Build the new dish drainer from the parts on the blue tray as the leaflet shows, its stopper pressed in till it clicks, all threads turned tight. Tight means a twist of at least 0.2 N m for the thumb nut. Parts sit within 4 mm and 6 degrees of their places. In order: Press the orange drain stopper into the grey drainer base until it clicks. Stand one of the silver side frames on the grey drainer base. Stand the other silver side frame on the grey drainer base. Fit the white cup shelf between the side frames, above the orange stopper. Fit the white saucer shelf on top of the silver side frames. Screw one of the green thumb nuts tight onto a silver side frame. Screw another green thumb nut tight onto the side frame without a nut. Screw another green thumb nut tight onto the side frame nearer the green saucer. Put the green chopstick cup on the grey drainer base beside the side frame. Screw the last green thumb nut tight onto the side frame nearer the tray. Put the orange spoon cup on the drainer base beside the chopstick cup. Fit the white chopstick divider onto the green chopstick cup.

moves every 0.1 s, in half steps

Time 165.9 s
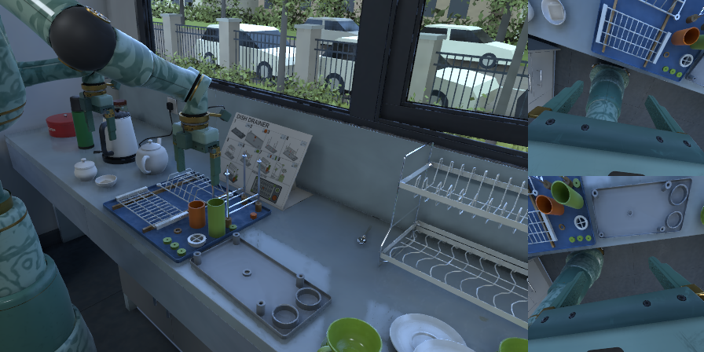C525 R465598462501600500579499439110e435513404 L377598536500600500579500439110e306547523

hold
hold
R500506500e500506500 L500506500e500508500
R500514500e502514500 L500514500e500516500
R498522500e502520500 L500522500e500524500
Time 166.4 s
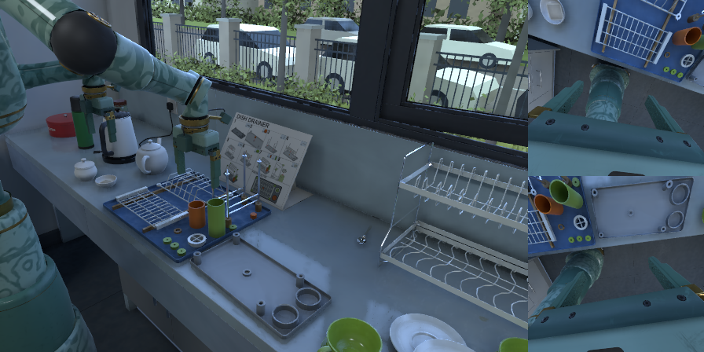C525 R465600462500600500579499439110e435514404 L377601536500600500579500439110e306549523

R500528500e502524500 L500528500e500528500
R500534500e502532500 L498534500e500536500
R500540500e502538500 L498540500e500542500
R498546500e500544500 L500546500e500544500
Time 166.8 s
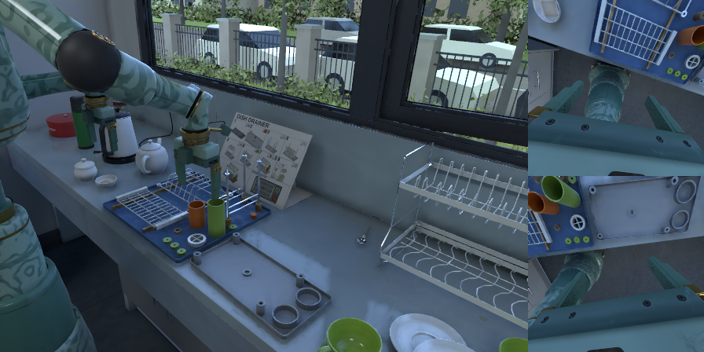C525 R465609462500600500579499439110e436521404 L377609536500600500580500439110e306556523

R500552500e498546502 L500552500e500542502
R500550500e500544502 L500550500e498542502
R500544500e500542502 L498546500e498542502
R498540500e500540500 L498542500e500542500
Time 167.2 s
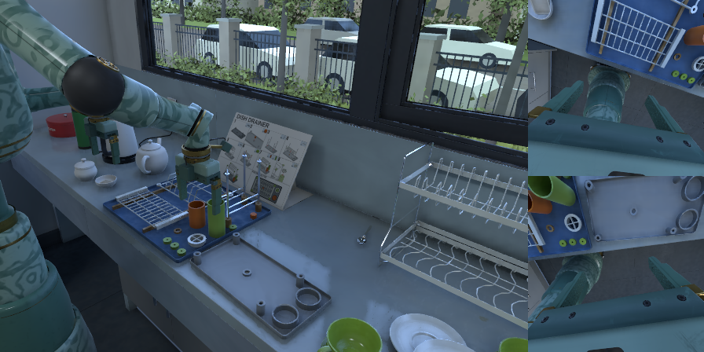C525 R466619462500600499579499439110e436531405 L377620536500600500579500439110e306566523

R498540500e502538500 L500540498e500542500
R500540500e502540500 L500540498e500542500
R500538500e502538500 L500538500e500542500
R498540498e502540500 L498542500e500542500
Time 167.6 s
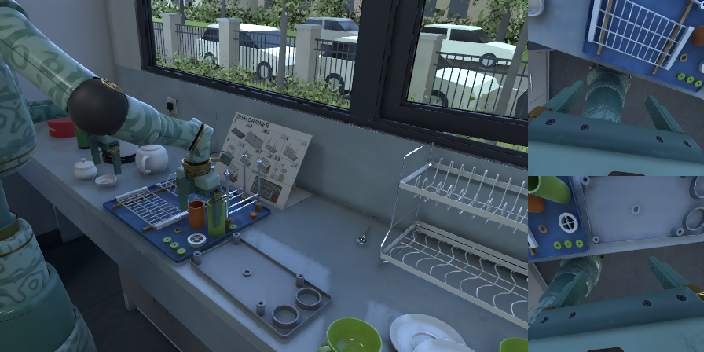C525 R465628462500600500579499439110e436539405 L377628536500600500580500439110e306575523

R500540500e502538500 L498540500e500542500
R500540500e502538500 L498538500e500542500
R500538500e502538500 L500538500e500542500
R498542498e502540500 L500542500e500542500
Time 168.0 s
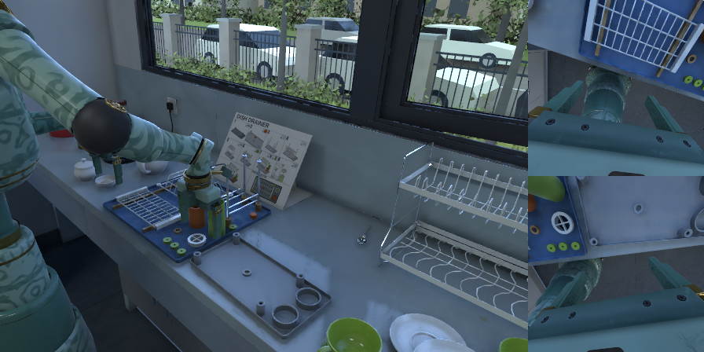C525 R465637462501600500579499439110e436548405 L377637536500600500580500439110e306584523

R500542498e502540500 L500542500e500542500
R500540500e502538500 L500540500e500542500
R498538500e504538499 L500538500e500542500
R498538500e504538499 L500538500e500542500
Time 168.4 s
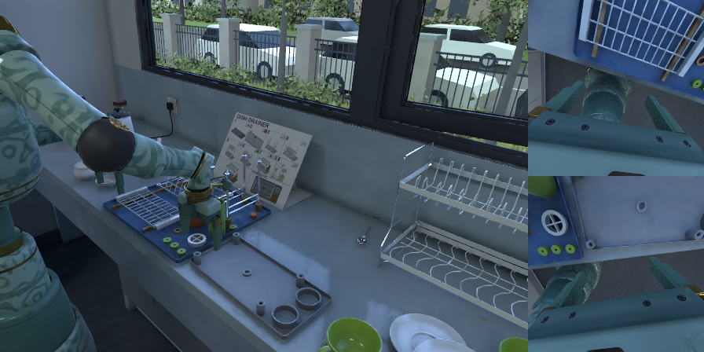C525 R465646462500600499579499439110e437556405 L377646536500600500579500439110e306593523

R500542500e502540502 L498542500e500544502
R500542500e502540502 L498542500e500544500
R498540500e504538499 L500540500e500544500
R500540500e504538501 L500542498e500544500
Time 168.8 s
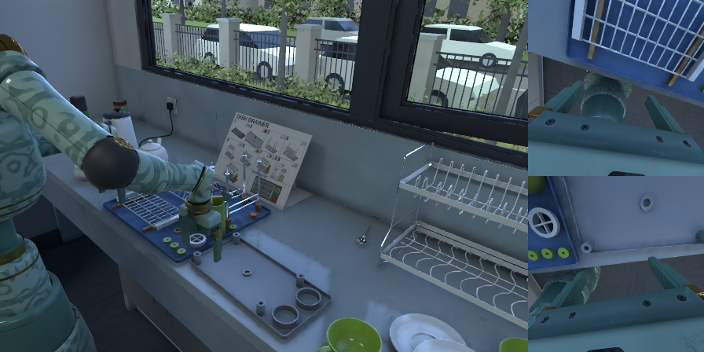C525 R465654462500600499579499439110e437565405 L377654536500600500579500439110e306602523

R500540500e504538501 L500540500e500544500
R500540498e504538501 L498540500e500544502
R500542498e504538501 L500542500e500544502
R500542500e504538501 L500542500e500544502
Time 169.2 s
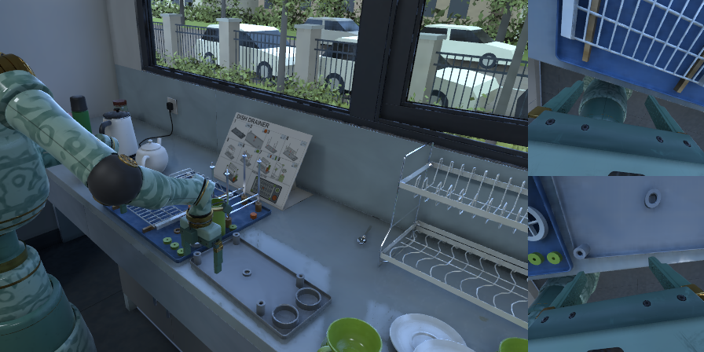C525 R465664462500600499579499439110e438573405 L377664536500600500579500439110e306612524

R498540500e504538501 L500540500e502544500
R498538500e504536501 L498540500e500544500
R500540500e504538501 L498542500e500544500
R500540500e505538503 L500542500e500544502
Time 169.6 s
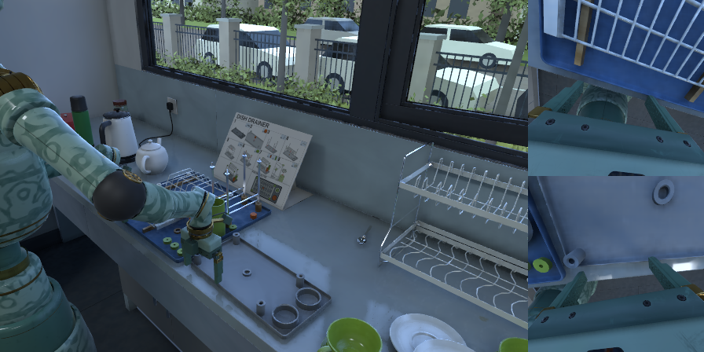C525 R465673462500600499579499439110e439581405 L377673536500600500579500439110e306621524

R500540500e506536501 L500540500e502544502
R500502500e498502502 L500502500
hold
L500502500
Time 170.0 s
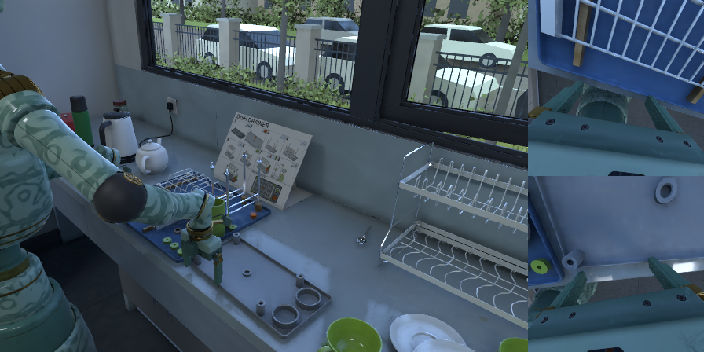C525 R465673462501600500579499439110e439582405 L377673536500600500579500439110e306623524

hold
hold
hold
Le496498531
Le492492562
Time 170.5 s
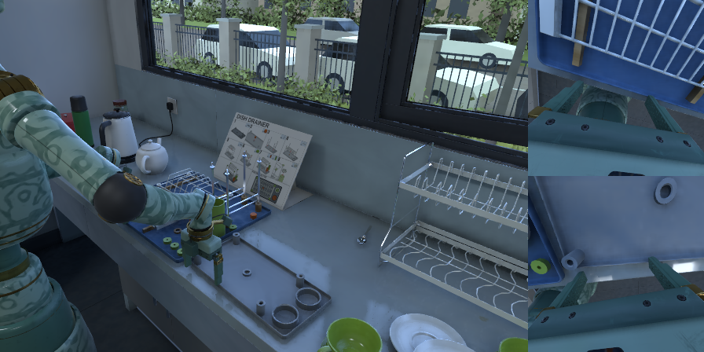C525 R465673462501600500579499439110e439582405 L377673536500600501579500439110e306622526

L500500500e494486574
Le498478575
Le502472574
L498500498e506466572
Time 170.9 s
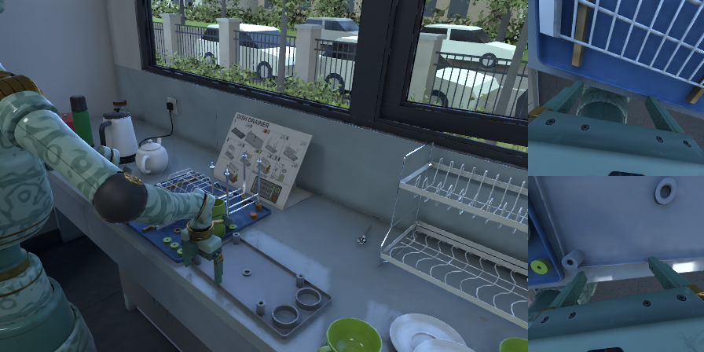C525 R465673462501600500579499439110e439582405 L377673536500600501579500439110e305618542

R500500500500500500460 L498500498498500500500e510462569
R500486500500502500460 L496488503e508468555
R499466504500504500460 L493468505e501480536
R498444514498510500470 L480452515
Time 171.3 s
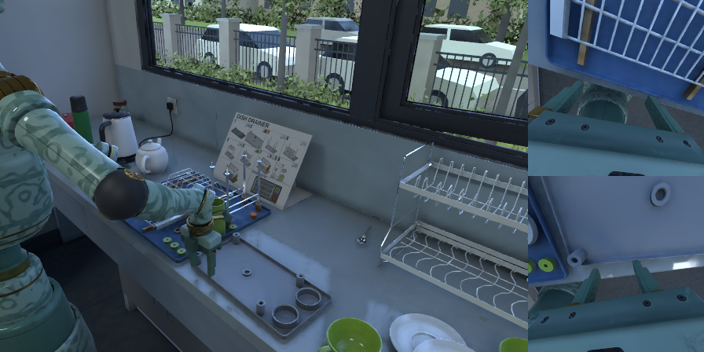C525 R465668463501600499578499437044e440580405 L376669537500600500579500439110e306612553

R498430529498520502500 L462444531500498500500
R498422545497534505500 L448442546500496500500
R498418559497544505500 L441440553498496502500
R499418567497548505500 L435440557498496502500
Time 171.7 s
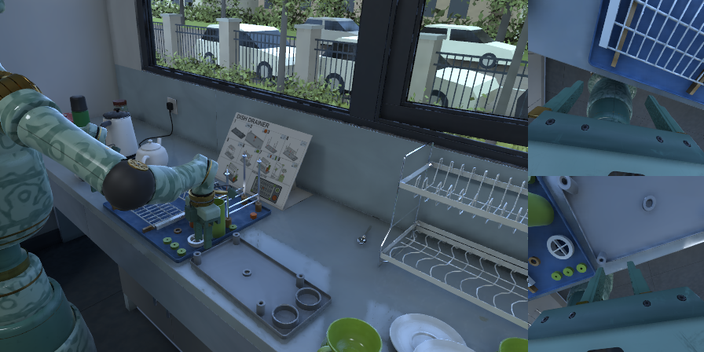C525 R465654472498600498562499422040e443577408 L367658545501600500581500441110e297608563

R497418569497550506500 L434440560500494502500
R498420571497552506500 L431442558500494502500
R496424575497554506500 L432442560
R496426577497554506500 L430442560498496502500
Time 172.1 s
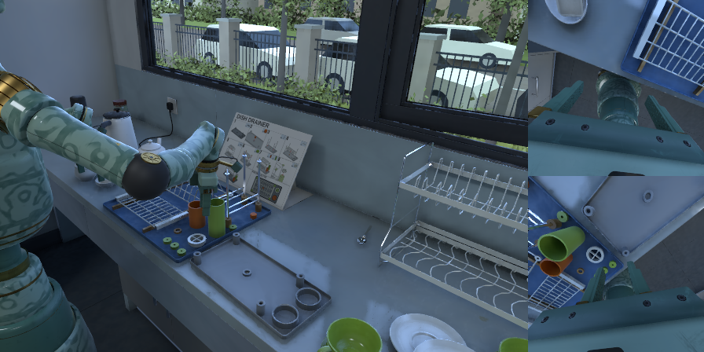C525 R464636487493600498528500404040e447577419 L352645557501600500583500444110e282599574

R496426577499556508500 L430444560498494502500e428452532
R498432573501554508500 L430446560500494502500e427454524
R497442567501548506500 L430446560500496502500e426450520
R498456557501540504500 L430446562500496502500e425446514
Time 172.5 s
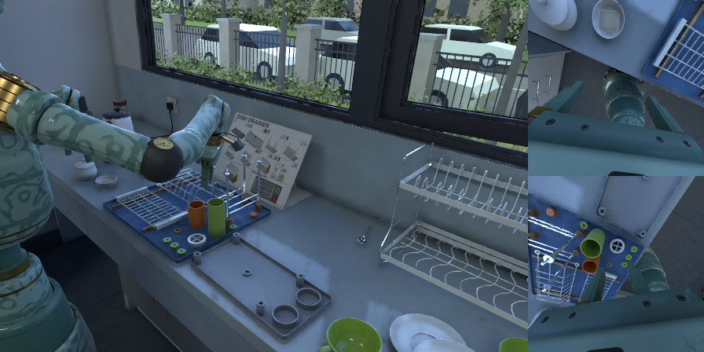C525 R464621504487599502485500401040e451575433 L335631572500600500585500447110e266589579

R498470545501532504500 L430448562500494500500
R498484527500520502500 L428450562500494500500
R499494510 L428450562498496502500
L428450562498494502500
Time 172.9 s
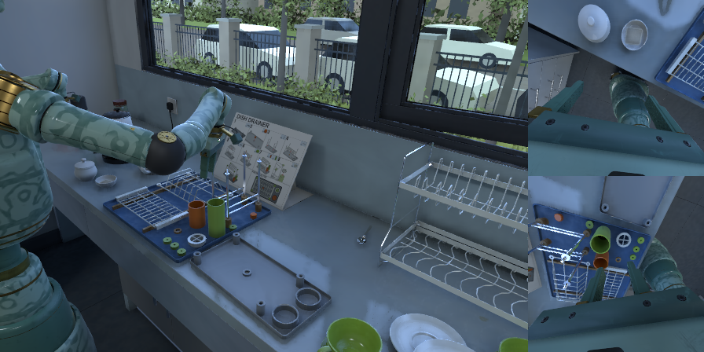C525 R464618509486599503473499404040e452573439 L320620585500600500587500451110e250576580

L428452562
L426456563500496500500
L426458563500494500500
L431462558500494502500
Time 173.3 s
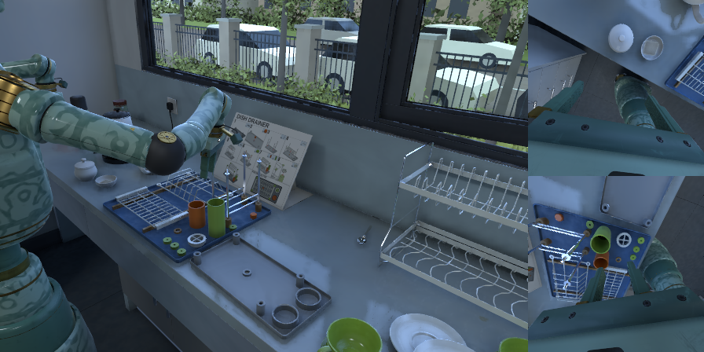C525 R464618509486599503473499404040e452573439 L306612597501600500589499454110e237564576

L440468551500496502500
L453476541
L462486531500496500500
L474494520
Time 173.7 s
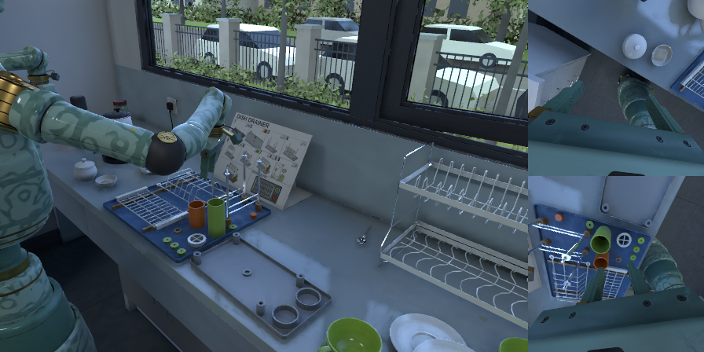C525 R464618509486599503473499404040e452573439 L295606607501600499590499456110e231558573

L489498510
L498498502502500502500
hold
hold
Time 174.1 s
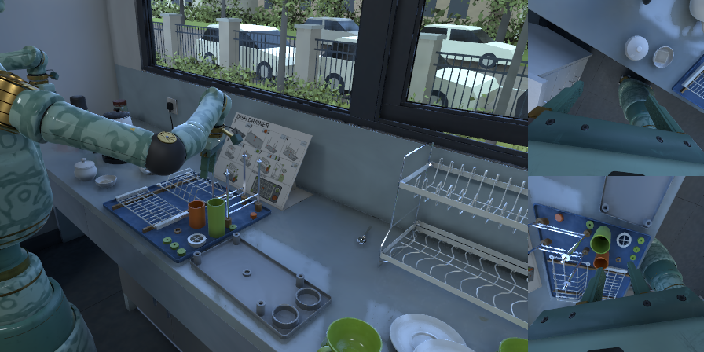C525 R464618509486599503473499404040e452573439 L294606607500600500590500456110e231558573

B501500500
B504499499
B509499497
B513498496
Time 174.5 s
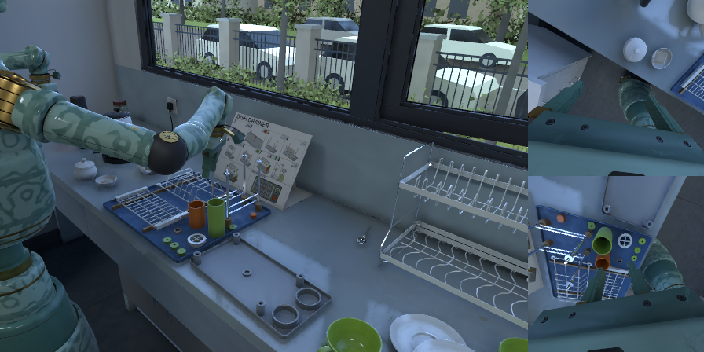C525 R466618510487599503473500404040e453573440 L297606609500600500590500456110e233558574

B517497495
B520497493
B523497492
B526496492
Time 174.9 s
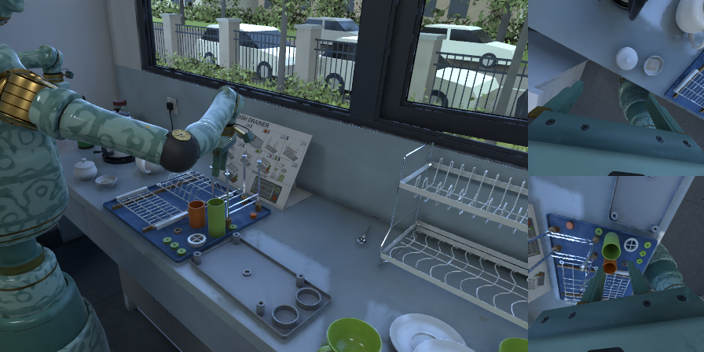C525 R472618513487599504471500404040e459573443 L305606615500600500589500454110e241558582

B528496492
B528496491
B528496491
B528496491
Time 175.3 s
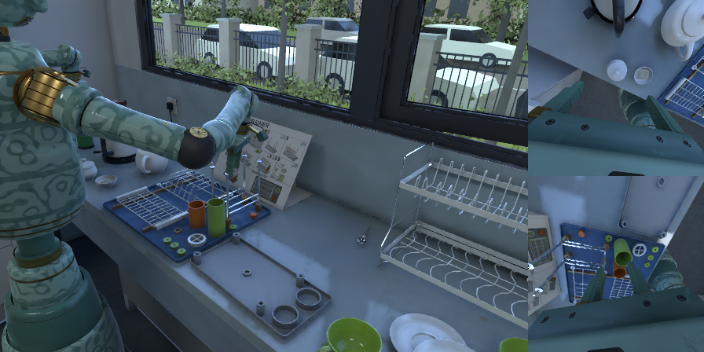C525 R483618518487599504468499405040e467573448 L319606625500600500588500452110e253558593

B528496491
B526496492
B523496493
B519497494
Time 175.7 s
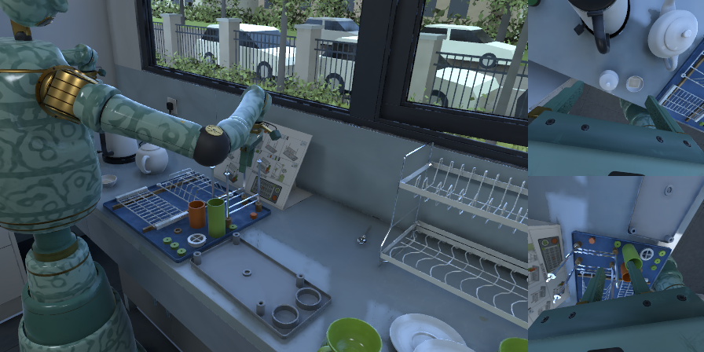C525 R493618522487599504466499406040e474573452 L331606633500600500586500450110e264558602

B516498495
B512498496
B508499498
hold
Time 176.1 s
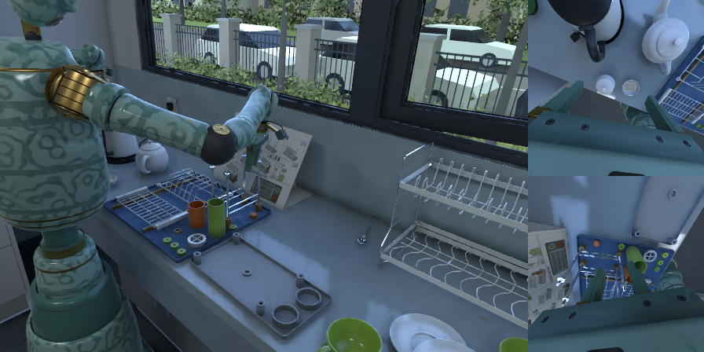C525 R496618524487599504465499406040e478573454 L336606636500600500586500449110e269558606

hold
hold
hold
hold
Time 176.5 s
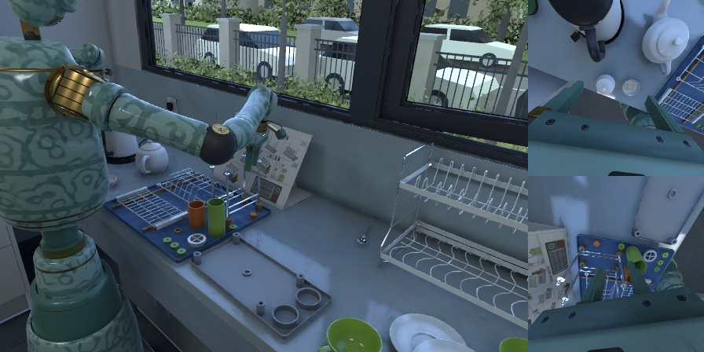C525 R496618524487599504465499406040e478573454 L335606636500600500586500449110e269558607

hold
hold
R500496516500512502500
R503496534502526502500
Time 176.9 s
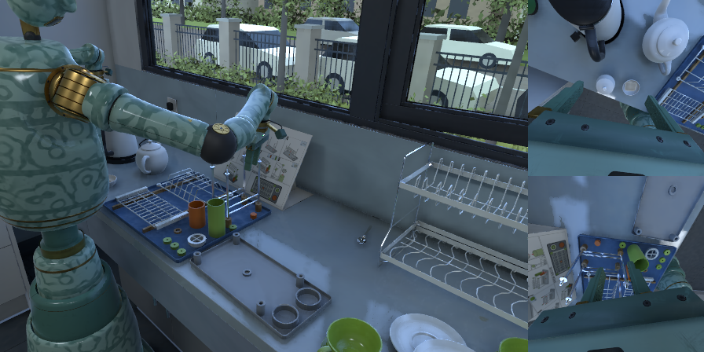C525 R496618526486599505460499409040e478573455 L335606635500600500586500449110e269558607

R503500550503538504500
R504504556503544504500
R504506558505544503500
R503510554505540503500
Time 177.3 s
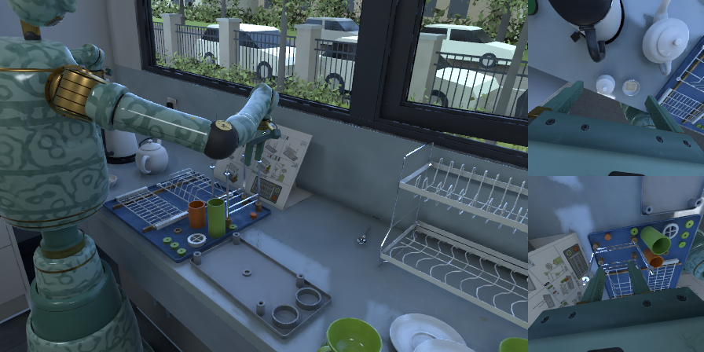C525 R497619538486598512433499425040e478574464 L335606636500600500586500449110e269558607

R504512542504532501500
R502510530502524500500
R500506516502514500500
hold
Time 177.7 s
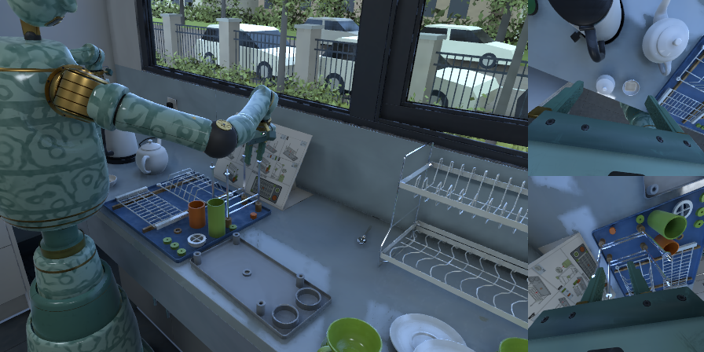C525 R497621543487598515423500436040e477575469 L335606636500600500586500449110e269558607

hold
hold
hold
R500518498
R502534498
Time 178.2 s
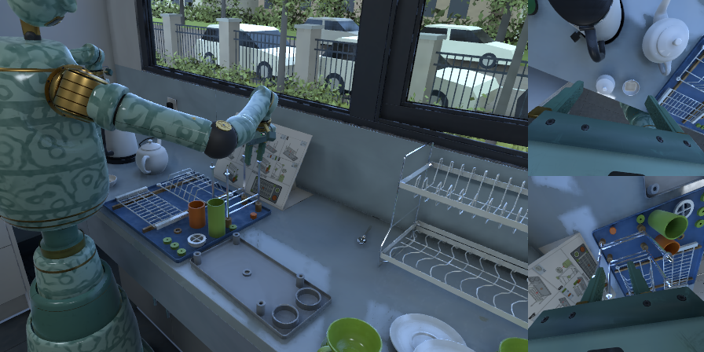C525 R497622543487598515423500436040e477576468 L335606636500600500586500449110e269558607

R502542500
R500540500
R500540500
R500540498
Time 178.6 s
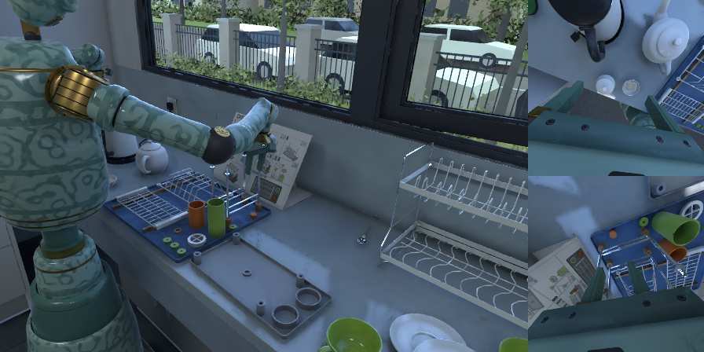C525 R498631543487598515423500436040e476580469 L335606636500600500586500449110e269558607

R502540498
R502542498
R500540500
R500540500
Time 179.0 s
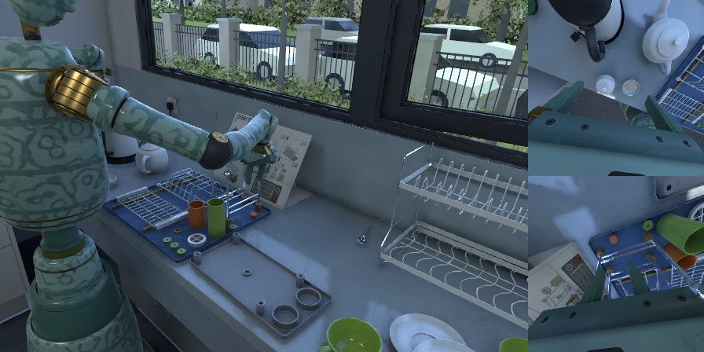C525 R498639543487598515423500436040e474583470 L335606636500600500586500449110e269558607

R502540500
R502542498500500498500
R500540498
R500540500
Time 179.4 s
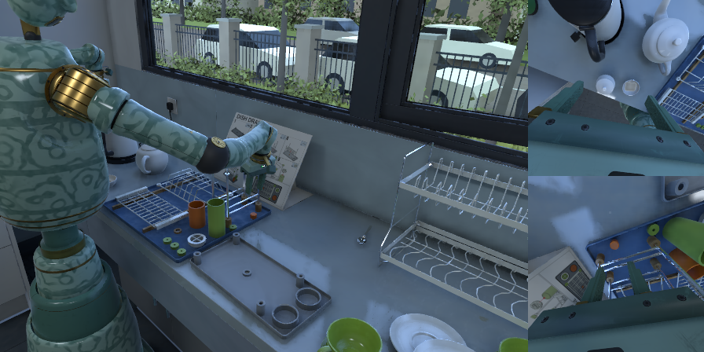C525 R498649543488598515423500436040e472587471 L335606636500600500586500449110e269558607

R500546500
R500552500
R502554498
R500556498
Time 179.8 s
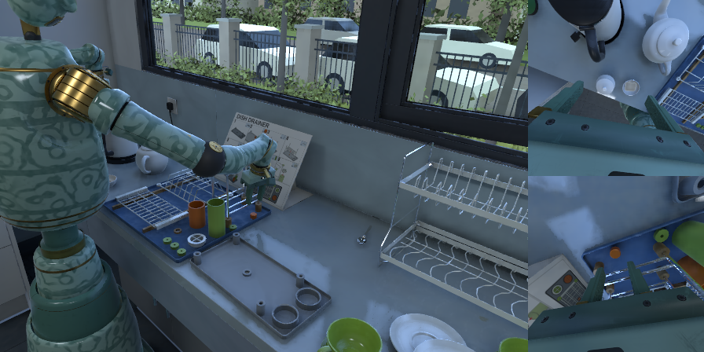C525 R498661543488598515423500436040e469591474 L335606636500600500586500449110e269558607

R500554500
R498552500
R500544500
R500530498
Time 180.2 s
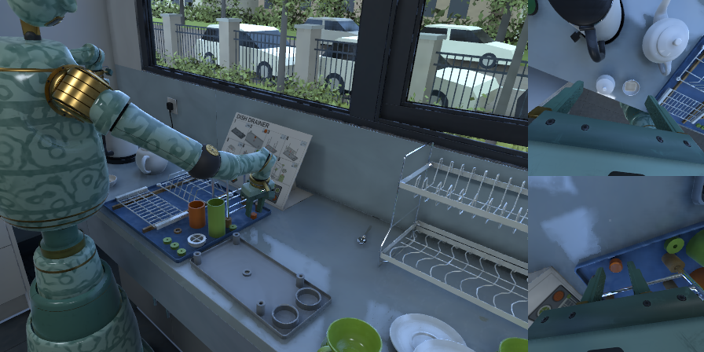C525 R498671543488598515423500436040e465594479 L335606636500600500586500449110e269558607

R500514500
hold
hold
hold
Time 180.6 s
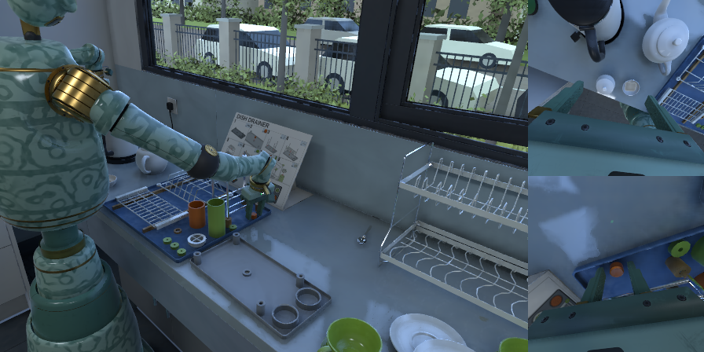C525 R498674543488598515423500436040e465595480 L335606636500600500586500449110e269558607

R500500498500500500460
hold
hold
R500498500
R500496500
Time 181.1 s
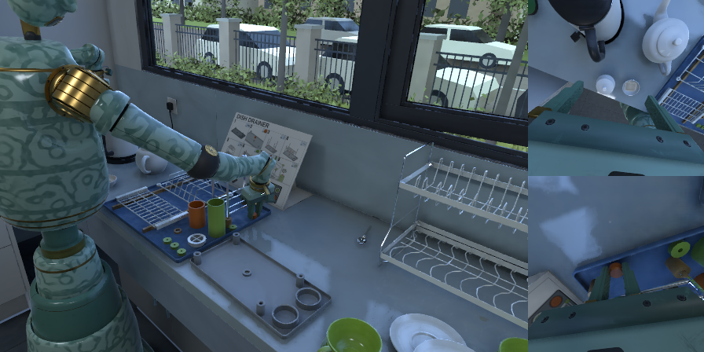C525 R498674543488598515423500436022e465595480 L335606636500600500586500449110e269558607

R500486500
R500474500
R500458500
R500444498
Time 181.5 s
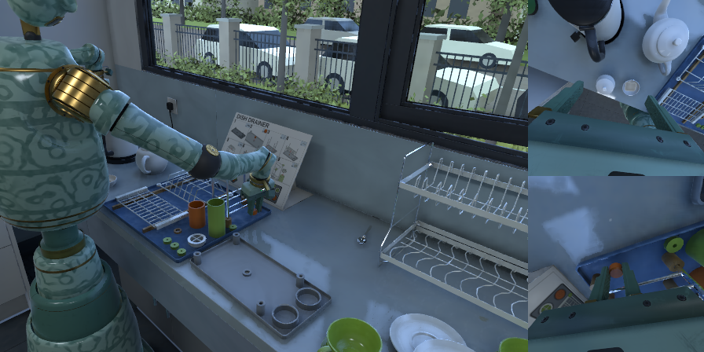C525 R499669543488598515423501436022e466594477 L335606636500600500586500449110e269558607

R500438498
R498438498
R498438498
R500438498
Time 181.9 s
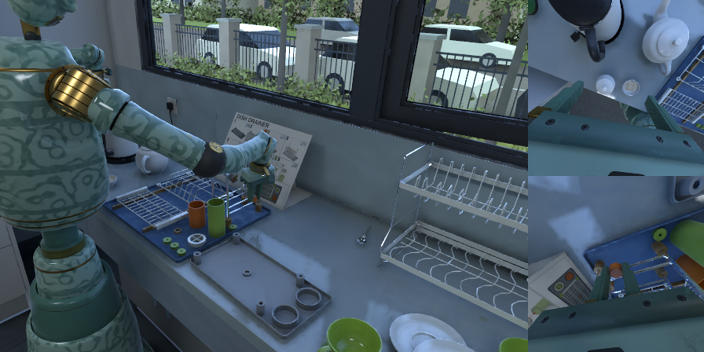C525 R498657543488598515423501436022e470590472 L335606636500600500586500449110e269558607

R500438500
R500442500
R500464500
R500488498
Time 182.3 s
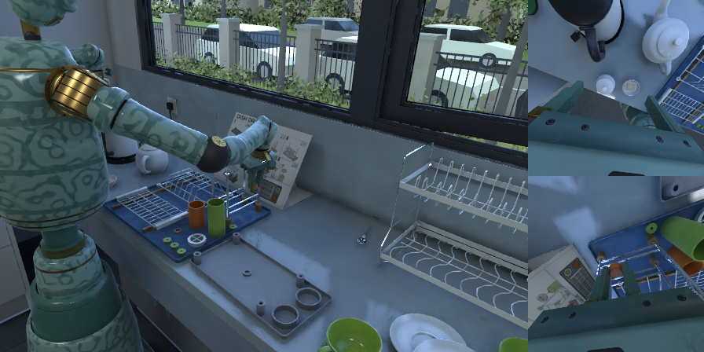C525 R498644543488598515423501436022e473585470 L335606636500600500586500449110e269558607

hold
hold
R498492484
R497488466
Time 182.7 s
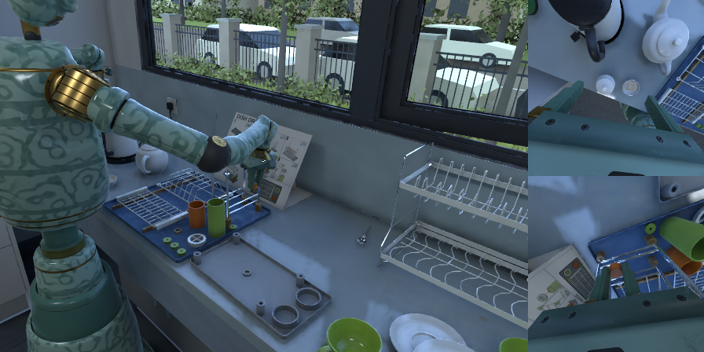C525 R498644542488598515423500436022e473585469 L335606636500600500586500449110e269558607

R498494442500502500500
R498504424
R498512409500504502500
R497518404500504502500
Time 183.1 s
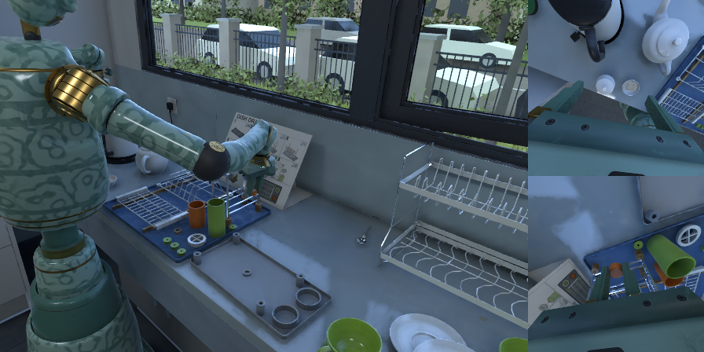C525 R498644526489598516422501438022e474584453 L335606636500600500586500449110e269558607

R496522400
R498524399500502500500
R499528401500504500500
R497530404500504502500
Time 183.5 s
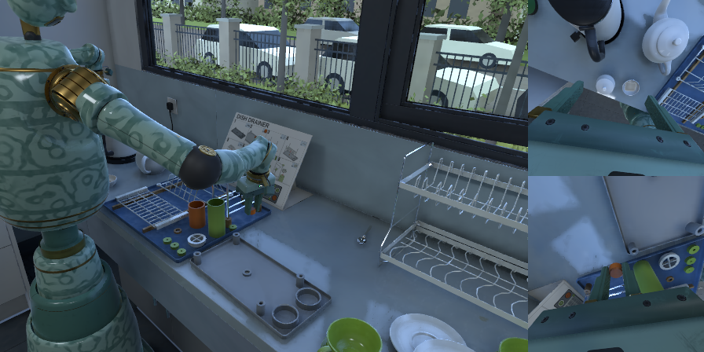C525 R498649505489598516421501439022e471579434 L335606636500600500586500449110e269558606

R497534404500504502500
R497538406500504500500
R497540407
R498540409500502500500
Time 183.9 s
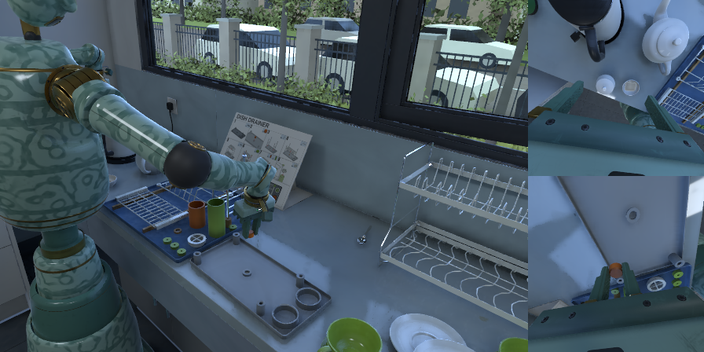C525 R497656487489598516419501441022e467571422 L335606636500600500586500449110e269558607

R497538420
R497536434500504500500
R497530452
R500524468
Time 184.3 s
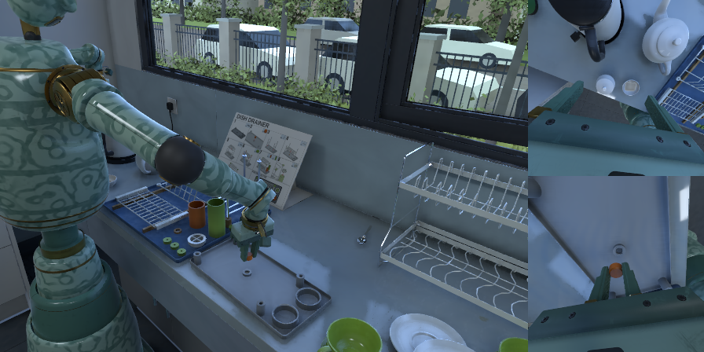C525 R497665470490598517418501443022e465567417 L335606636500600500586500449110e269558606

R500514484
R499504494498500500500
hold
hold
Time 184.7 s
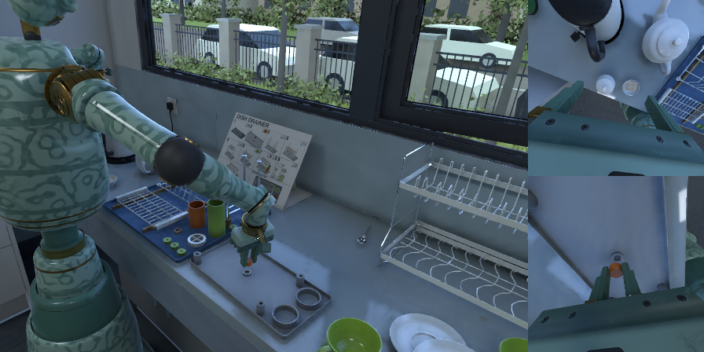C525 R497667468490598516418501443022e465568417 L335606636500600500586500449110e269558607

R496508499
R493518495
R493520495
R498518498
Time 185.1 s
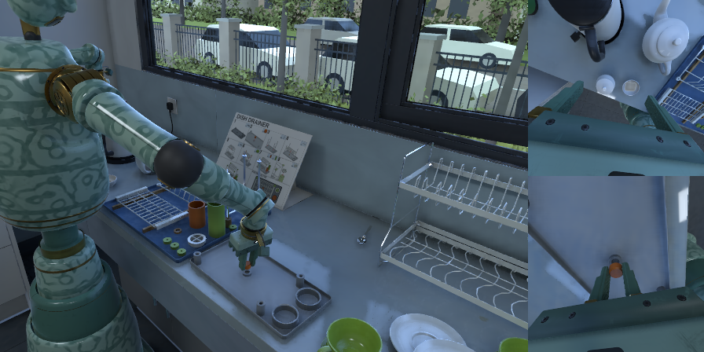C525 R496670467489598516418501443022e465570417 L335606636500600500586500449110e269558607

R500518500
R500516500
R500514500
R500512500
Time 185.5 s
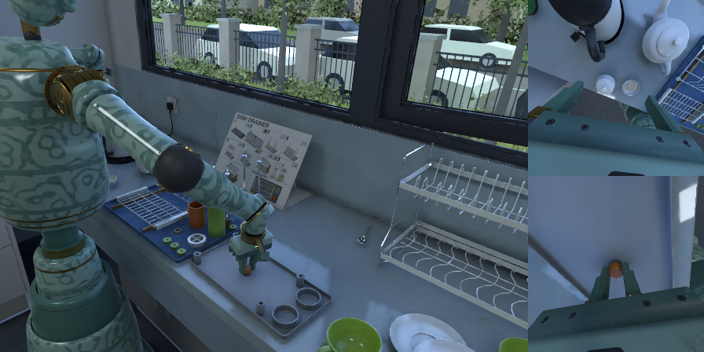C525 R496673467490598516418501443022e464573418 L335606636500600500586500449110e269558607

R500512502
R500518500
R500524500
R498528500
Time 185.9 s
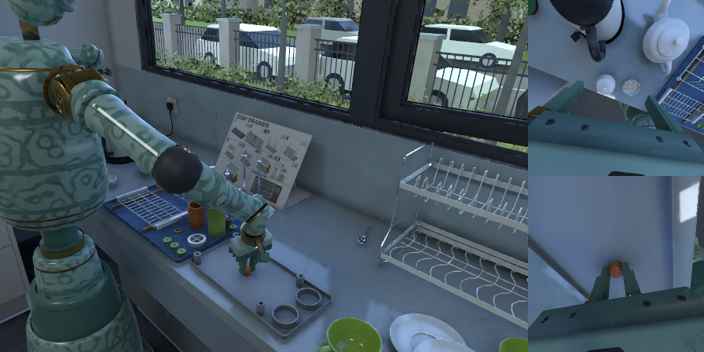C525 R496674467489598516418501443022e464574418 L335606636500600500586500449110e269558607

hold
R498524500
R498516500
R498504500
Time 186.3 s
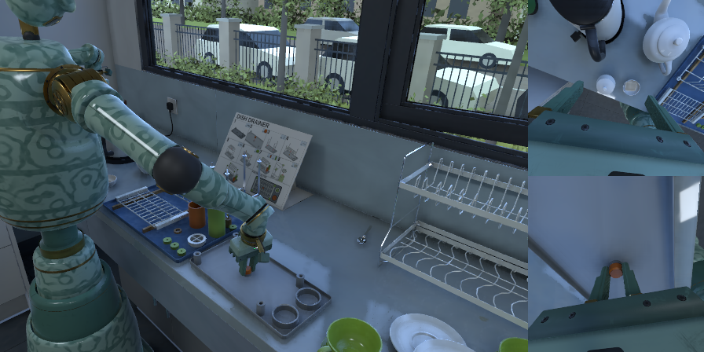C525 R496674467490598516418501443022e464573418 L335606636500600500586500449110e269558607

R498492500
R498484500
R498482502
R500488500
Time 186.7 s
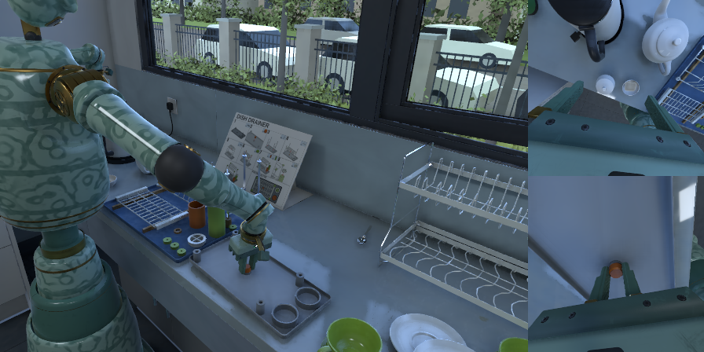C525 R496672468489598516418500443022e464572418 L335606636500600500586500449110e269558607

hold
hold
hold
hold
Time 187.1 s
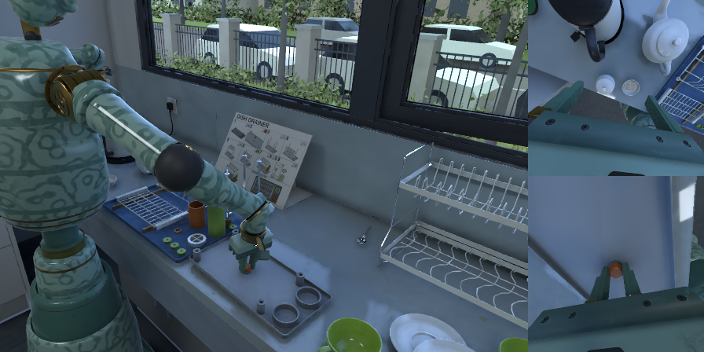C525 R496672468489598516418501443022e464571418 L335606636500600500586500449110e269558607

R500500500
R500506500
R500508500
R500506500
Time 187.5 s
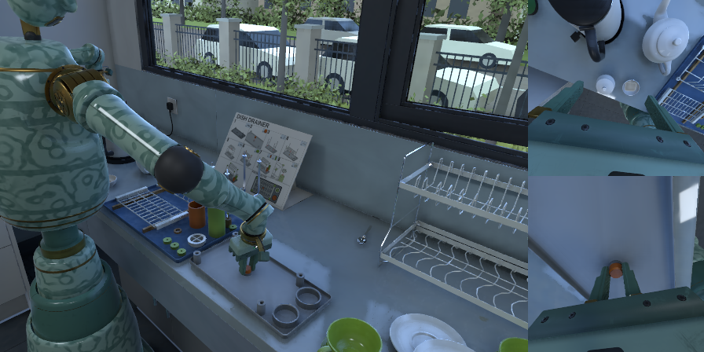C525 R496673468490598516418501443022e464573418 L335606636500600500586500449110e269558607

hold
R498500500
hold
R498500500502500502500
hold
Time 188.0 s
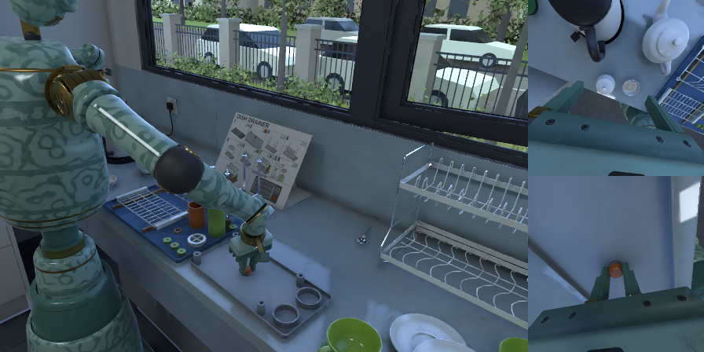C525 R496674468490598516418501443022e464573418 L335606636500600500586500449110e269558607

hold
R500500498502500500512
R500496498
R500480498
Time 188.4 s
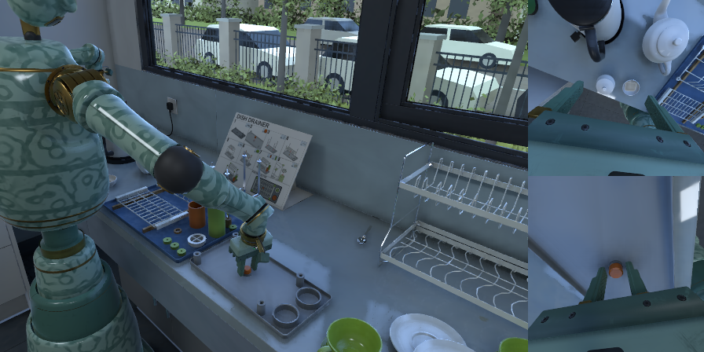C525 R496673467490598517418501443034e464573418 L335606636500600500586500449110e269558607

R498460502
R498442514498498500500
R497434535
R498434557498496498500
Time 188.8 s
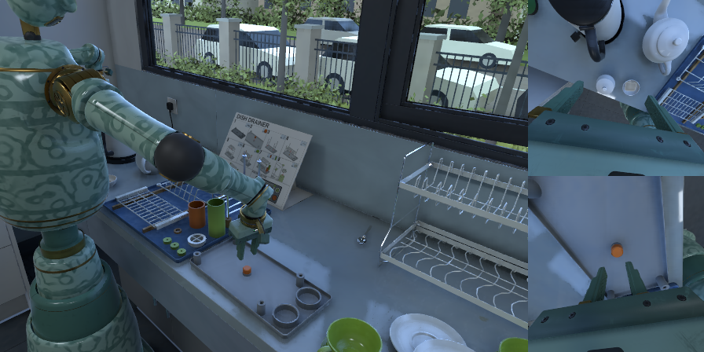C525 R496661472490598516419501442034e466566416 L335606636500600500586500449110e269558607

R496436571498496498500
R493438582496496499500
R493440584496494499500
R496442585495494497500
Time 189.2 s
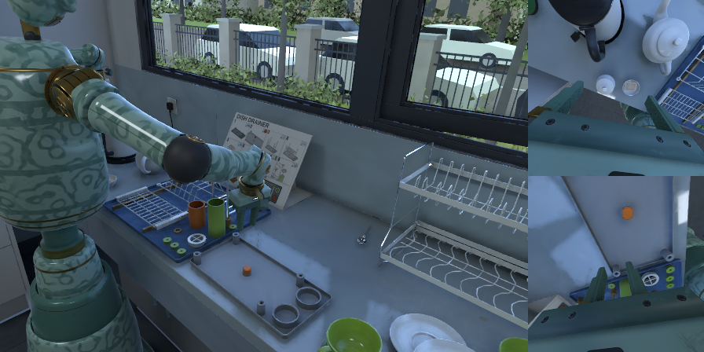C525 R494648490491599513421501439034e468568421 L335606636500600500586500449110e269558607

R496442585497496496500
R494444588497496496500
R494446588496494499500
R494446588496494499500
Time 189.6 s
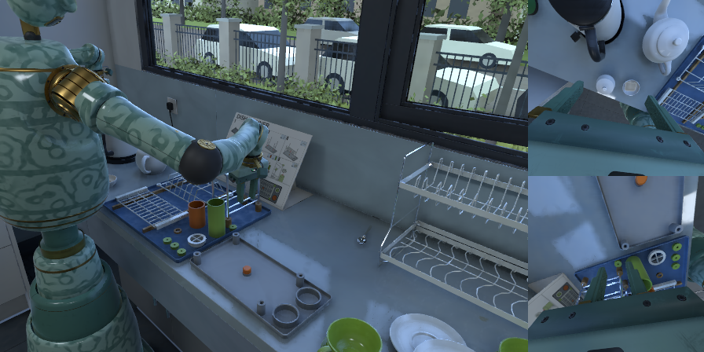C525 R493636509493599510423500436034e472575434 L335606636500600500586500449110e269558607

R494448588495494497500
R492448588495494497500
R492448590497496496500
R494450590497496496500
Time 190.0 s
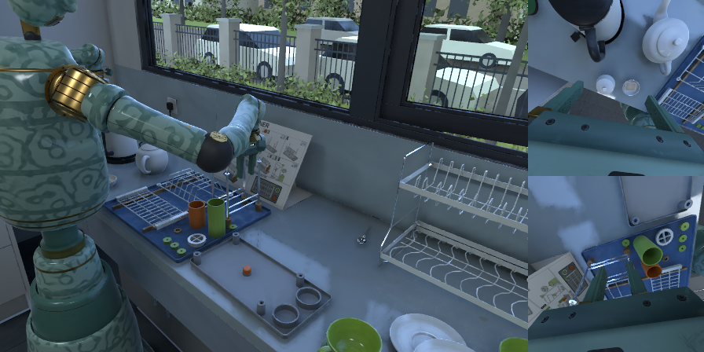C525 R492625528495600507425500434034e476577452 L335606636500600500586500449110e269558607

R494452590495494497500
R492454592495494497500e507472598
R492458592497494496500e505462594
R493466594497494494500
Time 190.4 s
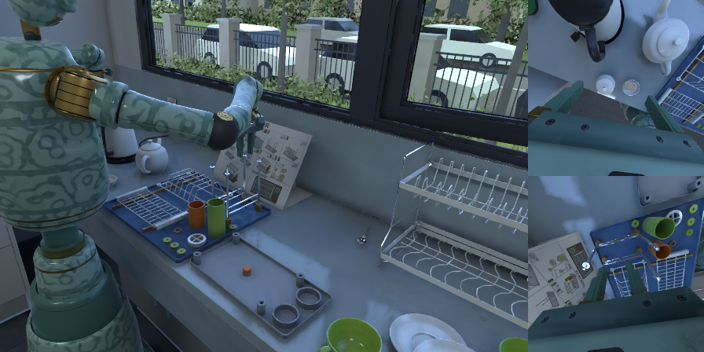C525 R490615548497600503428500430034e478571474 L335606636500600500586500449110e269558607

R493476594497496494500
R492490586497496496500
R494502574497496496500
R496508557499496496500
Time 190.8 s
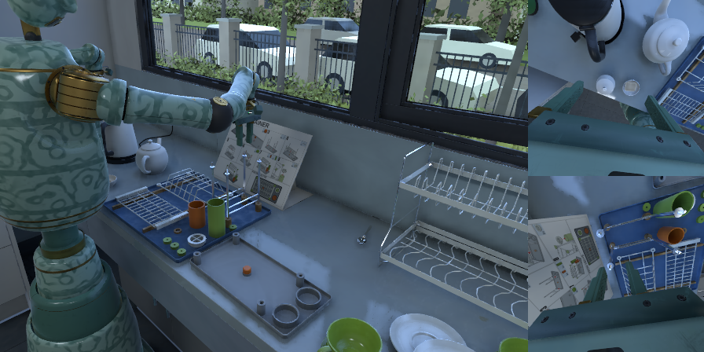C525 R489614566499600500431499428034e473567494 L335606636500600500586500449110e269558607

R497510539
R498508518
R501504506
hold
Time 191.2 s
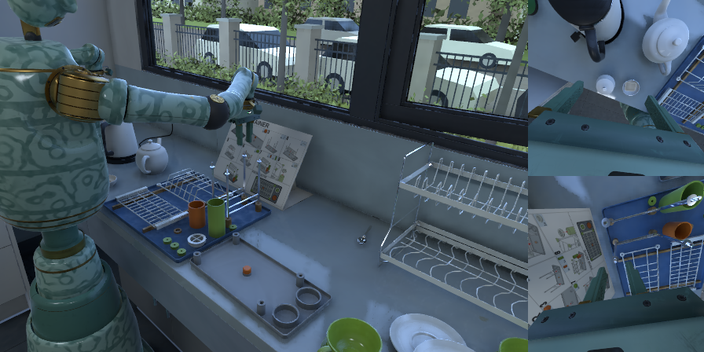C525 R489615570500600500431500428034e470567500 L335606636500600500586500449110e269558607

hold
R500516498
R500532500
R500540500
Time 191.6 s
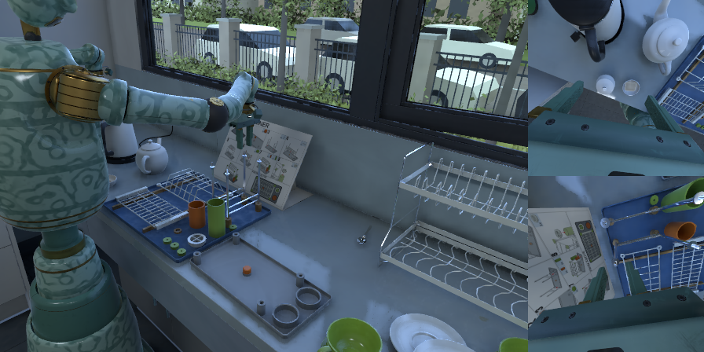C525 R489619570500600500431500428034e469569500 L335606636500600500586500449110e269558607

R500536500500498500500
R500532498
R498524500
hold
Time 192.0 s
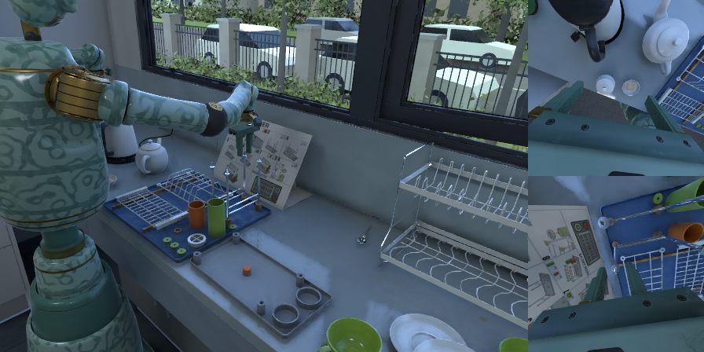C525 R489626570500600500432500427034e468572501 L335606636500600500586500449110e269558607

R500502500
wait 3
R500500498
R500500498500500500466
hold
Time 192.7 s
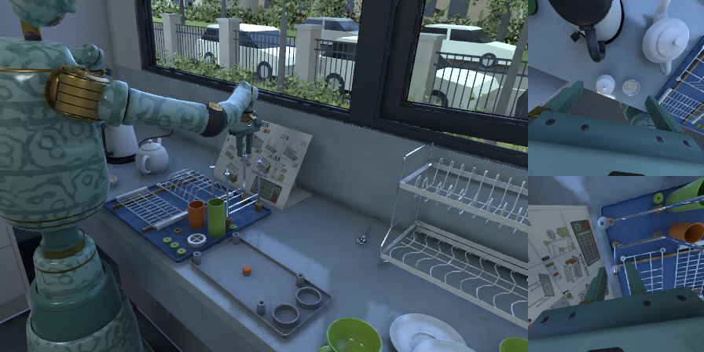C525 R489626570500600500432500427033e468573500 L335606636500600500586500449110e269558607

hold
hold
R500492500
R500480498
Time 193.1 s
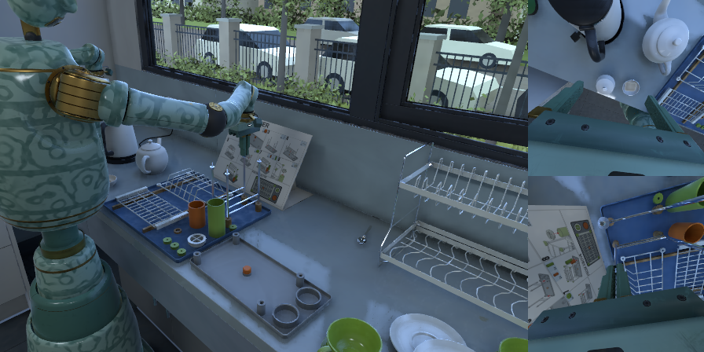C525 R489626570500600500432500427005e468572500 L335606636500600500586500449110e269558607

R500468498
R498462498
R498458500
R500456500
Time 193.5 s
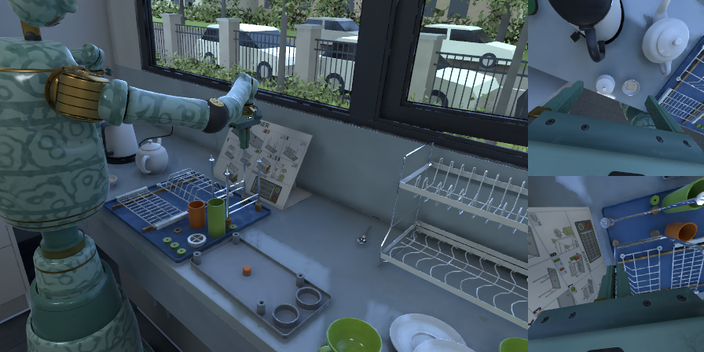C525 R489618570500600501432500427005e469569500 L335606636500600500586500449110e269558607

R500466500
hold
R500496498
hold
hold
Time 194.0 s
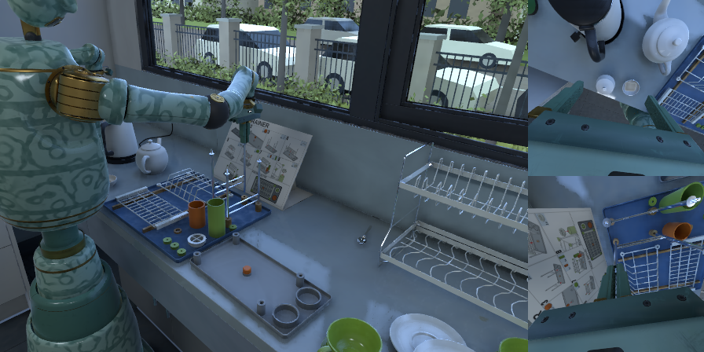C525 R489614570500600501432500427005e470567500 L335606636500600500586500449110e269558607

hold
R501478494
R502454488
R505432479
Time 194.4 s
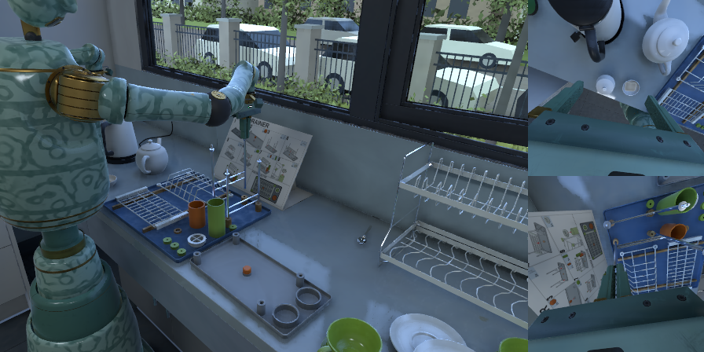C525 R489609569500600501432500427005e471564499 L335606636500600500586500449110e269558607

R508418473
R512406468e522428471
R513400464e522406467
R515398460e515406466
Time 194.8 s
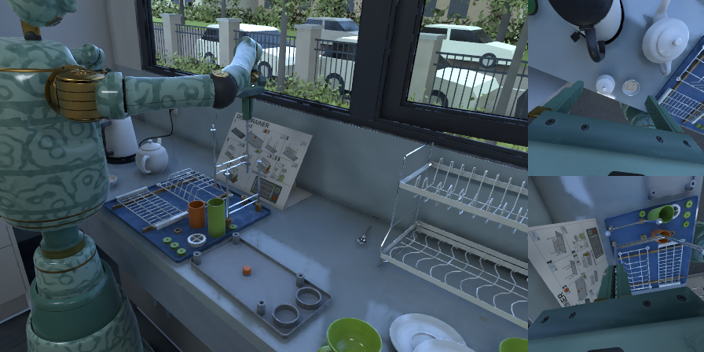C525 R492590562500600501432501427005e476550493 L335606636500600500586500449110e269558607

R516402453e510416458
R524422438498502500500e511434448
R531446419e514448427 Le500502500
R536478406e514466411
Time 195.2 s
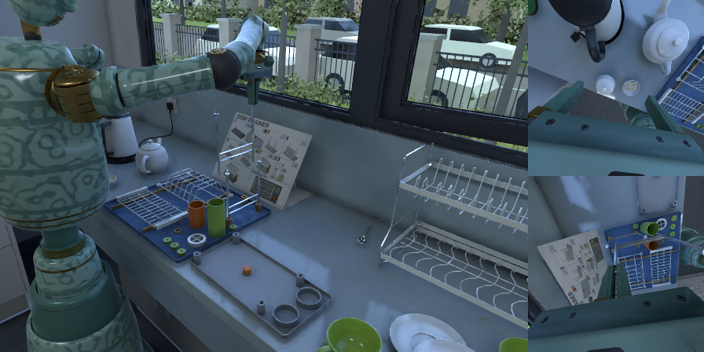C525 R497573547500600501431501428005e479536481 L335606636500600500586500449110e269558606

R539506400e513490403
R539522400
R539530400
R537534402498502500500
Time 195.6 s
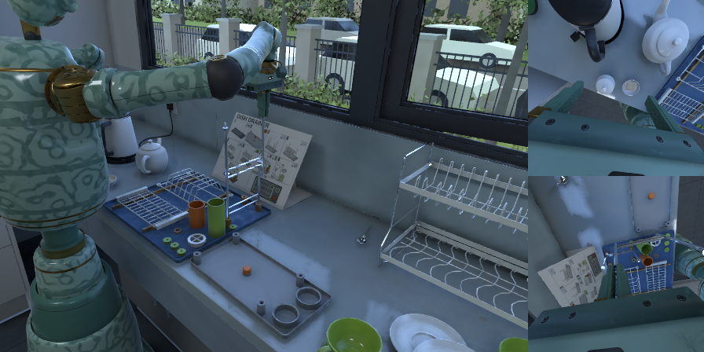C525 R506579526500600500431501428005e481537461 L335606636500600500586500449110e269558606

R537534402
R537534402
R535536404
R535538404500502502500
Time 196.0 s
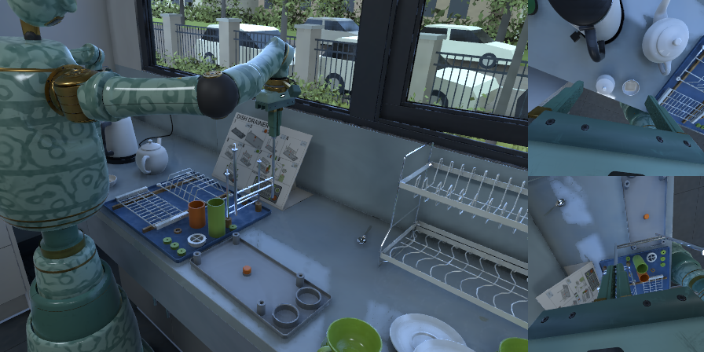C525 R514586505500600500431501428005e480542444 L335606636500600500586500449110e269558606

R536538406
R536540406
R536540406
R536542406
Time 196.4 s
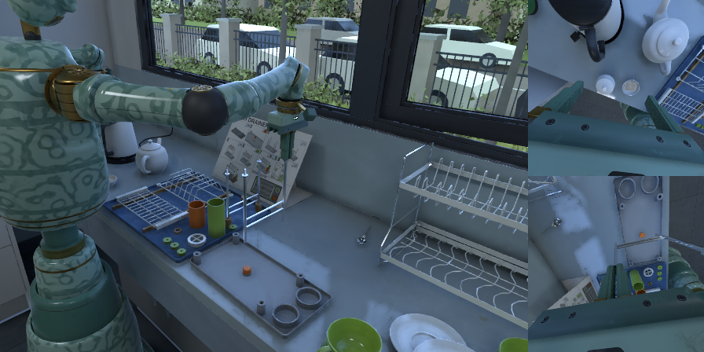C525 R522595485500600501430500428005e476547431 L335606636500600500586500449110e269558606

R536542406498502500500
R534544409
R532544413
R530542421
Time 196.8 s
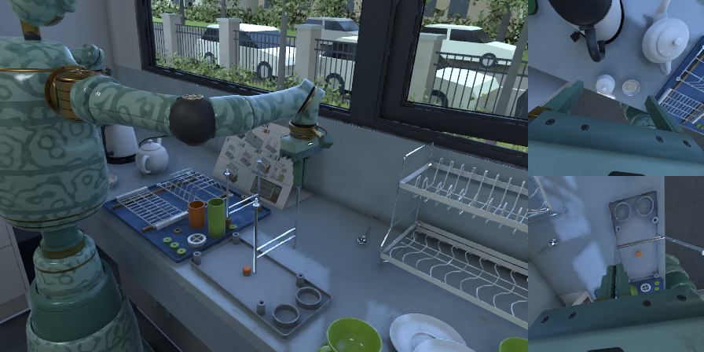C525 R529604468500600500430500429005e472549423 L335606636500600500586500449110e269558606

R525538432
R518534453
R510530472
R504518487
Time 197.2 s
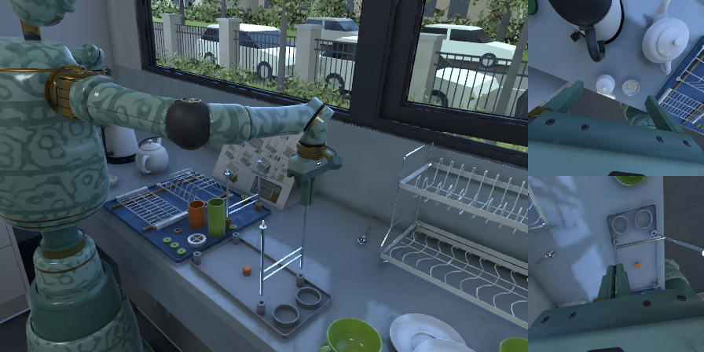C525 R533613457500600500430500429005e471550421 L335606636500600500586500449110e269558606

hold
hold
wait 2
R496504503
R494510503
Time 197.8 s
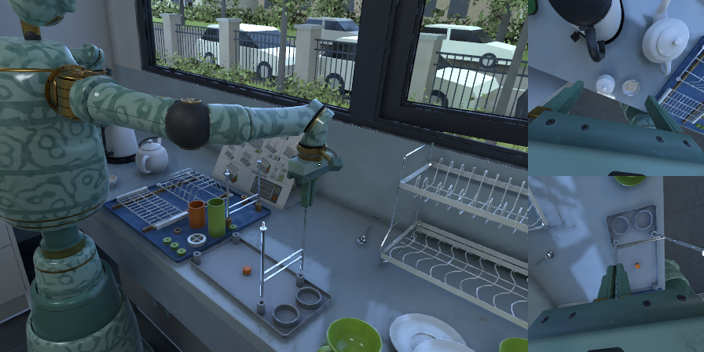C525 R533613457500600500430500429005e471551421 L335606636500600500586500449110e269558607

R494518501
R498524500
R500526500
R500524500498500500500
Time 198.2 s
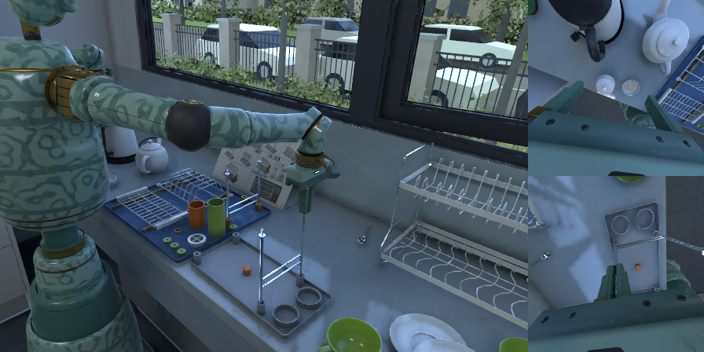C525 R532618457500600500429500429005e471551421 L335606636500600500586500449110e269558606

R498514500
hold
hold
hold
hold
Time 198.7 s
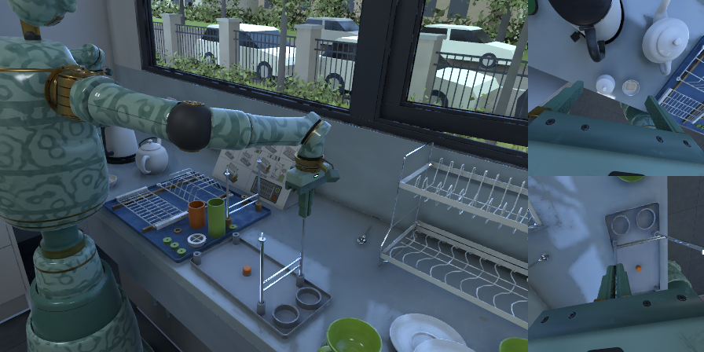C525 R532620457500600499430500429005e471552421 L335606636500600500586500449110e269558607

R500510498
R500522498
R498526500
R498522500
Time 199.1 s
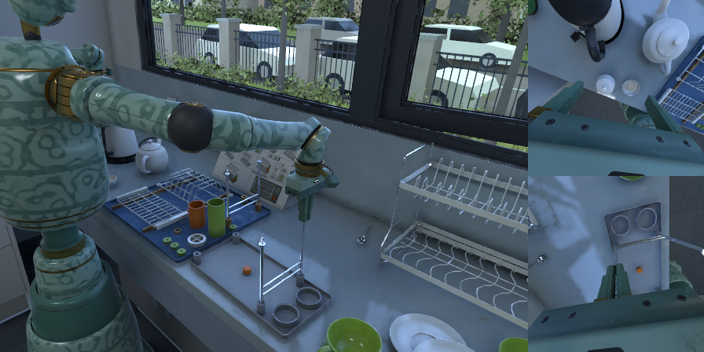C525 R532623457500600499429500429005e471553422 L335606636500600500586500449110e269558606

R498512500
R500500500
hold
hold
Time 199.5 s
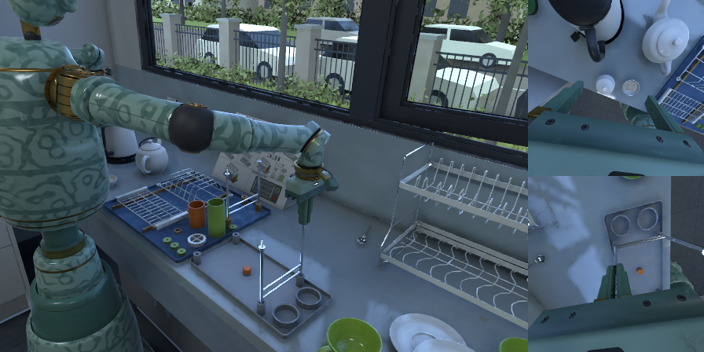C525 R532626457500600499430500429005e471553423 L335606636500600500586500449110e269558606

hold
R498498500500500500530
hold
hold
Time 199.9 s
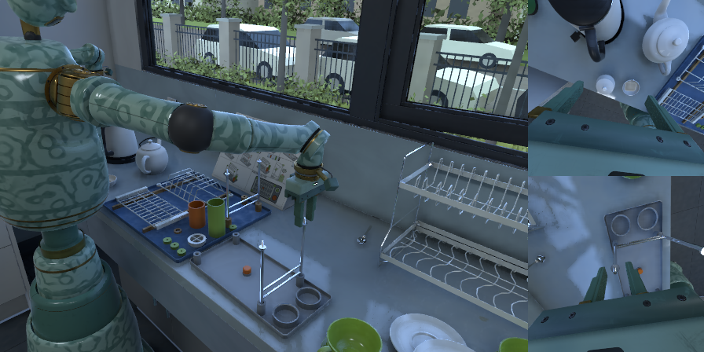C525 R532625457500600499430500429035e471553422 L335606636500600500586500449110e269558607

hold
R500496500
R500480498
R498460502
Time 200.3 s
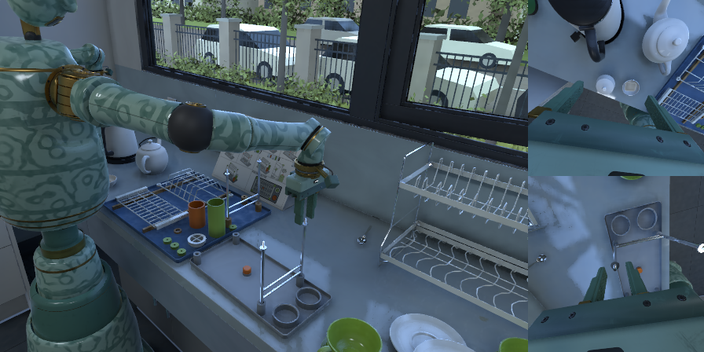C525 R532623457500600499430500429035e471553422 L335606636500600500586500449110e269558607

R492452517
R487454538
R481464565
R476472586
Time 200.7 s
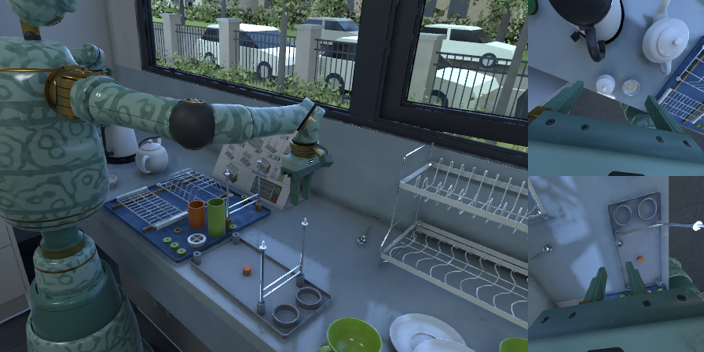C525 R529614467500600499430500429035e472551423 L335606636500600500586500449110e269558607

R473480595
R471486597
R471488597
R469490597500498500500
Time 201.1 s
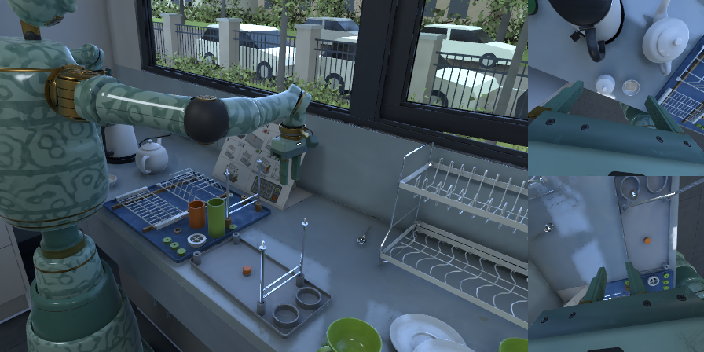C525 R524611486500600499429500429035e476552432 L335606636500600500586500449110e269558607

R469494599
R471496599e521496566
R471496597
R469496597
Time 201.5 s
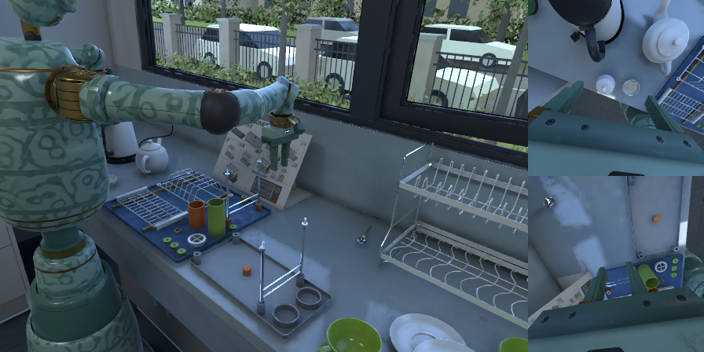C525 R517610507500600499430499429035e481551446 L335606636500600500586500449110e269558607

R469500597
R471502599502498500500
R471504599
R471506597
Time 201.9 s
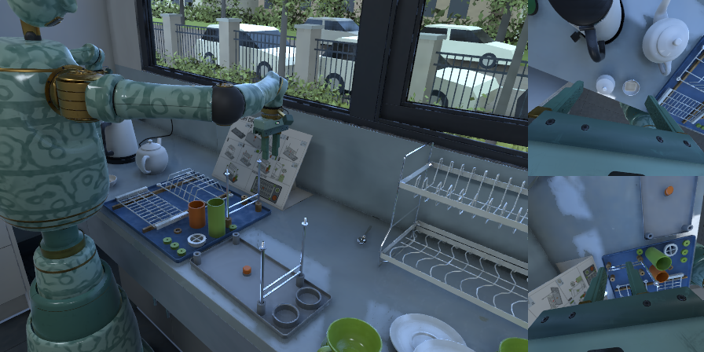C525 R511611529500600499431499428035e482552463 L335606636500600500586500449110e269558607

R471508595502500500500
R470510593
R475512584
R479512569
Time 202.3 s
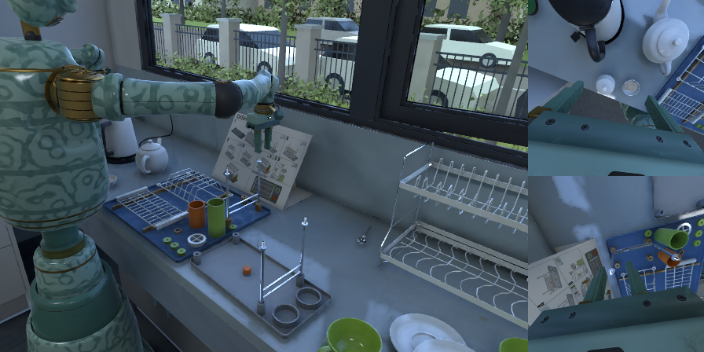C525 R504613551500600500431499428035e480553481 L335606636500600500586500449110e269558607

R483512553
R489512536
R495508519
hold
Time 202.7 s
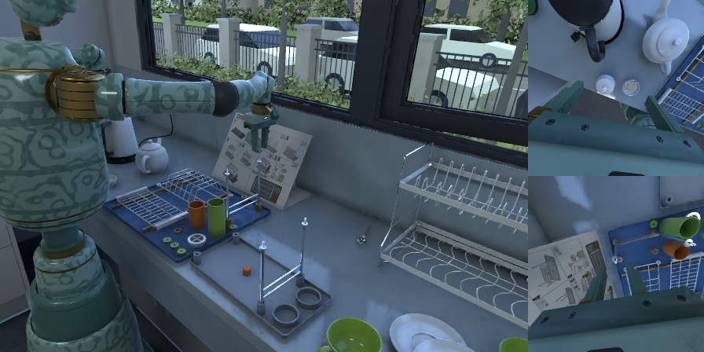C525 R502615557500600500431500428035e477555490 L335606636500600500586500449110e269558607

hold
hold
hold
R500514498500498500500
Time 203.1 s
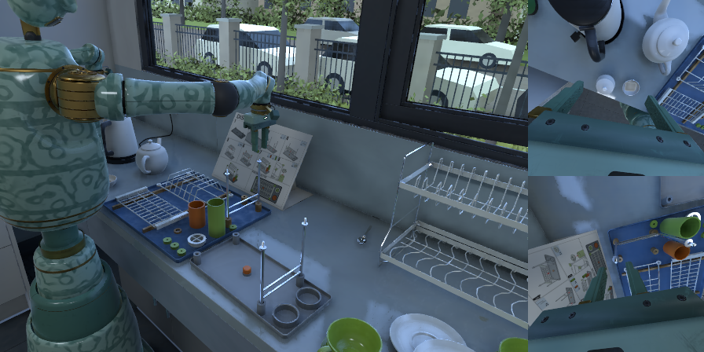C525 R502615557500600500431500428035e477555490 L335606636500600500586500449110e269558607

R500528498
R500534498
R500534498502500500500
R500530498
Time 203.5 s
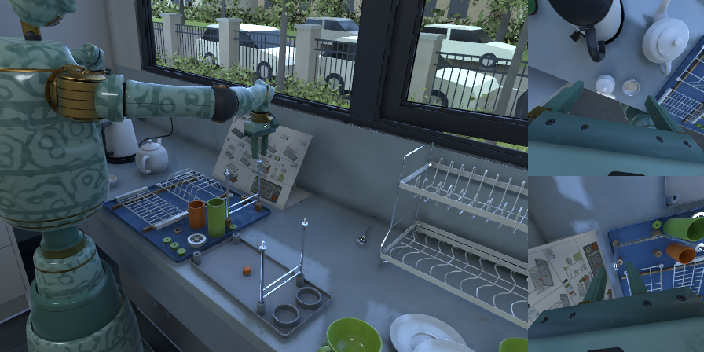C525 R502623557500600501431500427035e476558490 L335606636500600500586500449110e269558607

R500522498
R500512500
hold
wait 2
R500498498
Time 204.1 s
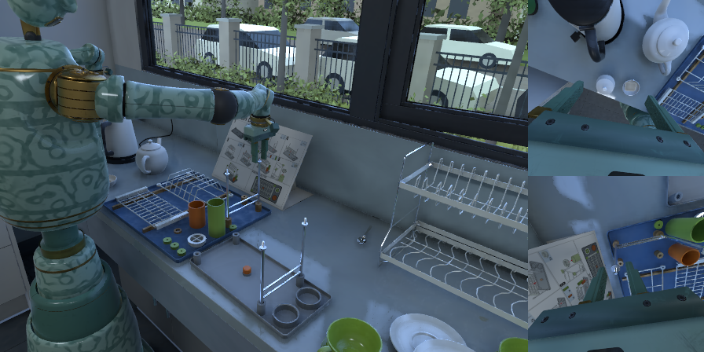C525 R502626557500600501431501427035e476560490 L335606636500600500586500449110e269558607

R500498498500500500466
hold
hold
hold
R498496500
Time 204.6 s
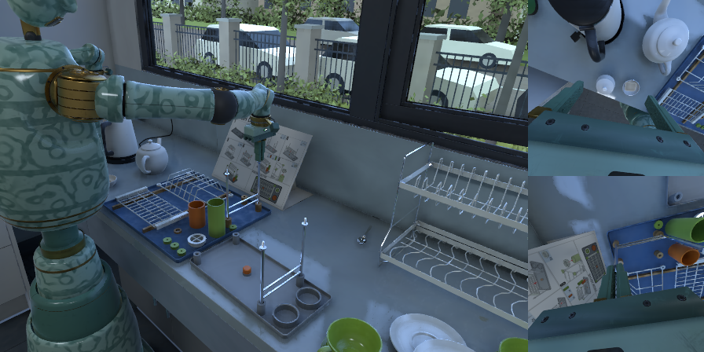C525 R503625557500600501431501427005e476560490 L335606636500600500586500449110e269558607

R498478500
R500454498
R501428496
R501412492
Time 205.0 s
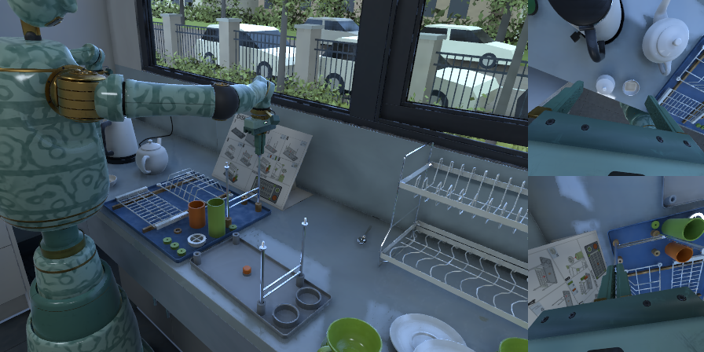C525 R503617557500600501431501427005e477556489 L335606636500600500586500449110e269558607

R503400481
R504396471
R506398459
R509408448
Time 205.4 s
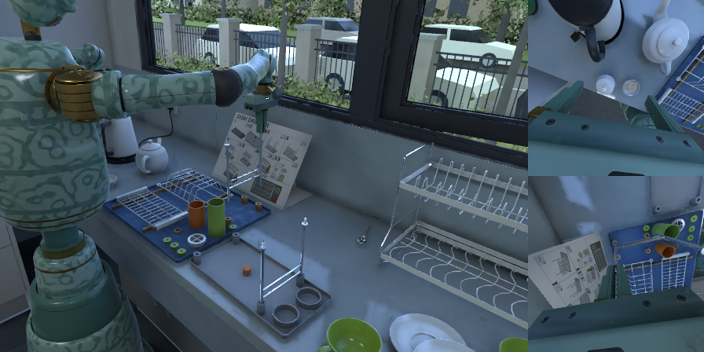C525 R504595551500600501431501427005e479545482 L335606636500600500586500449110e269558607

R512432438
R513458432
R512480438
R510494452
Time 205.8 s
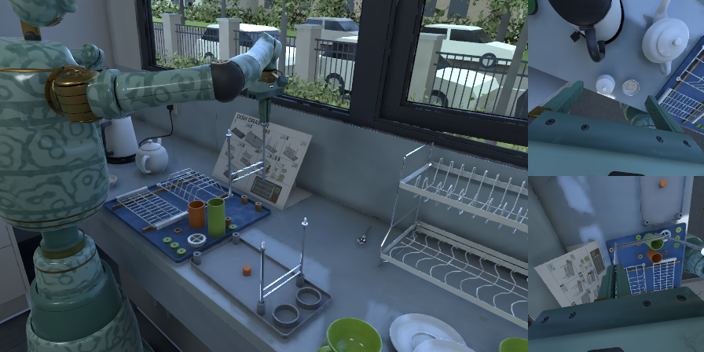C525 R506585538500600501431501427005e481540470 L335606636500600500586500449110e269558607

R505500475
R501500492
R498498498498500500500
hold
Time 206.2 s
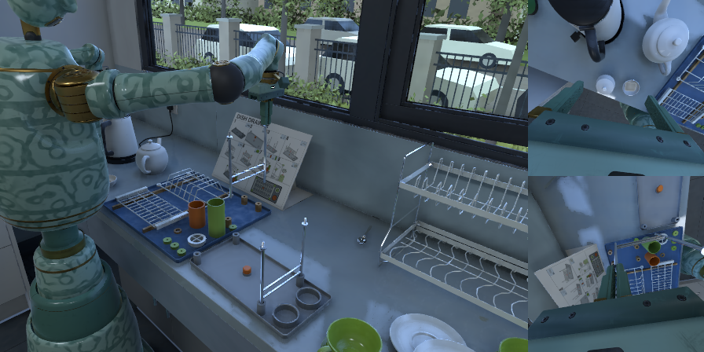C525 R507585535500600501431501427005e482540467 L335606636500600500586500449110e269558607

hold
B498505500
R500500500 B495514499
B492524499
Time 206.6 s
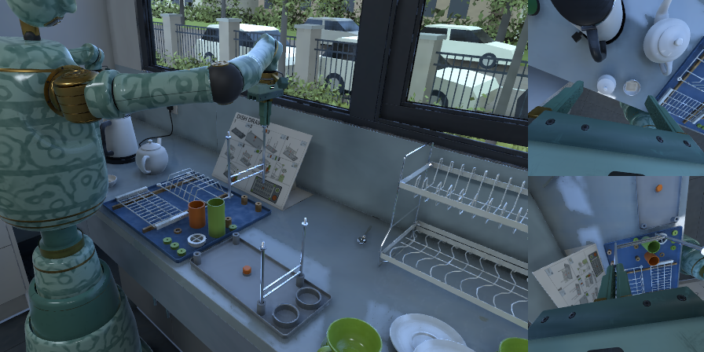C525 R506586535500600501431500427005e479540468 L334606636500600500586501449110e267558608

B489531499
B487536499
B487539498
B487538498
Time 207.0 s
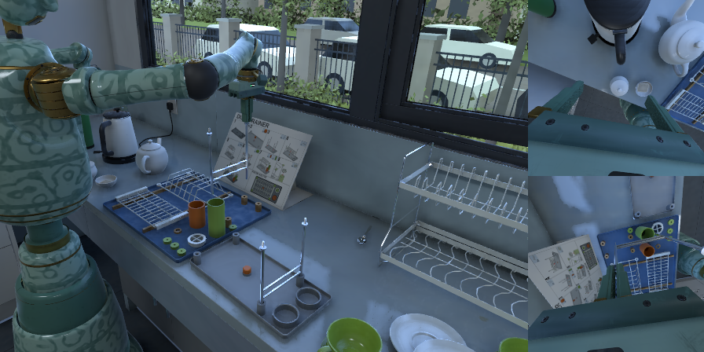C525 R490585541500600501431501428005e464540474 L319606643500600500586500448110e253558614

B488535498
B490529499
B492520499
B496510500
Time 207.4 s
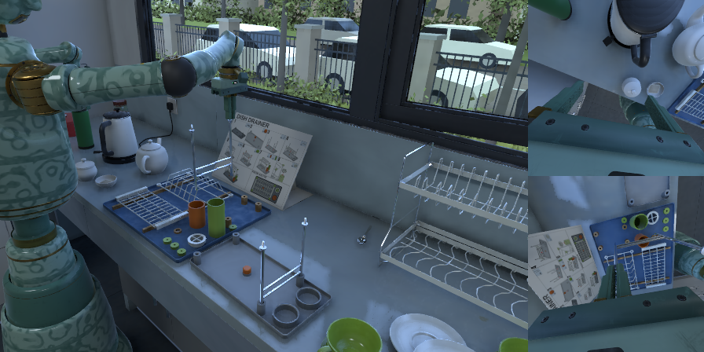C525 R478585546501600500431501428005e452540479 L307607649500600500585500448110e241558620

hold
hold
hold
hold
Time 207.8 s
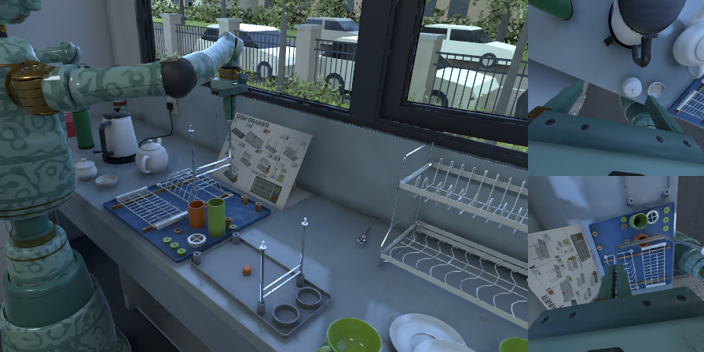C525 R478586546500600501431500428005e451540479 L307606649500600500585500448110e240558620

hold
hold
R505502477
R508504455
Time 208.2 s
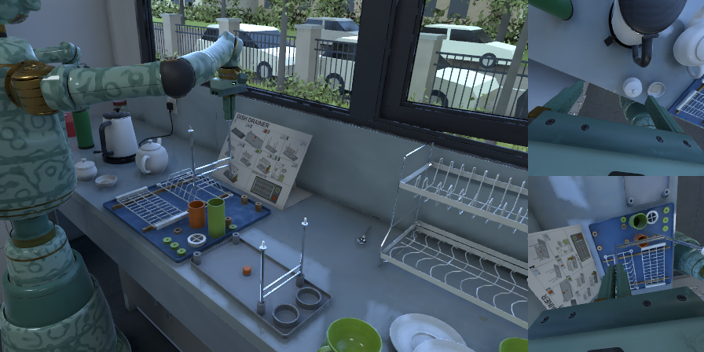C525 R478586545500600500431501428005e452541478 L307606649500600500585500448110e240558620

R511514430
R513524417
R518536409500502502500
R517544405
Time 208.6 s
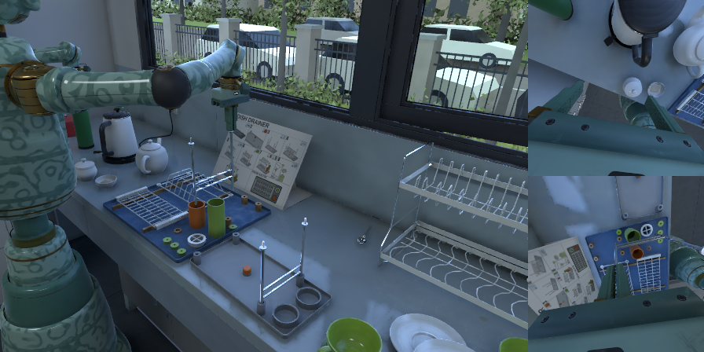C525 R480590531501600501431501428005e451544462 L307606648500600500585500448110e240558620

R515556407498502500500
R513562415
R511564430
R509562446
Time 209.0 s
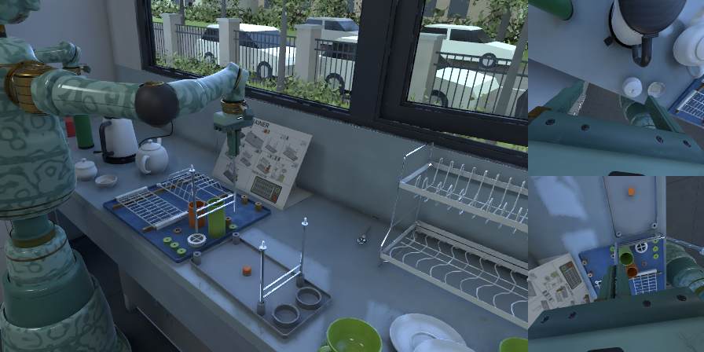C525 R484602512501600501430501429005e447549447 L307606648500600500586500448110e240558620

R507552465
R503540479
R501522490500502502500
hold
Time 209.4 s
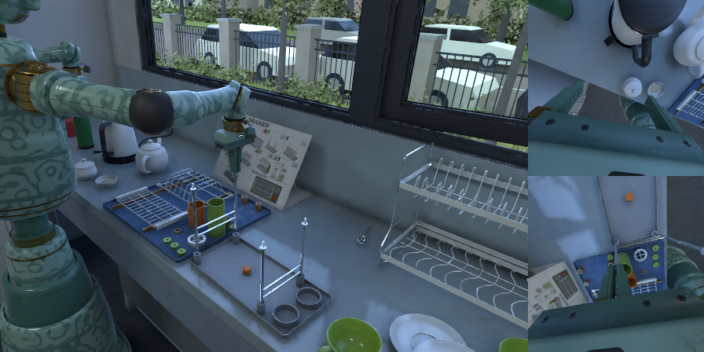C525 R485613505500600501429500429005e446552444 L307606649500600500586500448110e240558620

hold
hold
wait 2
R498496500
hold
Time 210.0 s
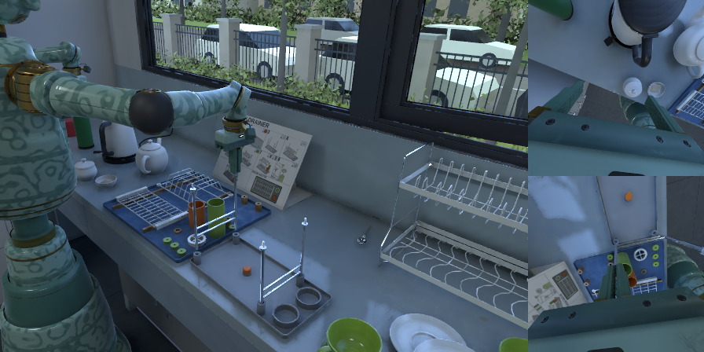C525 R485613505500600501429500429005e446552444 L307606649500600500585500448110e240558620

R498498500
hold
hold
R500504498498500500500
R500510498
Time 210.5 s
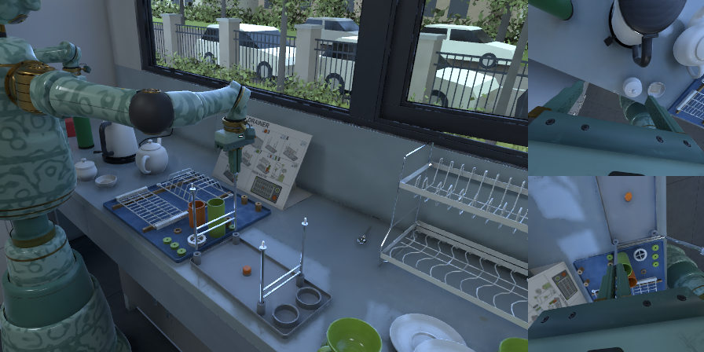C525 R485614505500600500429500429005e446552444 L307606648500600500585500448110e240558620

R500518498
R500524498
R500526498
R500524500498500500500
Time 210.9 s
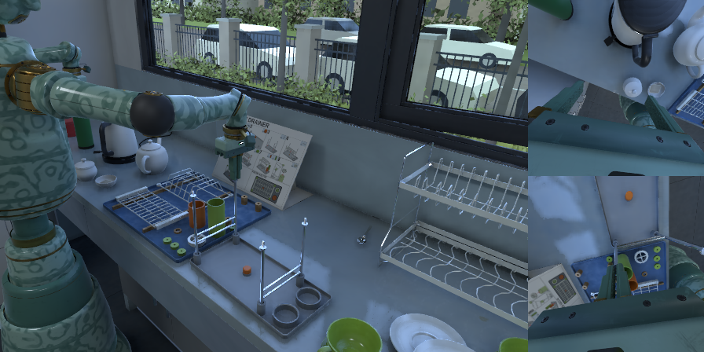C525 R485618504500600500429500429005e446553445 L307606648500600500585500448110e240558620

R500514500
hold
hold
hold
R498510500
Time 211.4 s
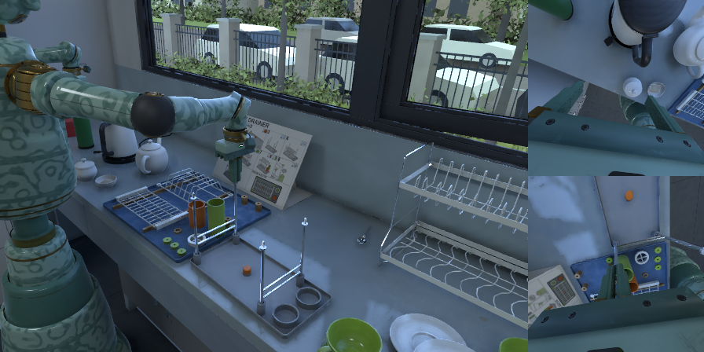C525 R485621505500600500429500429005e446554445 L307606648500600500586500448110e240558620

R498522500
R500526500
R500522498
R500512498
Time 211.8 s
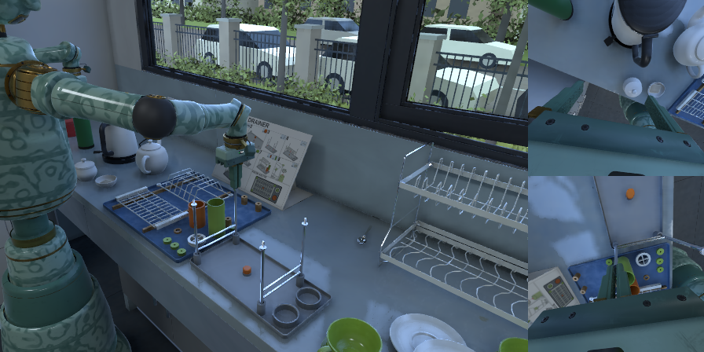C525 R485625505500600499429499429005e447555446 L307606649500600500585500448110e240558620

R498502498
hold
hold
hold
R500502498500500500540
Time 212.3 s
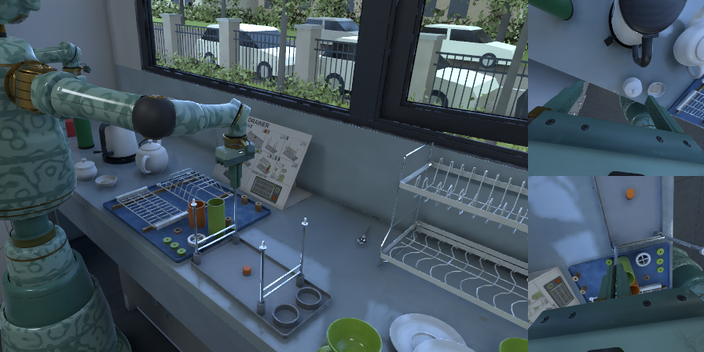C525 R485625505500600499429500429005e447555446 L307606649500600500586500448110e240558620

R500502498500500500540
R500502498500500500540
R500500500500500500515
R498498500
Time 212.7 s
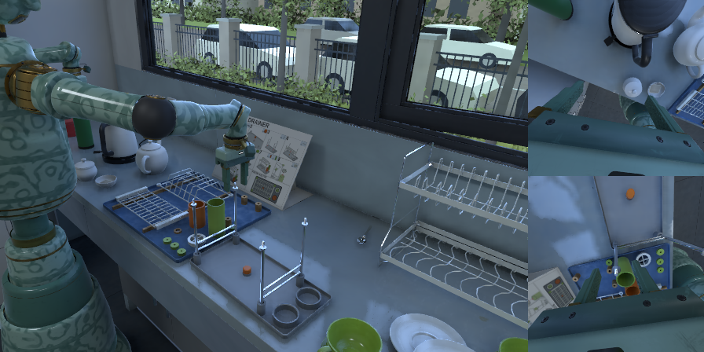C525 R485626504500600499429500429056e447555446 L307606648500600500585500448110e240558620

hold
R498496500
R491480505500496500500
R479466511500488500500
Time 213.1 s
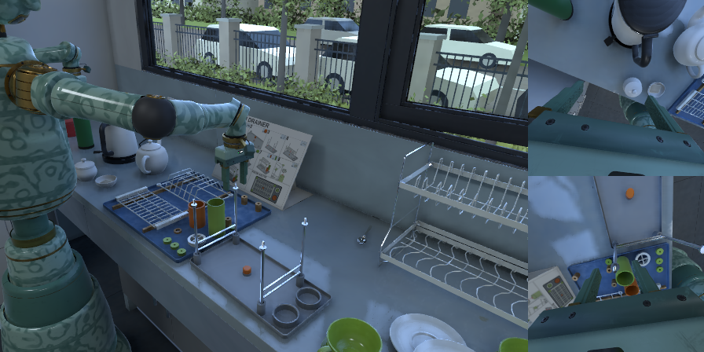C525 R484624505500600499430500429056e447555446 L307606648500600500585500448110e240558620

R457474524500476500500
R434494537500464500500
R421514545500456500500
R416528548500452500500
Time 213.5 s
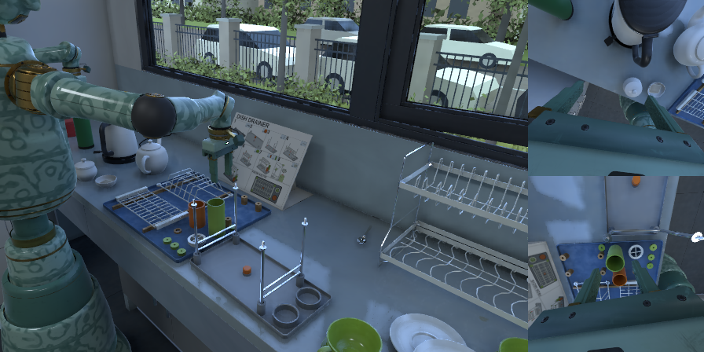C525 R474621511501600500446500416056e447555446 L307606648500600500586500448110e240558620

R414536548500450502500
R414540548500452502500
R414542550500452500500e512516543
R414544548500452500500
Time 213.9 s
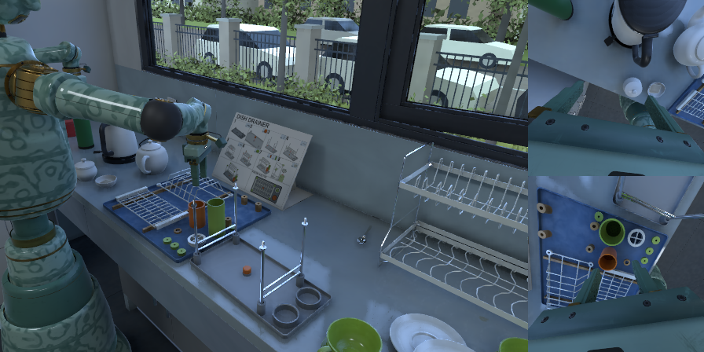C525 R453631523501600499484499401056e449559453 L307606648500600500585500448110e240558620

R416544548500454502500
R415548546500454502500
R417548546500454500500
R420548547502454500500
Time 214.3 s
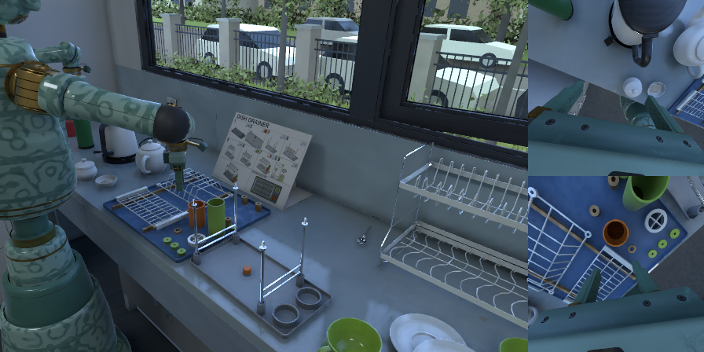C525 R435641533501600499519499402056e450566466 L307606648500600500585500448110e240558620

R420550547502454502500
R419552545500456502500
R421554545500456500500
R425554543502458500500
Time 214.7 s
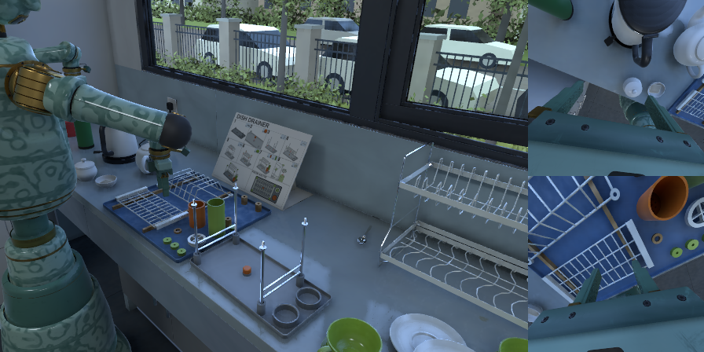C525 R418653543500600499551499414056e447576482 L307606649500600500586500448110e240558620

R432550538502462500500
R442544532502468500500
R457536524500476500500
R472528516500484500500
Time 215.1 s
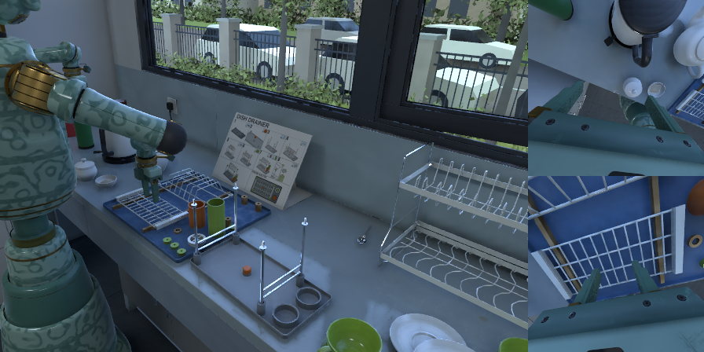C525 R406663550501600499570499429056e441584493 L307606649500600500585500448110e240558620

R485514508502492502500
hold
R502500498500500500500
R502500498
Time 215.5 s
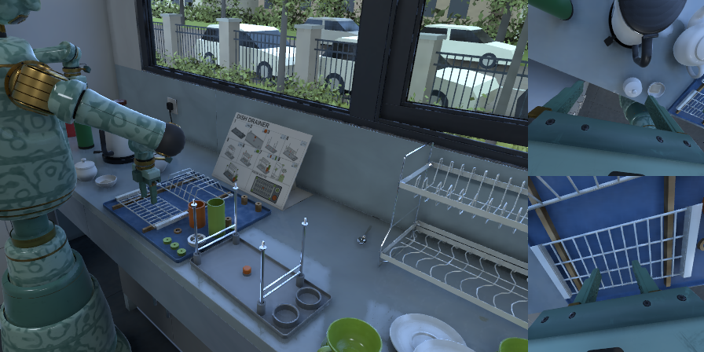C525 R404665551500600500573500431056e440585494 L307606648500600500585500448110e240558620

hold
R500500500
R502512502
R504526501
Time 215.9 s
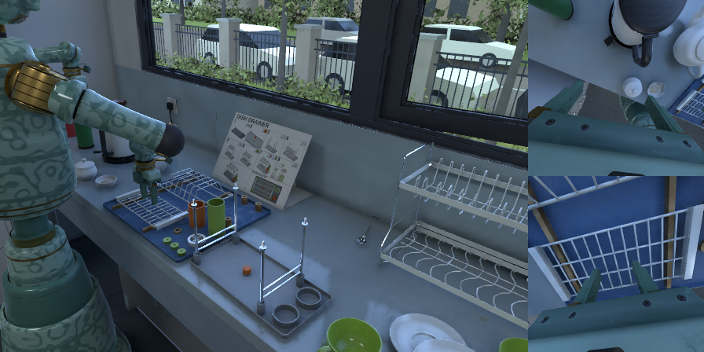C525 R404667552500600499573499431056e440586495 L307606649500600500586500448110e240558620

R504530499
R502528500
R500526500
R498526500
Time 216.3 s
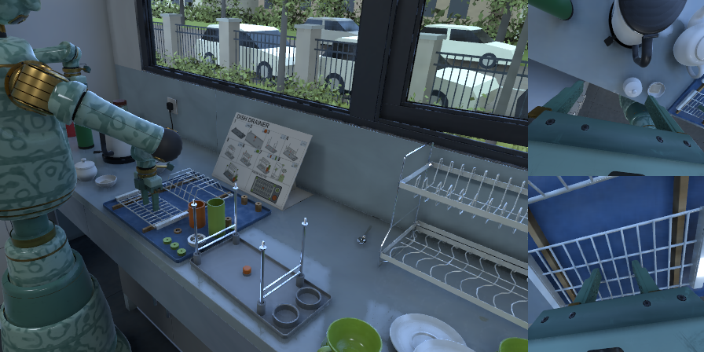C525 R405673552500600499573499431056e438589495 L307606649500600500586500448110e240558620

R500516500
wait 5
R500500498
hold
hold
hold
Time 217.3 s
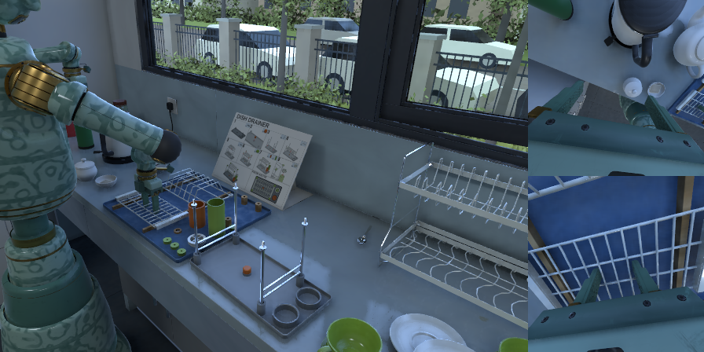C525 R405675552500600499573499431056e437590495 L307606649500600500585500448110e240558620

R500500500502500500460
R500500500502500500460
R500498500500500500460
R500498500500500500490
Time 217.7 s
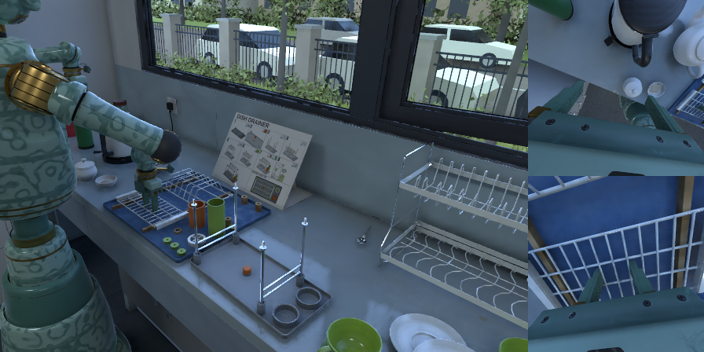C525 R405675552500600500573500431046e437590494 L307606649500600500585500448110e240558620

R500492500500500500490
R500482498500500500490
R500466498
R500454498
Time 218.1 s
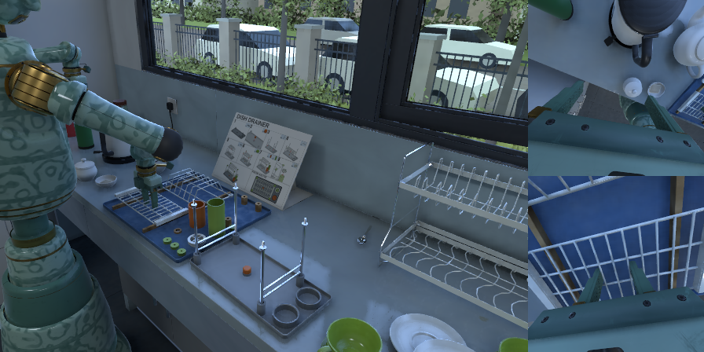C525 R405670551500600500573500431046e439589494 L307606649500600500585500448110e240558620

R500444500
R500442500
R500444500
R500444498
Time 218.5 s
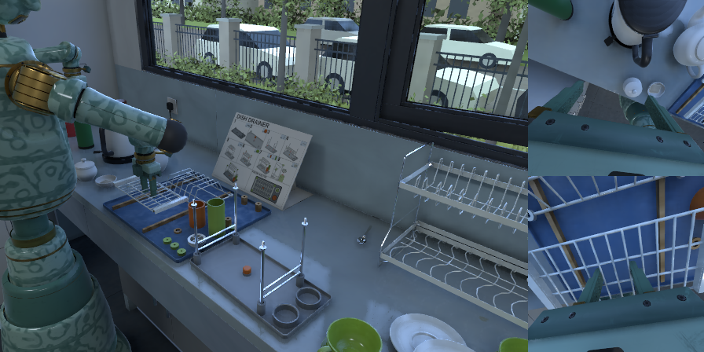C525 R405658551500600500573500431046e442583494 L307606649500600500586500448110e240558620

R500456498
R500478500
hold
hold
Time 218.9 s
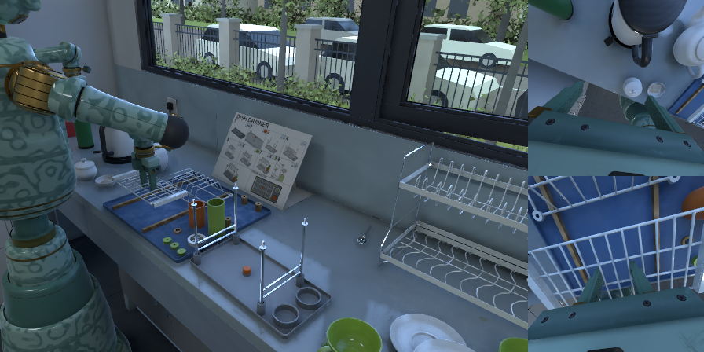C525 R405653552500600500573500431046e443579494 L307606649500600500586500448110e240558620

hold
R509482491
R521464479
R536450467
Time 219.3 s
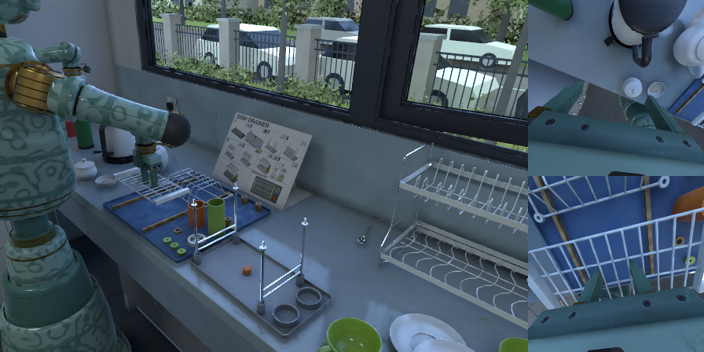C525 R408649549500600500573500431046e445577491 L307606649500600500585500448110e240558620

R547442457
R555436448
R559432443
R563430441
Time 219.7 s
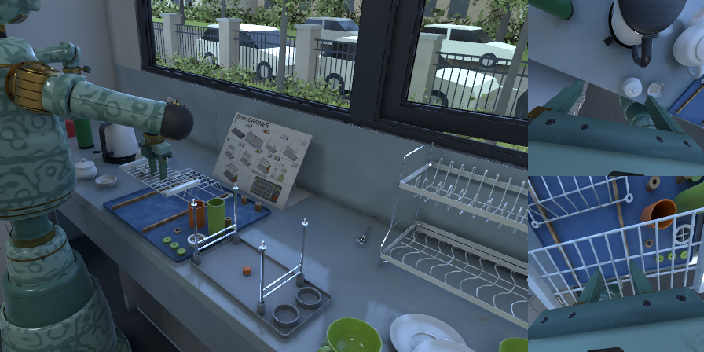C525 R420635538500600501573500431046e450567476 L307606649500600500585500448110e240558620

R565432441498502500500
R565434441
R565434441
R566436438
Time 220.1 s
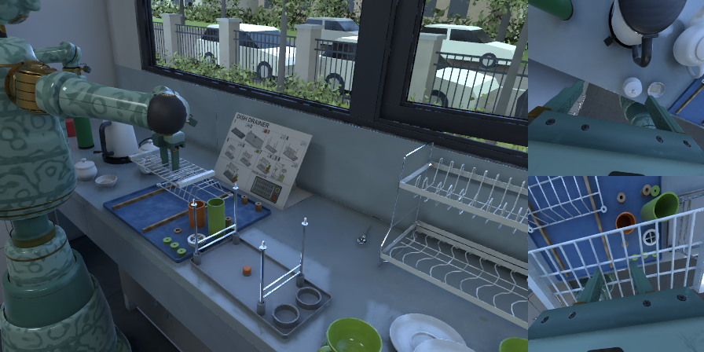C525 R432622527500600501572500431046e450557457 L307606649500600500586500448110e240558620

R570442436498502500500
R573460431
R579476429
R581490426
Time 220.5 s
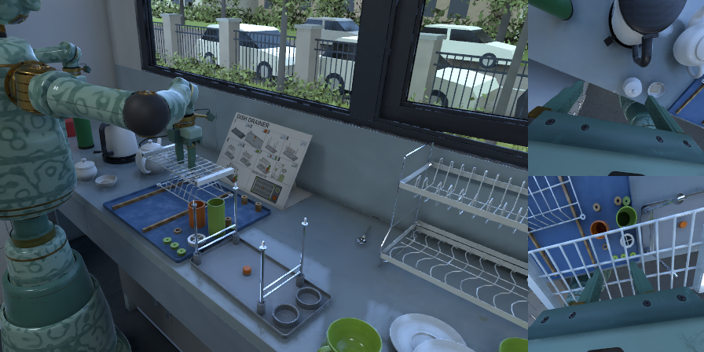C525 R448613512499600500572501431046e445552441 L307606649500600500586500448110e240558620

R580496424500502498500
R580502424500504498500
R581502426
R581504426
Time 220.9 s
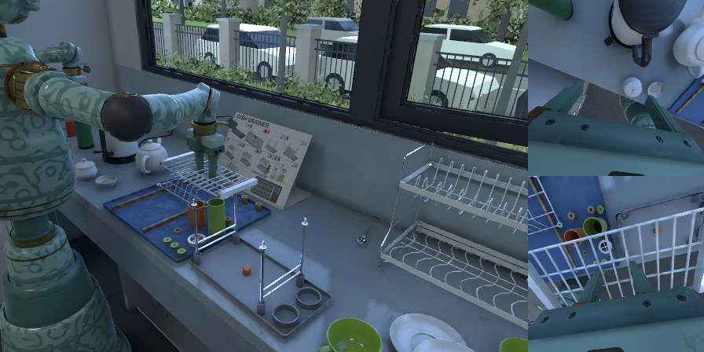C525 R467613494500600500571501430046e438551430 L307606648500600500586500448110e240558620

R581508426
R581510426
R577510429498502498500
R570512436
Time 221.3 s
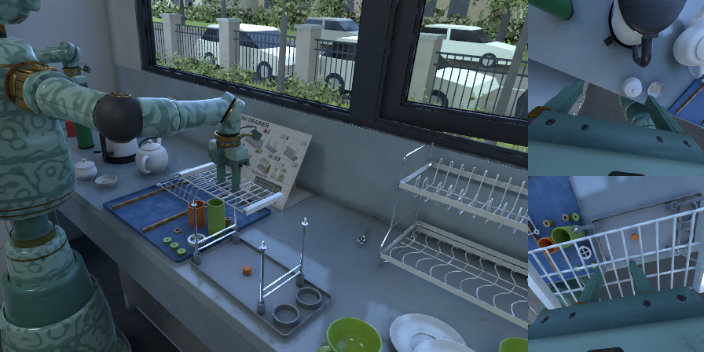C525 R484616479499600500571500429046e436550427 L307606648500600500585500448110e240558620

R561514445500502498500
R543516460
R527518476
R513512490
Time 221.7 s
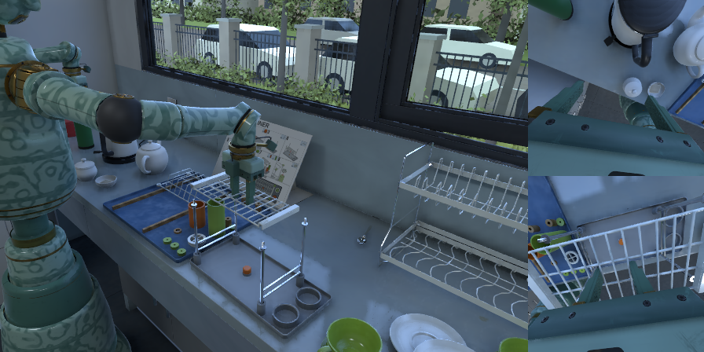C525 R492619472500600500570500429046e437551427 L307606648500600500586500448110e240558620

R504504497
hold
hold
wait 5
R495506497
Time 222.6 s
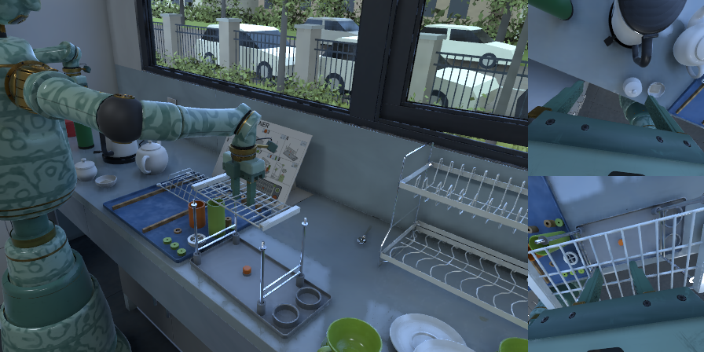C525 R493620471500600500570500429046e437551428 L307606648500600500585500448110e240558620

R493518493502500498500
R495538495
R498556498
R500564500
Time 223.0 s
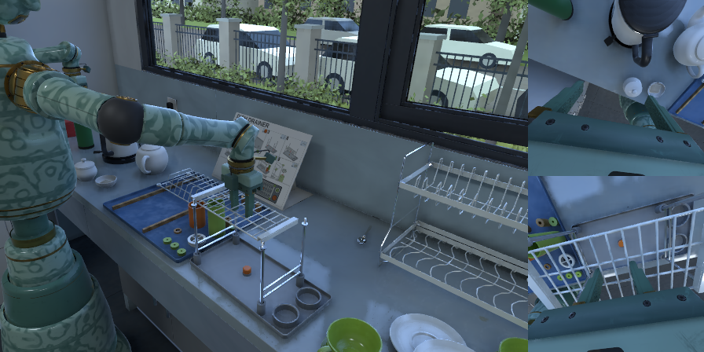C525 R492630471501600500570500429046e437552428 L307606648500600500586500448110e240558620

R500564498
R503562495
R509562489
R513562488e516514526
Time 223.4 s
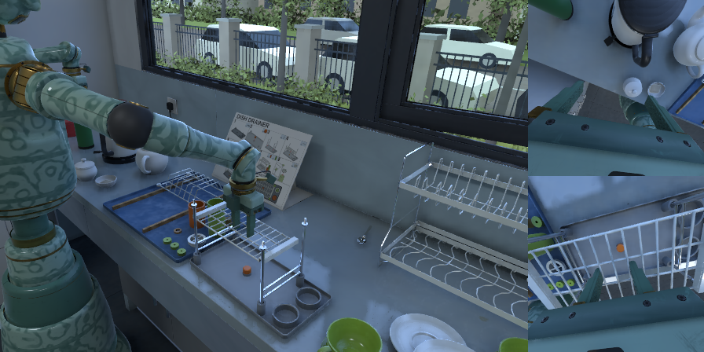C525 R493642469501600500570500429046e439556432 L307606648500600500586500448110e240558620

R513562488
R511554490
R505548491
R503526495
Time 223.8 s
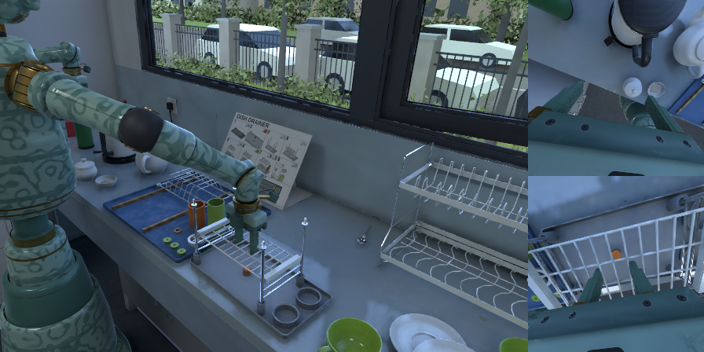C525 R495656467501600500570500429046e442560438 L307606648500600500585500448110e240558620

hold
R500498500
hold
R500500500
R500508500
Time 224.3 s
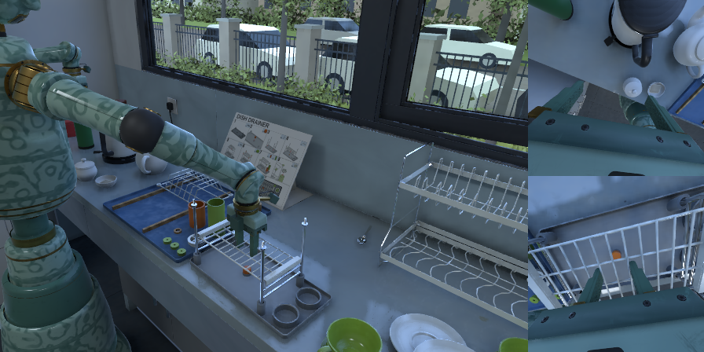C525 R496656467501600500570499429046e442560438 L307606648500600500585500448110e240558620

R502516500500500502500
R500520500
R500518500
R500516500
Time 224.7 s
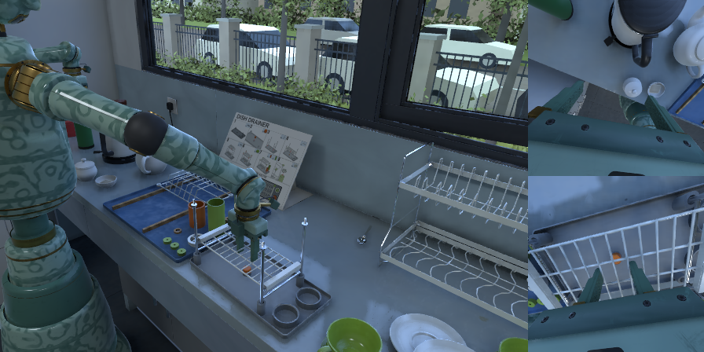C525 R496661467500600501570500429046e443563441 L307606649500600500585500448110e240558620

R500516500
R500508500
R498500500
hold
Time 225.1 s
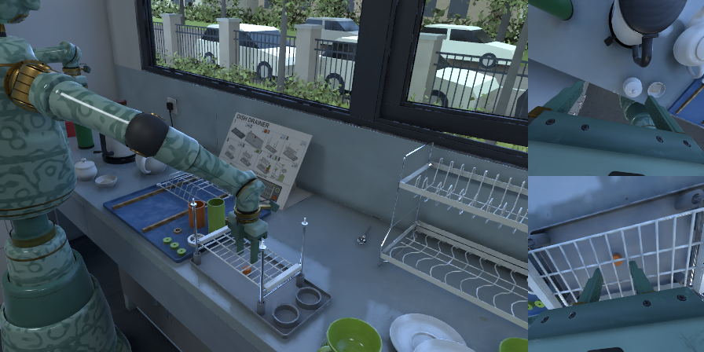C525 R496662467501600500570500429046e444564442 L307606649500600500586500448110e240558620

R500498500
hold
hold
R500500500500500500510
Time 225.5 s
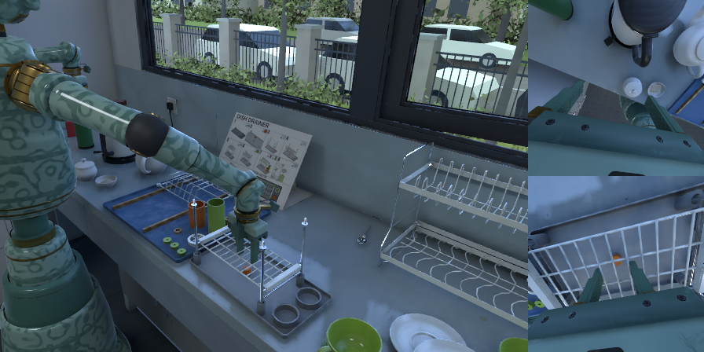C525 R496662467501600500570500429046e444564442 L307606648500600500585500448110e240558620

hold
hold
hold
R498488498
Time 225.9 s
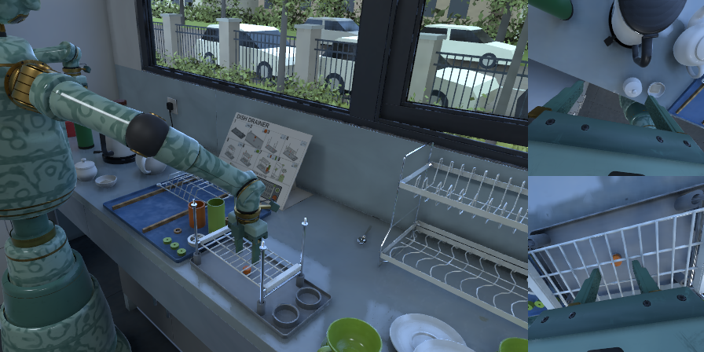C525 R496662467501600500570500429056e444564442 L307606649500600500585500448110e240558620

R498466498
R493448507
R479440521
R461438538
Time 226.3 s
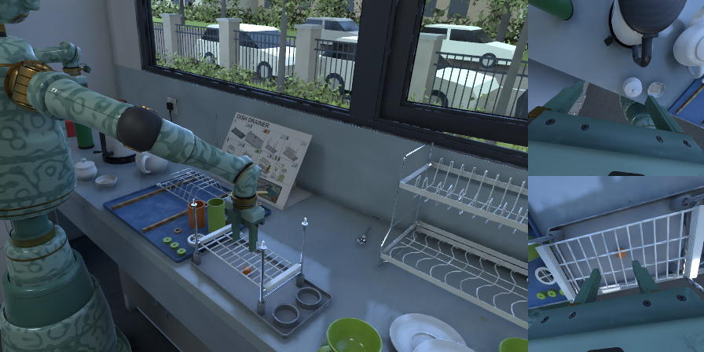C525 R493651470501600500570500429056e442559437 L307606648500600500586500448110e240558620

R447440552
R438444563
R435448568
R435452572
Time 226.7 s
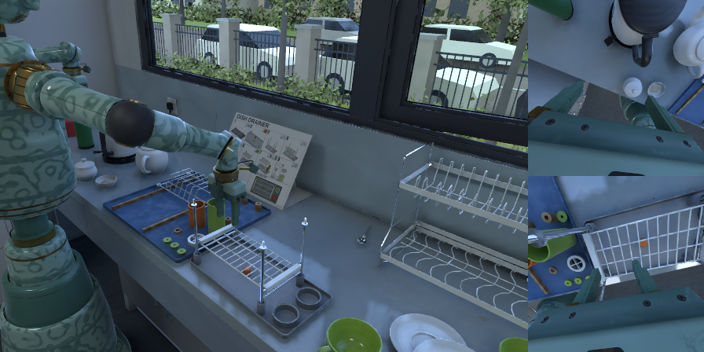C525 R480639484501600500570499429056e439554432 L307606649500600500586500448110e240558620

R438456575500498502500
R438464579
R439474583
R441486585e527504547
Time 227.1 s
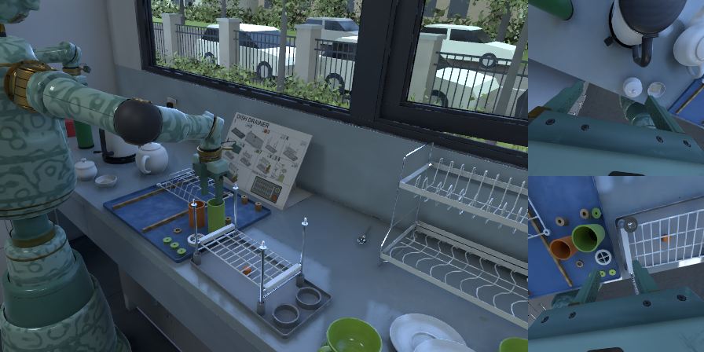C525 R467633501501600501571500429056e442555435 L307606648500600500586500448110e240558620

R444498589
R448504590500498502500
R448508590
R452510591
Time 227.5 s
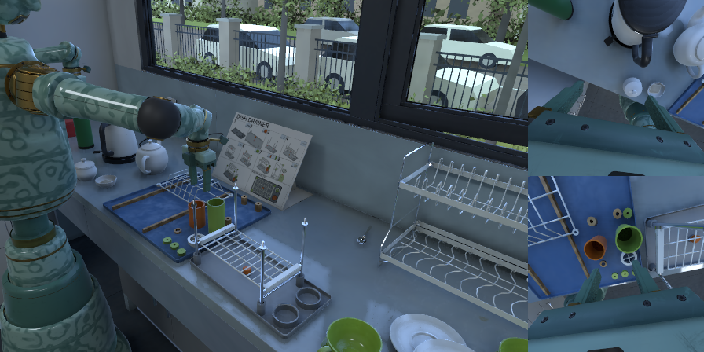C525 R457633518500600500571500430056e448557450 L307606649500600500586500448110e240558620

R456514593
R460516594
R464518594
R467520595502498500500
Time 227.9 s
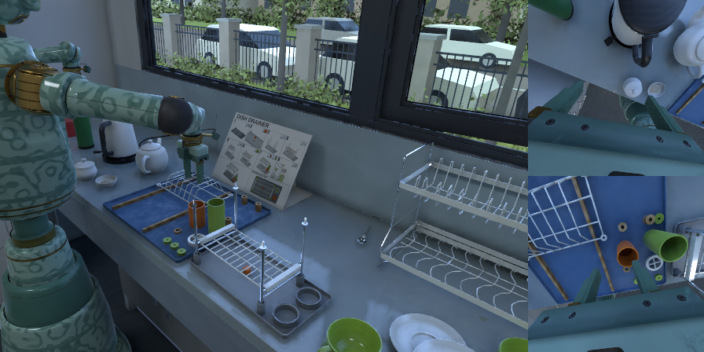C525 R447638541500600500571500430056e451561469 L307606649500600500585500448110e240558620

R469522597
R473522599
R477524600e480518604
R482524601e472516603
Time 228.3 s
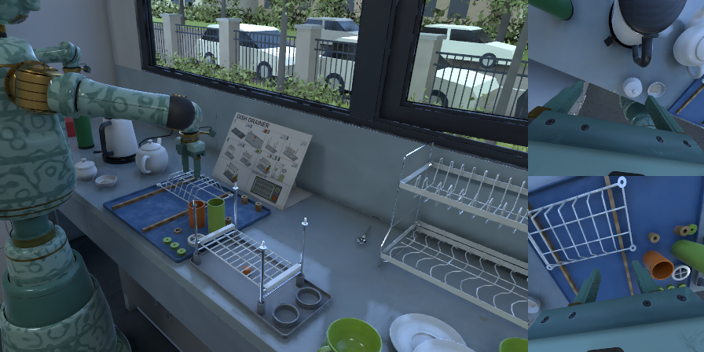C525 R441643563500600500572500430056e449566491 L307606649500600500586500448110e240558620

R484526601502498500500
R487526595
R491526584
R495522567
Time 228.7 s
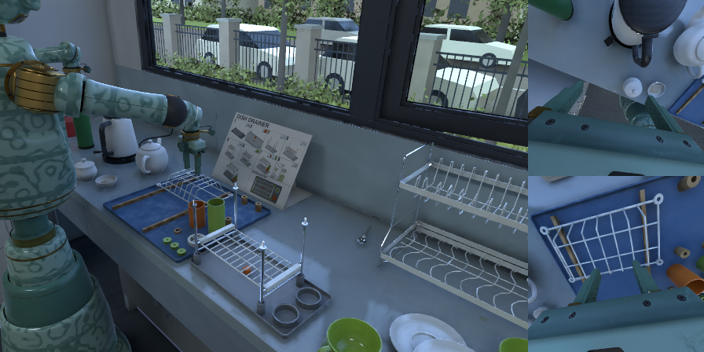C525 R439648580499600500572500431056e439570512 L307606649500600500585500448110e240558620

R497518549
R500514530
R502506512
R502502502
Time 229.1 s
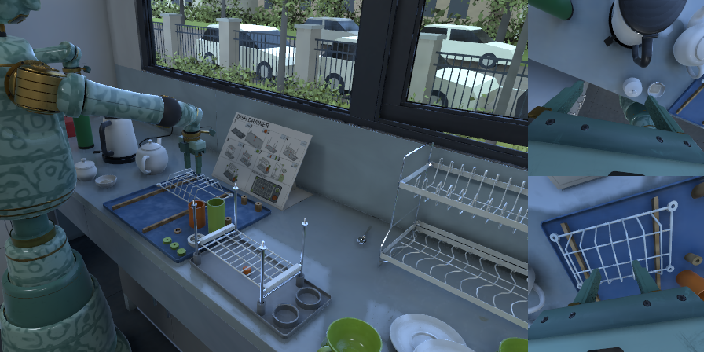C525 R438651588500600500572501431056e433573519 L307606649500600500585500448110e240558620

hold
hold
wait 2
R502498498
hold
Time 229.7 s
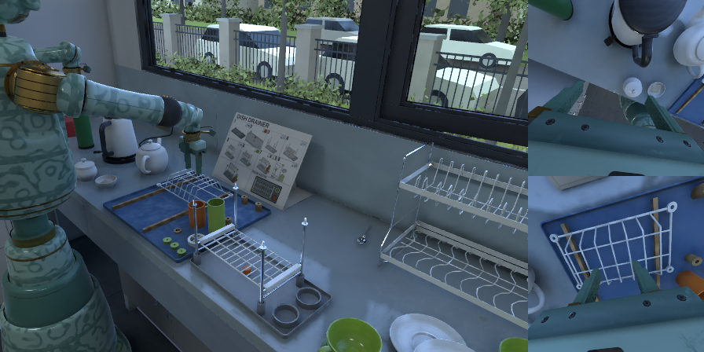C525 R439651587500600501572501431056e434573519 L307606649500600500586500448110e240558620

hold
hold
R500500500500500500524
hold
hold
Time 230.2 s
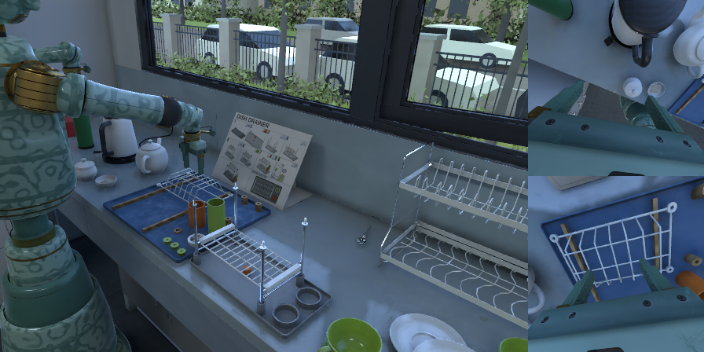C525 R439651588500600501572501431080e433573519 L307606649500600500586500448110e240558620

hold
R498508498
R495524497498498500500
R495536497
R498538498
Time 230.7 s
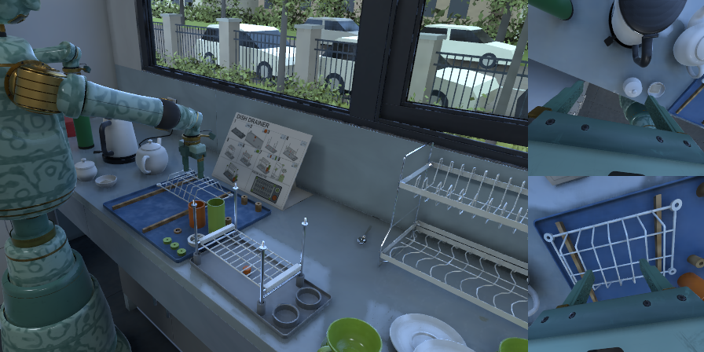C525 R438656587500600500573500432080e432576520 L307606649500600500586500448110e240558620

R500534498
R500530498
R500520500
R500508500
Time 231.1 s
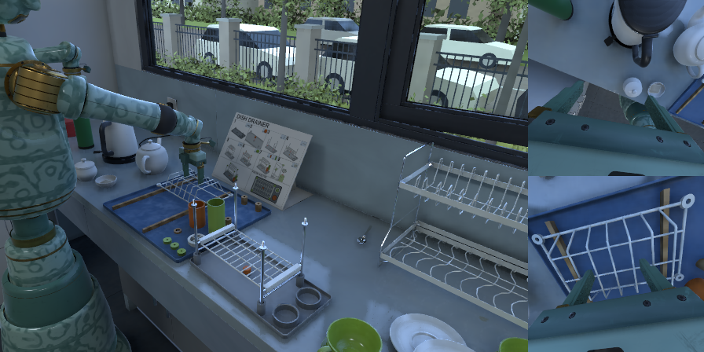C525 R438662587500600500573500432080e429579521 L307606649500600500585500448110e240558620

R500500500
hold
hold
R500500500500500500460
R500498500500500500460
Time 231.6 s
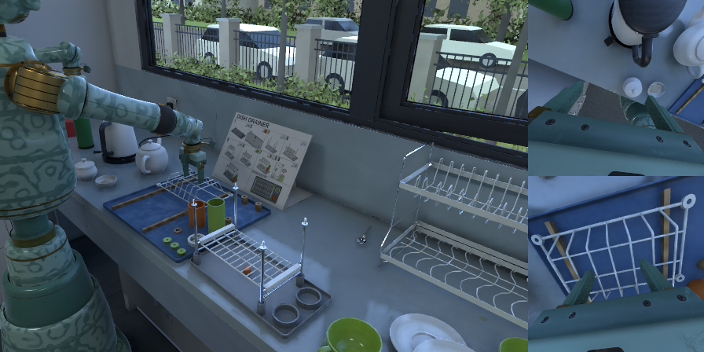C525 R438663587500600500573500432069e428579521 L307606649500600500585500448110e240558620

R500498498500500500460
R500498498500500500490
R500494500500500500490
R500484500500500500490
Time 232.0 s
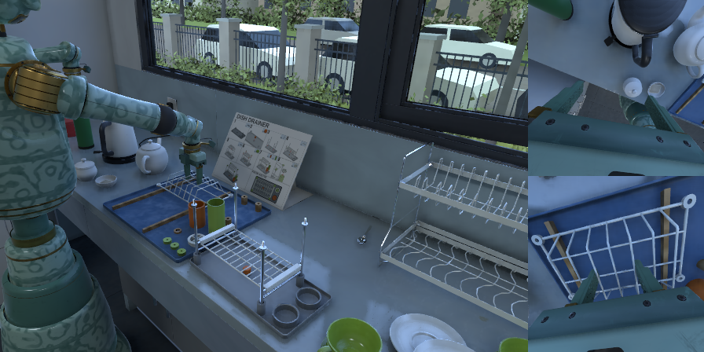C525 R438662587500600500573500432062e429579521 L307606649500600500585500448110e240558620

R500476500
R500474500
R500478498
hold
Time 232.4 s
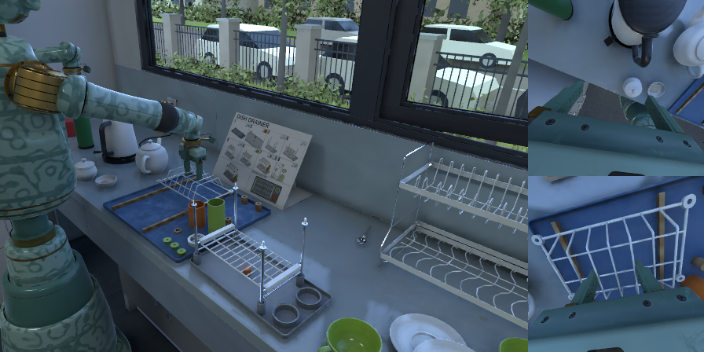C525 R438658587500600500573500432062e431577520 L307606649500600500585500448110e240558620

R500496500
hold
hold
R505478489
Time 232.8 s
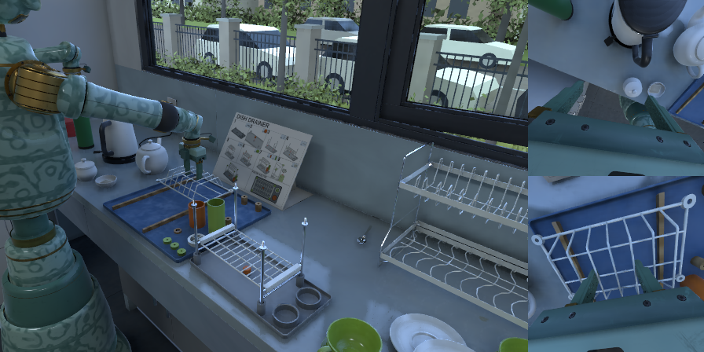C525 R438658587500600500573500432062e431577520 L307606649500600500586500448110e240558620

R509456479
R516436468e545458459
R519426459e548450451
R525418446
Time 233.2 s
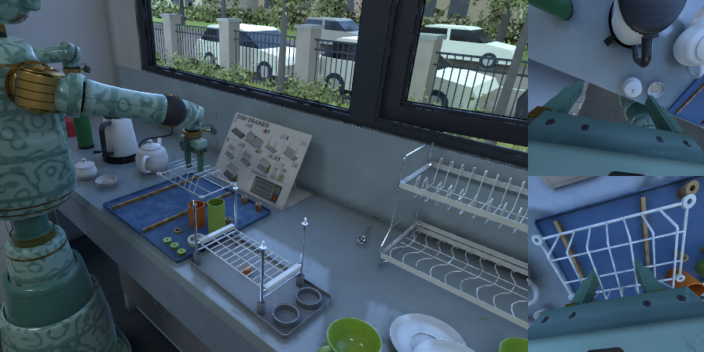C525 R441646581500600500573500432062e440569512 L307606649500600500585500448110e240558620

R528416438
R531418431498502500500
R534422427
R536426424
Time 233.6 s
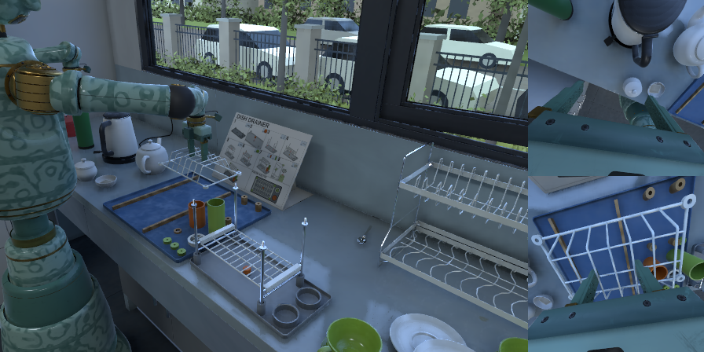C525 R447631569500600500573500431062e448559496 L307606649500600500586500448110e240558620

R536428422
R535428420
R537428420
R537430420
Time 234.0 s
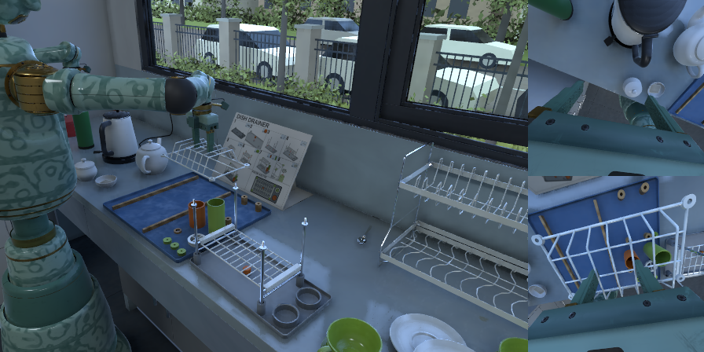C525 R455615553500600500573500431062e452551479 L307606649500600500586500448110e240558620

R537434420
R539442416
R542454411500502500500
R545472405
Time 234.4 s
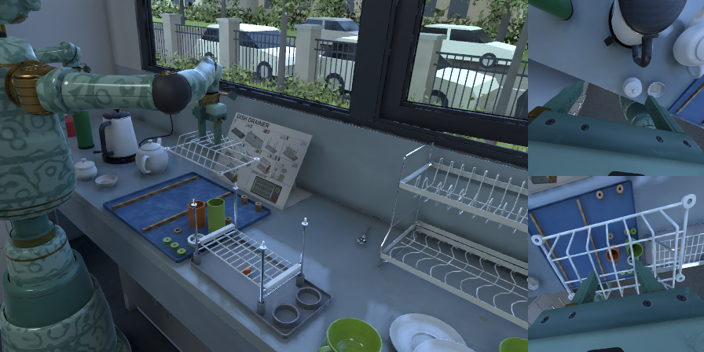C525 R464602533500600500572500431062e451546462 L307606649500600500586500448110e240558620

R547486401
R547496399
R547500399498502500500
R547502401
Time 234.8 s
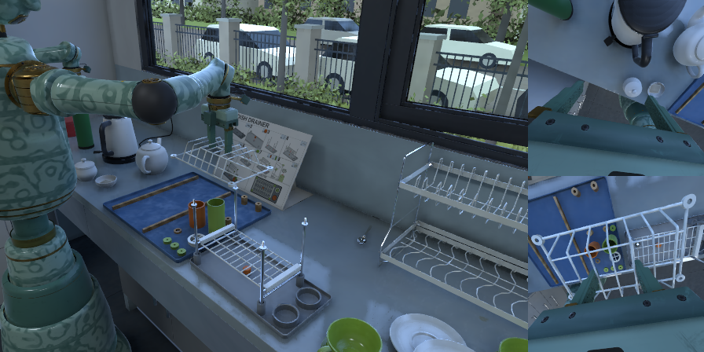C525 R475600511500600500572500431062e447547445 L307606648500600500585500448110e240558620

R547504403
R547504401500502500500
R545506401
R545508403
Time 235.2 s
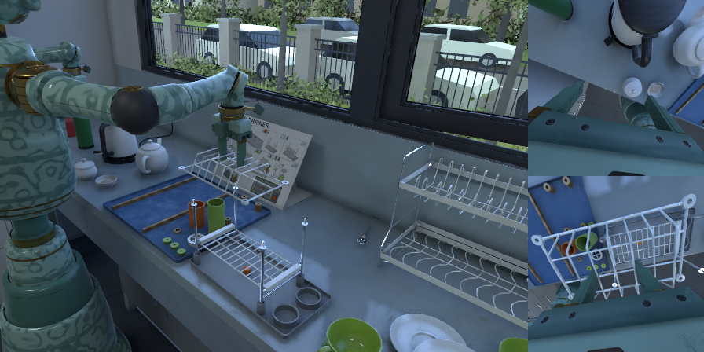C525 R484601493499600500572501430062e441549433 L307606649500600500585500448110e240558620

R545510405
R541510414
R534512427
R523516448
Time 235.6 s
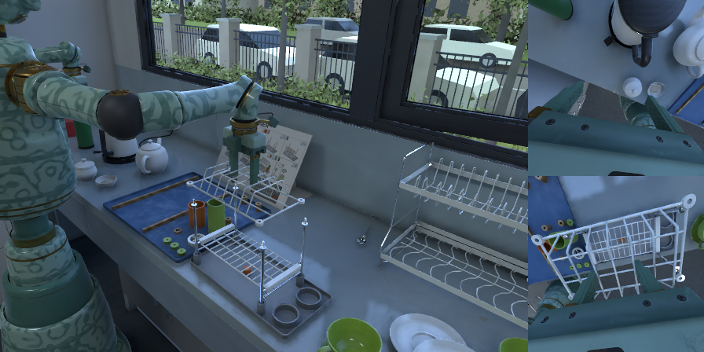C525 R494605472499600500572501430062e437549428 L307606648500600500586500448110e240558620

R516516468
R508510485
hold
R498498500500502500500
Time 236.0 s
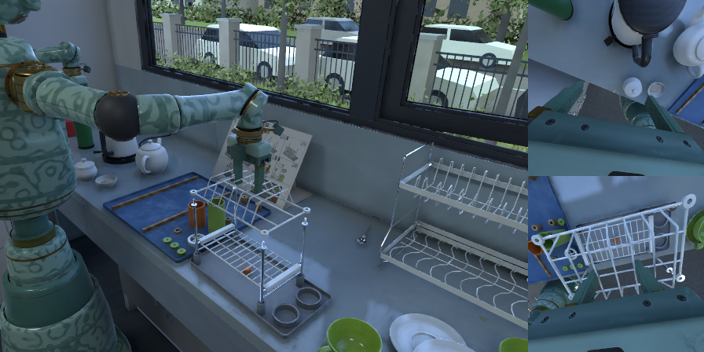C525 R496607467500600500571500430062e436549427 L307606648500600500586500448110e240558620

hold
hold
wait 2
R498498502
hold
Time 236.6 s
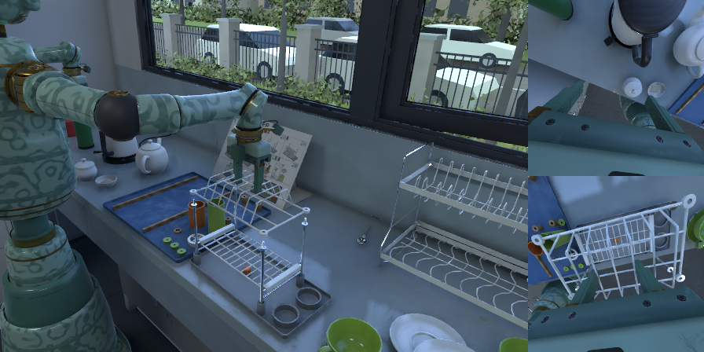C525 R496607467500600500571500429062e436549427 L307606648500600500585500448110e240558620

R498498500
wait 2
R498506500
R500514500
R500522498
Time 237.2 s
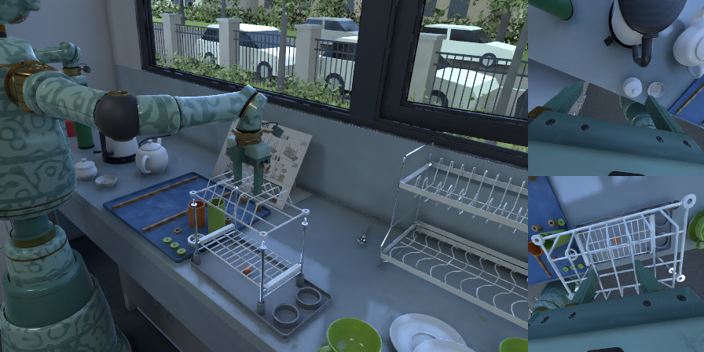C525 R496609468500600500571500429062e436550427 L307606648500600500585500448110e240558620

R500528498
R498532498
R498530500
hold
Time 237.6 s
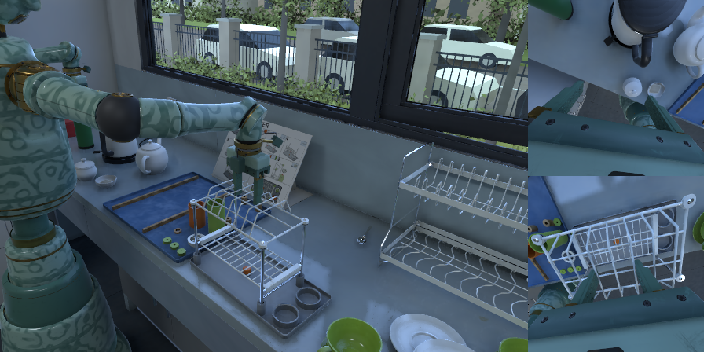C525 R496616467500600500571500429062e437550428 L307606648500600500585500448110e240558620

hold
hold
R502502498500500502514
R502498498
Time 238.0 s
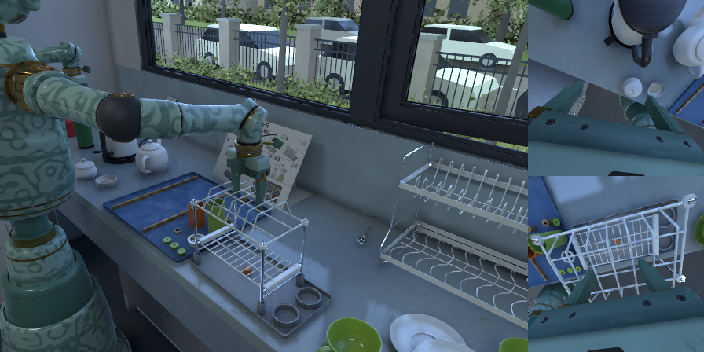C525 R496616467499600500571501429076e437550428 L307606648500600500586500448110e240558620

R500478498498502502500
R496456501498500502500
R481446511500494500500
R463448521500486500500
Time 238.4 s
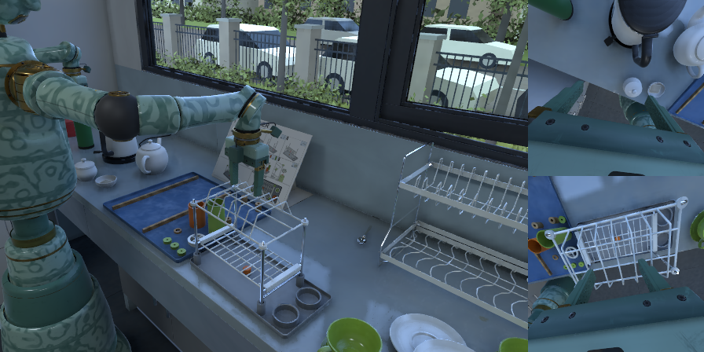C525 R493607469499600499573501431076e436550427 L307606649500600500585500448110e240558620

R436458535500478500500
R417470546500470500500
R406480551500466500500
R402488554500466502500
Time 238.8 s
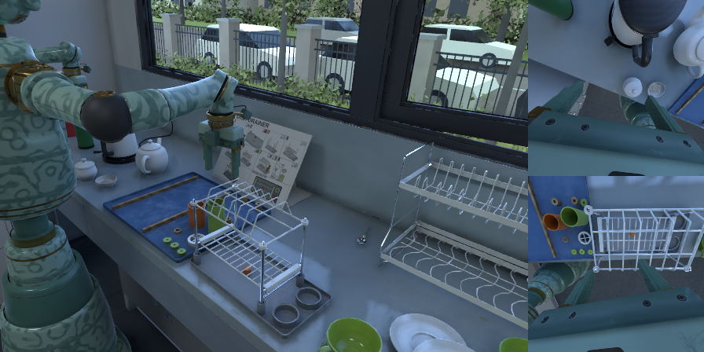C525 R476601479500600499586500449076e432549422 L307606648500600500586500448110e240558620

R402502554500468502500
R406516551500468502500e498508498 Le500500498
R415542546502470502500
R425566541502474502500
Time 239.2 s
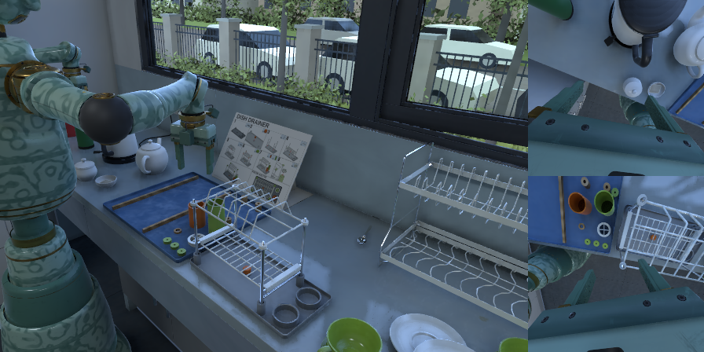C525 R459605488500600499594499467076e432549421 L307606649500600500586500448110e240558620

R434584533501478504500
R444590530500480502500
R449596527502482502500
R453598525502484502500
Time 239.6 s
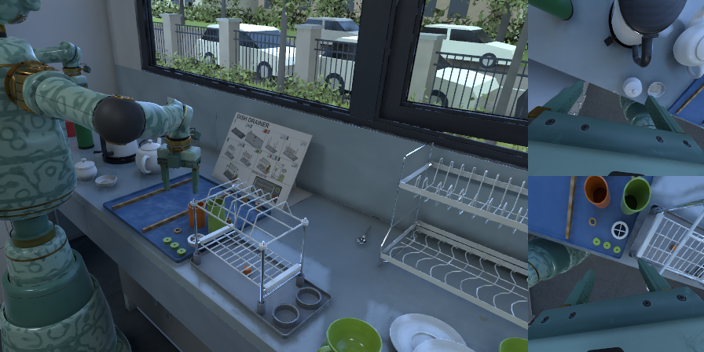C525 R446627495499600499598501482076e436551426 L307606649500600500585500448110e240558620

R457600522502486500500
R459602522502486500500
R459602522502486502500e529530552
R461598522502488500500e528532557
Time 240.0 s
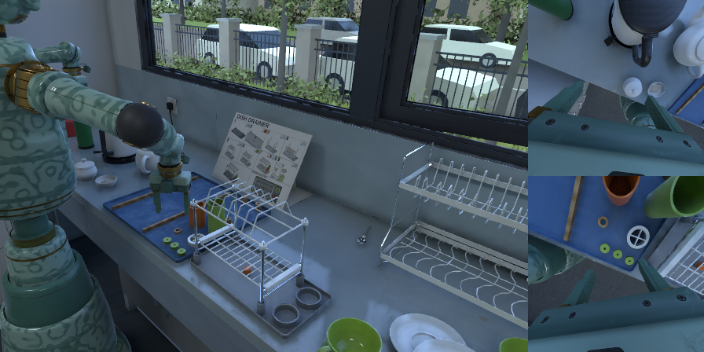C525 R437649500499600499600501493076e442557436 L307606649500600500585500448110e240558620

R464588519502488500500e522538556
R468578515502490500500e515538548
R477562511502492500500
R485544506
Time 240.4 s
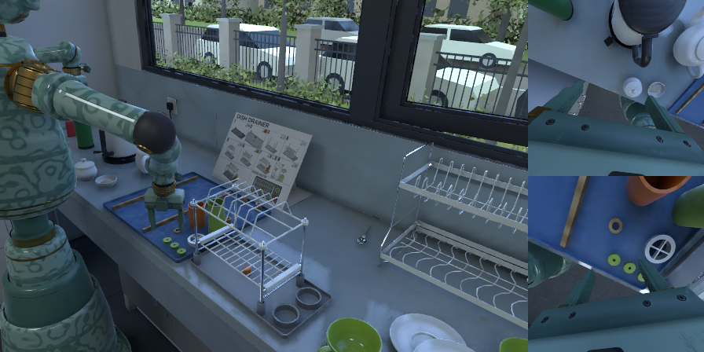C525 R432664503499600499600501499076e446564447 L307606649500600500585500448110e240558620

R490524503
R496508501500498500500
hold
hold
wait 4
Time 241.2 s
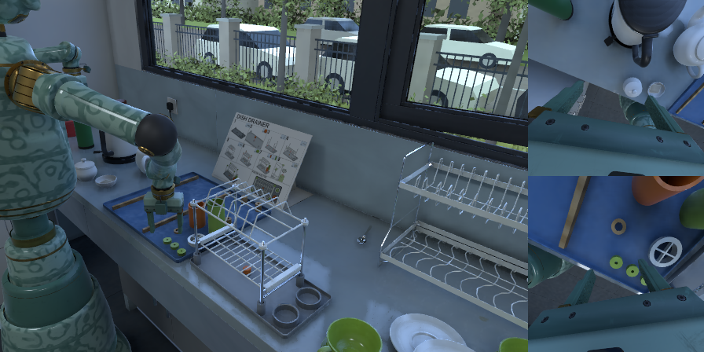C525 R431666503499600499600501500076e446566449 L307606649500600500586500448110e240558620

R502498498
hold
hold
hold
R498500500500500500467
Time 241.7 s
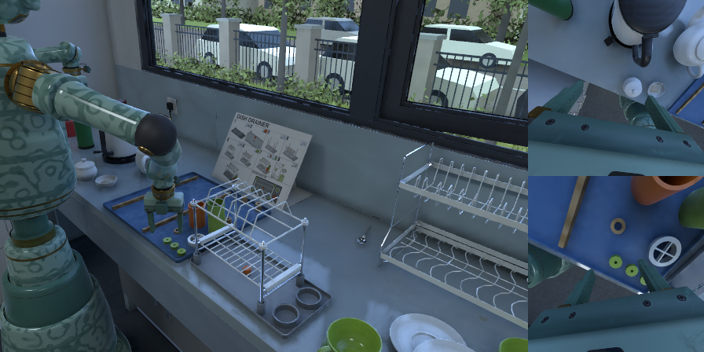C525 R431666503499600499600501500076e446566448 L307606649500600500585500448110e240558620

hold
R500500500
hold
R500508502
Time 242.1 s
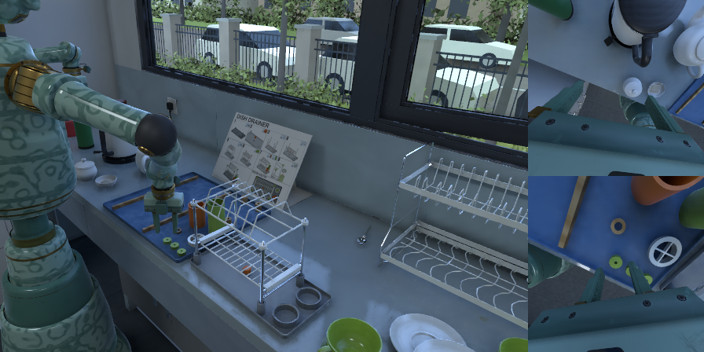C525 R431666503499600499600501500043e446566449 L307606649500600500585500448110e240558620

R497522508
R497530508
R499528504
R500526502
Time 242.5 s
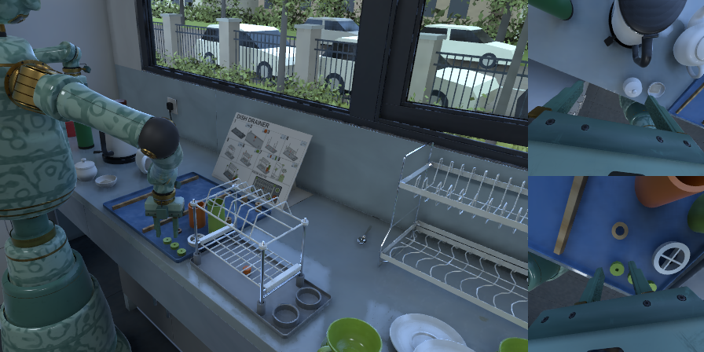C525 R431672504499600499600501500043e446569452 L307606649500600500585500448110e240558620

R500524500
R500518500
hold
hold
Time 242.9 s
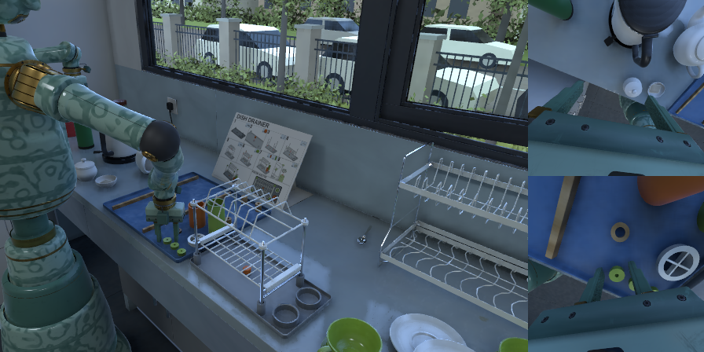C525 R431676504499600499600501500043e446572454 L307606649500600500585500448110e240558620

hold
R500500500500500498460
R500500500500500500460
R498500500500500500460
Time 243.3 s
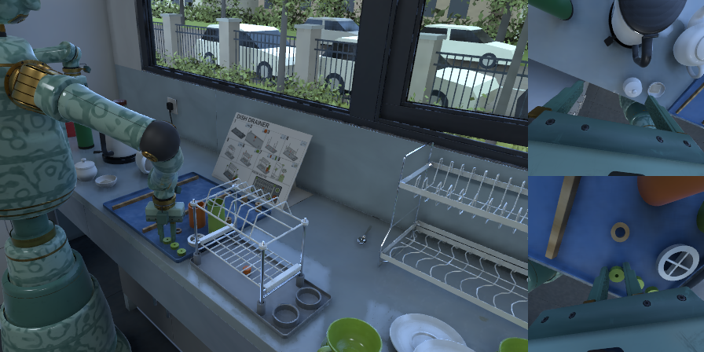C525 R431676504500600499600500500025e446572454 L307606649500600500586500448110e240558620

hold
R500492500
R500482500
R500470498
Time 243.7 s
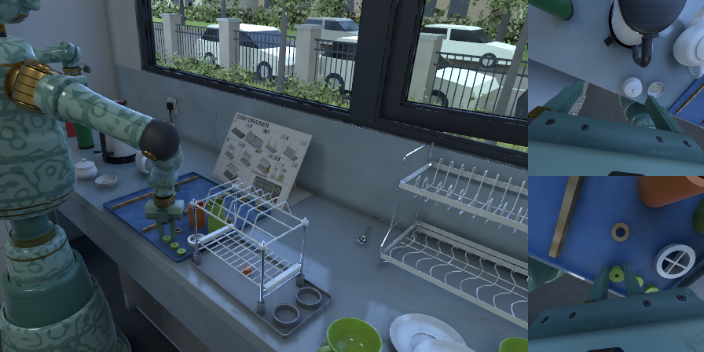C525 R431673504500600499600500500025e446571453 L307606649500600500586500448110e240558620

R500462498
R500468500
R500484500
hold
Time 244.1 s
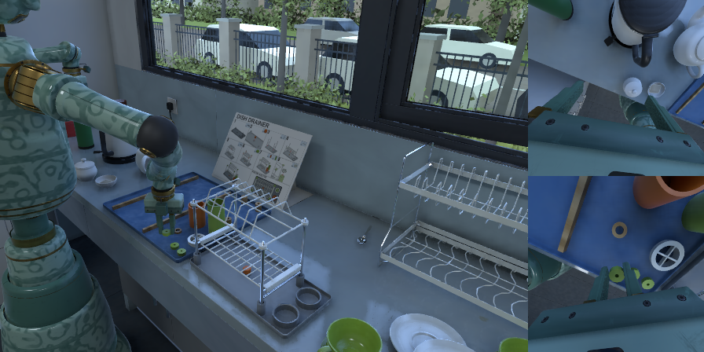C525 R431668504500600499600500500025e446568451 L307606649500600500586500448110e240558620

hold
hold
R501480490500496500500
R505458479500490500500
R511440466500484500500
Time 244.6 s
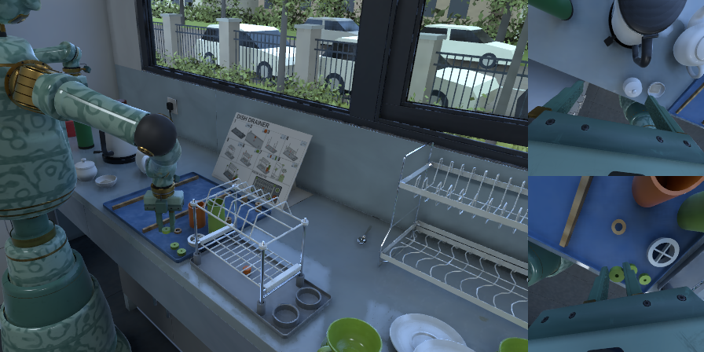C525 R431663502500600499600500503025e445565447 L307606649500600500585500448110e240558620

R516428455500480500500
R519420449500476500500
R521414445500474500500
R522412442498472500500
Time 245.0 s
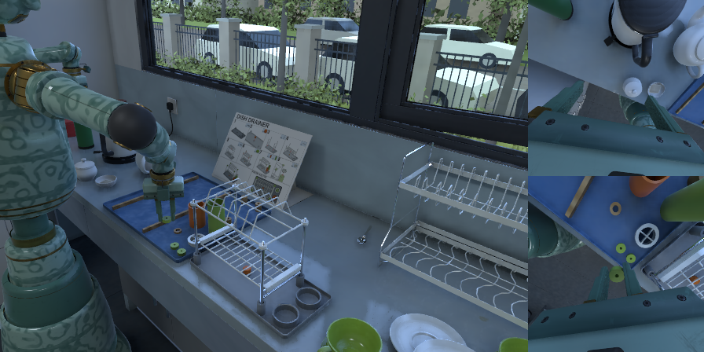C525 R435649494500600500598500518025e438555430 L307606649500600500585500448110e240558620

R524412442498470500500
R529412444498470500500e436476428
R531412443498470500500e433486437
R534418439498466500500e432488443
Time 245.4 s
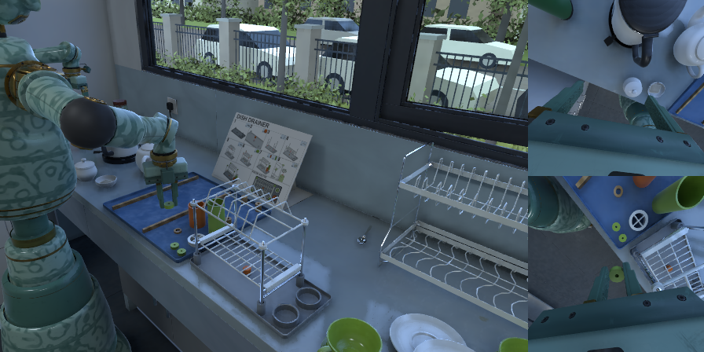C525 R440630482500600500592500539025e424549414 L307606648500600500586500448110e240558620

R539428434500462502500e437490454
R550446426500458502500e447496467
R560460423498452500500e458502475
R566468422498450498500e470508484
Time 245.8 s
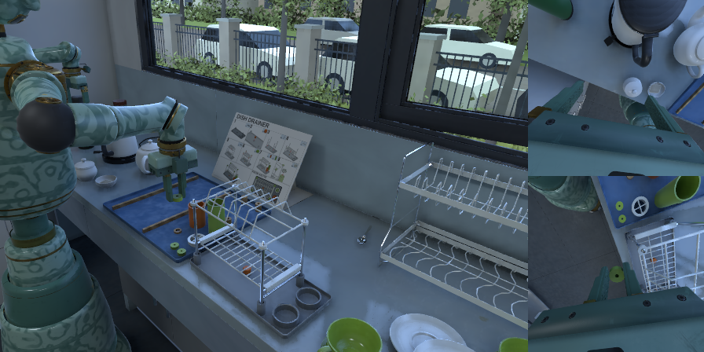C525 R449616467500600500577500564025e412548406 L306606648500600500586500448110e240558620

R570472424500450498500e483508492
R573476427500450500500e496510499
R577478431500450498500e506510503
R582478436500448498500e522512511
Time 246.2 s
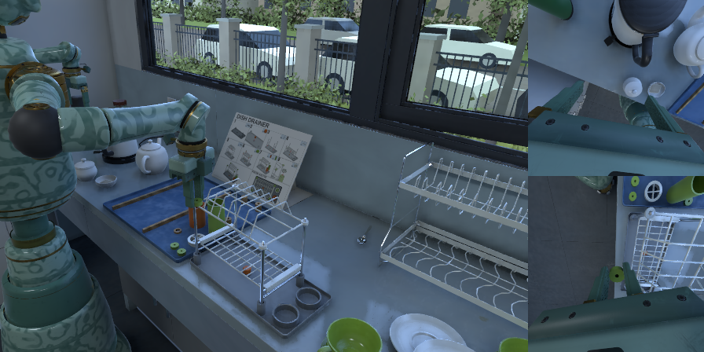C525 R464610451499600500548500588025e410551405 L306606648500600500585500448110e240559620

R587480440498448498500e535508519
R591484443498450498500e544506526
R596486446498450498500e551502531
R598492452500450498500e558498542
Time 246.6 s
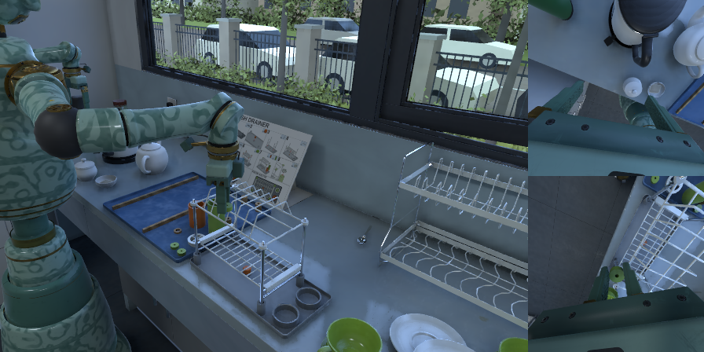C525 R486606437499600500507500600025e419552410 L307606648500600500585500448110e240558620

R597504458499452496500e564494552
R580524469499460496500
R560540480497470496500
R535546487497484496500
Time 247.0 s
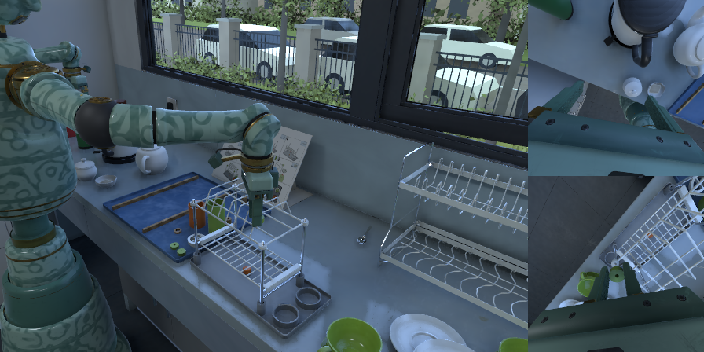C525 R502611430499600500477499597025e431551421 L307606648500600500585500448110e240558620

R515540494
R506524497
hold
R500500500
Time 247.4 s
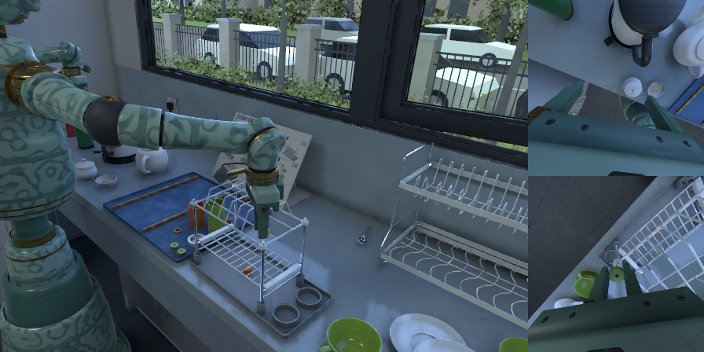C525 R505616429501600500475500597025e433551423 L307606648500600500585500448110e240558620

R498498500500498500500
hold
R500500500500500500500
hold
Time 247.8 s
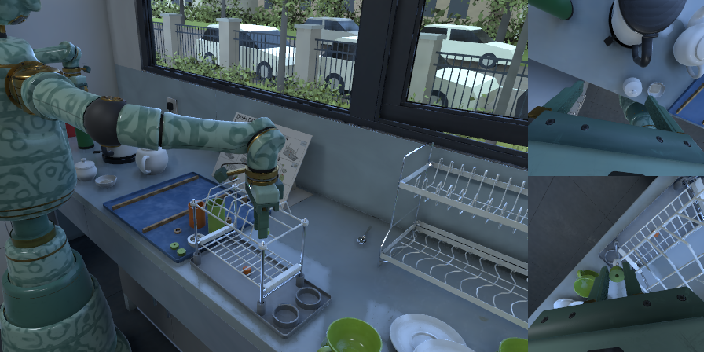C525 R505616429501600500474500597025e433551423 L307606648500600500586500448110e240558620

R500510502
R498518502
R498522500500500498500
R500522500
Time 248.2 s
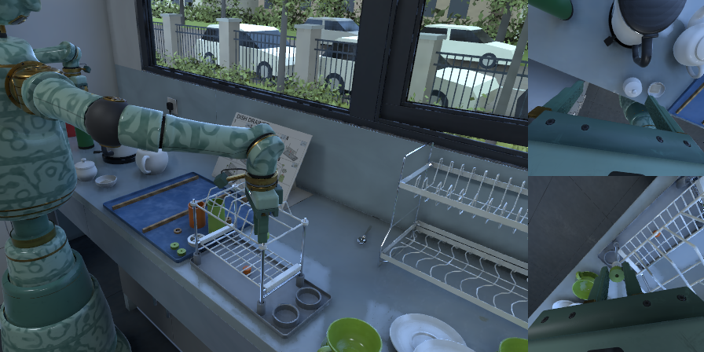C525 R504620430501600499474501597025e433551423 L307606648500600500585500448110e240558620

R500516500
R500512500
R500510498
R500510500500508500500
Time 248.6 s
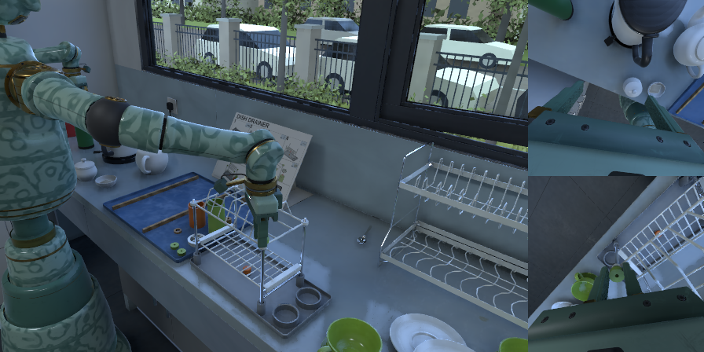C525 R504622430502600500474501597025e434551424 L306606649500600500585500448110e240558620

R500508502500548500500
R501504506500590500500
R501504506502612500500
R503504506502616500500
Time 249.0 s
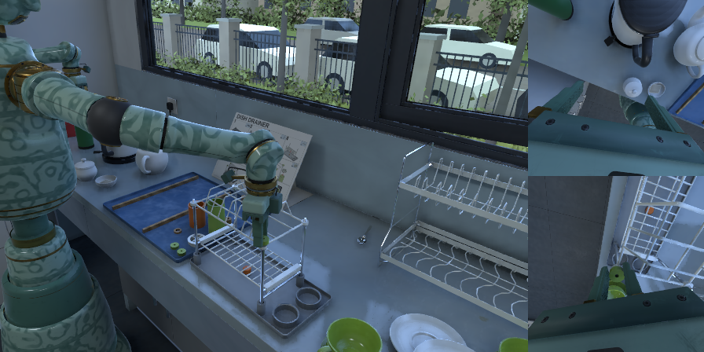C525 R504623431501600499529500596025e434551424 L306606649500600500585500448110e240558620

R505504505502616500500
R505504505502618500500
R505504503502618498500
R506504503502616498500
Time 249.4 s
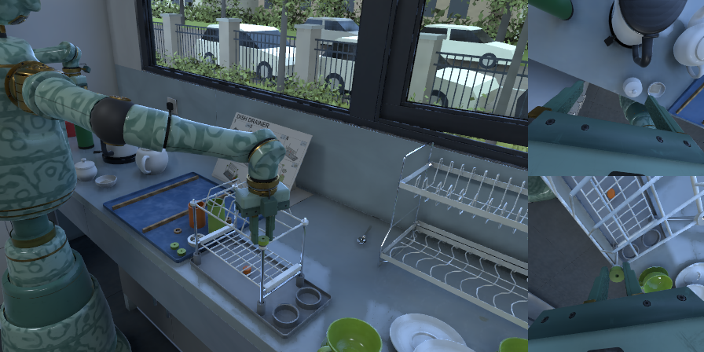C525 R505623432501600498595499530025e435551425 L306606649500600500586500448110e240558620

R508504501504616497500
R508504499504618497500
R508504497502618498500
R505504495502616500500
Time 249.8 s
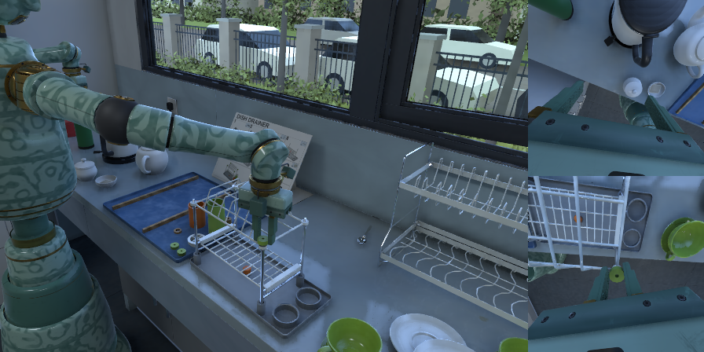C525 R507623432501600499585499447025e436552427 L306606649500600500586500448110e240558620

R505504495502616498500
R505504493502618498500
R503504494502618498500
R501504492502616500500
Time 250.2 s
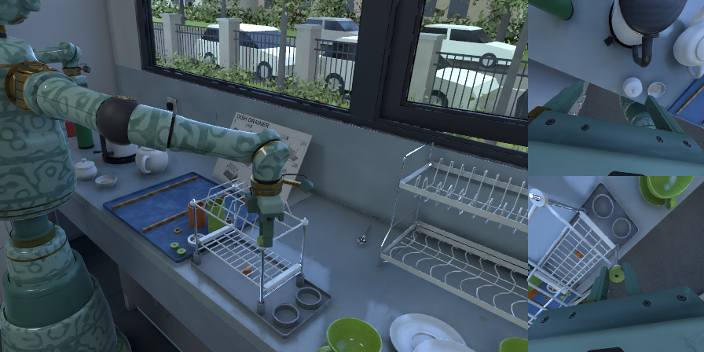C525 R508623431501600499514499401025e437552428 L306606649500600500585500448110e240558620

R501504492502616500500
R499504492502618498500
R497504494502618498500
R497504494502616498500
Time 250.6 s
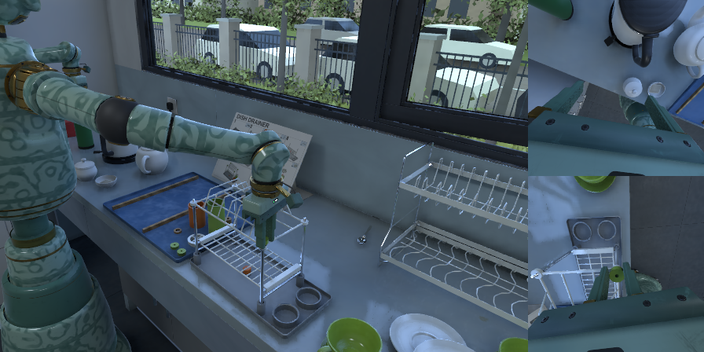C525 R507623429501600499434500425025e437552427 L306606649500600500585500448110e240558620

R497504494502616498500
R495504497502618498500
R496504499502618498500
R496504499502616498500
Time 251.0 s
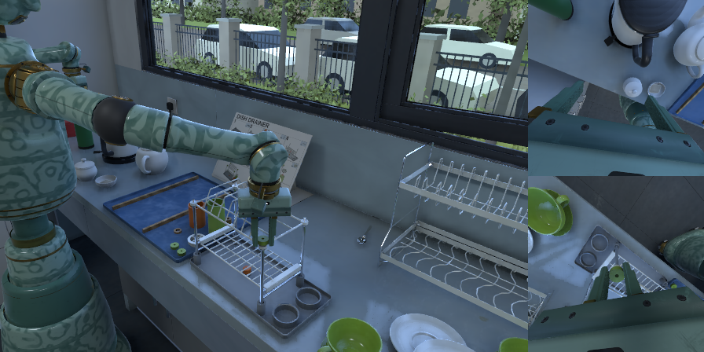C525 R506623429501600499400501501025e436552426 L306606649500600500585500448110e240558620

R496504501502616498500
R496504503502610498500
R498504502502570498500
R500504500500526498500
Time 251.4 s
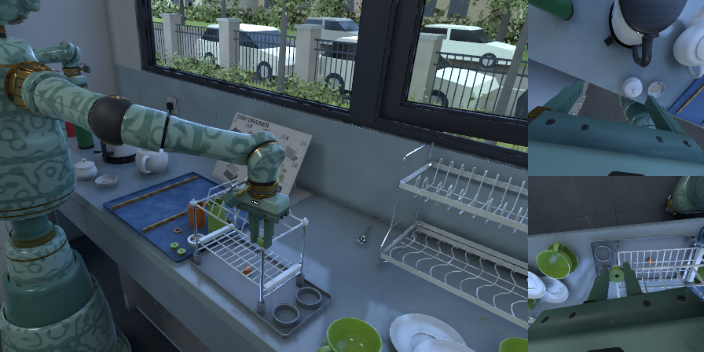C525 R505623429501600499420501560025e435551425 L306606649500600500585500448110e240558620

hold
hold
R502502500500500500513
R502502500500492500500
R504500499500452498500
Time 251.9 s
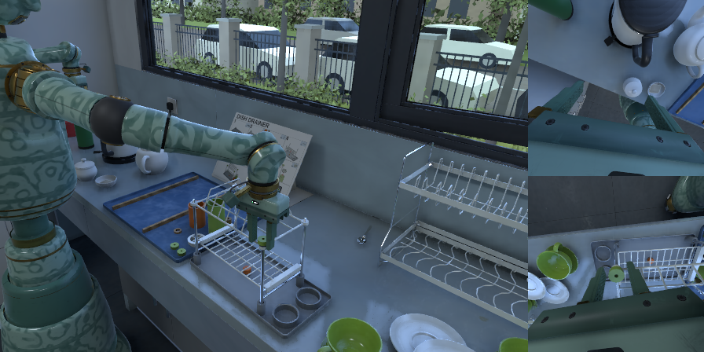C525 R505623429501600499420501559038e435551425 L307606648500600500586500448110e240558620

R506498499500408498500
R506498499498388500500
R504500499498384500500
R504500501498382500500
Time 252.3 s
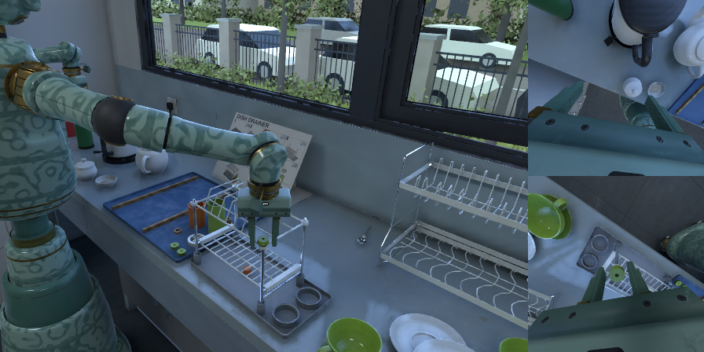C525 R506623429501600499400501497038e435551426 L307606648500600500586500448110e240558620

R504498501498382500500
R503498504498384500500
R503500504498384500500
R501500504498384500500
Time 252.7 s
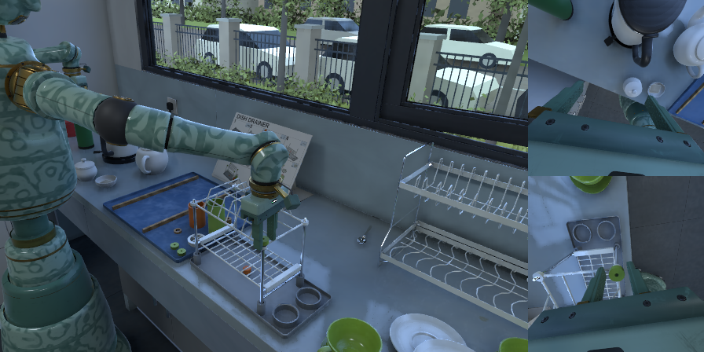C525 R507623430502600499447500415038e436552427 L307606648500600500586500448110e240558620

R499500504498384502500
R499500504498384502500
R499500504500382500500
R498498502500382500500
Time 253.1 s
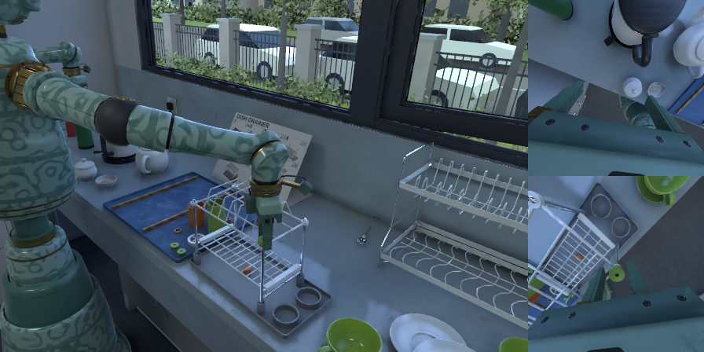C525 R507623431501600499531499405038e436552427 L307606649500600500586500448110e240558620

R496498501498384500500
R496500501498384500500
R498500500498384500500
R498500500498384500500
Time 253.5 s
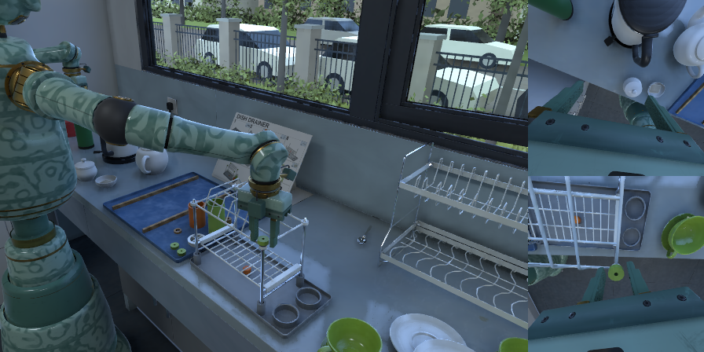C525 R507623431501600499588498453038e436552426 L307606648500600500585500448110e240558620

R498500498498382500500
R498498498498382500500
R498498498498384500500
R498500498500384500500
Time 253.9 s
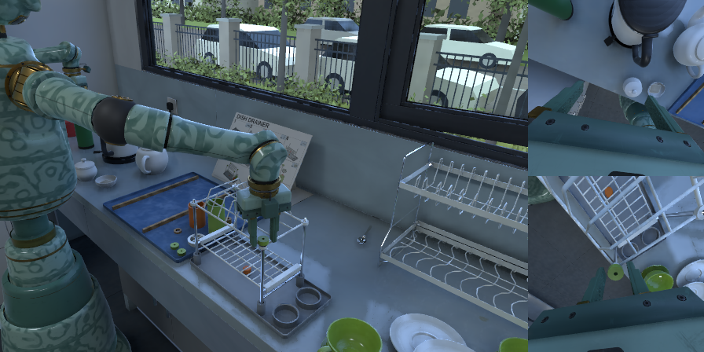C525 R506623431501600499588499547038e435551426 L307606648500600500585500448110e240558620

R500500498500384500500
R502498498498384500500
R502498498498390500500
R500500498500432500500
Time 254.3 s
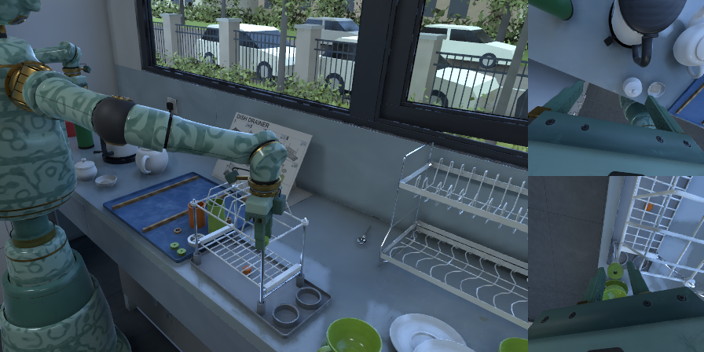C525 R506623430501600499523501597038e436551426 L307606648500600500585500448110e240558620

R500500500500476500500
hold
hold
R498500500500500500462
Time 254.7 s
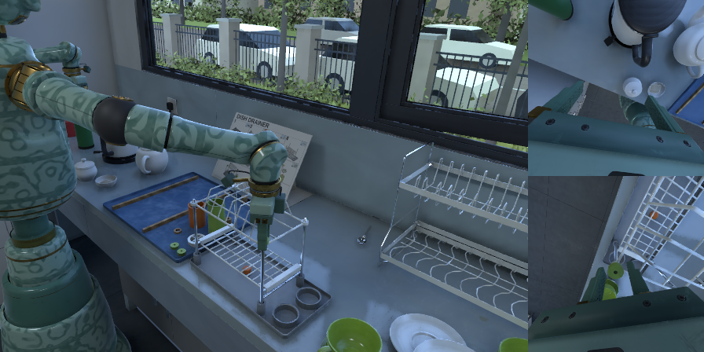C525 R506623430501600499512501599038e436551426 L307606648500600500585500448110e240558620

hold
hold
hold
R500500500500508500500
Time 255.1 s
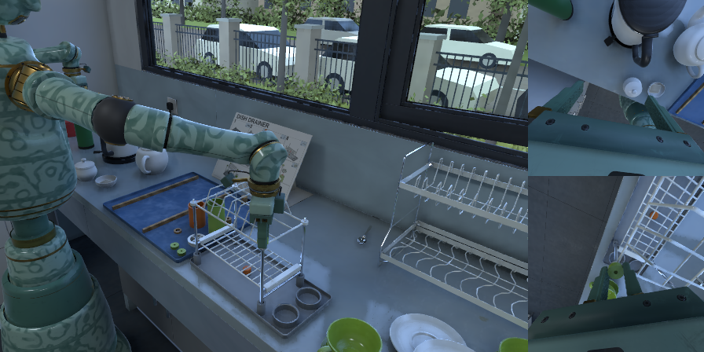C525 R506623430501600499513501599025e435551426 L307606648500600500585500448110e240558620

R500500500500548500500
R500500500502592500500
R500500500502612500500
R500500500502616500500
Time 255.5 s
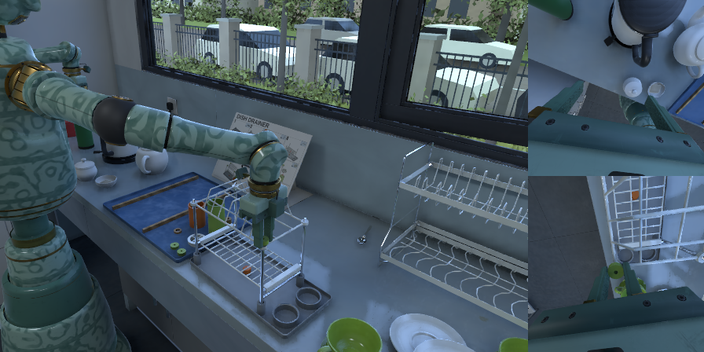C525 R506623430501600499571500570025e436551426 L307606648500600500585500448110e240558620

R500500500502618498500
R500500502502618498500
R500500502502616498500
R502500502502616498500
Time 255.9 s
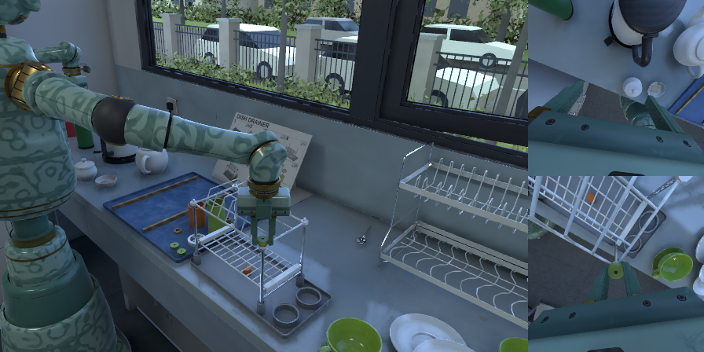C525 R506623430501600498600499501025e436551426 L307606648500600500585500448110e240558620

R502500500504618497500
R502500500504618497500
R502500502502616498500
R502500502502616498500
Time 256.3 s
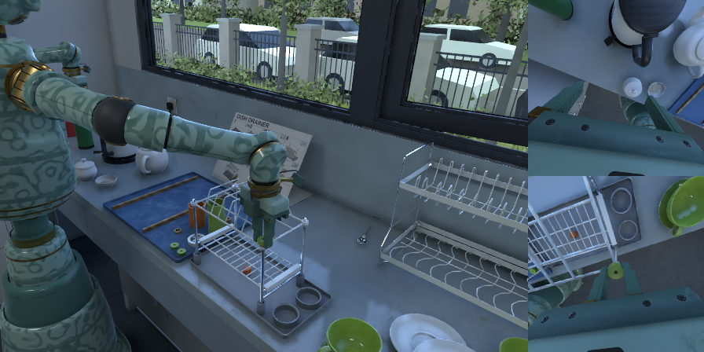C525 R506623430501600499557499418025e436551426 L307606648500600500585500448110e240558620

R502500502502618498500
R502500500502618498500
R502500500502616498500
R502500500502616498500
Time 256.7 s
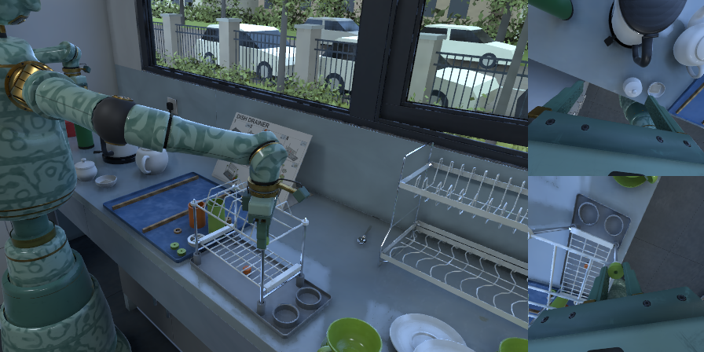C525 R506623430501600499484499401025e436551426 L307606648500600500586500448110e240558620

R502500500502618498500
R502500500502618498500
R502500500502616498500
R500500500502616498500
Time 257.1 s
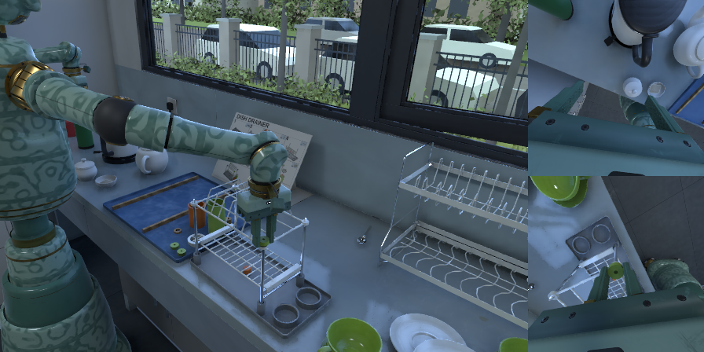C525 R506623430501600499409500459025e436552426 L307606649500600500586500448110e240558620

R500500500502616498500
R502500500502616498500
R502500500502618498500
R500500500502610498500
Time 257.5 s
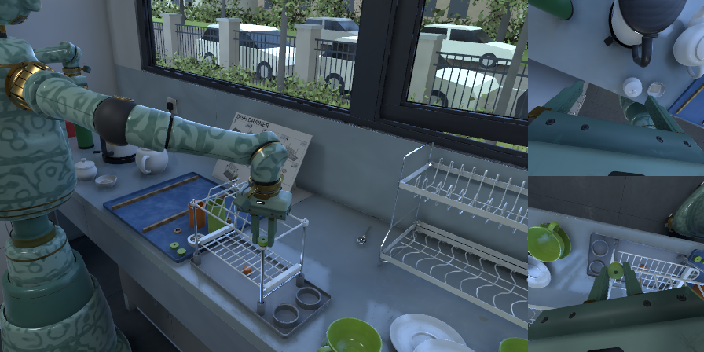C525 R506623430501600499410501543025e436552426 L307606649500600500586500448110e240558620

R500500500500568498500
R500500498500524498500
hold
hold
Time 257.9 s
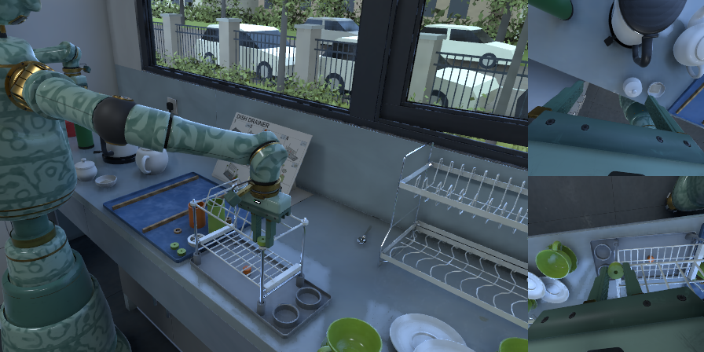C525 R506623430501600499420501560025e436551426 L307606649500600500586500448110e240558620

R500500498500500498513
hold
R502498500
hold
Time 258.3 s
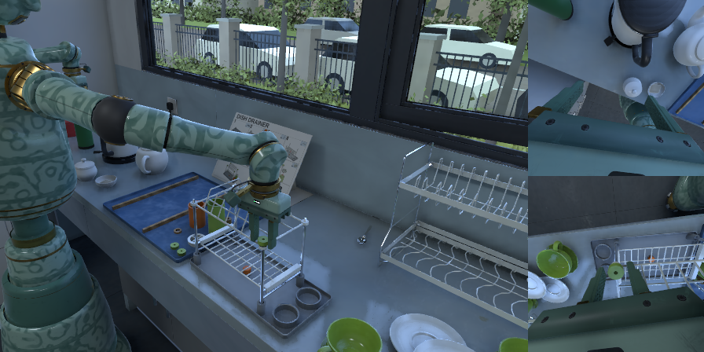C525 R506623430502600499420502560038e435551426 L307606648500600500585500448110e240558620

R500498500500492500500
R500500500500452500500
R500500500498408500500
R500500500498388500500
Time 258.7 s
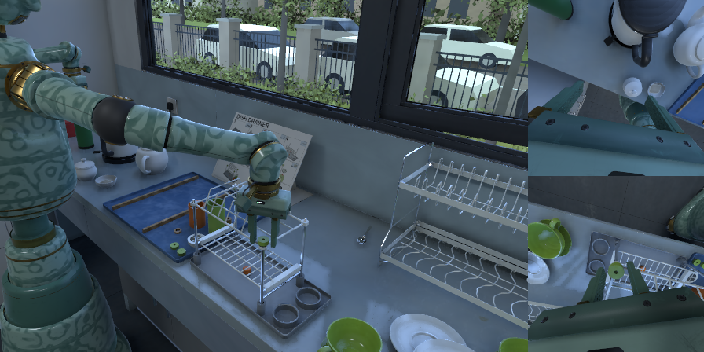C525 R507623430502600499402502519038e436551426 L307606648500600500585500448110e240558620

R498498500498384500500
R498498500498382500500
R500498498498382502500
R500500498498384502500
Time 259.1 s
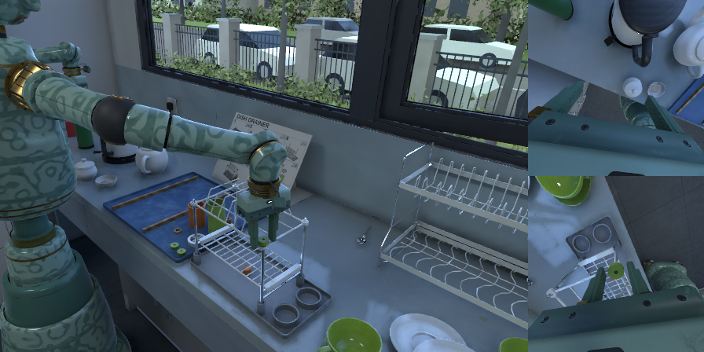C525 R506623430501600499423500437038e435551426 L307606648500600500586500448110e240558620

R500500500500384500500
R500500500500382500500
R500498500498384500500
R500500500498384500500
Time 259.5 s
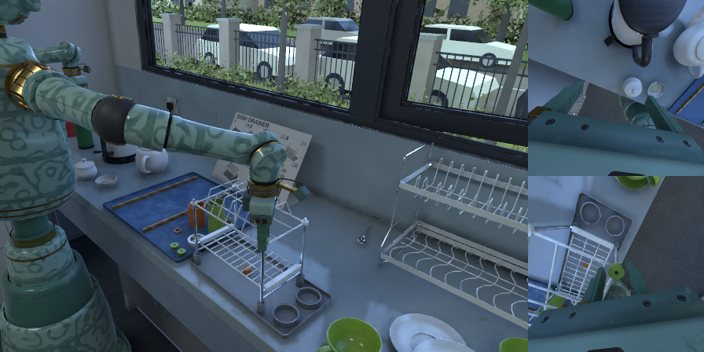C525 R506623430502600499499499400038e435551426 L307606648500600500585500448110e240558620

R500500500498384500500
R498500500498384500500
R498498498498382500500
R500498498498382500500
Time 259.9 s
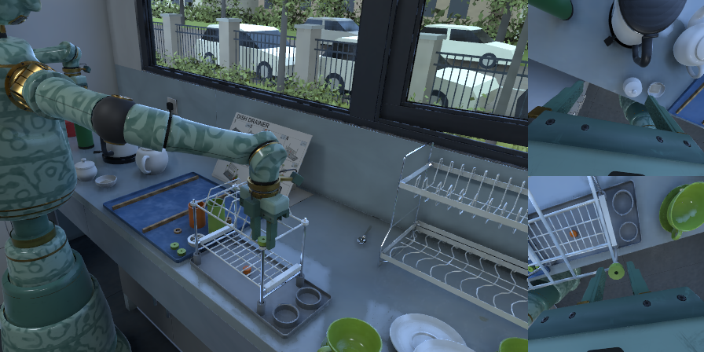C525 R506623430502600499576498435038e435551426 L307606648500600500585500448110e240558620

R500500500498384500500
R500500500498384500500
R500498500498384500500
R500498500498382500500
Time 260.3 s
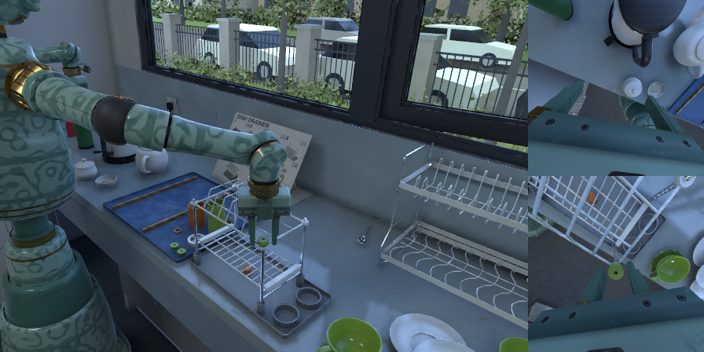C525 R506623430502600499599499516038e435551426 L307606648500600500585500448110e240558620

R500500500498382500500
R500500500498384500500
R498500500498384500500
R498500498498384500500
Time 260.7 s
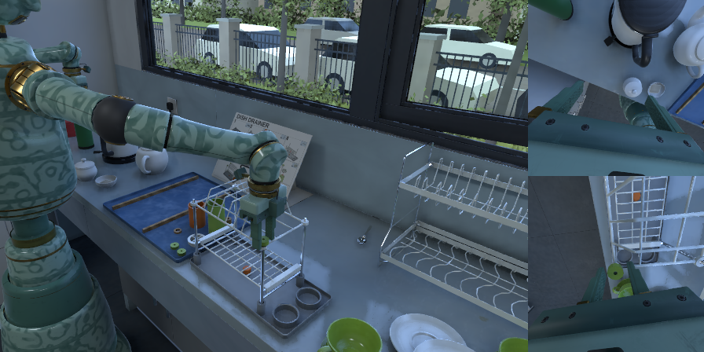C525 R506623430502600499551500586038e435551426 L307606648500600500585500448110e240558620

R500498498500392500500
R500498500500432500500
R500500500500474500500
hold
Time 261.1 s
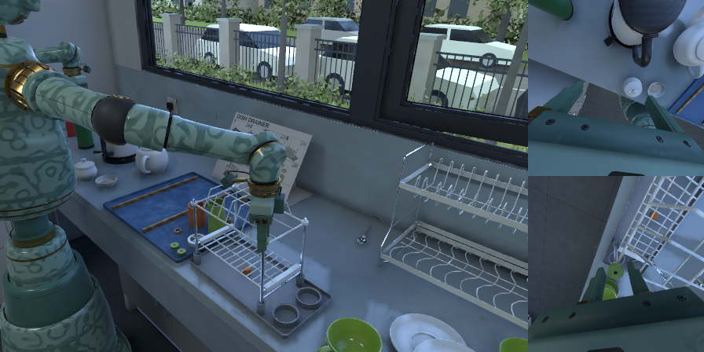C525 R506623430502600499511501599038e435551426 L307606648500600500585500448110e240558620

hold
R500498500500502500462
hold
hold
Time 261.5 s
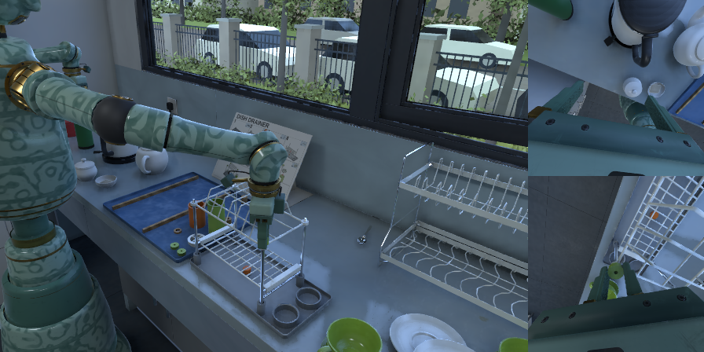C525 R506623430501600499512501599025e436551426 L307606648500600500585500448110e240558620

hold
R500500500500508500500
R500500500500548500500
R500500500500592500500
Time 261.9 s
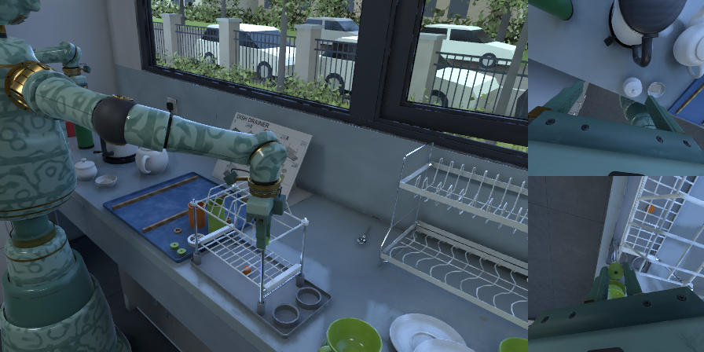C525 R506623430501600499536501593025e436551426 L307606648500600500585500448110e240558620

R500500500502612500500
R500500500502616500500
R500500502502616498500
R500500502502616498500
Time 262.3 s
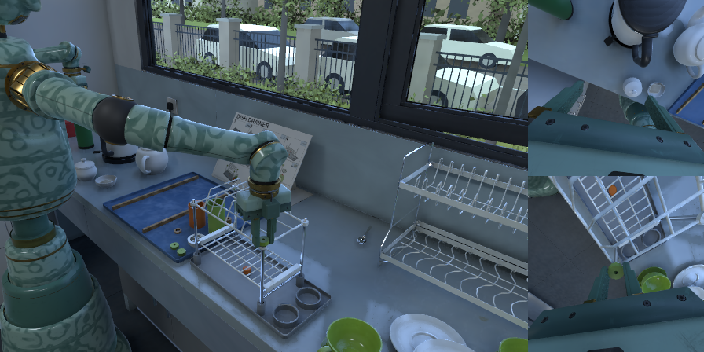C525 R506623430501600499590500544025e436551426 L307606648500600500585500448110e240558620

R500500500502618498500
R502500500504618497500
R502500500502616498500
R502500500502616498500
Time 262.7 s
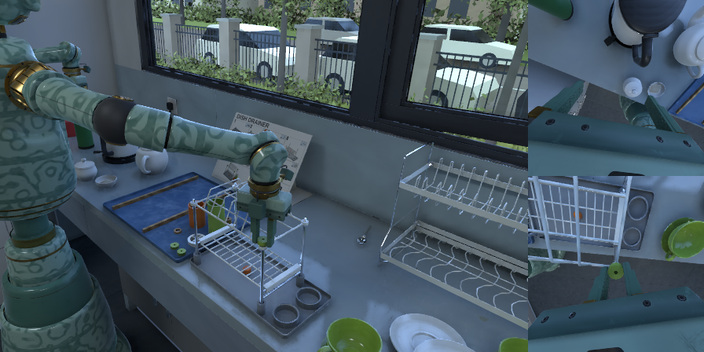C525 R506623430501600499586499449025e436551426 L307606648500600500585500448110e240558620

R500500500502618498500
R500500500502618498500
R502500500502616498500
R502500500502616498500
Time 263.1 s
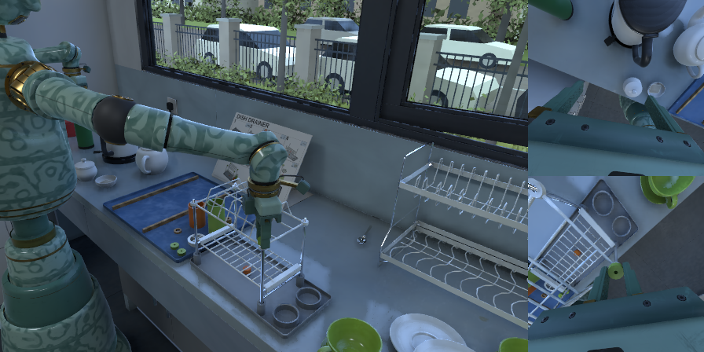C525 R506623430501600499517499401025e436551426 L307606648500600500586500448110e240558620

R502500500502618498500
R500500500502618498500
R500500500502616498500
R502500500502616500500
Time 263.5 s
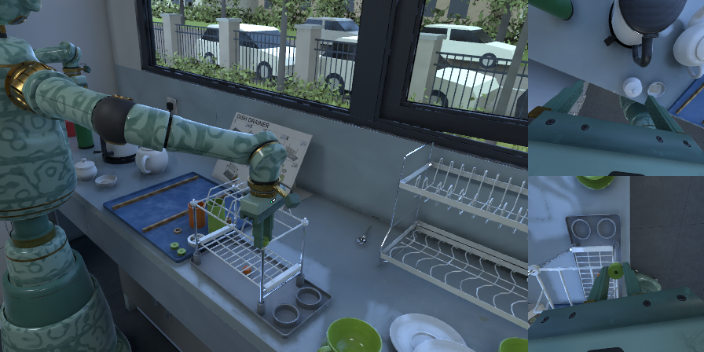C525 R506623430501600498435500424025e436551426 L307606649500600500586500448110e240558620

R502500500502618498500
R500500500502618498500
R500500500502616498500
R502500500502616498500
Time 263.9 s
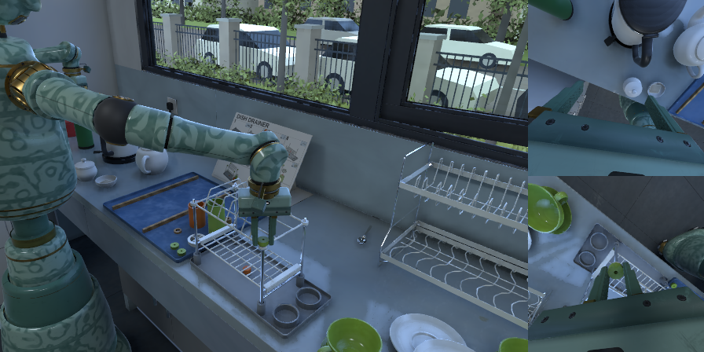C525 R506623430501600499400501501025e436552426 L307606649500600500586500448110e240558620

R502500500502616498500
R500500500502610498500
R500500500502570498500
hold
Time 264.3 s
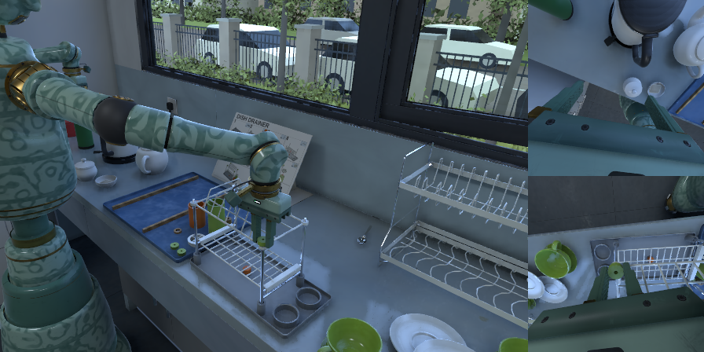C525 R506623430501600499419501559025e436552426 L307606649500600500586500448110e240558620

R500500500500504498500
hold
hold
R502500498500500498513
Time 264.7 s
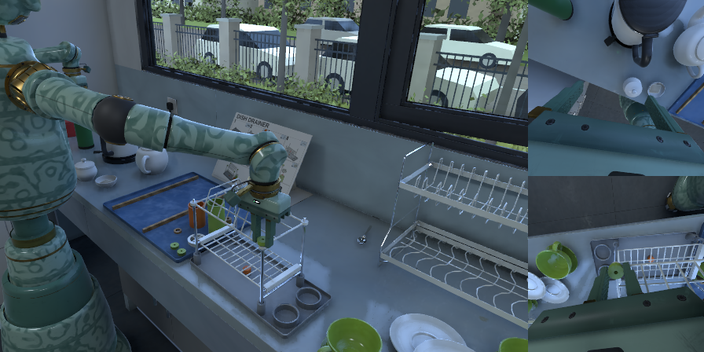C525 R506623431501600499420501560025e436551426 L307606649500600500586500448110e240558620

hold
hold
R500498500
R500498500500492500500
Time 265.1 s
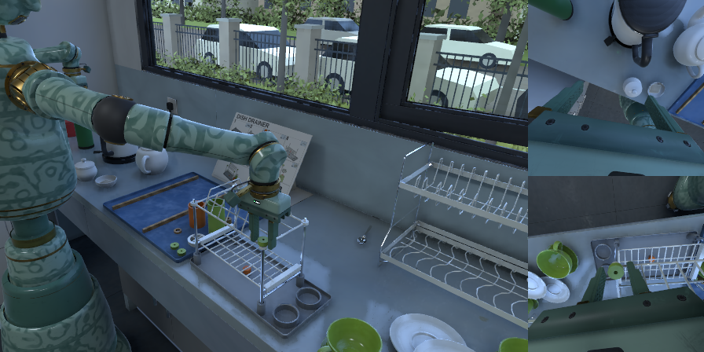C525 R506623430502600499420502560038e435551426 L307606648500600500585500448110e240558620

R500498500500450500500
R500498500500408500500
R500498500498388500500
R500500500498384500500
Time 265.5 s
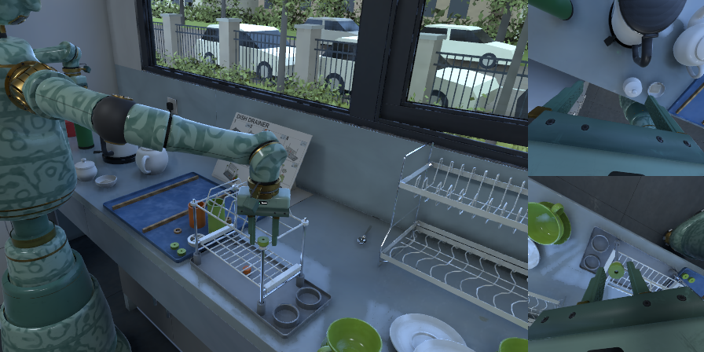C525 R507623430502600499400502497038e435551426 L307606648500600500586500448110e240558620

R498500500498382502500
R498500498498382500500
R500500500498384500500
R500498500498384500500
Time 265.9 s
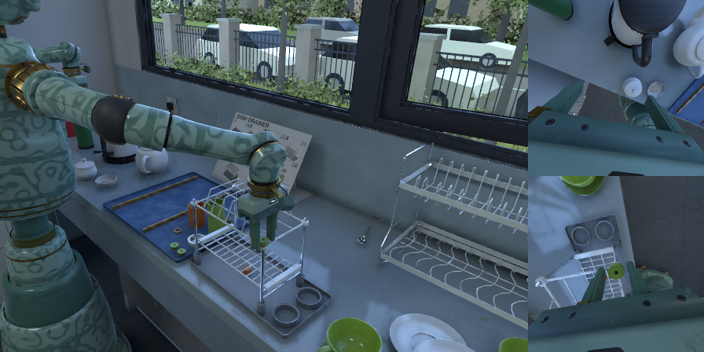C525 R506623430502600499430500429038e435551426 L307606648500600500585500448110e240558620

R500498500498384502500
R500498500498384500500
R500500500500382500500
R498500498498382500500
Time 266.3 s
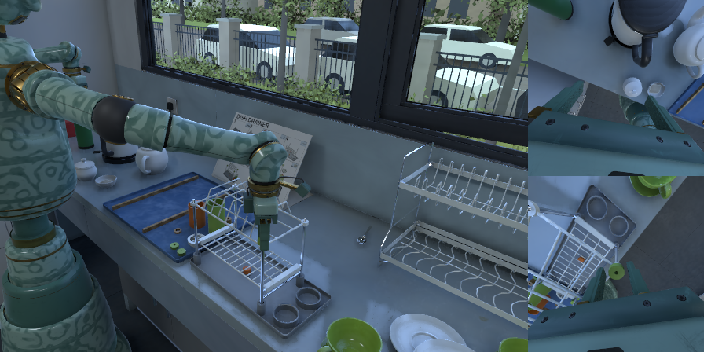C525 R507623430502600499521499402038e435551426 L307606648500600500585500448110e240558620

R498500498498384500500
R500498500498384500500
R500498500498384502500
R500500500498382502500
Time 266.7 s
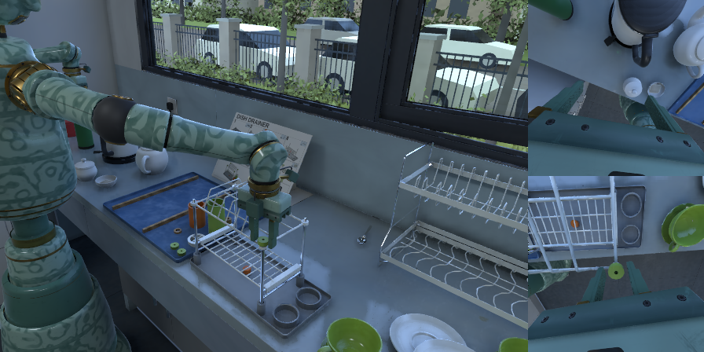C525 R506623430501600499588498453038e436551426 L307606648500600500586500448110e240558620

R500500500498382500500
R500500500498384500500
R500500500498384500500
R500500500500384500500
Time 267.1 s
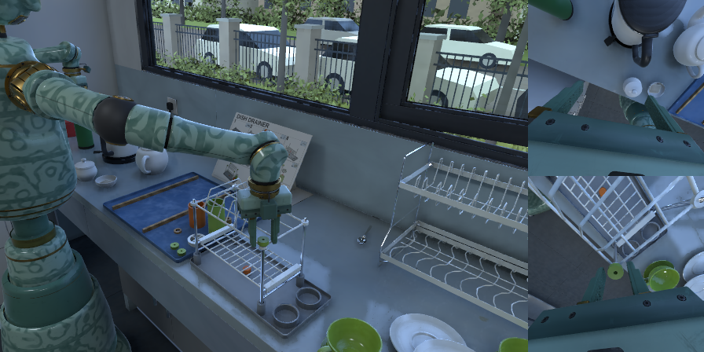C525 R507623430501600499596499527038e436551426 L307606648500600500585500448110e240558620

R500500500500384500500
R500498498498384500500
R498498500498382500500
R498498500500390500500
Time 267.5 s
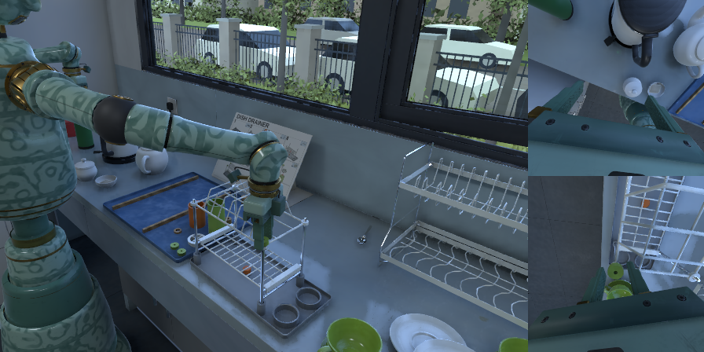C525 R506623430501600499541501591038e436551426 L307606648500600500585500448110e240558620

R500500500500432500500
R500500498500476500500
hold
hold
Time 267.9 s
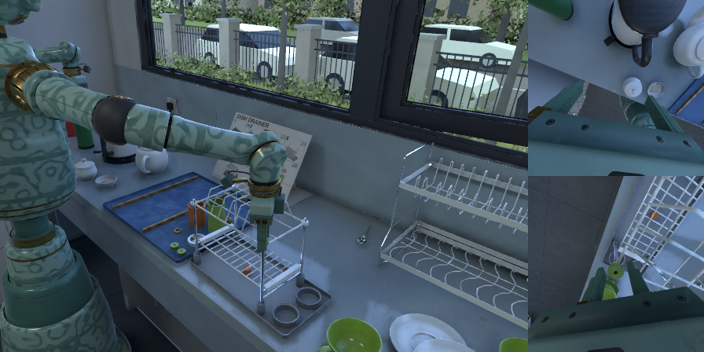C525 R506623430501600499511501599038e436551426 L307606648500600500585500448110e240558620

R500498500500502500462
hold
hold
hold
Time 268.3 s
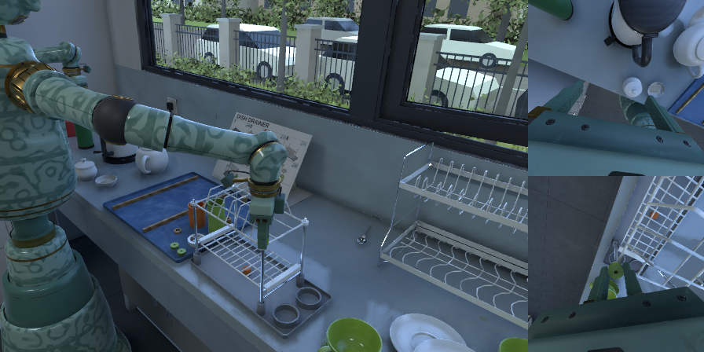C525 R506623430501600499512501599025e436551426 L307606648500600500585500448110e240558620

R500500500500508500500
R500500500500548500500
R500500500500592500500
R500500500502612498500
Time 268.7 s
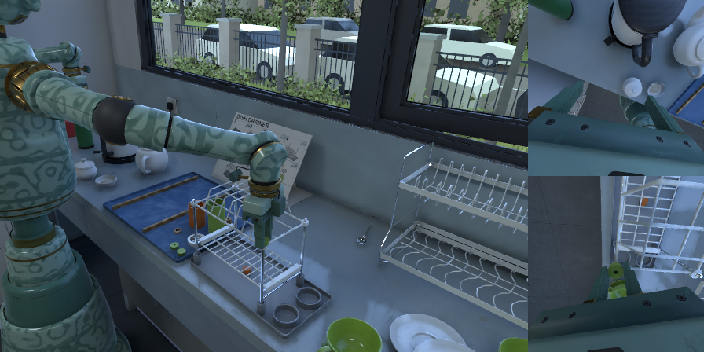C525 R506623430501600499546500589025e436551426 L307606648500600500585500448110e240558620

R500500500502616498500
R500500500502616500500
R502500500502616500500
R500500502502618498500
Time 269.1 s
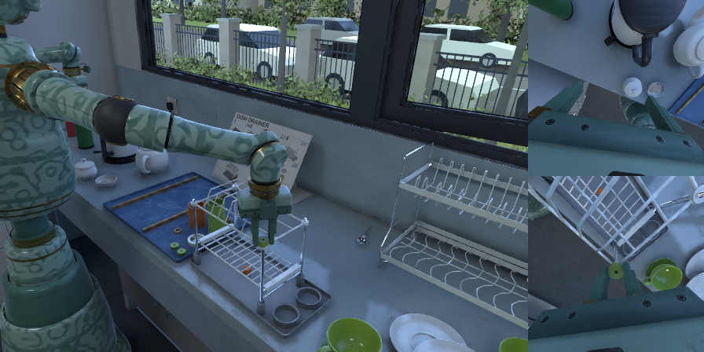C525 R506623430501600499599499512025e436551426 L307606648500600500586500448110e240558620

R500500502502618498500
R502500500502616498500
R502500500502616498500
R502500500502618498500
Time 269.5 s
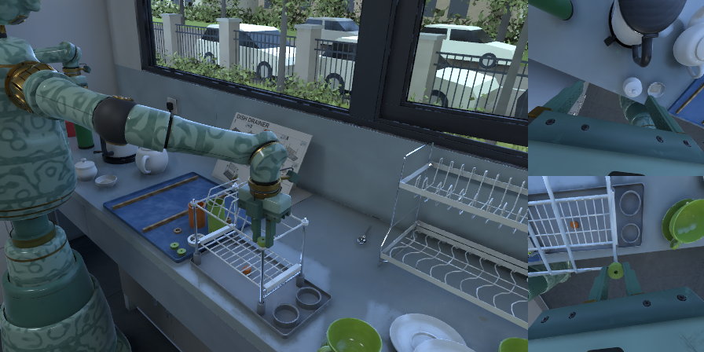C525 R506623430501600499580499440025e436551426 L307606648500600500585500448110e240558620

R502500500502616498500
R502500500502616498500
R502500500502618498500
R500500500502618498500
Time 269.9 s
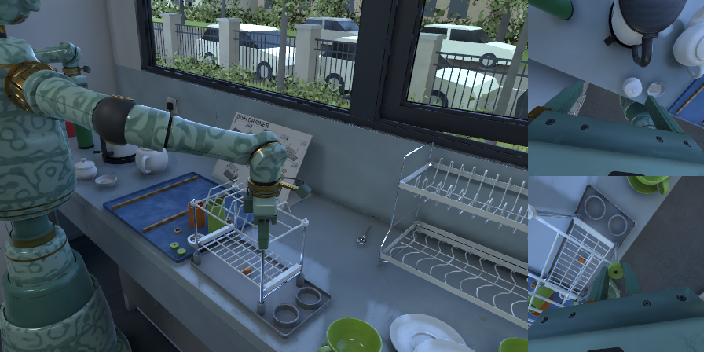C525 R506623430501600499494499400025e436551426 L307606648500600500586500448110e240558620

R500500500502616498500
R502500500502616498500
R502500500502618498500
R502500500502618498500
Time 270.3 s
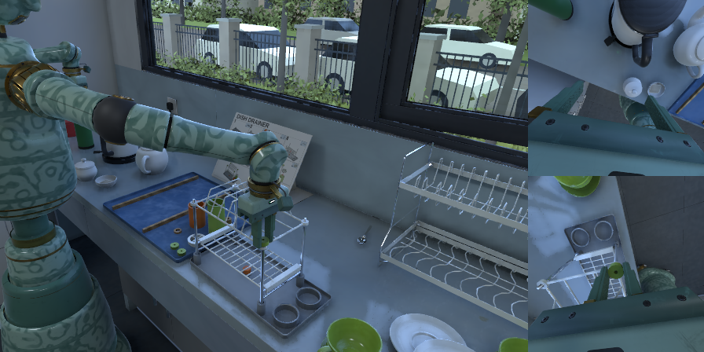C525 R506623430501600499427500432025e436551426 L307606648500600500586500448110e240558620

R502500500502616498500
R502500500502616498500
R502500500502616498500
R502500500502618498500
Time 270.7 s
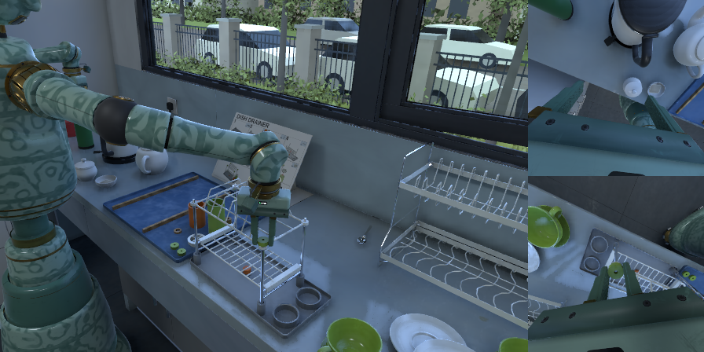C525 R506623430501600499403501522025e436552426 L307606649500600500586500448110e240558620

R500500500502610498500
R500500500500568498500
R500500500500524498500
hold
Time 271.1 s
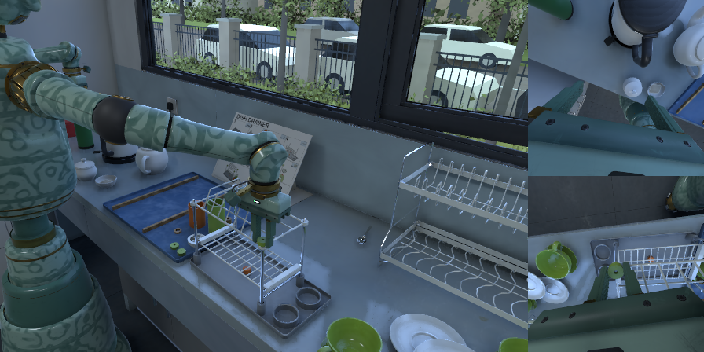C525 R506623431501600499420501560025e436551426 L307606649500600500585500448110e240558620

hold
R502500498500500498513
hold
hold
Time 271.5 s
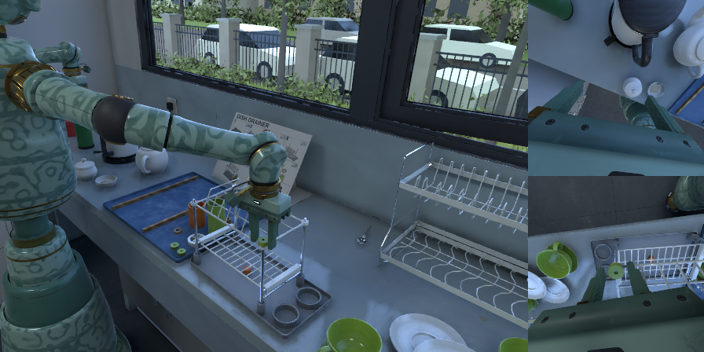C525 R506623430502600499420502560038e436551426 L307606648500600500585500448110e240558620

R500498500
R500498500500492500500
R500498500500450500500
R500498500500406500500
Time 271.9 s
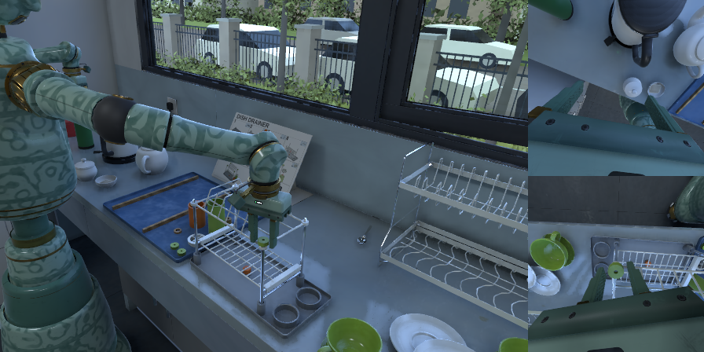C525 R507623430502600499408502538038e436551426 L307606648500600500585500448110e240558620

R500500500498386500500
R500500500498382500500
R498500500498382502500
R498498500498382502500
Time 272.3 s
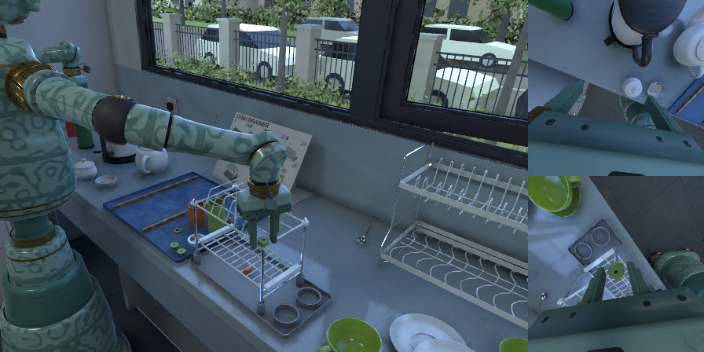C525 R506623430501600499412501453038e436551426 L307606648500600500585500448110e240558620

R500498500498382500500
R500500500500382500500
R500500498500382500500
R500500498498382500500
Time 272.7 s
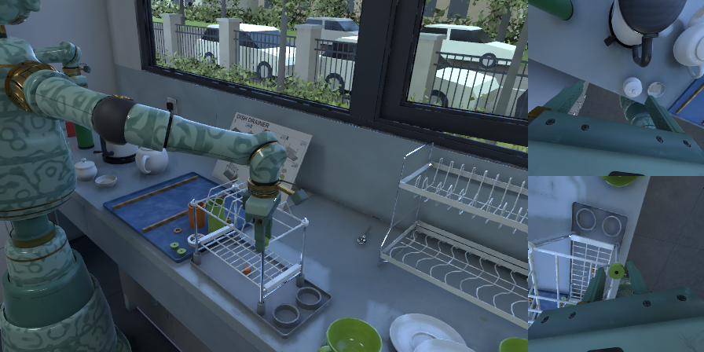C525 R507623430502600499469500405038e436551426 L307606648500600500585500448110e240558620

R498500500498380500500
R498500500498380500500
R500498500498382500500
R500498500498382500500
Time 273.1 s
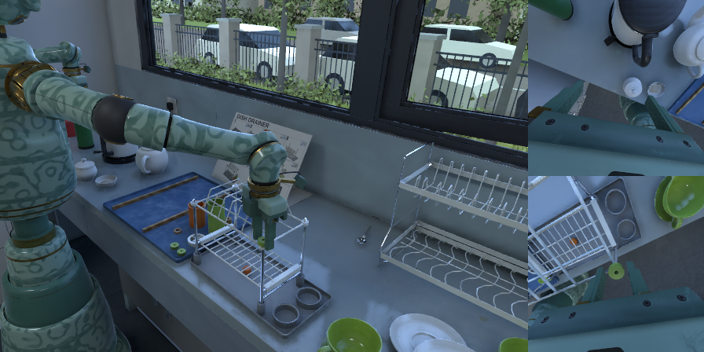C525 R507623431502600499563498423038e436551426 L307606648500600500586500448110e240558620

R500500500498382500500
R500500498498382500500
R500498498498382500500
R500498500498382500500
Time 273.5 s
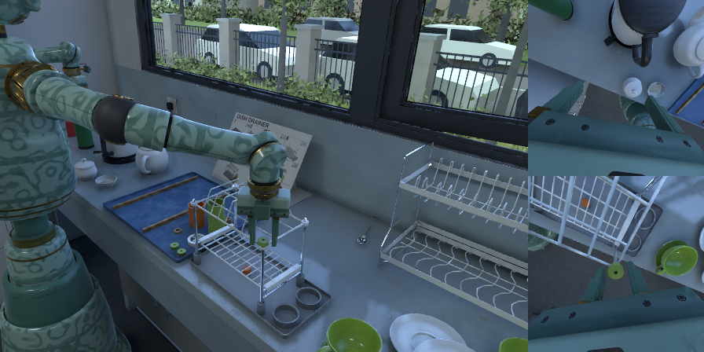C525 R507623430502600499600498500038e436551426 L307606648500600500585500448110e240558620

R500500500498380500500
R500500500498380500500
R500500500498382500500
R498498500498382500500
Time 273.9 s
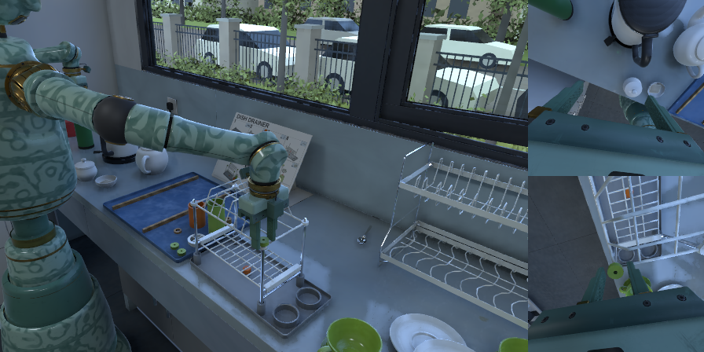C525 R507623430502600499563500578038e436551426 L307606648500600500586500448110e240558620

R498498500500382500500
R500498500500382500500
R500500498498382500500
R500500500498390500500
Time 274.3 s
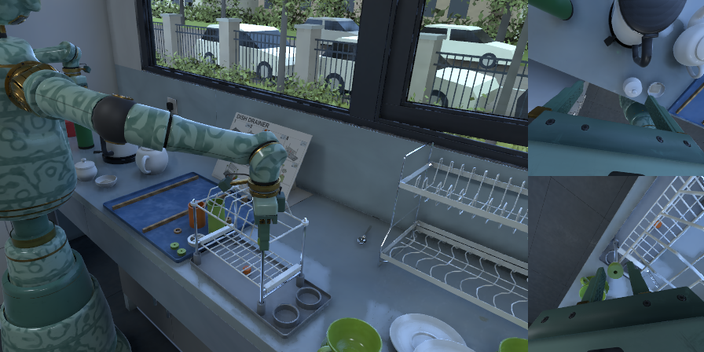C525 R507623430502600499491501600038e436551426 L307606648500600500585500448110e240558620

R500500500498430500500
R500500500500474500500
hold
hold
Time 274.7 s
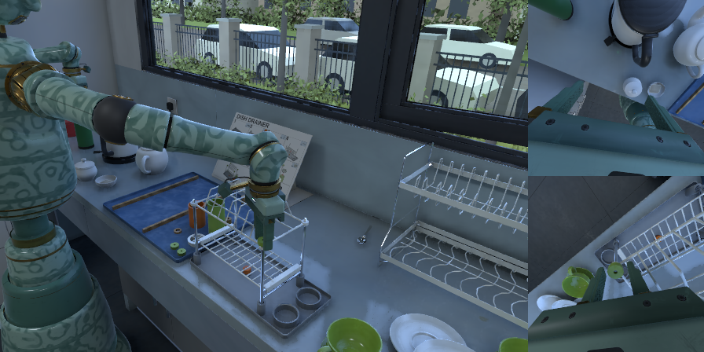C525 R507623430502600499460502592038e436551426 L307606648500600500585500448110e240558620

R500498500500502500462
hold
hold
hold
R500498500500508500500
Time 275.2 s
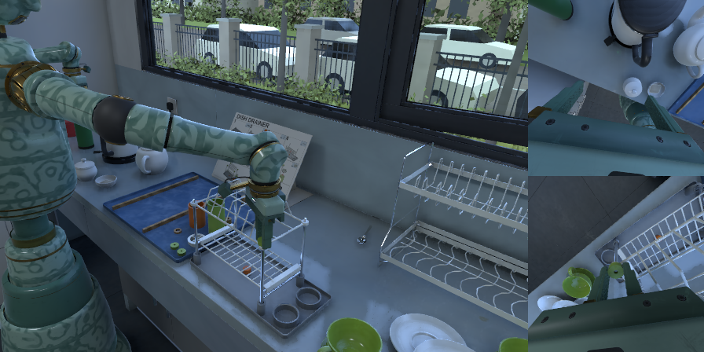C525 R507623430501600499461501592025e436551426 L307606648500600500585500448110e240558620

R500498500500548500500
R500500500502592500500
R498500500502614500500
R498500500502618500500
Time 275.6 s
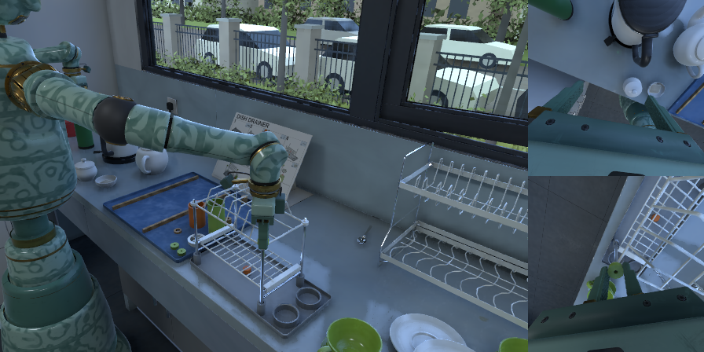C525 R507623430501600499517501599025e436551426 L307606648500600500586500448110e240558620

R500500500502618498500
R500500500502618498500
R500500500502618500500
R502500500504618497500
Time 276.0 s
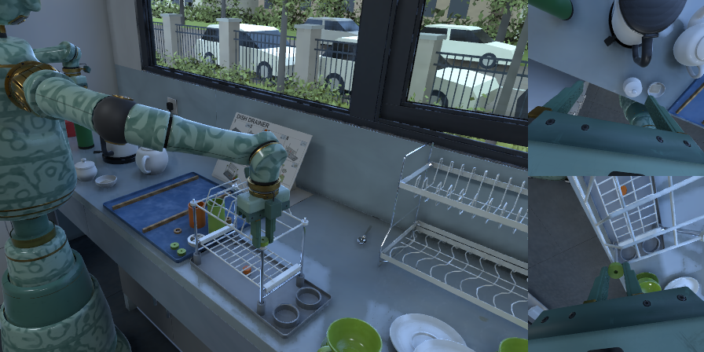C525 R506623430501600498587500550025e436551426 L307606648500600500586500448110e240558620

R502500500504620497500
R500500502502620498500
R502500502502618498500
R502500500502618498500
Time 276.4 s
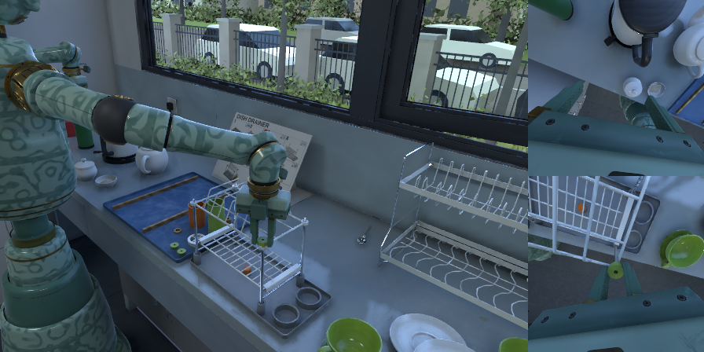C525 R506623430501600498597499475025e436551426 L307606648500600500585500448110e240558620

R502500500502618498500
R502500502502618498500
R502500502502618498500
R502500500502618498500
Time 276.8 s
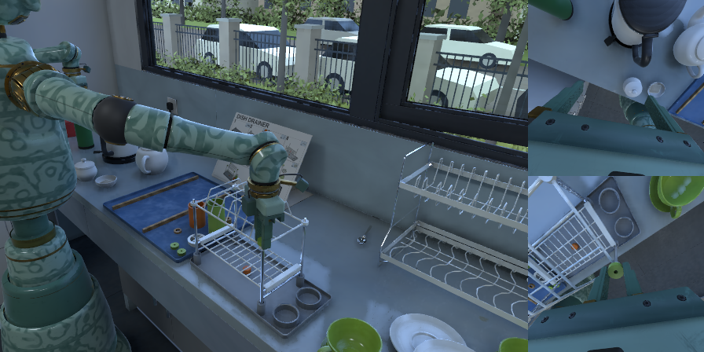C525 R506623430501600499542498409025e436551426 L307606648500600500585500448110e240558620

R502500500502618498500
R502500500502618498500
R502500500502618498500
R502500500502620498500
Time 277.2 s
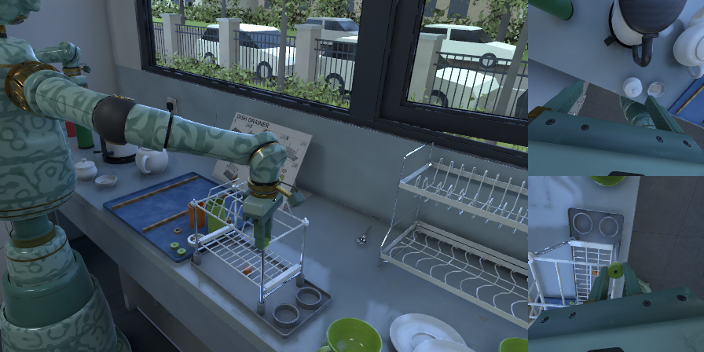C525 R506623430501600499448500415025e436551426 L307606649500600500586500448110e240558620

R502500500502620498500
R502500500502612498500
R500500500502572498500
hold
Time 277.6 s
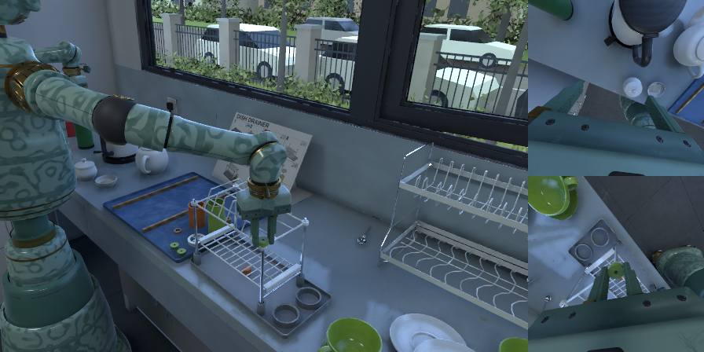C525 R506623431501600499405501468026e436551426 L306606648500600500586500448110e240558620

R502500500500508500500
hold
hold
R500500500500502500514
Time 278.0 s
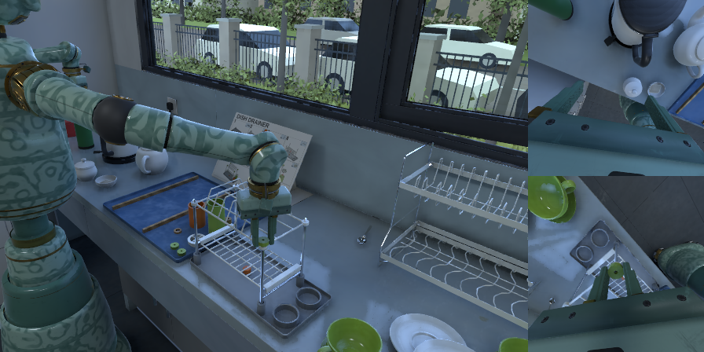C525 R506623430501600499404501473026e436551426 L307606648500600500585500448110e240558620

hold
hold
hold
R500496498
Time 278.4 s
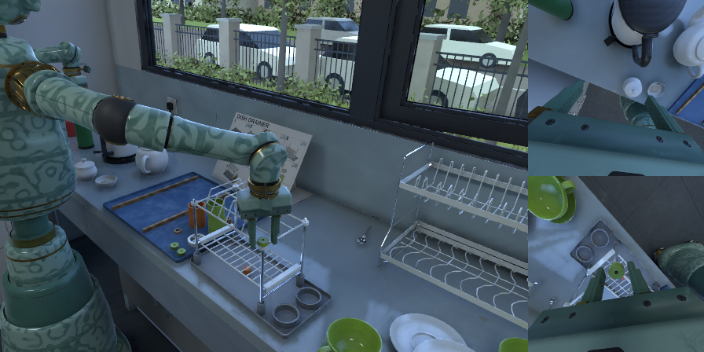C525 R506623431501600499404501474040e436551426 L307606648500600500586500448110e240558620

R500476500
R498454502500498500500
R492434515500484500500
R482424533500466500500
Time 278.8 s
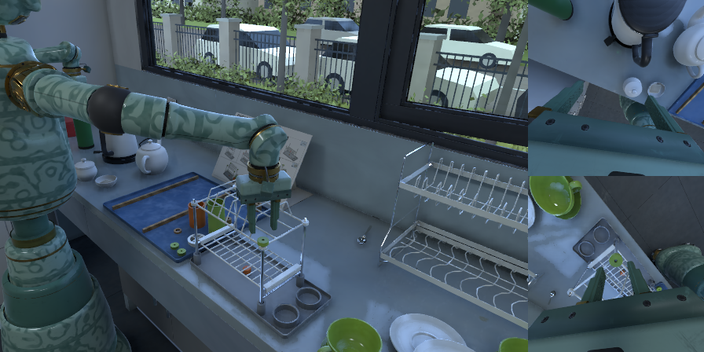C525 R506613433502600499406501466040e435546425 L307606648500600500586500448110e240558620

R471430554500442500500
R461444572502422502500
R453464583502408502500e482472486
R445480584500400502500e482482486
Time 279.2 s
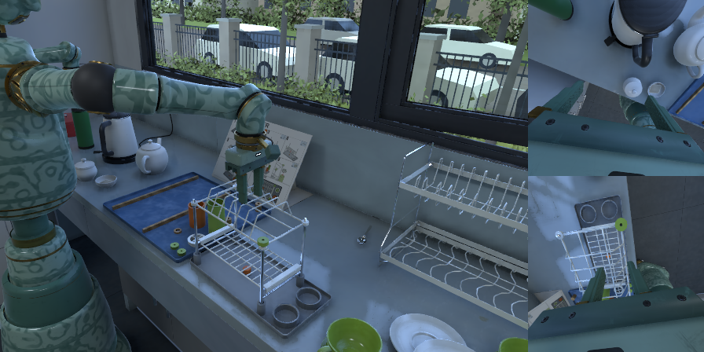C525 R498603446502600500434501425040e430535422 L307606649500600500586500448110e240558620

R441488583500398502500e486490490
R438492579500398502500e491496491
R436496575500398502500e493500493
R433498572500398502500e495504495
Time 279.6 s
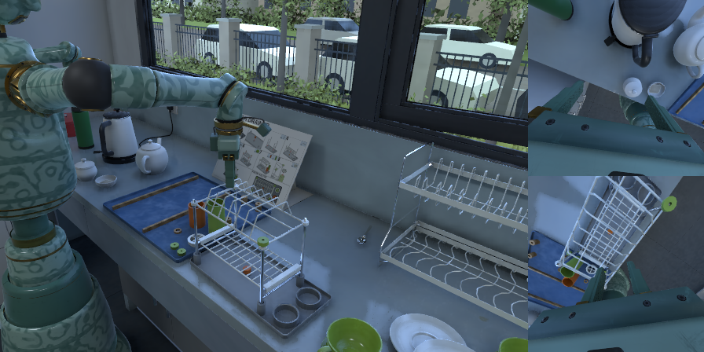C525 R484601465501600499512499401040e428534420 L307606648500600500586500448110e240558620

R431500568500396502500
R430500564500396502500
R427504558500398502500
R426512553500398502500
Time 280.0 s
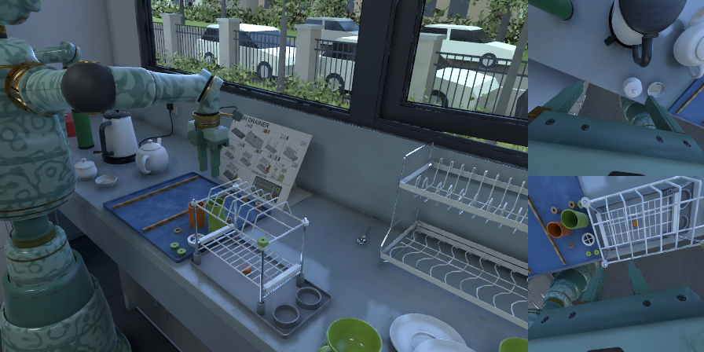C525 R469602478501600499577499436040e428535419 L307606649500600500586500448110e240559620

R428528546500402502500
R433546540500410502500
R442566532500422502500
R449580525500434502500
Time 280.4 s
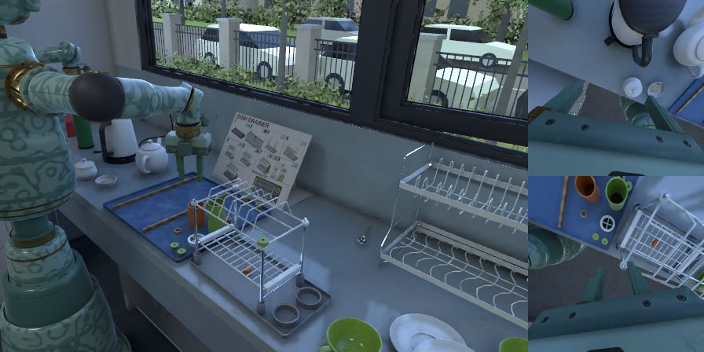C525 R455613486500600499600500495040e430539420 L307606649500600500586500448110e240559620

R458592518500448502500
R467598513502460500500
R475602509502470500500
R479604507500476500500
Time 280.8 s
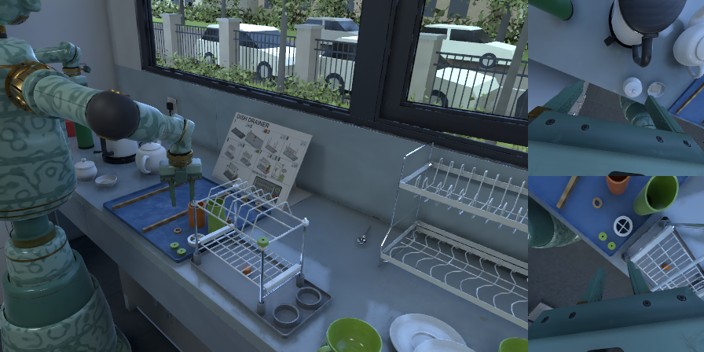C525 R448635488500600499597500524040e434548424 L307606648500600500586500448110e240559620

R482606504500480500500
R488604504502484498500
R490596503502488498500
R492582501500490498500
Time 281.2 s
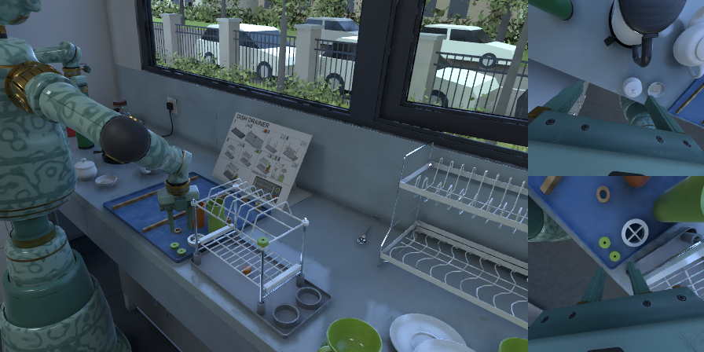C525 R445657489500600500593500536040e437562429 L307606648500600500585500448110e240559620

R496564501500494500500
R498546500500496500500
R498524500
Re505496505
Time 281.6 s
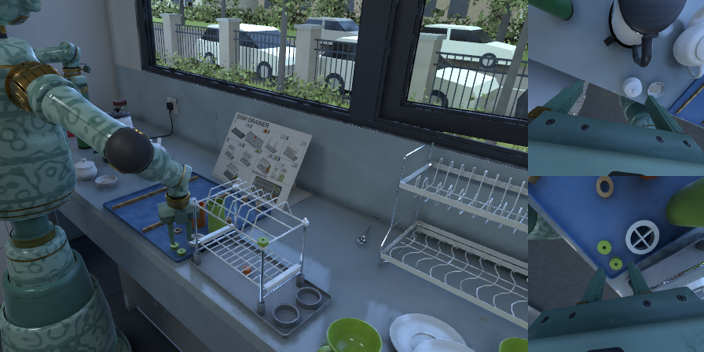C525 R445665489500600499592501538040e437569431 L307606648500600500585500448110e240559620

hold
R502498500
hold
R500502500502500500495
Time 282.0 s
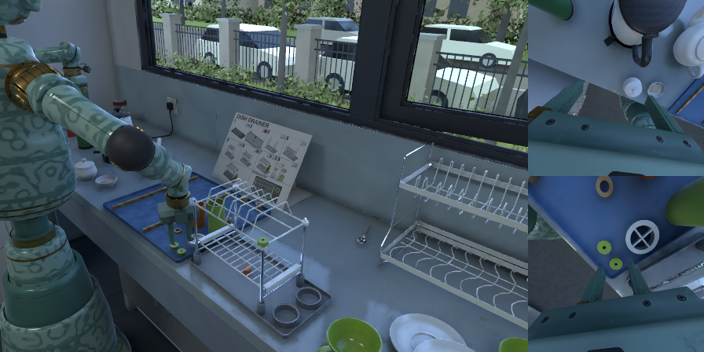C525 R445665489500600499592500538036e437568432 L307606648500600500586500448110e240558620

R498516500
R498532502502500500500
R498534502
R498530500
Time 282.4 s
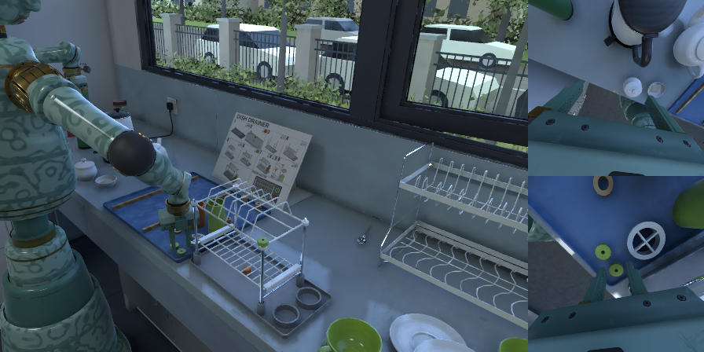C525 R445671490500600501592500538035e437571433 L307606649500600500585500448110e240558620

R500528498
R500526500
R500516500
hold
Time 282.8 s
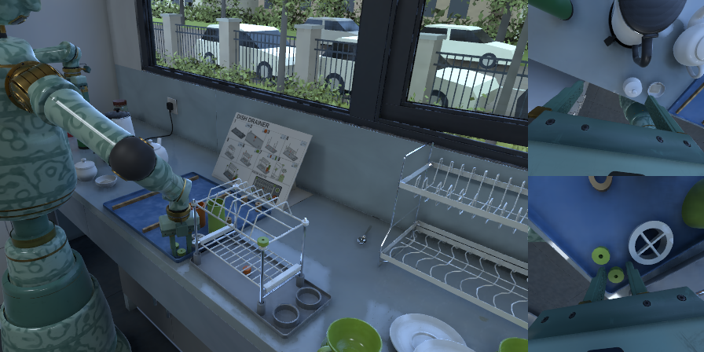C525 R445676490500600501592500538035e437575435 L307606649500600500585500448110e240558620

hold
hold
R500498500500500500465
hold
hold
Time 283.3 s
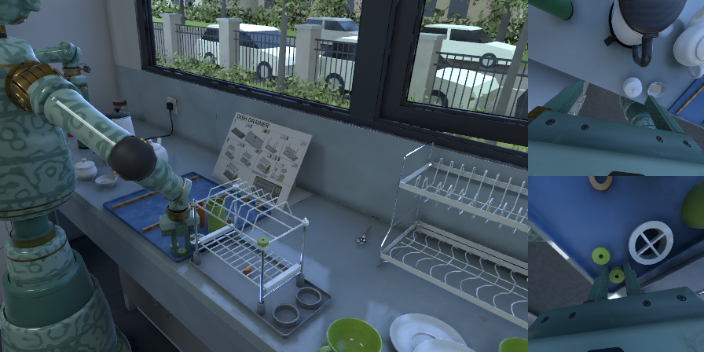C525 R445676490500600501592500538026e437575435 L307606649500600500586500448110e240558620

hold
R498494498
R498482498
R500468500
R500456500
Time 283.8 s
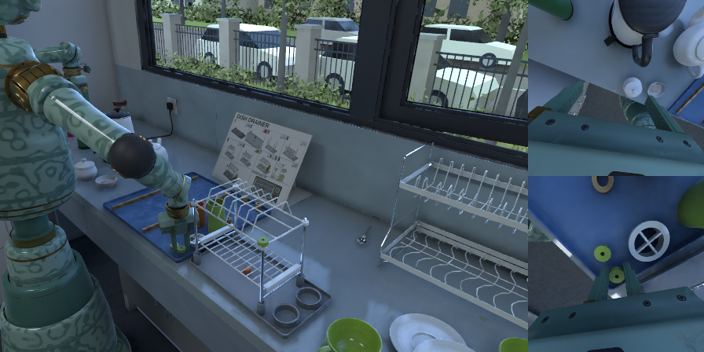C525 R445672490500600501592500538026e437572433 L307606648500600500586500448110e240558620

R500460500
hold
R500496500
hold
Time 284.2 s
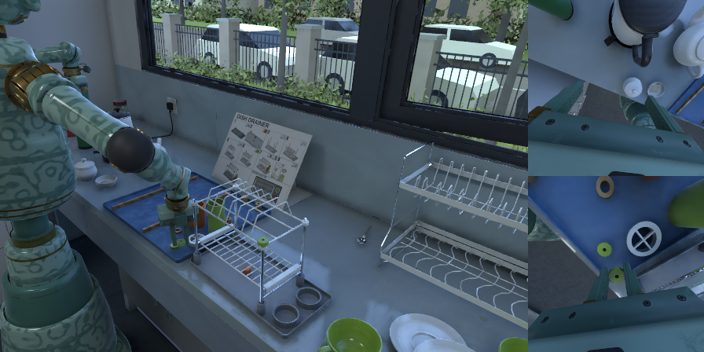C525 R445667490500600501592500538026e437569432 L307606649500600500585500448110e240558620

hold
R500478498500498500500
R502456498500494500500
R502436498500488500500
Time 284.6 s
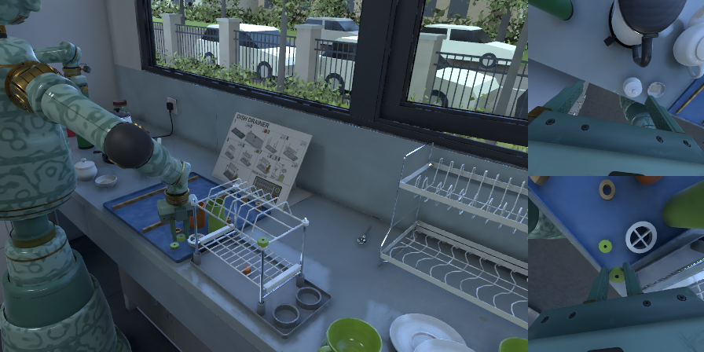C525 R445661489500600501591500541026e437566431 L307606648500600500585500448110e240558620

R504424497500482500500
R505416493500470500500
R507414491500458500500
R509416491500448500500
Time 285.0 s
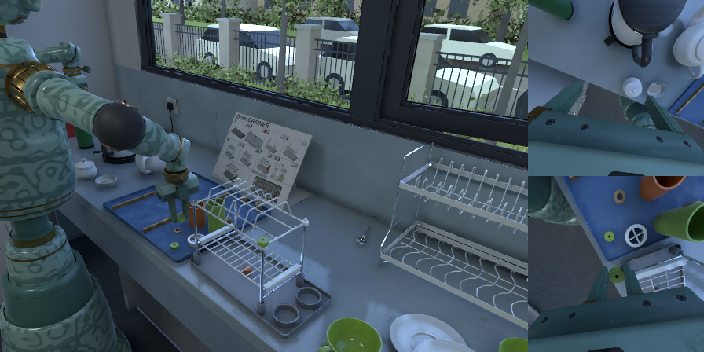C525 R446643488501600501578499563026e435554426 L307606648500600500586500448110e240558620

R511420490500442502500
R511422488498438502500
R511422488500436500500
R513424488500434500500
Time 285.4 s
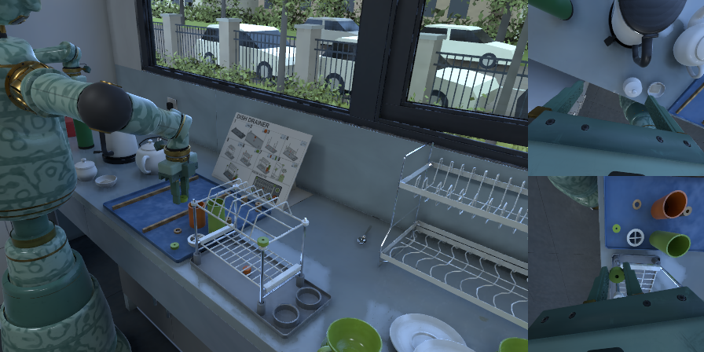C525 R448628486500600501547499588026e432544422 L307606649500600500586500448110e240558620

R513430488500432500500
R513442488500424500500
R514458486500416500500
R518474483500412500500
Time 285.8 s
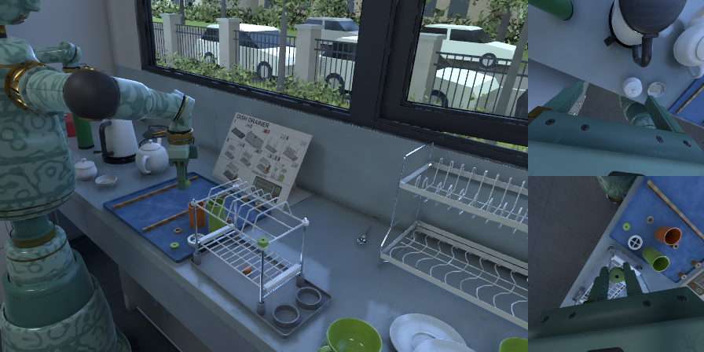C525 R451615484500600500492500600026e428538419 L307606649500600500585500448110e240558620

R518486483500408500500
R516490484500406500500
R516494484500406500500
R516496484500406500500e493504491
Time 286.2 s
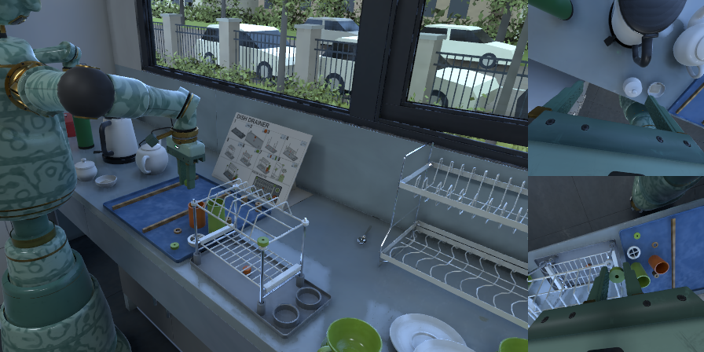C525 R455613480499600500424500565026e426536418 L307606649500600500585500448110e240558620

R516496484500410500500e495508495
R514498486502420500500e495504497
R513504488500432500500e497504496
R507514493500454498500
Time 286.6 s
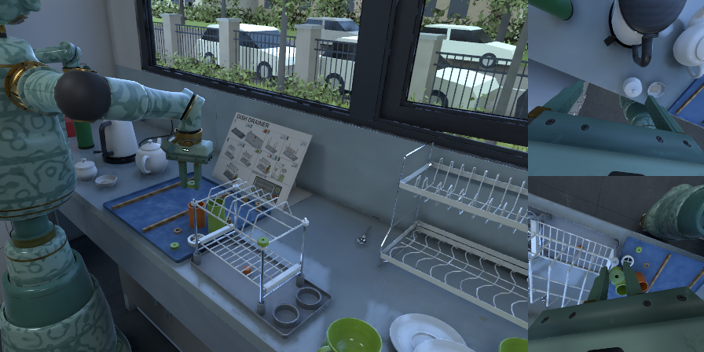C525 R458613477499600499402499520026e425538416 L307606648500600500586500448110e240558620

R504522497500476498500
R500518498
hold
R500500500500500500500
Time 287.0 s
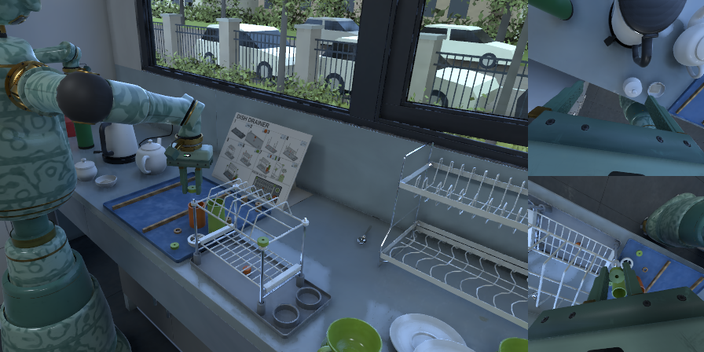C525 R458616477500600499400500509026e426538417 L307606648500600500586500448110e240558620

hold
R500500500
R502508500
R504516501
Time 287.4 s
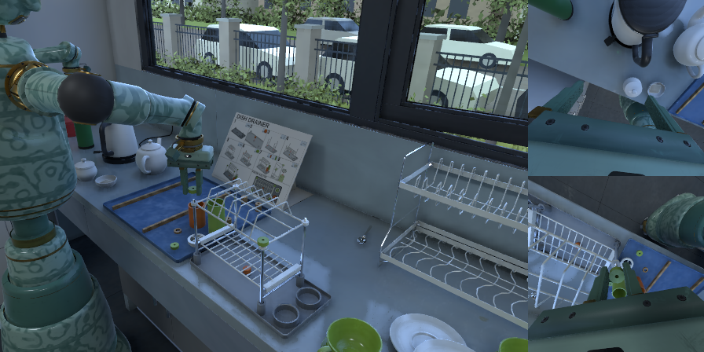C525 R459618477500600499400500509026e426539417 L307606648500600500585500448110e240558620

R504522501e506520503
R502522502e504520501
R500516502e502514500
R498510498e500510498
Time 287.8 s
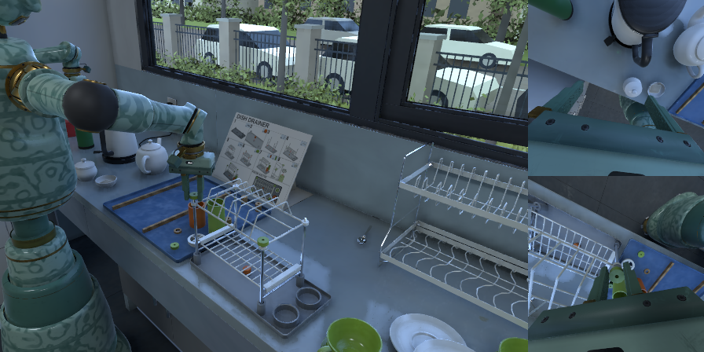C525 R459622477500600499400500509026e427542418 L307606648500600500585500448110e240559620

R498508500e500508498
R500508500502508500500e500506500
R498508500500546500500
R496508501500588500500
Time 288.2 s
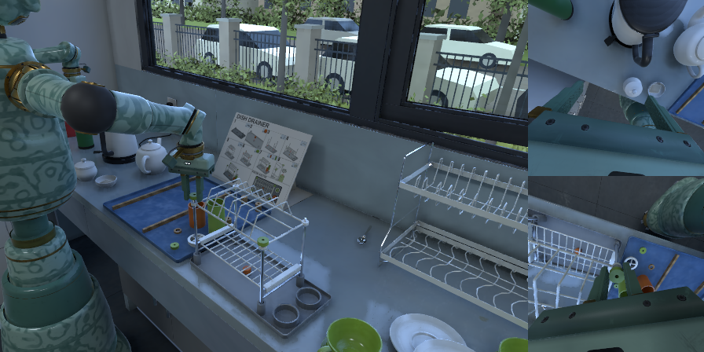C525 R459622477500600500405500532026e427543417 L306606648500600500585500448110e240559620

R494510501500610500500
R494510501500614502500
R496510503498614502500
R496510503498616502500
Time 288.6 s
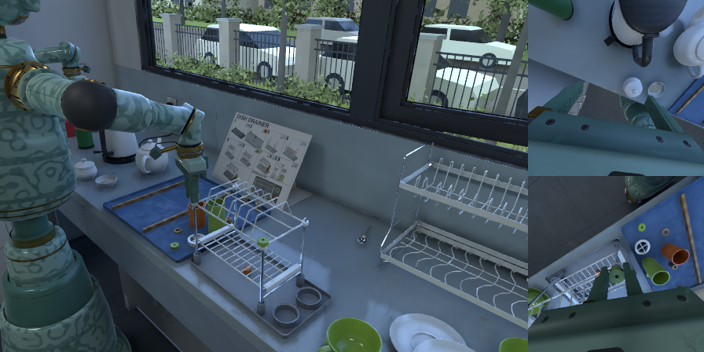C525 R458622478500600500460501592026e427542417 L306606648500600500586500448110e240559620

R497510505500616502500
R499510504500616502500e505508503
R501510504498614502500
R501510506498614500500
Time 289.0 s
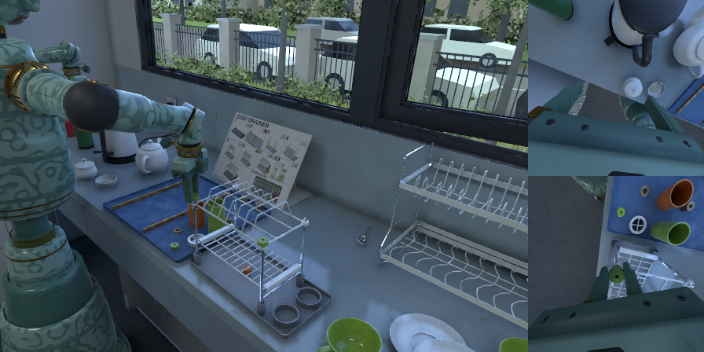C525 R458622479500600500533500595026e428543418 L306606648500600500586500448110e240559620

R503510506500616500500
R503510504500616500500
R505510503500614502500
R506508503500614502500
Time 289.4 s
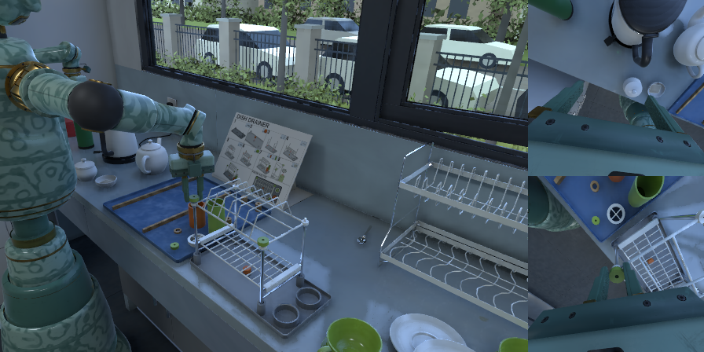C525 R459623480500600500596500528026e429543419 L307606648500600500585500448110e240559620

R504500501500614500500
R504500499500614500500e500506498
R504500499500614500500
R504500497500614500500
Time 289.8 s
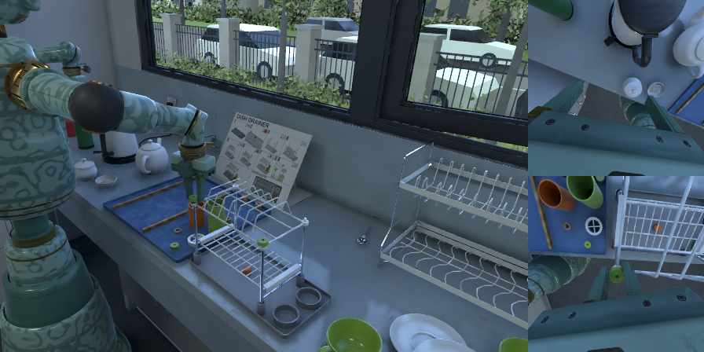C525 R460623480500600500584500446026e429543419 L307606648500600500586500448110e240558620

R504500497500614500500
R503500495500614502500
R501500496500612502500
R501500496500612500500
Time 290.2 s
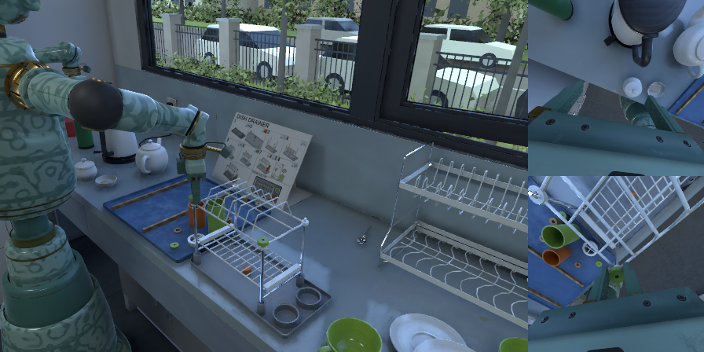C525 R460623479500600500516500401026e429542419 L307606648500600500585500448110e240558620

R499500496500614500500
R499500496500614500500
R497502496500614500500
R497502496500614500500
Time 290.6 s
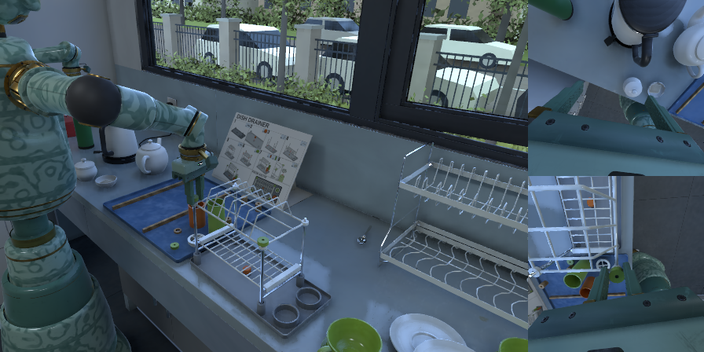C525 R460623477500600500436500423026e429540419 L306606648500600500585500448110e240558620

R496502499500614502500e498502498
R496502501500606502500
R498502500500566500500
R500502502500524500500
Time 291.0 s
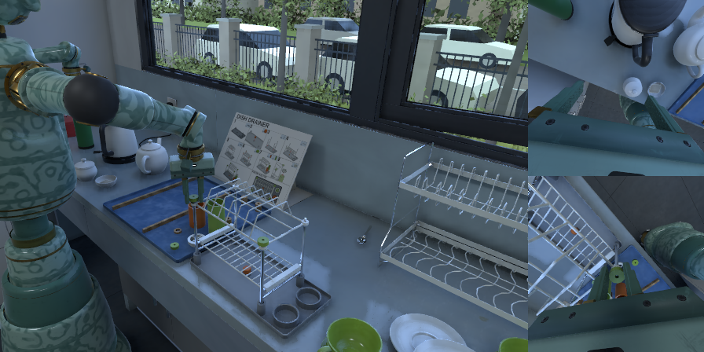C525 R459623477500600500403500474026e428540419 L306606648500600500585500448110e240558620

hold
hold
R502500502500498502512
R502498502500490502500
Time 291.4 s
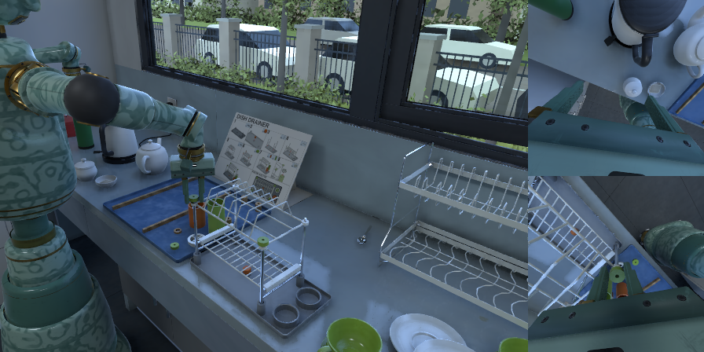C525 R459623477500600500404500474038e428540419 L306606648500600500586500448110e240558620

R503498504500450500500
R503498504500408500500
R503498504500388500500
R503498504502384500500
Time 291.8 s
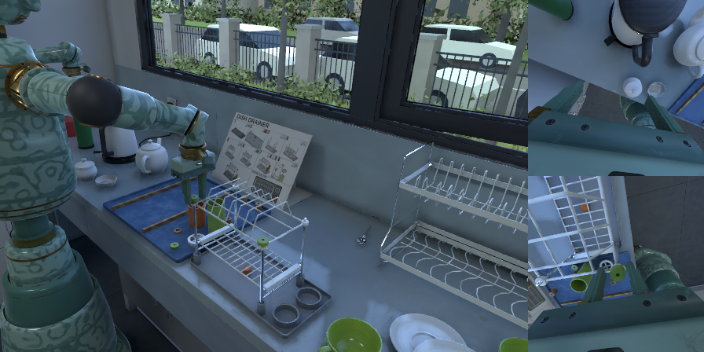C525 R460623478500600500441499419038e429541419 L307606648500600500586500448110e240558620

R501500504502382500500
R498500502500382500500
R498500502500384500500e502510502
R499498504500384500500
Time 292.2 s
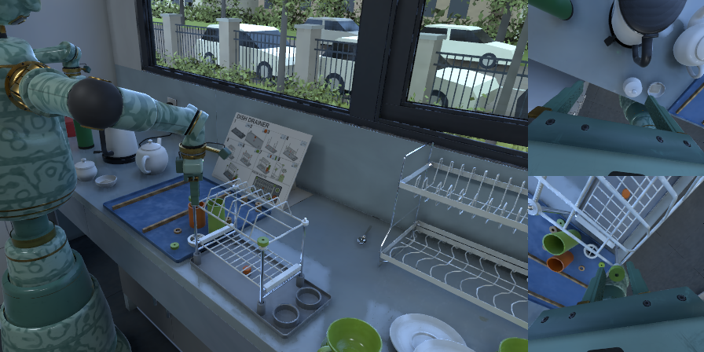C525 R460623479500600500513500401038e429542419 L307606648500600500585500448110e240558620

R498500502502384500500
R496500501502382500500
R496500501500382500500
R496498501500384500500
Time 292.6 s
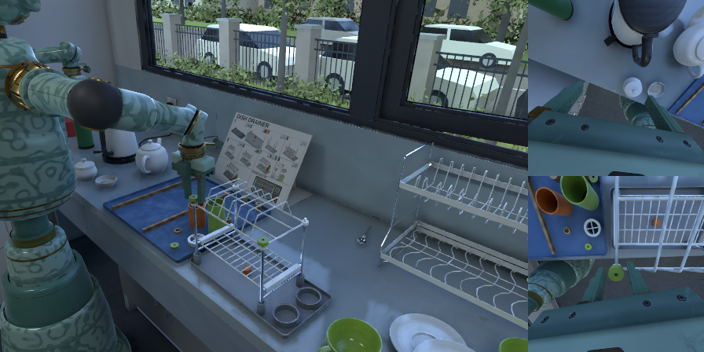C525 R459623479500600500585500447038e429542419 L307606648500600500585500448110e240559620

R498500500500384500500
R498500498500384500500e497508494
R498500498500384500500
R498498498502384500500
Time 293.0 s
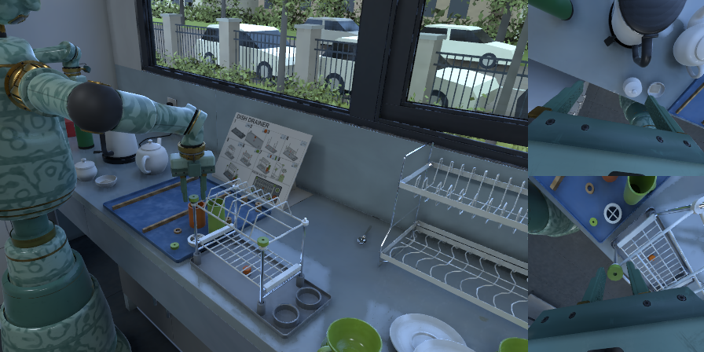C525 R459623479500600500592500540038e429543419 L307606648500600500586500448110e240558620

R497500496502382500500
R500500498500382500500
R500500498500384500500
R500500498502384500500
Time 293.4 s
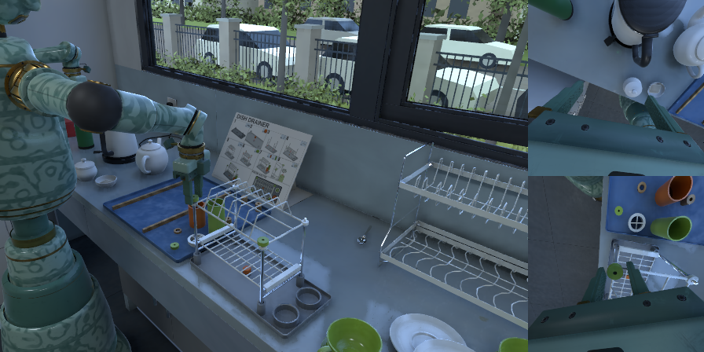C525 R459623479499600500528501596038e429543419 L307606649500600500585500448110e240558620

R500498498502384500500
R500498498500384500500
R502500500500382500500e500508498
R502500500502390500500
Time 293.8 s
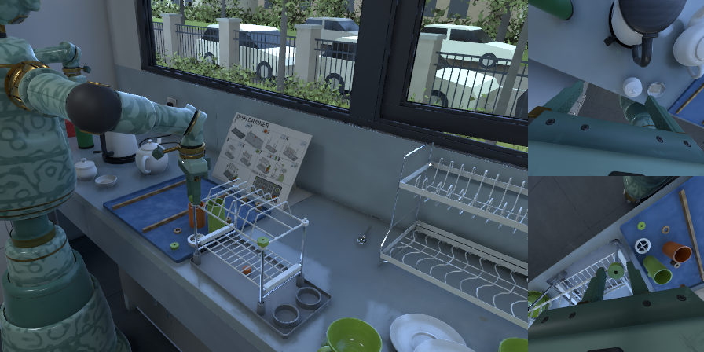C525 R459623478499600499454500589038e428543418 L307606649500600500585500448110e240558620

R500498500502432500500
R498498500500476500500
R500500500
hold
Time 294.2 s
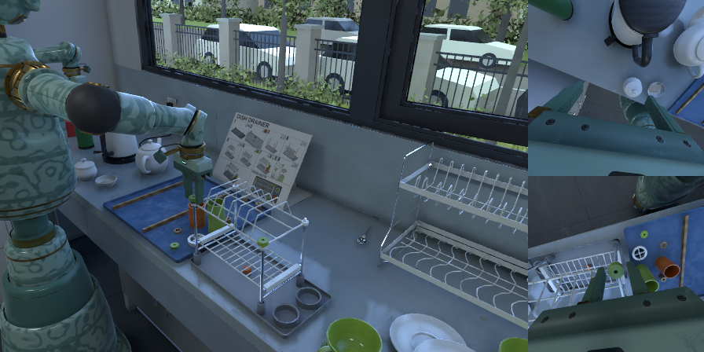C525 R459623479500600500429500570038e428544418 L307606648500600500586500448110e240558620

R500500500500502500462
hold
hold
hold
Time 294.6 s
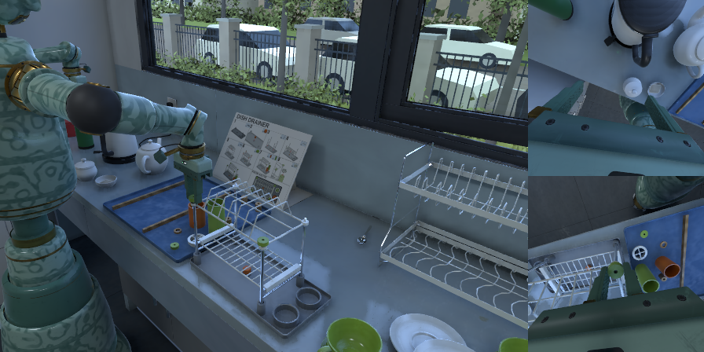C525 R459623479500600500429500571026e428544418 L307606648500600500586500448110e240558620

R500498498500508500500
R500498498500548500500
R500498500500592500500
R500500500500612500500
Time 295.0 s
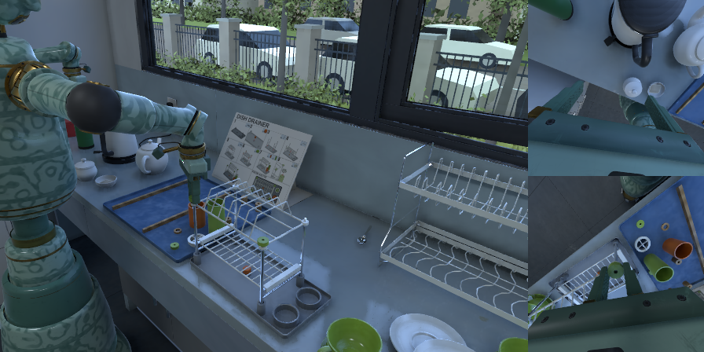C525 R459623478499600500468500595026e428543418 L307606648500600500585500448110e240558620

R498500500498616500500
R498500500498616500500
R500500500500616500500e497504496
R500500500498616500500
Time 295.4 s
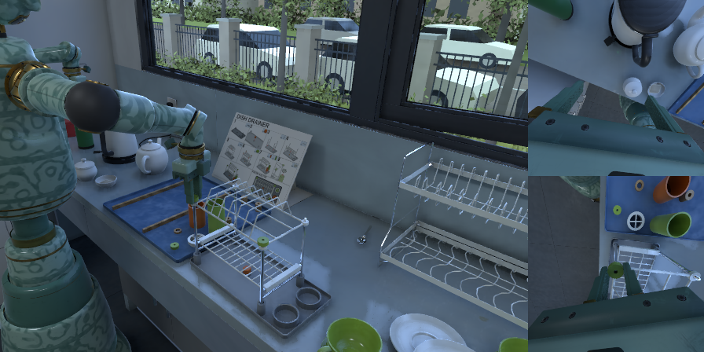C525 R459623478500600500542500591026e428543418 L307606648500600500585500448110e240558620

R500500502498618500500
R498500502500618500500
R500500502500616500500
R500500502498616502500
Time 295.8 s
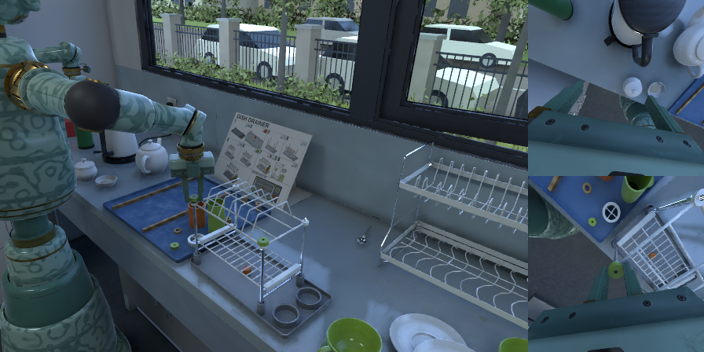C525 R459623478500600500599500516026e428542418 L307606648500600500585500448110e240558620

R500500502500618502500
R500502502500618500500
R500502502500616500500
R500502502500616500500
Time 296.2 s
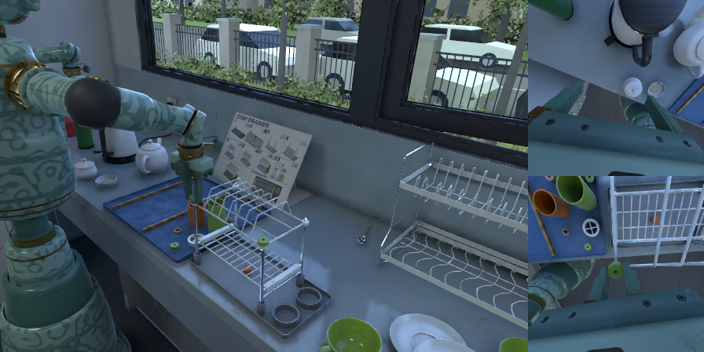C525 R459623478500600500575499434026e429541419 L306606648500600500585500448110e240558620

R502502502500618502500e500504498
R502502502500618500500
R502502502500616500500
R500502502500616500500
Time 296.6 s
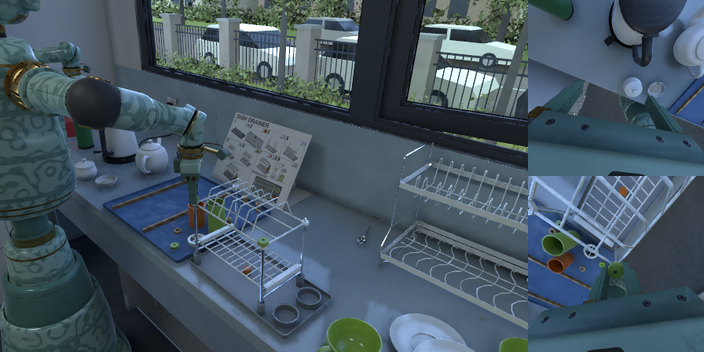C525 R459623478500600500498500400026e429541419 L306606648500600500586500448110e240558620

R502502502500616500500
R502502502500618500500
R502500500500618500500
R500500500500616500500e500502502
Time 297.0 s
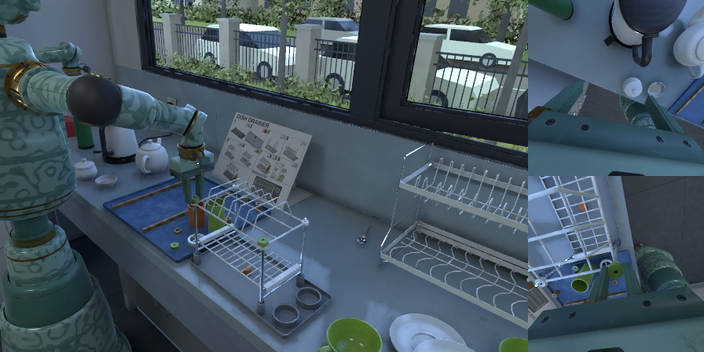C525 R459623478500600500429500429026e429540419 L306606648500600500586500448110e240558620

R500500500500608500500
R500500500500568500500
R500500500500526500500
hold
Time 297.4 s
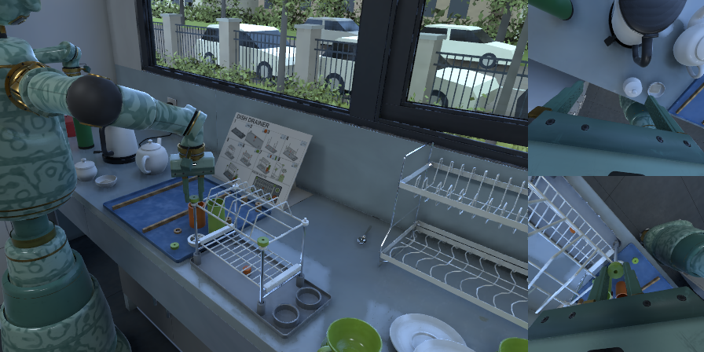C525 R459623478500600500403500474026e429540419 L307606648500600500586500448110e240558620

hold
R500500500500500500512
hold
R500498500
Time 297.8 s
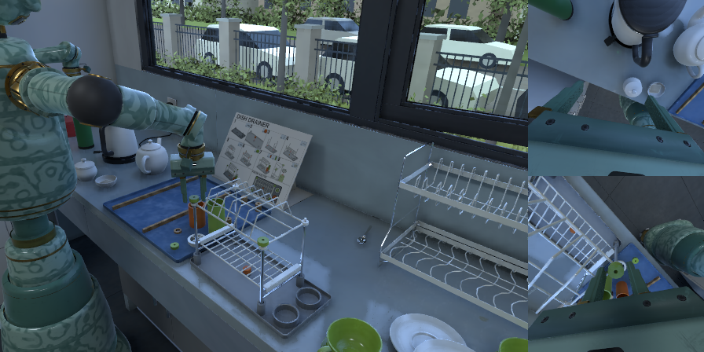C525 R459623479500600500403500474038e429540419 L307606648500600500586500448110e240558620

hold
R500498500500492500500
R500500500500450500500
R500500500500408500500
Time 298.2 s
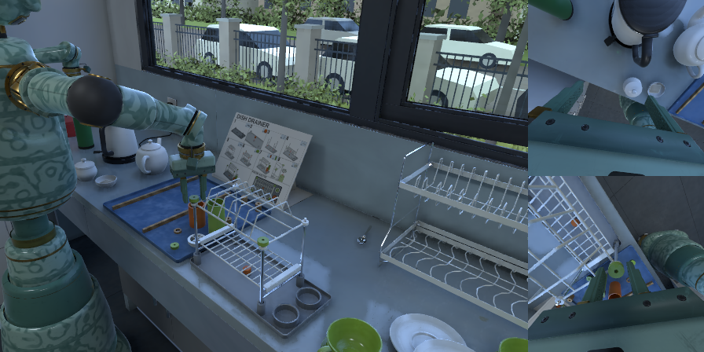C525 R459623479500600500408500460038e429541419 L307606648500600500586500448110e240559620

R500500498500388500500
R500500498500384500500
R500498500502382500500
R498498500502382500500e497508496
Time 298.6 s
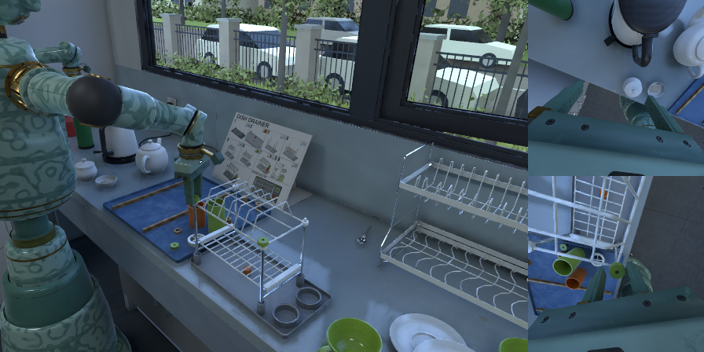C525 R459623479500600500470500405038e429541419 L307606648500600500585500448110e240559620

R498500500500384500500
R500500500500384500500
R500500498500382500500
R500498500500382500500
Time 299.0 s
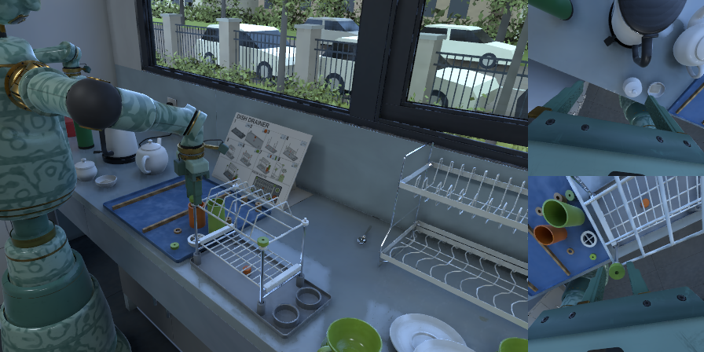C525 R459623478500600500563500422038e429542419 L307606649500600500585500448110e240558620

R500500500500384500500
R500500500500384500500
R500500500502384500500
R500498500502384500500e498508498
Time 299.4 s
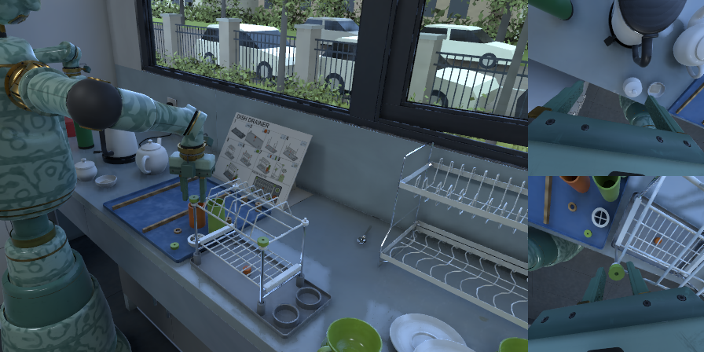C525 R459623479500600500600500498038e429542419 L307606649500600500585500448110e240558620

R500498498500382500500
R500500500500382500500
R500500500500384500500
R500500500502384500500
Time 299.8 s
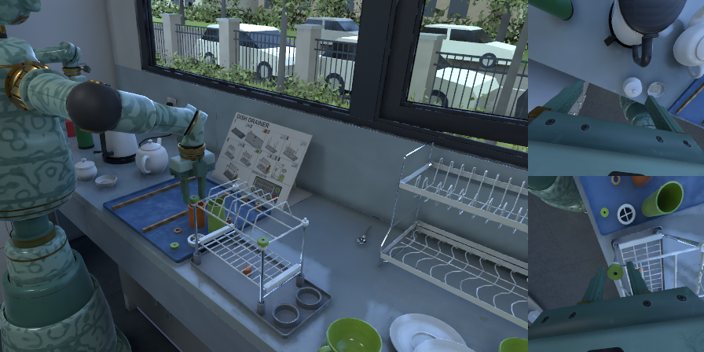C525 R459623479499600499574501568038e429543419 L307606648500600500586500448110e240558620

R500498500502384500500
R500498498502384500500
R500498500500382500500
R500500500500382498500
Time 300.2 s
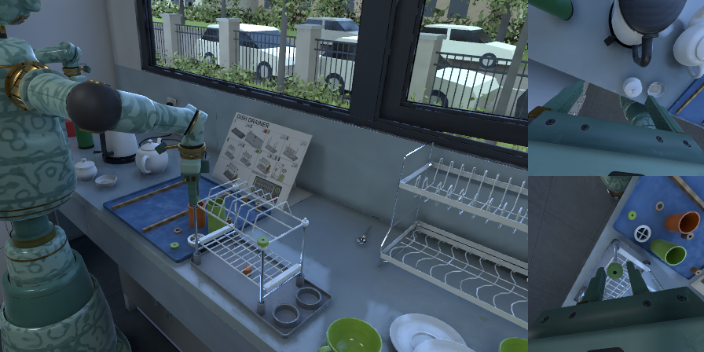C525 R459623479499600499484501599038e429543419 L307606648500600500586500448110e240559620

R500500500502384500500e497508496
R498500498502392500500
R500500500500432500500
R500500498500476500500
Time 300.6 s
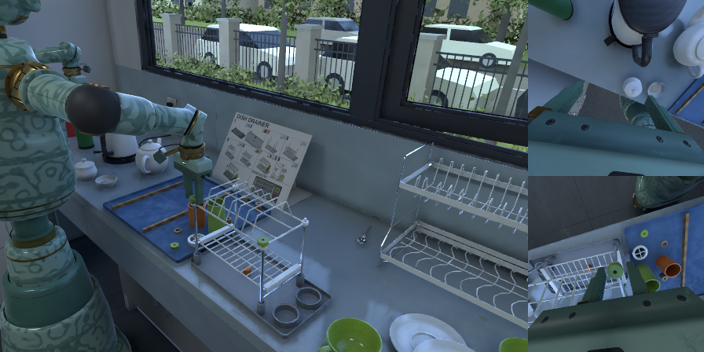C525 R459623479500600500429500571038e428544418 L307606648500600500585500448110e240559620

R500498500500496500500
hold
hold
R498500500500502500462
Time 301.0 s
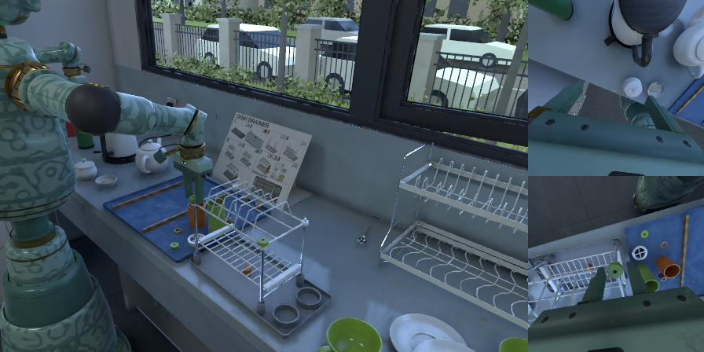C525 R459623478500600500429500570038e428544418 L307606648500600500585500448110e240559620

hold
hold
hold
R500500498500508500500
R500500498500548500500
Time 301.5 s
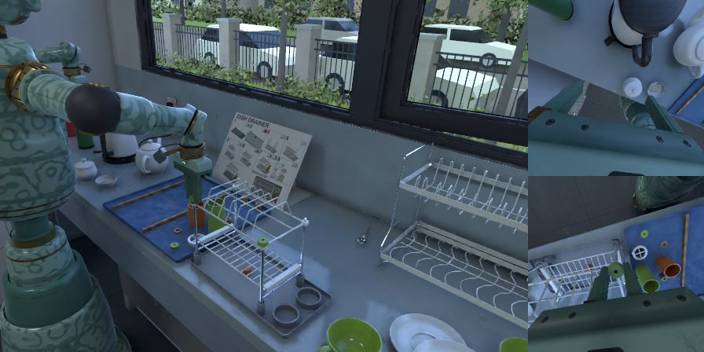C525 R459623479500600500431500572026e428544418 L307606649500600500586500448110e240559620

R500500500500592500500
R500500500500612500500
R500500500500616500500
R500500500500616500500
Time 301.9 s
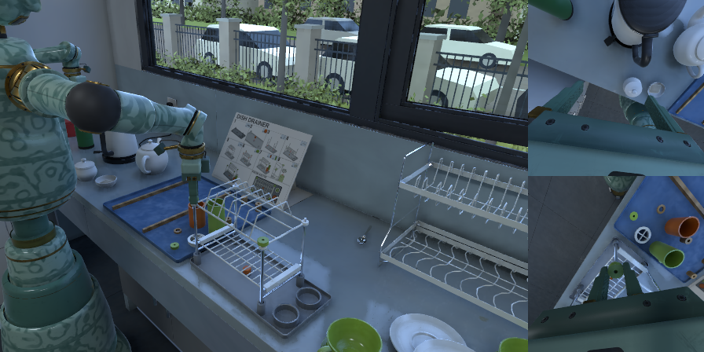C525 R459623478500600500500500600026e428543418 L307606648500600500585500448110e240559620

R500500500500616500500
R500500500500616500500e500504500
R500500500498618500500
R500500502498618500500
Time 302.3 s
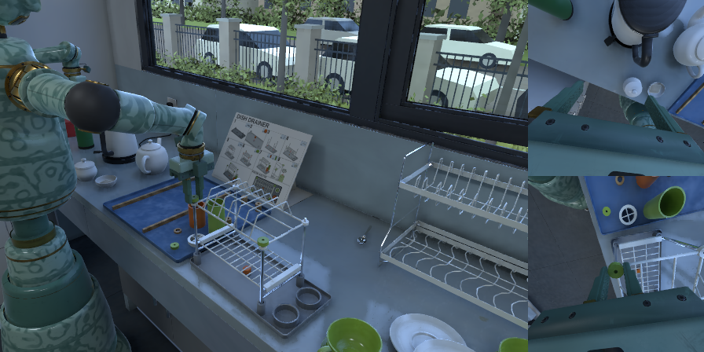C525 R459623478500600500577500564026e428543418 L307606648500600500585500448110e240559620

R500502502500616500500
R500502502500616500500
R500502502500618500500
R500502502500618502500
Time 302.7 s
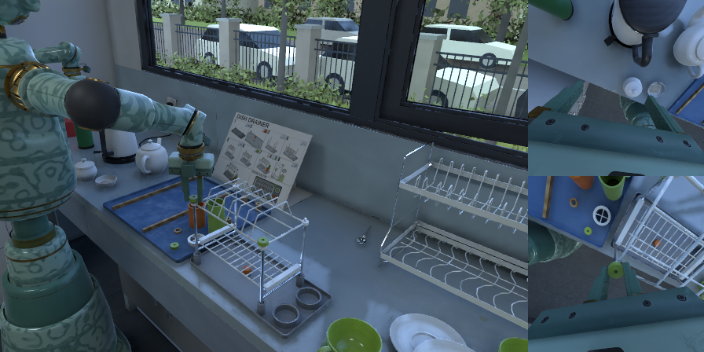C525 R459623478500600500598500482026e428542419 L306606648500600500585500448110e240559620

R502502502500616502500
R502502502500616500500e502506502
R502502502500618500500
R502502502500618500500
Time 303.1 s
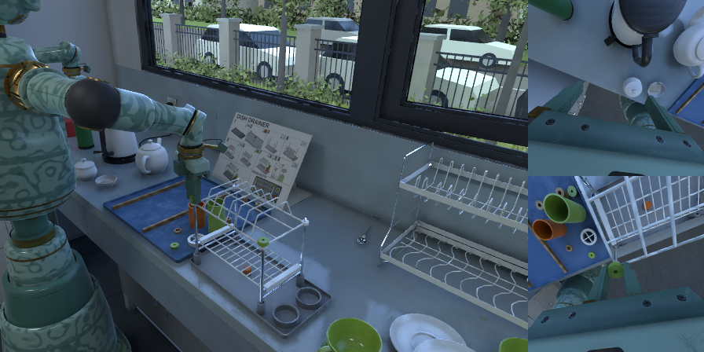C525 R459623478500600500559500419026e429542419 L306606648500600500585500448110e240558620

R500502502500616500500
R502502502500616500500
R502502502500616500500
R502502500500618500500
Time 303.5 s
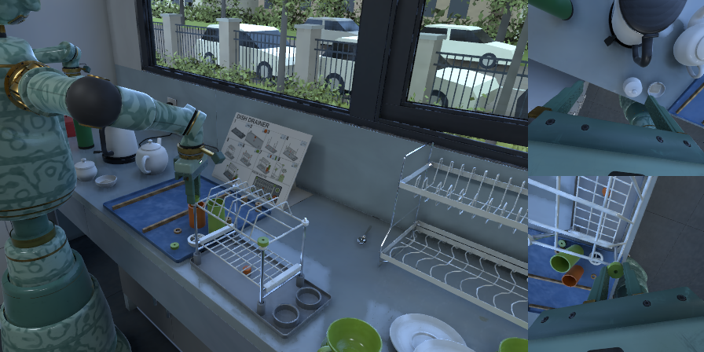C525 R459623478500600500466500406026e429541419 L306606648500600500585500448110e240558620

R502502500500618500500e500504500
R502502500500616500500
R500502500498608500500
R500502500498568500500
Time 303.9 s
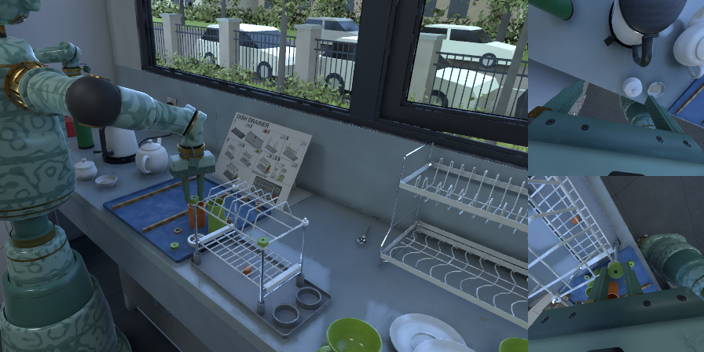C525 R459623478500600500407500463026e429541419 L306606648500600500586500448110e240558620

R500502500500526500500
hold
hold
R500500500500498500512
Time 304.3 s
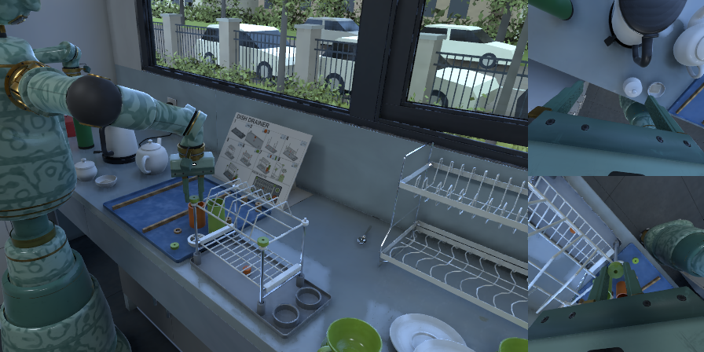C525 R459623478500600500403500475026e429541419 L306606649500600500586500448110e240558620

hold
R500500500500492500500
R500498500500452500500
R500498500500408500500
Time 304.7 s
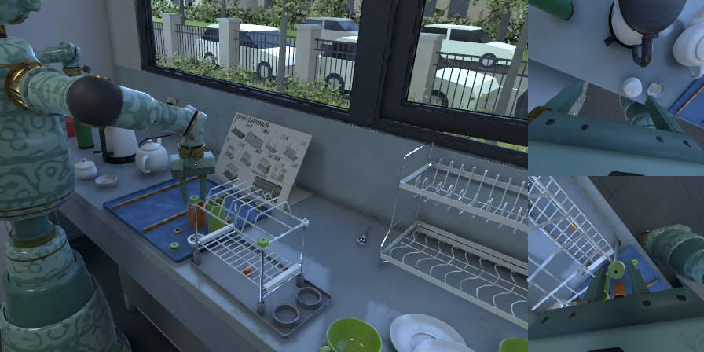C525 R459623478500600500405500468038e429541419 L307606648500600500586500448110e240558620

R500500500500386500500
R498500500500382500500
R498500498500382500500
R500498498500384500500e497506496
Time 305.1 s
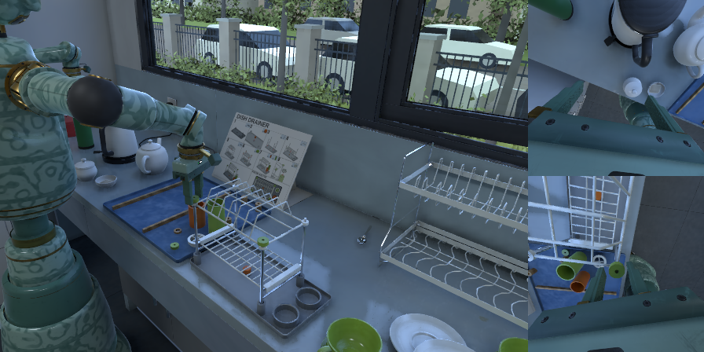C525 R459623479500600499470500405038e429541419 L307606649500600500586500448110e240558620

R500498500502384502500
R500500500502384502500
R500500500500384500500
R500500500500382498500
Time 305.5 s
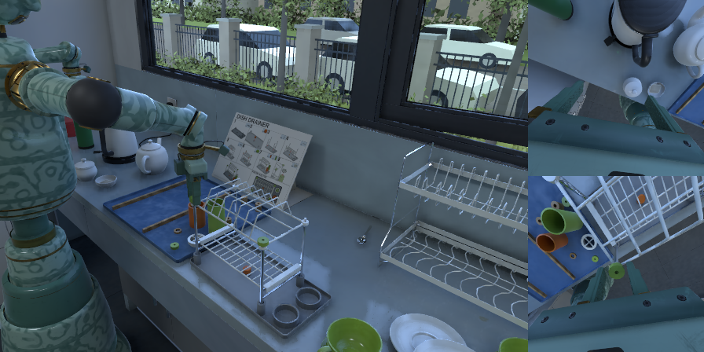C525 R459623478499600500544500410038e429542419 L307606648500600500585500448110e240558620

R500500500500382500500
R500500498500384500500
R500498500502384500500e497508496
R500498500502384500500
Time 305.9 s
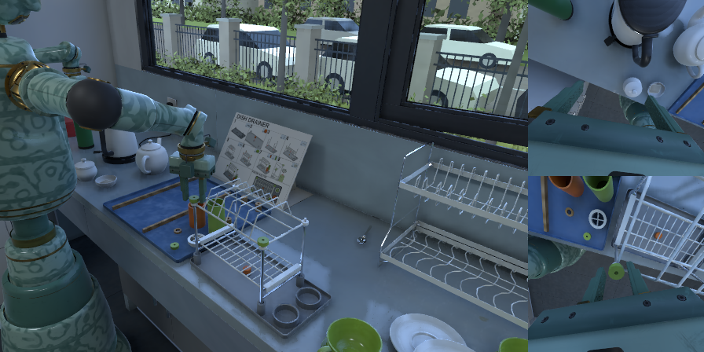C525 R459623478500600500599500487038e428542418 L307606649500600500585500448110e240558620

R500500500500384500500
R498502498500382500500
R500500500500382500500
R500498498500384500500
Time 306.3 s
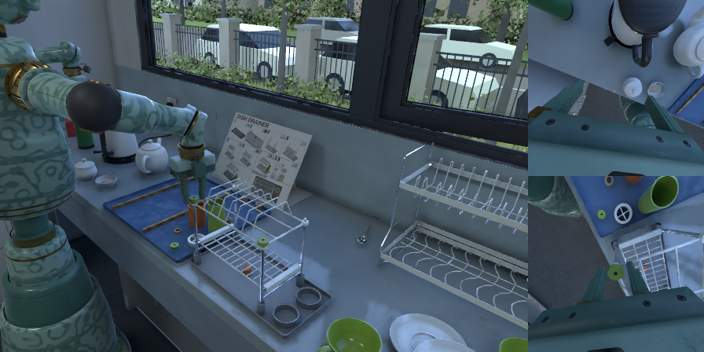C525 R459623479499600500573501568038e429543419 L307606649500600500585500448110e240558620

R500498498502384500500
R500500500502384500500
R500500500502384500500
R500500500502382500500e497508496
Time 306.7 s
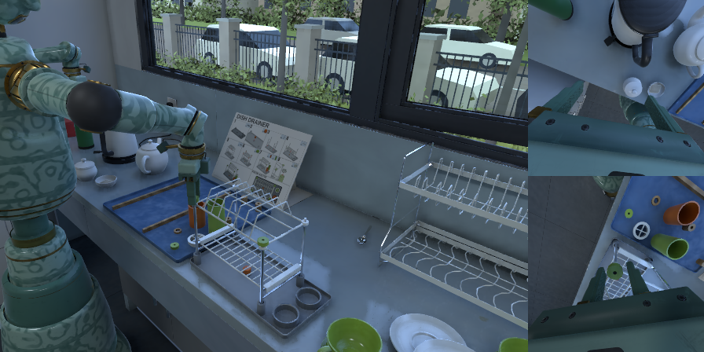C525 R459623479499600500496500600038e429543419 L307606648500600500585500448110e240558620

R500498498500382500500
R500498500500392498500
R500500500502432500500
R498500500502476500500
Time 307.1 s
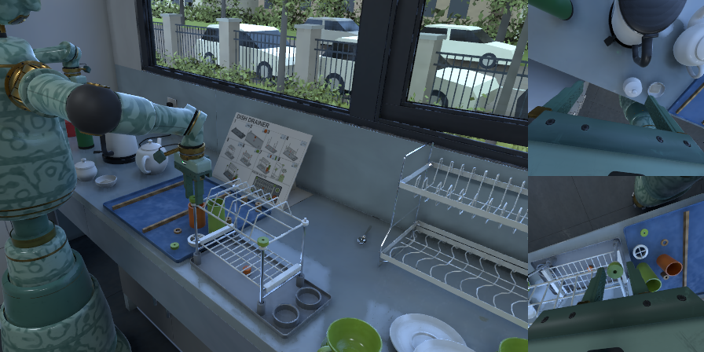C525 R459623479500600500430500572038e428544418 L307606649500600500585500448110e240558620

R500498498500496500500
hold
R500500500
hold
hold
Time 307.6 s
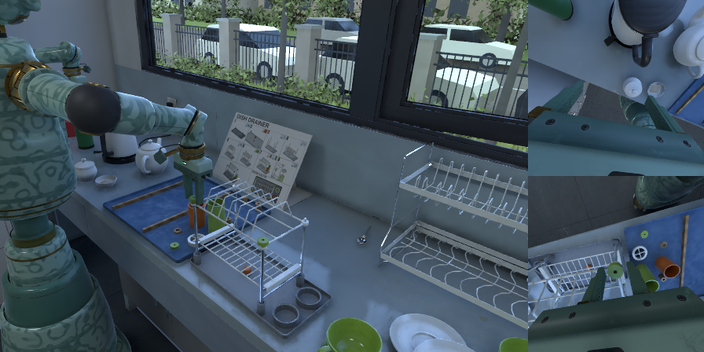C525 R459623478500600500429500570038e428544418 L307606649500600500586500448110e240558620

R500498500500500500462
hold
hold
hold
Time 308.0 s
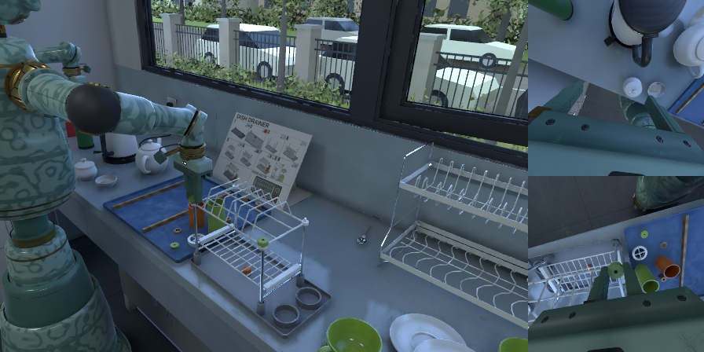C525 R459623478500600500429500570026e428544418 L307606648500600500585500448110e240558620

R500500500500528500500
R500500500500574500500
R500500500500606500500
R498500500498614500500
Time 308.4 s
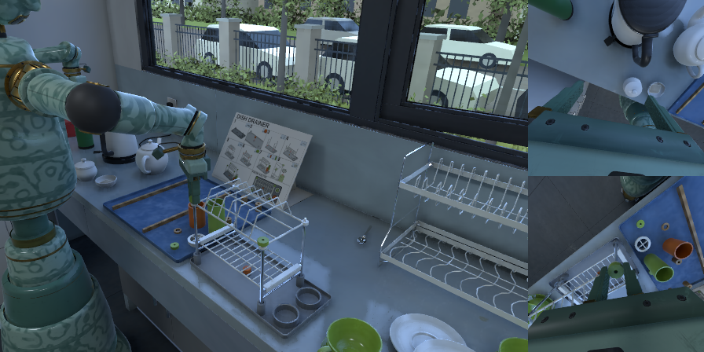C525 R459623478500600500468500595026e428543418 L307606648500600500585500448110e240558620

R498500500498616500500
R498500500500616500500
R500500500500616500500e500504500
R500500500498618500500
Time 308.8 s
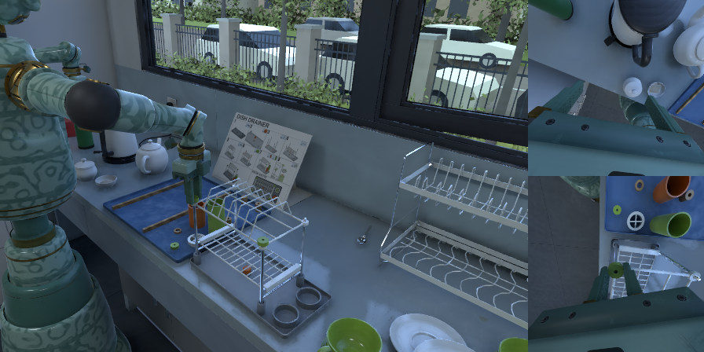C525 R459623478500600500552500586026e428543418 L307606648500600500585500448110e240558620

R500500500498618500500
R500500500498616500500
R500500502500616502500
R500500502500616500500
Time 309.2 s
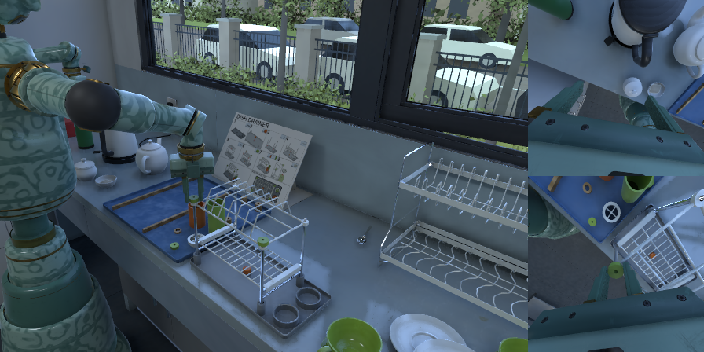C525 R459623478500600500599500515026e428542418 L307606648500600500585500448110e240558620

R500502502500618500500
R500502502500618502500
R500502502500616502500e500504498
R502502502500616500500
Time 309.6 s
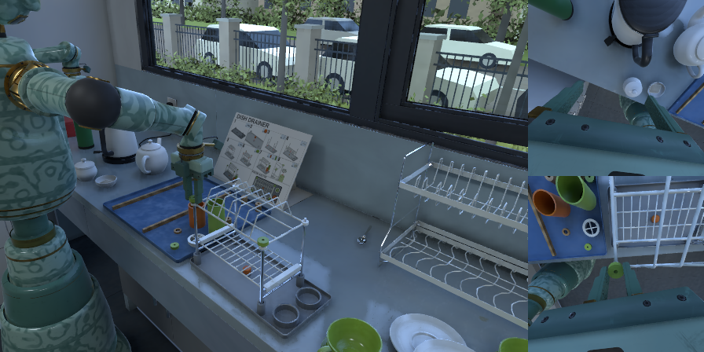C525 R459623478500600500575500434026e428542419 L306606648500600500585500448110e240558620

R502502502500618500500
R502502502500618500500
R502502502500616500500
R502502502500616500500
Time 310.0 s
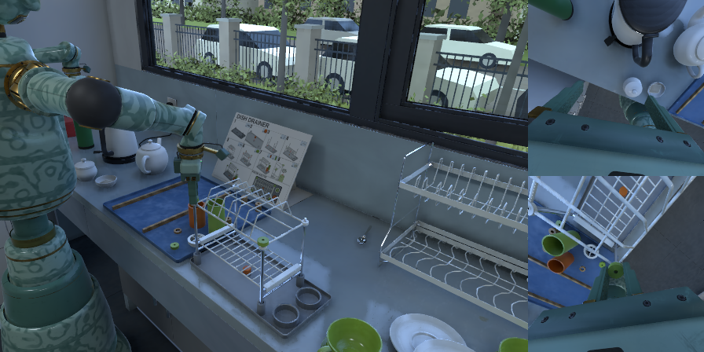C525 R459623478500600500509500400026e429541419 L306606648500600500586500448110e240558620

R502502500500618500500
R502502500500618500500
R500502500500616500500e500504500
R500502500498616500500
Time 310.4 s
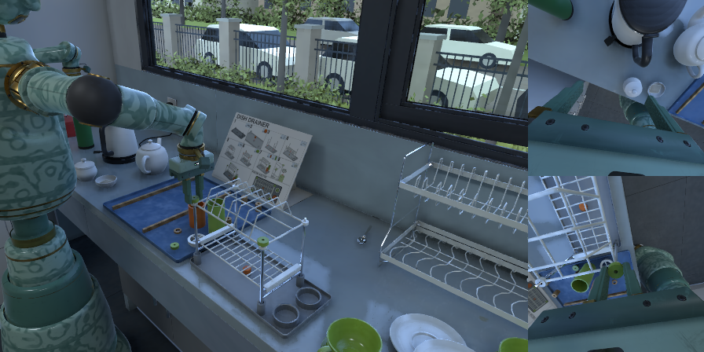C525 R459623478500600500422500437026e429541419 L306606649500600500586500448110e240558620

R500500500500592500500
R500500500500544500500
hold
R500500500500502500500
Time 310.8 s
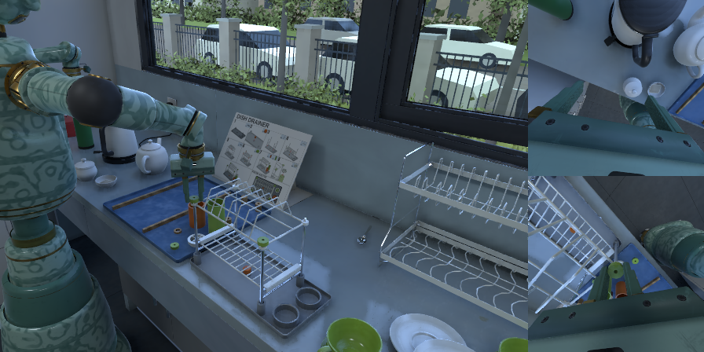C525 R459623478500600500404500474026e429541419 L307606649500600500586500448110e240558620

hold
hold
R500500500500498500512
hold
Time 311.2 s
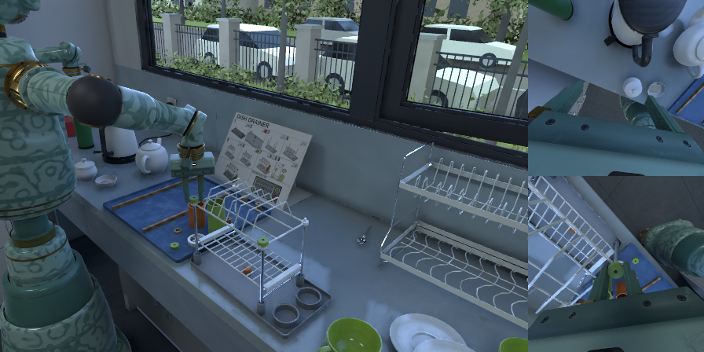C525 R459623478500600500403500474026e429541419 L307606648500600500585500448110e240558620

hold
hold
R500498498500474500500
R500498500500428500500
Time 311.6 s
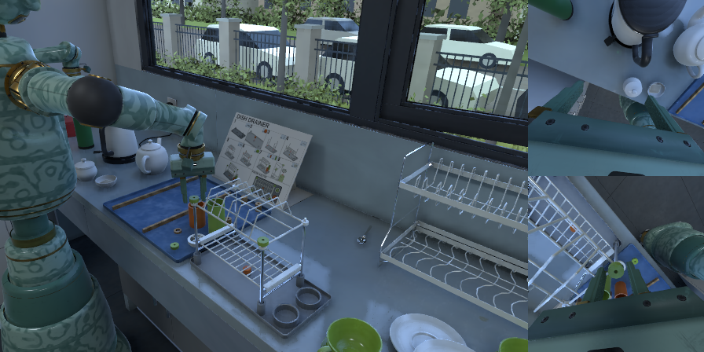C525 R459623478500600500406500467038e429541419 L307606648500600500586500448110e240558620

R500500500500396500500
R500500500500386500500
R500500500500384500500
R498500500500382500500
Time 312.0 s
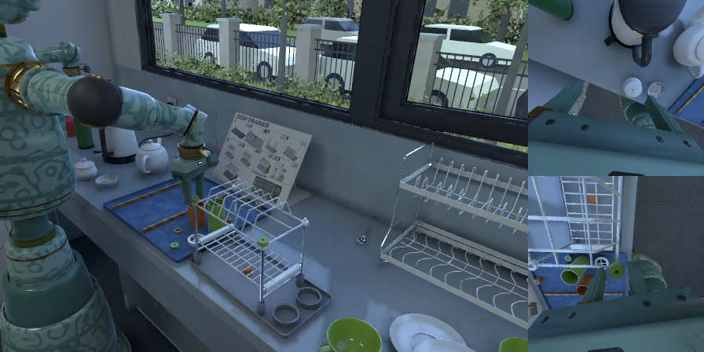C525 R459623479500600500459500409038e429541419 L307606648500600500585500448110e240558620

R498500498500382502500e497508496
R500498498502384502500
R500498500502384500500
R500498500500382500500
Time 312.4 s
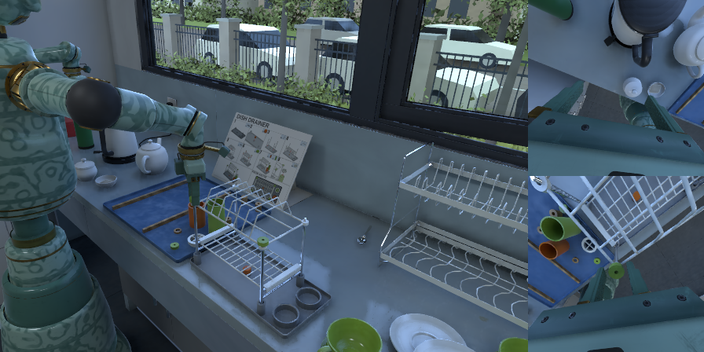C525 R459623478500600500544500410038e428542419 L307606648500600500585500448110e240559620

R500500500500382500500
R500500500502384500500
R500500500502384500500
R500498500500384500500
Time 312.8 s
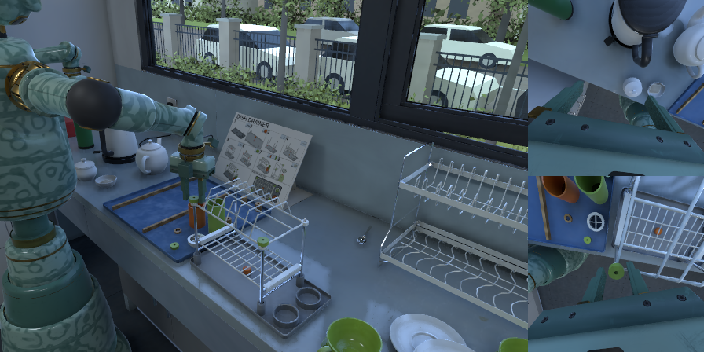C525 R459623478499600500597501476038e429542419 L307606648500600500585500448110e240559620

R500500500500384500500e500508498
R500500500500382500500
R500500498502382500500
R500500498502384500500
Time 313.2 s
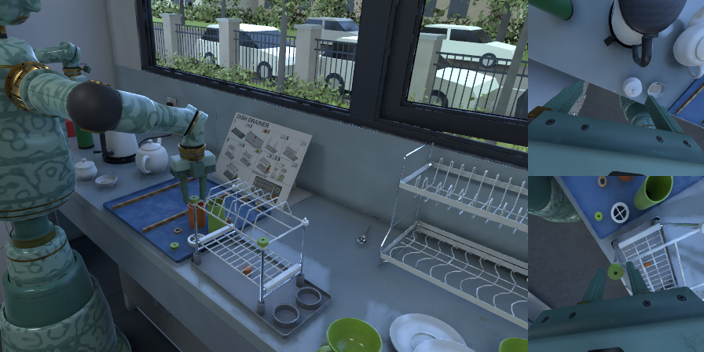C525 R459623479499600500586501550038e429543419 L307606648500600500585500448110e240559620

R500498498502384498500
R500498500500384498500
R498500500500384500500
R498500500500382500500e500508498
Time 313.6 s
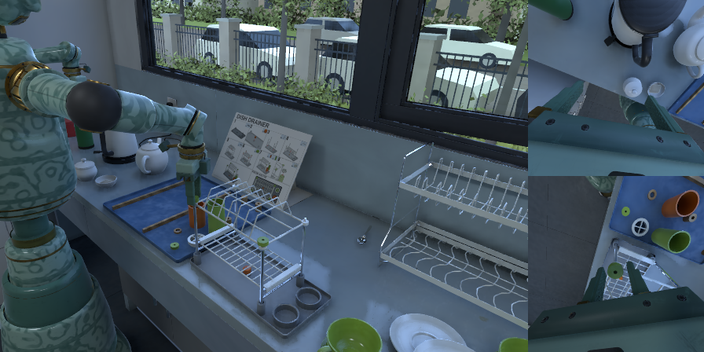C525 R459623478500600499507501600038e429543419 L307606648500600500586500448110e240559620

R500500500502382500500
R500498500502384500500
R500500498500410500500
R500500500500456500500
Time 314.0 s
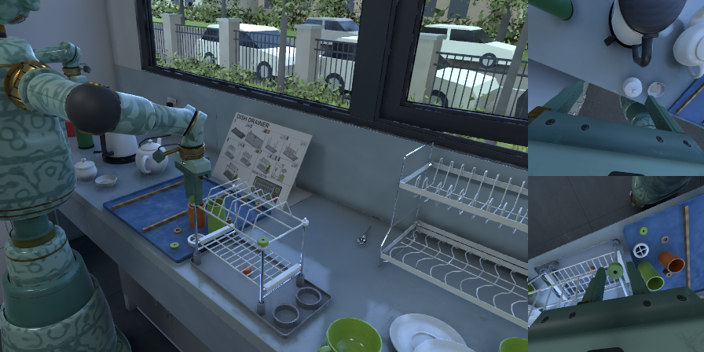C525 R459623478500600500433500574038e428544418 L307606648500600500586500448110e240558620

R500500500
hold
hold
R500498500500500500463
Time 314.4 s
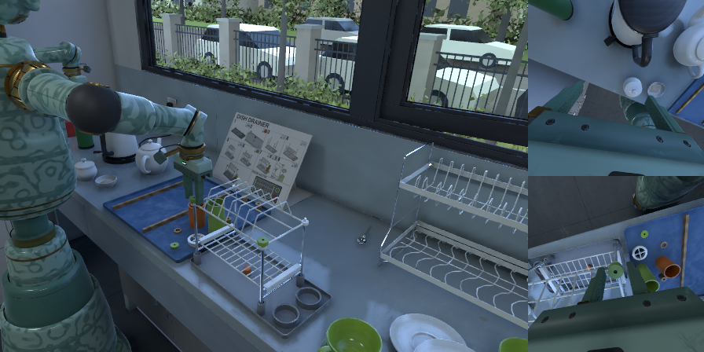C525 R459623478500600500429500571038e428544418 L307606648500600500585500448110e240558620

hold
hold
hold
R500500500500526500500
R500500500500568500500
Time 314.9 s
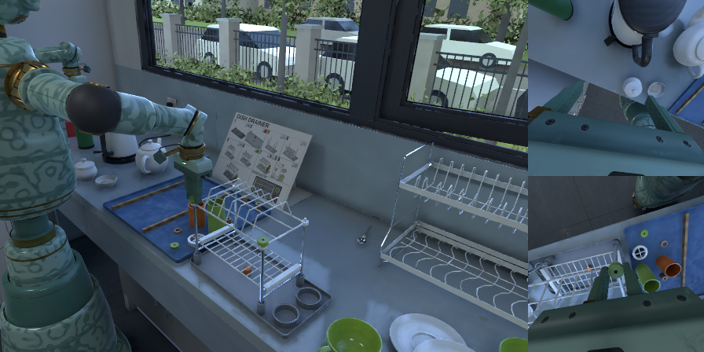C525 R459623478500600500434500576026e428544418 L307606648500600500585500448110e240558620

R500500500500600500500
R500500500500610500500
R500500500498610500500
R498500500498610500500e500504498
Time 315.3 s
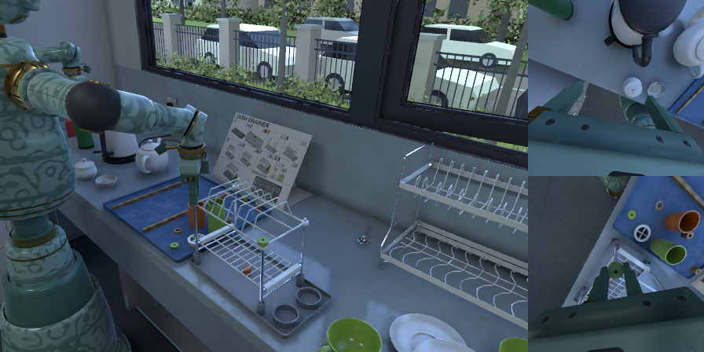C525 R459623478500600500506500600026e429543418 L307606648500600500585500448110e240558620

R498500500500610500500
R500500500500610500500
R500500500498610502500
R500500500498612502500
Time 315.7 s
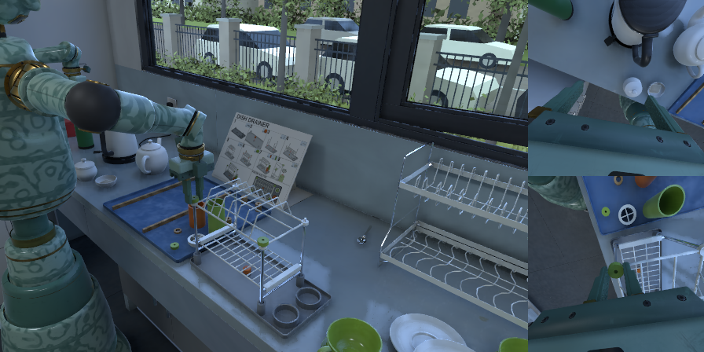C525 R459623478500600500577500563026e428543418 L306606648500600500586500448110e240558620

R500500500498610500500
R500500500500610500500
R500500502500610502500
R500500502500612502500
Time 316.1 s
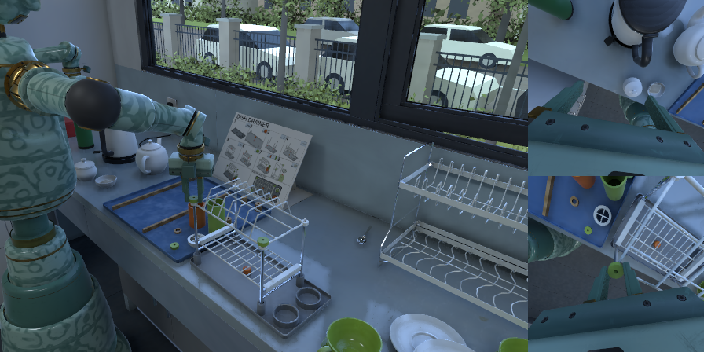C525 R459623478500600500599500486026e429542419 L306606648500600500585500448110e240558620

R500500502500610500500e500506500
R500500502500610500500
R500500502500610502500
R500502502500610502500
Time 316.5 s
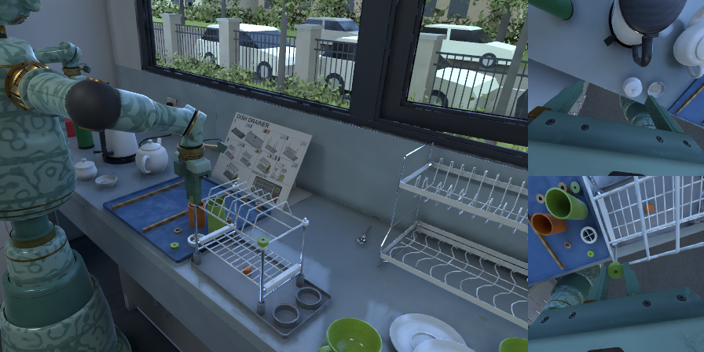C525 R459623478500600500557500418026e429542419 L306606648500600500585500448110e240558620

R500502502500612500500
R500500502500612500500
R502500500500610500500
R502500500500610500500
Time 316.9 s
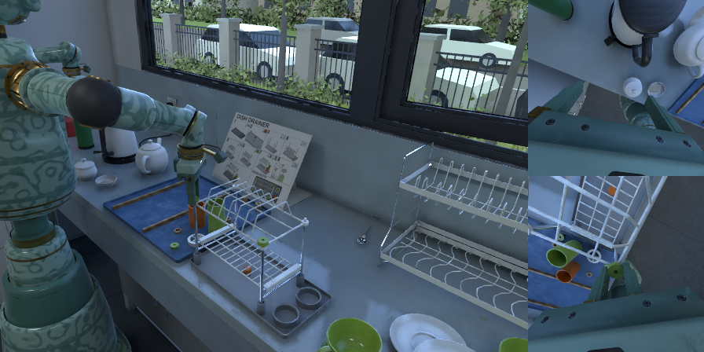C525 R459623478500600500488500401026e429541419 L307606648500600500586500448110e240558620

R500500500500586500500
R500500500500542500500
hold
hold
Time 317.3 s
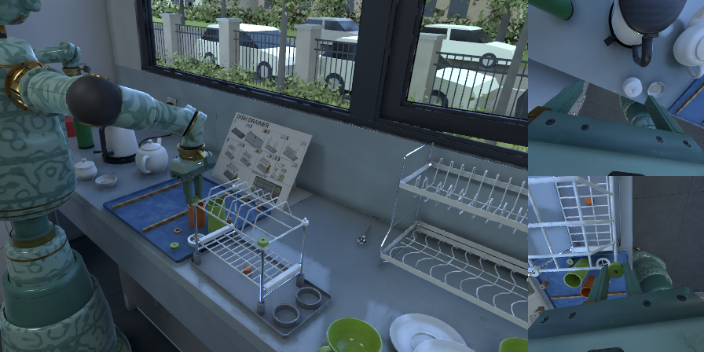C525 R459623478500600500442500418026e429540419 L307606648500600500586500448110e240558620

R500500500500534500500e500508500
R500500500500570500500
R500500500498584500500
R500500500498578500500
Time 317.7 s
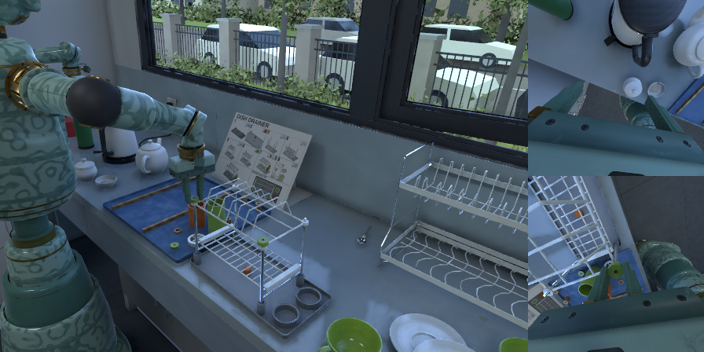C525 R459624478500600500419500442026e429541419 L307606648500600500585500448110e240559620

R500500500500554500500
R500500500500530500500
R500500500500518500500
R500500500500514500500
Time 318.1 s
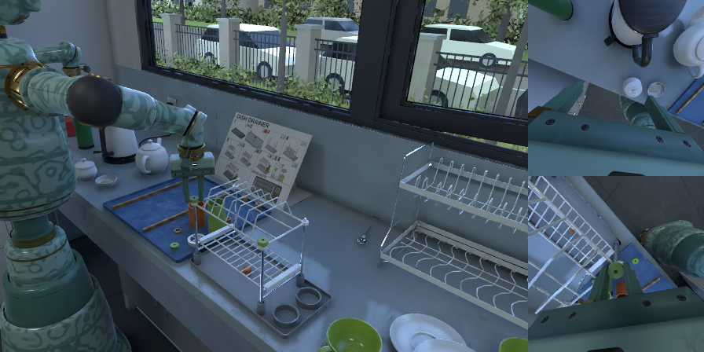C525 R459624478500600500403500475026e429541419 L307606648500600500585500448110e240559620

R500500498500514500500
R500500498500516500500e503480506
R499500494500518500500e506456515
R499500492500518500500e510432529
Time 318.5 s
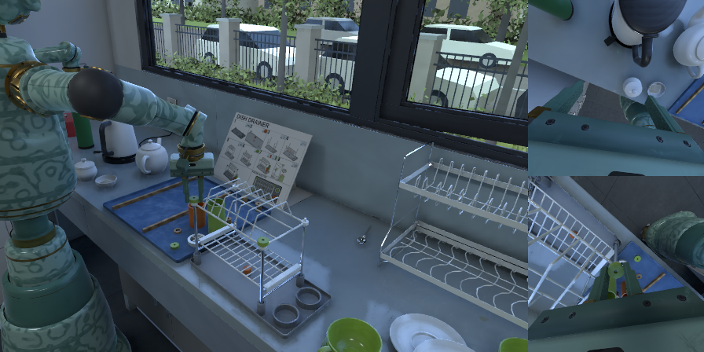C525 R459623478500600500401500487026e430536421 L307606649500600500586500448110e240558620

R499500496500514500500e514420544
R500500500498512500500e517430550
R500500500498512500500e515448548
R500500500500508500500
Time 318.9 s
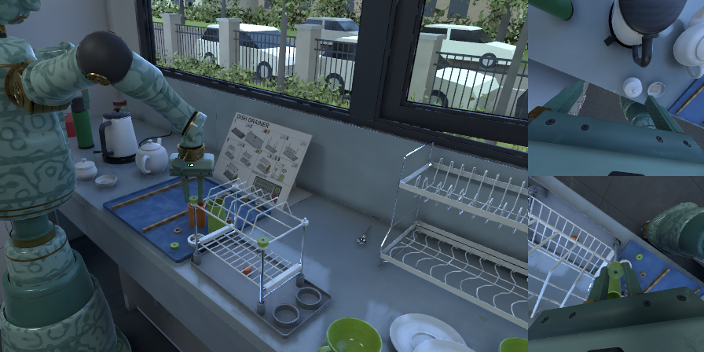C525 R459623478500600500400500497026e432522430 L307606649500600500585500448110e241558620

R500500500500504500500
hold
hold
R499500496500524502500e511438567
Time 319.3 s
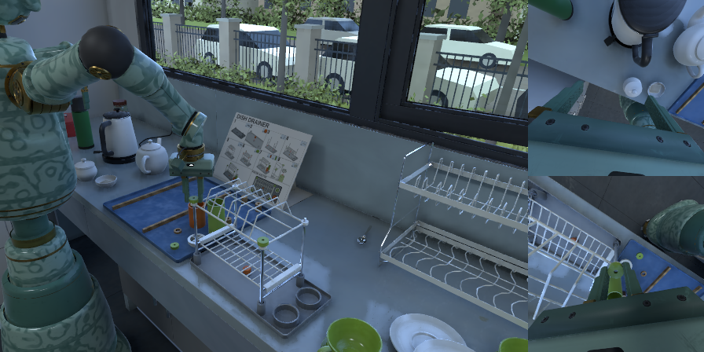C525 R459623478500600500400500499026e433521431 L307606648500600500585500448110e240558620

R500500498500548502500e517400625
R500500500498556500500e514420631
R500500500498562500500
R500500498498582500500
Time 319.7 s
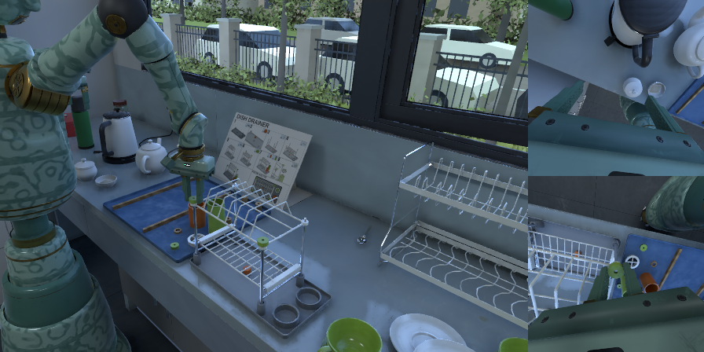C525 R459624479500600501407500537026e435505455 L307606649500600500585500448110e241559620

R500500498498592500500
R500500498498560500500
R500500498498522500500
R500500498
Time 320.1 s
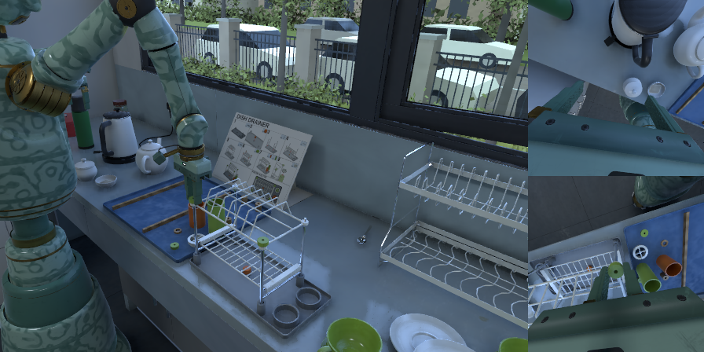C525 R459624479500600500431500572026e435501467 L307606649500600500585500448110e240559620

hold
R500500500498500500513
hold
hold
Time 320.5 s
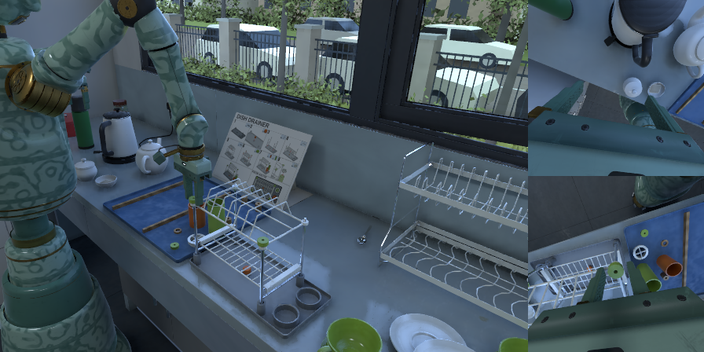C525 R459624479500600500431500573039e435501468 L307606649500600500586500448110e240558620

hold
R500500498500490500500
R498500498500446502500
R498498500502402502500
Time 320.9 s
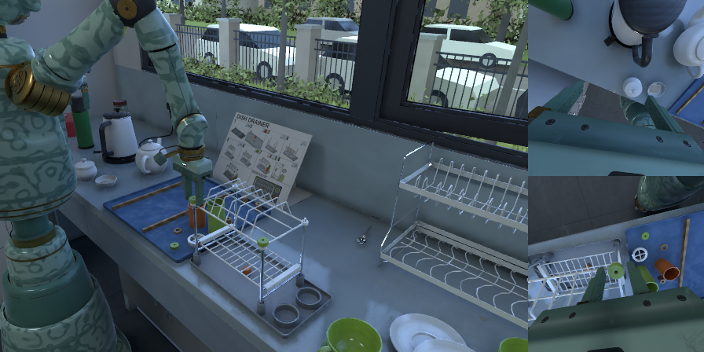C525 R459624478500600499420500560039e435502466 L307606649500600500585500448110e240558620

R500498500502384500500
R500500498502380498500
R500500500500380500500e499518448
R500500500500380500500
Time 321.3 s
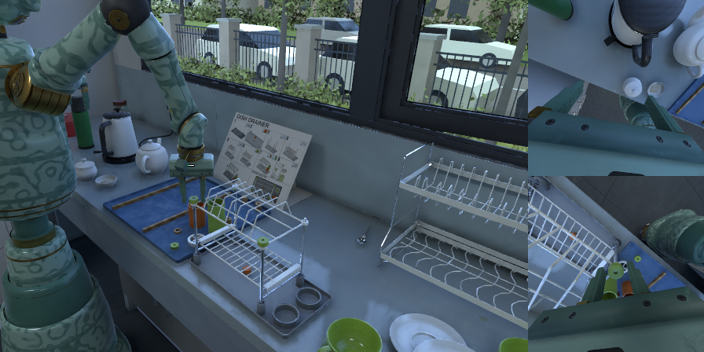C525 R459624478500600500403500476039e435505455 L307606648500600500585500448110e240559620

R500500500502382500500
R500500500502382500500
R500500500500380500500
R500500500500380500500
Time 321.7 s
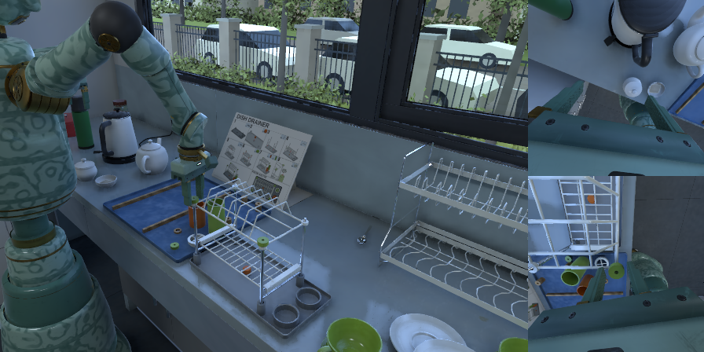C525 R459624478500600500448500415039e434512441 L307606648500600500585500448110e240559620

R500500500500382500500
R498500500500382500500
R498500500500380500500
R500500500502392500500
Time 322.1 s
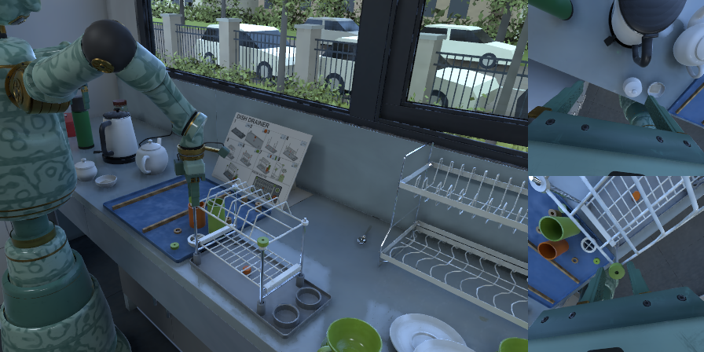C525 R459624479500600500545500411039e433519433 L307606648500600500586500448110e240558620

R500500500500434500500
hold
hold
R500498498500502500462
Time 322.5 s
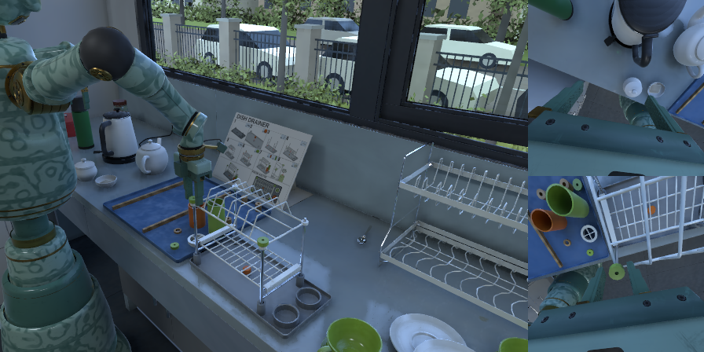C525 R459624479500600499569500427039e433521431 L307606649500600500586500448110e240559620

R500498498
hold
hold
hold
R498500500500516500500
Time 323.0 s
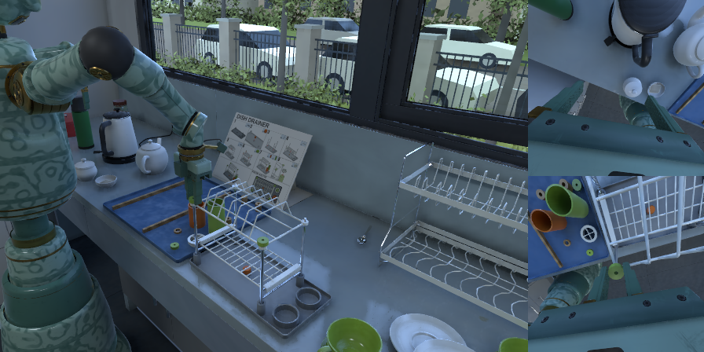C525 R459624478500600499568500427026e433521431 L307606648500600500585500448110e240559620

R498500500500542500500
R500500500500562500500
R498500500500566500500
R498500500500550500500
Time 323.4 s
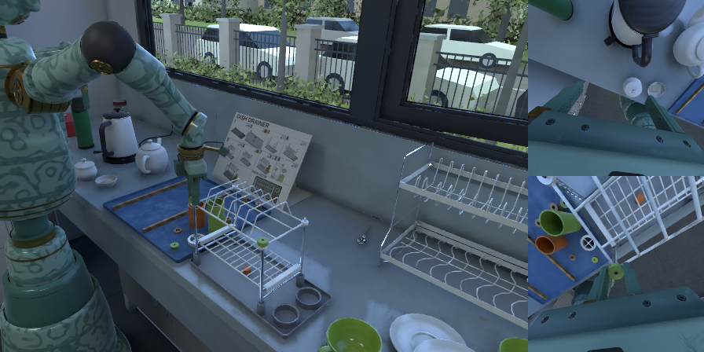C525 R459624478500600500537500407026e433519433 L307606648500600500585500448110e240559620

R498500500500524500500
hold
hold
R498500500500504500518
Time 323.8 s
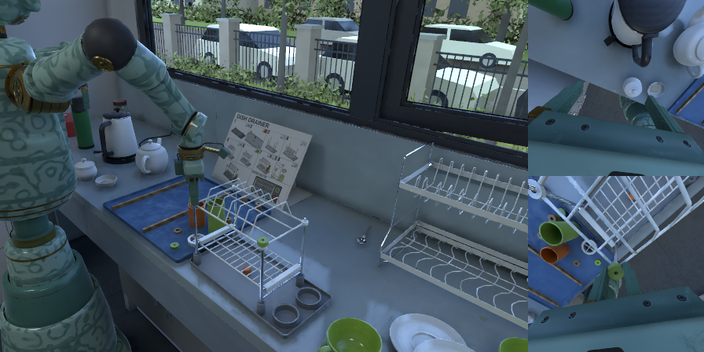C525 R459624478500600500528500404026e433518434 L307606648500600500585500448110e240559620

hold
hold
hold
R500494500
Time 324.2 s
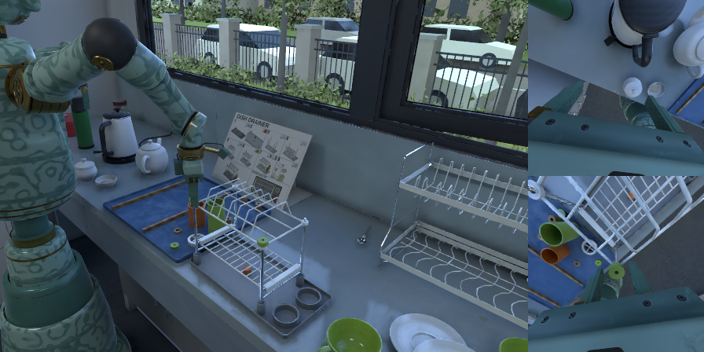C525 R459624479500600500526500404044e433518434 L307606649500600500586500448110e240559620

R500474500
R500456500500496500500
R494454503500478500500
R491462507500458500500
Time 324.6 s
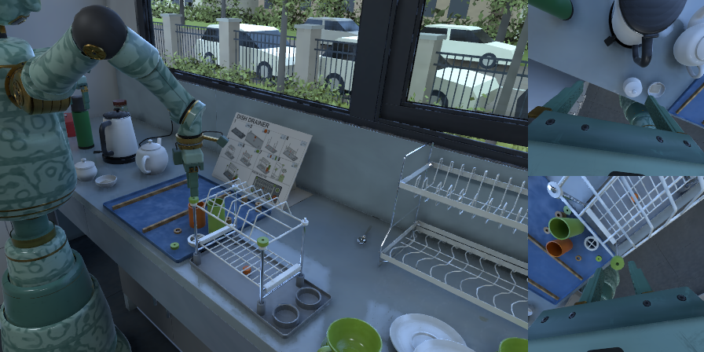C525 R458615479500600500537500407044e430513434 L306606649500600500586500448110e240559620

R486476512500432500500
R480488517500410500500
R476496519500402500500
R476500519500400500500
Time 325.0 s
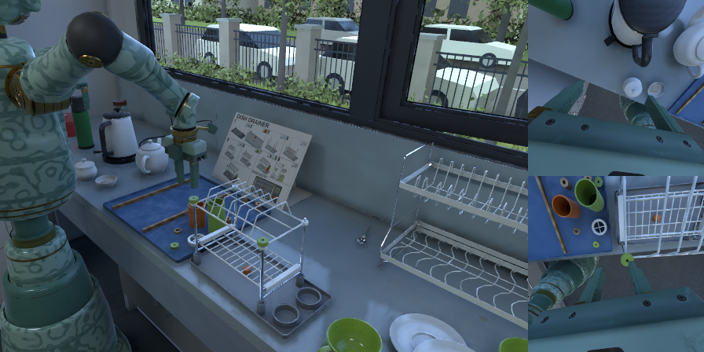C525 R455613482501600500581500441044e429515430 L307606648500600500586500448110e240559620

R476504519500400500500
R478508519502402500500
R478518519502404500500
R478532517500408500500
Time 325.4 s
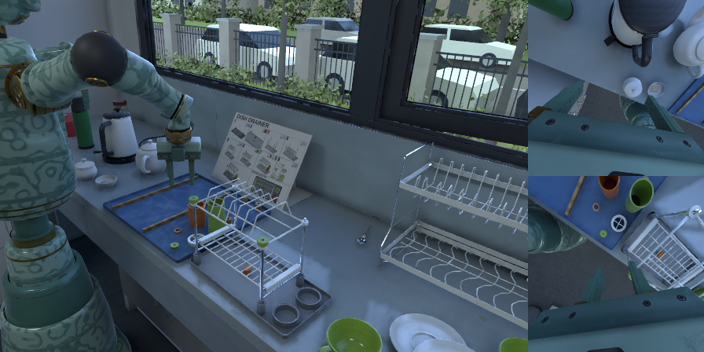C525 R449616487500600501598500520044e430523427 L307606648500600500585500448110e240559620

R480546517500412500500
R480554517500416500500
R480558515500418500500
R480560515502418500500
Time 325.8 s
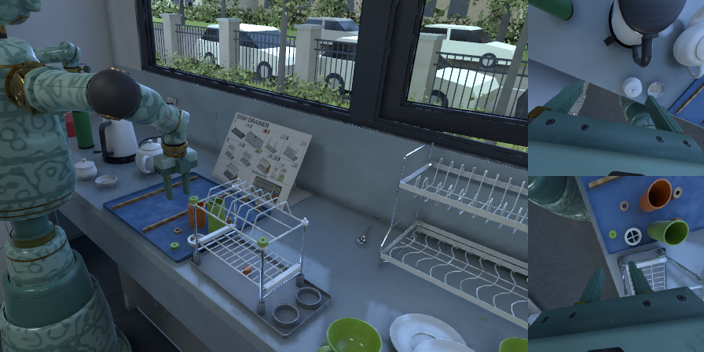C525 R445628490499600500567500574044e435539426 L307606648500600500585500448110e240559620

R482560515502420500500
R482562517502420498500
R482564517502420498500
R482566515500424498500
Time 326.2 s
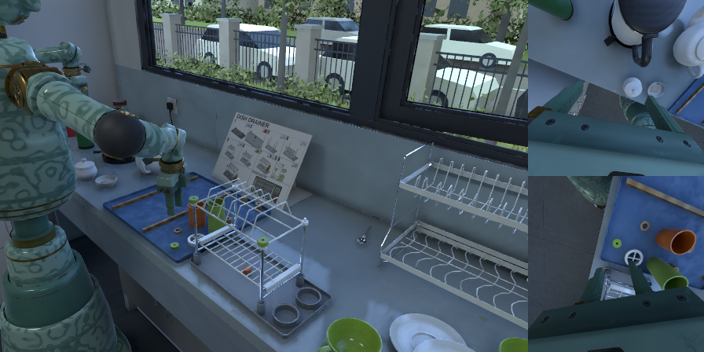C525 R442640493499600501520500598044e435559426 L307606648500600500585500448110e240559620

R484574512500434498500
R487582512502446500500
R489582508502464500500
R493574505500478498500
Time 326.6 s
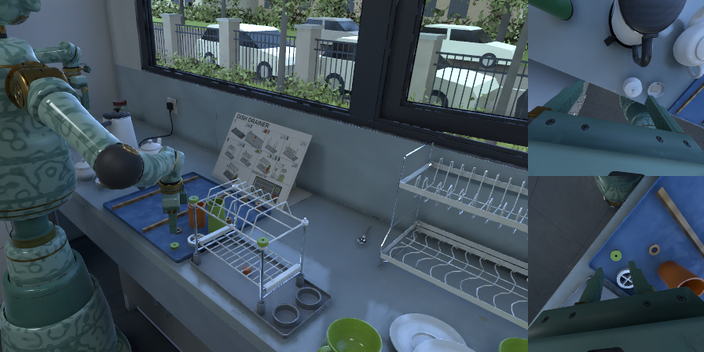C525 R439659496499600500478500598044e431577428 L307606648500600500585500448110e240559620

R496558503500488498500
R498542500502492500500
R500522500
R500506498500500498500
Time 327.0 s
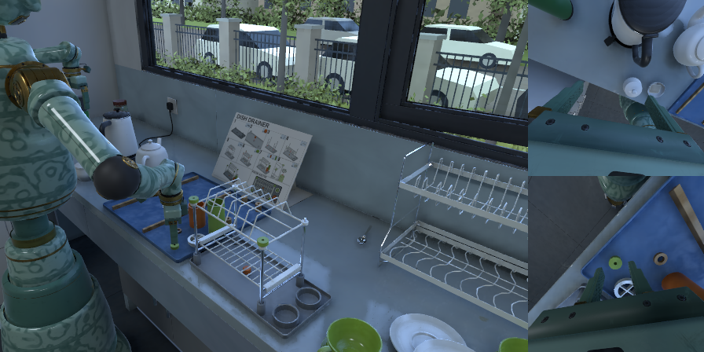C525 R438667496499600501473499596044e429584430 L307606648500600500585500448110e240559620

hold
hold
R500510500
R500522500500500498500
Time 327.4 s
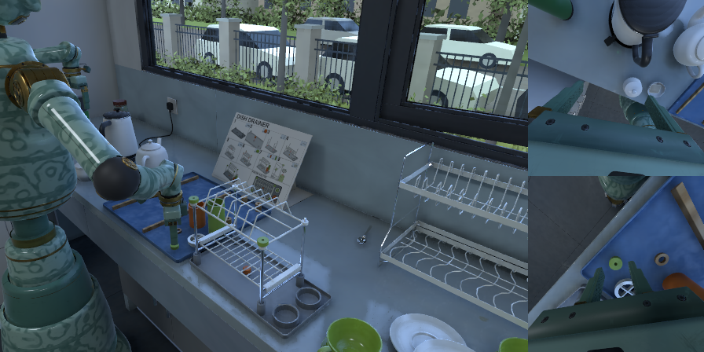C525 R438669496500600500473500596044e428584430 L307606649500600500586500448110e240558620

R498528498
R498528498500500498500
R500524500500500498500
R500522500
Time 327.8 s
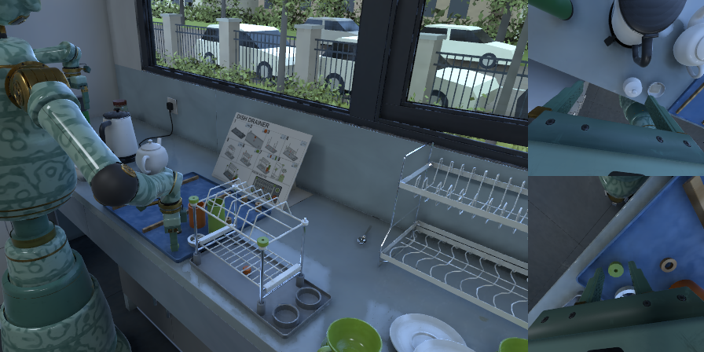C525 R438674496501600500473501596044e427589431 L307606648500600500585500448110e240559620

hold
hold
R500500500
hold
R500500500500500500460
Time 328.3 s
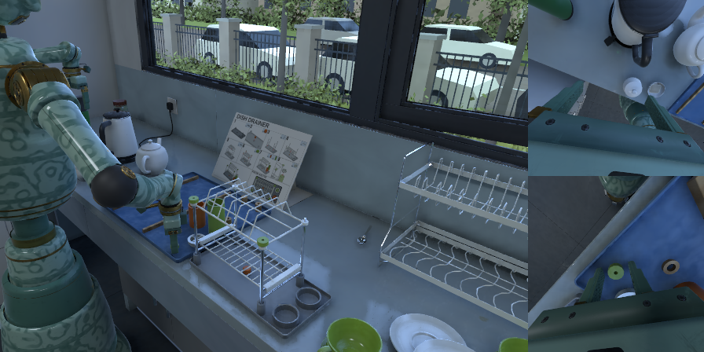C525 R438676496501600500473501596044e426590432 L307606648500600500585500448110e240559620

R500498500500500500460
R500498500500500500460
R500500500500500500490
R500496498500500500490
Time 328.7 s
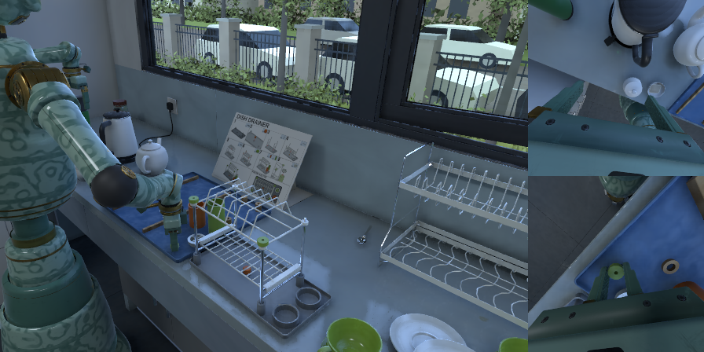C525 R438676496501600500473501596026e426590432 L307606648500600500585500448110e240559620

R500478500500500500490
R500456502500498500500
R502434514500486500500
R504422528500474500500
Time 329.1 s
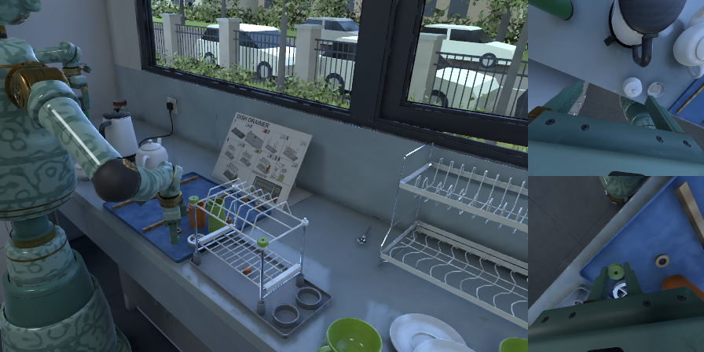C525 R438669496502600500471501596026e429585431 L307606648500600500585500448110e240559620

R505412540500464500500
R509408547500456500500
R509406551500452500500
R509406553500452500500
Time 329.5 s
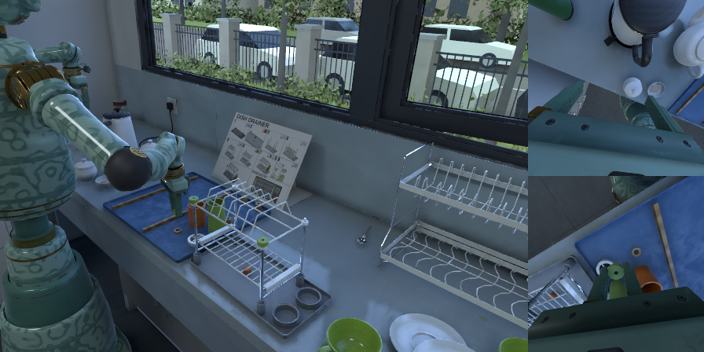C525 R440647507502600501442501582026e434580435 L307606648500600500586500448110e240559620

R510406555498452500500
R510406557498450500500
R510408557500448500500
R508410557500448502500
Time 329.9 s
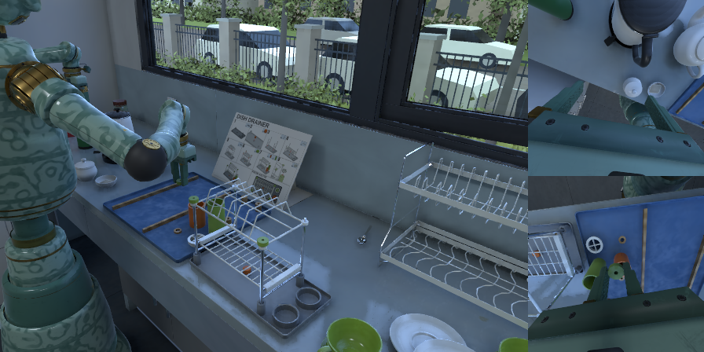C525 R442630517502600501419501559026e441580446 L307606649500600500585500448110e240559620

R508410559500446502500
R510412559500446500500
R510420555500452500500
R507432548500458500500
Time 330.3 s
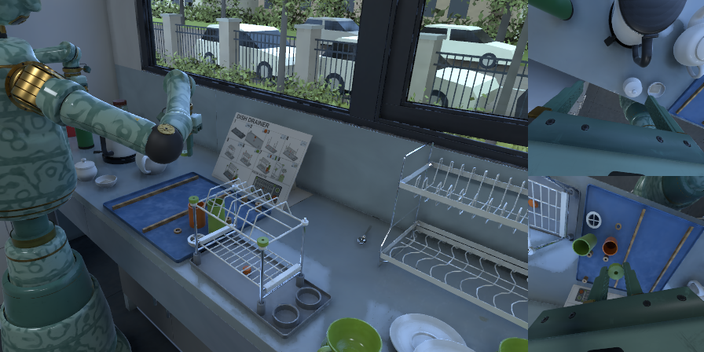C525 R444609531501600501402501520026e447575461 L307606649500600500585500448110e240559620

R505448538500466500500
R504464528500474500500
R502482516502486500500e506482513
R501494504e502490502
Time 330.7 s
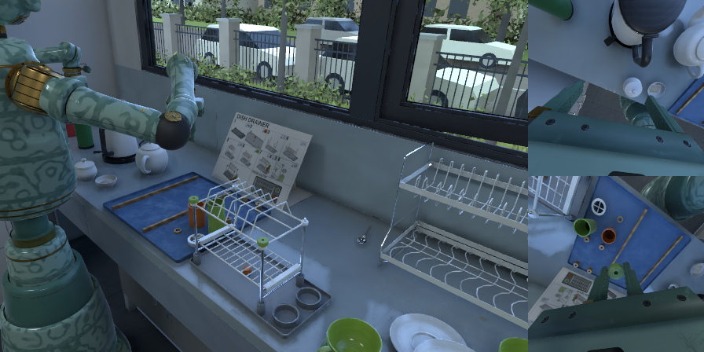C525 R445601537500600501400500500026e449570469 L307606649500600500585500448110e240558620

hold
R500498498500500500500
hold
R500500500
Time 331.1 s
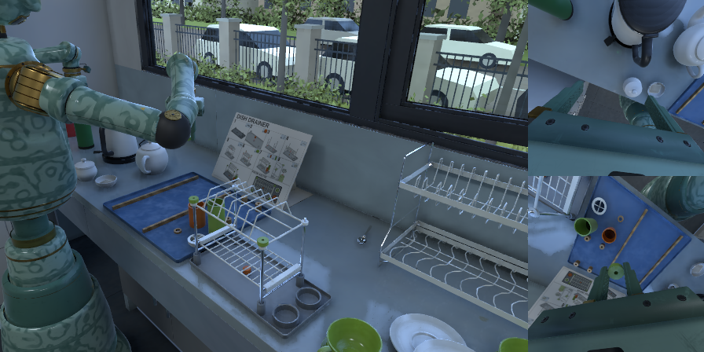C525 R445601537501600502400501500026e449569469 L307606648500600500585500448110e240558620

B501495497
B504485493
B507474488
B509464483
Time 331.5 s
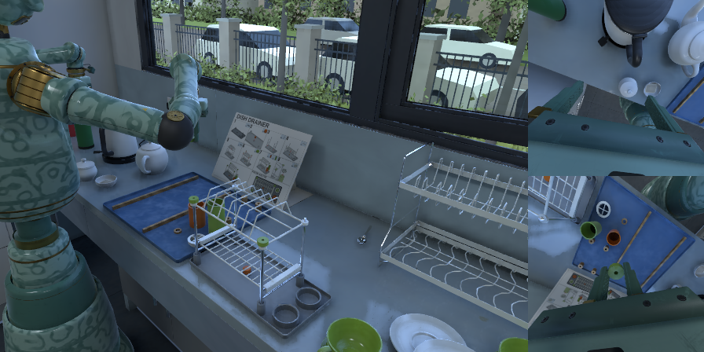C525 R450601532501600501400501502026e454570463 L314607646500600500584500446110e248558619

B511455479
B513448476
B514442473
B515437470
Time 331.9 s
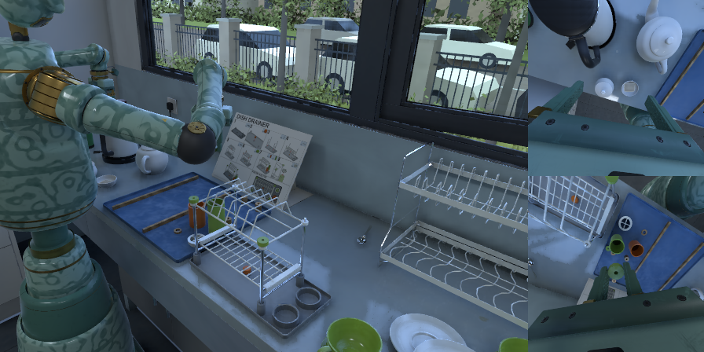C525 R468601515501600501400501508026e470570443 L339606637500600500581500441110e276558612

B516435469
B516435469
B515437470
B514440472
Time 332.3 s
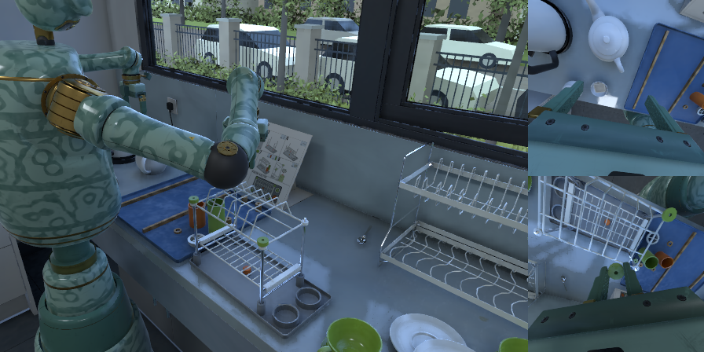C525 R496601483501600501402500518026e488570415 L381606618500600500575500433110e310559602

B513446475
B512453478
B510462482
B507472487
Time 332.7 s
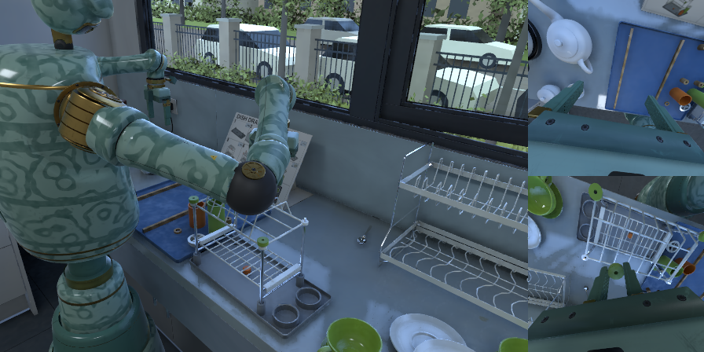C525 R513601461501600502403500525026e500570394 L407606603500600500570501429110e335559592

B504483492
B502493497
hold
hold
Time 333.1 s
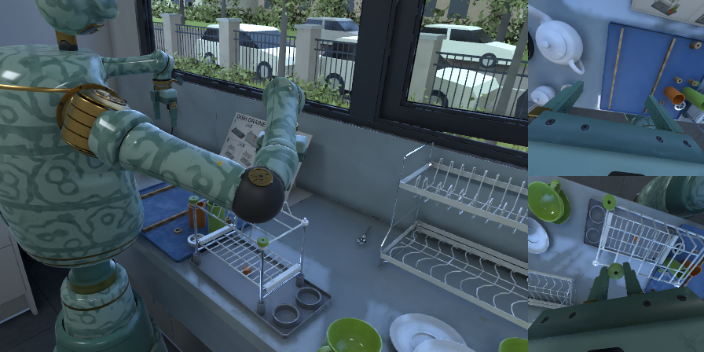C525 R516601456501600501403500526026e502570389 L412606600500600500569500428110e340558590

hold
hold
R520502499
R539506503
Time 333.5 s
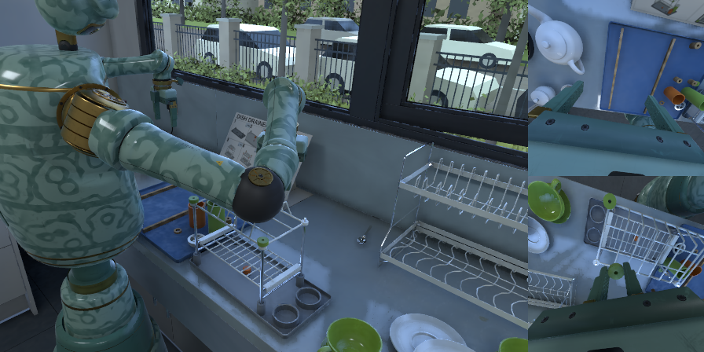C525 R517601456501600501403500526026e503570389 L412606600500600500569500428110e340558590

R555518503
R563532501
R557546500
R542552500
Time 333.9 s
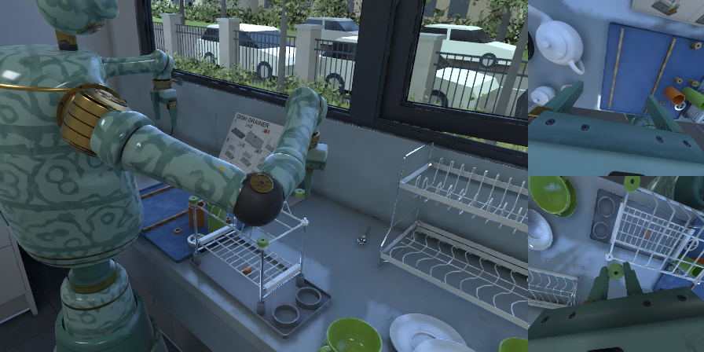C525 R530607457500600501403500526026e502575394 L411606600500600500569500428110e340558590

R524548499
R510538499
R502520500
R502506500
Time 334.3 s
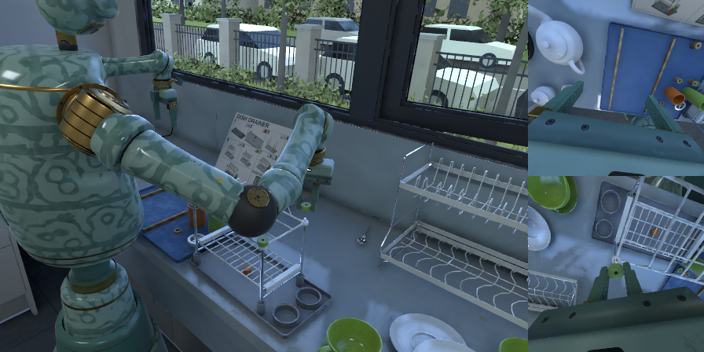C525 R533615457501600501403500526026e500581395 L411606600500600500569500428110e340558590

R500500500
hold
hold
R500504500
R498510500
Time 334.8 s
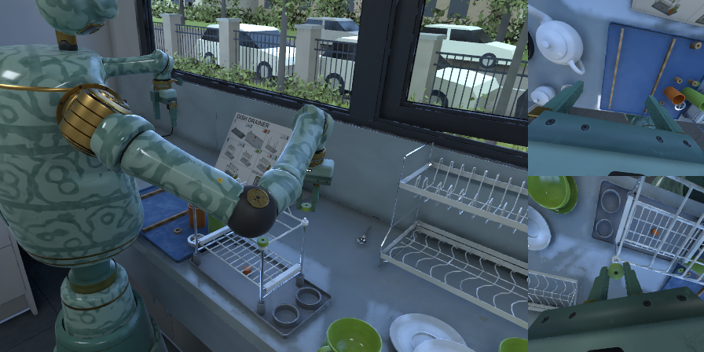C525 R533616457501600501403501526026e500582396 L411606600500600500569500428110e340558590

R498514500
R498514500
R498516498
R500518498e490520503
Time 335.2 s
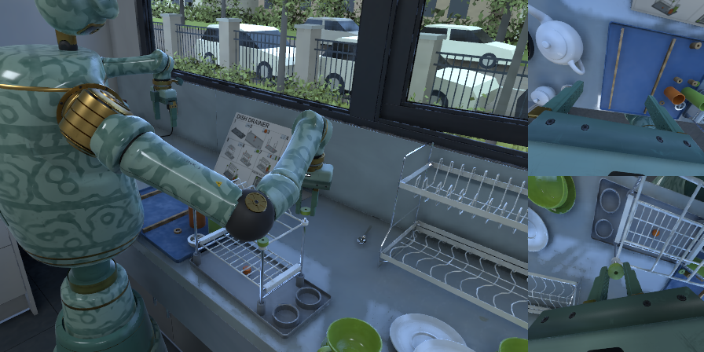C525 R533619457501600501403501526026e499584396 L411606600500600500569500428110e340558590

R500516500
R500512500
R500510500
R500510500500508498500
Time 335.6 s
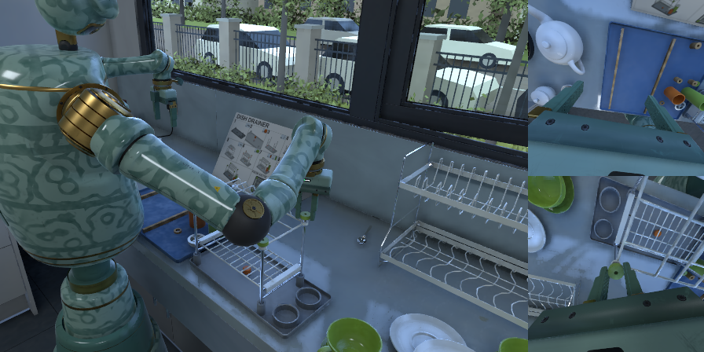C525 R533622457501600501403501526026e498587396 L411606600500600500569500428110e340558590

R500508498500548500500
R500502500502592502500
R500500500502614502500
R500500500502618502500e505484491
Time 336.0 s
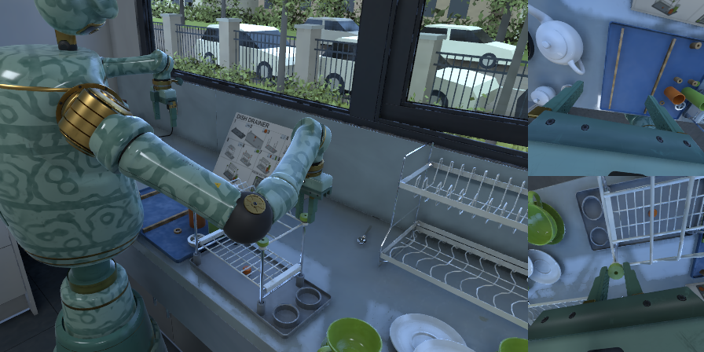C525 R533623457501600501425500566026e499584395 L411606600500600500569500428110e340558590

R500500500502618502500
R500500500502618502500
R500500500504618501500
R500500500504618501500
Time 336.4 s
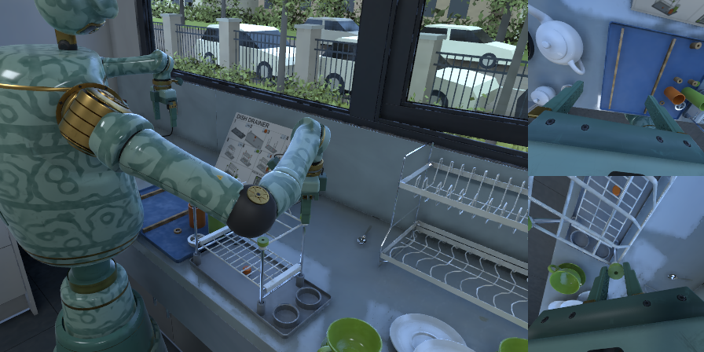C525 R533623457502600500514499599026e500580393 L411606600500600500569500428110e340558590

R500500498504618501500e503490494
R500500498504618501500
R500500498504618501500
R500500498502616502500
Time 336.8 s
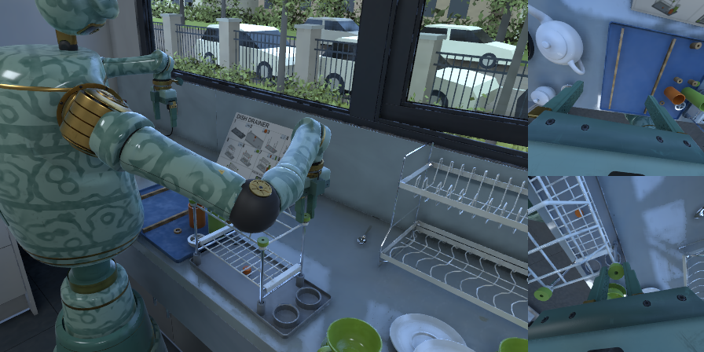C525 R533623457501600501579498561026e501577392 L411606600500600500569500428110e340558590

R500500498502616502500
R500502498502618502500
R500500498502618502500
R498500498502618502500
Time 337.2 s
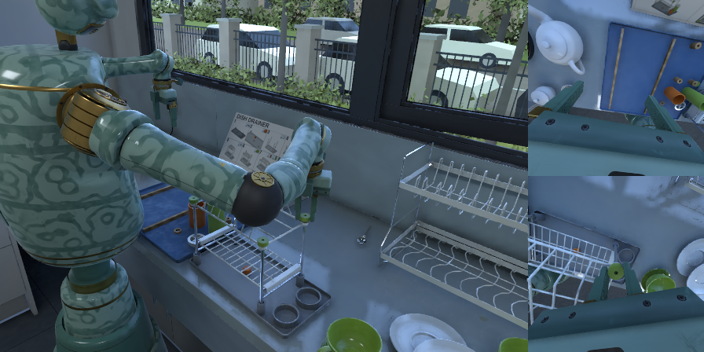C525 R533623457502600501595499468026e502573391 L411606600500600500569500428110e340558590

R498502498502618502500e501492496
R498502498502618502500
R498502498502616502500
R498502498505616503500
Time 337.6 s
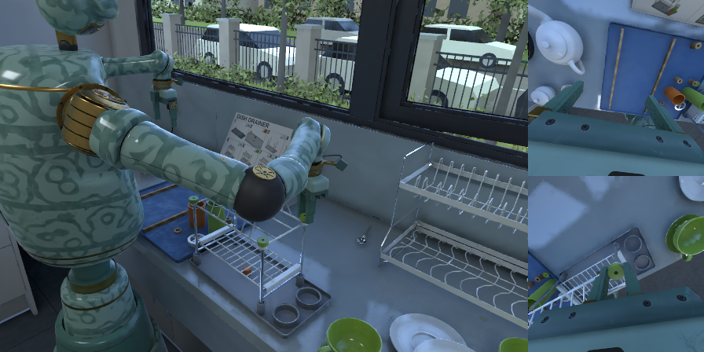C525 R533623457502600500536499407026e503570391 L411606600500600500569500428110e340559590

R498502498505618503500
R498500498504618501500
R498500500502618502500
R498502500504610501500
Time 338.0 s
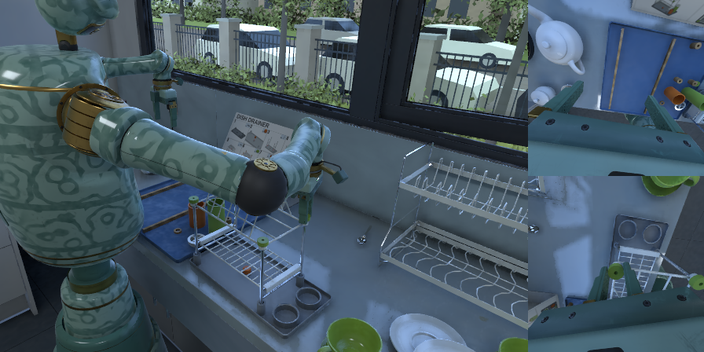C525 R533623457502600500451501413026e504567391 L411606600500600500569500428110e340559590

R498500500504568501500
R498500500502524502500
R498500500502504500500
hold
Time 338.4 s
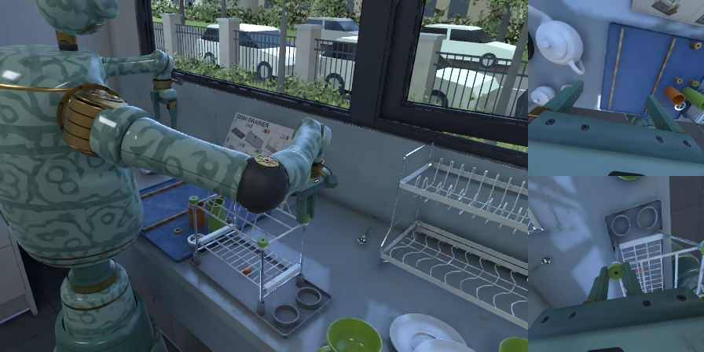C525 R533623457501600500427501432026e504566390 L411606600500600500569500428110e340559590

hold
R498500500502500500512
hold
hold
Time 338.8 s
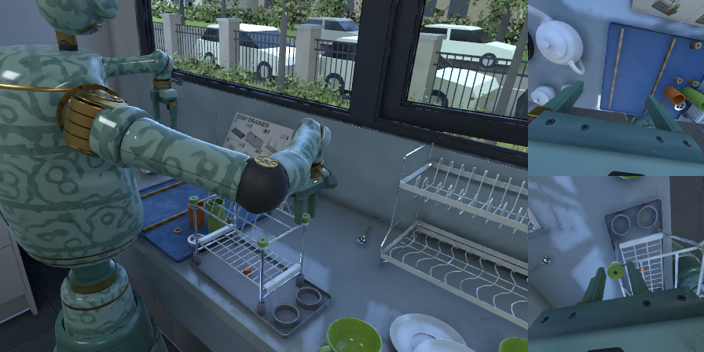C525 R533624457501600501426502432038e504566390 L411606600500600500569500428110e340559590

hold
R500498500500492500500
R500498500500450500500
R500500500500408498500
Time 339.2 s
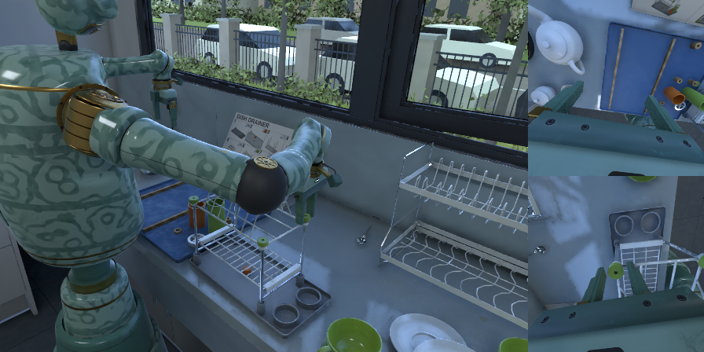C525 R533623457501600501438502422038e504566390 L411606600500600500569500428110e340559590

R500500498498388498500
R498500498498384498500e496520503
R498500500498382498500
R500500500498382498500
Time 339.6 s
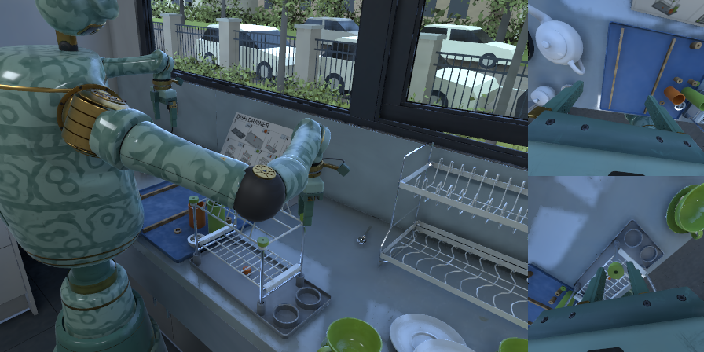C525 R533624457501600501529501404038e503570390 L411606600500600500569500428110e340559590

R500498500500384498500
R500500498500384498500
R500500498498384498500
R500500500498384498500
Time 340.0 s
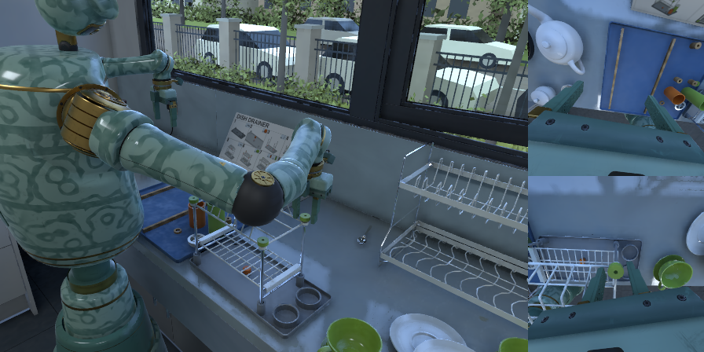C525 R533623457501600501587500451038e502573391 L411606600500600500569500428110e340559590

R500500500498384498500
R500498500500382498500
R500498498500382498500e493520505
R500500498498384498500
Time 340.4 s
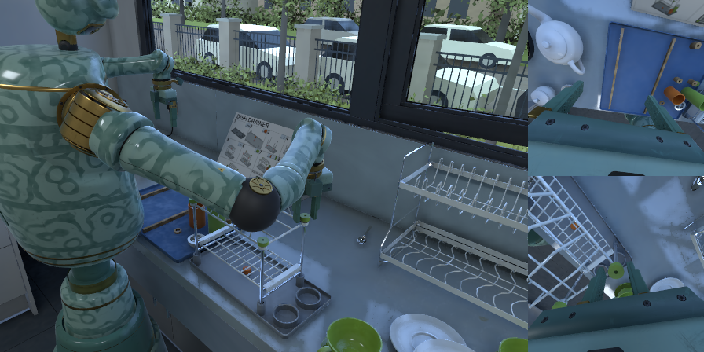C525 R533623457501600501589499545038e501576391 L411606600500600500569500428110e340558590

R498500500497384496500
R498500500499384496500
R500500500500384498500
R500500498498384498500
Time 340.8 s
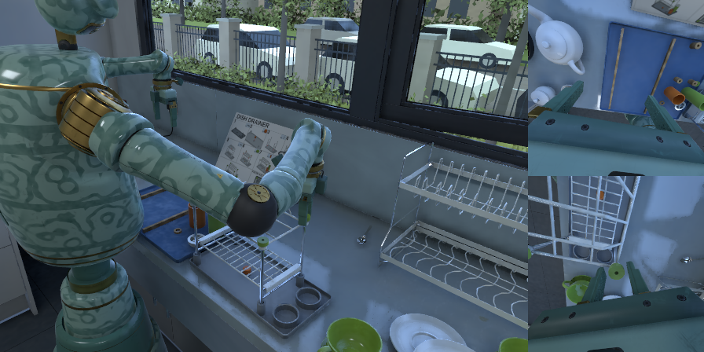C525 R533623457501600501534498594038e500579392 L411606600500600500569500428110e340558590

R500498500498384498500e493522509
R500500500500382498500
R500500500500382498500
R500500500498384498500
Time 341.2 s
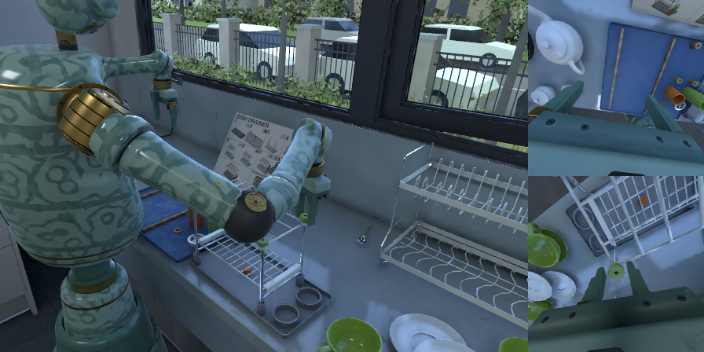C525 R533623457501600501449499586038e499583394 L411606600500600500569500428110e340558590

R498500500498384498500
R498500498500392498500e491522509
R500498500500432498500
R500500500500476498500
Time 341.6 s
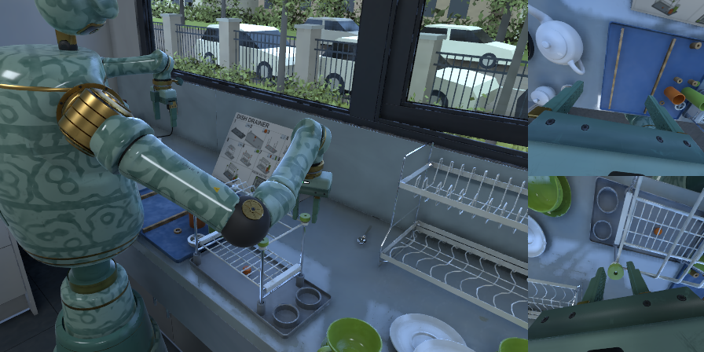C525 R533623457501600501404501530038e497587396 L411606600500600500569500428110e340558590

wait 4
R500498498
hold
R500500498
hold
hold
hold
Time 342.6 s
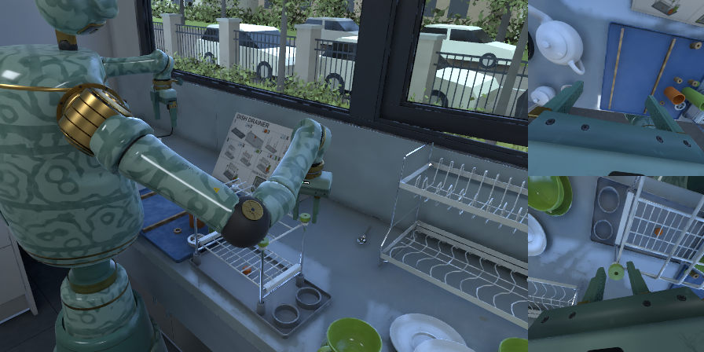C525 R533624457502600501405501530038e497587396 L411606600500600500569500428110e340558590

R500498500500500500462
hold
hold
R500500498
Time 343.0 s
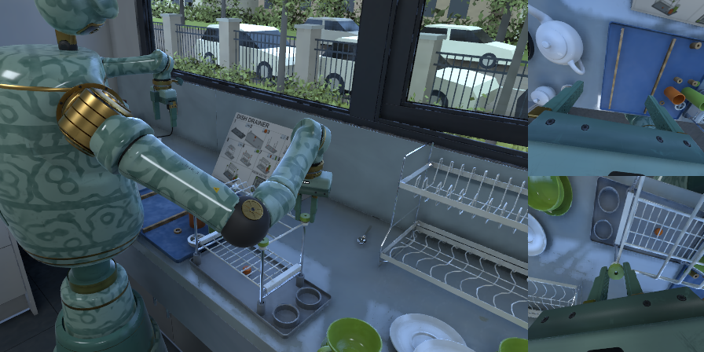C525 R533623457502600501405501530026e497587396 L411606600500600500569500428110e340558590

R500500498500526502500
R500500498500572502500
R500500498502604502500
R500500498502616502500e507484491
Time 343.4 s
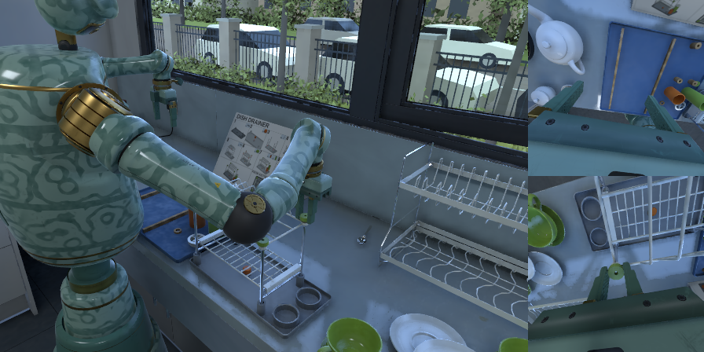C525 R533623457502600501435501576026e498584394 L411606600500600500569500428110e340558590

R500500498503618504500
R500500498503618504500
R500500498502618502500
R502500498502618502500
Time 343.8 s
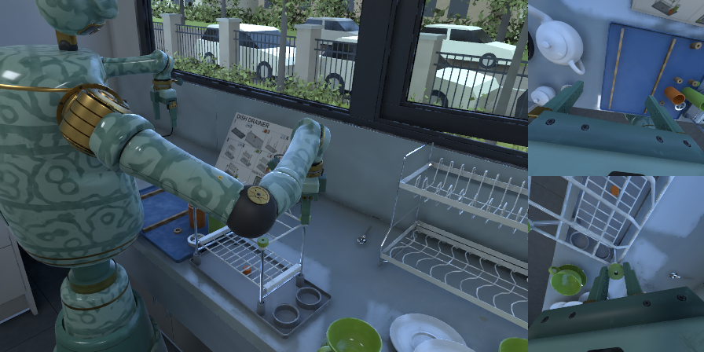C525 R533624457502600500517499599026e500580393 L411606600500600500569500428110e340559590

R502500498502616502500e503488494
R502500498504618501500
R502500498504618501500
R499500496502618502500
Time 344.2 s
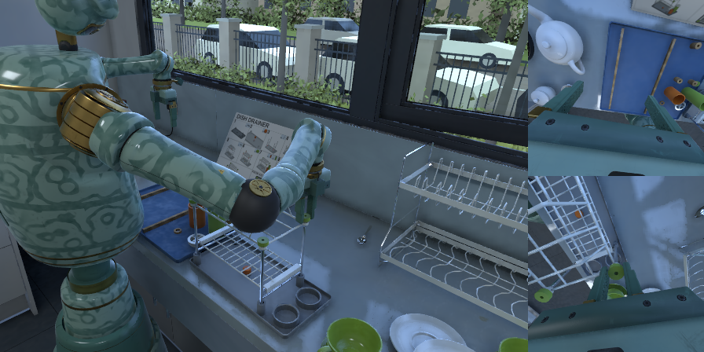C525 R533624457501600501586499551026e501577392 L411606600500600500569500428110e340559590

R499500496502618502500
R499500496502618502500
R499500496502618502500
R499500496500618502500e502492498
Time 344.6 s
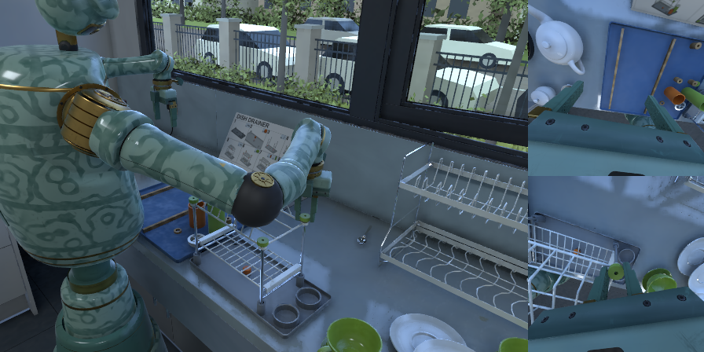C525 R533623457502600501594499466026e502573391 L411606600500600500569500428110e340559590

R499500496500616502500
R499502496502616502500
R500502498503618504500
R498500498503618504500
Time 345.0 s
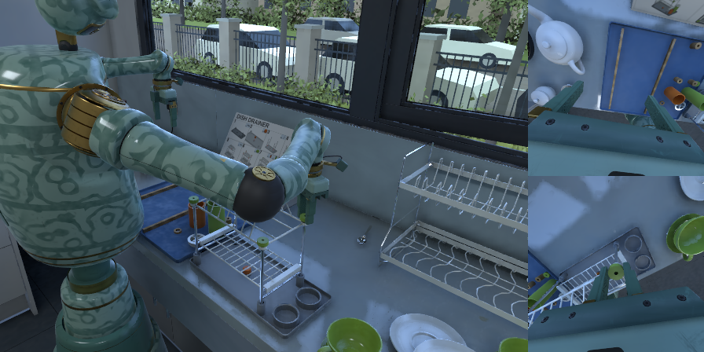C525 R533624457502600501535500406026e503571391 L411606600500600500569500428110e340559590

R498500498503618504500
R498500498502618502500
R498500498504618501500
R498500498504616501500
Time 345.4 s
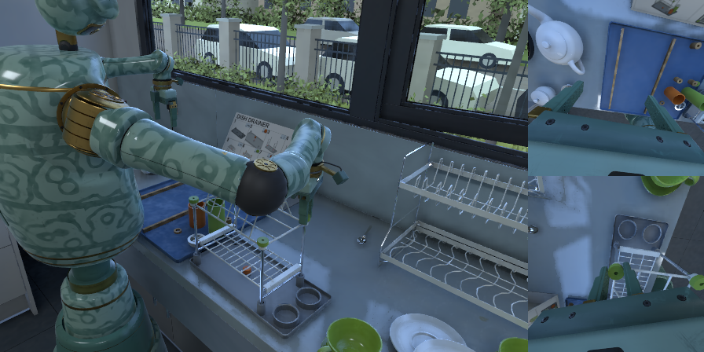C525 R533624457502600500450501413026e504567390 L411606600500600500569500428110e340559590

R498500498504590501500
R498500498502544502500
R498500498502512500500
hold
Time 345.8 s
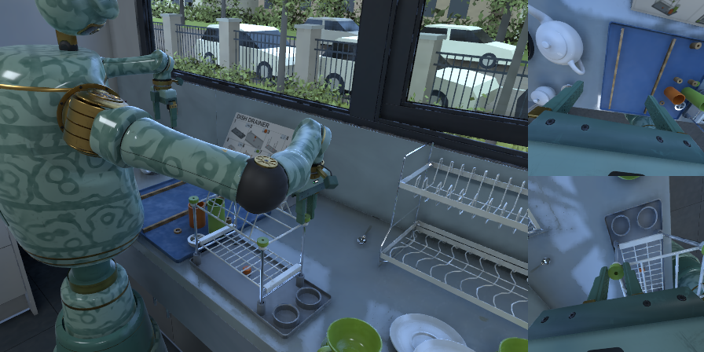C525 R533624457501600501426501432026e504566390 L411606600500600500569500428110e340559590

hold
R498500500502498500512
hold
R500498500
hold
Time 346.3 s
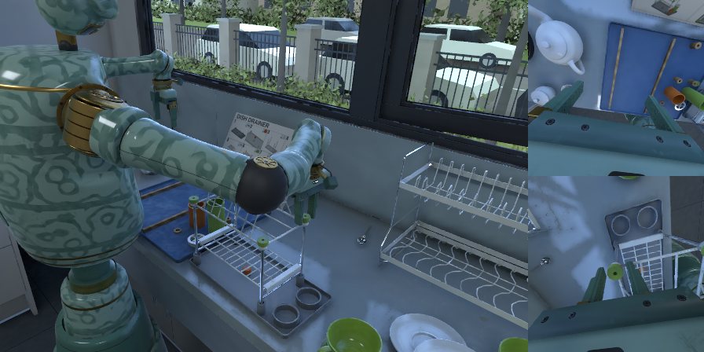C525 R533624457501600501427502432038e504566390 L411606600500600500569500428110e340559590

R500498500500474500500
R500500500498428498500
R498500500498394498500
R498500500500384498500
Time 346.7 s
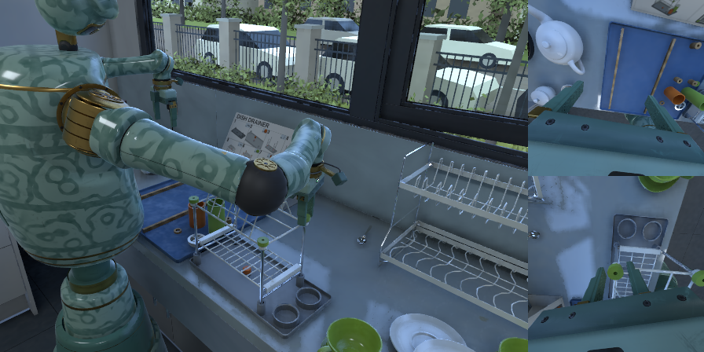C525 R533624457501600501464501407038e503567390 L411606600500600500569500428110e340559590

R500498500500384498500e494520501
R500498498498384498500
R500500498498382498500
R500500500498384498500
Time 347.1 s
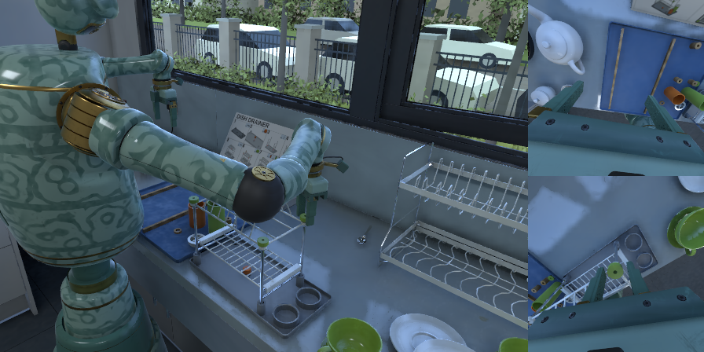C525 R533623457501600501549500413038e502571390 L411606600500600500569500428110e340558590

R500500500498384498500
R500500500500384498500
R498500500500384498500
R498498500498382498500
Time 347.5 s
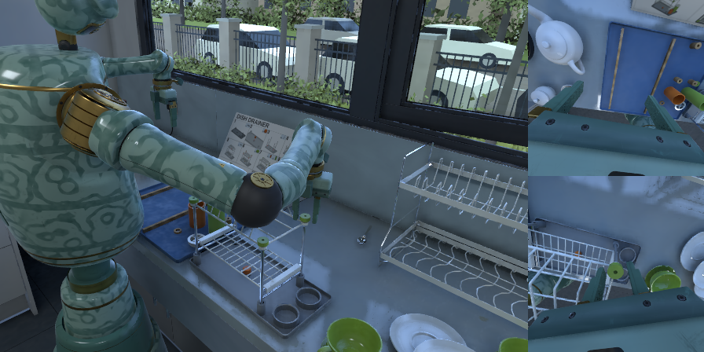C525 R533624457501600502595499470038e502574391 L411606600500600500569500428110e340558590

R500500498498382498500
R500500500500384498500e495522505
R500500500500384498500
R500500500497384496500
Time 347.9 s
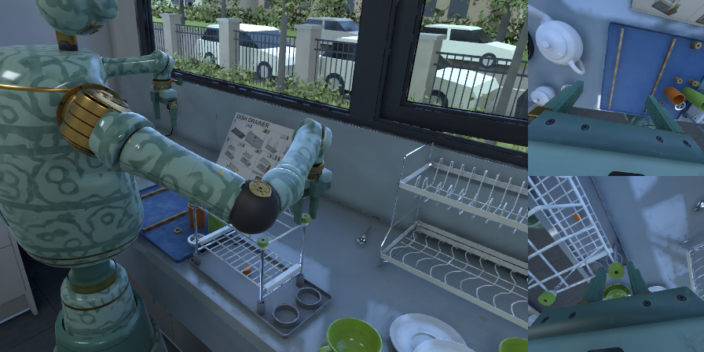C525 R533624457501600501584499554038e501578392 L411606600500600500569500428110e340559590

R500498498497384496500
R500498500500384498500
R500500500500384498500
R500500500500384498500e491522507
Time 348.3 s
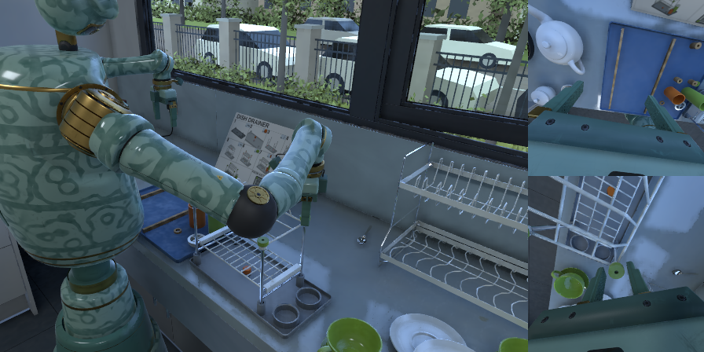C525 R533624457501600501502499600038e500580393 L411606600500600500569500428110e340559590

R498500498498382498500
R498500498498382498500
R500500500500384498500
R500500500500384498500e491524511
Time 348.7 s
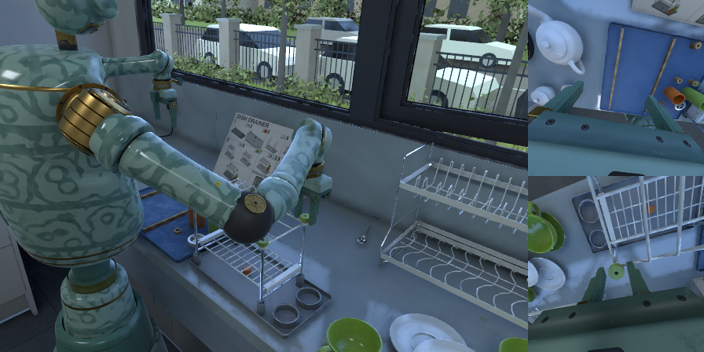C525 R533624457501600501424500565038e498585395 L411606600500600500569500428110e340558590

R500498500500410498500
R498498500500456498500
hold
R500500498
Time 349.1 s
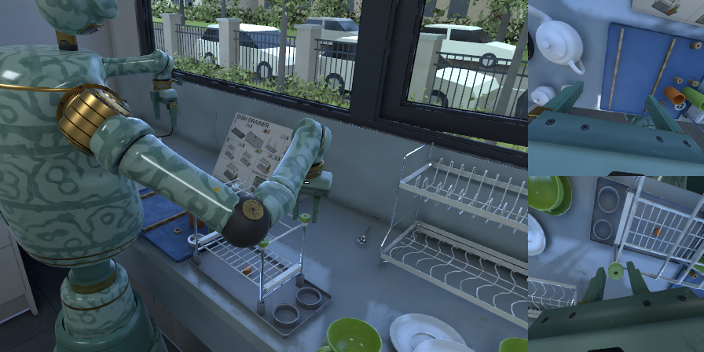C525 R533623457501600501404501529038e497587396 L411606600500600500569500428110e340559590

hold
R500500500500500500462
hold
hold
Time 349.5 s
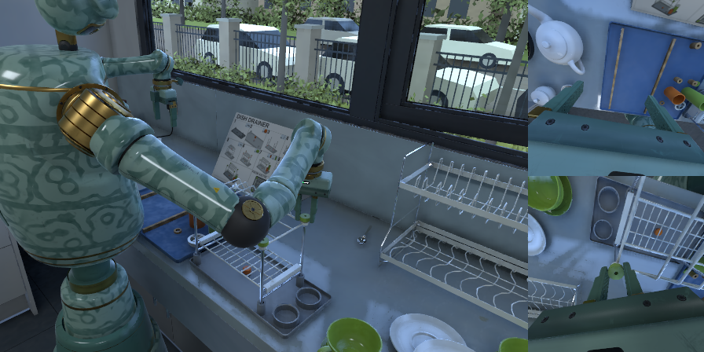C525 R533624457501600501404501529026e497587396 L411606600500600500569500428110e340559590

hold
R500500498500526500500
R500500498500572502500
R500500500500606502500
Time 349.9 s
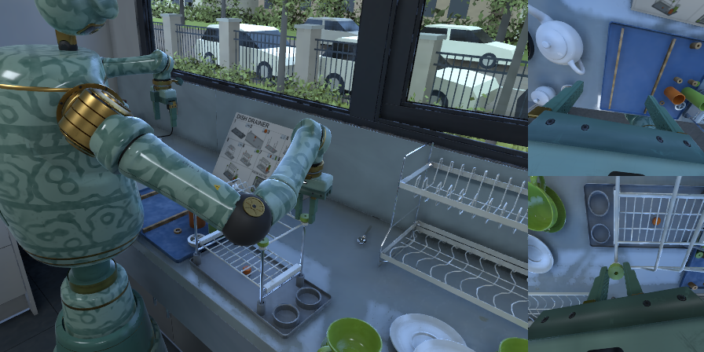C525 R533624457502600501420501560026e498586395 L411606600500600500569500428110e340559590

R500500500502616502500e507484493
R500500498502616502500
R500500498503616504500
R500500498503618504500
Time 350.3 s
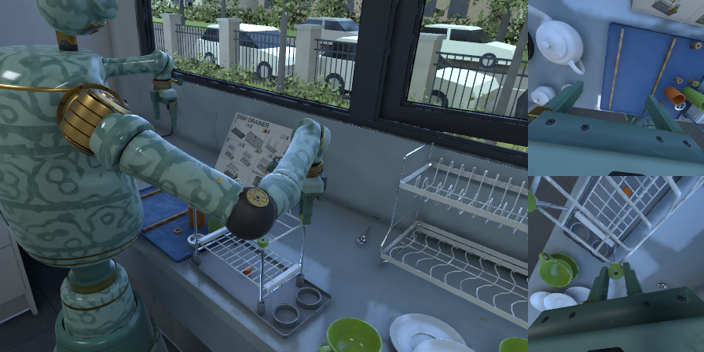C525 R533624457502600500484500599026e500581393 L411606600500600500569500428110e340559590

R502500498502618502500
R502500498502618502500e503488494
R502500498504616501500
R502500498504616501500
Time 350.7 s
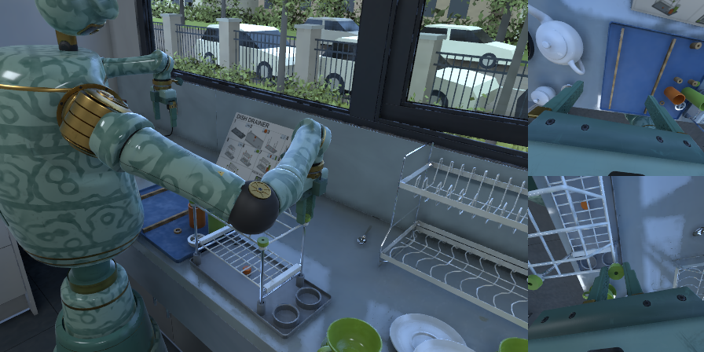C525 R533624457501600501573499568026e501578392 L411606600500600500569500428110e340559590

R500500498502618502500
R499500496502618500500
R499500496502616500500
R499500496502616502500
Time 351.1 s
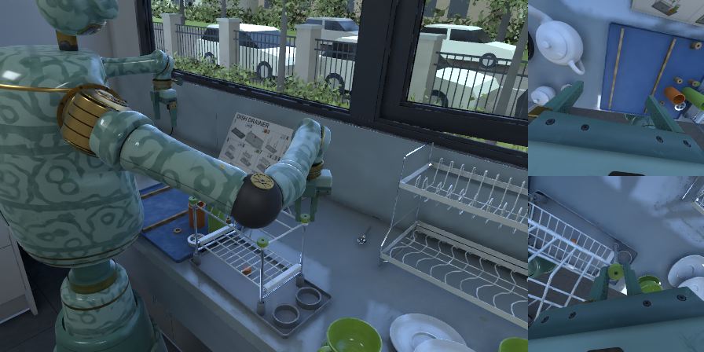C525 R533624457502600501599499488026e502574391 L411606600500600500569500428110e340559590

R499500496502618502500e502492498
R499500496502618502500
R500500498503616504500
R500500498503616504500
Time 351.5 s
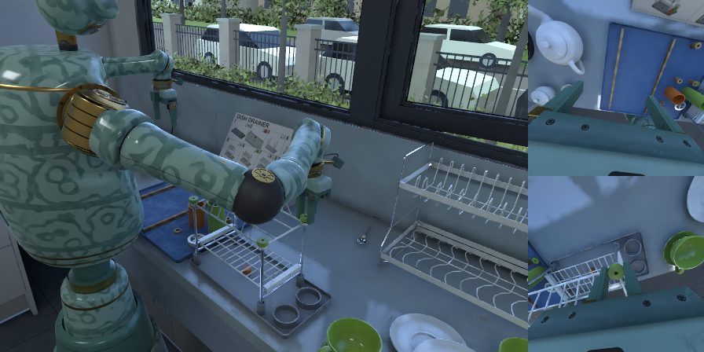C525 R533624457502600501554500416026e502572391 L411606600500600500569500428110e340559590

R498500498503616504500
R498500498502616502500
R498500498502618502500
R498500498505618503500
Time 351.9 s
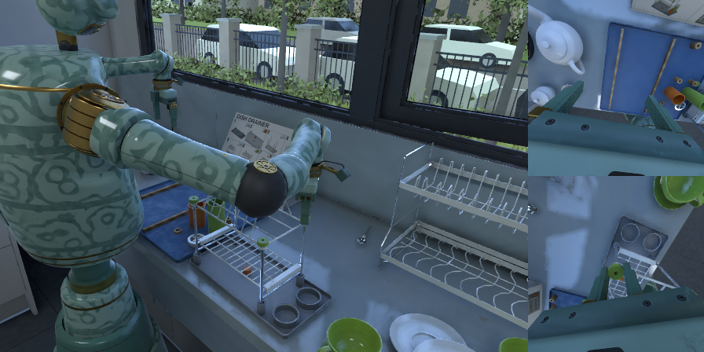C525 R533624457502600500481500402026e503568391 L411606600500600500569500428110e340559590

R498500498504616501500
R498500498504590501500
R498500498502544500500
R498500500502512500500
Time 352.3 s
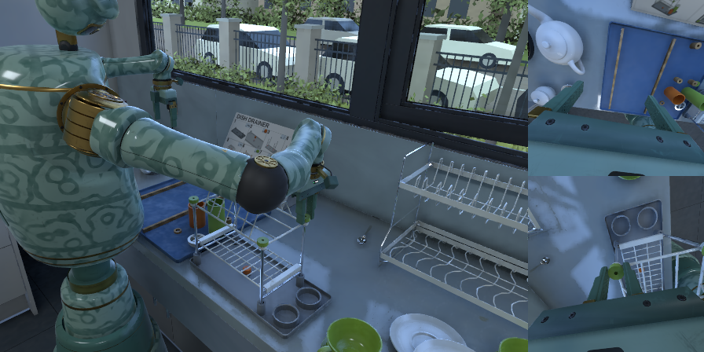C525 R533624457501600501427501432026e504566390 L411606600500600500569500428110e340559590

hold
hold
R498500500502498500512
hold
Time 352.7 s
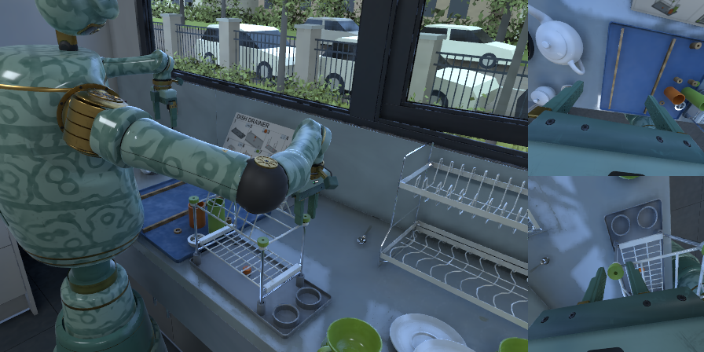C525 R533624457501600501427501432038e504566390 L411606600500600500569500428110e340559590

R500498498
hold
R500498500500474500500
R500498500500428498500
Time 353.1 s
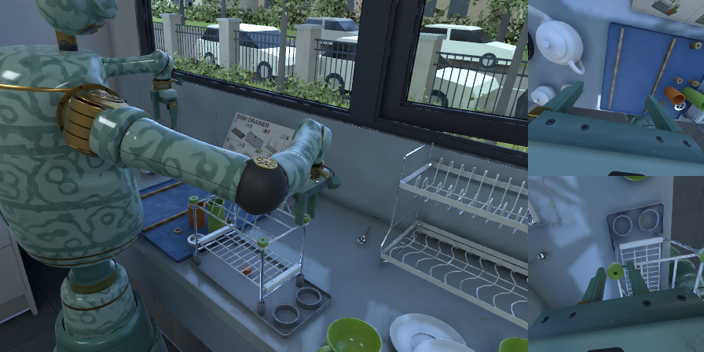C525 R533624457501600501438502422038e504566390 L411606600500600500569500428110e340559590

R500500500498396498500
R498500500498384498500
R498500500500384498500e494522501
R500500500500384498500
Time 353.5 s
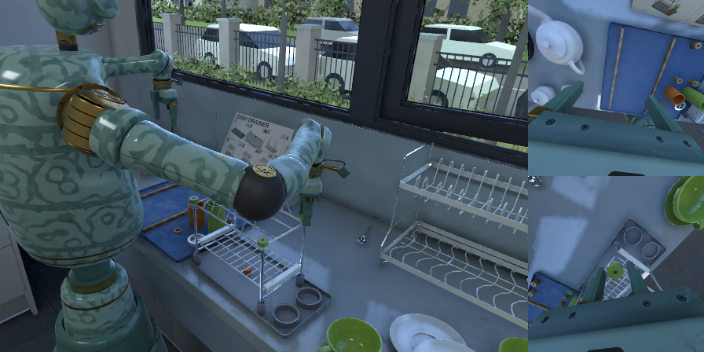C525 R533624457501600502518501402038e503569390 L411606600500600500569500428110e340559590

R500500498498384498500
R500498498498382498500
R500498500498382498500
R500500500500384498500
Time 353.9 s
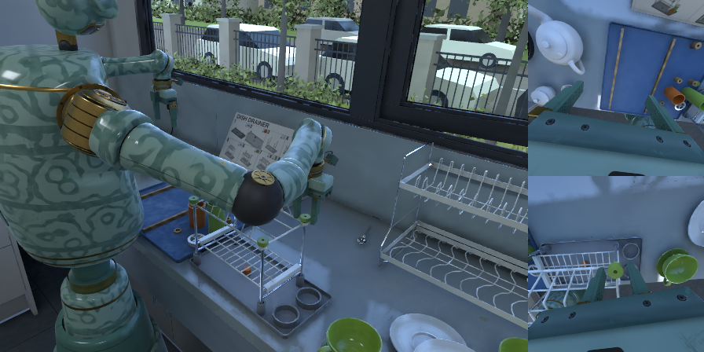C525 R533624457501600501587500451038e502572391 L411606600500600500569500428110e340559590

R498500500500384498500
R500498500500384498500
R500500500497382496500
R500500500497382496500
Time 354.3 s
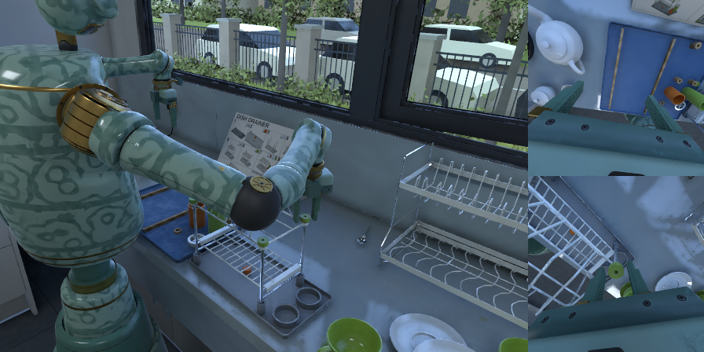C525 R533624457501600501594498535038e501575391 L411606600500600500569500428110e340559590

R500500498498384498500e495520505
R500500498500384498500
R498500500500384498500
R500498500498384498500
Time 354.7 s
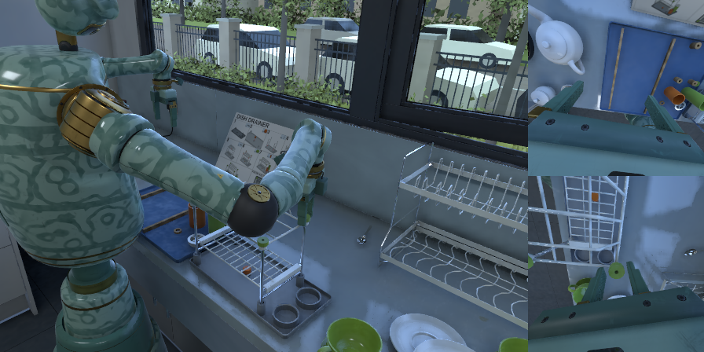C525 R533624457501600501534498594038e500579392 L411606600500600500569500428110e340559590

R500500500498384498500
R500500500500384498500e491522507
R498500500500384498500
R500498498499382496500
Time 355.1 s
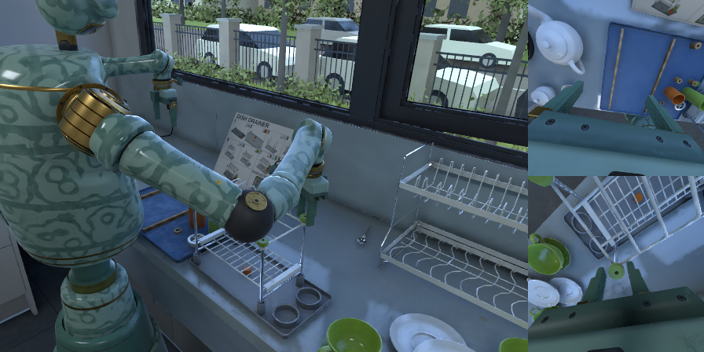C525 R533624457501600501450499586038e499583394 L411606600500600500569500428110e340558590

R500498500499382496500
R500500500498384498500e491522511
R500500500498410498500
R498500500500456500500
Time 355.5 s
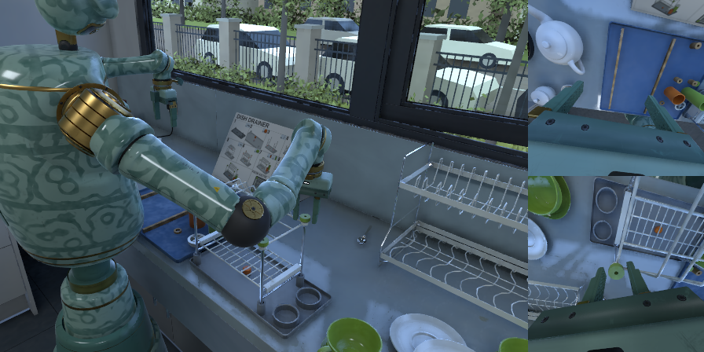C525 R533624457501600501405501531038e497587396 L411606600500600500569500428110e340558590

hold
R500500498500500500500
hold
hold
R500498500500500500462
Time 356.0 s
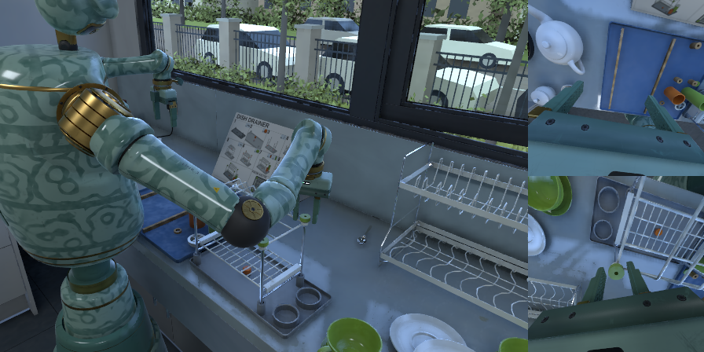C525 R533624457501600501404501529038e497587396 L411606600500600500569500428110e340558590

hold
hold
hold
R500500500500526500500
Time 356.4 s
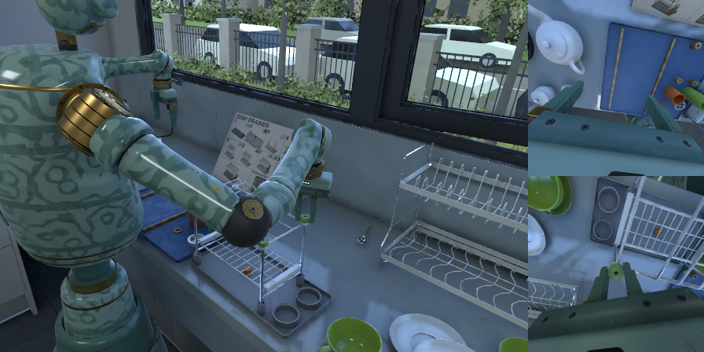C525 R533624457501600501405501531026e497587396 L411606600500600500569500428110e340558590

R500500500500574500500
R500500500500606502500
R500500500502616502500e507484491
R500500498502616502500
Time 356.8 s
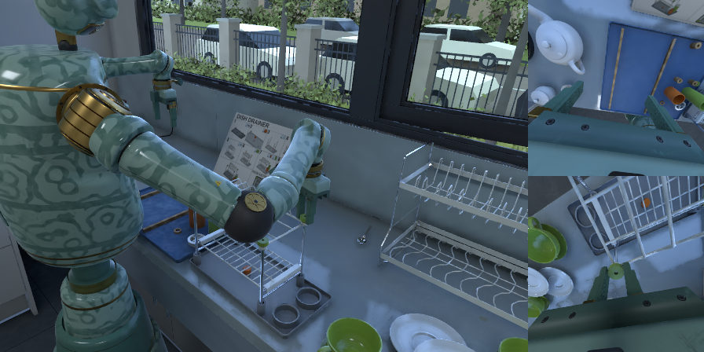C525 R533624457502600501453500588026e499583394 L411606600500600500569500428110e340559590

R500500498502616502500
R500500498502616502500
R500500498505618503500e503486494
R500500498505618503500
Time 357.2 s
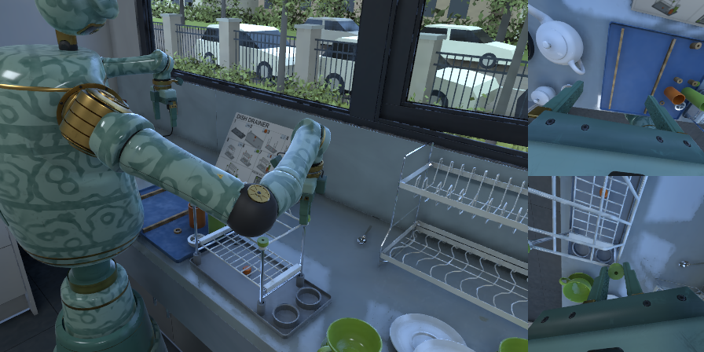C525 R533624457501600501538499593026e500580393 L411606600500600500569500428110e340558590

R502500498502616502500
R502500498502616502500
R500500498502618502500
R499500496502618500500
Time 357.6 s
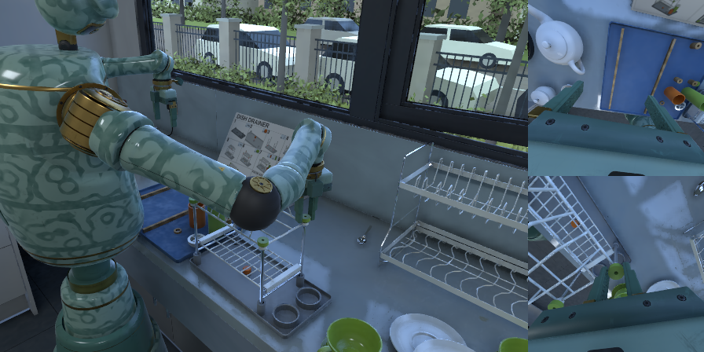C525 R533624457501600501595499531026e501576392 L411606600500600500569500428110e340558590

R499500496502616500500e501492496
R499500496502616502500
R500500498502618502500
R500500498502618502500
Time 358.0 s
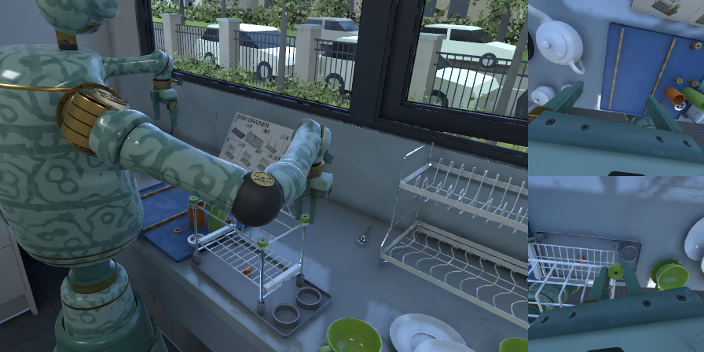C525 R533624457502600501590499456026e502573391 L411606600500600500569500428110e340558590

R499500496502616502500
R497500496503616504500
R498500498503616504500
R498500498503616504500
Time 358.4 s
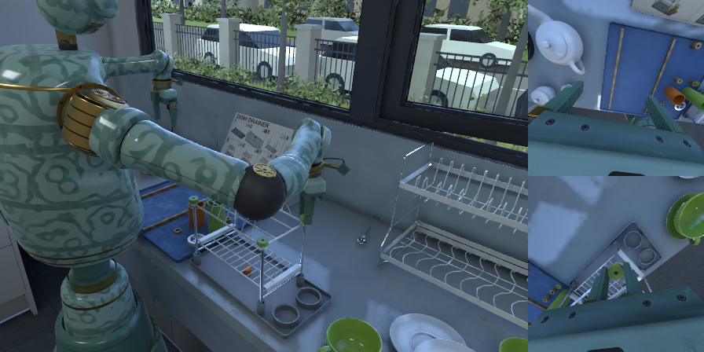C525 R533624457502600500514500401026e503570391 L411606600500600500569500428110e340558590

R498500498502618502500
R498500498504618501500
R498500498504616501500
R498500498502590502500
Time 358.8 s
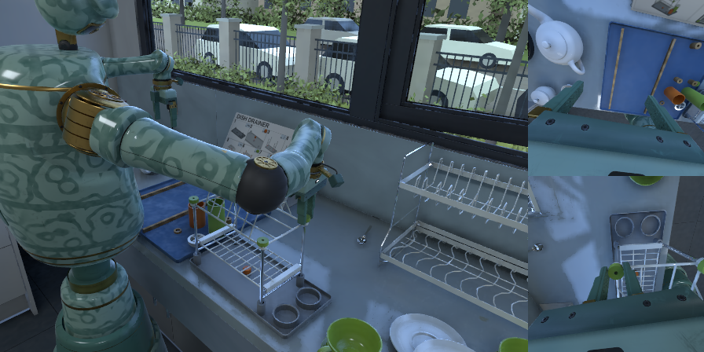C525 R533624457501600500435501424026e504566390 L411606600500600500569500428110e340558590

R498500500502544500500
R498500500502512500500
hold
hold
R498500500502498500512
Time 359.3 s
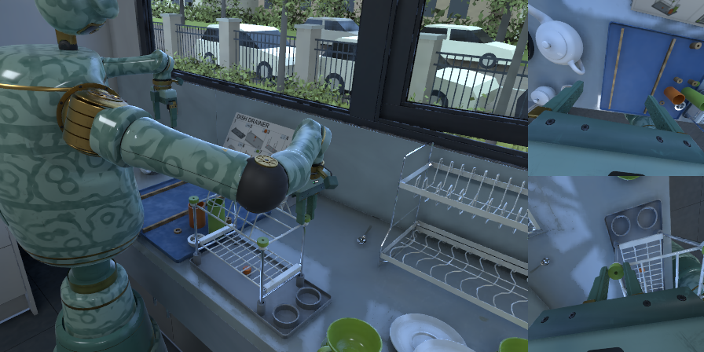C525 R533624457501600500426501432026e504566390 L411606600500600500569500428110e340558590

hold
R498498498
hold
R500498500500474500500e498510500
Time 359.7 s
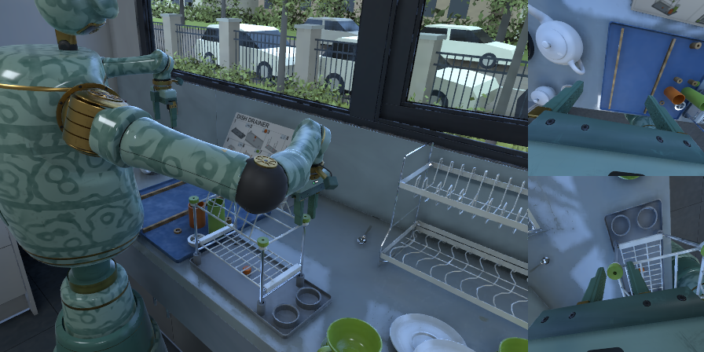C525 R533624457501600501427501432038e504566390 L411606600500600500569500428110e340558590

R500500500500428498500
R500500500500396498500
R500498500500384498500
R500500500498382498500
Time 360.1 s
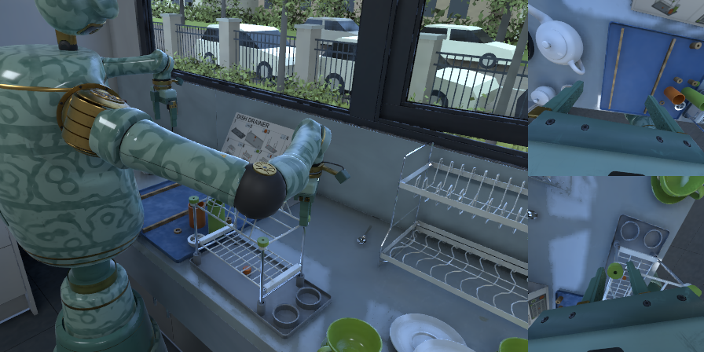C525 R533624457501600502485502401038e503569390 L411606600500600500569500428110e340558590

R500500500498384498500
R500500498498384498500
R500498500500384498500
R498500500498384498500
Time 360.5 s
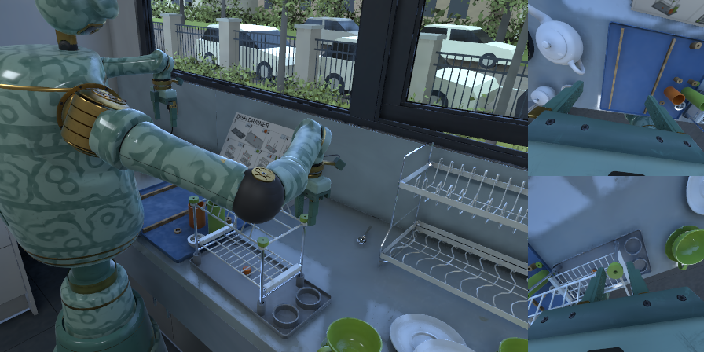C525 R533624457501600502566500425038e502571390 L411606600500600500569500428110e340558590

R500500500498382498500
R500500500500382498500
R498500498500384498500e494522503
R500498498498384498500
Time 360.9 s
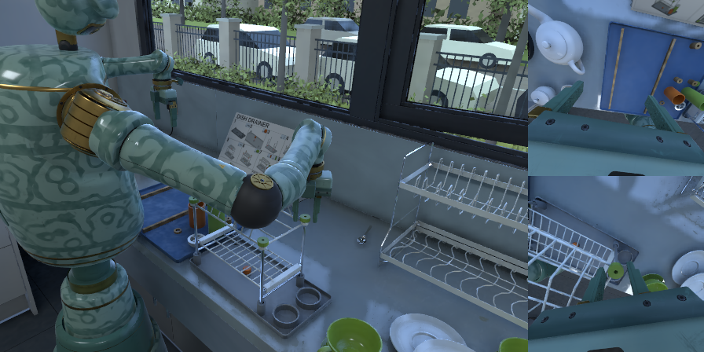C525 R533624457501600502600499503038e501575391 L411606600500600500569500428110e340559590

R500500500498384498500
R500500500500384498500
R498500500500382498500
R498498500499382496500
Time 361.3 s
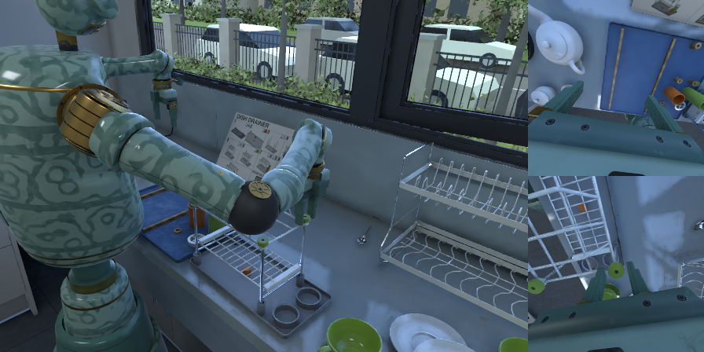C525 R533624457501600501562499578038e501578392 L411606600500600500569500428110e340559590

R500498500499384496500
R500500498498384498500e493520509
R500500498498384498500
R500500500500384498500
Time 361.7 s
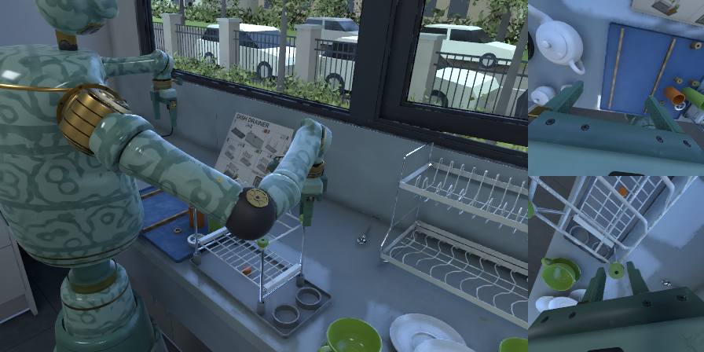C525 R533624457501600501491499600038e499582393 L411606600500600500569500428110e340558590

R500500500500384498500
R500500500498384498500e491522509
R500500500498384498500
R500498500500408498500
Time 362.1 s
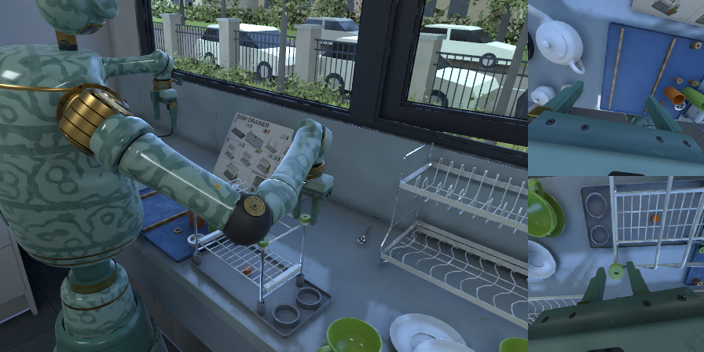C525 R533624457501600501418500557038e498586395 L411606600500600500569500428110e340558590

R498498500500456498500
hold
R500500498500500500500
hold
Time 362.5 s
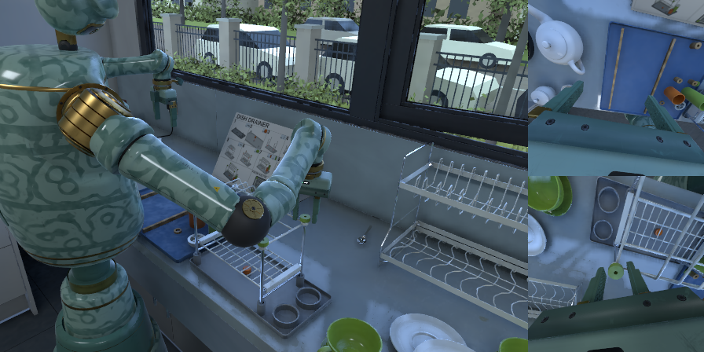C525 R533624457501600501404501529038e497587396 L411606600500600500569500428110e340558590

hold
R500498500500500500462
hold
hold
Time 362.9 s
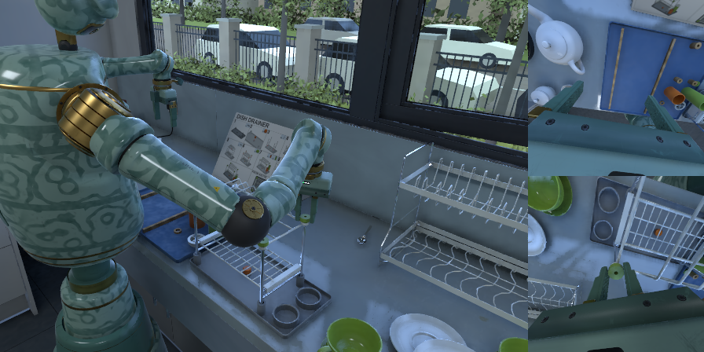C525 R533624457501600501404501529026e497587396 L411606600500600500569500428110e340558590

hold
R500500500500526500500
R500500500502572500500
R500500500502604502500e505486491
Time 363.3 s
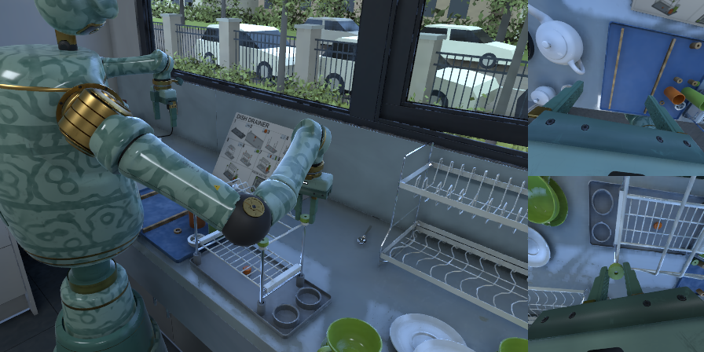C525 R533624457502600501414501552026e498585395 L411606600500600500569500428110e340558590

R500500500502614502500
R500500500502616502500
R500500500503616504500
R500500500502616502500
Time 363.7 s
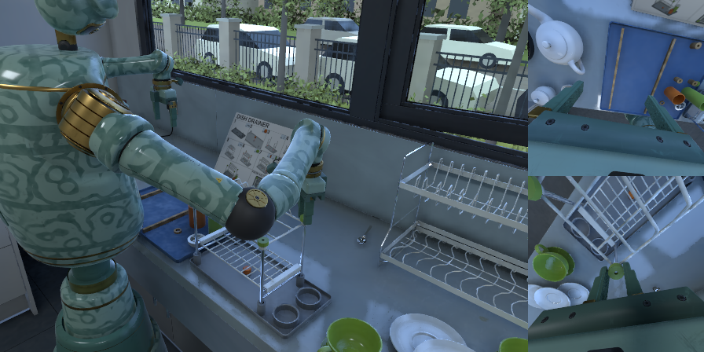C525 R533624457502600500483500599026e500581393 L411606600500600500569500428110e340558590

R502500498504616501500e503488494
R502500498504616501500
R502500498502616502500
R502500498502616502500
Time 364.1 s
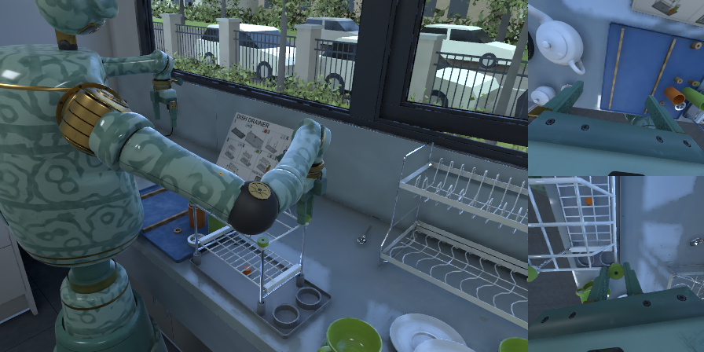C525 R533624457501600500564499577026e501578392 L411606600500600500569500428110e340558590

R500500498502616502500
R499500496502616500500
R499500496502616500500e501492494
R499500496502616502500
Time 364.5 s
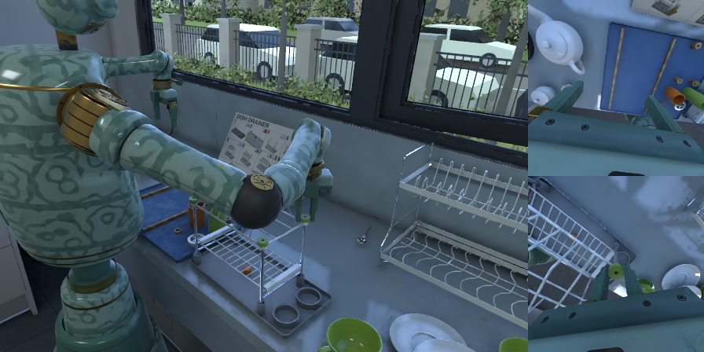C525 R533624457501600501599498512026e502575391 L411606600500600500569500428110e340558590

R500500498502616502500
R500500498502616502500
R497500496502616502500
R497500496502616502500
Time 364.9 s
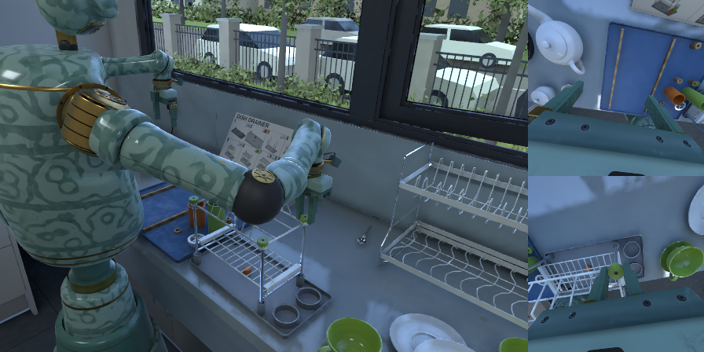C525 R533624457502600501573499432026e502571391 L411606600500600500569500428110e340558590

R498502498503616504500
R498502498503616504500
R498500498505618503500
R498500498504618501500
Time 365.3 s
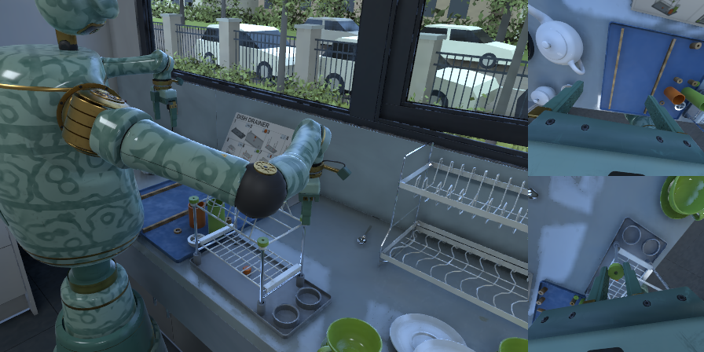C525 R533624457502600501485501401026e503568390 L411606600500600500569500428110e340558590

R498500498502616502500
R498500498502592502500
R500500498502546502500
R500500498500514500500
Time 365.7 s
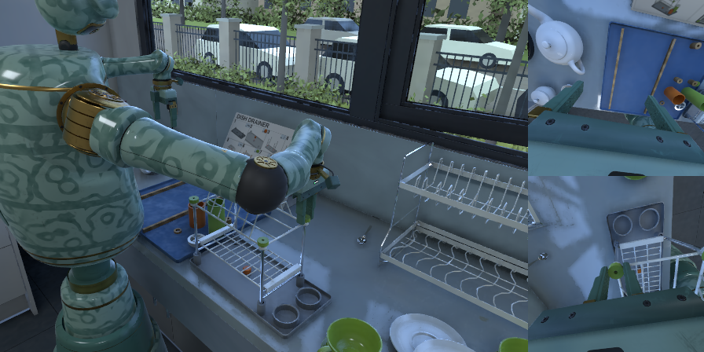C525 R533624457501600501431502428025e504566390 L411606600500600500569500428110e340558590

hold
hold
R500500498500502500540
R500500498500502500540
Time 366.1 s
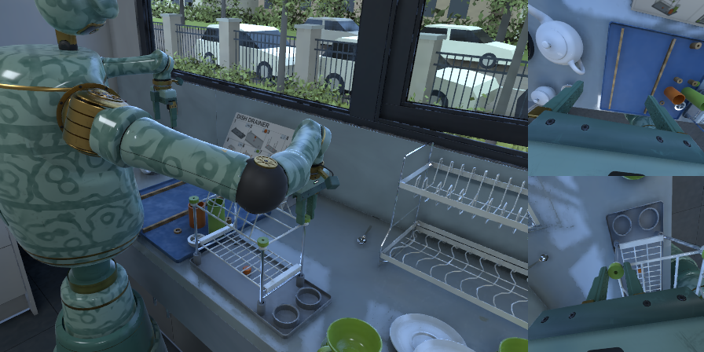C525 R533624457501600501430502429028e504566390 L411606600500600500569500428110e340558590

R498500500500502500533
R498498500
hold
hold
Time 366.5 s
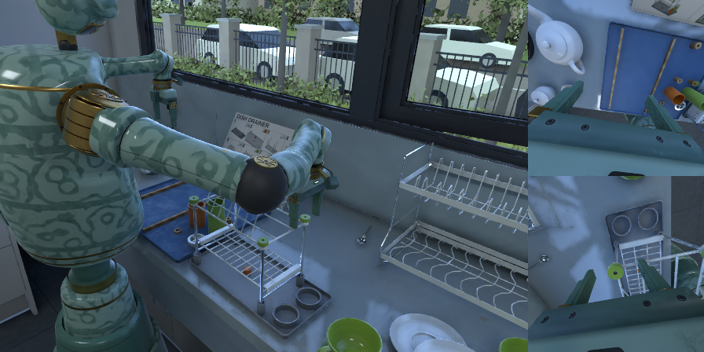C525 R533624457501600501429501430076e504566390 L411606600500600500569500428110e340558590

R500488500
R498470500500498500500
R495448505
R489430510500496500500e507474505
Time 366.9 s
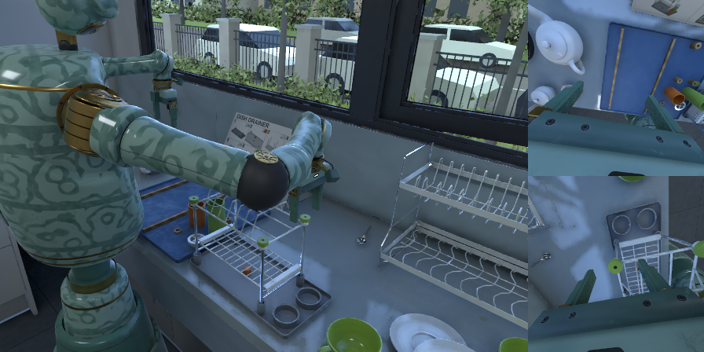C525 R533620457501600501429502429076e504563390 L411606600500600500569500428110e340558590

R477426521500492498500e508476511
R461434538498486498500e511474525
R445450552496480499500
R432468562495476497500
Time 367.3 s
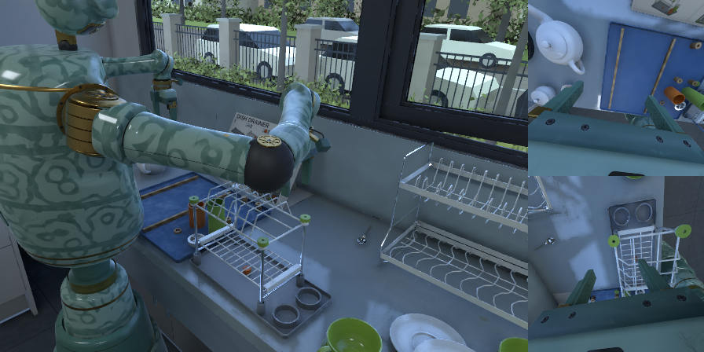C525 R525604465503600500437502423076e507558395 L411606600500600500569500428110e340558590

R427482569495474497500
R427488571497474496500
R427492571497474496500
R427494569498474498500
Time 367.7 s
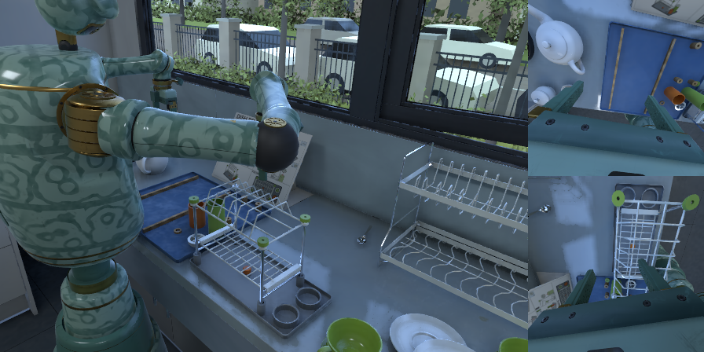C525 R509601480506600498453501412076e509555409 L411606600500600500569500428110e340558590

R427496569498474498500e501476581
R427500569497474496500e497466581
R427504571499474496500e491478584
R427508571499474496500
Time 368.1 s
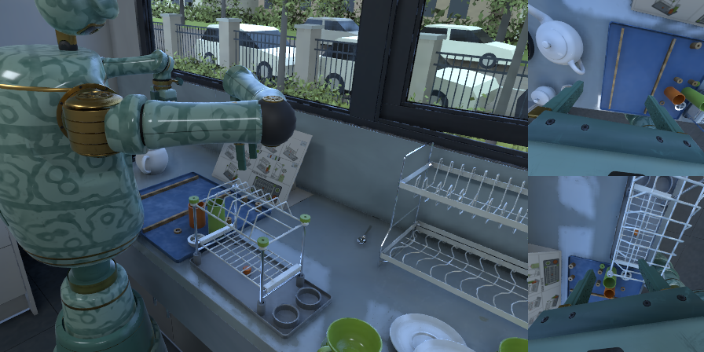C525 R495601493509600497469500405076e508549427 L411606600500600500569500428110e340559590

R428520566499474496500
R436540561499476496500
R443558554500480498500e475550566
R452572547502484498500
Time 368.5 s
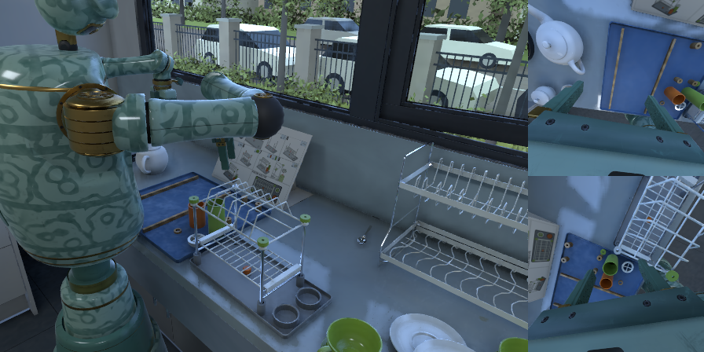C525 R479609509513599498488499401076e503554444 L411606600500600500569500428110e340559590

R461584538502486498500
R470590528502488498500
R477588521502492498500e472572518
R484580516502494500500e475566509
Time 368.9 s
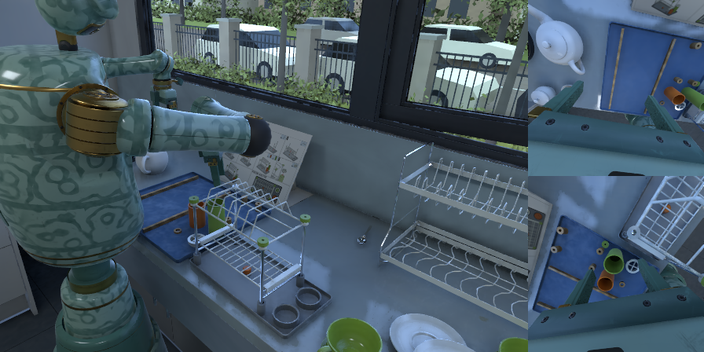C525 R472628516514599499497499400076e497568452 L411606600500600500569500428110e340558590

R489566512502496500500e479552507
R493550507e484538502
R496532503502498500500
R498514500
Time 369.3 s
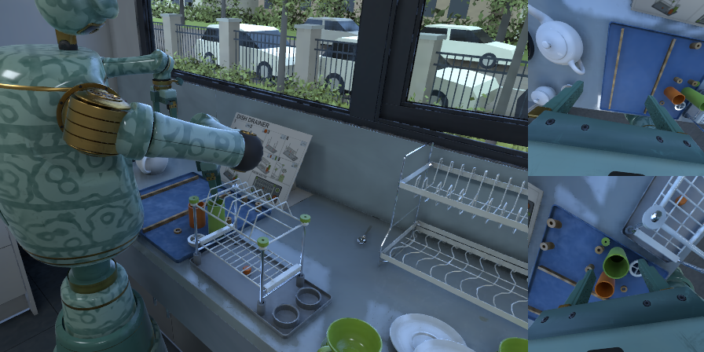C525 R470639518514599500500500400076e493577453 L411606600500600500569500428110e340558590

hold
hold
R498518500
R498536500
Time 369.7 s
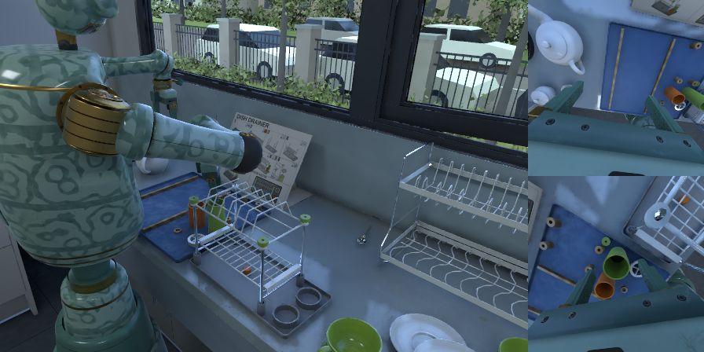C525 R470641518514599500500500400076e493578453 L411606600500600500569500428110e340558590

R498544502500500498500
R498542502
R500534500
R500526498
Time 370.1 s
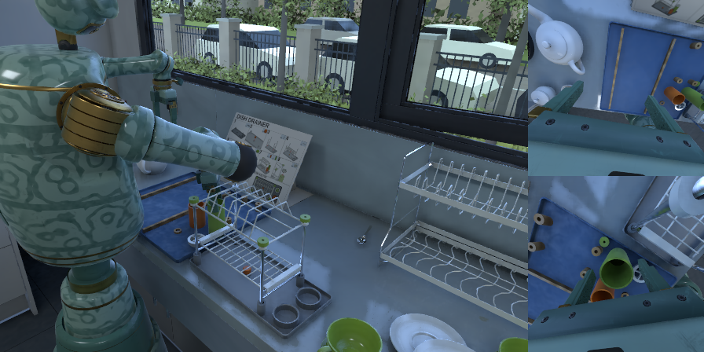C525 R470650518515599500500500400076e490583453 L411606600500600500569500428110e340558590

R500512500500500500500
hold
R500500500
hold
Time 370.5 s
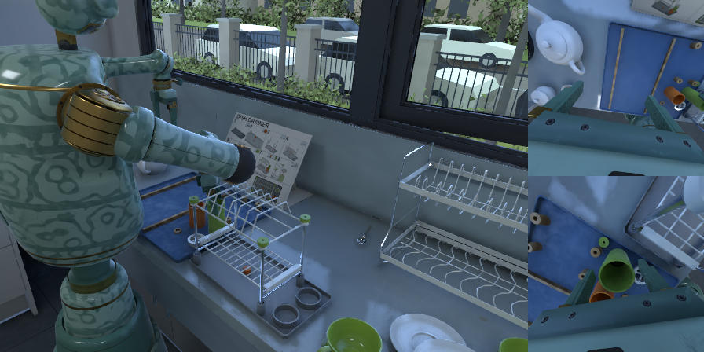C525 R470652518515599500500500400076e489584453 L411606600500600500569500428110e340558590

R500500498500500500460
R500498498500500500460
R500498500500500500460
R500498500500500500490
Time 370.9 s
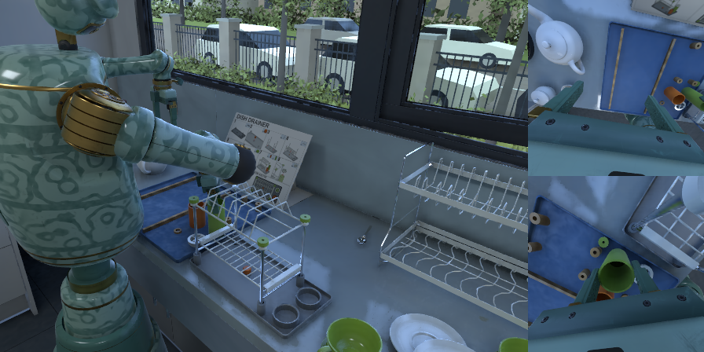C525 R470652518515599500500500400055e489584453 L411606600500600500569500428110e340558590

R498496500500500500490
R500478498500500500490
R500456498
R503436495
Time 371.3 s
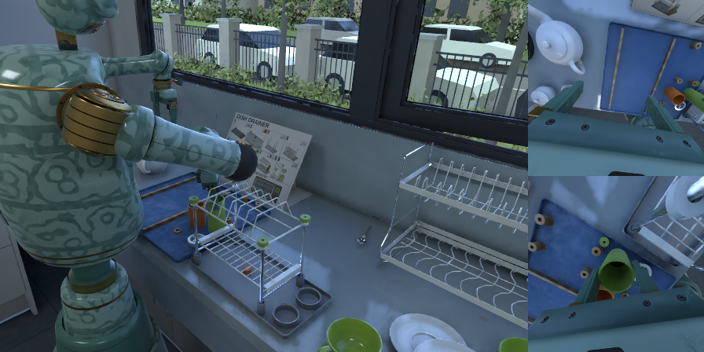C525 R470647518515599500500500400055e491581453 L411606600500600500569500428110e340558590

R505420491
R508406485
R509400481
R511398478498498502500e527432488
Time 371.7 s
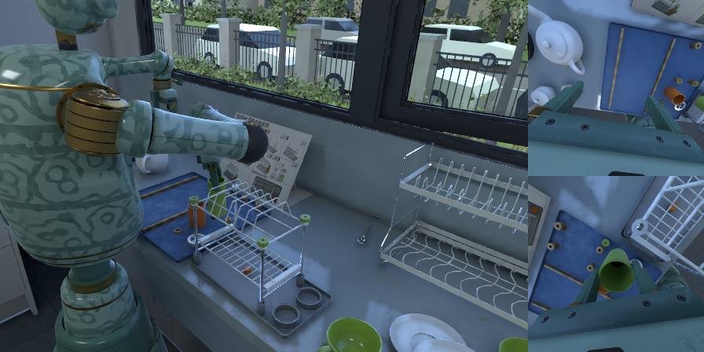C525 R471628515515599500500500400055e497568452 L411606600500600500569500428110e340558590

R509396481e522430487
R511396480e520424485
R511396478e516420484
R511398476498498500500e513414478
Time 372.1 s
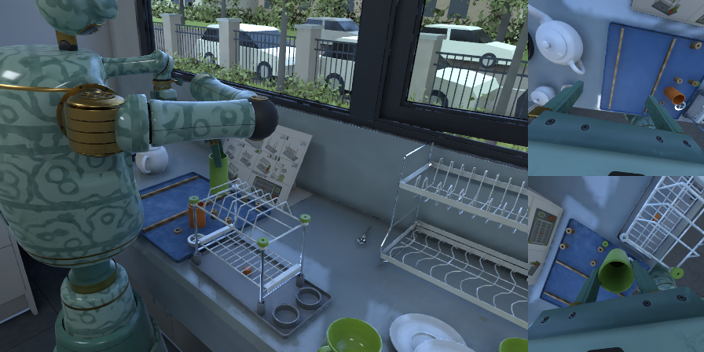C525 R474606511514599500501500400055e502553448 L411606600500600500569500428110e340559590

R515398474e508402473
R519404465498498502500e506396459
R526412452e506406441
R534426437501498504500e510440426
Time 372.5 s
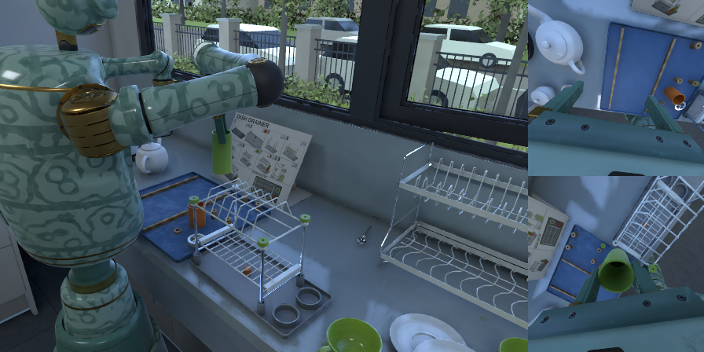C525 R478586504513599500503500400055e503533439 L411606600500600500569500428110e340558590

R540440424499496504500e516468409
R547462415499494504500
R550478410499494504500
R550490408499496504500
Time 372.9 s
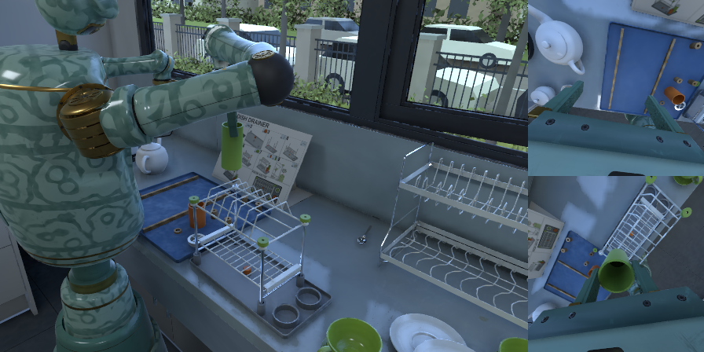C525 R487577486510599501506501400055e507529418 L411606600500600500569500428110e340558590

R550494406499496504500
R550496406499494504500e494526400
R552498406499494504500
R552500406497496505500
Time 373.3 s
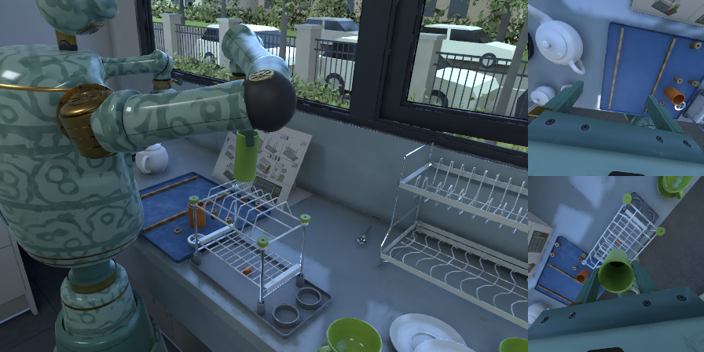C525 R498576467507600502510501401055e506534396 L411606600500600500569500428110e340558590

R550502406498496502500
R550504408498494502500
R552506408499494504500
R552514408499496504500
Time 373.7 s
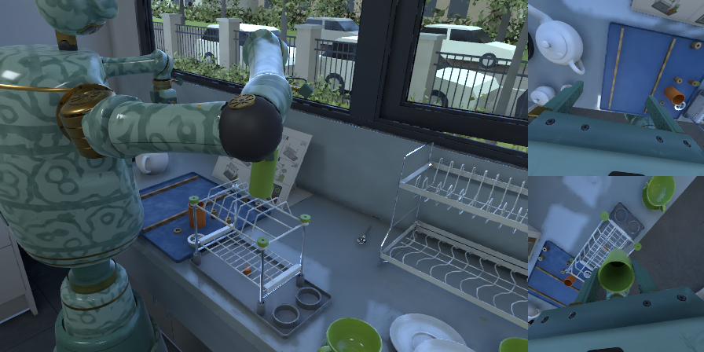C525 R508577450505600501514501401055e499539377 L411606600500600500569500428110e340558590

R548526409499496504500
R545542415498496502500
R542556424498496502500
R537570434498496502500
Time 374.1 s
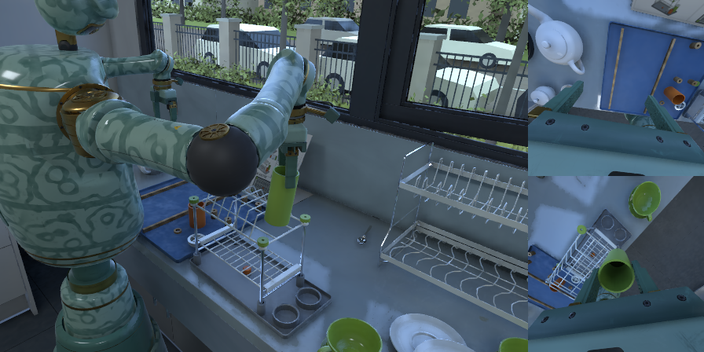C525 R519585429501600501517501402055e491546364 L411606600500600500569500428110e340558590

R531576443498496502500
R524574454
R519566463
R513552474500500500500
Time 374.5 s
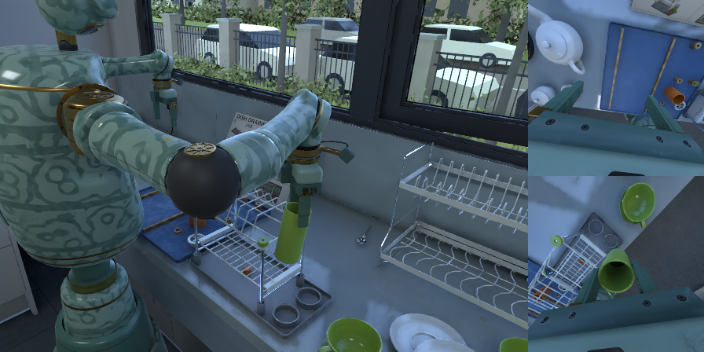C525 R525601419500600500519500402055e486550358 L411606600500600500569500428110e340558590

R508538483
R505520491
hold
R498500500500498500500
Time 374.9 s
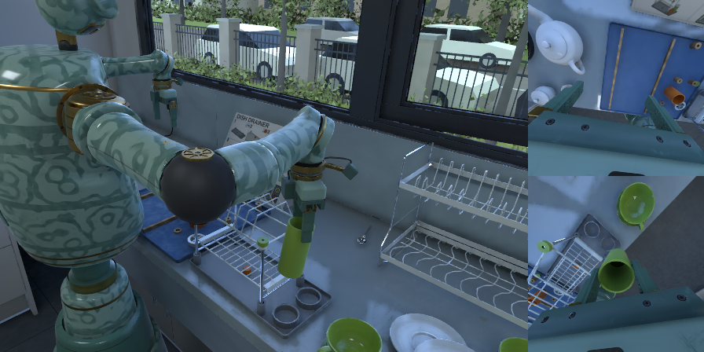C525 R526606417500600500519500402055e485550357 L411606600500600500569500428110e340558590

R498498500
hold
L502500498500502500460
L511498488500506500460
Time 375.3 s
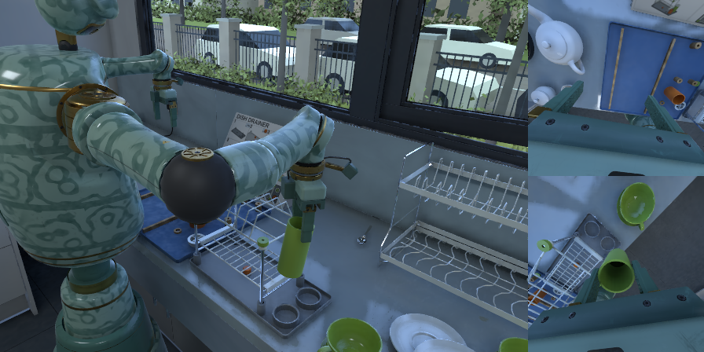C525 R526606417500600500520500402055e485550357 L412606600500600500569500427101e340559590

L521496477500514500460
L531500463500522500472
L538506454500526500500
L546510449500530500500
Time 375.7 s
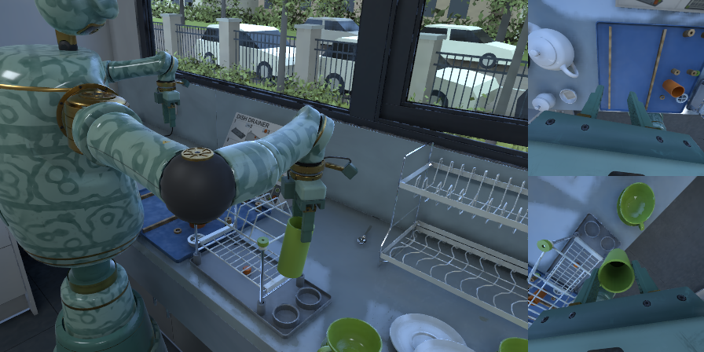C525 R526606417500600500520500402055e485550357 L417606594500600500560500420043e347563591

L551512445500534500500
L553514442500534500500
L552516440500534500500
L553518442500534500500
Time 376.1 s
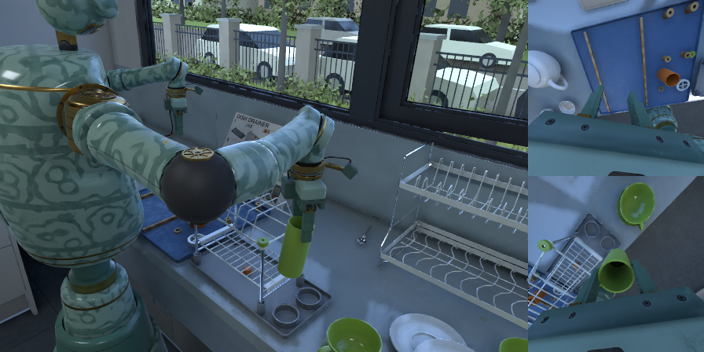C525 R526606417500600500520500402055e485550357 L428609582500600501538501408043e360570592

L551518443500534498500
L551520443500534498500e565538485
L551520443500534500500e568542481
L551522443498534500500e568536479
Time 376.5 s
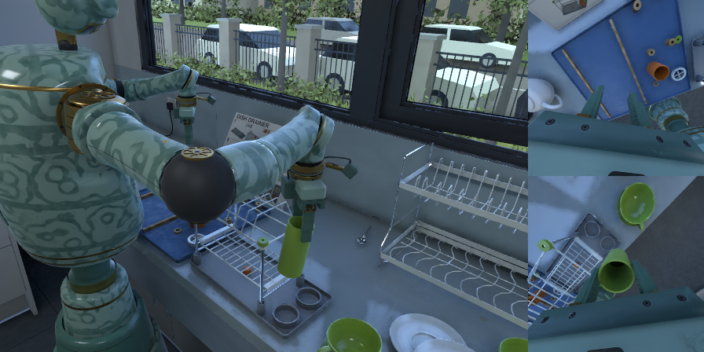C525 R526606417500600500520500402055e485550357 L441614568500600501510501401043e374578589

L551524443500534500500
L551524443500534498500
L551524443500534498500
L551526445500534498500e559536460
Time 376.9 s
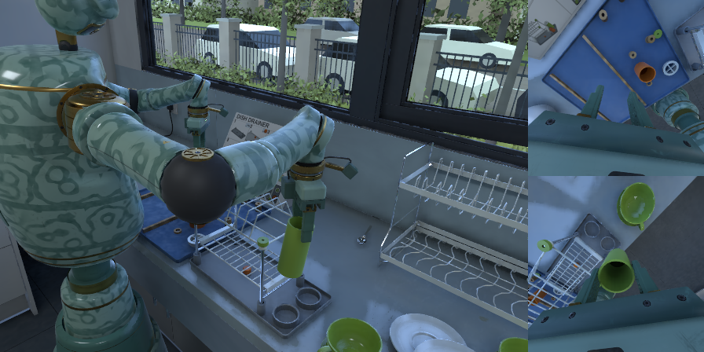C525 R526606417500600500520500402055e485551357 L452620556499600500484500401043e388584583

L551526445500534498500e558536456
L551528443500534500500e555524460
L549530443500532500500e553518460
L549530445500532498500e550526451
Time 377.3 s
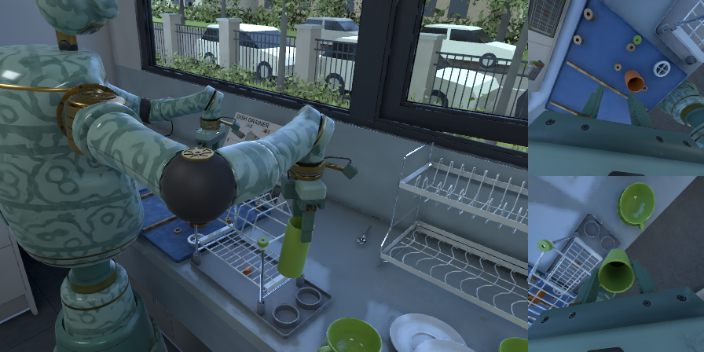C525 R526606417500600500520500402055e485550357 L463626544499600500460500408043e401590574

L549530445500532498500
L549532445500532498500
L547534447500532498500
L542532454500528498500
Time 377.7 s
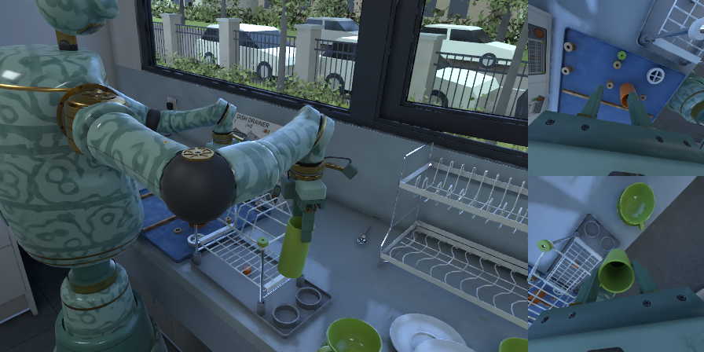C525 R526606417500600500520500402055e485550357 L474633532499600500439500421043e411596562

L535528461500524498500e525524446
L526522470500518498500e516520455
L517520479500512498500
L509512491500506498500
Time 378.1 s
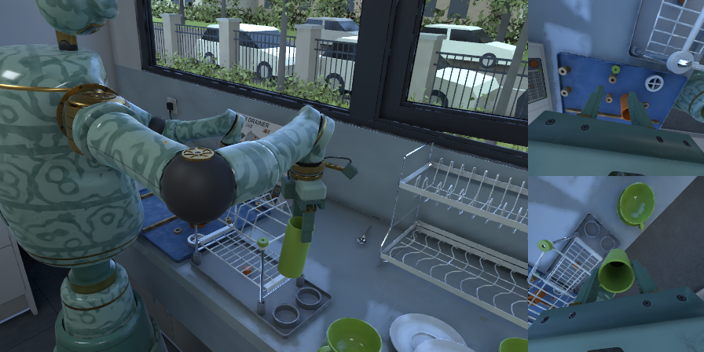C525 R526606417500600500520500402055e485550357 L480639525499600500428500430043e415599552

hold
hold
L498516502
L498534502
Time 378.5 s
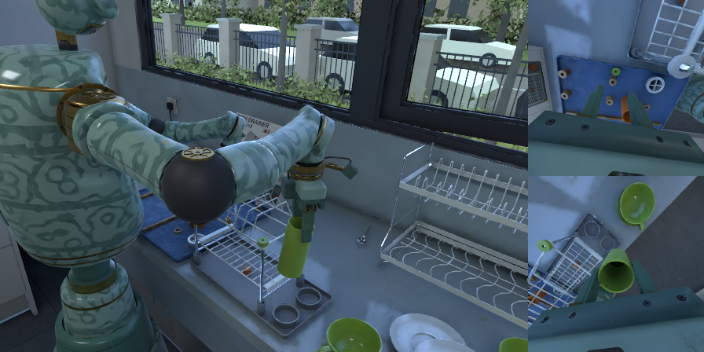C525 R526606417500600500520500402055e485550357 L481640525500600500428500431043e415600552

L498540500
L498540500
L498540500
L498540502
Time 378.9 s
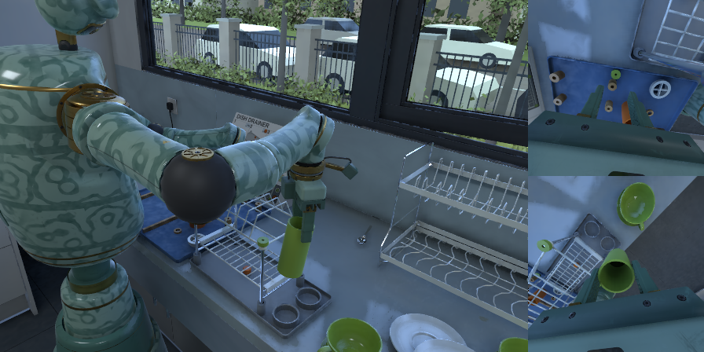C525 R526606417500600500520500402055e485550357 L480649525500600500428500431043e413604549

L498540502500500500500
L498540502
L498540500
L498540500
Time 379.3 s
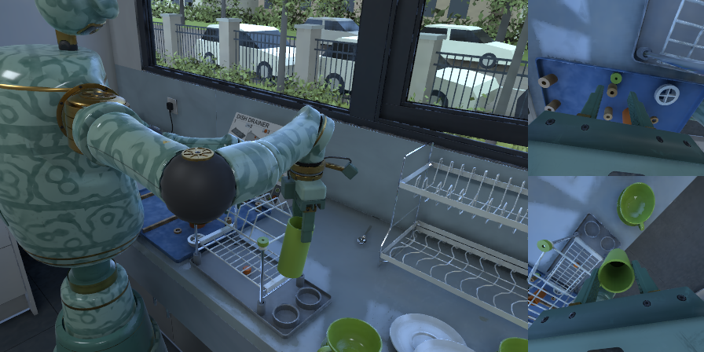C525 R526606417500600500520500402055e485550357 L480659526499600500428500431043e411606547

L498540502
L498540502
L498546500
L498550498
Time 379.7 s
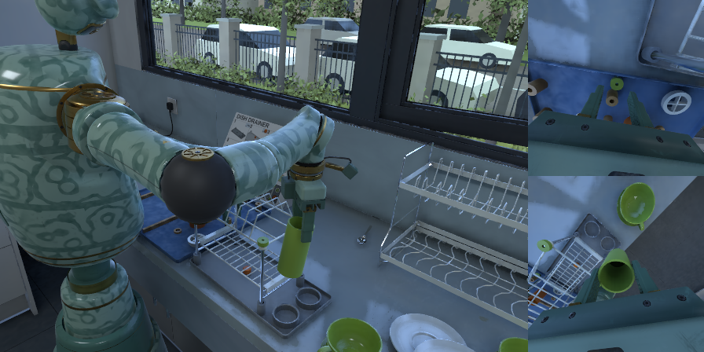C525 R526606417500600500520500402055e485550357 L480668526499600500428500431043e411608545

L500544500
L500530502
L498514500
L498504498
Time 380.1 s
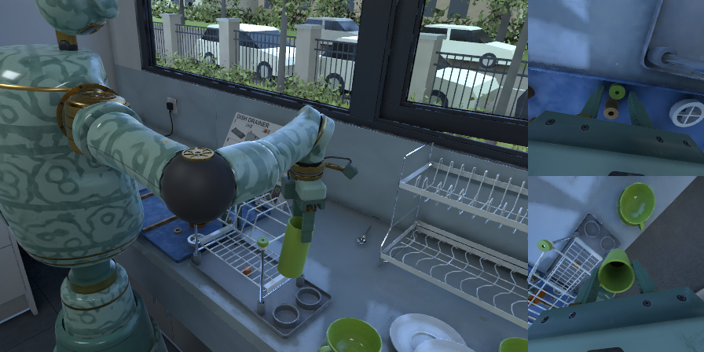C525 R526606417500600500520500402055e485550357 L480675526500600500428500431043e411609543

hold
hold
hold
hold
L500498500500500500460
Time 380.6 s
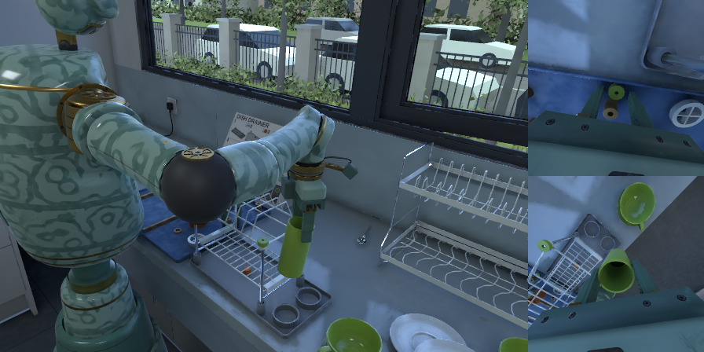C525 R526606417500600500520500402055e485550357 L480675526500600500428500431041e410609543

L500498500500500500460
L500500500500500500474
hold
L498492500
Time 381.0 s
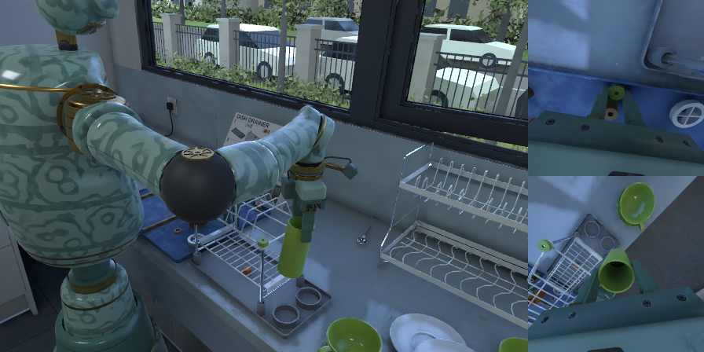C525 R526606417500600500520500402055e485550357 L480675526500600500428500431026e411609543

L498480500
L500472500
L500464500
L500458500
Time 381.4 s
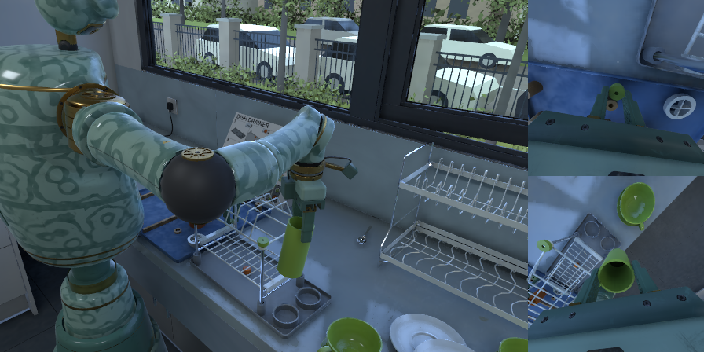C525 R526606417500600500520500402055e485550357 L480669526500600500428500431026e410608544

L500458502
L500468500
hold
L500496500
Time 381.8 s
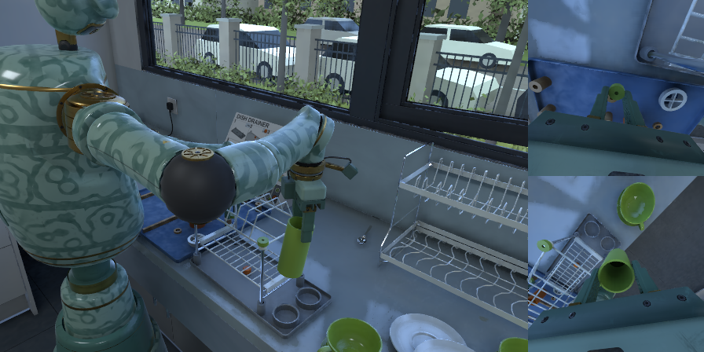C525 R526606417500600500520500402055e485550357 L480663526500600500428500431026e410607546

hold
hold
L498478498500498500500
L500454498500496500500
L500432498500492500500
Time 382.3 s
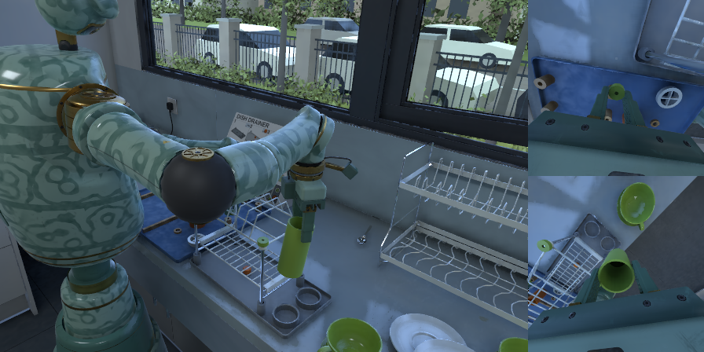C525 R526606417500600500520500402055e485550357 L480658526500600500429500430026e411607547

L499418496500488502500
L501406494500482502500
L503402490500474502500
L504406483500460502500
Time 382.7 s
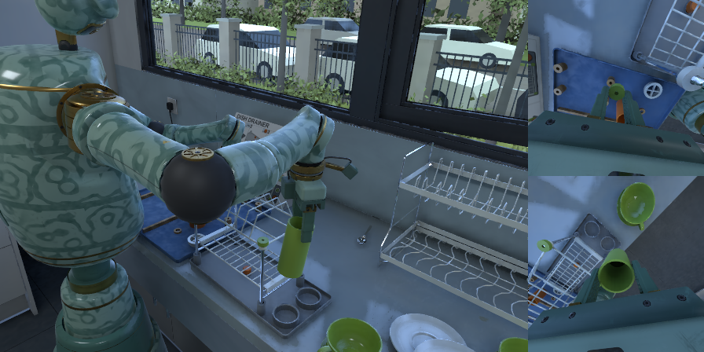C525 R526606417500600500520500402055e485550357 L480639524500600500439500421026e415601551

L503414477500446502500
L504420473500436500500e541420535
L504426471500428500500e539416531
L504434469498422502500e537424517
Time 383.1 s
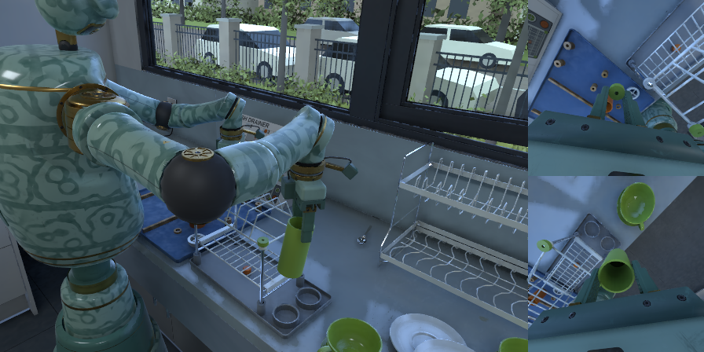C525 R526606417500600500520500402055e485550357 L482622519500600501480501402026e423585557

L504442467498418502500e533432506
L505458463500410500500e528440498
L507470461500406500500e525448492
L507480461500404500500e523456489
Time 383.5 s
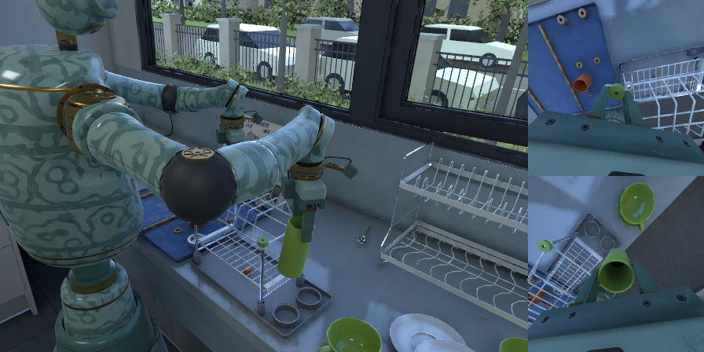C525 R526606417500600500520500402055e485550357 L483613511499600501544501410026e430572557

L507486463500406500500e518462487
L506496467500418498500
L502506473500434498500
L502520484498460500500
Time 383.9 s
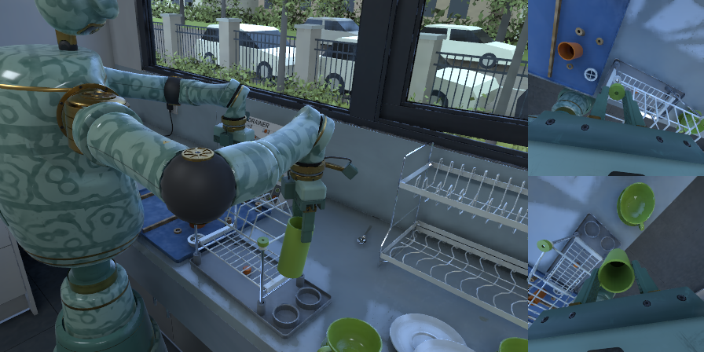C525 R526606417500600500520500402055e485550357 L484612504499600501588501452026e434565554

L499530494498484500500
L498524500
hold
hold
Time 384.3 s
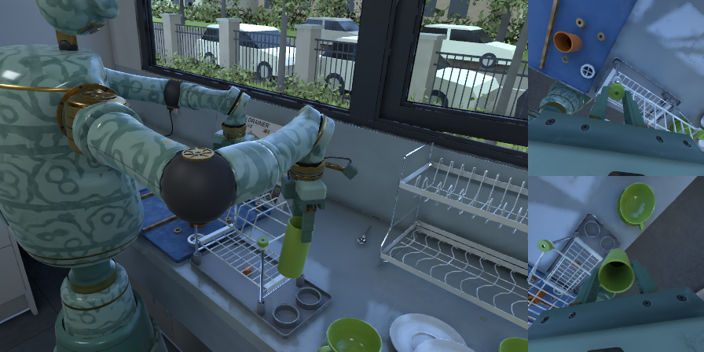C525 R526606417500600500520500402055e485550357 L484616503499600500591501458026e433568554

hold
L500506502
L501516506500500498500
L501520504
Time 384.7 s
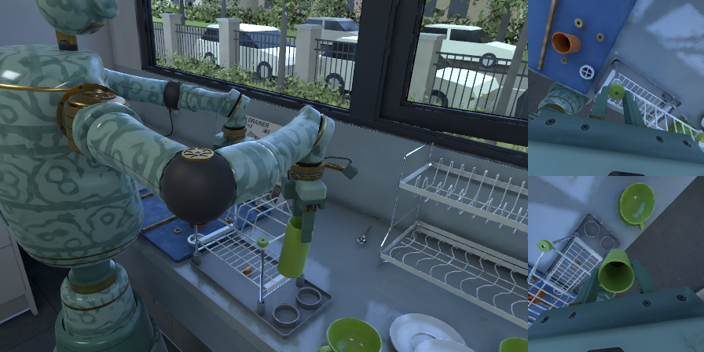C525 R526606417500600500520500402055e485550357 L485619504500600500591500458026e433569554

L500520502
L500516500
L500512500e497516496
L500510500
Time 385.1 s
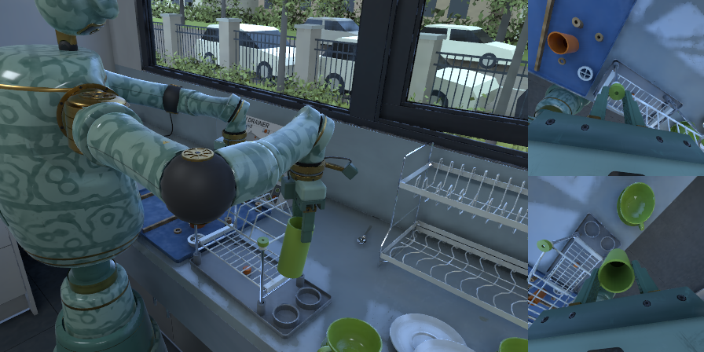C525 R526606417500600500520500402055e485551357 L485622504500600500591500458026e432572553

L498510500502508500500
L496506501500548500500
L496502503500592498500
L496502503500614498500e489532495
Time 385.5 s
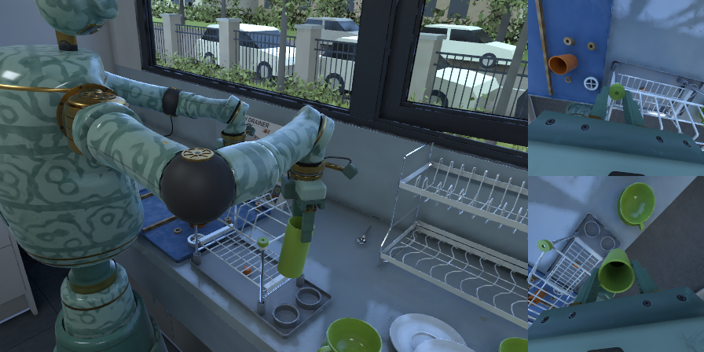C525 R526606417500600500520500402055e485551357 L484623505500600501563500422025e431575553

L497502505500618500500
L499502504500618500500e491532491
L499502506500616500500
L501502506500616500500
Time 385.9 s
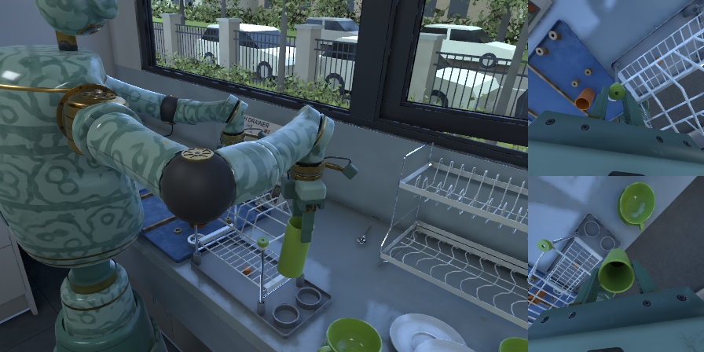C525 R526606417500600500520500402055e485551357 L484623506501600500482500402025e429581552

L501502506500618500500e492528485
L503502506500618500500
L505502503500618500500e495528478
L505502503500618500500
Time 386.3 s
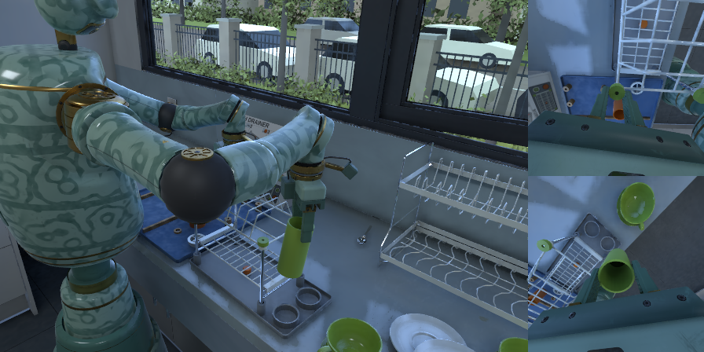C525 R526606417500600500520500402055e485550357 L484623507501600500419500441025e428586549

L506502501502618500500e500512488
L506502501502618500500e503502494
L506502499500618500500e503500494
L506502497500618500500e503502492
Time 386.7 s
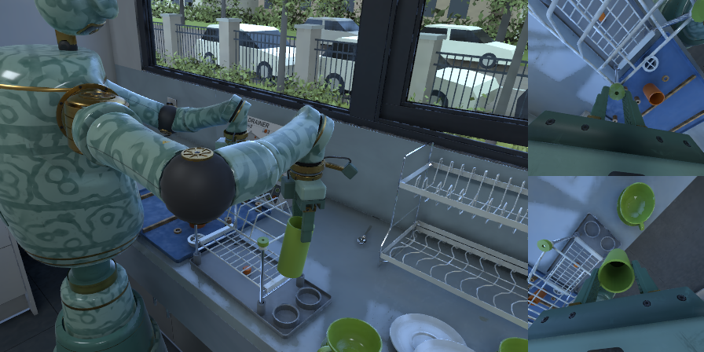C525 R526606417500600500520500402055e485550357 L486623507500600500406500535025e428587547

L506502497502618500500e503502492
L505502495502618500500e503502492
L503502495500616500500e501502494
L503502494500616500500e501502494
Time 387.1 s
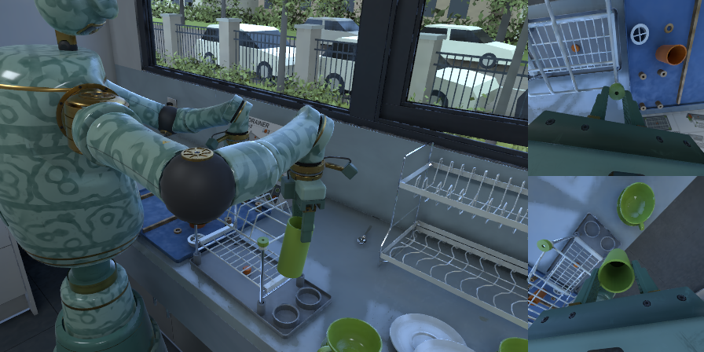C525 R526606417500600500520500402055e485550357 L487623506500600500456500590025e429587545

R500500500 L501502494502618500500e501502494
L501502494500618498500e501502496
L499502494500618500500
L497502494502618500500e499504496
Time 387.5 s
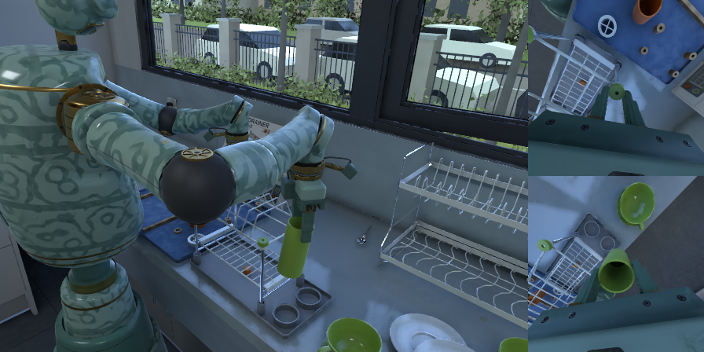C525 R526606417500600500520500402055e485551357 L487623505500600500550500587025e429588544

L497502494500618498500e498502500
L495502497500618498500
L495502497500610500500
L498502498500570500500
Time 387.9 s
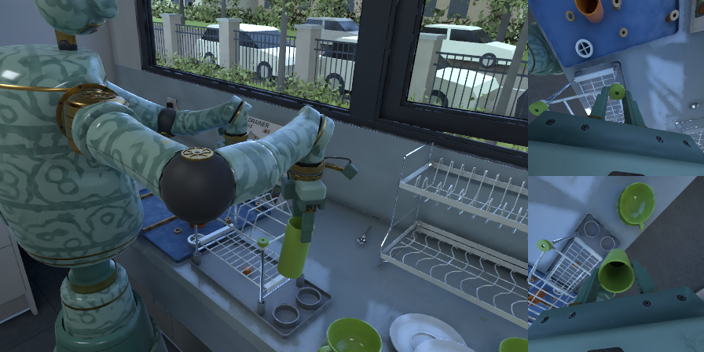C525 R526606417500600500520500402055e485550357 L486623504500600500597500524025e429589543

hold
hold
hold
L500502500500502498513
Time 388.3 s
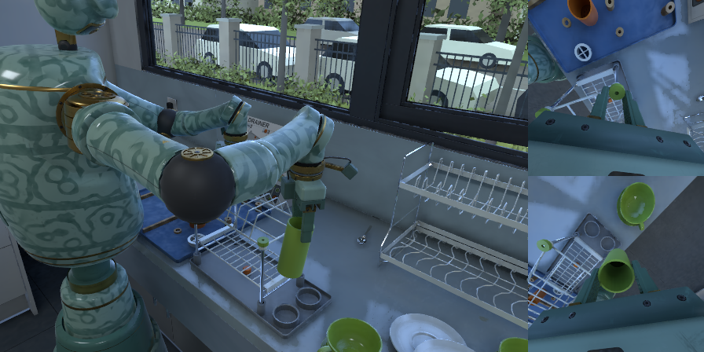C525 R526606417500600500520500402055e485550357 L486623504500600500598500520028e429589543

L500500500500494498500
L502498500500452500500
L502498502500408500500e506484511
L503498504500386500500
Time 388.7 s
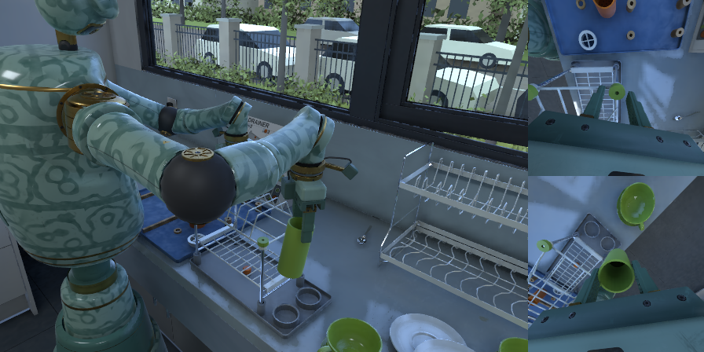C525 R526606417500600500520500402055e485550357 L486623504500600500579500561038e429588544

L503500506500384500500
L501498506500384500500e504480516
L499498504500384498500
L499500504500384498500
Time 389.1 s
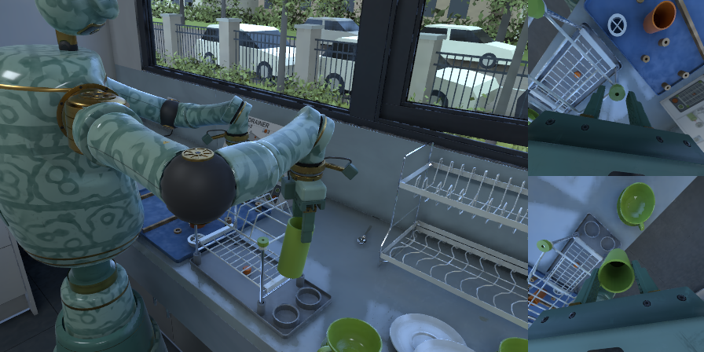C525 R526606417500600500520500402055e485551357 L486623505501600501504499600038e430583548

L499498504498382500500
L497498505498382500500
L497500505500384500500e502480514
L496500501500384500500
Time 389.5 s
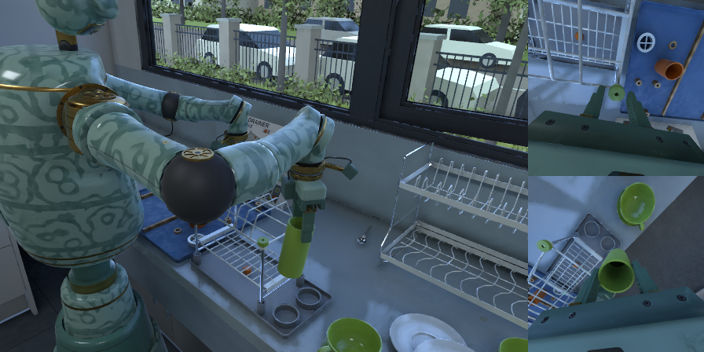C525 R526606417500600500520500402055e485551357 L486623506500600500426500567038e431578552

L494498499500384500500
L494498501500384500500
L496498501500384500500e503478508
L498500498498382500500
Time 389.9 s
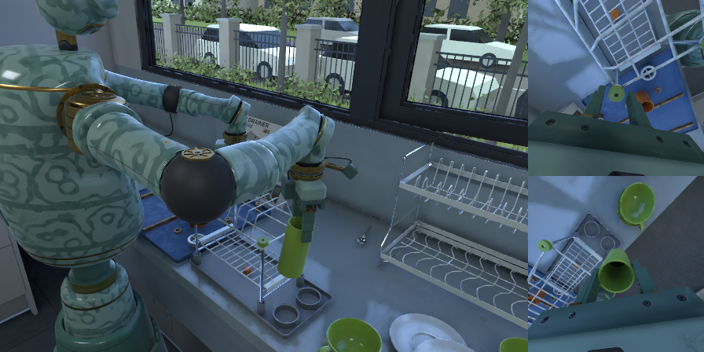C525 R526606417500600500520500402055e485550357 L485623506501600501400501498038e431572554

L498500498498382500500
L498498498500384500500
L498498498500384500500
L498500498500384500500
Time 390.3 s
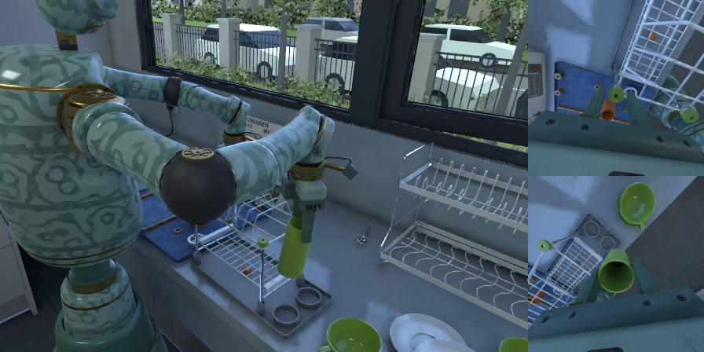C525 R526606417500600500520500402055e485550357 L485623506501600500438501422038e433566555

L500500498500384500500e504478501
L500498498498384500500
L500498498498384500500
L500498500500384500500
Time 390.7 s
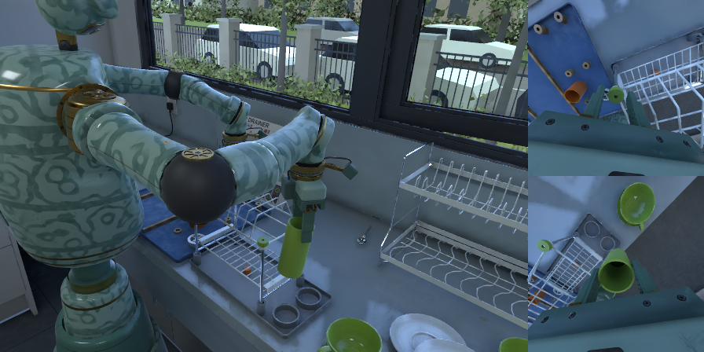C525 R526606417500600500520500402055e485551357 L485623505500600500530500405038e434561556

L500498500500390500500
L500498500500432500500
L498500500500476500500
hold
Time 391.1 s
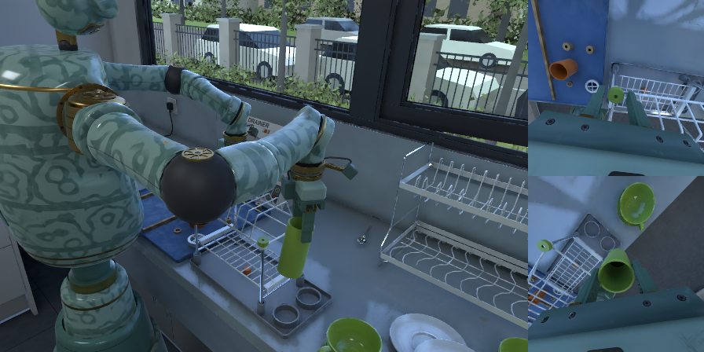C525 R526606417500600500520500402055e485551357 L485623505500600500566500425038e435556555

hold
L500498500500500500462
hold
hold
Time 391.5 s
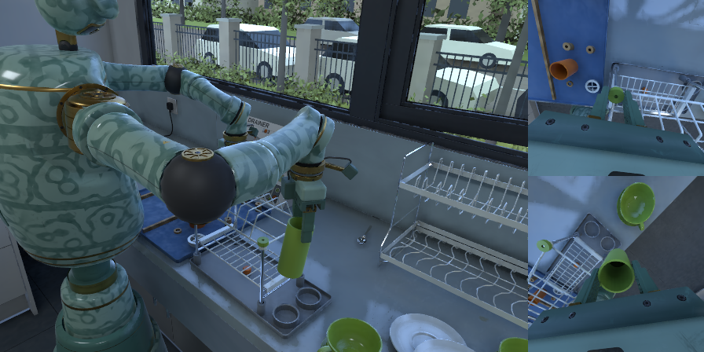C525 R526606417500600500520500402055e485551357 L485623505500600501566500425025e435556555

hold
L500498500500508500500
L500500500500548500500
L500500500498592500500e494530503
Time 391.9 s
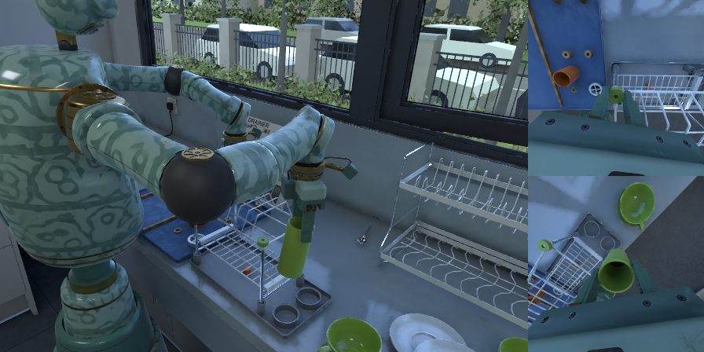C525 R526606417500600500520500402055e485551357 L485623506500600501546500411025e434557555

L500498500498614500500
L500498500500618500500
L500498500500616500500
L500500498498616500500
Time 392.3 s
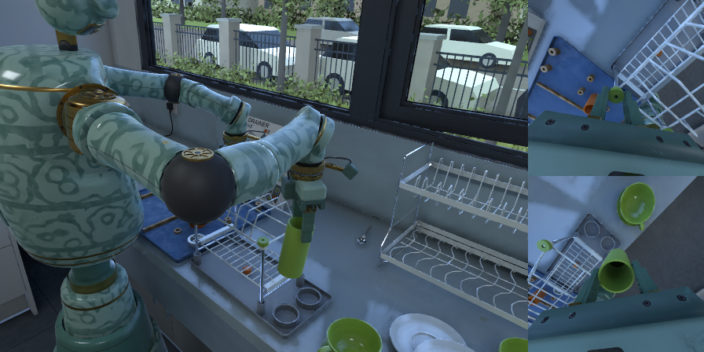C525 R526606417500600500520500402055e485551357 L485623506500600500462501407025e433564555

L498500498498616500500
L498498498500618500500e493532495
L500498498500618500500
L500498498500616500500
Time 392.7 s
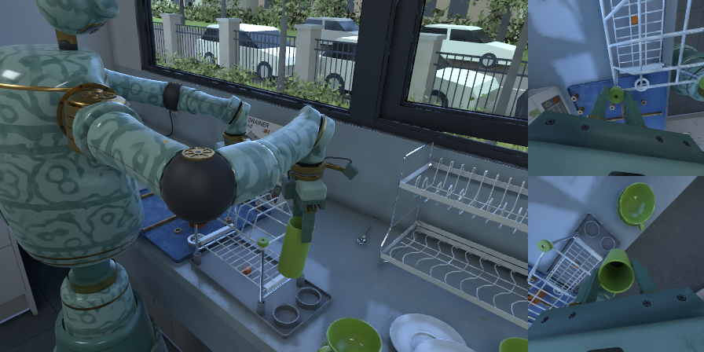C525 R526606417500600500520500402055e485550357 L485623506501600500405501470025e432570554

L498500498500616500500
L498500498500616500500
L500498498500618502500e495530491
L500498498500618502500
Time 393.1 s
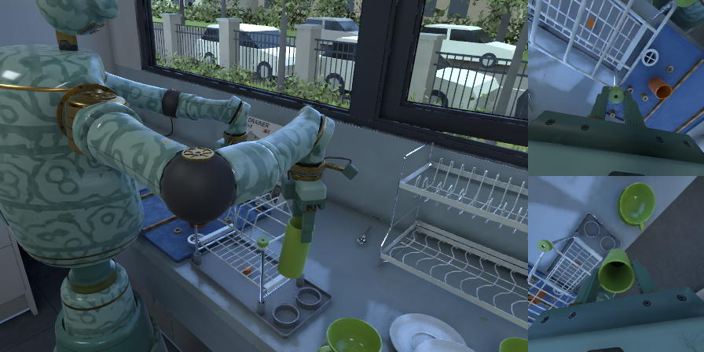C525 R526606417500600500520500402055e485551357 L485623506500600500410500544025e431576553

L498500500500616500500
L498500498500616500500
L498498498500616500500
L500498498500618500500e494526483
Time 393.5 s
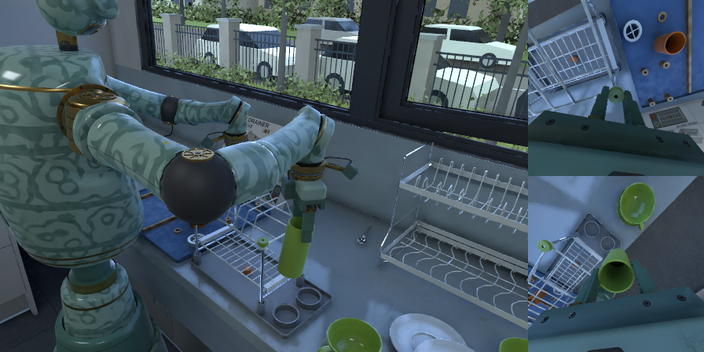C525 R526606417500600500520500402055e485551357 L485623506500600500487500599025e430581551

L500498500502618500500
L500498500500616500500
L500498500500616500500
L500498500500618500500e493526481
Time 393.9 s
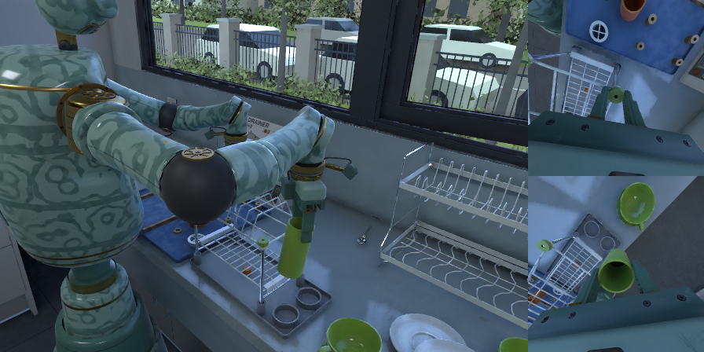C525 R526606417500600500520500402055e485550357 L485623506500600500567500574025e429586547

L498498500500618498500
L498498500500608498500
L500498500502568500500
L500498500
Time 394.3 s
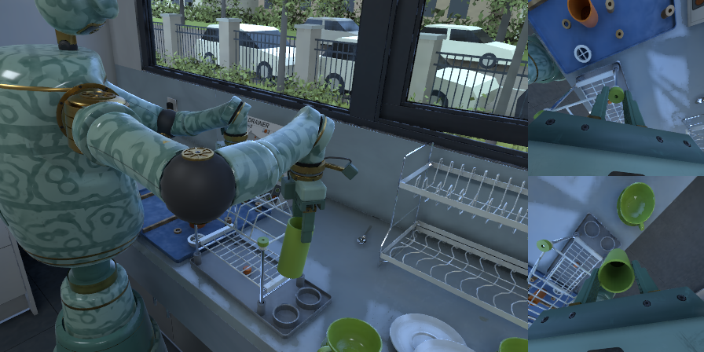C525 R526606417500600500520500402055e485550357 L485623506500600500598500520025e428590544

L500498500500504498500
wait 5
L500496498
hold
hold
L500496498500500498513
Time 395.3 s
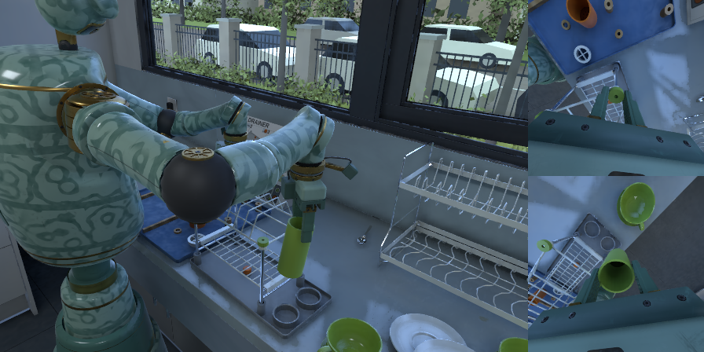C525 R526606417500600500520500402055e485550357 L485623506500600500598500519025e428590544

hold
L500496500
hold
L498500500500474500500
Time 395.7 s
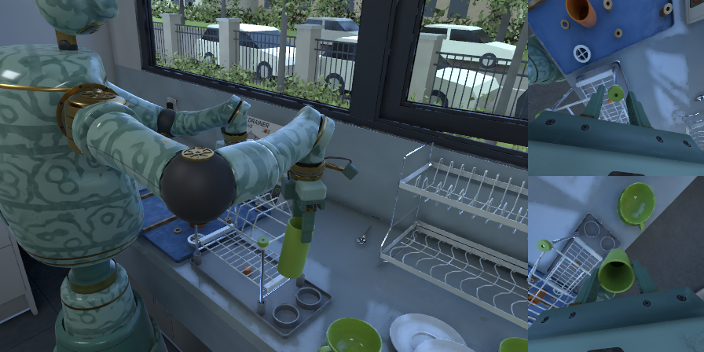C525 R526606417500600500520500402055e485550357 L486623505501600500598499522038e428590544

L498500500500428500500e503488510
L498498500500394500500
L498498500498384500500
L498500500498384500500e506480517
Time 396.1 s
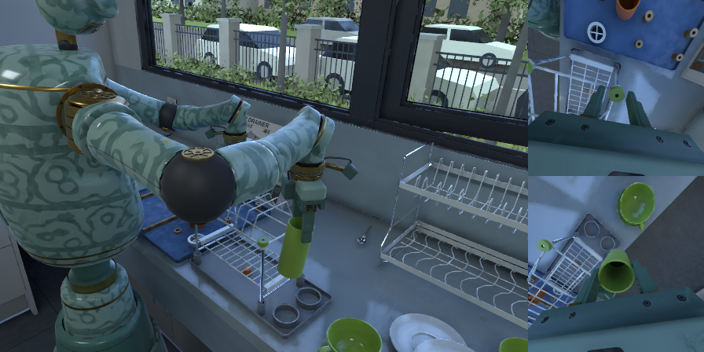C525 R526606417500600500520500402055e485550357 L485623505501600500564500577038e429586547

L498500500500384500500
L500500500500384500500
L500498500500382500500e504476512
L498498500500382500500
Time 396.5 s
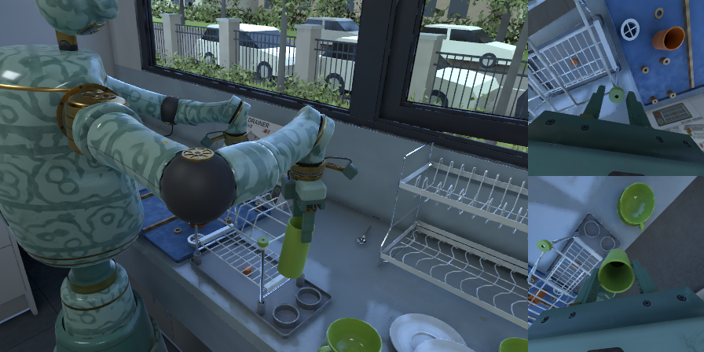C525 R526606417500600500520500402055e485551357 L485623505500600500472500596038e430581550

L498498500500384500500
L500500500500384500500
L500500500500384500500e503480510
L498498500498384500500
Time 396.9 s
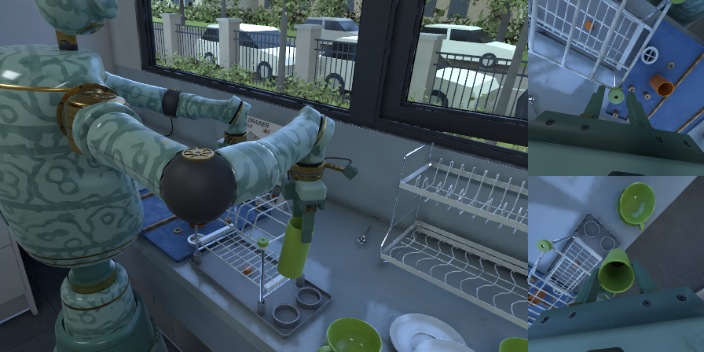C525 R526607417500600500520500402055e485550357 L486623505500600500408500540038e431575553

L498498500500384500500
L498498500500384500500
L500498500500384500500
L500500500500382500500e503480506
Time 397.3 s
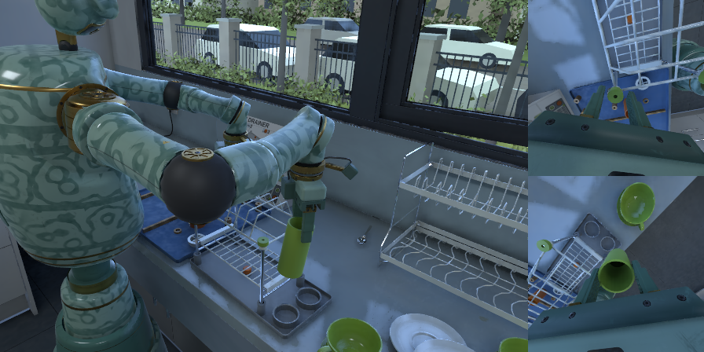C525 R526606417500600500520500402055e485551357 L486623505500600501410501456038e432569555

L498500500500384500500
L498498500500384500500
L498498500500384500500
L498500500498384500500
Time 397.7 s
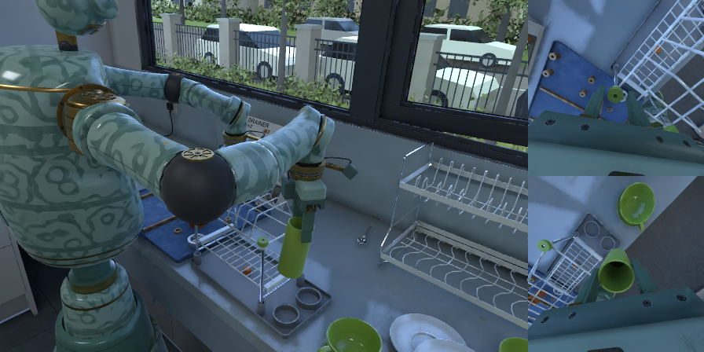C525 R526606417500600500520500402055e485551357 L485623505500600501476501403038e433564555

L498498500498382500500
L500498500500382500500e504476499
L500498500500384500500
L498500500500410500500
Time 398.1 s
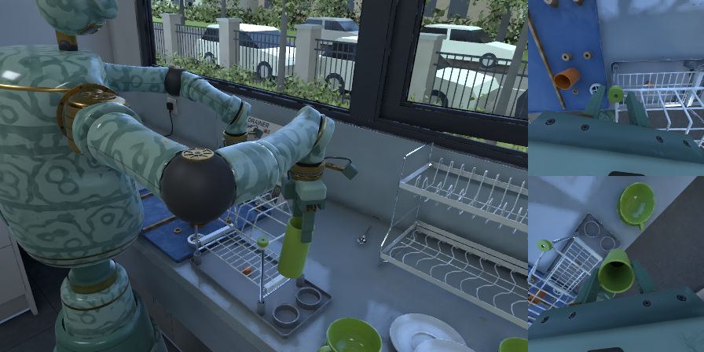C525 R526606417500600500520500402055e485551357 L486623506500600500558500418038e434558555

L498498500500456500500
hold
hold
hold
L500500500500500500462
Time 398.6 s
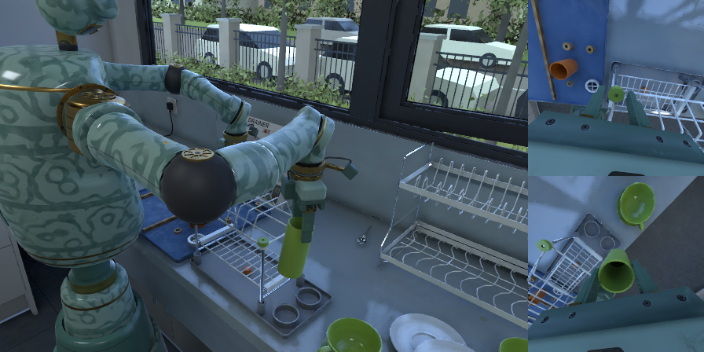C525 R526606417500600500520500402055e485551357 L485623505500600500566500425038e434556555

hold
hold
hold
L498500500500526500500
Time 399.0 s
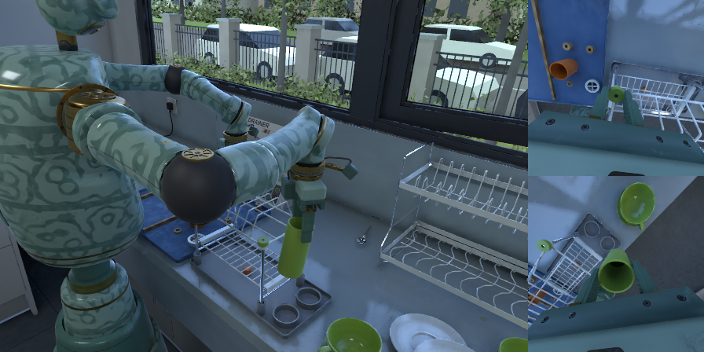C525 R526606417500600500520500402055e485551357 L486623506500600500565500424025e435556555

L498500500500572500500
L498500500500606500500
L500500498500616500500
L500498498500616500500
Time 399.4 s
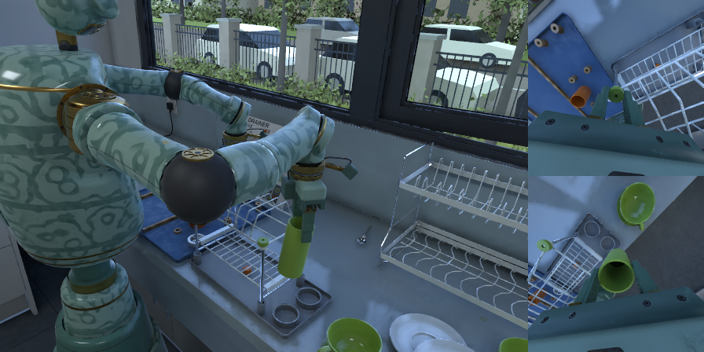C525 R526606417500600500520500402055e485551357 L485623506500600500504500400025e434561555

L500498498500616500500
L500500498500618500500e494534497
L500500498498618500500
L500498498498616500500
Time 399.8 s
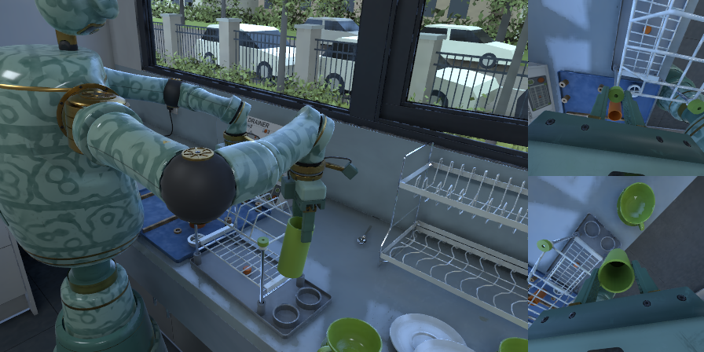C525 R526606417500600500520500402055e485550357 L485623506500600500419500441025e433567555

L499498496500616500500
L499498496500616500500
L497498496500618500500e495532491
L497500496500618500500
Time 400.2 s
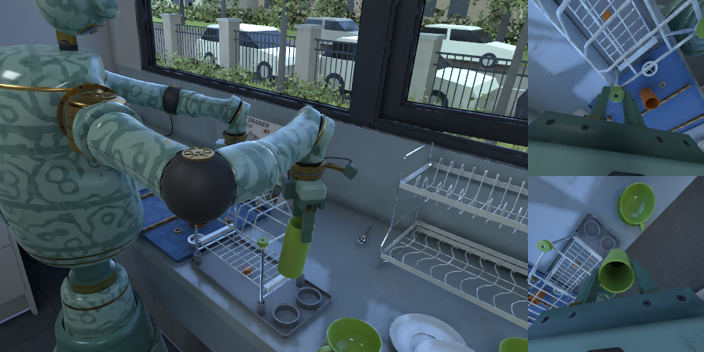C525 R526606417500600500520500402055e485551357 L485623506501600501403501524025e432573554

L500500498500616500500
L500500498500616502500
L498500498500618502500
L498500498500618500500e494528487
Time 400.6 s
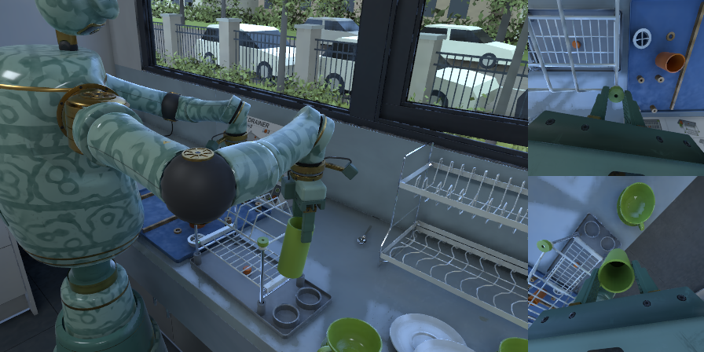C525 R526606417500600500520500402055e485551357 L486623506501600500456500590025e431578552

L498500498500616500500
L498500498500616500500
L498500498500618500500e496526484
L498500498500618500500
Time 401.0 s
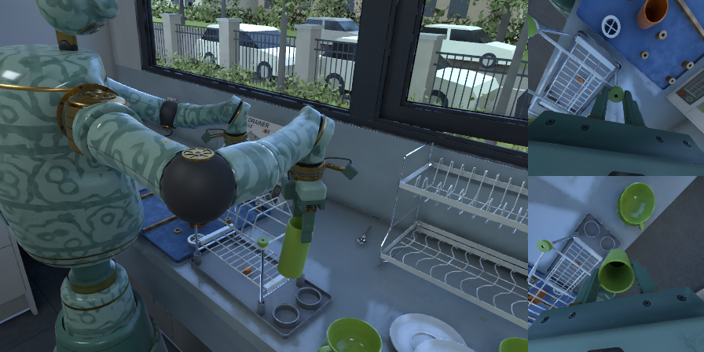C525 R526607417500600500520500402055e485551357 L486623505500600500540500591025e429584549

L498498498500616500500
L498498500500616500500e495524480
L498498500500616500500
L500498500500590500500
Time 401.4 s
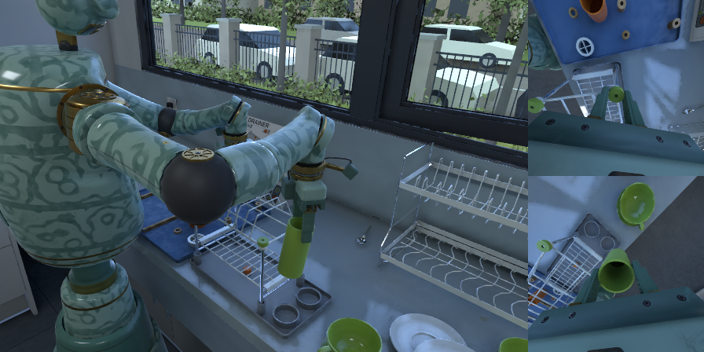C525 R526606416500600500520500402055e485551357 L485623505500600500592500539025e428589545

L500498500500546500500
hold
hold
L498498500500498498513
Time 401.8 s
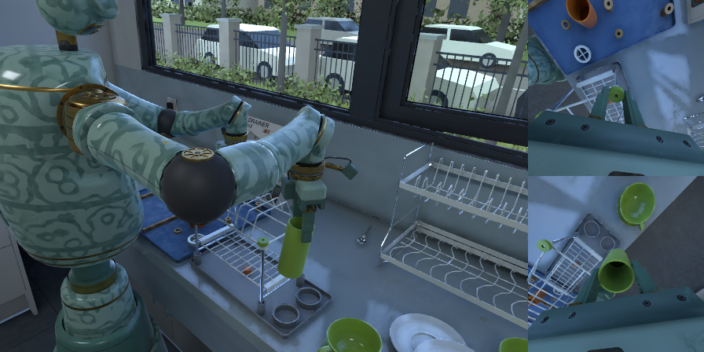C525 R526606417500600500520500402055e485551357 L485623505500600500598500519025e428590544

hold
L498496500500500500500
L500498500
L500500500500492500500
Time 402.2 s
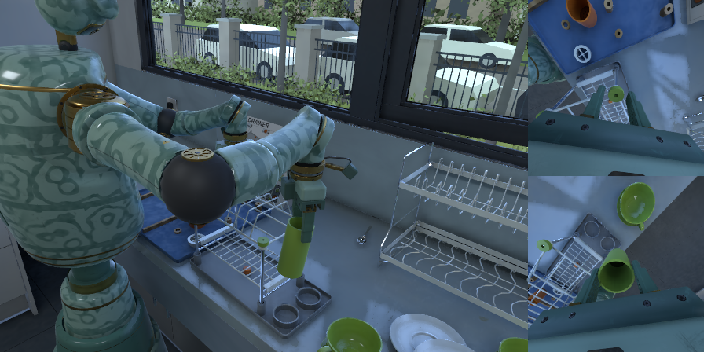C525 R526606417500600500520500402055e485551357 L485623506500600500598500519038e428590544

L500500498500452500500
L498498500500408500500e504484512
L498498500500386500500
L498500500500384500500
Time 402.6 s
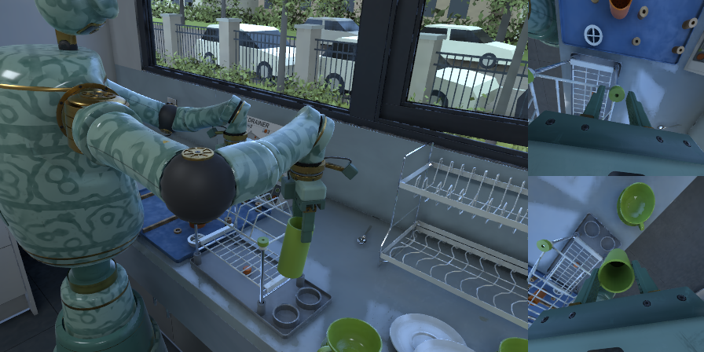C525 R526606417500600500520500402055e485550357 L485623505500600500572500569038e429587547

L498500500500384500500
L500498500500384500500e506480513
L500498500500384500500
L498500500500382500500
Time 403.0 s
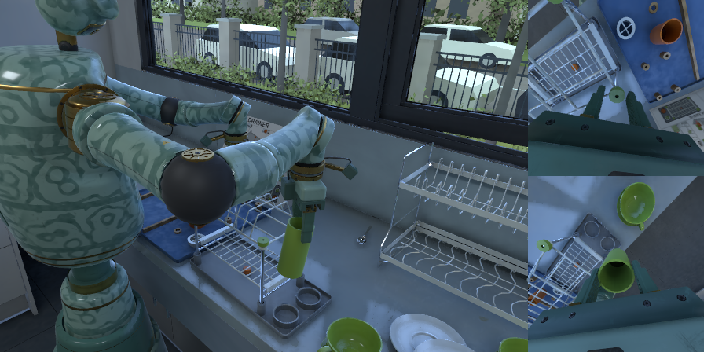C525 R526607417500600500520500402055e485551357 L485623505500600500494500600038e430582550

L498498502500382500500
L498498500500384500500e503478510
L500500500500384500500
L500500498500384500500
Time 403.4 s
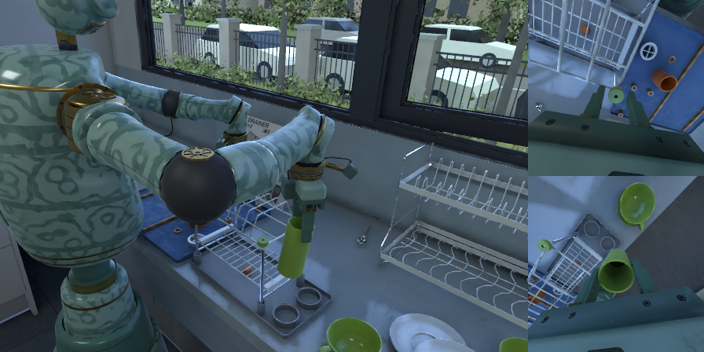C525 R526606417500600500520500402055e485550357 L486623505500600501413500550038e431576552

L498500500500384500500
L498498500500384500500
L498498500500382498500e503480508
L498498500500384498500
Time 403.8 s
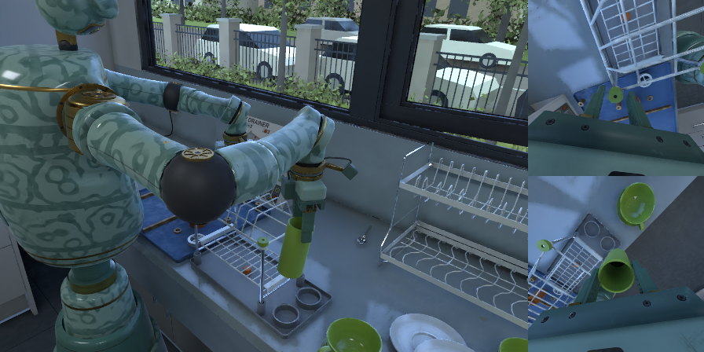C525 R526606417500600500520500402055e485551357 L485623505501600501406501465038e432570554

L498498500498384500500
L500498500498384500500
L500500500500384500500
L500500500500382500500
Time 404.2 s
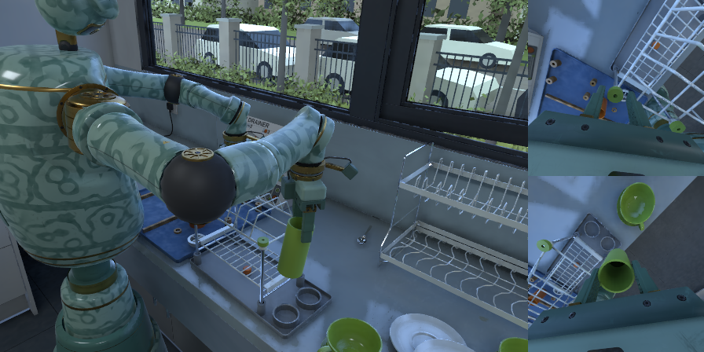C525 R526606417500600500520500402055e485551357 L486623505501600501466501406038e433564555

L498498500500382500500e504476501
L498498500498384500500
L498500500498384500500
L500498500500392500500
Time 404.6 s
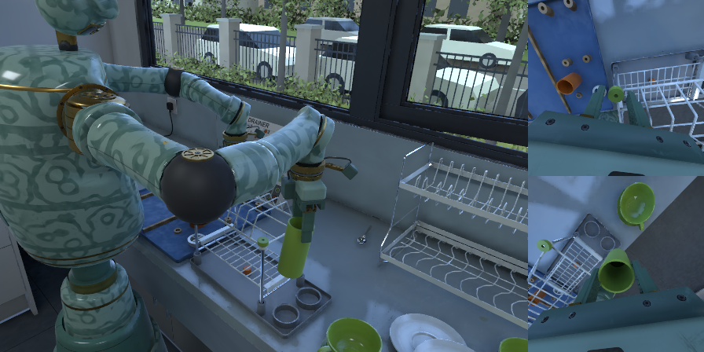C525 R526606417500600500520500402055e485551357 L485623506500600500550500413038e434559556

L498498500500432500500
L498498500500476500500
hold
hold
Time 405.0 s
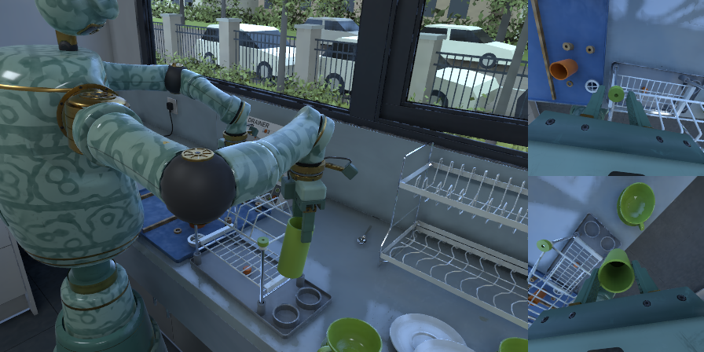C525 R526606417500600500520500402055e485551357 L485623505500600500566500425038e435556555

L500500500500500500462
hold
hold
hold
L498500500500508500500
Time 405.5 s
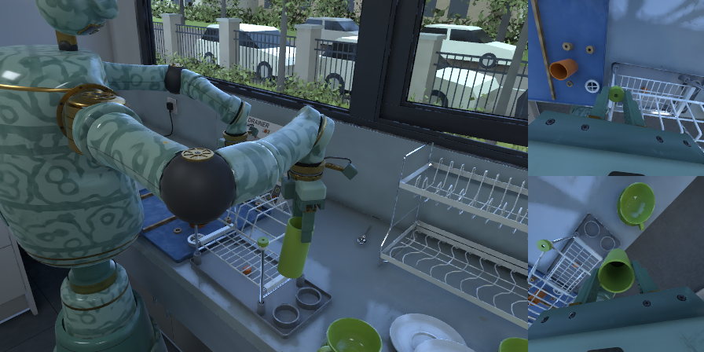C525 R526606417500600500520500402055e485551357 L485623505500600500566500425025e435556555

L498500500500548500500
L498500500500592500500
L500500498500614500500
L500500498500618500500
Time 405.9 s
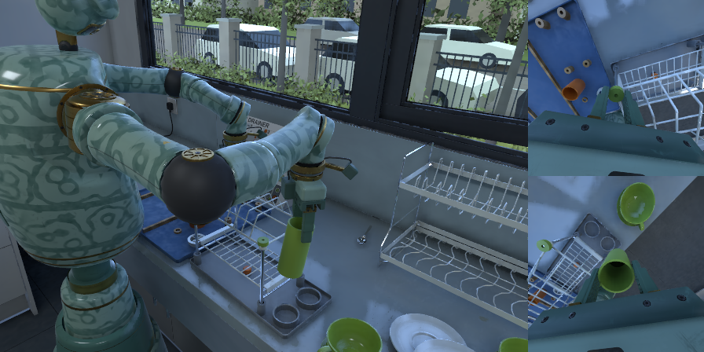C525 R526606417500600500520500402055e485551357 L485623506500600500526500403025e434560556

L500500498500616500500e494536497
L500500498500616500500
L500500498500618500500
L500500498500618500500
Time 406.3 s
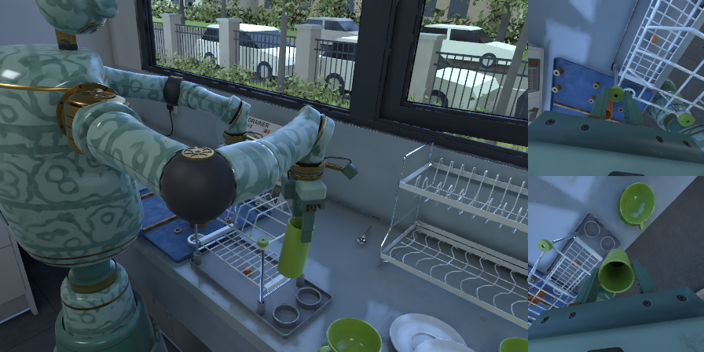C525 R526606417500600500520500402055e485550357 L485623506500600500434500425025e433567555

L499500496500616500500
L499500496500616500500
L499500496500618500500e495532491
L497500496500618500500
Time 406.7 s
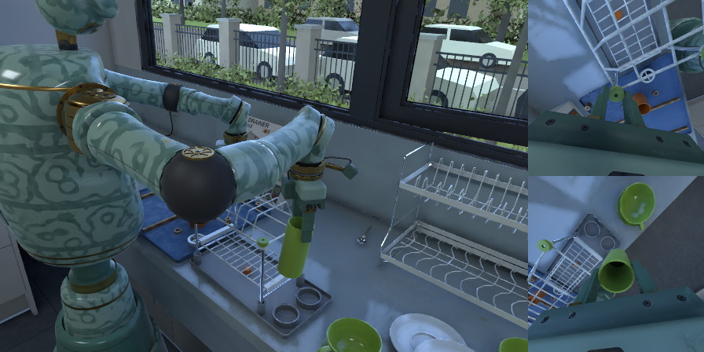C525 R526606417500600500520500402055e485550357 L486623506500600500400500502025e432572554

L497500496500616500500
L497500496500616500500
L497500496500616500500e496528488
L497500496500618500500
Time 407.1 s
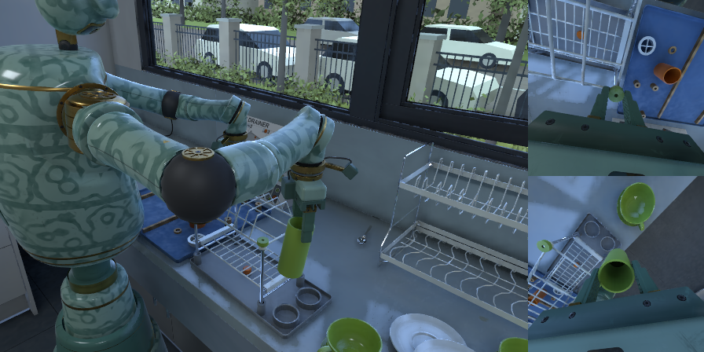C525 R526606417500600500520500402055e485550357 L486623506501600500437500578025e431578552

L498500498500618500500
L498500498500616500500e494526485
L498500498500616500500
L498500498500618500500
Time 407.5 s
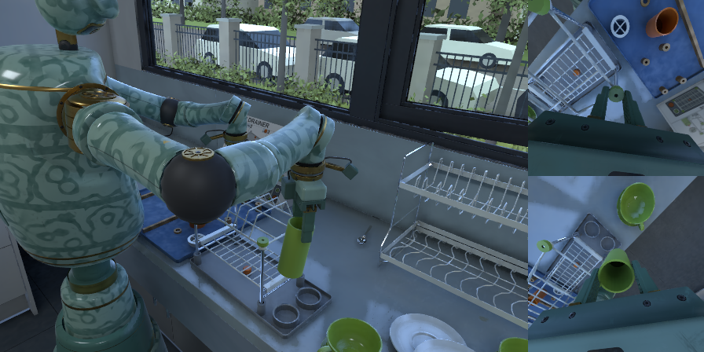C525 R526606417500600500520500402055e485550357 L486623506500600500519500598025e430583549

L498500498500618500500e496526482
L498500500500616500500
L498500500500616500500
L498500500500610500500e495524480
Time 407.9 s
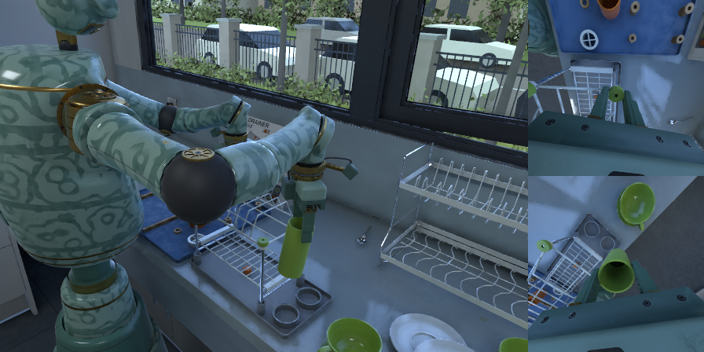C525 R526606417500600500520500402055e485550357 L486623505500600500587500549025e429588546

L498498500500570500500
hold
hold
hold
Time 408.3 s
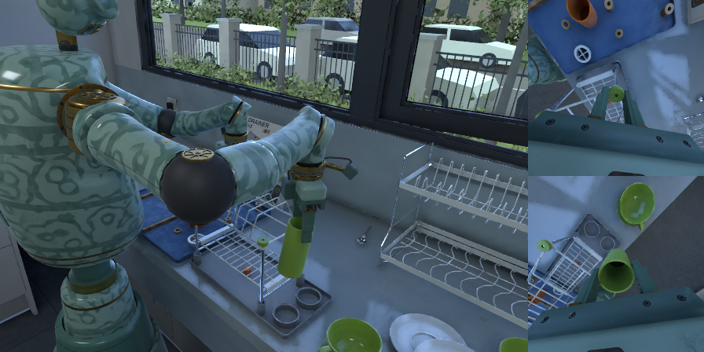C525 R526606417500600500520500402055e485551357 L485623505500600500598500520025e428590544

L500498500500500498513
hold
L498498500500500500500
hold
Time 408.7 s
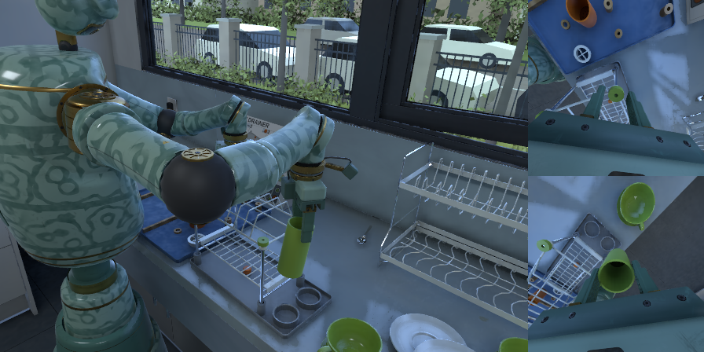C525 R526606417500600500520500402055e485551357 L485623506500600500598500519038e428590544

L500500500500474500500
L500500500500426500500
L498498500500392500500
L498498500500382500500e504478516
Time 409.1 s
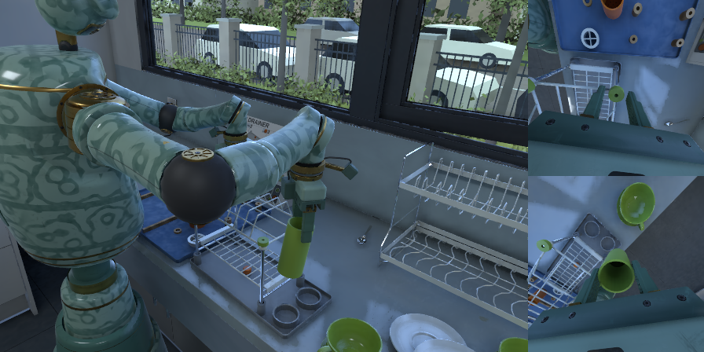C525 R526606417500600500520500402055e485551357 L485623506500600500571499570038e429587547

L498498500500382500500
L498500498500382500500
L498500498500382500500
L500498500500382500500e504480514
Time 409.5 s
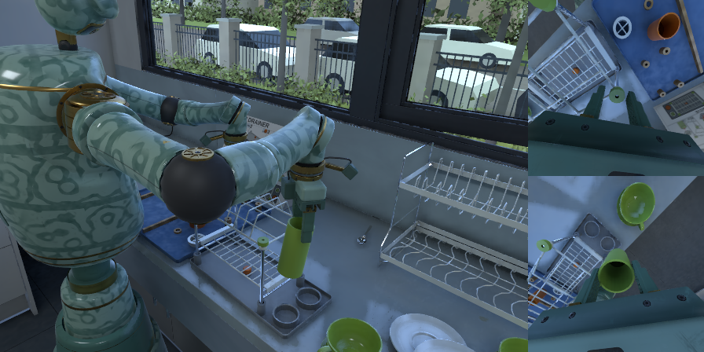C525 R526606417500600500520500402055e485550357 L485623505500600501491499600038e430581550

L500498502500382500500
L498500500500382500500
L498498500500380498500
L498498500500382498500e503478510
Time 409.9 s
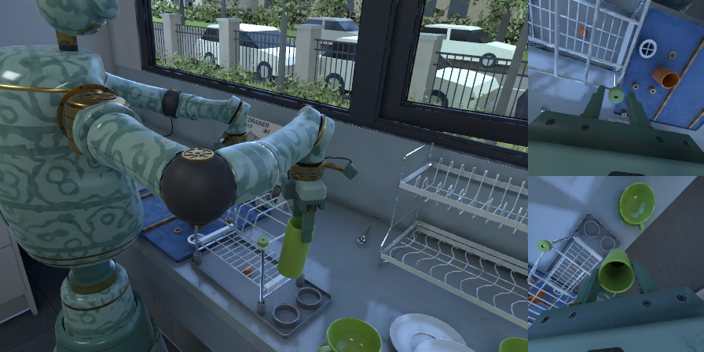C525 R526606417500600500520500402055e485551357 L485623505501600501417500556038e431576553

L500498500498382500500
L500500500498382500500
L500500500500382500500
L498500500500382500500e505476505
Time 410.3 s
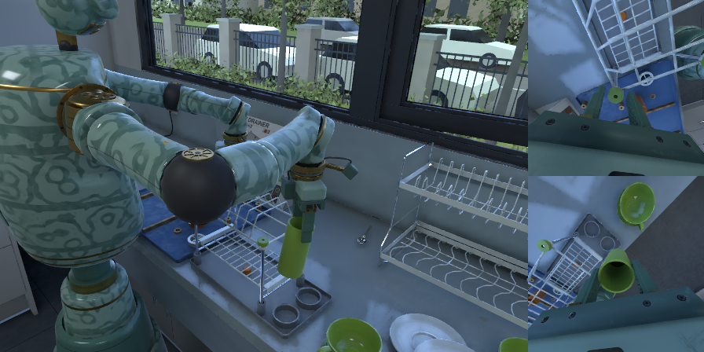C525 R526606417500600500520500402055e485551357 L486623505501600501404501472038e432570554

L498498500500380500500
L498498500498380500500
L498498500498382500500
L498498500500382500500
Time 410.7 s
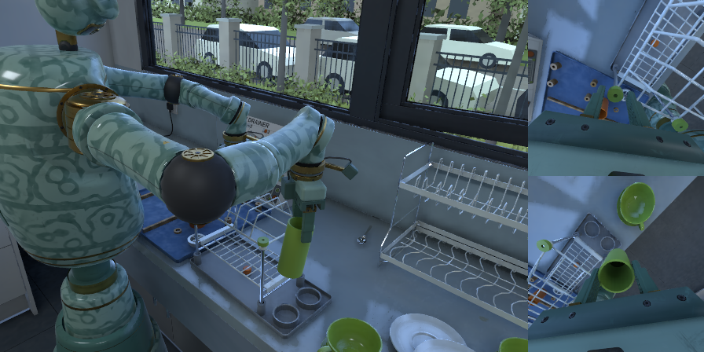C525 R526606417500600500520500402055e485551357 L485623506501600500462500408038e433565556

L500498500500382500500e504478499
L500500498500382500500
L498500500500382500500
L498498500500382500500
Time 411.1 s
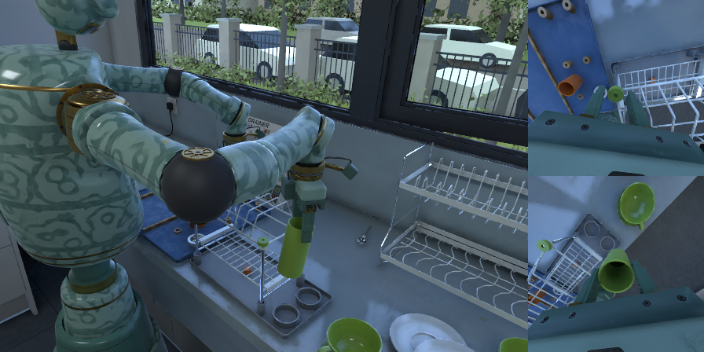C525 R526606417500600500520500402055e485550357 L485623505500600501547500412038e434559555

L498498500498382500500
L498500500500382500500
L498500500500408500500
L500498500500454500500
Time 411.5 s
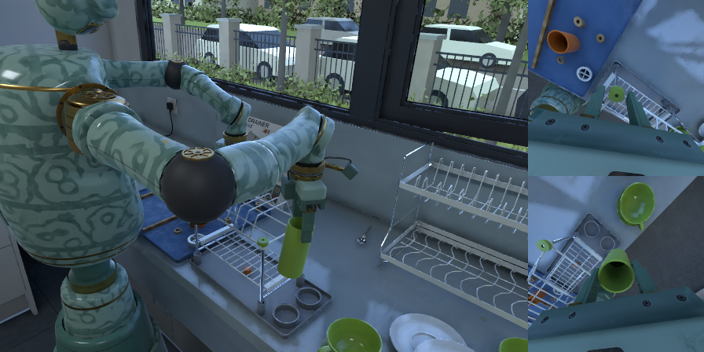C525 R526606417500600500520500402055e485550357 L485623505500600500594500467038e435552555

hold
hold
hold
L498500500500502498462
hold
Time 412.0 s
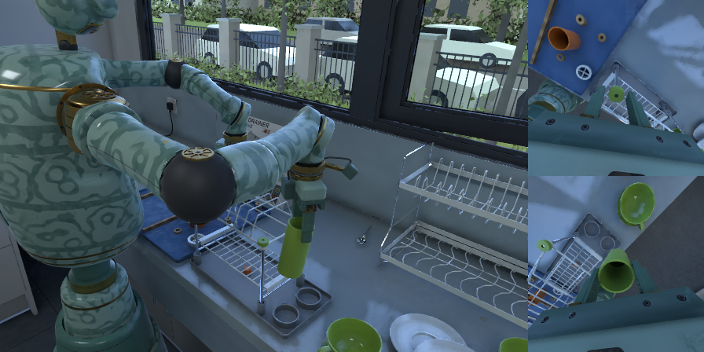C525 R526606417500600500520500402055e485550357 L485623505500600500595500468030e435552555

L500498500500500500500
hold
L498498500500526500500
L498498500500572500500
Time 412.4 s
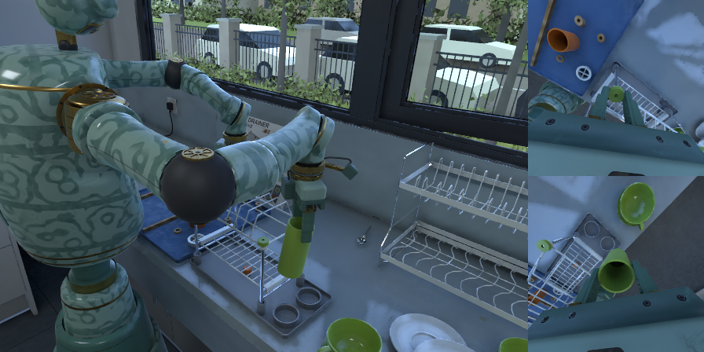C525 R526606417500600500520500402055e485550357 L486623505500600500592500461025e435552555

L498498500500606500500
L498498500500616500500e496536503
L500498500500616500500
L500498498500616500500
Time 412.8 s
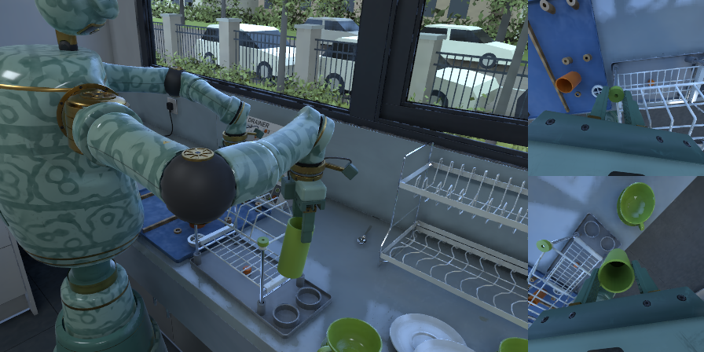C525 R526606417500600500520500402055e485551357 L485623506501600500534500406025e434559556

L500498498500618500500
L500498498500618500500
L500498498500618500500
L500498498500618500500e495532495
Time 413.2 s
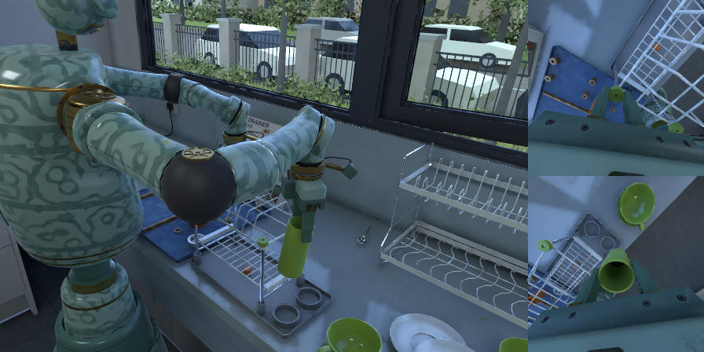C525 R526606417500600500520500402055e485550357 L485623506501600500449500414025e433565556

L500500498500618500500
L500500498500618500500
L499498496500618500500
L499498496500616500500
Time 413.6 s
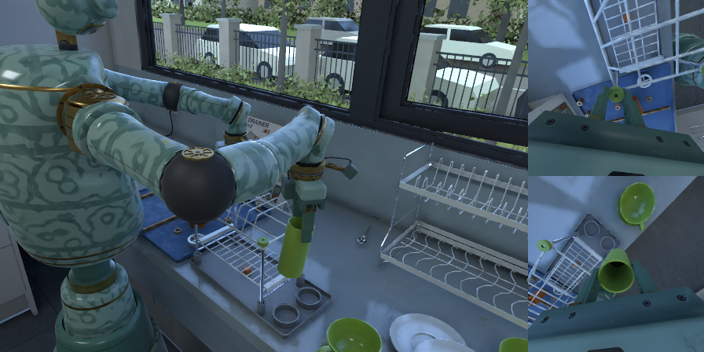C525 R526606417500600500520500402055e485550357 L486623506500600500401500484025e432571554

L499498496500616500500e495530491
L497500496500618500500
L498500498500618500500
L498500498500618500500
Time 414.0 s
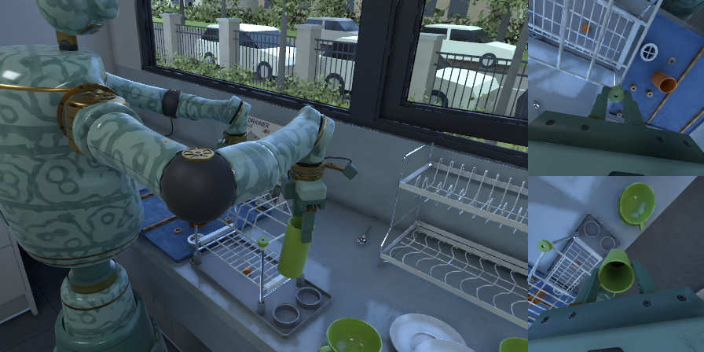C525 R526606417500600500520500402055e485551357 L486623506500600500418500557025e431577553

L498498498500618500500
L500498498500618500500e494528485
L500498498500618500500
L498498498500620500500
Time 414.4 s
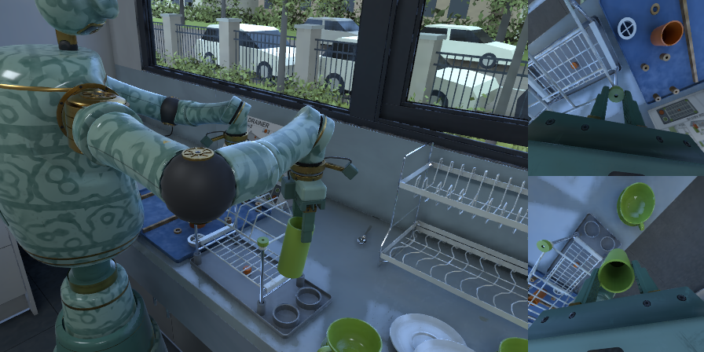C525 R526606417500600500520500402055e485550357 L486623506500600500501500600025e430582550

L498498498500594500500
L498498498500548500500
hold
hold
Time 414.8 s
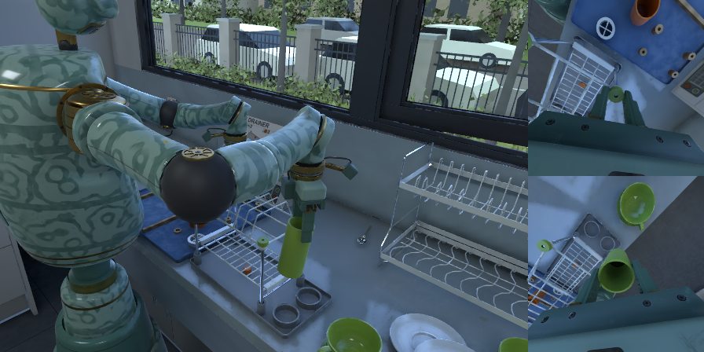C525 R526606417500600500520500402055e485550357 L485623506500600501542499591026e429584549

hold
hold
L500498498500540500500
L500498498500572500500e494520489
L498500498500556500500
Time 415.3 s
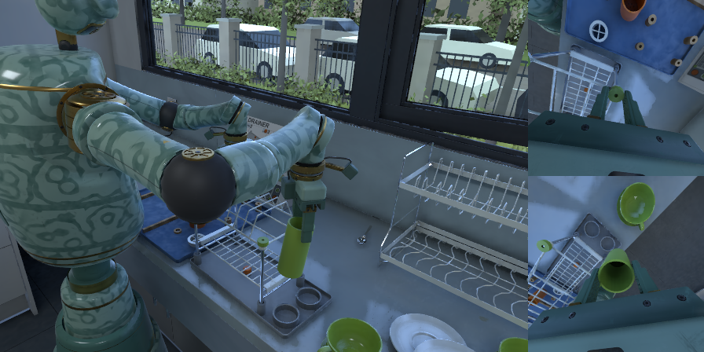C525 R526606417500600500520500402055e485550357 L486623506500600501563499577026e429586547

hold
hold
hold
L498500500498504500514
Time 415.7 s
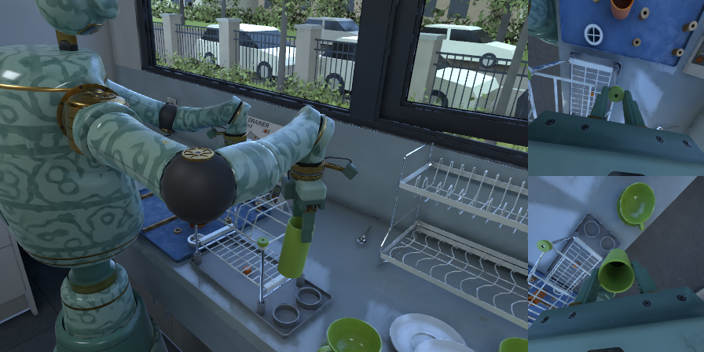C525 R526606417500600500520500402055e485551357 L486623506500600500570499572025e429586547

hold
L498498500500502500500
hold
R503502504500492500500 L500488500
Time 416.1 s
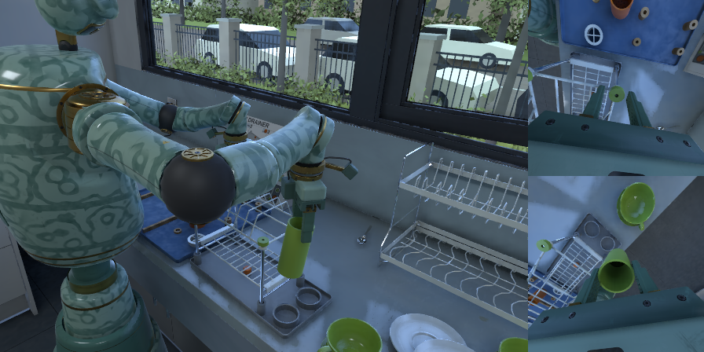C525 R526606417500600500521500402055e485551357 L485623505500600500571500571039e429587547

R506508511500474498500 L500468500
R511518519501454496500 L489456512500496500500
R516528526503440495500 L474456532500490500500
R519536532503430495500 L459462554500484500500
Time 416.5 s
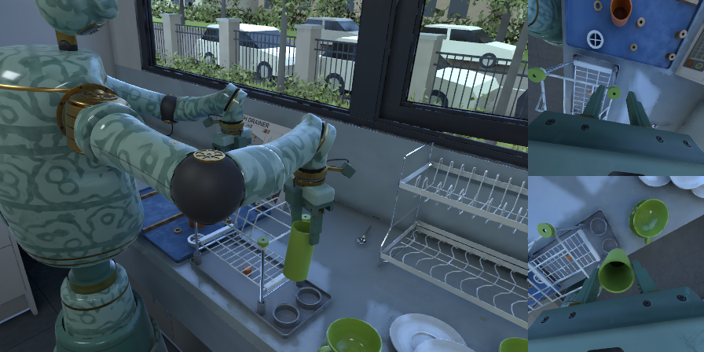C525 R529612421502600502554501416055e487552360 L482614510501600500567499574039e429580553

R521540535503422494500 L445468570500480500500
R521544537505416495500 L438474579500476502500
R521546535507416495500 L435478582498474502500e438478579
R521548535507416495500 L435482582498474502500e431482572
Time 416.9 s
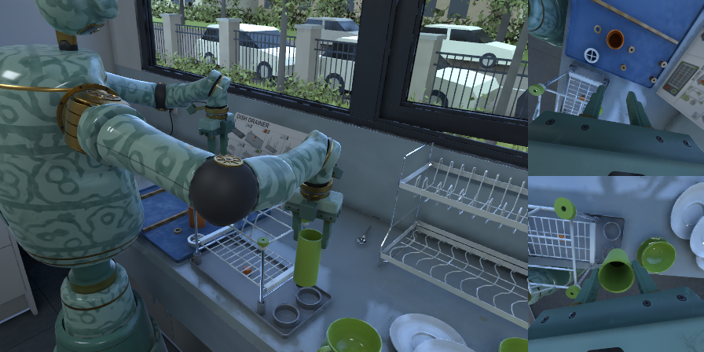C525 R534622429502600507593501463055e492556365 L469609526501600500553499585039e418575570

R521550535508416497500 L435484584500474502500e425482569
R519552536506418497500 L435486584500474502500
R519552534508420499500 L435486584500474502500
R517548532508426499500 L435488584500474502500
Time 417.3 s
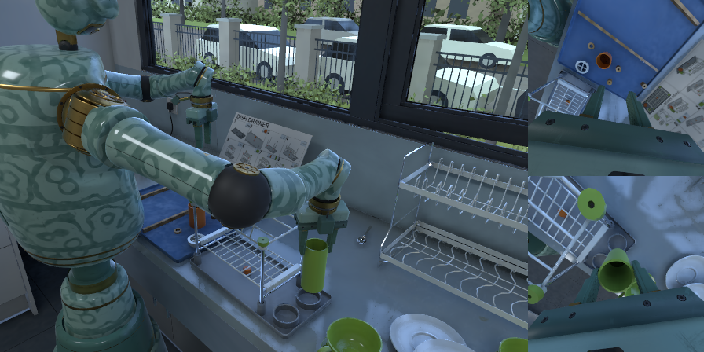C525 R538633436496599512597501523055e496562373 L455606544501600500537499593039e401571584

R514544526506436499500 L435490584500476502500
R511538521504448499500 L435492582500476502500
R508530515502462500500 L435492584500474502500
R503518510502476500500 L435494584500474502500e404490519
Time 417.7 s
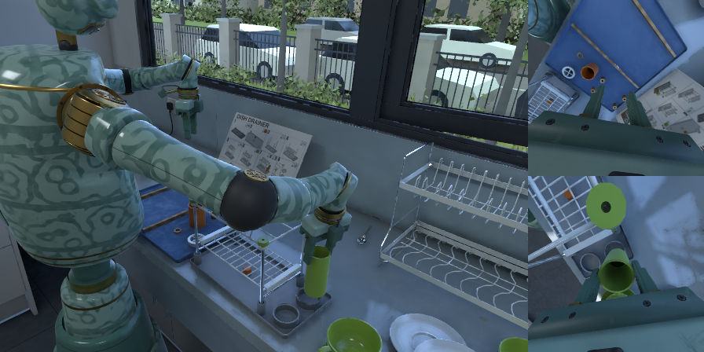C525 R540640440492599512584500553055e499568380 L443605559501600500521500598039e380567592

R501506504 L435496584500474502500
L433498582500474502500
L435498582500474500500
L437500581500474500500
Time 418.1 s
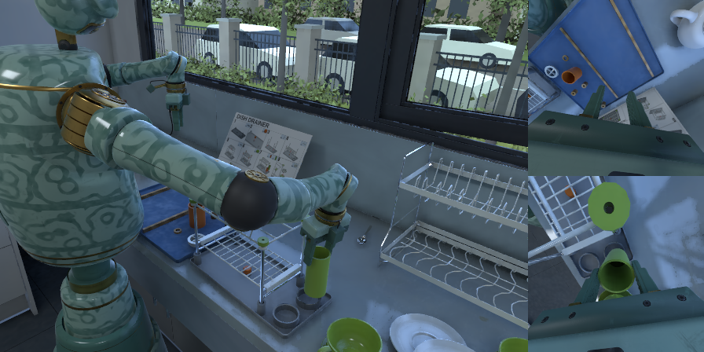C525 R540641441491599513582500557055e499568381 L427604579501600500500500600039e360564593

L437502581500476502500
L440504575500478502500
L446506566502480500500
L457508554502484500500
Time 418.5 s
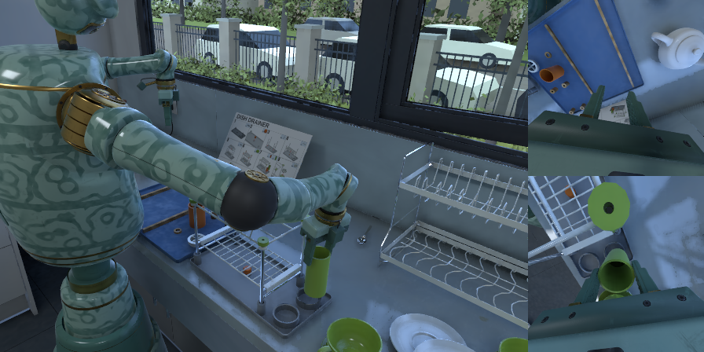C525 R540641441491599513582500557055e499568381 L415605595501600500484500599039e344559591

L469508541500488500500
L481506525500492500500
hold
L498500500
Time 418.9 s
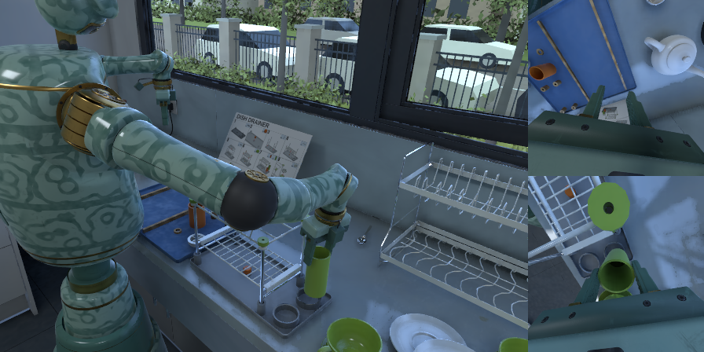C525 R540641441491599513582500557055e499568381 L412606599501600500479500598039e340556590

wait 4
L500502498
hold
hold
hold
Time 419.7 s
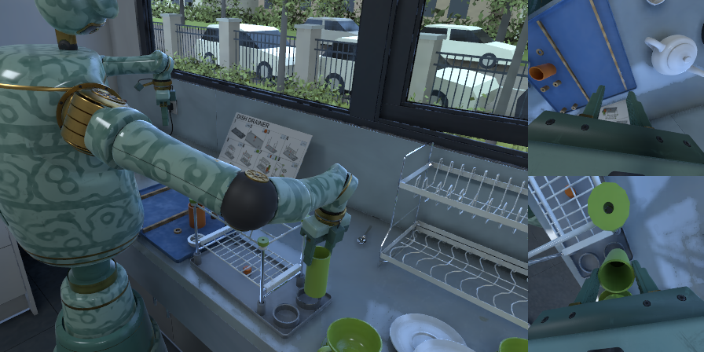C525 R540641441491599513582500557055e499568381 L412607599500600500479500598039e340556590

R494506503
R487512508500498498500
R483514508498500498500
R485514508
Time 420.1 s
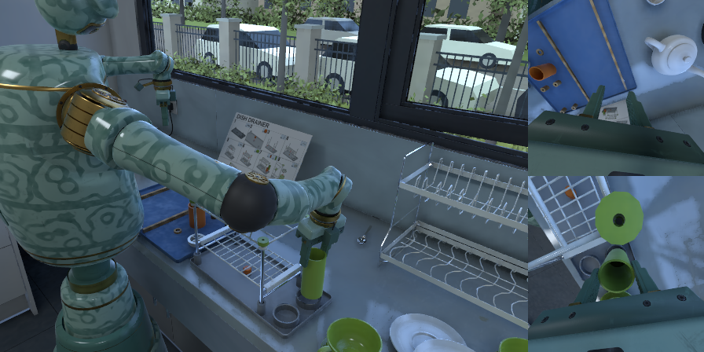C525 R538644442492599512582500557055e499569381 L412607599500600500479500598039e340556590

R491520505
R496528501
R498534498
R500534500
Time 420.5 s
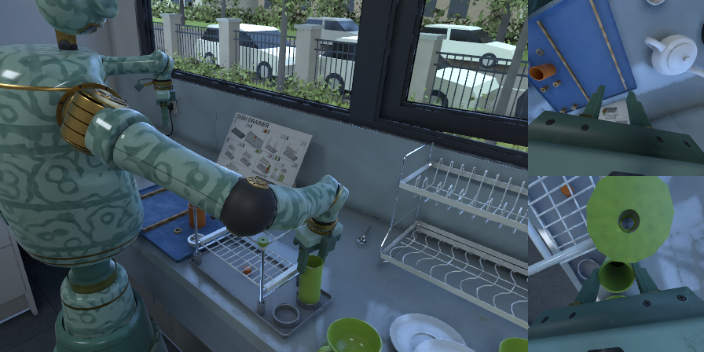C525 R537649442492599512582500557055e499572382 L412607599500600500479500598039e340556590

R500520500
hold
hold
R500500500
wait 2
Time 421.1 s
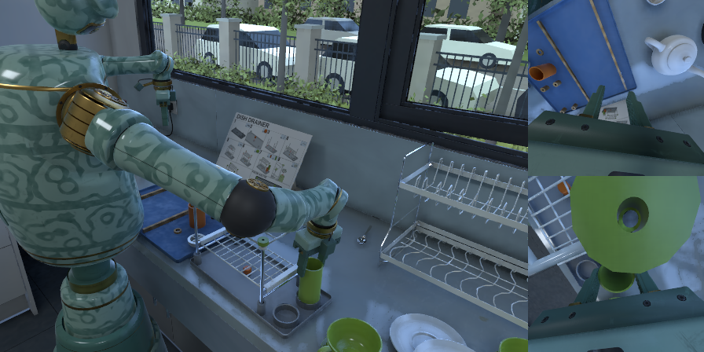C525 R537652443492599512582500557055e499573383 L412607599500600500479500598039e340556590

R500502500500500498511
L500498500
R500500500
hold
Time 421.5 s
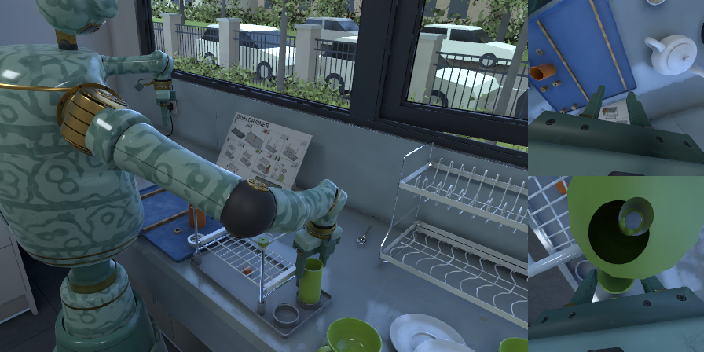C525 R537652443493599511582499557066e499573383 L412607599500600500479500598039e340556590

R500490498
R501478496
R501468496
R501464496
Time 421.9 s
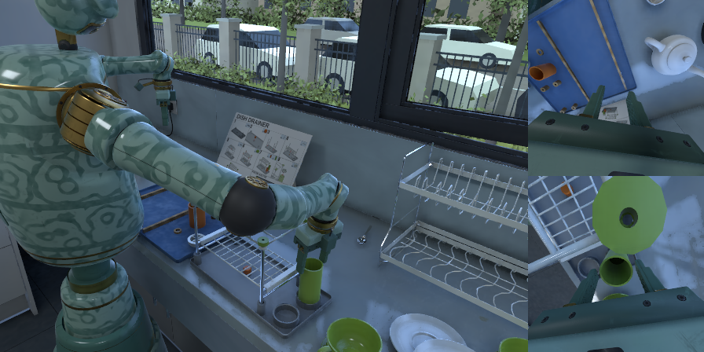C525 R537647442493599511582499557066e499571382 L412607599500600500479500598039e340556590

R502460498
R502454498
R498442500
R495426505
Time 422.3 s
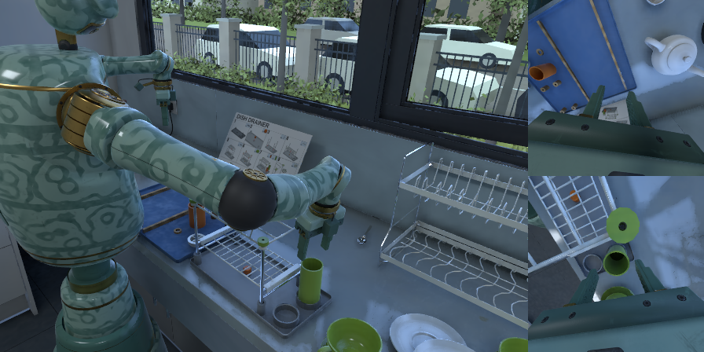C525 R537638442493599512582499557066e499567379 L412607599500600500479500598039e340556590

R489414510
R484404514
R477402521
R468406533
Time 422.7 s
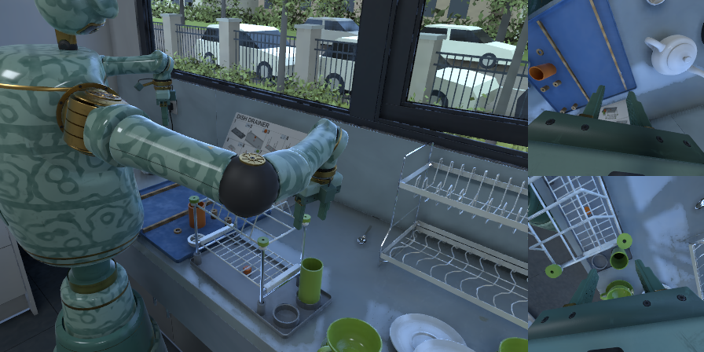C525 R534618445493599512582499557066e499560377 L412607599500600500479500598039e340556590

R458418544
R445432556
R436450563
R429468570500498502500
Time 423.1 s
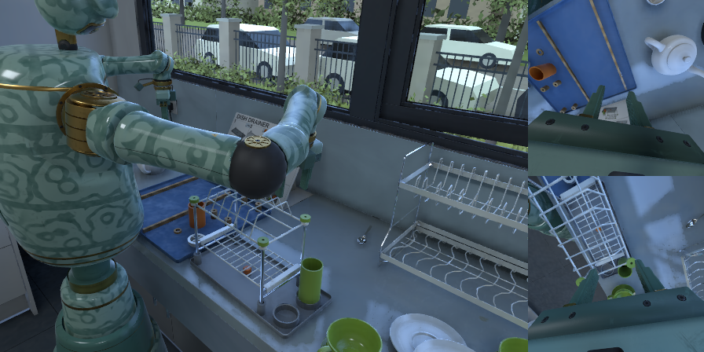C525 R521602458493599512582499557066e502555382 L412607599500600500479500598039e340556590

R427482575
R426490575e522486558
R426494575500500502500
R426494575
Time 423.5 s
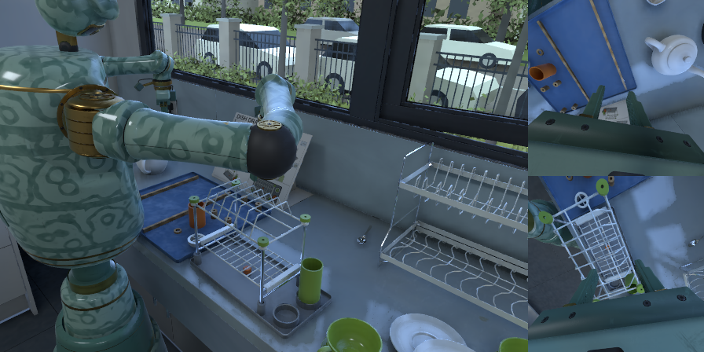C525 R505600475493599512582499557066e507552394 L412607599500600500479500598039e340557590

R426496575
R424498575
R426502575
R427510575
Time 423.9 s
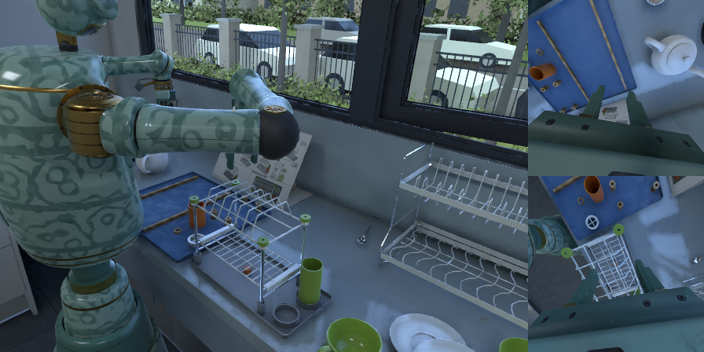C525 R489601491492599511582500557066e509551412 L412607599500600500479500598039e340557590

R429522572
R431534568
R434548566
R440558563
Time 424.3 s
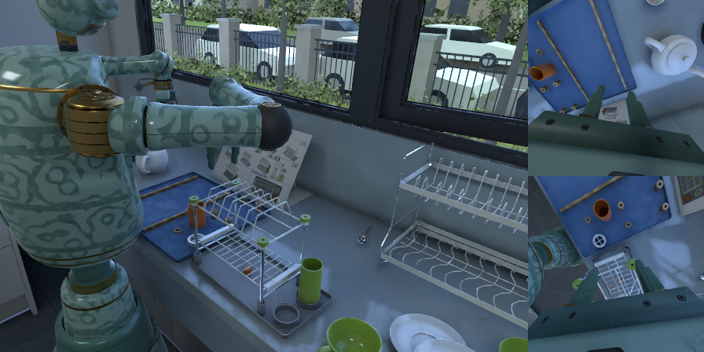C525 R475609506492599511582500557066e507554431 L412607599500600500479500598039e340557590

R443566558e475554568
R445572554
R449576552
R451578551
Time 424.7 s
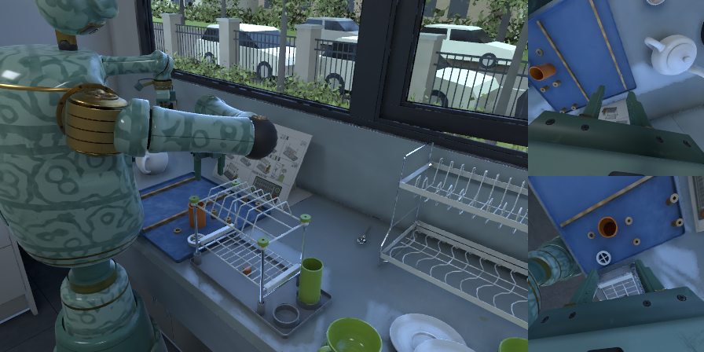C525 R463625517492599511582500557066e501565446 L412607599500600500479500598039e340557590

R451576551502500502500
R452578549
R456574546
R461566540
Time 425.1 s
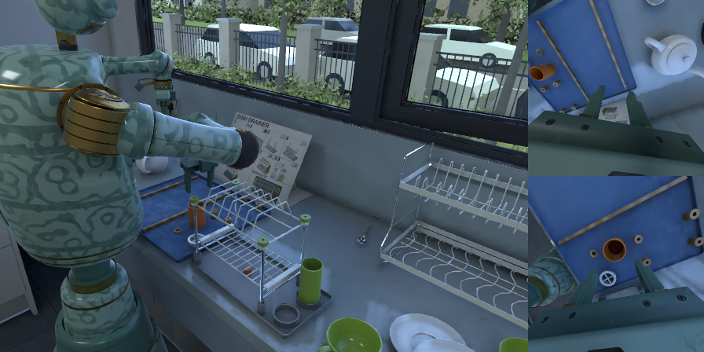C525 R453641528491599511582501558066e491576457 L412607599500600500479500598039e340557590

R470552530
R479542521
R487528512
R497512505
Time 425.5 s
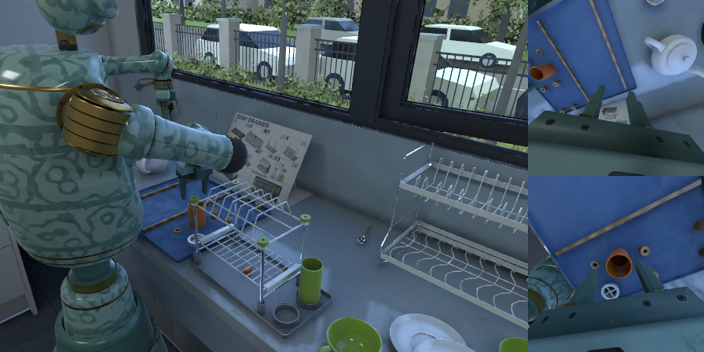C525 R449649532491599511582500557066e484582462 L412607599500600500479500598039e340557590

hold
hold
R500500500502500500510
hold
R500500500500500500500
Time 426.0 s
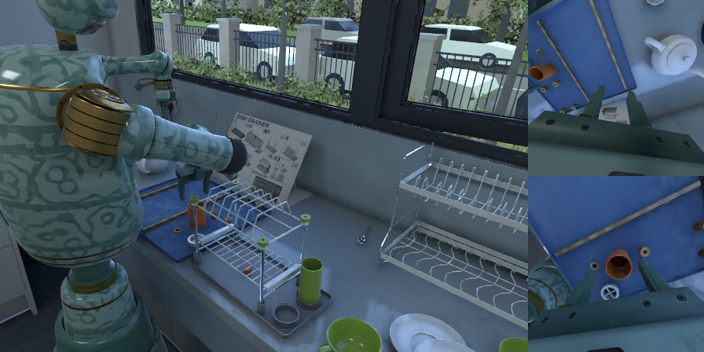C525 R449649532491599512582500558076e484582461 L412607599500600500479500598039e340557590

hold
R502502498
R506516497
R510532497
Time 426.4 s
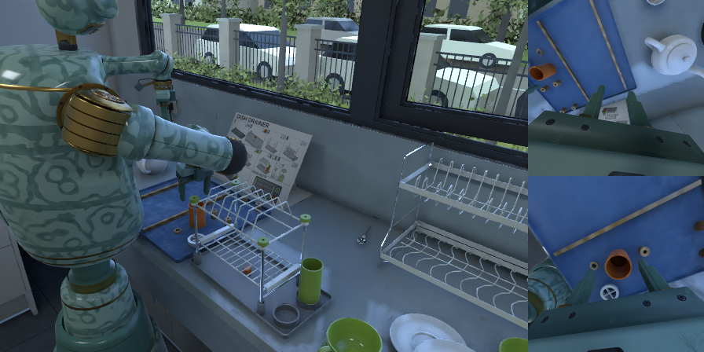C525 R449650532491599512582500558076e484583461 L412607599500600500479500598039e340557590

R506544497
R502546500
R500540500500500498500
R500528500
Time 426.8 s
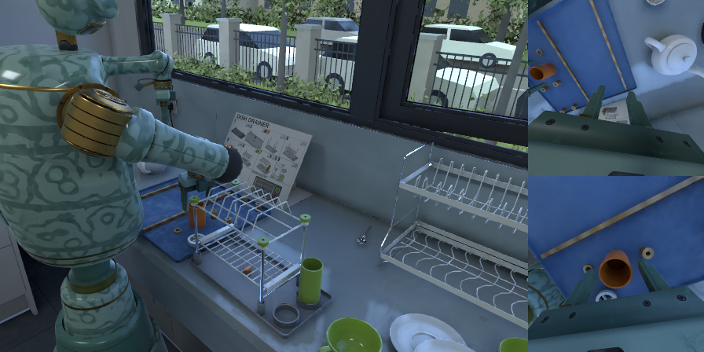C525 R450660532492599512582500558076e481588461 L412607599500600500479500598039e340557590

R500516498
hold
hold
hold
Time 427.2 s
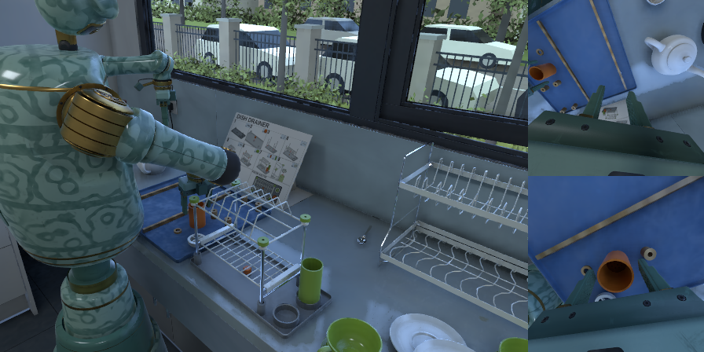C525 R450662532492599512582500558076e480589461 L412607599500600500479500598039e340557590

R500498500500500500460
R500498500500500500460
R498498500500500500460
R500500498500500500490
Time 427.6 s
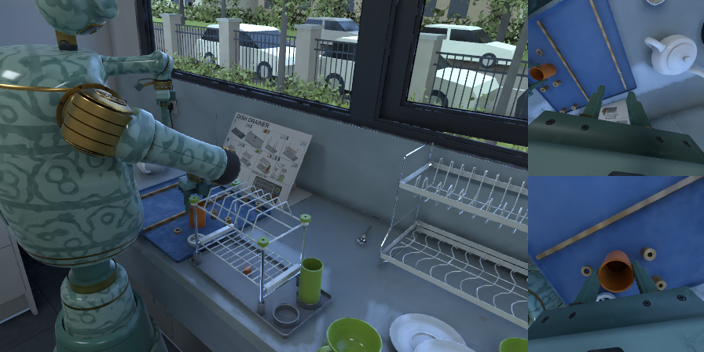C525 R450662532492599512582500558054e480589461 L412607599500600500479500598039e340557590

R500496498500500500490 L500498500500498500500
R502478498500500500490 L498494500500492500500
R502454498 L498488498500486502500
R505432493 L498482498500482502500
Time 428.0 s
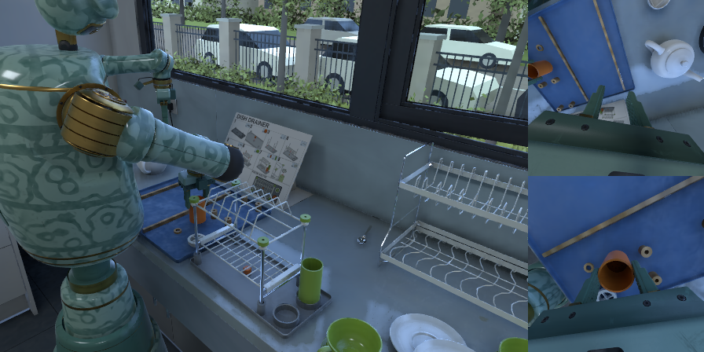C525 R450655532492599512582499557054e482587460 L412605599500600500472500596039e340556590

R507416489 L498480498500480500500
R509404489498498500500 L498484500500480500500
R508396487498496500500 L498488500500484500500
R510392486
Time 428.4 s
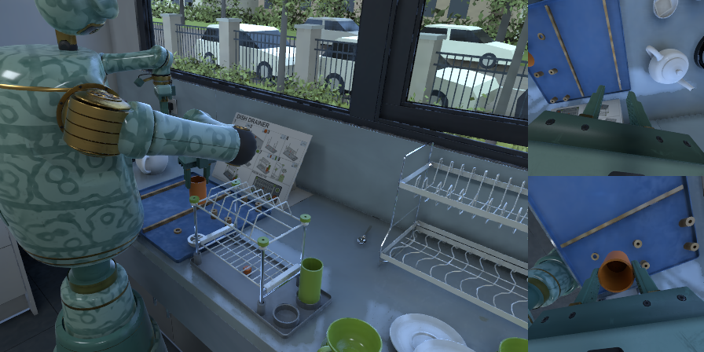C525 R452637530492599512581499559054e490575459 L411602599500600500461500592039e340555590

R510392486500498500500 L498496498
R510392486498496500500 L500498498
R510392486
R510392486
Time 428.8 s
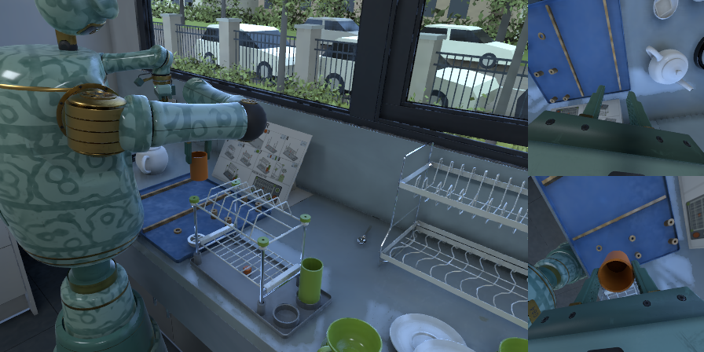C525 R455611526492599512580499560054e495559458 L411602599500600500460500592039e340555590

R510396486500498500500
R508404487500496500500
R507416489
R507436491
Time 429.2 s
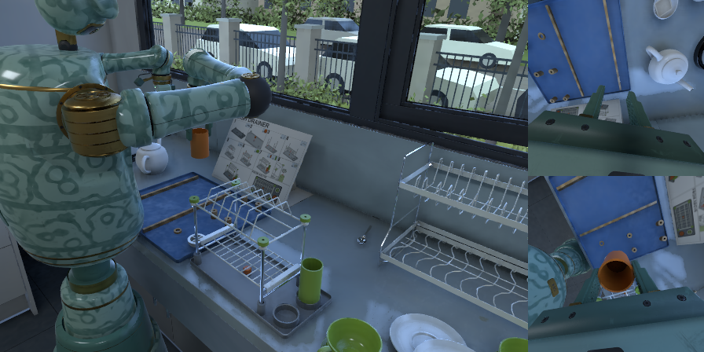C525 R457592524492599512579499561054e497545456 L411602599500600500460500592039e340555590

R505454495
R502474498
hold
R500498498500498500500
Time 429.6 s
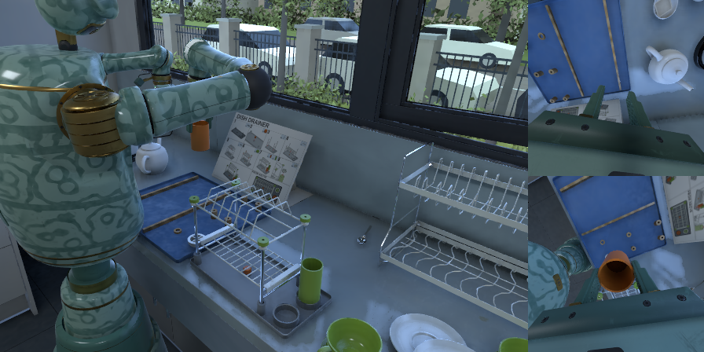C525 R457587524492599511579500562054e497540455 L411602599500600500460500592039e340555590

hold
hold
B500499500
B500495500
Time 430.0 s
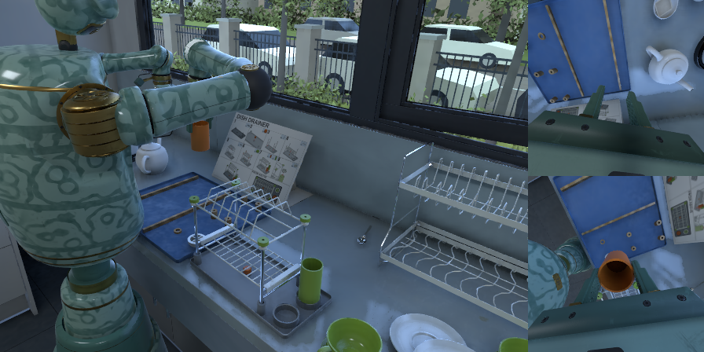C525 R457587523491599511578500562054e497540455 L411602599500600500460500592039e340555590

B500488500
B500480500
B501472500
B501464500
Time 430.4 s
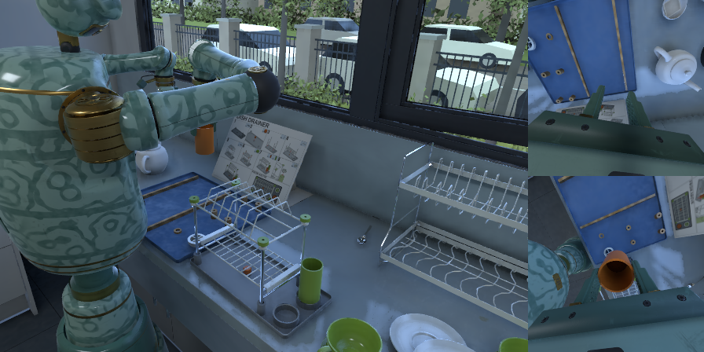C525 R461587517492599511578500562054e502540448 L416602592500600500460500592039e345555583

B500457500
B500451499
B501445499
B501441500
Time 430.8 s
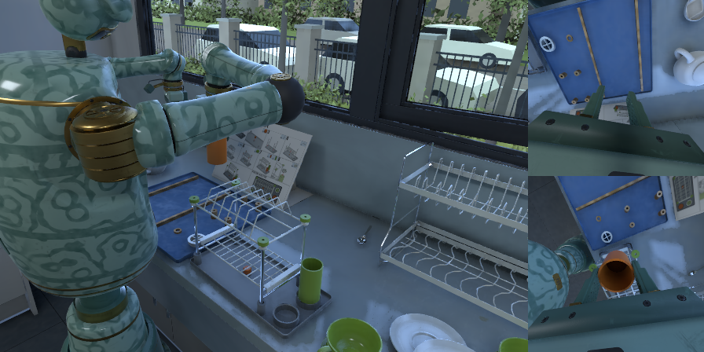C525 R474587496492599511578500562054e513540430 L429602572500600500460500592039e356555566

B501438500
B501436500
B501435500
B501436500
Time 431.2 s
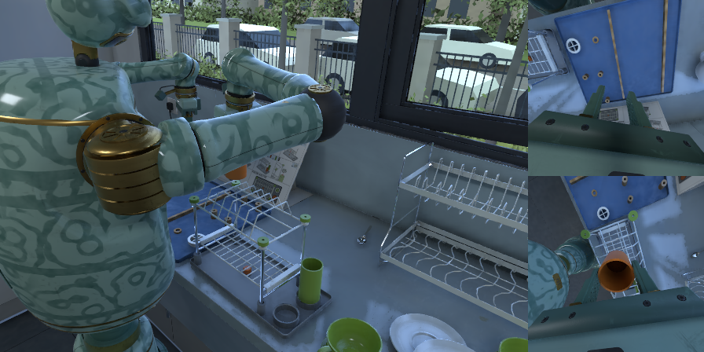C525 R488587476491599511578500562054e528540407 L442602552500600500460500592039e371555543

B501438499
B501440499
B500444500
B500449500
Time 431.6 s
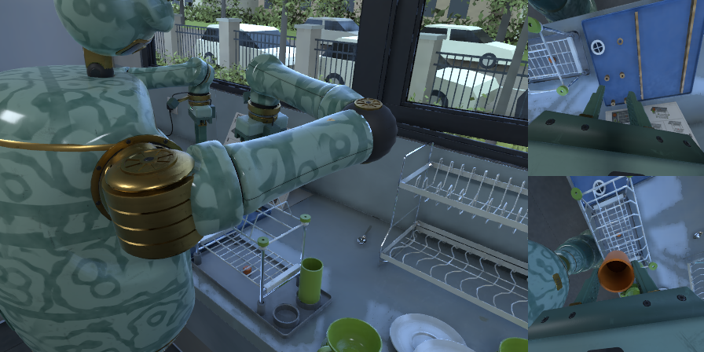C525 R503587452491599512579500562054e542540385 L458602527500600500460500592039e385555521

B501455500
B501462500
B500470500
B500478500
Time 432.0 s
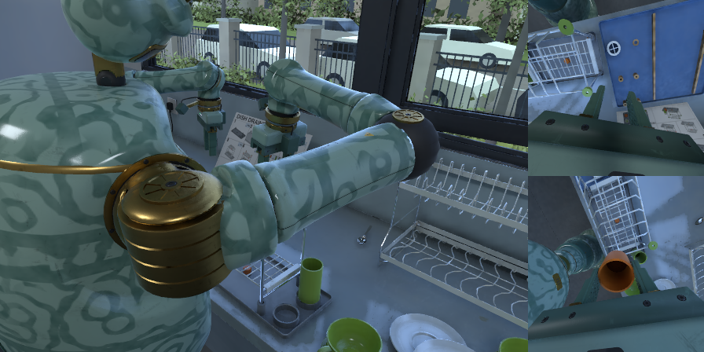C525 R512587439491599512579500562054e551540371 L466602515500600500460500592039e394555507

B500487500
hold
hold
hold
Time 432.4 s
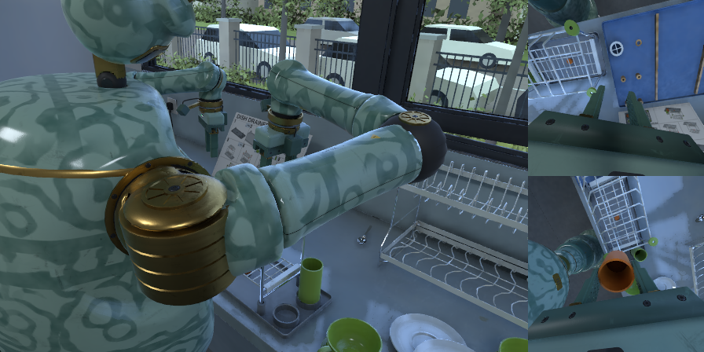C525 R512587437491599511579500562054e553540368 L467602513500600500460500592039e396555504

hold
hold
hold
hold
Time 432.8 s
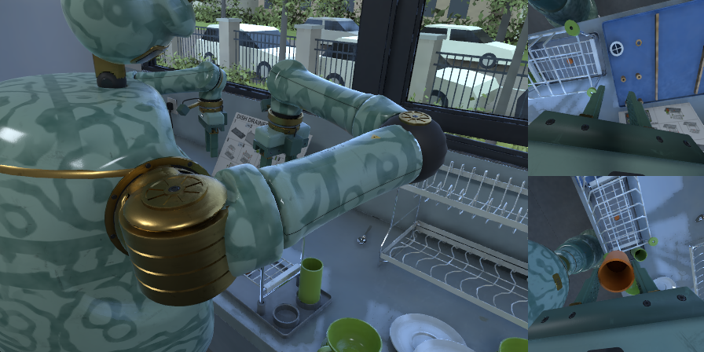C525 R513587437491599511579500562054e552540369 L467602513500600500460500592039e396555504

R509512489500498500500
R519528475500494500500
R528544466500492500500
R530558466500492500500
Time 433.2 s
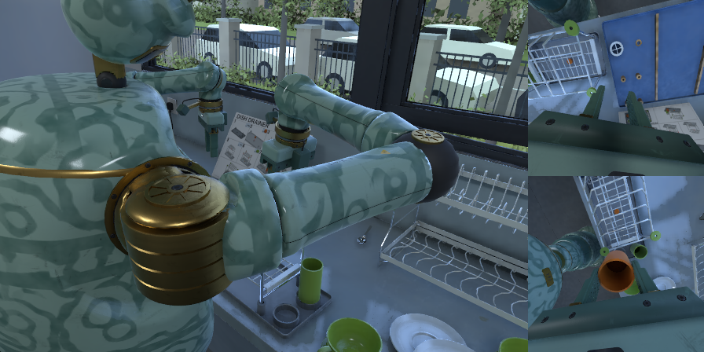C525 R517595432491599511576499565054e556545364 L467602513500600500460500592039e396555504

R526576470500494500500
R521588475498494500500
R515594480
R512598484500498500500
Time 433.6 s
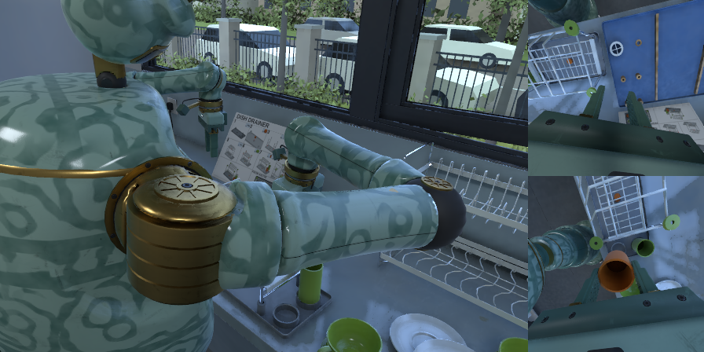C525 R521611428490599510573500568054e558558358 L467602513500600500460500592039e396555504

R511598488502498500500e493580479
R509598489
R507596489502498500500
R507592491
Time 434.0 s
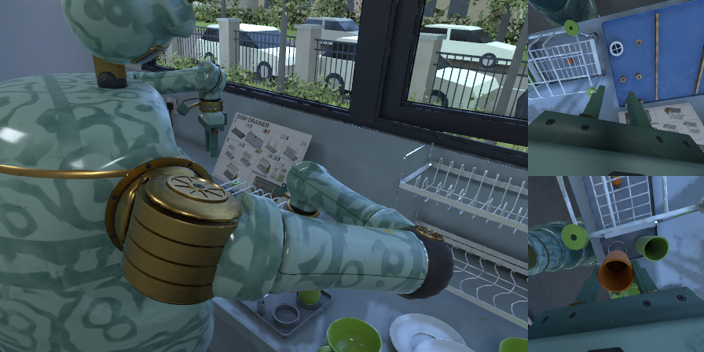C525 R523636425490599510572500569054e556575353 L467602513500600500460500592039e396556504

R507582491500498498500
R507570493
R503554495
R502540498
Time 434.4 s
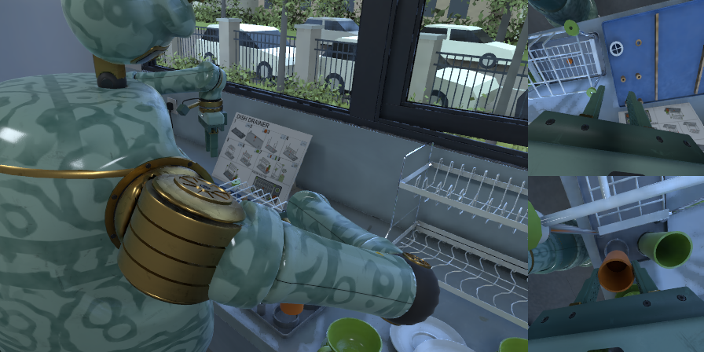C525 R524649424491599510571500570054e553584351 L467602513500600500460500592039e396556504

R502520500
R500506500
hold
hold
R495504505502500502500
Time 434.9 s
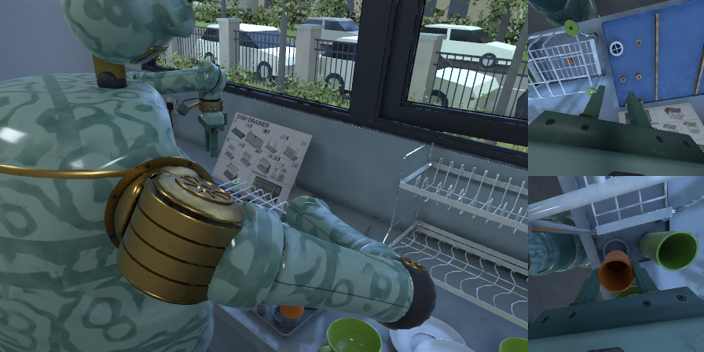C525 R524652424491599510572500570054e552586351 L467602513500600500460500592039e396556504

R487510512
R484514516
R486514516
R493522509
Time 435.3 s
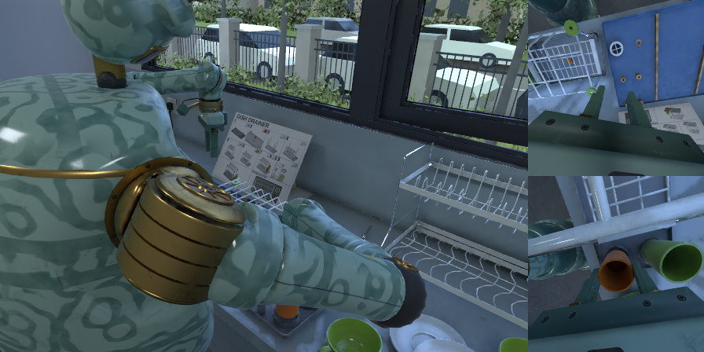C525 R522655427490599511572500570054e550588353 L467602513500600500460500592039e396556504

R496528503
R500534500
R500534500
hold
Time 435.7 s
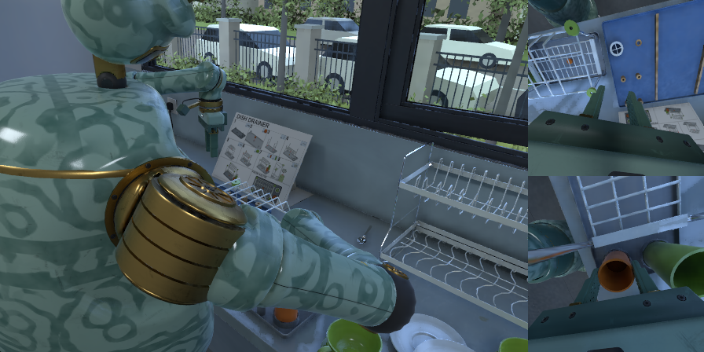C525 R522662427490599511571500570054e547591354 L467602513500600500460500592039e396556504

hold
hold
R500500498500500502512 L500500500500500500537
hold
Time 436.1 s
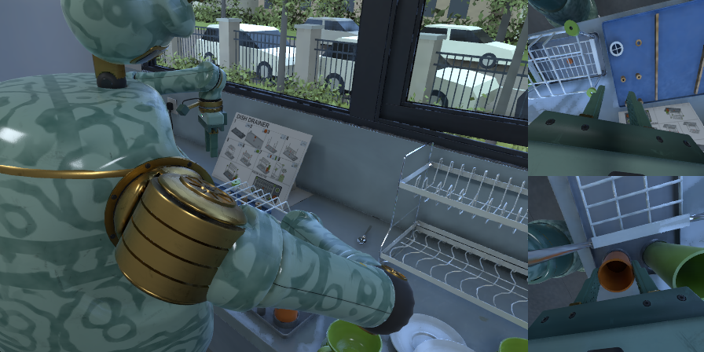C525 R521662427490599511571499570054e547592354 L467602513500600500460500592039e396556504

hold
R500500500
hold
hold
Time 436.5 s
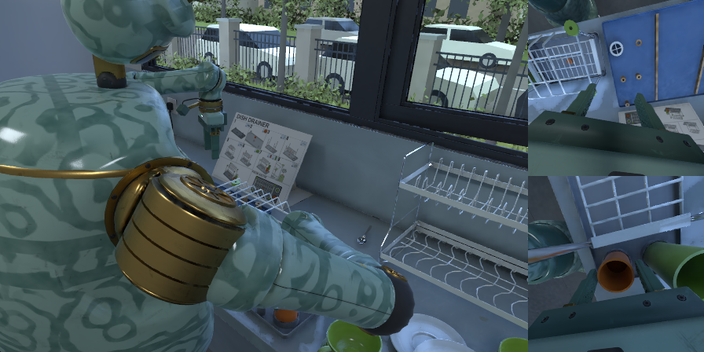C525 R522662427489599511571500570066e547592354 L467602513500600500460500592076e396556504

R500496498 L500500498500498500500
R502484498 L497512496500486500500
R503472495 L493526495500472502500
R503466495 L489538491498458502500
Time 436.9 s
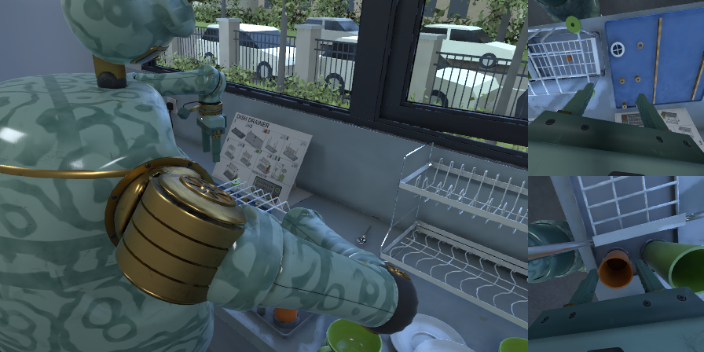C525 R522659427489599511572500570066e548590353 L466605513499600500451500587076e395556504

R503464495 L488548489498448502500
R500458498 L486558488497440505500
R500448498 L486564488497436505500
R502434498 L486568488496434503500
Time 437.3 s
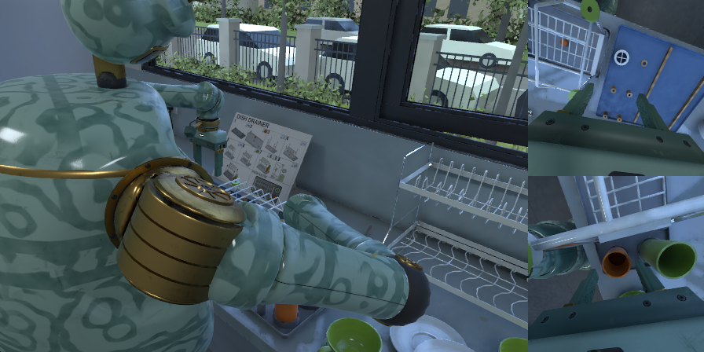C525 R522650426489599511572500570066e551585353 L464617510497600496419500558076e394557503

R503422494 L486568488496432501500
R516426472500498498500 L484566486496432501500
R533438445498496498500 L484566486496434501500
R544448425496494499500 L488566487496434501500
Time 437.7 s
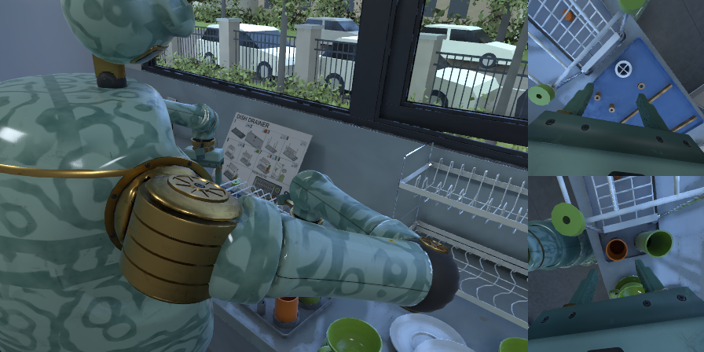C525 R526635420491599511571499571066e558575347 L460632508499600492401500511076e392558502

R551454416496494499500 L488568487496434501500
R554458412495494497500 L488570487496436501500
R554460410495494497500e513468405 L488568487496436499500
R554462410496494499500e505474404 L488568487498436498500
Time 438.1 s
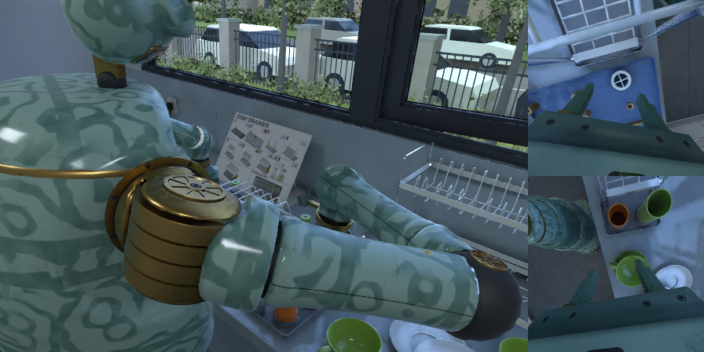C525 R537625402492599509568499574066e562567328 L458647505504599489407500463076e392561502

R554466408496494499500 L488566489498438498500
R554468408495494497500 L491560491497444496500
R556468409495496497500 L491550493497452496500
R556470409496496499500 L493538493498464498500
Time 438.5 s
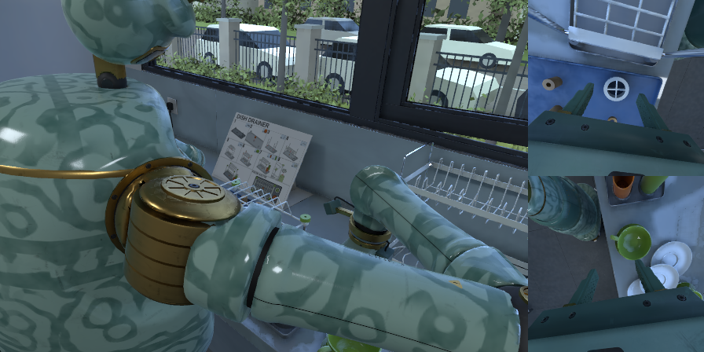C525 R549618383494600507565499576066e561562308 L456661504510599490431500428076e391565501

R556470408496494499500 L495528495500476500500
R558472405495494497500 L498514498500488500500
R558474405495494497500
R558476407495494497500
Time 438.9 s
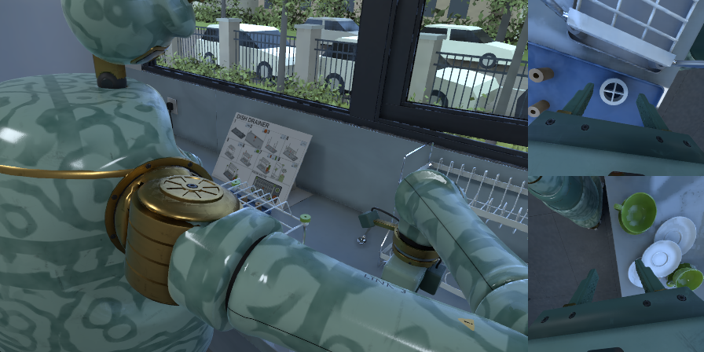C525 R561612363496600504561499579066e554556289 L456665503512599490439499420076e392567501

R556478408497494496500
R556480406497494496500
R556482408495496497500
R551486418495496497500
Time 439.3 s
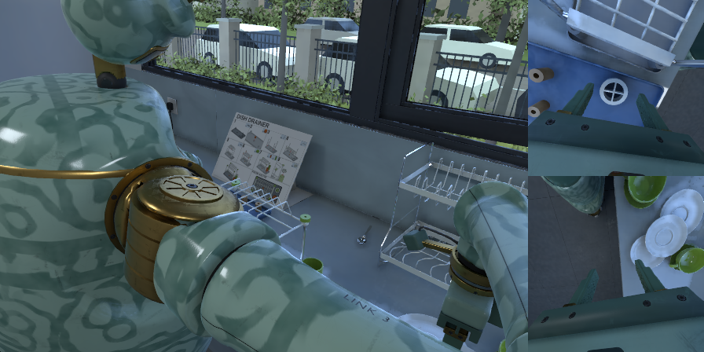C525 R573607343498600502558499581066e545553276 L455665503512599490439499421076e392567501

R543490430
R533496445498496498500
R525502460
R513502478
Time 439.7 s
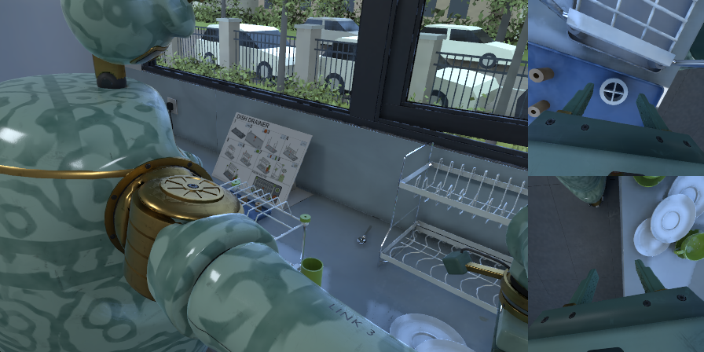C525 R581606331499600501556500583066e540552272 L455664503512599491439500421076e392567501

hold
hold
R500500500500500498500
R500500500
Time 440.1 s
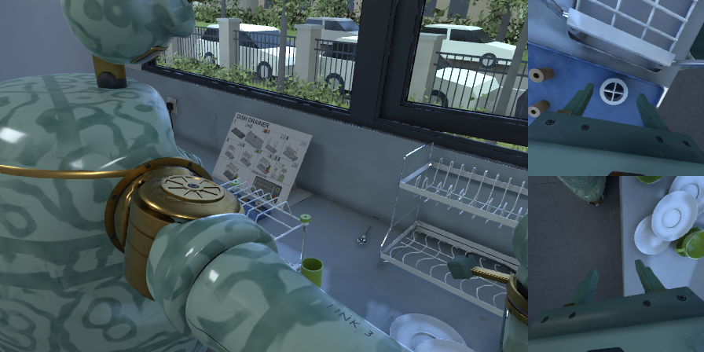C525 R581606330500600501556500583066e540552271 L455665503512599491439499421076e392567501

hold
hold
hold
L496512503502498498500
L495526505
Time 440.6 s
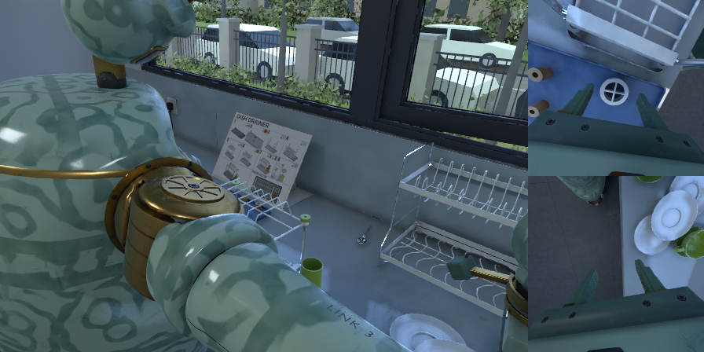C525 R581607330500600501556500583066e540552271 L455666503512599491440500420076e392567501

L495528505
L498526502
L498524500
L500522498
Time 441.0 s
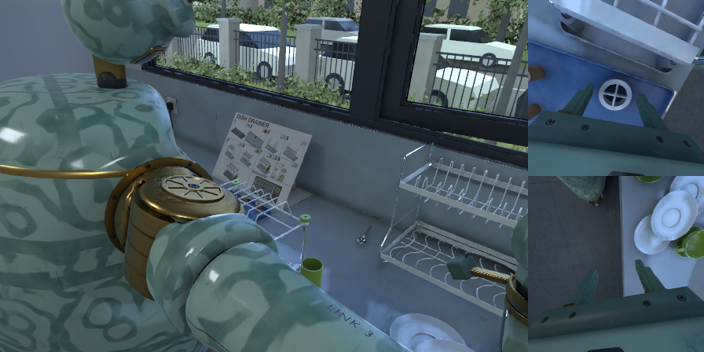C525 R581607330500600501556500583066e540552271 L455672504513599491440500420076e393571500

L500514500
hold
hold
hold
L498500500500498500460
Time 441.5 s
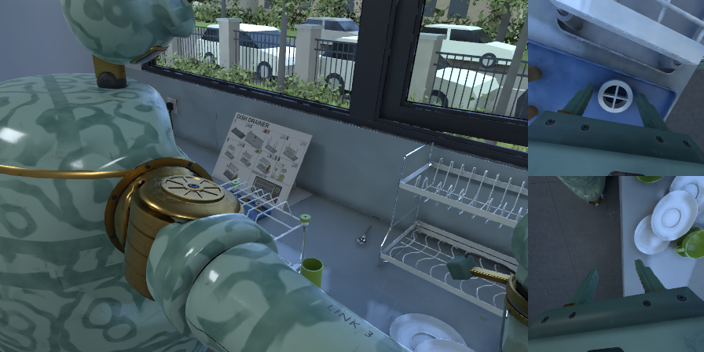C525 R581607330500600501556500583066e540552271 L455673504513599491440501420076e394572500

L498500500500498500460
L500500500500500500460
L500498498500500500490
L500492500500500500490
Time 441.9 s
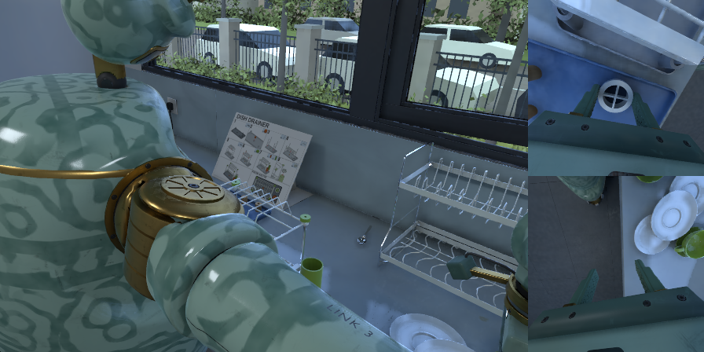C525 R581607330500600501556500583066e540552271 L455673504513599491440501420057e394572500

L500482500500500500490
L500472500
L500466500
L500472500
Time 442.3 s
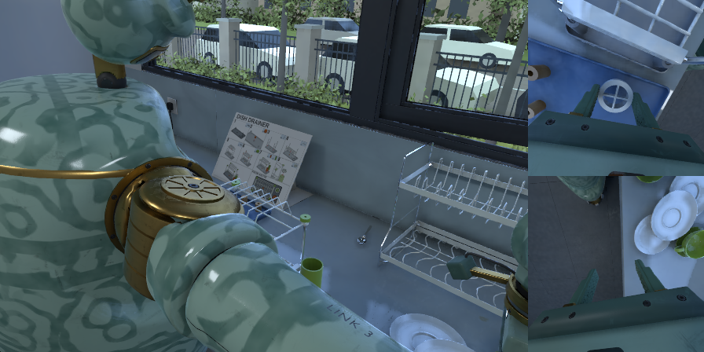C525 R581607330500600501556500583066e540552271 L455667504513599492440501420057e392568501

L500486500
hold
hold
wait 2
L502478498500504500500
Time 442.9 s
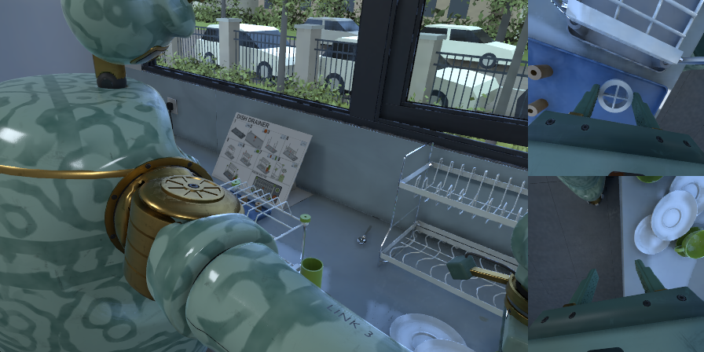C525 R581607330500600501556500583066e540552271 L455666504513599491440500420057e392567501

L503452495500508500500
L509430493500510500500
L513418488500514500500
L514406488498518500500
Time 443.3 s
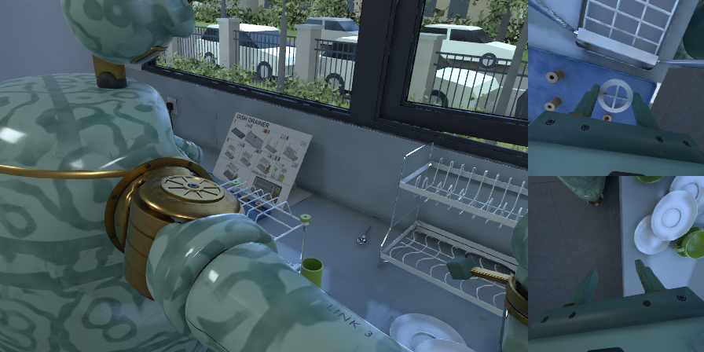C525 R581607330500600501556500583066e540552271 L457653502512599491434501425057e389560501

L516398488498520500500
L518394485498520500500
L520394483500522500500
L522394483500526500500
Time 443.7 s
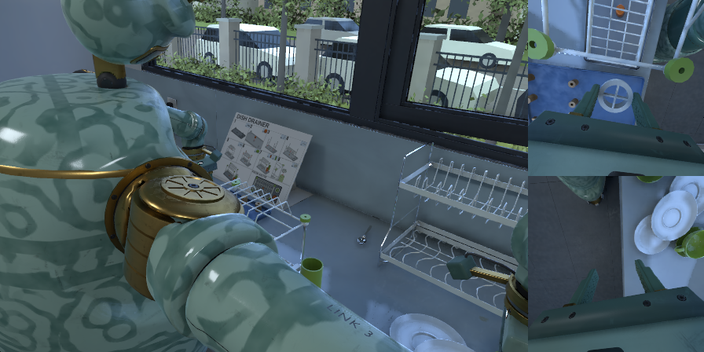C525 R581607330500600501556500583066e540552271 L460631499511599489424501435057e387552500

L524396481498528500500
L531402476498536500500
L542408468498548500500
L553420458500560500500e576542526
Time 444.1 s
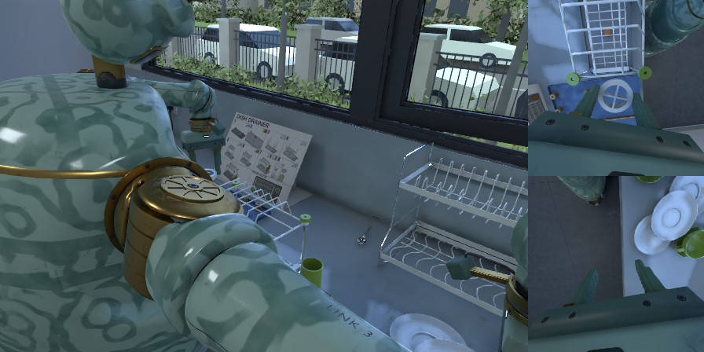C525 R581607330500600501556500583066e540552271 L466612495508599487411501454057e391554502

L564434449500572500500e601548529
L575456441500584500500
L582476436498592500500
L584488434500594500500
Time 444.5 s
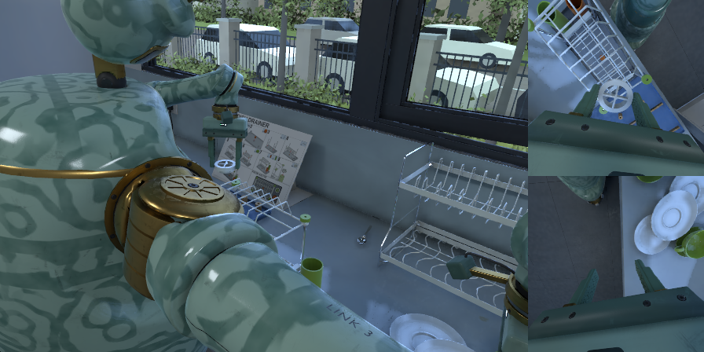C525 R581607330500600500556500583066e540552271 L482599482498599484401501517057e416564507

L584494434500596498500e636508493
L582498434500596498500e625486487
L582498434500594498500e622474477
L584502436500594498500e618478466
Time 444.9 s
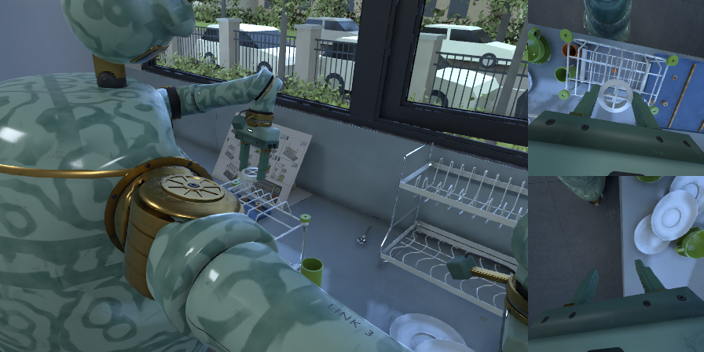C525 R581607330500600500556500583066e540551271 L500599468488599490437500578057e444562505

L584504436498594498500e613482456
L584506436498594498500e608484447
L584512438500594498500e597494440
L581526440499590496500e588506433
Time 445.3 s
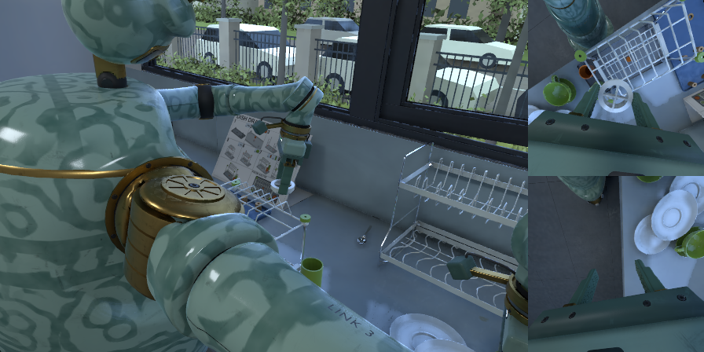C525 R581607330500600500556500583066e540552271 L519600455483599500503501600057e468559494

L575544445497584496500e571534432
L566564453498572498500
L553582460500558498500e535578435
L538596470499542496500e515580447
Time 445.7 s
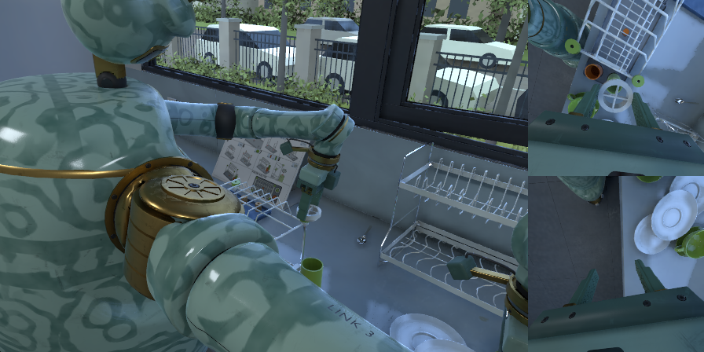C525 R581607330500600501556500583066e540551271 L533613445485599508554501584057e481569479

L526600480499530496500
L518594485498520498500
L514582488498514498500
L509566493500510498500
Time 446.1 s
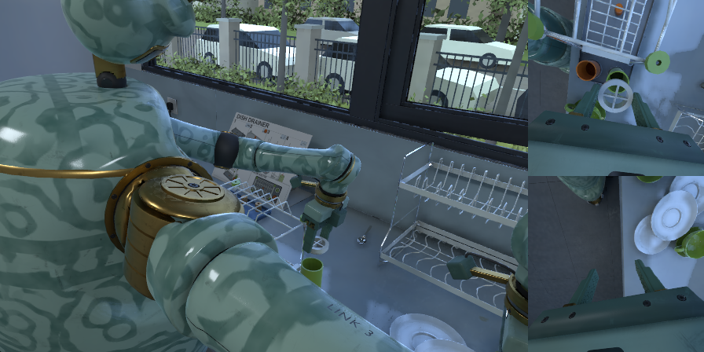C525 R581607330500600501556500583066e540552271 L538632441487599510569502573057e481584469

L505548495500506498500
L502526498500504498500
L498510502
hold
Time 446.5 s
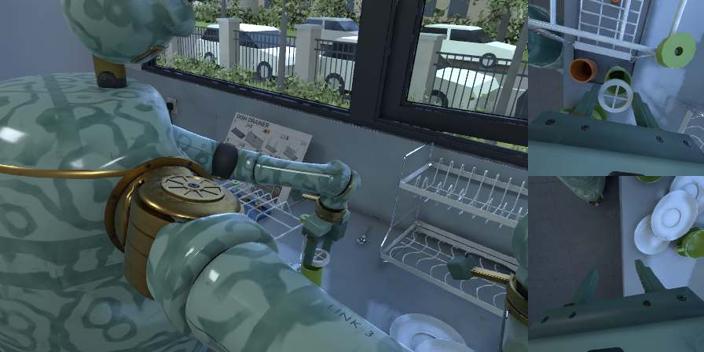C525 R581607330500600501556500583066e540551271 L539639440488599511572501570057e480588466

hold
hold
hold
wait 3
L493504507500498498500
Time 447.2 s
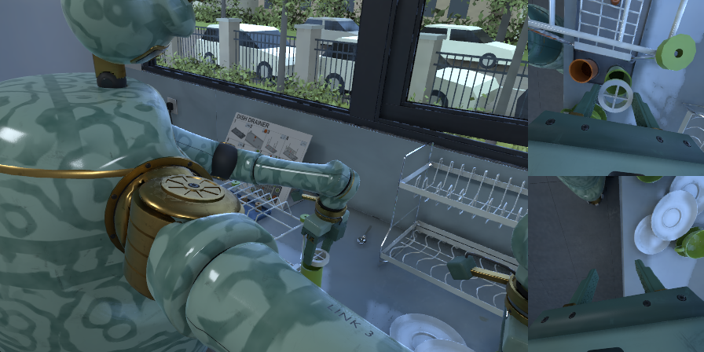C525 R581607330500600501556500583066e540551271 L539639441489599510571501570057e480588466

L490508514
L488508516
L490510514500498500500
L493520509
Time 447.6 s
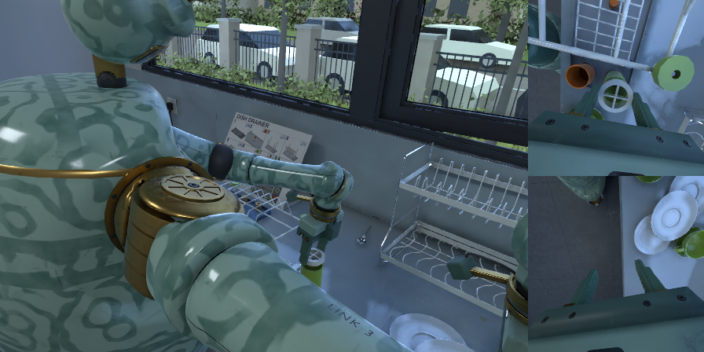C525 R581607330500600501556500583066e540551271 L537641444489599510570500571057e477590469

L496526503
L500524500
L500518498
L500506498
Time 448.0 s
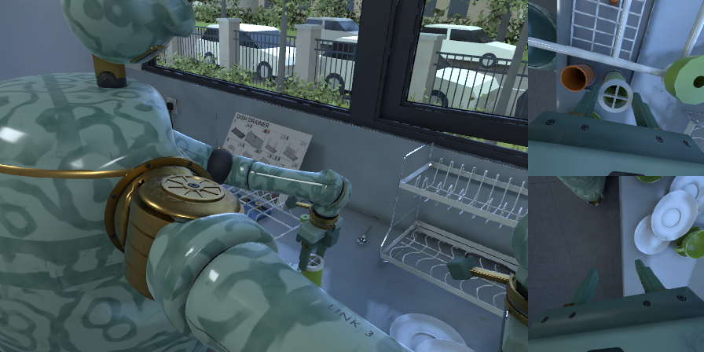C525 R581607330500600501556500583066e540551271 L537646444489599510570500571057e476592467

L498500500
hold
hold
hold
L498500500500500500511
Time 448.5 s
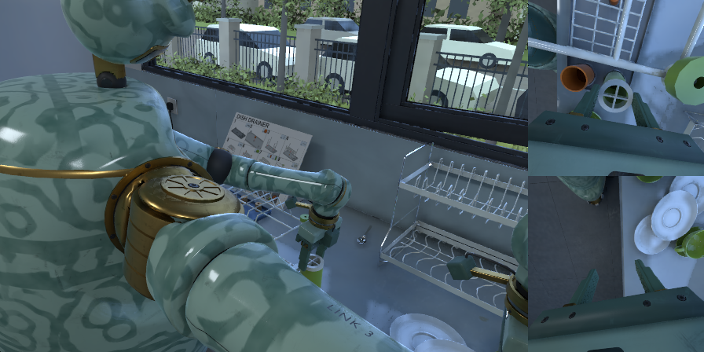C525 R581607330500600501556500583066e540552271 L537646444489599510570500571057e476592468

hold
L500500500
hold
L500490498
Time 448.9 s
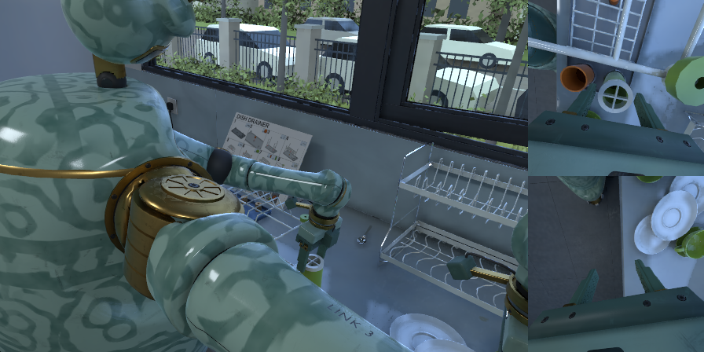C525 R581607330500600501556500583066e540552271 L537646444489599510570500571068e476592467

L502478498
L504468497
L503466495
L503464495
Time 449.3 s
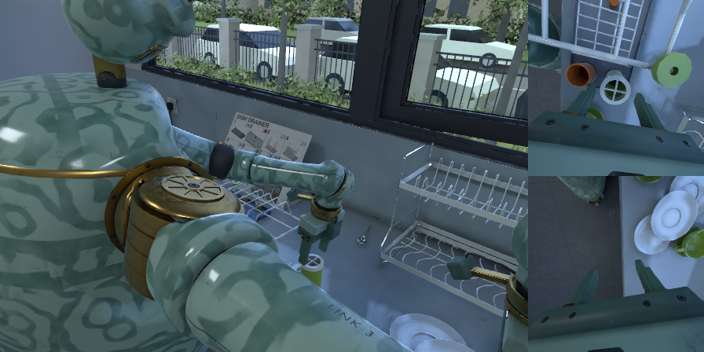C525 R581607330500600501556500583066e540551271 L537639443489599510570500571068e478589469

L507462491
L512458486
L519450479
L526442472
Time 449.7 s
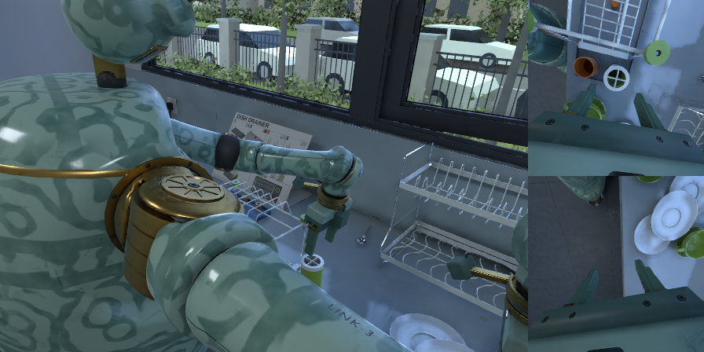C525 R581607330500600501556500583066e540552271 L541629440489599510570500571068e482583468

L532436467
L530438468
L526444472
L523456477
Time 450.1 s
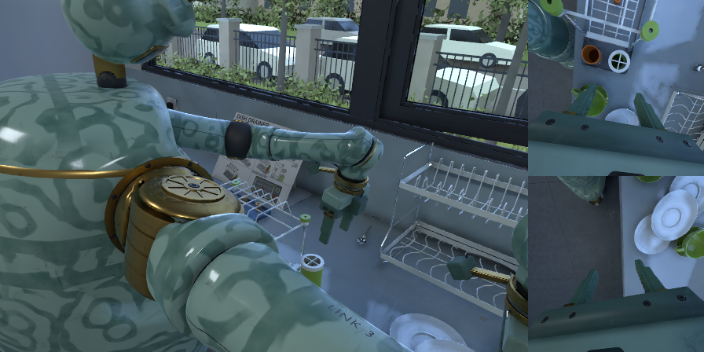C525 R581607330500600501556500583066e540552271 L547617433489599510570500571068e490573463

L519468479
L512480486
hold
L500498500
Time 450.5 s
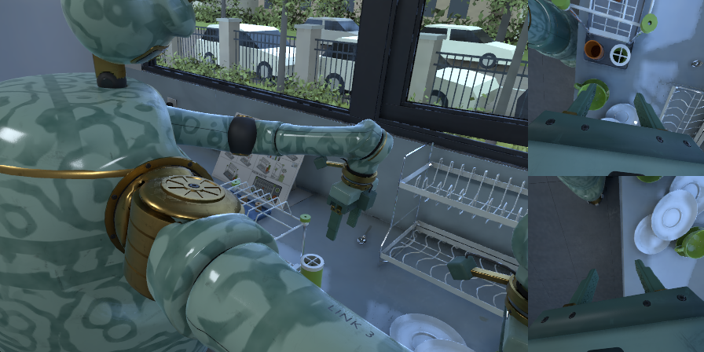C525 R581607330500600501556500583066e540552271 L550613431489599510570500571068e492569459

hold
hold
hold
hold
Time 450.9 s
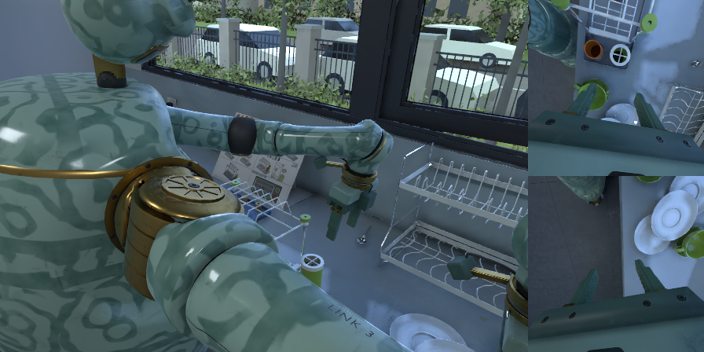C525 R581607330500600501556500583066e540552271 L550613431489599510570500571068e492569459

hold
hold
hold
hold
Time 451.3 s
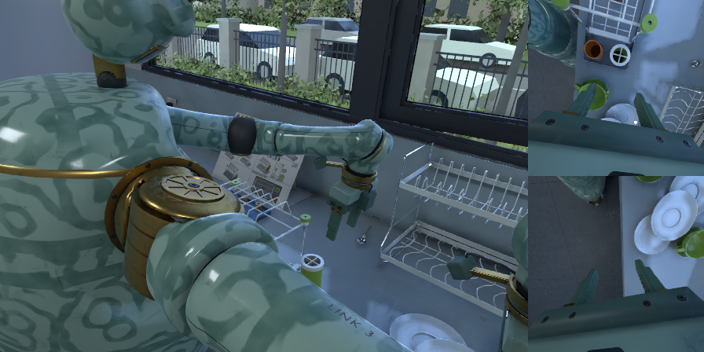C525 R581607330500600501556500583066e540551271 L550613431489599510570500571068e492569459

done
